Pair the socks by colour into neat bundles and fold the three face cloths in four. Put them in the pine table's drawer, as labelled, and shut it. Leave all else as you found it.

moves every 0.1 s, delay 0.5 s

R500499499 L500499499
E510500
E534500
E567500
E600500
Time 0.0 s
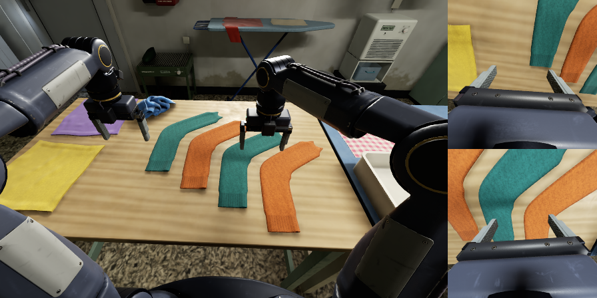C545 R530604354500600500600500495110e567540284 L430594355500600500600500495110e426538276 E503545

E622500
E628500
E618500
E592500
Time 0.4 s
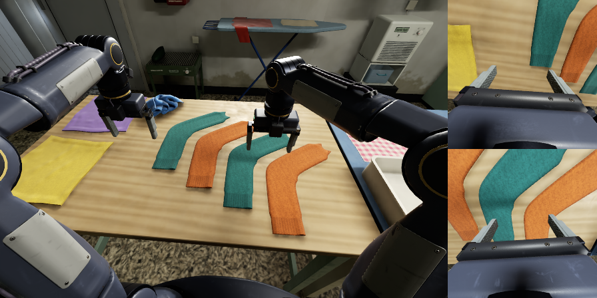C545 R544604349500600500599500484110e572540276 L444594362500600500599500484110e431538285 E509545

E555500
R500500499
hold
hold
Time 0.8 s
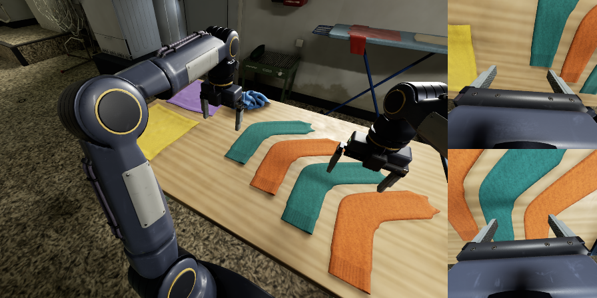C545 R598604312500600500578500437110e587540235 L518594372500600500578500437110e469538312 E539545

hold
hold
hold
E498500
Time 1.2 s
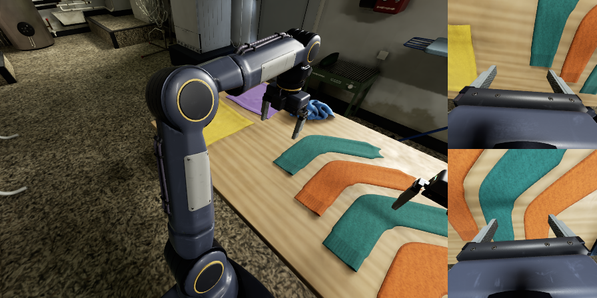C545 R612604292500600500564500424110e586540218 L545594367500600500564500424110e485538316 E550545

E486499
E464499
E435498
E406497
E379496
E357496
E341496
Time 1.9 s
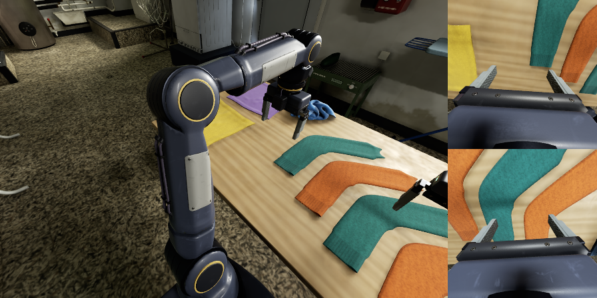C545 R611604295500600500567500425110e587540221 L541594368500600500567500425110e482538316 E548545

E333495
E330495
E336495
E349496
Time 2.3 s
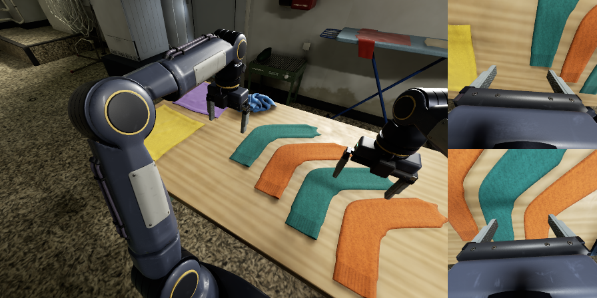C544 R575604333500600500591500458110e583540255 L482595372500600500591500458110e449539301 E525544

E368496
E392497
E421498
E453499
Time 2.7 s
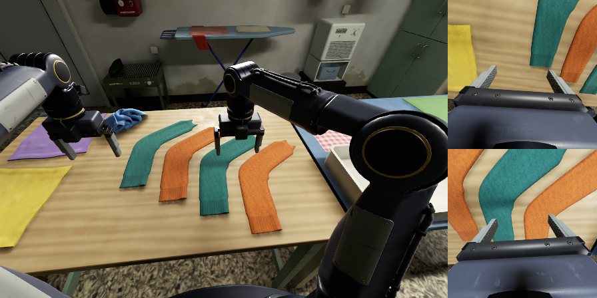C543 R488605356500600500596500528110e545541302 L393595324500600500596500528110e414539249 E484543

hold
hold
hold
hold
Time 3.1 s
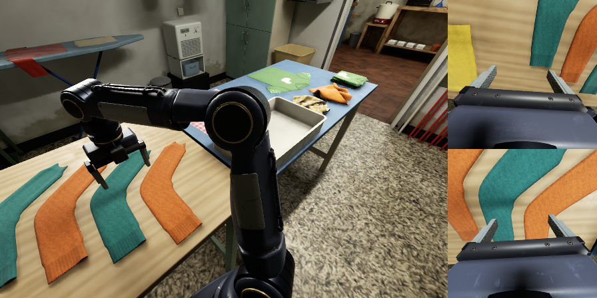C542 R422605329500600500567500575110e499541314 L358595252500600500567500575110e416539200 E452542

hold
hold
E499499
E484491
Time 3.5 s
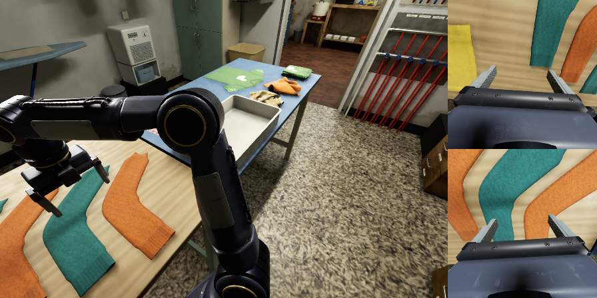C542 R411605320500600500558500582110e489541313 L356595235500600500557500582110e420539190 E445542

E455475
E423458
E402446
E400445
E420456
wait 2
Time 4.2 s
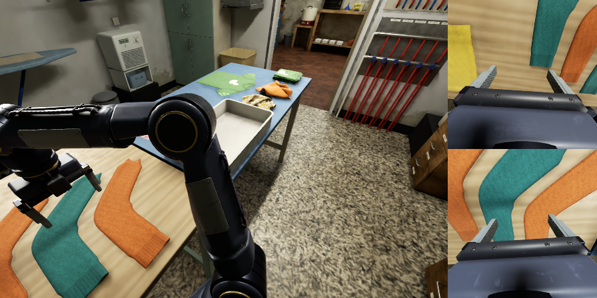C537 R398607304500600500545500589110e476543310 L357597213500600500545500589110e427541177 E436537

hold
hold
hold
hold
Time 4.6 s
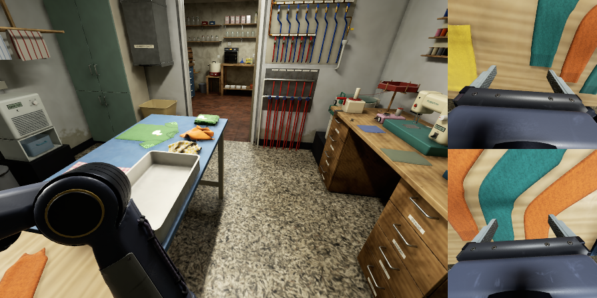C527 R378611264500600500512500599110e450548295 L370602163500600500512500599110e448546154 E417526

hold
E502500
E512500
E530500
E553500
E576500
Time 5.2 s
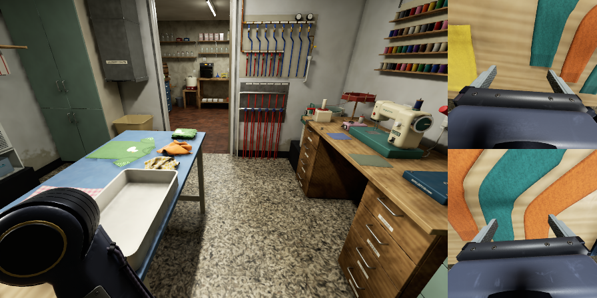C525 R377612258500600500507500600110e447548293 L373602157500600500507500600110e451546151 E414525

E598500
E619500
E637500
E654500
E666500
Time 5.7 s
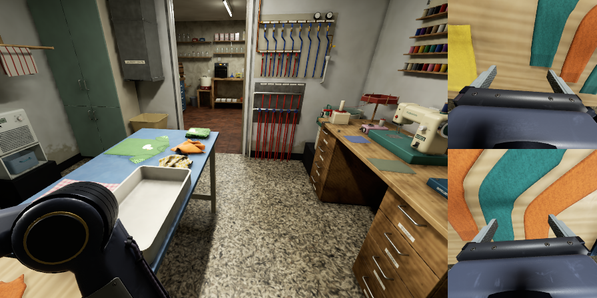C525 R382612275500600500521500598110e457548299 L365602176500600500521500598110e441546159 E422525

E676500
E683500
E686500
E686500
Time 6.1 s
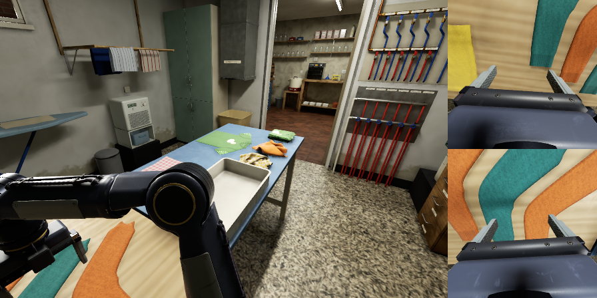C525 R422612327500600500567500575110e499548312 L358602249500600500567500575110e416546197 E452525

E681500
E675500
E666500
E652500
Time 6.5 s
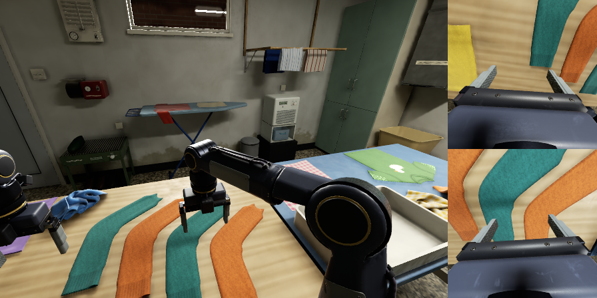C525 R514612353500600500600500508110e559548289 L414602341500600500600500508110e420546263 E495525

E636500
E616500
E596500
E573500
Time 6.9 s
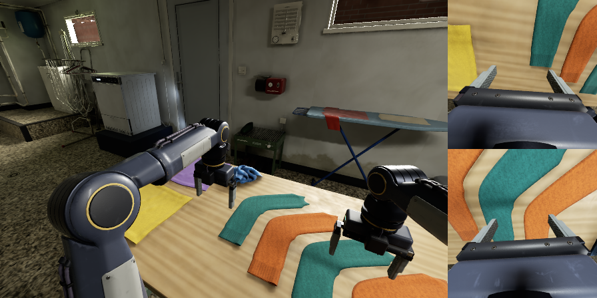C525 R600612307500600500577500436110e587548230 L521602369500600500577500436110e470546309 E540525

E549500
hold
hold
hold
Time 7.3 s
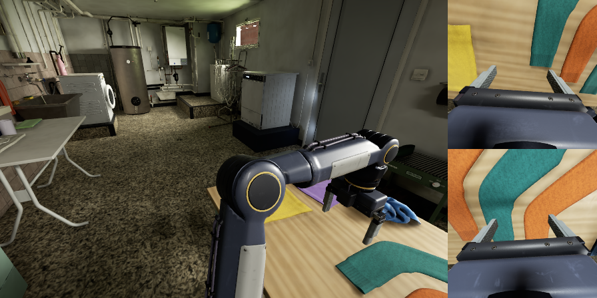C525 R629612239500600500529500404110e575548182 L596602335500600500529500404110e521546312 E573525

hold
hold
hold
hold
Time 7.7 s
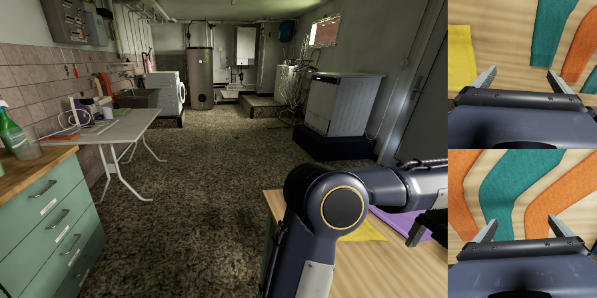C525 R629612212500600500508500400110e564548167 L617602312500600500508500400110e539546306 E585525

E496501
E480505
E454513
E422523
E392532
E368539
E350543
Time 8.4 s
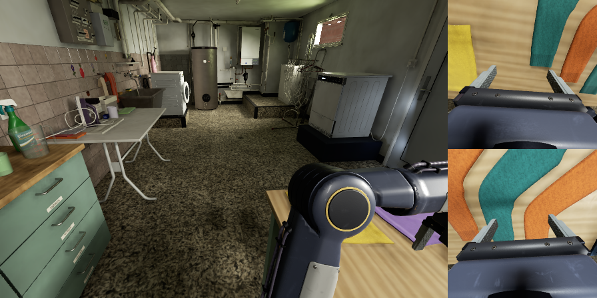C526 R629612214500600500509500400110e565548168 L616602314500600500509500400110e538546307 E585525

E340546
E341546
E352543
E370538
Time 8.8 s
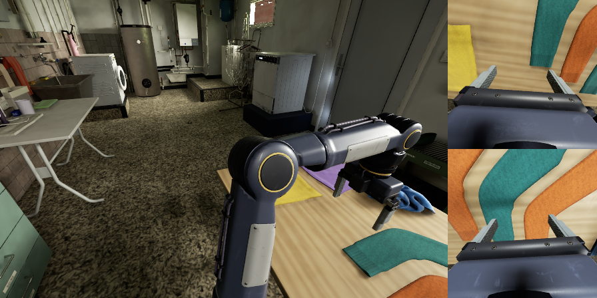C532 R623609266500600500547500412110e583545199 L572599352500600500547500412110e503543315 E562532

E395531
E427521
hold
hold
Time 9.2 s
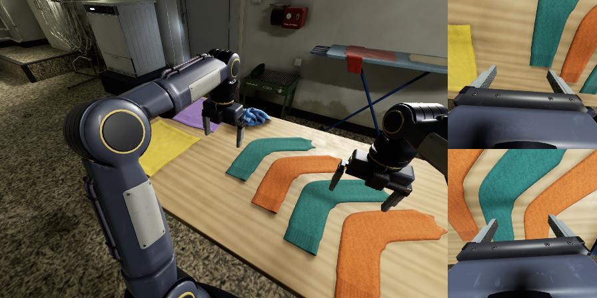C544 R571604336500600500592500461110e582541258 L477595371500600500592500461110e447539299 E523543

hold
hold
hold
hold
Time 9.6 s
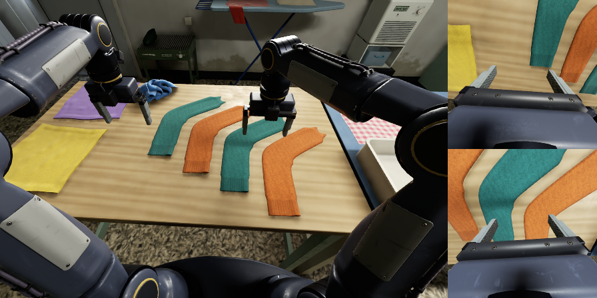C550 R527602355500600500600500498110e565538287 L426593354500600500600500498110e424537276 E501550

hold
L501500499
hold
Re500496501 Le500496501
Re500493501 Le500492501
Re500491502 Le499490501
R501501499e501490502 Le499489501
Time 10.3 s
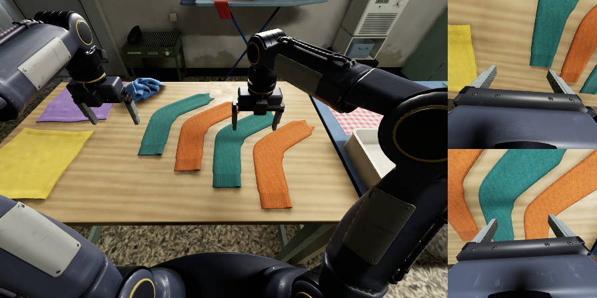C550 R524602356500600500600500500110e564538288 L424592352500600500600500500110e423537274 E500550

Re501487503 L500500499e499487501
Re500486503 Le499485501
Re500485504 Le499484502
Re500483504 Le499482502
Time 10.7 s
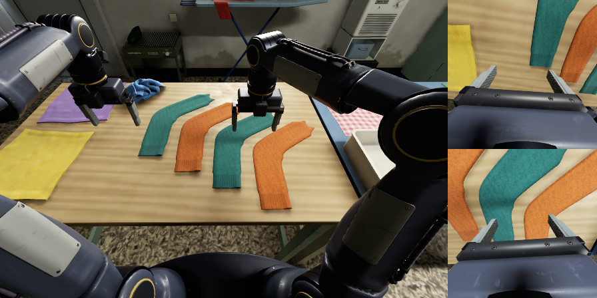C550 R524604356500600500600500500110e564538289 L424595352500600500600500500110e423536274 E500550

Re499482505 Le500481503
Re499481505 Le500480504
R500500499e499482506 Le499481504
Re499483506 Le499481504
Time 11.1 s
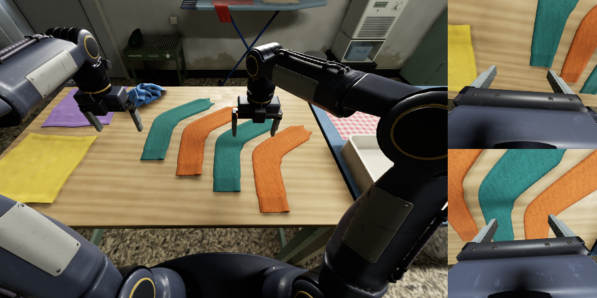C550 R525611356500600500600500500110e564538290 L424601352500600500600500500110e423536274 E500550

Re499483507 Le499481505
Re499483507 Le499482505
Re498483507 Le499481506
Re498483507 Le499482507
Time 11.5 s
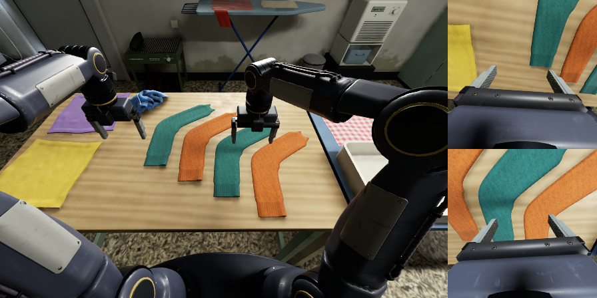C550 R525620356500600500600500500110e564540292 L424611352500600500600500500110e423537275 E500550

Re498484508 Le499482507
Re498484508 Le500482507
R501499499e498484508 Le500482508
Re498487507 Le499485507
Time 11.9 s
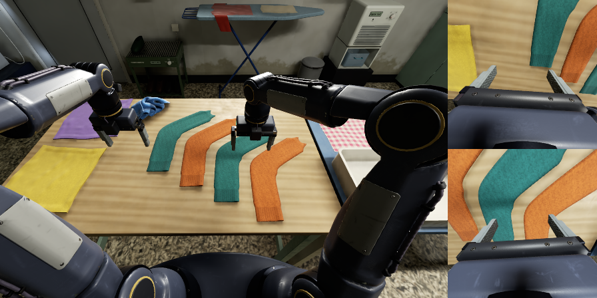C550 R524629356500600500600500500110e563542294 L424620352500600500600500500110e422538277 E500550

Re498490506 L500498499e499488506
R500499499e499492505 Le499491505
Re499493504 Le500493504
hold
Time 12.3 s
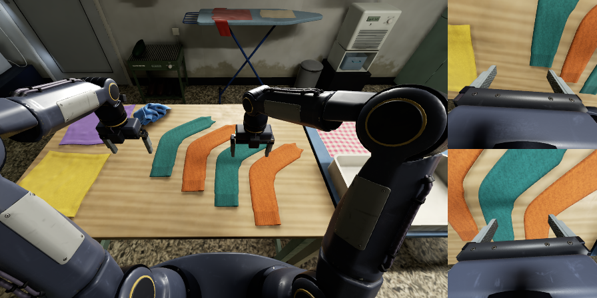C550 R524637356500600500600500500110e563542297 L424628352500600500600500500110e422538280 E500550

Re499497502 Le500497502
hold
hold
hold
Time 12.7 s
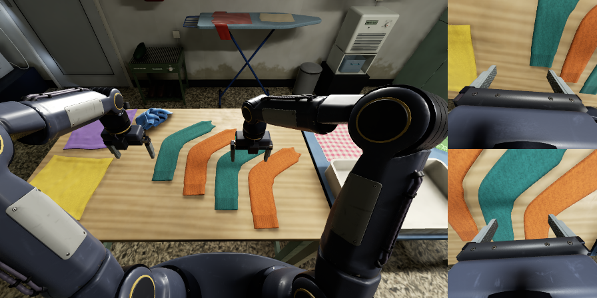C550 R525644356500600500600500500110e562545300 L424634352500600500600500500110e422540282 E500550

hold
R496499513500497500495 L513502496500507500495
R491500526500493500490 L526505494500515500490
R490501531500492500500 L531507494500517500500
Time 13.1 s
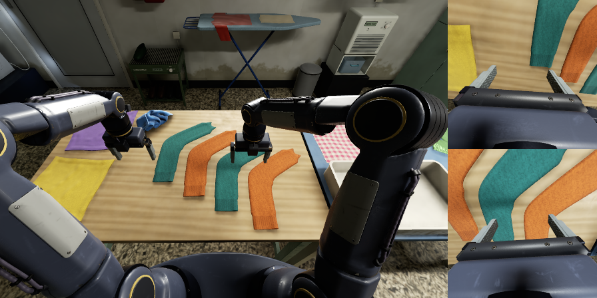C550 R525645356500600500600500500110e562545300 L424635352500600500600500500110e422540283 E500550

R490501530501492500485 L530507493500517500485
R491501528501492500500 L528507492500518500500
R491502527500492500495 L527507492501518500495
R491503526500492500500 L527507493500518500500
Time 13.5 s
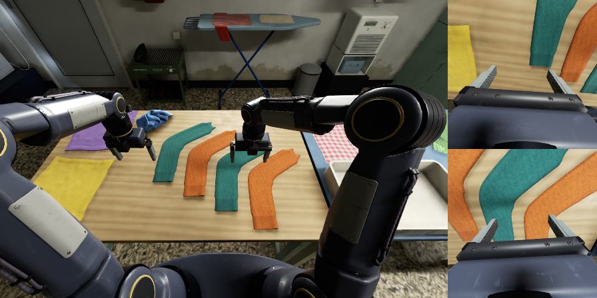C550 R523645361500600500600500505110e560548304 L429636351500600500599500489110e422540283 E500550

R492503525501492501495 L525507494500517500495
R492503523501492501500 L524508493500517500500
R493503522500492500495 L523507494500517499495
R493504520500491500500 L521508494500517499500
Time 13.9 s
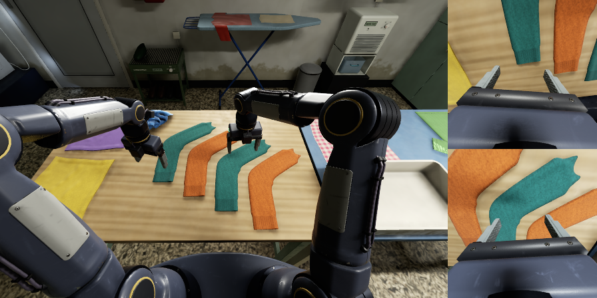C550 R519645372500600500599500515090e555555313 L440639349500600500594500467090e424540284 E500550

R492504519501492500495 L520508494500517500495
R493504518501492500500 L520508494500518500500
R493504516501492500495 L519507494500518500495
R494505514500492500500 L517508494500517500500
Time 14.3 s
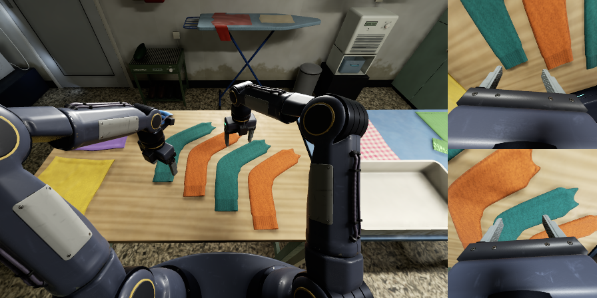C550 R515647385500600499596500528080e551564320 L451643346500600500581500441080e426540286 E500550

R494504513500492500495 L516508495501517500495
R495505512501493500500 L515509495500518500500
R495505511501495500496 L514508495500517500496
R495506511500496500500 L514508495500517500500
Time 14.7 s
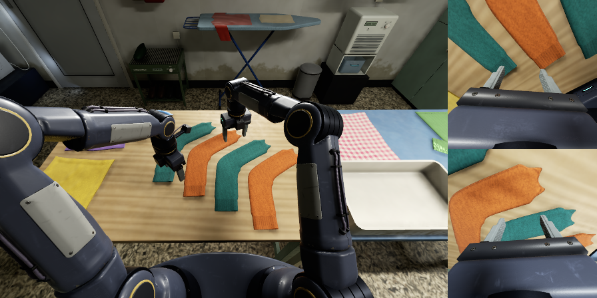C550 R512649392500600500592500539070e547572325 L459647344500600500565500424070e428542290 E500550

R495507510500496500495 L513509495500518500495
R496508508501496500500 L511509495500518500500
R497508507501496500496 L510509495500517499496
R497508505500496500500 L509509495500517499500
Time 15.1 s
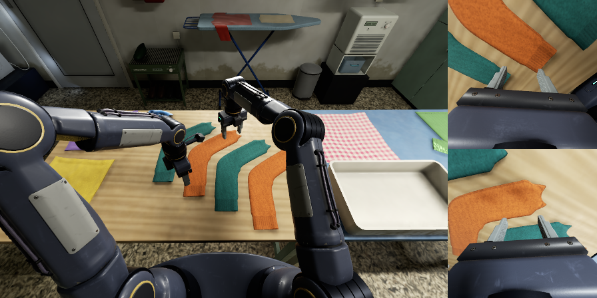C550 R509652398500600500587500549061e542579328 L466651342500600500541500409061e429543293 E500550

R497508504500496500500 L508508496500516500500
R498505502 L505505497500510500500
hold
hold
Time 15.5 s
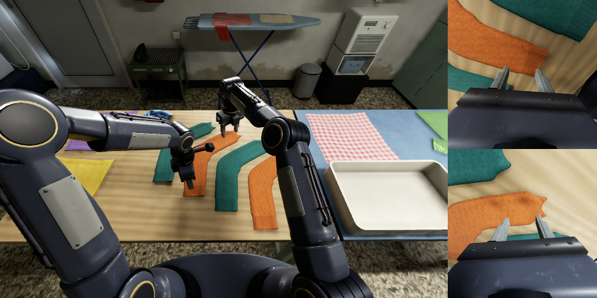C550 R507655402500600500584500554052e538587330 L471655340500600500518500402052e430545297 E500550

hold
R501499498
hold
L500498499
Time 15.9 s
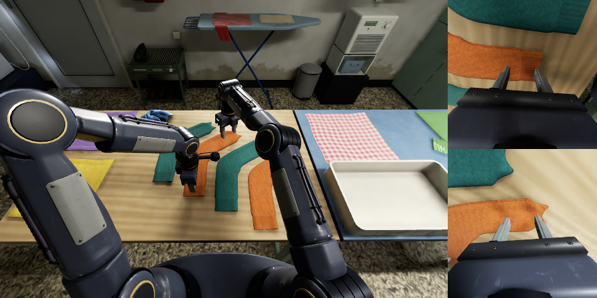C550 R506658404500600500582500557052e536592331 L473658339500600499499499400052e431547299 E500550

hold
hold
hold
R501502499 L502503498
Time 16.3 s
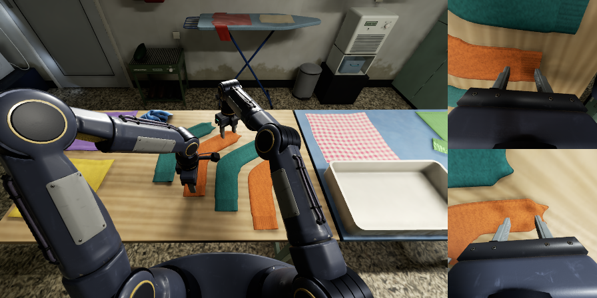C550 R506658404500600500582500557052e536591331 L473658339501600499500499400052e431547299 E500550

R501505500 L502506498
R501507500 L502507498
R501506500 L501506498
R501505499 L501505498
R501504499 L501504499
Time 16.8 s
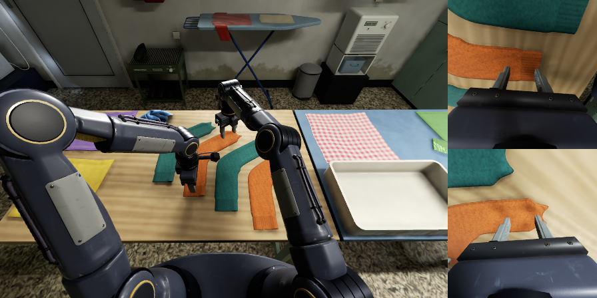C550 R506658404500600500582500557052e536591331 L473658339501600499500499400052e431547299 E500550

R500503499 L501503499
R500502499 L501502499
R500501499 L500501499
R501501499 L500501499
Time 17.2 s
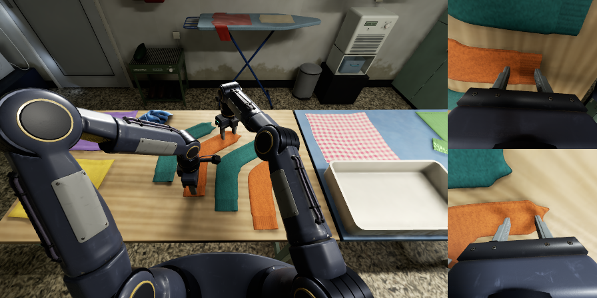C550 R507661404500600500582500557052e536593332 L474661338501600499500499400052e432548301 E500550

L500501499
hold
R500500498
hold
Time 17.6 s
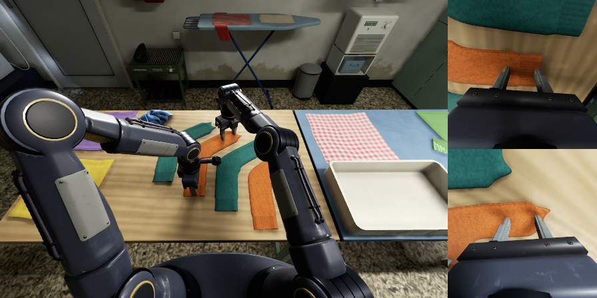C550 R506663404500600500582500557052e536594332 L474662338501600500500500400052e432548302 E500550

hold
R501501499 L500501499
hold
L500501499
R501502498
hold
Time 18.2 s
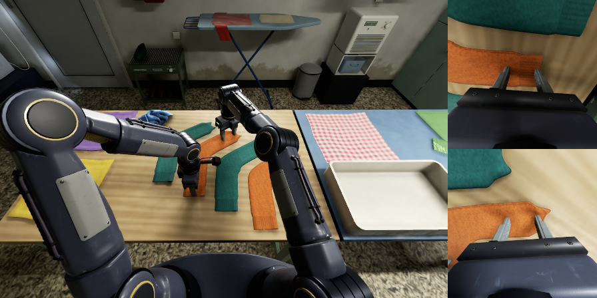C550 R506663404500600500582500557052e536594332 L474663338501600500500500400052e432548302 E500550

hold
R500502499500500500494 L500501499500500501494
hold
hold
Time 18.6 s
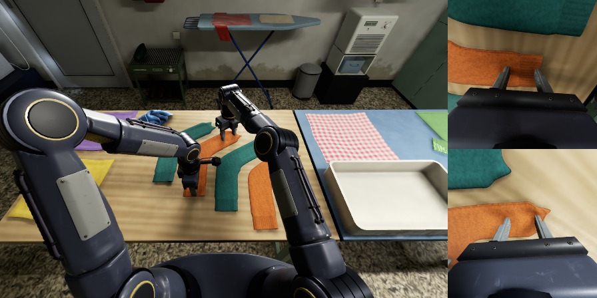C550 R507663404500600500582500557052e536594332 L474663339501600500500500400052e432548302 E500550

hold
hold
hold
R501502498500500500495 L500501499500500500495
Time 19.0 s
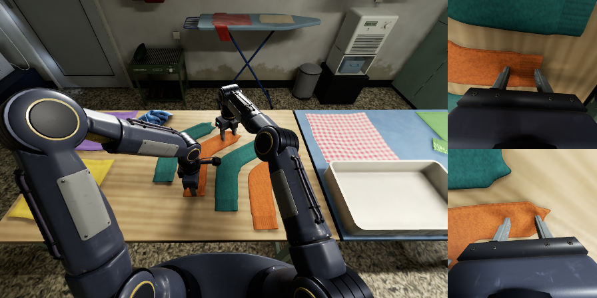C550 R506663405500600500582500557052e536594332 L474663339500600500500500400052e432548302 E500550

hold
hold
hold
R501502499500500500494 L500501499500500500494
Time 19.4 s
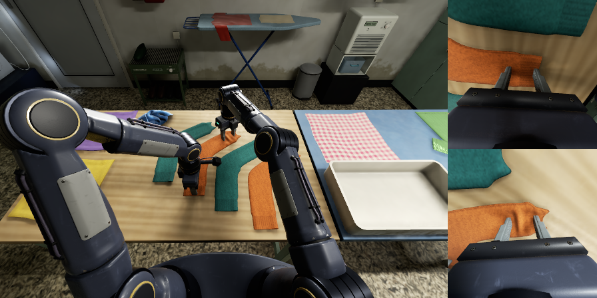C550 R506663405500600500582500557047e536594332 L474663339500600500500500400047e432548303 E500550

hold
hold
hold
R501502498500500499495 L500501499500500500495
hold
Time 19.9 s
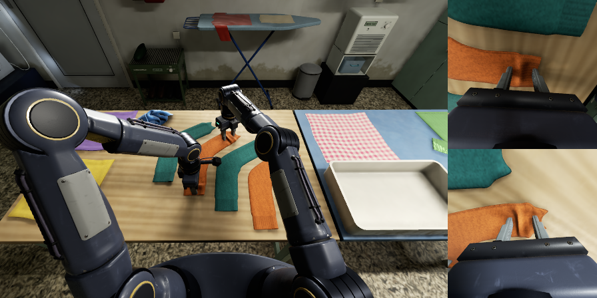C550 R507663405499600500582500557037e536594332 L474663339500600500500500400037e432548302 E500550

hold
hold
R501502499500500500494 L500501499500500500494
hold
hold
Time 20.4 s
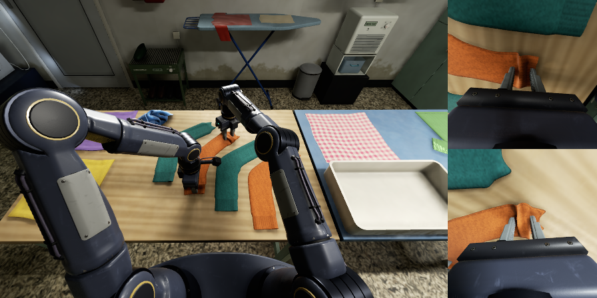C550 R507663404500600500582500557032e536594332 L474663339500600500500500400032e432548302 E500550

hold
R501502499500500500494 L500501499500500500494
hold
hold
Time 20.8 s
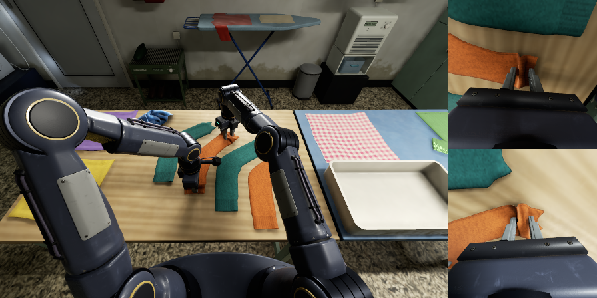C550 R506663405500600500582500557026e536594332 L474663339500600500500500400026e432548303 E500550

hold
R501502499500500500495 L500501499500500500495
hold
hold
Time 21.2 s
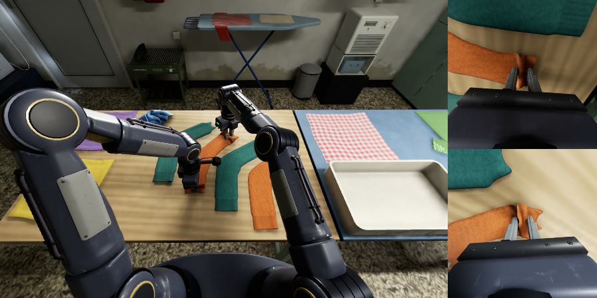C550 R506663405499600500582500557021e536594332 L474663339500600500500500400021e432548302 E500550

hold
R501502499500500499494 L500501499500500500494
hold
R501502499500500500500
hold
R501502499500500500496 L500501499500500501497
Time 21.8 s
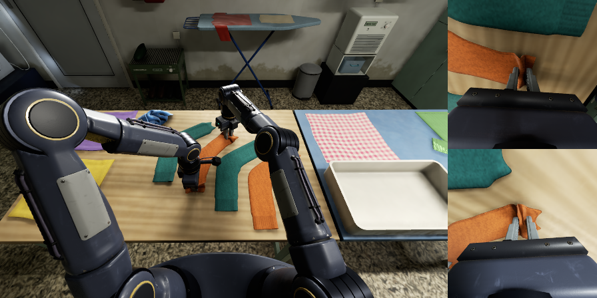C550 R506663405499600500582501557017e536594332 L474663339501600500500500400016e432548302 E500550

L500501499500500501504
hold
hold
L500501498500500500490
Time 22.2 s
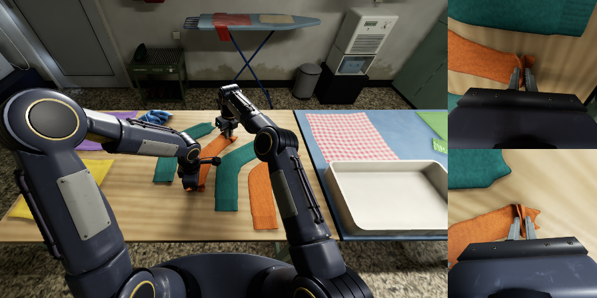C550 R507663405499600500582500557006e536595332 L474663339501600500500500400008e432548302 E500550

hold
hold
hold
hold
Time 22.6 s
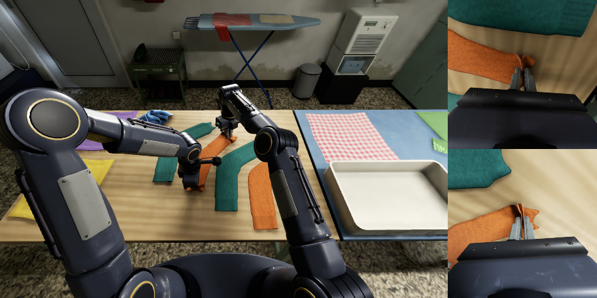C550 R507663405500600500582500557006e536595332 L474663339500600500500500400004e433548303 E500550

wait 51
R498495497 L500495502
R495488495 L500488505
R494483495 L500483506
R496481495 L500481506
R497480494 L500481505
R498478494 L501480503
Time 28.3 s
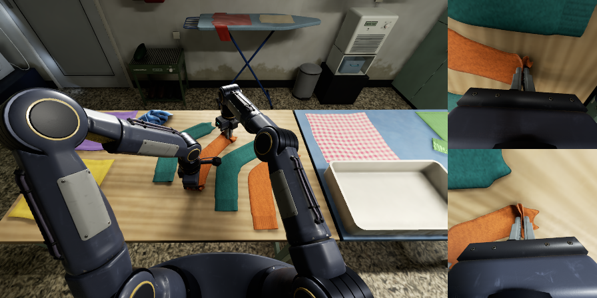C550 R506662404500600500582501557006e535594332 L474661340500600500500500400004e432548302 E500550

R500476495 L502476500
R502473495 L503472499
R504468495 L504468499
R505466495 L506467499
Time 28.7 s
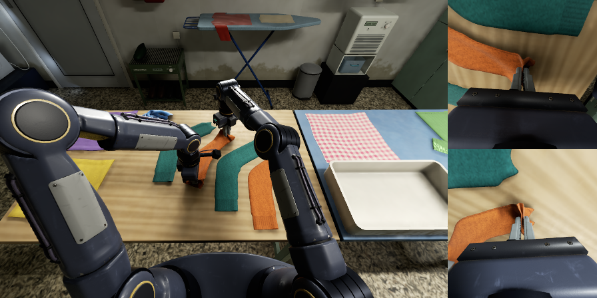C550 R504655402500600500582500557006e535589330 L474655342500600500500500400004e431546299 E500550

R506467495 L508467499
R507471495 L510471500
R508478494 L511478500
R509484494 L511485499
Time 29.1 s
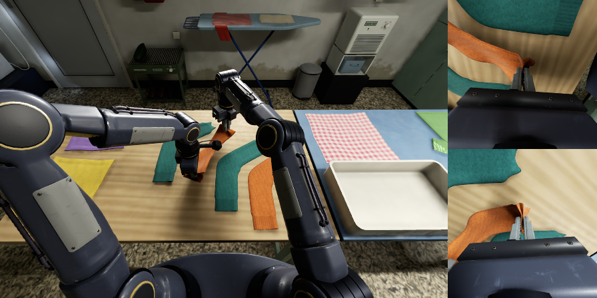C550 R505642401500600500582500557006e536583328 L475641342500600500500500400004e430543293 E500550

R510492493 L512492498
R512497492 L514497497
R515500490 L517500494
R518500490 L519500492
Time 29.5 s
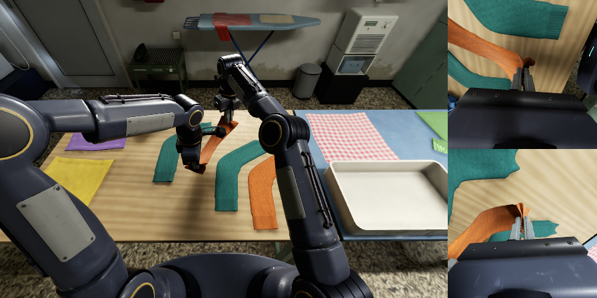C550 R508631399500600500582500557006e537578326 L479630342500600500500500400004e430541289 E500550

R521499489e524486493 L521500490
R524499488 L523500488
R527499488 L526499487
R528499487 L528499485
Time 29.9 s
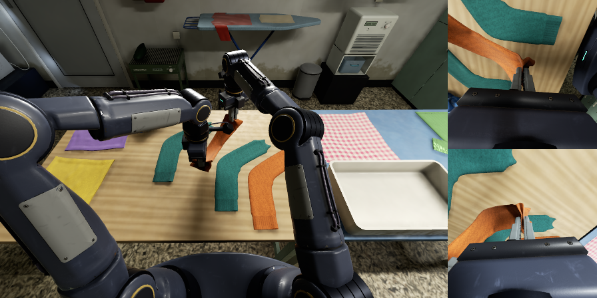C550 R512630396500600500582500557006e543571324 L485629341500600500500500400004e433541290 E500550

R530499486 L530500484
R533499485 L531500482
R535499484 L533499481
R534499485 L532499482
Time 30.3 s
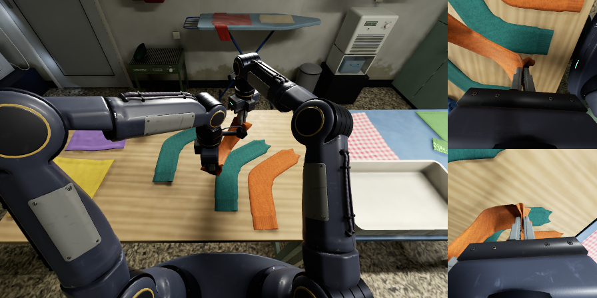C550 R524630391500600500582500557006e553564320 L496629336500600500500500400004e437540292 E500550

R520499490 L520500489
R507499496 L507500496500500499500
hold
hold
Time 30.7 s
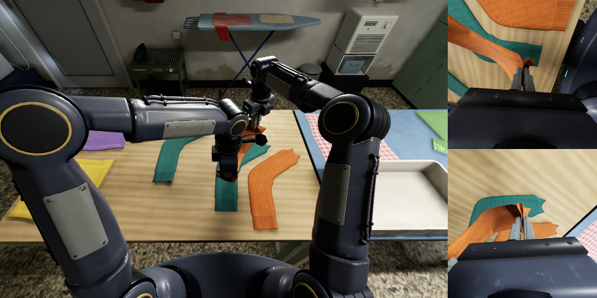C550 R536630386500600500582500557006e564558313 L508629330500600500500500400004e445541294 E500550

L499499499
hold
hold
R499498498 L499499499
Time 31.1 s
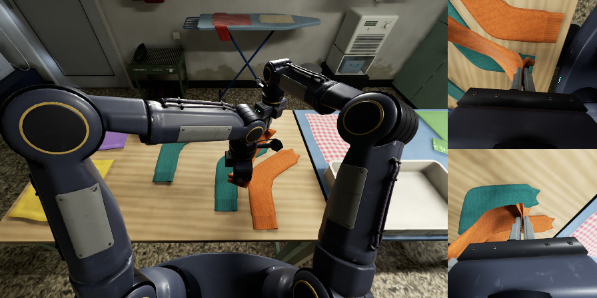C550 R541630384500600500582500557006e567556311 L513629327500600500500500400004e448541295 E500550

hold
hold
L499500499
hold
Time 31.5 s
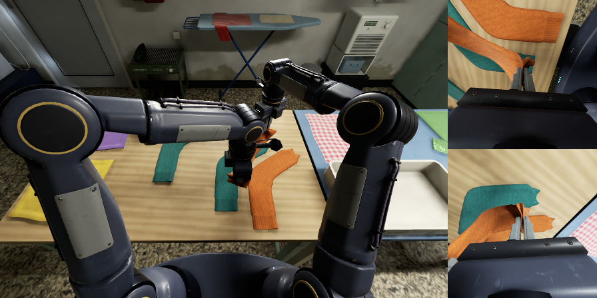C550 R541630384500600500582500557006e567556311 L513629327500600500500500400004e448541295 E500550

hold
hold
hold
R501508499 L501508498
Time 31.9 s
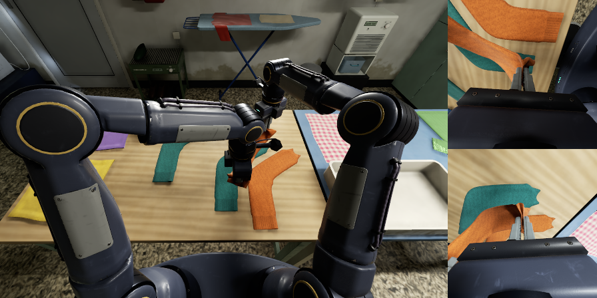C550 R541629383500600500582500557006e567555311 L513629327500600500500500400004e448541295 E500550

R503517498 L503517498
R505521497 L505521497
R506519496 L505519497
R506517495 L505517496
R507516496 L506516496
R508514496 L508514495
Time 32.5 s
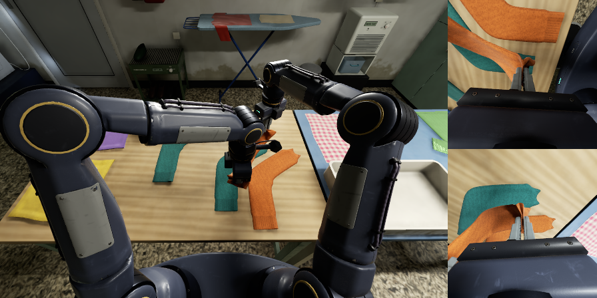C550 R542633383500600500582500557006e568556311 L513633327500600500500500400004e449542296 E500550

R509513494 L509513494
R510511493 L510512493
R511511493 L512511493
R512510493 L513511493
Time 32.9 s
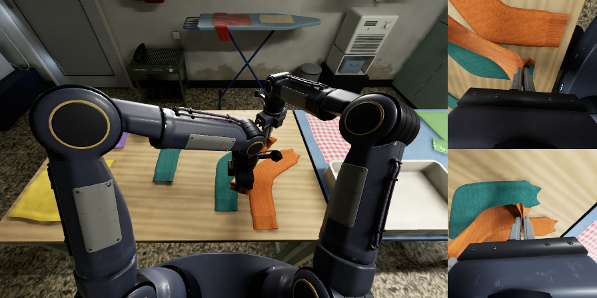C550 R545641382500600500582500557006e570557312 L516641326500600500500500400004e453544299 E500550

R513510493 L513510493
R513509492 L512510492
R511509493 L511509493e511507506
R511510493 L511510493
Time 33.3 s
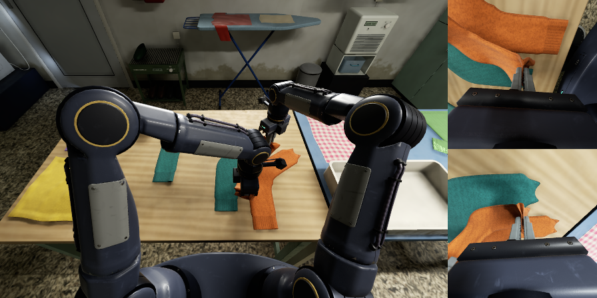C550 R550647379500600500582500557006e572557311 L521647323500600500500500400004e458546302 E500550

R511510494 L511510494
R511510493 L511511493
R511510493 L510511493
R510510493 L510510494
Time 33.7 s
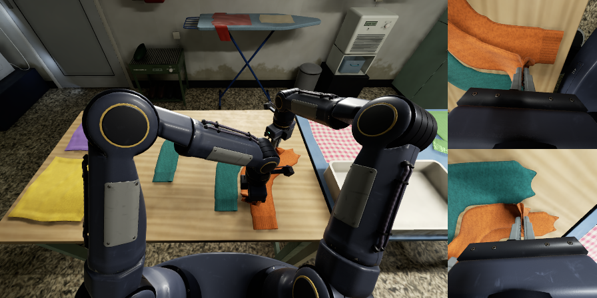C550 R555652377500600500582500557006e575557310 L526652320500600500500500400004e463548303 E500550

R510510494 L510510494
R509509495 L508509495
R507507495 L507507495
R504504496 L505504496
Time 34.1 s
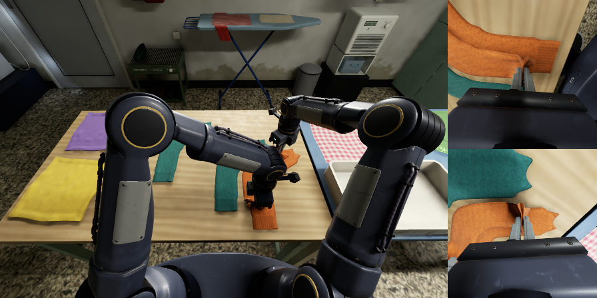C550 R560657374500600500582500557006e578558309 L531657318500600500500500400004e469551305 E500550

R503502497 L503503497
R501501499
R500500499
hold
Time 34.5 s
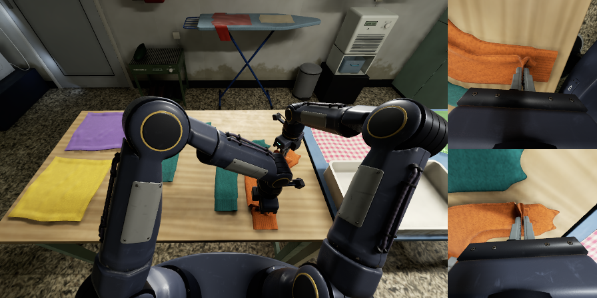C550 R563660372500600500582500557006e580559309 L535660316500600500500500400004e474553306 E500550

hold
hold
R498493501 L497494499
R496487503 L495488499
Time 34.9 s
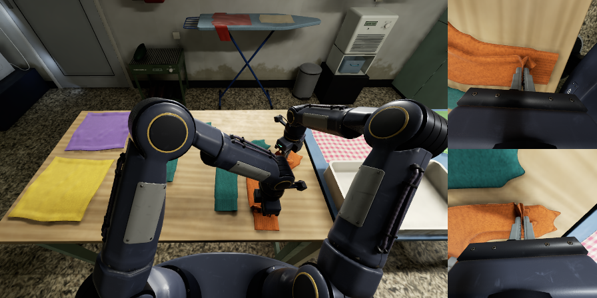C550 R564661372500600500582500557006e581559309 L536661316500600500500500400004e475553306 E500550

R495485504 L494485499
R495486503 L493485500
R495486504 L492486500
R494486504 L492486500
R493485505 L491487501
R491484506 L489485501
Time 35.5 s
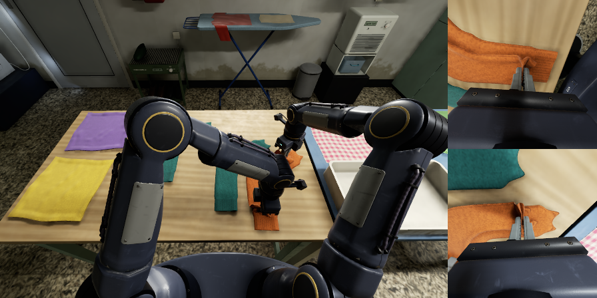C550 R563657373500600500582500557006e580558308 L534657316501600500500500400004e472551304 E500550

R490485507 L487485501
R489485508 L486485502
R489486507 L487486503
R490487507 L488487503
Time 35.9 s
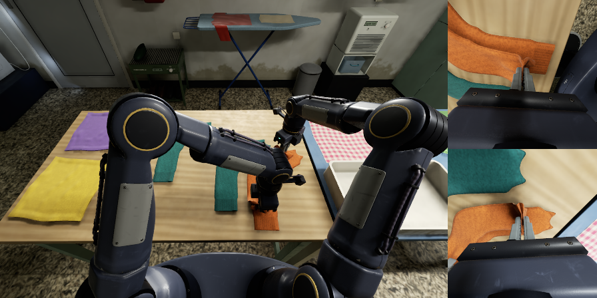C550 R561652375500600500582500557006e578557307 L532652316501600500500500400004e467548303 E500550

R492490505 L490490501
R494493503 L493493500
R497496501
hold
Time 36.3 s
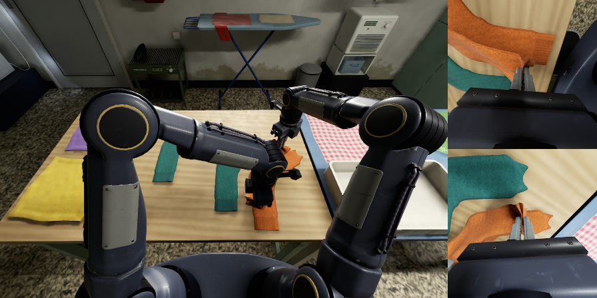C550 R558646378500600500582500557006e576556309 L526646317501600500500500400004e461545300 E500550

hold
hold
hold
hold
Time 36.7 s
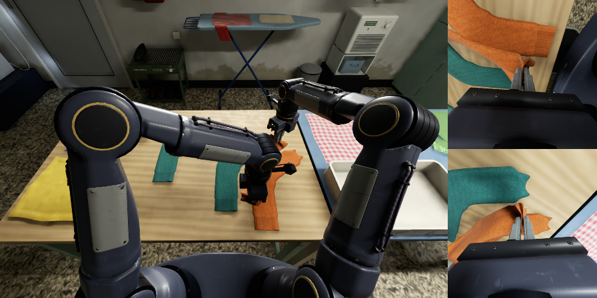C550 R555642380500600500582500557006e574557309 L523642318501600500500500400004e458544299 E500550

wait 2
R506503496 L505503496
R512506493 L511507493
R515508492 L514508492
R513508493 L513508492
R511508493 L512509493
R511508493 L511508494
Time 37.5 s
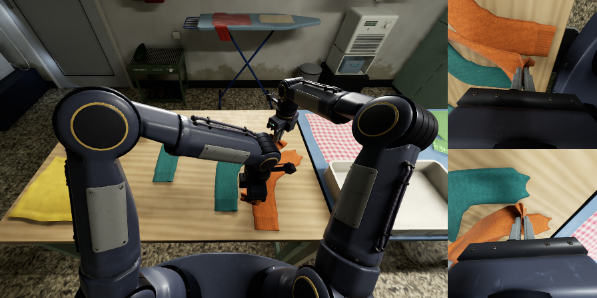C550 R556643380500600500582500557006e575556309 L524643318501600500500500400004e459544299 E500550

R510508493 L511508494
R510508492 L511508495
R509508492 L510509496
R508508493 L509509496
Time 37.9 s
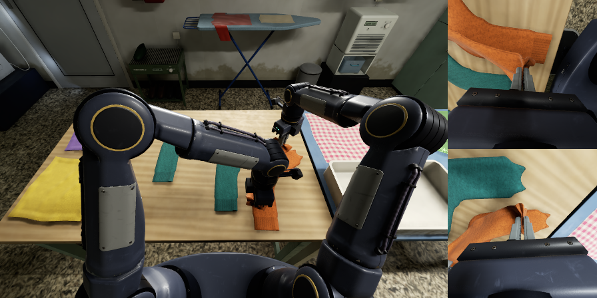C550 R561646378500600500582500557006e578556307 L529646315500600500500500400004e465546300 E500550

R506508494 L507509496
R503508495 L505508498
R500509496 L502509499
R498509497 L500509501
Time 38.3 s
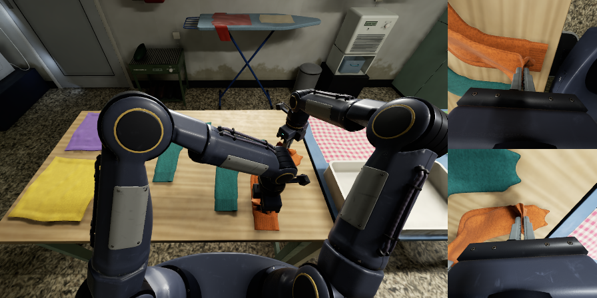C550 R566650375500600500582500557006e580556306 L534650313500600500500500400004e470548302 E500550

R496509498 L498509502
R494509498 L497510503
R494509498 L497510504
R495508498e502505504 L497508504
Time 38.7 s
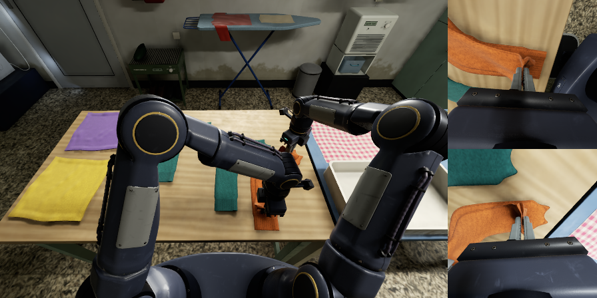C550 R568654373500600500582500557006e581557306 L537654312500600500500500400004e474550303 E500550

R496506498 L498506503
R496504498 L499504502
hold
hold
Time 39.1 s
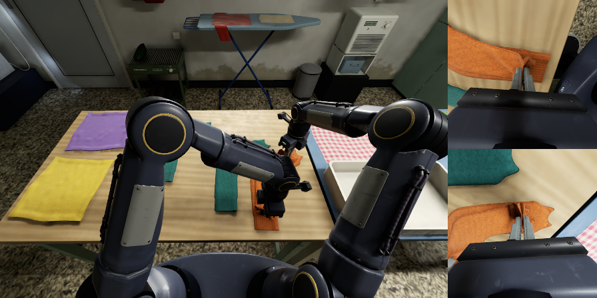C550 R566659372500600500582500557006e581558308 L537659313500600500500500400004e475552304 E500550

hold
hold
R500499501 L498500498
R501500502 L498501497
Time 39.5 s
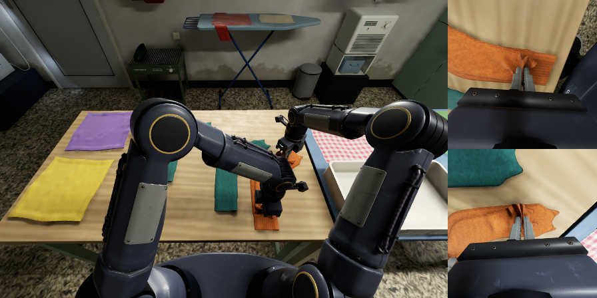C550 R565662372500600500582500557006e581559308 L536661315500600500500500400004e476554305 E500550

R501501502 L498501497
R501501502500500500504 L498501497500500500515
R502500502 L498500496500500500506
R503500502500500500511 L498500495500500500513
R503499502 L499500495
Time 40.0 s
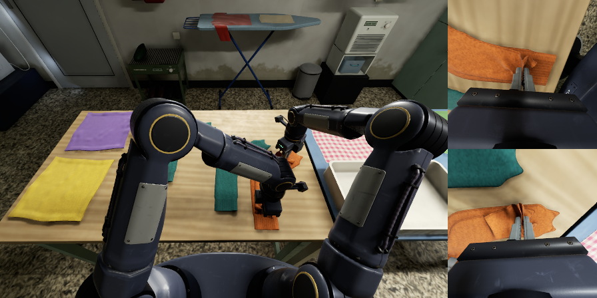C550 R565662372500600500582500557006e581559309 L536662315501600500500500400004e476553305 E500550

R503499502500500500518 L499500495500500500507
R503499502 L499500494
R503499501501500500509 L499500494500500500509
R503499501 L500499495
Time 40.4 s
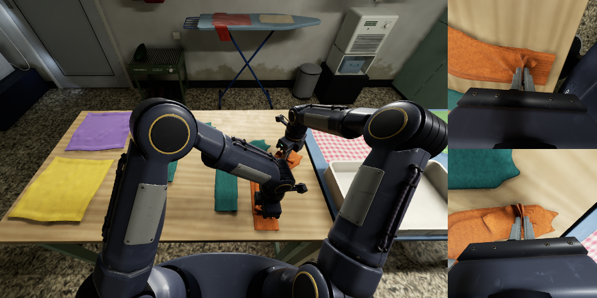C550 R566662373499600500582501557007e582560309 L536662313500600500500500400018e476553305 E500550

R503499502500500499508 L500499495500500500508
R503499502 L499500495
R502499502500500500509 L499500495500500500509
R503499502 L499499494
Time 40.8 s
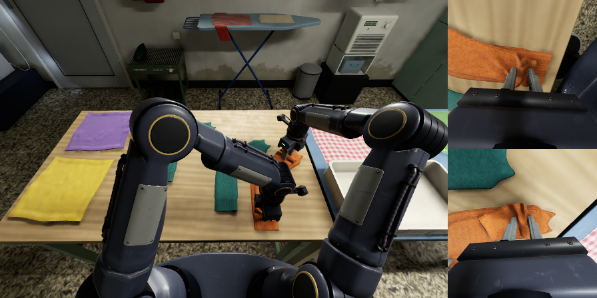C550 R568662374499600500582501557034e582561310 L536662311500600500500500400034e476552304 E500550

R502499502 L499499495
L499499497
R500497499 L499497498
R500491499 L499490499
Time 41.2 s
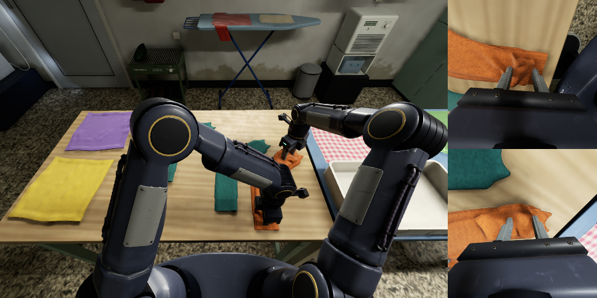C550 R570662376500600500582500557051e583562310 L536662310500600500500500400051e477552303 E500550

R499486499 L499483499
R499483499 L500479499
R499482499500500500505 L499479499500500500504
R499482499 L499479500
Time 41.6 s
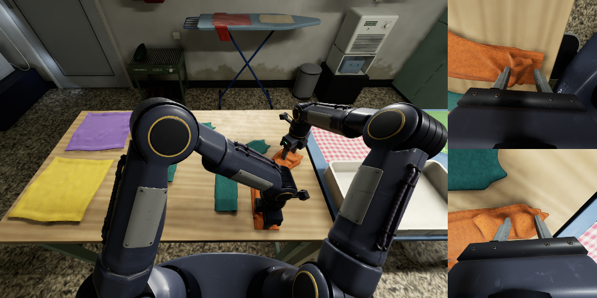C550 R570662376500600500582500557051e583562310 L536662308500600500500500400051e477551303 E500550

R499484499 L496481500
R499490499500500500497 L482485502
L466490504500500500504
L458493506
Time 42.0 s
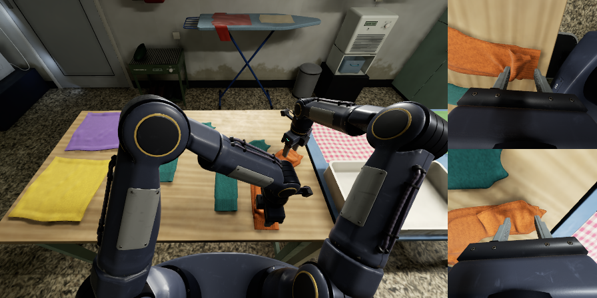C550 R571655376499600500582501557051e583559308 L536654308500600500500500400051e473548300 E500550

R499499500 L457493506
L458493506
L458493506
L457493506500500500503
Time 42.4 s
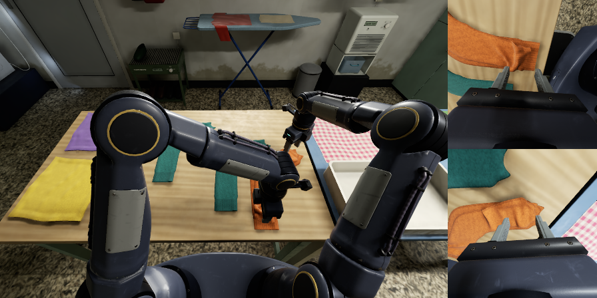C550 R570651376499600500582501557053e582558307 L529647310500600500500500400055e465544298 E500550

L458493506
L458493507
L459493506500500501500
L458493506500500501503
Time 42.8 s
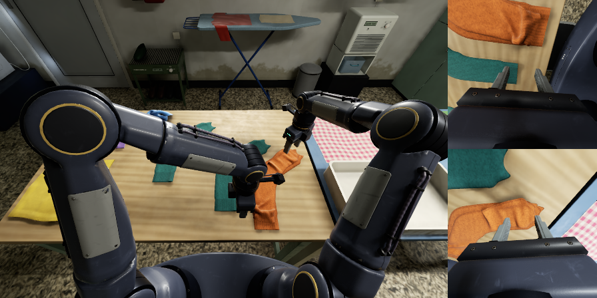C550 R571651376499600500582501557052e583558307 L511645313501600500500500400055e449540294 E500550

L458493506500500501494
L458493507
L461493506
L476496503
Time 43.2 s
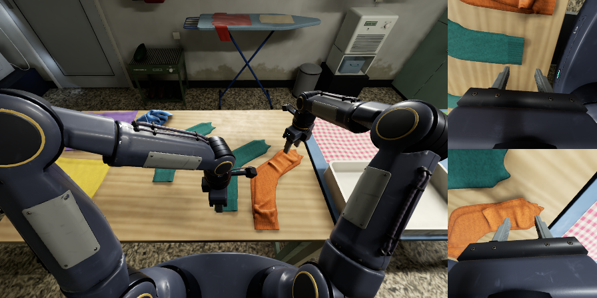C550 R571651376499600500582501557052e583558307 L493642316501600500500500400058e436537286 E500550

L492498500
hold
R500499499 L500499499
R500500498500500500504
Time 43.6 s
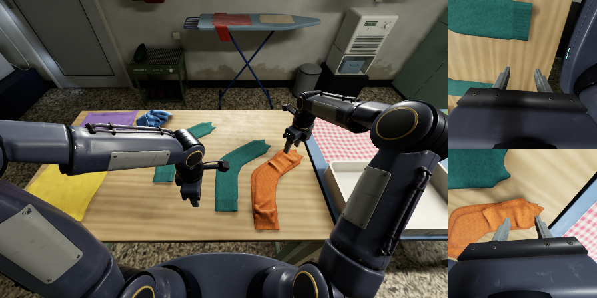C550 R571651376499600500582501557052e583558307 L475639319500600500500500400052e427536276 E500550

R501506496
R502513494500500500503
R503515494
R503513495
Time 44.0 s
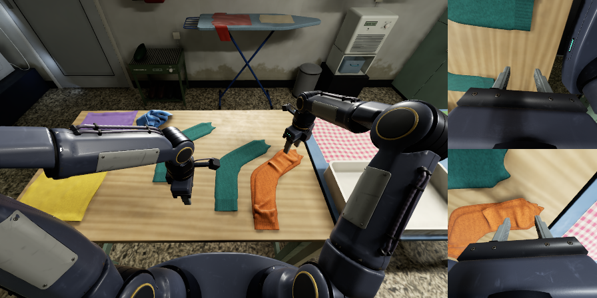C550 R571651376499600500582501557052e583558307 L473639319500600500500500400052e426536275 E500550

R502511496
R501510496
R501507497
R500506499501500500504
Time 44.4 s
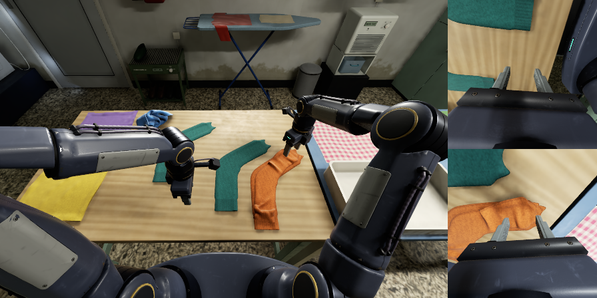C550 R571656375499600500582501557056e583559307 L473639319500600500500500400052e426536275 E500550

R500505500
R500504499
R500502499
R499502499500500499504
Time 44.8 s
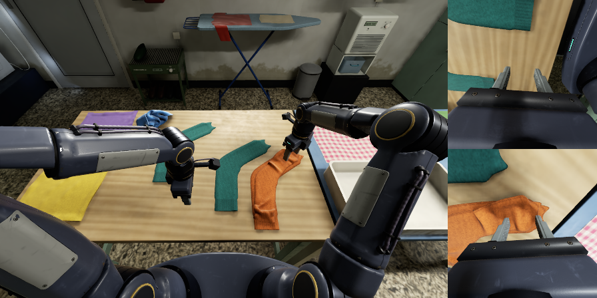C550 R572660373499600500582501557055e584560308 L473639319500600500500500400052e426536275 E500550

R499501499500500500497
hold
R500500499500500500500
hold
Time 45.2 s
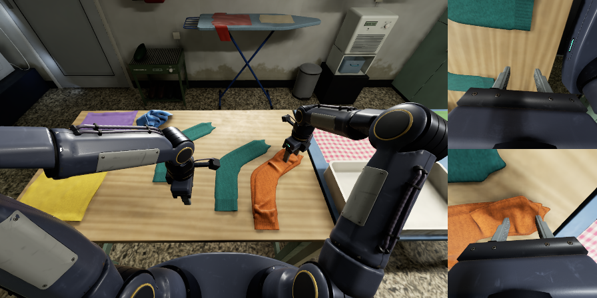C550 R572662374499600500582500557059e584561309 L473639319500600500500500400052e426536275 E500550

hold
hold
hold
R498501498500500500493
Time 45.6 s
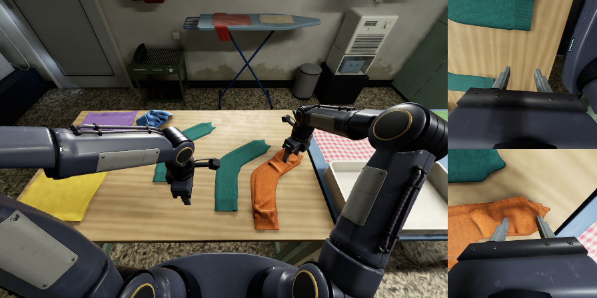C550 R572662374500600500582500557056e584561309 L473639319500600500500500400052e426536275 E500550

R497501498500500500490
R496500497500500500493
R496500497500500500490
R496500496
R496500497500500500493
R496500497
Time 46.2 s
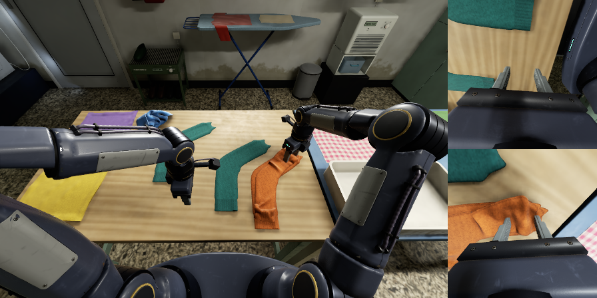C550 R572663373499600500582500557046e584561309 L473639319500600500500500400052e426536275 E500550

R497501497500500500493
R497500496
R496500496500500500493
R496501496
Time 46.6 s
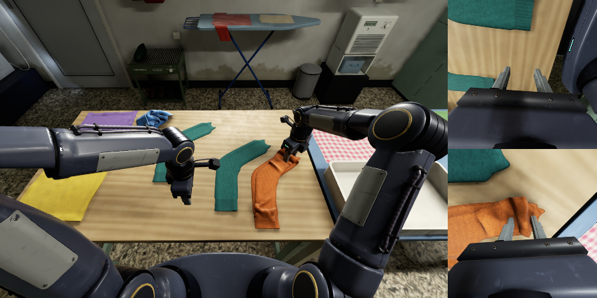C550 R570662372500600500582500557031e583560308 L473639319500600500500500400052e426536275 E500550

R496500497500500500494
R496500497
R496500497500500500494
R496500496
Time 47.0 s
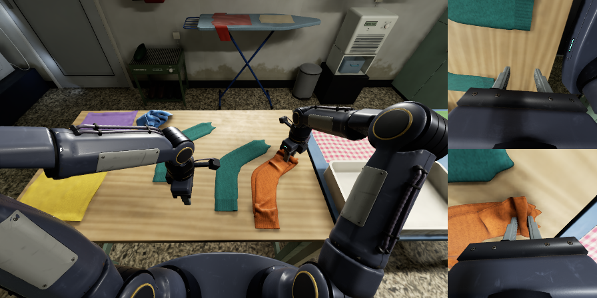C550 R569662372500600500582500557017e583559308 L473639319500600500500500400052e426536275 E500550

R497501496
R498500497
hold
R499501499500500500504
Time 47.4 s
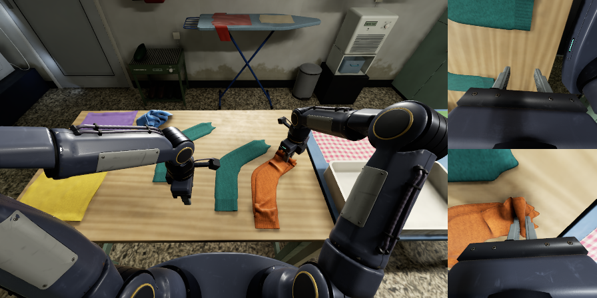C550 R568662371500600500582500557008e583559308 L473639319500600500500500400052e426536275 E500550

R499501499500500500490
hold
hold
hold
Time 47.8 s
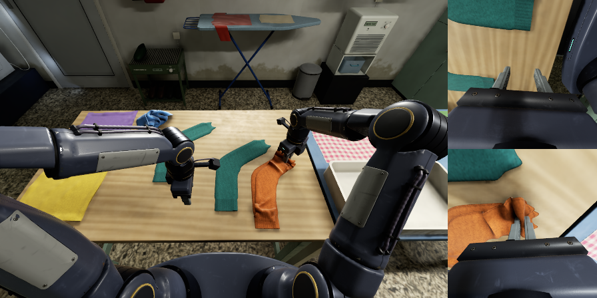C550 R567662370500600500582500557008e582558308 L473639319500600500500500400052e426536275 E500550

hold
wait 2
R499491498500499500500
R497482496500498500500
R495477495500498500500
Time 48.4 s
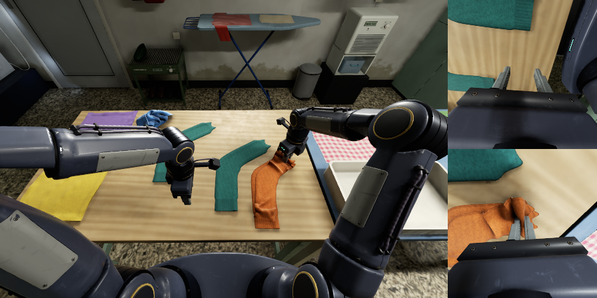C550 R567663370500600500582500557008e582558308 L473639319500600500500500400052e426536275 E500550

R494477494500498500500
R494478494500498500500
R493479493500497499500
R490480491500494499500
R487480490500492500500
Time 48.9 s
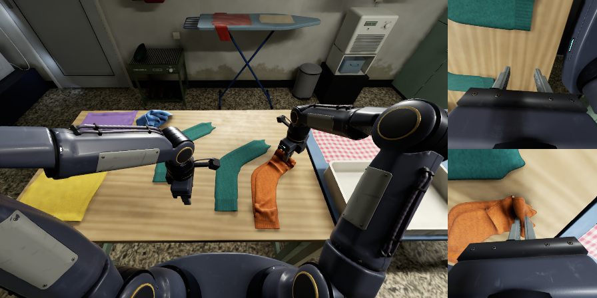C550 R566657369500600500581500559008e582555305 L473639319500600500500500400052e426536275 E500550

R485480489500491500500
R483482488500491500500
R481483487500490500500
R481485486500490500500
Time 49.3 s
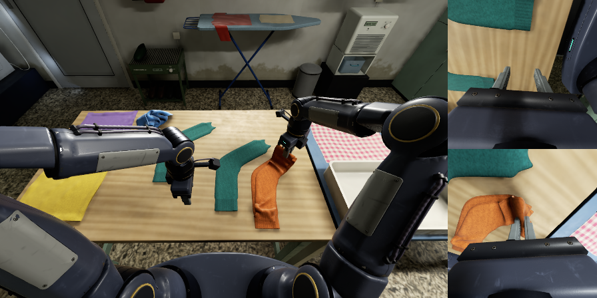C550 R562648366500600500578500563008e581551300 L473639319500600500500500400052e426536275 E500550

R481488485501489500500
R480489485502488500500
R479490484503488500500
R480492484503488500500
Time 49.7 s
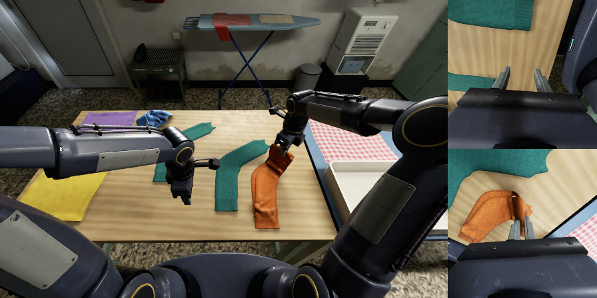C550 R554639360500600500567500574008e579547295 L473639319500600500500500400052e426536275 E500550

R482494483503487500500
R485495481503487500500
R488498480504487499500
R492502479504487499500
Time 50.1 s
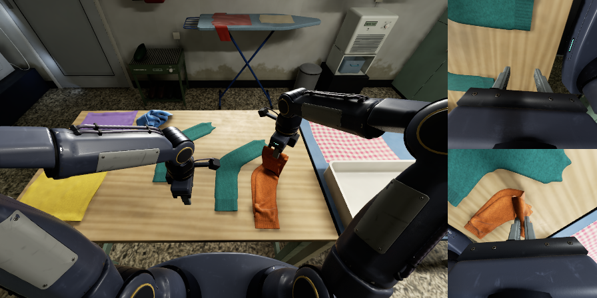C550 R547635355500600503555497583008e578543290 L473639319500600500500500400052e426536275 E500550

R494505478504488499500
R495506477505488499500
R495507478505488498500
R496509478505488498500
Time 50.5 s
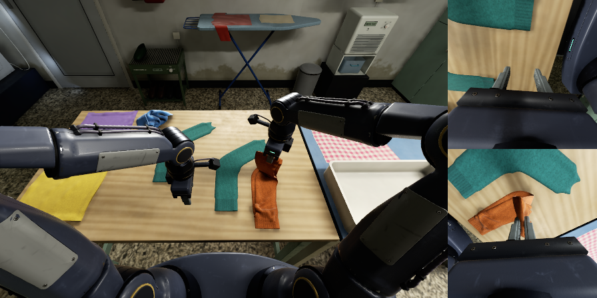C550 R540634347500600509536491593008e578540284 L473639319500600500500500400052e426536275 E500550

R497510479504490499500
R498512479505492499500
R498514480505493499500
R498515480506494498500
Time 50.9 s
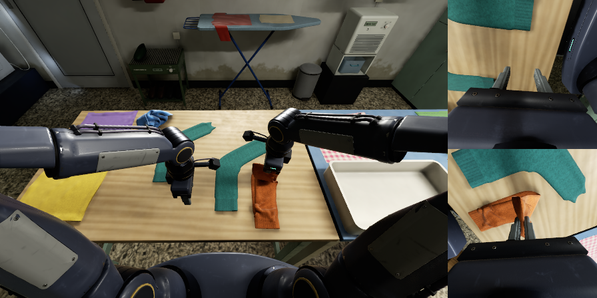C550 R538637338500599515521485597008e579537277 L473639319500600500500500400052e426536275 E500550

R499515482506494498500
R499515484505494499500
R499513486504496499500
R499512487503499500500
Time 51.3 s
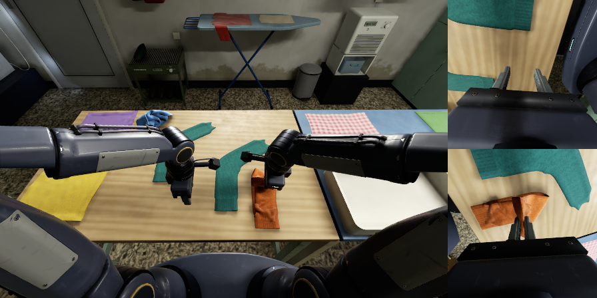C550 R537643329500597523507477597008e579536272 L473639319500600500500500400052e426536275 E500550

R499511489503500500500
R500511490503500500500
R500511491503500500500
R500510491503500500500
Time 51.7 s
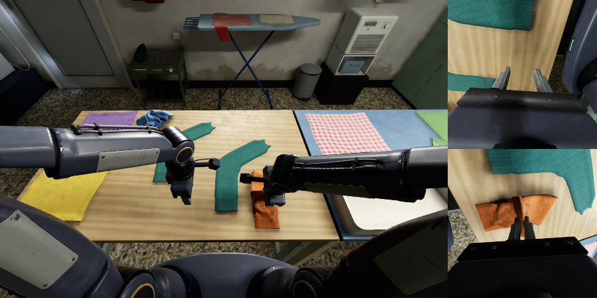C550 R536648323500595530501470595008e578535271 L473639319500600500500500400052e426536275 E500550

R500510493503500499500
R500508495503500500500
R500505497502499500500
hold
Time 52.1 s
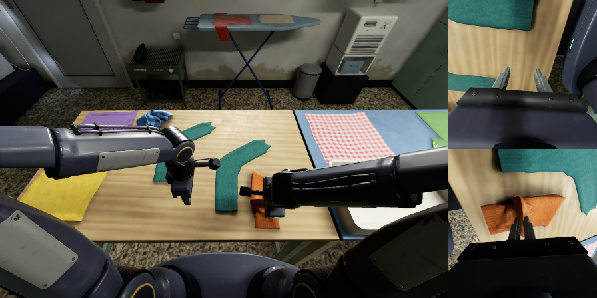C550 R536654319500594534501466594008e576536274 L473639319500600500500500400052e426536275 E500550

hold
hold
R499499498499501500515
R499500497498500500500
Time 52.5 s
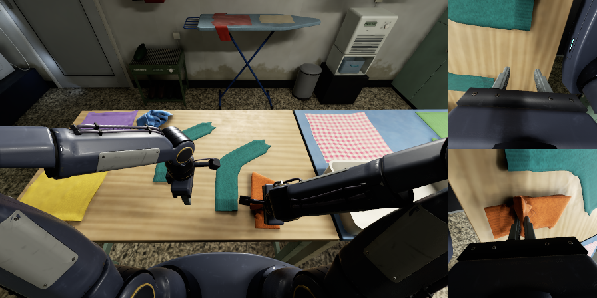C550 R536657317500593537501463593008e574536278 L473639319500600500500500400052e426536275 E500550

R500500496497500500500
R500500495496500500518
R500500493495500500500
R501500491495500500508
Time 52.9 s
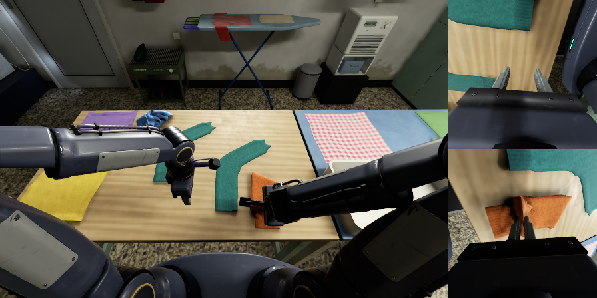C550 R536657317500593537501463593008e574536278 L473639319500600500500500400052e426536275 E500550

R501500490494500500500
R500500488494500500504
R499500488494500500500
R500500487494500500504
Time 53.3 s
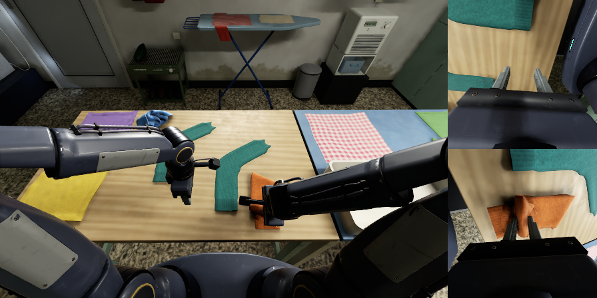C550 R536657315500595531501469595026e574536277 L473639319500600500500500400052e426536275 E500550

R500500488494500500500
R500500488494500500504
R500499491494500500500
R500498494494500500504
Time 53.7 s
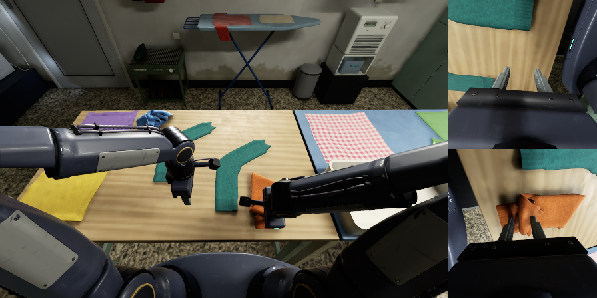C550 R536658311500597523501477597034e575536276 L473639319500600500500500400052e426536275 E500550

R500495496494500500500
R500491498495500500504
R500485500496500500500
R500480501495500500505
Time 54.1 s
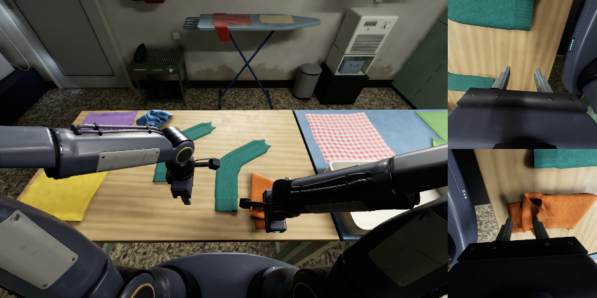C550 R536657306500599513501487599047e577536275 L473639319500600500500500400052e426536275 E500550

R500481502495500500500
R500484503496500500503
R501488506497502500500
R501493509499504500503
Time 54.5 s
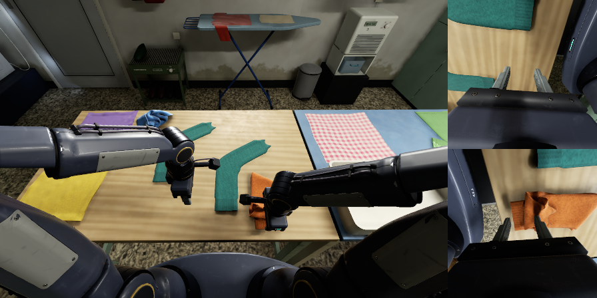C550 R536653306500600506501494600055e578536272 L473639319500600500500500400052e426536275 E500550

R501495514500505500500
R501495519500506500503
R502495524500506500500
R502496528500506500503
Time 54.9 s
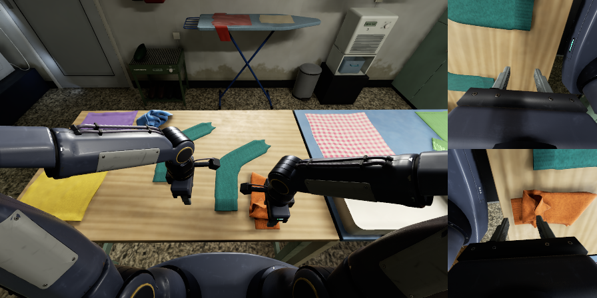C550 R536647307500600500502500600058e580536268 L473639319500600500500500400052e426536275 E500550

R502496532500506500500
R502497534501506500503
R502498536501505499500
R502498537501505500500
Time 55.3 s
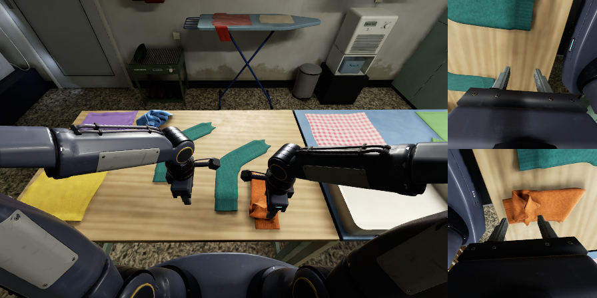C550 R537645317499600500511500599067e580536272 L473639319500600500500500400052e426536275 E500550

R501499523500503500500
R501500508
hold
hold
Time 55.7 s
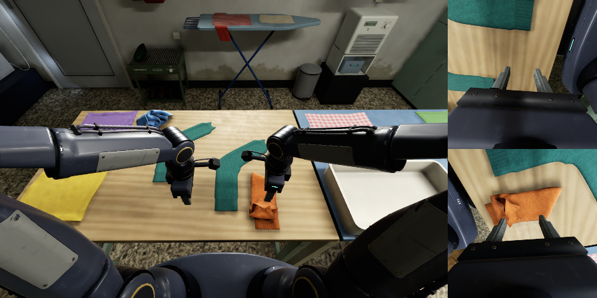C550 R538644332500600500519500598070e579539282 L473639319500600500500500400052e426536275 E500550

R499506504499503500496
R498513509498506501492e501510519
R498517511497508501500 L500500500
R498516510497508501491
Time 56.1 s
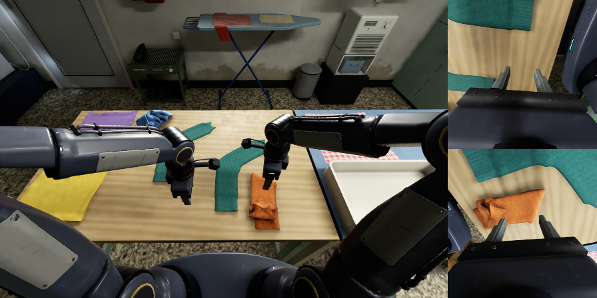C550 R538644337500600500521500598070e578541286 L473639319500600500500500400052e426536275 E500550

R498514508497507501500
R498513506497507501496
R499512504497508501500
R499511502497508501500
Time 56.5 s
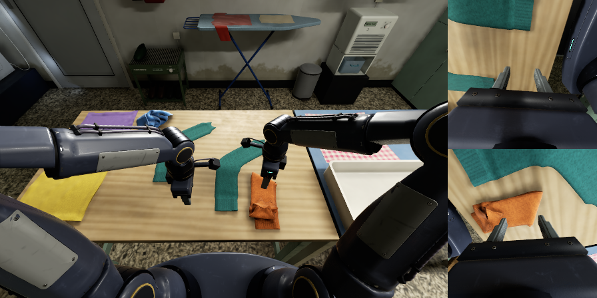C550 R538649340499600497529503596062e578544292 L473639319500600500500500400052e426536275 E500550

R500510501
R500509500500501501500
R500508499
R500508498
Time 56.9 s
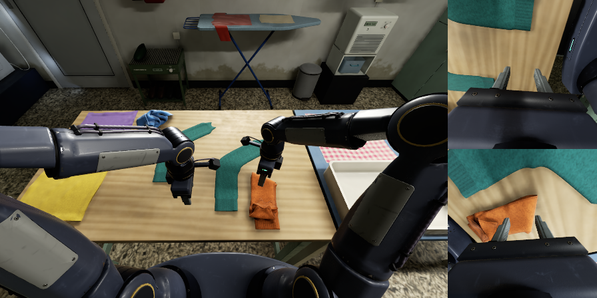C550 R537655343497600492539509592054e577548299 L473639319500600500500500400052e426536275 E500550

R500508499
R500507499
R500504499
R500502499
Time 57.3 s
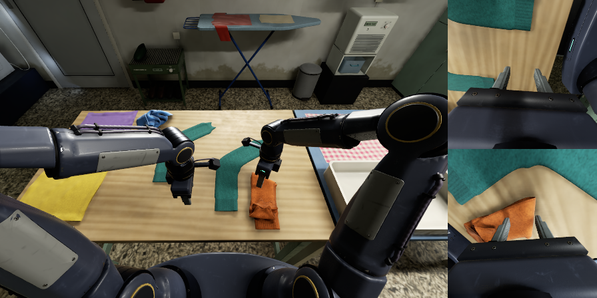C550 R537659343495599491543510590054e577550301 L473639319500600500500500400052e426536275 E500550

R500501500
hold
R500500499
hold
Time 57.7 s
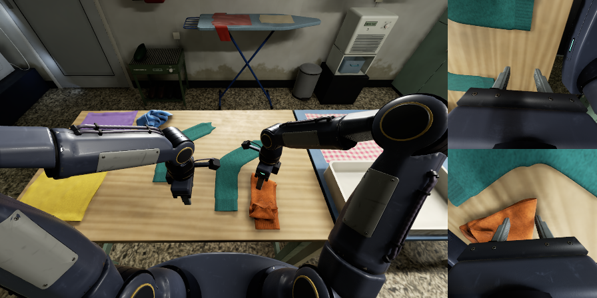C550 R537662343495599491542510590054e577552303 L473639319500600500500500400052e426536275 E500550

hold
R500500499500500500494
hold
hold
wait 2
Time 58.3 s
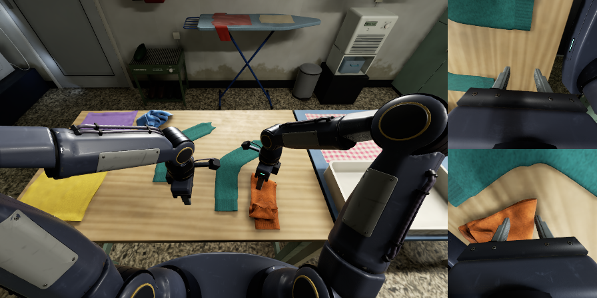C550 R537662343495599490543511590054e577552303 L473639319500600500500500400052e426536275 E500550

hold
R500500500501500500494
R499500499500500500500
R499500497499500500494
R499500496499500501500
R499500496499500501494
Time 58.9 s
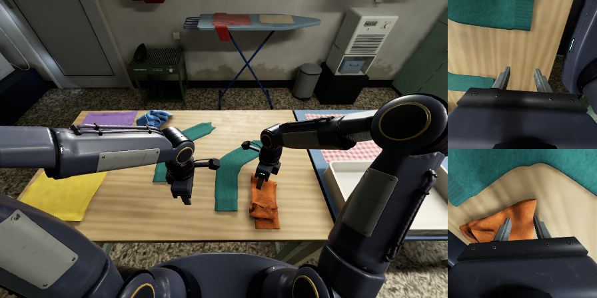C550 R537662343495599490543511590048e577552303 L473639319500600500500500400052e426536275 E500550

R498500496498500501500
R498500496498500501493
R499501496498500501500
R499501496498500501494
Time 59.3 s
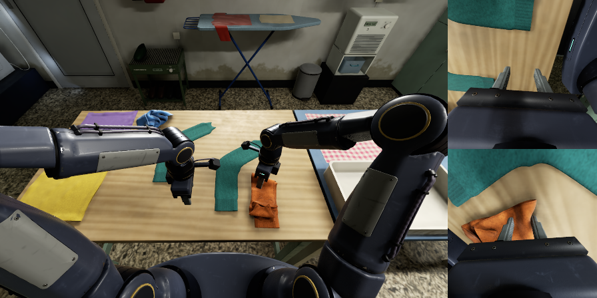C550 R537662343494599489542512590037e577552303 L473639319500600500500500400052e426536275 E500550

R498500496
R498500496498500500493
R498501495498500501500
R499501495498500501492
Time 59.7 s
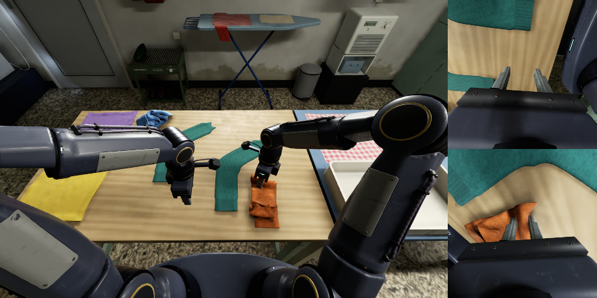C550 R536662341493599487542515589025e578552304 L473639319500600500500500400052e426536275 E500550

R499500495498500501493
R499501496498500501500
R499501497
hold
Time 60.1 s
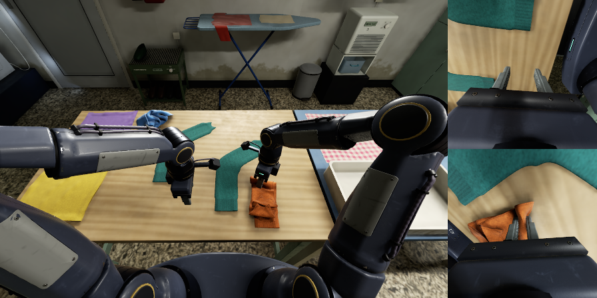C550 R535662340492598484542518589015e578553304 L473639319500600500500500400052e426536275 E500550

hold
R499501498500500500495
hold
hold
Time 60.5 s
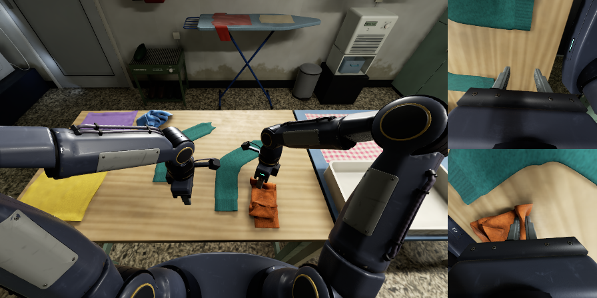C550 R535662339491598482542520589011e579553304 L473639319500600500500500400052e426536275 E500550

hold
hold
hold
hold
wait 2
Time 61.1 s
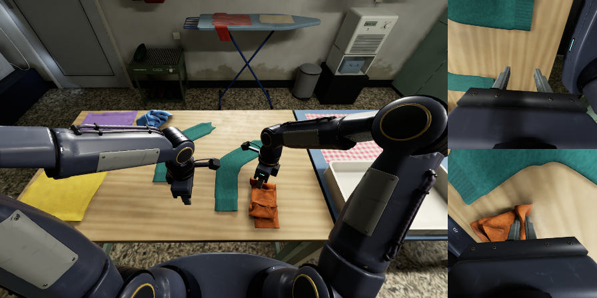C550 R535662339491598482542520589010e578553304 L473639319500600500500500400052e426536275 E500550

hold
R500494496501498499500
R499487494503496499500
R499484493505495499500
R500485493505494499500
R500486493504494499500
R500487491504494499500
R500487489505492498500
R501488488505490498500
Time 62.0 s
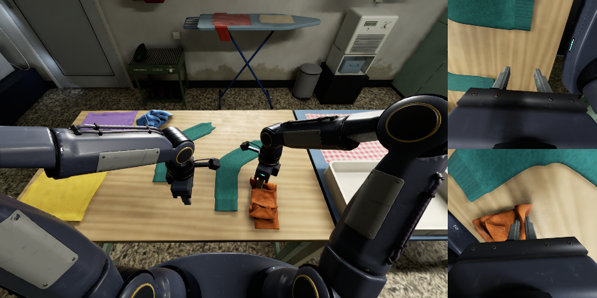C550 R535658337493599486538516591010e578550300 L473639319500600500500500400052e426536275 E500550

R501488486504490499500
R501489485504489499500
R502492484504489498500
R502494484504489498500
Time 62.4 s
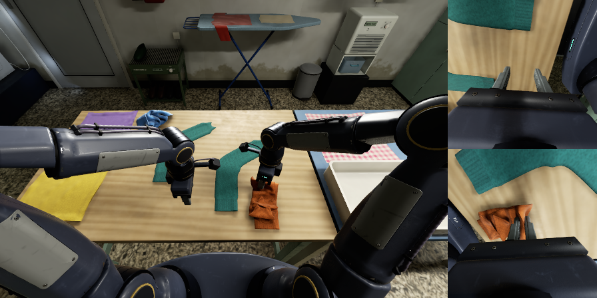C550 R535652334496600492528509595010e578545293 L473639319500600500500500400052e426536275 E500550

R502497484505489499500
R502500485506489499500
R501501485507489499500
R501501485507489499500
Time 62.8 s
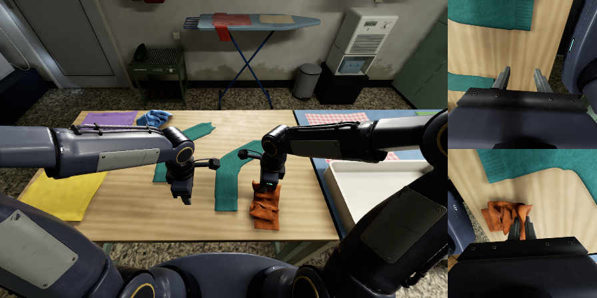C550 R535648328499600498513502599010e579541285 L473639319500600500500500400052e426536275 E500550

R501502485507489499500
R501503486507490499500
R501504488506491499500
R502505489506493499500
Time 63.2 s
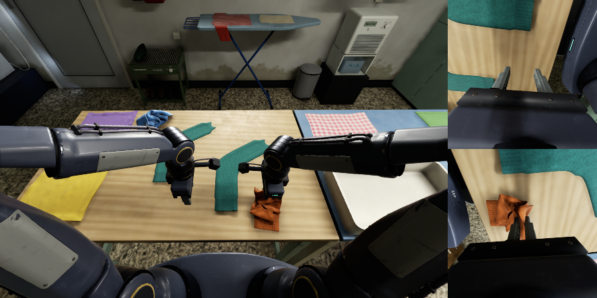C550 R536648322500600507497493600009e579538277 L473639319500600500500500400052e426536275 E500550

R501506490506494499500
R501507490505494499500
R501508491505494498500
R500508493505494499500
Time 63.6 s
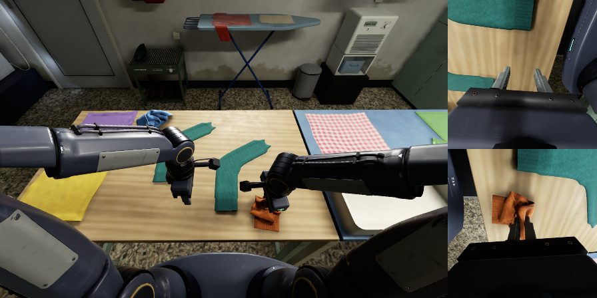C550 R537649316500599517482483597009e579536271 L473639319500600500500500400052e426536275 E500550

R500505495
R500501497501499500500
hold
hold
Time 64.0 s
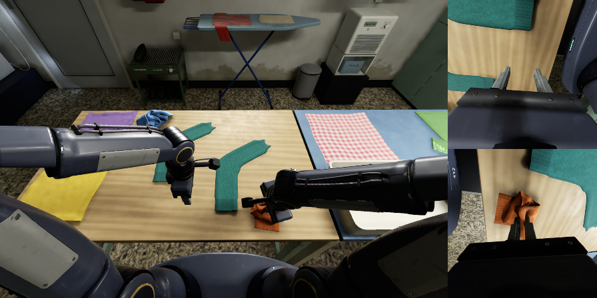C550 R537652313500597525473476593009e579536270 L473639319500600500500500400052e426536275 E500550

hold
hold
R500500497499502500515
R500501494497503501517
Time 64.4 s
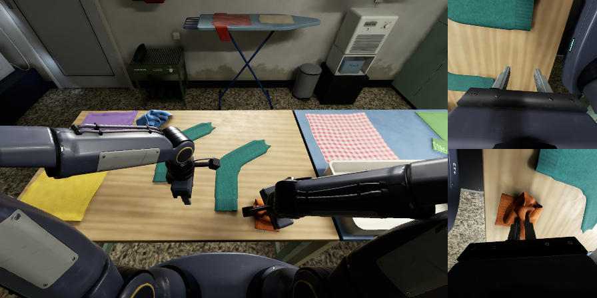C550 R537654312500596527470474592009e578535270 L473639319500600500500500400052e426536275 E500550

R500501493497504501500
R500501493496505501523
R500500492495504501500
R500500491495504501506
R500500489494504500500
R501499488494503500506
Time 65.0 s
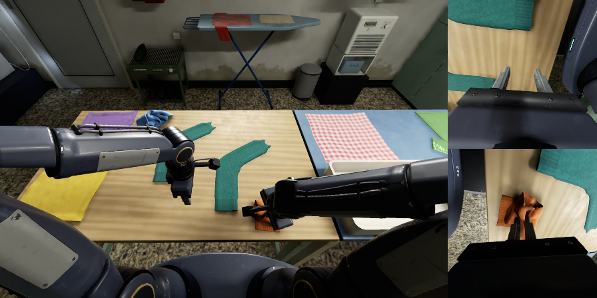C550 R537654310500597524475477594025e578535270 L473639319500600500500500400052e426536275 E500550

R501499487494503501500
R501499487494504501506
R500499488494504500500
R500499490494504500506
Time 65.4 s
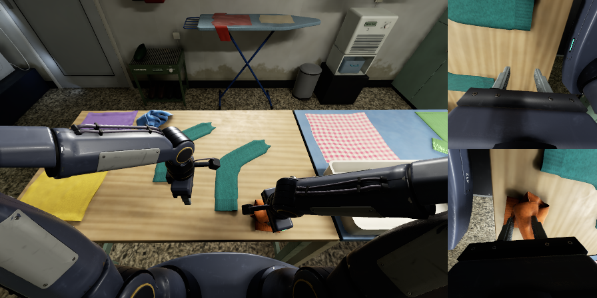C550 R537654306500599517480484597038e579536270 L473639319500600500500500400052e426536275 E500550

R500499492494504500500
R500497494494503501500
R500493497496503500500
R500488499499503500503
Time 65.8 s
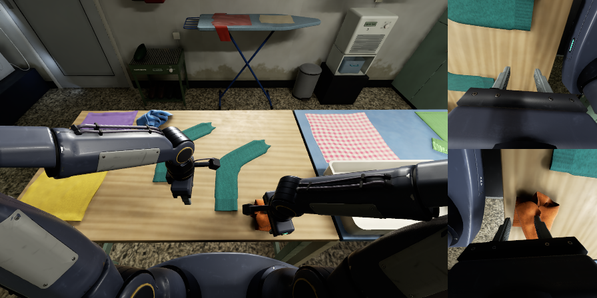C550 R538654302500600508485492599050e579535269 L473639319500600500500500400052e426536275 E500550

R500483500500503500500
R500479502500503500500
R500480503500503500500
R500483503500504500500
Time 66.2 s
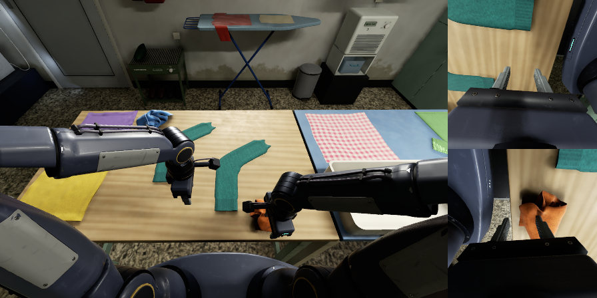C550 R538652299500600500491500600056e580536268 L473639319500600500500500400052e426536275 E500550

R501489505500507500500
R502493509500510500504
R503495514500512500500
R504496519500513500500
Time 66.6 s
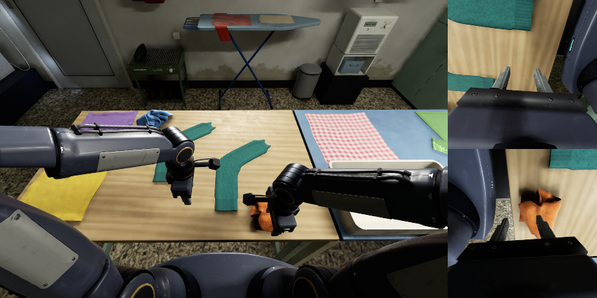C550 R538645300500600500495500600059e580534259 L473639319500600500500500400052e426536276 E500550

R506496524500512500500
R507496529500512500500
R508497533500512500497
R510497538501513500500
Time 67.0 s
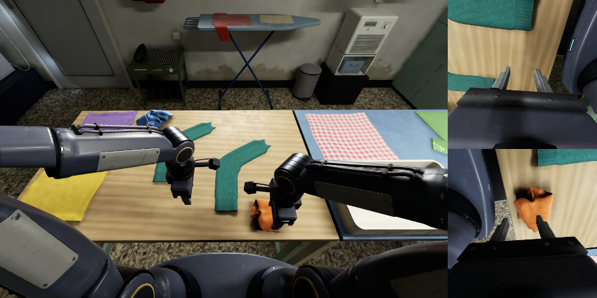C550 R538641304500600500509500600059e580534259 L473639319500600500500500400052e426536276 E500550

R511497542501513499500
R511497545500512499500
R512498547500512500500
R512499546501511500500
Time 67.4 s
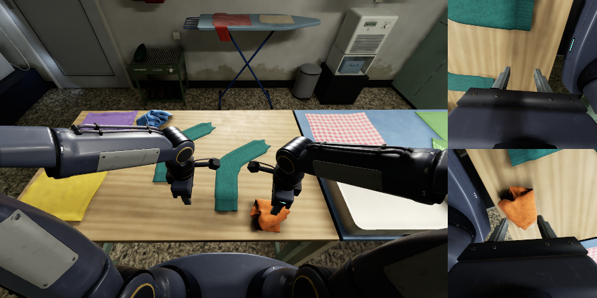C550 R541640317499600500527501596063e581535266 L473639319500600500500500400052e426536275 E500550

R508500529501507500500
hold
R500499499
hold
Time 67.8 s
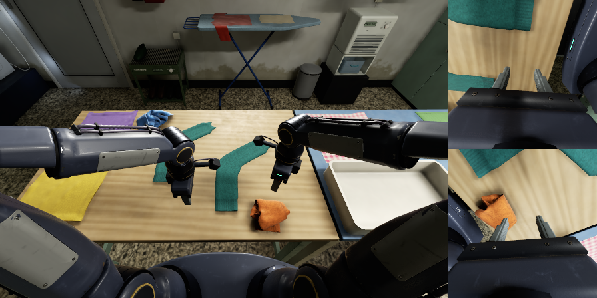C550 R546639336500600499545501589060e581539279 L473639319500600500500500400052e426536275 E500550

B500501500
B500508500
R499499499 B500521500
B500536500
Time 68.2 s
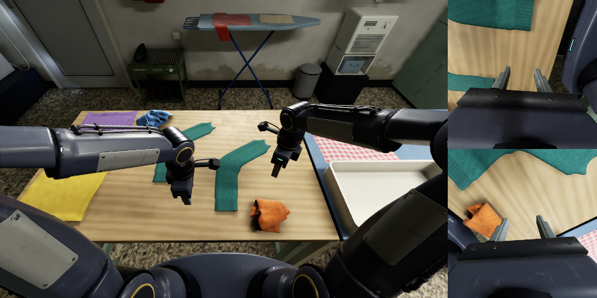C550 R548639344500600500550500586060e581541284 L473639319500600500500500400052e426536275 E500550

B500549500
B500556500
B500557500
B500557500
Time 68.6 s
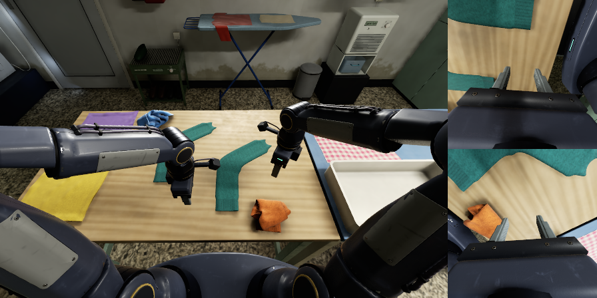C550 R548639344499600500550500587060e579541284 L473639319499600500500500400052e425536275 E500550

B500551501
B500540501
B500525500
B500511500
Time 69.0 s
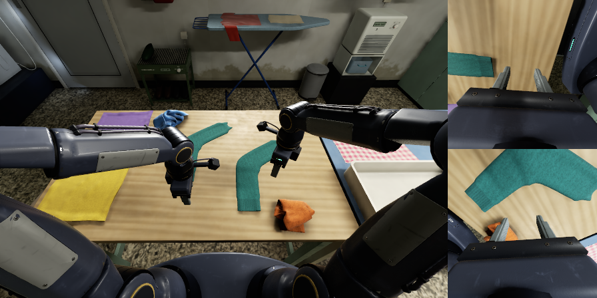C550 R548639344500600500550500587060e584541284 L473639319500600500500500400052e429536275 E500550

hold
hold
hold
hold
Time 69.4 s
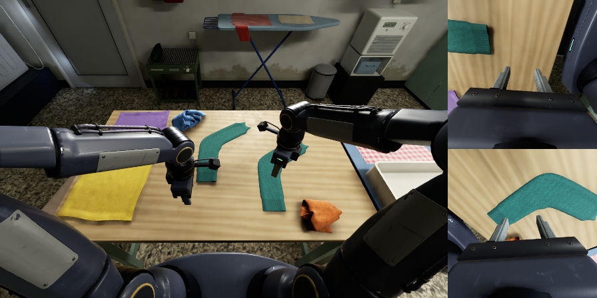C550 R549639344500600500550500587060e582541284 L474639319500600500500500400052e427536275 E500550

R496501510501502501500 L502502503
R493504522501505501503 L504505508
R490505531501506501500 L506506512
R487505535502506502497 L506506513501500500500
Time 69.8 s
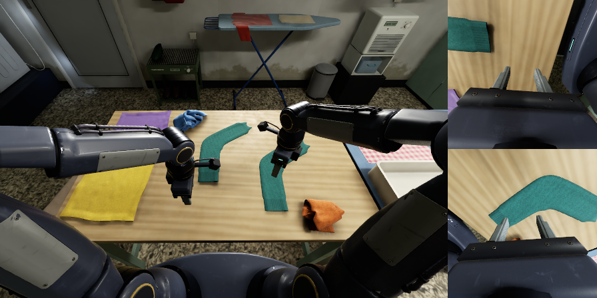C550 R548639344500600500550500587060e580541284 L473639319500600500500500400052e426536275 E500550

R486504538502506502500 L507507514
R486505542502506502493 L507508515501500500503
R485506544502506502500 L508508516
R484506545502506502496 L508508516
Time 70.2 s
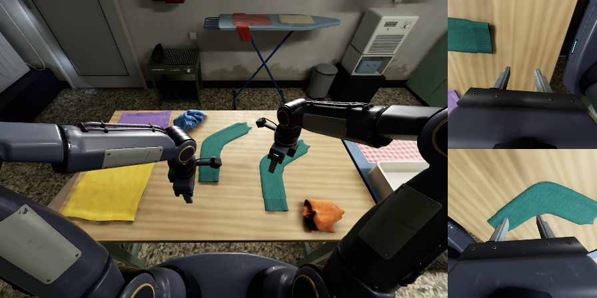C550 R546640352498600501555500584060e579544291 L475641322500600500500500400052e427537279 E500550

R484506546503506501500 L508508517501500500496
R483506547503506501500 L508508518
R484507546502506502500 L508509517
R485507545502505502500 L508509516500500499505
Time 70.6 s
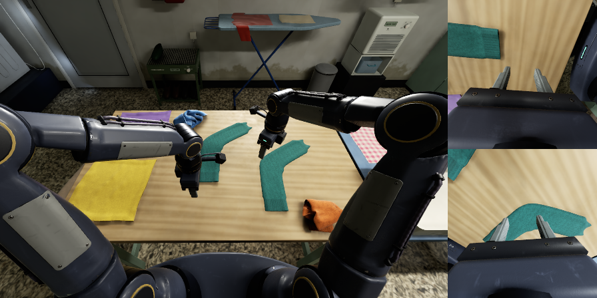C550 R540643370496600504562500578056e574552304 L478644329500600501500501400054e430539287 E500550

R486507543503505501503 L507509516
R485507541503506501497 L506509515501500500500
R487507537502506502500 L506509513
R489507532502506502492 L506509512501500500500
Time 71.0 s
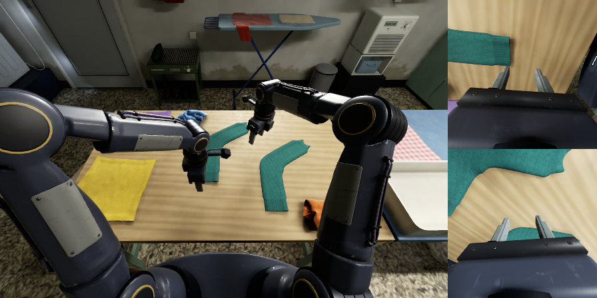C550 R533646390494600506569500572056e566563318 L482648337500600501500501400055e434543295 E500550

R491508527503506502500 L505508510
R492508522503506502500 L504508508501500500503
R495508516502506501500 L503508505
R497508510502505501500 L502508503
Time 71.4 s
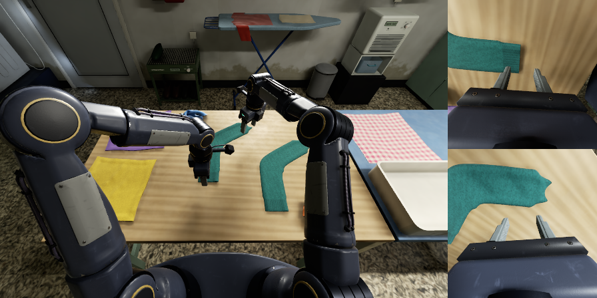C550 R527649408492599509575500566052e555579328 L485652343500600501499501400050e437546301 E500550

R498509503502503501500 L501508501
R500510500 L501508499501500500503
R501512498 L500509499500500500495
R500513498 L500509499
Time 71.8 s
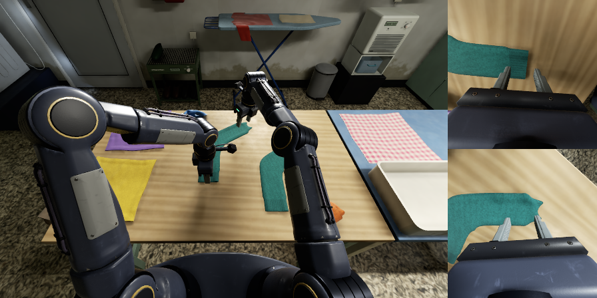C550 R523653418490599512580500559051e544597334 L486656347500600502499502400050e440549305 E500550

R501510499 L500507499
R500509498 L500505499
R500506498 L500504499
R500504498 L500503499
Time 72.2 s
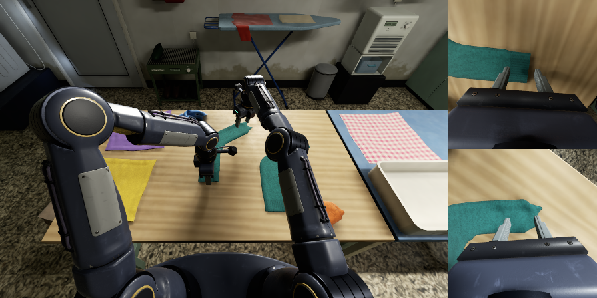C550 R523658419490598514582500557051e544599334 L487660348500600502500502400053e441551307 E500550

R501502498500500500497 L500502499
R501501498500500500509
L500501499
hold
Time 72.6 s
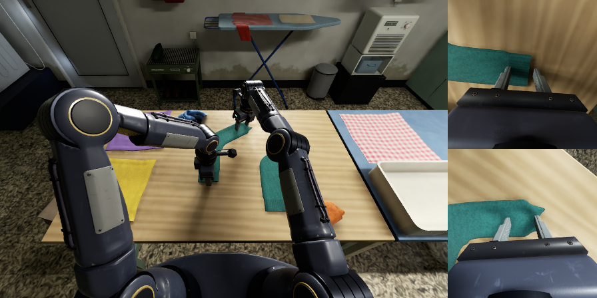C550 R523662419490598514582500557051e545600334 L487663348500600502500502400048e441552309 E500550

hold
hold
hold
hold
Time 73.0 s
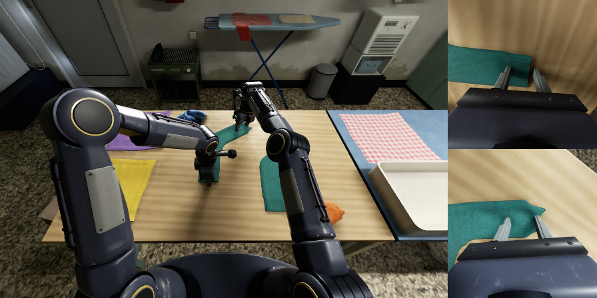C550 R523663420490598514582500557048e545600334 L487663348500600503499503400047e442552309 E500550

hold
hold
R500501498500500500494 L500501499500500500495
hold
hold
L500501499500500500506
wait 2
R499501498500500500495 L499501499499500500495
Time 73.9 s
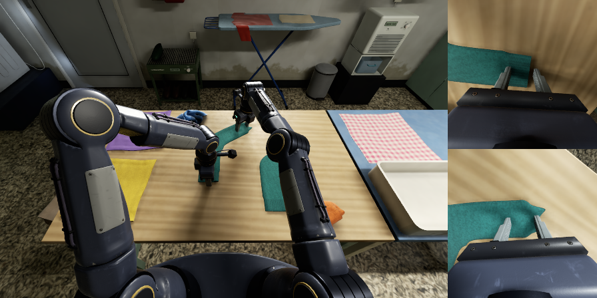C550 R523663420490598514582500557050e545600334 L487663348500600503499503400047e442552309 E500550

R498501497 L499501500
R497501497500500499494 L500501501500499500489
R497501496 L500501502
R497501496500500500494 L500501502501500500494
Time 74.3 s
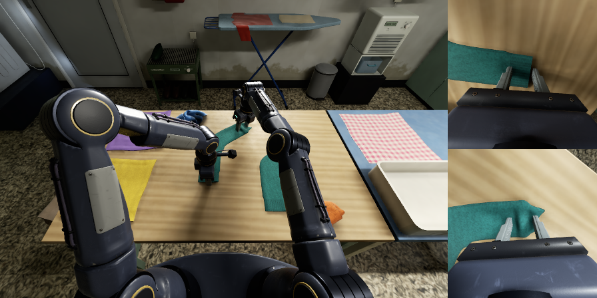C550 R523663420490598514582500557044e545600334 L487663348500600503499503400043e442552309 E500550

R497501497 L500501502
R497501497500500500495 L500501502500500500495
R496501496 L499501503500500500500
R497501496500500500494 L499501502501500500495
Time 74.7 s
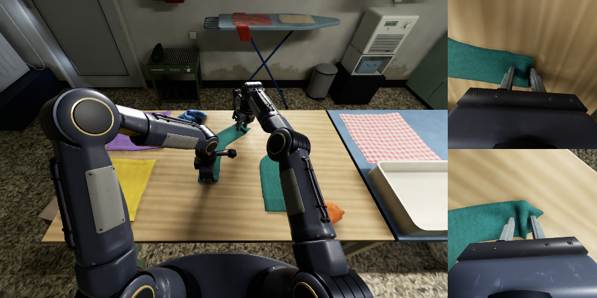C550 R522663419490599514582500557033e545599334 L487663349500600503500503400032e442552309 E500550

R497501496 L500501502
R497501497500500500494 L500501502500500500495
R497501497 L500501503500500500500
R497501497500500500497 L499501502501500500496
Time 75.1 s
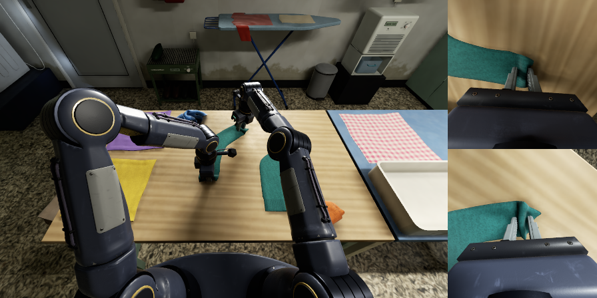C550 R521663418490598514582500557022e546597334 L487663350500600504500504400020e442553310 E500550

R497501496 L499501502
R497501496500499500495 L499501502
R496501496 L500501503501500501500
L500501502
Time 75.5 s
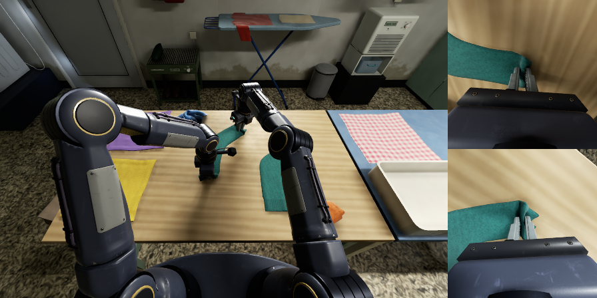C550 R520663418490599514582500557011e546596334 L487663352501600505500505400011e442553310 E500550

R498501497 L500501501
hold
hold
hold
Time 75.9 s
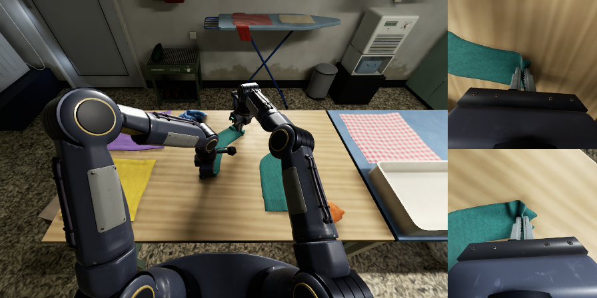C550 R519663417490599514582500557004e546594333 L487663353500600506500506400006e442553310 E500550

R500494499 L500495499
R502488499 L501488498
R503481499 L501481496500500500495
R504479499 L502479495
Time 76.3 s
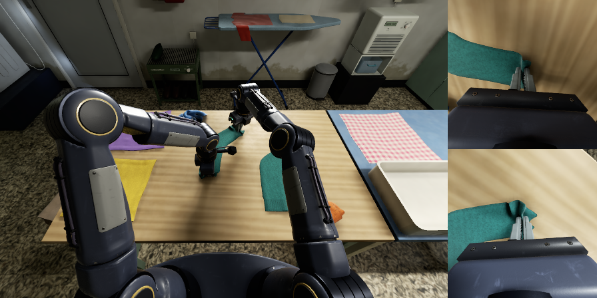C550 R518663416490599514582500557004e546594333 L487663353500600507500507400006e443553310 E500550

R505479500 L502479495
R506479499 L503479496
R507479498 L504479495
R508480496 L506480493
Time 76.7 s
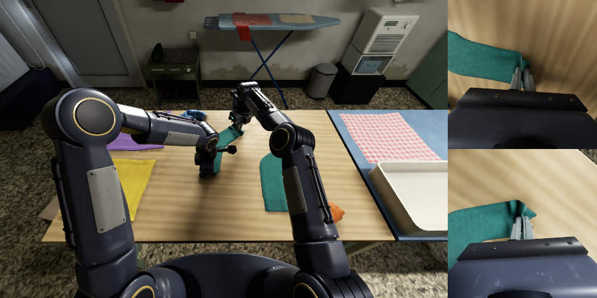C550 R519660416490599514582500557004e546592332 L487660353500600507500507400005e442551307 E500550

R511480495 L509480493
R513479494 L511479492
R515480492 L514480491
R516483491 L515483490
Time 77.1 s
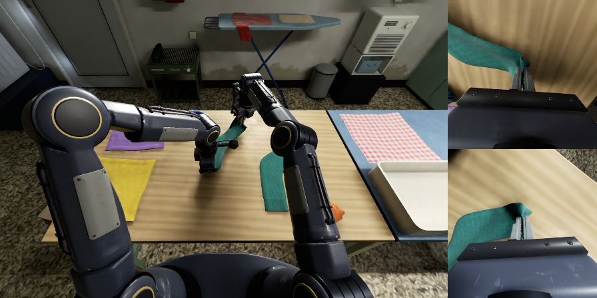C550 R521651417490599514582500558004e547589332 L488651351500600507500507400004e440547303 E500550

R517487491 L516488490
R518491491 L517491490
R521495489 L520495489
R524498488e523489492 L522498488
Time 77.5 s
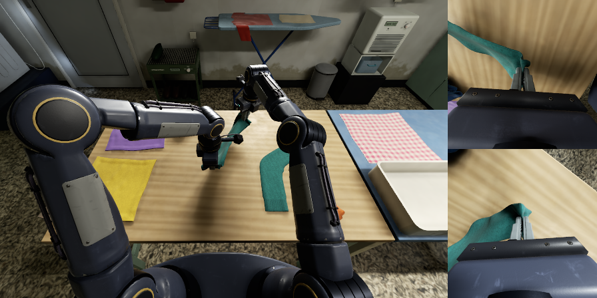C550 R526642415490599514582500558004e551582329 L492642348500600507500507400004e441544299 E500550

R527499487 L525500487
R530499486 L527500486
R532499485 L530500485
R533499484 L531500485
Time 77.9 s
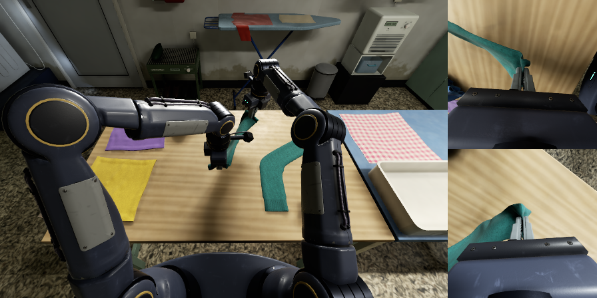C550 R533637411490599514582500558004e559575326 L499637344500600507500507400004e444543298 E500550

R533500484 L531500486
R531499485 L530499486500500499500
R528499486 L527499487
R524499487 L523500488
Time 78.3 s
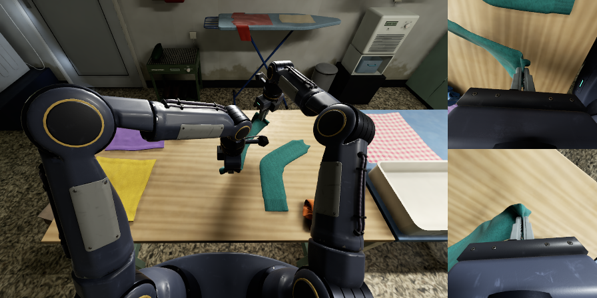C550 R545637406490598514582500558004e569569321 L510637339500600507500507400004e451544299 E500550

R520502489 L519502489
R516505491 L516506490
R513509492 L513509492
R512510493 L512511493
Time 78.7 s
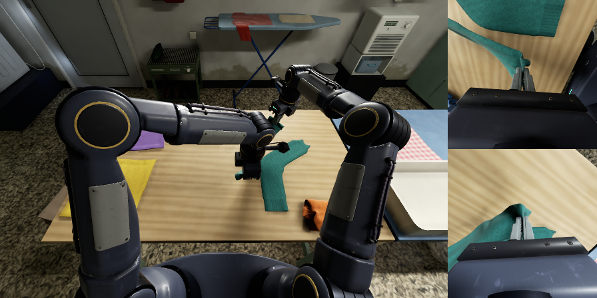C550 R559637400490598514582500558004e578564315 L523637333500600507500507400004e460545300 E500550

R512510493 L511510493
R512510493 L511510493
R510509493 L510509494
R510509494 L510510493
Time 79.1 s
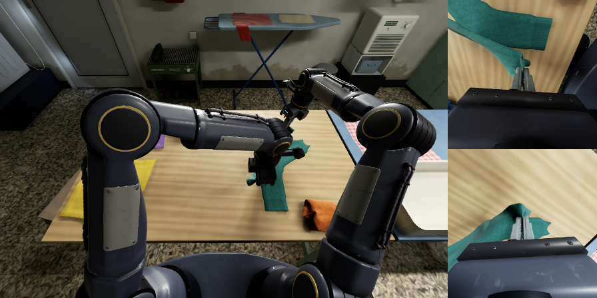C550 R567639396490598514582500558004e582563311 L531639329500600507500507400004e466546301 E500550

R510509494 L509510494
R509509494 L509509494
R509508494 L509508494
R509508494 L509509494
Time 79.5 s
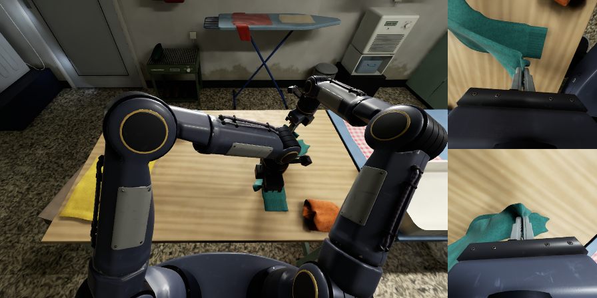C550 R573644393490598514582500558004e585563310 L537644327500600507500507400004e471549301 E500550

R509509494 L509509495
R508508494 L509508495
R506508494 L508508496
R504508495 L505508497
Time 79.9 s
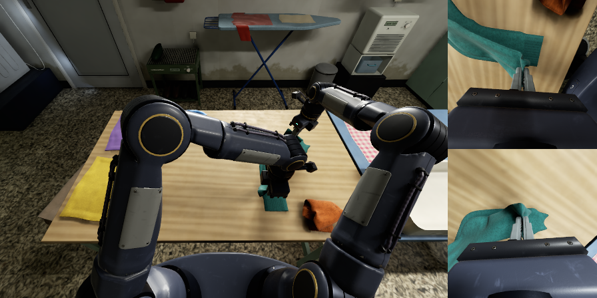C550 R577648391490599514582500558004e588564309 L541648324500600507500507400004e476551302 E500550

R502508496 L503509498
R500508496 L502509499
R499508496 L502509500
R499508497 L501509501
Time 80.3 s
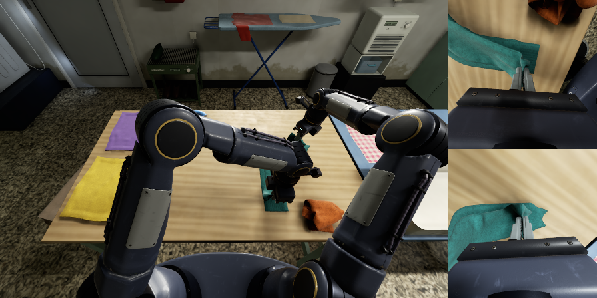C550 R581652389490598514582500558004e590564308 L545652323500600507500507400004e480553302 E500550

R499508498 L500508501
R499508497 L500508501
R499507497 L500507500
R499505498 L500505500
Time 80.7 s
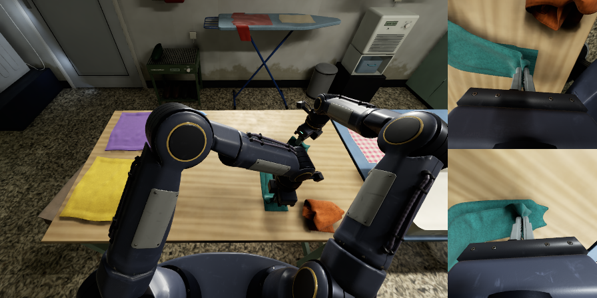C550 R582656387490599514582500558004e591565308 L547656322500600507500507400004e483555303 E500550

L500502500
R499500499
hold
hold
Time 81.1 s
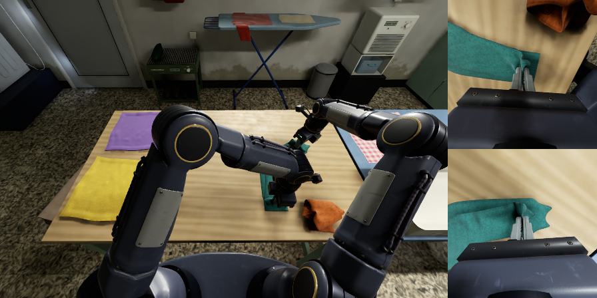C550 R582660386490599514582500558004e591566309 L547661323500600507500507400004e485557304 E500550

hold
R501499500 L499500498
R502500500 L500501496
R503501500 L500501495
R503500501500501500515 L500501495500500500514
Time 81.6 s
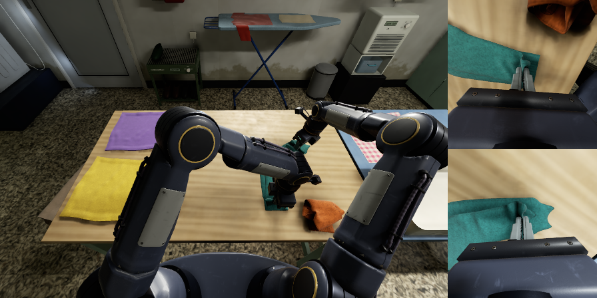C550 R582661386490599514582500558004e591566309 L548661323500600507500507400004e485558304 E500550

R502500501500501500505 L499501495500500500505
R502500501500500500512 L499500495499500500512
R503499502 L499499495
R503499502500500500520 L499500496499500500505
R503499502 L499500495
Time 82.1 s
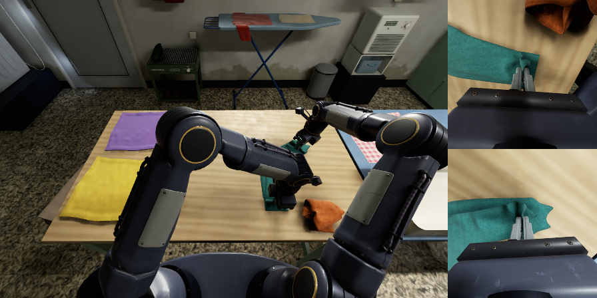C550 R583662387490598514582500557004e592567309 L548662322500600507500507400004e486557304 E500550

R502499502500500500512 L499500495499500500508
R502499502 L500499494
R502499501501500500507 L499499495499500500508
R503499501 L499499495
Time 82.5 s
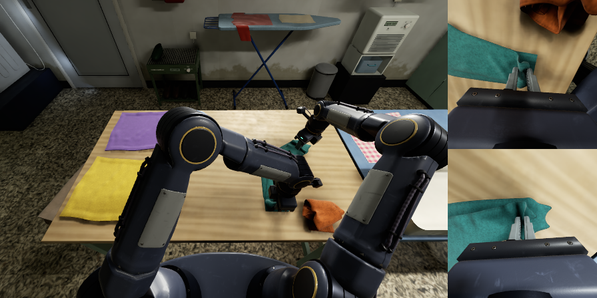C550 R585662388490599514582500557012e592568310 L548662320500600506500506400022e486557304 E500550

R503499502500500499508 L499500496499500500507
R503500502 L499500495
R502499502 L499500495499500500500
R502498500 L499498496
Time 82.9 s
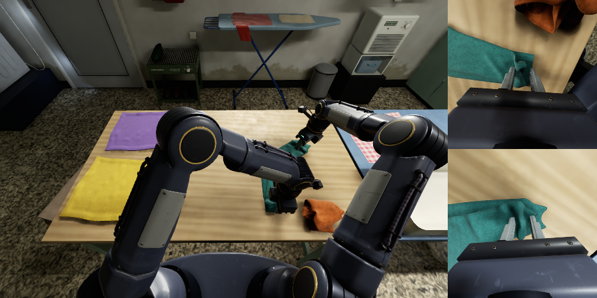C550 R586662389490599514582501557037e592569310 L548662318500600504500504400037e486557304 E500550

R501496500500500500505 L499496497500500500503
R499493500498500498500 L499489498
R498490499495500496500 L499483499
R497489498494500496500 L499480499
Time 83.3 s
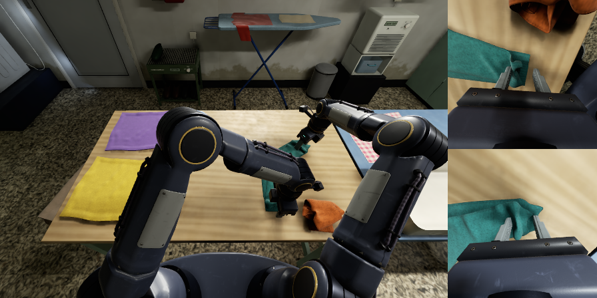C550 R588662390490599514582500557046e592570311 L548662317500600503500503400046e486557303 E500550

R498489498494500496505 L500479499
R498489498494500495500 L500479499
R498489498494500495500 L496480500500500500504
R498493499496500497500 L480485501499498500500e479491501
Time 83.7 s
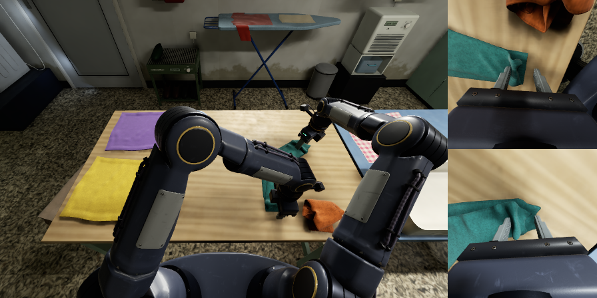C550 R588660390492599512582500557051e590570312 L548659316500600503500503400049e484555302 E500550

L464491502499495500500e469487501
R499499499 L456494502500494500500
L454494502500494500504
L455494502499494500497
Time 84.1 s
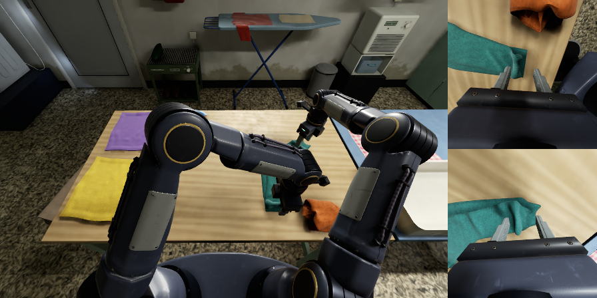C550 R587656390498600503582500557056e586570315 L548651316500600503500503400049e481552300 E500550

L455493502499494500500
L455493502500495500500
L454494502500494500500
L455494503499494500500
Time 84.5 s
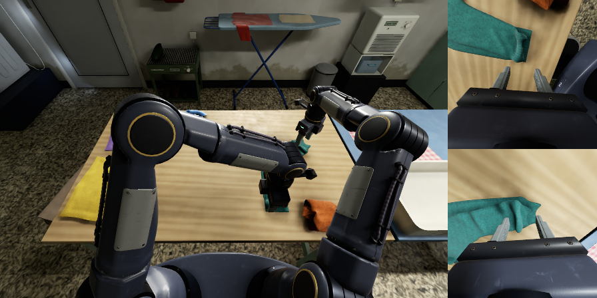C550 R587655390500600500582500557056e586571315 L533647317500600502507502400053e467546299 E500550

L454494503499494500500
L454494502499494501500
L456494502500495501500
L456493502500494500500
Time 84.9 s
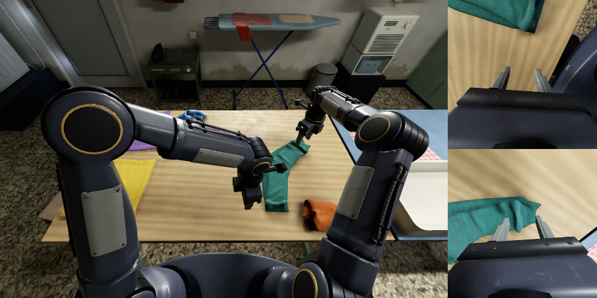C550 R587655390500600500582500557056e586571315 L514644318500600502515502401050e452540294 E500550

L455493502499494500500
L454494502499494500500
L457494502500495501500
L474496501500497501500
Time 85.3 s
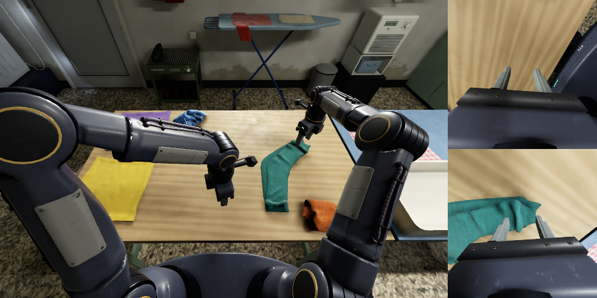C550 R587655390500600500582500557056e586571315 L495642320500600501524500403050e438537286 E500550

hold
hold
hold
hold
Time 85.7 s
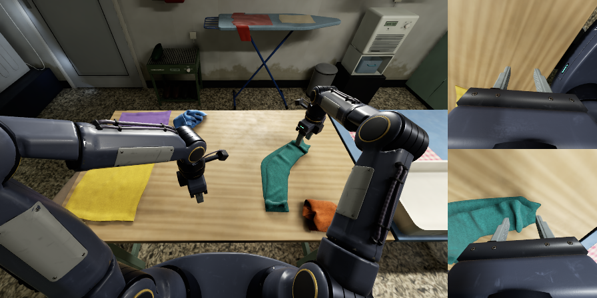C550 R587655390500600500582500557056e586571315 L473639321500600500533500406050e428535275 E500550

hold
R499503499
R499507498
R499510497
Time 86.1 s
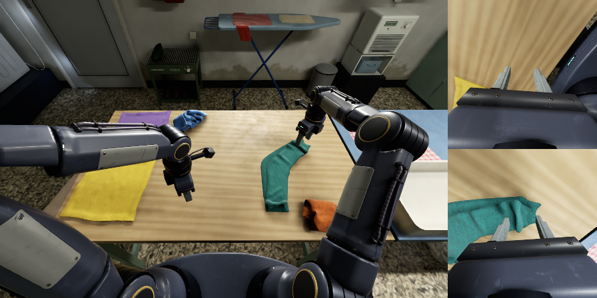C550 R587655390500600500582500557056e586571315 L471639322500600500534500406050e427535274 E500550

R498510497
R498510498
R499508499
R499506498
R499504499
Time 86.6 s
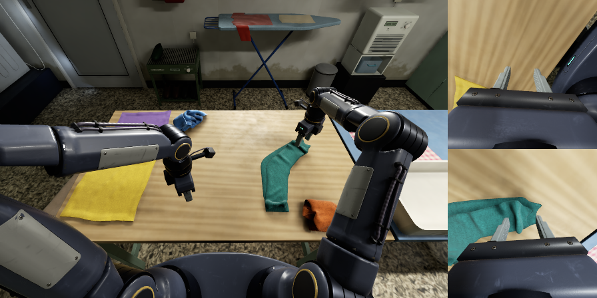C550 R587658390500600500582500557056e586571316 L471639322500600500534500406050e428535275 E500550

R500503499
R500502499
hold
hold
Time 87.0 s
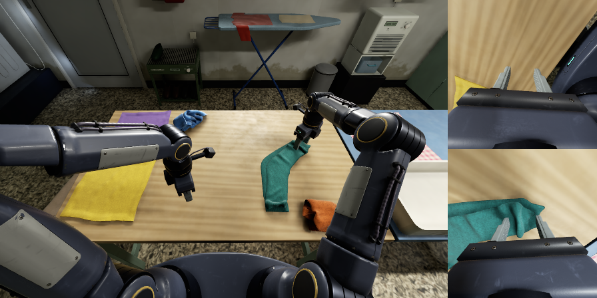C550 R587662389500600500582500557056e586573316 L471639322500600500534500406050e428535275 E500550

hold
R498500498500500500490
R497500498500500500490
R496500497500500500490
R496500497
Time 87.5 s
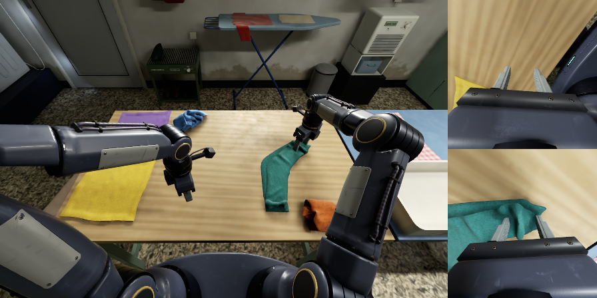C550 R587663389500600500582500557056e586573317 L471639322500600500534500406050e428535275 E500550

R496500497
R496500497
R496500497500500500490
R497500497500500499490
R497500497500500499490e502501499
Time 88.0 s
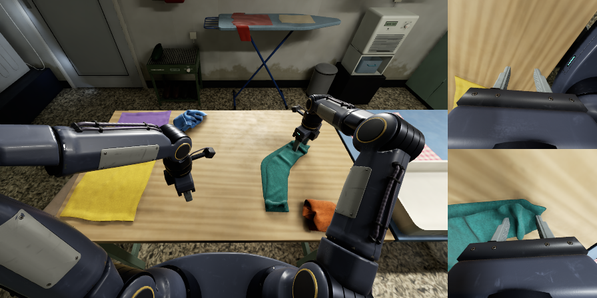C550 R586663389500600500582500557056e586572316 L471639322500600500534500406050e428535275 E500550

R497500497500500500490e503501499
R497500497500500500490
R497500497500500500490
R497500497500500500490
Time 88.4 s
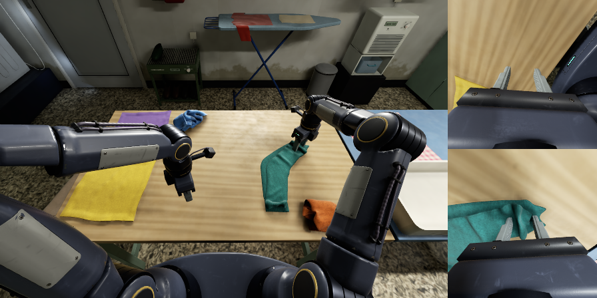C550 R584662388500600500582500557036e586571316 L471639322500600500534500406050e428535275 E500550

R497500497500500500492
R497500497500500500494
R497500497
hold
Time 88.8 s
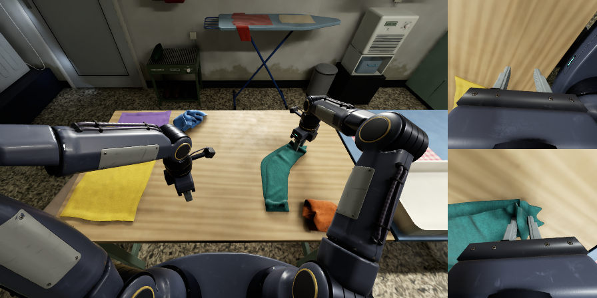C550 R583663387500600500582500557016e586571316 L472639322500600500534500406050e428535275 E500550

hold
R499500499500500500497
hold
R498500498
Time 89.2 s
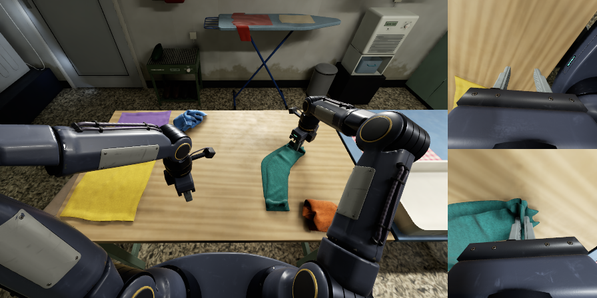C550 R582663386500600500582500557007e586570315 L471639322500600500534500406050e428535275 E500550

hold
hold
hold
hold
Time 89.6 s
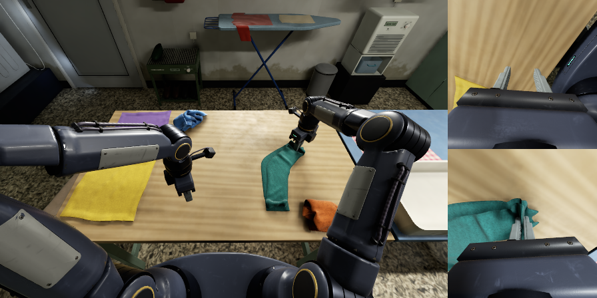C550 R582663386500600500582500557006e586570315 L471639322500600500534500406050e428535275 E500550

R497493498500499500500
R495485496500498500500
R493479495501497500500
R493476494500497500500
R491476494500497500500
R490477493500497500500
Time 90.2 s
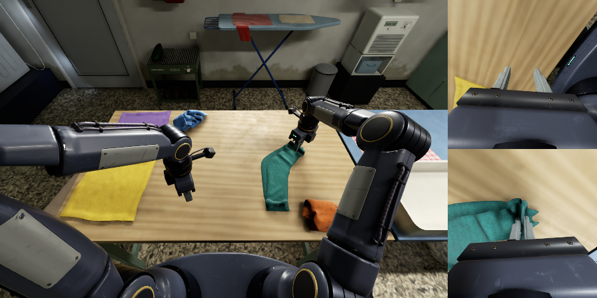C550 R581662385500600500582500557006e586569315 L471639322500600500534500406050e428535275 E500550

R488478491500495500500
R485478489500492500500
R482479487500491500500
R481480485500491500500
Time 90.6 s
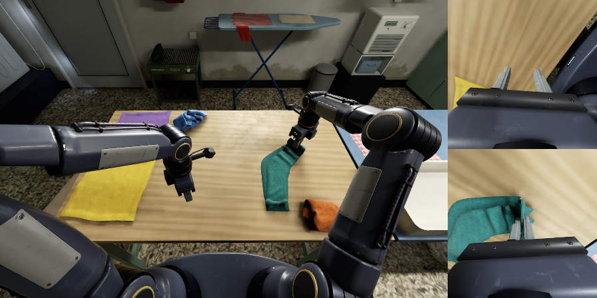C550 R579654384500600500580500560006e585564311 L471639322500600500534500406050e428535275 E500550

R482482486500491500500
R484485489500491500500
R491492493499494500500
hold
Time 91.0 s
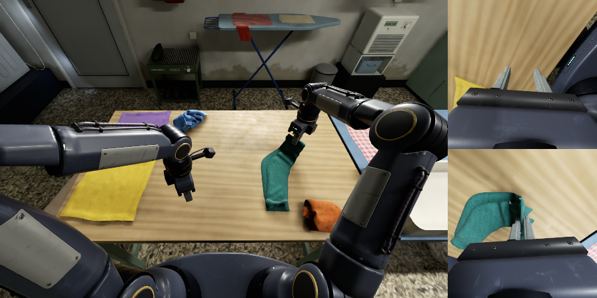C550 R573645380500600500574500567006e583558306 L471639322500600500534500406050e428535275 E500550

hold
hold
hold
hold
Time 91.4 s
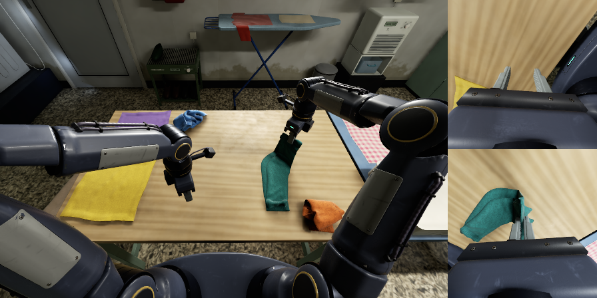C550 R566638375500600500565500576006e582554302 L472639322500600500534500406050e428535275 E500550

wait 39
R493496494502495500500
R485493488504489500500
R480490484504487499500
R479490483504488499500
R481492481504487499500
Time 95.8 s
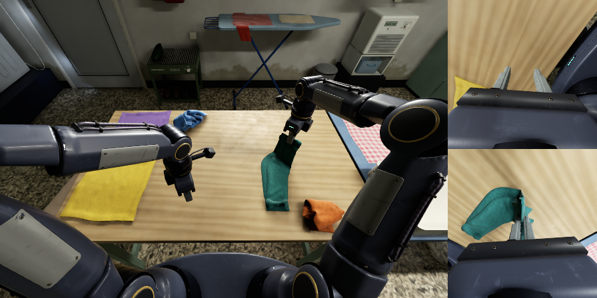C550 R566638375500600500564500576006e582554302 L471639322500600500534500406050e428535275 E500550

R484494480504487500500
R488498479505487499500
R492502479506488499500
R493504478507488498500
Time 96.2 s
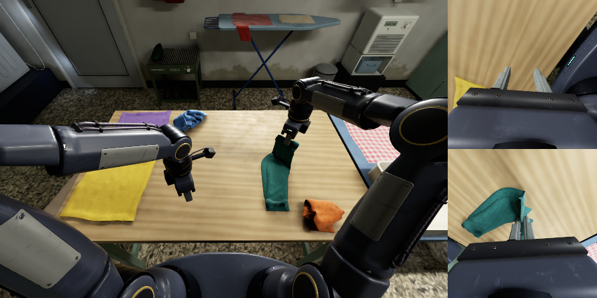C550 R560635370501600504553496585006e582549296 L472639322500600500534500406050e428535275 E500550

R495506477507488498500
R495508477507487498500
R496509478506488498500
R497510479507491498500
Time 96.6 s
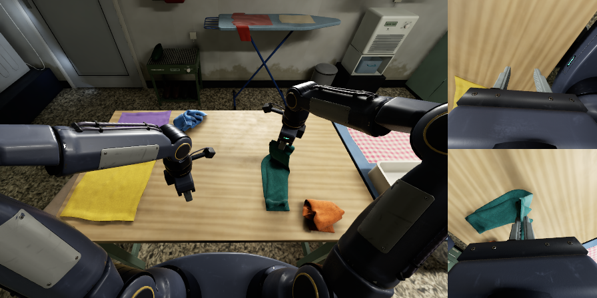C550 R554634362501599512536489593005e582544288 L472639322500600500534500406050e428535275 E500550

R498512479508493498500
R499514479508494498500
R499515481507494498500
R498516482507494498500
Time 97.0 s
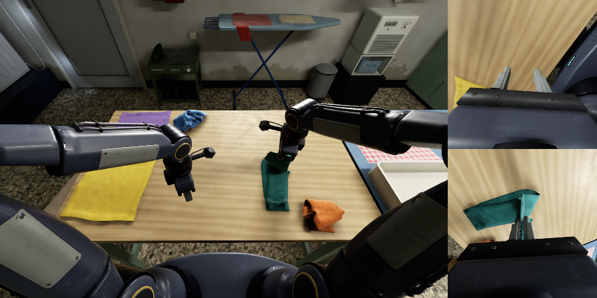C550 R551637353500598522518478596005e583540279 L472639322500600500534500406050e428535275 E500550

R498515484507495498500
R499514486506497499500
R499513487505498499500
R500513489504499500500
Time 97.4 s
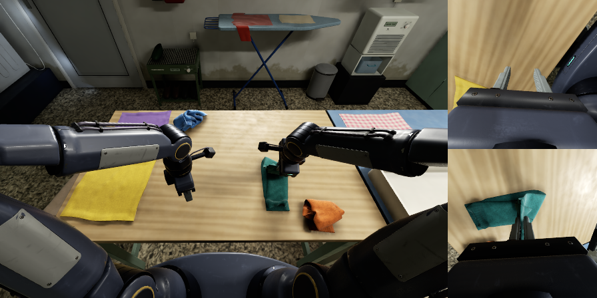C550 R551643344500594533507467594005e582537273 L472639322500600500534500406050e428535275 E500550

R500513490504500500500
R500512490503500500500
R499511491503500500500
R500509492504500500500
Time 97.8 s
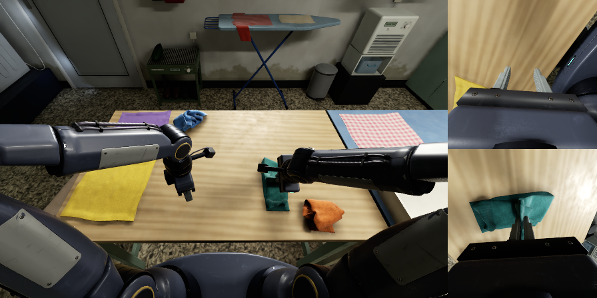C550 R550649338500591542501458591005e580537272 L472639322500600500534500406050e428535275 E500550

R499507494504500500500
hold
R500501499
R500500499
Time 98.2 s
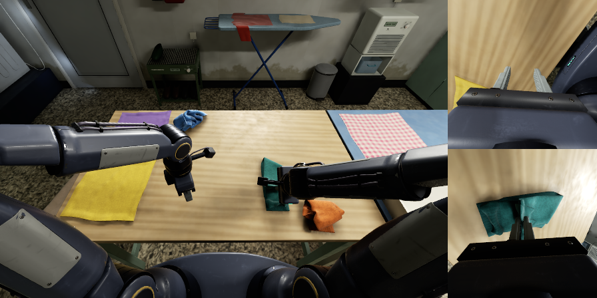C550 R550655334500589546500454589005e580538276 L472639322500600500534500406050e428535275 E500550

hold
hold
R500499498499500500514
R500500497498500500517
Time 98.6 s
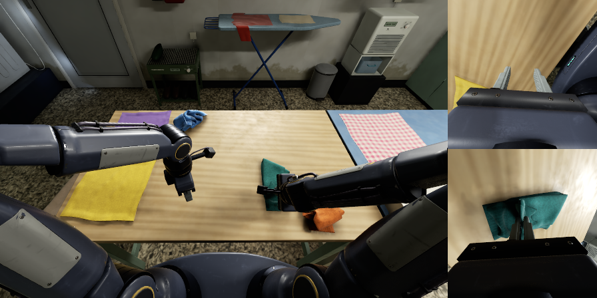C550 R550658332500587550500450587005e581539279 L472639322500600500534500406050e428535275 E500550

R500500496497500500500
R500500495496500500521
R500500494495500499500
R500500492494500499504
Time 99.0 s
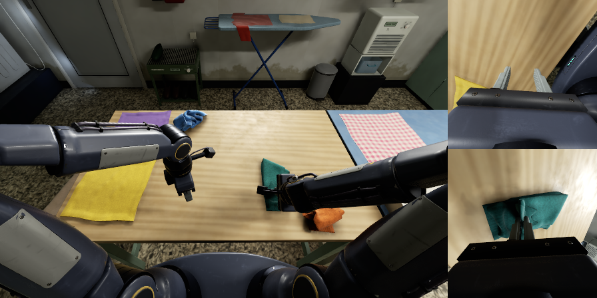C550 R550658332500587549500451587005e581539278 L472639322500600500534500406050e428535275 E500550

R500500490493500500500
R500499489493500501504
R499499488493500500500
R499500487493500500504
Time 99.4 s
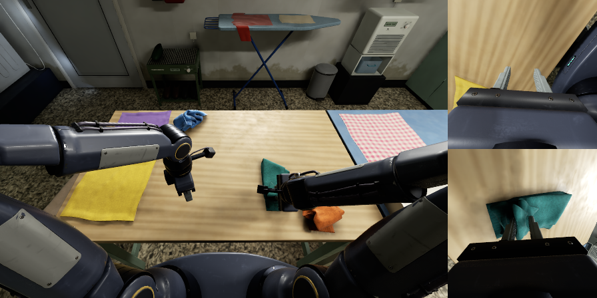C550 R550658330501590543500457590031e580538277 L472639322500600500534500406050e428535275 E500550

R500500488493500500500
R501499489493500500504
R500499491493500500500
R500499493493500500504
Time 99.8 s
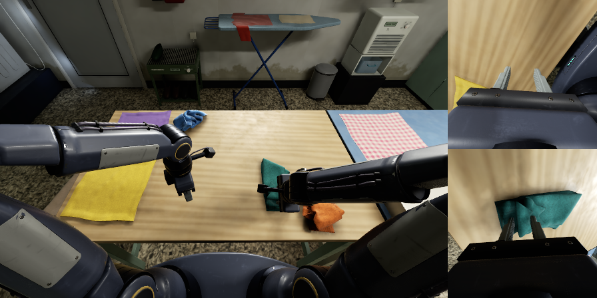C550 R550658326500594534500466594034e579537275 L472639322500600500534500406050e428535275 E500550

R500495496492500500500
R500490498491500500505
R500483500491500500500
R499480500491500500504
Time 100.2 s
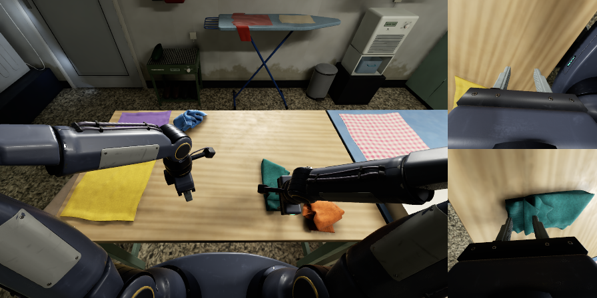C550 R550658321500597525500475597042e580537274 L472639322500600500534500406050e428535275 E500550

R499480501490500500500
R500484503491500500500
R500489508495503500500
R500493514498505500500
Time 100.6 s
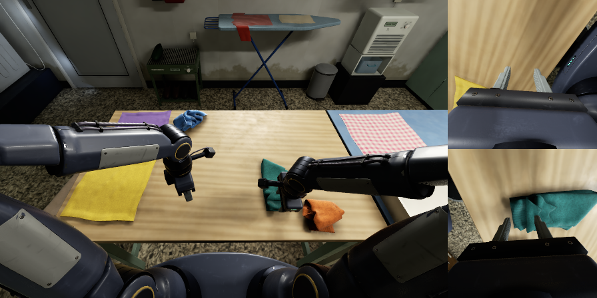C550 R550654321500599512500488599051e582537272 L472639322500600500534500406050e428535275 E500550

R501495521500506500500
R502495527500507500503
R502495533500507500500
R501496537500507500504
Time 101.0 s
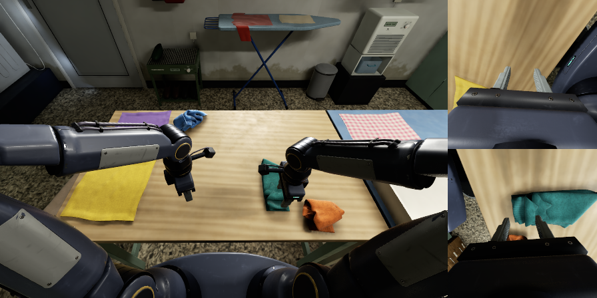C550 R550647322500600500502500600055e582537272 L472639322500600500534500406050e428535275 E500550

R501497535501506500500
R502497533501506500500
R502497529501506500500
R501498523500506500500
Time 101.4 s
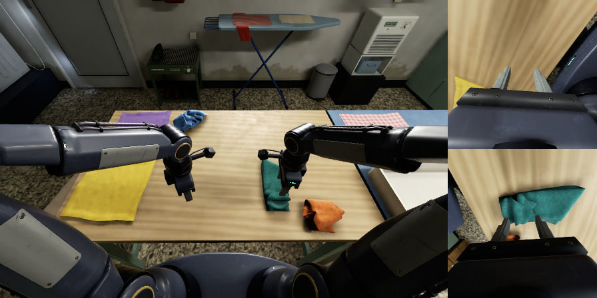C550 R550645334500600499512501599058e582540280 L472639322500600500534500406050e428535275 E500550

R500499512500504499500
R500499503
R500498500501500500500
hold
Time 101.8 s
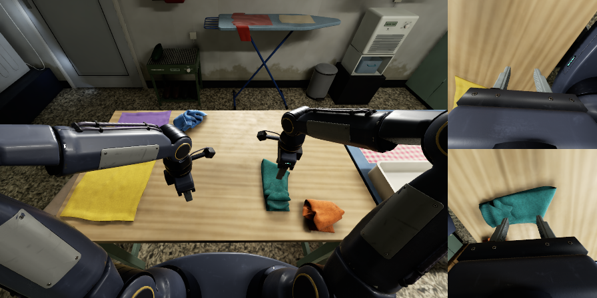C550 R551644349500600500521500598059e581544289 L472639322500600500534500406050e428535275 E500550

R500500500500501500500
R500505502499504501500
R500510506498507501503
R501514509497509501500
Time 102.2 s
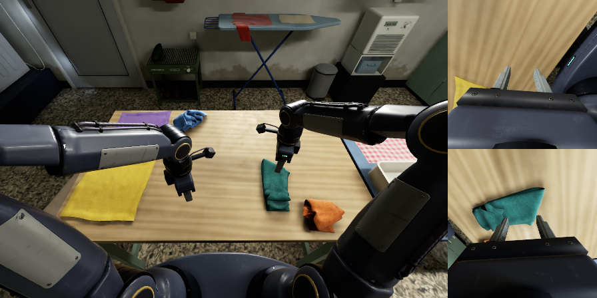C550 R551644352500600500524500597059e581545292 L472639322500600500534500406050e428535275 E500550

R500515510497509501496
R500516509497510502500
R500516509497510502492
R501514507498509501500
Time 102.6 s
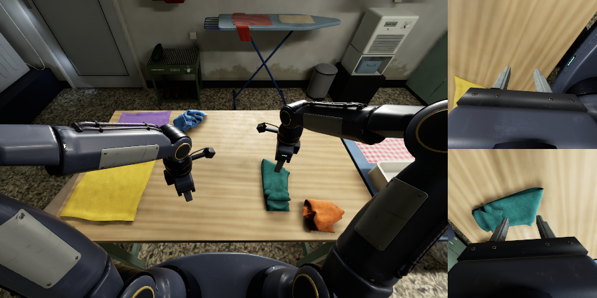C550 R551646354499600498530502595059e580546294 L472639322500600500534500406050e428535275 E500550

R500513504498508501500
R500511501499506501500
R500510500
R500508499500500500500
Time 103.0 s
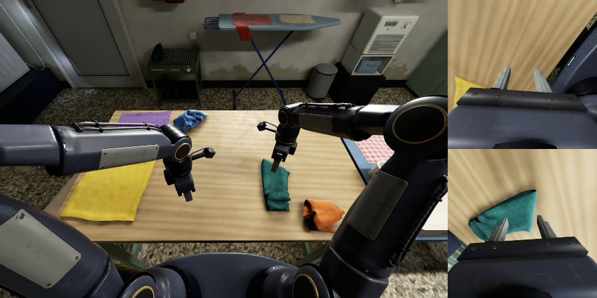C550 R551653358496600493543508590057e580552301 L472639322500600500534500406050e428535275 E500550

R500508499
R500508499
R500507499
R500505499
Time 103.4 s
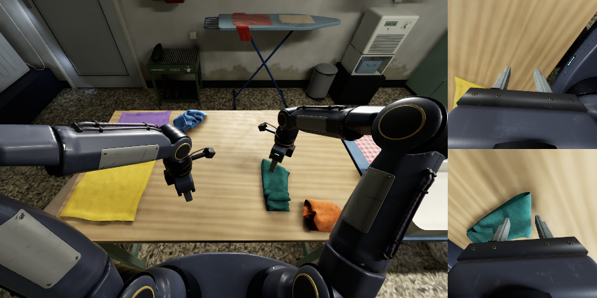C550 R552658359494600492550510586054e580554305 L472639322500600500534500406050e428535275 E500550

hold
R500501499
hold
hold
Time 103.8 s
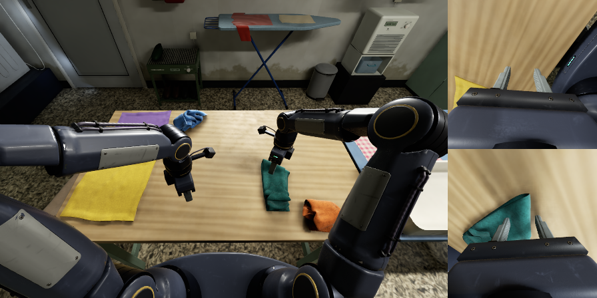C550 R552662359495599492550510586054e580556307 L472639322500600500534500406050e428535275 E500550

hold
R499500499500500500495
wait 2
R500500499500500500505
hold
R500500500501500500500
R500500499501500500494
R499500498500500500500
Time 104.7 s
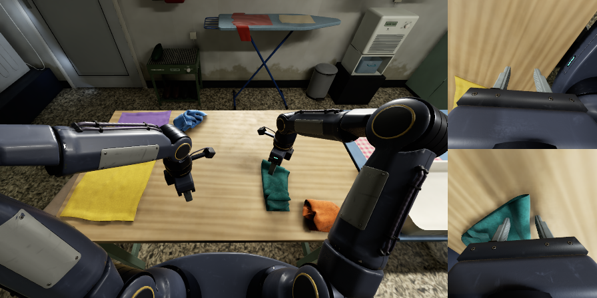C550 R552662359494599491550510586054e580556307 L472639322500600500534500406050e428535275 E500550

R499500497499500501494
R498500496498500501500
R498500497498500501494
R498500497
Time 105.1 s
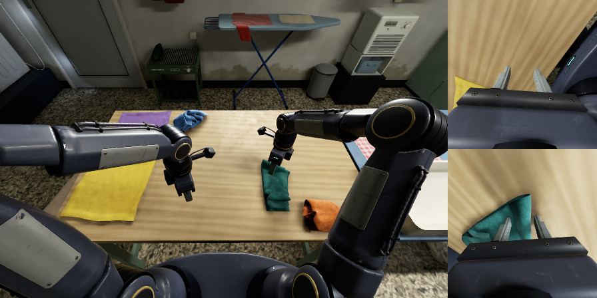C550 R552662359494599491550510586044e580556307 L472639322500600500534500406050e428535275 E500550

R499500497499500501494
R498500496498500501500
R498500496498500501494
R498500496
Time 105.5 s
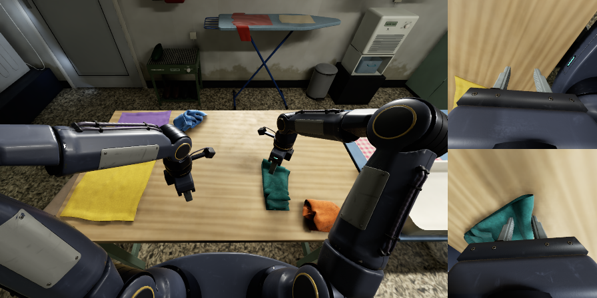C550 R551662358493599489550513586033e580557307 L472639322500600500534500406050e428535275 E500550

R498500496499500501494
R498500496498500501500
R499500496498500501492
R499500496498500501492
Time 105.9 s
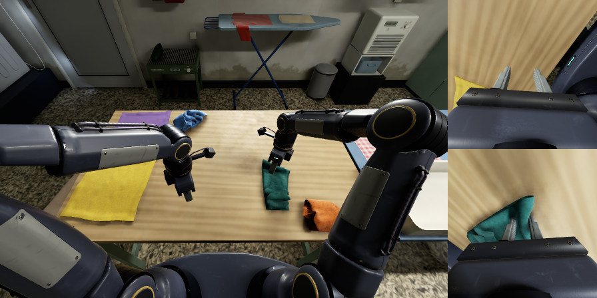C550 R550662357492599487550516585022e580557307 L472639322500600500534500406050e428535275 E500550

R499501497499500501497
R499501498
hold
hold
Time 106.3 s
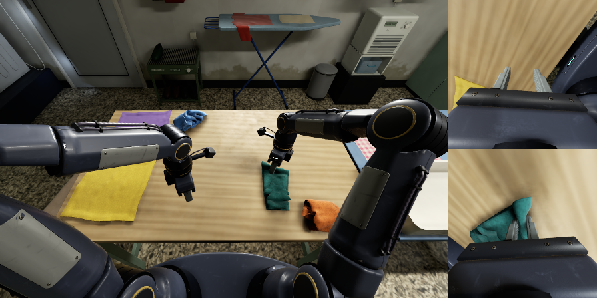C550 R550662356490598484550519585011e581557307 L472639322500600500534500406050e428535275 E500550

hold
hold
hold
R499495497501497499500
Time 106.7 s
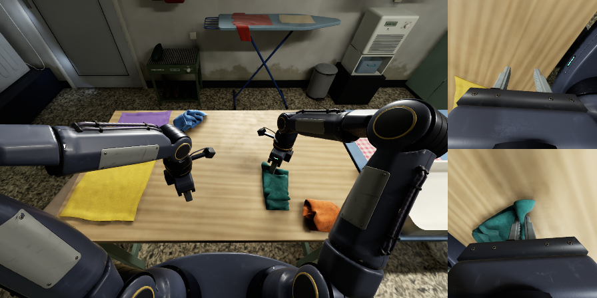C550 R549662355489598483549520585008e581558307 L472639322500600500534500406050e428535275 E500550

R499490494503495499500
R499485493505494499500
R499483493505494498500
R499484492505493498500
R498485491505493499500
R499486489504491499500
R499487487504489498500
R499488486504488498500
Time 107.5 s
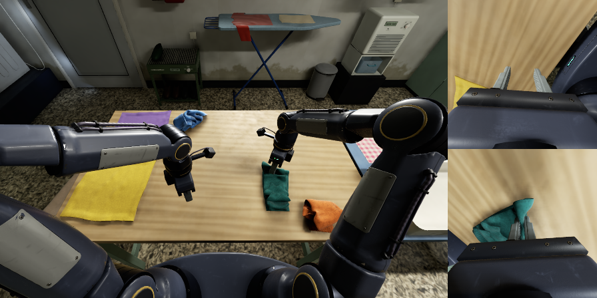C550 R549657353492599487544515589008e581553302 L472639322500600500534500406050e428535275 E500550

R498489485504487498500
R498491485504488498500
R499494484505488498500
R499497484506487499500
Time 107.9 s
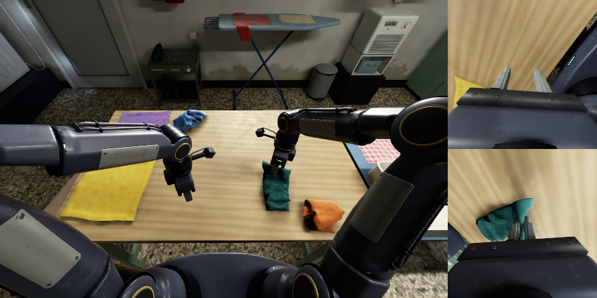C550 R549651349496600494531507595008e581547295 L472639322500600500534500406050e428535275 E500550

R499500485507487499500
R499501485508488499500
R498501485509488499500
R498502486509488499500
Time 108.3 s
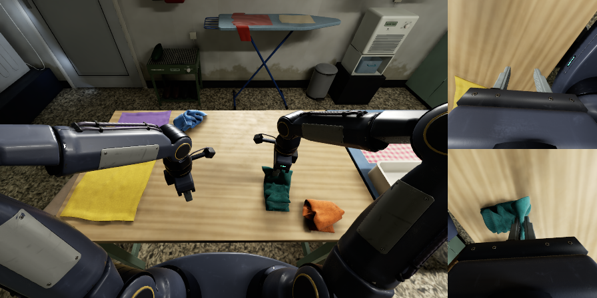C550 R548647343499600499515501599008e581543287 L472639322500600500534500406050e428535275 E500550

R499503487508488498500
R500505488508489498500
R499506488509490498500
R499508489509491497500
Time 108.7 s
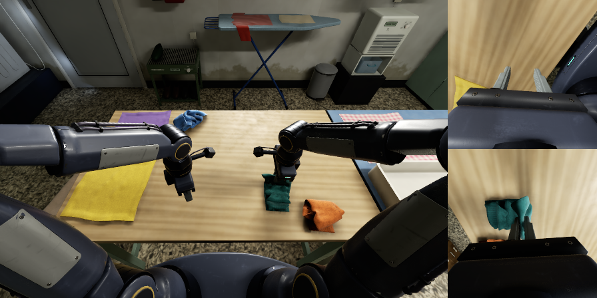C550 R548648337500599510496490599008e582539279 L472639322500600500534500406050e428535275 E500550

R499509490509491497500
R499508492508491497500
R499507493508492498500
R499504495505495499500
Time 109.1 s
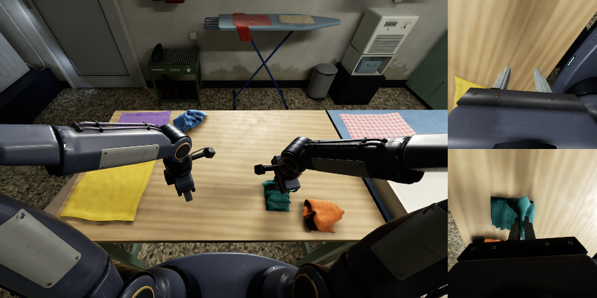C550 R547650331500597524477476594008e581537273 L472639322500600500534500406050e428535275 E500550

hold
hold
hold
hold
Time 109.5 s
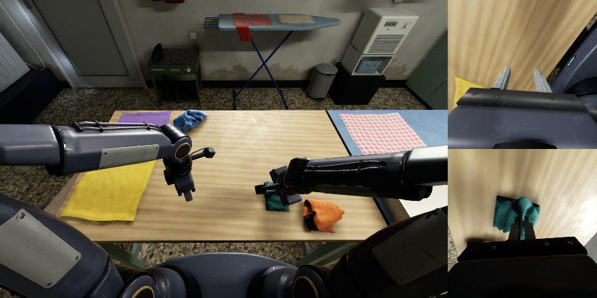C550 R547653329500594535466467588008e579537273 L472639322500600500534500406050e428535275 E500550

hold
R500500497499501500505
R500500495497503501518
R500500494497504502500
R500500493497505502524
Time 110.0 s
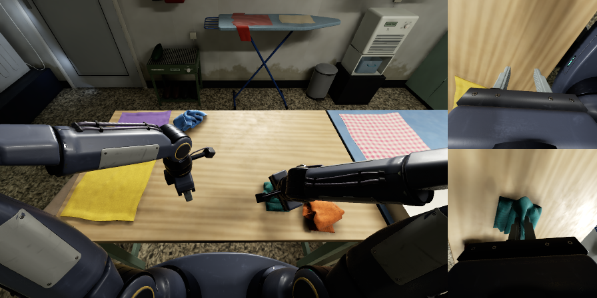C550 R547654328499593537463465586008e579536273 L472639322500600500534500406050e428535275 E500550

R500501491495505501500
R500500490494505501506
R500500490494504501500
R500499488494504501506
R500499487494505501500
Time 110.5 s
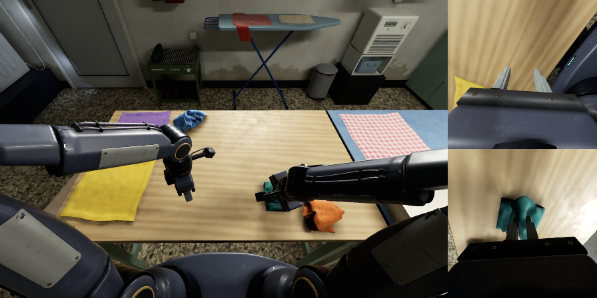C550 R547654326499594534469468589032e580536272 L472639322500600500534500406050e428535275 E500550

R500499487494505501506
R500499489494504501500
R500499490494504501506
R500498492494505501500
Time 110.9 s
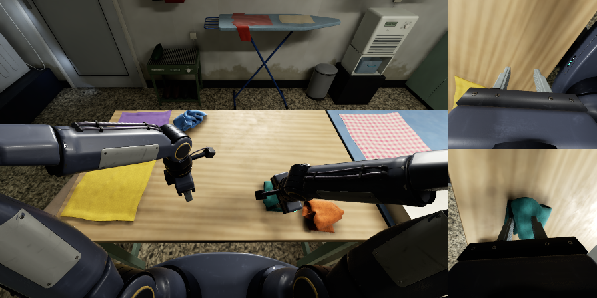C550 R547655322500597526474475593044e580536271 L472639322500600500534500406050e428535275 E500550

R500497494494505501500
R500493497495505501500
R500488498495506500503
R500482500495506500500
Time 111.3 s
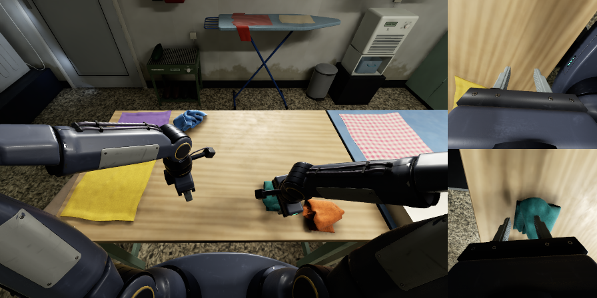C550 R547654317500598517481483597056e581536270 L472639322500600500534500406050e428535275 E500550

R499479501495506501500
R499480501496506501500
R499482502496507500500
R496487505497510500500
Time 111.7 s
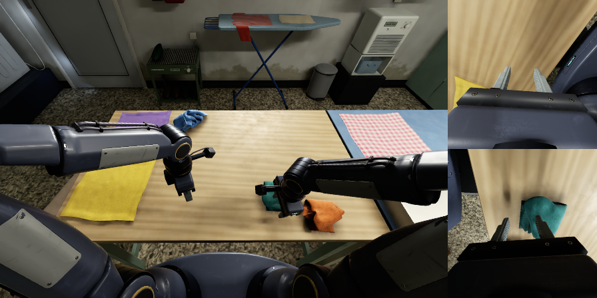C550 R547651315500600508490492599059e581536268 L472639322500600500534500406050e428535275 E500550

R492492508499513500504
R486494511500515500500
R481494514500516500500
R477495516500516500500
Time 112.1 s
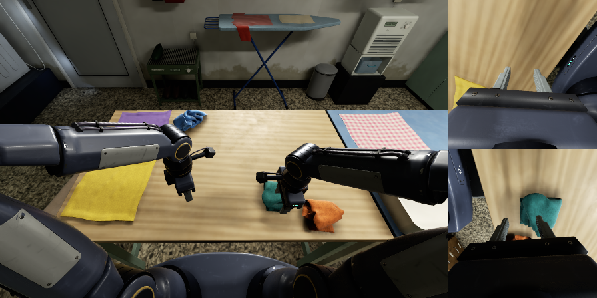C550 R547644316499600502498498600059e581535264 L472639322500600500534500406050e428535275 E500550

R474496518500515500497
R472496519500515500500
R472496519500515500500
R472497519501516500500
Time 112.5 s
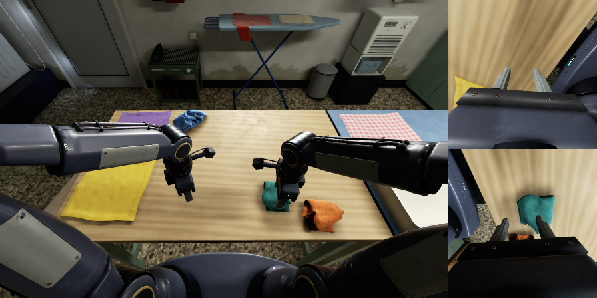C550 R541640321500600501521500598063e580536270 L472639322500600500534500406050e428535275 E500550

R474497517501516500500
R478497514500515501500
R483497511500514501500
R491498506500509500500
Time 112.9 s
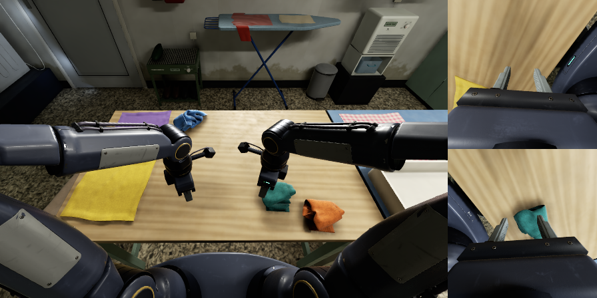C550 R531639328500600500540500592060e575538281 L472639322500600500534500406050e428535275 E500550

hold
hold
R500500499
B500501500
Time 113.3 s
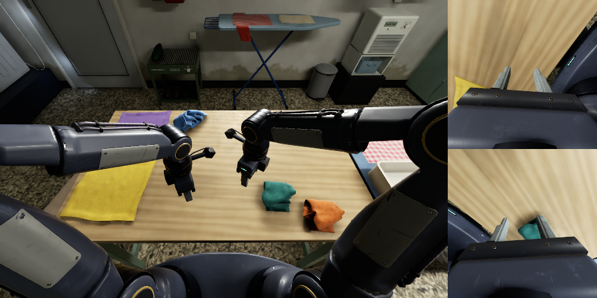C550 R521637335500600500560500580060e569540289 L472639322500600500534500406050e428535275 E500550

B500507500
B500520500
B500534500
B500547500
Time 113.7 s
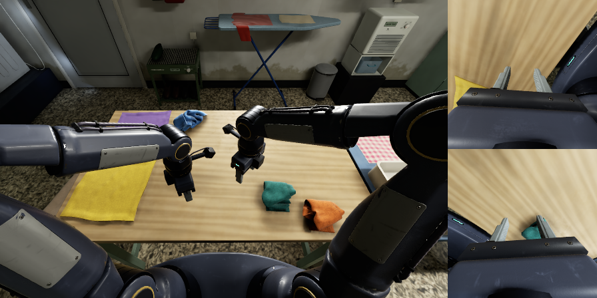C550 R519637337500600500565500576060e568540289 L472639322500600500534500406050e428535275 E500550

B500555500
B500560499
B500559499
B500557500
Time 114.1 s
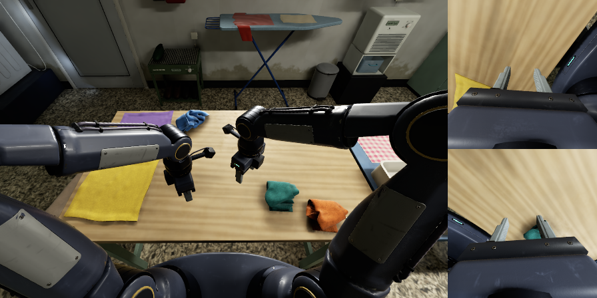C550 R519637337500600500564500576060e567540289 L471639322499600500534500406050e427535275 E500550

B500551500
B500541500
B500529500
B500515500
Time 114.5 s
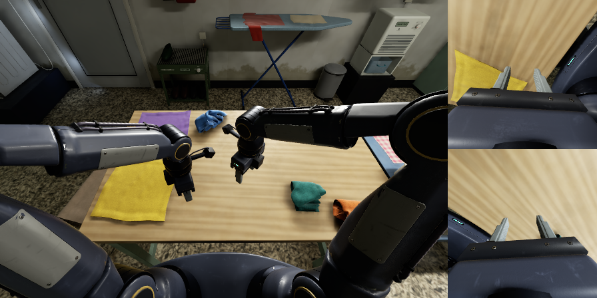C550 R519637337500600500564500577060e569540289 L472639322500600500534500406050e428535275 E500550

hold
hold
hold
hold
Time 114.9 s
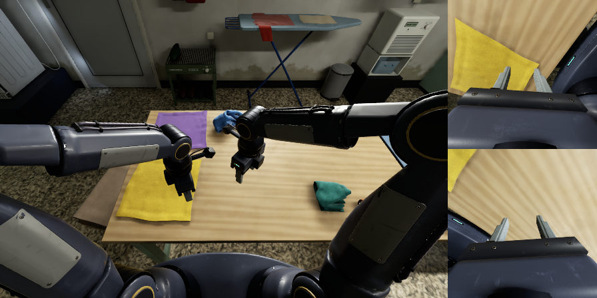C550 R520637337500600500564500577060e570540289 L472639322500600500534500406050e429535275 E500550

hold
hold
R492502494500496500503 L491502498500503500500
R483505490500492500497 L481505496500505500500
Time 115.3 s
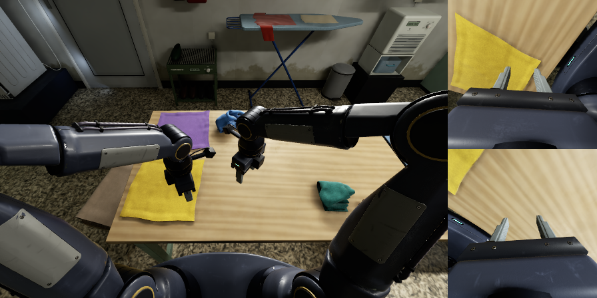C550 R519637337500600500564500576060e568540289 L472639322500600500534500406050e428535275 E500550

R477507487501491500500 L474506495501506500500
R474507485501491500493 L470506495501506500500
R471508482500490500500 L467507494500506500500
R470508482500491500497 L466508494500506500503
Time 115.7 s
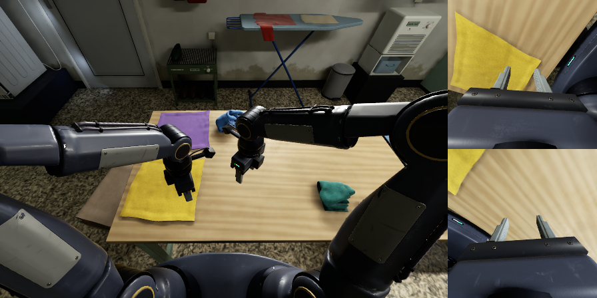C550 R517638335500600500561500579060e568540290 L469640321500600500531500405050e427535274 E500550

R468509481500491500500 L463508494501506500500
R467509481500491500500 L463508493501506501500
R466510480500490500500 L462508493500506501500
R467510481501491500497 L463509493500506500495
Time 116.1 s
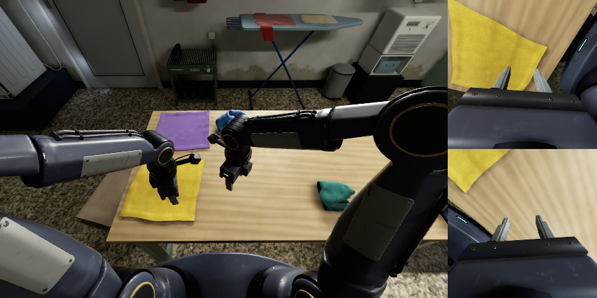C550 R507641330500600501551499586056e562541293 L458642320500600500524500403050e424535269 E500550

R468510481501491500507 L464509494501506500500
R470510482500491500500 L466509494501506501500
R473510484500491501500 L469509494500506501505
R475510485500490501497 L472509495500506501500
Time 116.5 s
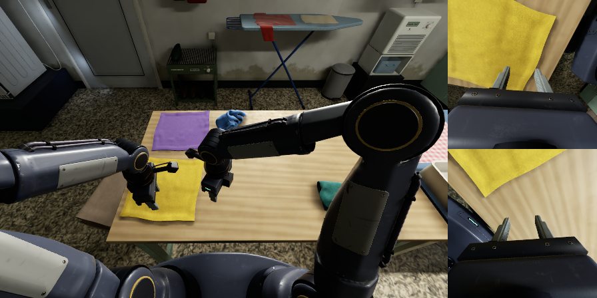C550 R493645322500600501539499592054e553542297 L442646317500600501515501401053e421535263 E500550

R479510487500490500507 L476509495500506501500
R483510489500491500505 L480509496501506500500
R489510492501491500500 L487509497501506500500
R493510495501491501500 L492508498500506501503
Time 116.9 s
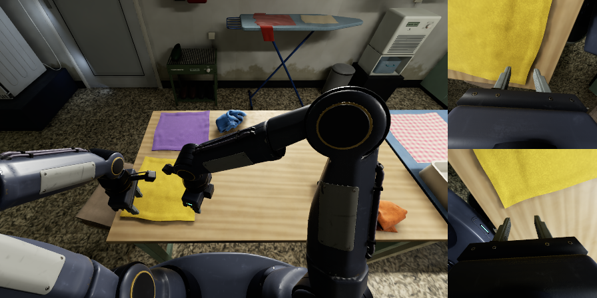C550 R480650315500600501526498597051e541545301 L427651315500600501506501400048e420535261 E500550

R497510497500494501500 L497509499
R500510499 L500510499500501500496
R501511499 L501511499
R501511498 L501510499
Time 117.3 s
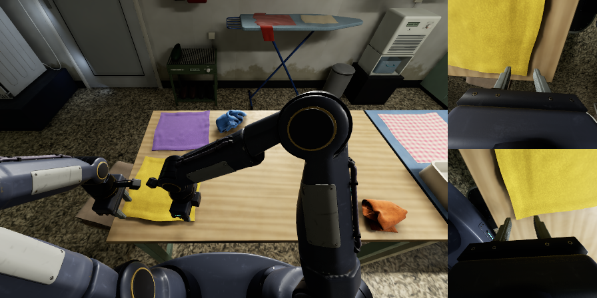C550 R472655310501600502512498599048e534548303 L418655314501600502496502400048e419536262 E500550

R501509499 L501509499500500500506
R501507500 L501507499
R501505500 L501505500
R501503499 L500503499
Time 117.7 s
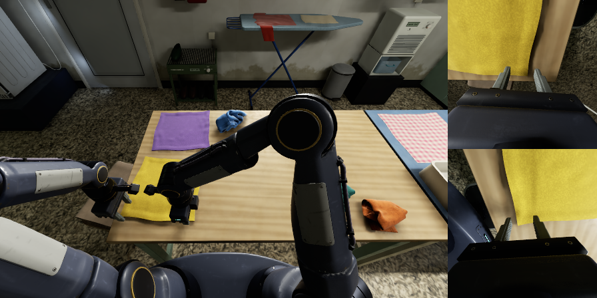C550 R471659310500600502507498600046e531551304 L417659314500600501493501400051e417537267 E500550

R501502499
R501502499 L501502499
hold
hold
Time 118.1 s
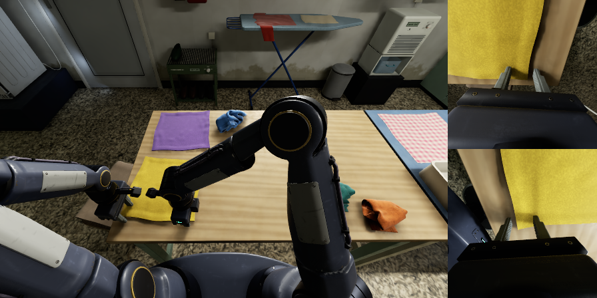C550 R471663310500600502507498600046e529552305 L417663314500600501493501400046e416538270 E500550

hold
R501502500500500500492 L501502500500500500491
R501502502500500500487 L501502502500500500486
R501501503 L501502503500500500500
R502501503500500500482 L501501503500500500481
R502501503501500500500 L501501503501500500500
R501501501501500499493 L501501501500500500490
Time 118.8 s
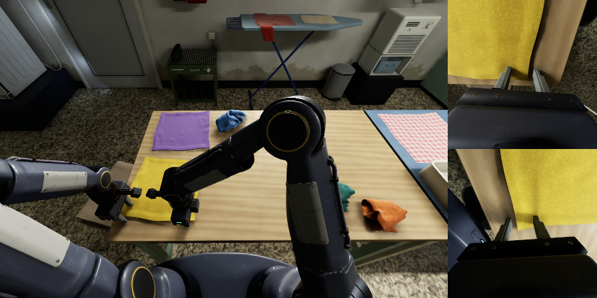C550 R471663310500600503507497600045e529552305 L417663314500600502493502400046e416538270 E500550

R501501502 L501501501500500500500
R501501502500500500495 L501501501500500500496
R502501502 L501501502
R502501502501500500495 L501501502501500500494
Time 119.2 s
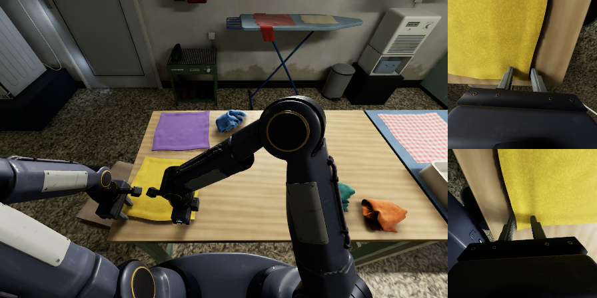C550 R471663311500600503507497600027e529552305 L417663315500600504493504400027e416539270 E500550

R502501503 L501501502
R502501503501500500496 L501501501501500500497
R502501503 L502501503
R502501503501500500500 L502501503501500500495
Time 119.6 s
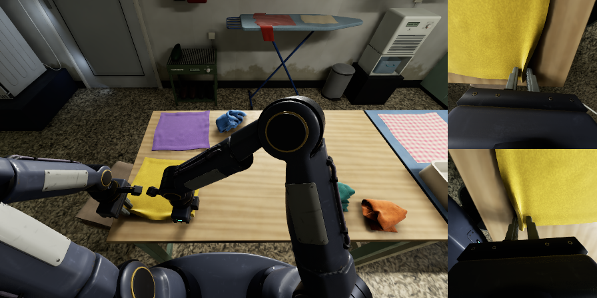C550 R471663313500600505507495600016e529552305 L417663316500600505493505400016e416539271 E500550

R501501503 L501501503501500500495
R501501503 L501501503
hold
hold
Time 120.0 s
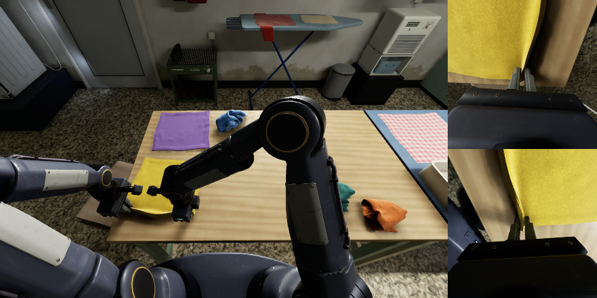C550 R471663314500600506507494600009e529552305 L417663317500600506493506400009e416539271 E500550

hold
hold
hold
hold
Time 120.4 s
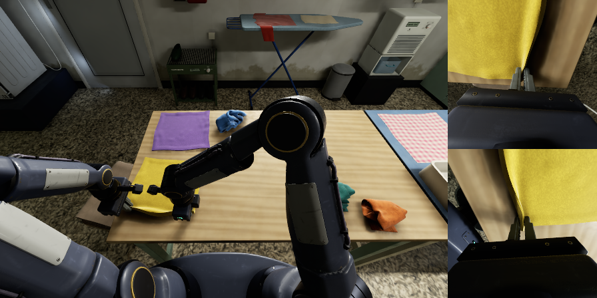C550 R471663315500600507506493600009e529552305 L417663319500600507493507400006e416539272 E500550

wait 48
R501498498 L501498497
R501495495 L501495495
R501494493 L500494493
R501494491 L500494491
R500495489 L500495489
R500497487 L500497487499500500500
R500498486499500500500 L500498486498500500500
R500499486498500500495 L500498486498500500500
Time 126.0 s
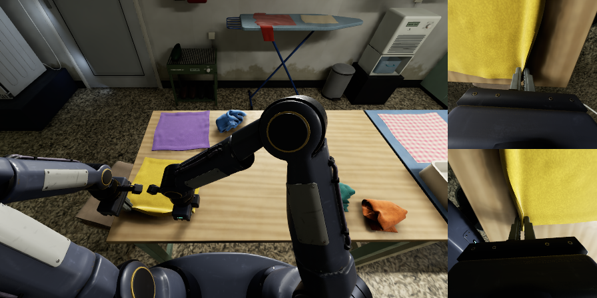C550 R471662314500600507507493600007e529551304 L417662317500600507493507400005e417538269 E500550

R500499488498500500500 L500498488498500500500
R500498491498500500500 L500498491
R501494496498500500500 L500494496498500501500
R501489502497500500500 L501489501497500501500
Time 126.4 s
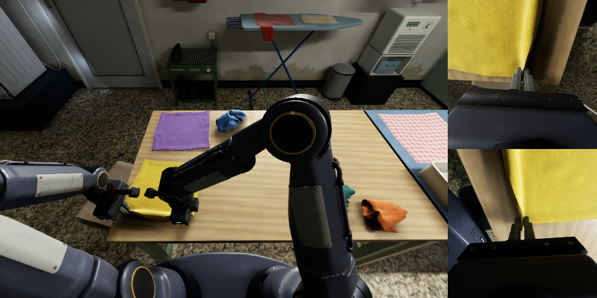C550 R471660309500600506507494600007e529549302 L417660313500600506493506400005e418537265 E500550

R501484506497500501500 L502484506497500500500
R502481508497500501500 L502481509497500500500
R502480510497500500500e515501506 L501480511496500500500
R502482512496500500500 L502481512496500500500
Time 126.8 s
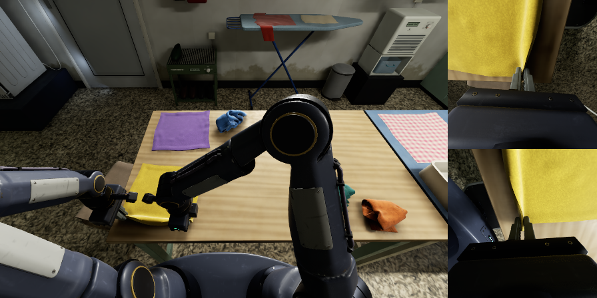C550 R471660305500600503507497600005e530549301 L417660309500600503493503400005e418536262 E500550

R502484516496501500500 L502484515496500500500
R502486518496500500500 L502486517496500501500
R502488520495500500500 L502488520496500501500
R503489522495500501500 L502488523495500500500
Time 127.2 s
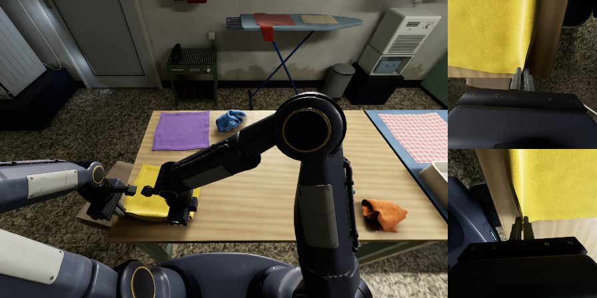C550 R471651309500600499506501600005e535548303 L417652313500600498493498400005e419535261 E500550

R502491520495500501500 L502490521495500500500
R502492517496500500500 L502492517496500501500
R502495509 L502495509
L502498502499500500500
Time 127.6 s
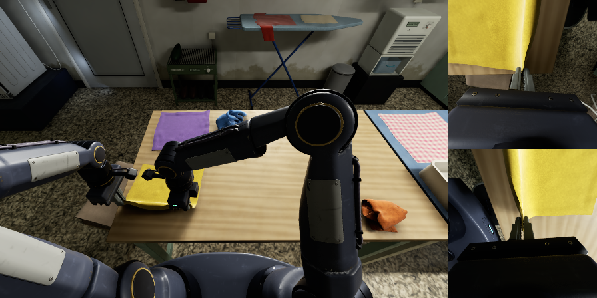C550 R471645317500600492507508599005e540550307 L417645320499600492493492401005e419536265 E500550

R501499499500500500500 L501499499
hold
hold
hold
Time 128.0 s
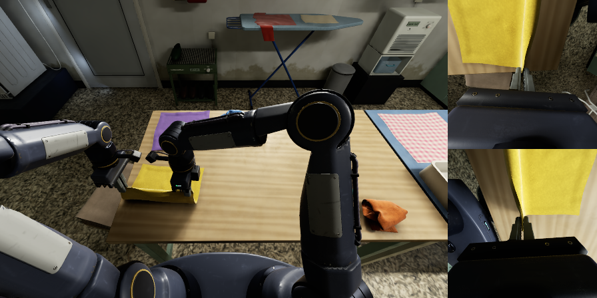C550 R472642323499599487507514599005e541553309 L418642327499599486493486401005e418538272 E500550

R501500499
hold
R502500499
hold
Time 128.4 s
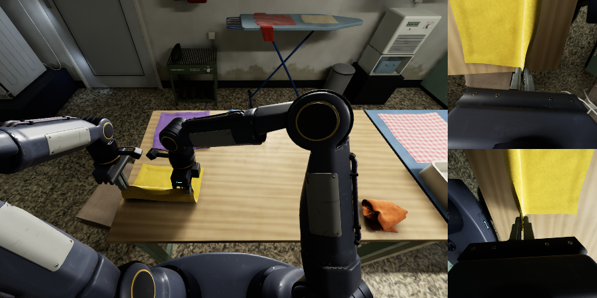C550 R472642324499599486507514599005e541553310 L418642327499599486493486401005e418538272 E500550

hold
L501499499
hold
R501500503498500500500 L502499503499500500500
R503500509496500500500 L504500510496500501500
R505501515494500501500 L505501516494500501500
R505500519494500501500 L506501520494500501500
R505500520494500501500 L506500521494500500500
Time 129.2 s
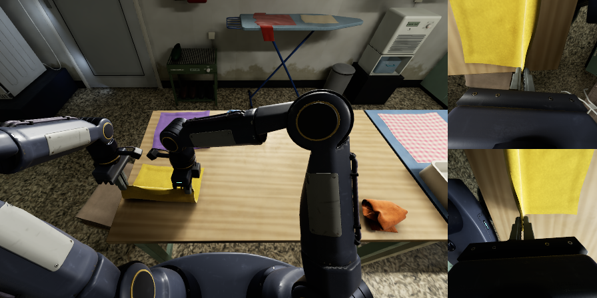C550 R472642324499599486507514599005e541553310 L418642327499599486493486401005e418538272 E500550

R504501519494500500500 L505500520494500500500
R504503519494500500500 L504502519494500501500
R503505517493500501500 L503505518494500501500
R502509516493500501500 L502509517493500501500
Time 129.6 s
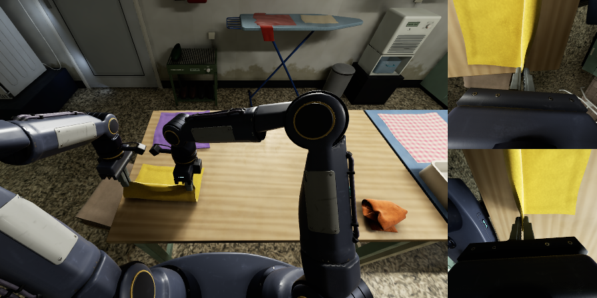C550 R474643330498598479507521598005e542557314 L420643334498598479493479403005e418541281 E500550

R502512516493500500500 L501512516493500500500
R502513514493500500500 L501513514494500500500
R502514513493500501500 L501514512494500501500
R501514511494500501500 L502513511494500501500
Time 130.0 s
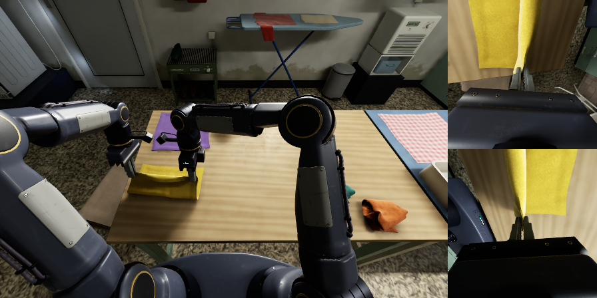C550 R475644337498596471507529596005e541564319 L421644342498596471493471405005e419547293 E500550

R501513509496500500500 L502512509495500501500
R502511507497500500500 L501511507497500500500
R502511506498500500500 L501511506498500500500
R501511506497500500500 L502511506497500500500
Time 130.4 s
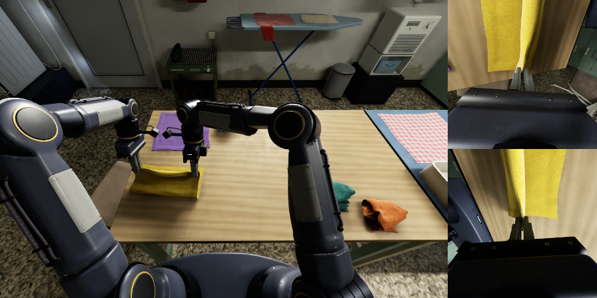C550 R475649344497592461506539592005e538574325 L421649348498592461494461408005e420556305 E500550

R501511505497500500500 L501511505497500501500
R501510505497500501500 L501510505497500501500
R502508503497500501500 L501508504497500500500
R502505502 L501505502
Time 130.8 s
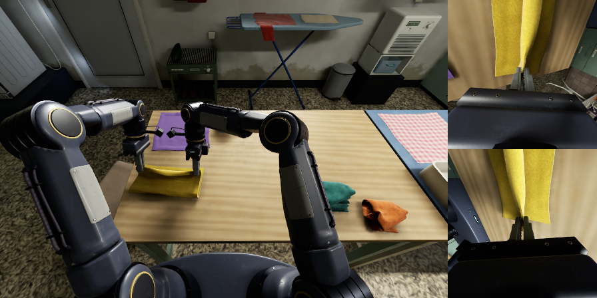C550 R476655349497589455506545589005e536581327 L422655353497589455494455411005e421562312 E500550

hold
L501499499
hold
hold
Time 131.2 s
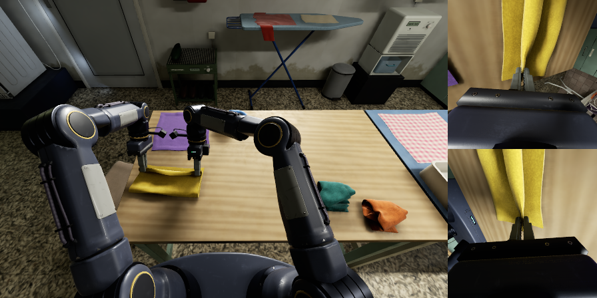C550 R476659351497587451506549587005e534586329 L422659355496587451494451413005e422568317 E500550

R501499500501500500515 L501499500502500500515
R501498502503500500500 L501498502504500500514
R501498503505500500500 L501498503504500500500
R501499503505500499518 L501498503505500500521
R501500504507500499500 L501499504507500500500
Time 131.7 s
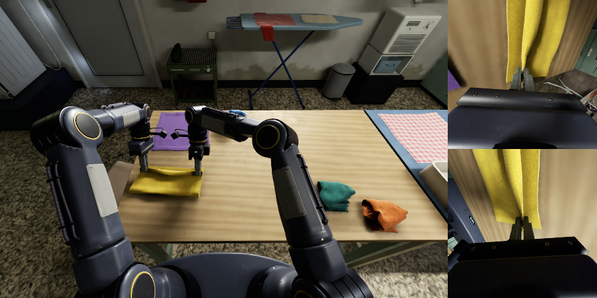C550 R476660351496587451506550587005e534587329 L422660356497587450494450413005e422569317 E500550

R501500504509500500508 L501499504508500499516
R502500505509500500500 L502500505509500499500
R502501505509500499508 L502500505510500500524
R501500505509500499500 L501499505510500500500
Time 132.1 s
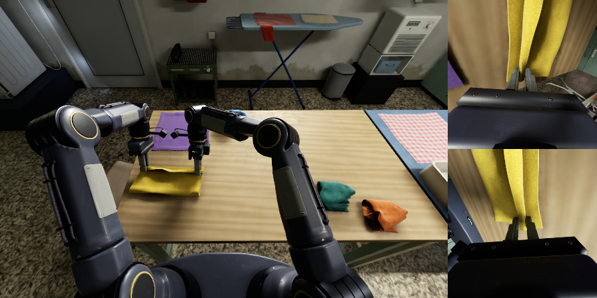C550 R476660353497590456506544589027e534585329 L422660357497590456494456411019e422567316 E500550

R501500505510500500504 L501500505509500499504
R501499506510500500500 L501500506509500499500
R501499505509500500500 L501499505509500500500
R501499502505500500500 L501499502506500500500
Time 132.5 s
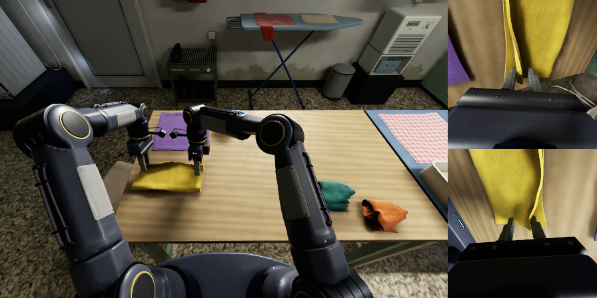C550 R476660355497594466506534594040e535580327 L422660359498594466494466406039e420563312 E500550

R501499500502500500500
hold
hold
R501497501502500500503 L501496502501500500503
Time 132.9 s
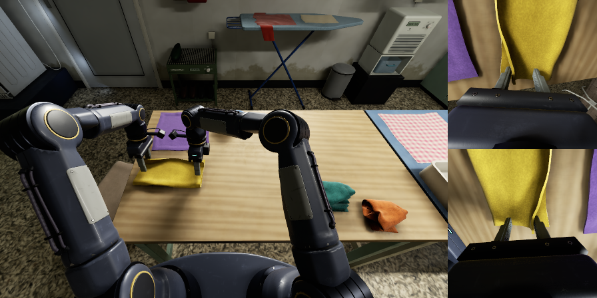C550 R476660358498598479506521598046e536575325 L422660362499598479493479402046e419559308 E500550

R501494504503500500507 L501494504503500500506
R501492506503500499500 L501492505503500500500
R501491506503500499510 L501491506503500500510
R501490505503500500500 L502489506503500500500
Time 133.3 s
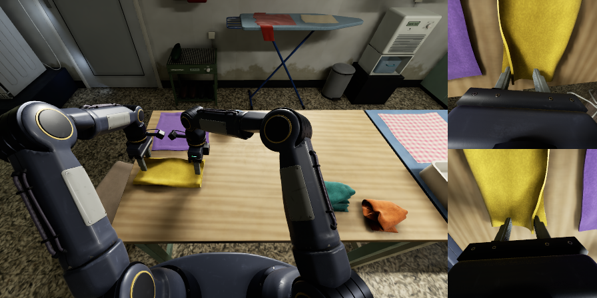C550 R476660358498598483507518598046e536574324 L423660362499598483493483402046e419559307 E500550

R502488505504500500500 L502487505504500500500
R502485504505500500500 L502484504505500500500
R501481503506500500500 L501481503506500499500
R501480502507500500500 L501479503507500499500
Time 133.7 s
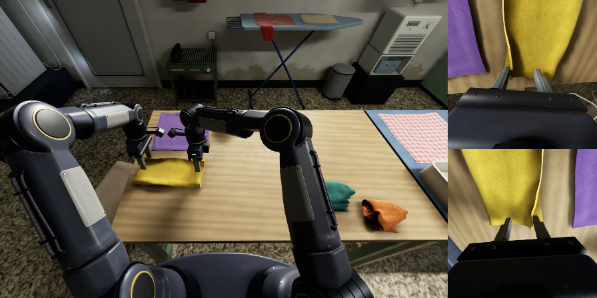C550 R476657361499599487507513599056e535573323 L423657365499599487493487401056e419558306 E500550

R501482502507500500503e504489494 L501482502507499500500
R504486501 L502487500504493500500
R509490499 L503492498501486500503
R515492498 L505495496500482500500
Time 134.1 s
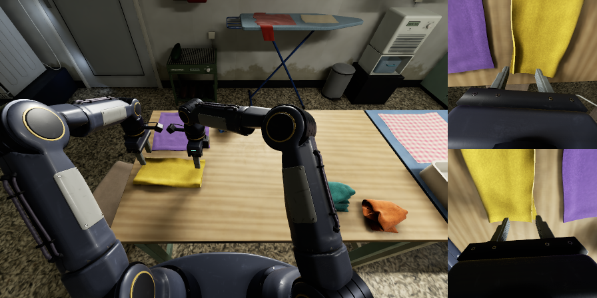C550 R477651363499600494507506600056e536568321 L423651367500600494493494400056e419554302 E500550

R521493496500499500494 L507495495500482500500
R527494495 L509495494500483500500
R533494496500500500493 L511496492500482500495
R536494495 L513496491500482500500
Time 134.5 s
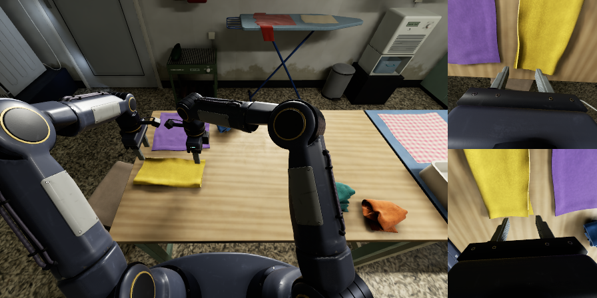C550 R478645363500600500507500600059e539564319 L423646368500600500504500400056e419550298 E500550

R539495494500499500500 L513497491500482500500
R541495494 L515497491500483500500
R542495495500499499497 L516497491500483500500
R544496494 L518497490500482500500
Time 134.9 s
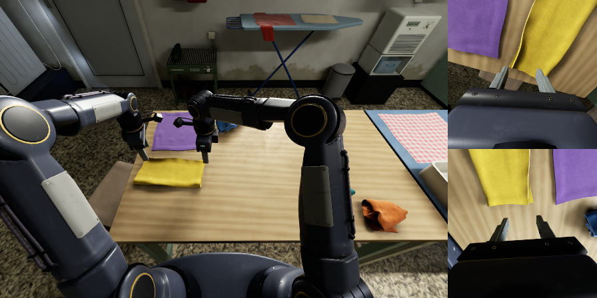C550 R489643362499600500506500600059e548559316 L427644365500600500530500405059e422548296 E500550

R543497494 L518497490500482500500
R542496494 L518498490500482500500
R540496494 L519498491500482500503
R537497495 L520498493500483500500
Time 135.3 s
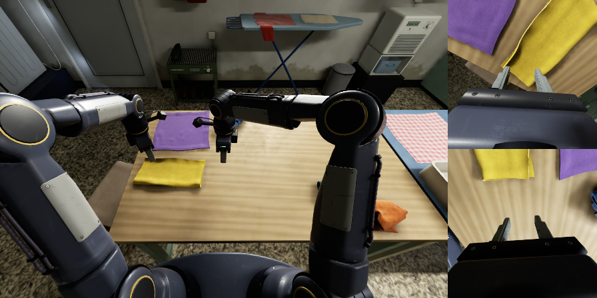C550 R506641360500600500505500600049e560554310 L433643362500600500554500416053e425545294 E500550

R534497495500499500497 L520498493500483500497
R528497496 L519499494500482500500
R523497497500499500507 L520499495500482500500
R512499498 L523500496500483500500
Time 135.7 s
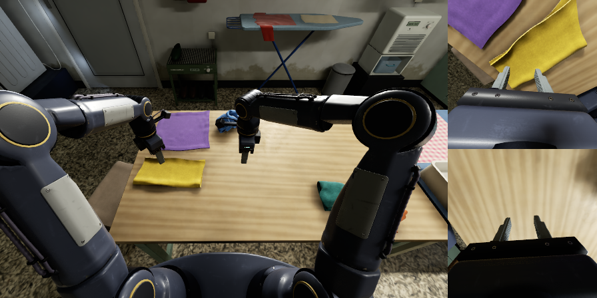C550 R526640358500600500505500600049e571550303 L441643358500600500577500436053e428543292 E500550

R504499498 L526502497500484500500
L529503497500484500500
L530504498500484500500
L528504498500484500500
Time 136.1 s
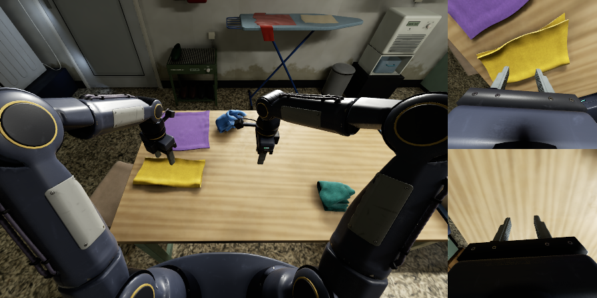C550 R537639357500600500503500600046e577548298 L450642356500600500591500458050e433541292 E500550

L522503498500485500500
L513501498500491499500
L505500499500497499500
L500500499
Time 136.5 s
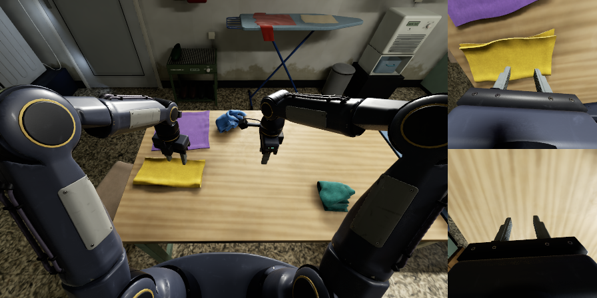C550 R537639356500600500503500600046e578547297 L461644355500600500598500479050e439541294 E500550

hold
hold
hold
hold
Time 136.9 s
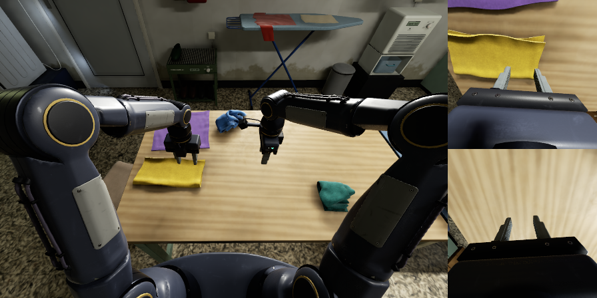C550 R537639356500600500503500600046e578547297 L467645355500600500600500493050e443541295 E500550

R499499500 L499499499
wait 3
L504504499500500501500
L509508499500500502503
L513511499
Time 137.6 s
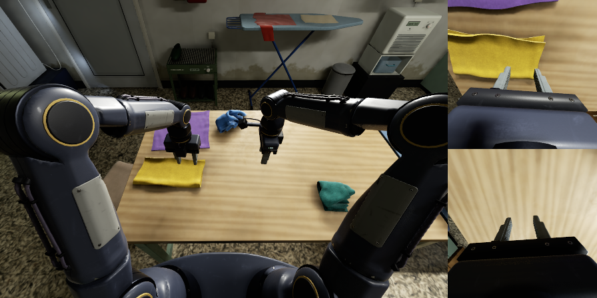C550 R537639357500600500503500600046e577548297 L467645355500600500600500493050e443541295 E500550

L515512499501500501500
L514513498501500502496
L513513498500500502495
L510513499500500501500
L506512499500500501505
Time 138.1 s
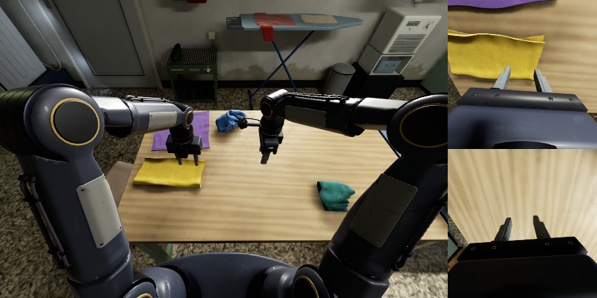C550 R537639357500600500503500600046e577548297 L470648355498600500600502493053e446542297 E500550

L503511499
L501511499
L499511499
L499510499
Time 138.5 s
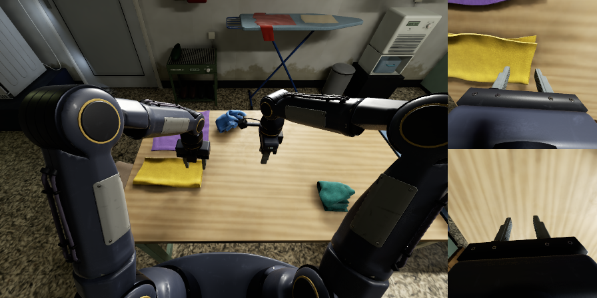C550 R537639357500600500503500600046e577548297 L475653354496600500600504493053e451545301 E500550

L500509499
L500507499
L499505499
L499503499
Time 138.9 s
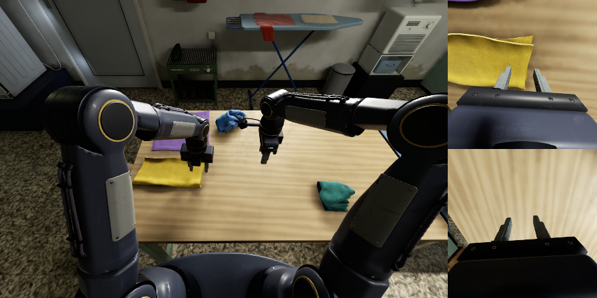C550 R537639357500600500503500600046e577548297 L477658354495600500600505493048e453547303 E500550

L500502499
L500502499
hold
hold
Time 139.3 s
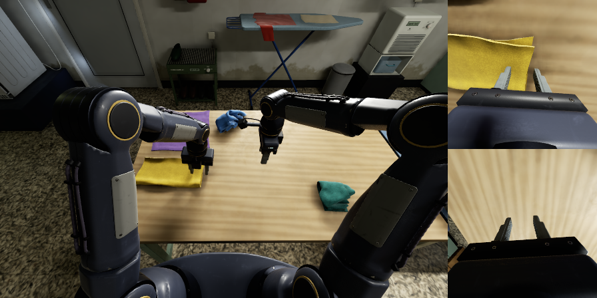C550 R537639357500600500503500600046e577548297 L477662354495600500600505493048e454548305 E500550

hold
L498502499500500500491
L497502499500500501486
L496501499
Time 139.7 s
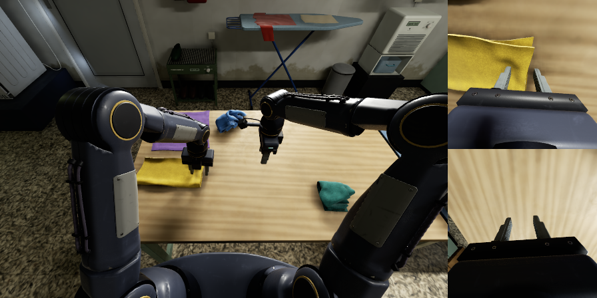C550 R537639357500600500503500600046e577548297 L477663355495600500600505493048e454548305 E500550

L496501499501500501481
L498501499501500501500
L498501499500500501494
L497501499500500501500
L497501499500500501494
L497501499500500502500
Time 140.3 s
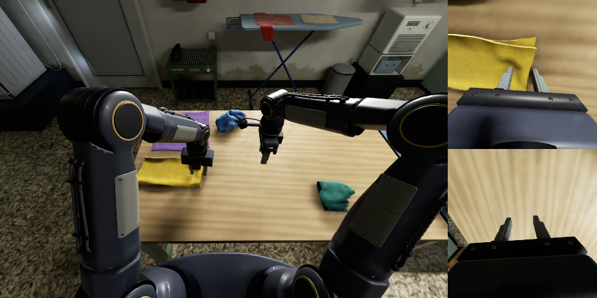C550 R537639357500600500503500600046e577548297 L475662355493600500600507493029e455548305 E500550

L497501499500500502494
L496501499
L496501499500500501495
L496501499500500502500
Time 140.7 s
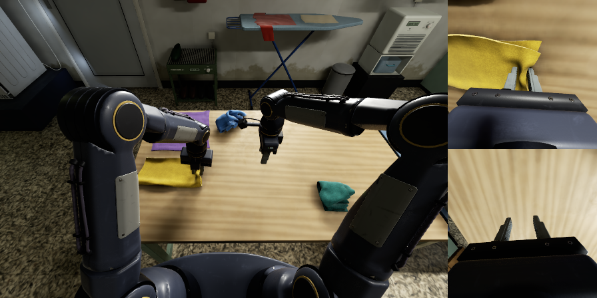C550 R537639357500600500503500600046e577548297 L474662355491600501599509493018e456548305 E500550

L496501499500500502494
L496501499500500502494
L496501499500500501495
L497501499500500501495
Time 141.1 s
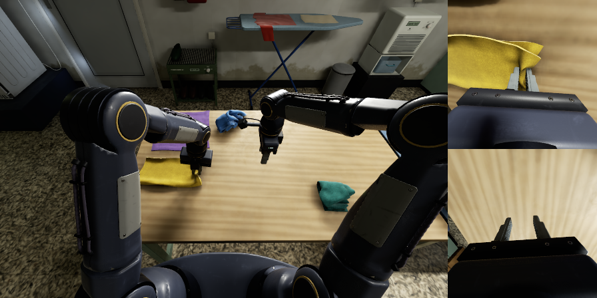C550 R537639357500600500503500600046e577548297 L473662355489599501599511493012e456548305 E500550

L498501499500500501495
L499501499500500500500
hold
hold
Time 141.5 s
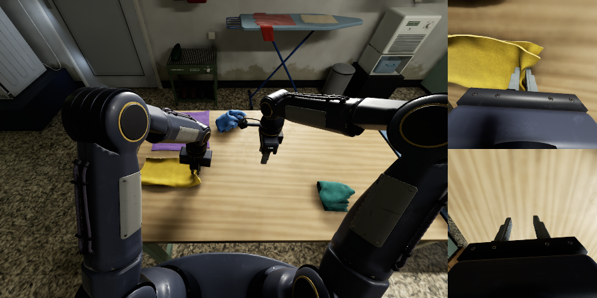C550 R537639357500600500503500600046e577548297 L472662355486599501599514493011e457548305 E500550

L497495499500500498500
L494488499500500497500
L492483499500500496500
L492480500500500496500
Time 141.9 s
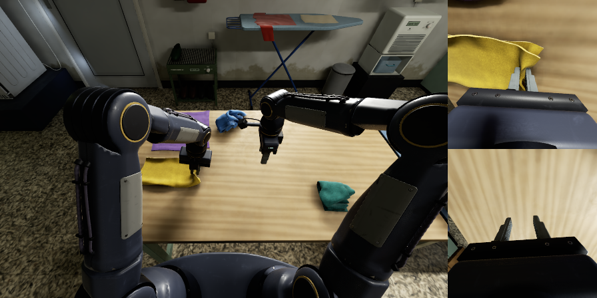C550 R537639357500600500503500600046e577548297 L472662355486599501599514493011e457548305 E500550

L492480500499500496500
L491481500499500496500
L487482500500500495500
L483482500500500494500
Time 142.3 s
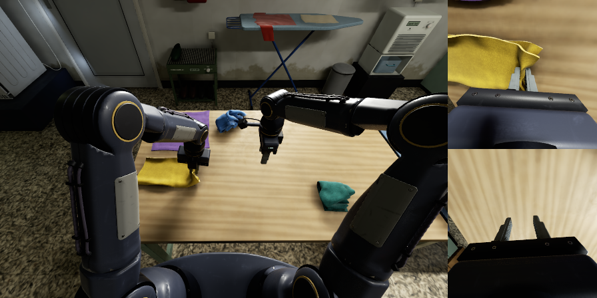C550 R537639357500600500503500600046e577548297 L470659355489599501599511493010e453546302 E500550

L480483500499500493500
L479484501499500493500
L480486501500500493500
L484488500500500493500
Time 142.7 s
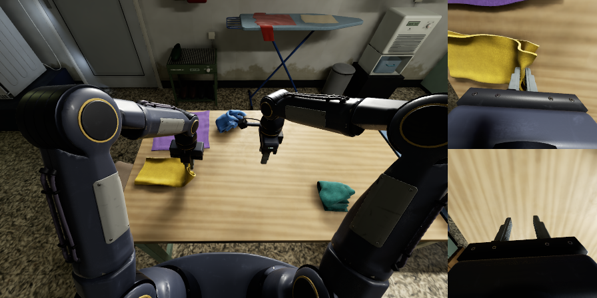C550 R537639357500600500503500600046e577548297 L466651355495600500600505493010e445543297 E500550

L491492500
hold
hold
hold
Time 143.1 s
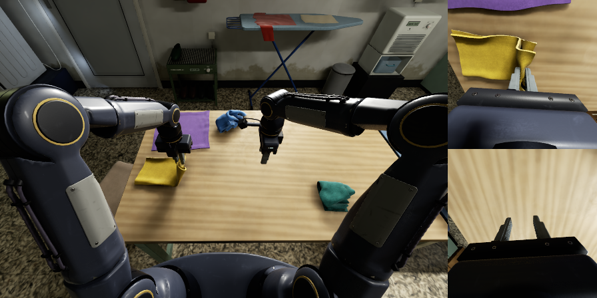C550 R537639357500600500503500600046e578548297 L458644356505600499600495493010e436541293 E500550

L492501499500500497500
L483502499500500493500
L476502500500500491500
L475502500500500492500
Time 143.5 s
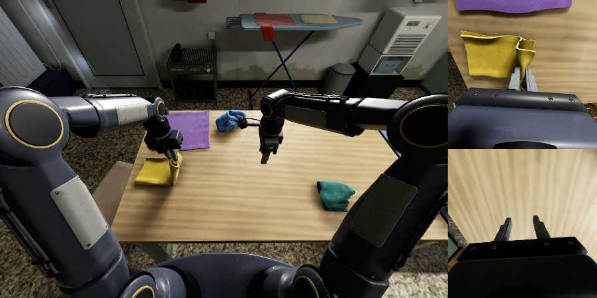C550 R537639357500600500503500600046e578548297 L455642356510600499599490493010e434541292 E500550

L476503500499500492500
L478503500499500493500
L480505500500500493500
L482507500500500493500
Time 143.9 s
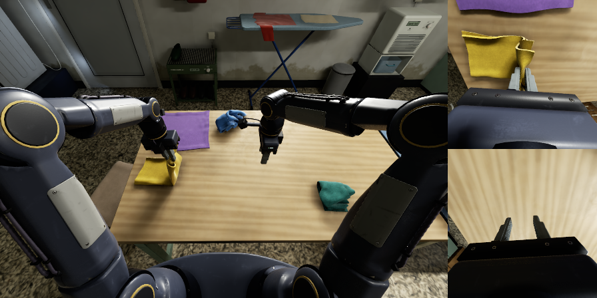C550 R537639357500600500503500600046e578548297 L449642356518598499598482493010e429542291 E500550

L484510500499500493500
L486511500499500493500
L488511500500500493500
L489511500500500493500
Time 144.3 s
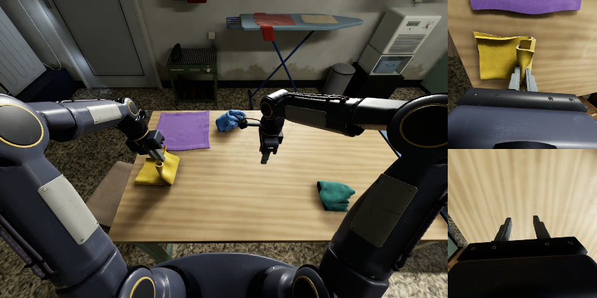C550 R537639357500600500503500600046e578548297 L440644356527596498596473493010e422545292 E500550

L490511500500499494500
L491511500500499496500
L494510499500500497500
L494510499500500496500
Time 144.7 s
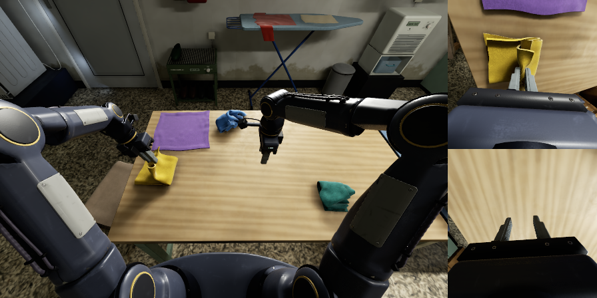C550 R537639357500600500503500600046e578548297 L433648357537593497593463494010e417549295 E500550

L495508500500500496500
L496506500500500496500
L498503499
hold
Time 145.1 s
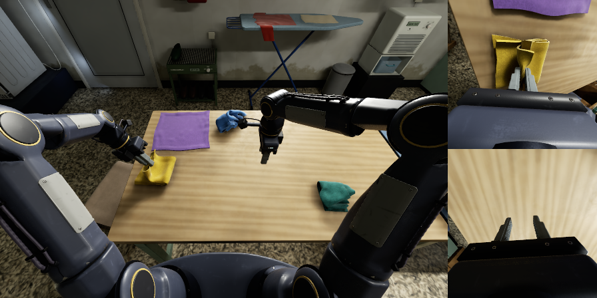C550 R537639357500600500503500600046e578548297 L429653357544590497589456494010e413553298 E500550

hold
hold
L499499499500500501500
L498499500500500502500
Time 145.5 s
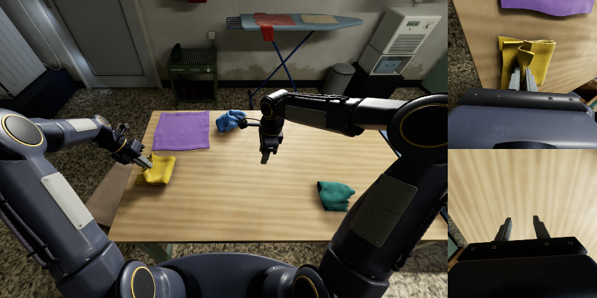C550 R537639357500600500503500600046e578548297 L427657357550587497587450494010e410557299 E500550

L497499500500500502500
L497499499500500503514
L496499499500500505500
L495499499501500506512
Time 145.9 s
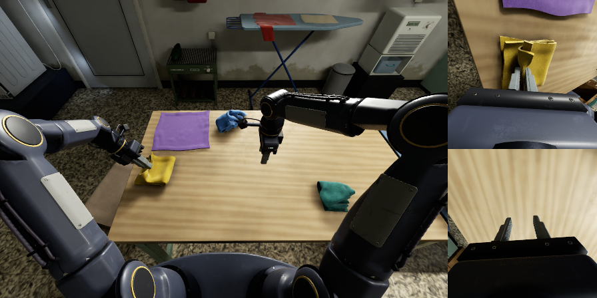C550 R537639357500600500503500600046e578548297 L427657357549587497587451494010e410557299 E500550

L495499500501500507500
L493499500501500507505
L492500500500500507500
L490501500500500508512
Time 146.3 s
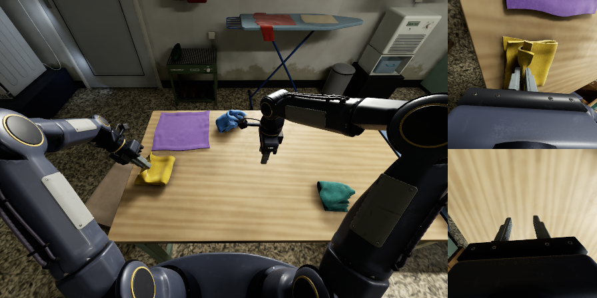C550 R537639357500600500503500600046e578548297 L425657357545589497589455495012e411556299 E500550

L490500500501500508500
L490500500501500507507
L489500500501500508500
L489500500500500508507
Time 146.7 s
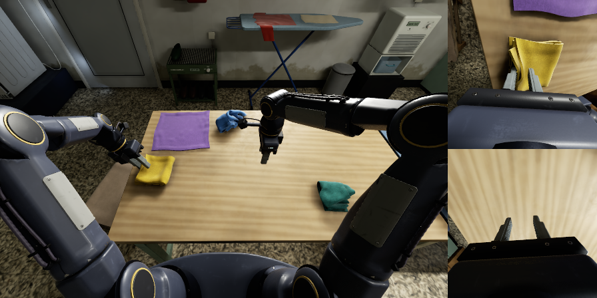C550 R537639357500600500503500600046e578548297 L422657358536593498593464494028e414554299 E500550

L489500500500500508500
L490499500501500507500
L494493499501500507500
L498487499501500506500
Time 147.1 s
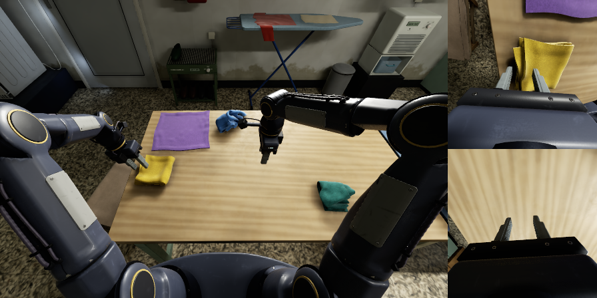C550 R537639357500600500503500600046e578548297 L417658358525597499597475494043e416552298 E500550

L500483499500500505500
L500483499500500505500
L500483499500500506500
L501482499500500506500
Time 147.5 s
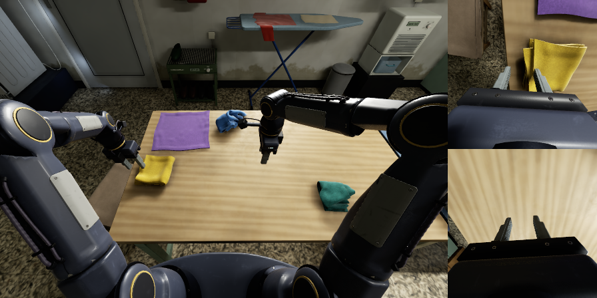C550 R537639357500600500503500600046e578548297 L413657358514599499599486494050e419550298 E500550

L501482499500500505500
L500484499501500505500
L500490499
hold
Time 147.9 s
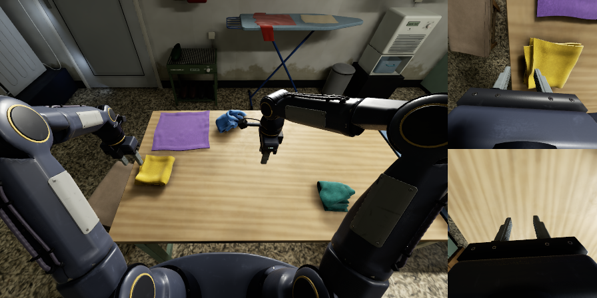C550 R537639357500600500503500600046e578548297 L413650358506600500600494494050e422547295 E500550

hold
hold
R493501503 L502500503500508500500
R485503508e494509515 L504501507500515500503
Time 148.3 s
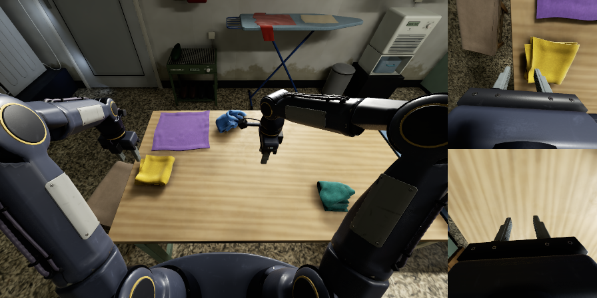C550 R537639357500600500503500600046e578548297 L413644358500600500600500494050e424544292 E500550

R479504512500499500500 L505502510500517500500
R477504513 L506501512500518500500
R474503515501499500500 L506501513500518501500
R471504517501499500500 L507501514501518501495
R470504518501499500500 L507501514501518500500
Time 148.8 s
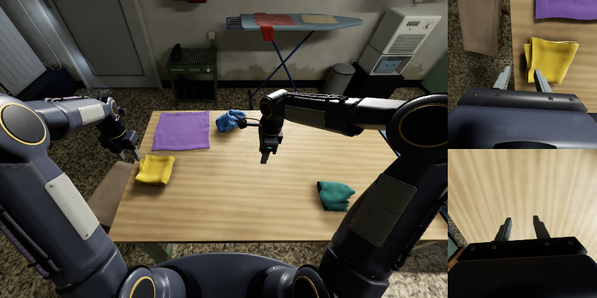C550 R535639358500600500503500600046e576549300 L414644360500600500599500486050e424545293 E500550

R469505518 L507501515500518500500
R468505518501499500500 L508502516500517500504
R468505518501499500503 L509502516500517500500
R468505519501499500500 L508501516501518500500
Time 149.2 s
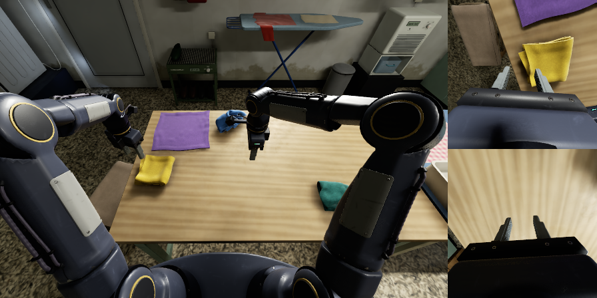C550 R524641364500600501502499600046e570554308 L416645365499600500592501461053e424547297 E500550

R469505518 L508501516501517501500
R468506518501499500500 L508502515501517501500
R469506518501498500496 L508502515500518500503
R472506517 L506502514500518500500
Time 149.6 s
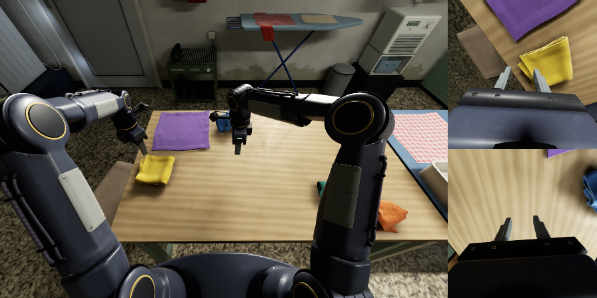C550 R511643372500600501500499600046e558561317 L419646372500600500578501438047e424551302 E500550

R474506515 L507503513500517500500
R477507513501499501506 L507503512501517500495
R479507512 L506503511501518500500
R483507510501499500500 L504503508501518501500
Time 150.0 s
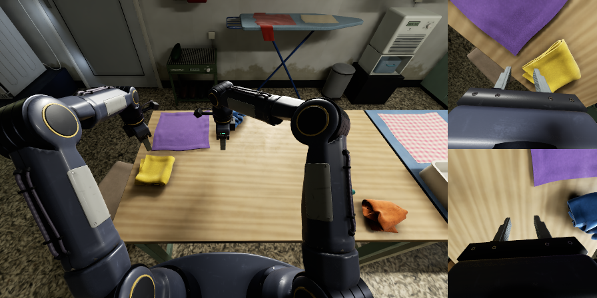C550 R497646381500600501499499600049e545570323 L423647379499600502559502420047e424556307 E500550

R486508508 L504503506501517501504
R491508505501499500500 L503504504500517500500
R495508503 L503505503500516500500
R498509501 L502509501500510500500
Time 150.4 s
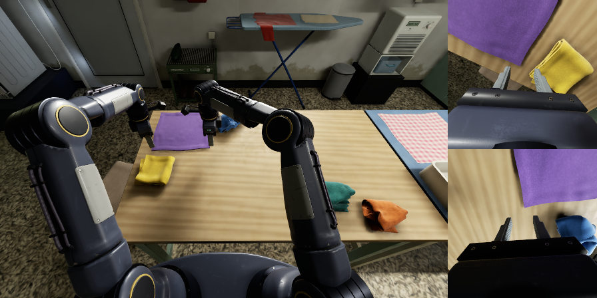C550 R485649388500600502497498600045e534579326 L425649385500600502533502406050e424560311 E500550

R500512499 L502513499
R501514499 L501517498
R501515499 L500520499
R501513499 L500518499
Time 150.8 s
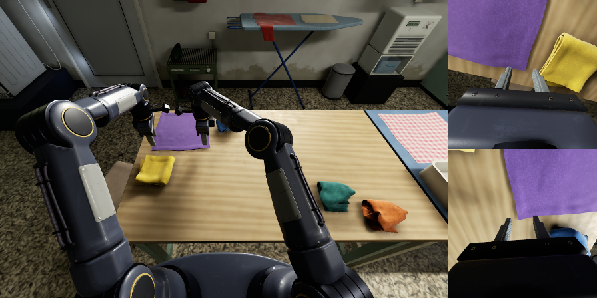C550 R480653391500600502496498600045e528586327 L426650388500600502511502401044e424563313 E500550

R501511499 L501514499
R501507499 L501508499
R501504498 L501505499
R501502498 L501502499
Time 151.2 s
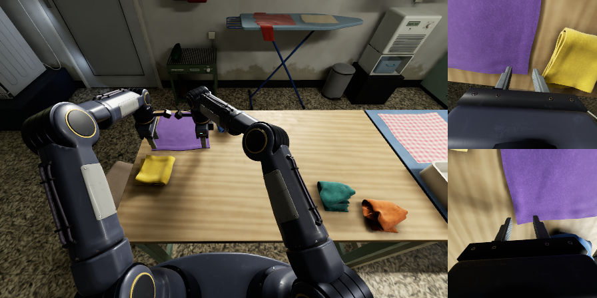C550 R480658391500600503496497600045e527588328 L427657388500600502505502400044e423566315 E500550

R501502499 L501502499
hold
hold
hold
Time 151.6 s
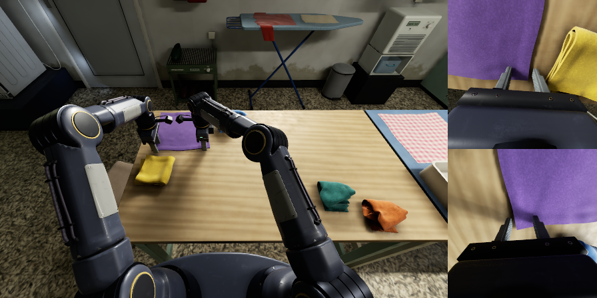C550 R480663391500600503496497600045e527590328 L427663388500600502505502400044e423568317 E500550

R501501500500499500491 L501502500500500500492
R501501501500499500486 L501502501501500500487
R501501502 L501501502
R501501502501500500481 L501501501500500500490
R501501502 L501501501
R501501501501500500493 L501501501501500500495
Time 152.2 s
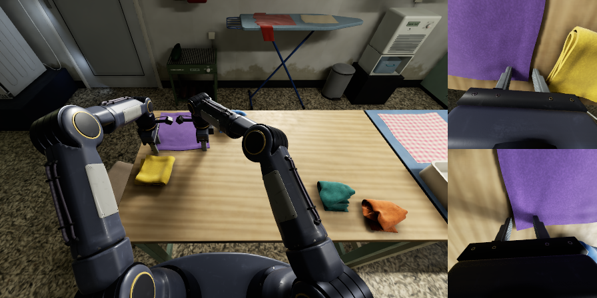C550 R480663391500600503496497600045e527590329 L427663388500600503505503400044e423568317 E500550

R501501501 L500501502
R501501501501500500495 L500501502501500500495
R501501502 L501501503
R501501502501500500495 L501501502501500501495
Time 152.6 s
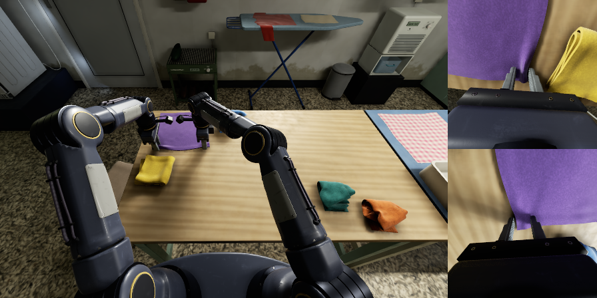C550 R480663393500600505495495600026e527590329 L427663389500600504505504400026e423568317 E500550

R501501502 L501501502
R501501502501500500495 L501501501501500500496
R501502503 L501501502
R501502502501500500500 L500501502501500500500
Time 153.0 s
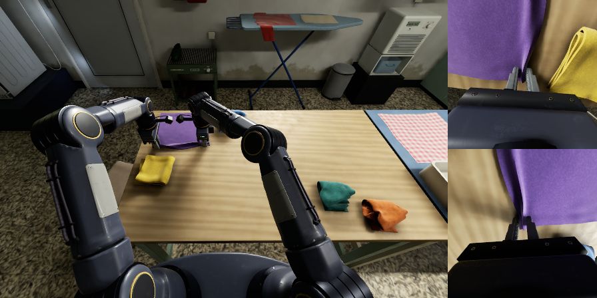C550 R480663394500600506495494600016e527591329 L426663391500600506505506400016e423569317 E500550

R501502501501500500495 L500501503
R501501502501500500500 L500501502501500500500
L501501501
hold
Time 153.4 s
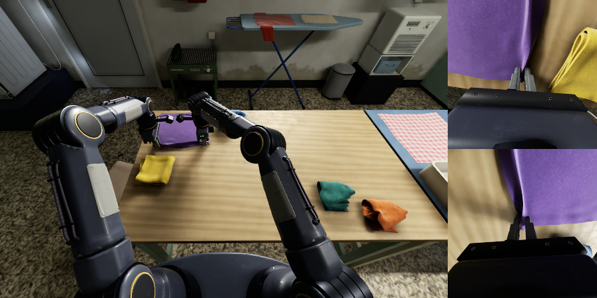C550 R480663395500600507495493600008e526592329 L427663392499600507505507400008e423569318 E500550

hold
hold
hold
hold
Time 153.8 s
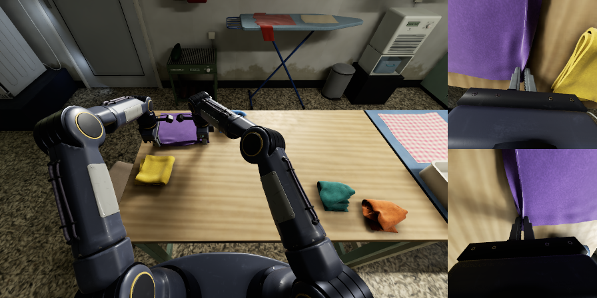C550 R479663396500600509495491600005e526592329 L426663393500600509505509400008e423569318 E500550

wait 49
R501491497 L501491498
R501480495 L500479496
R501470494 L500470494
R501467493 L501467493
R501466492 L501466494
R501466492 L501465494
R502467492 L501467493
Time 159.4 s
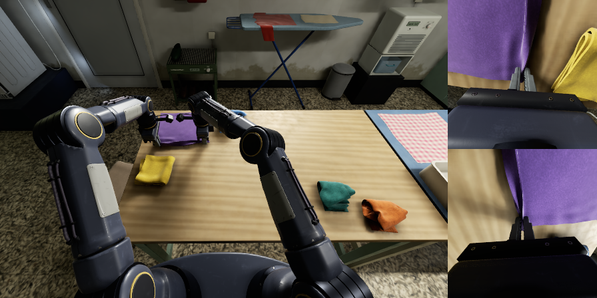C550 R479660395500600509495491600005e527589328 L426661393499600509505509400007e423567316 E500550

R502467492 L501467493
R502467492 L501466492
R502467492 L502466492
R503466492 L503467492
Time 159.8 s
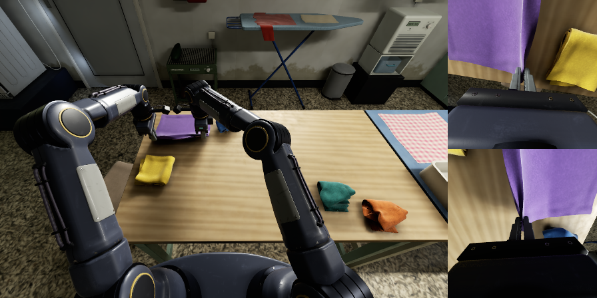C550 R479647393500600509495491599005e528581325 L426647390500600509505509401007e423560311 E500550

R503470492 L503470492
R503474493 L503474493
R505479494e504496498 L505479494
R512484494 L511484496
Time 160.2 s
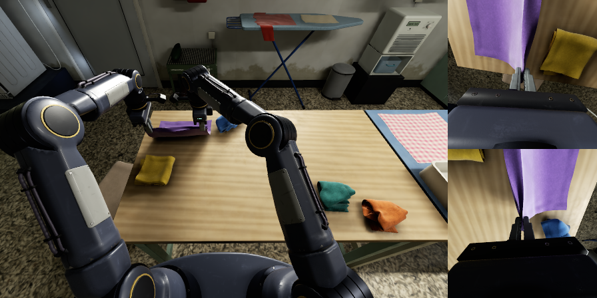C550 R480633390500600509495491600005e528575322 L426632387500600509505509401007e424554305 E500550

R519488495500501500500 L519486497500501500500
R528489496 L528489497
R535490496 L535490497
R538493496500501500500 L537493498500501501500
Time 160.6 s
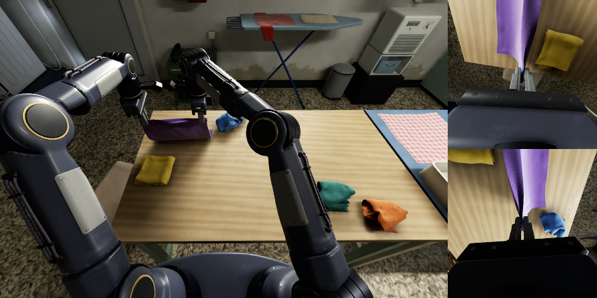C550 R480620388500600509495491599005e529571320 L427620385499600509505509401007e425551301 E500550

R537496495 L536496498
R536498495499501500500 L535498497500501500500
R534500494499502500500 L533500496500502499500
R532502493 L532502495
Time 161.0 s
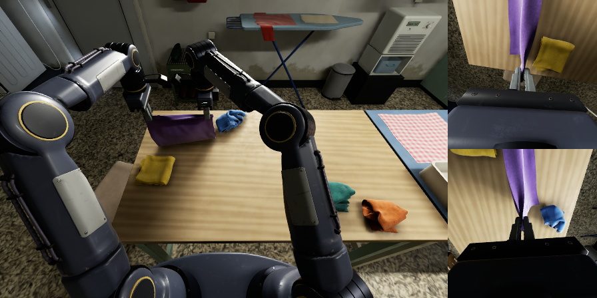C550 R492615386500600509496491600005e539564318 L439615384500600509504509400007e428549301 E500550

R531503491500502500500 L531503494500501500500
R526504489 L525504492500502500500
R519505488500501500500 L518505491
R511506485 L511507488500501500500
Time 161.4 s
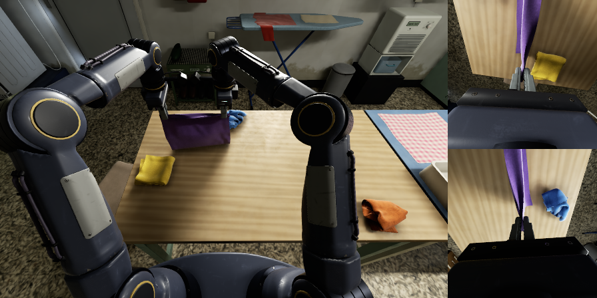C550 R505614385500600508497492600005e552558315 L452614383499600509502509400007e434548302 E500550

R506509482 L506509484
R503511477 L503511478
R503514473 L502513474
R502516469 L502516469
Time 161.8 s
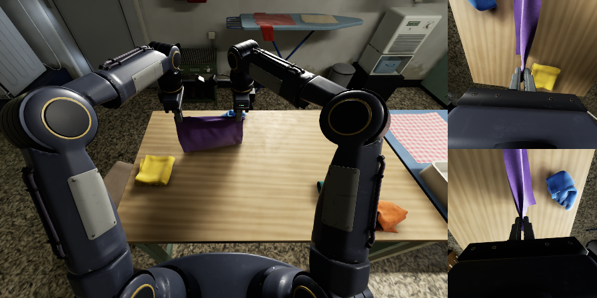C550 R516616381500600509500491600005e561554310 L463616381500600508500508400007e437547302 E500550

R502518467 L502518466
R501517467 L501518466
R501518466 L501518466
R501519465 L500519465
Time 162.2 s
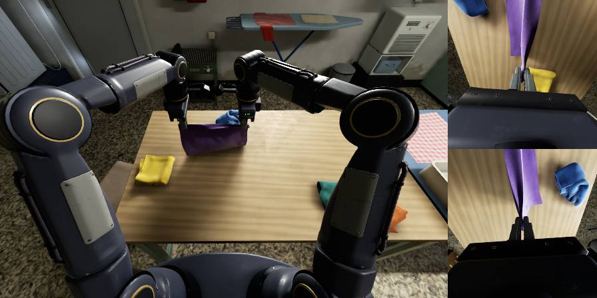C550 R519620373500600509500491600005e566549304 L466620373500600509499509400007e435544297 E500550

R501520465499501500500 L500519464499500500500
R500521463e506496491 L500520463
R500522461499500500500 L500522461499500500500
R500520461499500500500 L500521461
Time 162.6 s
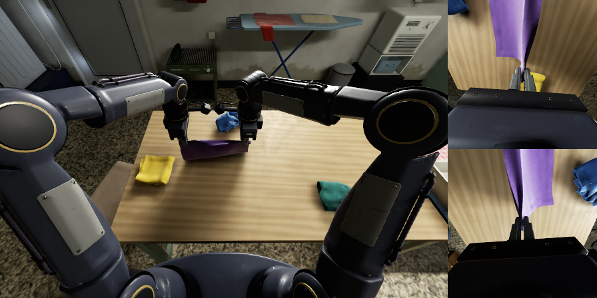C550 R519628359500600509500491600005e570545297 L466628360500600509499509400007e432540289 E500550

R500519463 L500519463499500500500
R500519463498500500500 L500519463
R500518463 L500518463498500500500
R500518461 L500518461
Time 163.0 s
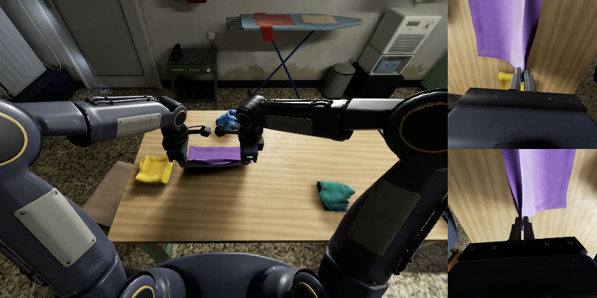C550 R520638344500600508501492600005e572543293 L466637344500600508499508400007e430537283 E500550

R500517462499500500500 L500517462
R501516463498500500500 L500516463499500500500
R501514468498500500500 L500514468498500500500
R500510477498500500500 L500511477
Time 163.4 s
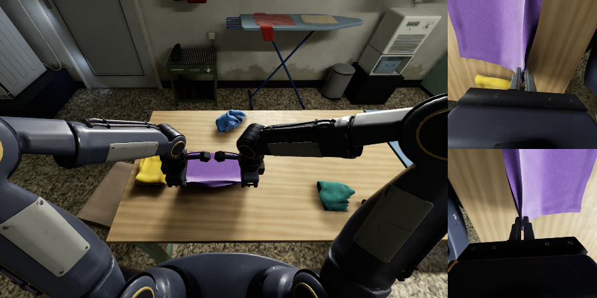C550 R520646328500600506501494600005e572541289 L466646328500600507500507400007e430536278 E500550

R500506484498500500500 L500506484498500500500
R500501493498500500500 L500500493498500500500
R500495500497500500500 L500494500497500500500
R500489505496500500500 L500489506497500500500
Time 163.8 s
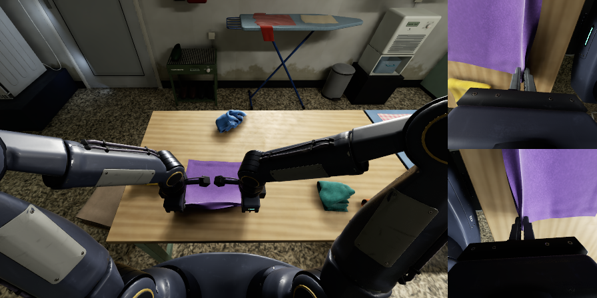C550 R520653313500600505501495600005e570539288 L466654313500600505500505400007e430535276 E500550

R500485508497500500500 L500486508497501500500
R500485509497500500500 L500485509497500500500
R500485511497500500500 L500485511497500500500
R500487513496500500500 L500487513496500500500
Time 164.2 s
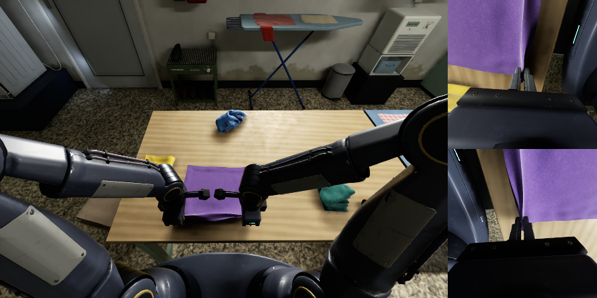C550 R520655308500600502500498600005e570539288 L466655308500600502500502400007e430535275 E500550

R501489515495500500500 L500489515495500500500
R501490517495500500500 L500490517495500500500
R500490518496500500500 L500490518496500500500
R500492516496500499500 L500491516496500500500
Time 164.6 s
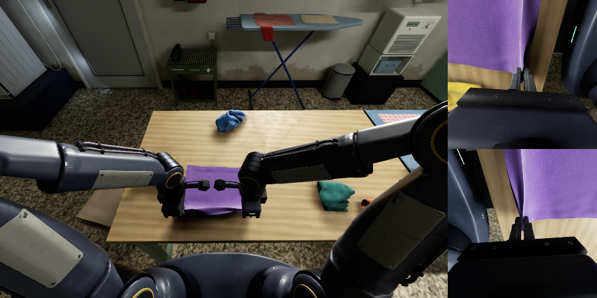C550 R520650312500600497500503600005e572539287 L466650312500600498500498400007e428535274 E500550

R500493513496500499500 L500493513496500500500
R500496507497500500500 L500496508
hold
R500499499
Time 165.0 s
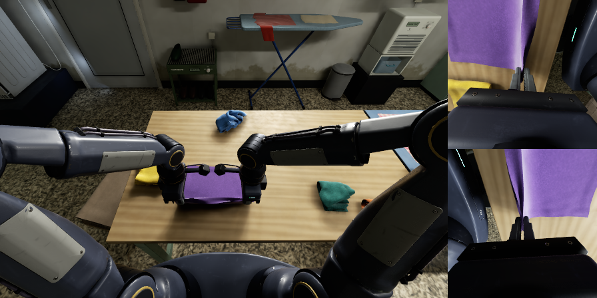C550 R520644320500600490500510600005e573541290 L466644320500599490499490401007e429536278 E500550

hold
hold
hold
hold
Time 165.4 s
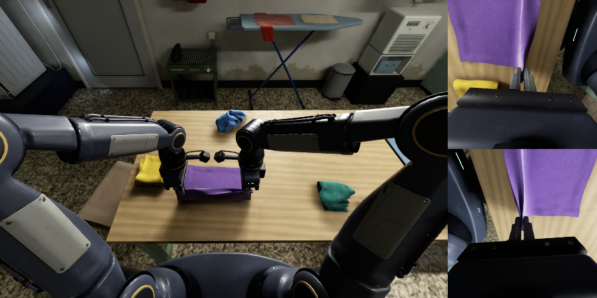C550 R520643323500599486500514599005e573543292 L466643324500599486499486401007e429537281 E500550

hold
R502500507497501500500 L502500508497500500500
R503500516495501500500 L503500517494501500500
R504501523493501500500 L504501525493501500500
R504501524494501500500 L504500526494501500500
R504501524494501500500 L503500525495501501500e512512526
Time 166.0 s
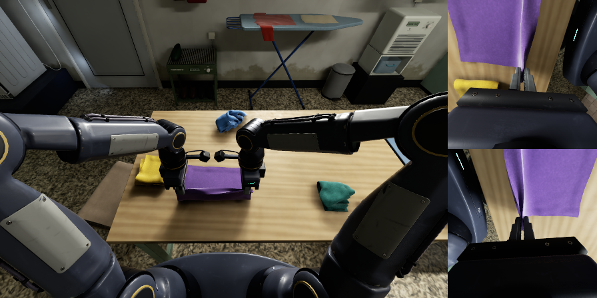C550 R519642323500599486500514599005e573543292 L466643324500599486499486401007e429537281 E500550

R503501523494500500500 L503502523494501501500
R502504520493501500500 L503504521494501500500
R501507517493501500500 L501507520494500500500
R501511515493501500500 L500510518493500500500
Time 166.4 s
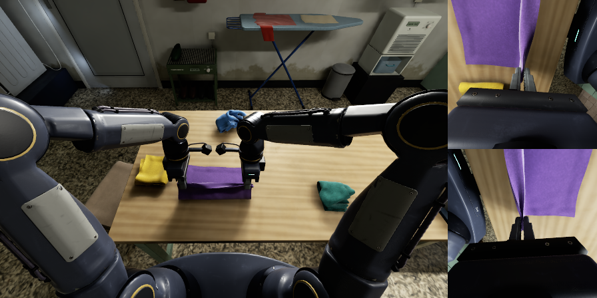C550 R521643331500598479502521598005e572547300 L468643332500598478498478402007e432542292 E500550

R501513514494501500500 L500513516493501500500
R501514513493501500500 L500515515493501500500
R500513511493501500500 L501514512494501500500
R500512509495500500500 L501512510496501500500
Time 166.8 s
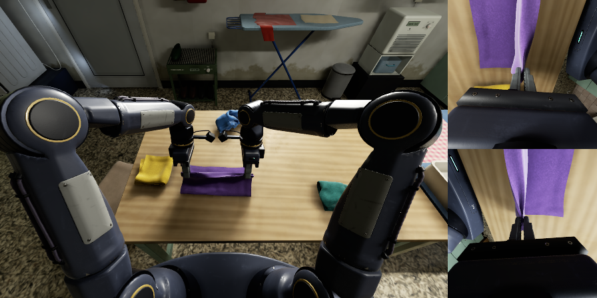C550 R522644340499595469503531595005e570554309 L469644342499595470497470405007e436548303 E500550

R500511508497500500500 L500511508497500500500
R500511507497500500500 L500511507497500501500
R501512506497500500500 L500511506497500501500
R501511505497500500500 L500511506497500500500
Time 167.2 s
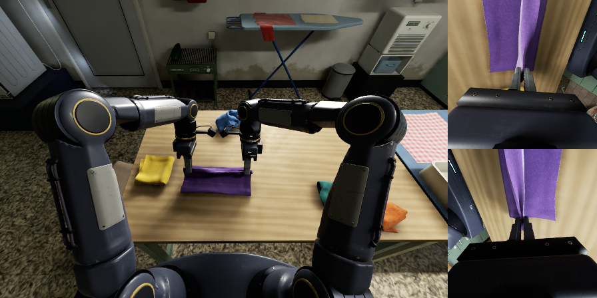C550 R522651347499591458504542591005e568563317 L469651349498591458496458409006e439557313 E500550

R500509504497500500500 L500510505498500500500
R500508504497500500500 L500508504498500500500
R500507503 L500506503498500500500
R500503502499500500500 L500504501498500500500
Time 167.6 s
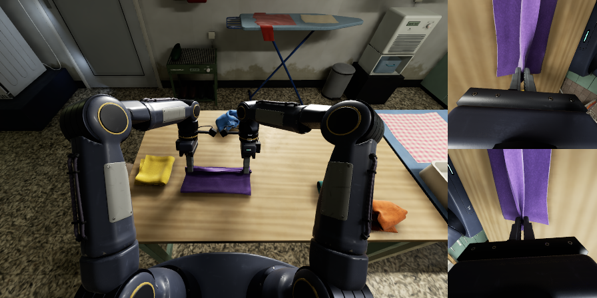C550 R522655350499589454504546589005e566569322 L469655353498589454496454411006e442563319 E500550

hold
R500499499
hold
R500499499500500500514 L500499499501500500506
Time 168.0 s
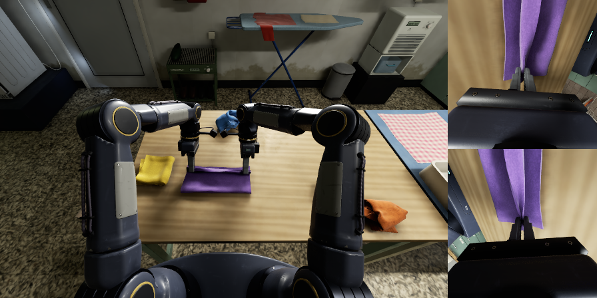C550 R522659353498587451504549587005e564574325 L469659355498587451496451413006e443568322 E500550

R500498500504500500504 L500498500504500500500
R500497502508500500511 L500497502507500500509
R500497502509500500500 L500496503509500500500
R501497503509500500509 L501497503510500499510
R501499505510500500500 L501498504510500499500
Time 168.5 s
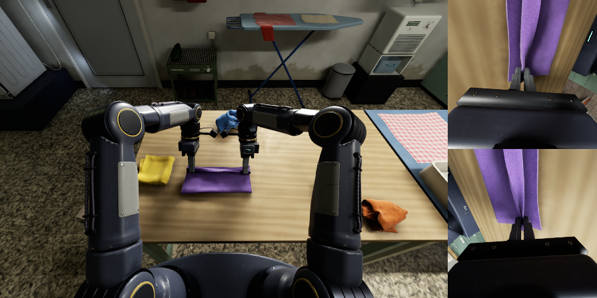C550 R522660353498587450504550587005e564574325 L469660355498587450496450414006e443569323 E500550

R500500507510500500525 L500500506510500500510
R500500507510500499500 L500501507510500500500
R500500507510500499510 L500500508510500500510
R500500507510500500500 L500500507510500500500
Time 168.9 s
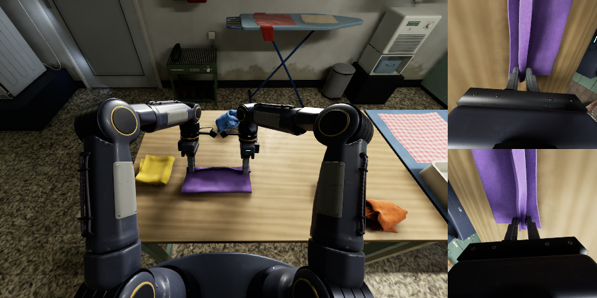C550 R522659354499592461504539592011e566569322 L469659357498592461496461408026e442564319 E500550

R501500507510500500510 L500500507510500499510
R501500507510500500500 L500500507510500499500
R500500507510500500500 L500499507510500500500
R500500507507500500500 L501499507508500500500
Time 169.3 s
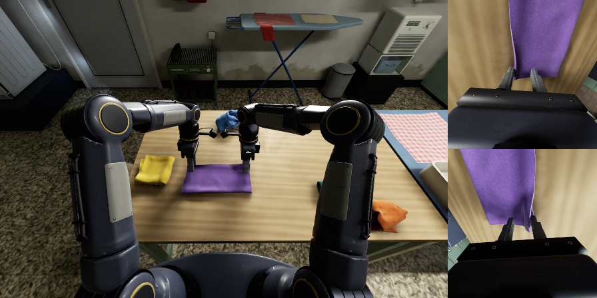C550 R522659358499597475504525597046e566565319 L469660360499597475496475403046e441560316 E500550

R501499508505500499500 L501499508505500500500
R500499508504500500500 L500499508504500500500
R500499508504500500500 L500499508504500500500
R501499508504500500500 L500499507504500500500
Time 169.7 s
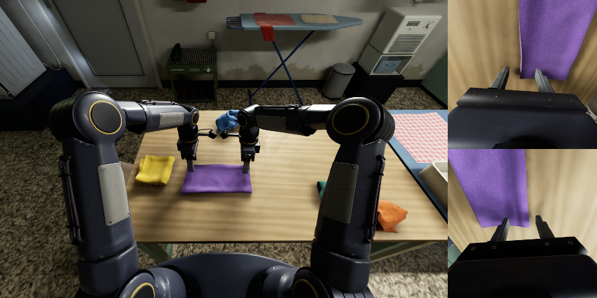C550 R523660361499599490504510599056e567561316 L469660363499599489496489401056e440556313 E500550

R500498507504500500503e501502501 L500498507504500500503
R500492504e502499499 L500492504
R500484501501500500497e502496496 L500484501501500500497
R499480500 L500480500
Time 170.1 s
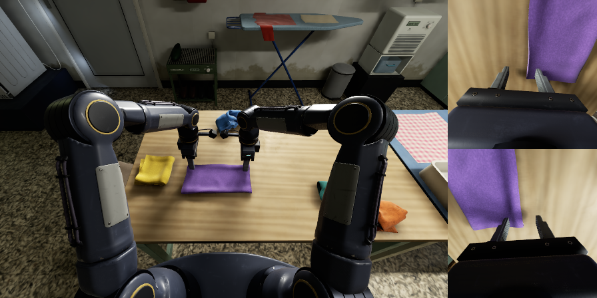C550 R523660364500600495504505600056e566561315 L470660367499600496496496400056e440556312 E500550

R500480500500500500493 L500480500500500500496
R500480500 L501480500500500500506
R502482500500501500500 L502482499500499500514
R509487499500504500500 L504488496500492500500
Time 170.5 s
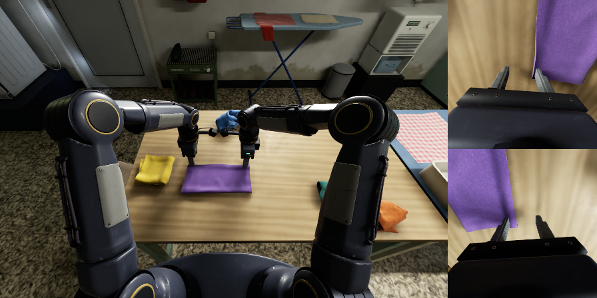C550 R523658367500600500504500600059e567560314 L470658369499600500496500400056e440554311 E500550

R517493498500508500500 L507494493500484500500
R523496498500510500500 L510497491500481500500
R526495499500510500500 L511496489500481500485
R528495499500509500505 L511496488500481500500
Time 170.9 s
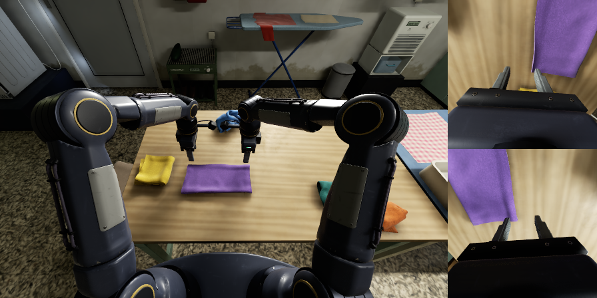C550 R523648368500600500505500600052e568557312 L470648370499600500496500400052e440551308 E500550

R530494498500509499503 L511496487500480500500
R531494498500510499500 L512495488500481500500
R533494498500510500500 L513495487500480500500
R534494499500510500500 L514496487500480500500
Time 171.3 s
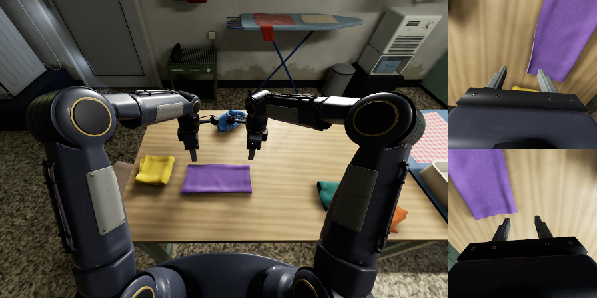C550 R532646367500600500518500598052e572554308 L474646366500600500521500402066e443549305 E500550

R533494499500510500500 L515496486500481500500
R533494498500510500500 L516496486500481500500
R533494498500510500503 L516496487500481500500
R531494498500509500500 L516497488500481500500
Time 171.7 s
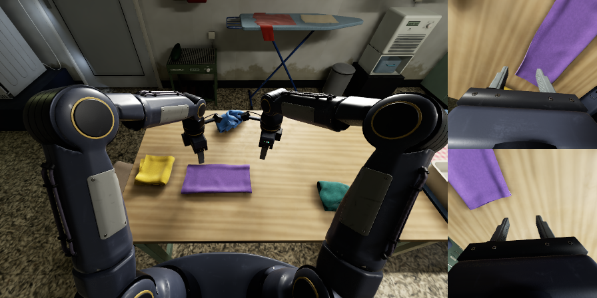C550 R546644367500600500532500595055e577552303 L479645361499600500550500413051e446546302 E500550

R530494499500509500504 L517497489500480499503
R527495498500510499500 L518498490500481499500
R525496498500510499500 L519498490500481500500
R520496499500509500500 L522500491500481500500
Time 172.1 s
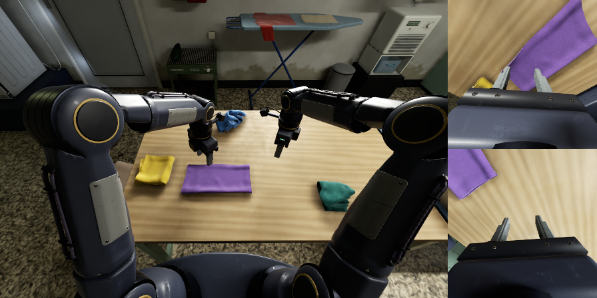C550 R558642367500600500544500590055e582550299 L485643357499600500570500428051e451543299 E500550

R518496499500509500500 L527501492500482500494
R510497499500506500500 L530503493500483500500
L532504493500482500500
L529504493500482500504
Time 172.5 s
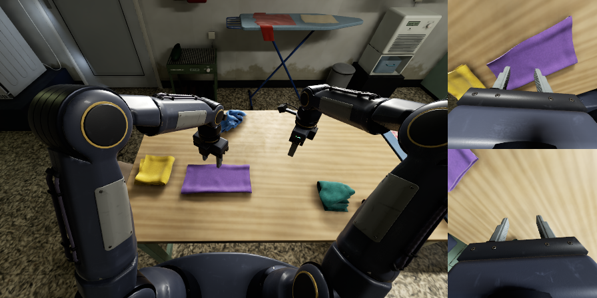C550 R570640366500600500556500583059e584550295 L492642352500600500587500451052e456542297 E500550

L525503495500483500500
L513502497500490499500
hold
L499499499
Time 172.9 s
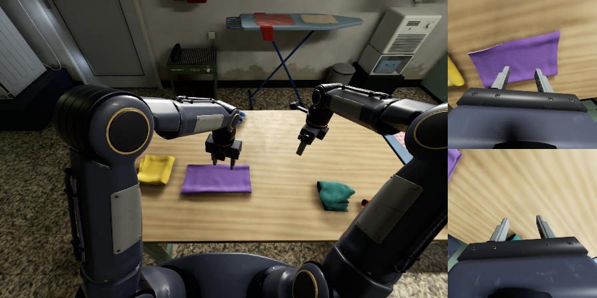C550 R577639366500600500565501576059e585549295 L504643349500600500597500476050e466543296 E500550

hold
hold
hold
L504503499501500501500
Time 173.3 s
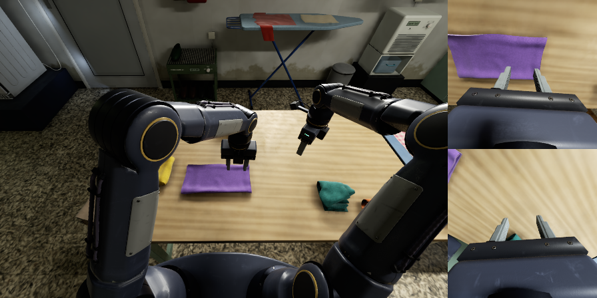C550 R577639366500600500565500576059e585549295 L513645348500600499600500496048e471545296 E500550

L509508499501499502500
L513511499
L514512499500499501500
L515512498500499501500
L513512498500499502500
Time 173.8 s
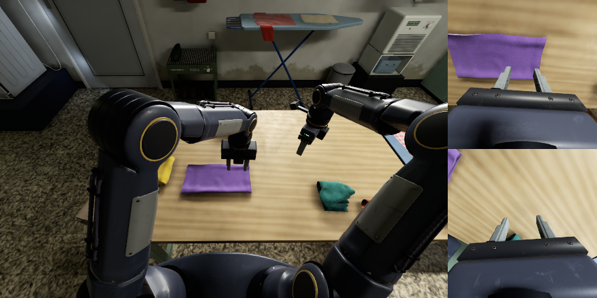C550 R577639366500600500564500576059e585549295 L513645348500600499600500496048e472545296 E500550

L511512499
L506512499501499501500
L502511499
L500511499
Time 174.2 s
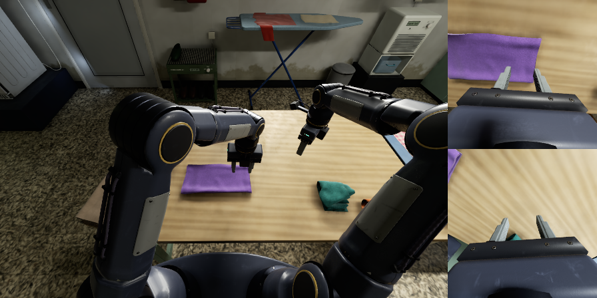C550 R577639366500600500564500576059e585549295 L520651347497600500600503497048e479549298 E500550

L499511499
L499510499
L499508500
L499506499
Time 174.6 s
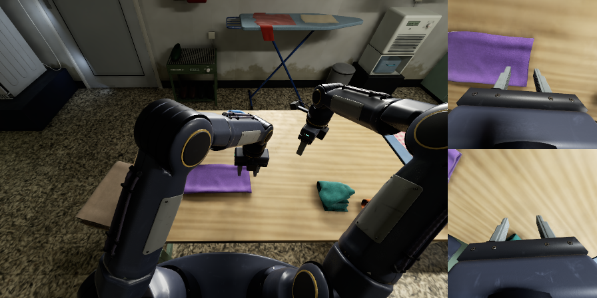C550 R576639366500600500564500576059e585549295 L523655347495600500600505498048e483552299 E500550

L499505499
L499504499
L499502499
L499502499
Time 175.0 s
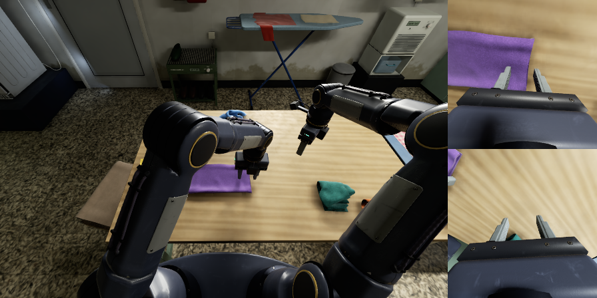C550 R576639366500600500564500576059e585549295 L523661347495600500600505498048e485554301 E500550

hold
hold
hold
L498501499500500501491
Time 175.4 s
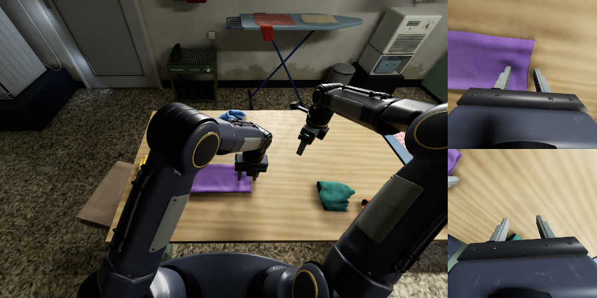C550 R576639366500600500564500576059e585549295 L523662347495600501600505498048e485555301 E500550

L497501499500500501485
L496501499500500501500
L495501499500500501480
L495501499500500502500
L496500499500500501483
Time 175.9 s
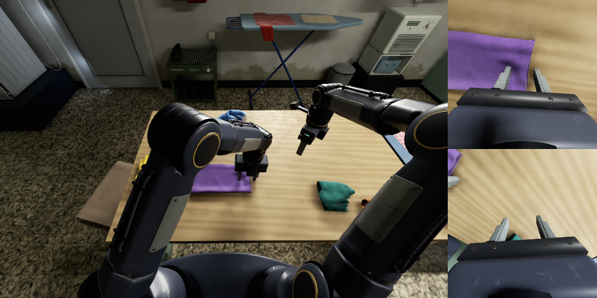C550 R576639366500600500564500576059e585550295 L523662347494600501600506498048e486555301 E500550

L497501499500500501500
L497501499500500501494
L496501499500500502500
L496501499500500501494
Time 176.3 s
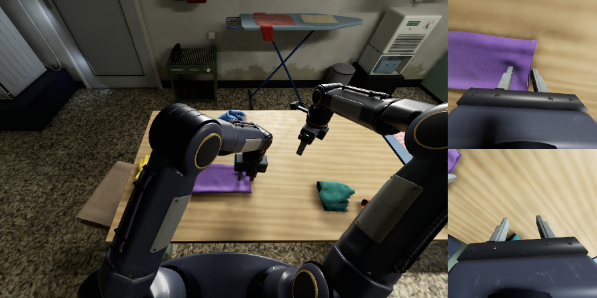C550 R576639366500600500564500576059e585549295 L522662347492600501600508498024e486555301 E500550

L496501499500500501500
L496501499500500501495
L496501499500500502500
L495501499500500502494
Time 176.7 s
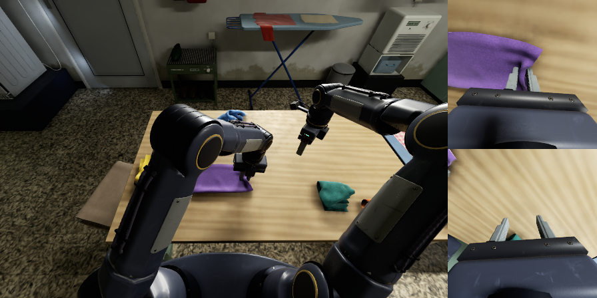C550 R576639366500600500564500576059e585550295 L521662347490599501599510498017e487555301 E500550

L495501499500500502494
L495501499500500502495
L496501499500500501495
L497501499500500500495
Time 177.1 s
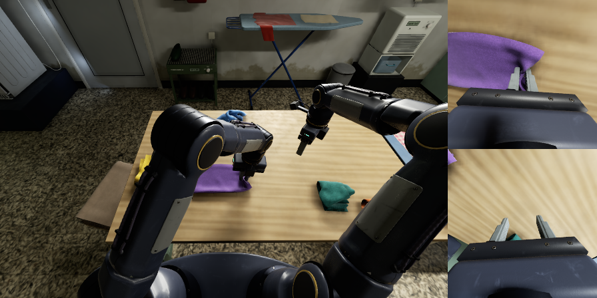C550 R576639366500600500564500576059e585549295 L520662348488599501599512498011e487555300 E500550

L498501499
hold
hold
L498500499
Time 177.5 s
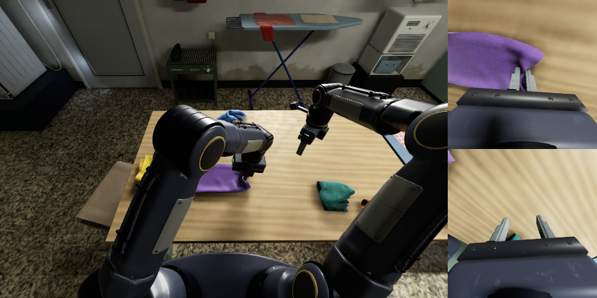C550 R576639366500600500564500576059e585549295 L519662348486599501599514498009e487555300 E500550

L496494499500500499500
L494488499500500497500
L492483499500500496500
L491480499500500496500
L491480499500500496500
L489481499500500496500
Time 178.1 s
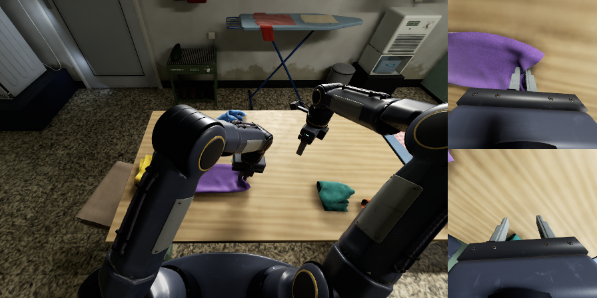C550 R576639366500600500564500576059e585549295 L518661347487599501599513498009e486554300 E500550

L486482499500500495500
L483482499499500494500
L480482500499500493500
L478483500500500493500
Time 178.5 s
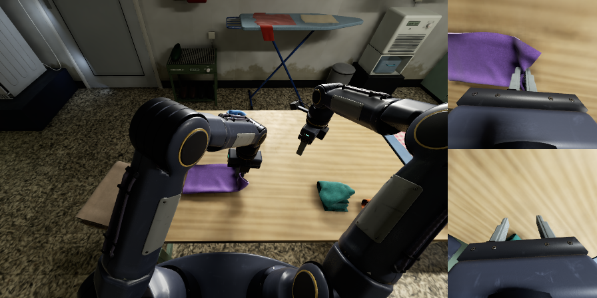C550 R576639366500600500564500576059e585549295 L514653347493600501600507498009e479549298 E500550

L479485500500500493500
L484488499500500494500
L490493499500500496500
hold
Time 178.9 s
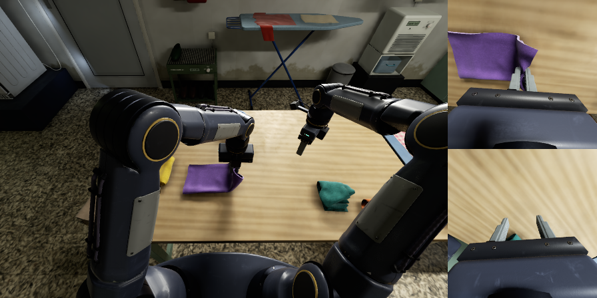C550 R576639366500600500564501576059e585549295 L507645348503600500600497498008e468544295 E500550

hold
hold
hold
L492500499500500497500
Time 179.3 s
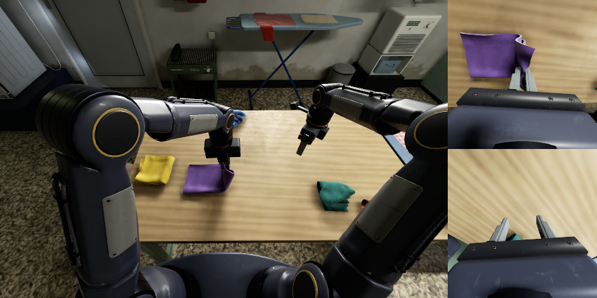C550 R577639366500600500564500576059e586549295 L502641348510600500599490498008e459540293 E500550

L484501499500500494500
L478501498500500492500
L476501498500500492500
L476501498500500492500
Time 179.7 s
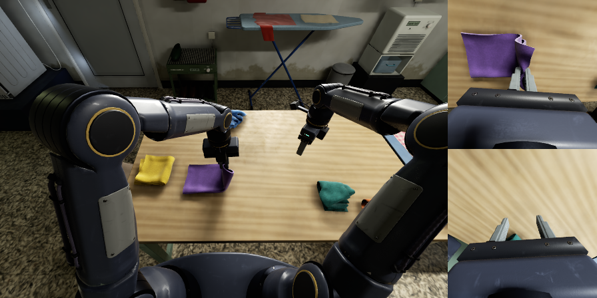C550 R577639366500600500564500576059e585549295 L501642348510599500599490498008e458540293 E500550

L477503499500500492500
L480505499500500492500
L482507499500500493500
L484510499500500493500
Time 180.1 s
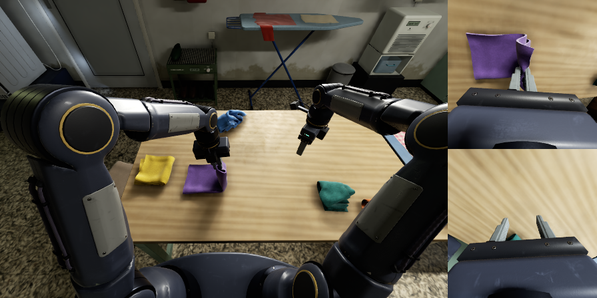C550 R577639366500600500564500576059e586549295 L492642347522598500598478498008e449539292 E500550

L485512500500500493500
L486512499500500493500
L488512499500500493500
L489512499500499494500
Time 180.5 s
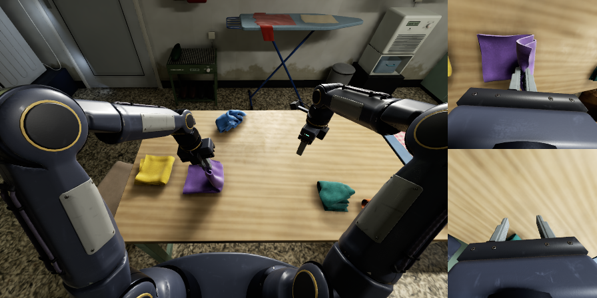C550 R577639366500600500564500576059e586549295 L485645347531595500595469498008e439540292 E500550

L491511499500500496500
L492510499500500496500e494506507
L493510499500500496500
L494509499500500496500
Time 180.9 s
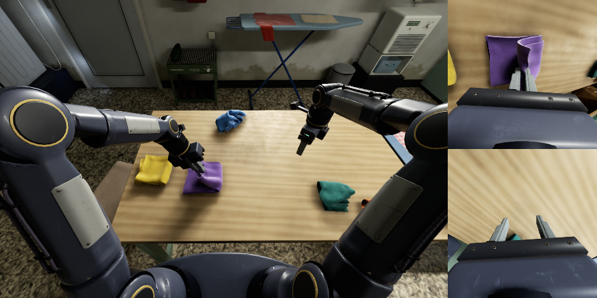C550 R577639366500600500564500576059e586549295 L479650347541591500591459498008e432543295 E500550

L495507500500500497500
L497503500500500498500
hold
L499499499
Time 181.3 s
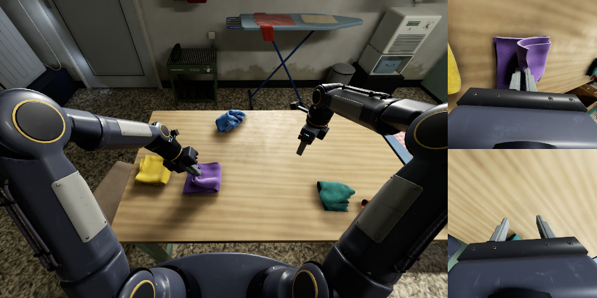C550 R577639366500600500564500576059e586549295 L475655347547588500588453498008e429546297 E500550

hold
hold
L499500499500500501500
L498500499500500502500
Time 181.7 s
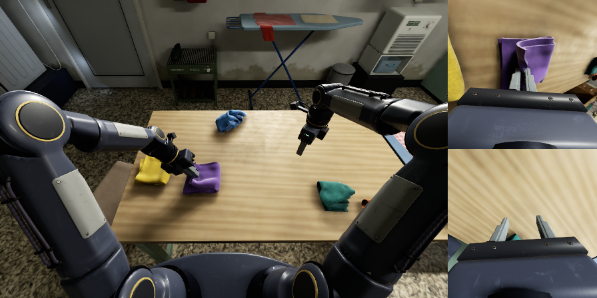C550 R577639366500600500564500576059e586549295 L474657347550587499587450498008e426548299 E500550

L497499499500500502500
L496499499500500503515
L495500499500500505503
L495500499500500506514
L494499500500500507500
L494499500500500507516
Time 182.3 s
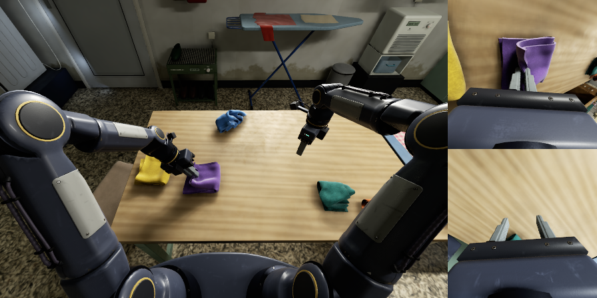C550 R577639366500600500564500576059e586549295 L474657347548588499588452498008e427547298 E500550

L492500499501500507500
L490501499501500507518
L489500499500500508500
L489500499500500508506
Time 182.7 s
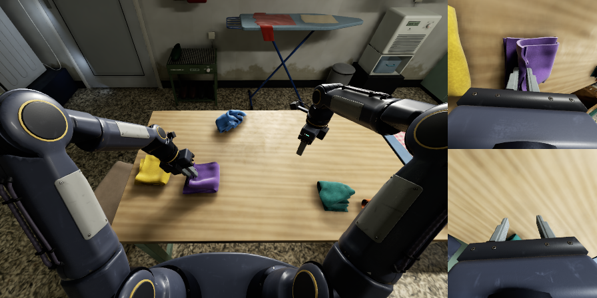C550 R577639366500600500564500576059e586549295 L472657347542591499591458498011e430545298 E500550

L490500499500500508500
L489501499500500508506
L489501500500500508500
L490499499500500507500
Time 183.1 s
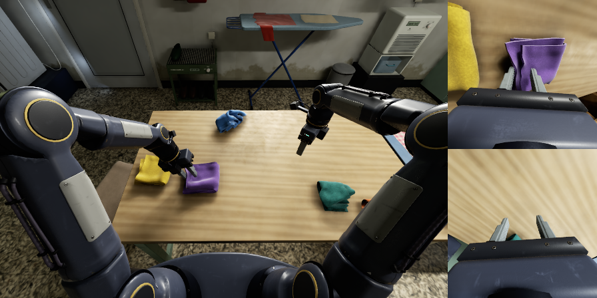C550 R577639366500600500564500576059e586549295 L468657348532595500595468498034e434544297 E500550

L494493499500500506500
L497487499501500506500
L499483500501500506500
L500483499500500505500
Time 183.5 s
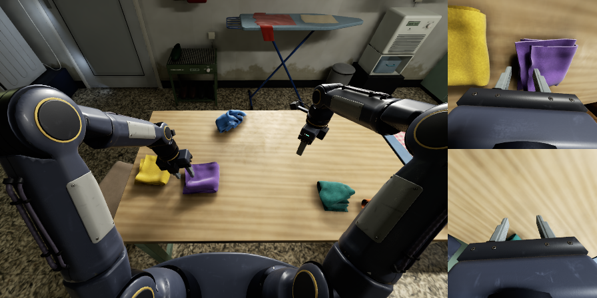C550 R577639366500600500564500576059e586549295 L463658348520598500598480498046e438543296 E500550

L500483499500500505500
L500483499500500506500
L500483499500500506500
L499485499500500505500
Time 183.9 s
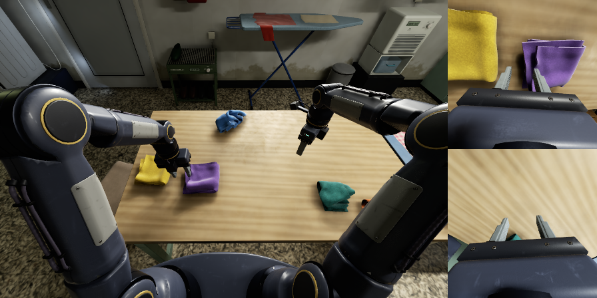C550 R577639366500600500564500576059e586549295 L461654348511599500599489498046e441540293 E500550

L499490499
hold
hold
hold
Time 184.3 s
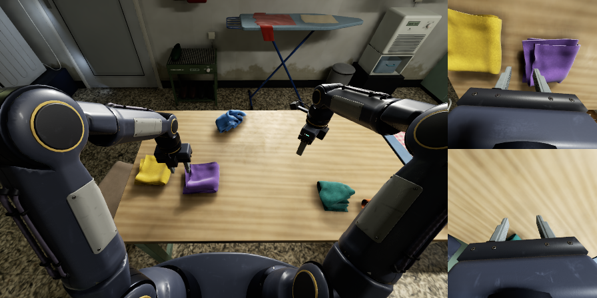C550 R577639366500600500564500576059e586549295 L461647348503600500600497498046e444538289 E500550

R489499505502504501500 L498498499500505500500
R477499511504507502500 L497496499500509500500
R469499515505508503500 L496495499500511500500
R466499516505508503503 L496494499500511500500
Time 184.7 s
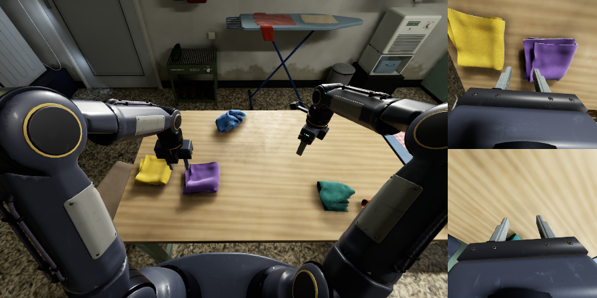C550 R577639366500600500564500576059e586550295 L461644348500600500600500498046e444537287 E500550

R463499518505508504500 L495494499500512500500
R460499519505508504500 L495493498500512500505
R460499519504508503500 L495493498500511500500
R460499520504508503497 L494493498500511500500
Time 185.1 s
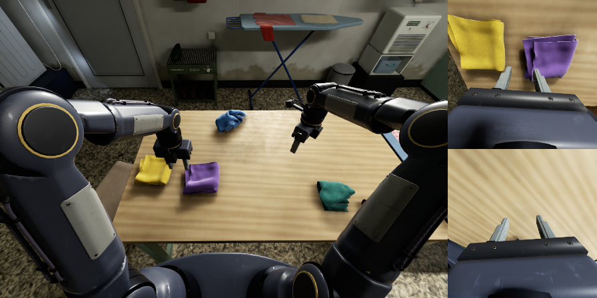C550 R569639371497600504571499571059e583550297 L460642348500600500599500487046e443537287 E500550

R459500521505508504500e484509517 L494493498500512500500
R460499521505508504500e483509517 L494493498500511500500
R462499521505508503500e481508516 L495492499500511500497
R464499521505508503500 L495492499500511500500
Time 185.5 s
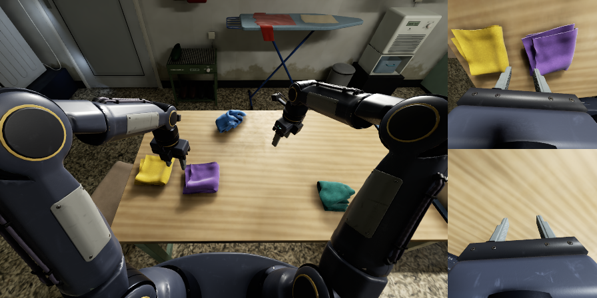C550 R550639380493599512580498561062e577551302 L458639347500600500595500469046e440536285 E500550

R468499520505508503500 L495493498500511500500
R471499520505508503500 L495493498500512500503
R474501520504506503503 L495493498500512500500
R476503521504504502496 L495493499500511500500
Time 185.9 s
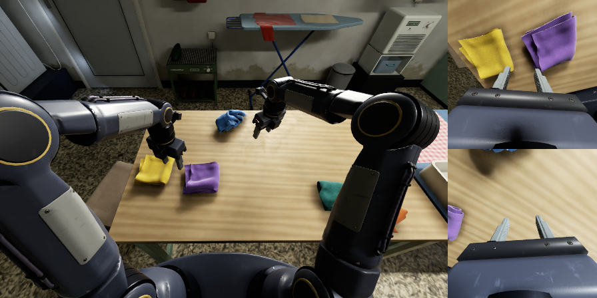C550 R535639389490598519586499552057e569555309 L456637347500600500589500455051e437536283 E500550

R478506521504503502500 L496494499500511500500
R480508521504503502492 L496494499500511500496
R482509521504503502500 L497495498500512500500
R483509520504503501500 L497496498500511500500
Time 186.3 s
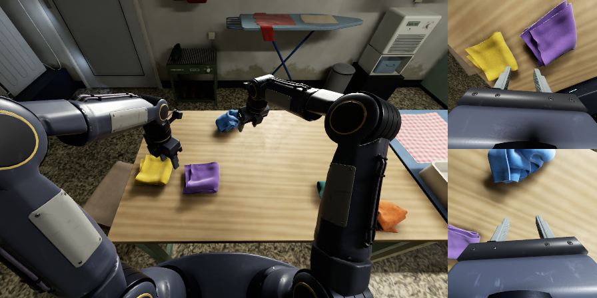C550 R523639398489596526591499542057e561558315 L454634347500600500580500440048e435536281 E500550

R485509517503503501500
R487507514503503501500 L500498499500502500500
R494503507
R498500502502500501503
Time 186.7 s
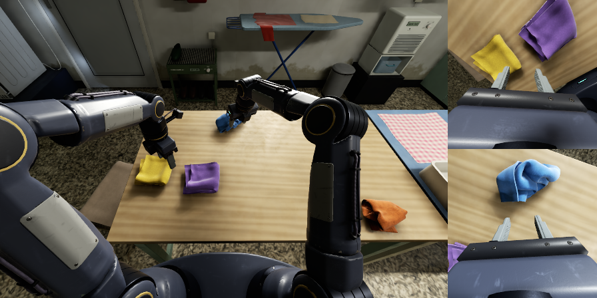C550 R514643407488594531593500538052e554565321 L452632346500600500569500427050e433536280 E500550

hold
R501499499500500500500
R501499499500500500496
R500500499500500500500
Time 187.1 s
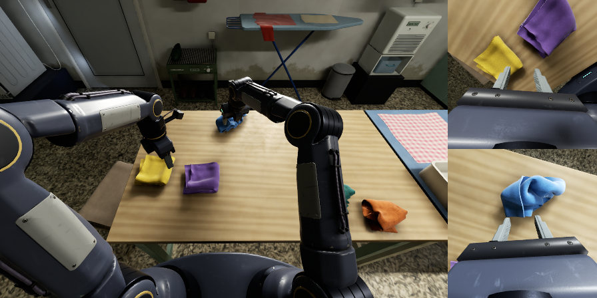C550 R509646413488593535594499534052e548571324 L452631346500600500564500423050e433536279 E500550

L500500499
hold
hold
hold
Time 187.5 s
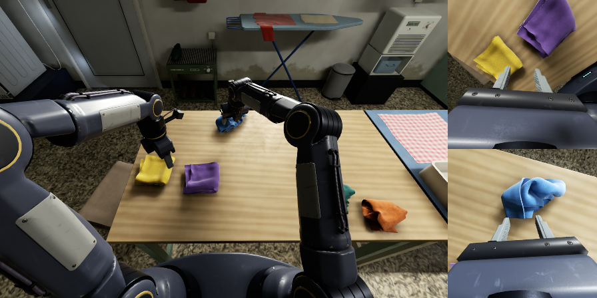C550 R509646413487593535594500534055e549570324 L452631346500600500564500423050e433536279 E500550

R498501500501499493497
R496503501501499486493
R492503501501499483500
R491503501501499483497
R491504502502498483500
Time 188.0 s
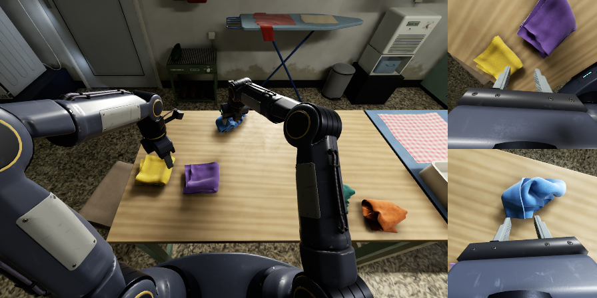C550 R509646413488593536594499534047e549571324 L452631346500600500564500423050e433536279 E500550

R493505502502498484496
R496505502502498483500
R498504502501499484500
R500505502501499491500
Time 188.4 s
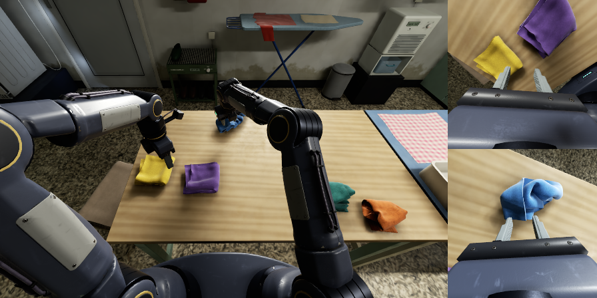C550 R506648414508593536591478536040e536574325 L452631346500600500564500423050e433536279 E500550

R502507503
R504508503
R504509503500500500500
R504506502
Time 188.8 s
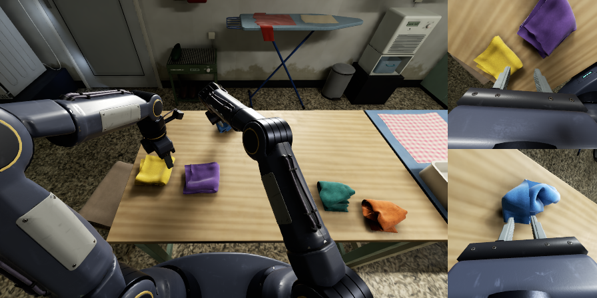C550 R504650416529588539582457537036e523583325 L452631346500600500564500423050e433536279 E500550

R503504501
hold
hold
R501499499
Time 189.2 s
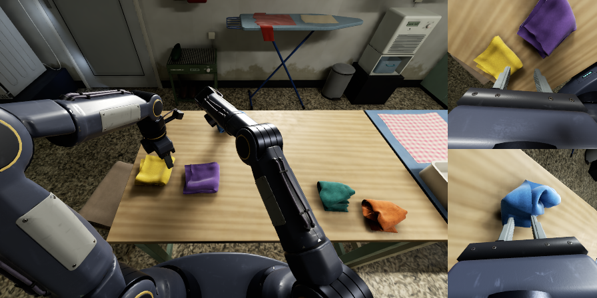C550 R504653417531587539581454538036e522587326 L452631346500600500564500423050e433536279 E500550

hold
hold
hold
hold
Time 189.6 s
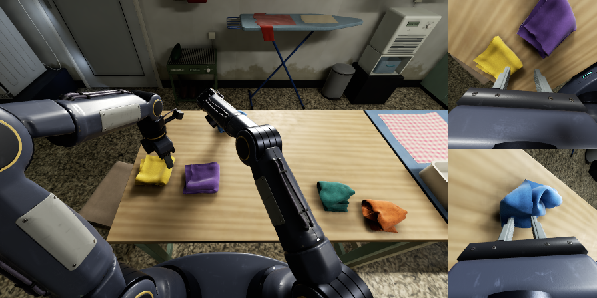C550 R505655418531587539581454538036e522588326 L452631346500600500564500423050e433536279 E500550

R502499498
hold
R501499499
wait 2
R502499499500500500492
R503498500500500500490
R503498500500500500490
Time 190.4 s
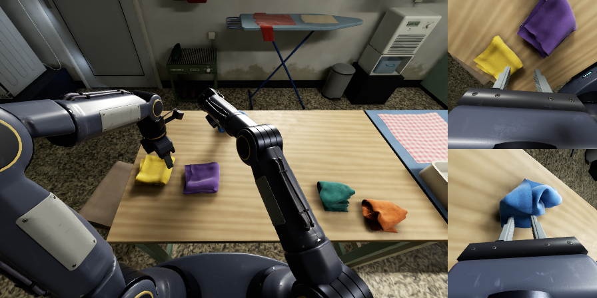C550 R505655418531587539581454538036e523587326 L452631346500600500564500423050e433536279 E500550

R502498500
R503498500500500500490
R503498500500500500490
R503498500
R503498499500500500494
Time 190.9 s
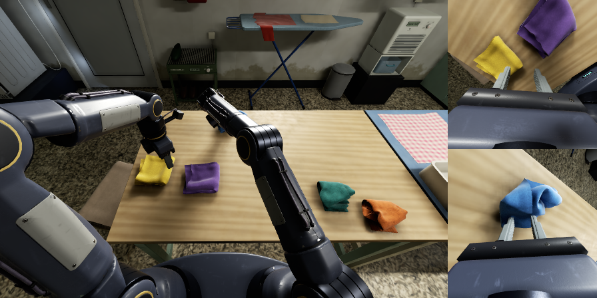C550 R506654418531587539581454538036e523588326 L452631346500600500564500423050e433536279 E500550

R503498499
R503498500501500500497
R503498500
R503498500
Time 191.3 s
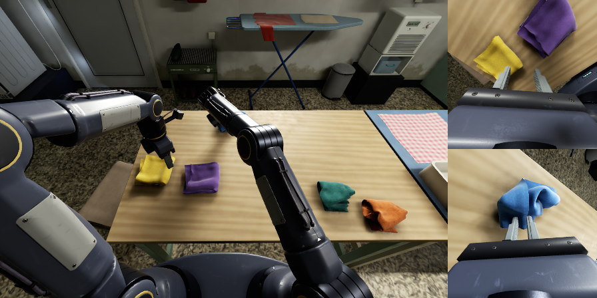C550 R507654419531587539581454538016e523588327 L452631346500600500564500423050e433536279 E500550

R502497500
R502498500
hold
hold
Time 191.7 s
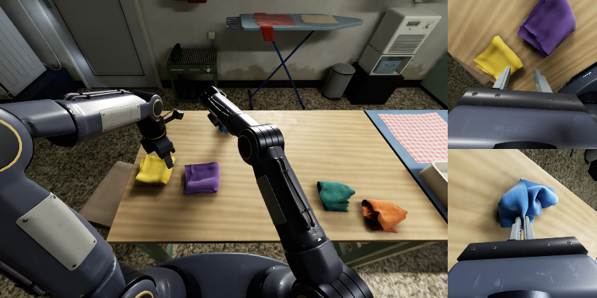C550 R508654419531587540581454538005e524587327 L452631346500600500564500423050e433536279 E500550

R501499499
hold
hold
hold
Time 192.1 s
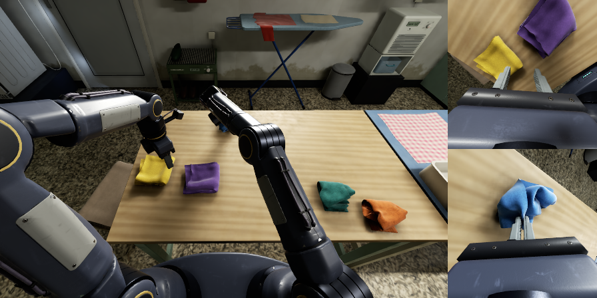C550 R508653419531586540581454537005e524587327 L452631346500600500564500423050e433536279 E500550

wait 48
R502492496498499502500
R503486494497498505500
R504481493497497506500
R504480491497497506500
R504477490497497506500
R505476490497497506500
R506475490496497505500
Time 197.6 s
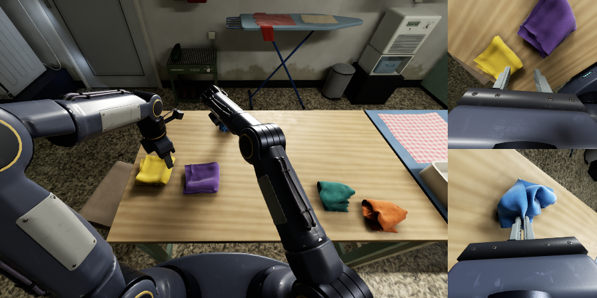C550 R509650418527588538581458540005e527584326 L452632346500600500564500423050e433536279 E500550

R506475489496497505500
R507474488497495504500
R509473486498492502500
R510472484498491501500
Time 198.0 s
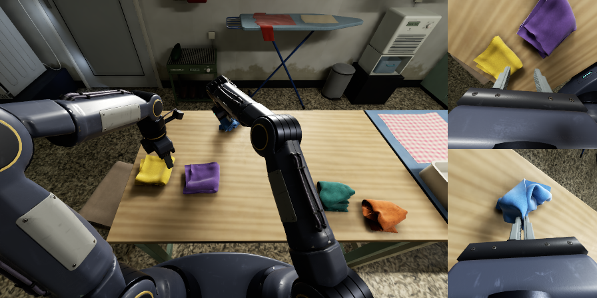C550 R510642415519591536583465544005e533575324 L452631346500600500564500423050e433536279 E500550

R511470483498491500500
R511469482498491500500
R512469481498491501500
R514469480498490501500
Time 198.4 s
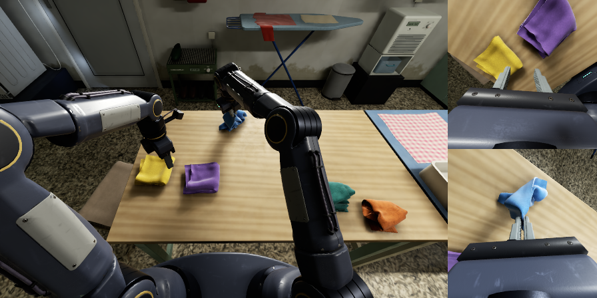C550 R513630410510594532580473553005e540566320 L452631346500600500564500423050e433536279 E500550

R514469480498490500500
R513470480498491500500
R514472479498491500500
R515473479498490499500
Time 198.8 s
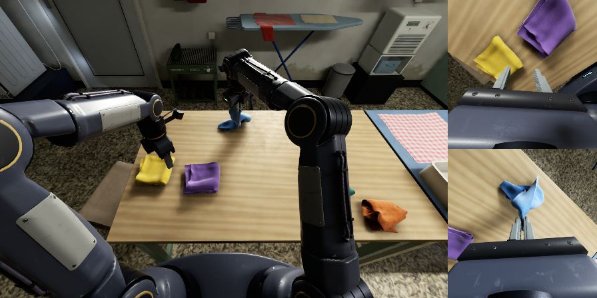C550 R518617403505595531572475564005e548557314 L452631346500600500564500423050e433536279 E500550

R515473479498490498500
R516474478499490497500
R517475478499489497500
R518475477499489497500
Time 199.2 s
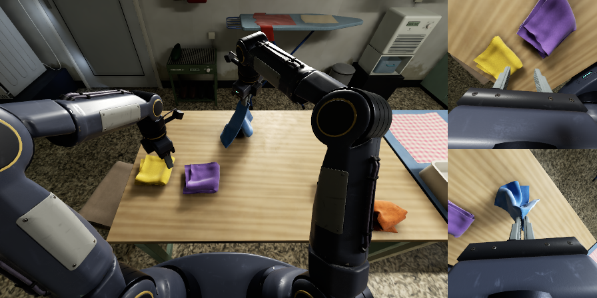C550 R523606396501596529564477573005e556549306 L452631346500600500564500423050e433536280 E500550

R517475477499489497500
R517476477499490497500
R517477478498489497500
R516478479498489497500
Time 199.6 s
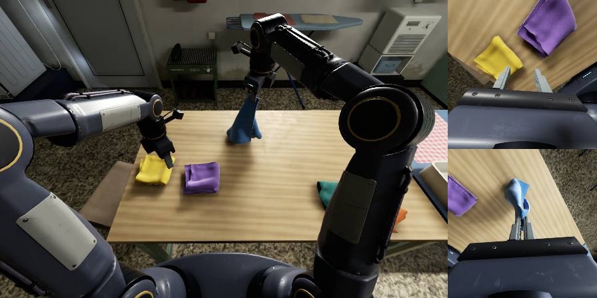C550 R530594386500596527549476584005e562544298 L452631346500600500564500423050e433536280 E500550

R516479479499489497500
R515479479499489497500
R515479479499490498500
R515480480498490498500
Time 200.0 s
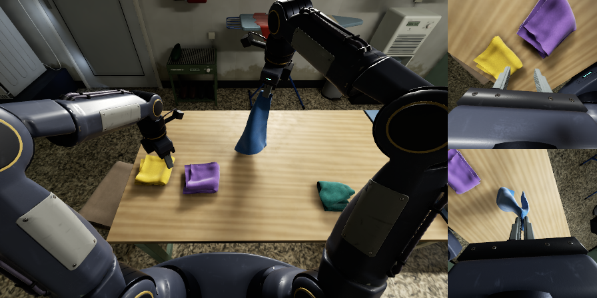C550 R538584376500597526534476591005e568540290 L452631346500600500564500423050e433536280 E500550

R514482481498489497500
R510486485498489497500
R507490489499490498500
R504494494499494499500
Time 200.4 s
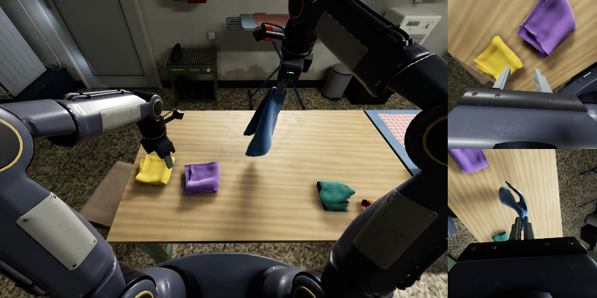C550 R543576369500597524520476595005e572537283 L452631346500600500564500423050e433536280 E500550

hold
hold
hold
hold
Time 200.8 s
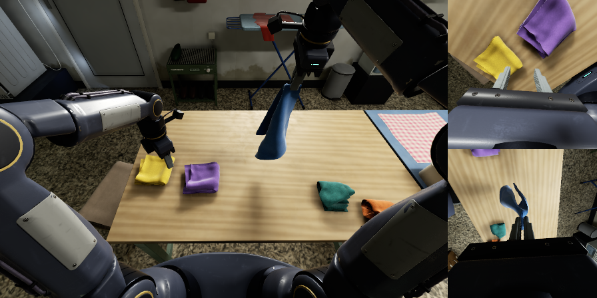C550 R548570362500598522503478598005e574536279 L452631347500600500564500423050e433536280 E500550

hold
hold
R499499499
hold
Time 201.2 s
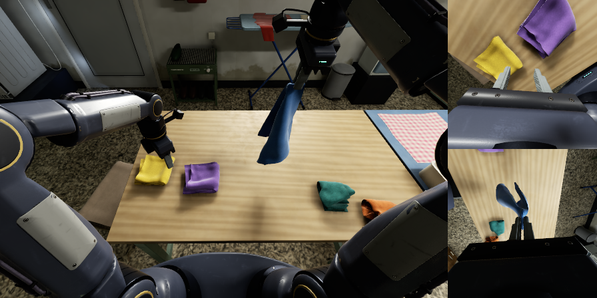C550 R549569361499598521500479598005e574537279 L452631347500600500564500423050e433536280 E500550

hold
hold
hold
hold
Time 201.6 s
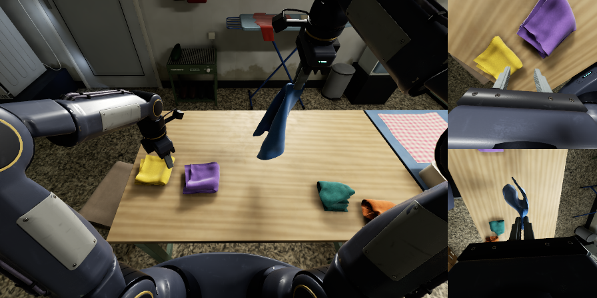C550 R549569361499598521500479598005e574537279 L452631346500600500564500423050e433536280 E500550

hold
hold
hold
hold
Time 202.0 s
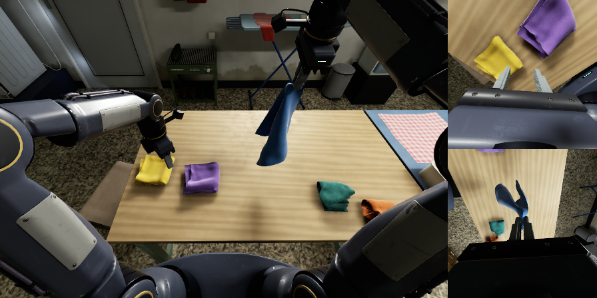C550 R549569362499598521500479598005e573537279 L452631346500600500564500423050e433536280 E500550

hold
hold
hold
hold
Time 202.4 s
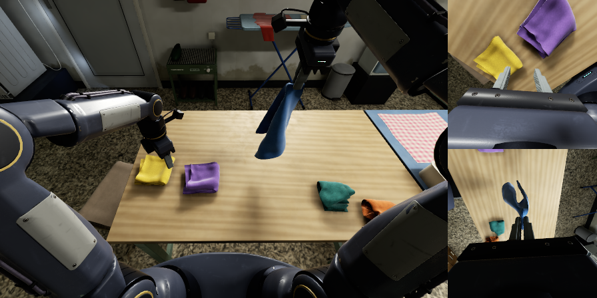C550 R549569362499598521500479598005e573537279 L452631346500600500564500423050e433536280 E500550

hold
hold
hold
hold
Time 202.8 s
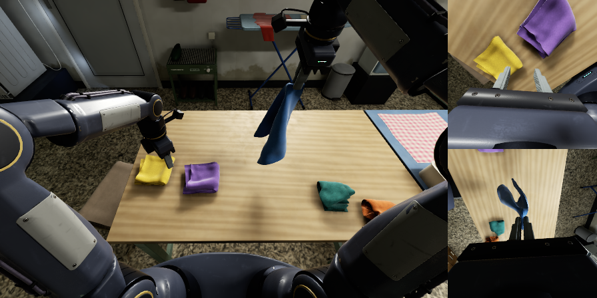C550 R549569362499598521500479598005e573537279 L452631346500600500564500423050e433536280 E500550

hold
hold
hold
hold
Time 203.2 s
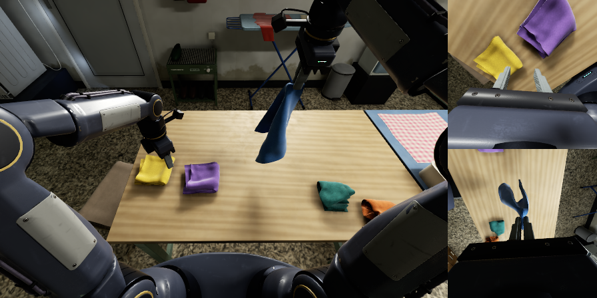C550 R549569362499598521500479598005e573537279 L452631346500600500564500423050e433536280 E500550

hold
hold
hold
hold
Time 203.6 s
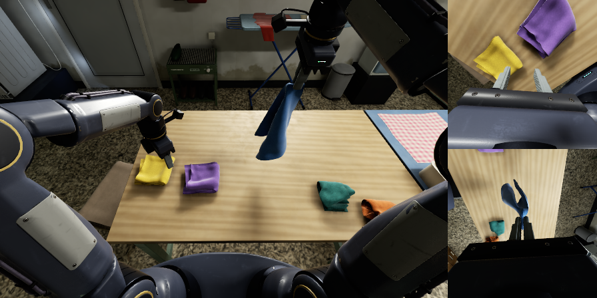C550 R549569362499598521500479598005e573537279 L452631346500600500564500423050e433536280 E500550

hold
L505496502502503497504
L511493505503507493500
L513491506504508492500
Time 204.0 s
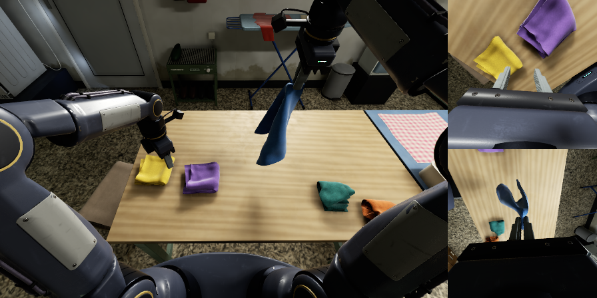C550 R549569362499598521500479598005e573537279 L452631346500600500564500423050e433536280 E500550

L514490507505508491500
L515488508505508491500
L515488508504508491500
L516488508504508492500
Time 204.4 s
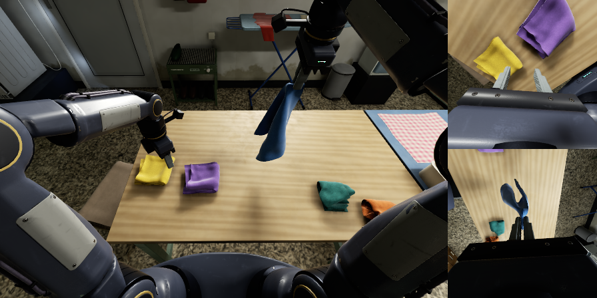C550 R549569362499598521500479598005e573537279 L453631347503600502562499421050e432536279 E500550

L517488508504508492505
L518487508504507491500
L519487508504508491503
L519488508504508492500
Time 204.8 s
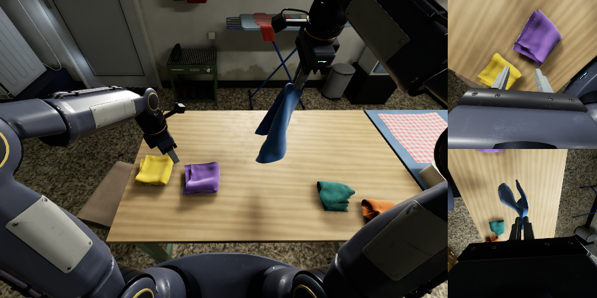C550 R549569362499598521500479598005e573537279 L459626351517598507552497414054e430536278 E500550

L520488508504508491500
L519489509505507491500
L519490509505507491503
L521490508504508491500
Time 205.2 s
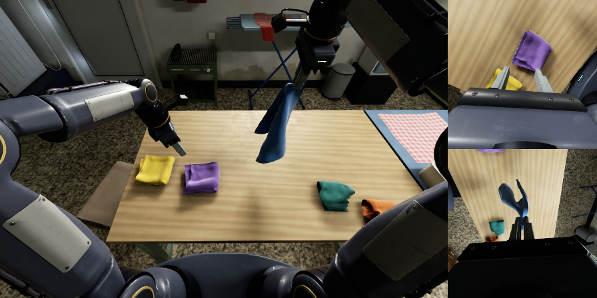C550 R549569362499598521500479598005e573537279 L467621355530595510541496409055e429536279 E500550

L520492508504508492500
L522493508503506492500
L523494507502505491500
L526494508501505490500
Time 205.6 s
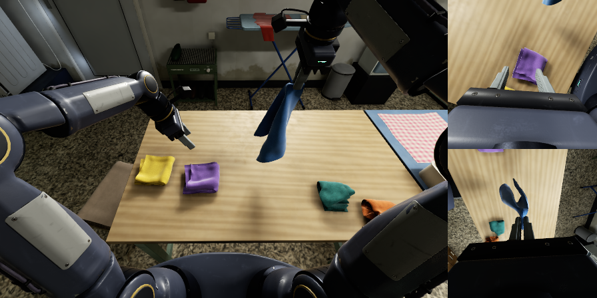C550 R549569362499598521500479598005e573537279 L475616359543590511529498404057e428538282 E500550

L528494509501505490500
L529495509501504491500
L529495508501504491500
L529495508501504491500
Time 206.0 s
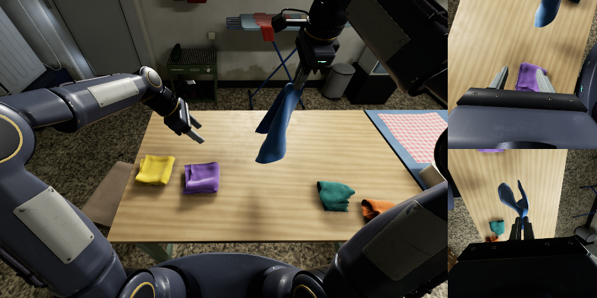C550 R549569361499598521500479598005e573537279 L486613363556582510518499402060e428540287 E500550

L528495508502504491500
L528495507502505491500e507511517
L525495506501505491500e507511517
L522496505501504491500
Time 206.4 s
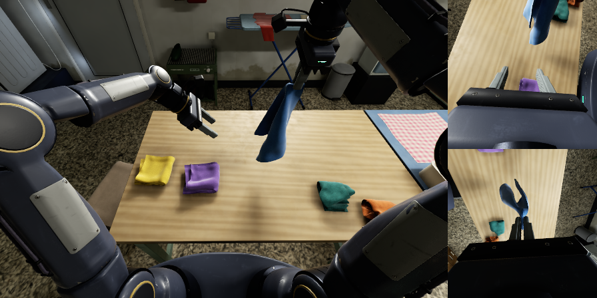C550 R549569361499598521500479598005e573537279 L497611367566575507512499401060e429544295 E500550

L517496505501504491500
L509497502
L503499500
hold
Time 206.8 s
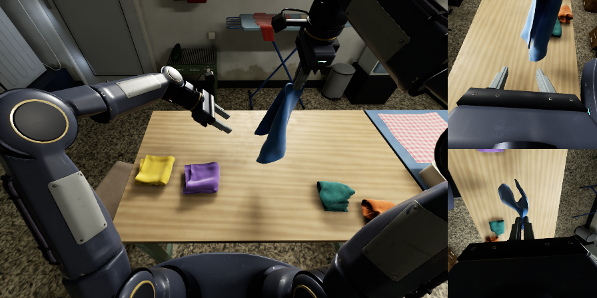C550 R549568361499598521500479598005e573537279 L509609370576565503505499400060e432548302 E500550

hold
hold
hold
hold
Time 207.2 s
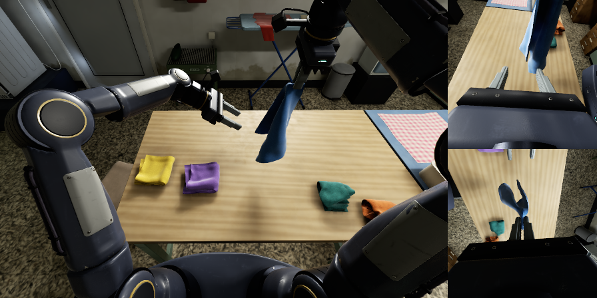C550 R549569361499598521500479598005e573537279 L515608372582558500500500400060e432551305 E500550

hold
hold
hold
hold
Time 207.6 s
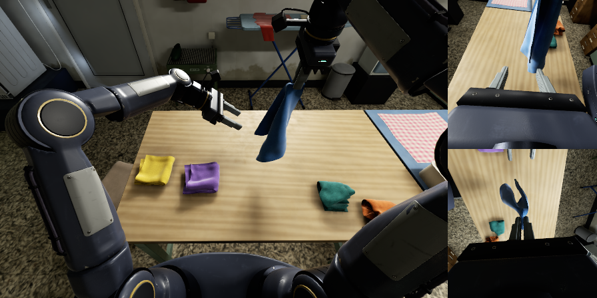C550 R549569361499598521500479598005e573537279 L515608372582558500500500400060e432551306 E500550

hold
L506501495501494497494
L512502490501489494488
L515503486501486493500
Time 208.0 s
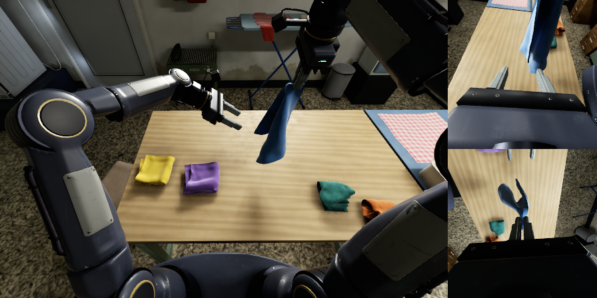C550 R549569361499598521500479598005e573537279 L515608372582558500500500400060e432551306 E500550

L516505487501486494482
L516505490501486494500
R500500499 L516505493501487494500
L514506496501492497500
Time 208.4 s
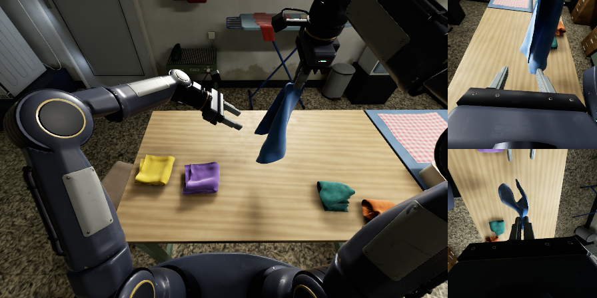C550 R549569361499598521500479598005e573537279 L517609371583555505506500400060e430549303 E500550

L513507499500497499500
L514506502
L514506503
L513506504
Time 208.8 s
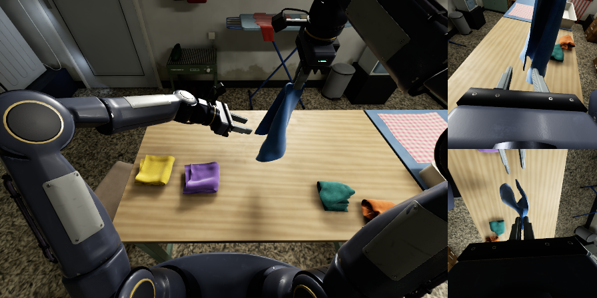C550 R549569361499598521500479598005e573537279 L524611366585546525528500404042e427548300 E500550

L512506503
L510505503
L507503503
L504502501
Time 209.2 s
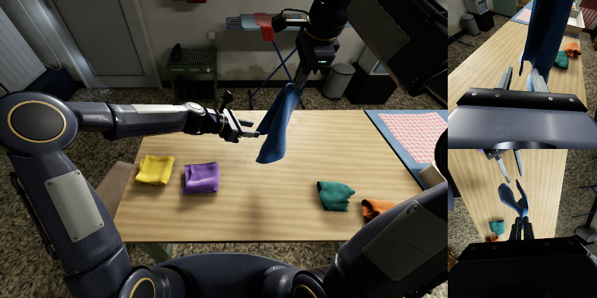C550 R549569361499598521500479598005e573537279 L530614367585545527531500405042e429551304 E500550

hold
hold
hold
hold
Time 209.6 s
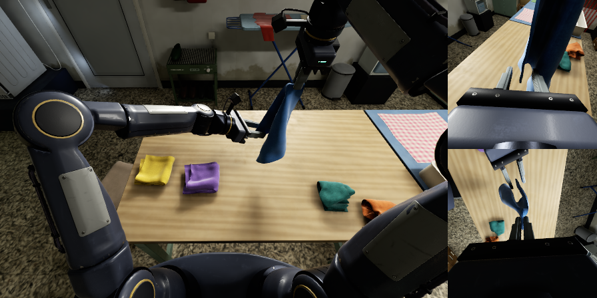C550 R549569361499598521500479598005e573537279 L534617369585545527531500405042e432553308 E500550

L500499499
hold
hold
hold
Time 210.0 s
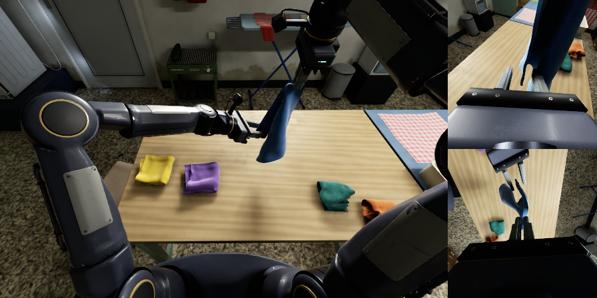C550 R549569361499598521500479598005e573537279 L535617369585545527531500405042e432554308 E500550

hold
L501499501500500500496
L503499502500500500492
L504499503
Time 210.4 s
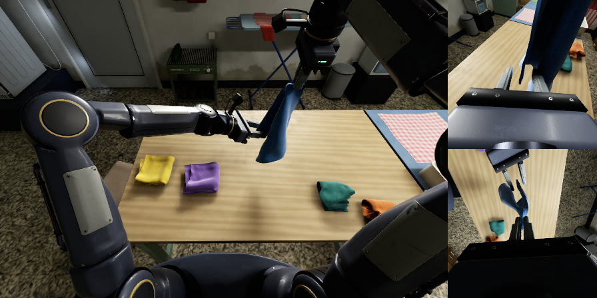C550 R549569361499598521500479598005e573537279 L535617369585545527531500405042e432554308 E500550

L503499503
L502500501
hold
L500499499
L499499499501500500489
hold
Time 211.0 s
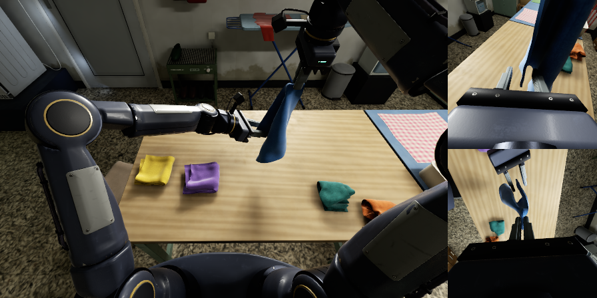C550 R549569361499598521500479598005e573537279 L537617371585545527531499405034e434554309 E500550

L500499499500500500500
hold
L500499500500500500488
hold
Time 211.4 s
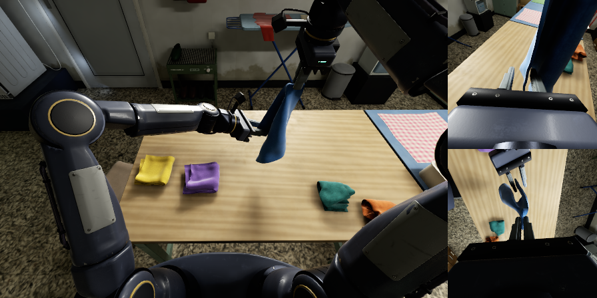C550 R549569361499598521500479598005e573537279 L537617371585545527531500405023e434554310 E500550

hold
hold
L499499499500500500494
L499499499500500500494
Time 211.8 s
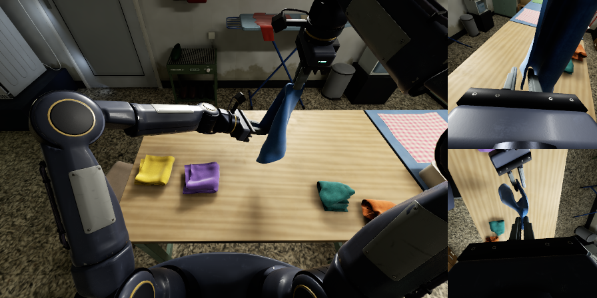C550 R549569361499598521500479598005e573537279 L537617371585545527531500405017e434554310 E500550

hold
hold
hold
hold
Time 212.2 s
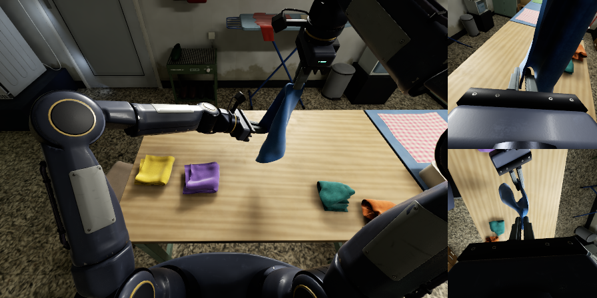C550 R549569361499598521500479598005e573537279 L537617371585545527531500405005e434554310 E500550

L500500499
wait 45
R502500499 L497499499500500502500
R504500499 L495498499500501504500
R506501499499500500500 L494497499499502505500
R506502500498500500500 L492498499499502506500
R507503501498500500500 L490498499499502507500
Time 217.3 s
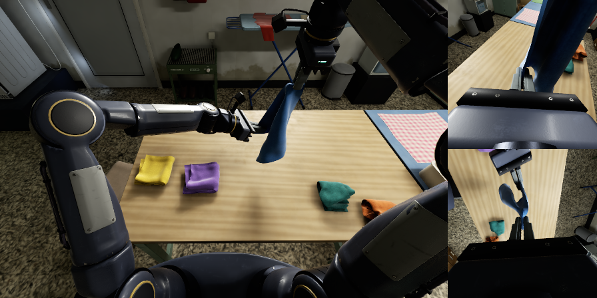C550 R549569361499598521500479598005e573537279 L537617371585546527531500405004e434554310 E500550

R508503500 L489496499499502508500
R510503500498500500500 L489496499498503509500
R510504500 L489495499498503510500
R510506502498500500500 L488495499498503511500
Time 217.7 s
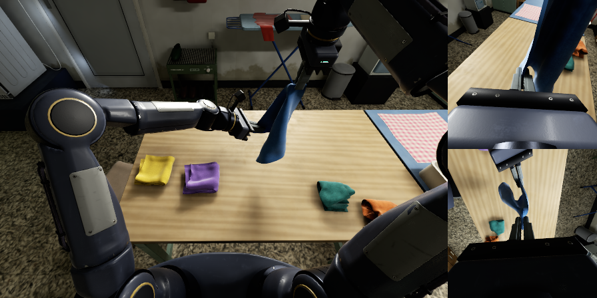C550 R551570362499598520500480598005e574537279 L534617371582552525529501404004e438550306 E500550

R510507501498500499500 L488493498499503511500
R511508501497500499500 L487492499499504511500
R510509501497500500500 L487491499498504511500
R510510502497500500500 L487491499498504512500
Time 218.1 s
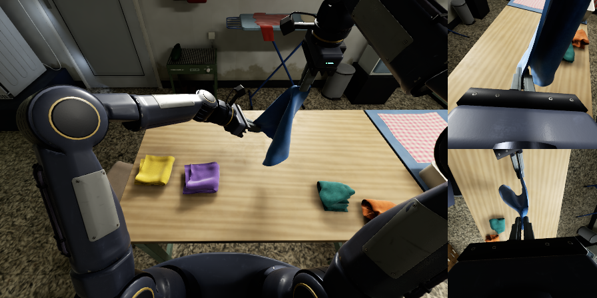C550 R555571362499598517500483598005e575537280 L530616371576561521525502403004e443546302 E500550

R510511502498500500500 L488490498498503513500
R509511502498500500500 L488489497498503512500
R508512503497500500500 L489488497498504512500
R506512503 L490488498498504512500
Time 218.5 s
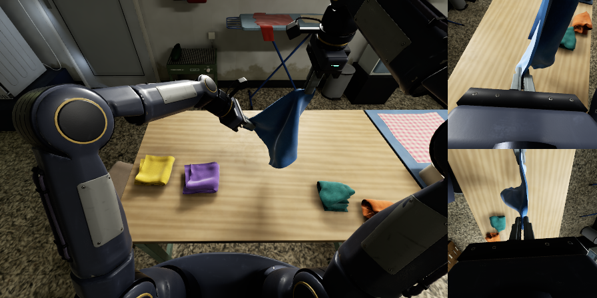C550 R559575363500599514500486599005e575538282 L525613371566573516520504402004e447543299 E500550

R506513503498500500500 L491488498498504512500
R506512502498500500500 L493488497498504511500
R505512502497500500500 L493488498499503511500e517503502
R504512502 L494488497499503511500
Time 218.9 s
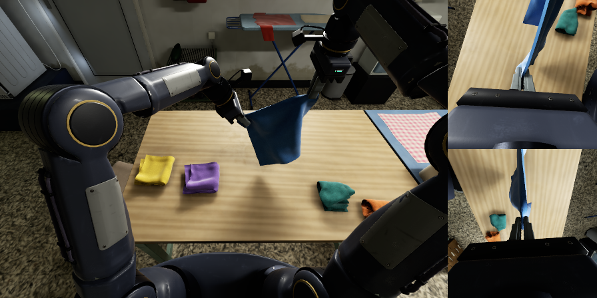C550 R564580365500600510500490600005e576540284 L520608371553584511514504401004e452542297 E500550

R503512502498500500500 L495489497498503510500
R502511502498500499500 L495489498498503509500
R502510502498500499500 L495490498499503508500
R501509501e504505507 L496490498499502507500
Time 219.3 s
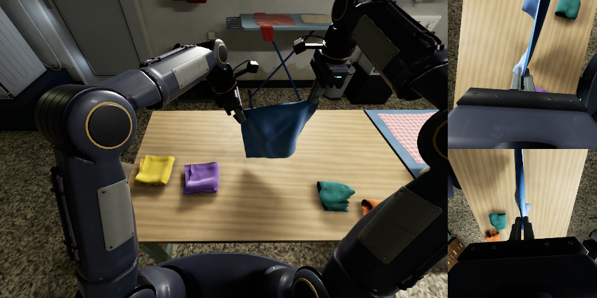C550 R566585366499600506500494600005e577541286 L516603370538592506508503400004e458543298 E500550

R500508501499500500500e504505506 L497491497499502507500
R501507501 L498493498499502506500
R501505501499500499500 L498494498499501504500
L497496498500501503500
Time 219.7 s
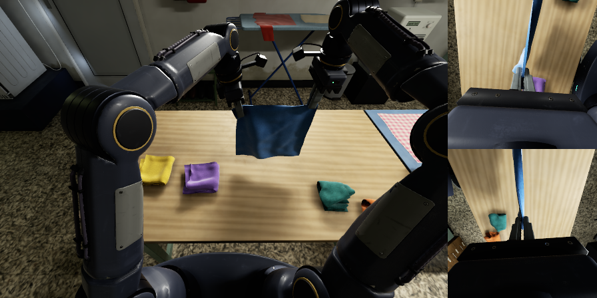C550 R567591368500600503500497600005e577542289 L515599369525597502503501400004e464545299 E500550

R500500499 L498498499
L498499499500500500500
hold
hold
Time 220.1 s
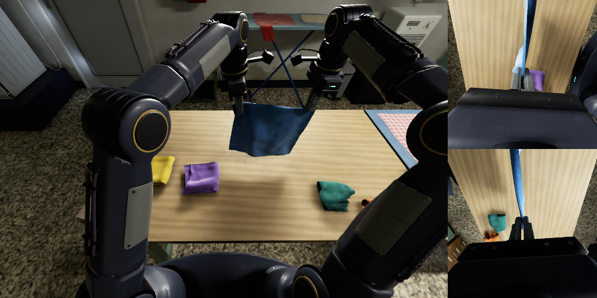C550 R568594369499600501500499600005e578544291 L514595369515599500500500400004e468547301 E500550

hold
hold
hold
hold
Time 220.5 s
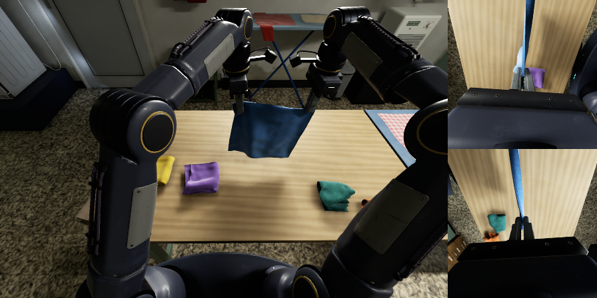C550 R568595369499600501500499600005e578544291 L514595369513599500500500400004e468547301 E500550

hold
hold
hold
hold
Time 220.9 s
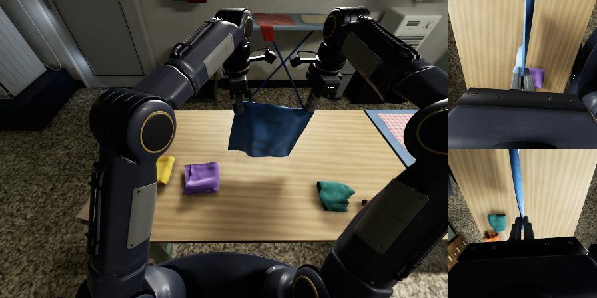C550 R568595369499600501500499600005e578544291 L514595369513599500500500400004e468547301 E500550

hold
hold
hold
hold
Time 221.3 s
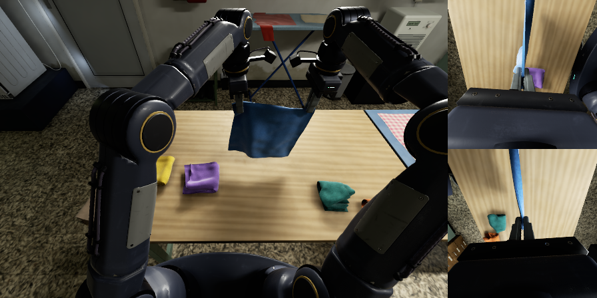C550 R568595369499600501500499600005e578544291 L514595369513599500500500400004e468547301 E500550

hold
R501500504503500500500 L498501505504500502500
R501502510506501500500 L498503511507499505500
R501503514508501499500 L499504515508499507500
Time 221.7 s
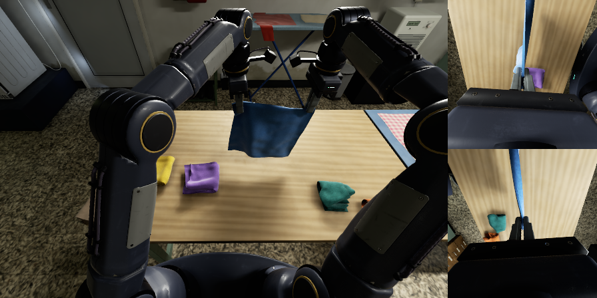C550 R568595369499600501500499600005e578544291 L514595369513599500500500400004e468547301 E500550

R502503516509500499500 L499505517509499507500
R501502516509500499500 L498506516509499507500
R501503515508500499500 L498506515509499507500
R501504512508500499500 L498507512509499507500
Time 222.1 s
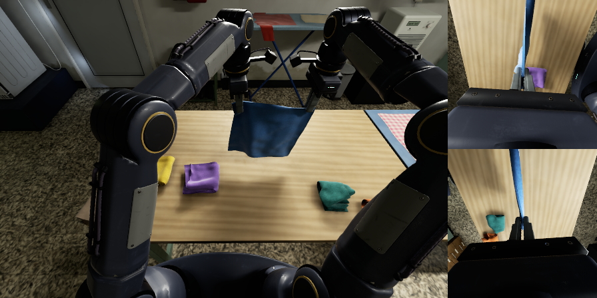C550 R568595371499600505500495600005e579544291 L514596371510599505500504400004e470547300 E500550

R501506508508501500500 L498509508508499507500
R500508500506501500500 L498511501506500504500
R499511493504500499500 L498514494503500501500
R499516486 L498517487502500500500
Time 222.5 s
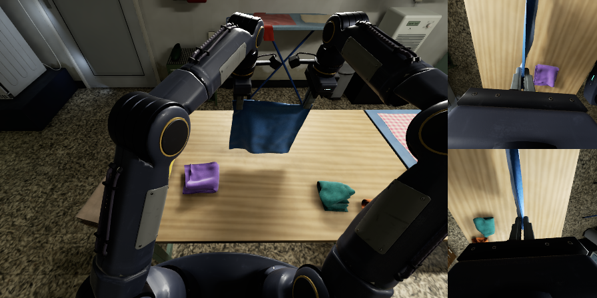C550 R568597378500599517500483599005e579544291 L514598378499599517501517401004e475549301 E500550

R500520480502500500500 L499519482502500500500
R500522477502500500500 L499521479502500500500
R500523476 L499522477
R500524475501500500500 L499524476501500500500
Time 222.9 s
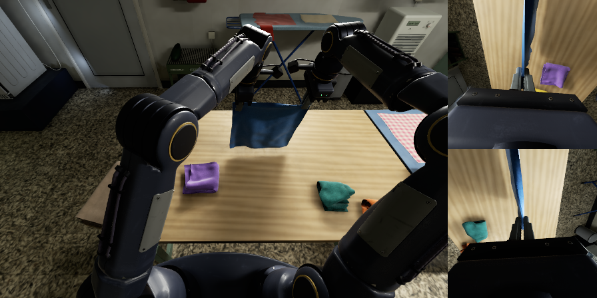C550 R568601379500597525500475597005e580542287 L513603380492597525500525403004e476548298 E500550

R499525473 L499525474
R499526470 L499526471
R500528468 L498527469e501493485
R500527467 L499526468
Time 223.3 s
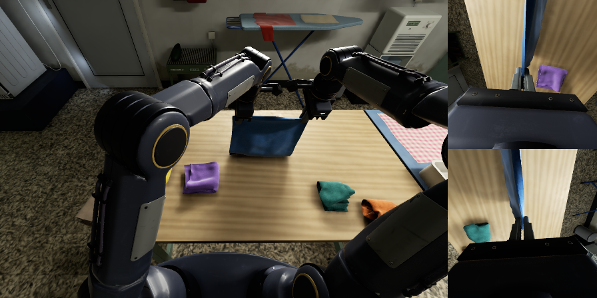C550 R568612369500596527500473596005e582540279 L513614370492596527500527404004e474543292 E500550

R500526467 L499524468
R499524466 L498523468499500500500
R499523466499500499500 L499523467
R500522465498500499500 L499522466498500500500
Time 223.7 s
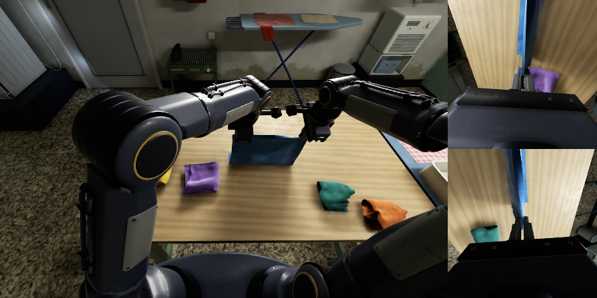C550 R568623358500596528500472596005e582537270 L513625360492596528500528404004e474540285 E500550

R500521465498500500500 L499521466
R500520467498500500500 L499519467498500500500
R500518468498500500500 L499517469498500500500
R500518467497500500500 L499517468497500500500
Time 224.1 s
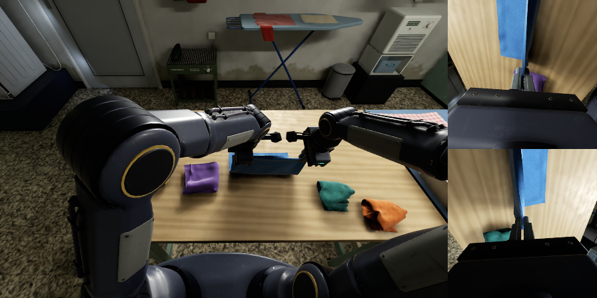C550 R568635343500596527500473596005e582536263 L513636345492596527500527404004e474537280 E500550

R500518466496500499500 L499517466497500500500
R500518466496500499500 L499516466497500500500e506499490
R499517465497500500500 L499516465496500500500e507499490
R500516467497500500500 L499515467496500500500
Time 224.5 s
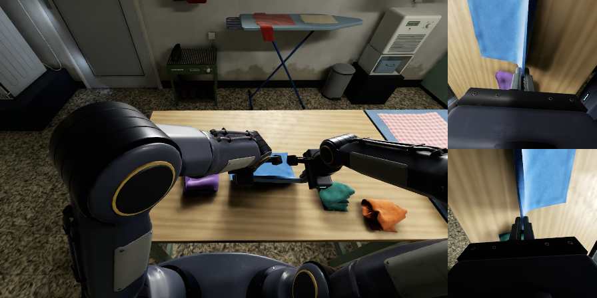C550 R568644329500597524500476597005e581535258 L513645331492597524500524403004e476537276 E500550

R500514471496500499500 L499513471496500500500
R500510479496501499500 L499509479496500500500
R500505486496500500500 L499506485496500500500
R500499494495500500500 L499500493495500500500
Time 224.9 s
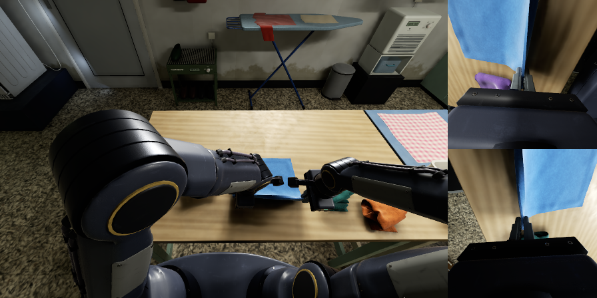C550 R568651316500598520500480598005e581534255 L513651319492598520500520402004e478536272 E500550

R500494501494500499500 L499495500494500500500
R500488507494500499500 L499490505493500500500
R500484510494500500500 L498486508493500500500
R499482512493500500500 L498485510493500500500
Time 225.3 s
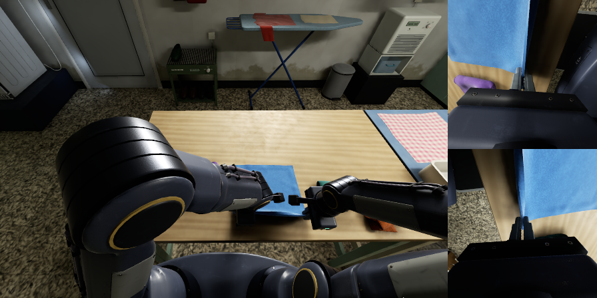C550 R568656306500599514500486599005e581534254 L513656309492599514500514401004e480536271 E500550

R499483513493500500500 L499486511493500500500
R499485515494500499500 L499487513493500500500
R499486517494500499500 L499488515494500500500
R499487519494500500500 L499488517494500500500
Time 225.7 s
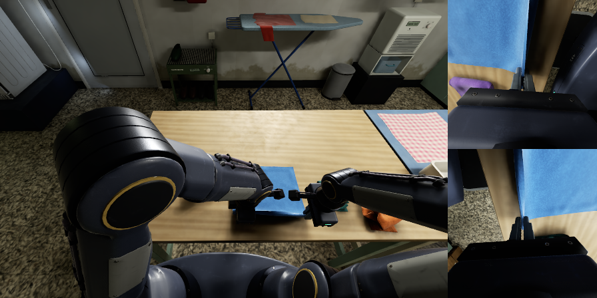C550 R569652309500600506501494600005e581534255 L513652311492600506500506400004e475536276 E500550

R500488520494500500500 L499489517494500500500
R500489518494500500500 L499491515493500500500
R499491514494500500500 L499492513494500500500
R499495508496500500500 L499495508
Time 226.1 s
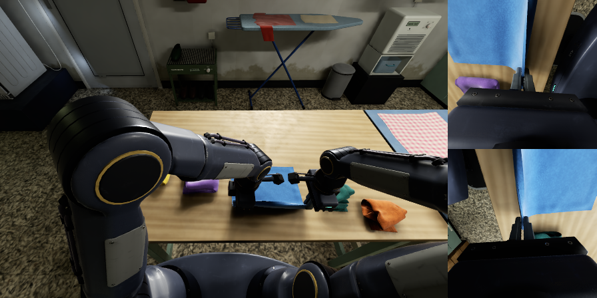C550 R568646315500600496501504600005e582535260 L513647316492600496500496400004e472537281 E500550

L499498501499500500500
hold
hold
R500500507498500499500 L499500508497500500500
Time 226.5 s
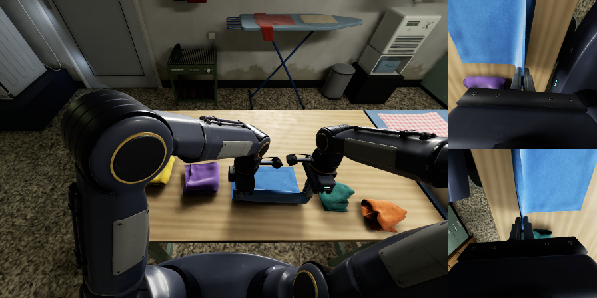C550 R568641323500599487501513599005e583537268 L513643323492599487500487401004e471540287 E500550

R500501516495500499500 L499501516495500500500
R500502523493500500500 L498502522494500500500
R499502524493500500500 L499501522494500500500
R499501524494500499500 L499501522493500500500
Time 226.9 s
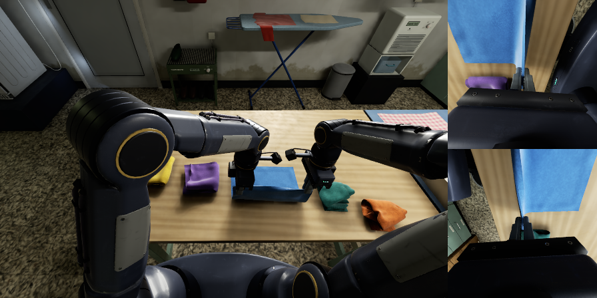C550 R568641324500599486501514599005e583537270 L513643324492599486500486401004e471540288 E500550

R499502523494500499500 L498502521494500500500
R500505520494500500500 L498504519494500499500
R500508518494500500500 L499506518493500499500
R500511517493500500500 L499510517493500500500
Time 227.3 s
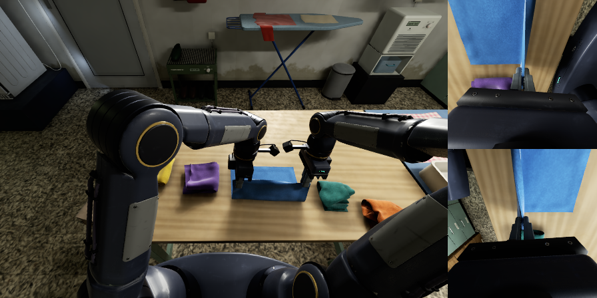C550 R568642332500597477501523597005e583541281 L513643332492597478500478402004e473545296 E500550

R500514516493499499500 L499513515493500500500
R499515514493499499500 L499513513493499500500
R499514512494500500500 L499513511494499500500
R499512510495500500500 L498512509495500500500
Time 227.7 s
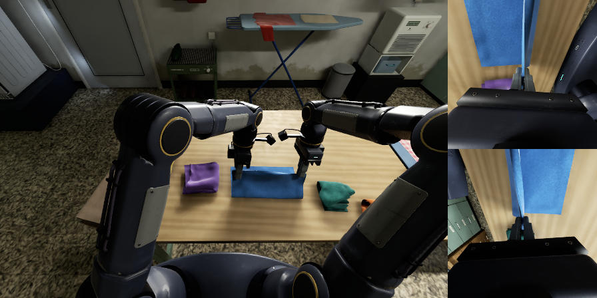C550 R568644341500595468501532595005e583548294 L513645341492595468500468405004e475553305 E500550

R500511508497500500500 L499511507496500500500e507518511
R500512507497500499500 L499511507497500500500
R500512506497500499500 L499511506498500500500
R499511506498500500500 L498510506498500500500
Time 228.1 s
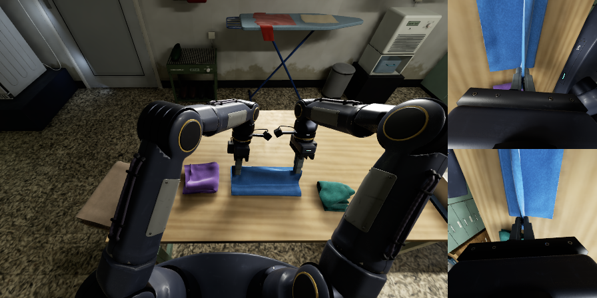C550 R568650348500591458500542591005e582557306 L513651347492591459500459409004e477563313 E500550

R499509505498500500500 L498509505497500500500
R500508504497500500500 L499507504497500500500
R500507503497500499500 L499506503497500500500
R500504501
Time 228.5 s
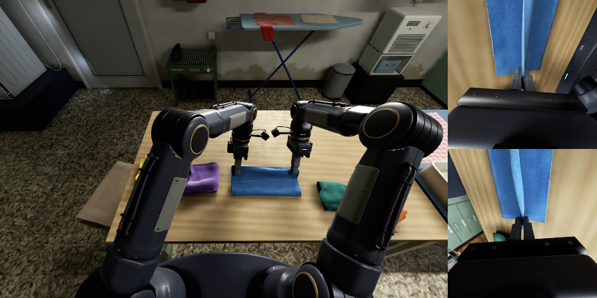C550 R568656351500589454500546589005e580563312 L513656350492589454500454411004e479570317 E500550

hold
L499499498
hold
hold
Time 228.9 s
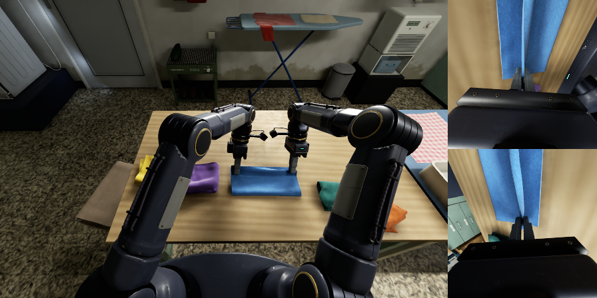C550 R568660353500587450500550587005e580568316 L513660352492586450500450413004e480576321 E500550

R499498501504500500504 L499498501504499498505
R499497502508500500511 L499497503508498495512
R499496502510500500500 L498496503510498494500
R499497503510500500516 L499497503510498495522
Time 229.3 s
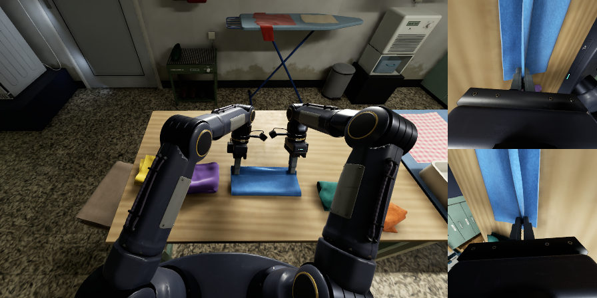C550 R568660354500586450501550586005e579568317 L513660352492586450500450413004e480576321 E500550

R499498505510500500500 L500498505510498497500
R500500506509500500510 L499500506510499499513
R500500507510500500500 L499500507510500500500
R499500508510500500510 L500500507510500500510
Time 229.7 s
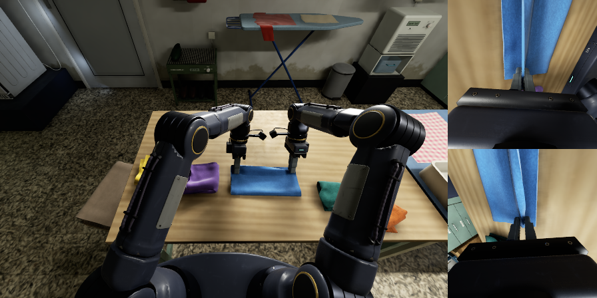C550 R568660355500591458501542591016e580565313 L513659353498591458500458409009e477570319 E500550

R499499507510500500500 L500500507510500500500
R499500507510500500510 L499500508510500500509
R499500507510500500500 L499500507510500500500
R499500507510500500500 L499500507510500500500
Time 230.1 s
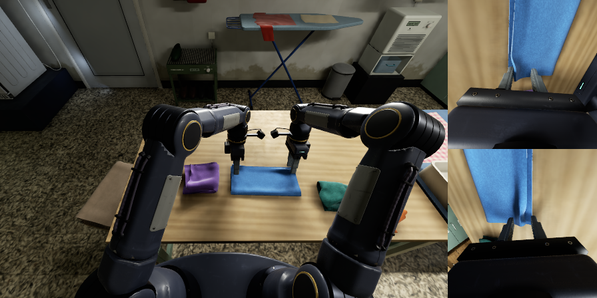C550 R569660357500596471501529596036e582560309 L513659356500596472500472404036e476564315 E500550

R499499507508500500500 L499499507508500499500
R499499508505500500500 L499499507505500500500
R499499508504500500500 L499500508504500500500
R499499508504500500500 L500499508504500500500
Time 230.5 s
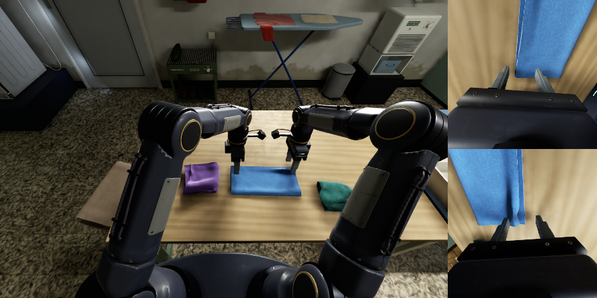C550 R568660361500599486501514599057e582557306 L513660360500599486500486401056e476561312 E500550

R499498507504500500500 L499499507504500500500
R499497507504500500503 L499498507504500500500
R499491505 L499492504
R499484501501500499497 L499484501501500500503
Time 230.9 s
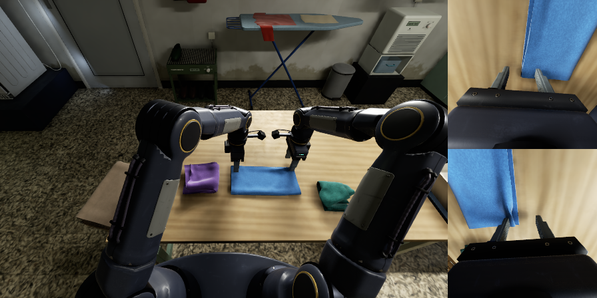C550 R568660365500600495501505600057e583556305 L513660363501600495500495400056e477559310 E500550

R499480500 L499480500
R500480500500500500493 L499479500500500500496
R500481500 L500481500
R499481499500501500500 L499481500
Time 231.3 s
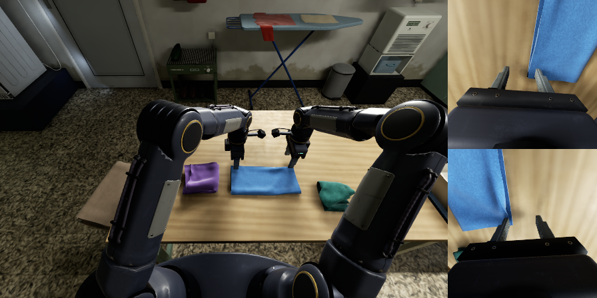C550 R568659368500600500501500600057e583556304 L513659366501600500500500400056e477559310 E500550

R498487497500507500500 L492486497500497500500
R497494494500514500500 L485491494500493500500
R497497493500517500500 L481494492500492500500e493490491
R497496492500518500503 L479494491500491500500
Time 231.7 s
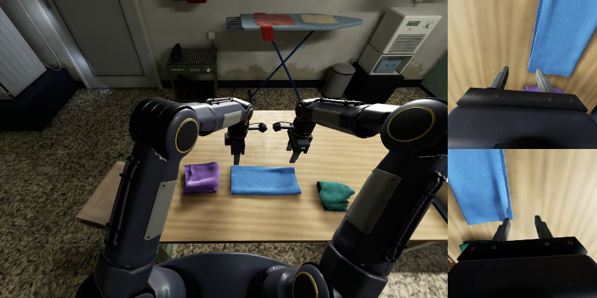C550 R569650368500600500501500600053e582553301 L513650367500600500500500400059e475556308 E500550

R497496491500517500500 L478493490500491499500
R496496491500517500500 L476492490500492500500
R496496490500518500500 L473492490500492500500
R496496490500518500503 L473492489500492500500
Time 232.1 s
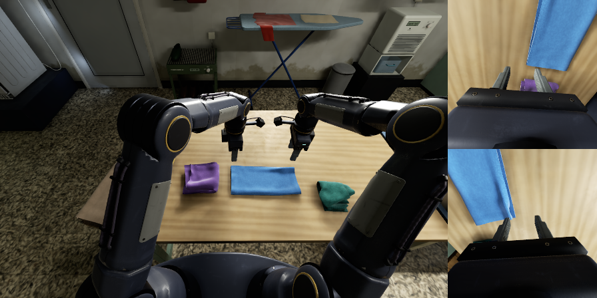C550 R568647366500600500518500598053e581550299 L508646365500600500508500400052e473552305 E500550

R496495490500518500496 L472491489500491500500
R496496489500517500500 L472491489500491500500
R496496489500517500500 L471491489500492500500
R496496489500518500500 L471491488500492500500
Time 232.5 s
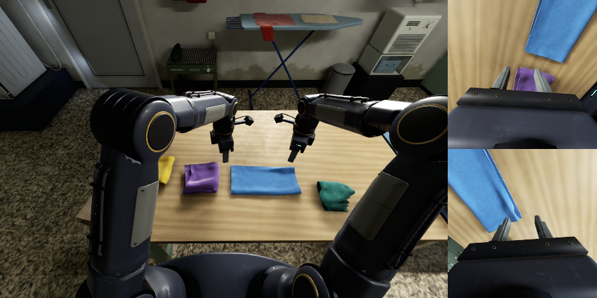C550 R567646363500600500542500591056e579548296 L498643361501600500521500402052e467546300 E500550

R496496489500517500500 L472491488499491500500
R496497489500517500500 L472491489499491500500
R496497489500517500500 L473492489500492501500
R496497489500518500503 L473492489500492501500
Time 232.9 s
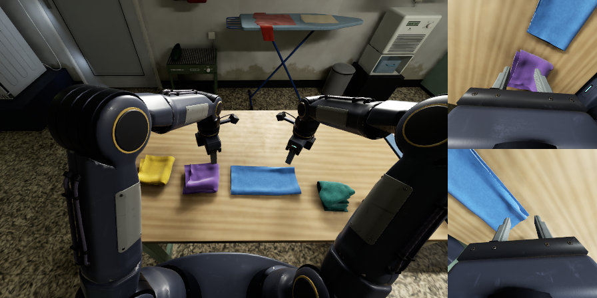C550 R565644359500600500565500576052e578545293 L486639357501600501533500406052e459541294 E500550

R498498490500518500500 L475492490500492500500
R497499490500517500500 L477493490500492500503e491495488
R497500490500517500500 L478493491500491500500
R497501489500517500494 L481493492500491500500
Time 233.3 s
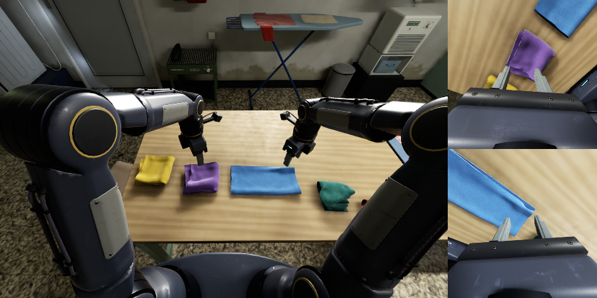C550 R564643354500600500584500554052e576542289 L473636352501600500546500411052e452537288 E500550

R498503489499517500500 L483495492500492500495
R498504490500516500500 L486495494500493500500
R498504491500517500504 L491497496500495500500
R499503492500516500500 L496499498500498501506
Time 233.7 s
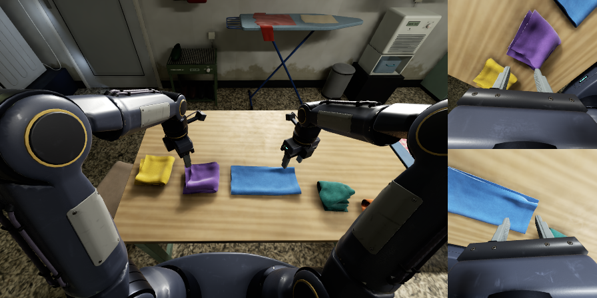C550 R562643350500600500595500530055e575540286 L463632349501600501557500418055e447535283 E500550

R499501495500509500500
R499500498500503500500 L501499499500500500500
R500499499 L500499499
R500499499
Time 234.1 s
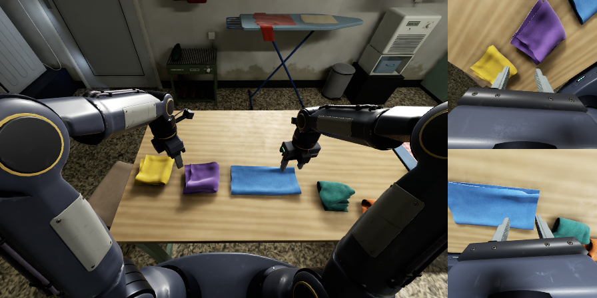C550 R562644347500600500600500508049e574539285 L459631347501600501564500423050e444534279 E500550

hold
hold
R503503499
R507508499500500501500
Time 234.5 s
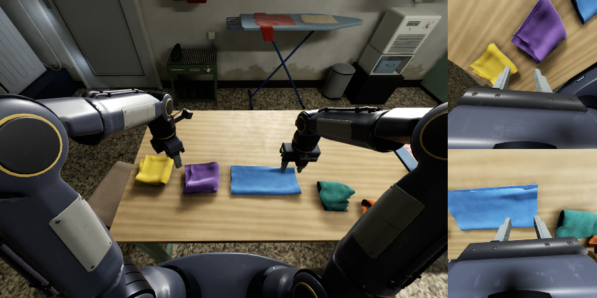C550 R562645345500600500600500499049e574539284 L459631347501600501564500424051e444534279 E500550

R510511499
R511512498501500502500
R511513498
R510512498500501501500
R507512499500501501500
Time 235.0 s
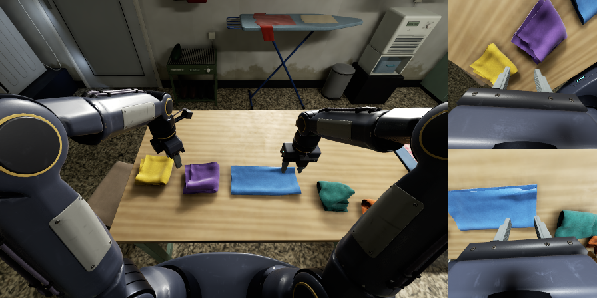C550 R563647345499600500600501500049e574539285 L459631347501600501564500424051e444534279 E500550

R505512499500500501500
R502511499
R501510499
R500510499
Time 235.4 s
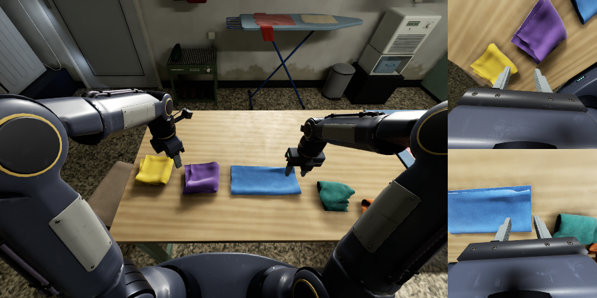C550 R568652345497600500600503499049e576541287 L459631347501600501564500424051e444534279 E500550

R500510499
R500508499
R500506499
R500505499
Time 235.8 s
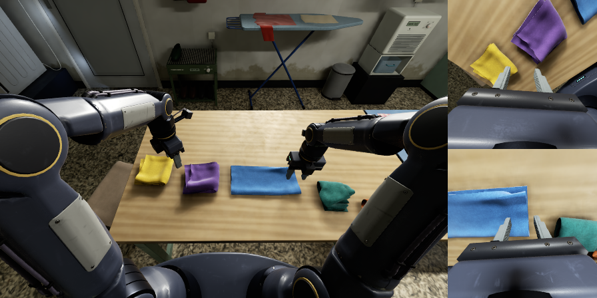C550 R569657345496600500600504499049e577543290 L459631347501600501564500424051e444534279 E500550

R500504499
R499503499
hold
R500502499
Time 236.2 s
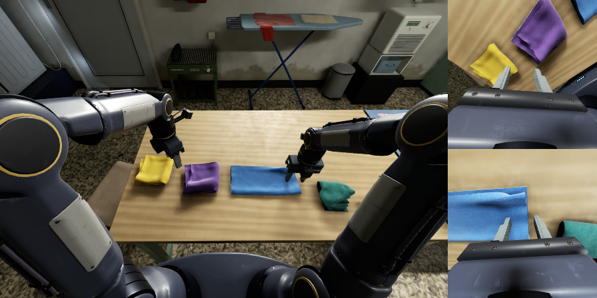C550 R569661345496600500600504499049e577544293 L459631347501600501564500424051e444534279 E500550

hold
hold
R498501499500500501491
R497501499500500501485
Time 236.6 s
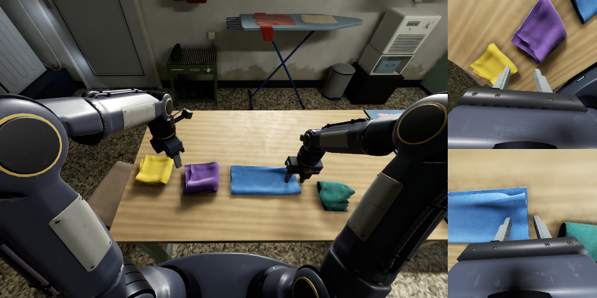C550 R569663345496600500600504499049e577545294 L459631347501600501564500424051e444534279 E500550

R497501499500500501500
R497501499500500501486
R497501499500500501500
R497501499500500501494
R497501499500500502500
R497501499500500502494
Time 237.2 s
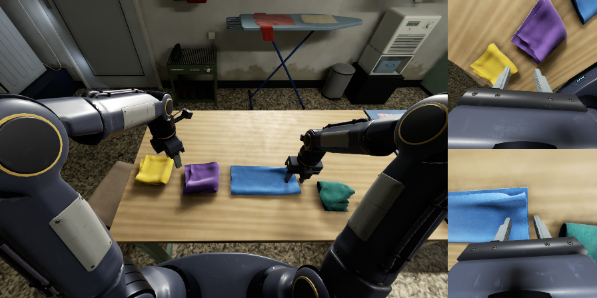C550 R568662345494600500600506499035e578545294 L459631347501600501564500424051e444534279 E500550

R497501499
R497501499500500501494
R496501499
R496501499500500502494
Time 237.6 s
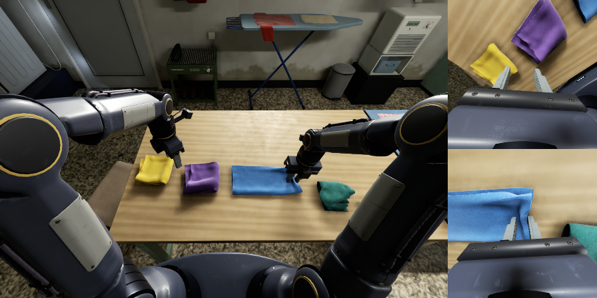C550 R567662345492600500600508499023e578545293 L459631347501600501564500424051e444534279 E500550

R495501499
R496502498500500502494
R496502498500500502495
R496502498500500501495
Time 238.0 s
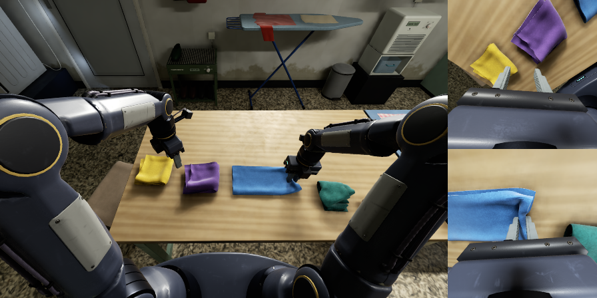C550 R566662345490599500599510499014e579545293 L459631347501600501564500424051e444534279 E500550

R497502499500500501495
R498501499500500500495
R497496499500500498500
R494489498500500497500
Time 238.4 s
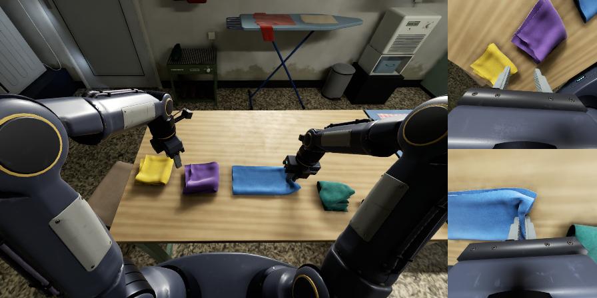C550 R565662345487599501599513499010e580546293 L459631347501600501564500424051e444534279 E500550

R492483498500500496500
R492480499500501496500
R491480499500500496500
R490480500500500496500
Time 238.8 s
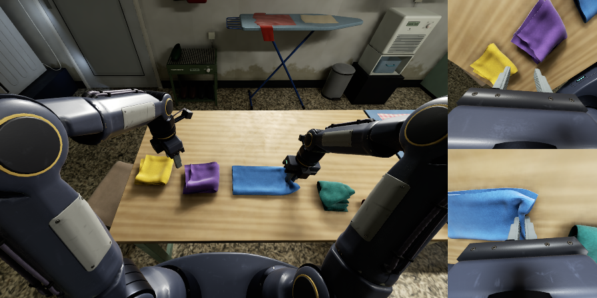C550 R564662345487599501599513499009e579545293 L459631347501600501564500424051e444534279 E500550

R487481500499500495500
R483482499499500493500
R480483499500500493500
R479484500500500493500
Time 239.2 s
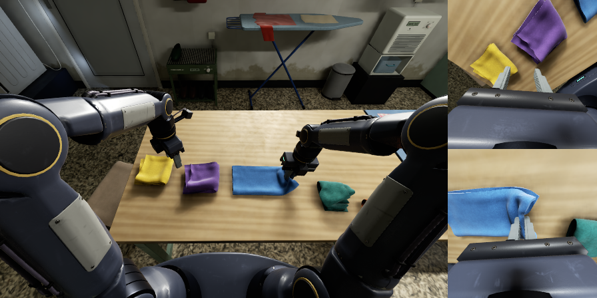C550 R561655345492600501600508499008e576541289 L459631347501600501564500424051e444534279 E500550

R481486500500500493500
R483488499500500493500
R490493499
hold
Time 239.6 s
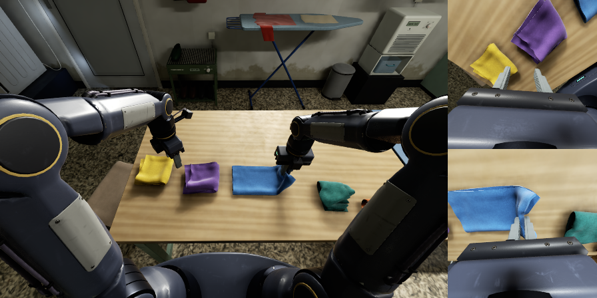C550 R555647345500600500600500499008e570539286 L459631347501600501564500424051e444534279 E500550

hold
hold
hold
R500499499500500499500
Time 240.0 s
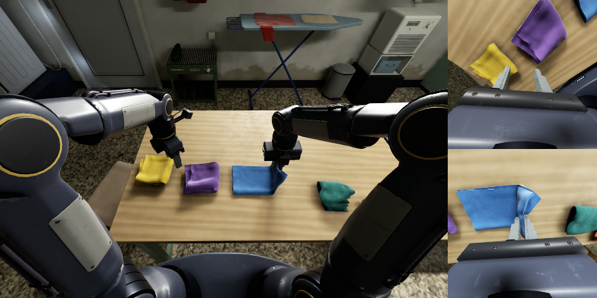C550 R547642345510599500599490499008e566538286 L459631347501600501564500424051e444534279 E500550

hold
hold
hold
hold
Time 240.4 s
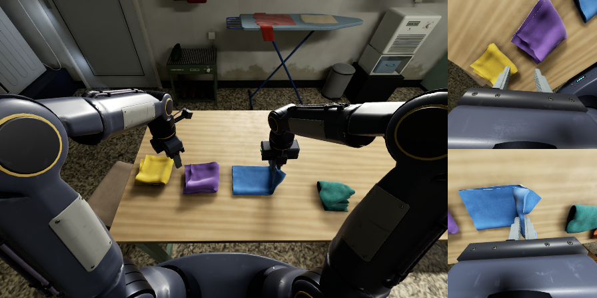C550 R547642345510600500599490499008e566538286 L459631347501600501564500424051e444534279 E500550

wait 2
R492500499500500497500 L494500498500497500500
R484501499500500494500 L488500497500495500500
R479501500500500492500 L484500496500494500500
R477501500500500492500 L482500495500493500500
R478502499501500492500 L481500495500493500500
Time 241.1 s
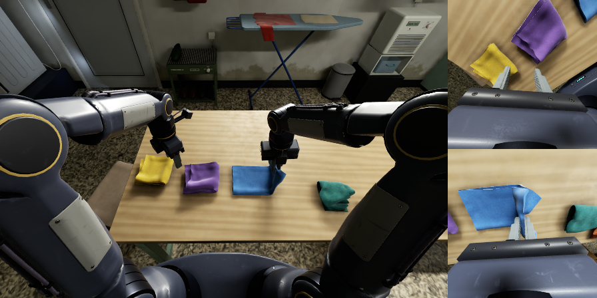C550 R547642345511599500599489499008e565538286 L459631347501600501564500424051e444534279 E500550

R479503499501500492500 L480501495500493500500
R480505499500500492500 L478501495500493500500
R482507500500500493500 L478500495500494501500
R484510499500500493500 L479500495499494501500
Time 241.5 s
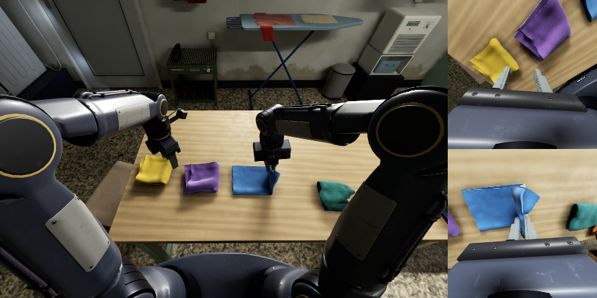C550 R541642346519598500598481499008e557539290 L454631346501600501570500429051e442533278 E500550

R486512500500500493500 L481500495500494500500
R488513499500500493500 L481500496500493500500
R488512499500500494500 L482500495500493500500
R490511499500500495500 L485500496500494500500
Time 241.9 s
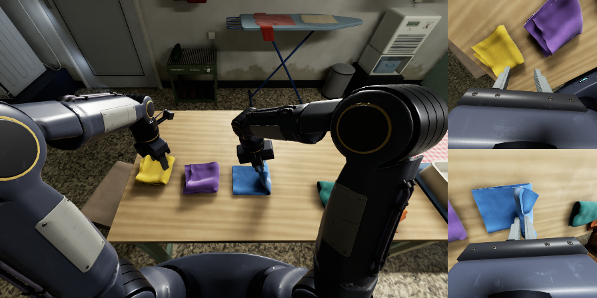C550 R531645346532595500595468499008e547541295 L443632344500600500578500437051e439533276 E500550

R492511499500500496500 L489500497500494501500
R493510499500499496500e488510509 L494499498500496501500
R494510499500499496500
R495509500500500496500
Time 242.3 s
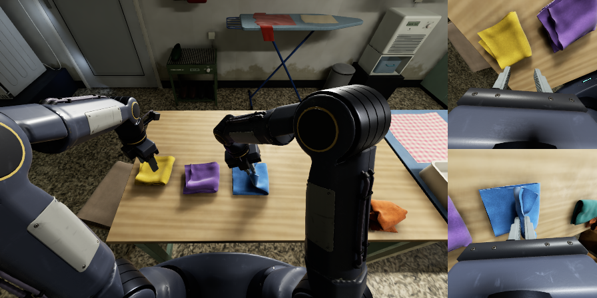C550 R525650346541591500591459499008e537545299 L435632342501600500584500445051e436533275 E500550

R496507500500500496500
R498503499
hold
hold
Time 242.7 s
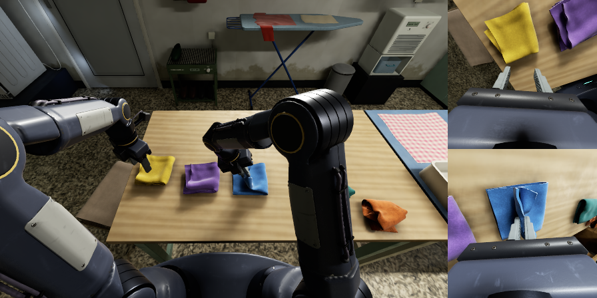C550 R522655346547588500588453500008e531549302 L432632341500600500587500450051e436533274 E500550

hold
hold
hold
R502499500
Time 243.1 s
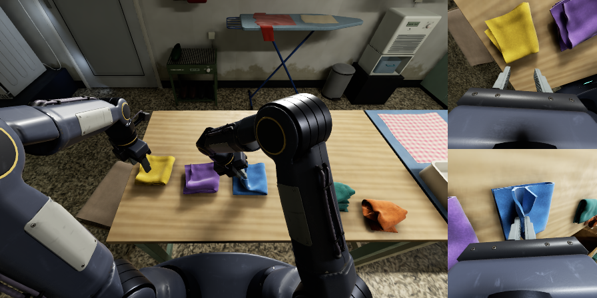C550 R520657346550586500586450500008e528551304 L432632341500600500586500450051e436533274 E500550

hold
hold
R500500499
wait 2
R499499499500500501500
R498499499500500502500
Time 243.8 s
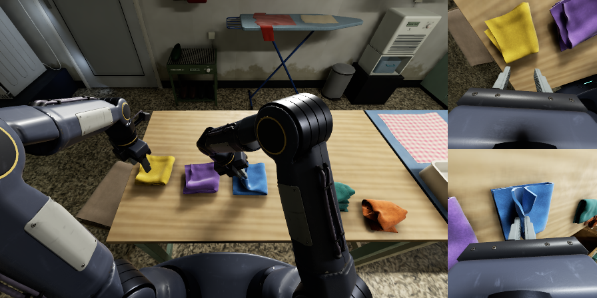C550 R521657346550587499587450500008e528551304 L432632341500600500586500450051e436533274 E500550

R498499499501500503500
R497500499501500504515
R495500499500500505503
R495499499500500507514
R495499499500500507500
R494500499500500507509
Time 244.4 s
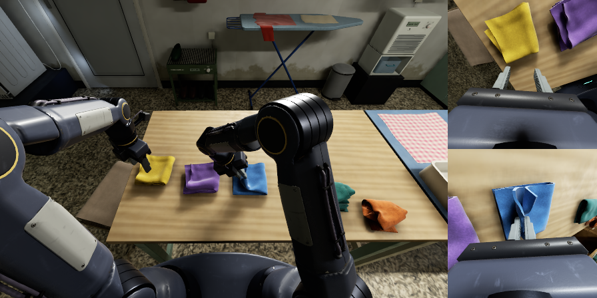C550 R520657346548587500587452500008e529551303 L432632341500600500586500450051e436533274 E500550

R492501500500500507500
R491500500500500508505
R491500499500500508500
R491501499500500508504
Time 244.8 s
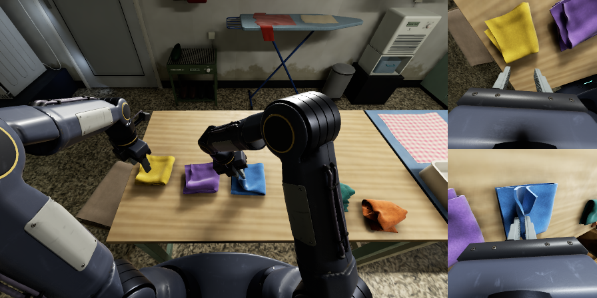C550 R518657346541591500591459499023e532549303 L432632341500600500586500450051e436533274 E500550

R491501499500500508500
R491501499500500508505
R491501500500501508500
R492497499500500507500
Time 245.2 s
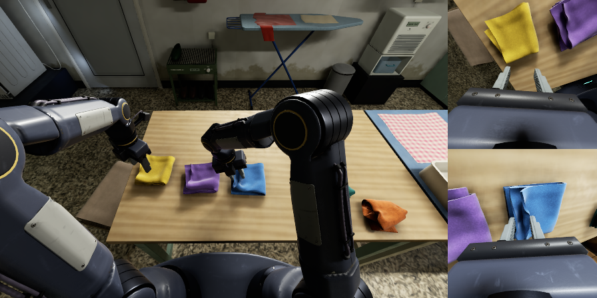C550 R514657346531595500595469499031e536548303 L432632341500600500586500450051e436533274 E500550

R496490499501500506500
R500484499500500506500
R500482499500500506500
R500483499500500505503
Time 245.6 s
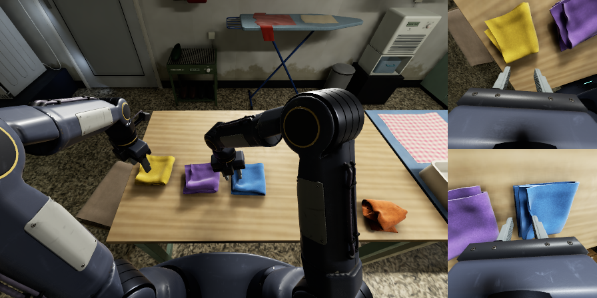C550 R510658346520598500598480499040e539548304 L432632341500600500586500450051e436533274 E500550

R500483499500500505500
R500482499500500505504
R500482499500500505500
R500486499500500504500
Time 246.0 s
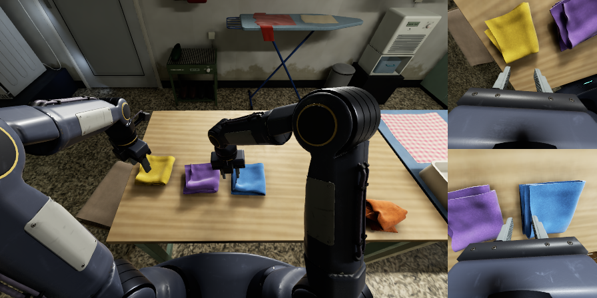C550 R508654346511599500599489499040e545545301 L432632341500600500586500450051e436533274 E500550

hold
R500499499500500501500
hold
hold
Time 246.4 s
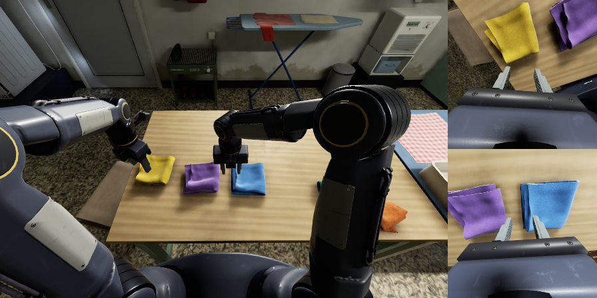C550 R508646346503600500600497499044e550543298 L432632341500600500586500450051e436533274 E500550

B498499500
B492496500
B483490500
R501498498 B474485500
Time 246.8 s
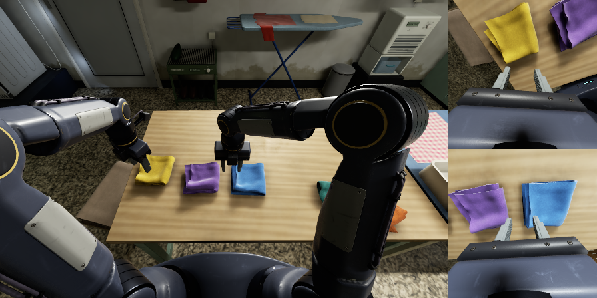C550 R508644346500600500600500499044e552542297 L432632341500600500586500450051e436533274 E500550

B466480500
B459476500
B452472500
L502499499 B448470500
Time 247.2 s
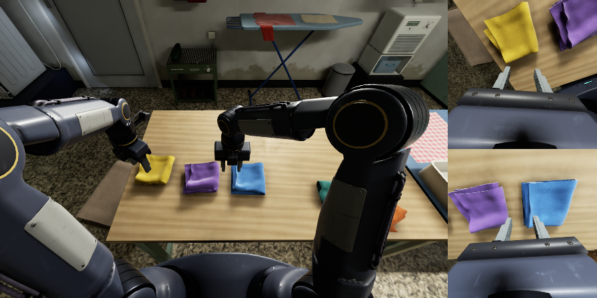C550 R508644345500600500600500499044e553542295 L432633341500600500586500450051e437533272 E500550

B443468500
B442467500
B440465500
B440465500
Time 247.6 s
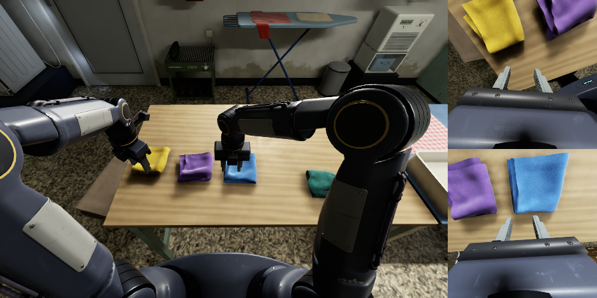C550 R508644346500600500600500499044e553542294 L432632341500600500586500450051e437533271 E500550

B443468500
B446469500
B451471500
B457475500
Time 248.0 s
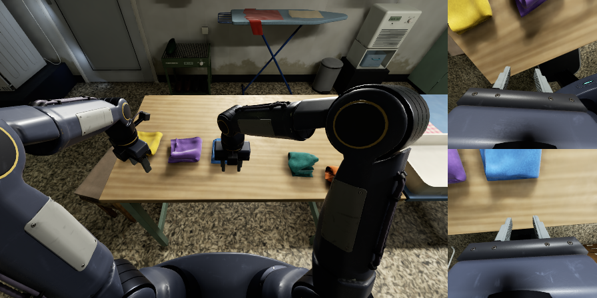C550 R508644346500600500600500499044e554542293 L432633341500600500586500450051e438533270 E500550

B464479500
B471484500
B480489500
B489494500
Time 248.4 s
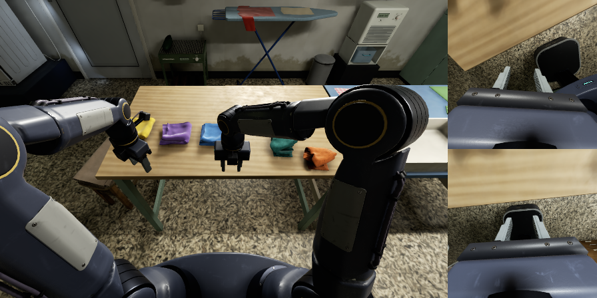C550 R508644346500600500600500499044e553542295 L432632342500600500586500450051e437533272 E500550

hold
hold
hold
hold
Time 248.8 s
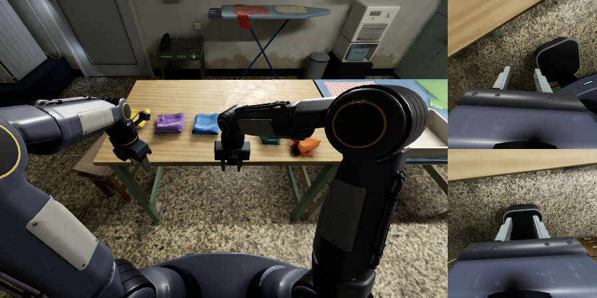C550 R507644346500600500600500499044e551542297 L432632342500600500586500450051e436533274 E500550

hold
R505508501506499500500
R510517503511499501500
R513522504514498501500
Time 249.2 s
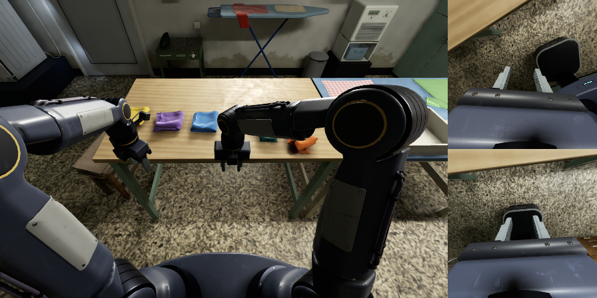C550 R508644346500600500600500499044e552542297 L432633342500600500586500450051e436533274 E500550

R514523504514498501500
R516525504514498501500
R517527504514498501500
R517529503513498501500
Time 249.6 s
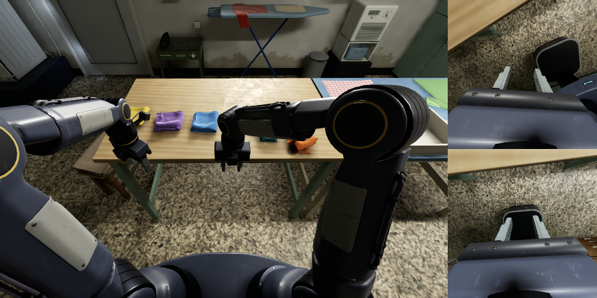C550 R509646347500600506600500500044e552541296 L432632342500600500586500450051e436533274 E500550

R517531503513499501500
R517531502512499501500
R516527502512498501500e408532493
R517527504513498501500e410549498
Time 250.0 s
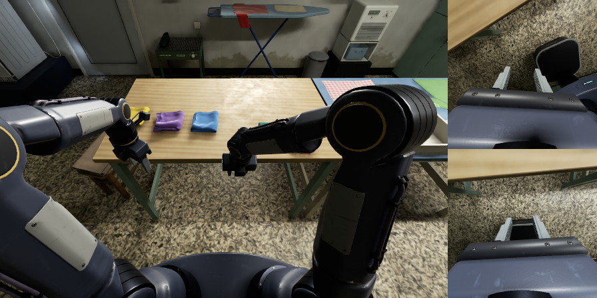C550 R515657349498597526600501503044e547541295 L432632342500600500586500450051e436533274 E500550

R518527506515498501500e425562507
R519528506515498501500e443569514
R519529505515498501500e457572518
R518529504514498501500e471572519
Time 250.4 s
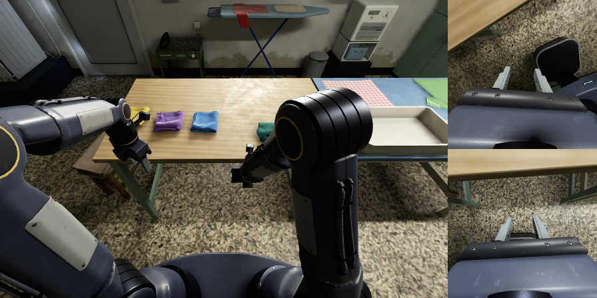C550 R523672350495590544600502506044e517548293 L432632342500600500586500450051e436533274 E500550

R517526503514499501500
R515524503514498501500
R514522503514498501500
R513520502514498501500
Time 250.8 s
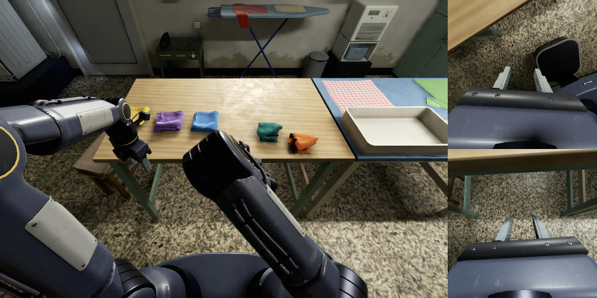C550 R530683353493580560600502509044e492576298 L432632342500600500586500450051e436533274 E500550

R510516502514498501500e512541518
R507510501510499501500e515524516
hold
R501500499
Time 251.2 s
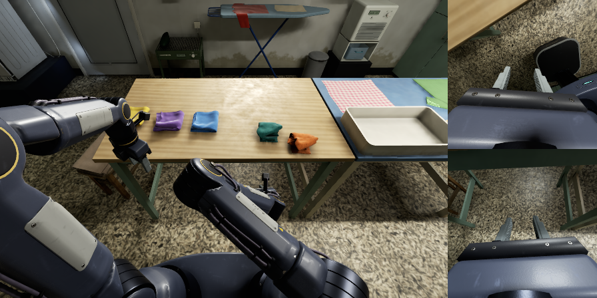C550 R537694354491566574599501512044e487603306 L432632342500600500586500450051e436533274 E500550

hold
hold
hold
R501502499499501500500
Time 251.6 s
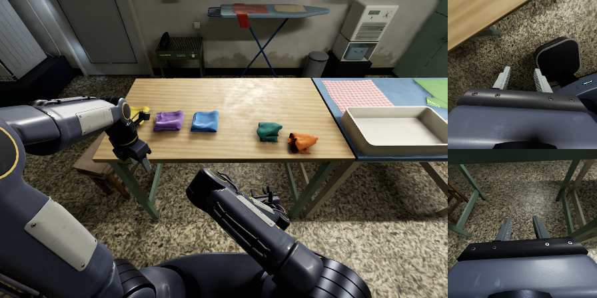C550 R541700355488553584599500514044e491614311 L432632342500600500586500450051e436533274 E500550

R503505498498502499500e505494505
R504508498496503497500e510489509
R505510497494503496500e512484511
R505513495491503496500e516481513
R505514494489504496500e521477515
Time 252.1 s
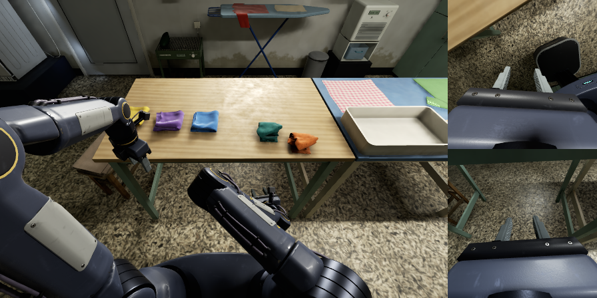C550 R541700355489554584599500513044e491614311 L432632342500600500586500450051e436533274 E500550

R503514493488503495500e524472516
R500514492486501495500e530469517
R496512492484499496500e533467515
R493508492483497497500e539464514
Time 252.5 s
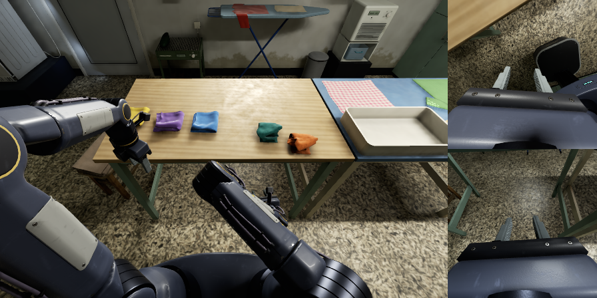C550 R543705354495561579600496509044e497608315 L432632342500600500586500450051e436533274 E500550

R490503493482494497500e545462512
R488497495483491498500e548462508
R487490497483488499500e552461504
R488482500484485500500e553462498
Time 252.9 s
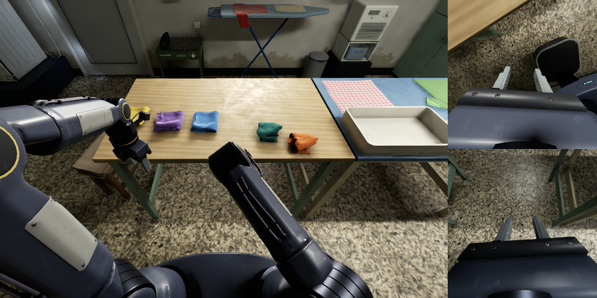C550 R542711351502576565599491508044e508596322 L432632342500600500586500450051e436533274 E500550

R491474502486482501500e556462493
R495467504489479501500e557464488
R500460505491478500500
R506455505493476500500e553468476
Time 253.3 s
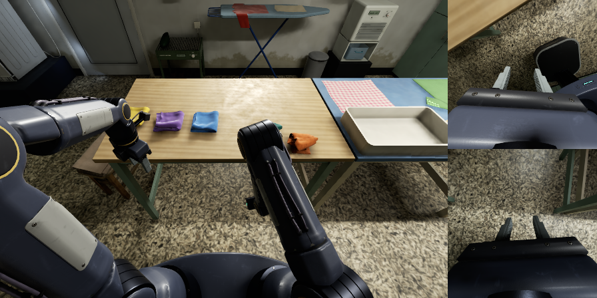C550 R537710349498590544597491523044e528580325 L432633341500600500586500450051e436533274 E500550

R513451504494475499500e551471471
R519449502496475498500e546473467
R525447501497475497500e540475464
R528448497498477496500e533478463
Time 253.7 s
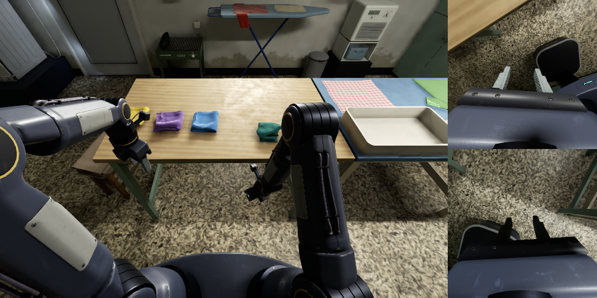C550 R535697351487596525585498552044e551564320 L432633342500600500586500450051e436533274 E500550

R532448494498478495500e528480462
R534451491498479494500e522482463
R534453489498480493500e517485464
R531458486498483493500e513488467
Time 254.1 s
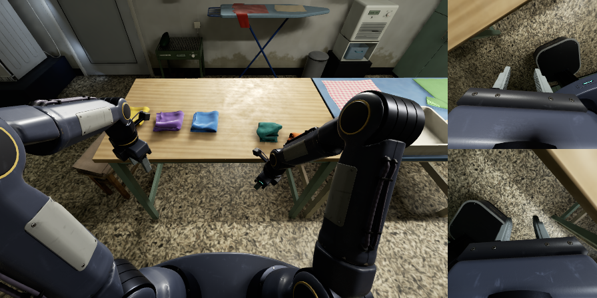C550 R542675352483598513561500579044e570552306 L432632342500600500586500450051e436533274 E500550

R528463485498486493500e509490470
R526466486498488494500e506491474
R522471487497490495500e504493478
R517477488498492495500e502495483
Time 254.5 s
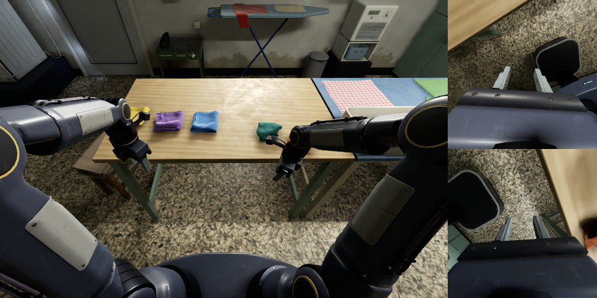C550 R556653349488599506533498594044e580543289 L432632342500600500586500450051e435533274 E500550

R513483490498494496500
R508489493499496498500
R504495497
hold
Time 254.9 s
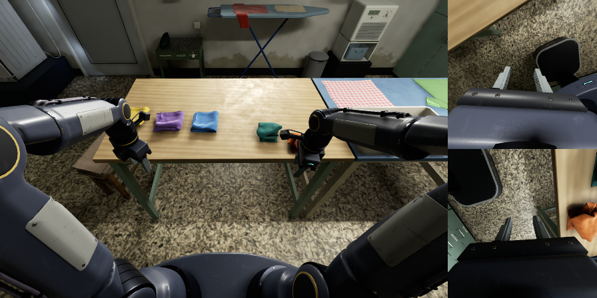C550 R567639343496600502515499599044e583539277 L432633342500600500586500450051e436533275 E500550

R500499499
hold
hold
B503498500
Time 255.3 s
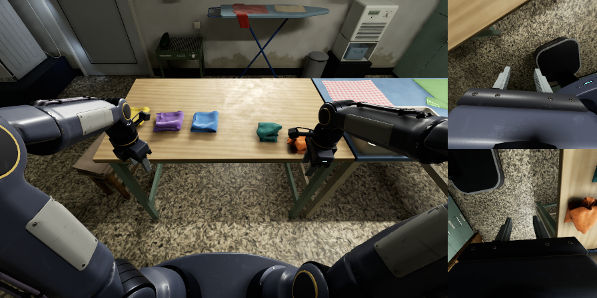C550 R571634341500600500508500600044e584538272 L432633342500600500586500450051e436533275 E500550

B514494500
B528489500
B541484500
R501501502499500500500 B549480500
B553479500
B551480500
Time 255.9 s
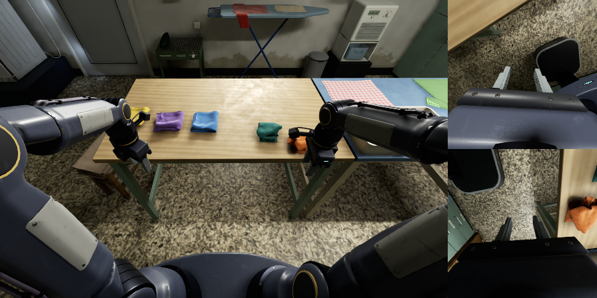C550 R572634341500600500509500600044e584538274 L432632342500600500586500450051e436533277 E500550

B546482500
B535486500
B521491500
hold
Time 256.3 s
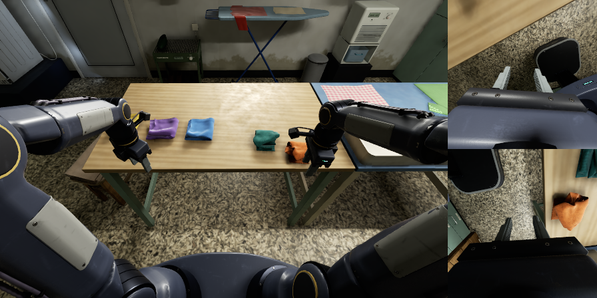C550 R571634341500600500509500600044e585538275 L432633342500600500586500450051e437533278 E500550

hold
hold
hold
hold
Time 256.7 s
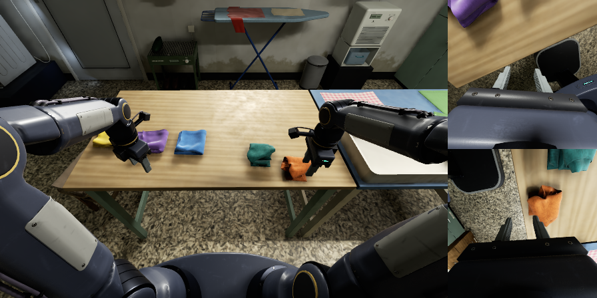C550 R571634340500600499509501600044e583538271 L432633341500600500586500450051e435533273 E500550

hold
hold
L511500501500506500504
L523502504500511500500
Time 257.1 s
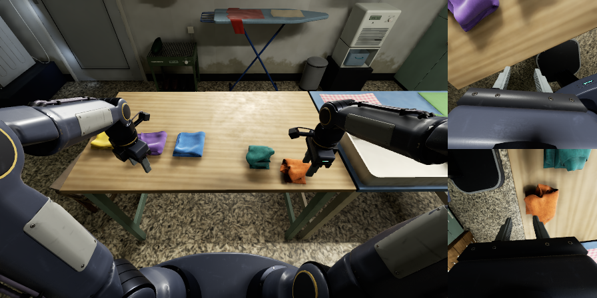C550 R571634340500600500509500600044e584538273 L432632342500600500586500450051e436533275 E500550

L531503506500513500500
L534503507500513500500
L537502508500514500500
L540503509500514500503
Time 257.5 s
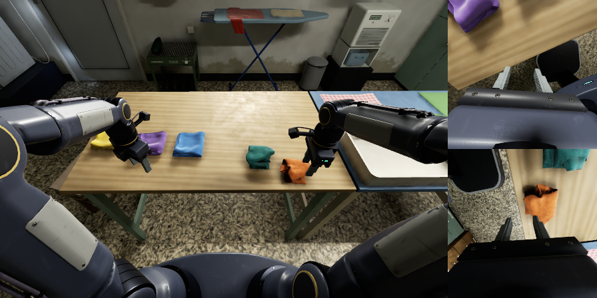C550 R571634341500600500509500600044e584538272 L432633342500600500586500449051e436533275 E500550

L542503509500513499500
L544503509501513499500
L545503509501514500500
L545504509500514500504
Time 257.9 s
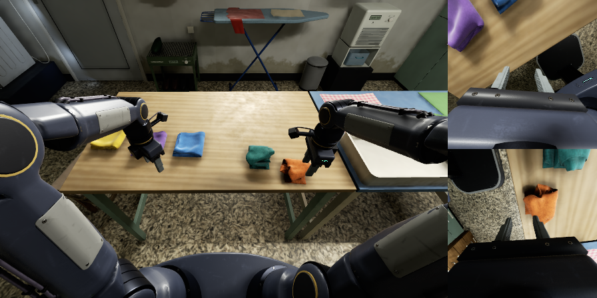C550 R571634340500600500509500600044e583538272 L446634345499600500575500433055e441534279 E500550

L545504509500513499500e525508516
L545504510500513499500
L545503509500514500500
L542503508501513500504
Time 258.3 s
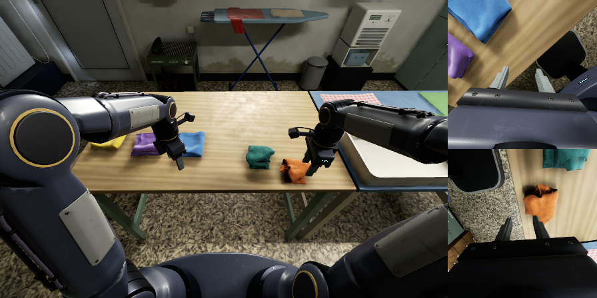C550 R571634340500600500509500600044e583538272 L467636350499600500557500418058e449536285 E500550

L541503508501513499500
L538503508500513499500
L535503508500514500500
L533503507500514500504
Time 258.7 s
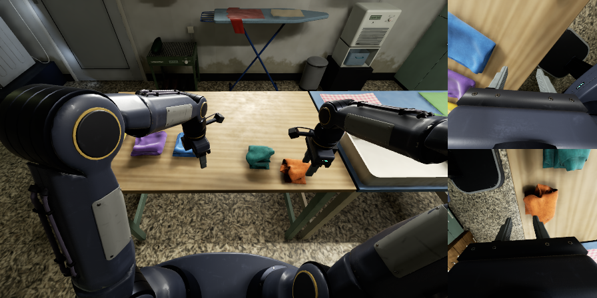C550 R571634340500600500509500600044e583538272 L486638354499600499540500408062e459540292 E500550

L528502505500513499500
L522501504501512499500
L512500502501508499500
L504500500
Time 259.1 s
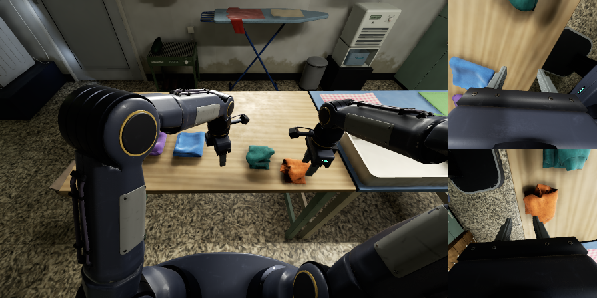C550 R571634340500600500509500600044e583538272 L501639357500600500523500403066e467545298 E500550

L500499500500500500500
L499499499
hold
R499500500500500500504 L500499499
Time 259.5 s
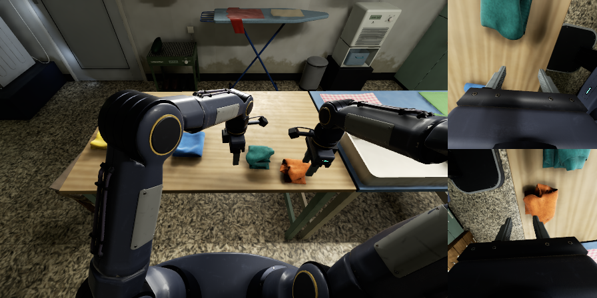C550 R571634340500600500509500600044e583538272 L512640360500600500504500400070e472548301 E500550

R499502502502500500500 L505501501502501500500
R498505504504500500508 L511502503504502500500
R498507505504500499500 L516503504504502500500
R497507506504499499503 L519503505504502499500
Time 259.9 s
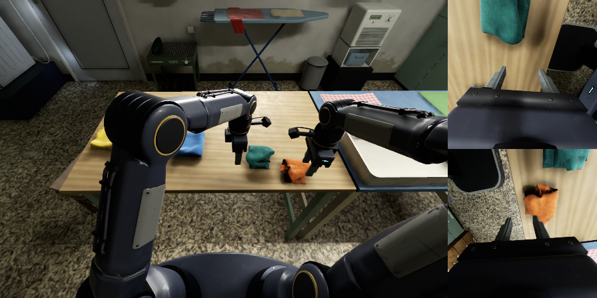C550 R571634340500600500509500600044e583538272 L513640360500600500504500400070e472549301 E500550

R497508507504499500500 L521504505504503499500
R497509508504500500504 L521504505504503500503
R497509508505500500500 L522504505504502500500
R497509507505499499504 L520504505505502500500
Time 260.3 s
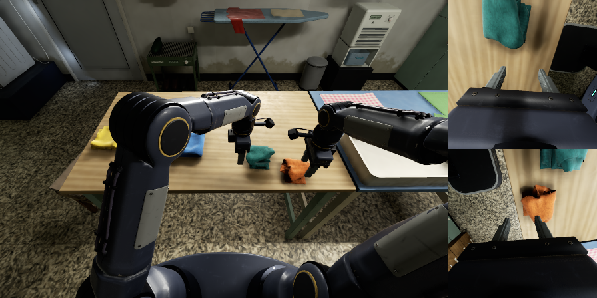C550 R571636343500600504508496600055e583538273 L519641361500600505501505400070e475550301 E500550

R497510506504499499500 L518504505505502500500
R498510505504500500504 L515505504504502500503e514507498
R498510505505500500500 L511506503504502499494
R499510503504500499500 L507506501504503499500
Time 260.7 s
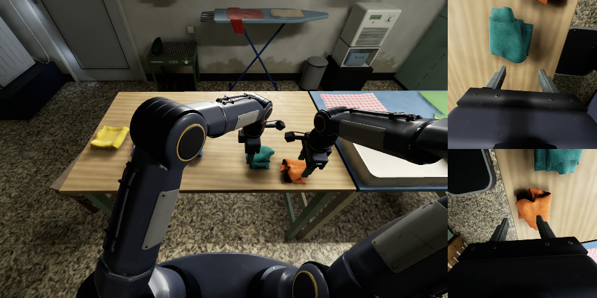C550 R570640346500600510508490599059e583539275 L527643364500600509498509400070e481553302 E500550

R499511500 L502507501503502500500
R499512500501500500500 L500510500
R499513500 L499512499
R499515499 L499514499
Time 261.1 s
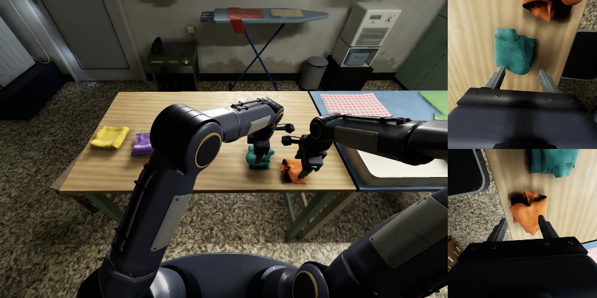C550 R569645349501599516507484598067e583540278 L534646366501599516495516401073e487556301 E500550

R499516498 L499515499
R499514499 L499516499
R499512499 L499514499
R499511499 L499512499
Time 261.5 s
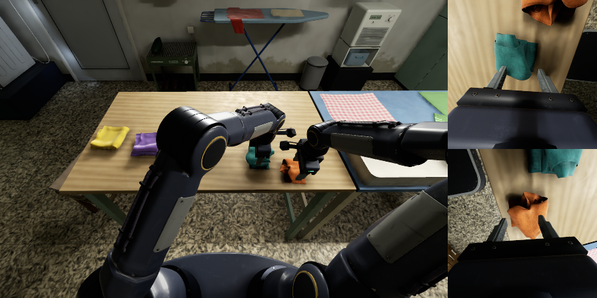C550 R569650349501598518507482598067e584541281 L535650366501598518493518402067e488557302 E500550

R499508499 L499509499
R500505499 L499506499
R500502499
hold
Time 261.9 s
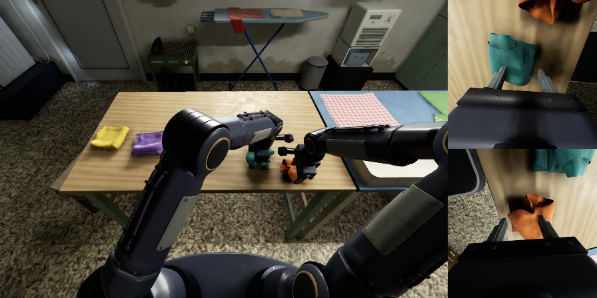C550 R569657349501598518507482598067e584543285 L535657366501598518493518402067e490560304 E500550

R499500499
hold
hold
hold
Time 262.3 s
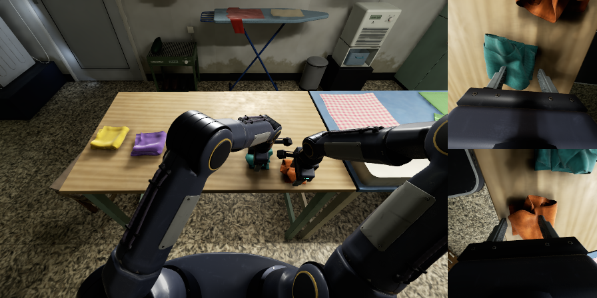C550 R569660349501598518507482598067e584544287 L535660366501598518493518402067e490561304 E500550

L499500499
L498500499
hold
hold
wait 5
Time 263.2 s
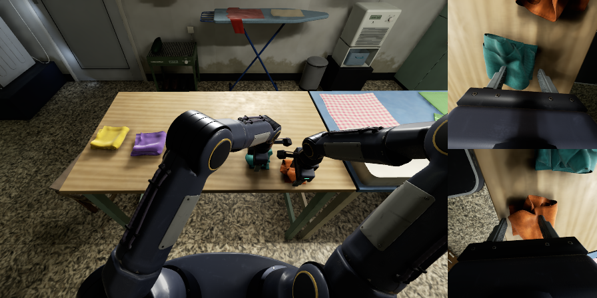C550 R569660349501598518507482598067e584544287 L535660366501598518493518402067e490561304 E500550

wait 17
R499501499 L499501499
R499503499 L499503499
R499504499 L499504499
R499504499 L499504499
R500504499 L499504499
R500504499 L499504499
hold
hold
hold
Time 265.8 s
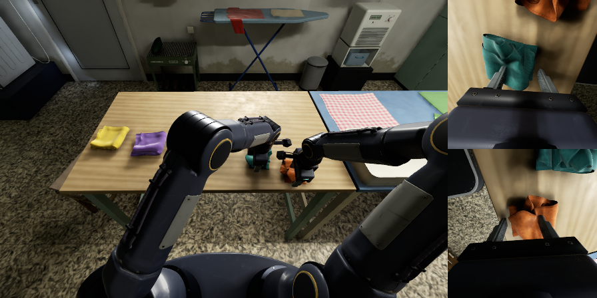C550 R569661349501598519507481598067e584545288 L535661366501598519493519402067e491561305 E500550

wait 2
R500503500499500500493 L498502500499500500493
R500503501500500500489 L498502501500500500489
R500502501501500500500 L499502502
R500502500500500500492 L499502502501500500485
R500503500500500500500 L498503501501500500500
R499503500500500500494 L499503500501500501495
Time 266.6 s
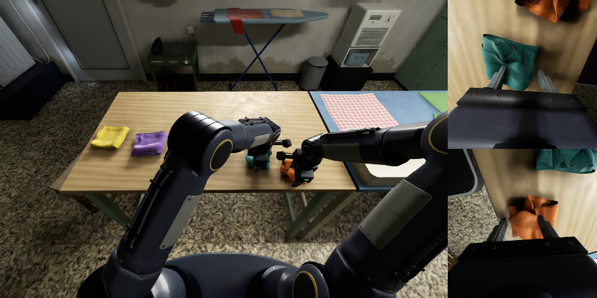C550 R569661350501598519507481598067e584545289 L535661367502598519493519402067e491562305 E500550

R499503500501500500500 L499502500501500501500
R500503500501500499495 L499503500501500500495
R500502500501500499500 L498503500501500500500
R500503500501500500495 L498503500501500500495
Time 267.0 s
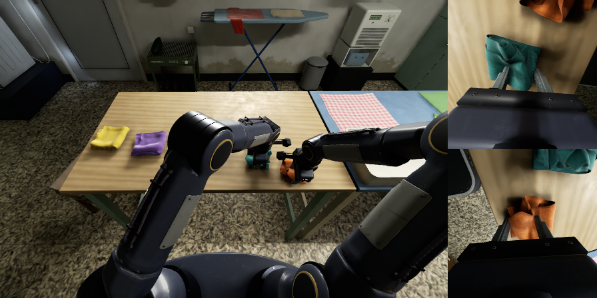C550 R569661351501598522507478597053e584545288 L535661368502598521493522403052e491561305 E500550

R500503501501500500500 L499502501502500500500
R499503501501500500494 L499503501502500500494
R499503501502500500500 L499503501502500500500
R500503500502500500495 L499503501503500500495
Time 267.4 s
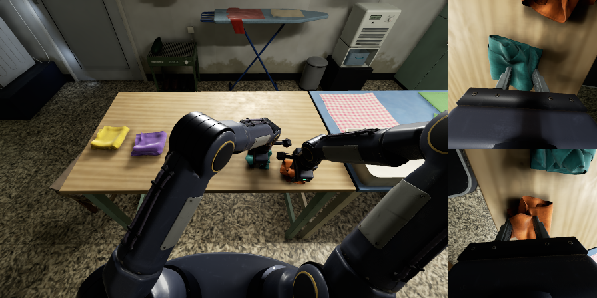C550 R569661352502597525506475597044e583544288 L535661369502597524493525403044e492561304 E500550

R500503500503500500500 L499502501503500500500
R500503500503500500494 L499503501503500500494
R499503501503500500500 L499502501504500500500
R500503501503501499490 L499503501503500500490
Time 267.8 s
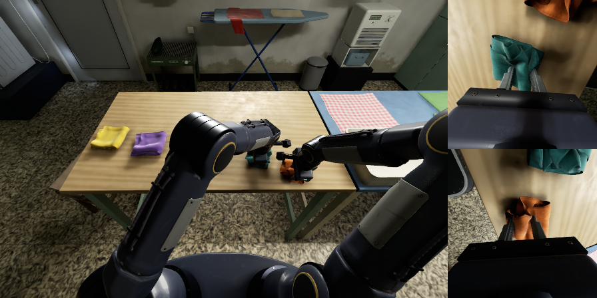C550 R569661353502596528506471596035e582544288 L535661370503596528493528404035e492561303 E500550

R500502501 L499502501502500500500
R500503500 L498503501
R500503500499500500490 L499503501500500501491
R500503500499500500490 L499503501499500500491
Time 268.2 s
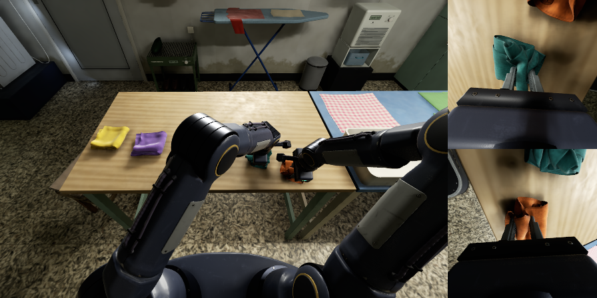C550 R570661354502594534506466594027e581543288 L535661371503594534493534406026e494560301 E500550

R500503499499500500495 L499503500499500500493
hold
R500504499499500500495 L499503499500500501493
R500504499499500500495 L499503499500500500493
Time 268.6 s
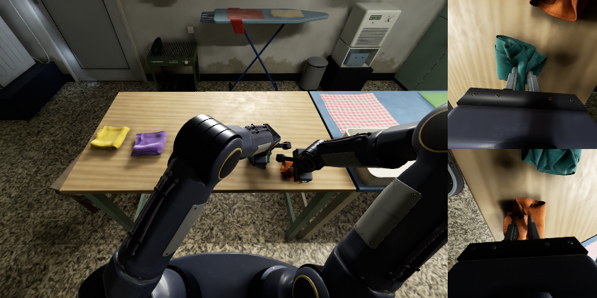C550 R570660355503593537507463593013e579543289 L535661372503593537493537407015e495560300 E500550

R500504499499500500495 L499504499499500500494
R500504499499500500495 L499503500499499500494
R500504499499500500495 L499503500500499500494
L499503499500500500500
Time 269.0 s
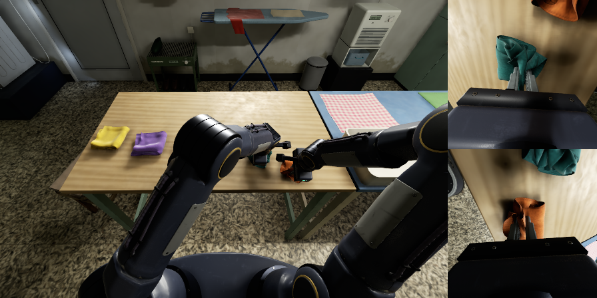C550 R570660355503593536507463593010e580543289 L535660372503593536493536407012e495560300 E500550

hold
hold
hold
hold
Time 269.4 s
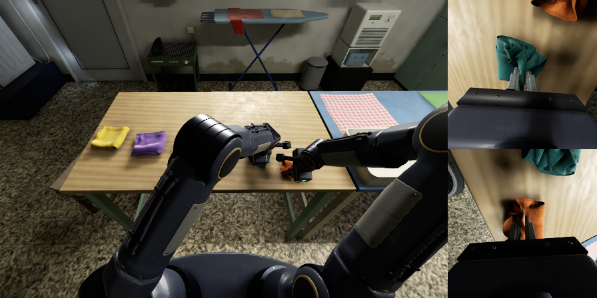C550 R570660355503593536507464593009e580543289 L535660372503593536494536407012e495560300 E500550

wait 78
R501501502496500500515 L499501502496500501514
R501499503492500500519 L499498503492500501516
R501500501490500501500 L499499501490500501500
R499501496490500501531 L499501497490500500527
R499501494492500501500 L499502494492500500500
R498501493494500501531 L499501494494500500528
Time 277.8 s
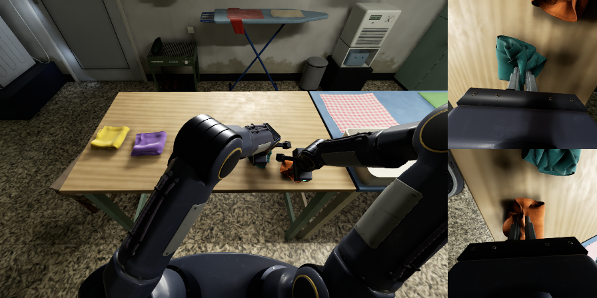C550 R570660355503593536507464593009e581543289 L535660372503593536493536407012e494560301 E500550

R499501493496500500500 L499501493496500500500
R499501493497500500513 L498500492497500500511
R499501492 L498501492
R499501492499500500507 L499501493500500500508
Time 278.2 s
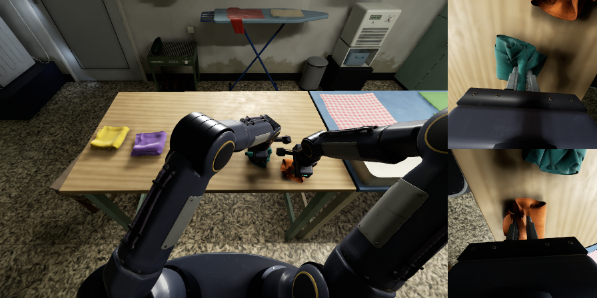C550 R570660355502597523507477597028e584545290 L535660372502597523493523403030e491563306 E500550

R499502492 L499501492
R499501493500500500503 L499501493
R499501494 L499502494
R499501495501500500500 L499501496
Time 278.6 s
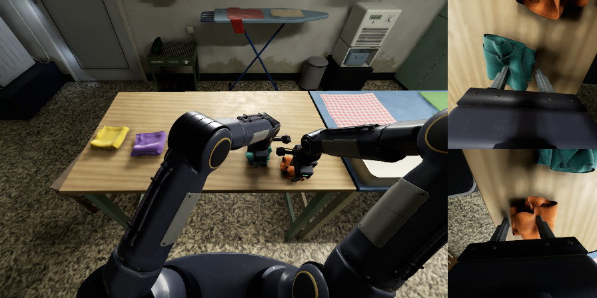C550 R569660352501598518507482598062e584545289 L535660369502598518493518402062e490563306 E500550

L499501497501500500500
R499501498 L499501498501500500505
R499501499500500500500
hold
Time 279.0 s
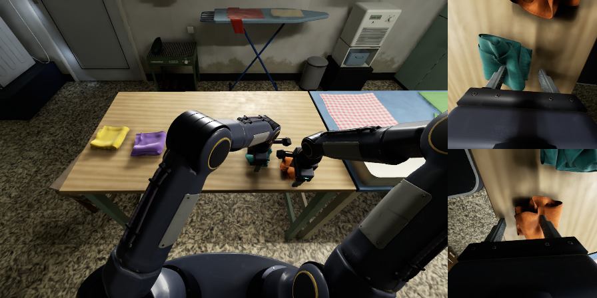C550 R569660349501598518507482598073e584545288 L535661366501598518493518402070e490561305 E500550

hold
L499500499500500500497
hold
hold
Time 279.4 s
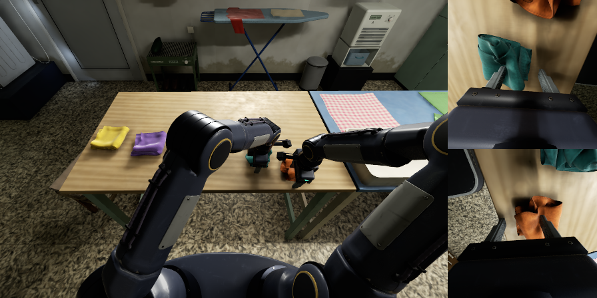C550 R569661349501598519507481598073e584544288 L535661366501598519493520402070e490561304 E500550

hold
hold
hold
hold
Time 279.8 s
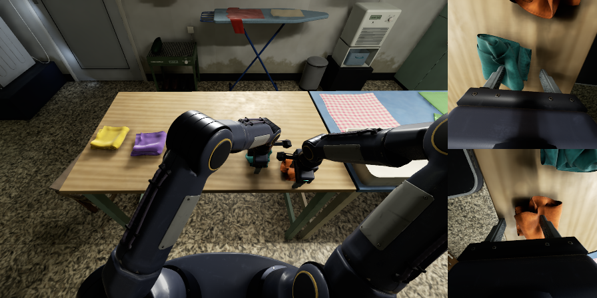C550 R569661349501598520507480598073e584544288 L535661365501598520493520402076e490561304 E500550

R499501499501500500503 L499500499500500500503
R499501499503500500497 L499501500502500500497
R499501499503500499500
R499501500503499499491 L499501500502500500491
R499501501503500500500 L499501501502500500500
R500501502502500500491 L499501502502500500487
R499501502502500500500 L499501503502500499500
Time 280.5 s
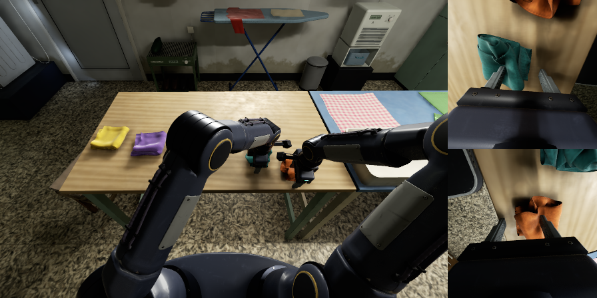C550 R569661349501598521507479597073e584544287 L534661366501598520493520402073e491561304 E500550

R499501502502500500496 L499501501502500500495
R499500502502500500500 L499501502502500500500
R500501502502500500495 L500501502502500500496
R500500502502500500500 L500501503502500500500
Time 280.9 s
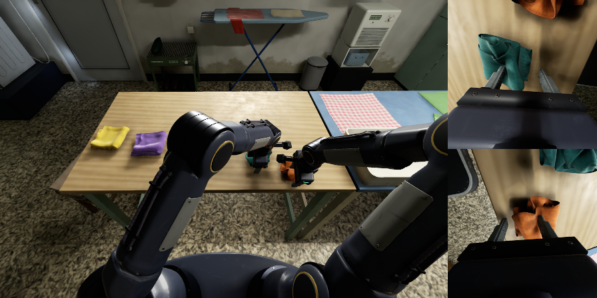C550 R569661349502597526507474596061e583544287 L535661366501597524493524403061e491560303 E500550

R499500502502500500496 L499500501502500500495
R499500502503500499500 L499501502503500499500
R499500502503500499495 L499501502503500499496
R499500502503500500500 L499500502503500500500
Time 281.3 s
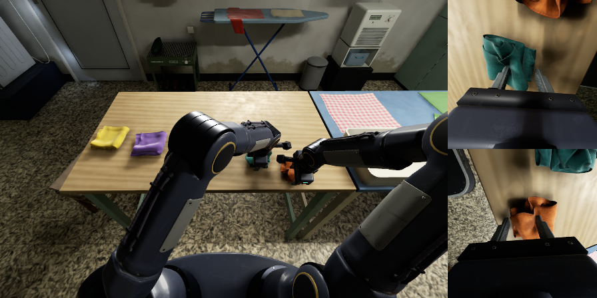C550 R569661351502596529507471595051e582543287 L535661368502596527493527404052e492560302 E500550

R500501502503500500496 L500500502503500500495
R500500502504500500500 L499501502503500500500
R500500502504500499495 L499501502504500500496
R499500502505500499500 L499500502504500500500
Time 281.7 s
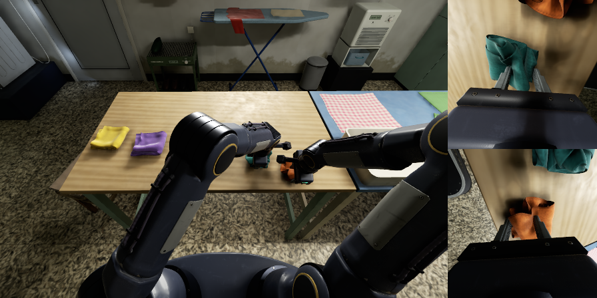C550 R569661352502594533507467594043e581543287 L535661369503595531493531405043e493560301 E500550

R499501502505500500496 L499500502504500499495
R499501502505500500500 L499500502505500499500
R500500502504500499495 L500500501505500500495
R499499502 L499500502505500500500
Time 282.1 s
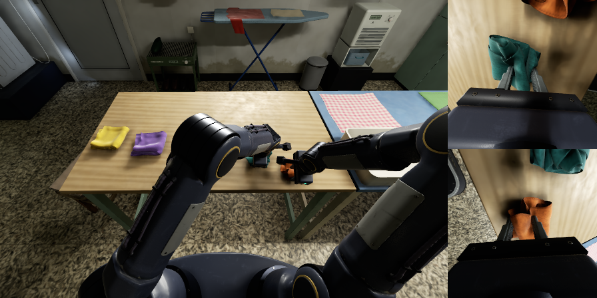C550 R570661353502593537507462592035e578542287 L535661370503594535493535407035e494559299 E500550

R499500502501500500490 L499501502504500500491
R499499502501500500490 L499500502
R499500501500500500491 L500500501
hold
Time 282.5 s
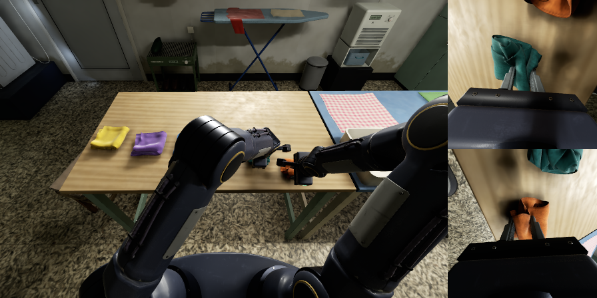C550 R570661354503590544507456589027e570540289 L535661371503591542493542409026e497559297 E500550

R500501500500500500506
L499500500500500500496
R499501500500500500495 L499500500500500500490
hold
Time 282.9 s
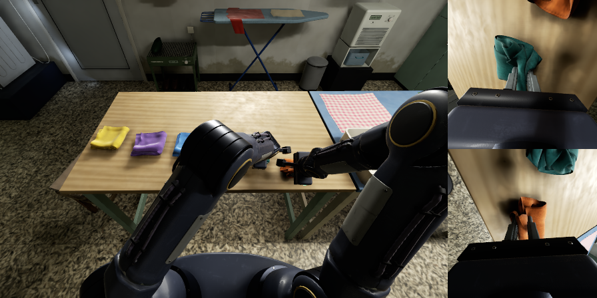C550 R570660355503589546506454589013e569540289 L535661372503589546494546411019e498559295 E500550

hold
R499500499
L499501500500500500494
hold
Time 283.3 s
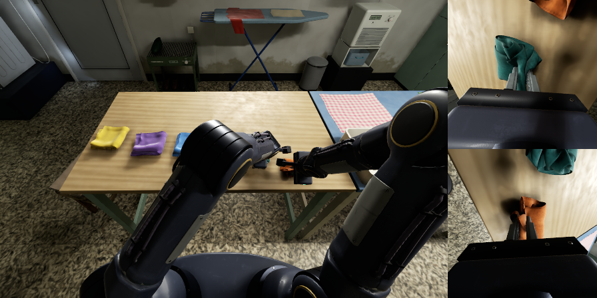C550 R570660355503589546506454589019e569540290 L535661372503589546494546411014e498559295 E500550

R499501499499500500494
hold
hold
hold
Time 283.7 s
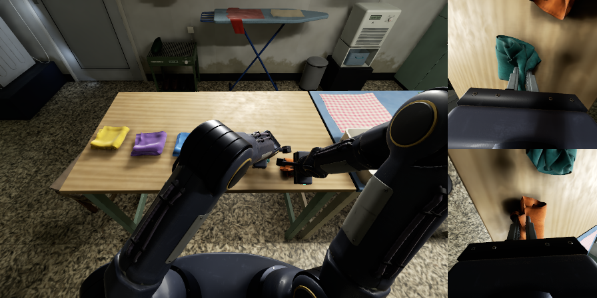C550 R570660355503589546507454589011e569540289 L535661372503589546494546411013e498559295 E500550

hold
hold
hold
hold
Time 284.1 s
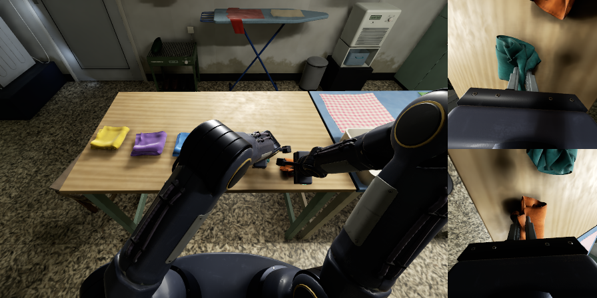C550 R570660355503589545507455589010e570540289 L535660372503589546494546411013e498559295 E500550

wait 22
R499499499e510502498 L500500500499500500500
R499497500499500500500e518503495 L500498500
R500495500498500500500e518503494 L499495500498500500500
R499494500e514501494 L499494500498500500500
R499492500499500500500e511501494 L499493500
R499492500498500500500e509500494 L499492499499500500500
R500490500498500500500 L499490499497500500500
R500489500497500500500 L499488500496500500500
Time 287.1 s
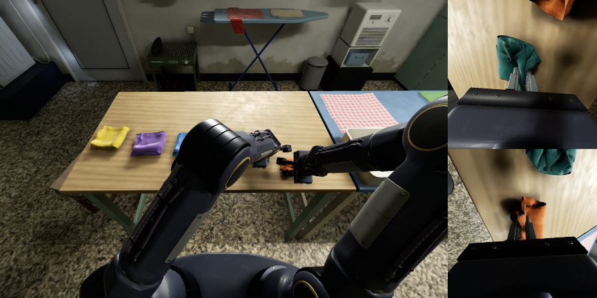C550 R570659355503590544507456590010e576541287 L535659372503590544493544411013e497558296 E500550

R499487500496500500500 L498487501496500500500
R499485500496500500500 L497485501497500500500
R500484500496500501500 L496484500497500500500
R500484500496500501500 L497483500496500500500
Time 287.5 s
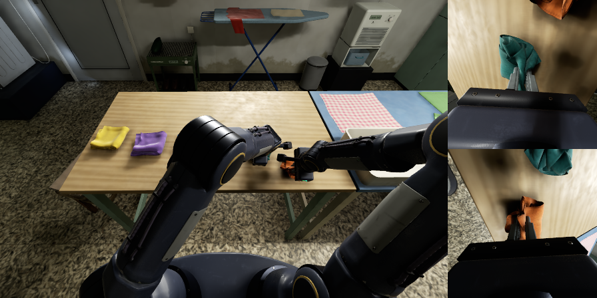C550 R570656355503591541507458591010e580541284 L535656372503591541493541409013e494557297 E500550

R500483501497500500500 L496484501496500500500
R500483501497500500500 L496484501496500500500e495498501
R500484501496500500500 L496485500496500500500
R501486500496500500500 L497485500496500500500
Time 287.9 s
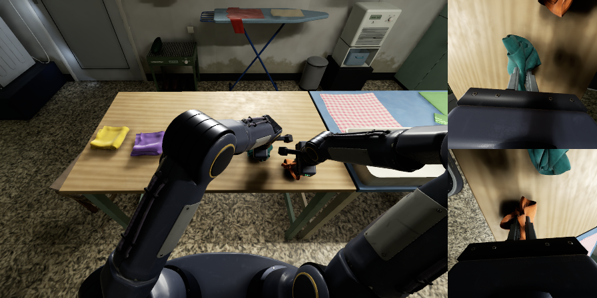C550 R570650355503593536507464593010e583541280 L534650372503593536493536407013e490555298 E500550

R500488500496500500500 L497487500497499500500
R500490500497500500500 L497489500497500500500
R500494499498500500500 L498494499498500500500
R499497499
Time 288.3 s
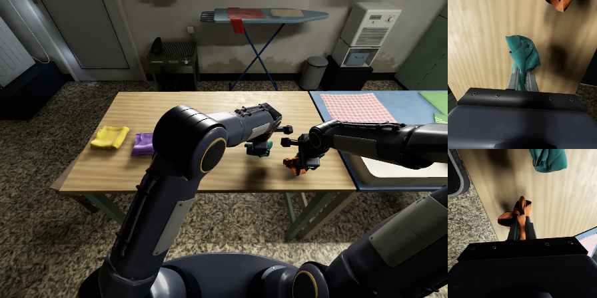C550 R570643356502595531507469595010e584540277 L533644373503595530493530405013e487554299 E500550

hold
hold
hold
hold
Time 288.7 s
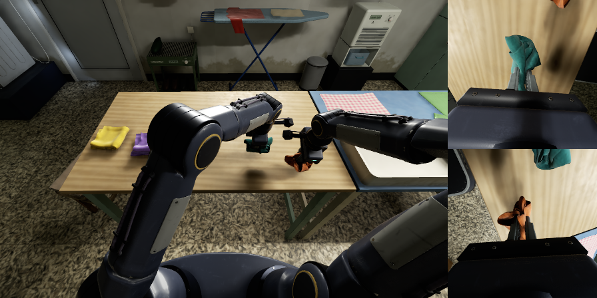C550 R571640356502597526507474596010e584540277 L532640373502597526493526404013e485554300 E500550

hold
R498499499
hold
hold
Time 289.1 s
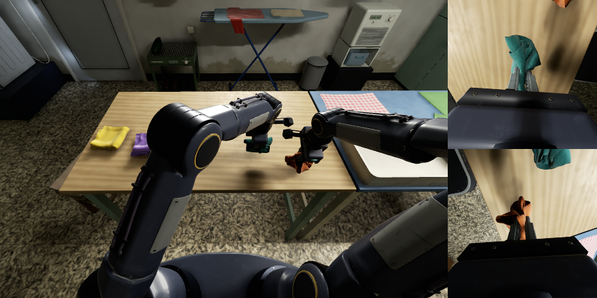C550 R571639356502597526507474596010e584540277 L532640373502597526493526404013e486554300 E500550

hold
hold
hold
hold
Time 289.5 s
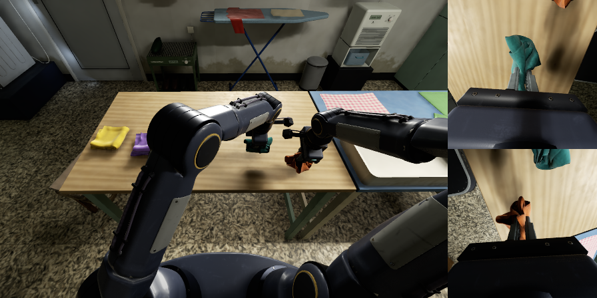C550 R570639356502597526507474596010e584540277 L532640373502597526493526404013e486554300 E500550

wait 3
R499496497499500500500 L494495496499499500500
R498492495498500501500 L489491493498499501500
R497489493498500501500 L485487490498499501500
R497489493498500501500 L483487489498498500500
R496490493497500501500 L481489488497498500500
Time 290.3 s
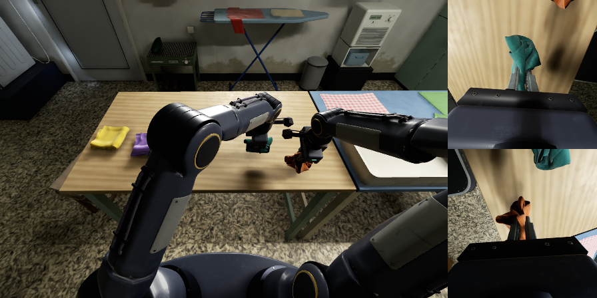C550 R570639356502597526507474596010e584540277 L532640373502597526493526404013e486554300 E500550

R496491492 L479491488497498501500
R495494492498500500500 L477494487498498500500
R495496491498501500500 L475495485498498500500
R495496490498501500500 L471496484498497500500
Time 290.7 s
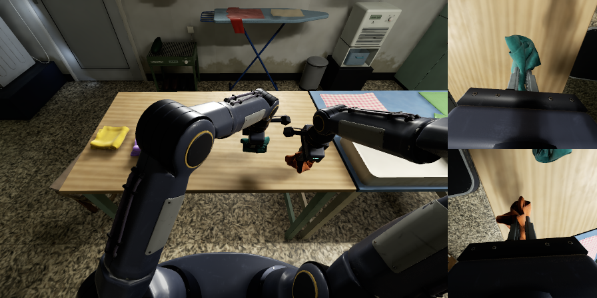C550 R570636354500597523507477597010e583539274 L526635370501597523495523403013e481550298 E500550

R494496489498501500500 L467497483498497500500
R493496488498501500500 L464497481498497499500
R493497487499502500500 L462497481498497499500
R492497487499502500500 L460497480498497500500
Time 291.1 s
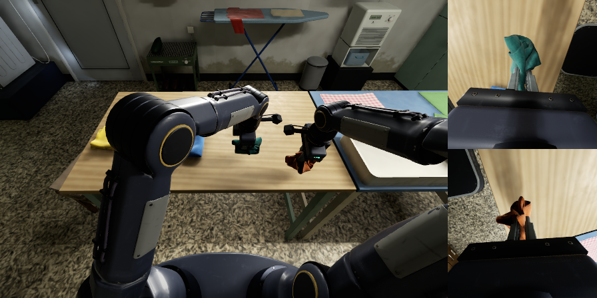C550 R568633351500598520508480598010e583538272 L517633364500598520498520402013e474544294 E500550

R492497487498501500500 L459497479499497500500
R492498486498501501500 L457498478499497500500
R492497486498501501500 L457498478498497500500
R492497487498501500500 L458498478498497500500
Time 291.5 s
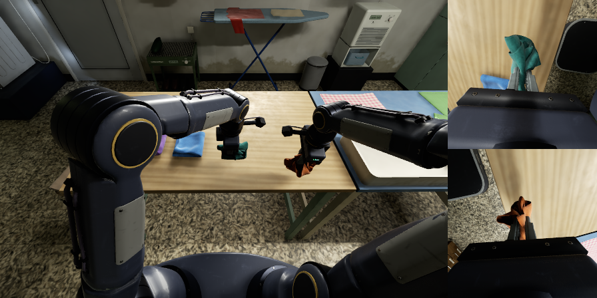C550 R566632346500598518510482598010e582537269 L502632357500598517502517402013e463538288 E500550

R491498487498502500500 L458498478498497500500
R492498486 L458498479498497500500
R492498486498501500500 L459498480498497500500
R493498488498501500500 L460499480498497500500
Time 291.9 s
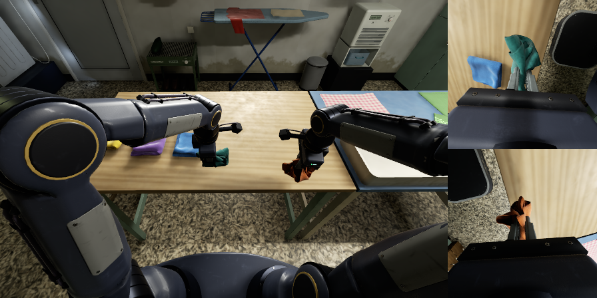C550 R562631340500599515512485598010e582536266 L482631347500599515507515401013e450534280 E500550

R493499489498502500500 L464499481498497500500
R494499489 L466498482498497500500
R494498489499502500500 L469498484498497499500
R495498490498502501500 L473499486498497500500
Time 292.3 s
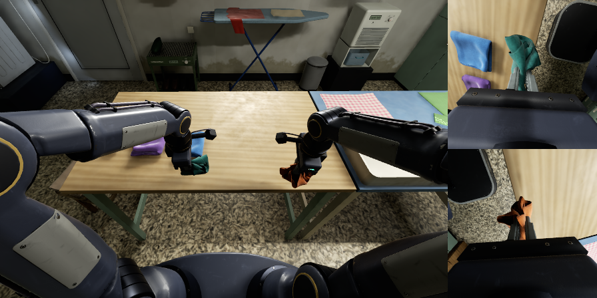C550 R559631335500599513514487598010e581535263 L466631339500599513511513401013e438532271 E500550

R496498492 L477499488498497500500
R498499496 L487499493
R499499498
hold
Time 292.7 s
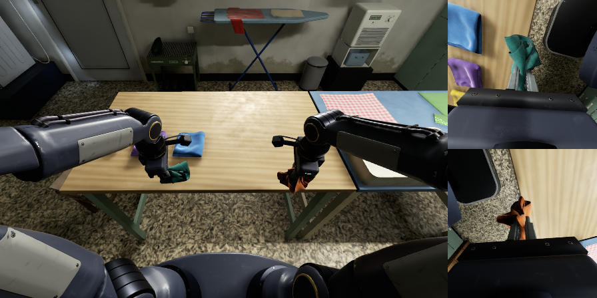C550 R557630331500599511516489598010e581535260 L452630332500599510515510402013e429532262 E500550

hold
hold
hold
L501499499
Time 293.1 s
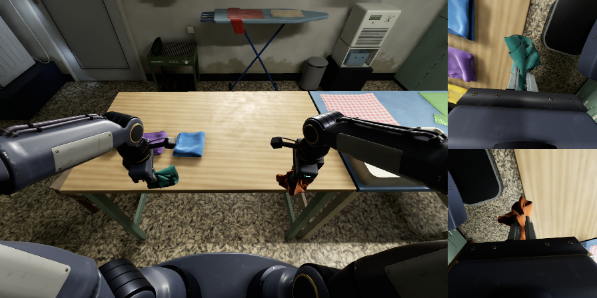C550 R556630329500600509517491598010e581535260 L445630329500600508517508402013e426533259 E500550

hold
hold
hold
hold
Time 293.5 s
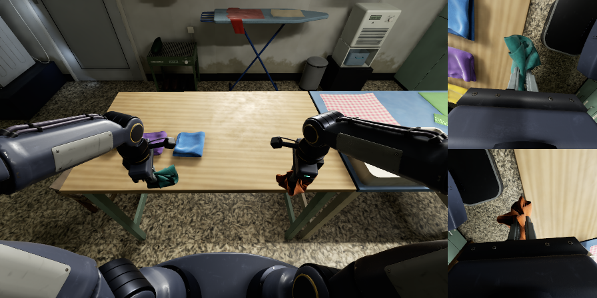C550 R556630329500600509517491598010e581535260 L445630329500600508517508402013e426533259 E500550

hold
hold
B500503500
B500509500
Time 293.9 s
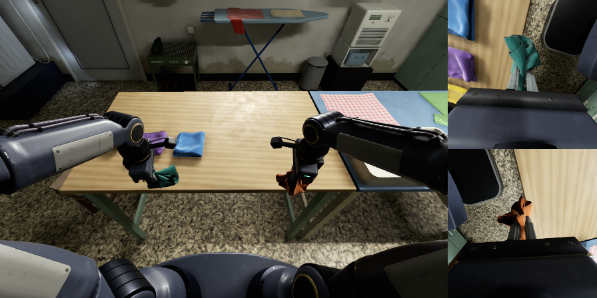C550 R556630329500600509517491598010e581535260 L446630329500600508517508402013e426533259 E500550

B501515500
B501520500
B501525500
B501530500
B501536500
B501540500
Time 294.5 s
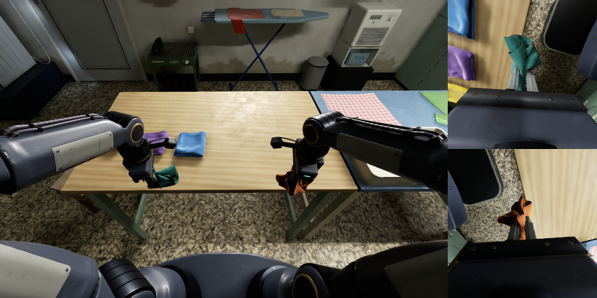C550 R555630330499600509517491598010e580535260 L446630329500600508517508402013e426533259 E500550

B502545500
B502550501
B502554501
B502558500
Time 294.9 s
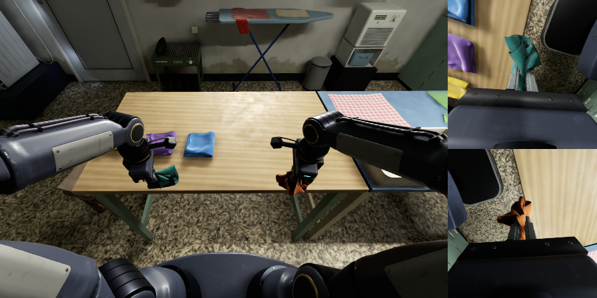C550 R555630329499600509517491598010e580535260 L446630329500600508517508402013e426533259 E500550

B502561500
B502564500
B502567500
B502570500
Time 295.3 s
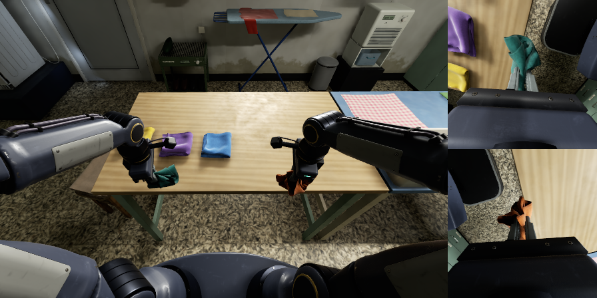C550 R555630329499600509517491598010e581535260 L446630329500600508517508402013e426533259 E500550

B502572501
B503573501
B503574500
B503575500
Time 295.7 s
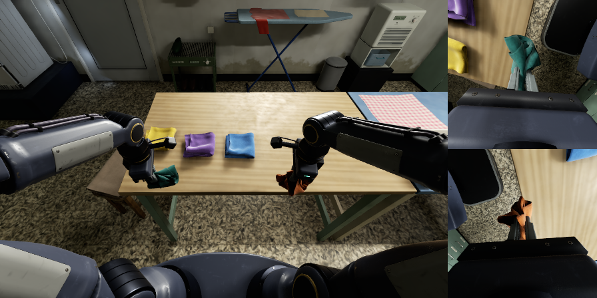C550 R555630329499600509517491598010e584535259 L446630329500600508517508402013e430533259 E500550

B502576500
B502576501
B503576501
B503573500
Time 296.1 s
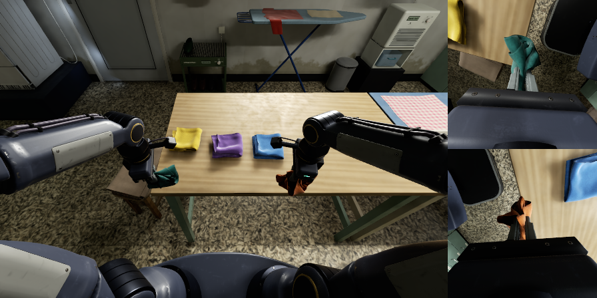C550 R556630329500600509517491598010e581535259 L446630329500600508517508402013e426533259 E500550

B502572500
B502570500
B503570500
B503567500
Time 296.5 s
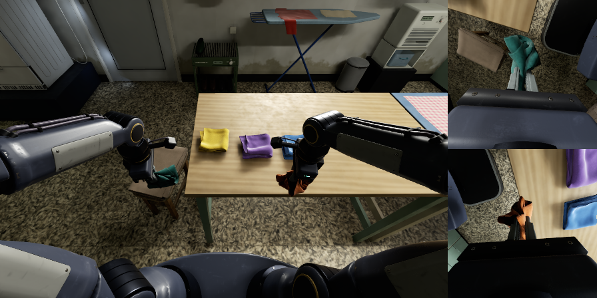C550 R556630329500600509517491598010e581535260 L446630329500600508517508402013e427533259 E500550

B502564501
B502562501
B502557500
B502554500
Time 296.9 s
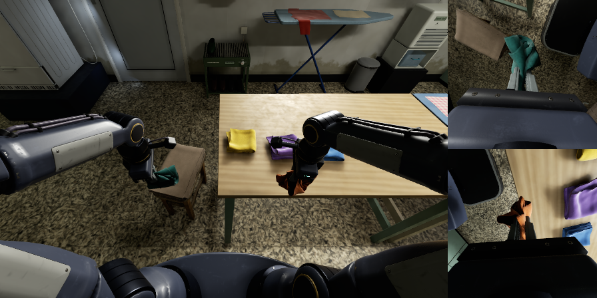C550 R555630329500600509517491598010e581535260 L446630329500600508517508402013e426533259 E500550

B501550500
B501546500
B501540500
B502536500
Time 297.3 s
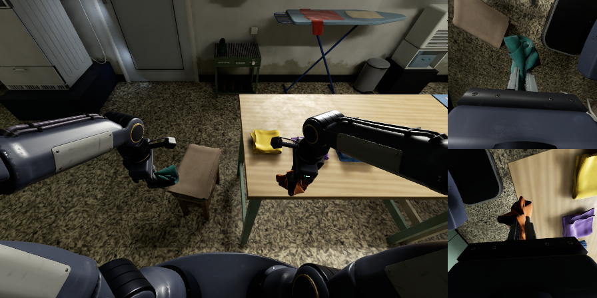C550 R556630329500600509517491598010e581535260 L446630329500600508517508402013e427533259 E500550

B501530500
B501525500
B501520501
B501514501
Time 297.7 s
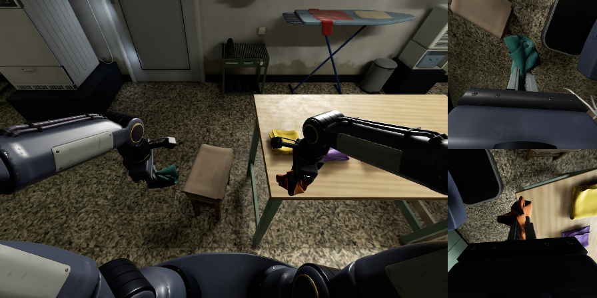C550 R556630329500600509517491598010e581535260 L446630329500600508517508402013e427533259 E500550

B500509500
hold
B500505496
B500511491
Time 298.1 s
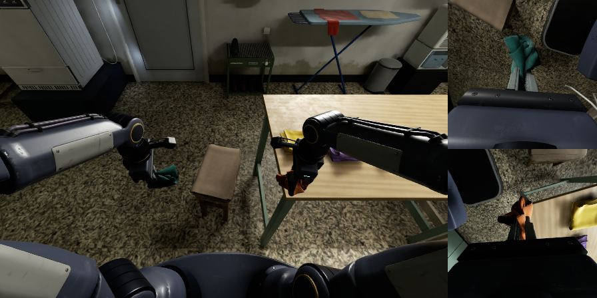C550 R556630329500600509517491598010e581535260 L446630329500600508517508402013e427533259 E500550

B500519484
B501527478
B501535471
B501542466
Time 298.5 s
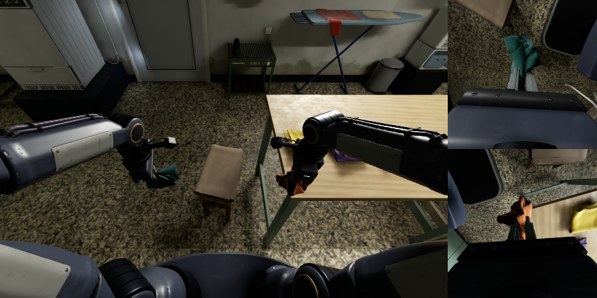C550 R555630329499600509517491598010e580535260 L446630329500600508517508402013e426533259 E500550

B502548460
B502555455
B502559452
B503563448
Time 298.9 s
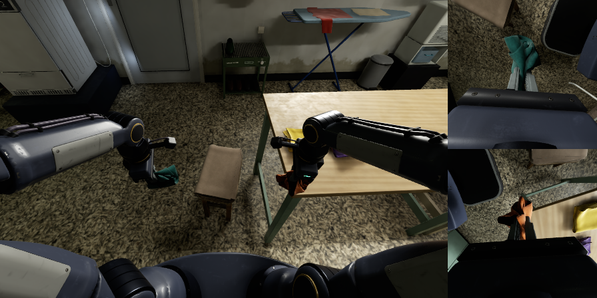C550 R555630329499600509517491598010e580535260 L446630329500600508517508402013e426533259 E500550

B504567444
B504570442
B504572441
B504573441
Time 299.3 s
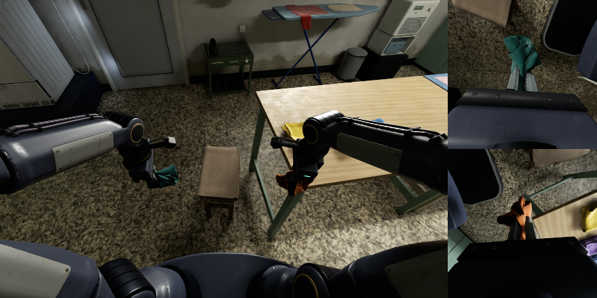C550 R555630329499600509517491598010e581535260 L446630329500600508517508402013e426533259 E500550

B503572441
B503570442
B504569442
B504567445
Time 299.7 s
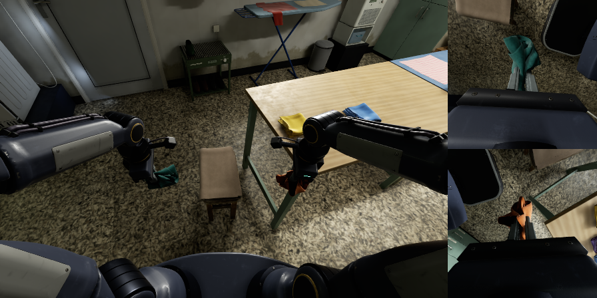C550 R556630330499600509517491598010e584535262 L446630329500600508518508402012e430533258 E500550

B503563449
B502557454
B502551457
B502545462
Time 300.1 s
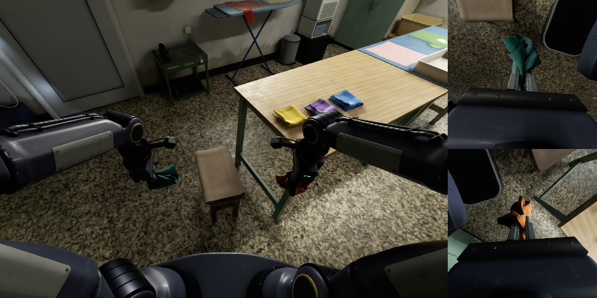C550 R556630330500600509517491598010e584535262 L446630329500600508518508402012e430533258 E500550

B501539468
B501532474
B501524480
B500517486
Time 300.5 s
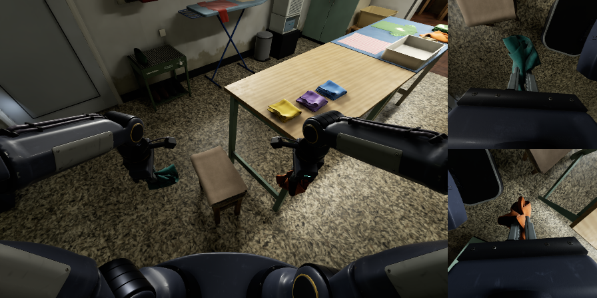C550 R556630329500600509517491598010e581535260 L446630329500600508518508402012e427533259 E500550

B500508493
R501500498500501500500
hold
hold
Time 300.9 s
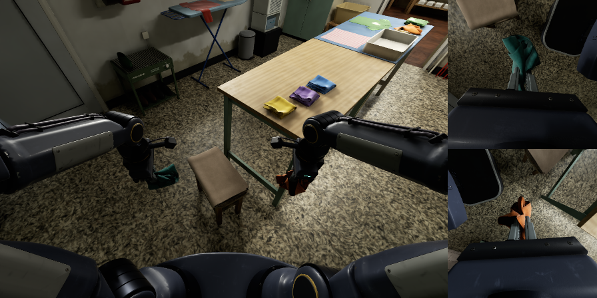C550 R556630329500600509517491598009e581535260 L446630329500600508518508402012e427533259 E500550

hold
hold
hold
hold
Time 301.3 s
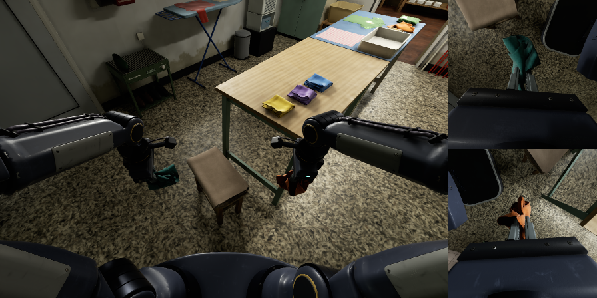C550 R555630329500600509518491598009e581535260 L446630329500600508518508402012e426533259 E500550

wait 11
B500503497
B500509493
B500515488
B500520484
B501526479
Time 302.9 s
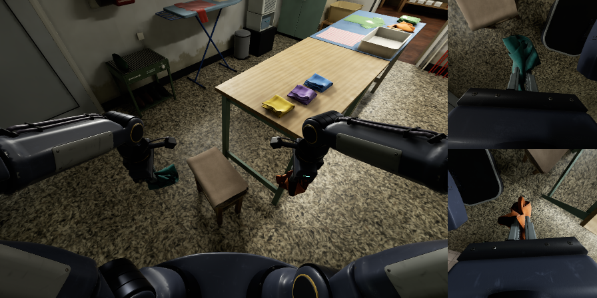C550 R555630329500600509518491598009e581535260 L446630329500600508518508402012e426533259 E500550

B501531475
B501536470
B501542466
B501547462
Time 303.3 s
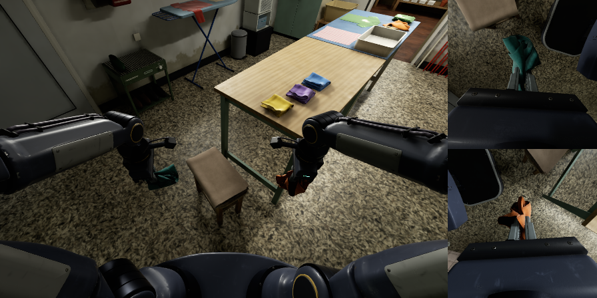C550 R555630329500600509518491598009e580535260 L446630329500600508518508402012e426533259 E500550

B502552458
B502554456
B503557453
B503561450
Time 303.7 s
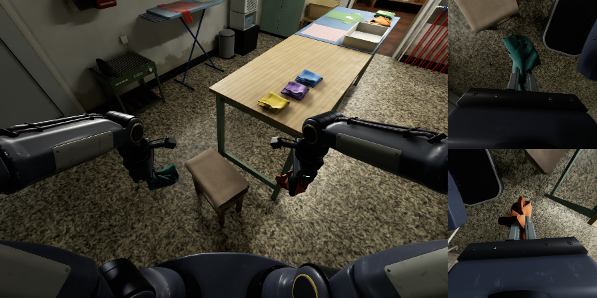C550 R555630329500600509518491598009e580535260 L446630329500600508518508402012e426533259 E500550

B503566447
B503567446
B504569444
B504572441
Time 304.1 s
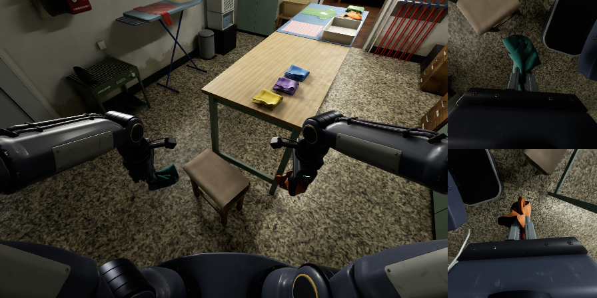C550 R555630329500600509518491598009e581535260 L446630329500600508518508402012e426533259 E500550

B504573440
B504574440
B504574440
B504575439
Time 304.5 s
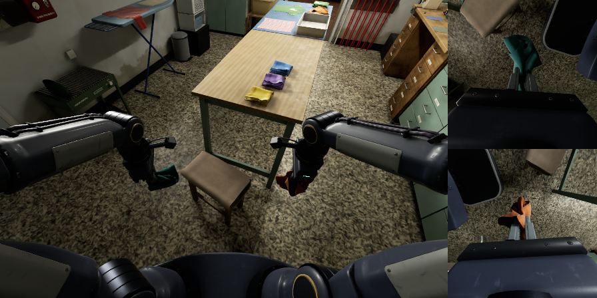C550 R555630329500600509518491598009e581535260 L446630329500600508518508402012e426533259 E500550

B504573440
B504574439
B504571442
B504571442
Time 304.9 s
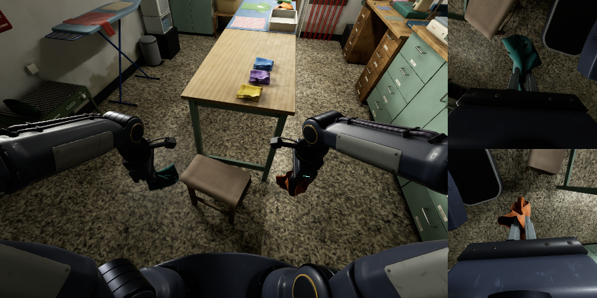C550 R555630329500600509518491598009e581535260 L446630329500600508518508402012e426533259 E500550

B503568445
B503567446
B503562450
B503560451
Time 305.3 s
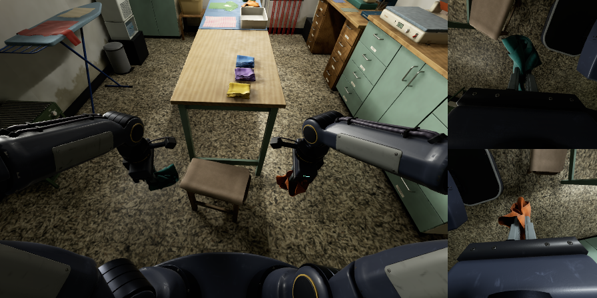C550 R555630329500600509518491598009e581535260 L446630329500600508518508402012e426533259 E500550

B502556454
B502552457
B502548461
L501499499500500500490 B502543465
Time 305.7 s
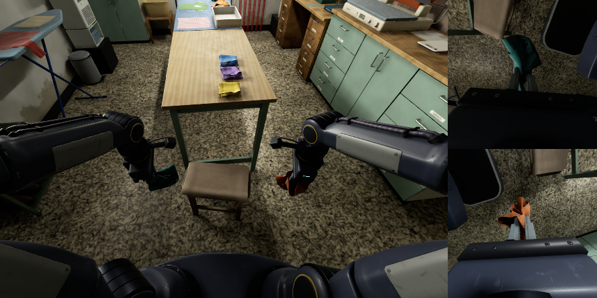C550 R556630329500600509518491598009e581535260 L446630329500600508518508402012e427533259 E500550

B501536471
B500532474
B500526478
B501521482
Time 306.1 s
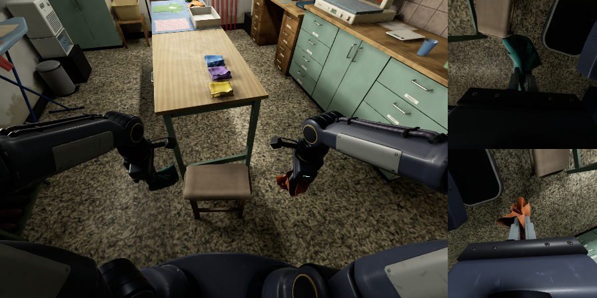C550 R555630329500600509518491598009e581535260 L446630329500600508518508402012e426533259 E500550

B501515488
B500510493
B500505496
B500503497
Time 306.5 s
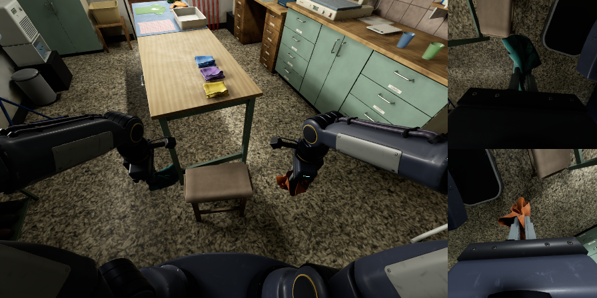C550 R556630329500600509518491598009e581535260 L446630329500600508518508402011e427533259 E500550

B500507494
B500514489
B500520484
L498500499 B500525480
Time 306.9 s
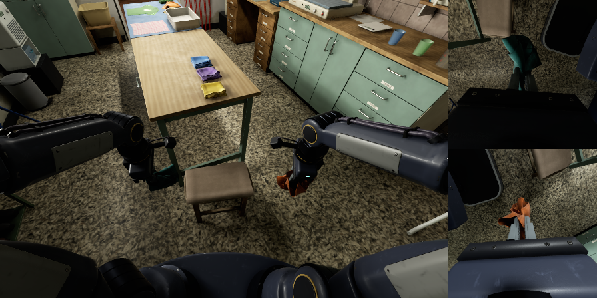C550 R556630329500600509518491598009e581535260 L446630329500600508518508402011e427533259 E500550

B501531475
B501535471
B501540466
B501546462
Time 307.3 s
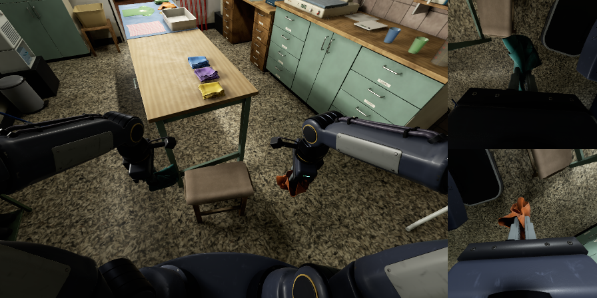C550 R555630329500600509518491598009e581535260 L446630329500600508518508402011e426533259 E500550

B502551458
B503554455
B503558452
B503563449
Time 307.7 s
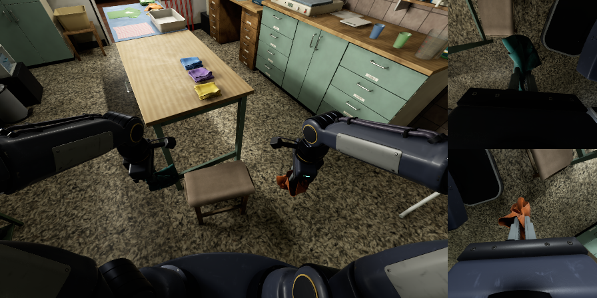C550 R555630329500600509518491598009e580535260 L446630329500600508518508402011e426533259 E500550

B503565447
B503568444
B503569442
B504573439
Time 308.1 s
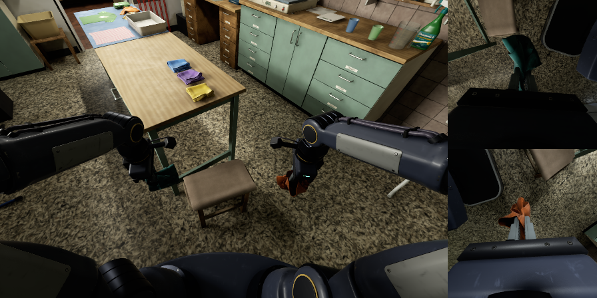C550 R555630329500600509518491598009e580535260 L446630329500600508518508402011e426533259 E500550

B504574439
B504574440
B504576437
B504573439
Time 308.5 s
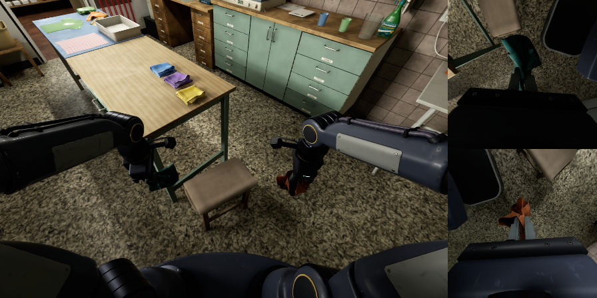C550 R555630329500600509518491598009e580535260 L446630329500600508518508402011e426533259 E500550

B505575438
B504573440
B504571441
B504572441
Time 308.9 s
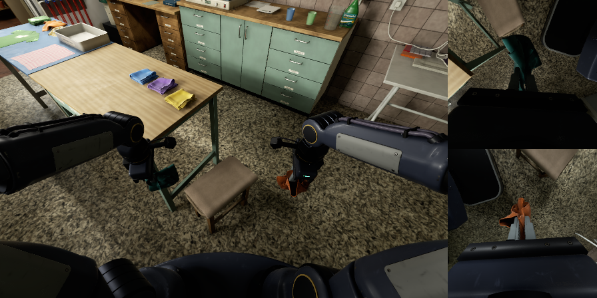C550 R556630329500600509518491598009e581535260 L446630329500600508518508402011e427533259 E500550

B503568444
B503565447
B503562449
B503559452
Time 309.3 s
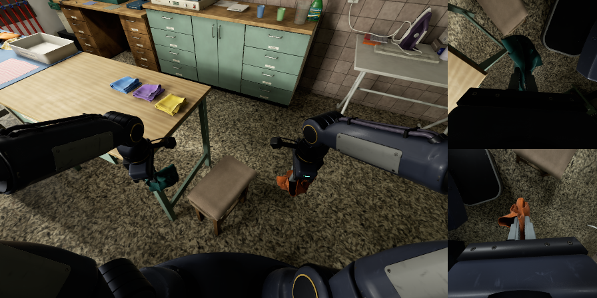C550 R555630329500600509518491598009e581535260 L446630329500600508518508402011e426533259 E500550

B502555454
B502552457
B502547461
B502542465
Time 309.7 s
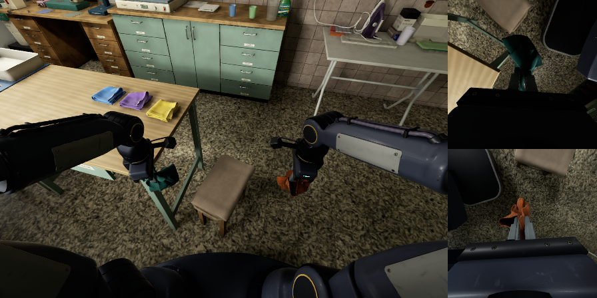C550 R556630329500600509518491598009e581535260 L446630329500600508518508402011e427533259 E500550

B501537469
B500532474
B500526479
B501520483
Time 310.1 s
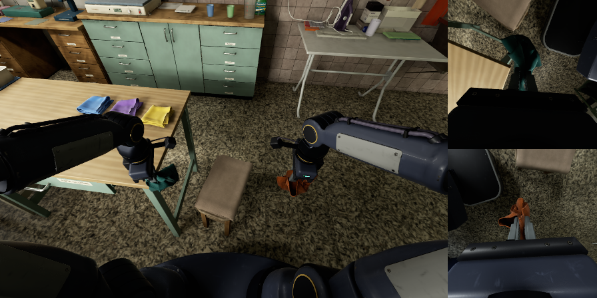C550 R556630329500600509518491598009e583535261 L446630329500600508518508402011e429533258 E500550

B501515487
B500509493
hold
B499504500
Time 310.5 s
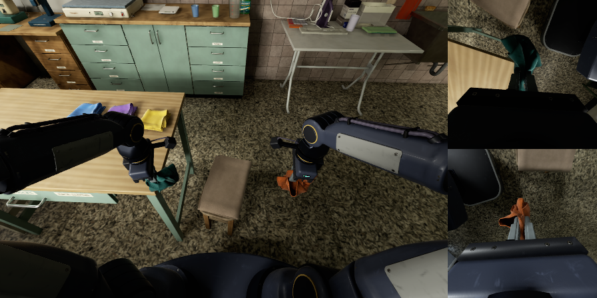C550 R556630329500600509518491598009e582535260 L446630329500600508518508402011e428533259 E500550

B499508500
B498515500
B497521500
B495526500
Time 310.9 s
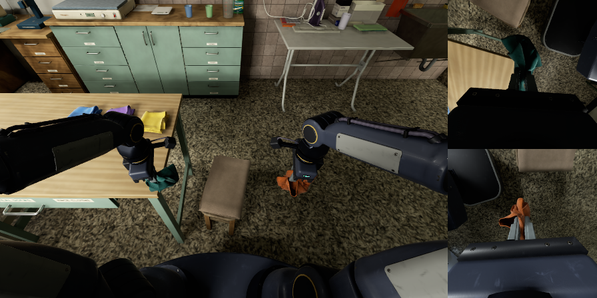C550 R556630329500600509518491598009e581535260 L446630329500600508518508402011e427533259 E500550

B494531500
B494537499
B494542499
B492548500
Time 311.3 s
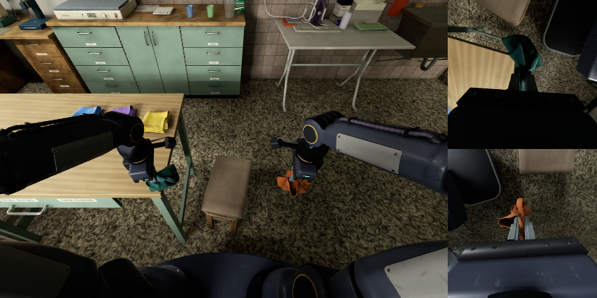C550 R555630329500600509518491598009e580535260 L446630329500600508518508402011e426533259 E500550

B491551500
B491555500
B490560500
B490562500
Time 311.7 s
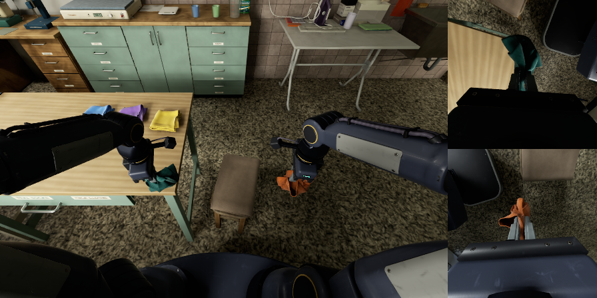C550 R555630329500600509518491598009e580535260 L445630329500600508518508402011e426533259 E500550

B489566499
B489567499
B489569500
B488573500
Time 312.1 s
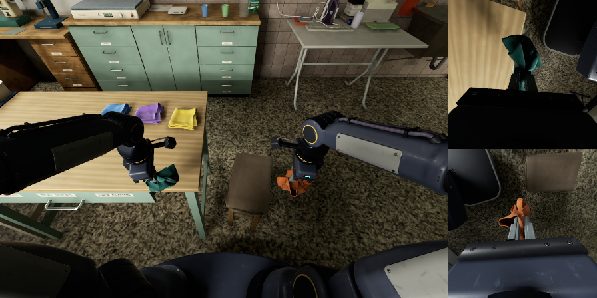C550 R555630329500600509518491598009e581535260 L446630329500600508518508402011e426533259 E500550

B488574499
B488574499
B488573500
B487574500
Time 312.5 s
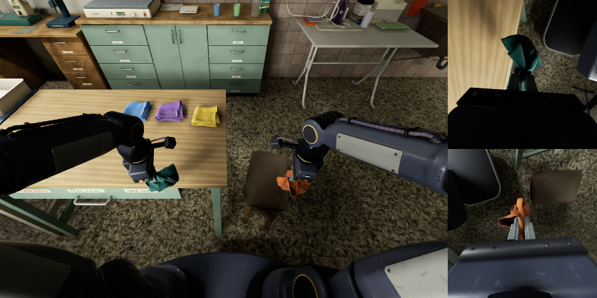C550 R555630329500600509518491598009e580535260 L446630329500600508518508402011e426533259 E500550

B488573499
B488573499
B489569500
B489567500
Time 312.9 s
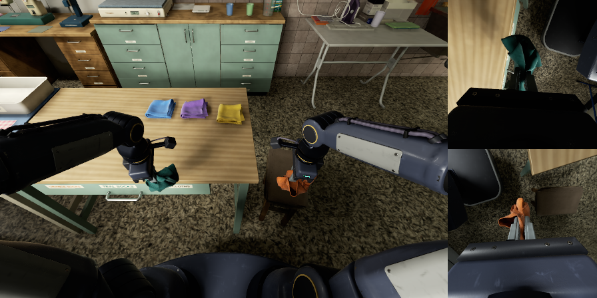C550 R555630329500600509518491598009e585535260 L446630329500600508518508402011e430533260 E500550

B489563500
B490562499
B490559499
B491553500
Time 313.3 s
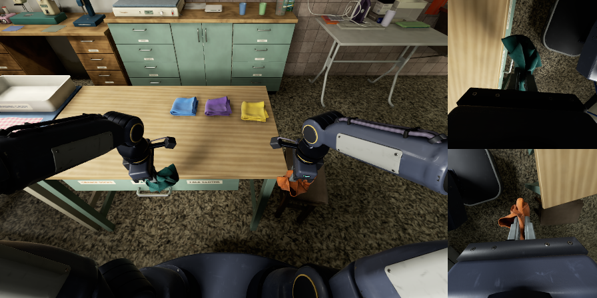C550 R555630329500600509518491598009e581535260 L446630329500600508518508402011e426533259 E500550

B492551500
B493545500
B493539500
B494534500
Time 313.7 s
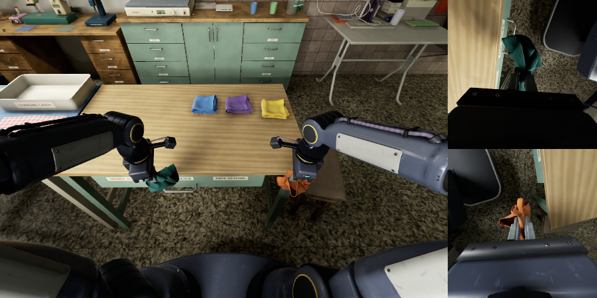C550 R556630329500600509518491598009e582535260 L446630329500600508518508402011e427533259 E500550

B495529500
B496524500
B497519500
B498512500
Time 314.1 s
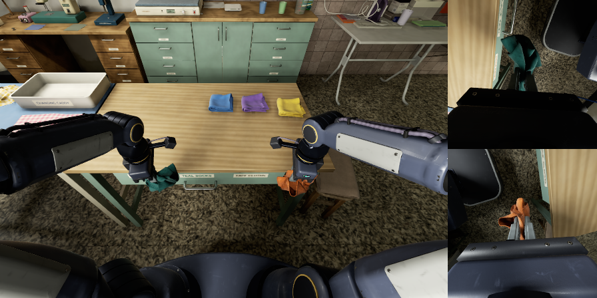C550 R556630329500600509518491598009e581535260 L446630329500600508518508402011e427533259 E500550

B499506499
hold
hold
hold
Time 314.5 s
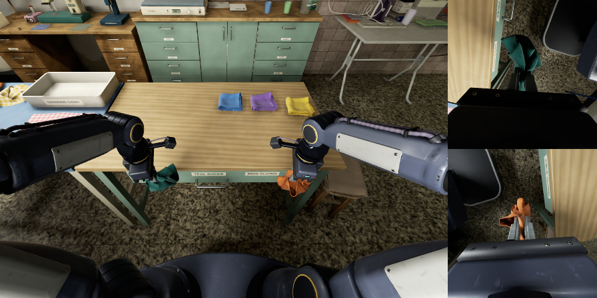C550 R556630329500600509518491598009e582535260 L446630329500600508518508402011e427533259 E500550

hold
hold
hold
hold
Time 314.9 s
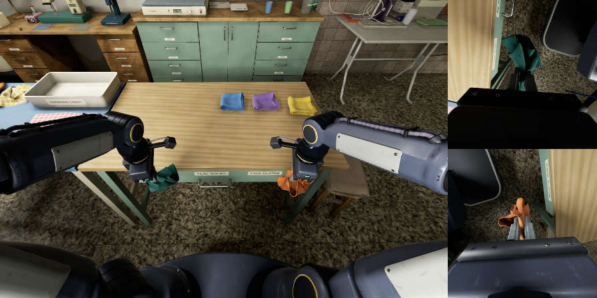C550 R555630329500600509518491598009e581535260 L446630329500600508518508402011e426533259 E500550

hold
hold
hold
hold
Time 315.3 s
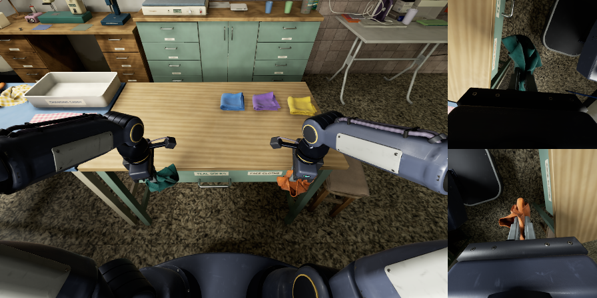C550 R555630329500600509518491598009e581535260 L446630329500600508518508402011e426533259 E500550

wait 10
L500499501
L503500510501501502500
L506500520502502505500
L509500528502502506500
L510500532503502506500
L511501537503502506500
L511500539503502505500
L512500542503502505500
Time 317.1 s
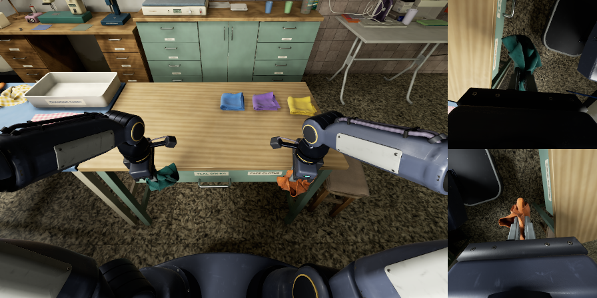C550 R555630329500600509518491598009e581535260 L447630332498600509517509402011e430532264 E500550

L513500543503502505500
L513500543503502506500
L513500543503502506500
L513500541503503506500
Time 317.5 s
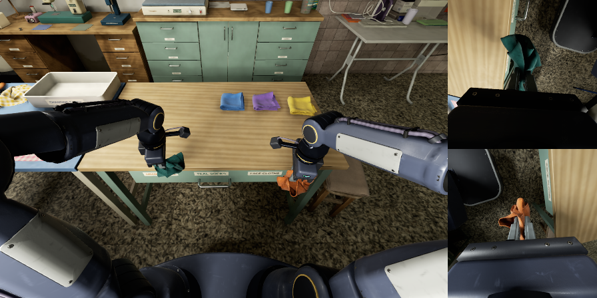C550 R555630329500600509518491598009e581535260 L451631347490599512514513402011e439533277 E500550

L512501539503503505500
L511501536503502505500e524518525
L510501533503502506500
L509500527503502506500
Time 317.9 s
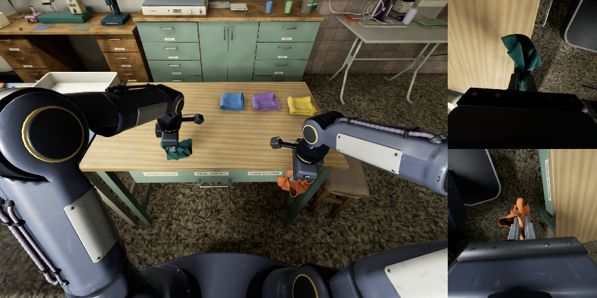C550 R555630329500600509518491598009e581535259 L456631366482597516510518402011e450539291 E500550

L506500522503502506500
L504501516503502505500
L503502510503502505500
L501505504503501503500
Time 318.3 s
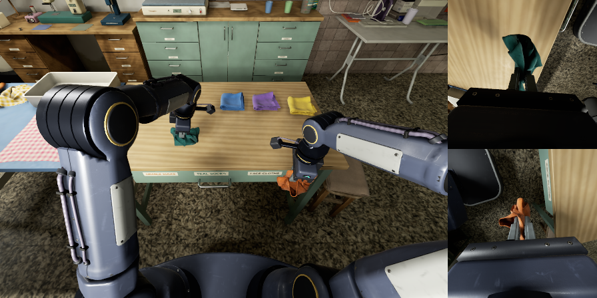C550 R555630329500600509518491598009e581535259 L462632382475595519505521402011e460546302 E500550

L501508501503501501500
L501513499503501500500
L501516499503500500500
L500519499504500500500
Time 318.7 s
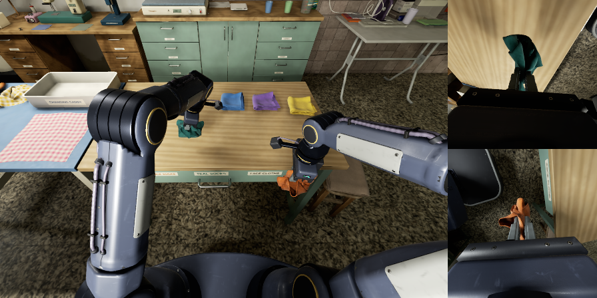C550 R555630329500600509518491598009e581535259 L464632391468592523501525403011e466551307 E500550

L500519499504500500500
L500518499503500500500
L500516499503501500500
L500514498503501499500
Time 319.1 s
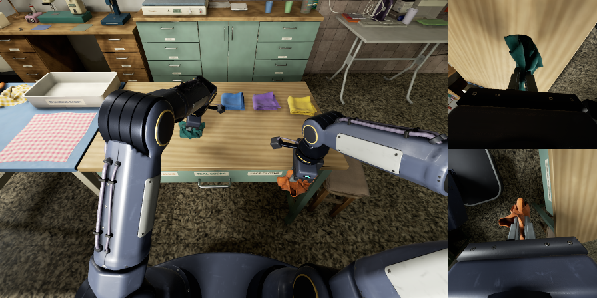C550 R555630329500600509518491598009e581535259 L465637392466590527500529404011e467552307 E500550

L501511497503501498500
L500509498503501497500
L500509498503501497500
L499509497503501497500
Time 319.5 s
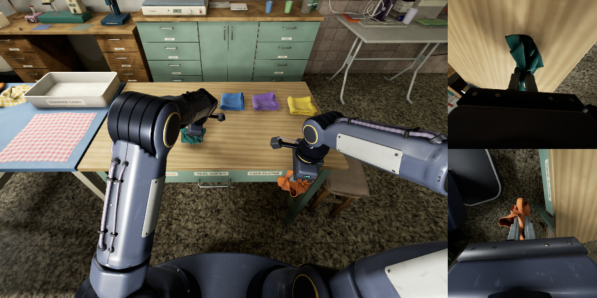C550 R555630329500600509518491598009e581535259 L465645392466589531500533406011e470554308 E500550

L500508497504502497500
L500507497504502497500
L500507497503501497500
L500507497502501497500
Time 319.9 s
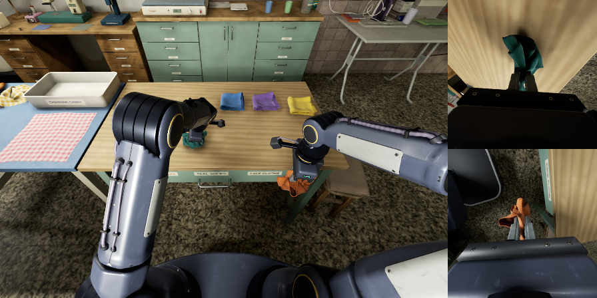C550 R555630329500600509518491598009e581535259 L466650392469588535500537407011e470554308 E500550

L500506497501502497500
L500505497500502497500
L500505497500501497500
L500503498500501498500
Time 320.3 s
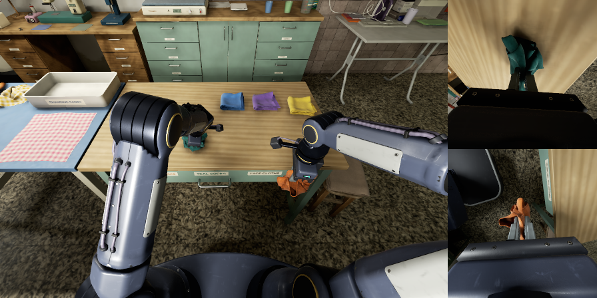C550 R555630329500600509518491598009e581535259 L466654391473588540500542409011e470553307 E500550

hold
hold
hold
hold
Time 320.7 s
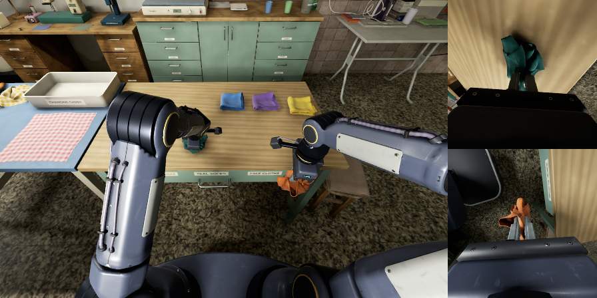C550 R555630329500600509518491598009e581535259 L466657390478588542500542409011e468553308 E500550

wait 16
L499500500497501498515
L499500502494501496521
L499499504492501496500
L500499504491502496533
L500498505492502495500
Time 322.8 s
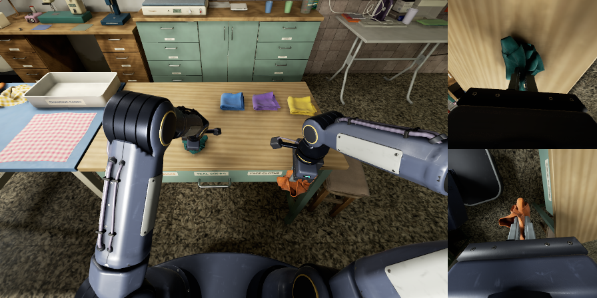C550 R555630329500600509518491598009e581535259 L466657390479589542500542409011e467553308 E500550

L499498506493501495518
L499499506494501496500
L500499506495501495509
L500498505496501495500
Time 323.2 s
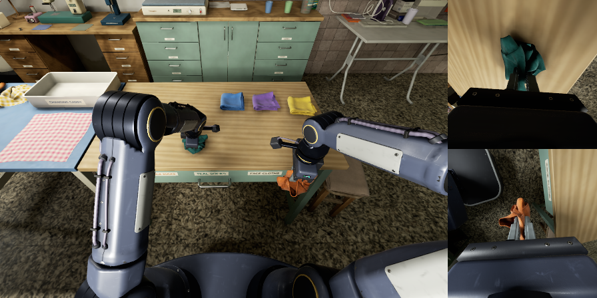C550 R555630329500600509518491598009e581535259 L466657391484593534500534406029e459555312 E500550

L499498505498501495503
L500498504499501495500
L500498503500501496497
L499493502501501498500
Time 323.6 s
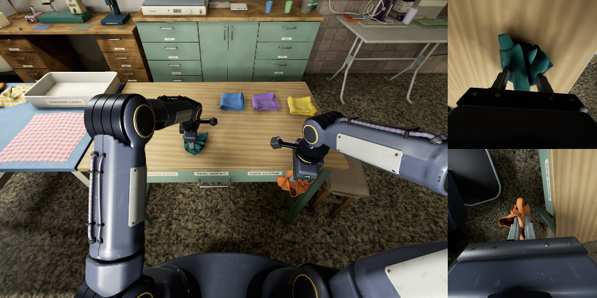C550 R555630329500600509518491598009e581535259 L466657394491597524500524403060e453559316 E500550

L500487500502501499500
L500482499503500499500
L500481498503500500500
L500483498502500500500
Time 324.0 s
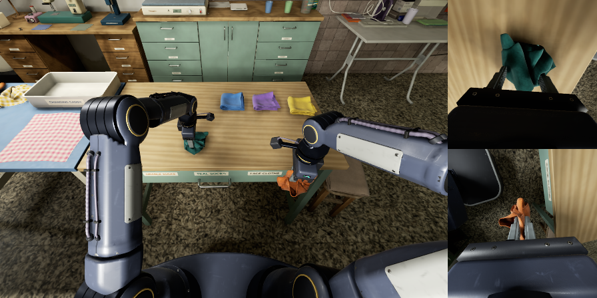C550 R555630329500600509518491598009e581535259 L466656396499598521500521402066e449561317 E500550

L500486496502500500496
L502490491505500500500
L504492484508500500497
L508493474509500500500
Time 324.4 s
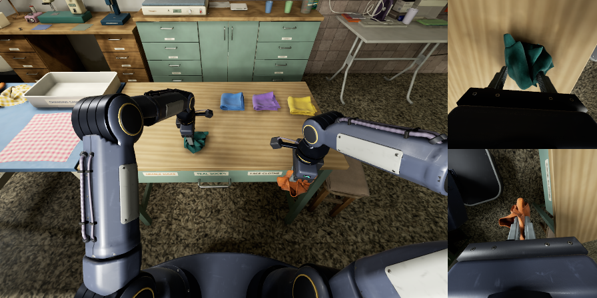C550 R555630329500600509518491598009e581535259 L466651396500597524500524403063e448557314 E500550

L511494466509500500497
L513495460509500500500
L513496460508500500497
L511496465508500500500
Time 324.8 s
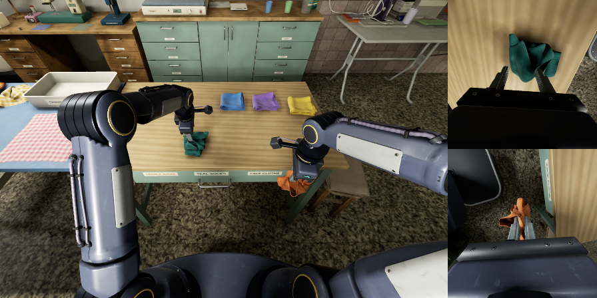C550 R555630329500600509518491598009e581535259 L467646394500596529500529404056e447551308 E500550

L509496471508500500500
L505498484
L501499495
L499500499
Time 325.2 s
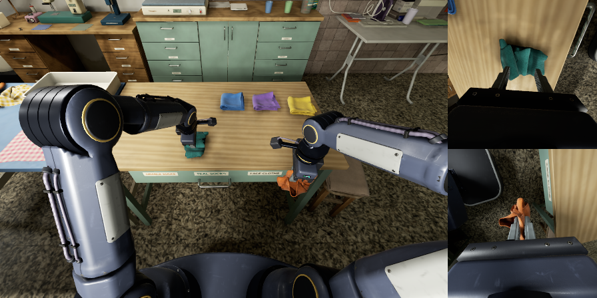C550 R555630329500600509518491598009e581535259 L471643379500591542500542409050e451541295 E500550

L500499499500500500500
hold
hold
B499500500
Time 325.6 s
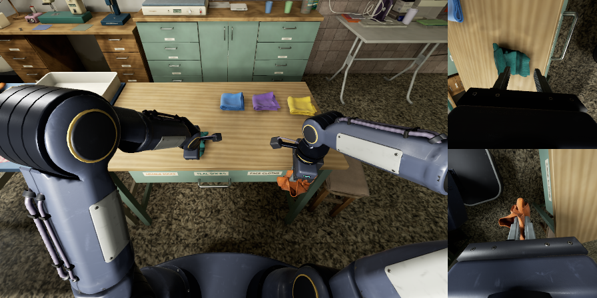C550 R555630329500600509518491598009e581535260 L475642370501587550500550413050e455537288 E500550

B491500500
B476500500
B461500500
L499497496501500500500 B451500500
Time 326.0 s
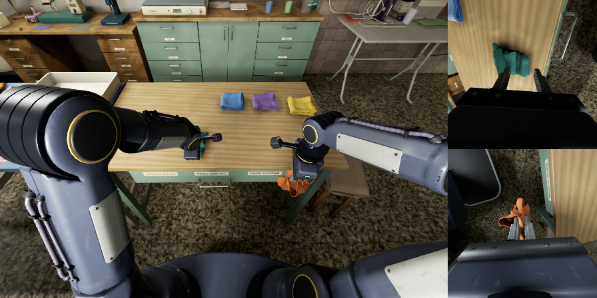C550 R555630329500600509518491598009e581535259 L475642370500587550500550413050e455537287 E500550

B447500500
L500501500 B451500500
B460500500
B474500500
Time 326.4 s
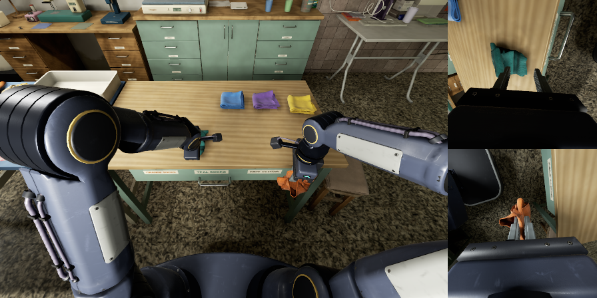C550 R555630328500600509518491598009e581534258 L475642369500587550500550413050e455537286 E500550

hold
hold
hold
hold
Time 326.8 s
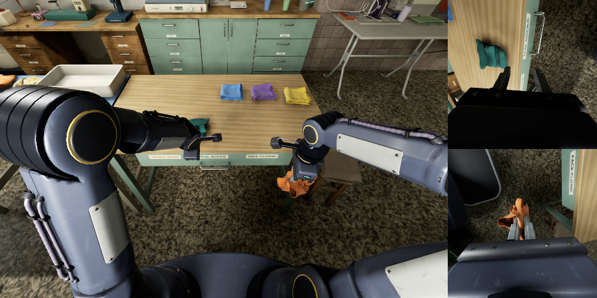C550 R555630329500600509518491598009e581535259 L475642370500586550500550414050e456537287 E500550

hold
hold
hold
hold
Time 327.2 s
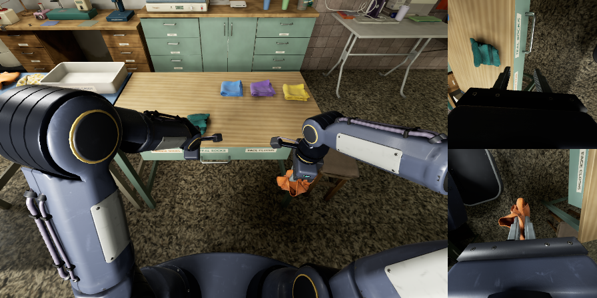C550 R555630329500600509518491598009e581535259 L475643370500587550500550413050e456537287 E500550

hold
hold
hold
hold
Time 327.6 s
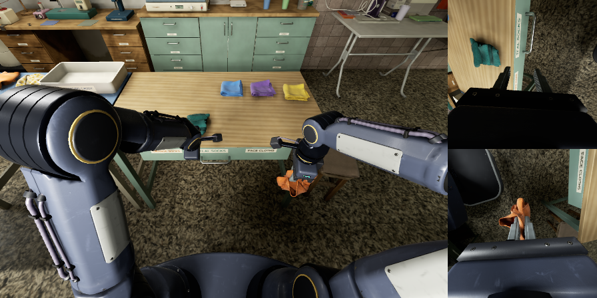C550 R555630329500600509518491598009e581535260 L475642370500587550500550413050e456537287 E500550

L502506500502500500503
L504513501504500500497
L506519501504500500500
L507521500504500500496
L508522500504500500500
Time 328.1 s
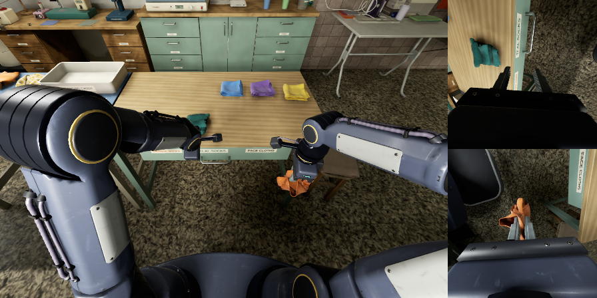C550 R555630329500600509518491598009e581535259 L475642370500587550500550413050e456537287 E500550

L508523501505500500492
L508523501505500500500
L508523501505500500500
L507523501504500500500
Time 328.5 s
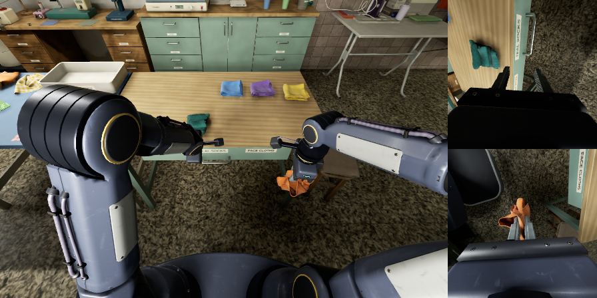C550 R555630329500600509518491598009e581535259 L477649370500584554500554416053e467540290 E500550

L507522502504500500500
L507521503504500500500
L506520505504500500497
L507521507504500500500
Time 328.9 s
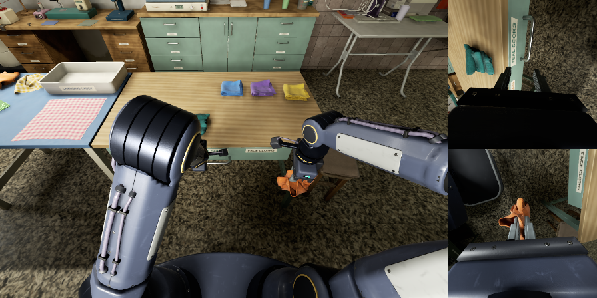C550 R555630329500600509518491598009e581535259 L480659371500580559500559420045e487549292 E500550

L507521508504500500500
L506520508504500500500
L506519509504500500500
L505516508503500500500
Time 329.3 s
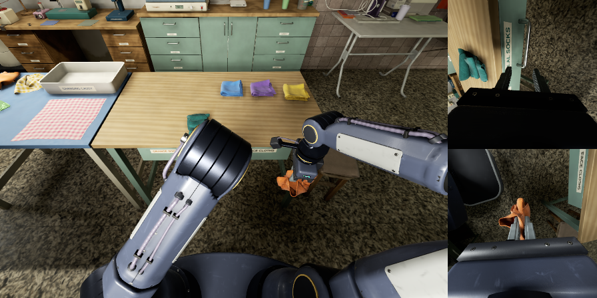C550 R555630329500600509518491598009e581535259 L484669373500577564500564423042e502561293 E500550

L505513506503500500503
L502507503
L500502500501500500500
hold
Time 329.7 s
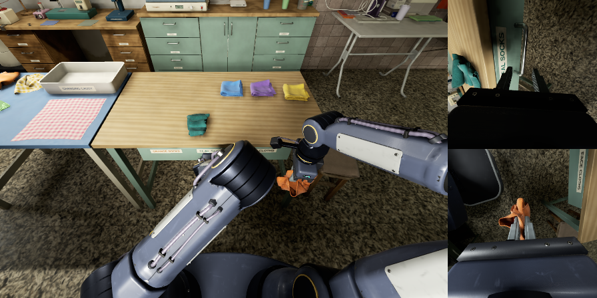C550 R555630329500600509518491598009e580535259 L487678376500573568500568427042e512575295 E500550

L499499499500500500495
hold
hold
hold
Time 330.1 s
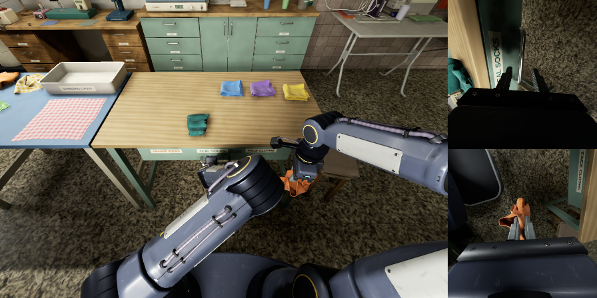C550 R555630329500600509518491598009e580535259 L488683379500571571500571429045e515581295 E500550

hold
hold
hold
hold
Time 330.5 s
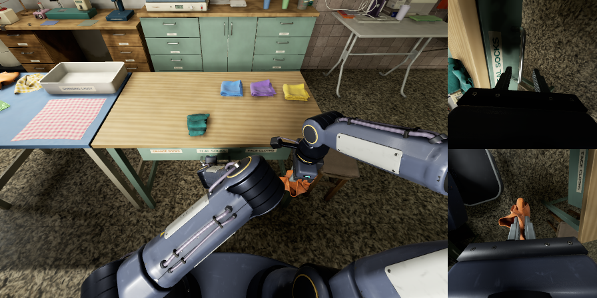C550 R555630329500600509518491598009e580535259 L488682379500571571500571429040e515581295 E500550

hold
L499503504502500500497
L499506508504500500504
L500508511504500500500
L501508511504500500504
L500508511504500500500
L500507510504500499500
L499506508503500499500
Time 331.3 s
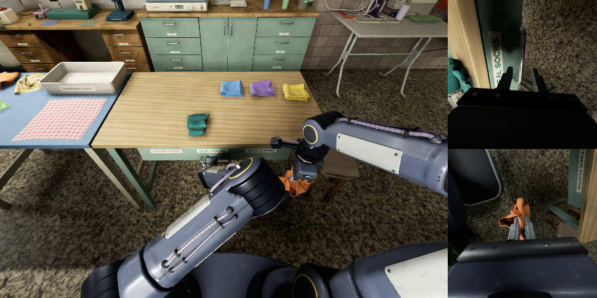C550 R555630329500600509518491598009e581535259 L488684381500569572500572431037e517585295 E500550

L498506507
L499505506
L500504505
L500503504
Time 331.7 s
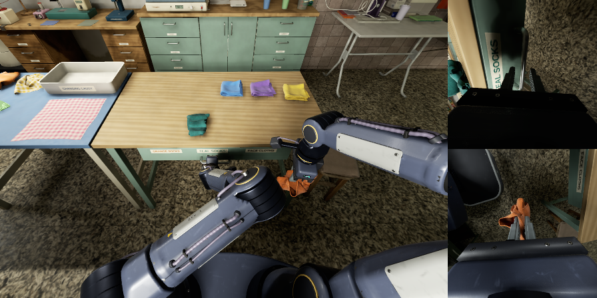C550 R555630329500600509518491598009e580535259 L489688386500565576500576435031e519593296 E500550

L499501503
hold
hold
L499499499500500500488
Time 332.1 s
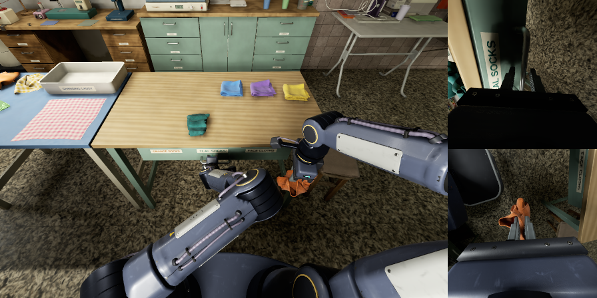C550 R555630329500600509518491598009e580535259 L489690389500564577500577436031e519596298 E500550

hold
hold
hold
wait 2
L500500499500500500490
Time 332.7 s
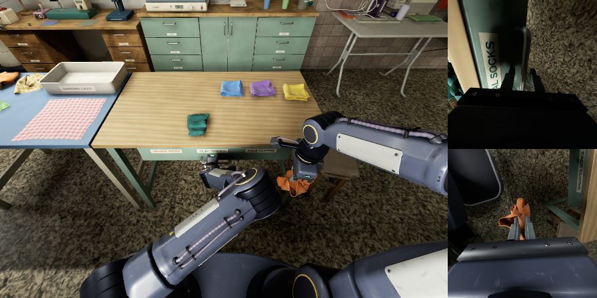C550 R555630329500600509518491598009e580535259 L489691389500564577500577436031e518597299 E500550

hold
hold
hold
L500498501501500500495
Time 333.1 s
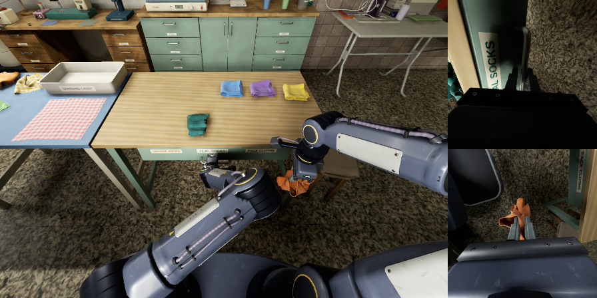C550 R555630329500600509518491598009e580535259 L488691389500564577500577436019e518597299 E500550

hold
hold
hold
hold
hold
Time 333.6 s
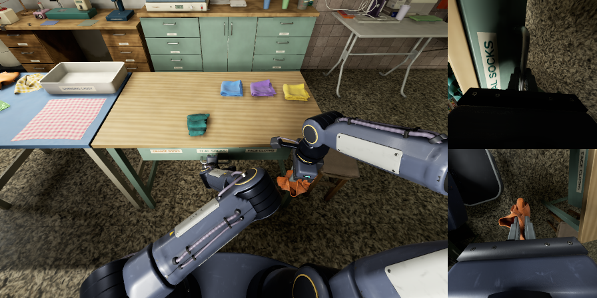C550 R555630329500600509518491598009e580535259 L489691389500564576500576436012e519597299 E500550

hold
L500498499500501500500
L500498497
L500498495
L500498492
L500498488499501501500
L500498486
L500498485498501501500
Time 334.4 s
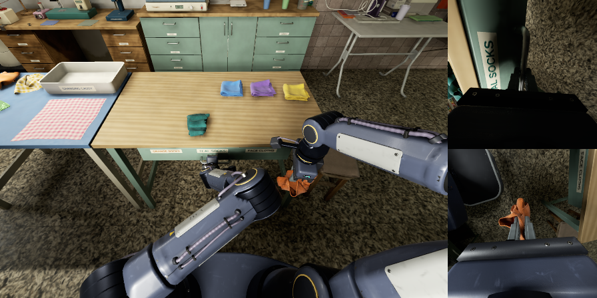C550 R555630329500600509518491598009e581535259 L489691389500564576501576436012e518597298 E500550

L500499484496501501500
L500499482495500501500
L500499480495500501500
L500499479495501500500
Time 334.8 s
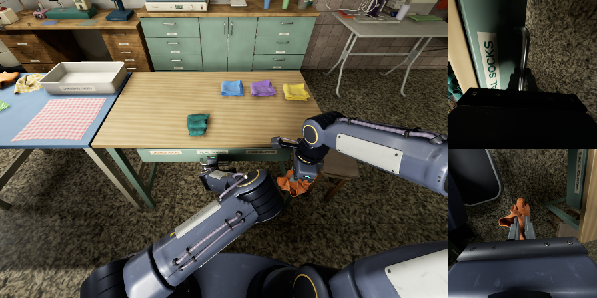C550 R555630329500600509518491598009e581535259 L489691386500565576501576435012e520596297 E500550

L500499479495501500500
L500499479494501501500
L499499477494500501500
L499499477494501501500
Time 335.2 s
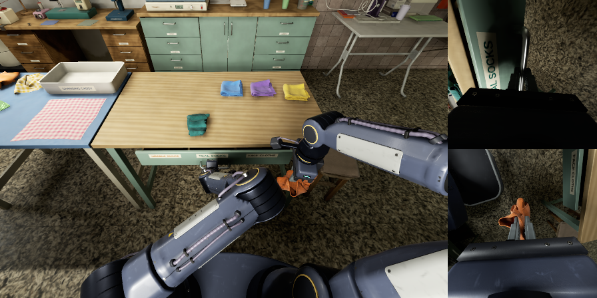C550 R555630329500600509518491598009e581535259 L489691379500569572501572431012e519591295 E500550

L499499477494501501500
L499499477494501501500
L499499478494500501500
L499500478494500501500
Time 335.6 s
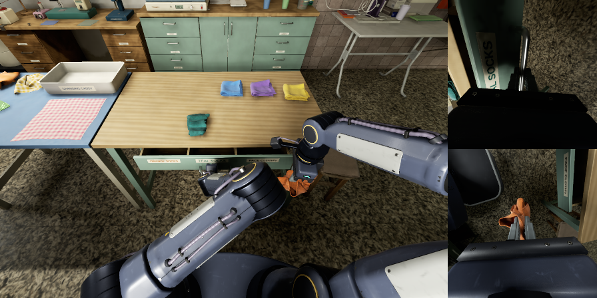C550 R555630329500600509518491598009e581535259 L489691371500575566501566425012e517585295 E500550

L499500478494501501500
L499500478494501501500
L499500479494501501500
L499500481495501501500
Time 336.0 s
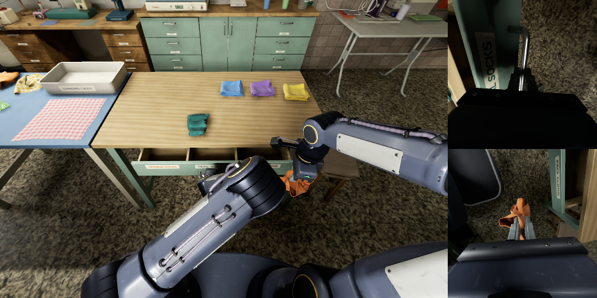C550 R555630329500600509518491598009e580535259 L489691364500580560501560420012e515579294 E500550

L499500482495501500500
L499500483495501501500
L499500484496501501500
L499500485496501501500
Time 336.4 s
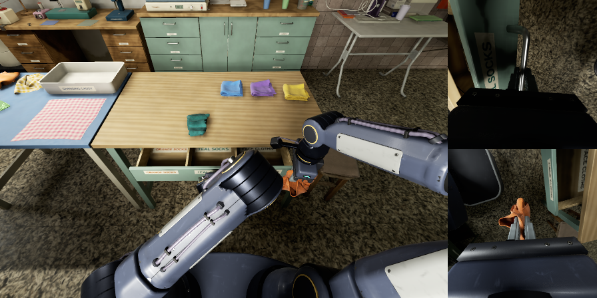C550 R555630329500600509518491598009e580535259 L489691356500584554500554416012e512574293 E500550

L499500487
L499500489497501501500
L499500491
L499500493498501501500
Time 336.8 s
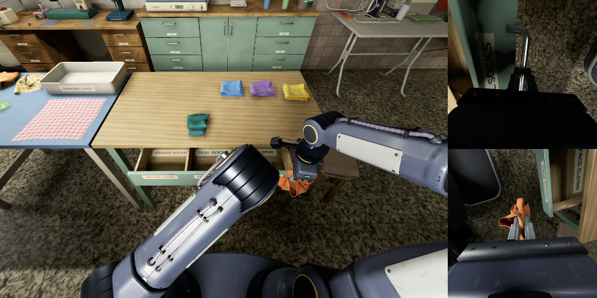C550 R555630329500600509518491598009e581535259 L489691350500587550501550413012e510571293 E500550

hold
L499500495
hold
hold
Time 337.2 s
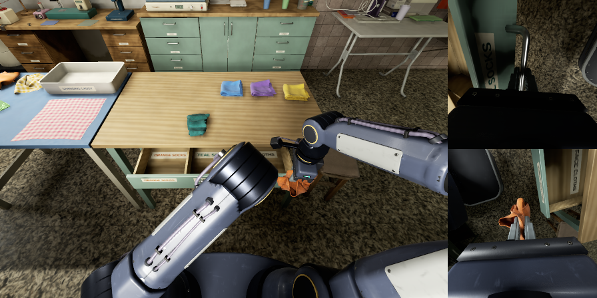C550 R555630329500600509518491598009e581535259 L489691347500588547501547412012e509569293 E500550

hold
hold
L499500494
L499500492
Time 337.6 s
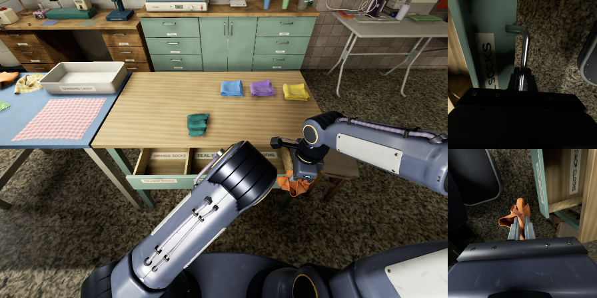C550 R555630329500600509518491598009e581535259 L489691346500589546501546411012e509569293 E500550

L499500489498501501500
L498500487
L498500485
L498500484
L498500484
L498500485498501501500
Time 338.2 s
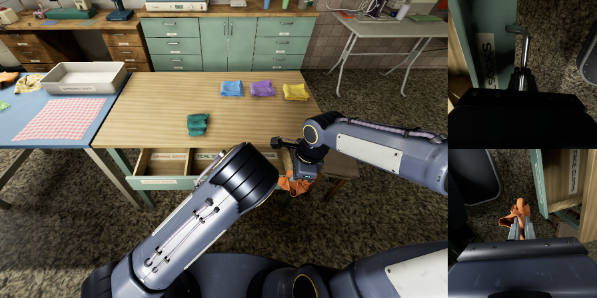C550 R555630329500600509518491598009e580535259 L489691345500589546501546411012e509568292 E500550

L498500486
L498500488
hold
hold
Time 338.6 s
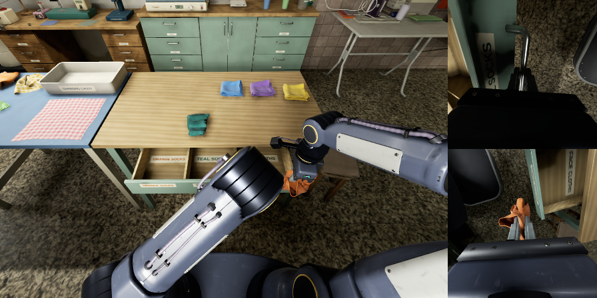C550 R555630329500600509518491598009e580535259 L489691340500589546501546411012e511568289 E500550

hold
hold
L498500496
L498500494e503501496
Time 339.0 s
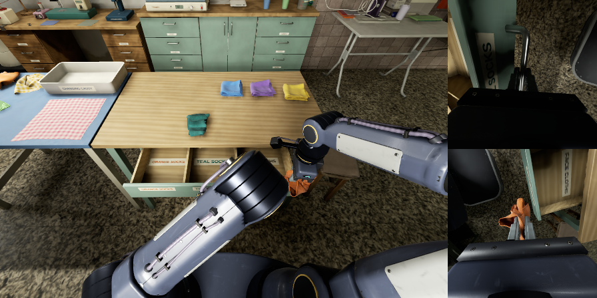C550 R555630329500600509518491598009e580535259 L489691337500589545501545411012e512568287 E500550

L498501492e504501495
L498501490e503500496
L498501490498501501500e502500497
Le501500498
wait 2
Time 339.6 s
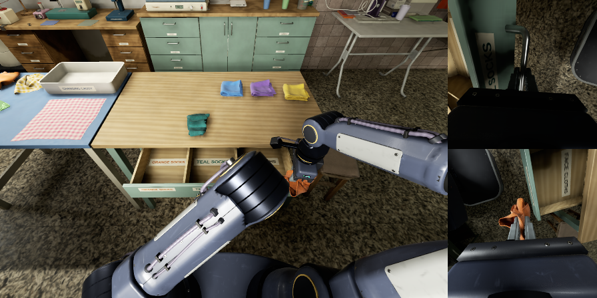C550 R555630329500600509518491598009e580535259 L489691336500589545501545411012e513568286 E500550

hold
hold
L498501494
L498501491
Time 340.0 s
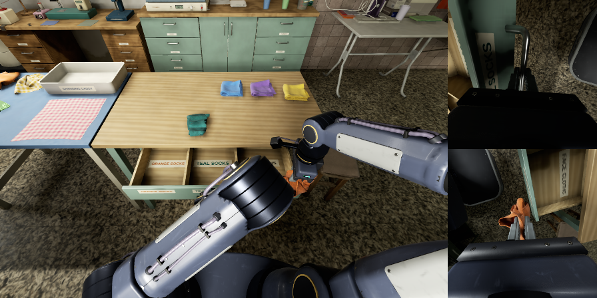C550 R555630329500600509518491598009e580535259 L489691334501590544501544410012e513568285 E500550

L498501490
L498501490
hold
hold
hold
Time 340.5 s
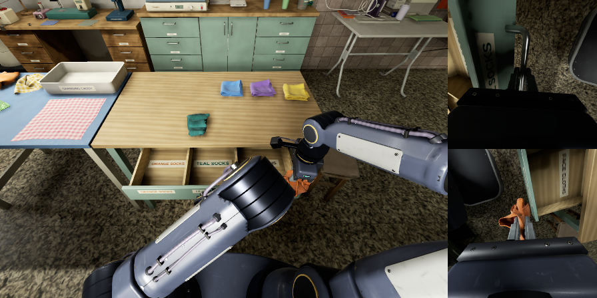C550 R555630329500600509518491598009e580535259 L489691333501590544501544410012e514568284 E500550

L498501496499501501514
hold
L498501496499501501513
hold
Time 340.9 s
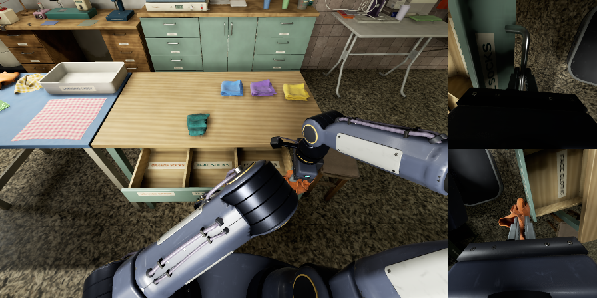C550 R555630329500600509518491598009e580535259 L489691331501590544501544410012e515569283 E500550

hold
hold
hold
hold
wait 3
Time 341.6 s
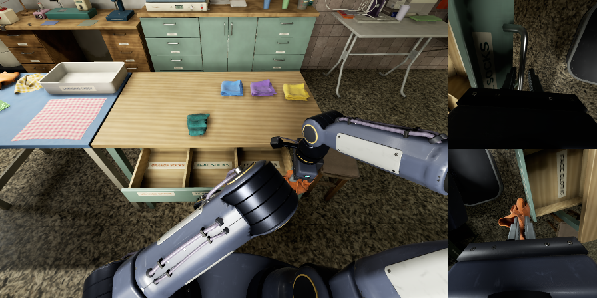C550 R555630329500600509518491598009e580535260 L488692331500590543500543410025e515569283 E500550

L499494496
L499489493
L500485492
L500483493500500500503
L499478496498500500500
L498474498496500500505
L497469500496499500500
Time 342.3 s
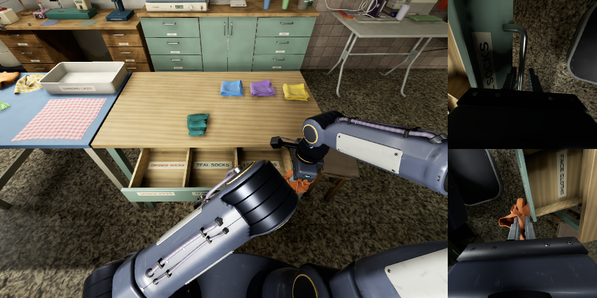C550 R555630329500600509518491598009e580535260 L488690330500590543500543410025e514566281 E500550

L496465501496500500500
L496463501496500500500
L495463502496500500505
L494465502496500500500
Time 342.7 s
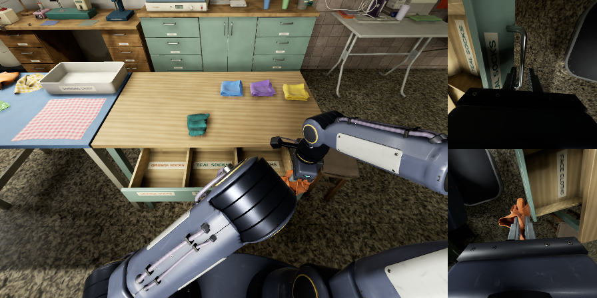C550 R555630329500600509518491598009e580535260 L488681328500591540499540409030e504555279 E500550

L494468504496500500504
L494473508496500500500
L493475513497500500504
L492476521498500500500
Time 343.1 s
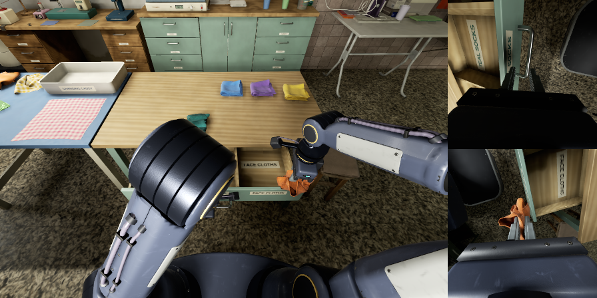C550 R555630329500600509518491598009e581535260 L487667328500593536500536407035e480539277 E500550

L491475528498500500503
L490478533498499500500
L490481538498500500504
L490486538498500500500
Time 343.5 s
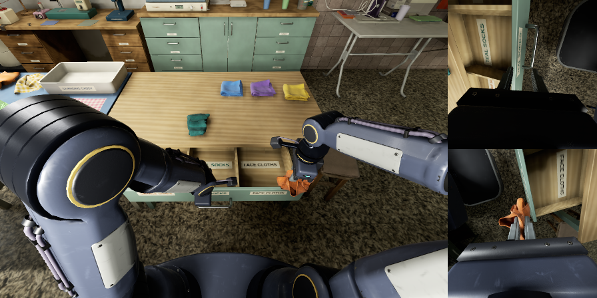C550 R555630329500600509518491598009e581535260 L485654331500595530500530405043e460533277 E500550

L490490538498500500503
L492494537499500500500
L492496538499500500500e505511524
L492498541
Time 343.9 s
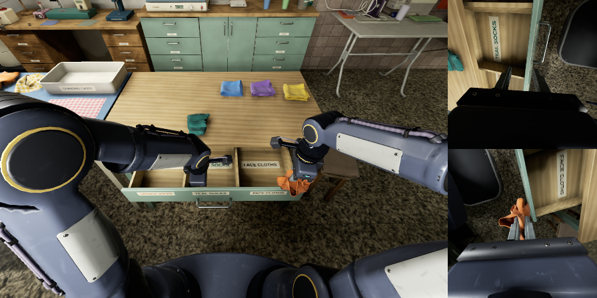C550 R555630329500600509518491598009e581535260 L481644344500596527500527404050e451534281 E500550

L492498543500500500505
L492499544
L492498545500500500503
L492498544
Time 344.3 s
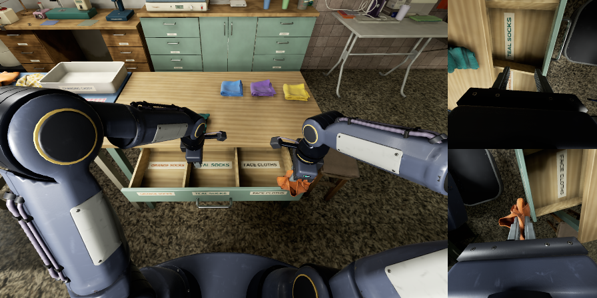C550 R555630329500600509518491598009e581534259 L477641361500597524500524403053e451538291 E500550

L492498543500500500500
L493499540
L494499537500500500505
L495499533500500500500
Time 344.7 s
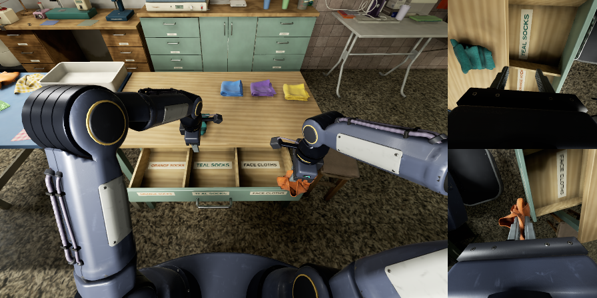C550 R555630329500600509518491598009e581535259 L474640380500597523500523403061e452546303 E500550

L496499527
L497499514
hold
hold
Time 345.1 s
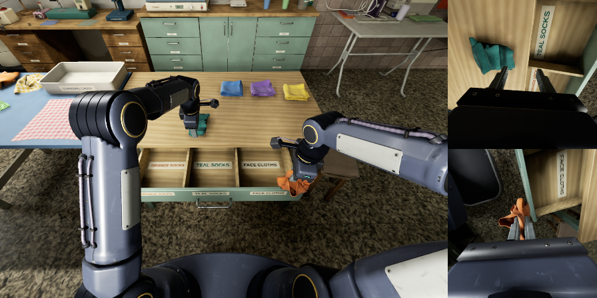C550 R555630329500600509518491598009e581535259 L471640398500598522499522402066e453558315 E500550

hold
L500499500 B501500500
B510500500
B525500500
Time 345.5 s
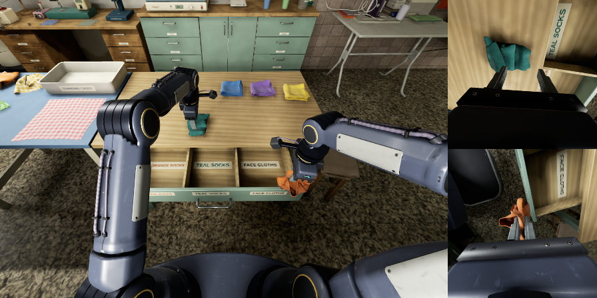C550 R555630329500600509518491598009e581535259 L470640407500598521499521402066e454564320 E500550

L499501502499500500500 B539500500
B547500500
B548500500
L500499498 B540500499
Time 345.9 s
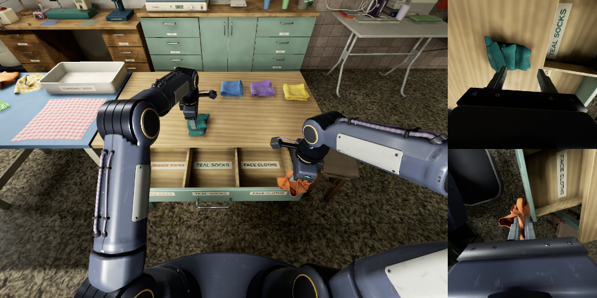C550 R555630329500600509518491598009e581535260 L470640408500598522499522402066e454564322 E500550

B525500499
hold
hold
hold
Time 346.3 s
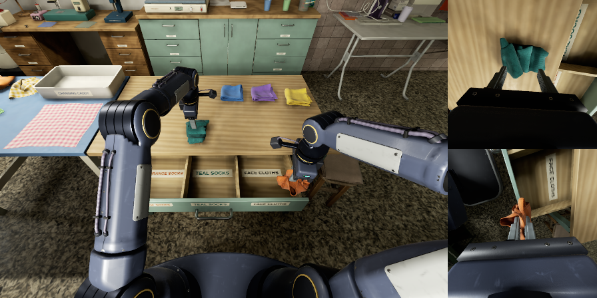C550 R555630329500600509518491598009e581535262 L469640408500598521499521402066e454565323 E500550

hold
hold
hold
hold
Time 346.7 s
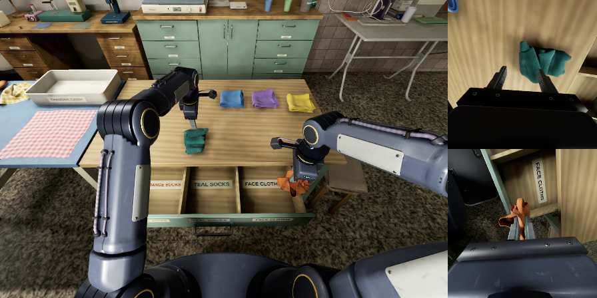C550 R555630328500600509518491598009e581534258 L470640407500598521499521402066e454564319 E500550

hold
hold
hold
hold
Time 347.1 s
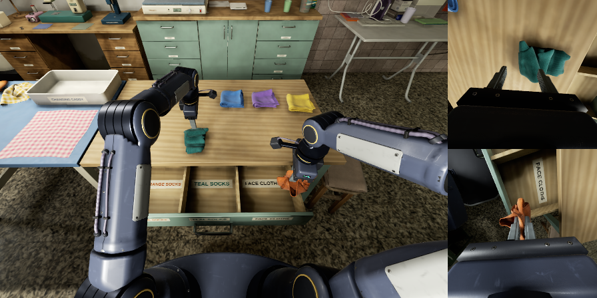C550 R555630329500600509518491598009e581535259 L469640408500598521499521402066e454565320 E500550

hold
hold
hold
hold
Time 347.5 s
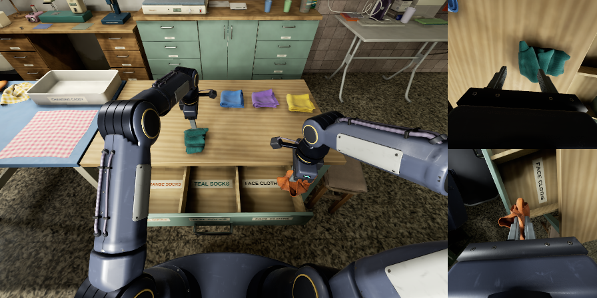C550 R555630329500600509518491598009e581535259 L469640408500598521499521402066e454564320 E500550

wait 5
L500503497498500500495
L500506494496500500489
L500508492495500500500
L501509491495500500484
L501510492495500499500
L500510492494500499493
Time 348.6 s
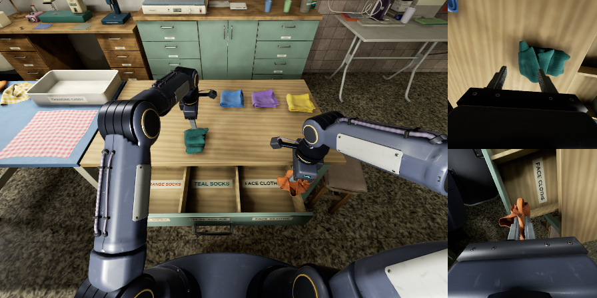C550 R555630329500600509518491598009e581535259 L470640407500598520499520402066e454565321 E500550

L500510493494500500500
L500511494495499500500
L500512497
L500513498499500500500
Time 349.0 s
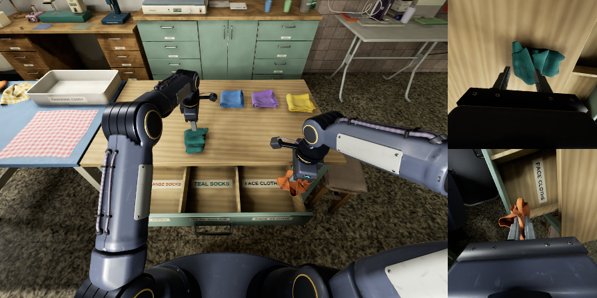C550 R555630329500600509518491598009e581535259 L470645404500599511500511401044e454567322 E500550

L500514499
L500514500
L500514500
L500512499
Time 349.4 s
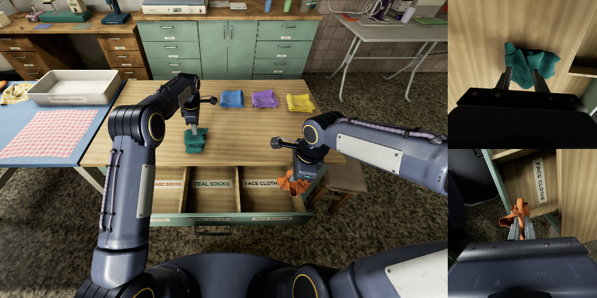C550 R555630329500600509518491598009e581535259 L470650402500600506500506400044e455571324 E500550

L499510499
L499506500
L499503499
hold
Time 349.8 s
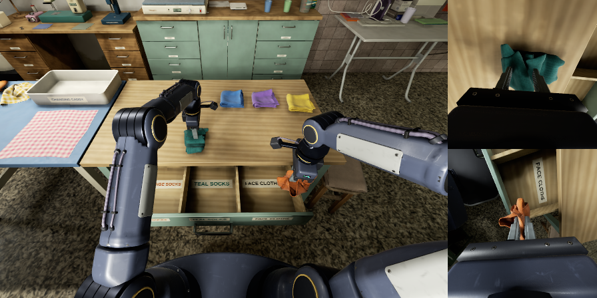C550 R555630329500600509518491598009e581535259 L470656403500600505500505400044e455574326 E500550

hold
hold
L500500499500500500489
hold
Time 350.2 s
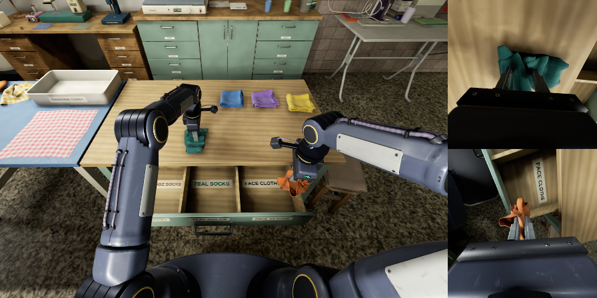C550 R555630329500600509518491598009e581535259 L470659403500600505500505400044e455575327 E500550

hold
hold
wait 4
L500500499500500500493
hold
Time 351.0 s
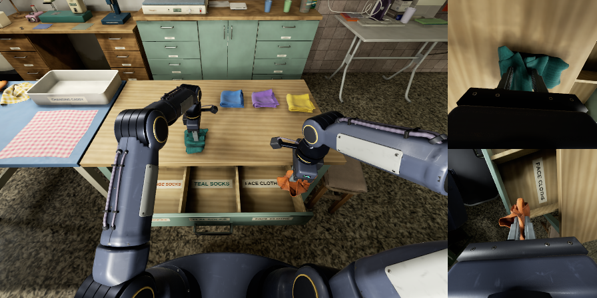C550 R555630329500600509518491598009e581535259 L470659403500600505500505400033e455575327 E500550

hold
hold
L499500499500500500493
hold
hold
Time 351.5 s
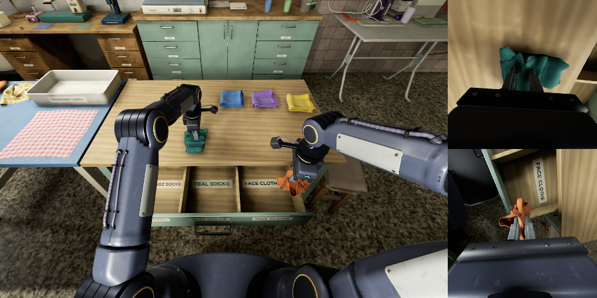C550 R555630329500600509518491598009e581535259 L470659403500600506500506400027e455575327 E500550

hold
L500500499500500499493
hold
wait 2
L500500498500500500492
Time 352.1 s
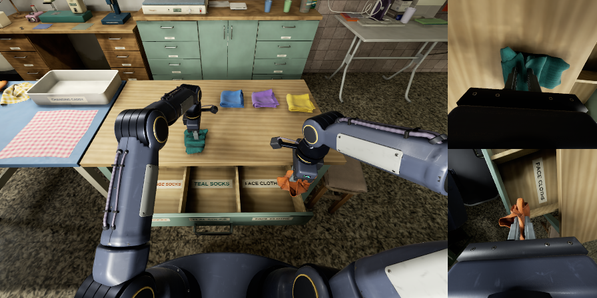C550 R555630329500600509518491598009e581535259 L470659403500600506500506400021e455575327 E500550

hold
hold
hold
L499500499499500500495
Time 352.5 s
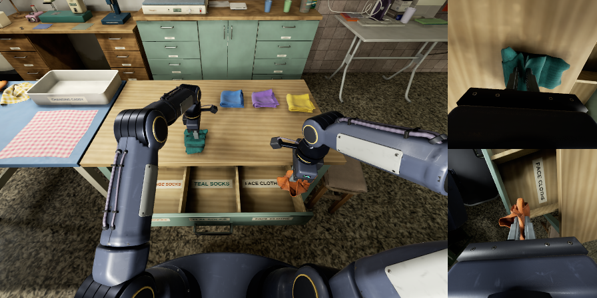C550 R555630329500600509518491598009e581535259 L470659403501600506500506400016e455575327 E500550

hold
L500501499500500500500
hold
hold
hold
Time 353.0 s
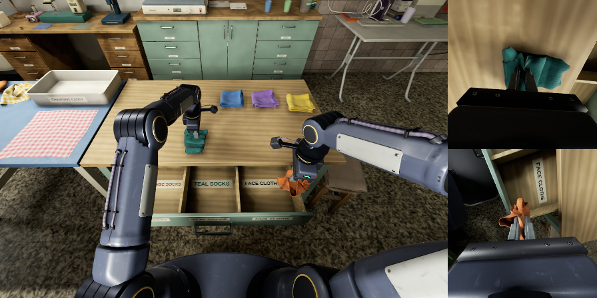C550 R555630329500600509518491598009e581535259 L470659403500600505500505400010e455575327 E500550

hold
hold
L500497498
L500492498
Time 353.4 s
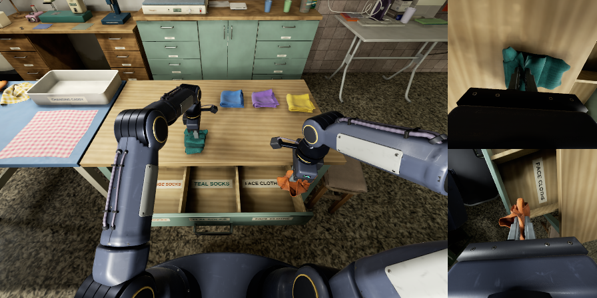C550 R555630329500600509518491598009e581535259 L470659403500600506500506400010e455575327 E500550

L500489498
L499487498
L499485498
L500484497
L500482496
L500480496
L500478494
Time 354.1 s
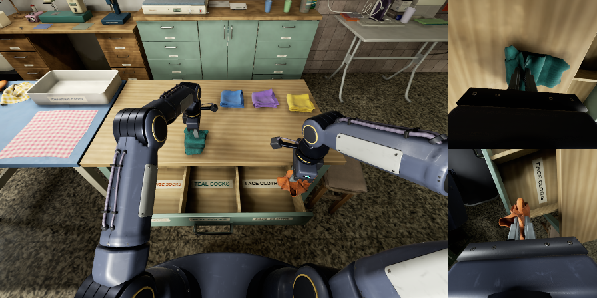C550 R555630329500600509518491598009e581535259 L470656402500600505500505400010e455573326 E500550

L500477492
L500474491
L500474490
L501475490
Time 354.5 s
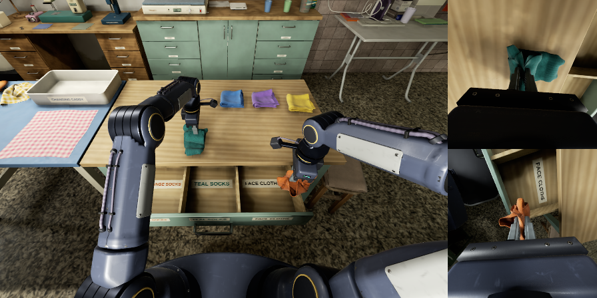C550 R555630329500600509518491598009e581535259 L470649401500600505500505400010e454569323 E500550

L501475489
L501476488
L501476488
L502475486
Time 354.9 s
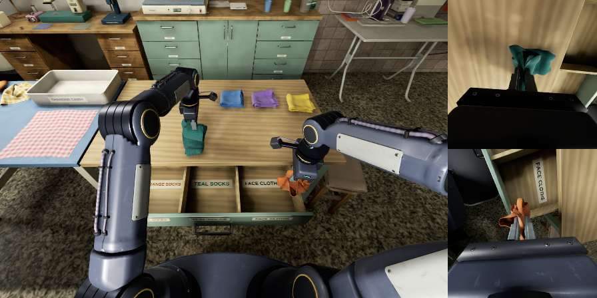C550 R555630329500600509518491598009e581535259 L470639398500600506500506400010e453563319 E500550

L502475485
L502476484
L503476484
L503477485
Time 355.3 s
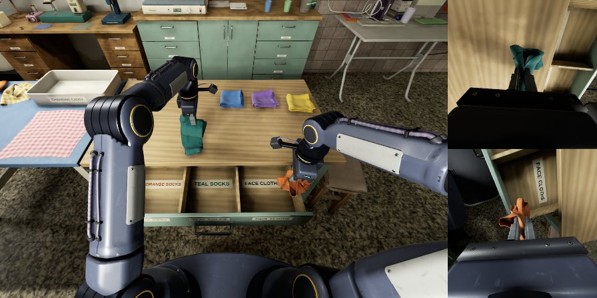C550 R555630329500600509518491598009e581535259 L471628394500600506500506400010e453557314 E500550

L503479485
L502482487
L502485489
L501491494
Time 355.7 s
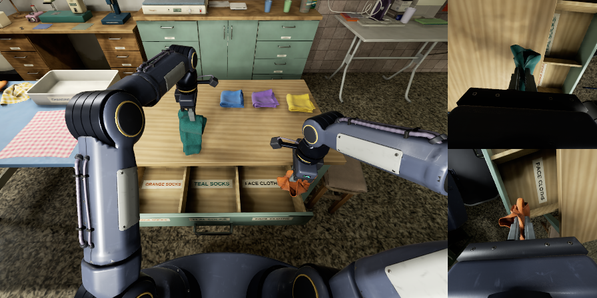C550 R555630329500600509518491598009e581535259 L472618388500600506500506400010e451551308 E500550

L500497497
hold
hold
hold
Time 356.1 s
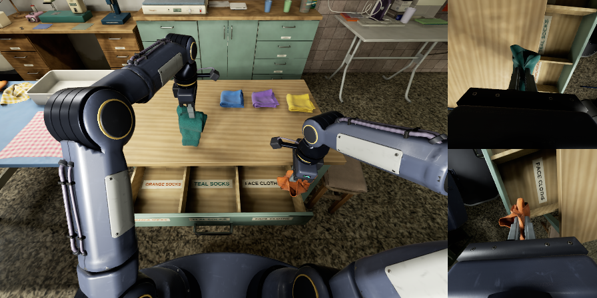C550 R555630329500600509518491598009e581535259 L473610382500600506500506400010e451547304 E500550

hold
hold
hold
hold
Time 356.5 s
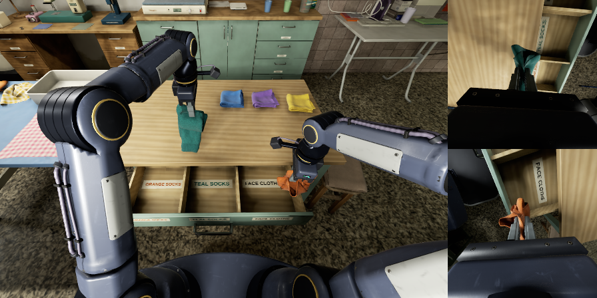C550 R555630329500600509518491598009e581535259 L473609381500600505500505400010e451546303 E500550

hold
hold
hold
hold
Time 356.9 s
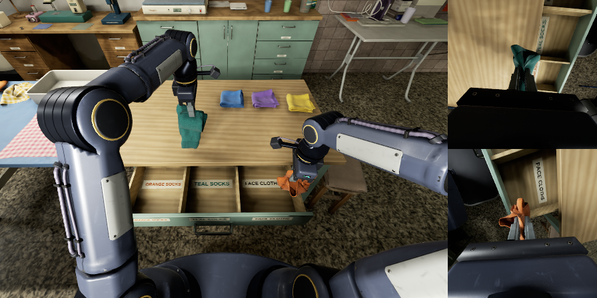C550 R555630329500600509518491598009e581535259 L473609381500600505500505400010e451546303 E500550

hold
hold
hold
hold
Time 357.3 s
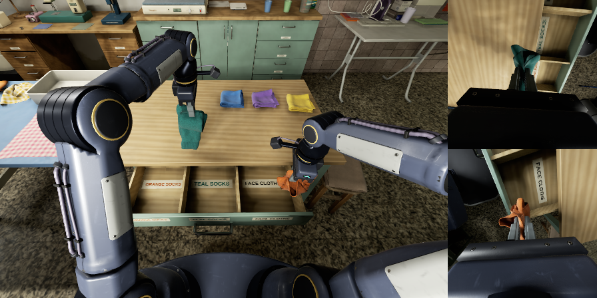C550 R555630329500600509518491598009e581535259 L473609381500600505500505400010e451546303 E500550

hold
hold
hold
L502499492
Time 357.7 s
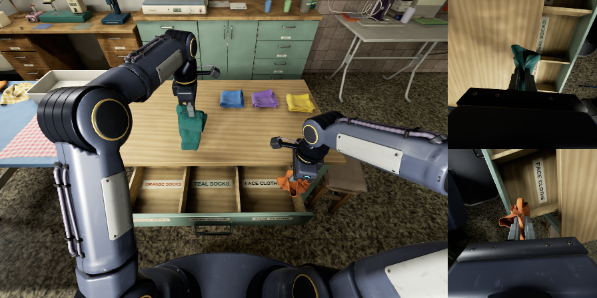C550 R555630329500600509518491598009e581535259 L473609381500600505500505400010e451546303 E500550

L504499485501500499500
L505498481501500498500
L506499479500500497500
L507499478
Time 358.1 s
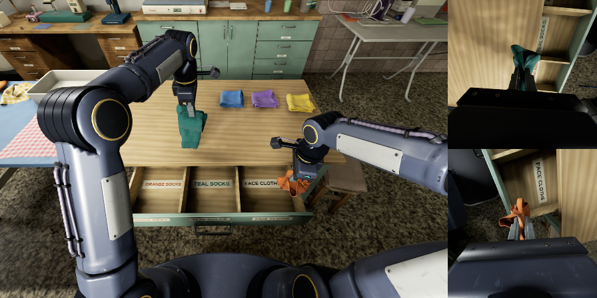C550 R555630329500600509518491598009e581535259 L473609381500600505500505400010e451546303 E500550

L508499476501500498500e497489481
L508499475501500498500
L507499474500500498500
L507499476500500498500
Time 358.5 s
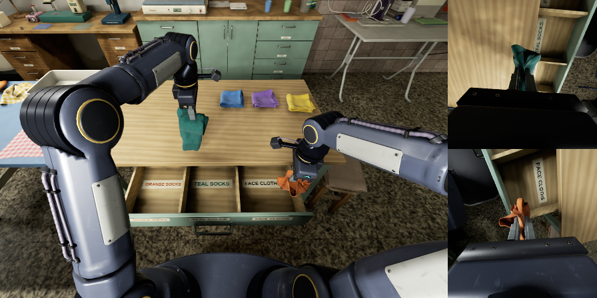C550 R555630329500600509518491598009e581535259 L475609376502600506500506400010e448542297 E500550

L507499477501501498500
L507500476
L507502475500500498500
L508505474500500498500
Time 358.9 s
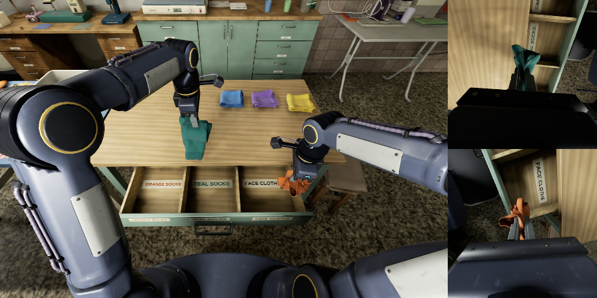C550 R555630329500600509518491598009e581535259 L479609366505600507500507400010e446538289 E500550

L508507474501500498500
L509509473501500498500
L508510474500500498500
L508512476500500498500
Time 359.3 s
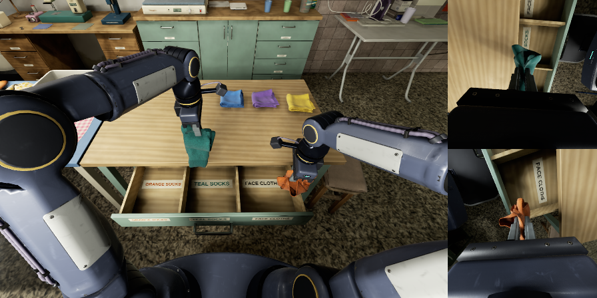C550 R555630329500600509518491598009e581535259 L482609354508599507500507400010e442535282 E500550

L507513479500500498500
L505513483500500498500
L504513487501500498500
L503515490
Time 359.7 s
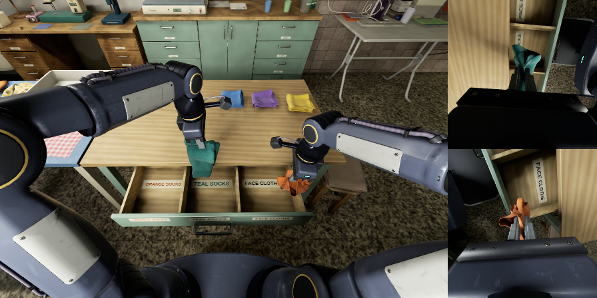C550 R555630329500600509518491598009e581535260 L485613345510599508500508400010e439533275 E500550

L501518492
L501522493
L501524494
L501526494
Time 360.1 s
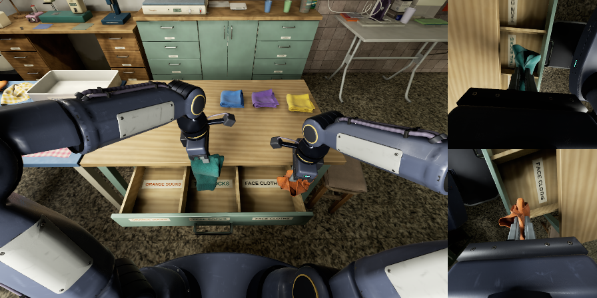C550 R555630329500600509518491598009e581535260 L488619336514599509500509400010e437532272 E500550

L500526495
L500524496
L500522496
L500517497
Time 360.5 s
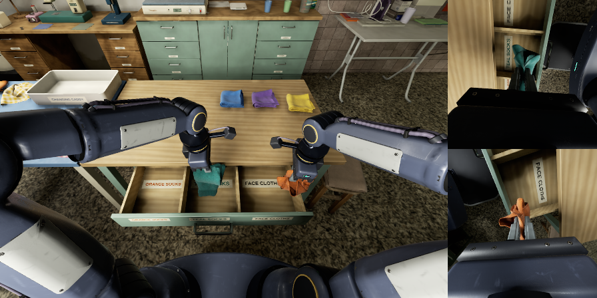C550 R555630329500600509518491598009e581535260 L489627334514599509500509400010e439533274 E500550

L500511498
L500506499
L499503499
hold
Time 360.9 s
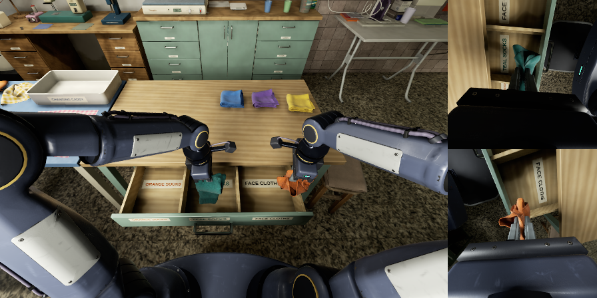C550 R555630329500600509518491598009e581535260 L490638332514599509500509400010e442534279 E500550

hold
hold
hold
hold
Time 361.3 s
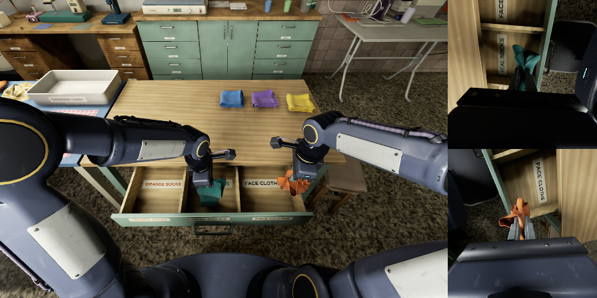C550 R555630329500600509518491598009e581535259 L490643332514599509500509400010e443534281 E500550

L500502504
L500504508
L500506511e508503510
L500506511e508503510
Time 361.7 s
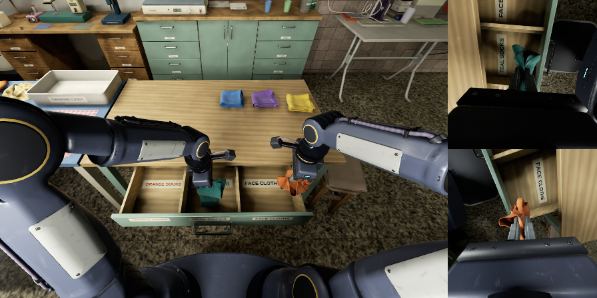C550 R555630329500600509518491598009e581535260 L489643332514599509500509400010e443534281 E500550

L500507511e506504511
L499508510e505505512
L499508510e505505512
L499508510e505506512
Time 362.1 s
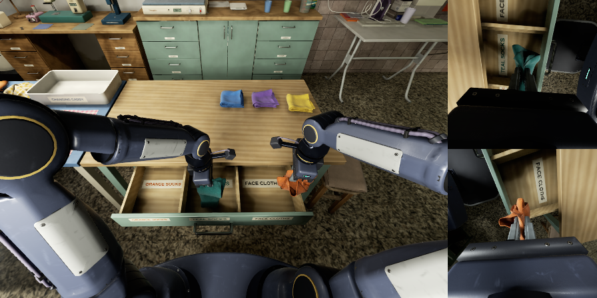C550 R555630329500600509518491598009e581535260 L490644334514599509500509400010e445535283 E500550

L500509510e505507512
L500510510e505507513
L500511511e506507513
L499512511501500500500
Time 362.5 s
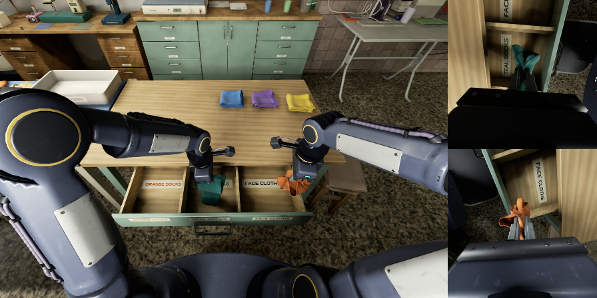C550 R555630329500600509518491598009e581535260 L490648340514599509500509400010e447537288 E500550

L499512512
L499513512501500501500
L500513511
L500513511502500501500
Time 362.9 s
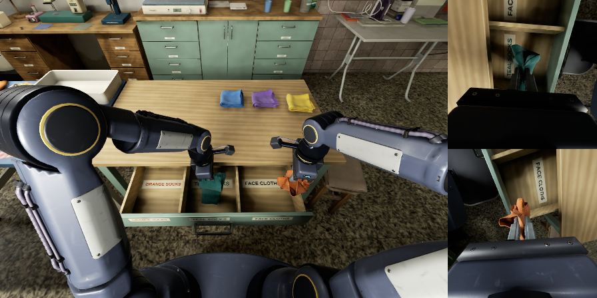C550 R555630329500600509518491598009e581535259 L490652344514599509500509400010e449540294 E500550

L500513511
L500513511502500501500
L499514511502500501500
L499513511502500501500
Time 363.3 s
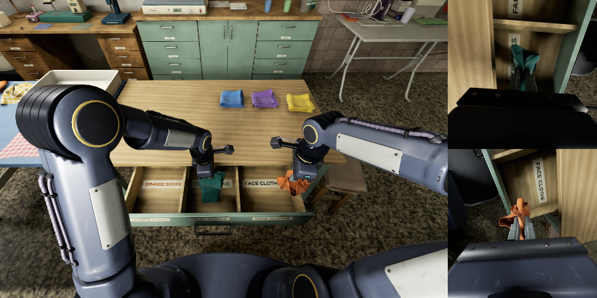C550 R555630329500600509518491598009e581535259 L489659350513599510500510400010e452544299 E500550

L499511508
L500508505502500500500
L500505500
L499503495501500501500
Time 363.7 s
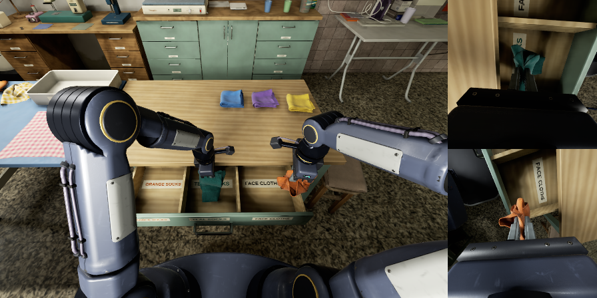C550 R555630329500600509518491598009e581535259 L490664354512599512500512401010e455548304 E500550

L499501491
L499501489500499501500
L499501488
L499502487500500501500
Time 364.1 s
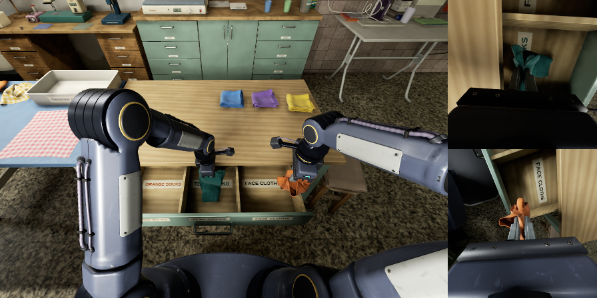C550 R555630329500600509518491598009e581535259 L490669357511598514500514401010e457550307 E500550

L499503487
L499505488501500501500
L499507487
L500509486501500501500
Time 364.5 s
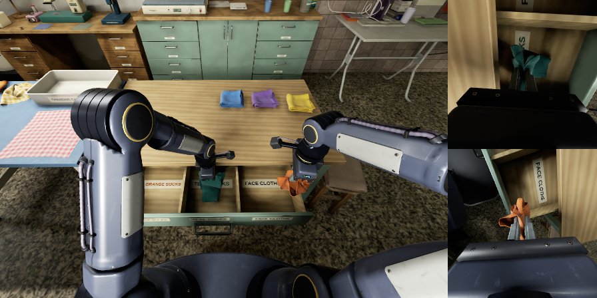C550 R555630329500600509518491598009e581535259 L489670354509599514500514401010e459549306 E500550

L500509488
L499510488501500501500
L498510489
L499510490501500501500
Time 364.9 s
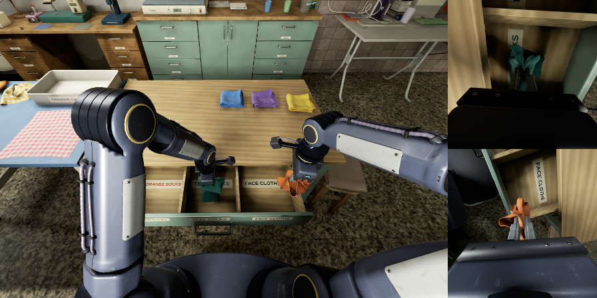C550 R555630329500600509518491598009e581535259 L489672349508599514500515401010e461548304 E500550

L499510491
L499511491501500501500
L500510493
L500509495501499500500
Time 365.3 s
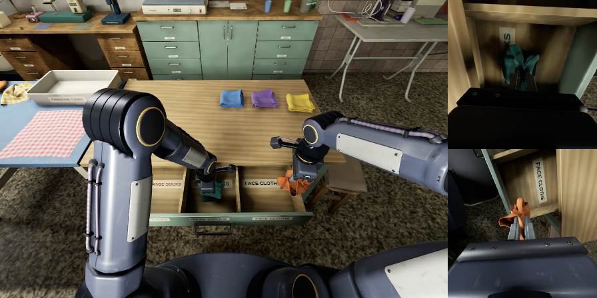C550 R555630329500600509518491598009e581535259 L489676344507599515500515401010e466549304 E500550

L499508497501499500500
L499506497
hold
L500500499
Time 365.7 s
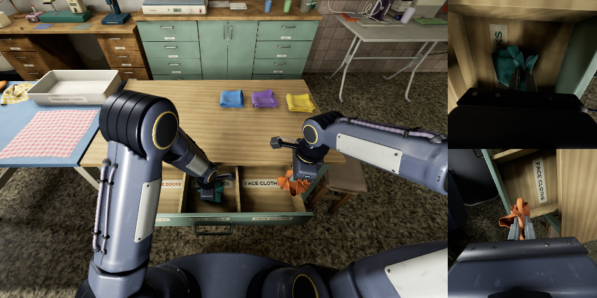C550 R555630329500600509518491598009e581535259 L489682340506598517500517401010e471551305 E500550

hold
hold
hold
L499499506498500501514
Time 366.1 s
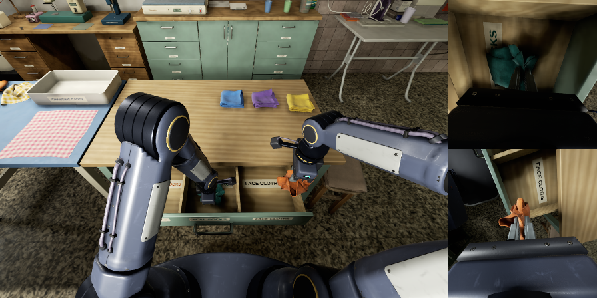C550 R555630329500600509518491598009e581535259 L489684339505598517500517401010e473553306 E500550

L499499511496500502519
L499499509496500501500
L500500505496500500528
L500500503496500500500
L500500503496500500515
L499500503496500500500
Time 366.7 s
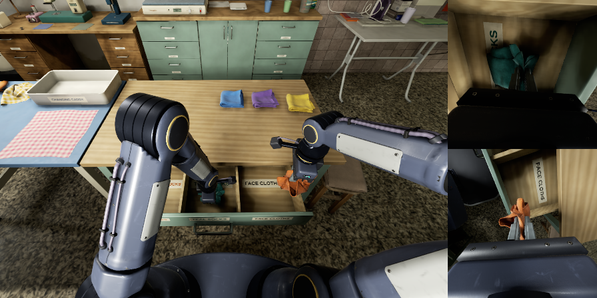C550 R555630329500600509518491598009e581535259 L489684342504599514500514401010e471554308 E500550

L499500503497500500500
hold
L500499499
L500496497
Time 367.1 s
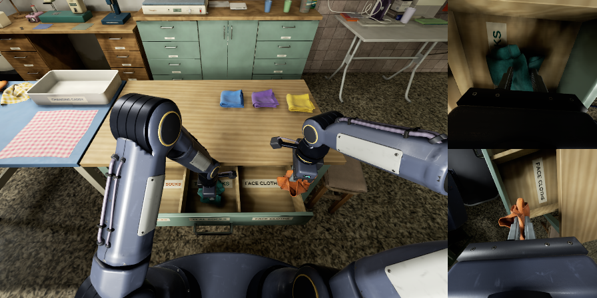C550 R555630329500600509518491598009e581535259 L489684344504600508500508400044e467555311 E500550

L500494496500500500505
L499491496500500501500
L499488497500500502500
L500484498500500502500
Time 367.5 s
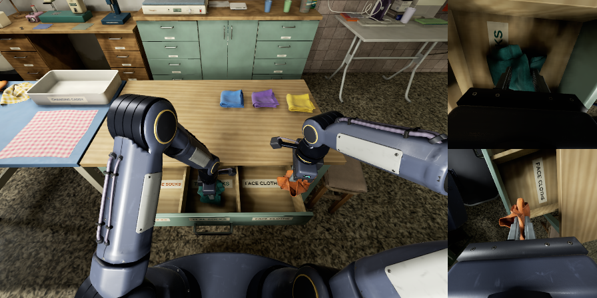C550 R555630329500600509518491598009e581535259 L489684344504600505500505400044e466556312 E500550

L499482497500500502497
L499478495
L497474491
L495470487
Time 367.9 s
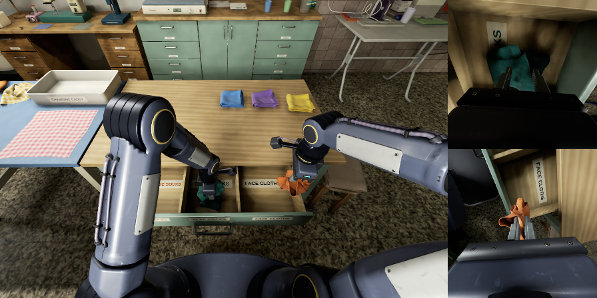C550 R555630329500600509518491598009e581535259 L489681343502600505500505400049e466553309 E500550

L494466485e487478472
L494466483
L494467483
L494470485
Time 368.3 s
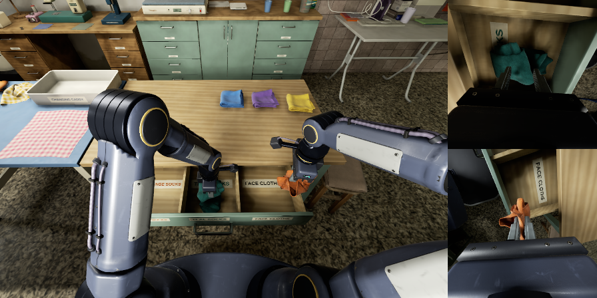C550 R555630329500600509518491598009e581535259 L488672341500600505500505400046e463547303 E500550

L495477487
L497486492
hold
hold
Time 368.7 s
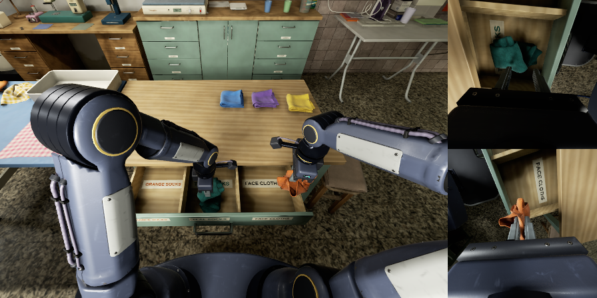C550 R555630329500600509518491598009e581535260 L486657335501600506500506400046e457538290 E500550

hold
hold
hold
hold
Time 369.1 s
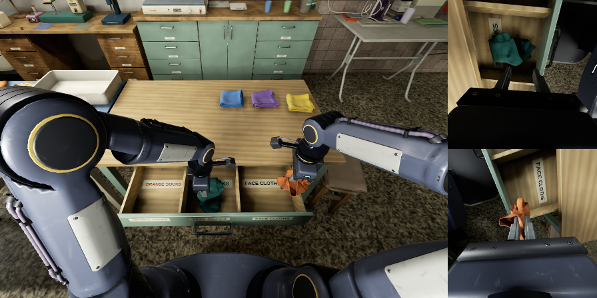C550 R555630329500600509518491598009e581535260 L484651331500600505500505400046e453536285 E500550

L501508503
L502517507
L503524510
L503526511499500500505
L503527511
L503528511
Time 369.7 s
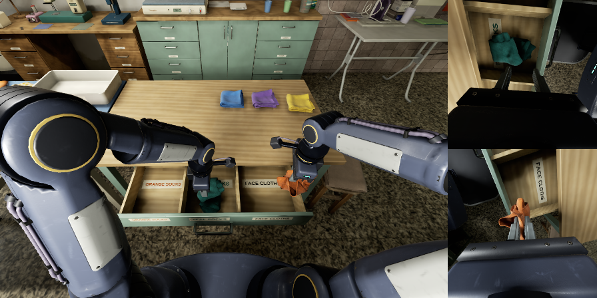C550 R555630329500600509518491598009e581535260 L485652332500600505500505400046e453536286 E500550

L503527509
L502524506500500500505
L501523503500500500497
L500522502
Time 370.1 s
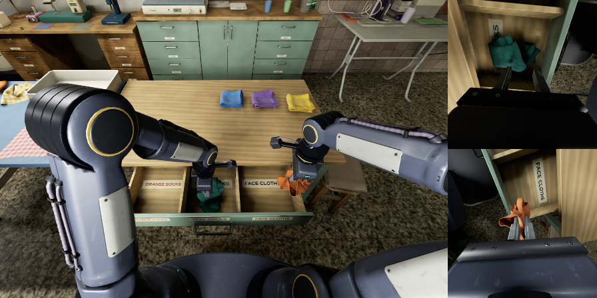C550 R555630329500600509518491598009e581535259 L486663337500600504500504400046e459542296 E500550

L500521501
L500521501500500500507
L500520500
L500517500
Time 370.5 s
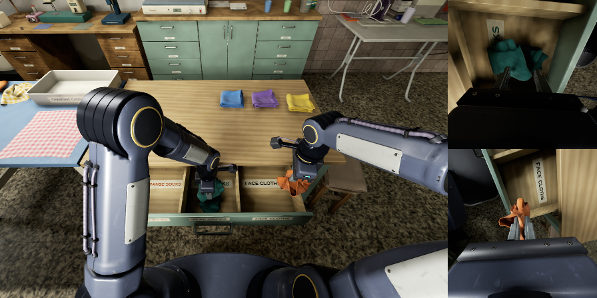C550 R555630329500600509518491598009e581535259 L487675340500600503500503400051e464549304 E500550

L500513500
L500508500
hold
L500500499500500499490
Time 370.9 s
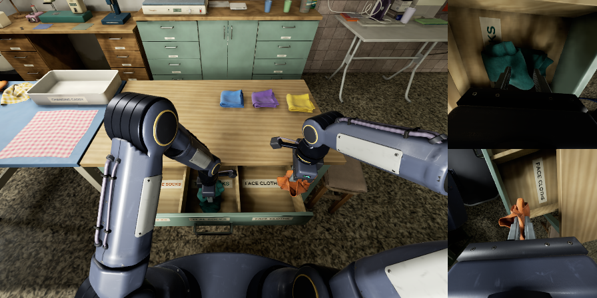C550 R555630329500600509518491598009e581535259 L487684341500600503500503400048e468555310 E500550

hold
L499500498500500500490
L499500498501500500490
L500500498500500500490
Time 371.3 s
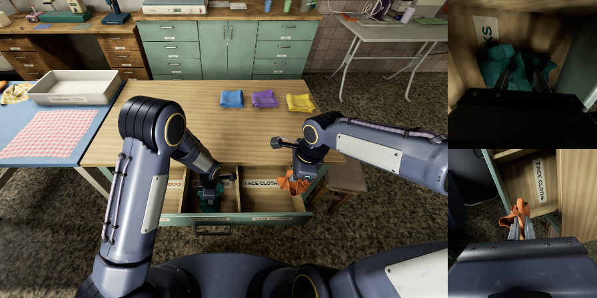C550 R555630329500600509518491598009e581535259 L488688341500600503500503400048e470558312 E500550

L500499497500500500490
L499499497500500500490
hold
L499500498500500500490
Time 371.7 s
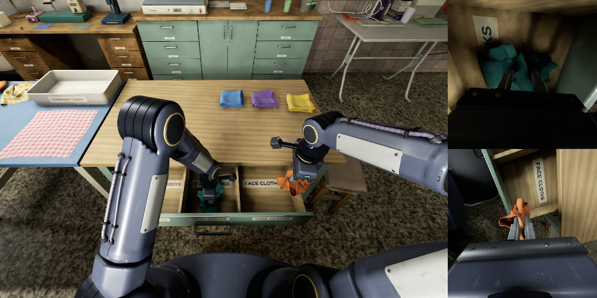C550 R555630329500600509518491598009e581535259 L488688341500600504500504400038e469558312 E500550

L500500498500500500490
L500500498500500500491
L500499498
L499499497500500500491
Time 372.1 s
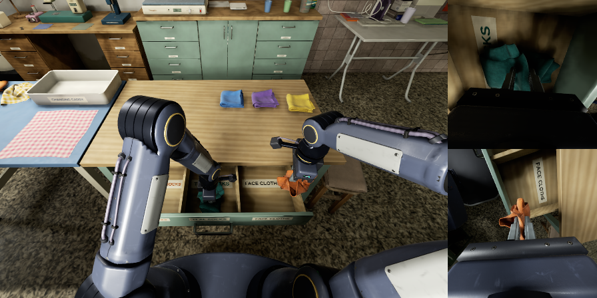C550 R555630329500600509518491598009e581535259 L488688340500600504500504400023e469557312 E500550

hold
L500500499
L500500500500500500495
L500500500500500500495
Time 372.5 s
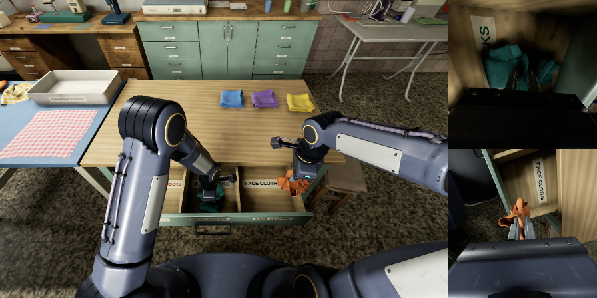C550 R555630329500600509518491598009e581535259 L488688339500600504500504400018e470557312 E500550

L499500499500500500495
hold
hold
hold
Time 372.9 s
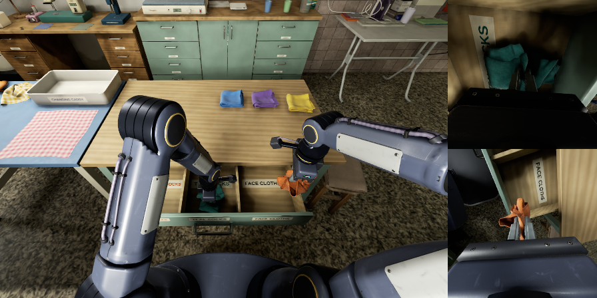C550 R555630329500600509518491598009e581535259 L488688339500600504500504400009e470557312 E500550

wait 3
L500495499500500499500
L500491499
L500488498500500498500
L500487498
L499486498500500498500
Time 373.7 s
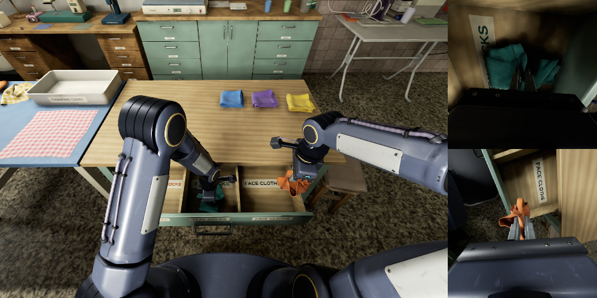C550 R555630329500600509518491598009e581535259 L488688339500600503500503400007e470557312 E500550

L499484498
L499481497500500498500
L501479497
L500476496500500498500e491485484
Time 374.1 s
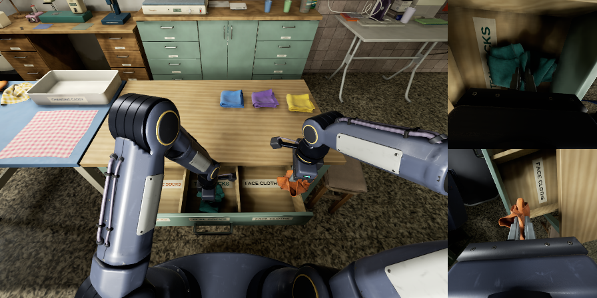C550 R555630329500600509518491598009e581535259 L488684339502600503500503400007e466554310 E500550

L500474495e490484481
L500472494500500498500
L501471494
L500472494500500498500
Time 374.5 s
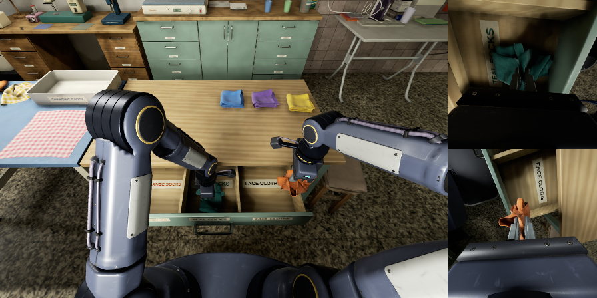C550 R555630329500600509518491598009e581535259 L488676338505600503500503400007e461549305 E500550

L500473494
L500474493500500499500
L501474493500500499500
L501474493500500498500
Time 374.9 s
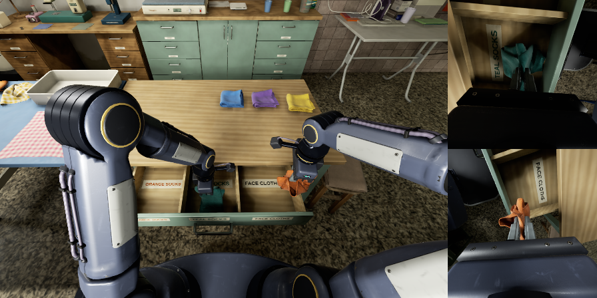C550 R555630329500600509518491598009e581535259 L488664336507600503500503400007e456542297 E500550

L501474493
L501475492500500499500
L501477492
L500482493500500499500
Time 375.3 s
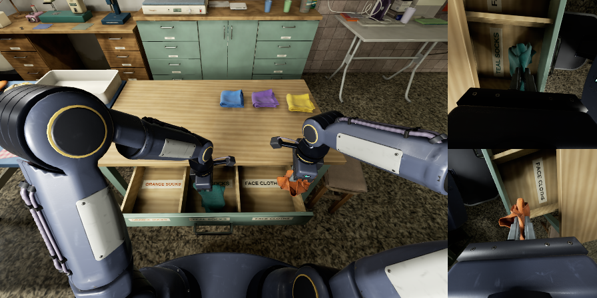C550 R555630329500600509518491598009e581535259 L488653333509600503500503400007e450537289 E500550

L500485494
L500490496500500499500
L500493497
L500497498
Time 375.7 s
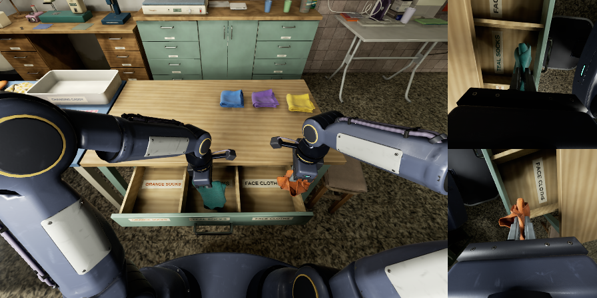C550 R555630329500600509518491598009e581535260 L489641330511599503500503400007e444534281 E500550

hold
hold
hold
hold
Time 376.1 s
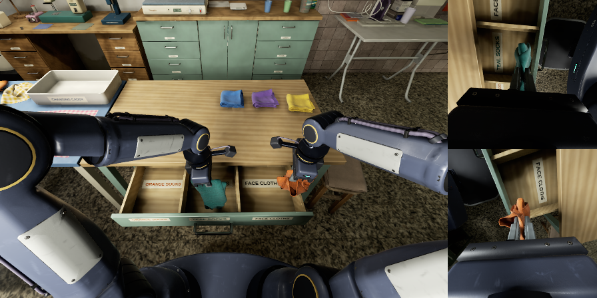C550 R555630329500600509518491598009e581535260 L489638329512599503500503400007e442533277 E500550

hold
hold
hold
hold
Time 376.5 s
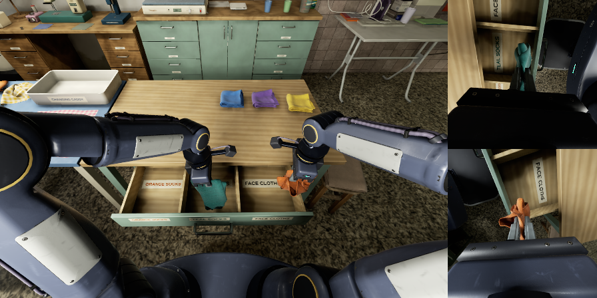C550 R555630329500600509518491598009e581535260 L489637328512599503500503400007e442533277 E500550

hold
hold
hold
hold
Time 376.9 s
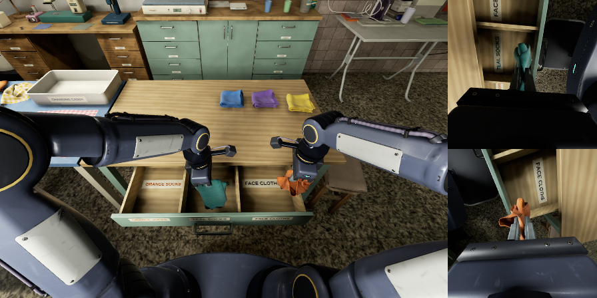C550 R555630329500600509518491598009e581535260 L489637328512599503500503400007e442533277 E500550

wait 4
L500503501500500501500
L500507503500500502500
L500509504501500502500
L499509505501500502500
L499510506
L499510507501499501500
L499510508
L500509508501500501500
L500509509
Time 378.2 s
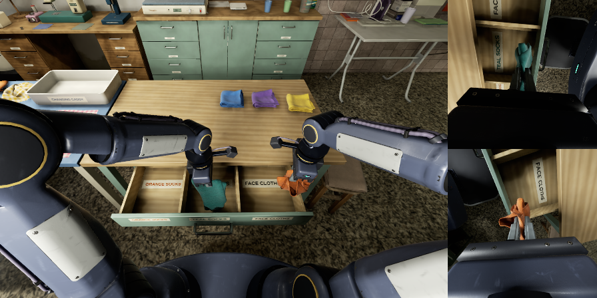C550 R555630329500600509518491598009e581535259 L489641330510599504500504400007e445534281 E500550

L500510510501500501500
L499511509
L499511509502500501500
L500511509
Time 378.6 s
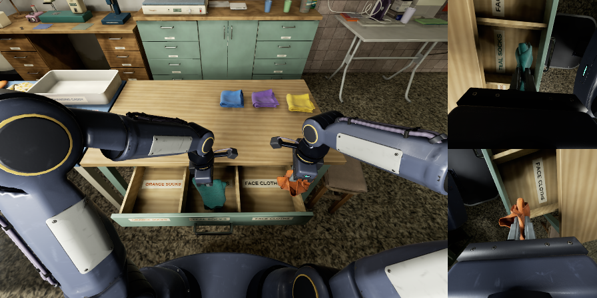C550 R555630329500600509518491598009e581535259 L489645334508600504500504400007e448536285 E500550

L500511509
L500511509501500500500
L499511509501500501500
L499511509502500501500
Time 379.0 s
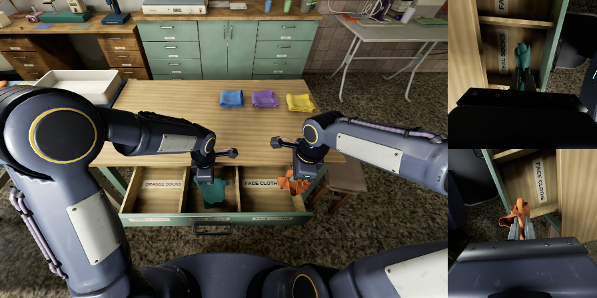C550 R555630329500600509518491598009e581535259 L489650338507600506500506400007e451538290 E500550

L500512509
L500511509502500500500
L499511509e509506509
L499511509502500500500
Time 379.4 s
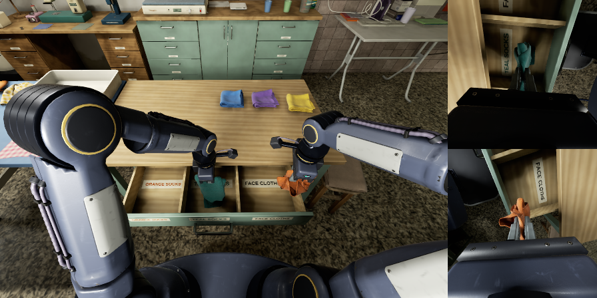C550 R555630329500600509518491598009e581535259 L489655342506600507500507400007e454541295 E500550

L500511509502500500500
L499511509502500500500
L499511509503500499500
L500511508503500499500
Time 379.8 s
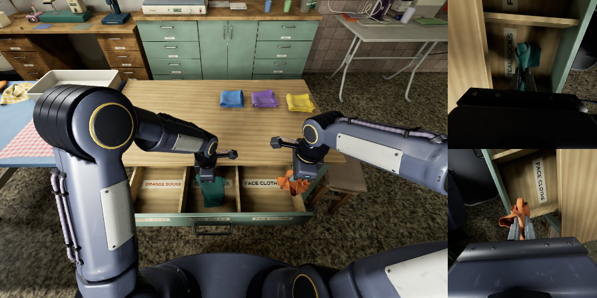C550 R555630329500600509518491598009e581534259 L489660346505599509500509400007e457543299 E500550

L500508507503499500500
L499504504
L499501501501500500500
hold
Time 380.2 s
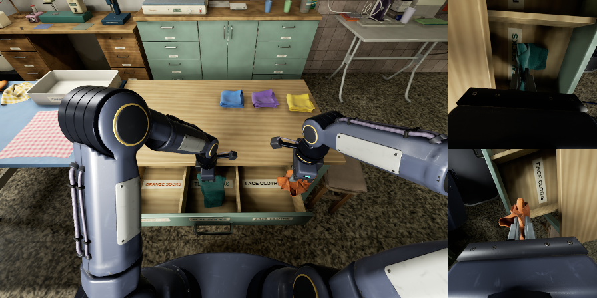C550 R555630329500600509518491598009e581535259 L489666351505599511500511401007e459547303 E500550

hold
hold
hold
hold
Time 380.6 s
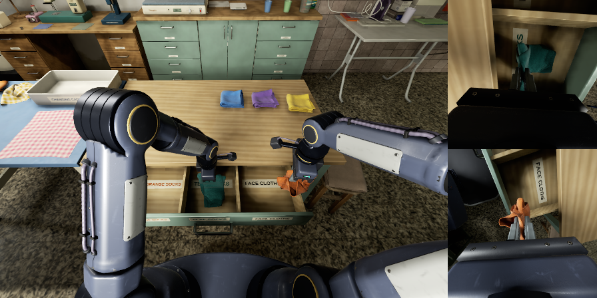C550 R555630329500600509518491598009e581535259 L489669353505599514500514401007e461548305 E500550

hold
L500500496
L500500493
L500501491
L500501491
L500501490
L500502489
L500503489
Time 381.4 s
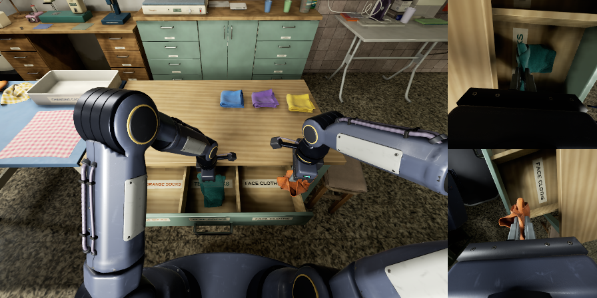C550 R555630329500600509518491598009e581535259 L489669352506599514500514401007e461548304 E500550

L500505489
L500506489
L499508488
L499509488
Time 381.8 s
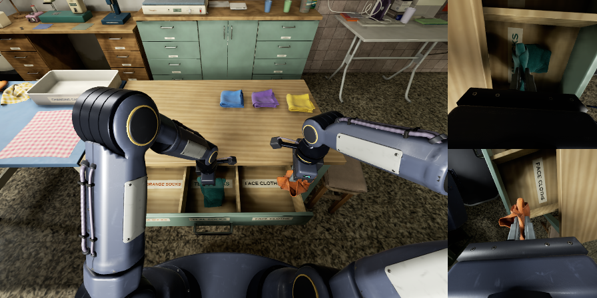C550 R555630329500600509518491598009e581535259 L489670349506599514500514401007e462547303 E500550

L500509489
L500509490
L499510491500500501500
L499510491
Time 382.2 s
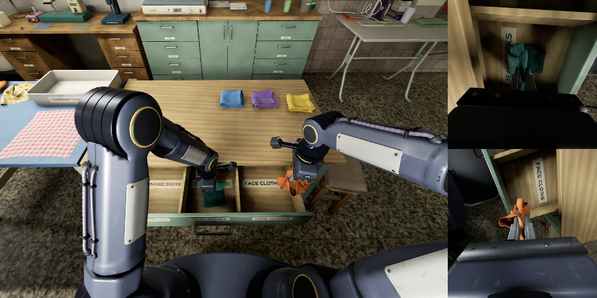C550 R555630329500600509518491598009e581535259 L489672344506599514500514401007e464547302 E500550

L500511491
L500511492500500501500
L500509495
L500508496
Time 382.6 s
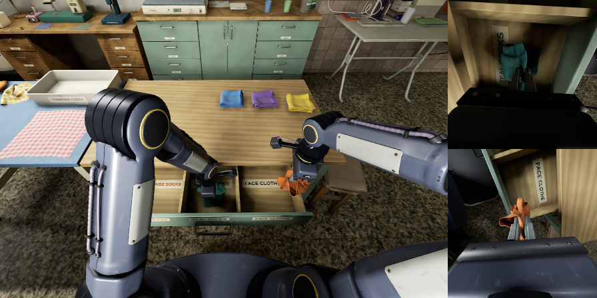C550 R555630329500600509518491598009e581535259 L489677340505599514500514401007e467548303 E500550

L499508497
L499507497
L499505499500500500510
L500502504499500500500
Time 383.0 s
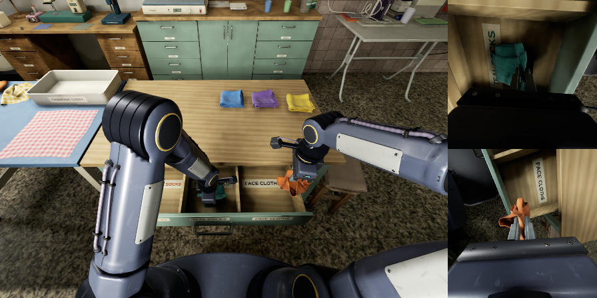C550 R555630329500600509518491598009e581535259 L489682336504599514500514401007e472551304 E500550

L500500508498500500518
L499500508497500500500
L499500505497500500524
L499500503497500500500
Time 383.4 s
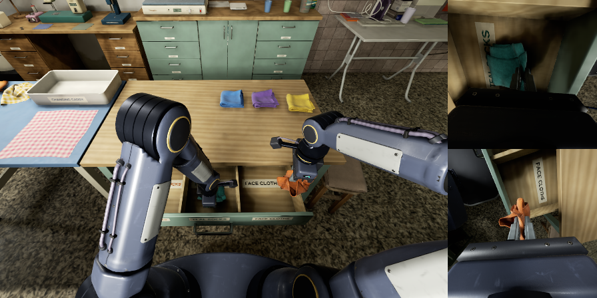C550 R555630329500600509518491598009e581535259 L489685336504599514500514401007e474553306 E500550

L500500502497500500505
L500501502497500500500
L500500503
L500499502499500499500
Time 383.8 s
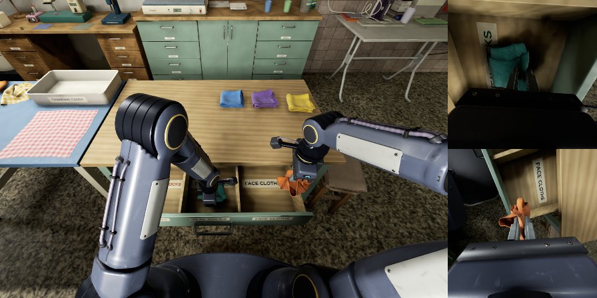C550 R555630329500600509518491598009e581535259 L489685339503599510500510401030e470554309 E500550

L499498500
L499496498
L500493496500500501505
L500490496
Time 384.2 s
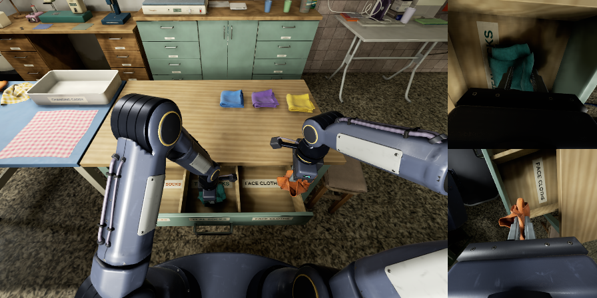C550 R555630329500600509518491598009e581535259 L489686340503600506500506400038e468556311 E500550

L500487498500500502500
L499485498500499502497
L499483498500499502500
L497478496
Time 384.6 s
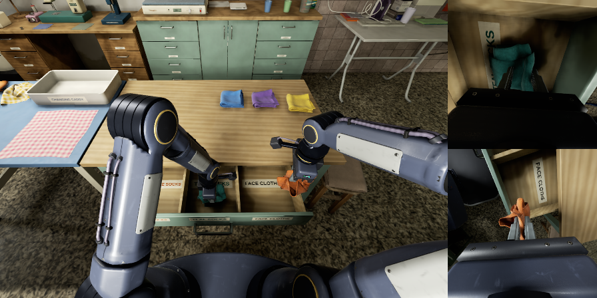C550 R555630329500600509518491598009e581535259 L489685340504600505500505400038e467555310 E500550

L496474494
L493470492
L490467490
L489466489
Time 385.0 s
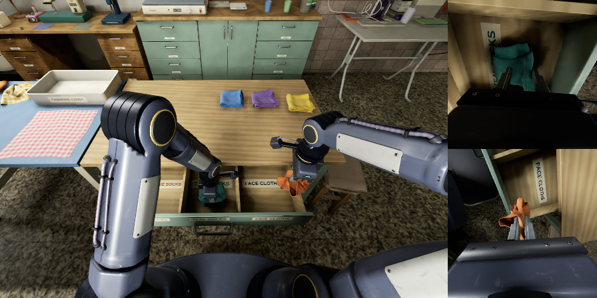C550 R555630329500600509518491598009e581535259 L489678339501600505501505400043e466551306 E500550

L489468488
L490471490
L492477492
L495486495
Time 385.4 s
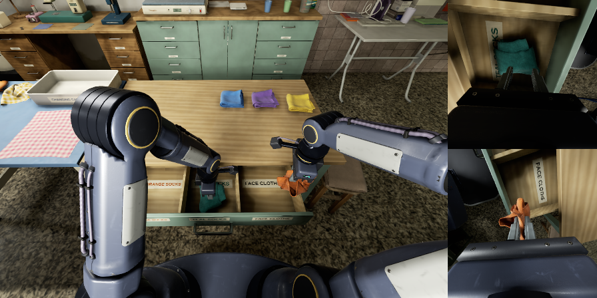C550 R555630329500600509518491598009e581535259 L487667337501600505501505400040e459543297 E500550

hold
hold
hold
hold
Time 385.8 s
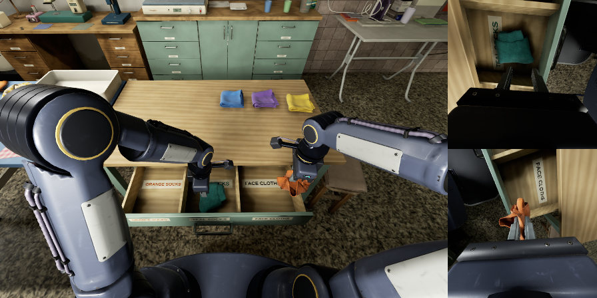C550 R555630329500600509518491598009e581535260 L483654333501600505501505400040e451537287 E500550

hold
hold
hold
hold
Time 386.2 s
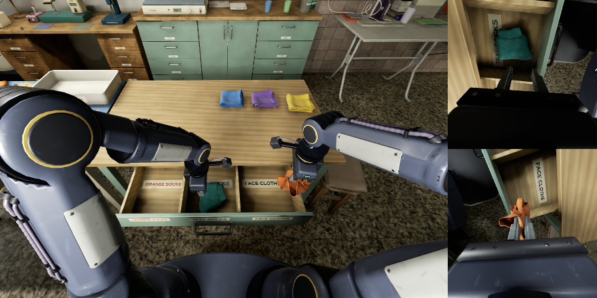C550 R555630329500600509518491598009e581535260 L482652332501600505501505400040e450536286 E500550

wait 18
R497500500 L488496497500499500500
R494500500501499500500 L475493495500498500504e487495487
R491499500 L467492494500497500500e482494484
R490499500502499500500 L465491494500496500500
R486500501502499499500 L461490494500496500500
R481500501503498499500 L459490493500497500500
R473501501503498500500 L457490492500497500500
R467501501503499500500 L457489493500497500500
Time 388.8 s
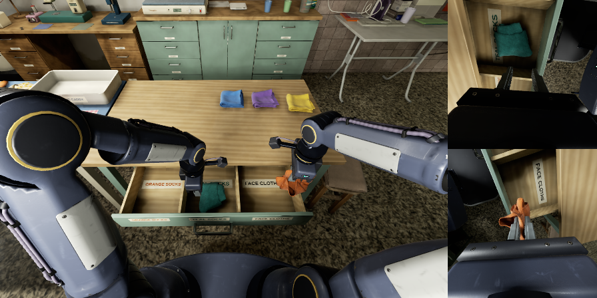C550 R554630329500600510517491598009e581535260 L475651331500600505502505400040e445534282 E500550

R461502502503499500500 L455489492500497501500
R455502503503498500500 L454489492500496501500
R451502503503498500500 L455489491500496500500
R450502502504498500500 L457490492500497500500
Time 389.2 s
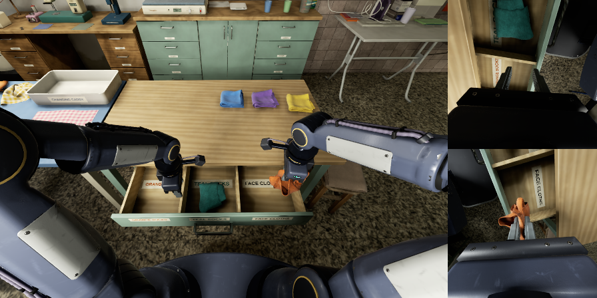C550 R547630330500599513514487598009e580535263 L459647328501600505508505400044e434533273 E500550

R449503502504499500500 L459491492500497500500
R448503503503499500500 L460492491500497500504
R447503504503498501500 L460493491500496501500
R449504503504498501500 L460493489500495501500
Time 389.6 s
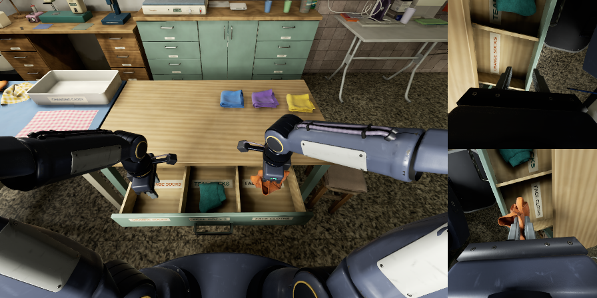C550 R529632332501599517512483598009e576536274 L439642325500600505513505401044e426533262 E500550

R453504503504498500500 L460493488500495500500
R456504503503498500500 L458493487500495500500
R457504503503499500500 L456493487500495500500
R458505503503499500500 L457493486500495500500
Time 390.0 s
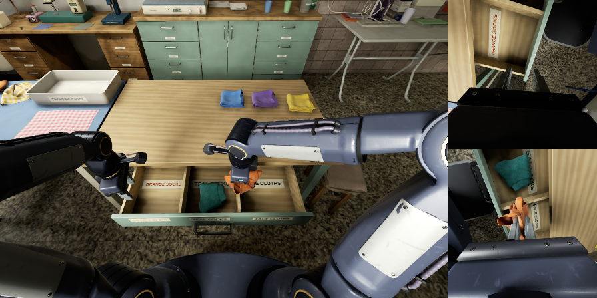C550 R504633334500598522509478597009e564538287 L419638321501600505518505402048e423534255 E500550

R457506503504499500500 L458493485500495500500
R456507503504499500500 L459494485500495501500
R455507503504498500500 L462494486500495501500
R454508503503498500500 L465494487500495500504
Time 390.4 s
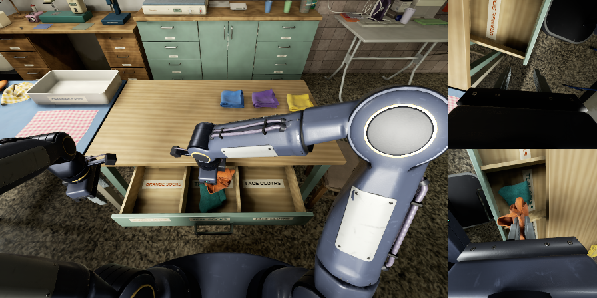C550 R487635335500597525507475596009e549541296 L403636317501600505525505403048e422534251 E500550

R456509503504499500500 L470495488500495500500
R459510504504499500500 L475496490500495500500
R461511504504498500500 L481496492500495500500
R463512504 L486497494500495500505
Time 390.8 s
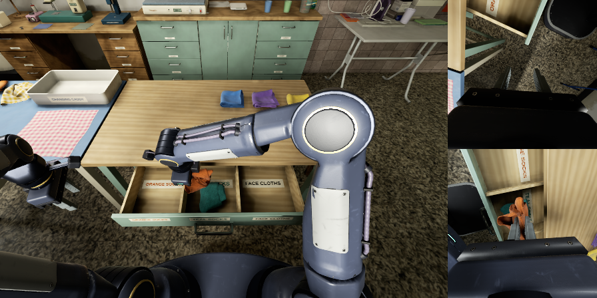C550 R468638337501595530505470595009e532547300 L385633311500600506532505405048e422534252 E500550

R469511504503499501500 L492498496
R474512505504499501500 L496498497500499500497
R480513505504498500500e480519501 L499498498
R486514505504498500500 L499499498
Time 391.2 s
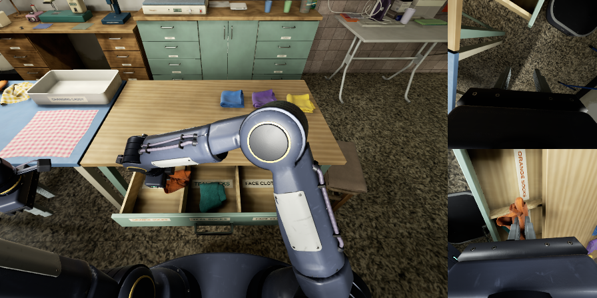C550 R446643339501594535502465594009e515556301 L372631307501600506540505408052e422534257 E500550

R492516508 L500499499500500501507
R495519510502500500500
R497524511
R497526512
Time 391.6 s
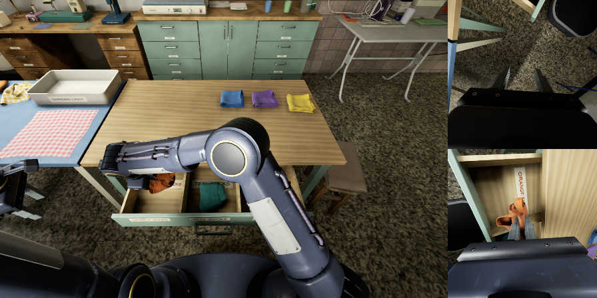C550 R435648341500592538501462592009e505564301 L369631306501600506542505410053e422534258 E500550

R499523512
R499518509501500501500
R500510505
R501503501501500500500
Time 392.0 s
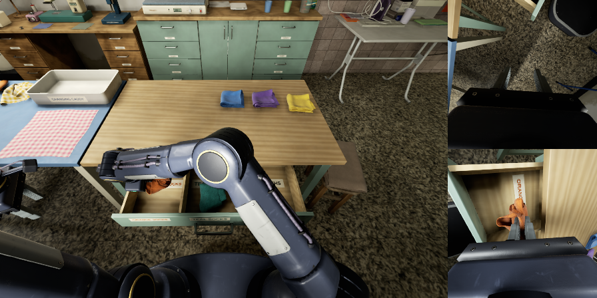C550 R431656345500591541500459591009e500571303 L369631305500600506542505410050e422534258 E500550

hold
hold
hold
hold
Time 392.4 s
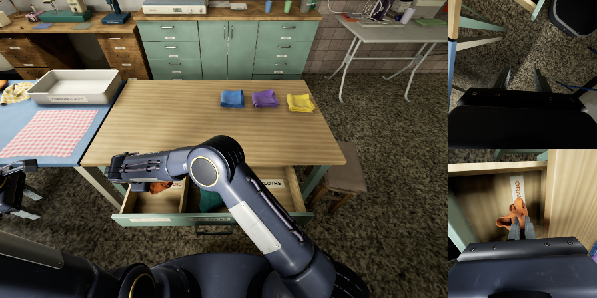C550 R431666349500591542500458591009e498577305 L369631305500600506542505410050e422534258 E500550

L502498499
R502498499 L503498499
hold
hold
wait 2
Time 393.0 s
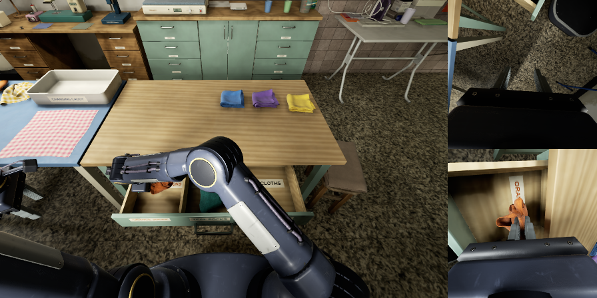C550 R431666350500591542500458591009e497577305 L369631305500600506542505410050e422534258 E500550

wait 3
R501500500
R501506503
R501512506
R501518509
R501520510
R501519508
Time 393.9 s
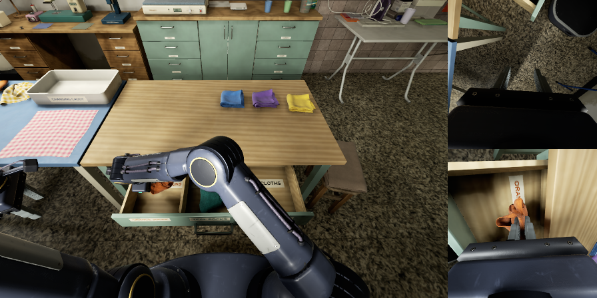C550 R431666350500591542500458591009e498576305 L369631305500600506542505410050e422534257 E500550

R500517506
R501515502
R501512499
R501510497
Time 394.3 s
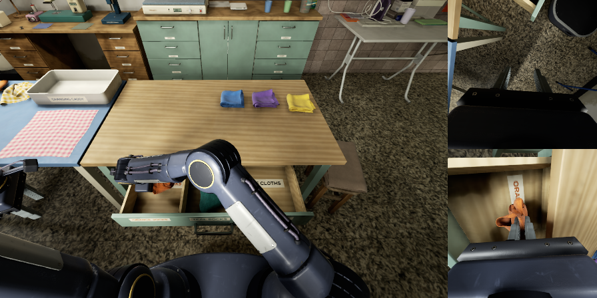C550 R431675354500591542500458591009e496582306 L369631305500600506542505410050e422534257 E500550

R501509497
R501507496
R500506495
R500505494
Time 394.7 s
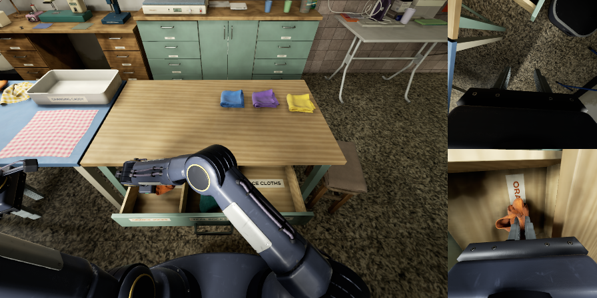C550 R431680355500591542500458591009e494587307 L369631305500600506542505410050e422534257 E500550

R501505494
R501504495
R501503495
R501503495
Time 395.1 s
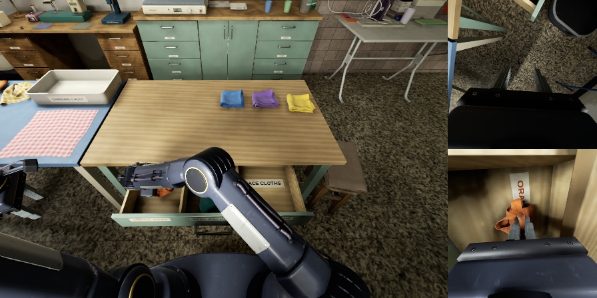C550 R431684353500591542500458591009e493588307 L369631305500600506542505410050e422534257 E500550

R501503496
hold
hold
hold
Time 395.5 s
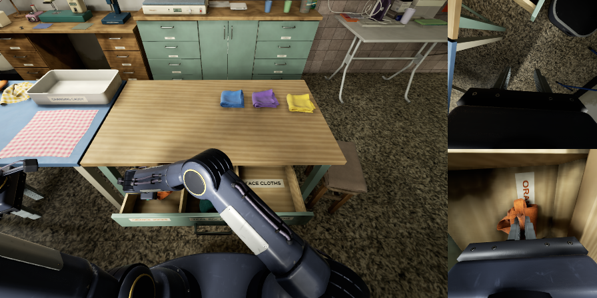C550 R431686352500591542500458591009e493589306 L369631305500600506542505410050e422534257 E500550

hold
R500500500500500500514
R500500501496500500511
R501500502492500500521
R502500504491500500500
R501500504491499500517
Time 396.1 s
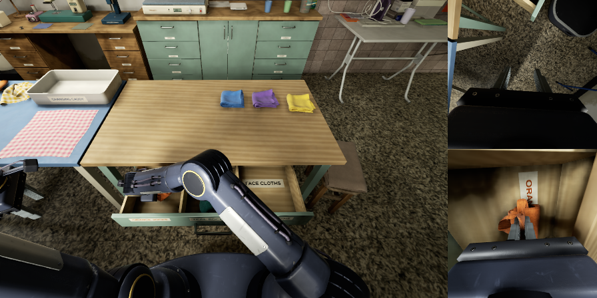C550 R431687351500591542500458591009e492589306 L369631305500600506542505410050e422534257 E500550

R501499504491500500500
R501499504491500500516
R500499504492500500500
R501499505493500501507
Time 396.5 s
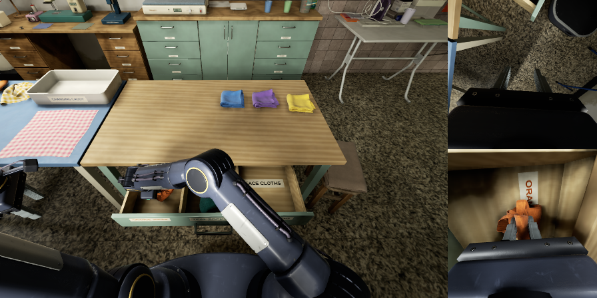C550 R431687352500594534500466594021e494592310 L369631305500600506542505410050e422534257 E500550

R501499504494500501500
R501499504495500500500
R501499502496500500500
R501498501
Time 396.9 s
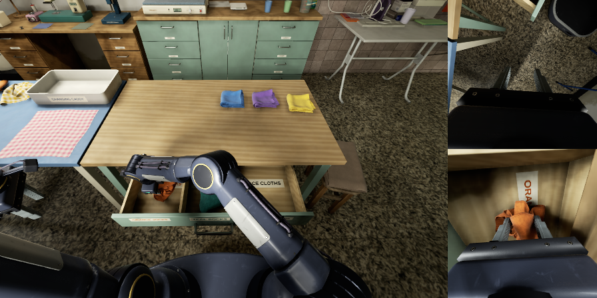C550 R431687354501598521500479598051e496597313 L369631305500600506542505410050e422534257 E500550

R501495498499500500500
R500492496500500500504
R500489496
R501486498501500500500
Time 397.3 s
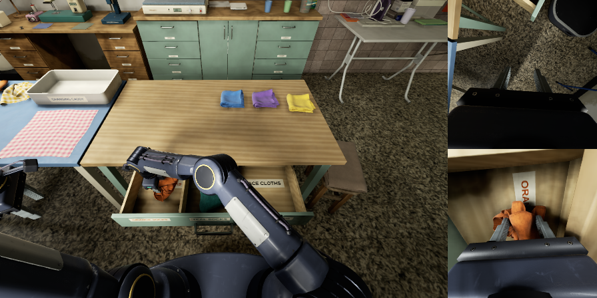C550 R431687356500599513500487599058e497602314 L369631305500600506542505410050e422534257 E500550

R501484498501500500500
R501482497501500500490
R502478494502500500496
R503474490502500500495e509477499
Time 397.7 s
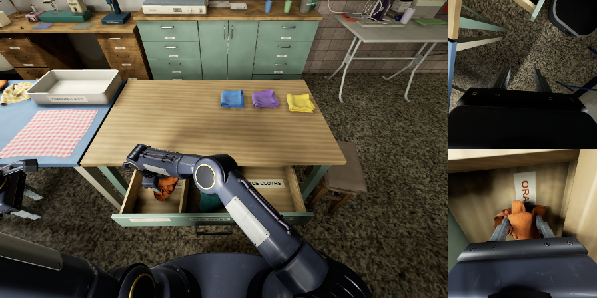C550 R431684355500599512500488599058e497600314 L369631305500600506542505410050e422534257 E500550

R504469484502500500500e510472498
R505467480502500500500e510468494
R506465477503500500500e509467492
R506466477
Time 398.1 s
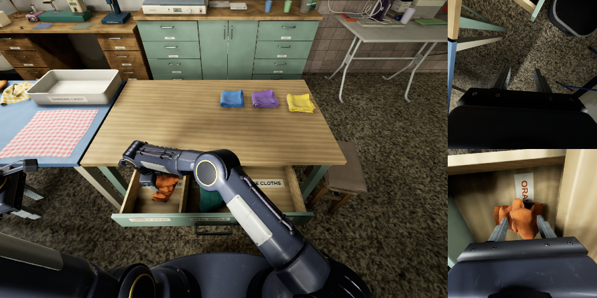C550 R431677354500599514500486599062e498594314 L369631305500600506542505410050e422534257 E500550

R505471480502500500500 L501499499500500500500
R504476483502500500503
R503486490
R502495496
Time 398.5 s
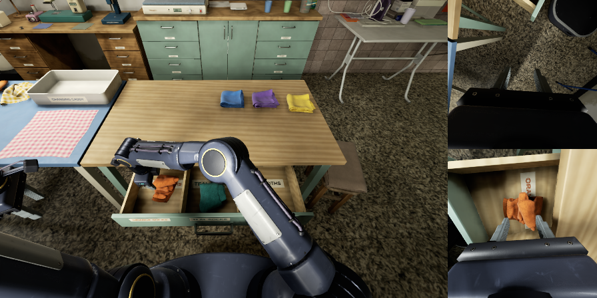C550 R433663346500598518500482598057e503580312 L369631305500600506542505410050e422534257 E500550

hold
R501499499500500500503
R501499499500500500495
hold
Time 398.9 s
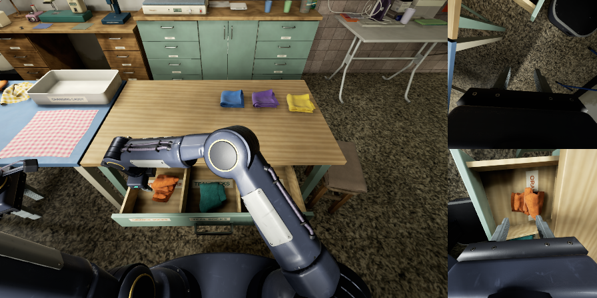C550 R434654340500598521500479598057e506571309 L369631305500600505542505410050e422534258 E500550

hold
R500508504502500500490
R499516509503500500500
R499523513504500500500
R499525514504500500497
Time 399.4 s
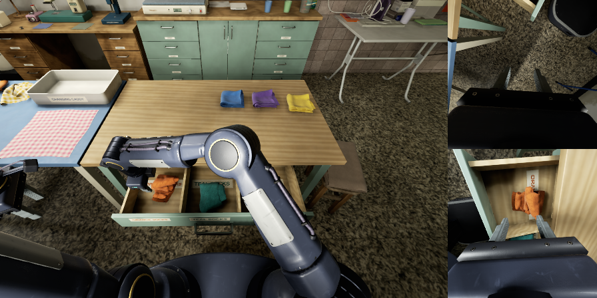C550 R434654339500598520500480598060e506571308 L369631305500600505542505410050e422534258 E500550

R499526514504500500500
R499526514504500501497
R499526512503500501500
R500522511503500500500
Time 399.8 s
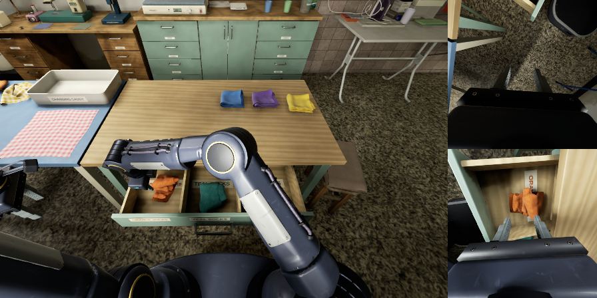C550 R434660343500597524500476597050e504574309 L369631305500600505542505410050e422534258 E500550

R500519508503500500500
R500517506
R501517505
R501515505
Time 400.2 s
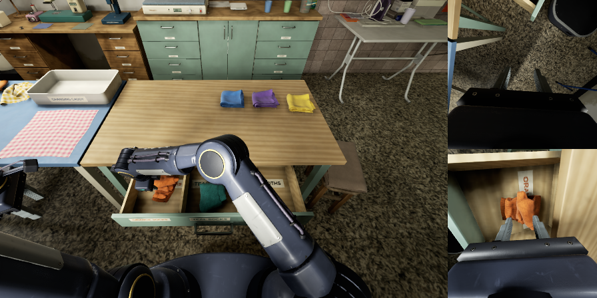C550 R433672349500596529500471596044e500582310 L369631305500600505542505410050e422534258 E500550

R501514504
R501512503
R501509502
R500505501
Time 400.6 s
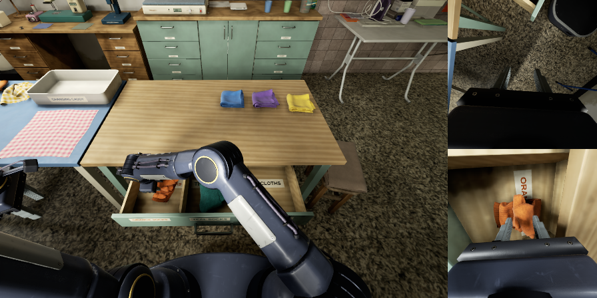C550 R433680353500595531500469595044e498587311 L369631305500600505542505410050e422534257 E500550

hold
R501500499500500500492
R501499499
R501500498499500500487
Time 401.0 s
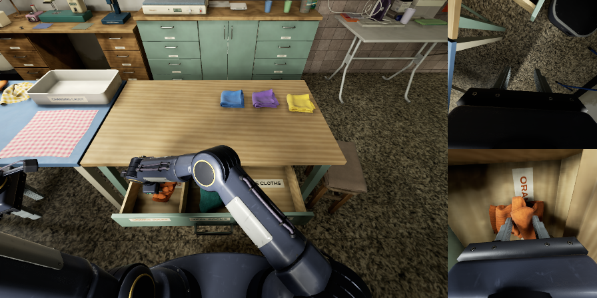C550 R433685354500595531500469595044e497592312 L369631305500600505542505410050e422534257 E500550

R501501497
R501501497499500500494
R501500497499500500500
R501500497499500500494
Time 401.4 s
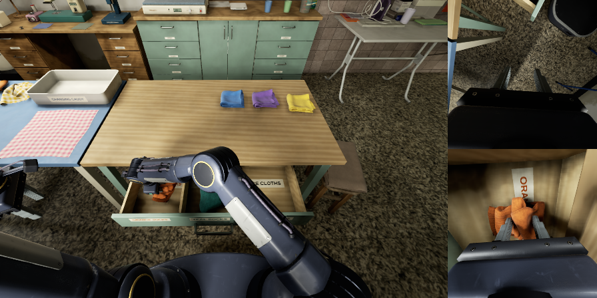C550 R433686354500595531500469595043e497592312 L369631305500600505542505410050e422534257 E500550

R501500497499500500500
R500501497499500500495
R500501497499500501500
R501501496499500501494
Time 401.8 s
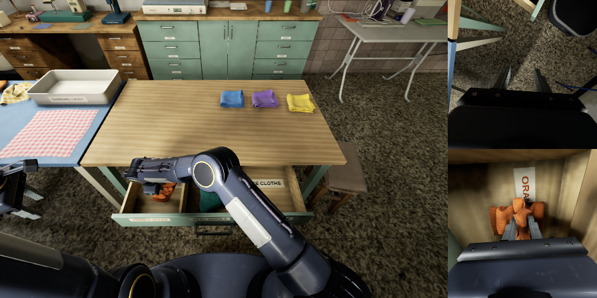C550 R433687354500596529500471596025e497593312 L369631305500600505542505410050e422534257 E500550

R501500497499500500500
R501501497499500500494
R501501497499500500500
R501500498499500500500
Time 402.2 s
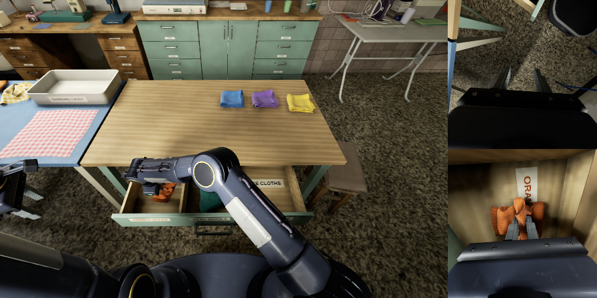C550 R433687353500596528500472596016e497593312 L369631305500600505542505410050e422534257 E500550

R501500498499500500500
hold
hold
hold
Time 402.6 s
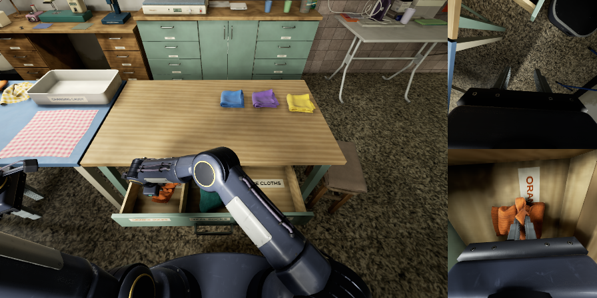C550 R433688352500596527500473596010e497593313 L369631305500600505542505410050e422534258 E500550

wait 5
R501496498499500500500
R501491496
R501488495498500500500
R501486495
R501484495499500500500
R500482494498500500500
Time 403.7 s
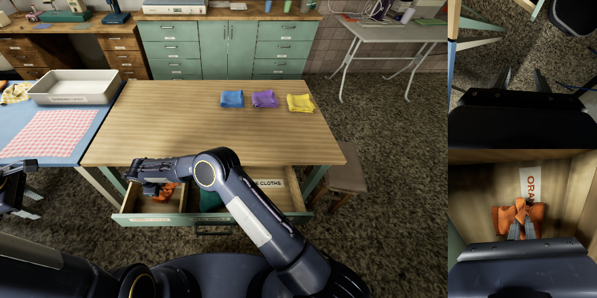C550 R433688351500597526500474597010e498593313 L369631305500600505542505410050e422534258 E500550

R501481492498500500500
R501478492498500500500e506490501
R501476489498500500500
R501474489498500500500
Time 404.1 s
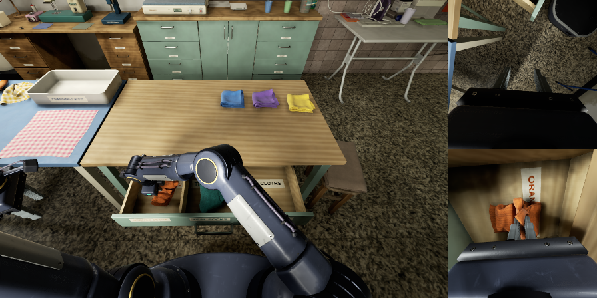C550 R433682349500597523500477597010e499589313 L369631305500600505542505410050e422534257 E500550

R501473487498500500500
R501472487498500500500
R501472487497500500500
R501473487497500500500
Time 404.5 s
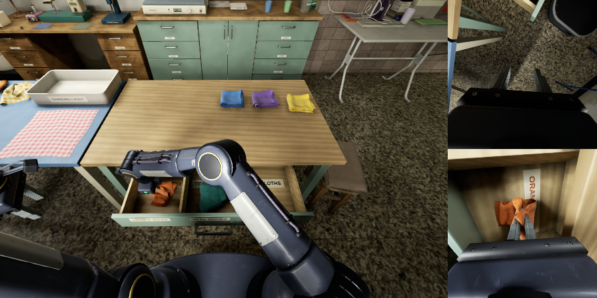C550 R433674347500598521500479598010e501584312 L369631305500600505542505410050e422534258 E500550

R501473487498500500500
R502473487498500500500
R502472487497500500500
R502472487
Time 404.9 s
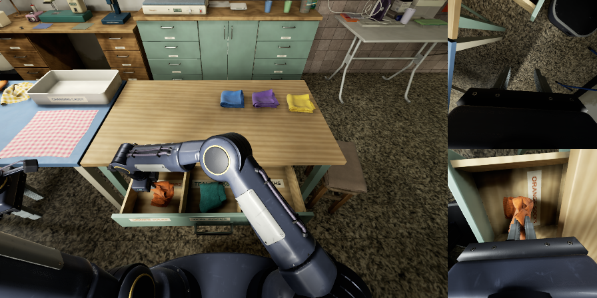C550 R433663341500598518500482598010e504577311 L369631305500600505542505410050e422534258 E500550

R502474487498500500500
R502476487497500499500
R501480489
R500484491498500500500
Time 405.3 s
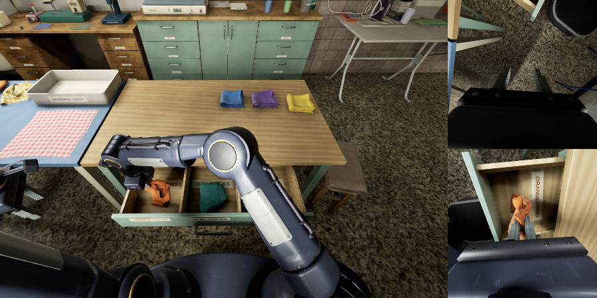C550 R433650336500599513500487599010e506570308 L369631305500600505542505410050e422534258 E500550

R501489494
R501494497
R501497498
hold
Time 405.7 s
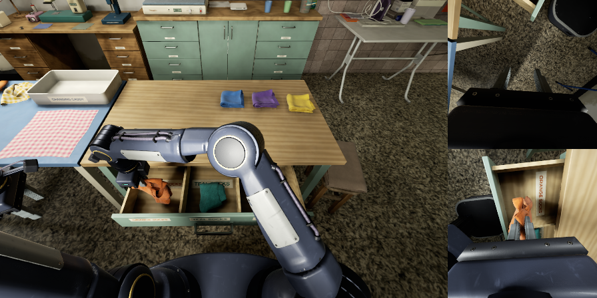C550 R433640331500600510500490600010e508566306 L369631305500600505542505410050e422534258 E500550

hold
hold
hold
hold
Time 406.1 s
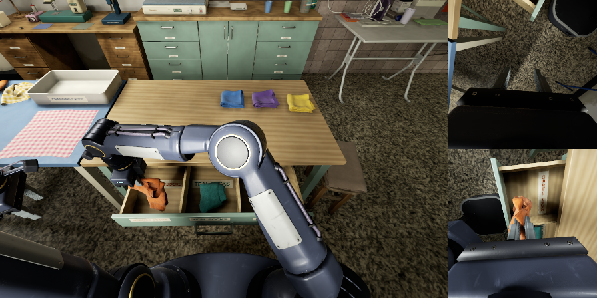C550 R433637329500600509500491600010e508565305 L369631305500600505542505410050e422534258 E500550

hold
hold
hold
hold
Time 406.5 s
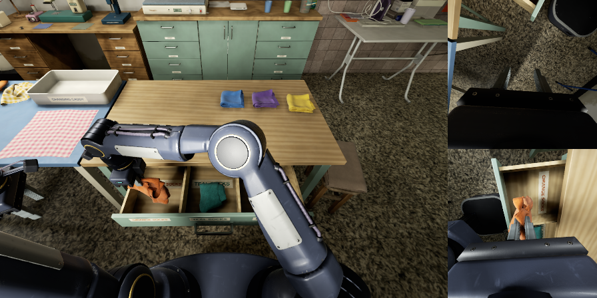C550 R433637329500600509500491600010e508565305 L369631305500600505542505410050e422534258 E500550

hold
hold
hold
hold
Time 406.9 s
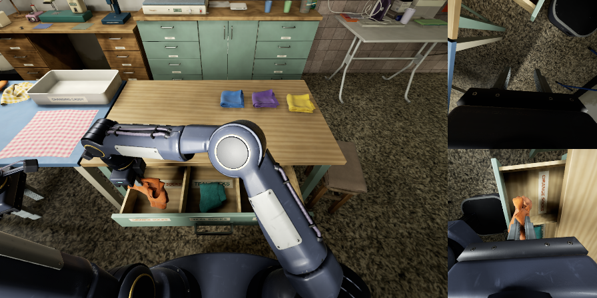C550 R433637329500600509500491600010e508565305 L369631305500600505542505410050e422534258 E500550

hold
hold
hold
hold
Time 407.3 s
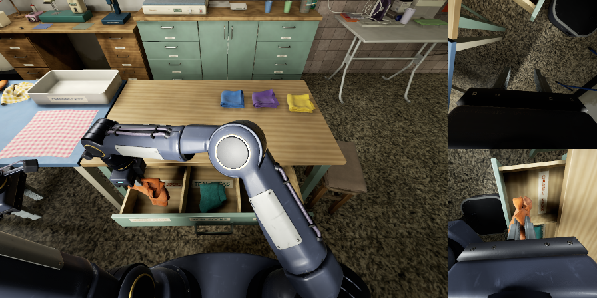C550 R433637329500600509500491600010e508565305 L369631305500600505542505410050e422534258 E500550

hold
hold
hold
hold
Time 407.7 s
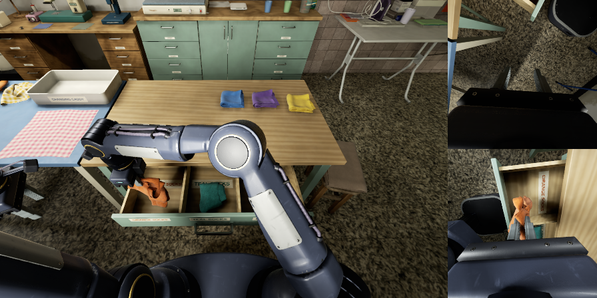C550 R433637329500600509500491600010e508565305 L369631305500600505542505410050e422534258 E500550

hold
hold
hold
hold
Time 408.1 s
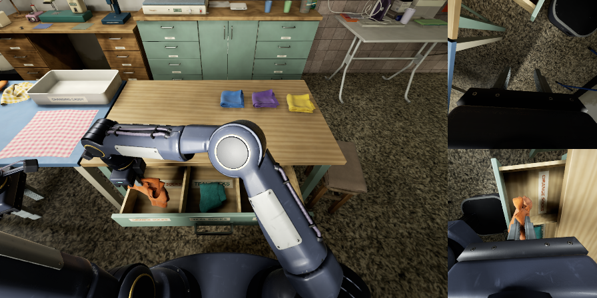C550 R433637329500600509500491600010e508565305 L369631305500600505542505410050e422534258 E500550

hold
hold
hold
hold
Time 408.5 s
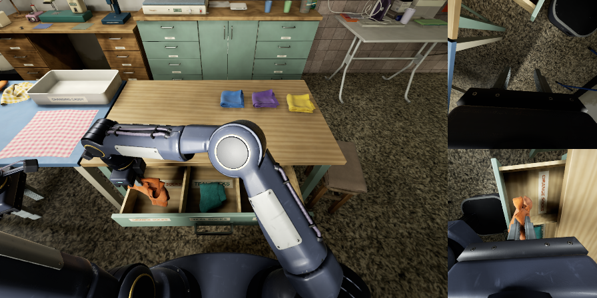C550 R433637329500600509500491600010e508565305 L369631305500600505542505410050e422534258 E500550

hold
hold
hold
hold
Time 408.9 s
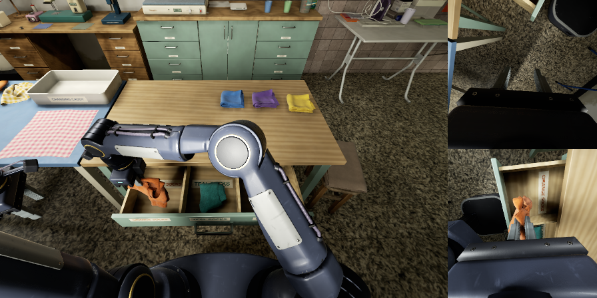C550 R433637329500600509500491600010e508565305 L369631305500600505542505410050e422534258 E500550

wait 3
R501502500500499501500
R501506500499499502500
R500509501
R500510501499500501500
R500510502499500502500
R500510502e502507507
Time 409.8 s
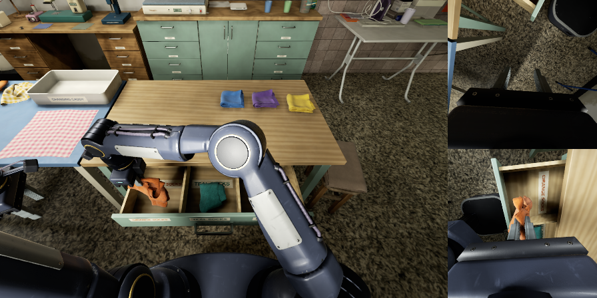C550 R433637329500600509500491600010e509565305 L369631305500600505542505410050e422534258 E500550

R501509504500500502500
R500509505
R501509507500500502500
R501510509
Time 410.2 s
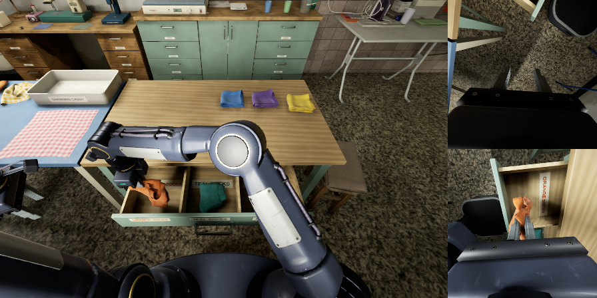C550 R433642330497600507500493600010e509567307 L369631305500600505542505410050e422534258 E500550

R501510510500500502500
R500510509
R500509509
R500510509501500501500
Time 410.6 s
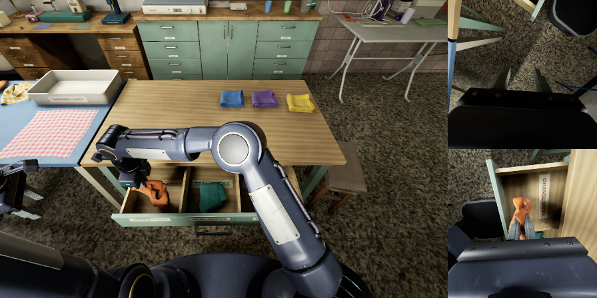C550 R433646333495600507500493600010e510569310 L369631305500600505542505410050e422534258 E500550

R501511509
R502511510501500500500
R501511510
R501511509501499500500
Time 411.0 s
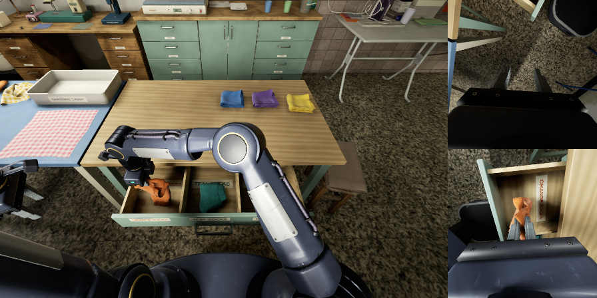C550 R432651338493600507500493600010e509572312 L369631305500600505542505410050e422534258 E500550

R501511509502500500500
R501511509502500500500
R501510508502500500500
R501510508
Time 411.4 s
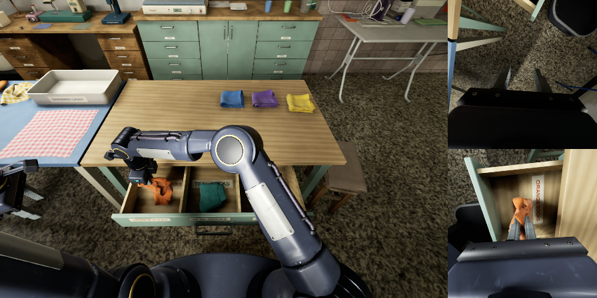C550 R433656342493599508500492600010e508576314 L369631305500600505542505410050e422534258 E500550

R501511509502500501500
R501511509
R501511509502500500500
R500510509503500500500
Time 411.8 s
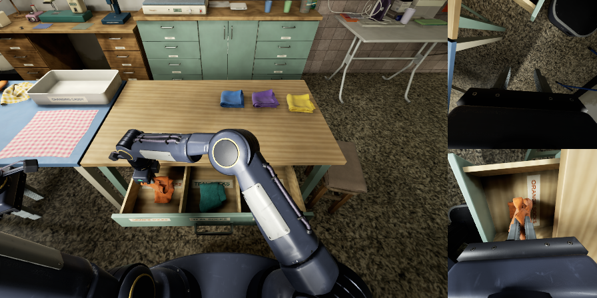C550 R433662346494599510500490599010e507579315 L369631305500600505542505410050e422534258 E500550

R500509509503500500500
R501508507502500500500
R501504504
R501500501
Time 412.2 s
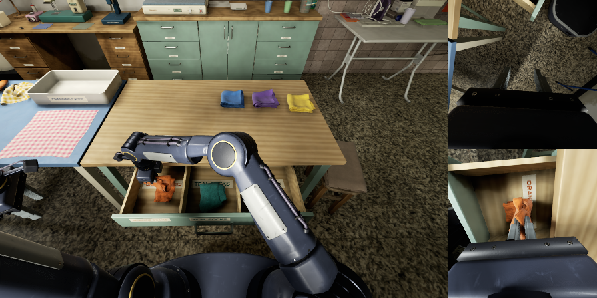C550 R433666350493599512500488599010e506583316 L369631305500600505542505410050e422534258 E500550

hold
R501499499
hold
hold
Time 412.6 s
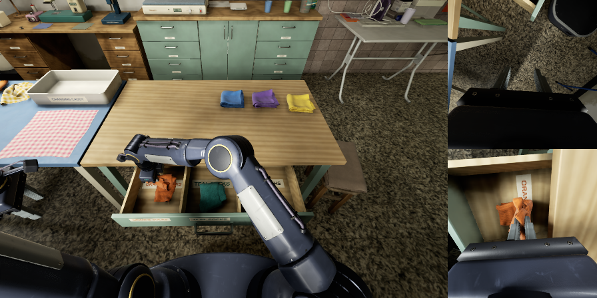C550 R433670353493599515500485599010e505585316 L369631305500600505542505410050e422534257 E500550

R501504500502500500500
R501508500
R501512500502500499500
R501513501503500499500
R501513501503500499500
R501512500502500499500
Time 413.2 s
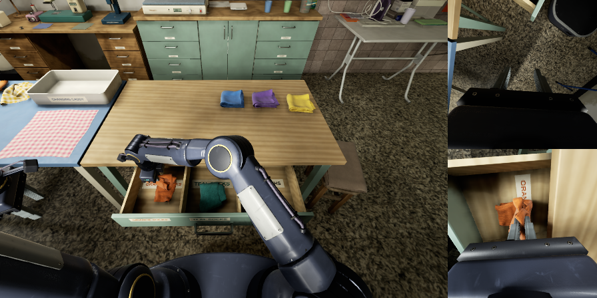C550 R433670354493598516500484599010e505585316 L369631305500600505542505410050e422534258 E500550

R501512498
R501511496501500499500
R501510494500500499500
R500511491499500498500
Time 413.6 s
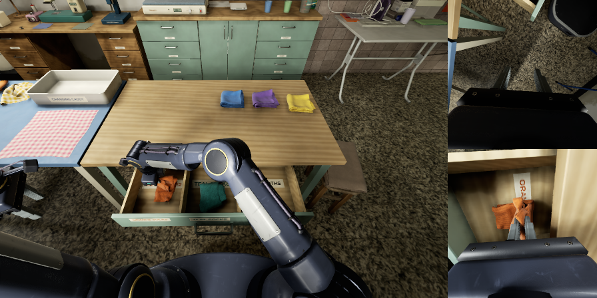C550 R433677354495598520500480598010e503588315 L369631305500600505542505410050e422534258 E500550

R500510491
R501509491499501499500
R501508493499501498500
R501507495498500498515
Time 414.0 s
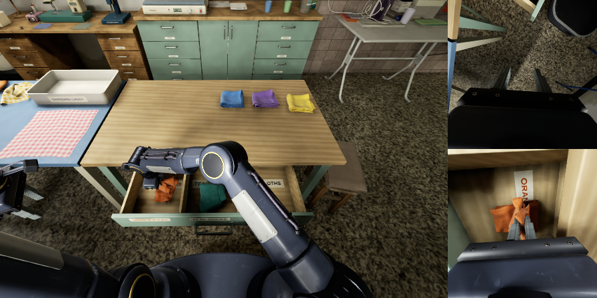C550 R433681353496598520500480598010e501590315 L369631305500600505542505410050e422534258 E500550

R501504502497500499513
R501501509497500500525
R501500511497500500500
R501500508496500500523
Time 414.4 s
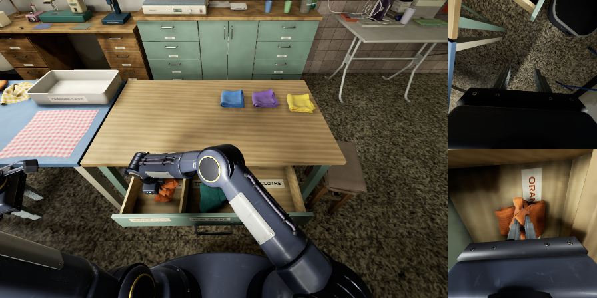C550 R433686350499598519500481598010e499593314 L369631305500600505542505410050e422534258 E500550

R501499506496500500500
R501499506496500500526
R501499507496500500500
R501500507497500500509
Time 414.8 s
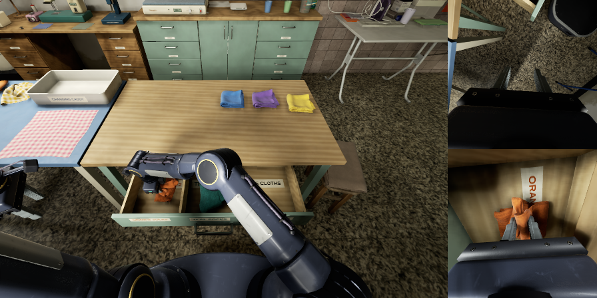C550 R433687352500599514500486599025e499597315 L369631305500600505542505410050e422534258 E500550

R500499507498500500500
R501499510498500500500
R501499512
R502498512
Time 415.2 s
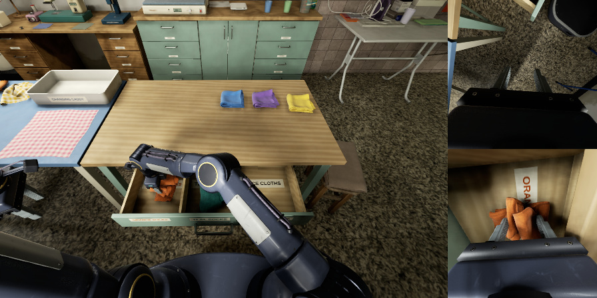C550 R433687356500600508500492600061e498603316 L369631305500600505542505410050e422534258 E500550

R502498512
R503497511496501498505
R503497511
R500501502500500500500
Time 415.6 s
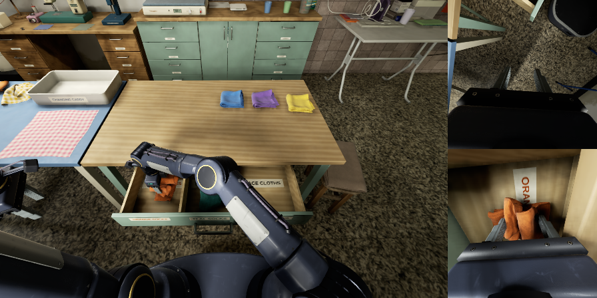C550 R432687357499600508500492600070e497604317 L369631306500600506542505410050e421534259 E500550

hold
R502499496493500497495
hold
hold
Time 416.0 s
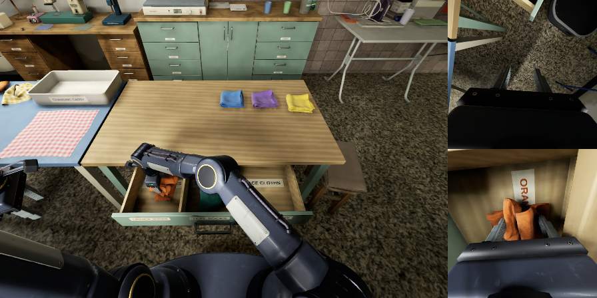C550 R431688359497599512502488599070e497604317 L369631306500600506542505410050e421534260 E500550

R503499501497500499505
R503499501
R503499500
R503498499
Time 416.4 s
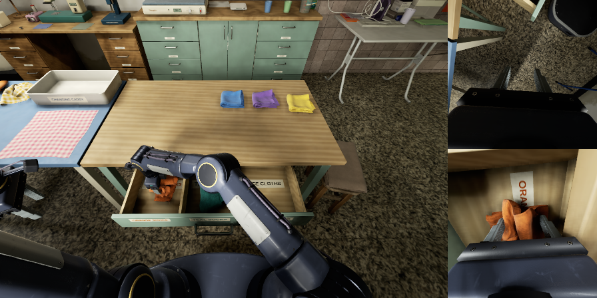C550 R431688357497599512501488599075e498602316 L369631306500600505542505410050e422534258 E500550

hold
hold
R501498499500501500504
R501498497499501500500
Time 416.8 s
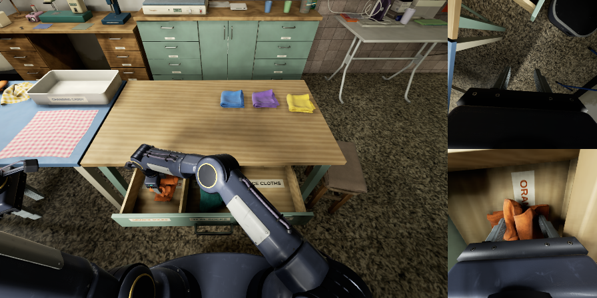C550 R432688356498599510500490599070e498602316 L369631305500600505542505410050e422534258 E500550

R502498494499500499500
R502498492499500499500
R501498490499501499497
R501499489
R502500487
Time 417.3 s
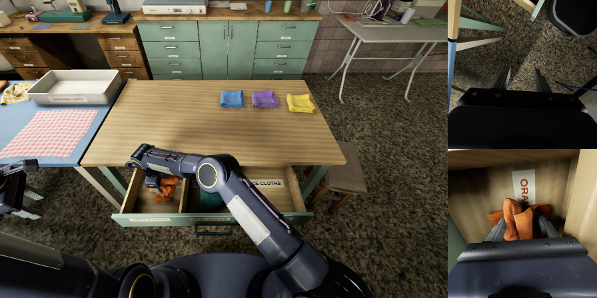C550 R432688356498600510501490600070e498602316 L369631305500600505542505410050e422534258 E500550

R503500486500499500507
R503500485
R502500485500500500500
R503500486
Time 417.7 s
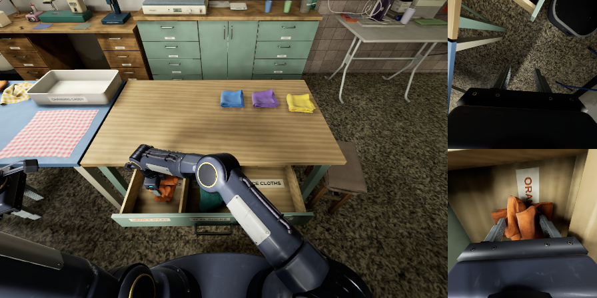C550 R432687352500600508501492600074e498600315 L369631305500600505542505410050e422534257 E500550

R502499489
R502499492500500500504
hold
R501499499500500500497
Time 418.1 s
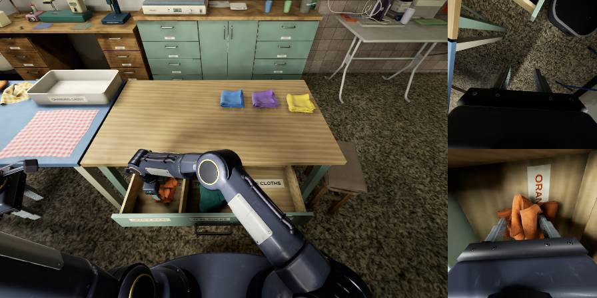C550 R433688346500600508501492600071e499596315 L369631305500600505542505410050e422534258 E500550

hold
hold
hold
R501499499500500500507
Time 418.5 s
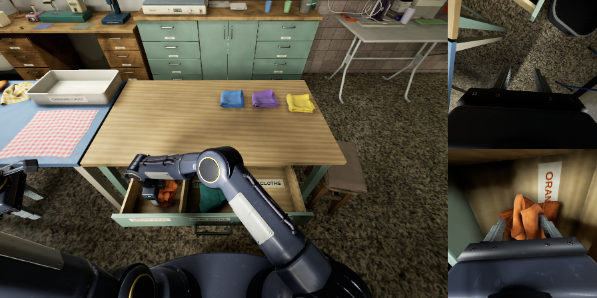C550 R433688343500600508501492600075e500594315 L369631305500600505542505410050e422534258 E500550

hold
hold
hold
R501492500500500500497
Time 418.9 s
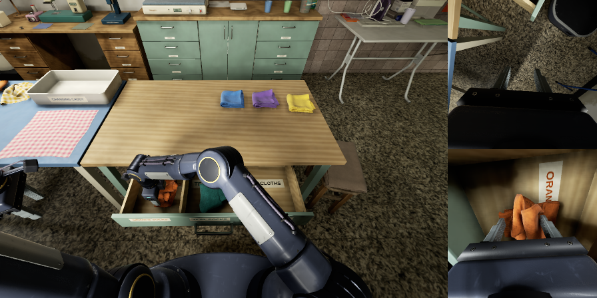C550 R433688343500600508501492600072e499594315 L369631305500600505542505410050e422534258 E500550

R501484501500500500493
R502479502
R503479502500500500490
R503481502
R503485502500500500495
R504491503
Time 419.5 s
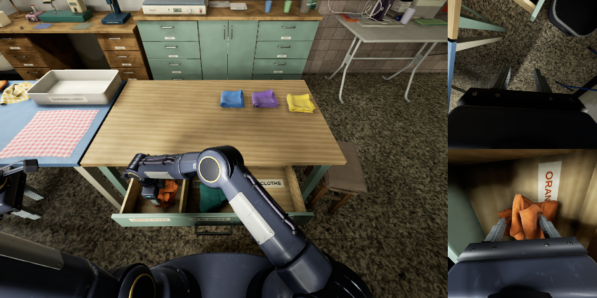C550 R434685344500600508501492600072e500592315 L369631305500600505542505410050e422534258 E500550

R506495503500500500495
R508497503
R509497504501500500495
R508498504
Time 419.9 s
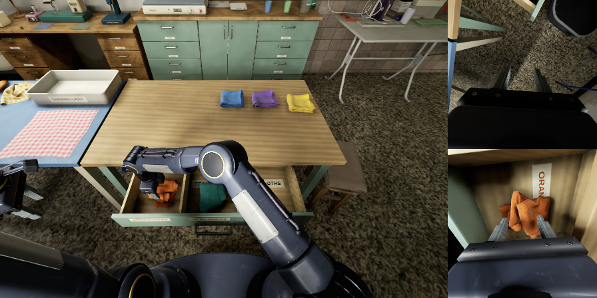C550 R434677345500600508501492600057e502588315 L369631305500600505542505410050e422534258 E500550

R506499503501500500500
R504502503
R503506502
R502512501
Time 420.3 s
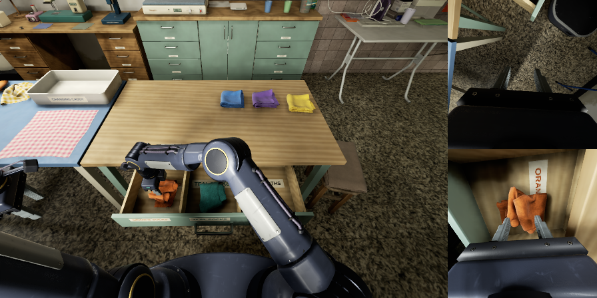C550 R437676347500600508501492600047e504586316 L369631305500600505542505410050e422534258 E500550

R501516501500500500503
R501518501
R501516500
R501513500
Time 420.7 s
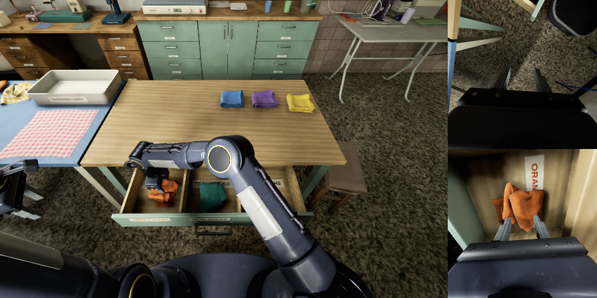C550 R439678348501600509501491600047e505586316 L369631305500600505542505410050e422534258 E500550

R500509500501500501496
hold
R501501499500500500490
R501499498500500500490
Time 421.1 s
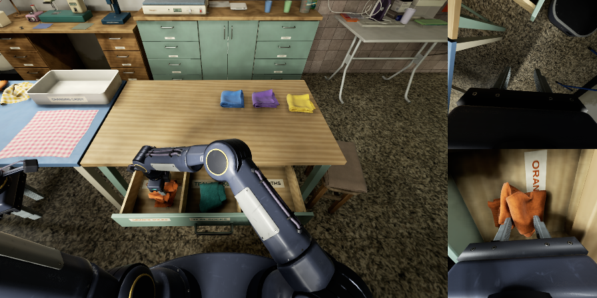C550 R439685349501600509501491600050e504591317 L369631305500600505542505410050e422534258 E500550

R501499497500500500490
R501499497
R501500496500500500495
R501500496
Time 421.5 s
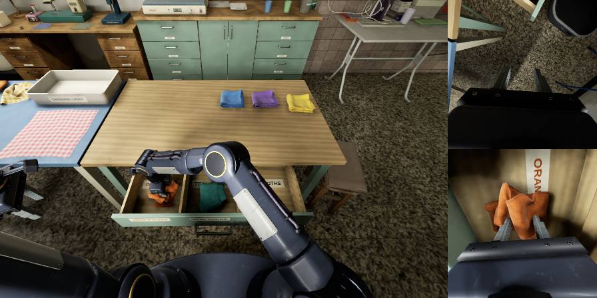C550 R439687349500600509501491600040e503592317 L369631305500600505542505410050e422534258 E500550

R501499496500500500495
R501499496
R500500496500500500494
R500500497
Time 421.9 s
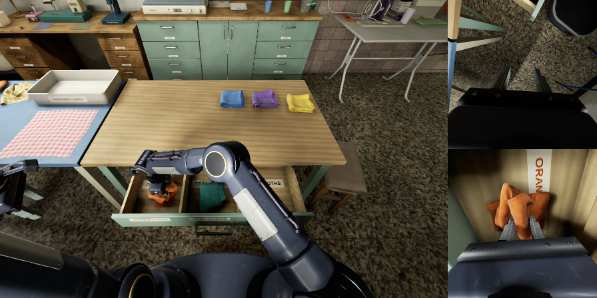C550 R439687348500600509501491600026e503592317 L369631305500600505542505410050e422534258 E500550

R501500497500500500494
R501499496
R501499496500500500497
R501500497
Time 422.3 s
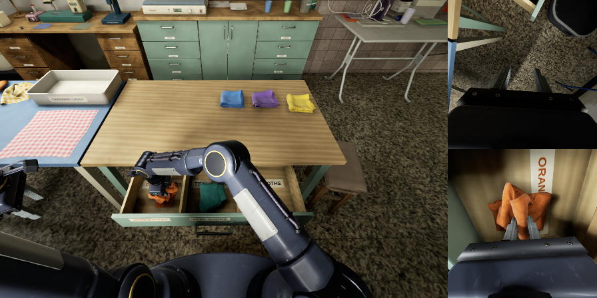C550 R439687346500600509501491600015e503591317 L369631305500600505542505410050e422534258 E500550

R501500498
hold
hold
R501499499
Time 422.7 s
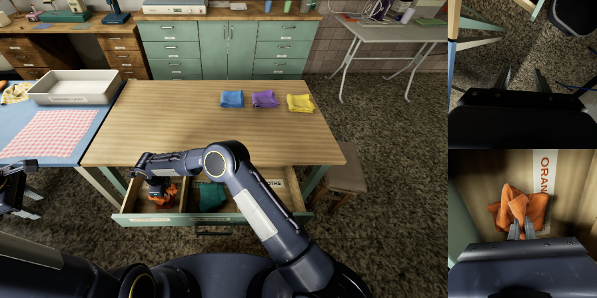C550 R439687345501600509501491600008e503590316 L369631305500600505542505410050e422534258 E500550

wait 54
R501500498
hold
hold
hold
hold
R501495499
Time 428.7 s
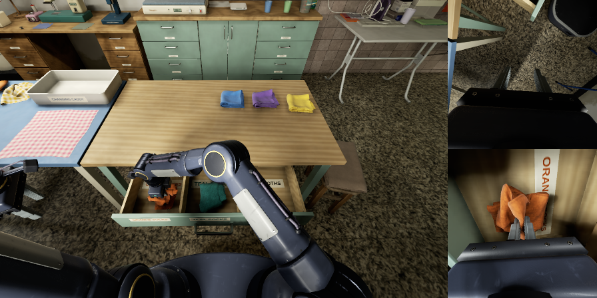C550 R439687345501600509501491600008e503590316 L369631305500600505542505410050e422534258 E500550

R501491498e504497501
R500488497
R500486497
R499484496
R499484496
R499482495
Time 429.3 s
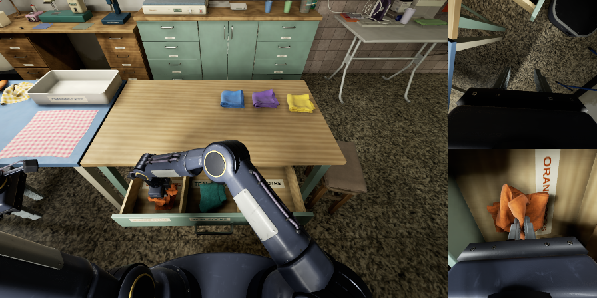C550 R439686345501600509501491600008e504589316 L369631305500600505542505410050e422534258 E500550

R499479494
R499476493
R499474491499500500500
R498472490
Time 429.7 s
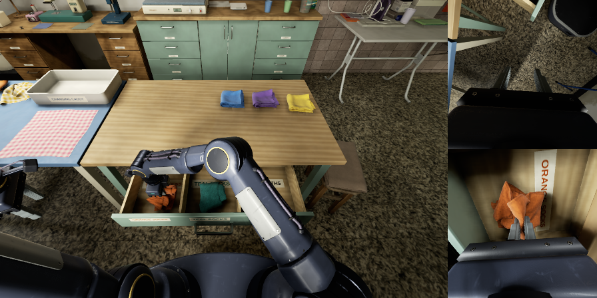C550 R439680343501600509501491600008e505585316 L369631305500600505542505410050e422534257 E500550

R498472490
R498472490
R499472490499500500500
R499473490
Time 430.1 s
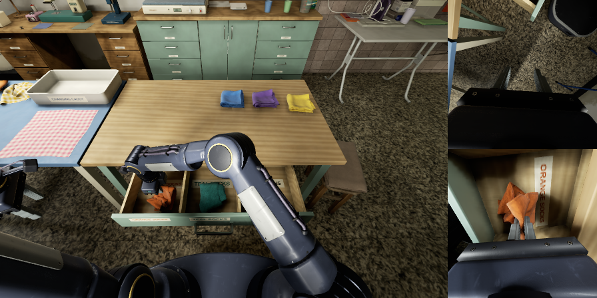C550 R438671341501600509501491600008e506579314 L369631305500600505542505410050e422534257 E500550

R499473491
R499473490499500500500
R500472490
R500474490
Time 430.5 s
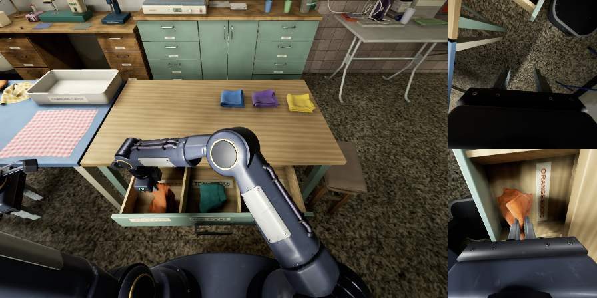C550 R437660337500600508501492600008e507573311 L369631305500600505542505410050e422534257 E500550

R500476490
R500479492499500500500e502495498
R500484494
R501489496
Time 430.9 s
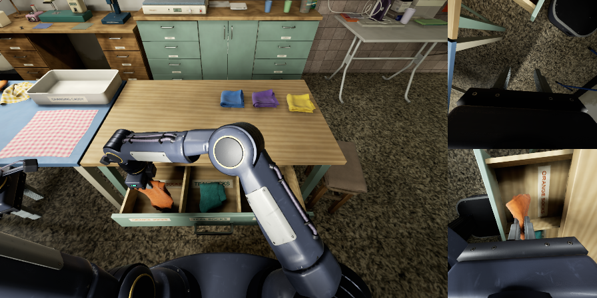C550 R436648333500600507501493600008e509568308 L369631305500600505542505410050e422534258 E500550

R501493496
R501497497
hold
hold
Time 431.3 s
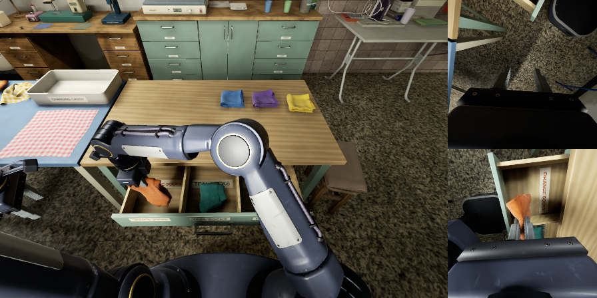C550 R435638330500600506501494600008e510565306 L369631305500600505542505410050e422534258 E500550

hold
hold
hold
hold
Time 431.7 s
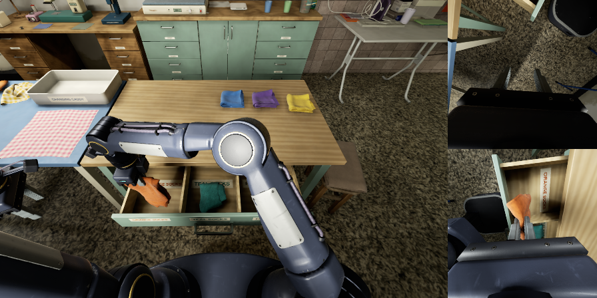C550 R435637329500600506501494600008e510564306 L369631305500600505542505410050e422534258 E500550

hold
hold
hold
hold
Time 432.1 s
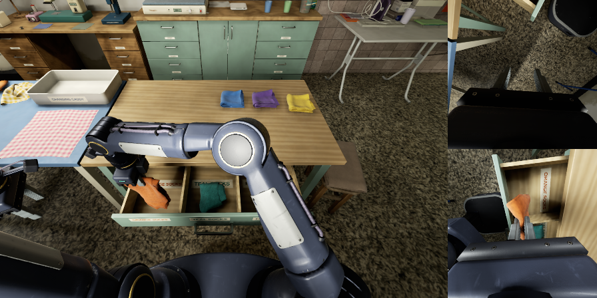C550 R435637329500600506501494600008e510564306 L369631305500600505542505410050e422534258 E500550

hold
hold
hold
hold
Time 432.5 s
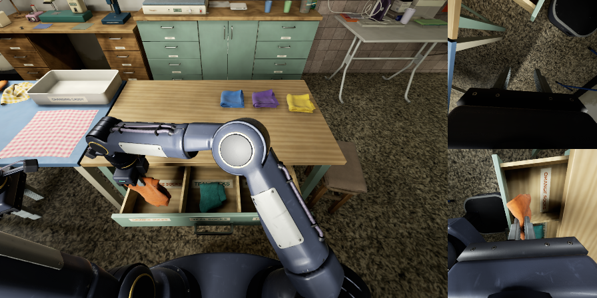C550 R435637329500600506501494600008e510564306 L369631305500600505542505410050e422534258 E500550

hold
hold
hold
hold
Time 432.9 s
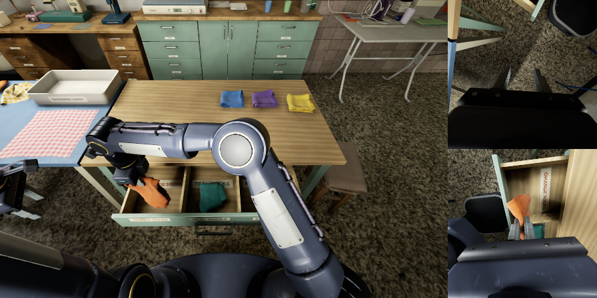C550 R435637329500600506501494600008e510564306 L369631305500600505542505410050e422534258 E500550

hold
hold
R501502500500500502500
R501505500501499504500
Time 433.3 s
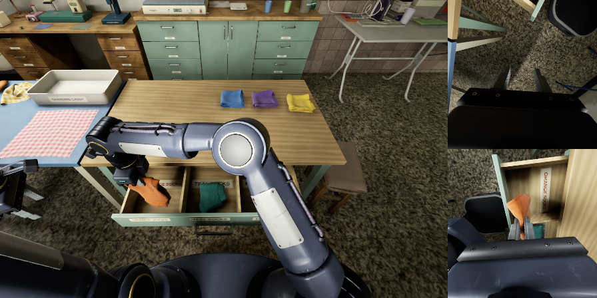C550 R435637329500600506501494600008e510564306 L369631305500600505542505410050e422534258 E500550

R501507501501499504500
R501508501501499504500
R501509501500499504500
R501508501500500504500
R501509503500500504500
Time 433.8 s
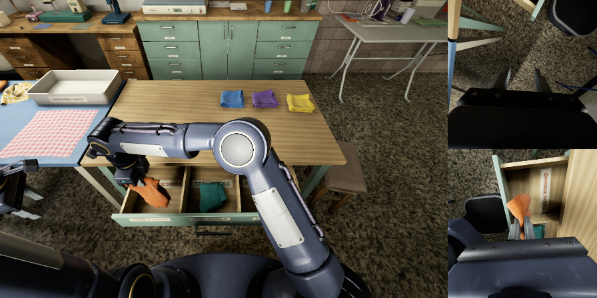C550 R435638329498600506501494600008e511563306 L369631305500600505542505410050e422534258 E500550

R501509505
R501510507501500502500
R501510509501500502500
R501511510
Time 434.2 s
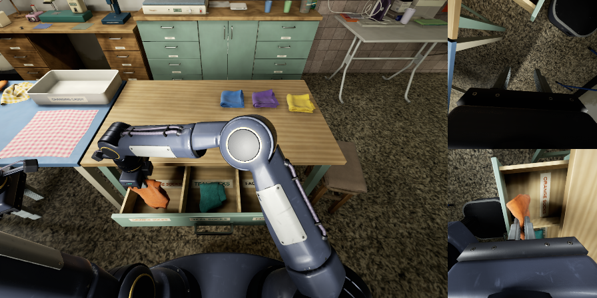C550 R435642330492599507500493600008e514563308 L369631305500600505542505410050e422534258 E500550

R500511509500500501500
R500510509
R501510509501500501500
R502511509
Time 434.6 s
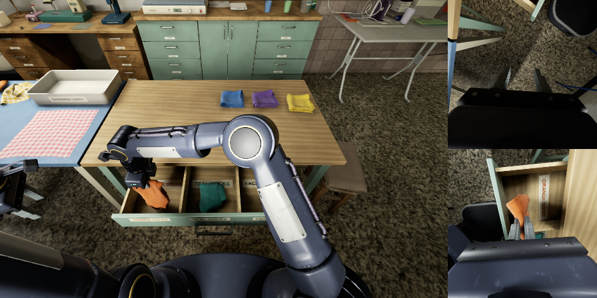C550 R436647334489599507500493600008e515565310 L369631305500600505542505410050e422534258 E500550

R501511509
R501511510501500500500
R501511509
R501511509502500500500
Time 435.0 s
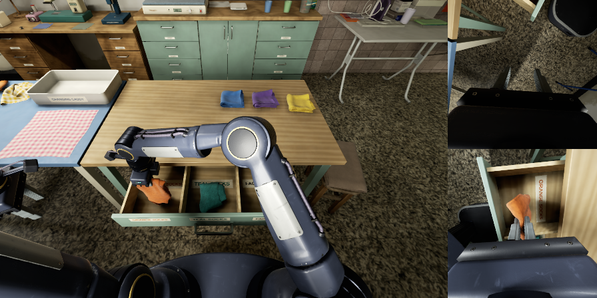C550 R435652337488599507500492600008e514569312 L369631305500600505542505410050e422534258 E500550

R501511509
R501511509502500500500
R501510509
R501511508502500500500
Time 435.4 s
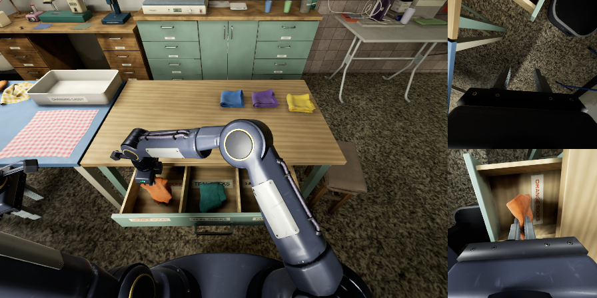C550 R435657342488599508500492600008e513572314 L369631305500600505542505410050e422534258 E500550

R501511509502500501500
R501510509502500501500
R501510509502500500500
R500510508503500500500
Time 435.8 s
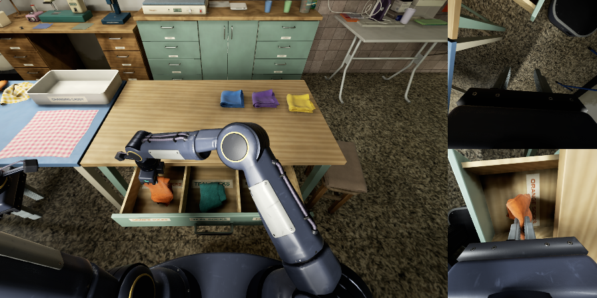C550 R435662346488599511500489599008e512576315 L369631305500600505542505410050e422534258 E500550

R500508508503500500500
R501504504
hold
hold
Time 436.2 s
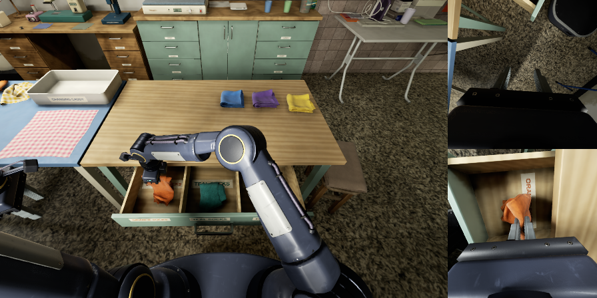C550 R435668351488598514500486599008e511579317 L369631305500600505542505410050e422534258 E500550

hold
hold
hold
R501500497
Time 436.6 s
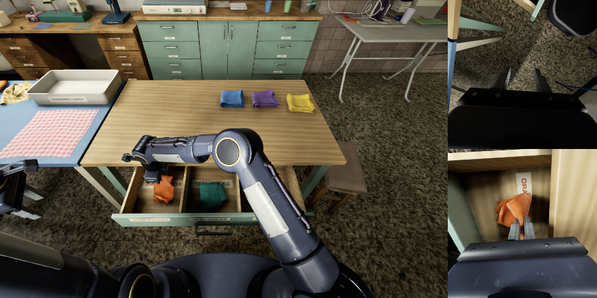C550 R435669352488598516500484599008e510580317 L369631305500600505542505410050e422534258 E500550

R502500495
R502501493500500499500
R502501492
R502502491
R502501491
R502502491500500499500
R503504491
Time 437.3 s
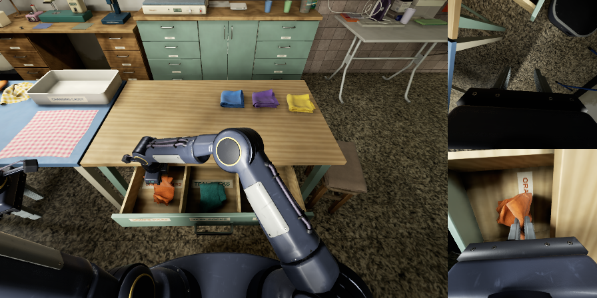C550 R436670351488598516500484599008e510580316 L369631305500600505542505410050e422534258 E500550

R503506490499500499500e499503501
R503508490e499504502
R502509490499500499500
R502509490
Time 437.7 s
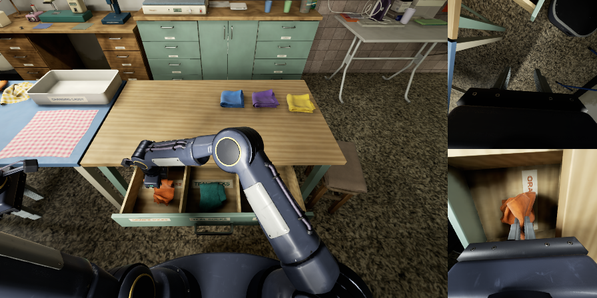C550 R436671347489598515500485599008e509578315 L369631305500600505542505410050e422534258 E500550

R502509491500500499500
R502510492
R501510493500500498500
R502509494
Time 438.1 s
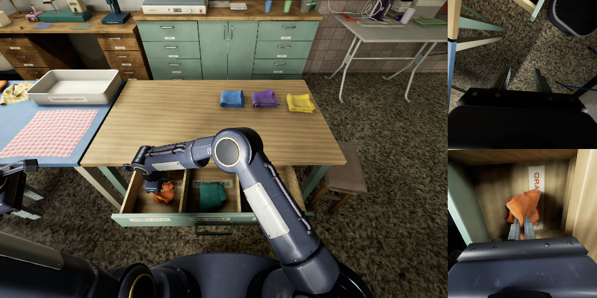C550 R437674344491599514500486599008e509579316 L369631305500600505542505410050e422534258 E500550

R502509494500500499500
R501509495500500499500
R501508496500501498500
R501507498
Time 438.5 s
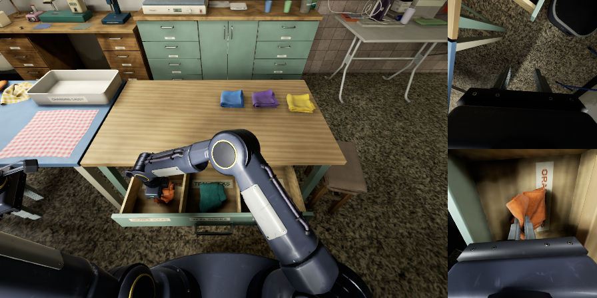C550 R437679340493599514500486599008e507580315 L369631305500600505542505410050e422534258 E500550

R501506498
R501506498500500499509
R501504497499500498500
R500501497498500498517
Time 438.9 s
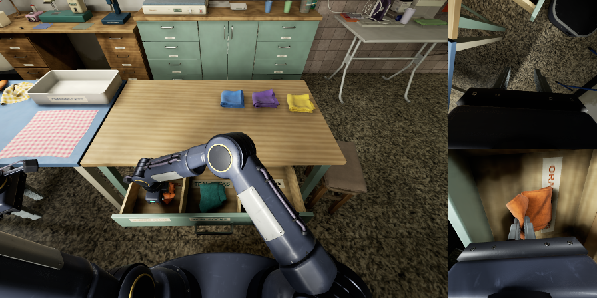C550 R438683338495599514500486599008e505582314 L369631305500600505542505410050e422534258 E500550

R500500496497500499500
R501500496497500500515
R501500495497500500500
R501500494497500500504
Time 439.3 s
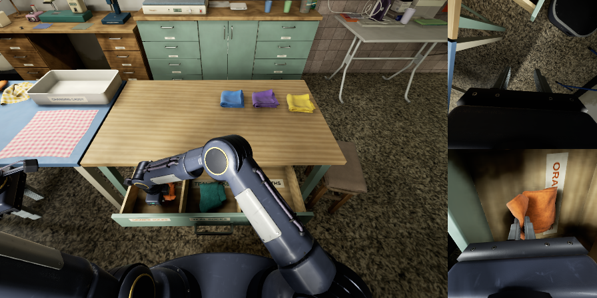C550 R438686338497599513500487599008e503584314 L369631305500600505542505410050e422534258 E500550

R501500494497500500500
R501499495498500500500
R501498496499500500500
R501498497
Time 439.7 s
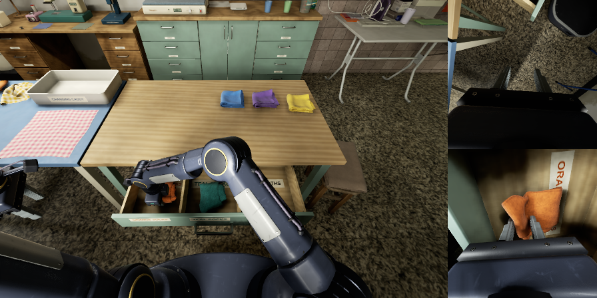C550 R438686336498600509500491600033e503586315 L369631305500600505542505410050e422534258 E500550

R501496497
R501493497500500500504
R500490497
R500487498500500499500
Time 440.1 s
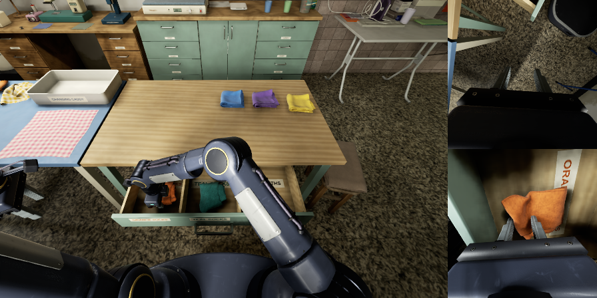C550 R438686335498600505500495600037e504586315 L369631305500600505542505410050e422534258 E500550

R501484499500500499497
R501482499500500499500
R502478498501500499500
R503473499
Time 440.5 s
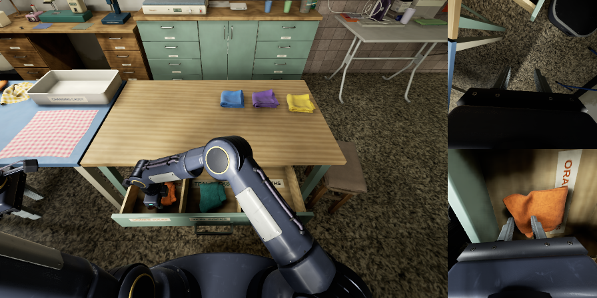C550 R438684334498600505500495600041e504584315 L369631305500600505542505410050e422534258 E500550

R506468499502500500500
R508465499
R509463499502500500500e514479496 L501499499
R509464499502500500500e514481496
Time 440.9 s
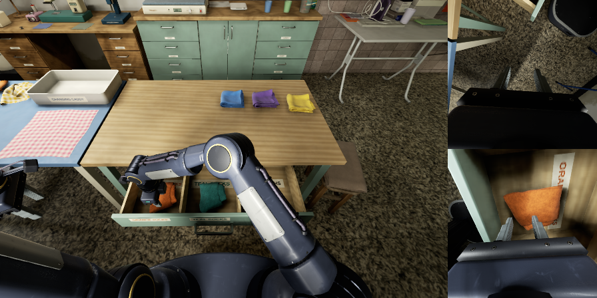C550 R438676333500600506500494600038e505580313 L369631305500600505542505410050e422534258 E500550

R508469499502500500505
R507475499
R504485499
hold
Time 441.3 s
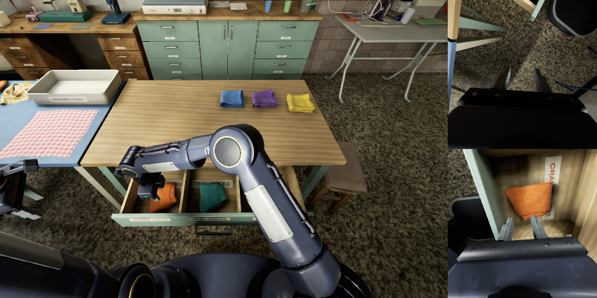C550 R440662333500600508500492600038e510571311 L369631305500600505542505410050e422534258 E500550

hold
R501500499500500500497
hold
hold
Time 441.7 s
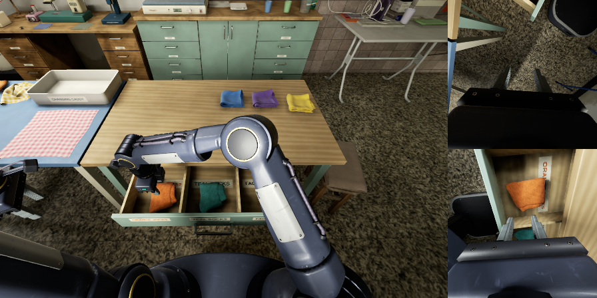C550 R443651333500599510500490599040e514565310 L369631305500600505542505410050e422534258 E500550

R501498499501500500507
R501494499e499496500 L501494499e500495501
R501487499e499489501 L501486499e500487501
R501480500e499482501 L501479499e500481501
R501474499e500478499 L501474499e500478499
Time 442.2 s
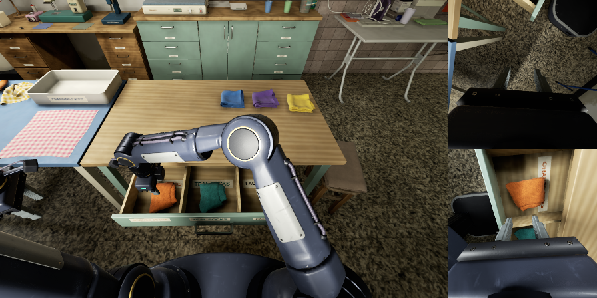C550 R443651333500599510500490599043e514565310 L369631305500600505542505410050e422534258 E500550

R501473499e500478499 L501473499e500479499
R501477499e499480500 L501477499e500480500
R501479499e499481500 L501479499e500480502
R501480499e499481500 L501480499e500480502
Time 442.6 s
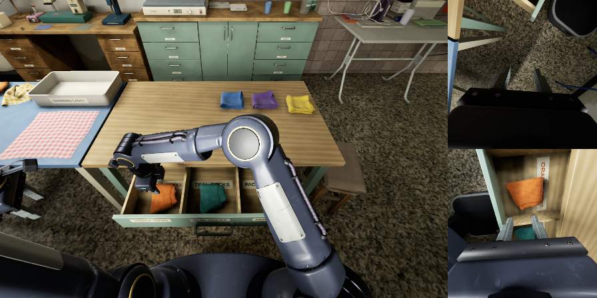C550 R443651333500599511500489599040e514566309 L369630305500600505542505410050e422536257 E500550

R501483499e498482501 L502483499e499480504
R501490499e498488501 L501491498e499485506
Re498496501 L501497499
hold
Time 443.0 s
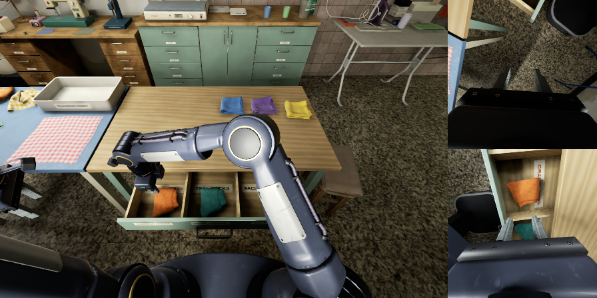C550 R443650333500599511500489599040e515565309 L369629305500600505542505410050e422535256 E500550

hold
hold
R510499504500507501504 L509500505500495499500
R520500509499513502500 L516503512500491498500
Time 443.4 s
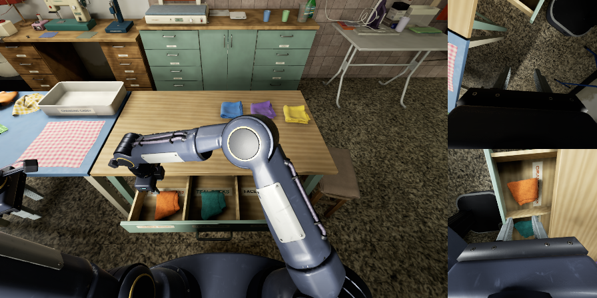C550 R443651333500599511500489599040e514565310 L369631305500600505542505410050e422534258 E500550

R527499513499516503500 L522504517500489497500
R529499514500516502500 L523505517500489497500
R532499515500516502500 L525506518500489497500
R534500516500516502500 L526506520501489497500
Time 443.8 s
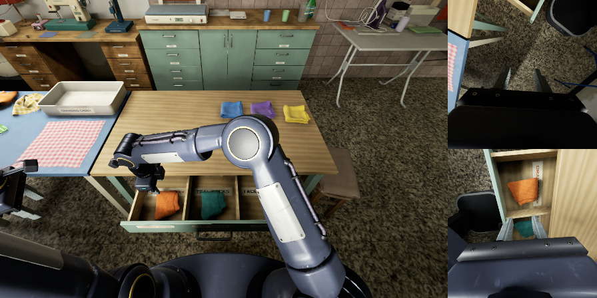C550 R444651334500599511503489599040e516564310 L370631306501600505545505411050e422534258 E500550

R535499517500516502500 L527506522501489498500
R536499518500516502500 L528506522500489498500
R536499518500516502505 L529506523500489497500
R536500519500516502503 L530507524500489497500
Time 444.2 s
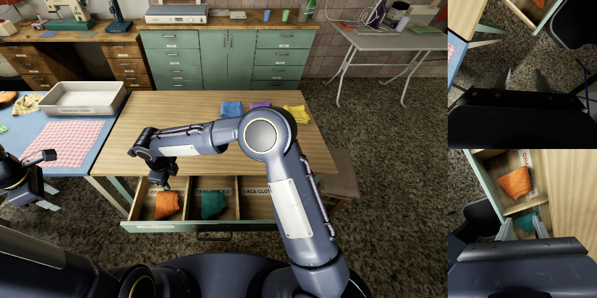C550 R458651341499599510530491595044e524560311 L381634315504600506560502420050e422534261 E500550

R533500518499516502500 L530507524500490497500
R531500518499516502500 L531507524501489497505
R528499517500515502500 L530507524501489497500
R526500516500515502500 L530507524501489497500
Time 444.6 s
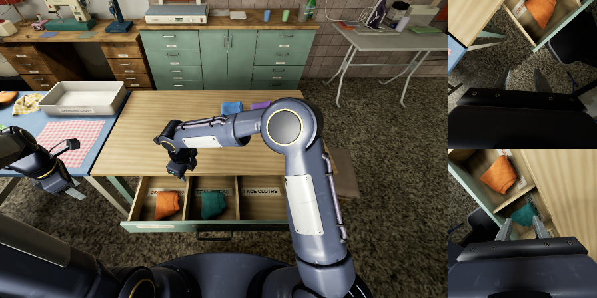C550 R473651349498599511552492585044e534556311 L392637325507600507573499432050e423535266 E500550

R524500516501515501500 L531508526500490498500
R522501517502515499500 L532509528500489498497
R520502518502514499500 L534510530501489498500e517505528
R520503518502514499503 L535510531501490498500
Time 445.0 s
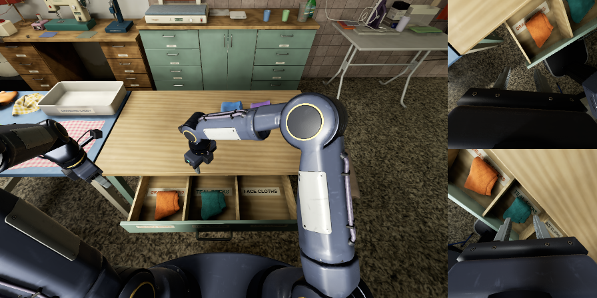C550 R484652356498599510568494573047e542555312 L403641335510599508582497443054e426536273 E500550

R520503518503514499500 L537511531501490498500
R519504517503513499500 L537511533501489498500
R518504518502513499500 L538511533501489498500
R516504517502514499500 L536511533501490498500
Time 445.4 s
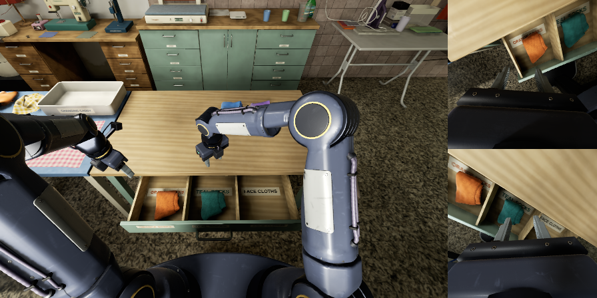C550 R493653364500599512583493556047e545555312 L417645347511599510590494457055e431538283 E500550

R516505516503514499500e499508507 L536511532501490498500
R515505515503513499500 L534510530501489498500
R514504515502514499500 L532510528501489498500
R513503513502514499505 L529509526501490498500
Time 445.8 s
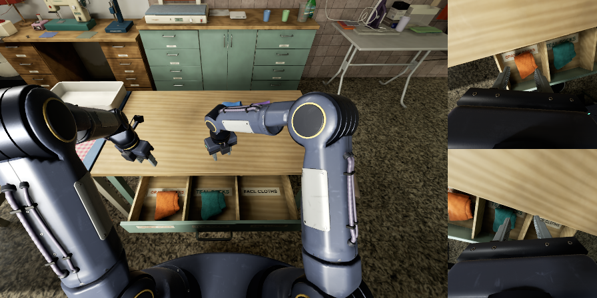C550 R501655372504599515592490538050e545556313 L432650361512598512595492471052e440542295 E500550

R511503511502513498500 L525508522501490498500
R510502508502512499500 L521506518501490498500
R506501504502508499500 L511503510501494498500
R502499501501503500504 L504500503500498499500
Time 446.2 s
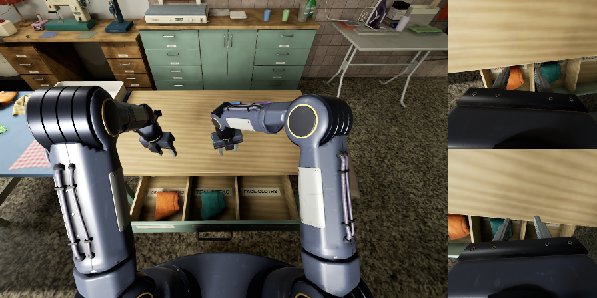C550 R508657379510598517598488515050e544559316 L448656376513598515599489489052e449548305 E500550

R500499499500500500497
R500499499
hold
hold
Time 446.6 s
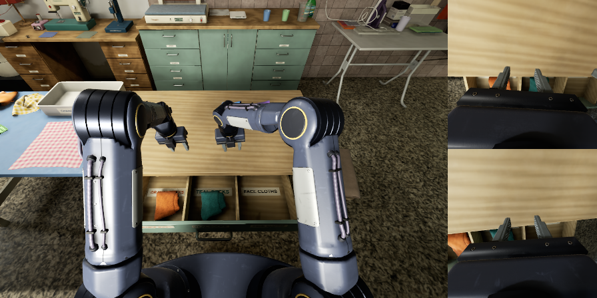C550 R511658383514597518599486500055e542561316 L456658383514598517599486500052e455553310 E500550

hold
hold
hold
hold
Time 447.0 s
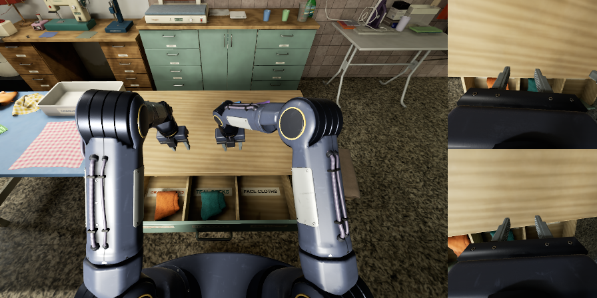C550 R511658383514598517599486500052e542561317 L455658383514598517599486500052e455553310 E500550

L500499498
hold
hold
L500499499
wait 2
B504497500
B513492500
B524486500
B533481500
B541477500
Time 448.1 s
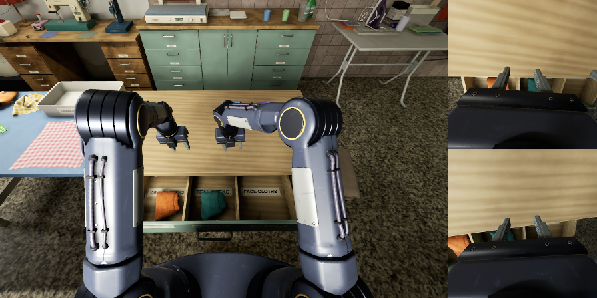C550 R511658383514598517599486500052e542561317 L455658382514598517599486500052e455553310 E500550

B547474500
B553470500
B557467500
R502500500 B558467500
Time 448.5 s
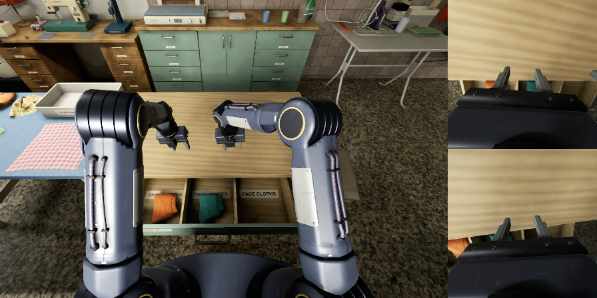C550 R511658383514597517599486500052e543561320 L456658383514598517599486500052e457553314 E500550

B558468500
B557468500
B553469499
B547473499
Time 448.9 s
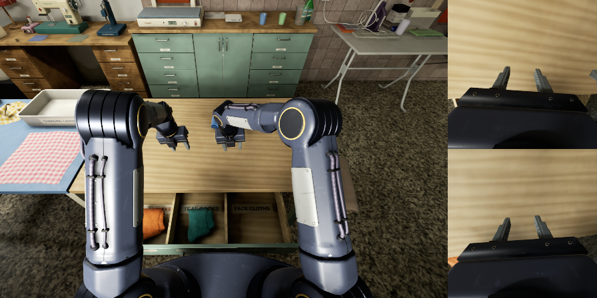C550 R511658383514598517599486500052e544561320 L455658383514598517599486500052e457553314 E500550

B541477500
B533481500
B523487500
B514492500
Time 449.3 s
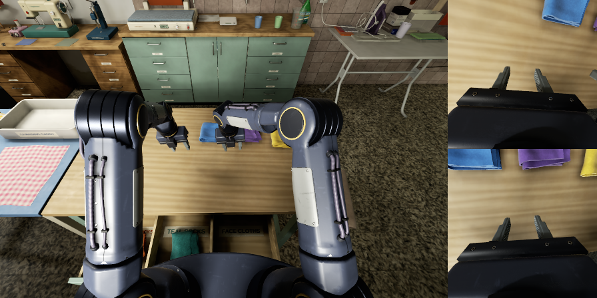C550 R511658382514598517599486500052e543561319 L455658382514598517599486500052e456553312 E500550

hold
hold
hold
hold
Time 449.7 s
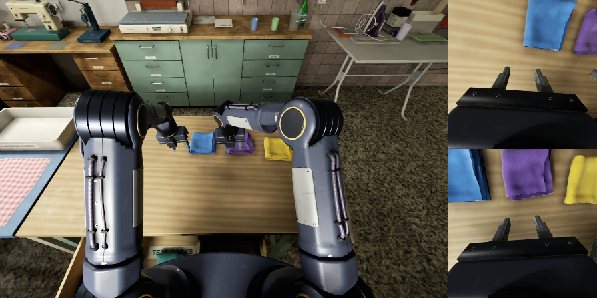C550 R511658382514598517599486500052e541561316 L455658382513598517599486500052e454553309 E500550

hold
hold
hold
R498502503 L501502504
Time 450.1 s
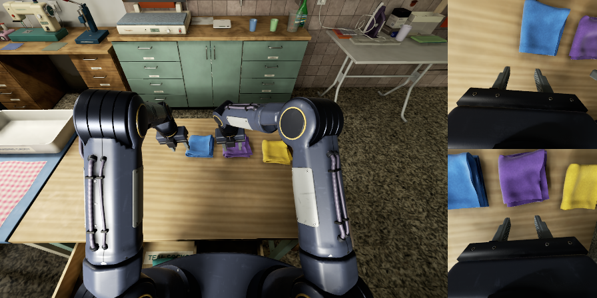C550 R511658383514598517599486500052e542561317 L455658382514598517599486500052e455553310 E500550

R495504508 L502504510
R493507512 L502507515
R493507513 L502507516
R492507514 L503507517
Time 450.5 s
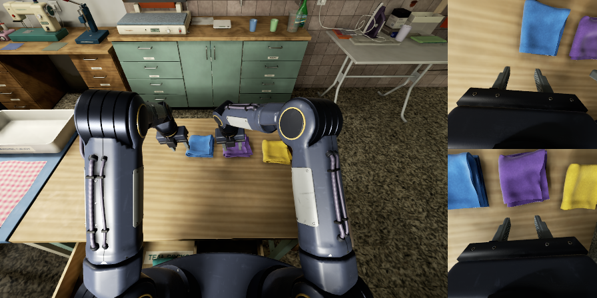C550 R511658383514598517599486500052e542561317 L455658382514598517599486500052e455553310 E500550

R492507515500500500504 L503507519
R492508515 L503508519
R492508515 L503508518
R493509513 L503509516
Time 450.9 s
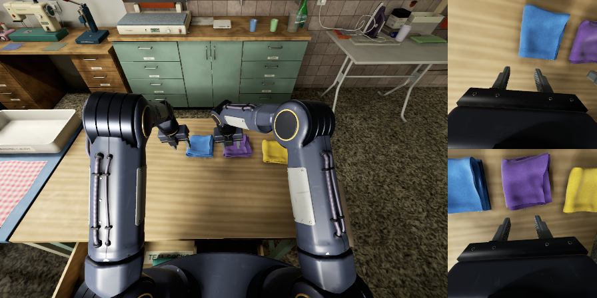C550 R509661387514598517599486500052e539566320 L456661387514598517599486500052e456558315 E500550

R494509512501499500497 L503509515
R495509509 L503509511
R497509506 L503509508
R499510504 L503510505
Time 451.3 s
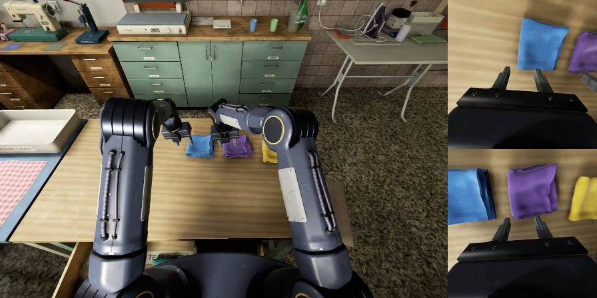C550 R505664394514598517599486500052e535574324 L457664396514598517599486500052e457565320 E500550

R501512503 L502512503
R502513502 L502513502
R503514502 L502514502
R503514502 L503514502
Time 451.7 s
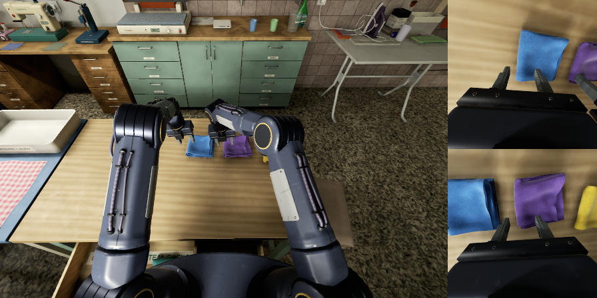C550 R503668399514598517599486501053e532581326 L458669402514598517599486500052e457572324 E500550

R503513501 L502512501
R502510500 L502510500
R502507500 L501507500
R501505500 L501505500
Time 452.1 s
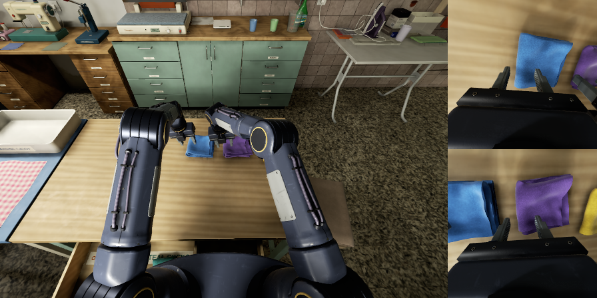C550 R503674400514598517599486501053e531585328 L459674404514598517599486500052e457576327 E500550

R501503500 L501503499
R501502499 L501502499
R501501499500500500491 L501501499500500500492
R502500500 L502501500
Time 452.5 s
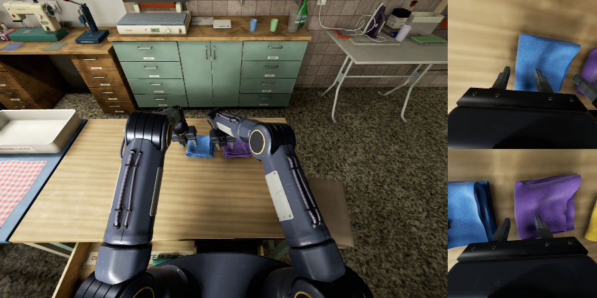C550 R504680401514598517599486501053e531589329 L460680404514598517599486500052e458580328 E500550

R504500499500500500485 L503500499500500500486
R504500499 L504500499
R503500499500500501494 L504500499501499501486
R504500499 L503500499
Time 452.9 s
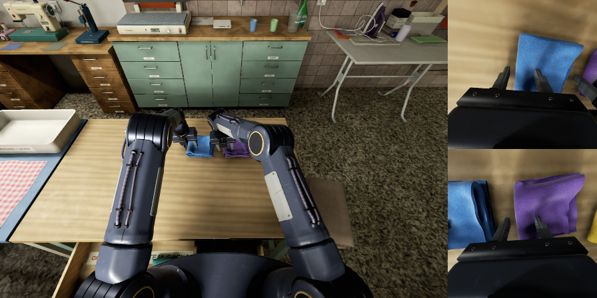C550 R504681401514597517599486501053e531589329 L460681405514598517599486500052e457581329 E500550

R504500499500500500494 L503500499500500501494
R505500499 L504500499
R504500499500500500494 L503500499500500500494
R505500499 L504500498
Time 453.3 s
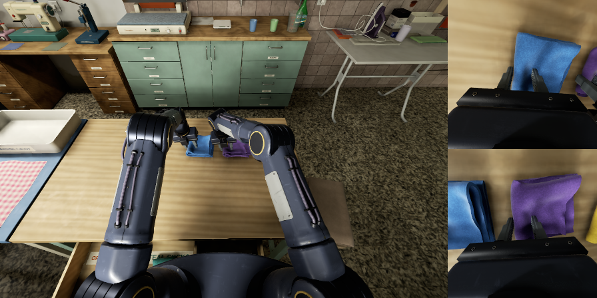C550 R505681402514597517599485501033e532589330 L461681405514597517599486500033e458580329 E500550

R504500498500500500493 L504500498500500500493
R505500498 L505500499
R505500498500500500493 L505500499500500500491
R505500499 L505500499
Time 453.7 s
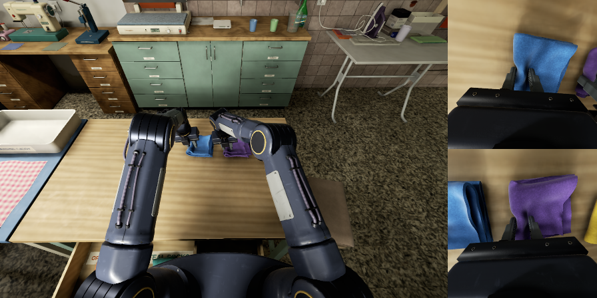C550 R507680402514597517599486501022e533588329 L463680405513598518599486500022e459580329 E500550

R505500499500500500493 L504501498500500500494
L503501498
R503500499 L503501498
hold
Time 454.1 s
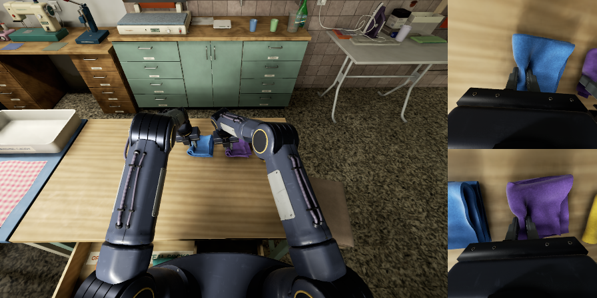C550 R508680402514597518599486501014e534587329 L464680405514597518599486501013e460580328 E500550

hold
hold
hold
hold
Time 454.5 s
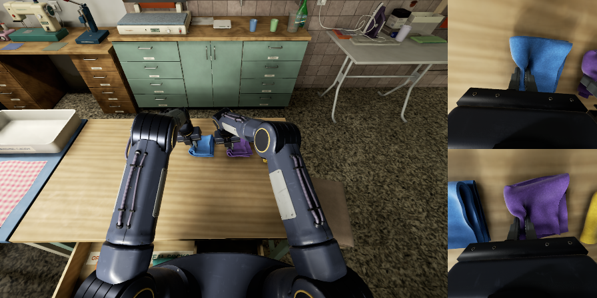C550 R509680402514597518599486500011e534587329 L465680405514597518599486501010e461580328 E500550

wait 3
R502497498 L502496499
R504492498 L504492498
R505488498 L505489498
R505486498 L504486498
R504485498 L505484498
R504484498 L505484498
R506482497 L505482498e507494496
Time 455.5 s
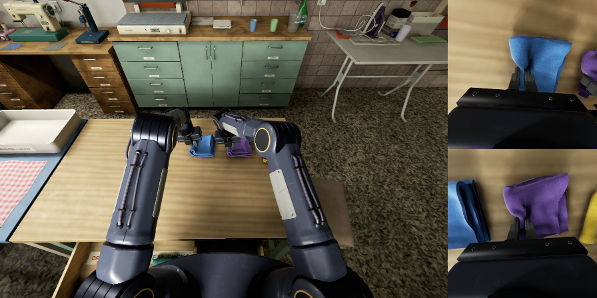C550 R510679401514597518599486500011e535586329 L466679405514597518599486501010e461579328 E500550

R507480496 L506480497
R508478495 L508478495
R508476494 L508476494
R508477493 L507477493
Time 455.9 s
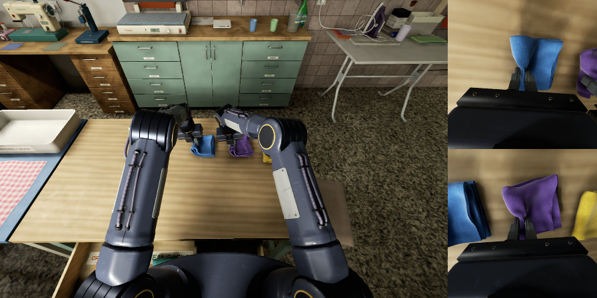C550 R512673401514597518599486500011e537581328 L468673404514597518599486501010e462575326 E500550

R508477493 L506477492
R507480492 L505480492499500500500
R505482490 L504481491
R504485486 L500485487500500501500
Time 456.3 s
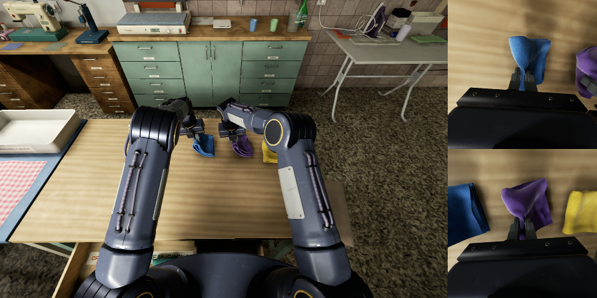C550 R515665400514597518599486500011e540574325 L470665403514597518599486501010e465570322 E500550

R503487482500500499500 L497487482
R502487476e508482488 L495488476500500501500
R501488470500500499500 L493488471500500502500
R502489465 L491489466
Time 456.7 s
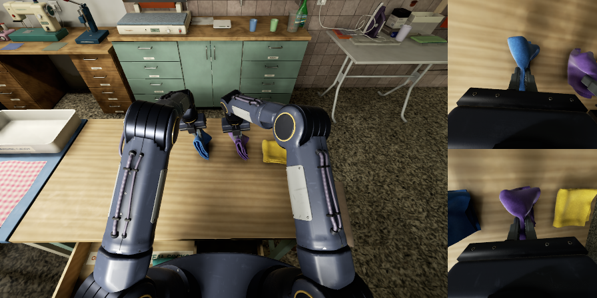C550 R518656397514597518599486501011e543567321 L473656400514598517599486500010e465564318 E500550

R501490462499500499500 L490490463499500502500
R502491460 L488491462
R501492459500500499500 L488492461500500502500
R501494461500500498500 L488494463
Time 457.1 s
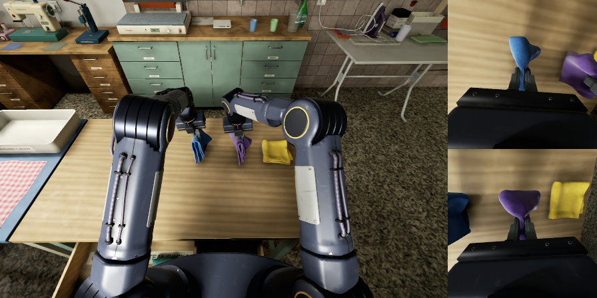C550 R519650387515597518599485500011e546559315 L471650390512598518599488501010e465555311 E500550

R501496462 L489496464500500502500e495485477
R501498463 L489499464e495487478
R501499463499500499500 L489499464499500501500e493488478
R500500463 L488499464499500501500
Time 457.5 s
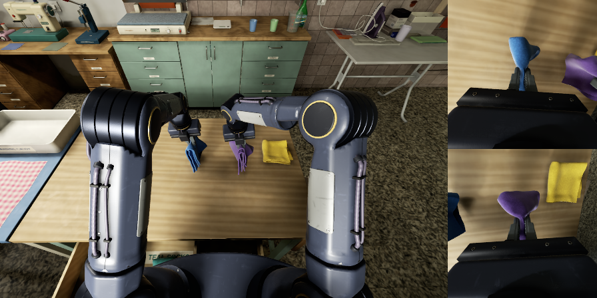C550 R519647373516597518599484500011e549549305 L467647377510598517599490501010e461545299 E500550

R500500462500500499500 L487499463
R501499463500500499500 L487499464500500501500
R500499463 L487500465500500502500
R500499464499500499500 L488500466
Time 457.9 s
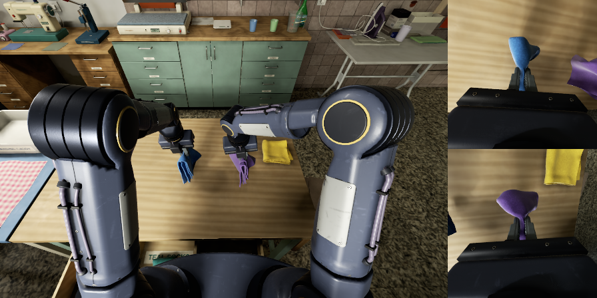C550 R520646357517597518598482500011e551542297 L462646362508598518600491500010e458538289 E500550

R500500467 L489499468
R500500472500500499500 L490499473500500501500
R501499477500500498500 L492500478499500502500
R501499487 L496500487
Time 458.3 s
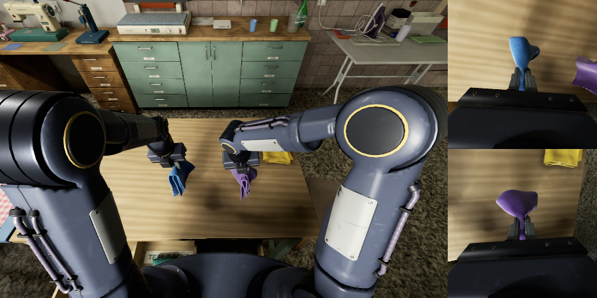C550 R520646341519597518598481500011e552537289 L456646347507598518600493500010e452533278 E500550

hold
R500500499 L500499499
L500499499
hold
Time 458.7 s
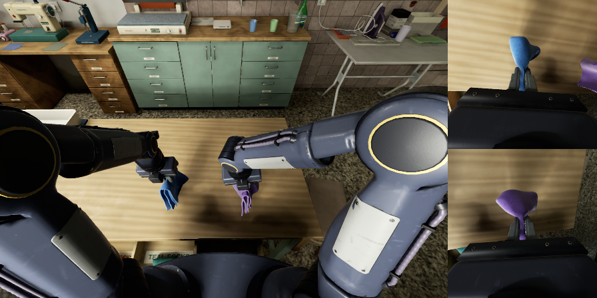C550 R520646327520596518598479500011e553535283 L451646333506598517600494500010e447531270 E500550

L500499499501500500500
B499500500
B491500500
B478500500
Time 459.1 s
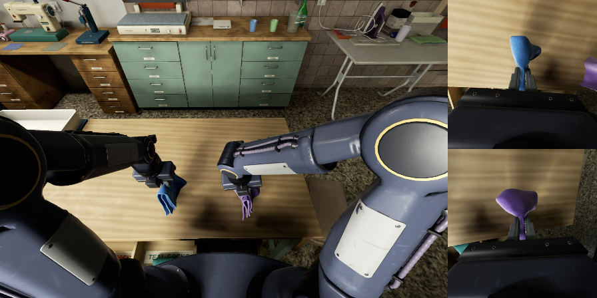C550 R520646326521596517598479500011e553535283 L451646332505598517600495500010e446531269 E500550

B465500500
B453500500
B445500500
B441500500
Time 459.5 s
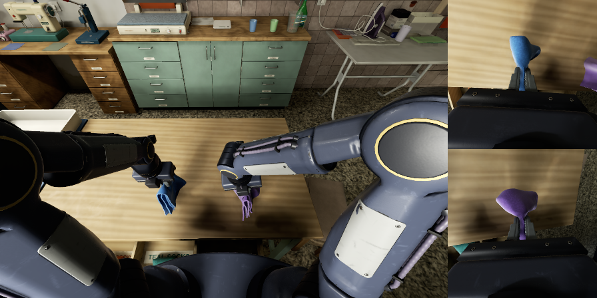C550 R520646326521596517598479500011e553535281 L451646332505598517600495500010e446531267 E500550

B440500500
B443500500
B449500500
B460500500
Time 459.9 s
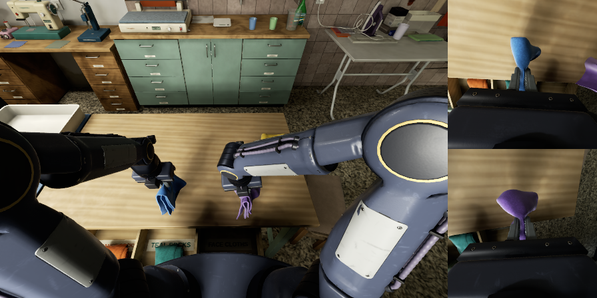C550 R520646326521596517598479500011e553535279 L451646332505598517600495500010e446531264 E500550

B474500500
B489500500
hold
hold
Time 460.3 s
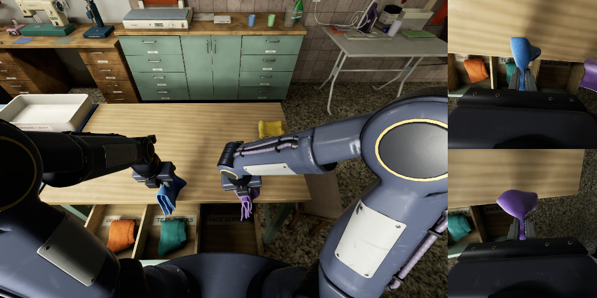C550 R520646327521596517598479500011e553535281 L451646333505598518600495500010e446531267 E500550

hold
hold
hold
hold
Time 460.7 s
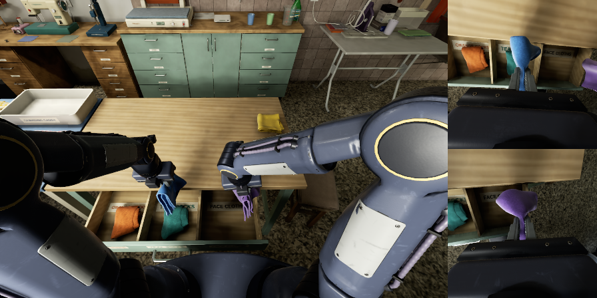C550 R520646327521596517598479500011e553535283 L451646333505598518600495500010e446531269 E500550

hold
hold
hold
hold
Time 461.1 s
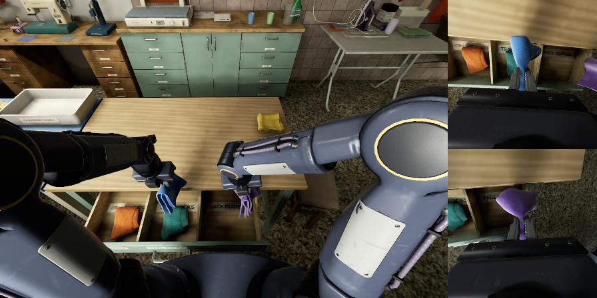C550 R520646326521596517598479500011e553535283 L451646332505598517600495500010e446531269 E500550

hold
hold
hold
hold
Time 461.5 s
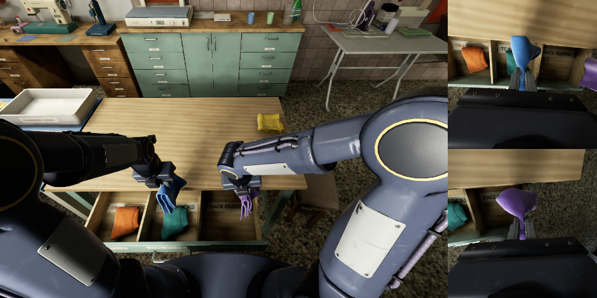C550 R520646326521596517598479500011e553535283 L451646332505598517600495500010e446531269 E500550

hold
hold
R502508498
R504516498
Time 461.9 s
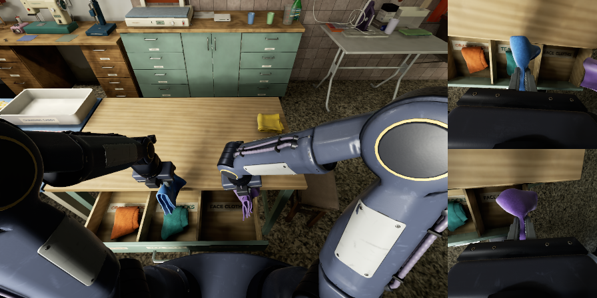C550 R520646326521596517598479500011e553535283 L451646332505598517600495500010e446531269 E500550

R505522497
R506524496
R506526496
R506527497
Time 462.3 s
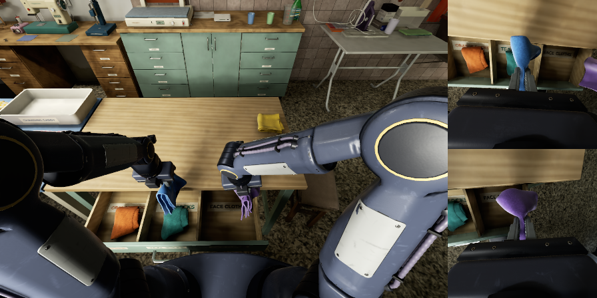C550 R520647326521596517598479500011e552535283 L451646332505598517600495500010e446531269 E500550

R504526497
R503524497
R502522498501500499500
R501521499501500498500
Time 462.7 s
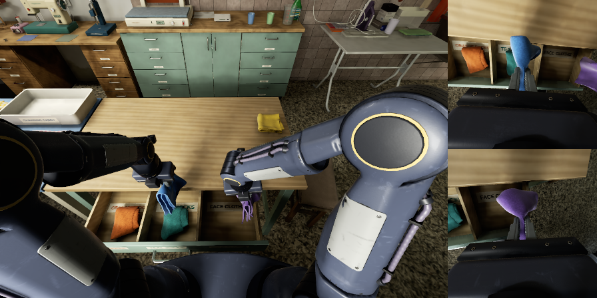C550 R522657325521596517598479500011e547537289 L451646332505598517600495500010e446531269 E500550

R501520499500500497500
R501519499500499497500
R500517499500499497500
R500516499500500497500
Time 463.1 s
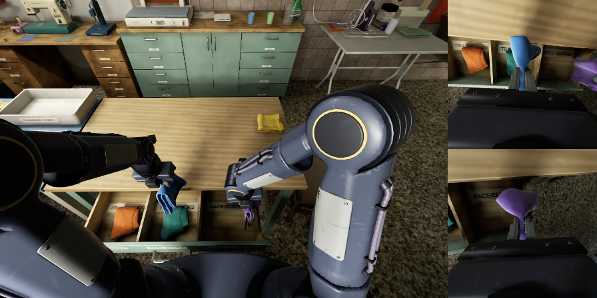C550 R524667325521596517598478500011e539542294 L451646332505598517600495500010e446531268 E500550

R497514499
R492512499
R488511499
R487511499
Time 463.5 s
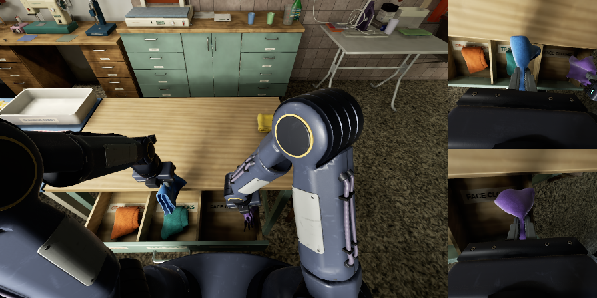C550 R524676324525595517597474501011e529547299 L451646332505598517600495500010e446531268 E500550

R487511499
R488511499500500501500
R489512499500500502500
R489512499500500502500
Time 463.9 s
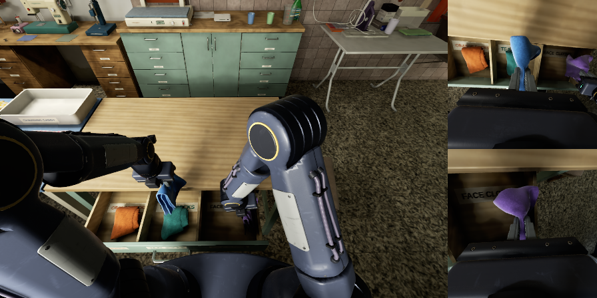C550 R521682325527595517596472500011e522552301 L451646332505598517600495500010e446531268 E500550

R490512499500500502500
R489512500
R489513500501500502500
R489513500501500503500e491511504
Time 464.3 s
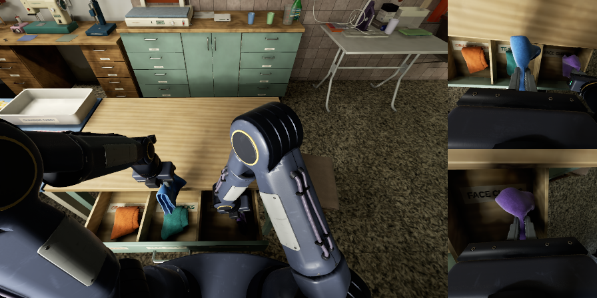C550 R516687324526595517596473500011e516556303 L451646332505598517600495500010e446531268 E500550

R490513500500499504500e493511505
R490514501500499504500
R490513501500500503500
R490513500500500503500
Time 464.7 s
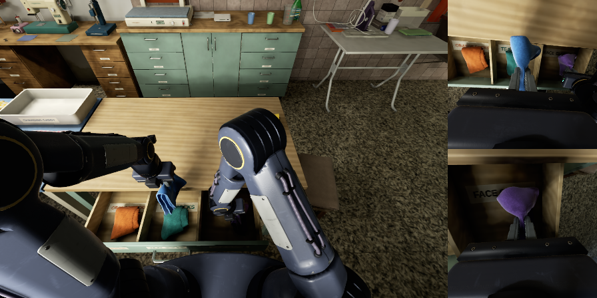C550 R511693325524596517597475500011e510561304 L451646332505598517600495500010e446531268 E500550

R490513501500500504500
R490513502500500504500
R491511502500500504500
R492510502500500504500
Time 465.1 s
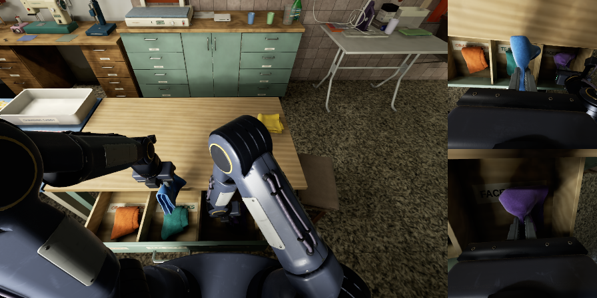C550 R506699325519596518598480501011e507566305 L451646332505598517600495500010e446531268 E500550

R495507503500500504500
R497505504
R498502503501500502500
hold
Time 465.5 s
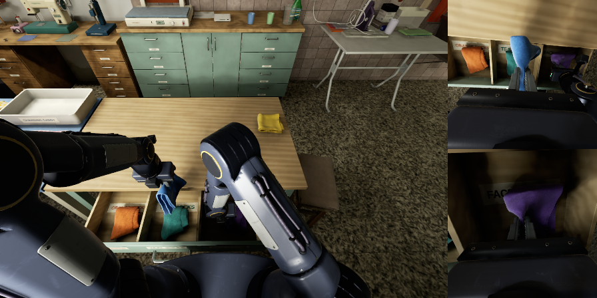C550 R502705326515597517599485500010e503571306 L451646332505598517600495500010e446531268 E500550

hold
hold
hold
hold
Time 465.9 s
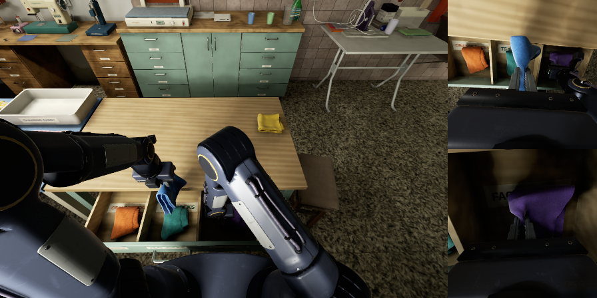C550 R500708328511598517599489500010e502573307 L451646332505598517600495500010e446531268 E500550

R500500502501500500500
R500500506503499500500
R500499508504499501500
R501499508503500501500
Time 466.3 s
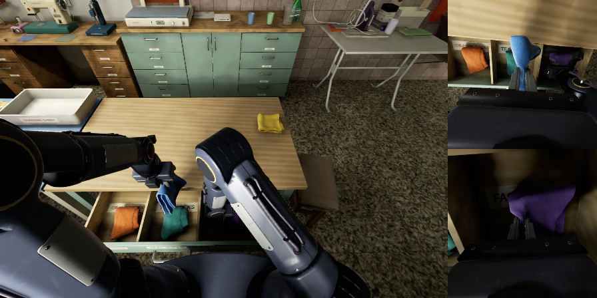C550 R500708328510598518599489500010e501573306 L451646332505598517600495500010e446531269 E500550

R501500509503500500500
R501500510504500500500
R500499510504499500500
R500499510503499501500
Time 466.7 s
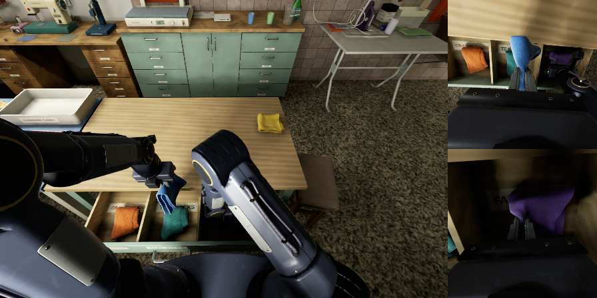C550 R499708330510597521599489501010e498574304 L451646332505598517600495500010e446531269 E500550

R500500510503499501500
R500500509503500500500
R500500508503500500500
R501500508503500500500
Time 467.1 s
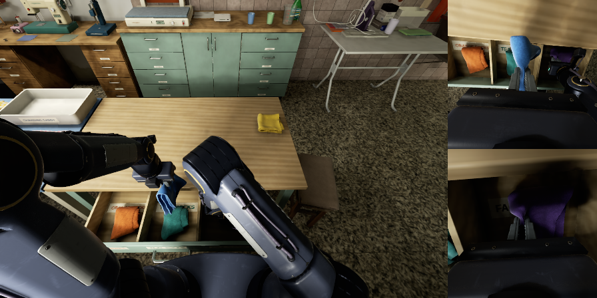C550 R500708335510596526599489501010e495575301 L451646332505598517600495500010e446531269 E500550

R501500508503499500500
R500500506503499501500
R500500504
hold
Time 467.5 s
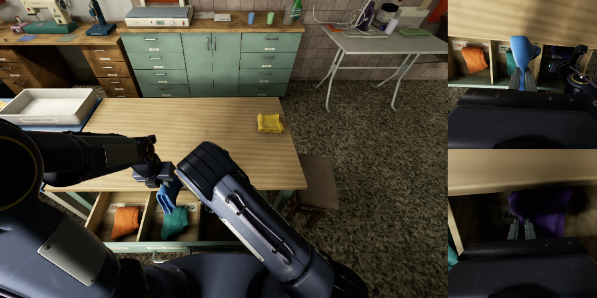C550 R499708338510595529599489500010e492577299 L451646332505598517600495500010e446531269 E500550

hold
hold
hold
hold
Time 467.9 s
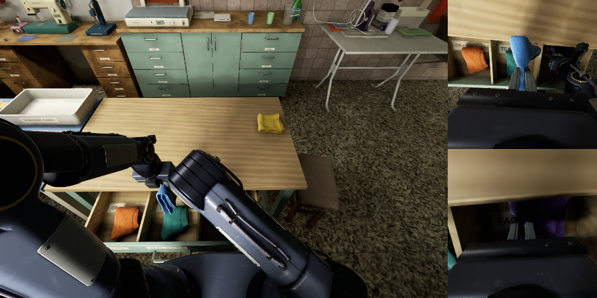C550 R500708341510594533599490501010e489579296 L451646332505598517600495500010e446531269 E500550

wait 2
R500501499500500500514
R498501499500500500519
R497501499500500501500
R496501500500500502524
R496501500500500502500
R496500499500500503505
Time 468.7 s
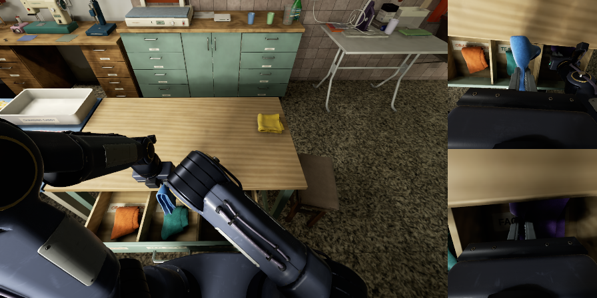C550 R499708341510594533599489501010e489579296 L451646332505598517600495500010e446531269 E500550

R496500499500500503500
R496500499500500503500
R497500499
R498499499
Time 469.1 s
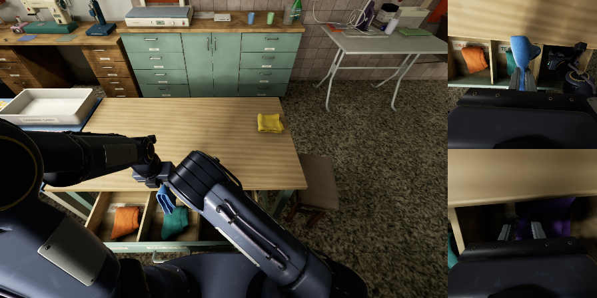C550 R498709341508594533600491501036e489579297 L451646332505598517600495500010e446531269 E500550

R499497499
R500495499500500500504
R501491498
R500487496
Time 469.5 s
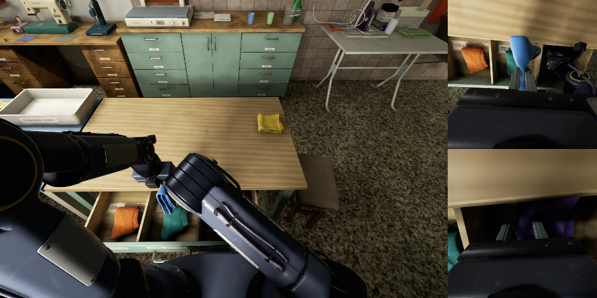C550 R496709341505594533600495500041e488580295 L451646332505598517600495500010e446531269 E500550

R500485494
R500483493
R502479492499500500500e523476507
R503476491498500500500e534472514
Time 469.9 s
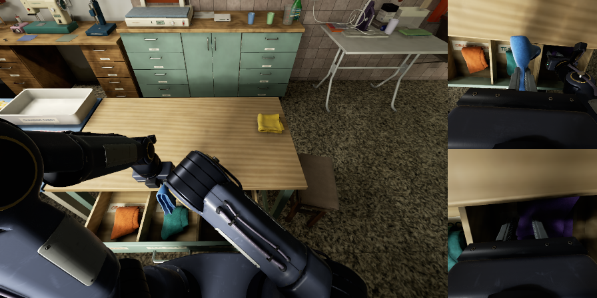C550 R495706341505594533600494500043e490577296 L451646332505598517600495500010e446531268 E500550

R505474490497500500500e538471513
R507472487497500499500e538472508
R508471487497500499500e538474505
R510471489497501499500
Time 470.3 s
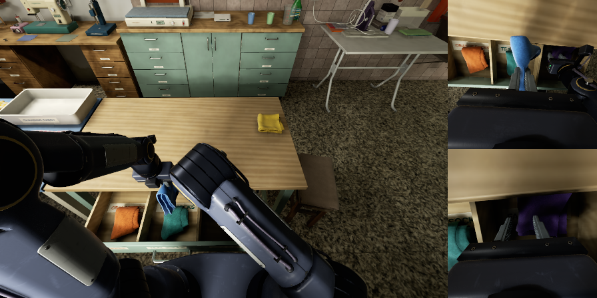C550 R495699338505595532600494501045e495569296 L451646332505598517600494500010e446531269 E500550

R511474491497501499500
R512476494497500499505
R514480498
R519482502498500499500
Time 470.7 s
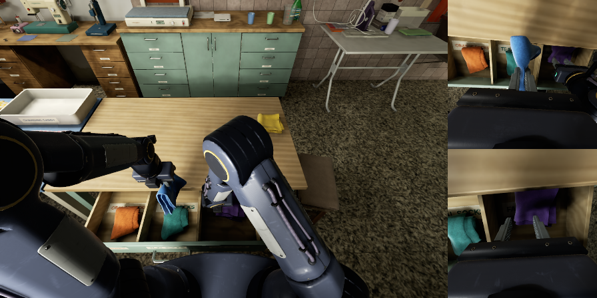C550 R498687333506596528600494501045e511557299 L451646332505598517600495500010e446531268 E500550

R524483505498501499497
R530484509
R534485511499500499500
R538485513499500498500
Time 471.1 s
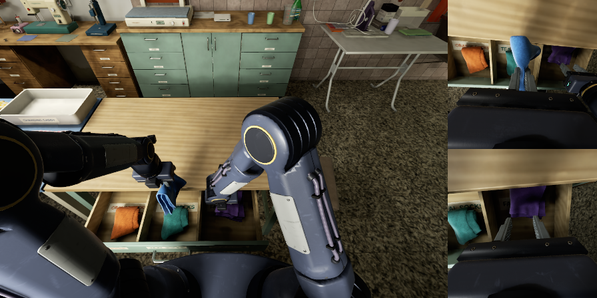C550 R503677331507597525600493501051e525549299 L451646332505598517600495500010e446531269 E500550

R542486515499500498500
R544486516499500499503
R544487517499500499500
R544488518499500498504
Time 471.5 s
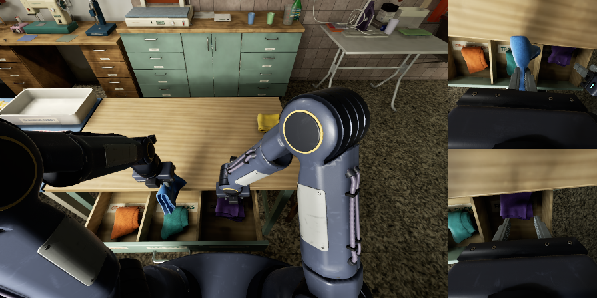C550 R515670335508597522600491500048e540544299 L451646332505598517600495500010e446531269 E500550

R543488518499501498500
R542489517499501499503
R539490515499500499500
R536490513499500498500
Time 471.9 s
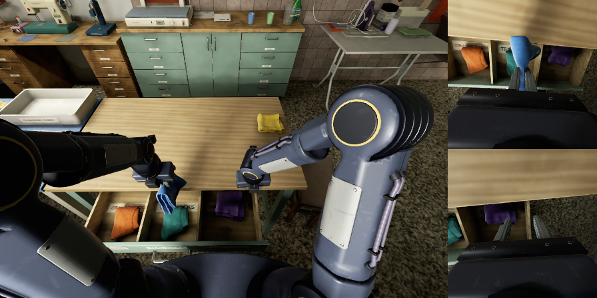C550 R533664342510597521599490501048e556542297 L451646332505598517600495500010e446531268 E500550

R531491512
R524493509499500499500
R513495505
R504498501500500499500
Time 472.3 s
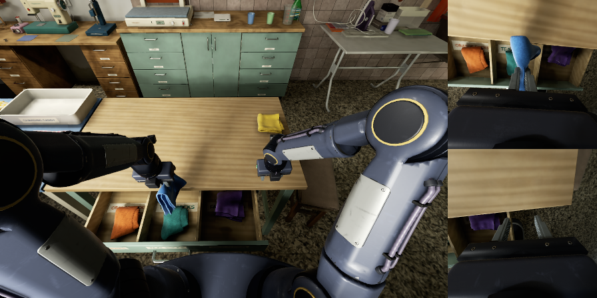C550 R553659350512598518599488501052e568542294 L451646332505598517600495500010e446531268 E500550

hold
hold
R500499499
hold
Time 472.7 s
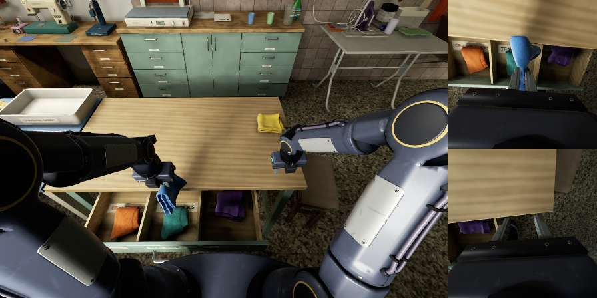C550 R561657353513598517599487501052e573543293 L451646332505598517600495500010e446531268 E500550

R499499499
R499499500
hold
hold
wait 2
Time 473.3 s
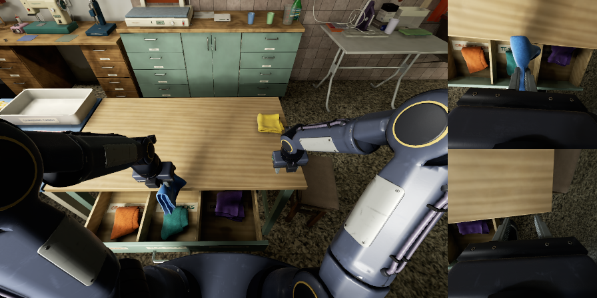C550 R561657353514598517599486501052e573543293 L451646332505598517600495500010e446531268 E500550

L511500497500500499500
L523501495500500498500
L531501494500500498500
L534501494500500498500
L537501493499500498500
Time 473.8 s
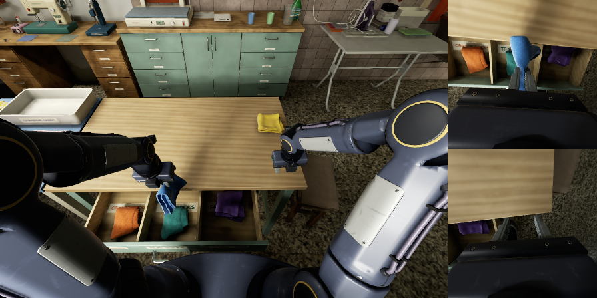C550 R561657354514598517599486501052e573543293 L451646332505598517600495500010e446531268 E500550

L539502493499500498500
L539502493500500497500
L540502492500500497500
L540502492500500497500
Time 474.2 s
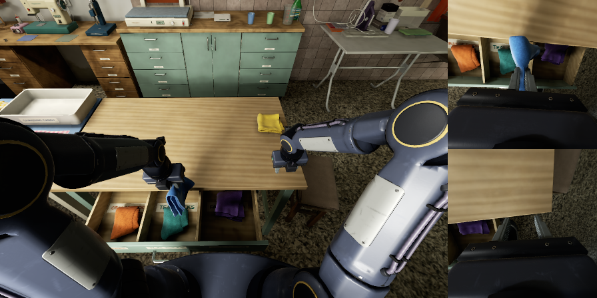C550 R561657354514598517599486501052e573543293 L463646330508598517600492500010e450530268 E500550

L539503493500500497500
L537503493500500497500
L535504493500500497500
L535506492499500497500e521505502
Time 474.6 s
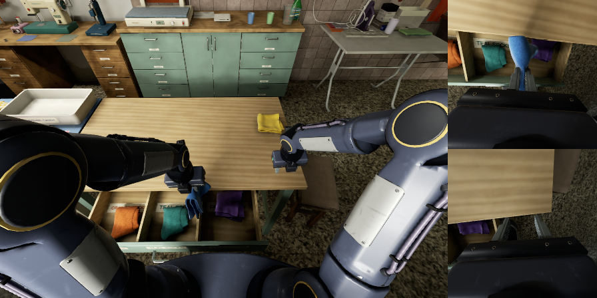C550 R561657354514598517599486501052e573543293 L480648328511598516599489501010e459531268 E500550

L534509492499501497500e521506504
L535513491500501496500e520508508
R499499499 L535516491500500496500e521509511
L532519492499500496500e521510513
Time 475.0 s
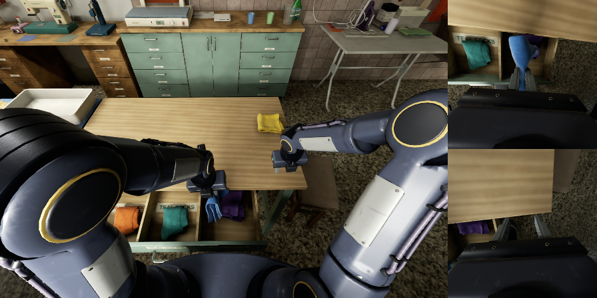C550 R561657354514598517599486501052e572543293 L496649325514598516599485501010e467532269 E500550

L528521492499500496500e519512516
L522521493500500496500
L516520495500500496500
L509521496
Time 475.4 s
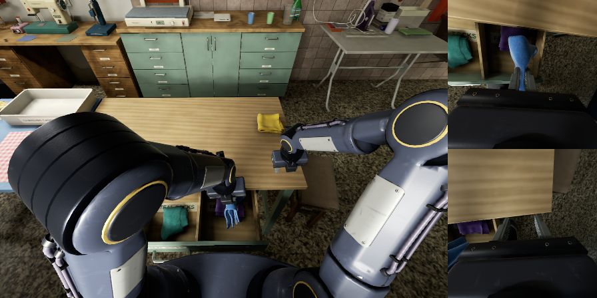C550 R561657354514598517599486501052e572543293 L511655322518597515598481500010e477536271 E500550

L504522497500500497500
L502521498500500497500
L501522498500500497500
L501521498500500497500
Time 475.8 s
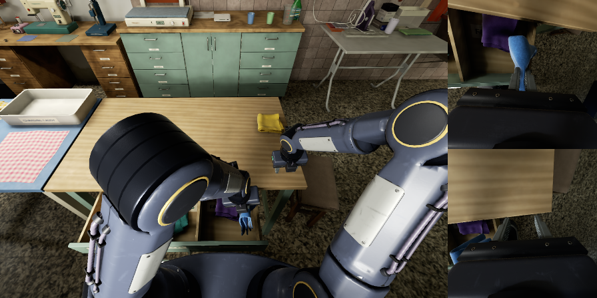C550 R561657354514598517599486501052e572543293 L521664319523596515597477501010e484541278 E500550

L500518498500500497500
L496515498
L492512498
L488511498500500500500
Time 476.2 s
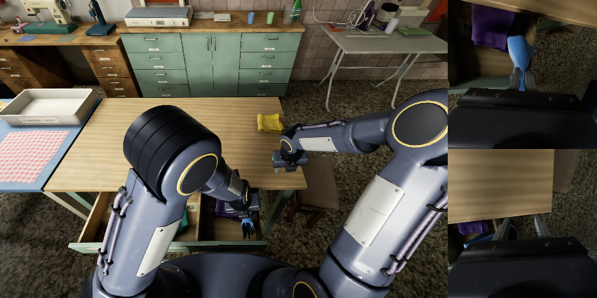C550 R561657354514598517599486501052e572543293 L523674318526596514597474501010e486546289 E500550

L486510498500500501500
L486511498
L487511498500500501500
L488512498500500501500
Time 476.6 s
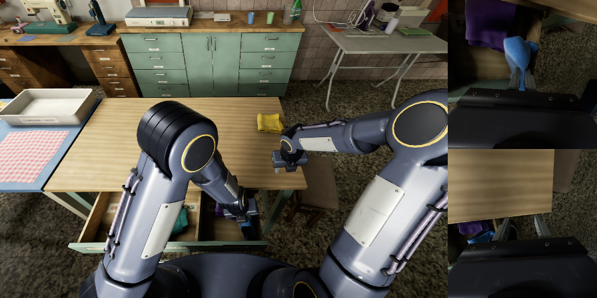C550 R561657354514598517599486501052e572543293 L522681318528595514596472501010e483551298 E500550

L488512498500500501500
L488512497500500502500
L489512497
L488513498500500502500
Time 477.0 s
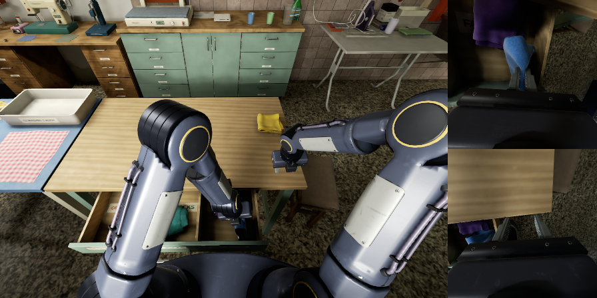C550 R561657354514598517599486501052e572543293 L516686317526595514596473501010e481555304 E500550

L488513498500500503500
L488513498500500503500
L489513498500500503500
L489514498500500503500
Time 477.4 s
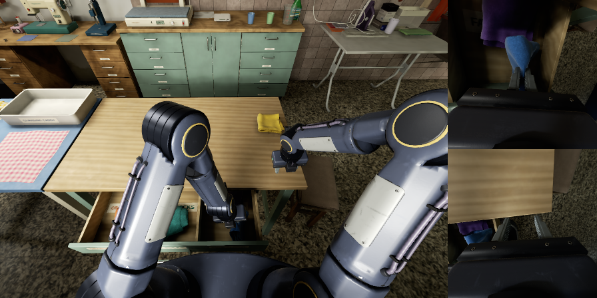C550 R561657354514598517599486501052e572543293 L512692317524596514597476501010e480559309 E500550

L489513499501500503500
L489513498500500504500
L489512498500500504500
L490512499500500504500
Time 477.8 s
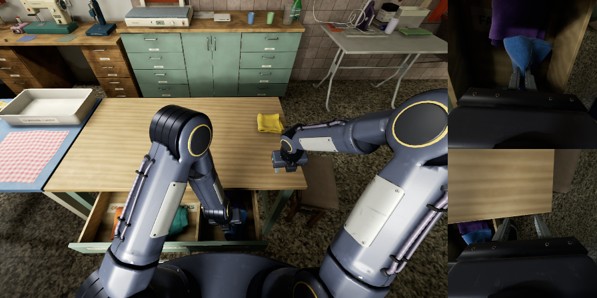C550 R561657354514598517599486501052e572543293 L507698316520597514598480501010e482564313 E500550

L491510499500500504500
L493508499500500503500
L495506499500500502500
hold
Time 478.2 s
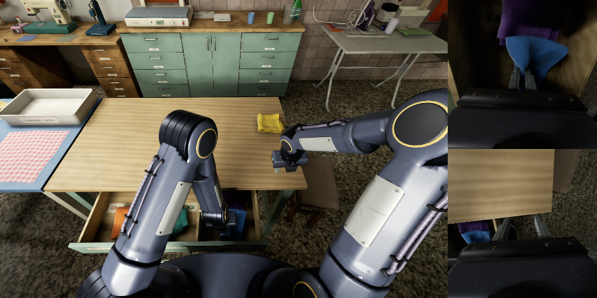C550 R561657354514598517599486501052e572543293 L502704316514598514599485500010e484569315 E500550

hold
hold
hold
L499500499
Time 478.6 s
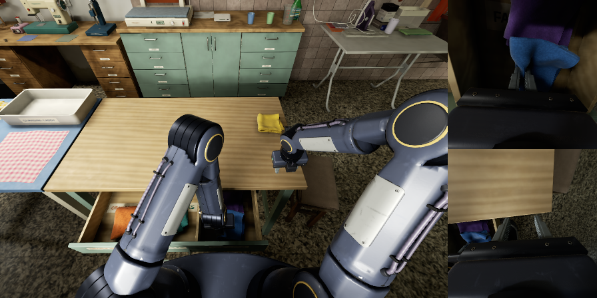C550 R561657354514598517599486501052e572543293 L499708316511598514599489500010e487572316 E500550

L499500500
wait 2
L499500499
hold
L499500499500500501515
L498501499500500501510
L497501499501500500519
L496501500501500501500
L495501500500500502512
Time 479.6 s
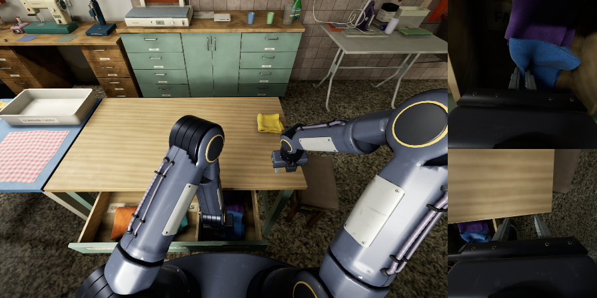C550 R561657354514598517599486501052e572543293 L499708316511598514599489500010e487573316 E500550

L495501499500500503500
L494501499500500502521
L495500499500500502500
L495499499500500502500
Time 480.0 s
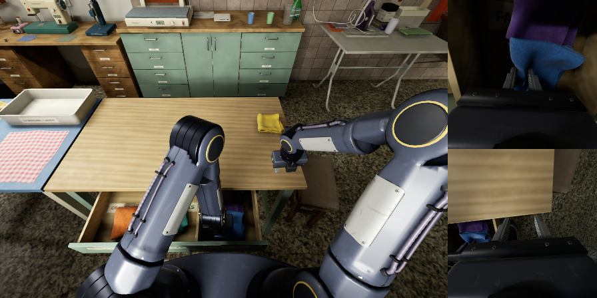C550 R561657354514598517599486501052e572543293 L498708316509599514600490500020e488573316 E500550

L496499499
L497499500500500501500
L498497500
L499494499500500500504
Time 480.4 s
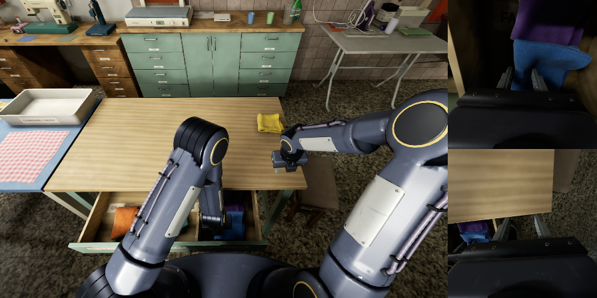C550 R561657354514598517599486501052e572543293 L496709316507599514600493500041e490573314 E500550

L499490498
L499487497
L499484497
L499482497500500500497
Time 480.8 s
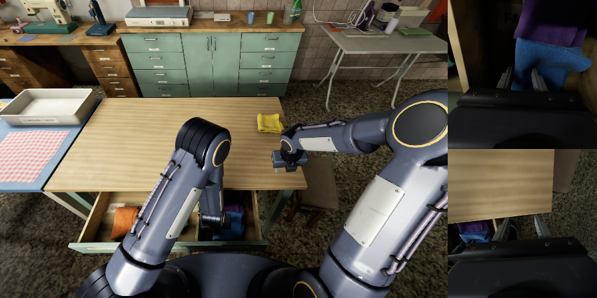C550 R561657354514598517599486501052e572543293 L495708316505599514600495500041e491572313 E500550

L498479498
L498477499
L497474499500500501500
L496472499499500501500
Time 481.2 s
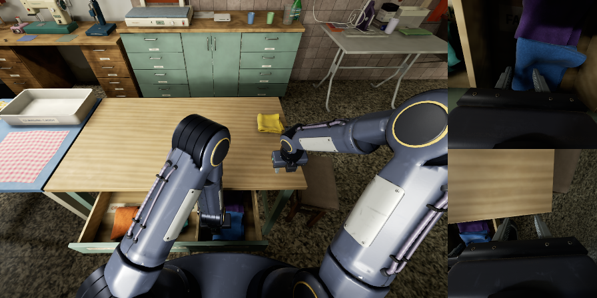C550 R561657354514598517599486501052e572543293 L495702315505599514600495500045e490567310 E500550

L496472500
L496472500
L495474500500500501500
L494476501500500501505
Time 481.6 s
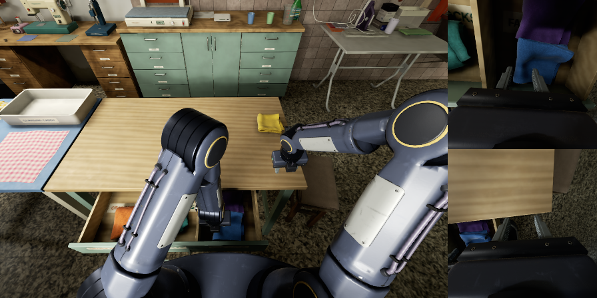C550 R561657354514598517599486501052e572543293 L494692315504599514600496500042e489557302 E500550

L491479501500502501500
L487482501500505501500
L480483502500506501500
L474483503500506501500
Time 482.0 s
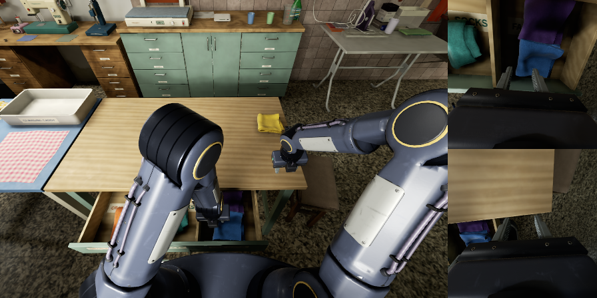C550 R561657354514598517599486501052e572543293 L493682315504599513600496500042e486547290 E500550

L468484503500506501497
L464485505501505500500
L460485505501505500500
L457485505501506501500
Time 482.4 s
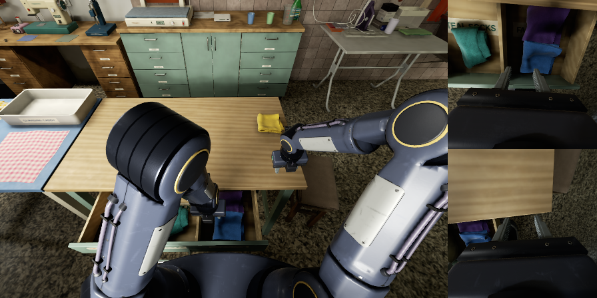C550 R561657354514598517599486501052e572543293 L487673316504599513600497495047e480541284 E500550

L456486504500506501500
L456487505500506501500
L456488506501506501500
L459489505501505501500
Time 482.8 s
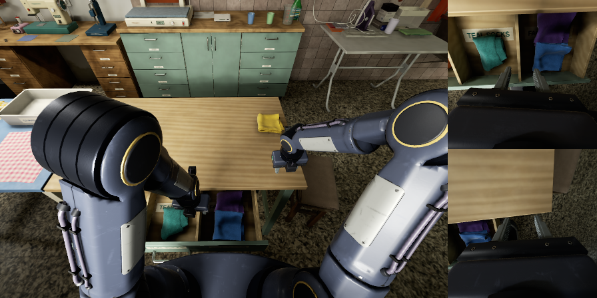C550 R561657354514598517599486501052e572543293 L472667318505599513599497486044e465536282 E500550

L461489504500505502500
L465490504500506502500
L470491504501506501500
L476492503501505501500e488500493
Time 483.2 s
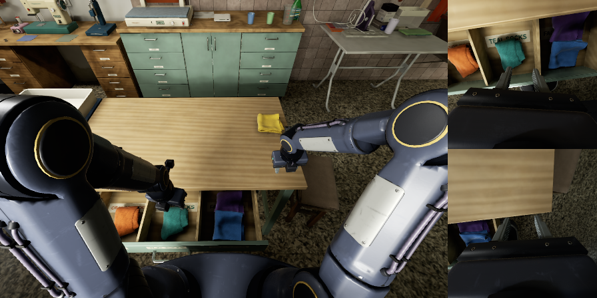C550 R561657354514598517599486501052e573543293 L451660321505599513597498476044e448533278 E500550

L486495501500503501500e497500497
hold
hold
hold
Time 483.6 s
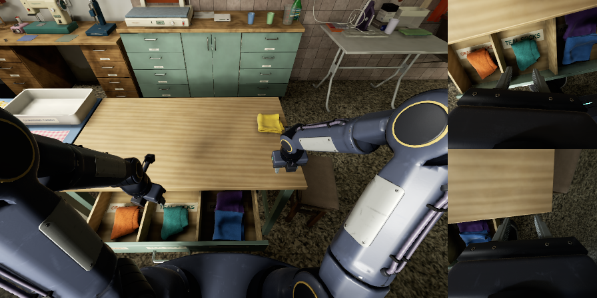C550 R561657354514598517599486501052e573543293 L439657323505599513595499469044e438533273 E500550

B501500500
B508500500
B522500500
B536500500
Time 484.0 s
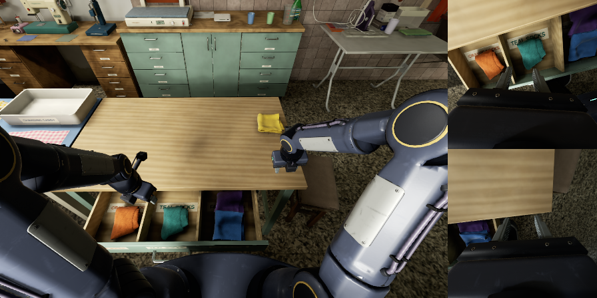C550 R561657354514598517599486501052e573543293 L435656323505599513594500466044e437532272 E500550

B549500500
B557500500
B558500500
B557500500
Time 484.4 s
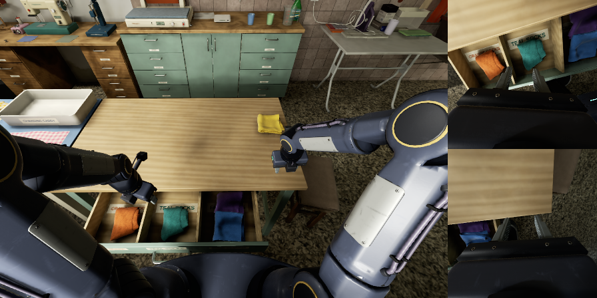C550 R561656354514597518599486501052e573543295 L435655324504599514594500466044e437533274 E500550

B549500500
B538500500
B523500500
hold
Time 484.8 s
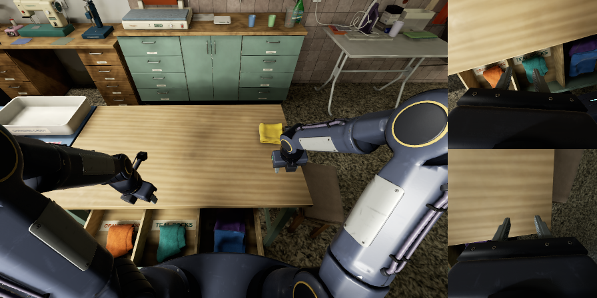C550 R561657354514598517599486501052e573543293 L435656323504599513594500466044e437532272 E500550

hold
hold
hold
hold
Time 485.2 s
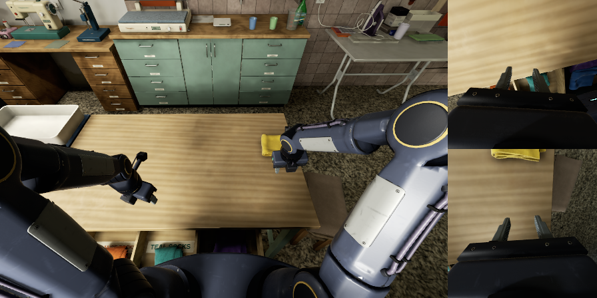C550 R561657353514598517599486501052e573543291 L435656322504599513594500466044e437532270 E500550

hold
hold
R499500508
R498502517
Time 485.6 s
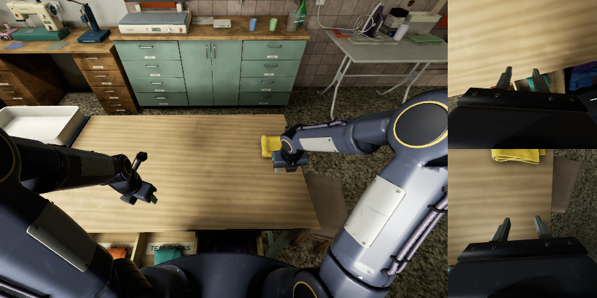C550 R561657354514597518599486501052e573543293 L435656323505599513594500466044e437532272 E500550

R497503523
R497502526
R496502529
R496503531
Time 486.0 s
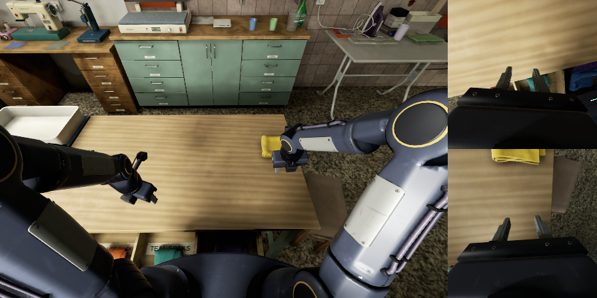C550 R561657355514597518599486501052e572543294 L435656323504599513594500466044e437532272 E500550

R496503531
R497503530
R497502529
R497502527
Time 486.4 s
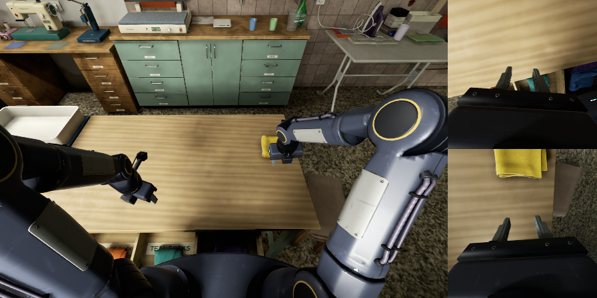C550 R559658368514598517599486501052e571548301 L435656323504599513594500466044e437532272 E500550

R497502522
R497501518
R498500510
hold
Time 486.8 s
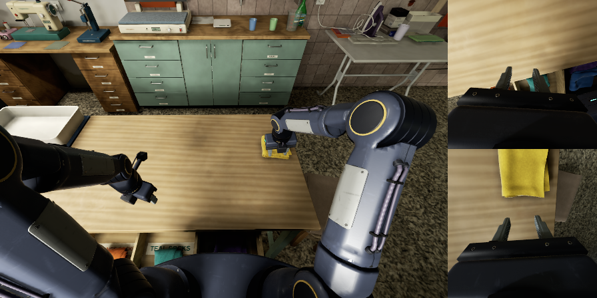C550 R558660380514598517599486501052e569555310 L435656323504599513594500466044e437532272 E500550

hold
hold
R497502506500501500500
R494506513500502500500
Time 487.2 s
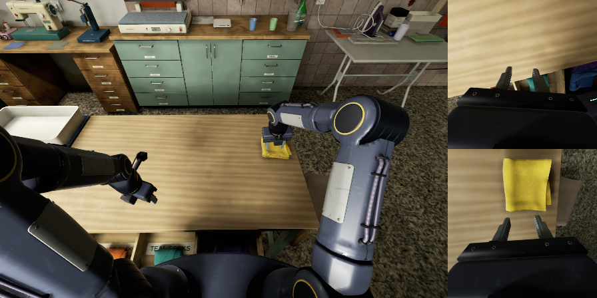C550 R557661388514598517599486501052e567560315 L435656323504599513594500466044e437532272 E500550

R491509518501503500500
R491509520501503500500
R491509520501502500500
R491510519501502500500
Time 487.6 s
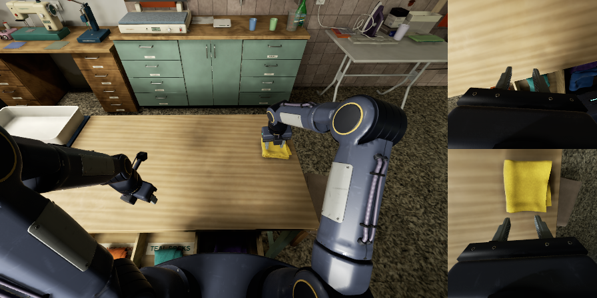C550 R556661390514598517599486500052e567561316 L435656323504599513594500466044e437532272 E500550

R493510516501502500500
R496511511500502500500
R499512507
R501512504
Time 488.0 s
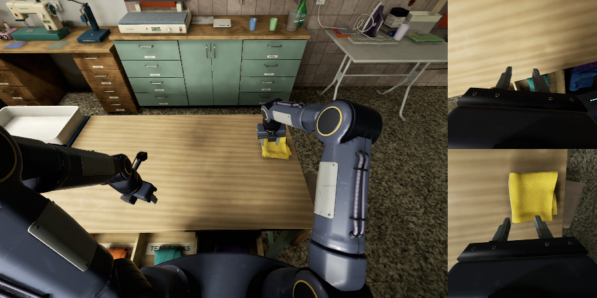C550 R553665397514597517599486496052e562568322 L435656323504599513594500466044e437532272 E500550

R502513502
R502514502
R503514501
R503512501
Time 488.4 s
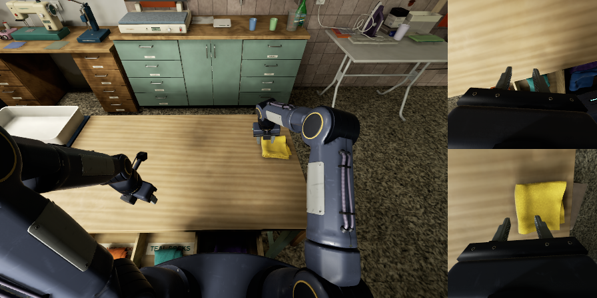C550 R551670403515597517599486494052e560575326 L435656323504599513594500466044e437532272 E500550

R502510501
R502507500
R501505500
R501503499
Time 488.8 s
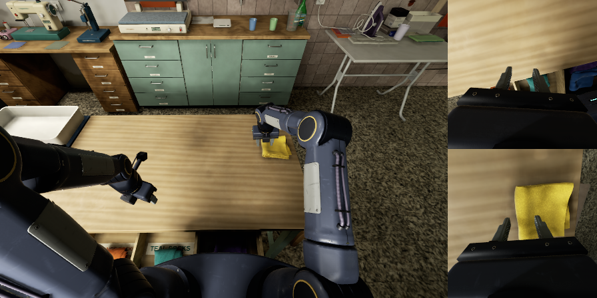C550 R552677404515597517599486494052e559579328 L435656323505599513594500466044e437532272 E500550

R501502499
R501501499501500500492
R502501499
R503500499500500500486
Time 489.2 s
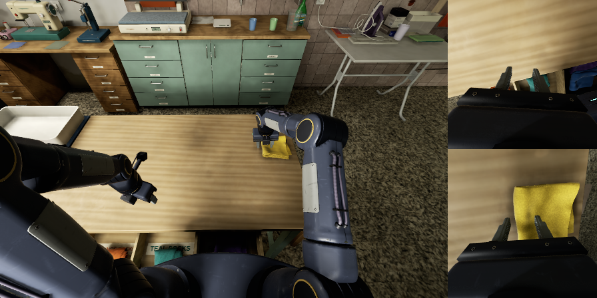C550 R552680405515597517599486494052e559582329 L435656323505599513594500466044e437532272 E500550

R504500499
R503500499500500501494
R504500499
R503500499500500500494
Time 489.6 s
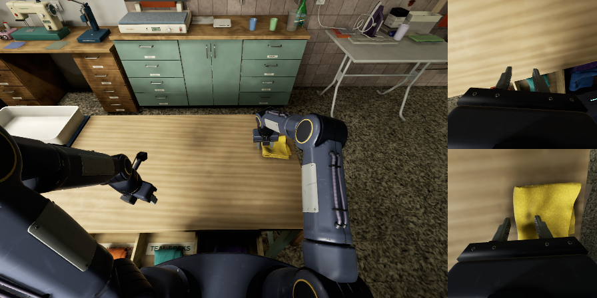C550 R553681405515597518599486494049e559582329 L435656323505599513594500466044e437532272 E500550

R504500499
R503500499500500500493
R504500499
R503500499500500501493
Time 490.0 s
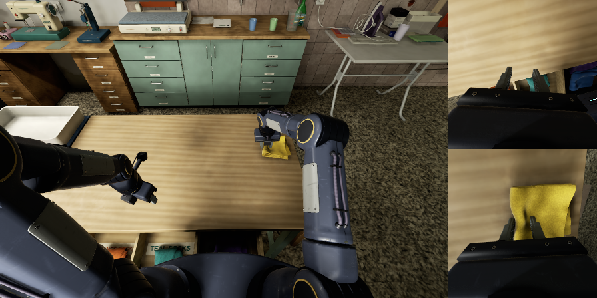C550 R554680405515597518599486494032e560582329 L435656323505599513594500466044e437532272 E500550

R503501499
R503501499500500500491
R504501498
R504501498500500500493
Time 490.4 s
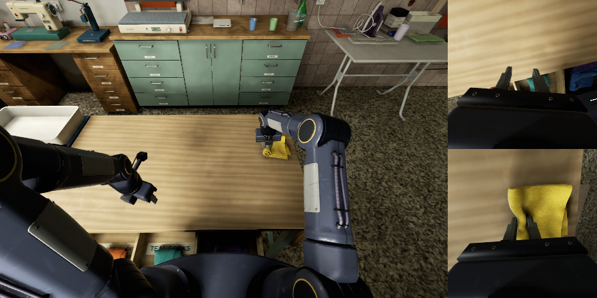C550 R556680405515597517599486493022e561582329 L435656323505599513594500466044e437532272 E500550

R504501499
R503501499
hold
hold
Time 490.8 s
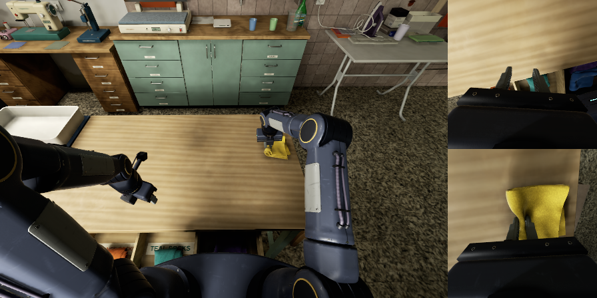C550 R557680405515597518599486493013e562581329 L435656323505599513594500466044e437532272 E500550

hold
hold
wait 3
R503497498
R505493498
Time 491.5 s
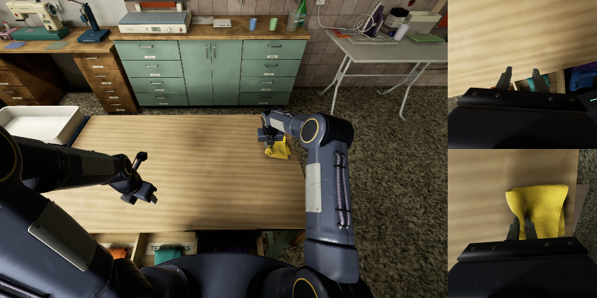C550 R557680405515597518599486493012e562581329 L435656323505599513594500466044e437532272 E500550

R505489498
R504486498
R504484498
R505483498
R506483497
R507480497e509491494
R507478496
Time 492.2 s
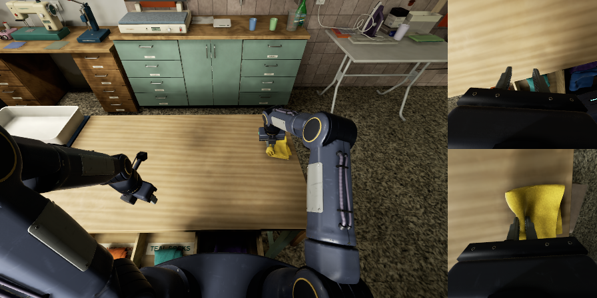C550 R559677404515597517599486493012e563579327 L435656323504599513594500466044e437532272 E500550

R508476494
R507476493
R507477492
R506480492
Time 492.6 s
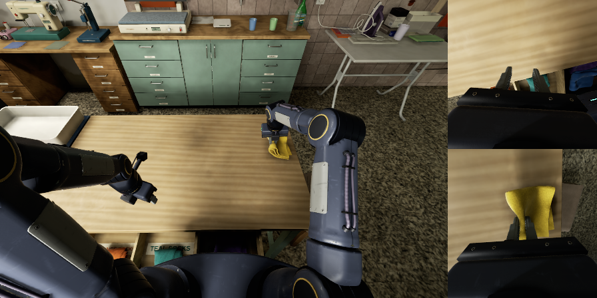C550 R562669403515597518599486493012e566574325 L435656323505599513594500466044e437532272 E500550

R504482491
R500485488
R496487484
R493488479499499499500
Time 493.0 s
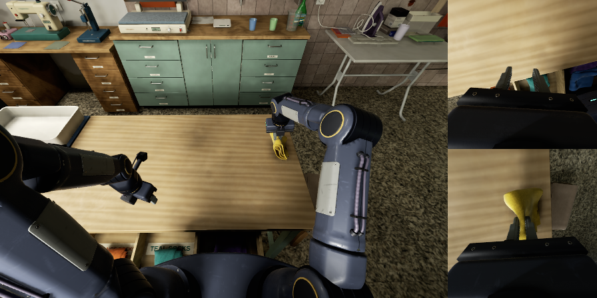C550 R565660401515597518599486493012e569568321 L435656323505599513594500466044e437532272 E500550

R490488475
R487489472500499499500
R485490469
R483491466500499499500
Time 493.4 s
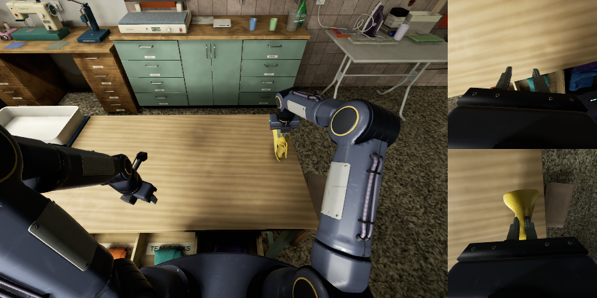C550 R565653397515597518599486493012e570562316 L435656323504599513594500466044e437532272 E500550

R482491465499499499500
R481492465499499499500
R481494465
R482496466
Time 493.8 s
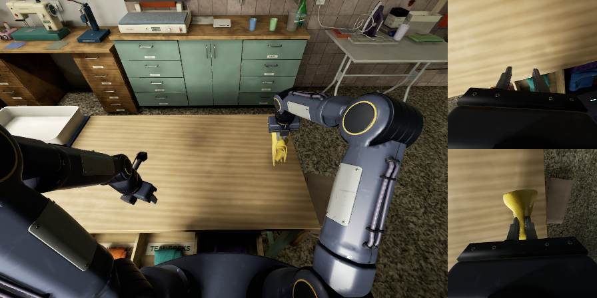C550 R561649386516597518599485495012e569553308 L435656323504599513594500466044e437532272 E500550

R482497467499499499500
R482498468
R482499469500499499500
R480500468
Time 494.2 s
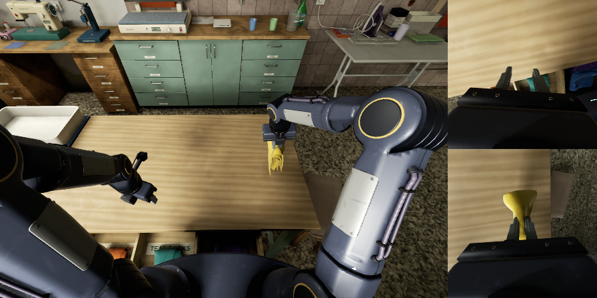C550 R553645372517597518599483496012e567545299 L435656323504599513594500466044e437532272 E500550

R479500467499499499500
R479501467499498499500
R478501467
R478501467
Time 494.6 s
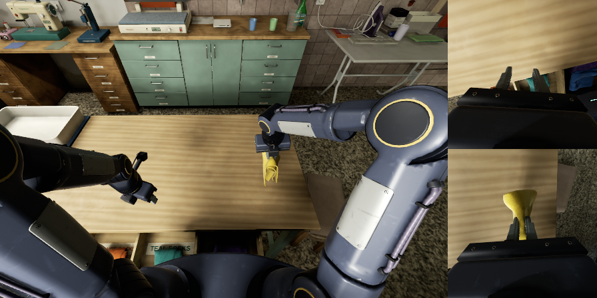C550 R544645356518597518598482497012e565540292 L435656323504599513594500466044e437532272 E500550

R479501468499499499500
R481500472
R482500474e495499496
R484501477500499499500e495499497
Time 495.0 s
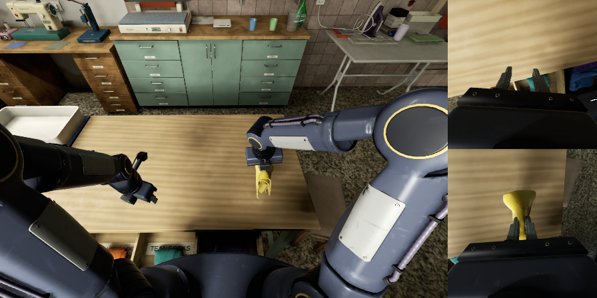C550 R534645343519597518598481498012e562537287 L435656323504599513594500466044e437532272 E500550

R487501480e494499498
R493500489
hold
R500499499
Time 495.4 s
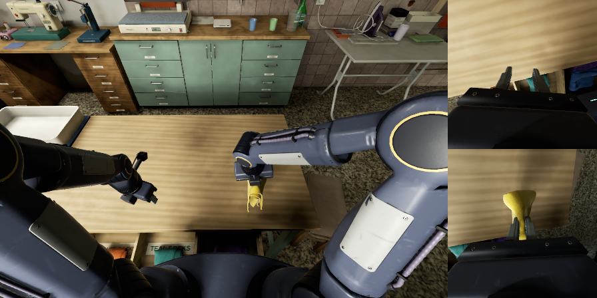C550 R527645332520596517598480499012e559536284 L435656323505599513594500466044e437533272 E500550

hold
hold
hold
B498500500
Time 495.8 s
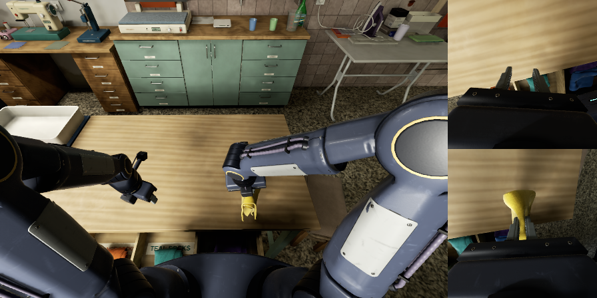C550 R522646325520596517598479500012e557535283 L435656323505599513594500466044e437532272 E500550

B490500500
B476500500
B460500500
B449500500
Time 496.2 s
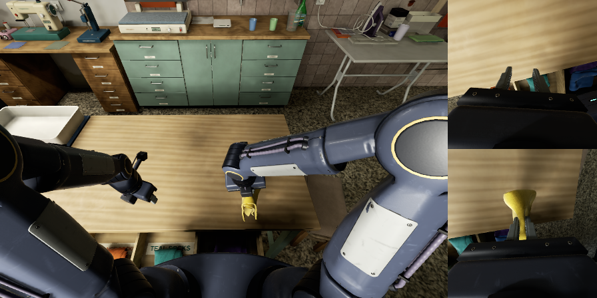C550 R522646325520596517598479500012e557535283 L435656323505599513594500466044e437532272 E500550

B443500500
B443500500
B446500500
B455500500
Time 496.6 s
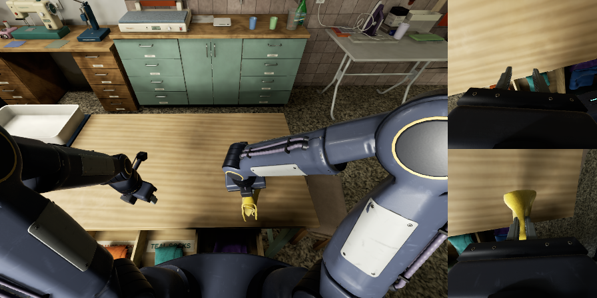C550 R522646324520596517598479500012e557535278 L435656322504599513594500466044e437532267 E500550

B466500500
B481500500
hold
hold
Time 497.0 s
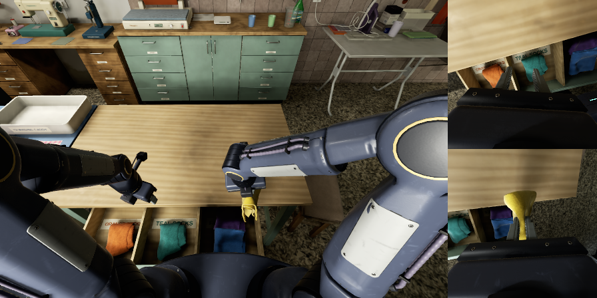C550 R522645326520596518598479500012e557535284 L435656324505599513594500466044e437532273 E500550

hold
hold
hold
hold
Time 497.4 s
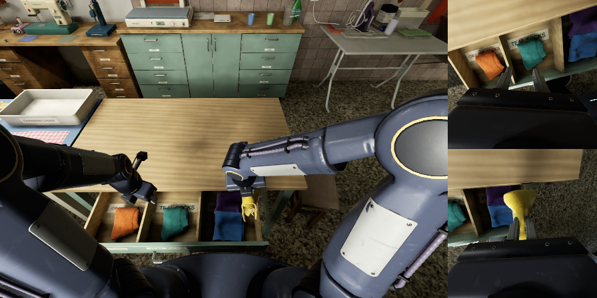C550 R522645326520596518598479500012e557535284 L435655324505599513594500466044e437532273 E500550

hold
hold
hold
R503505499500500499500
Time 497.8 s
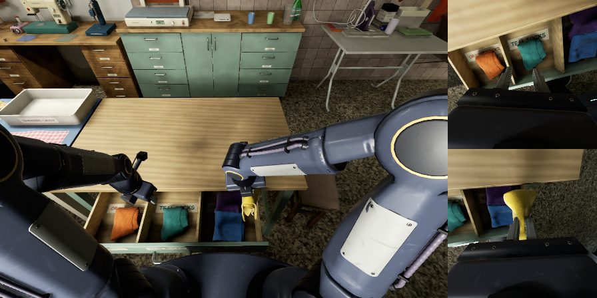C550 R522646326520596517598479500012e557535283 L435656323505599513594500466044e437532272 E500550

R505511499500500498500
R506516498500499497500
R506517498
R506518498500499498500
R505519498500500497500
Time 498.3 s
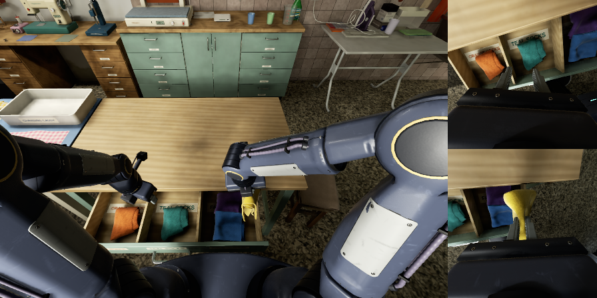C550 R523647326521596517598479500012e557535284 L435656323505599513594500466044e437532272 E500550

R504520498500500497500
R504521498501500497500
R503521498501500496500
R502520499500499496500
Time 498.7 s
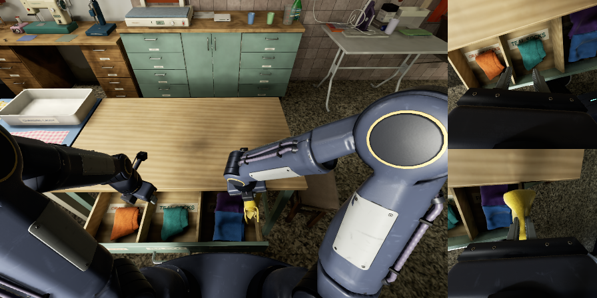C550 R525655325524595517597475501012e553537288 L435656323504599513594500466044e437532272 E500550

R498517499
R494514499
R490512499
R488512499
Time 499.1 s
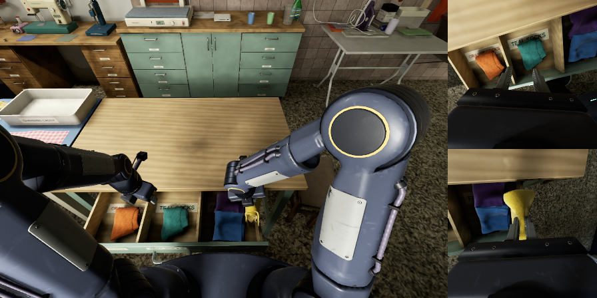C550 R526663325529594518596471500012e545541294 L435656323504599513594500466044e437532272 E500550

R487512499
R488512499500500501500
R489512499500500502500
R490511499500500502500
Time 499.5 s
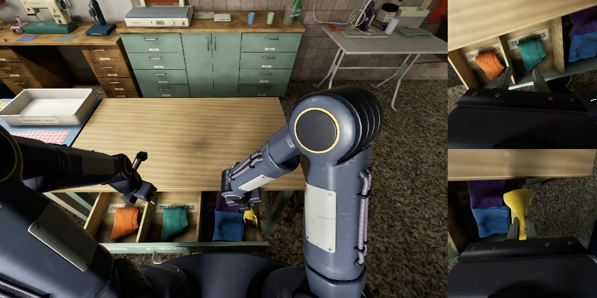C550 R524670325530594518595469501012e537545299 L435656323504599513594500466044e437532272 E500550

R490511499
R489513499500500502500
R489513499
R489513499500500503500
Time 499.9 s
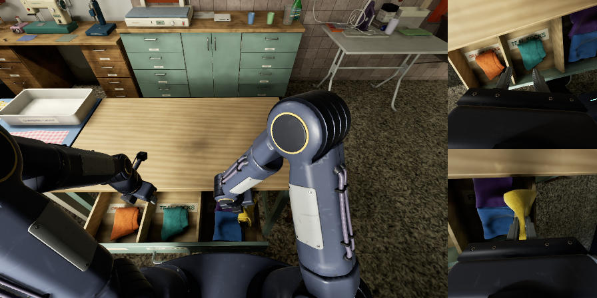C550 R518676325529594517596471501012e531549302 L435656323505599513594500466044e437532272 E500550

R489514499500500503500
R489515499500500504500
R490515499501500504500
R491514499501499503500e490511505
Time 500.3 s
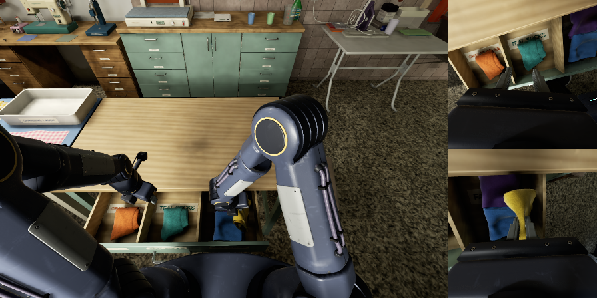C550 R514681325527595517596473500012e525553304 L435656323505599513594500466044e437532272 E500550

R490513499500499503500e492511506
R490514499500500504500
R491514499500500504500
R492513499500500503500
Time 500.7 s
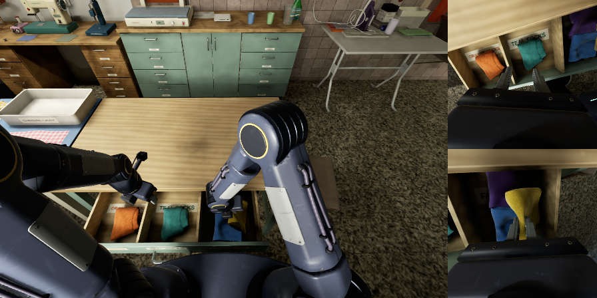C550 R509688325522596517597478500012e520557306 L435656323505599513594500466044e437532272 E500550

R492512500500500503500
R493511499500500504500
R494510499
R494510499500500503500
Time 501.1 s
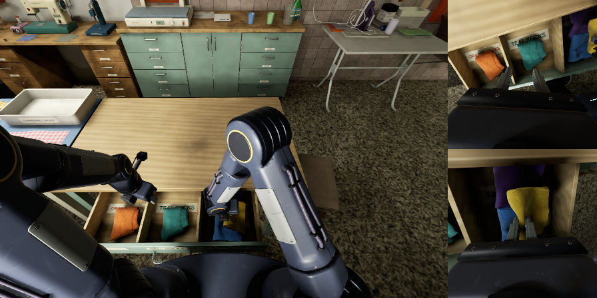C550 R505694324518597518598482501012e515562308 L435656323505599513594500466044e437532272 E500550

R495508500500500503500
R496506499500500503500
R498503499
hold
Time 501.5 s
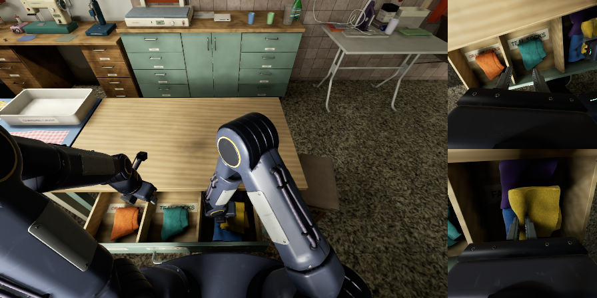C550 R501700324513598517599486500012e511566308 L435656323505599513594500466044e437532272 E500550

hold
R499501499500500501514
R498502499500500501517
R497502499
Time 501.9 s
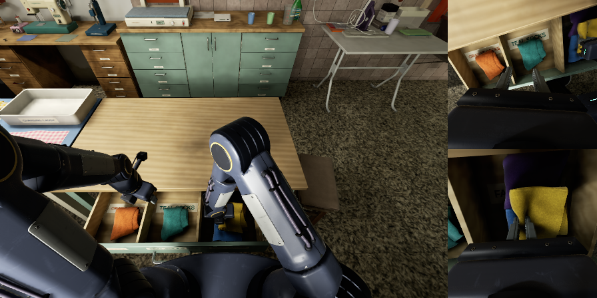C550 R500702325511598517599489500012e508568308 L435656323505599513594500466044e437532272 E500550

R496501499500500502522
R496500500500500503500
R496500500500500503505
R496500500500500503500
R497500499
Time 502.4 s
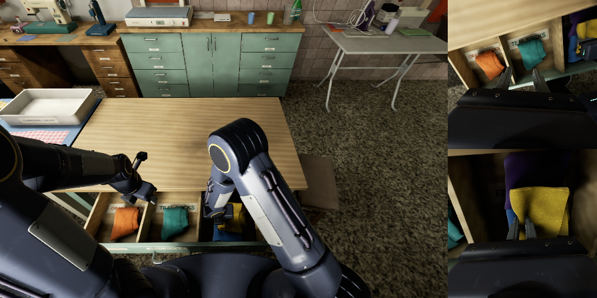C550 R499702324510598517599489500021e507568308 L435656323505599513594500466044e437532272 E500550

R497499499500500502500
hold
R500497500
R500495499500500500504
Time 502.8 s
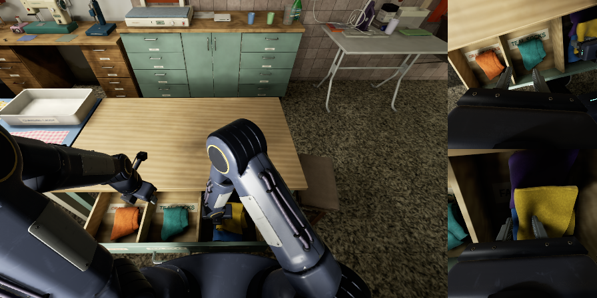C550 R497703325507598517600493500041e507568307 L435656323505599513594500466044e437532272 E500550

R500491498
R500487497
R500484497500500500497
R500482497
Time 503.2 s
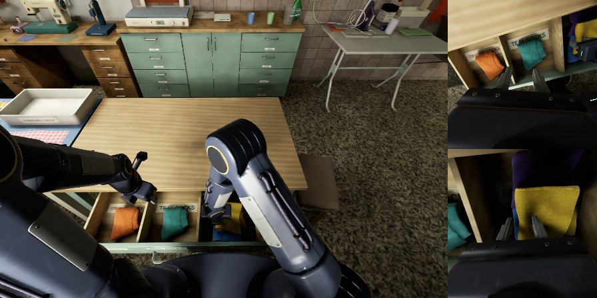C550 R496702324505598517600495500041e507568307 L435656323505599513594500466044e437532272 E500550

R501480496
R503479496
R505478496e521484497
R507477496500500499500e523484497
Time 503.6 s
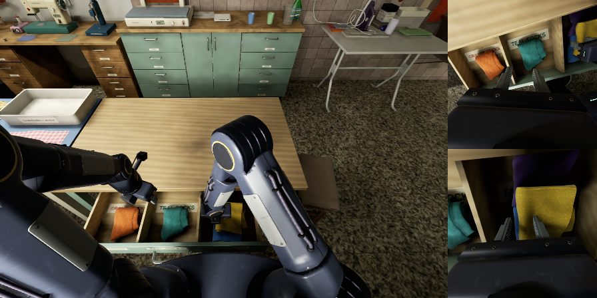C550 R496698324505598517600495500046e512564307 L435656323505599513594500466044e437532272 E500550

R508476497e523484495
R510476497500500499504e523484494
R511478498e522486494
R512480498e522487494
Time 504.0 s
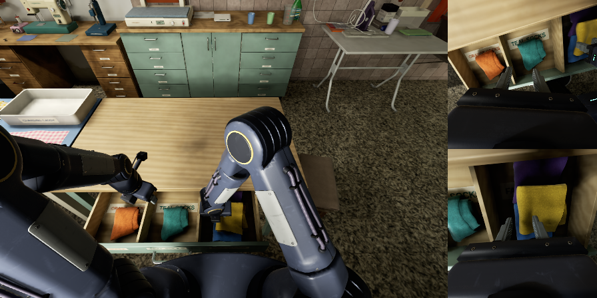C550 R496689323505598517600495500043e519557305 L435656323505599513594500466044e437532272 E500550

R514482499e522489494
R517484499e523489494
R521485500e525490493
R526485501e528490491
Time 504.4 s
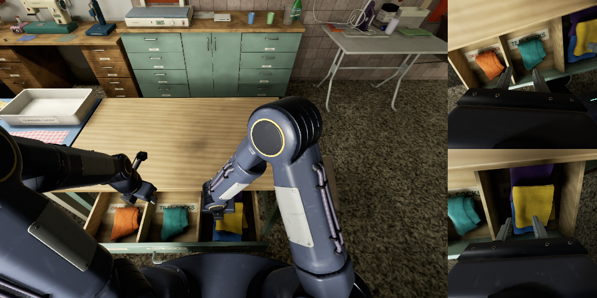C550 R499679322507598517600493500043e529550303 L435656323505599513594500466044e437532272 E500550

R530486502e530490490
R534486502500500500504e533490488
R535487502e533491487
R537487502e534492485
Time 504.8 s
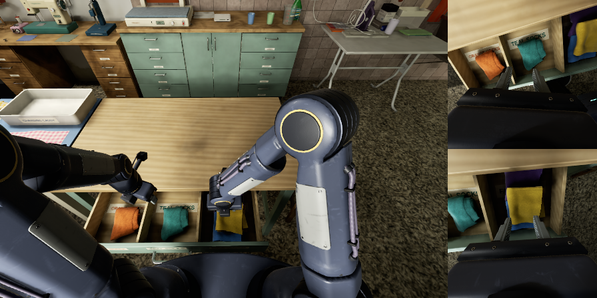C550 R506672321507598517600493500047e539545300 L435656323505599513594500466044e437533272 E500550

R538487502e533493483
R538488502e532494480
R537489503e529495479
R535490502e525496480
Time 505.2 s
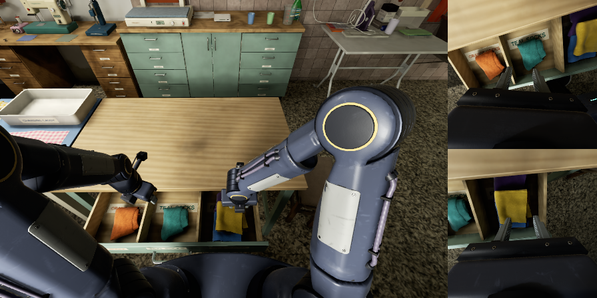C550 R519666323506598517600494500047e553540294 L435656323505599513594500466044e437532272 E500550

R534490502501500499503
R531491502
R526492501
R520493501500500500497
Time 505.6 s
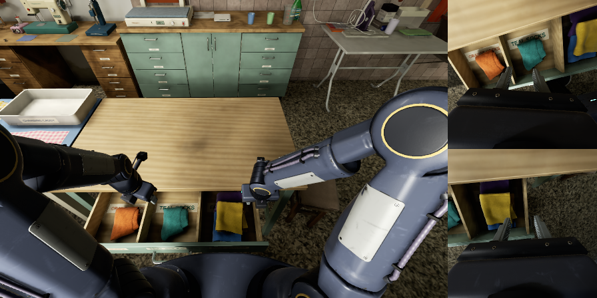C550 R535661324506598517600494501051e567538286 L435656323505599513594500466044e437532272 E500550

R511495500
hold
hold
hold
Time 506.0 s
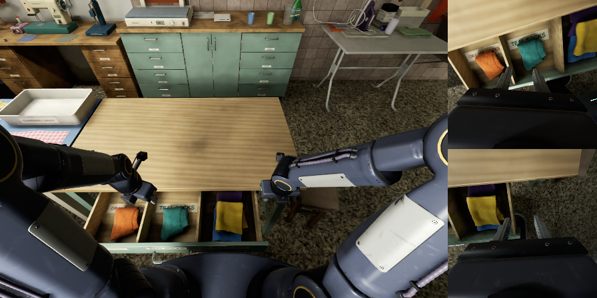C550 R548657325507598518600493501054e575536277 L435656323505599513594500466044e437532272 E500550

hold
hold
B496500500
B486500500
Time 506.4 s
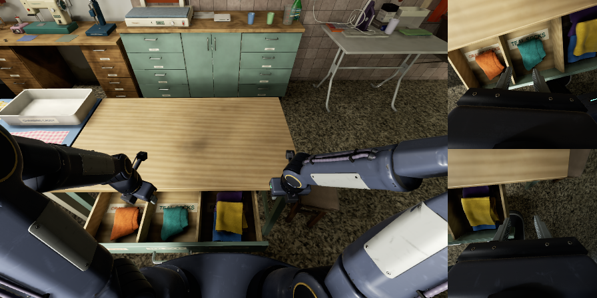C550 R553656325506598518600493501051e576536275 L435656323504599513594500466044e437532272 E500550

B471500500
B457500500
B448500500
B443500500
B441500500
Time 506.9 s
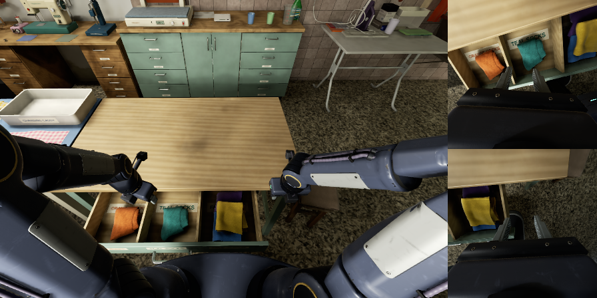C550 R552656325506598517600493501051e576536274 L435656323504599513594500466044e437532271 E500550

R501500500 B446500500
B456500500
B466500500
B481500500
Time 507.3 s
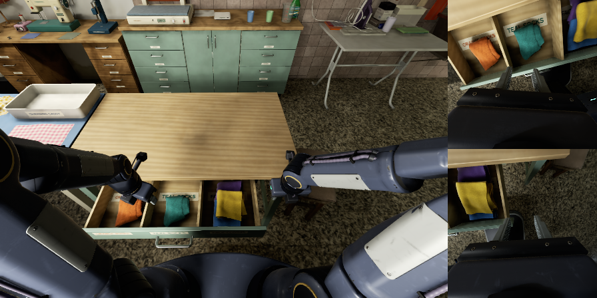C550 R552655325506598518600493501051e576536271 L435656323505599513594500466044e437532268 E500550

hold
hold
hold
hold
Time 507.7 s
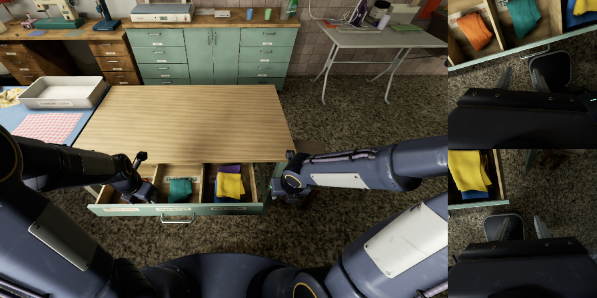C550 R553655326506598518600493501051e576536275 L435655324504599513594500466044e437532272 E500550

hold
L503506500502497500495
L507513502504494499490
L510517502505492499500
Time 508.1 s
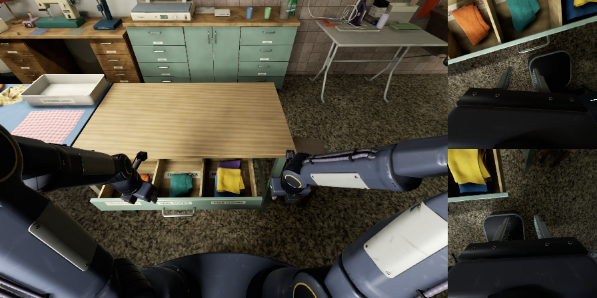C550 R553656325506598518600493501051e576536275 L435656323504599513594500466044e437532272 E500550

L512519502506492499487
L513520502506492499500
L513522502505492499495
L512523502505493499500
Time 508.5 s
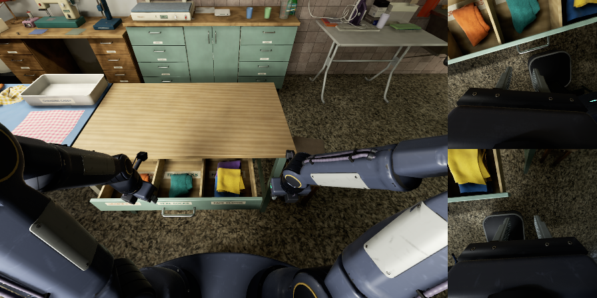C550 R553656325506598518600493501051e576536275 L437658324504599516596501470042e438533275 E500550

L512523503505493499495
L512522502505492499500
L511522502506492499495
L510521502506492499500
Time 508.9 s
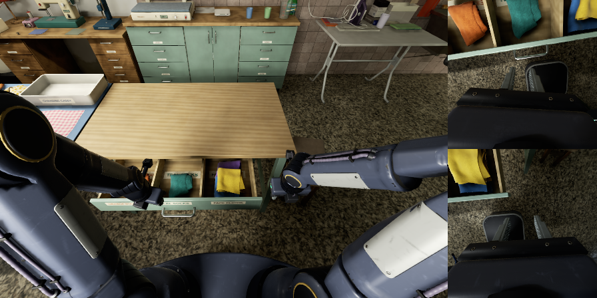C550 R553656325506598518600493501051e576536275 L442668325503597524598501482024e440537286 E500550

L508520503505493498500
L507520503504496499500
L505519503504499500500
L505519503504500500500
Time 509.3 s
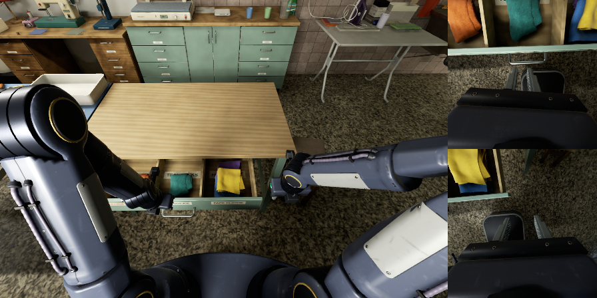C550 R553656325506598518600493501051e576536275 L447678327501595532600501494014e439545300 E500550

L505518504503500499503
L504518504503500500500
L503516504503500500500
L502513503503500500494
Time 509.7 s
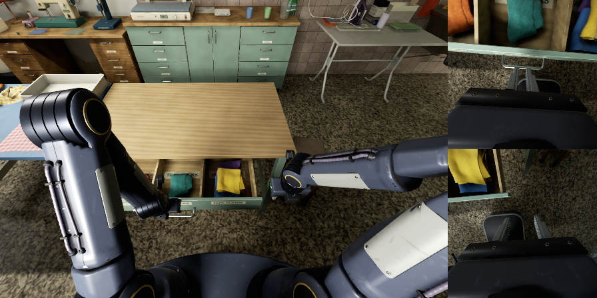C550 R553656325506598518600493501051e576536275 L450686328500593537600500500014e439555312 E500550

L502511503503500500500
hold
L501502499501500500505
hold
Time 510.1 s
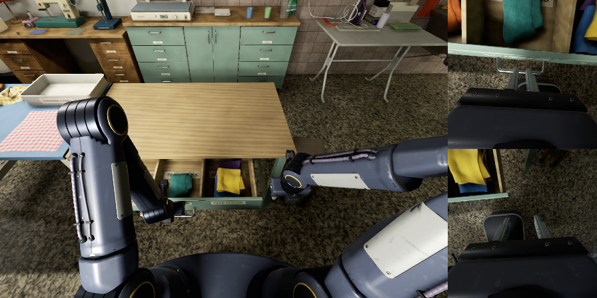C550 R553656325506598518600493501051e576536275 L451694330500591541600500501017e440565320 E500550

hold
hold
hold
L500500502
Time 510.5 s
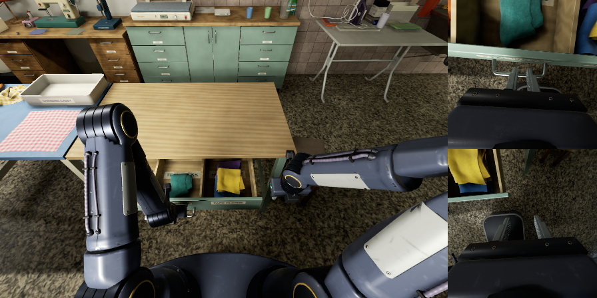C550 R553656325506598518600493501051e576536275 L452697331500590544600500501012e440570323 E500550

L500501504
L500501505501500500500
L499500505
L499499506501500500500
L500499506501500500500
L500499506502500500500
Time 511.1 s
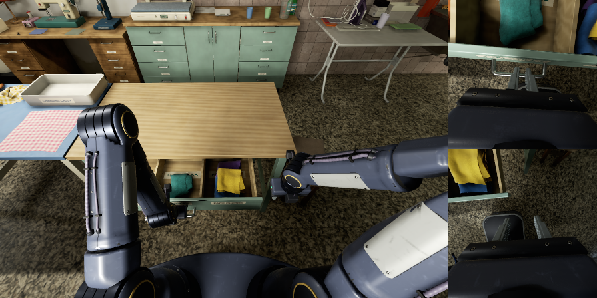C550 R553656325506598518600493501051e576536275 L452698332500590544600500501012e440570324 E500550

L500500508
L500500512502500500500
L500499517503500500500
L500499519504500500500
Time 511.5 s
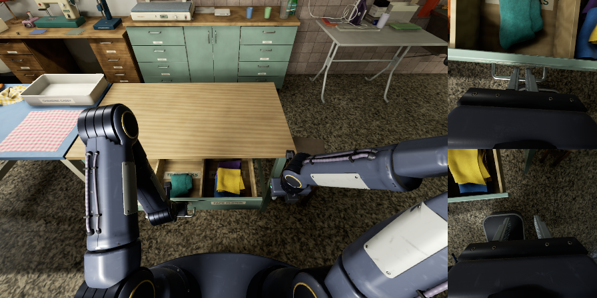C550 R553656325506598518600493501051e576536275 L452698334499589545600500501012e440570324 E500550

L500499522504500500500
L500499525504500500500
L500499526505500500500
L500499528505500500500
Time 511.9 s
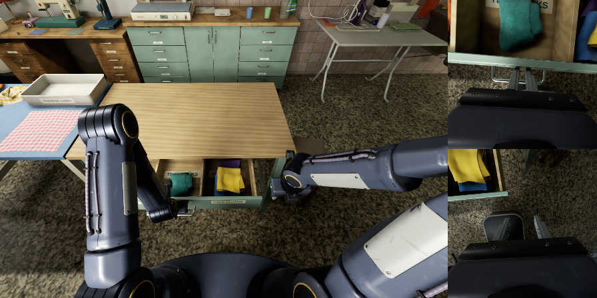C550 R553656325506598518600493501051e576536275 L452698339500588547600500501013e440570324 E500550

L500499529505500500500
L500498530506501500500
L500498529506501500500
L500498529505500500500
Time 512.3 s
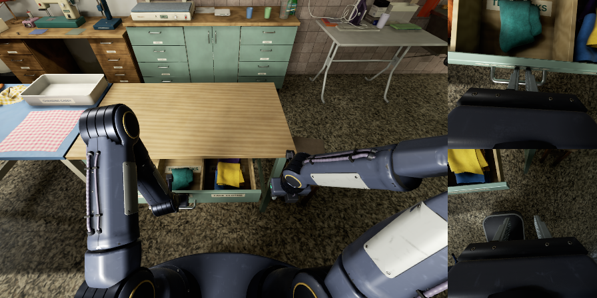C550 R553656325506598518600493501051e576536275 L452698347499586551600500501012e440571324 E500550

L500498529505500500500
L500498528506500500500
L500498529506500500500
L500497527505500500500
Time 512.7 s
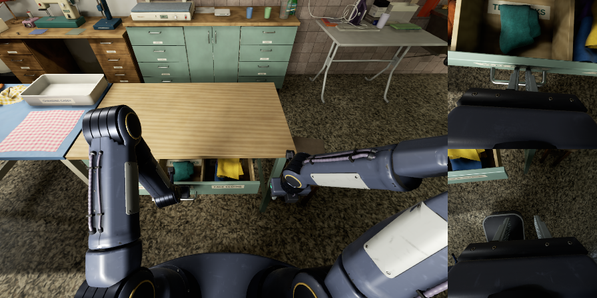C550 R553656325506598518600493501051e576536275 L452698358500583556600500500012e441573325 E500550

L500497526505500500500
L500497524505500500500
L500498523504500500500
L500498520504500500500
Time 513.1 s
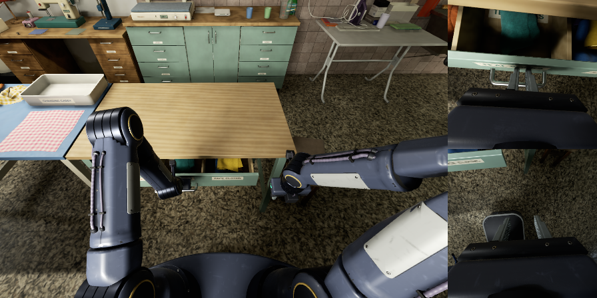C550 R553656325506598518600493501051e576536275 L452698369500579561600500500013e441575327 E500550

L500498518504500500500
L500498515
L500498513503500500500
L500498511
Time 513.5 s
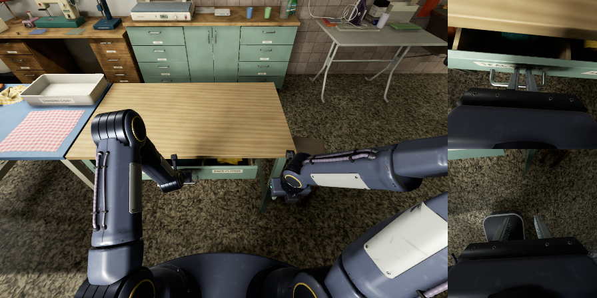C550 R553656325506598518600493501051e576536275 L452698379500576565600500501013e442578328 E500550

L500497509
L500497507502500500500
L500498506
L500498504
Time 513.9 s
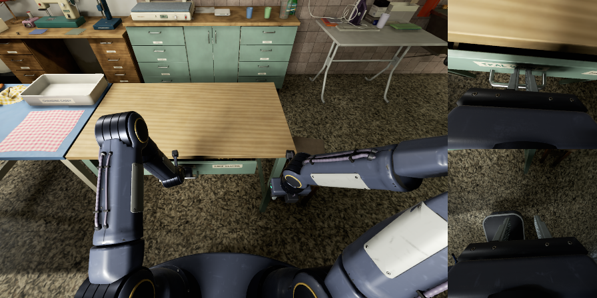C550 R553656325506598518600493501051e576536275 L452698386500574568600500501013e442580329 E500550

hold
hold
L500498503
L500498505
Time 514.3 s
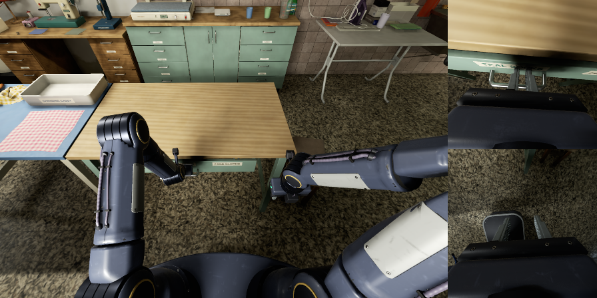C550 R553656325506598518600493501051e576536275 L452698389499572569600500501012e442581329 E500550

L500498507
L500498507
L500498506
L500498505
L500498505
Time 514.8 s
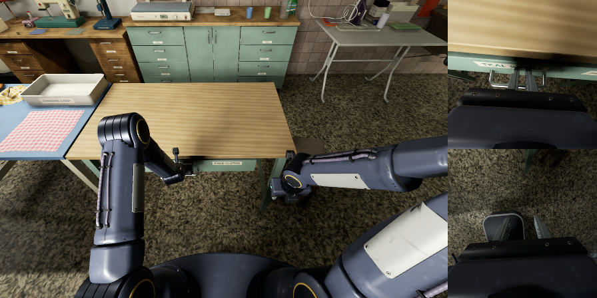C550 R553656325506598518600493501051e576536275 L452698389499572569600500501012e442581329 E500550

hold
L500498504
hold
hold
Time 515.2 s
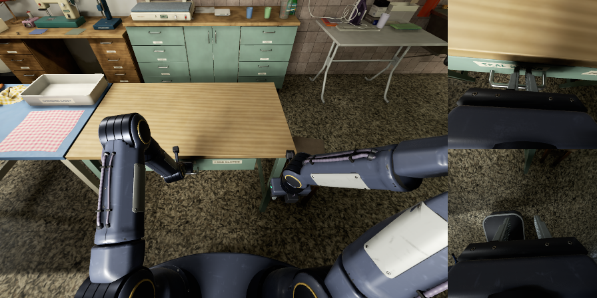C550 R553656325506598518600493501051e576536275 L452698391499572569600500501012e442581329 E500550

L500498504
hold
L500498505
hold
hold
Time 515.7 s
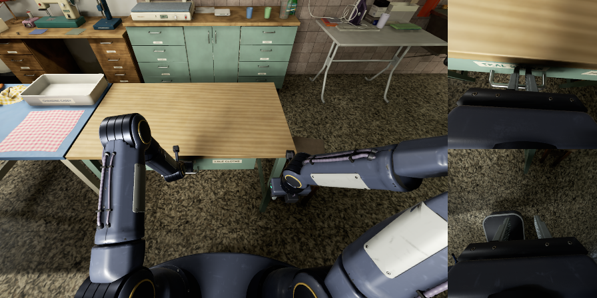C550 R553656325506598518600493501051e576536275 L452698392499573569600500501012e443581330 E500550

R500500500500500500503 L500497501
R500500499500500500508 L500495497501500500504
R500499499 L500494491
R500499498500500500513 L500494486
L500494484499500500497
R500499499500500500505 L500493484498500500510
L499491481496500500500
R500499499501500500505 L499488478494500500526
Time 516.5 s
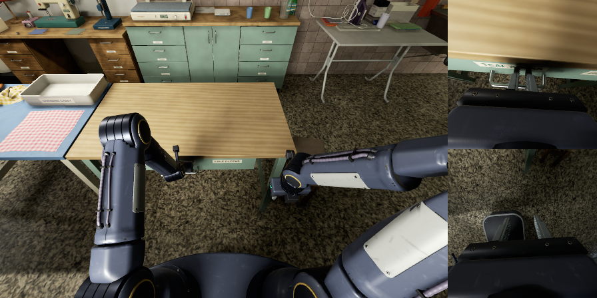C550 R553656325506598518600493501051e576536275 L452697391499572569600500501013e442580328 E500550

L498484476493500500500
R500500499500500500505 L497482474493501500521
L496480472492500500500
R499499499500500500504 L495478471492500500512
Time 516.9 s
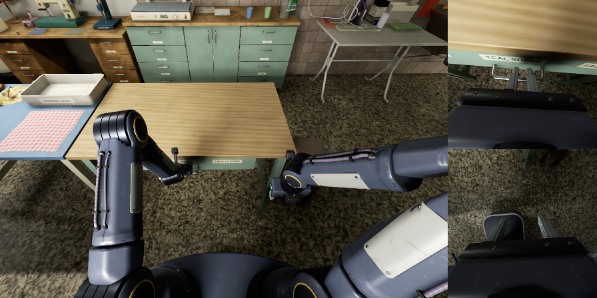C550 R553656325506598517600493501068e576536275 L452695385499574568600500501014e442575326 E500550

R500499499 L496478472492500500500
R500499499500500500505 L495479472492500500508
L494481472493501500500
R500500499500500500505 L494482472493501500507
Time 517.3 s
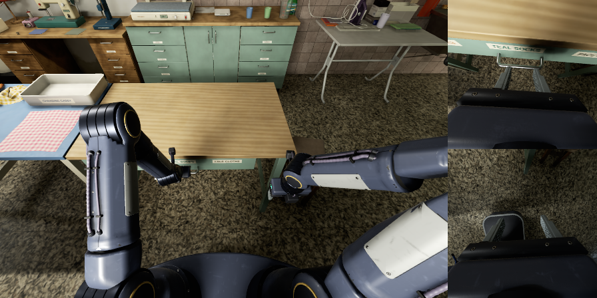C550 R553656325506598518600493501078e576536275 L451688374500580560600500500053e442564319 E500550

L494481472493502500500
R500499499500500500505 L493480471493502501508
L492481471493502501500
R500499500500500500504 L493481472493502500507
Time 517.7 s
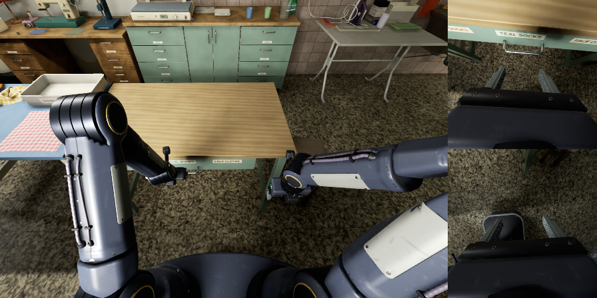C550 R553656325506598518600493501087e576536275 L449679362500587550600500500073e442552309 E500550

L492482472493502500500
R500500499501500500505 L492483473493502501508
L492484474492502501500
R500499499500500500505 L493485476492501500507
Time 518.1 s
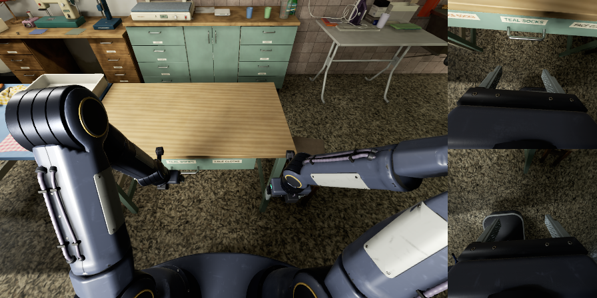C550 R553656325506598518600493501097e576536275 L446671350501591541600500497088e443543297 E500550

L494486478493502500500
L495489482494502501500
L497494490496501501500
hold
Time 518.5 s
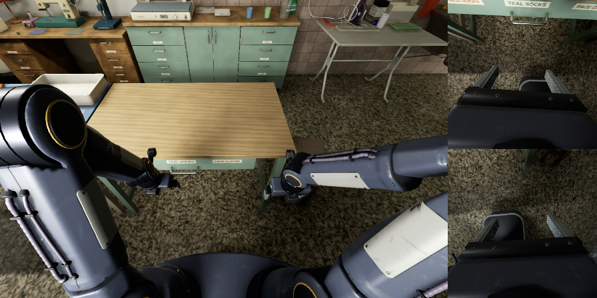C550 R553656325506598518600493501106e576536275 L442662337502595530600500494103e444536285 E500550

hold
hold
L500499499
hold
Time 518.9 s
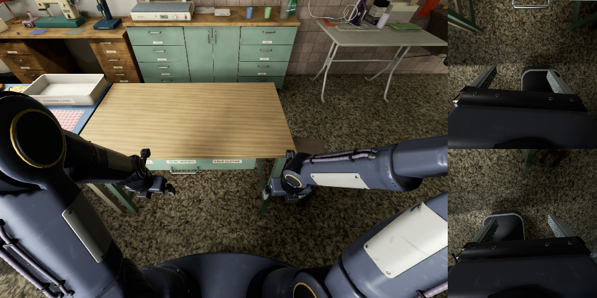C550 R553656325506598518600493500110e576536275 L440658330502598522600500492110e445533278 E500550

hold
hold
hold
hold
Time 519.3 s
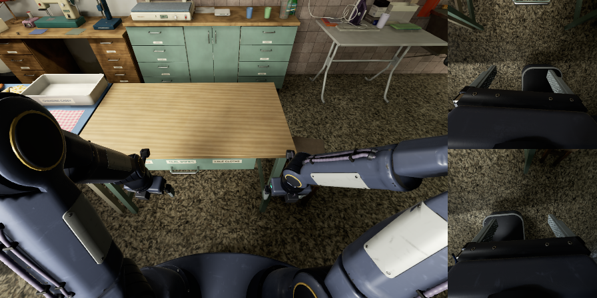C550 R553656325506598518600493501110e576536275 L440658330502598521600500492110e445533278 E500550

hold
hold
hold
hold
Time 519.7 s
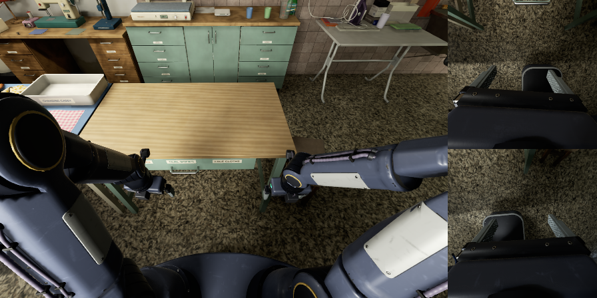C550 R553656325506598518600493501110e576536275 L440658330502598521600500492110e445533278 E500550

hold
hold
hold
hold
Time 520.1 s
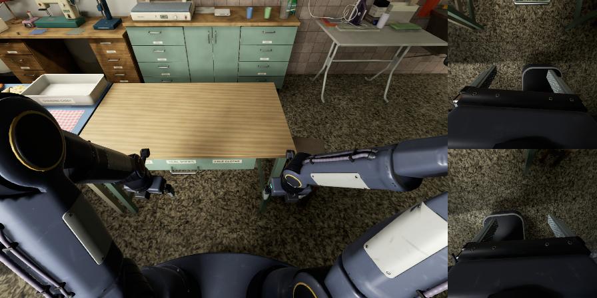C550 R553656325506598518600493501110e576536275 L440658330502598521600500492110e445533278 E500550

done
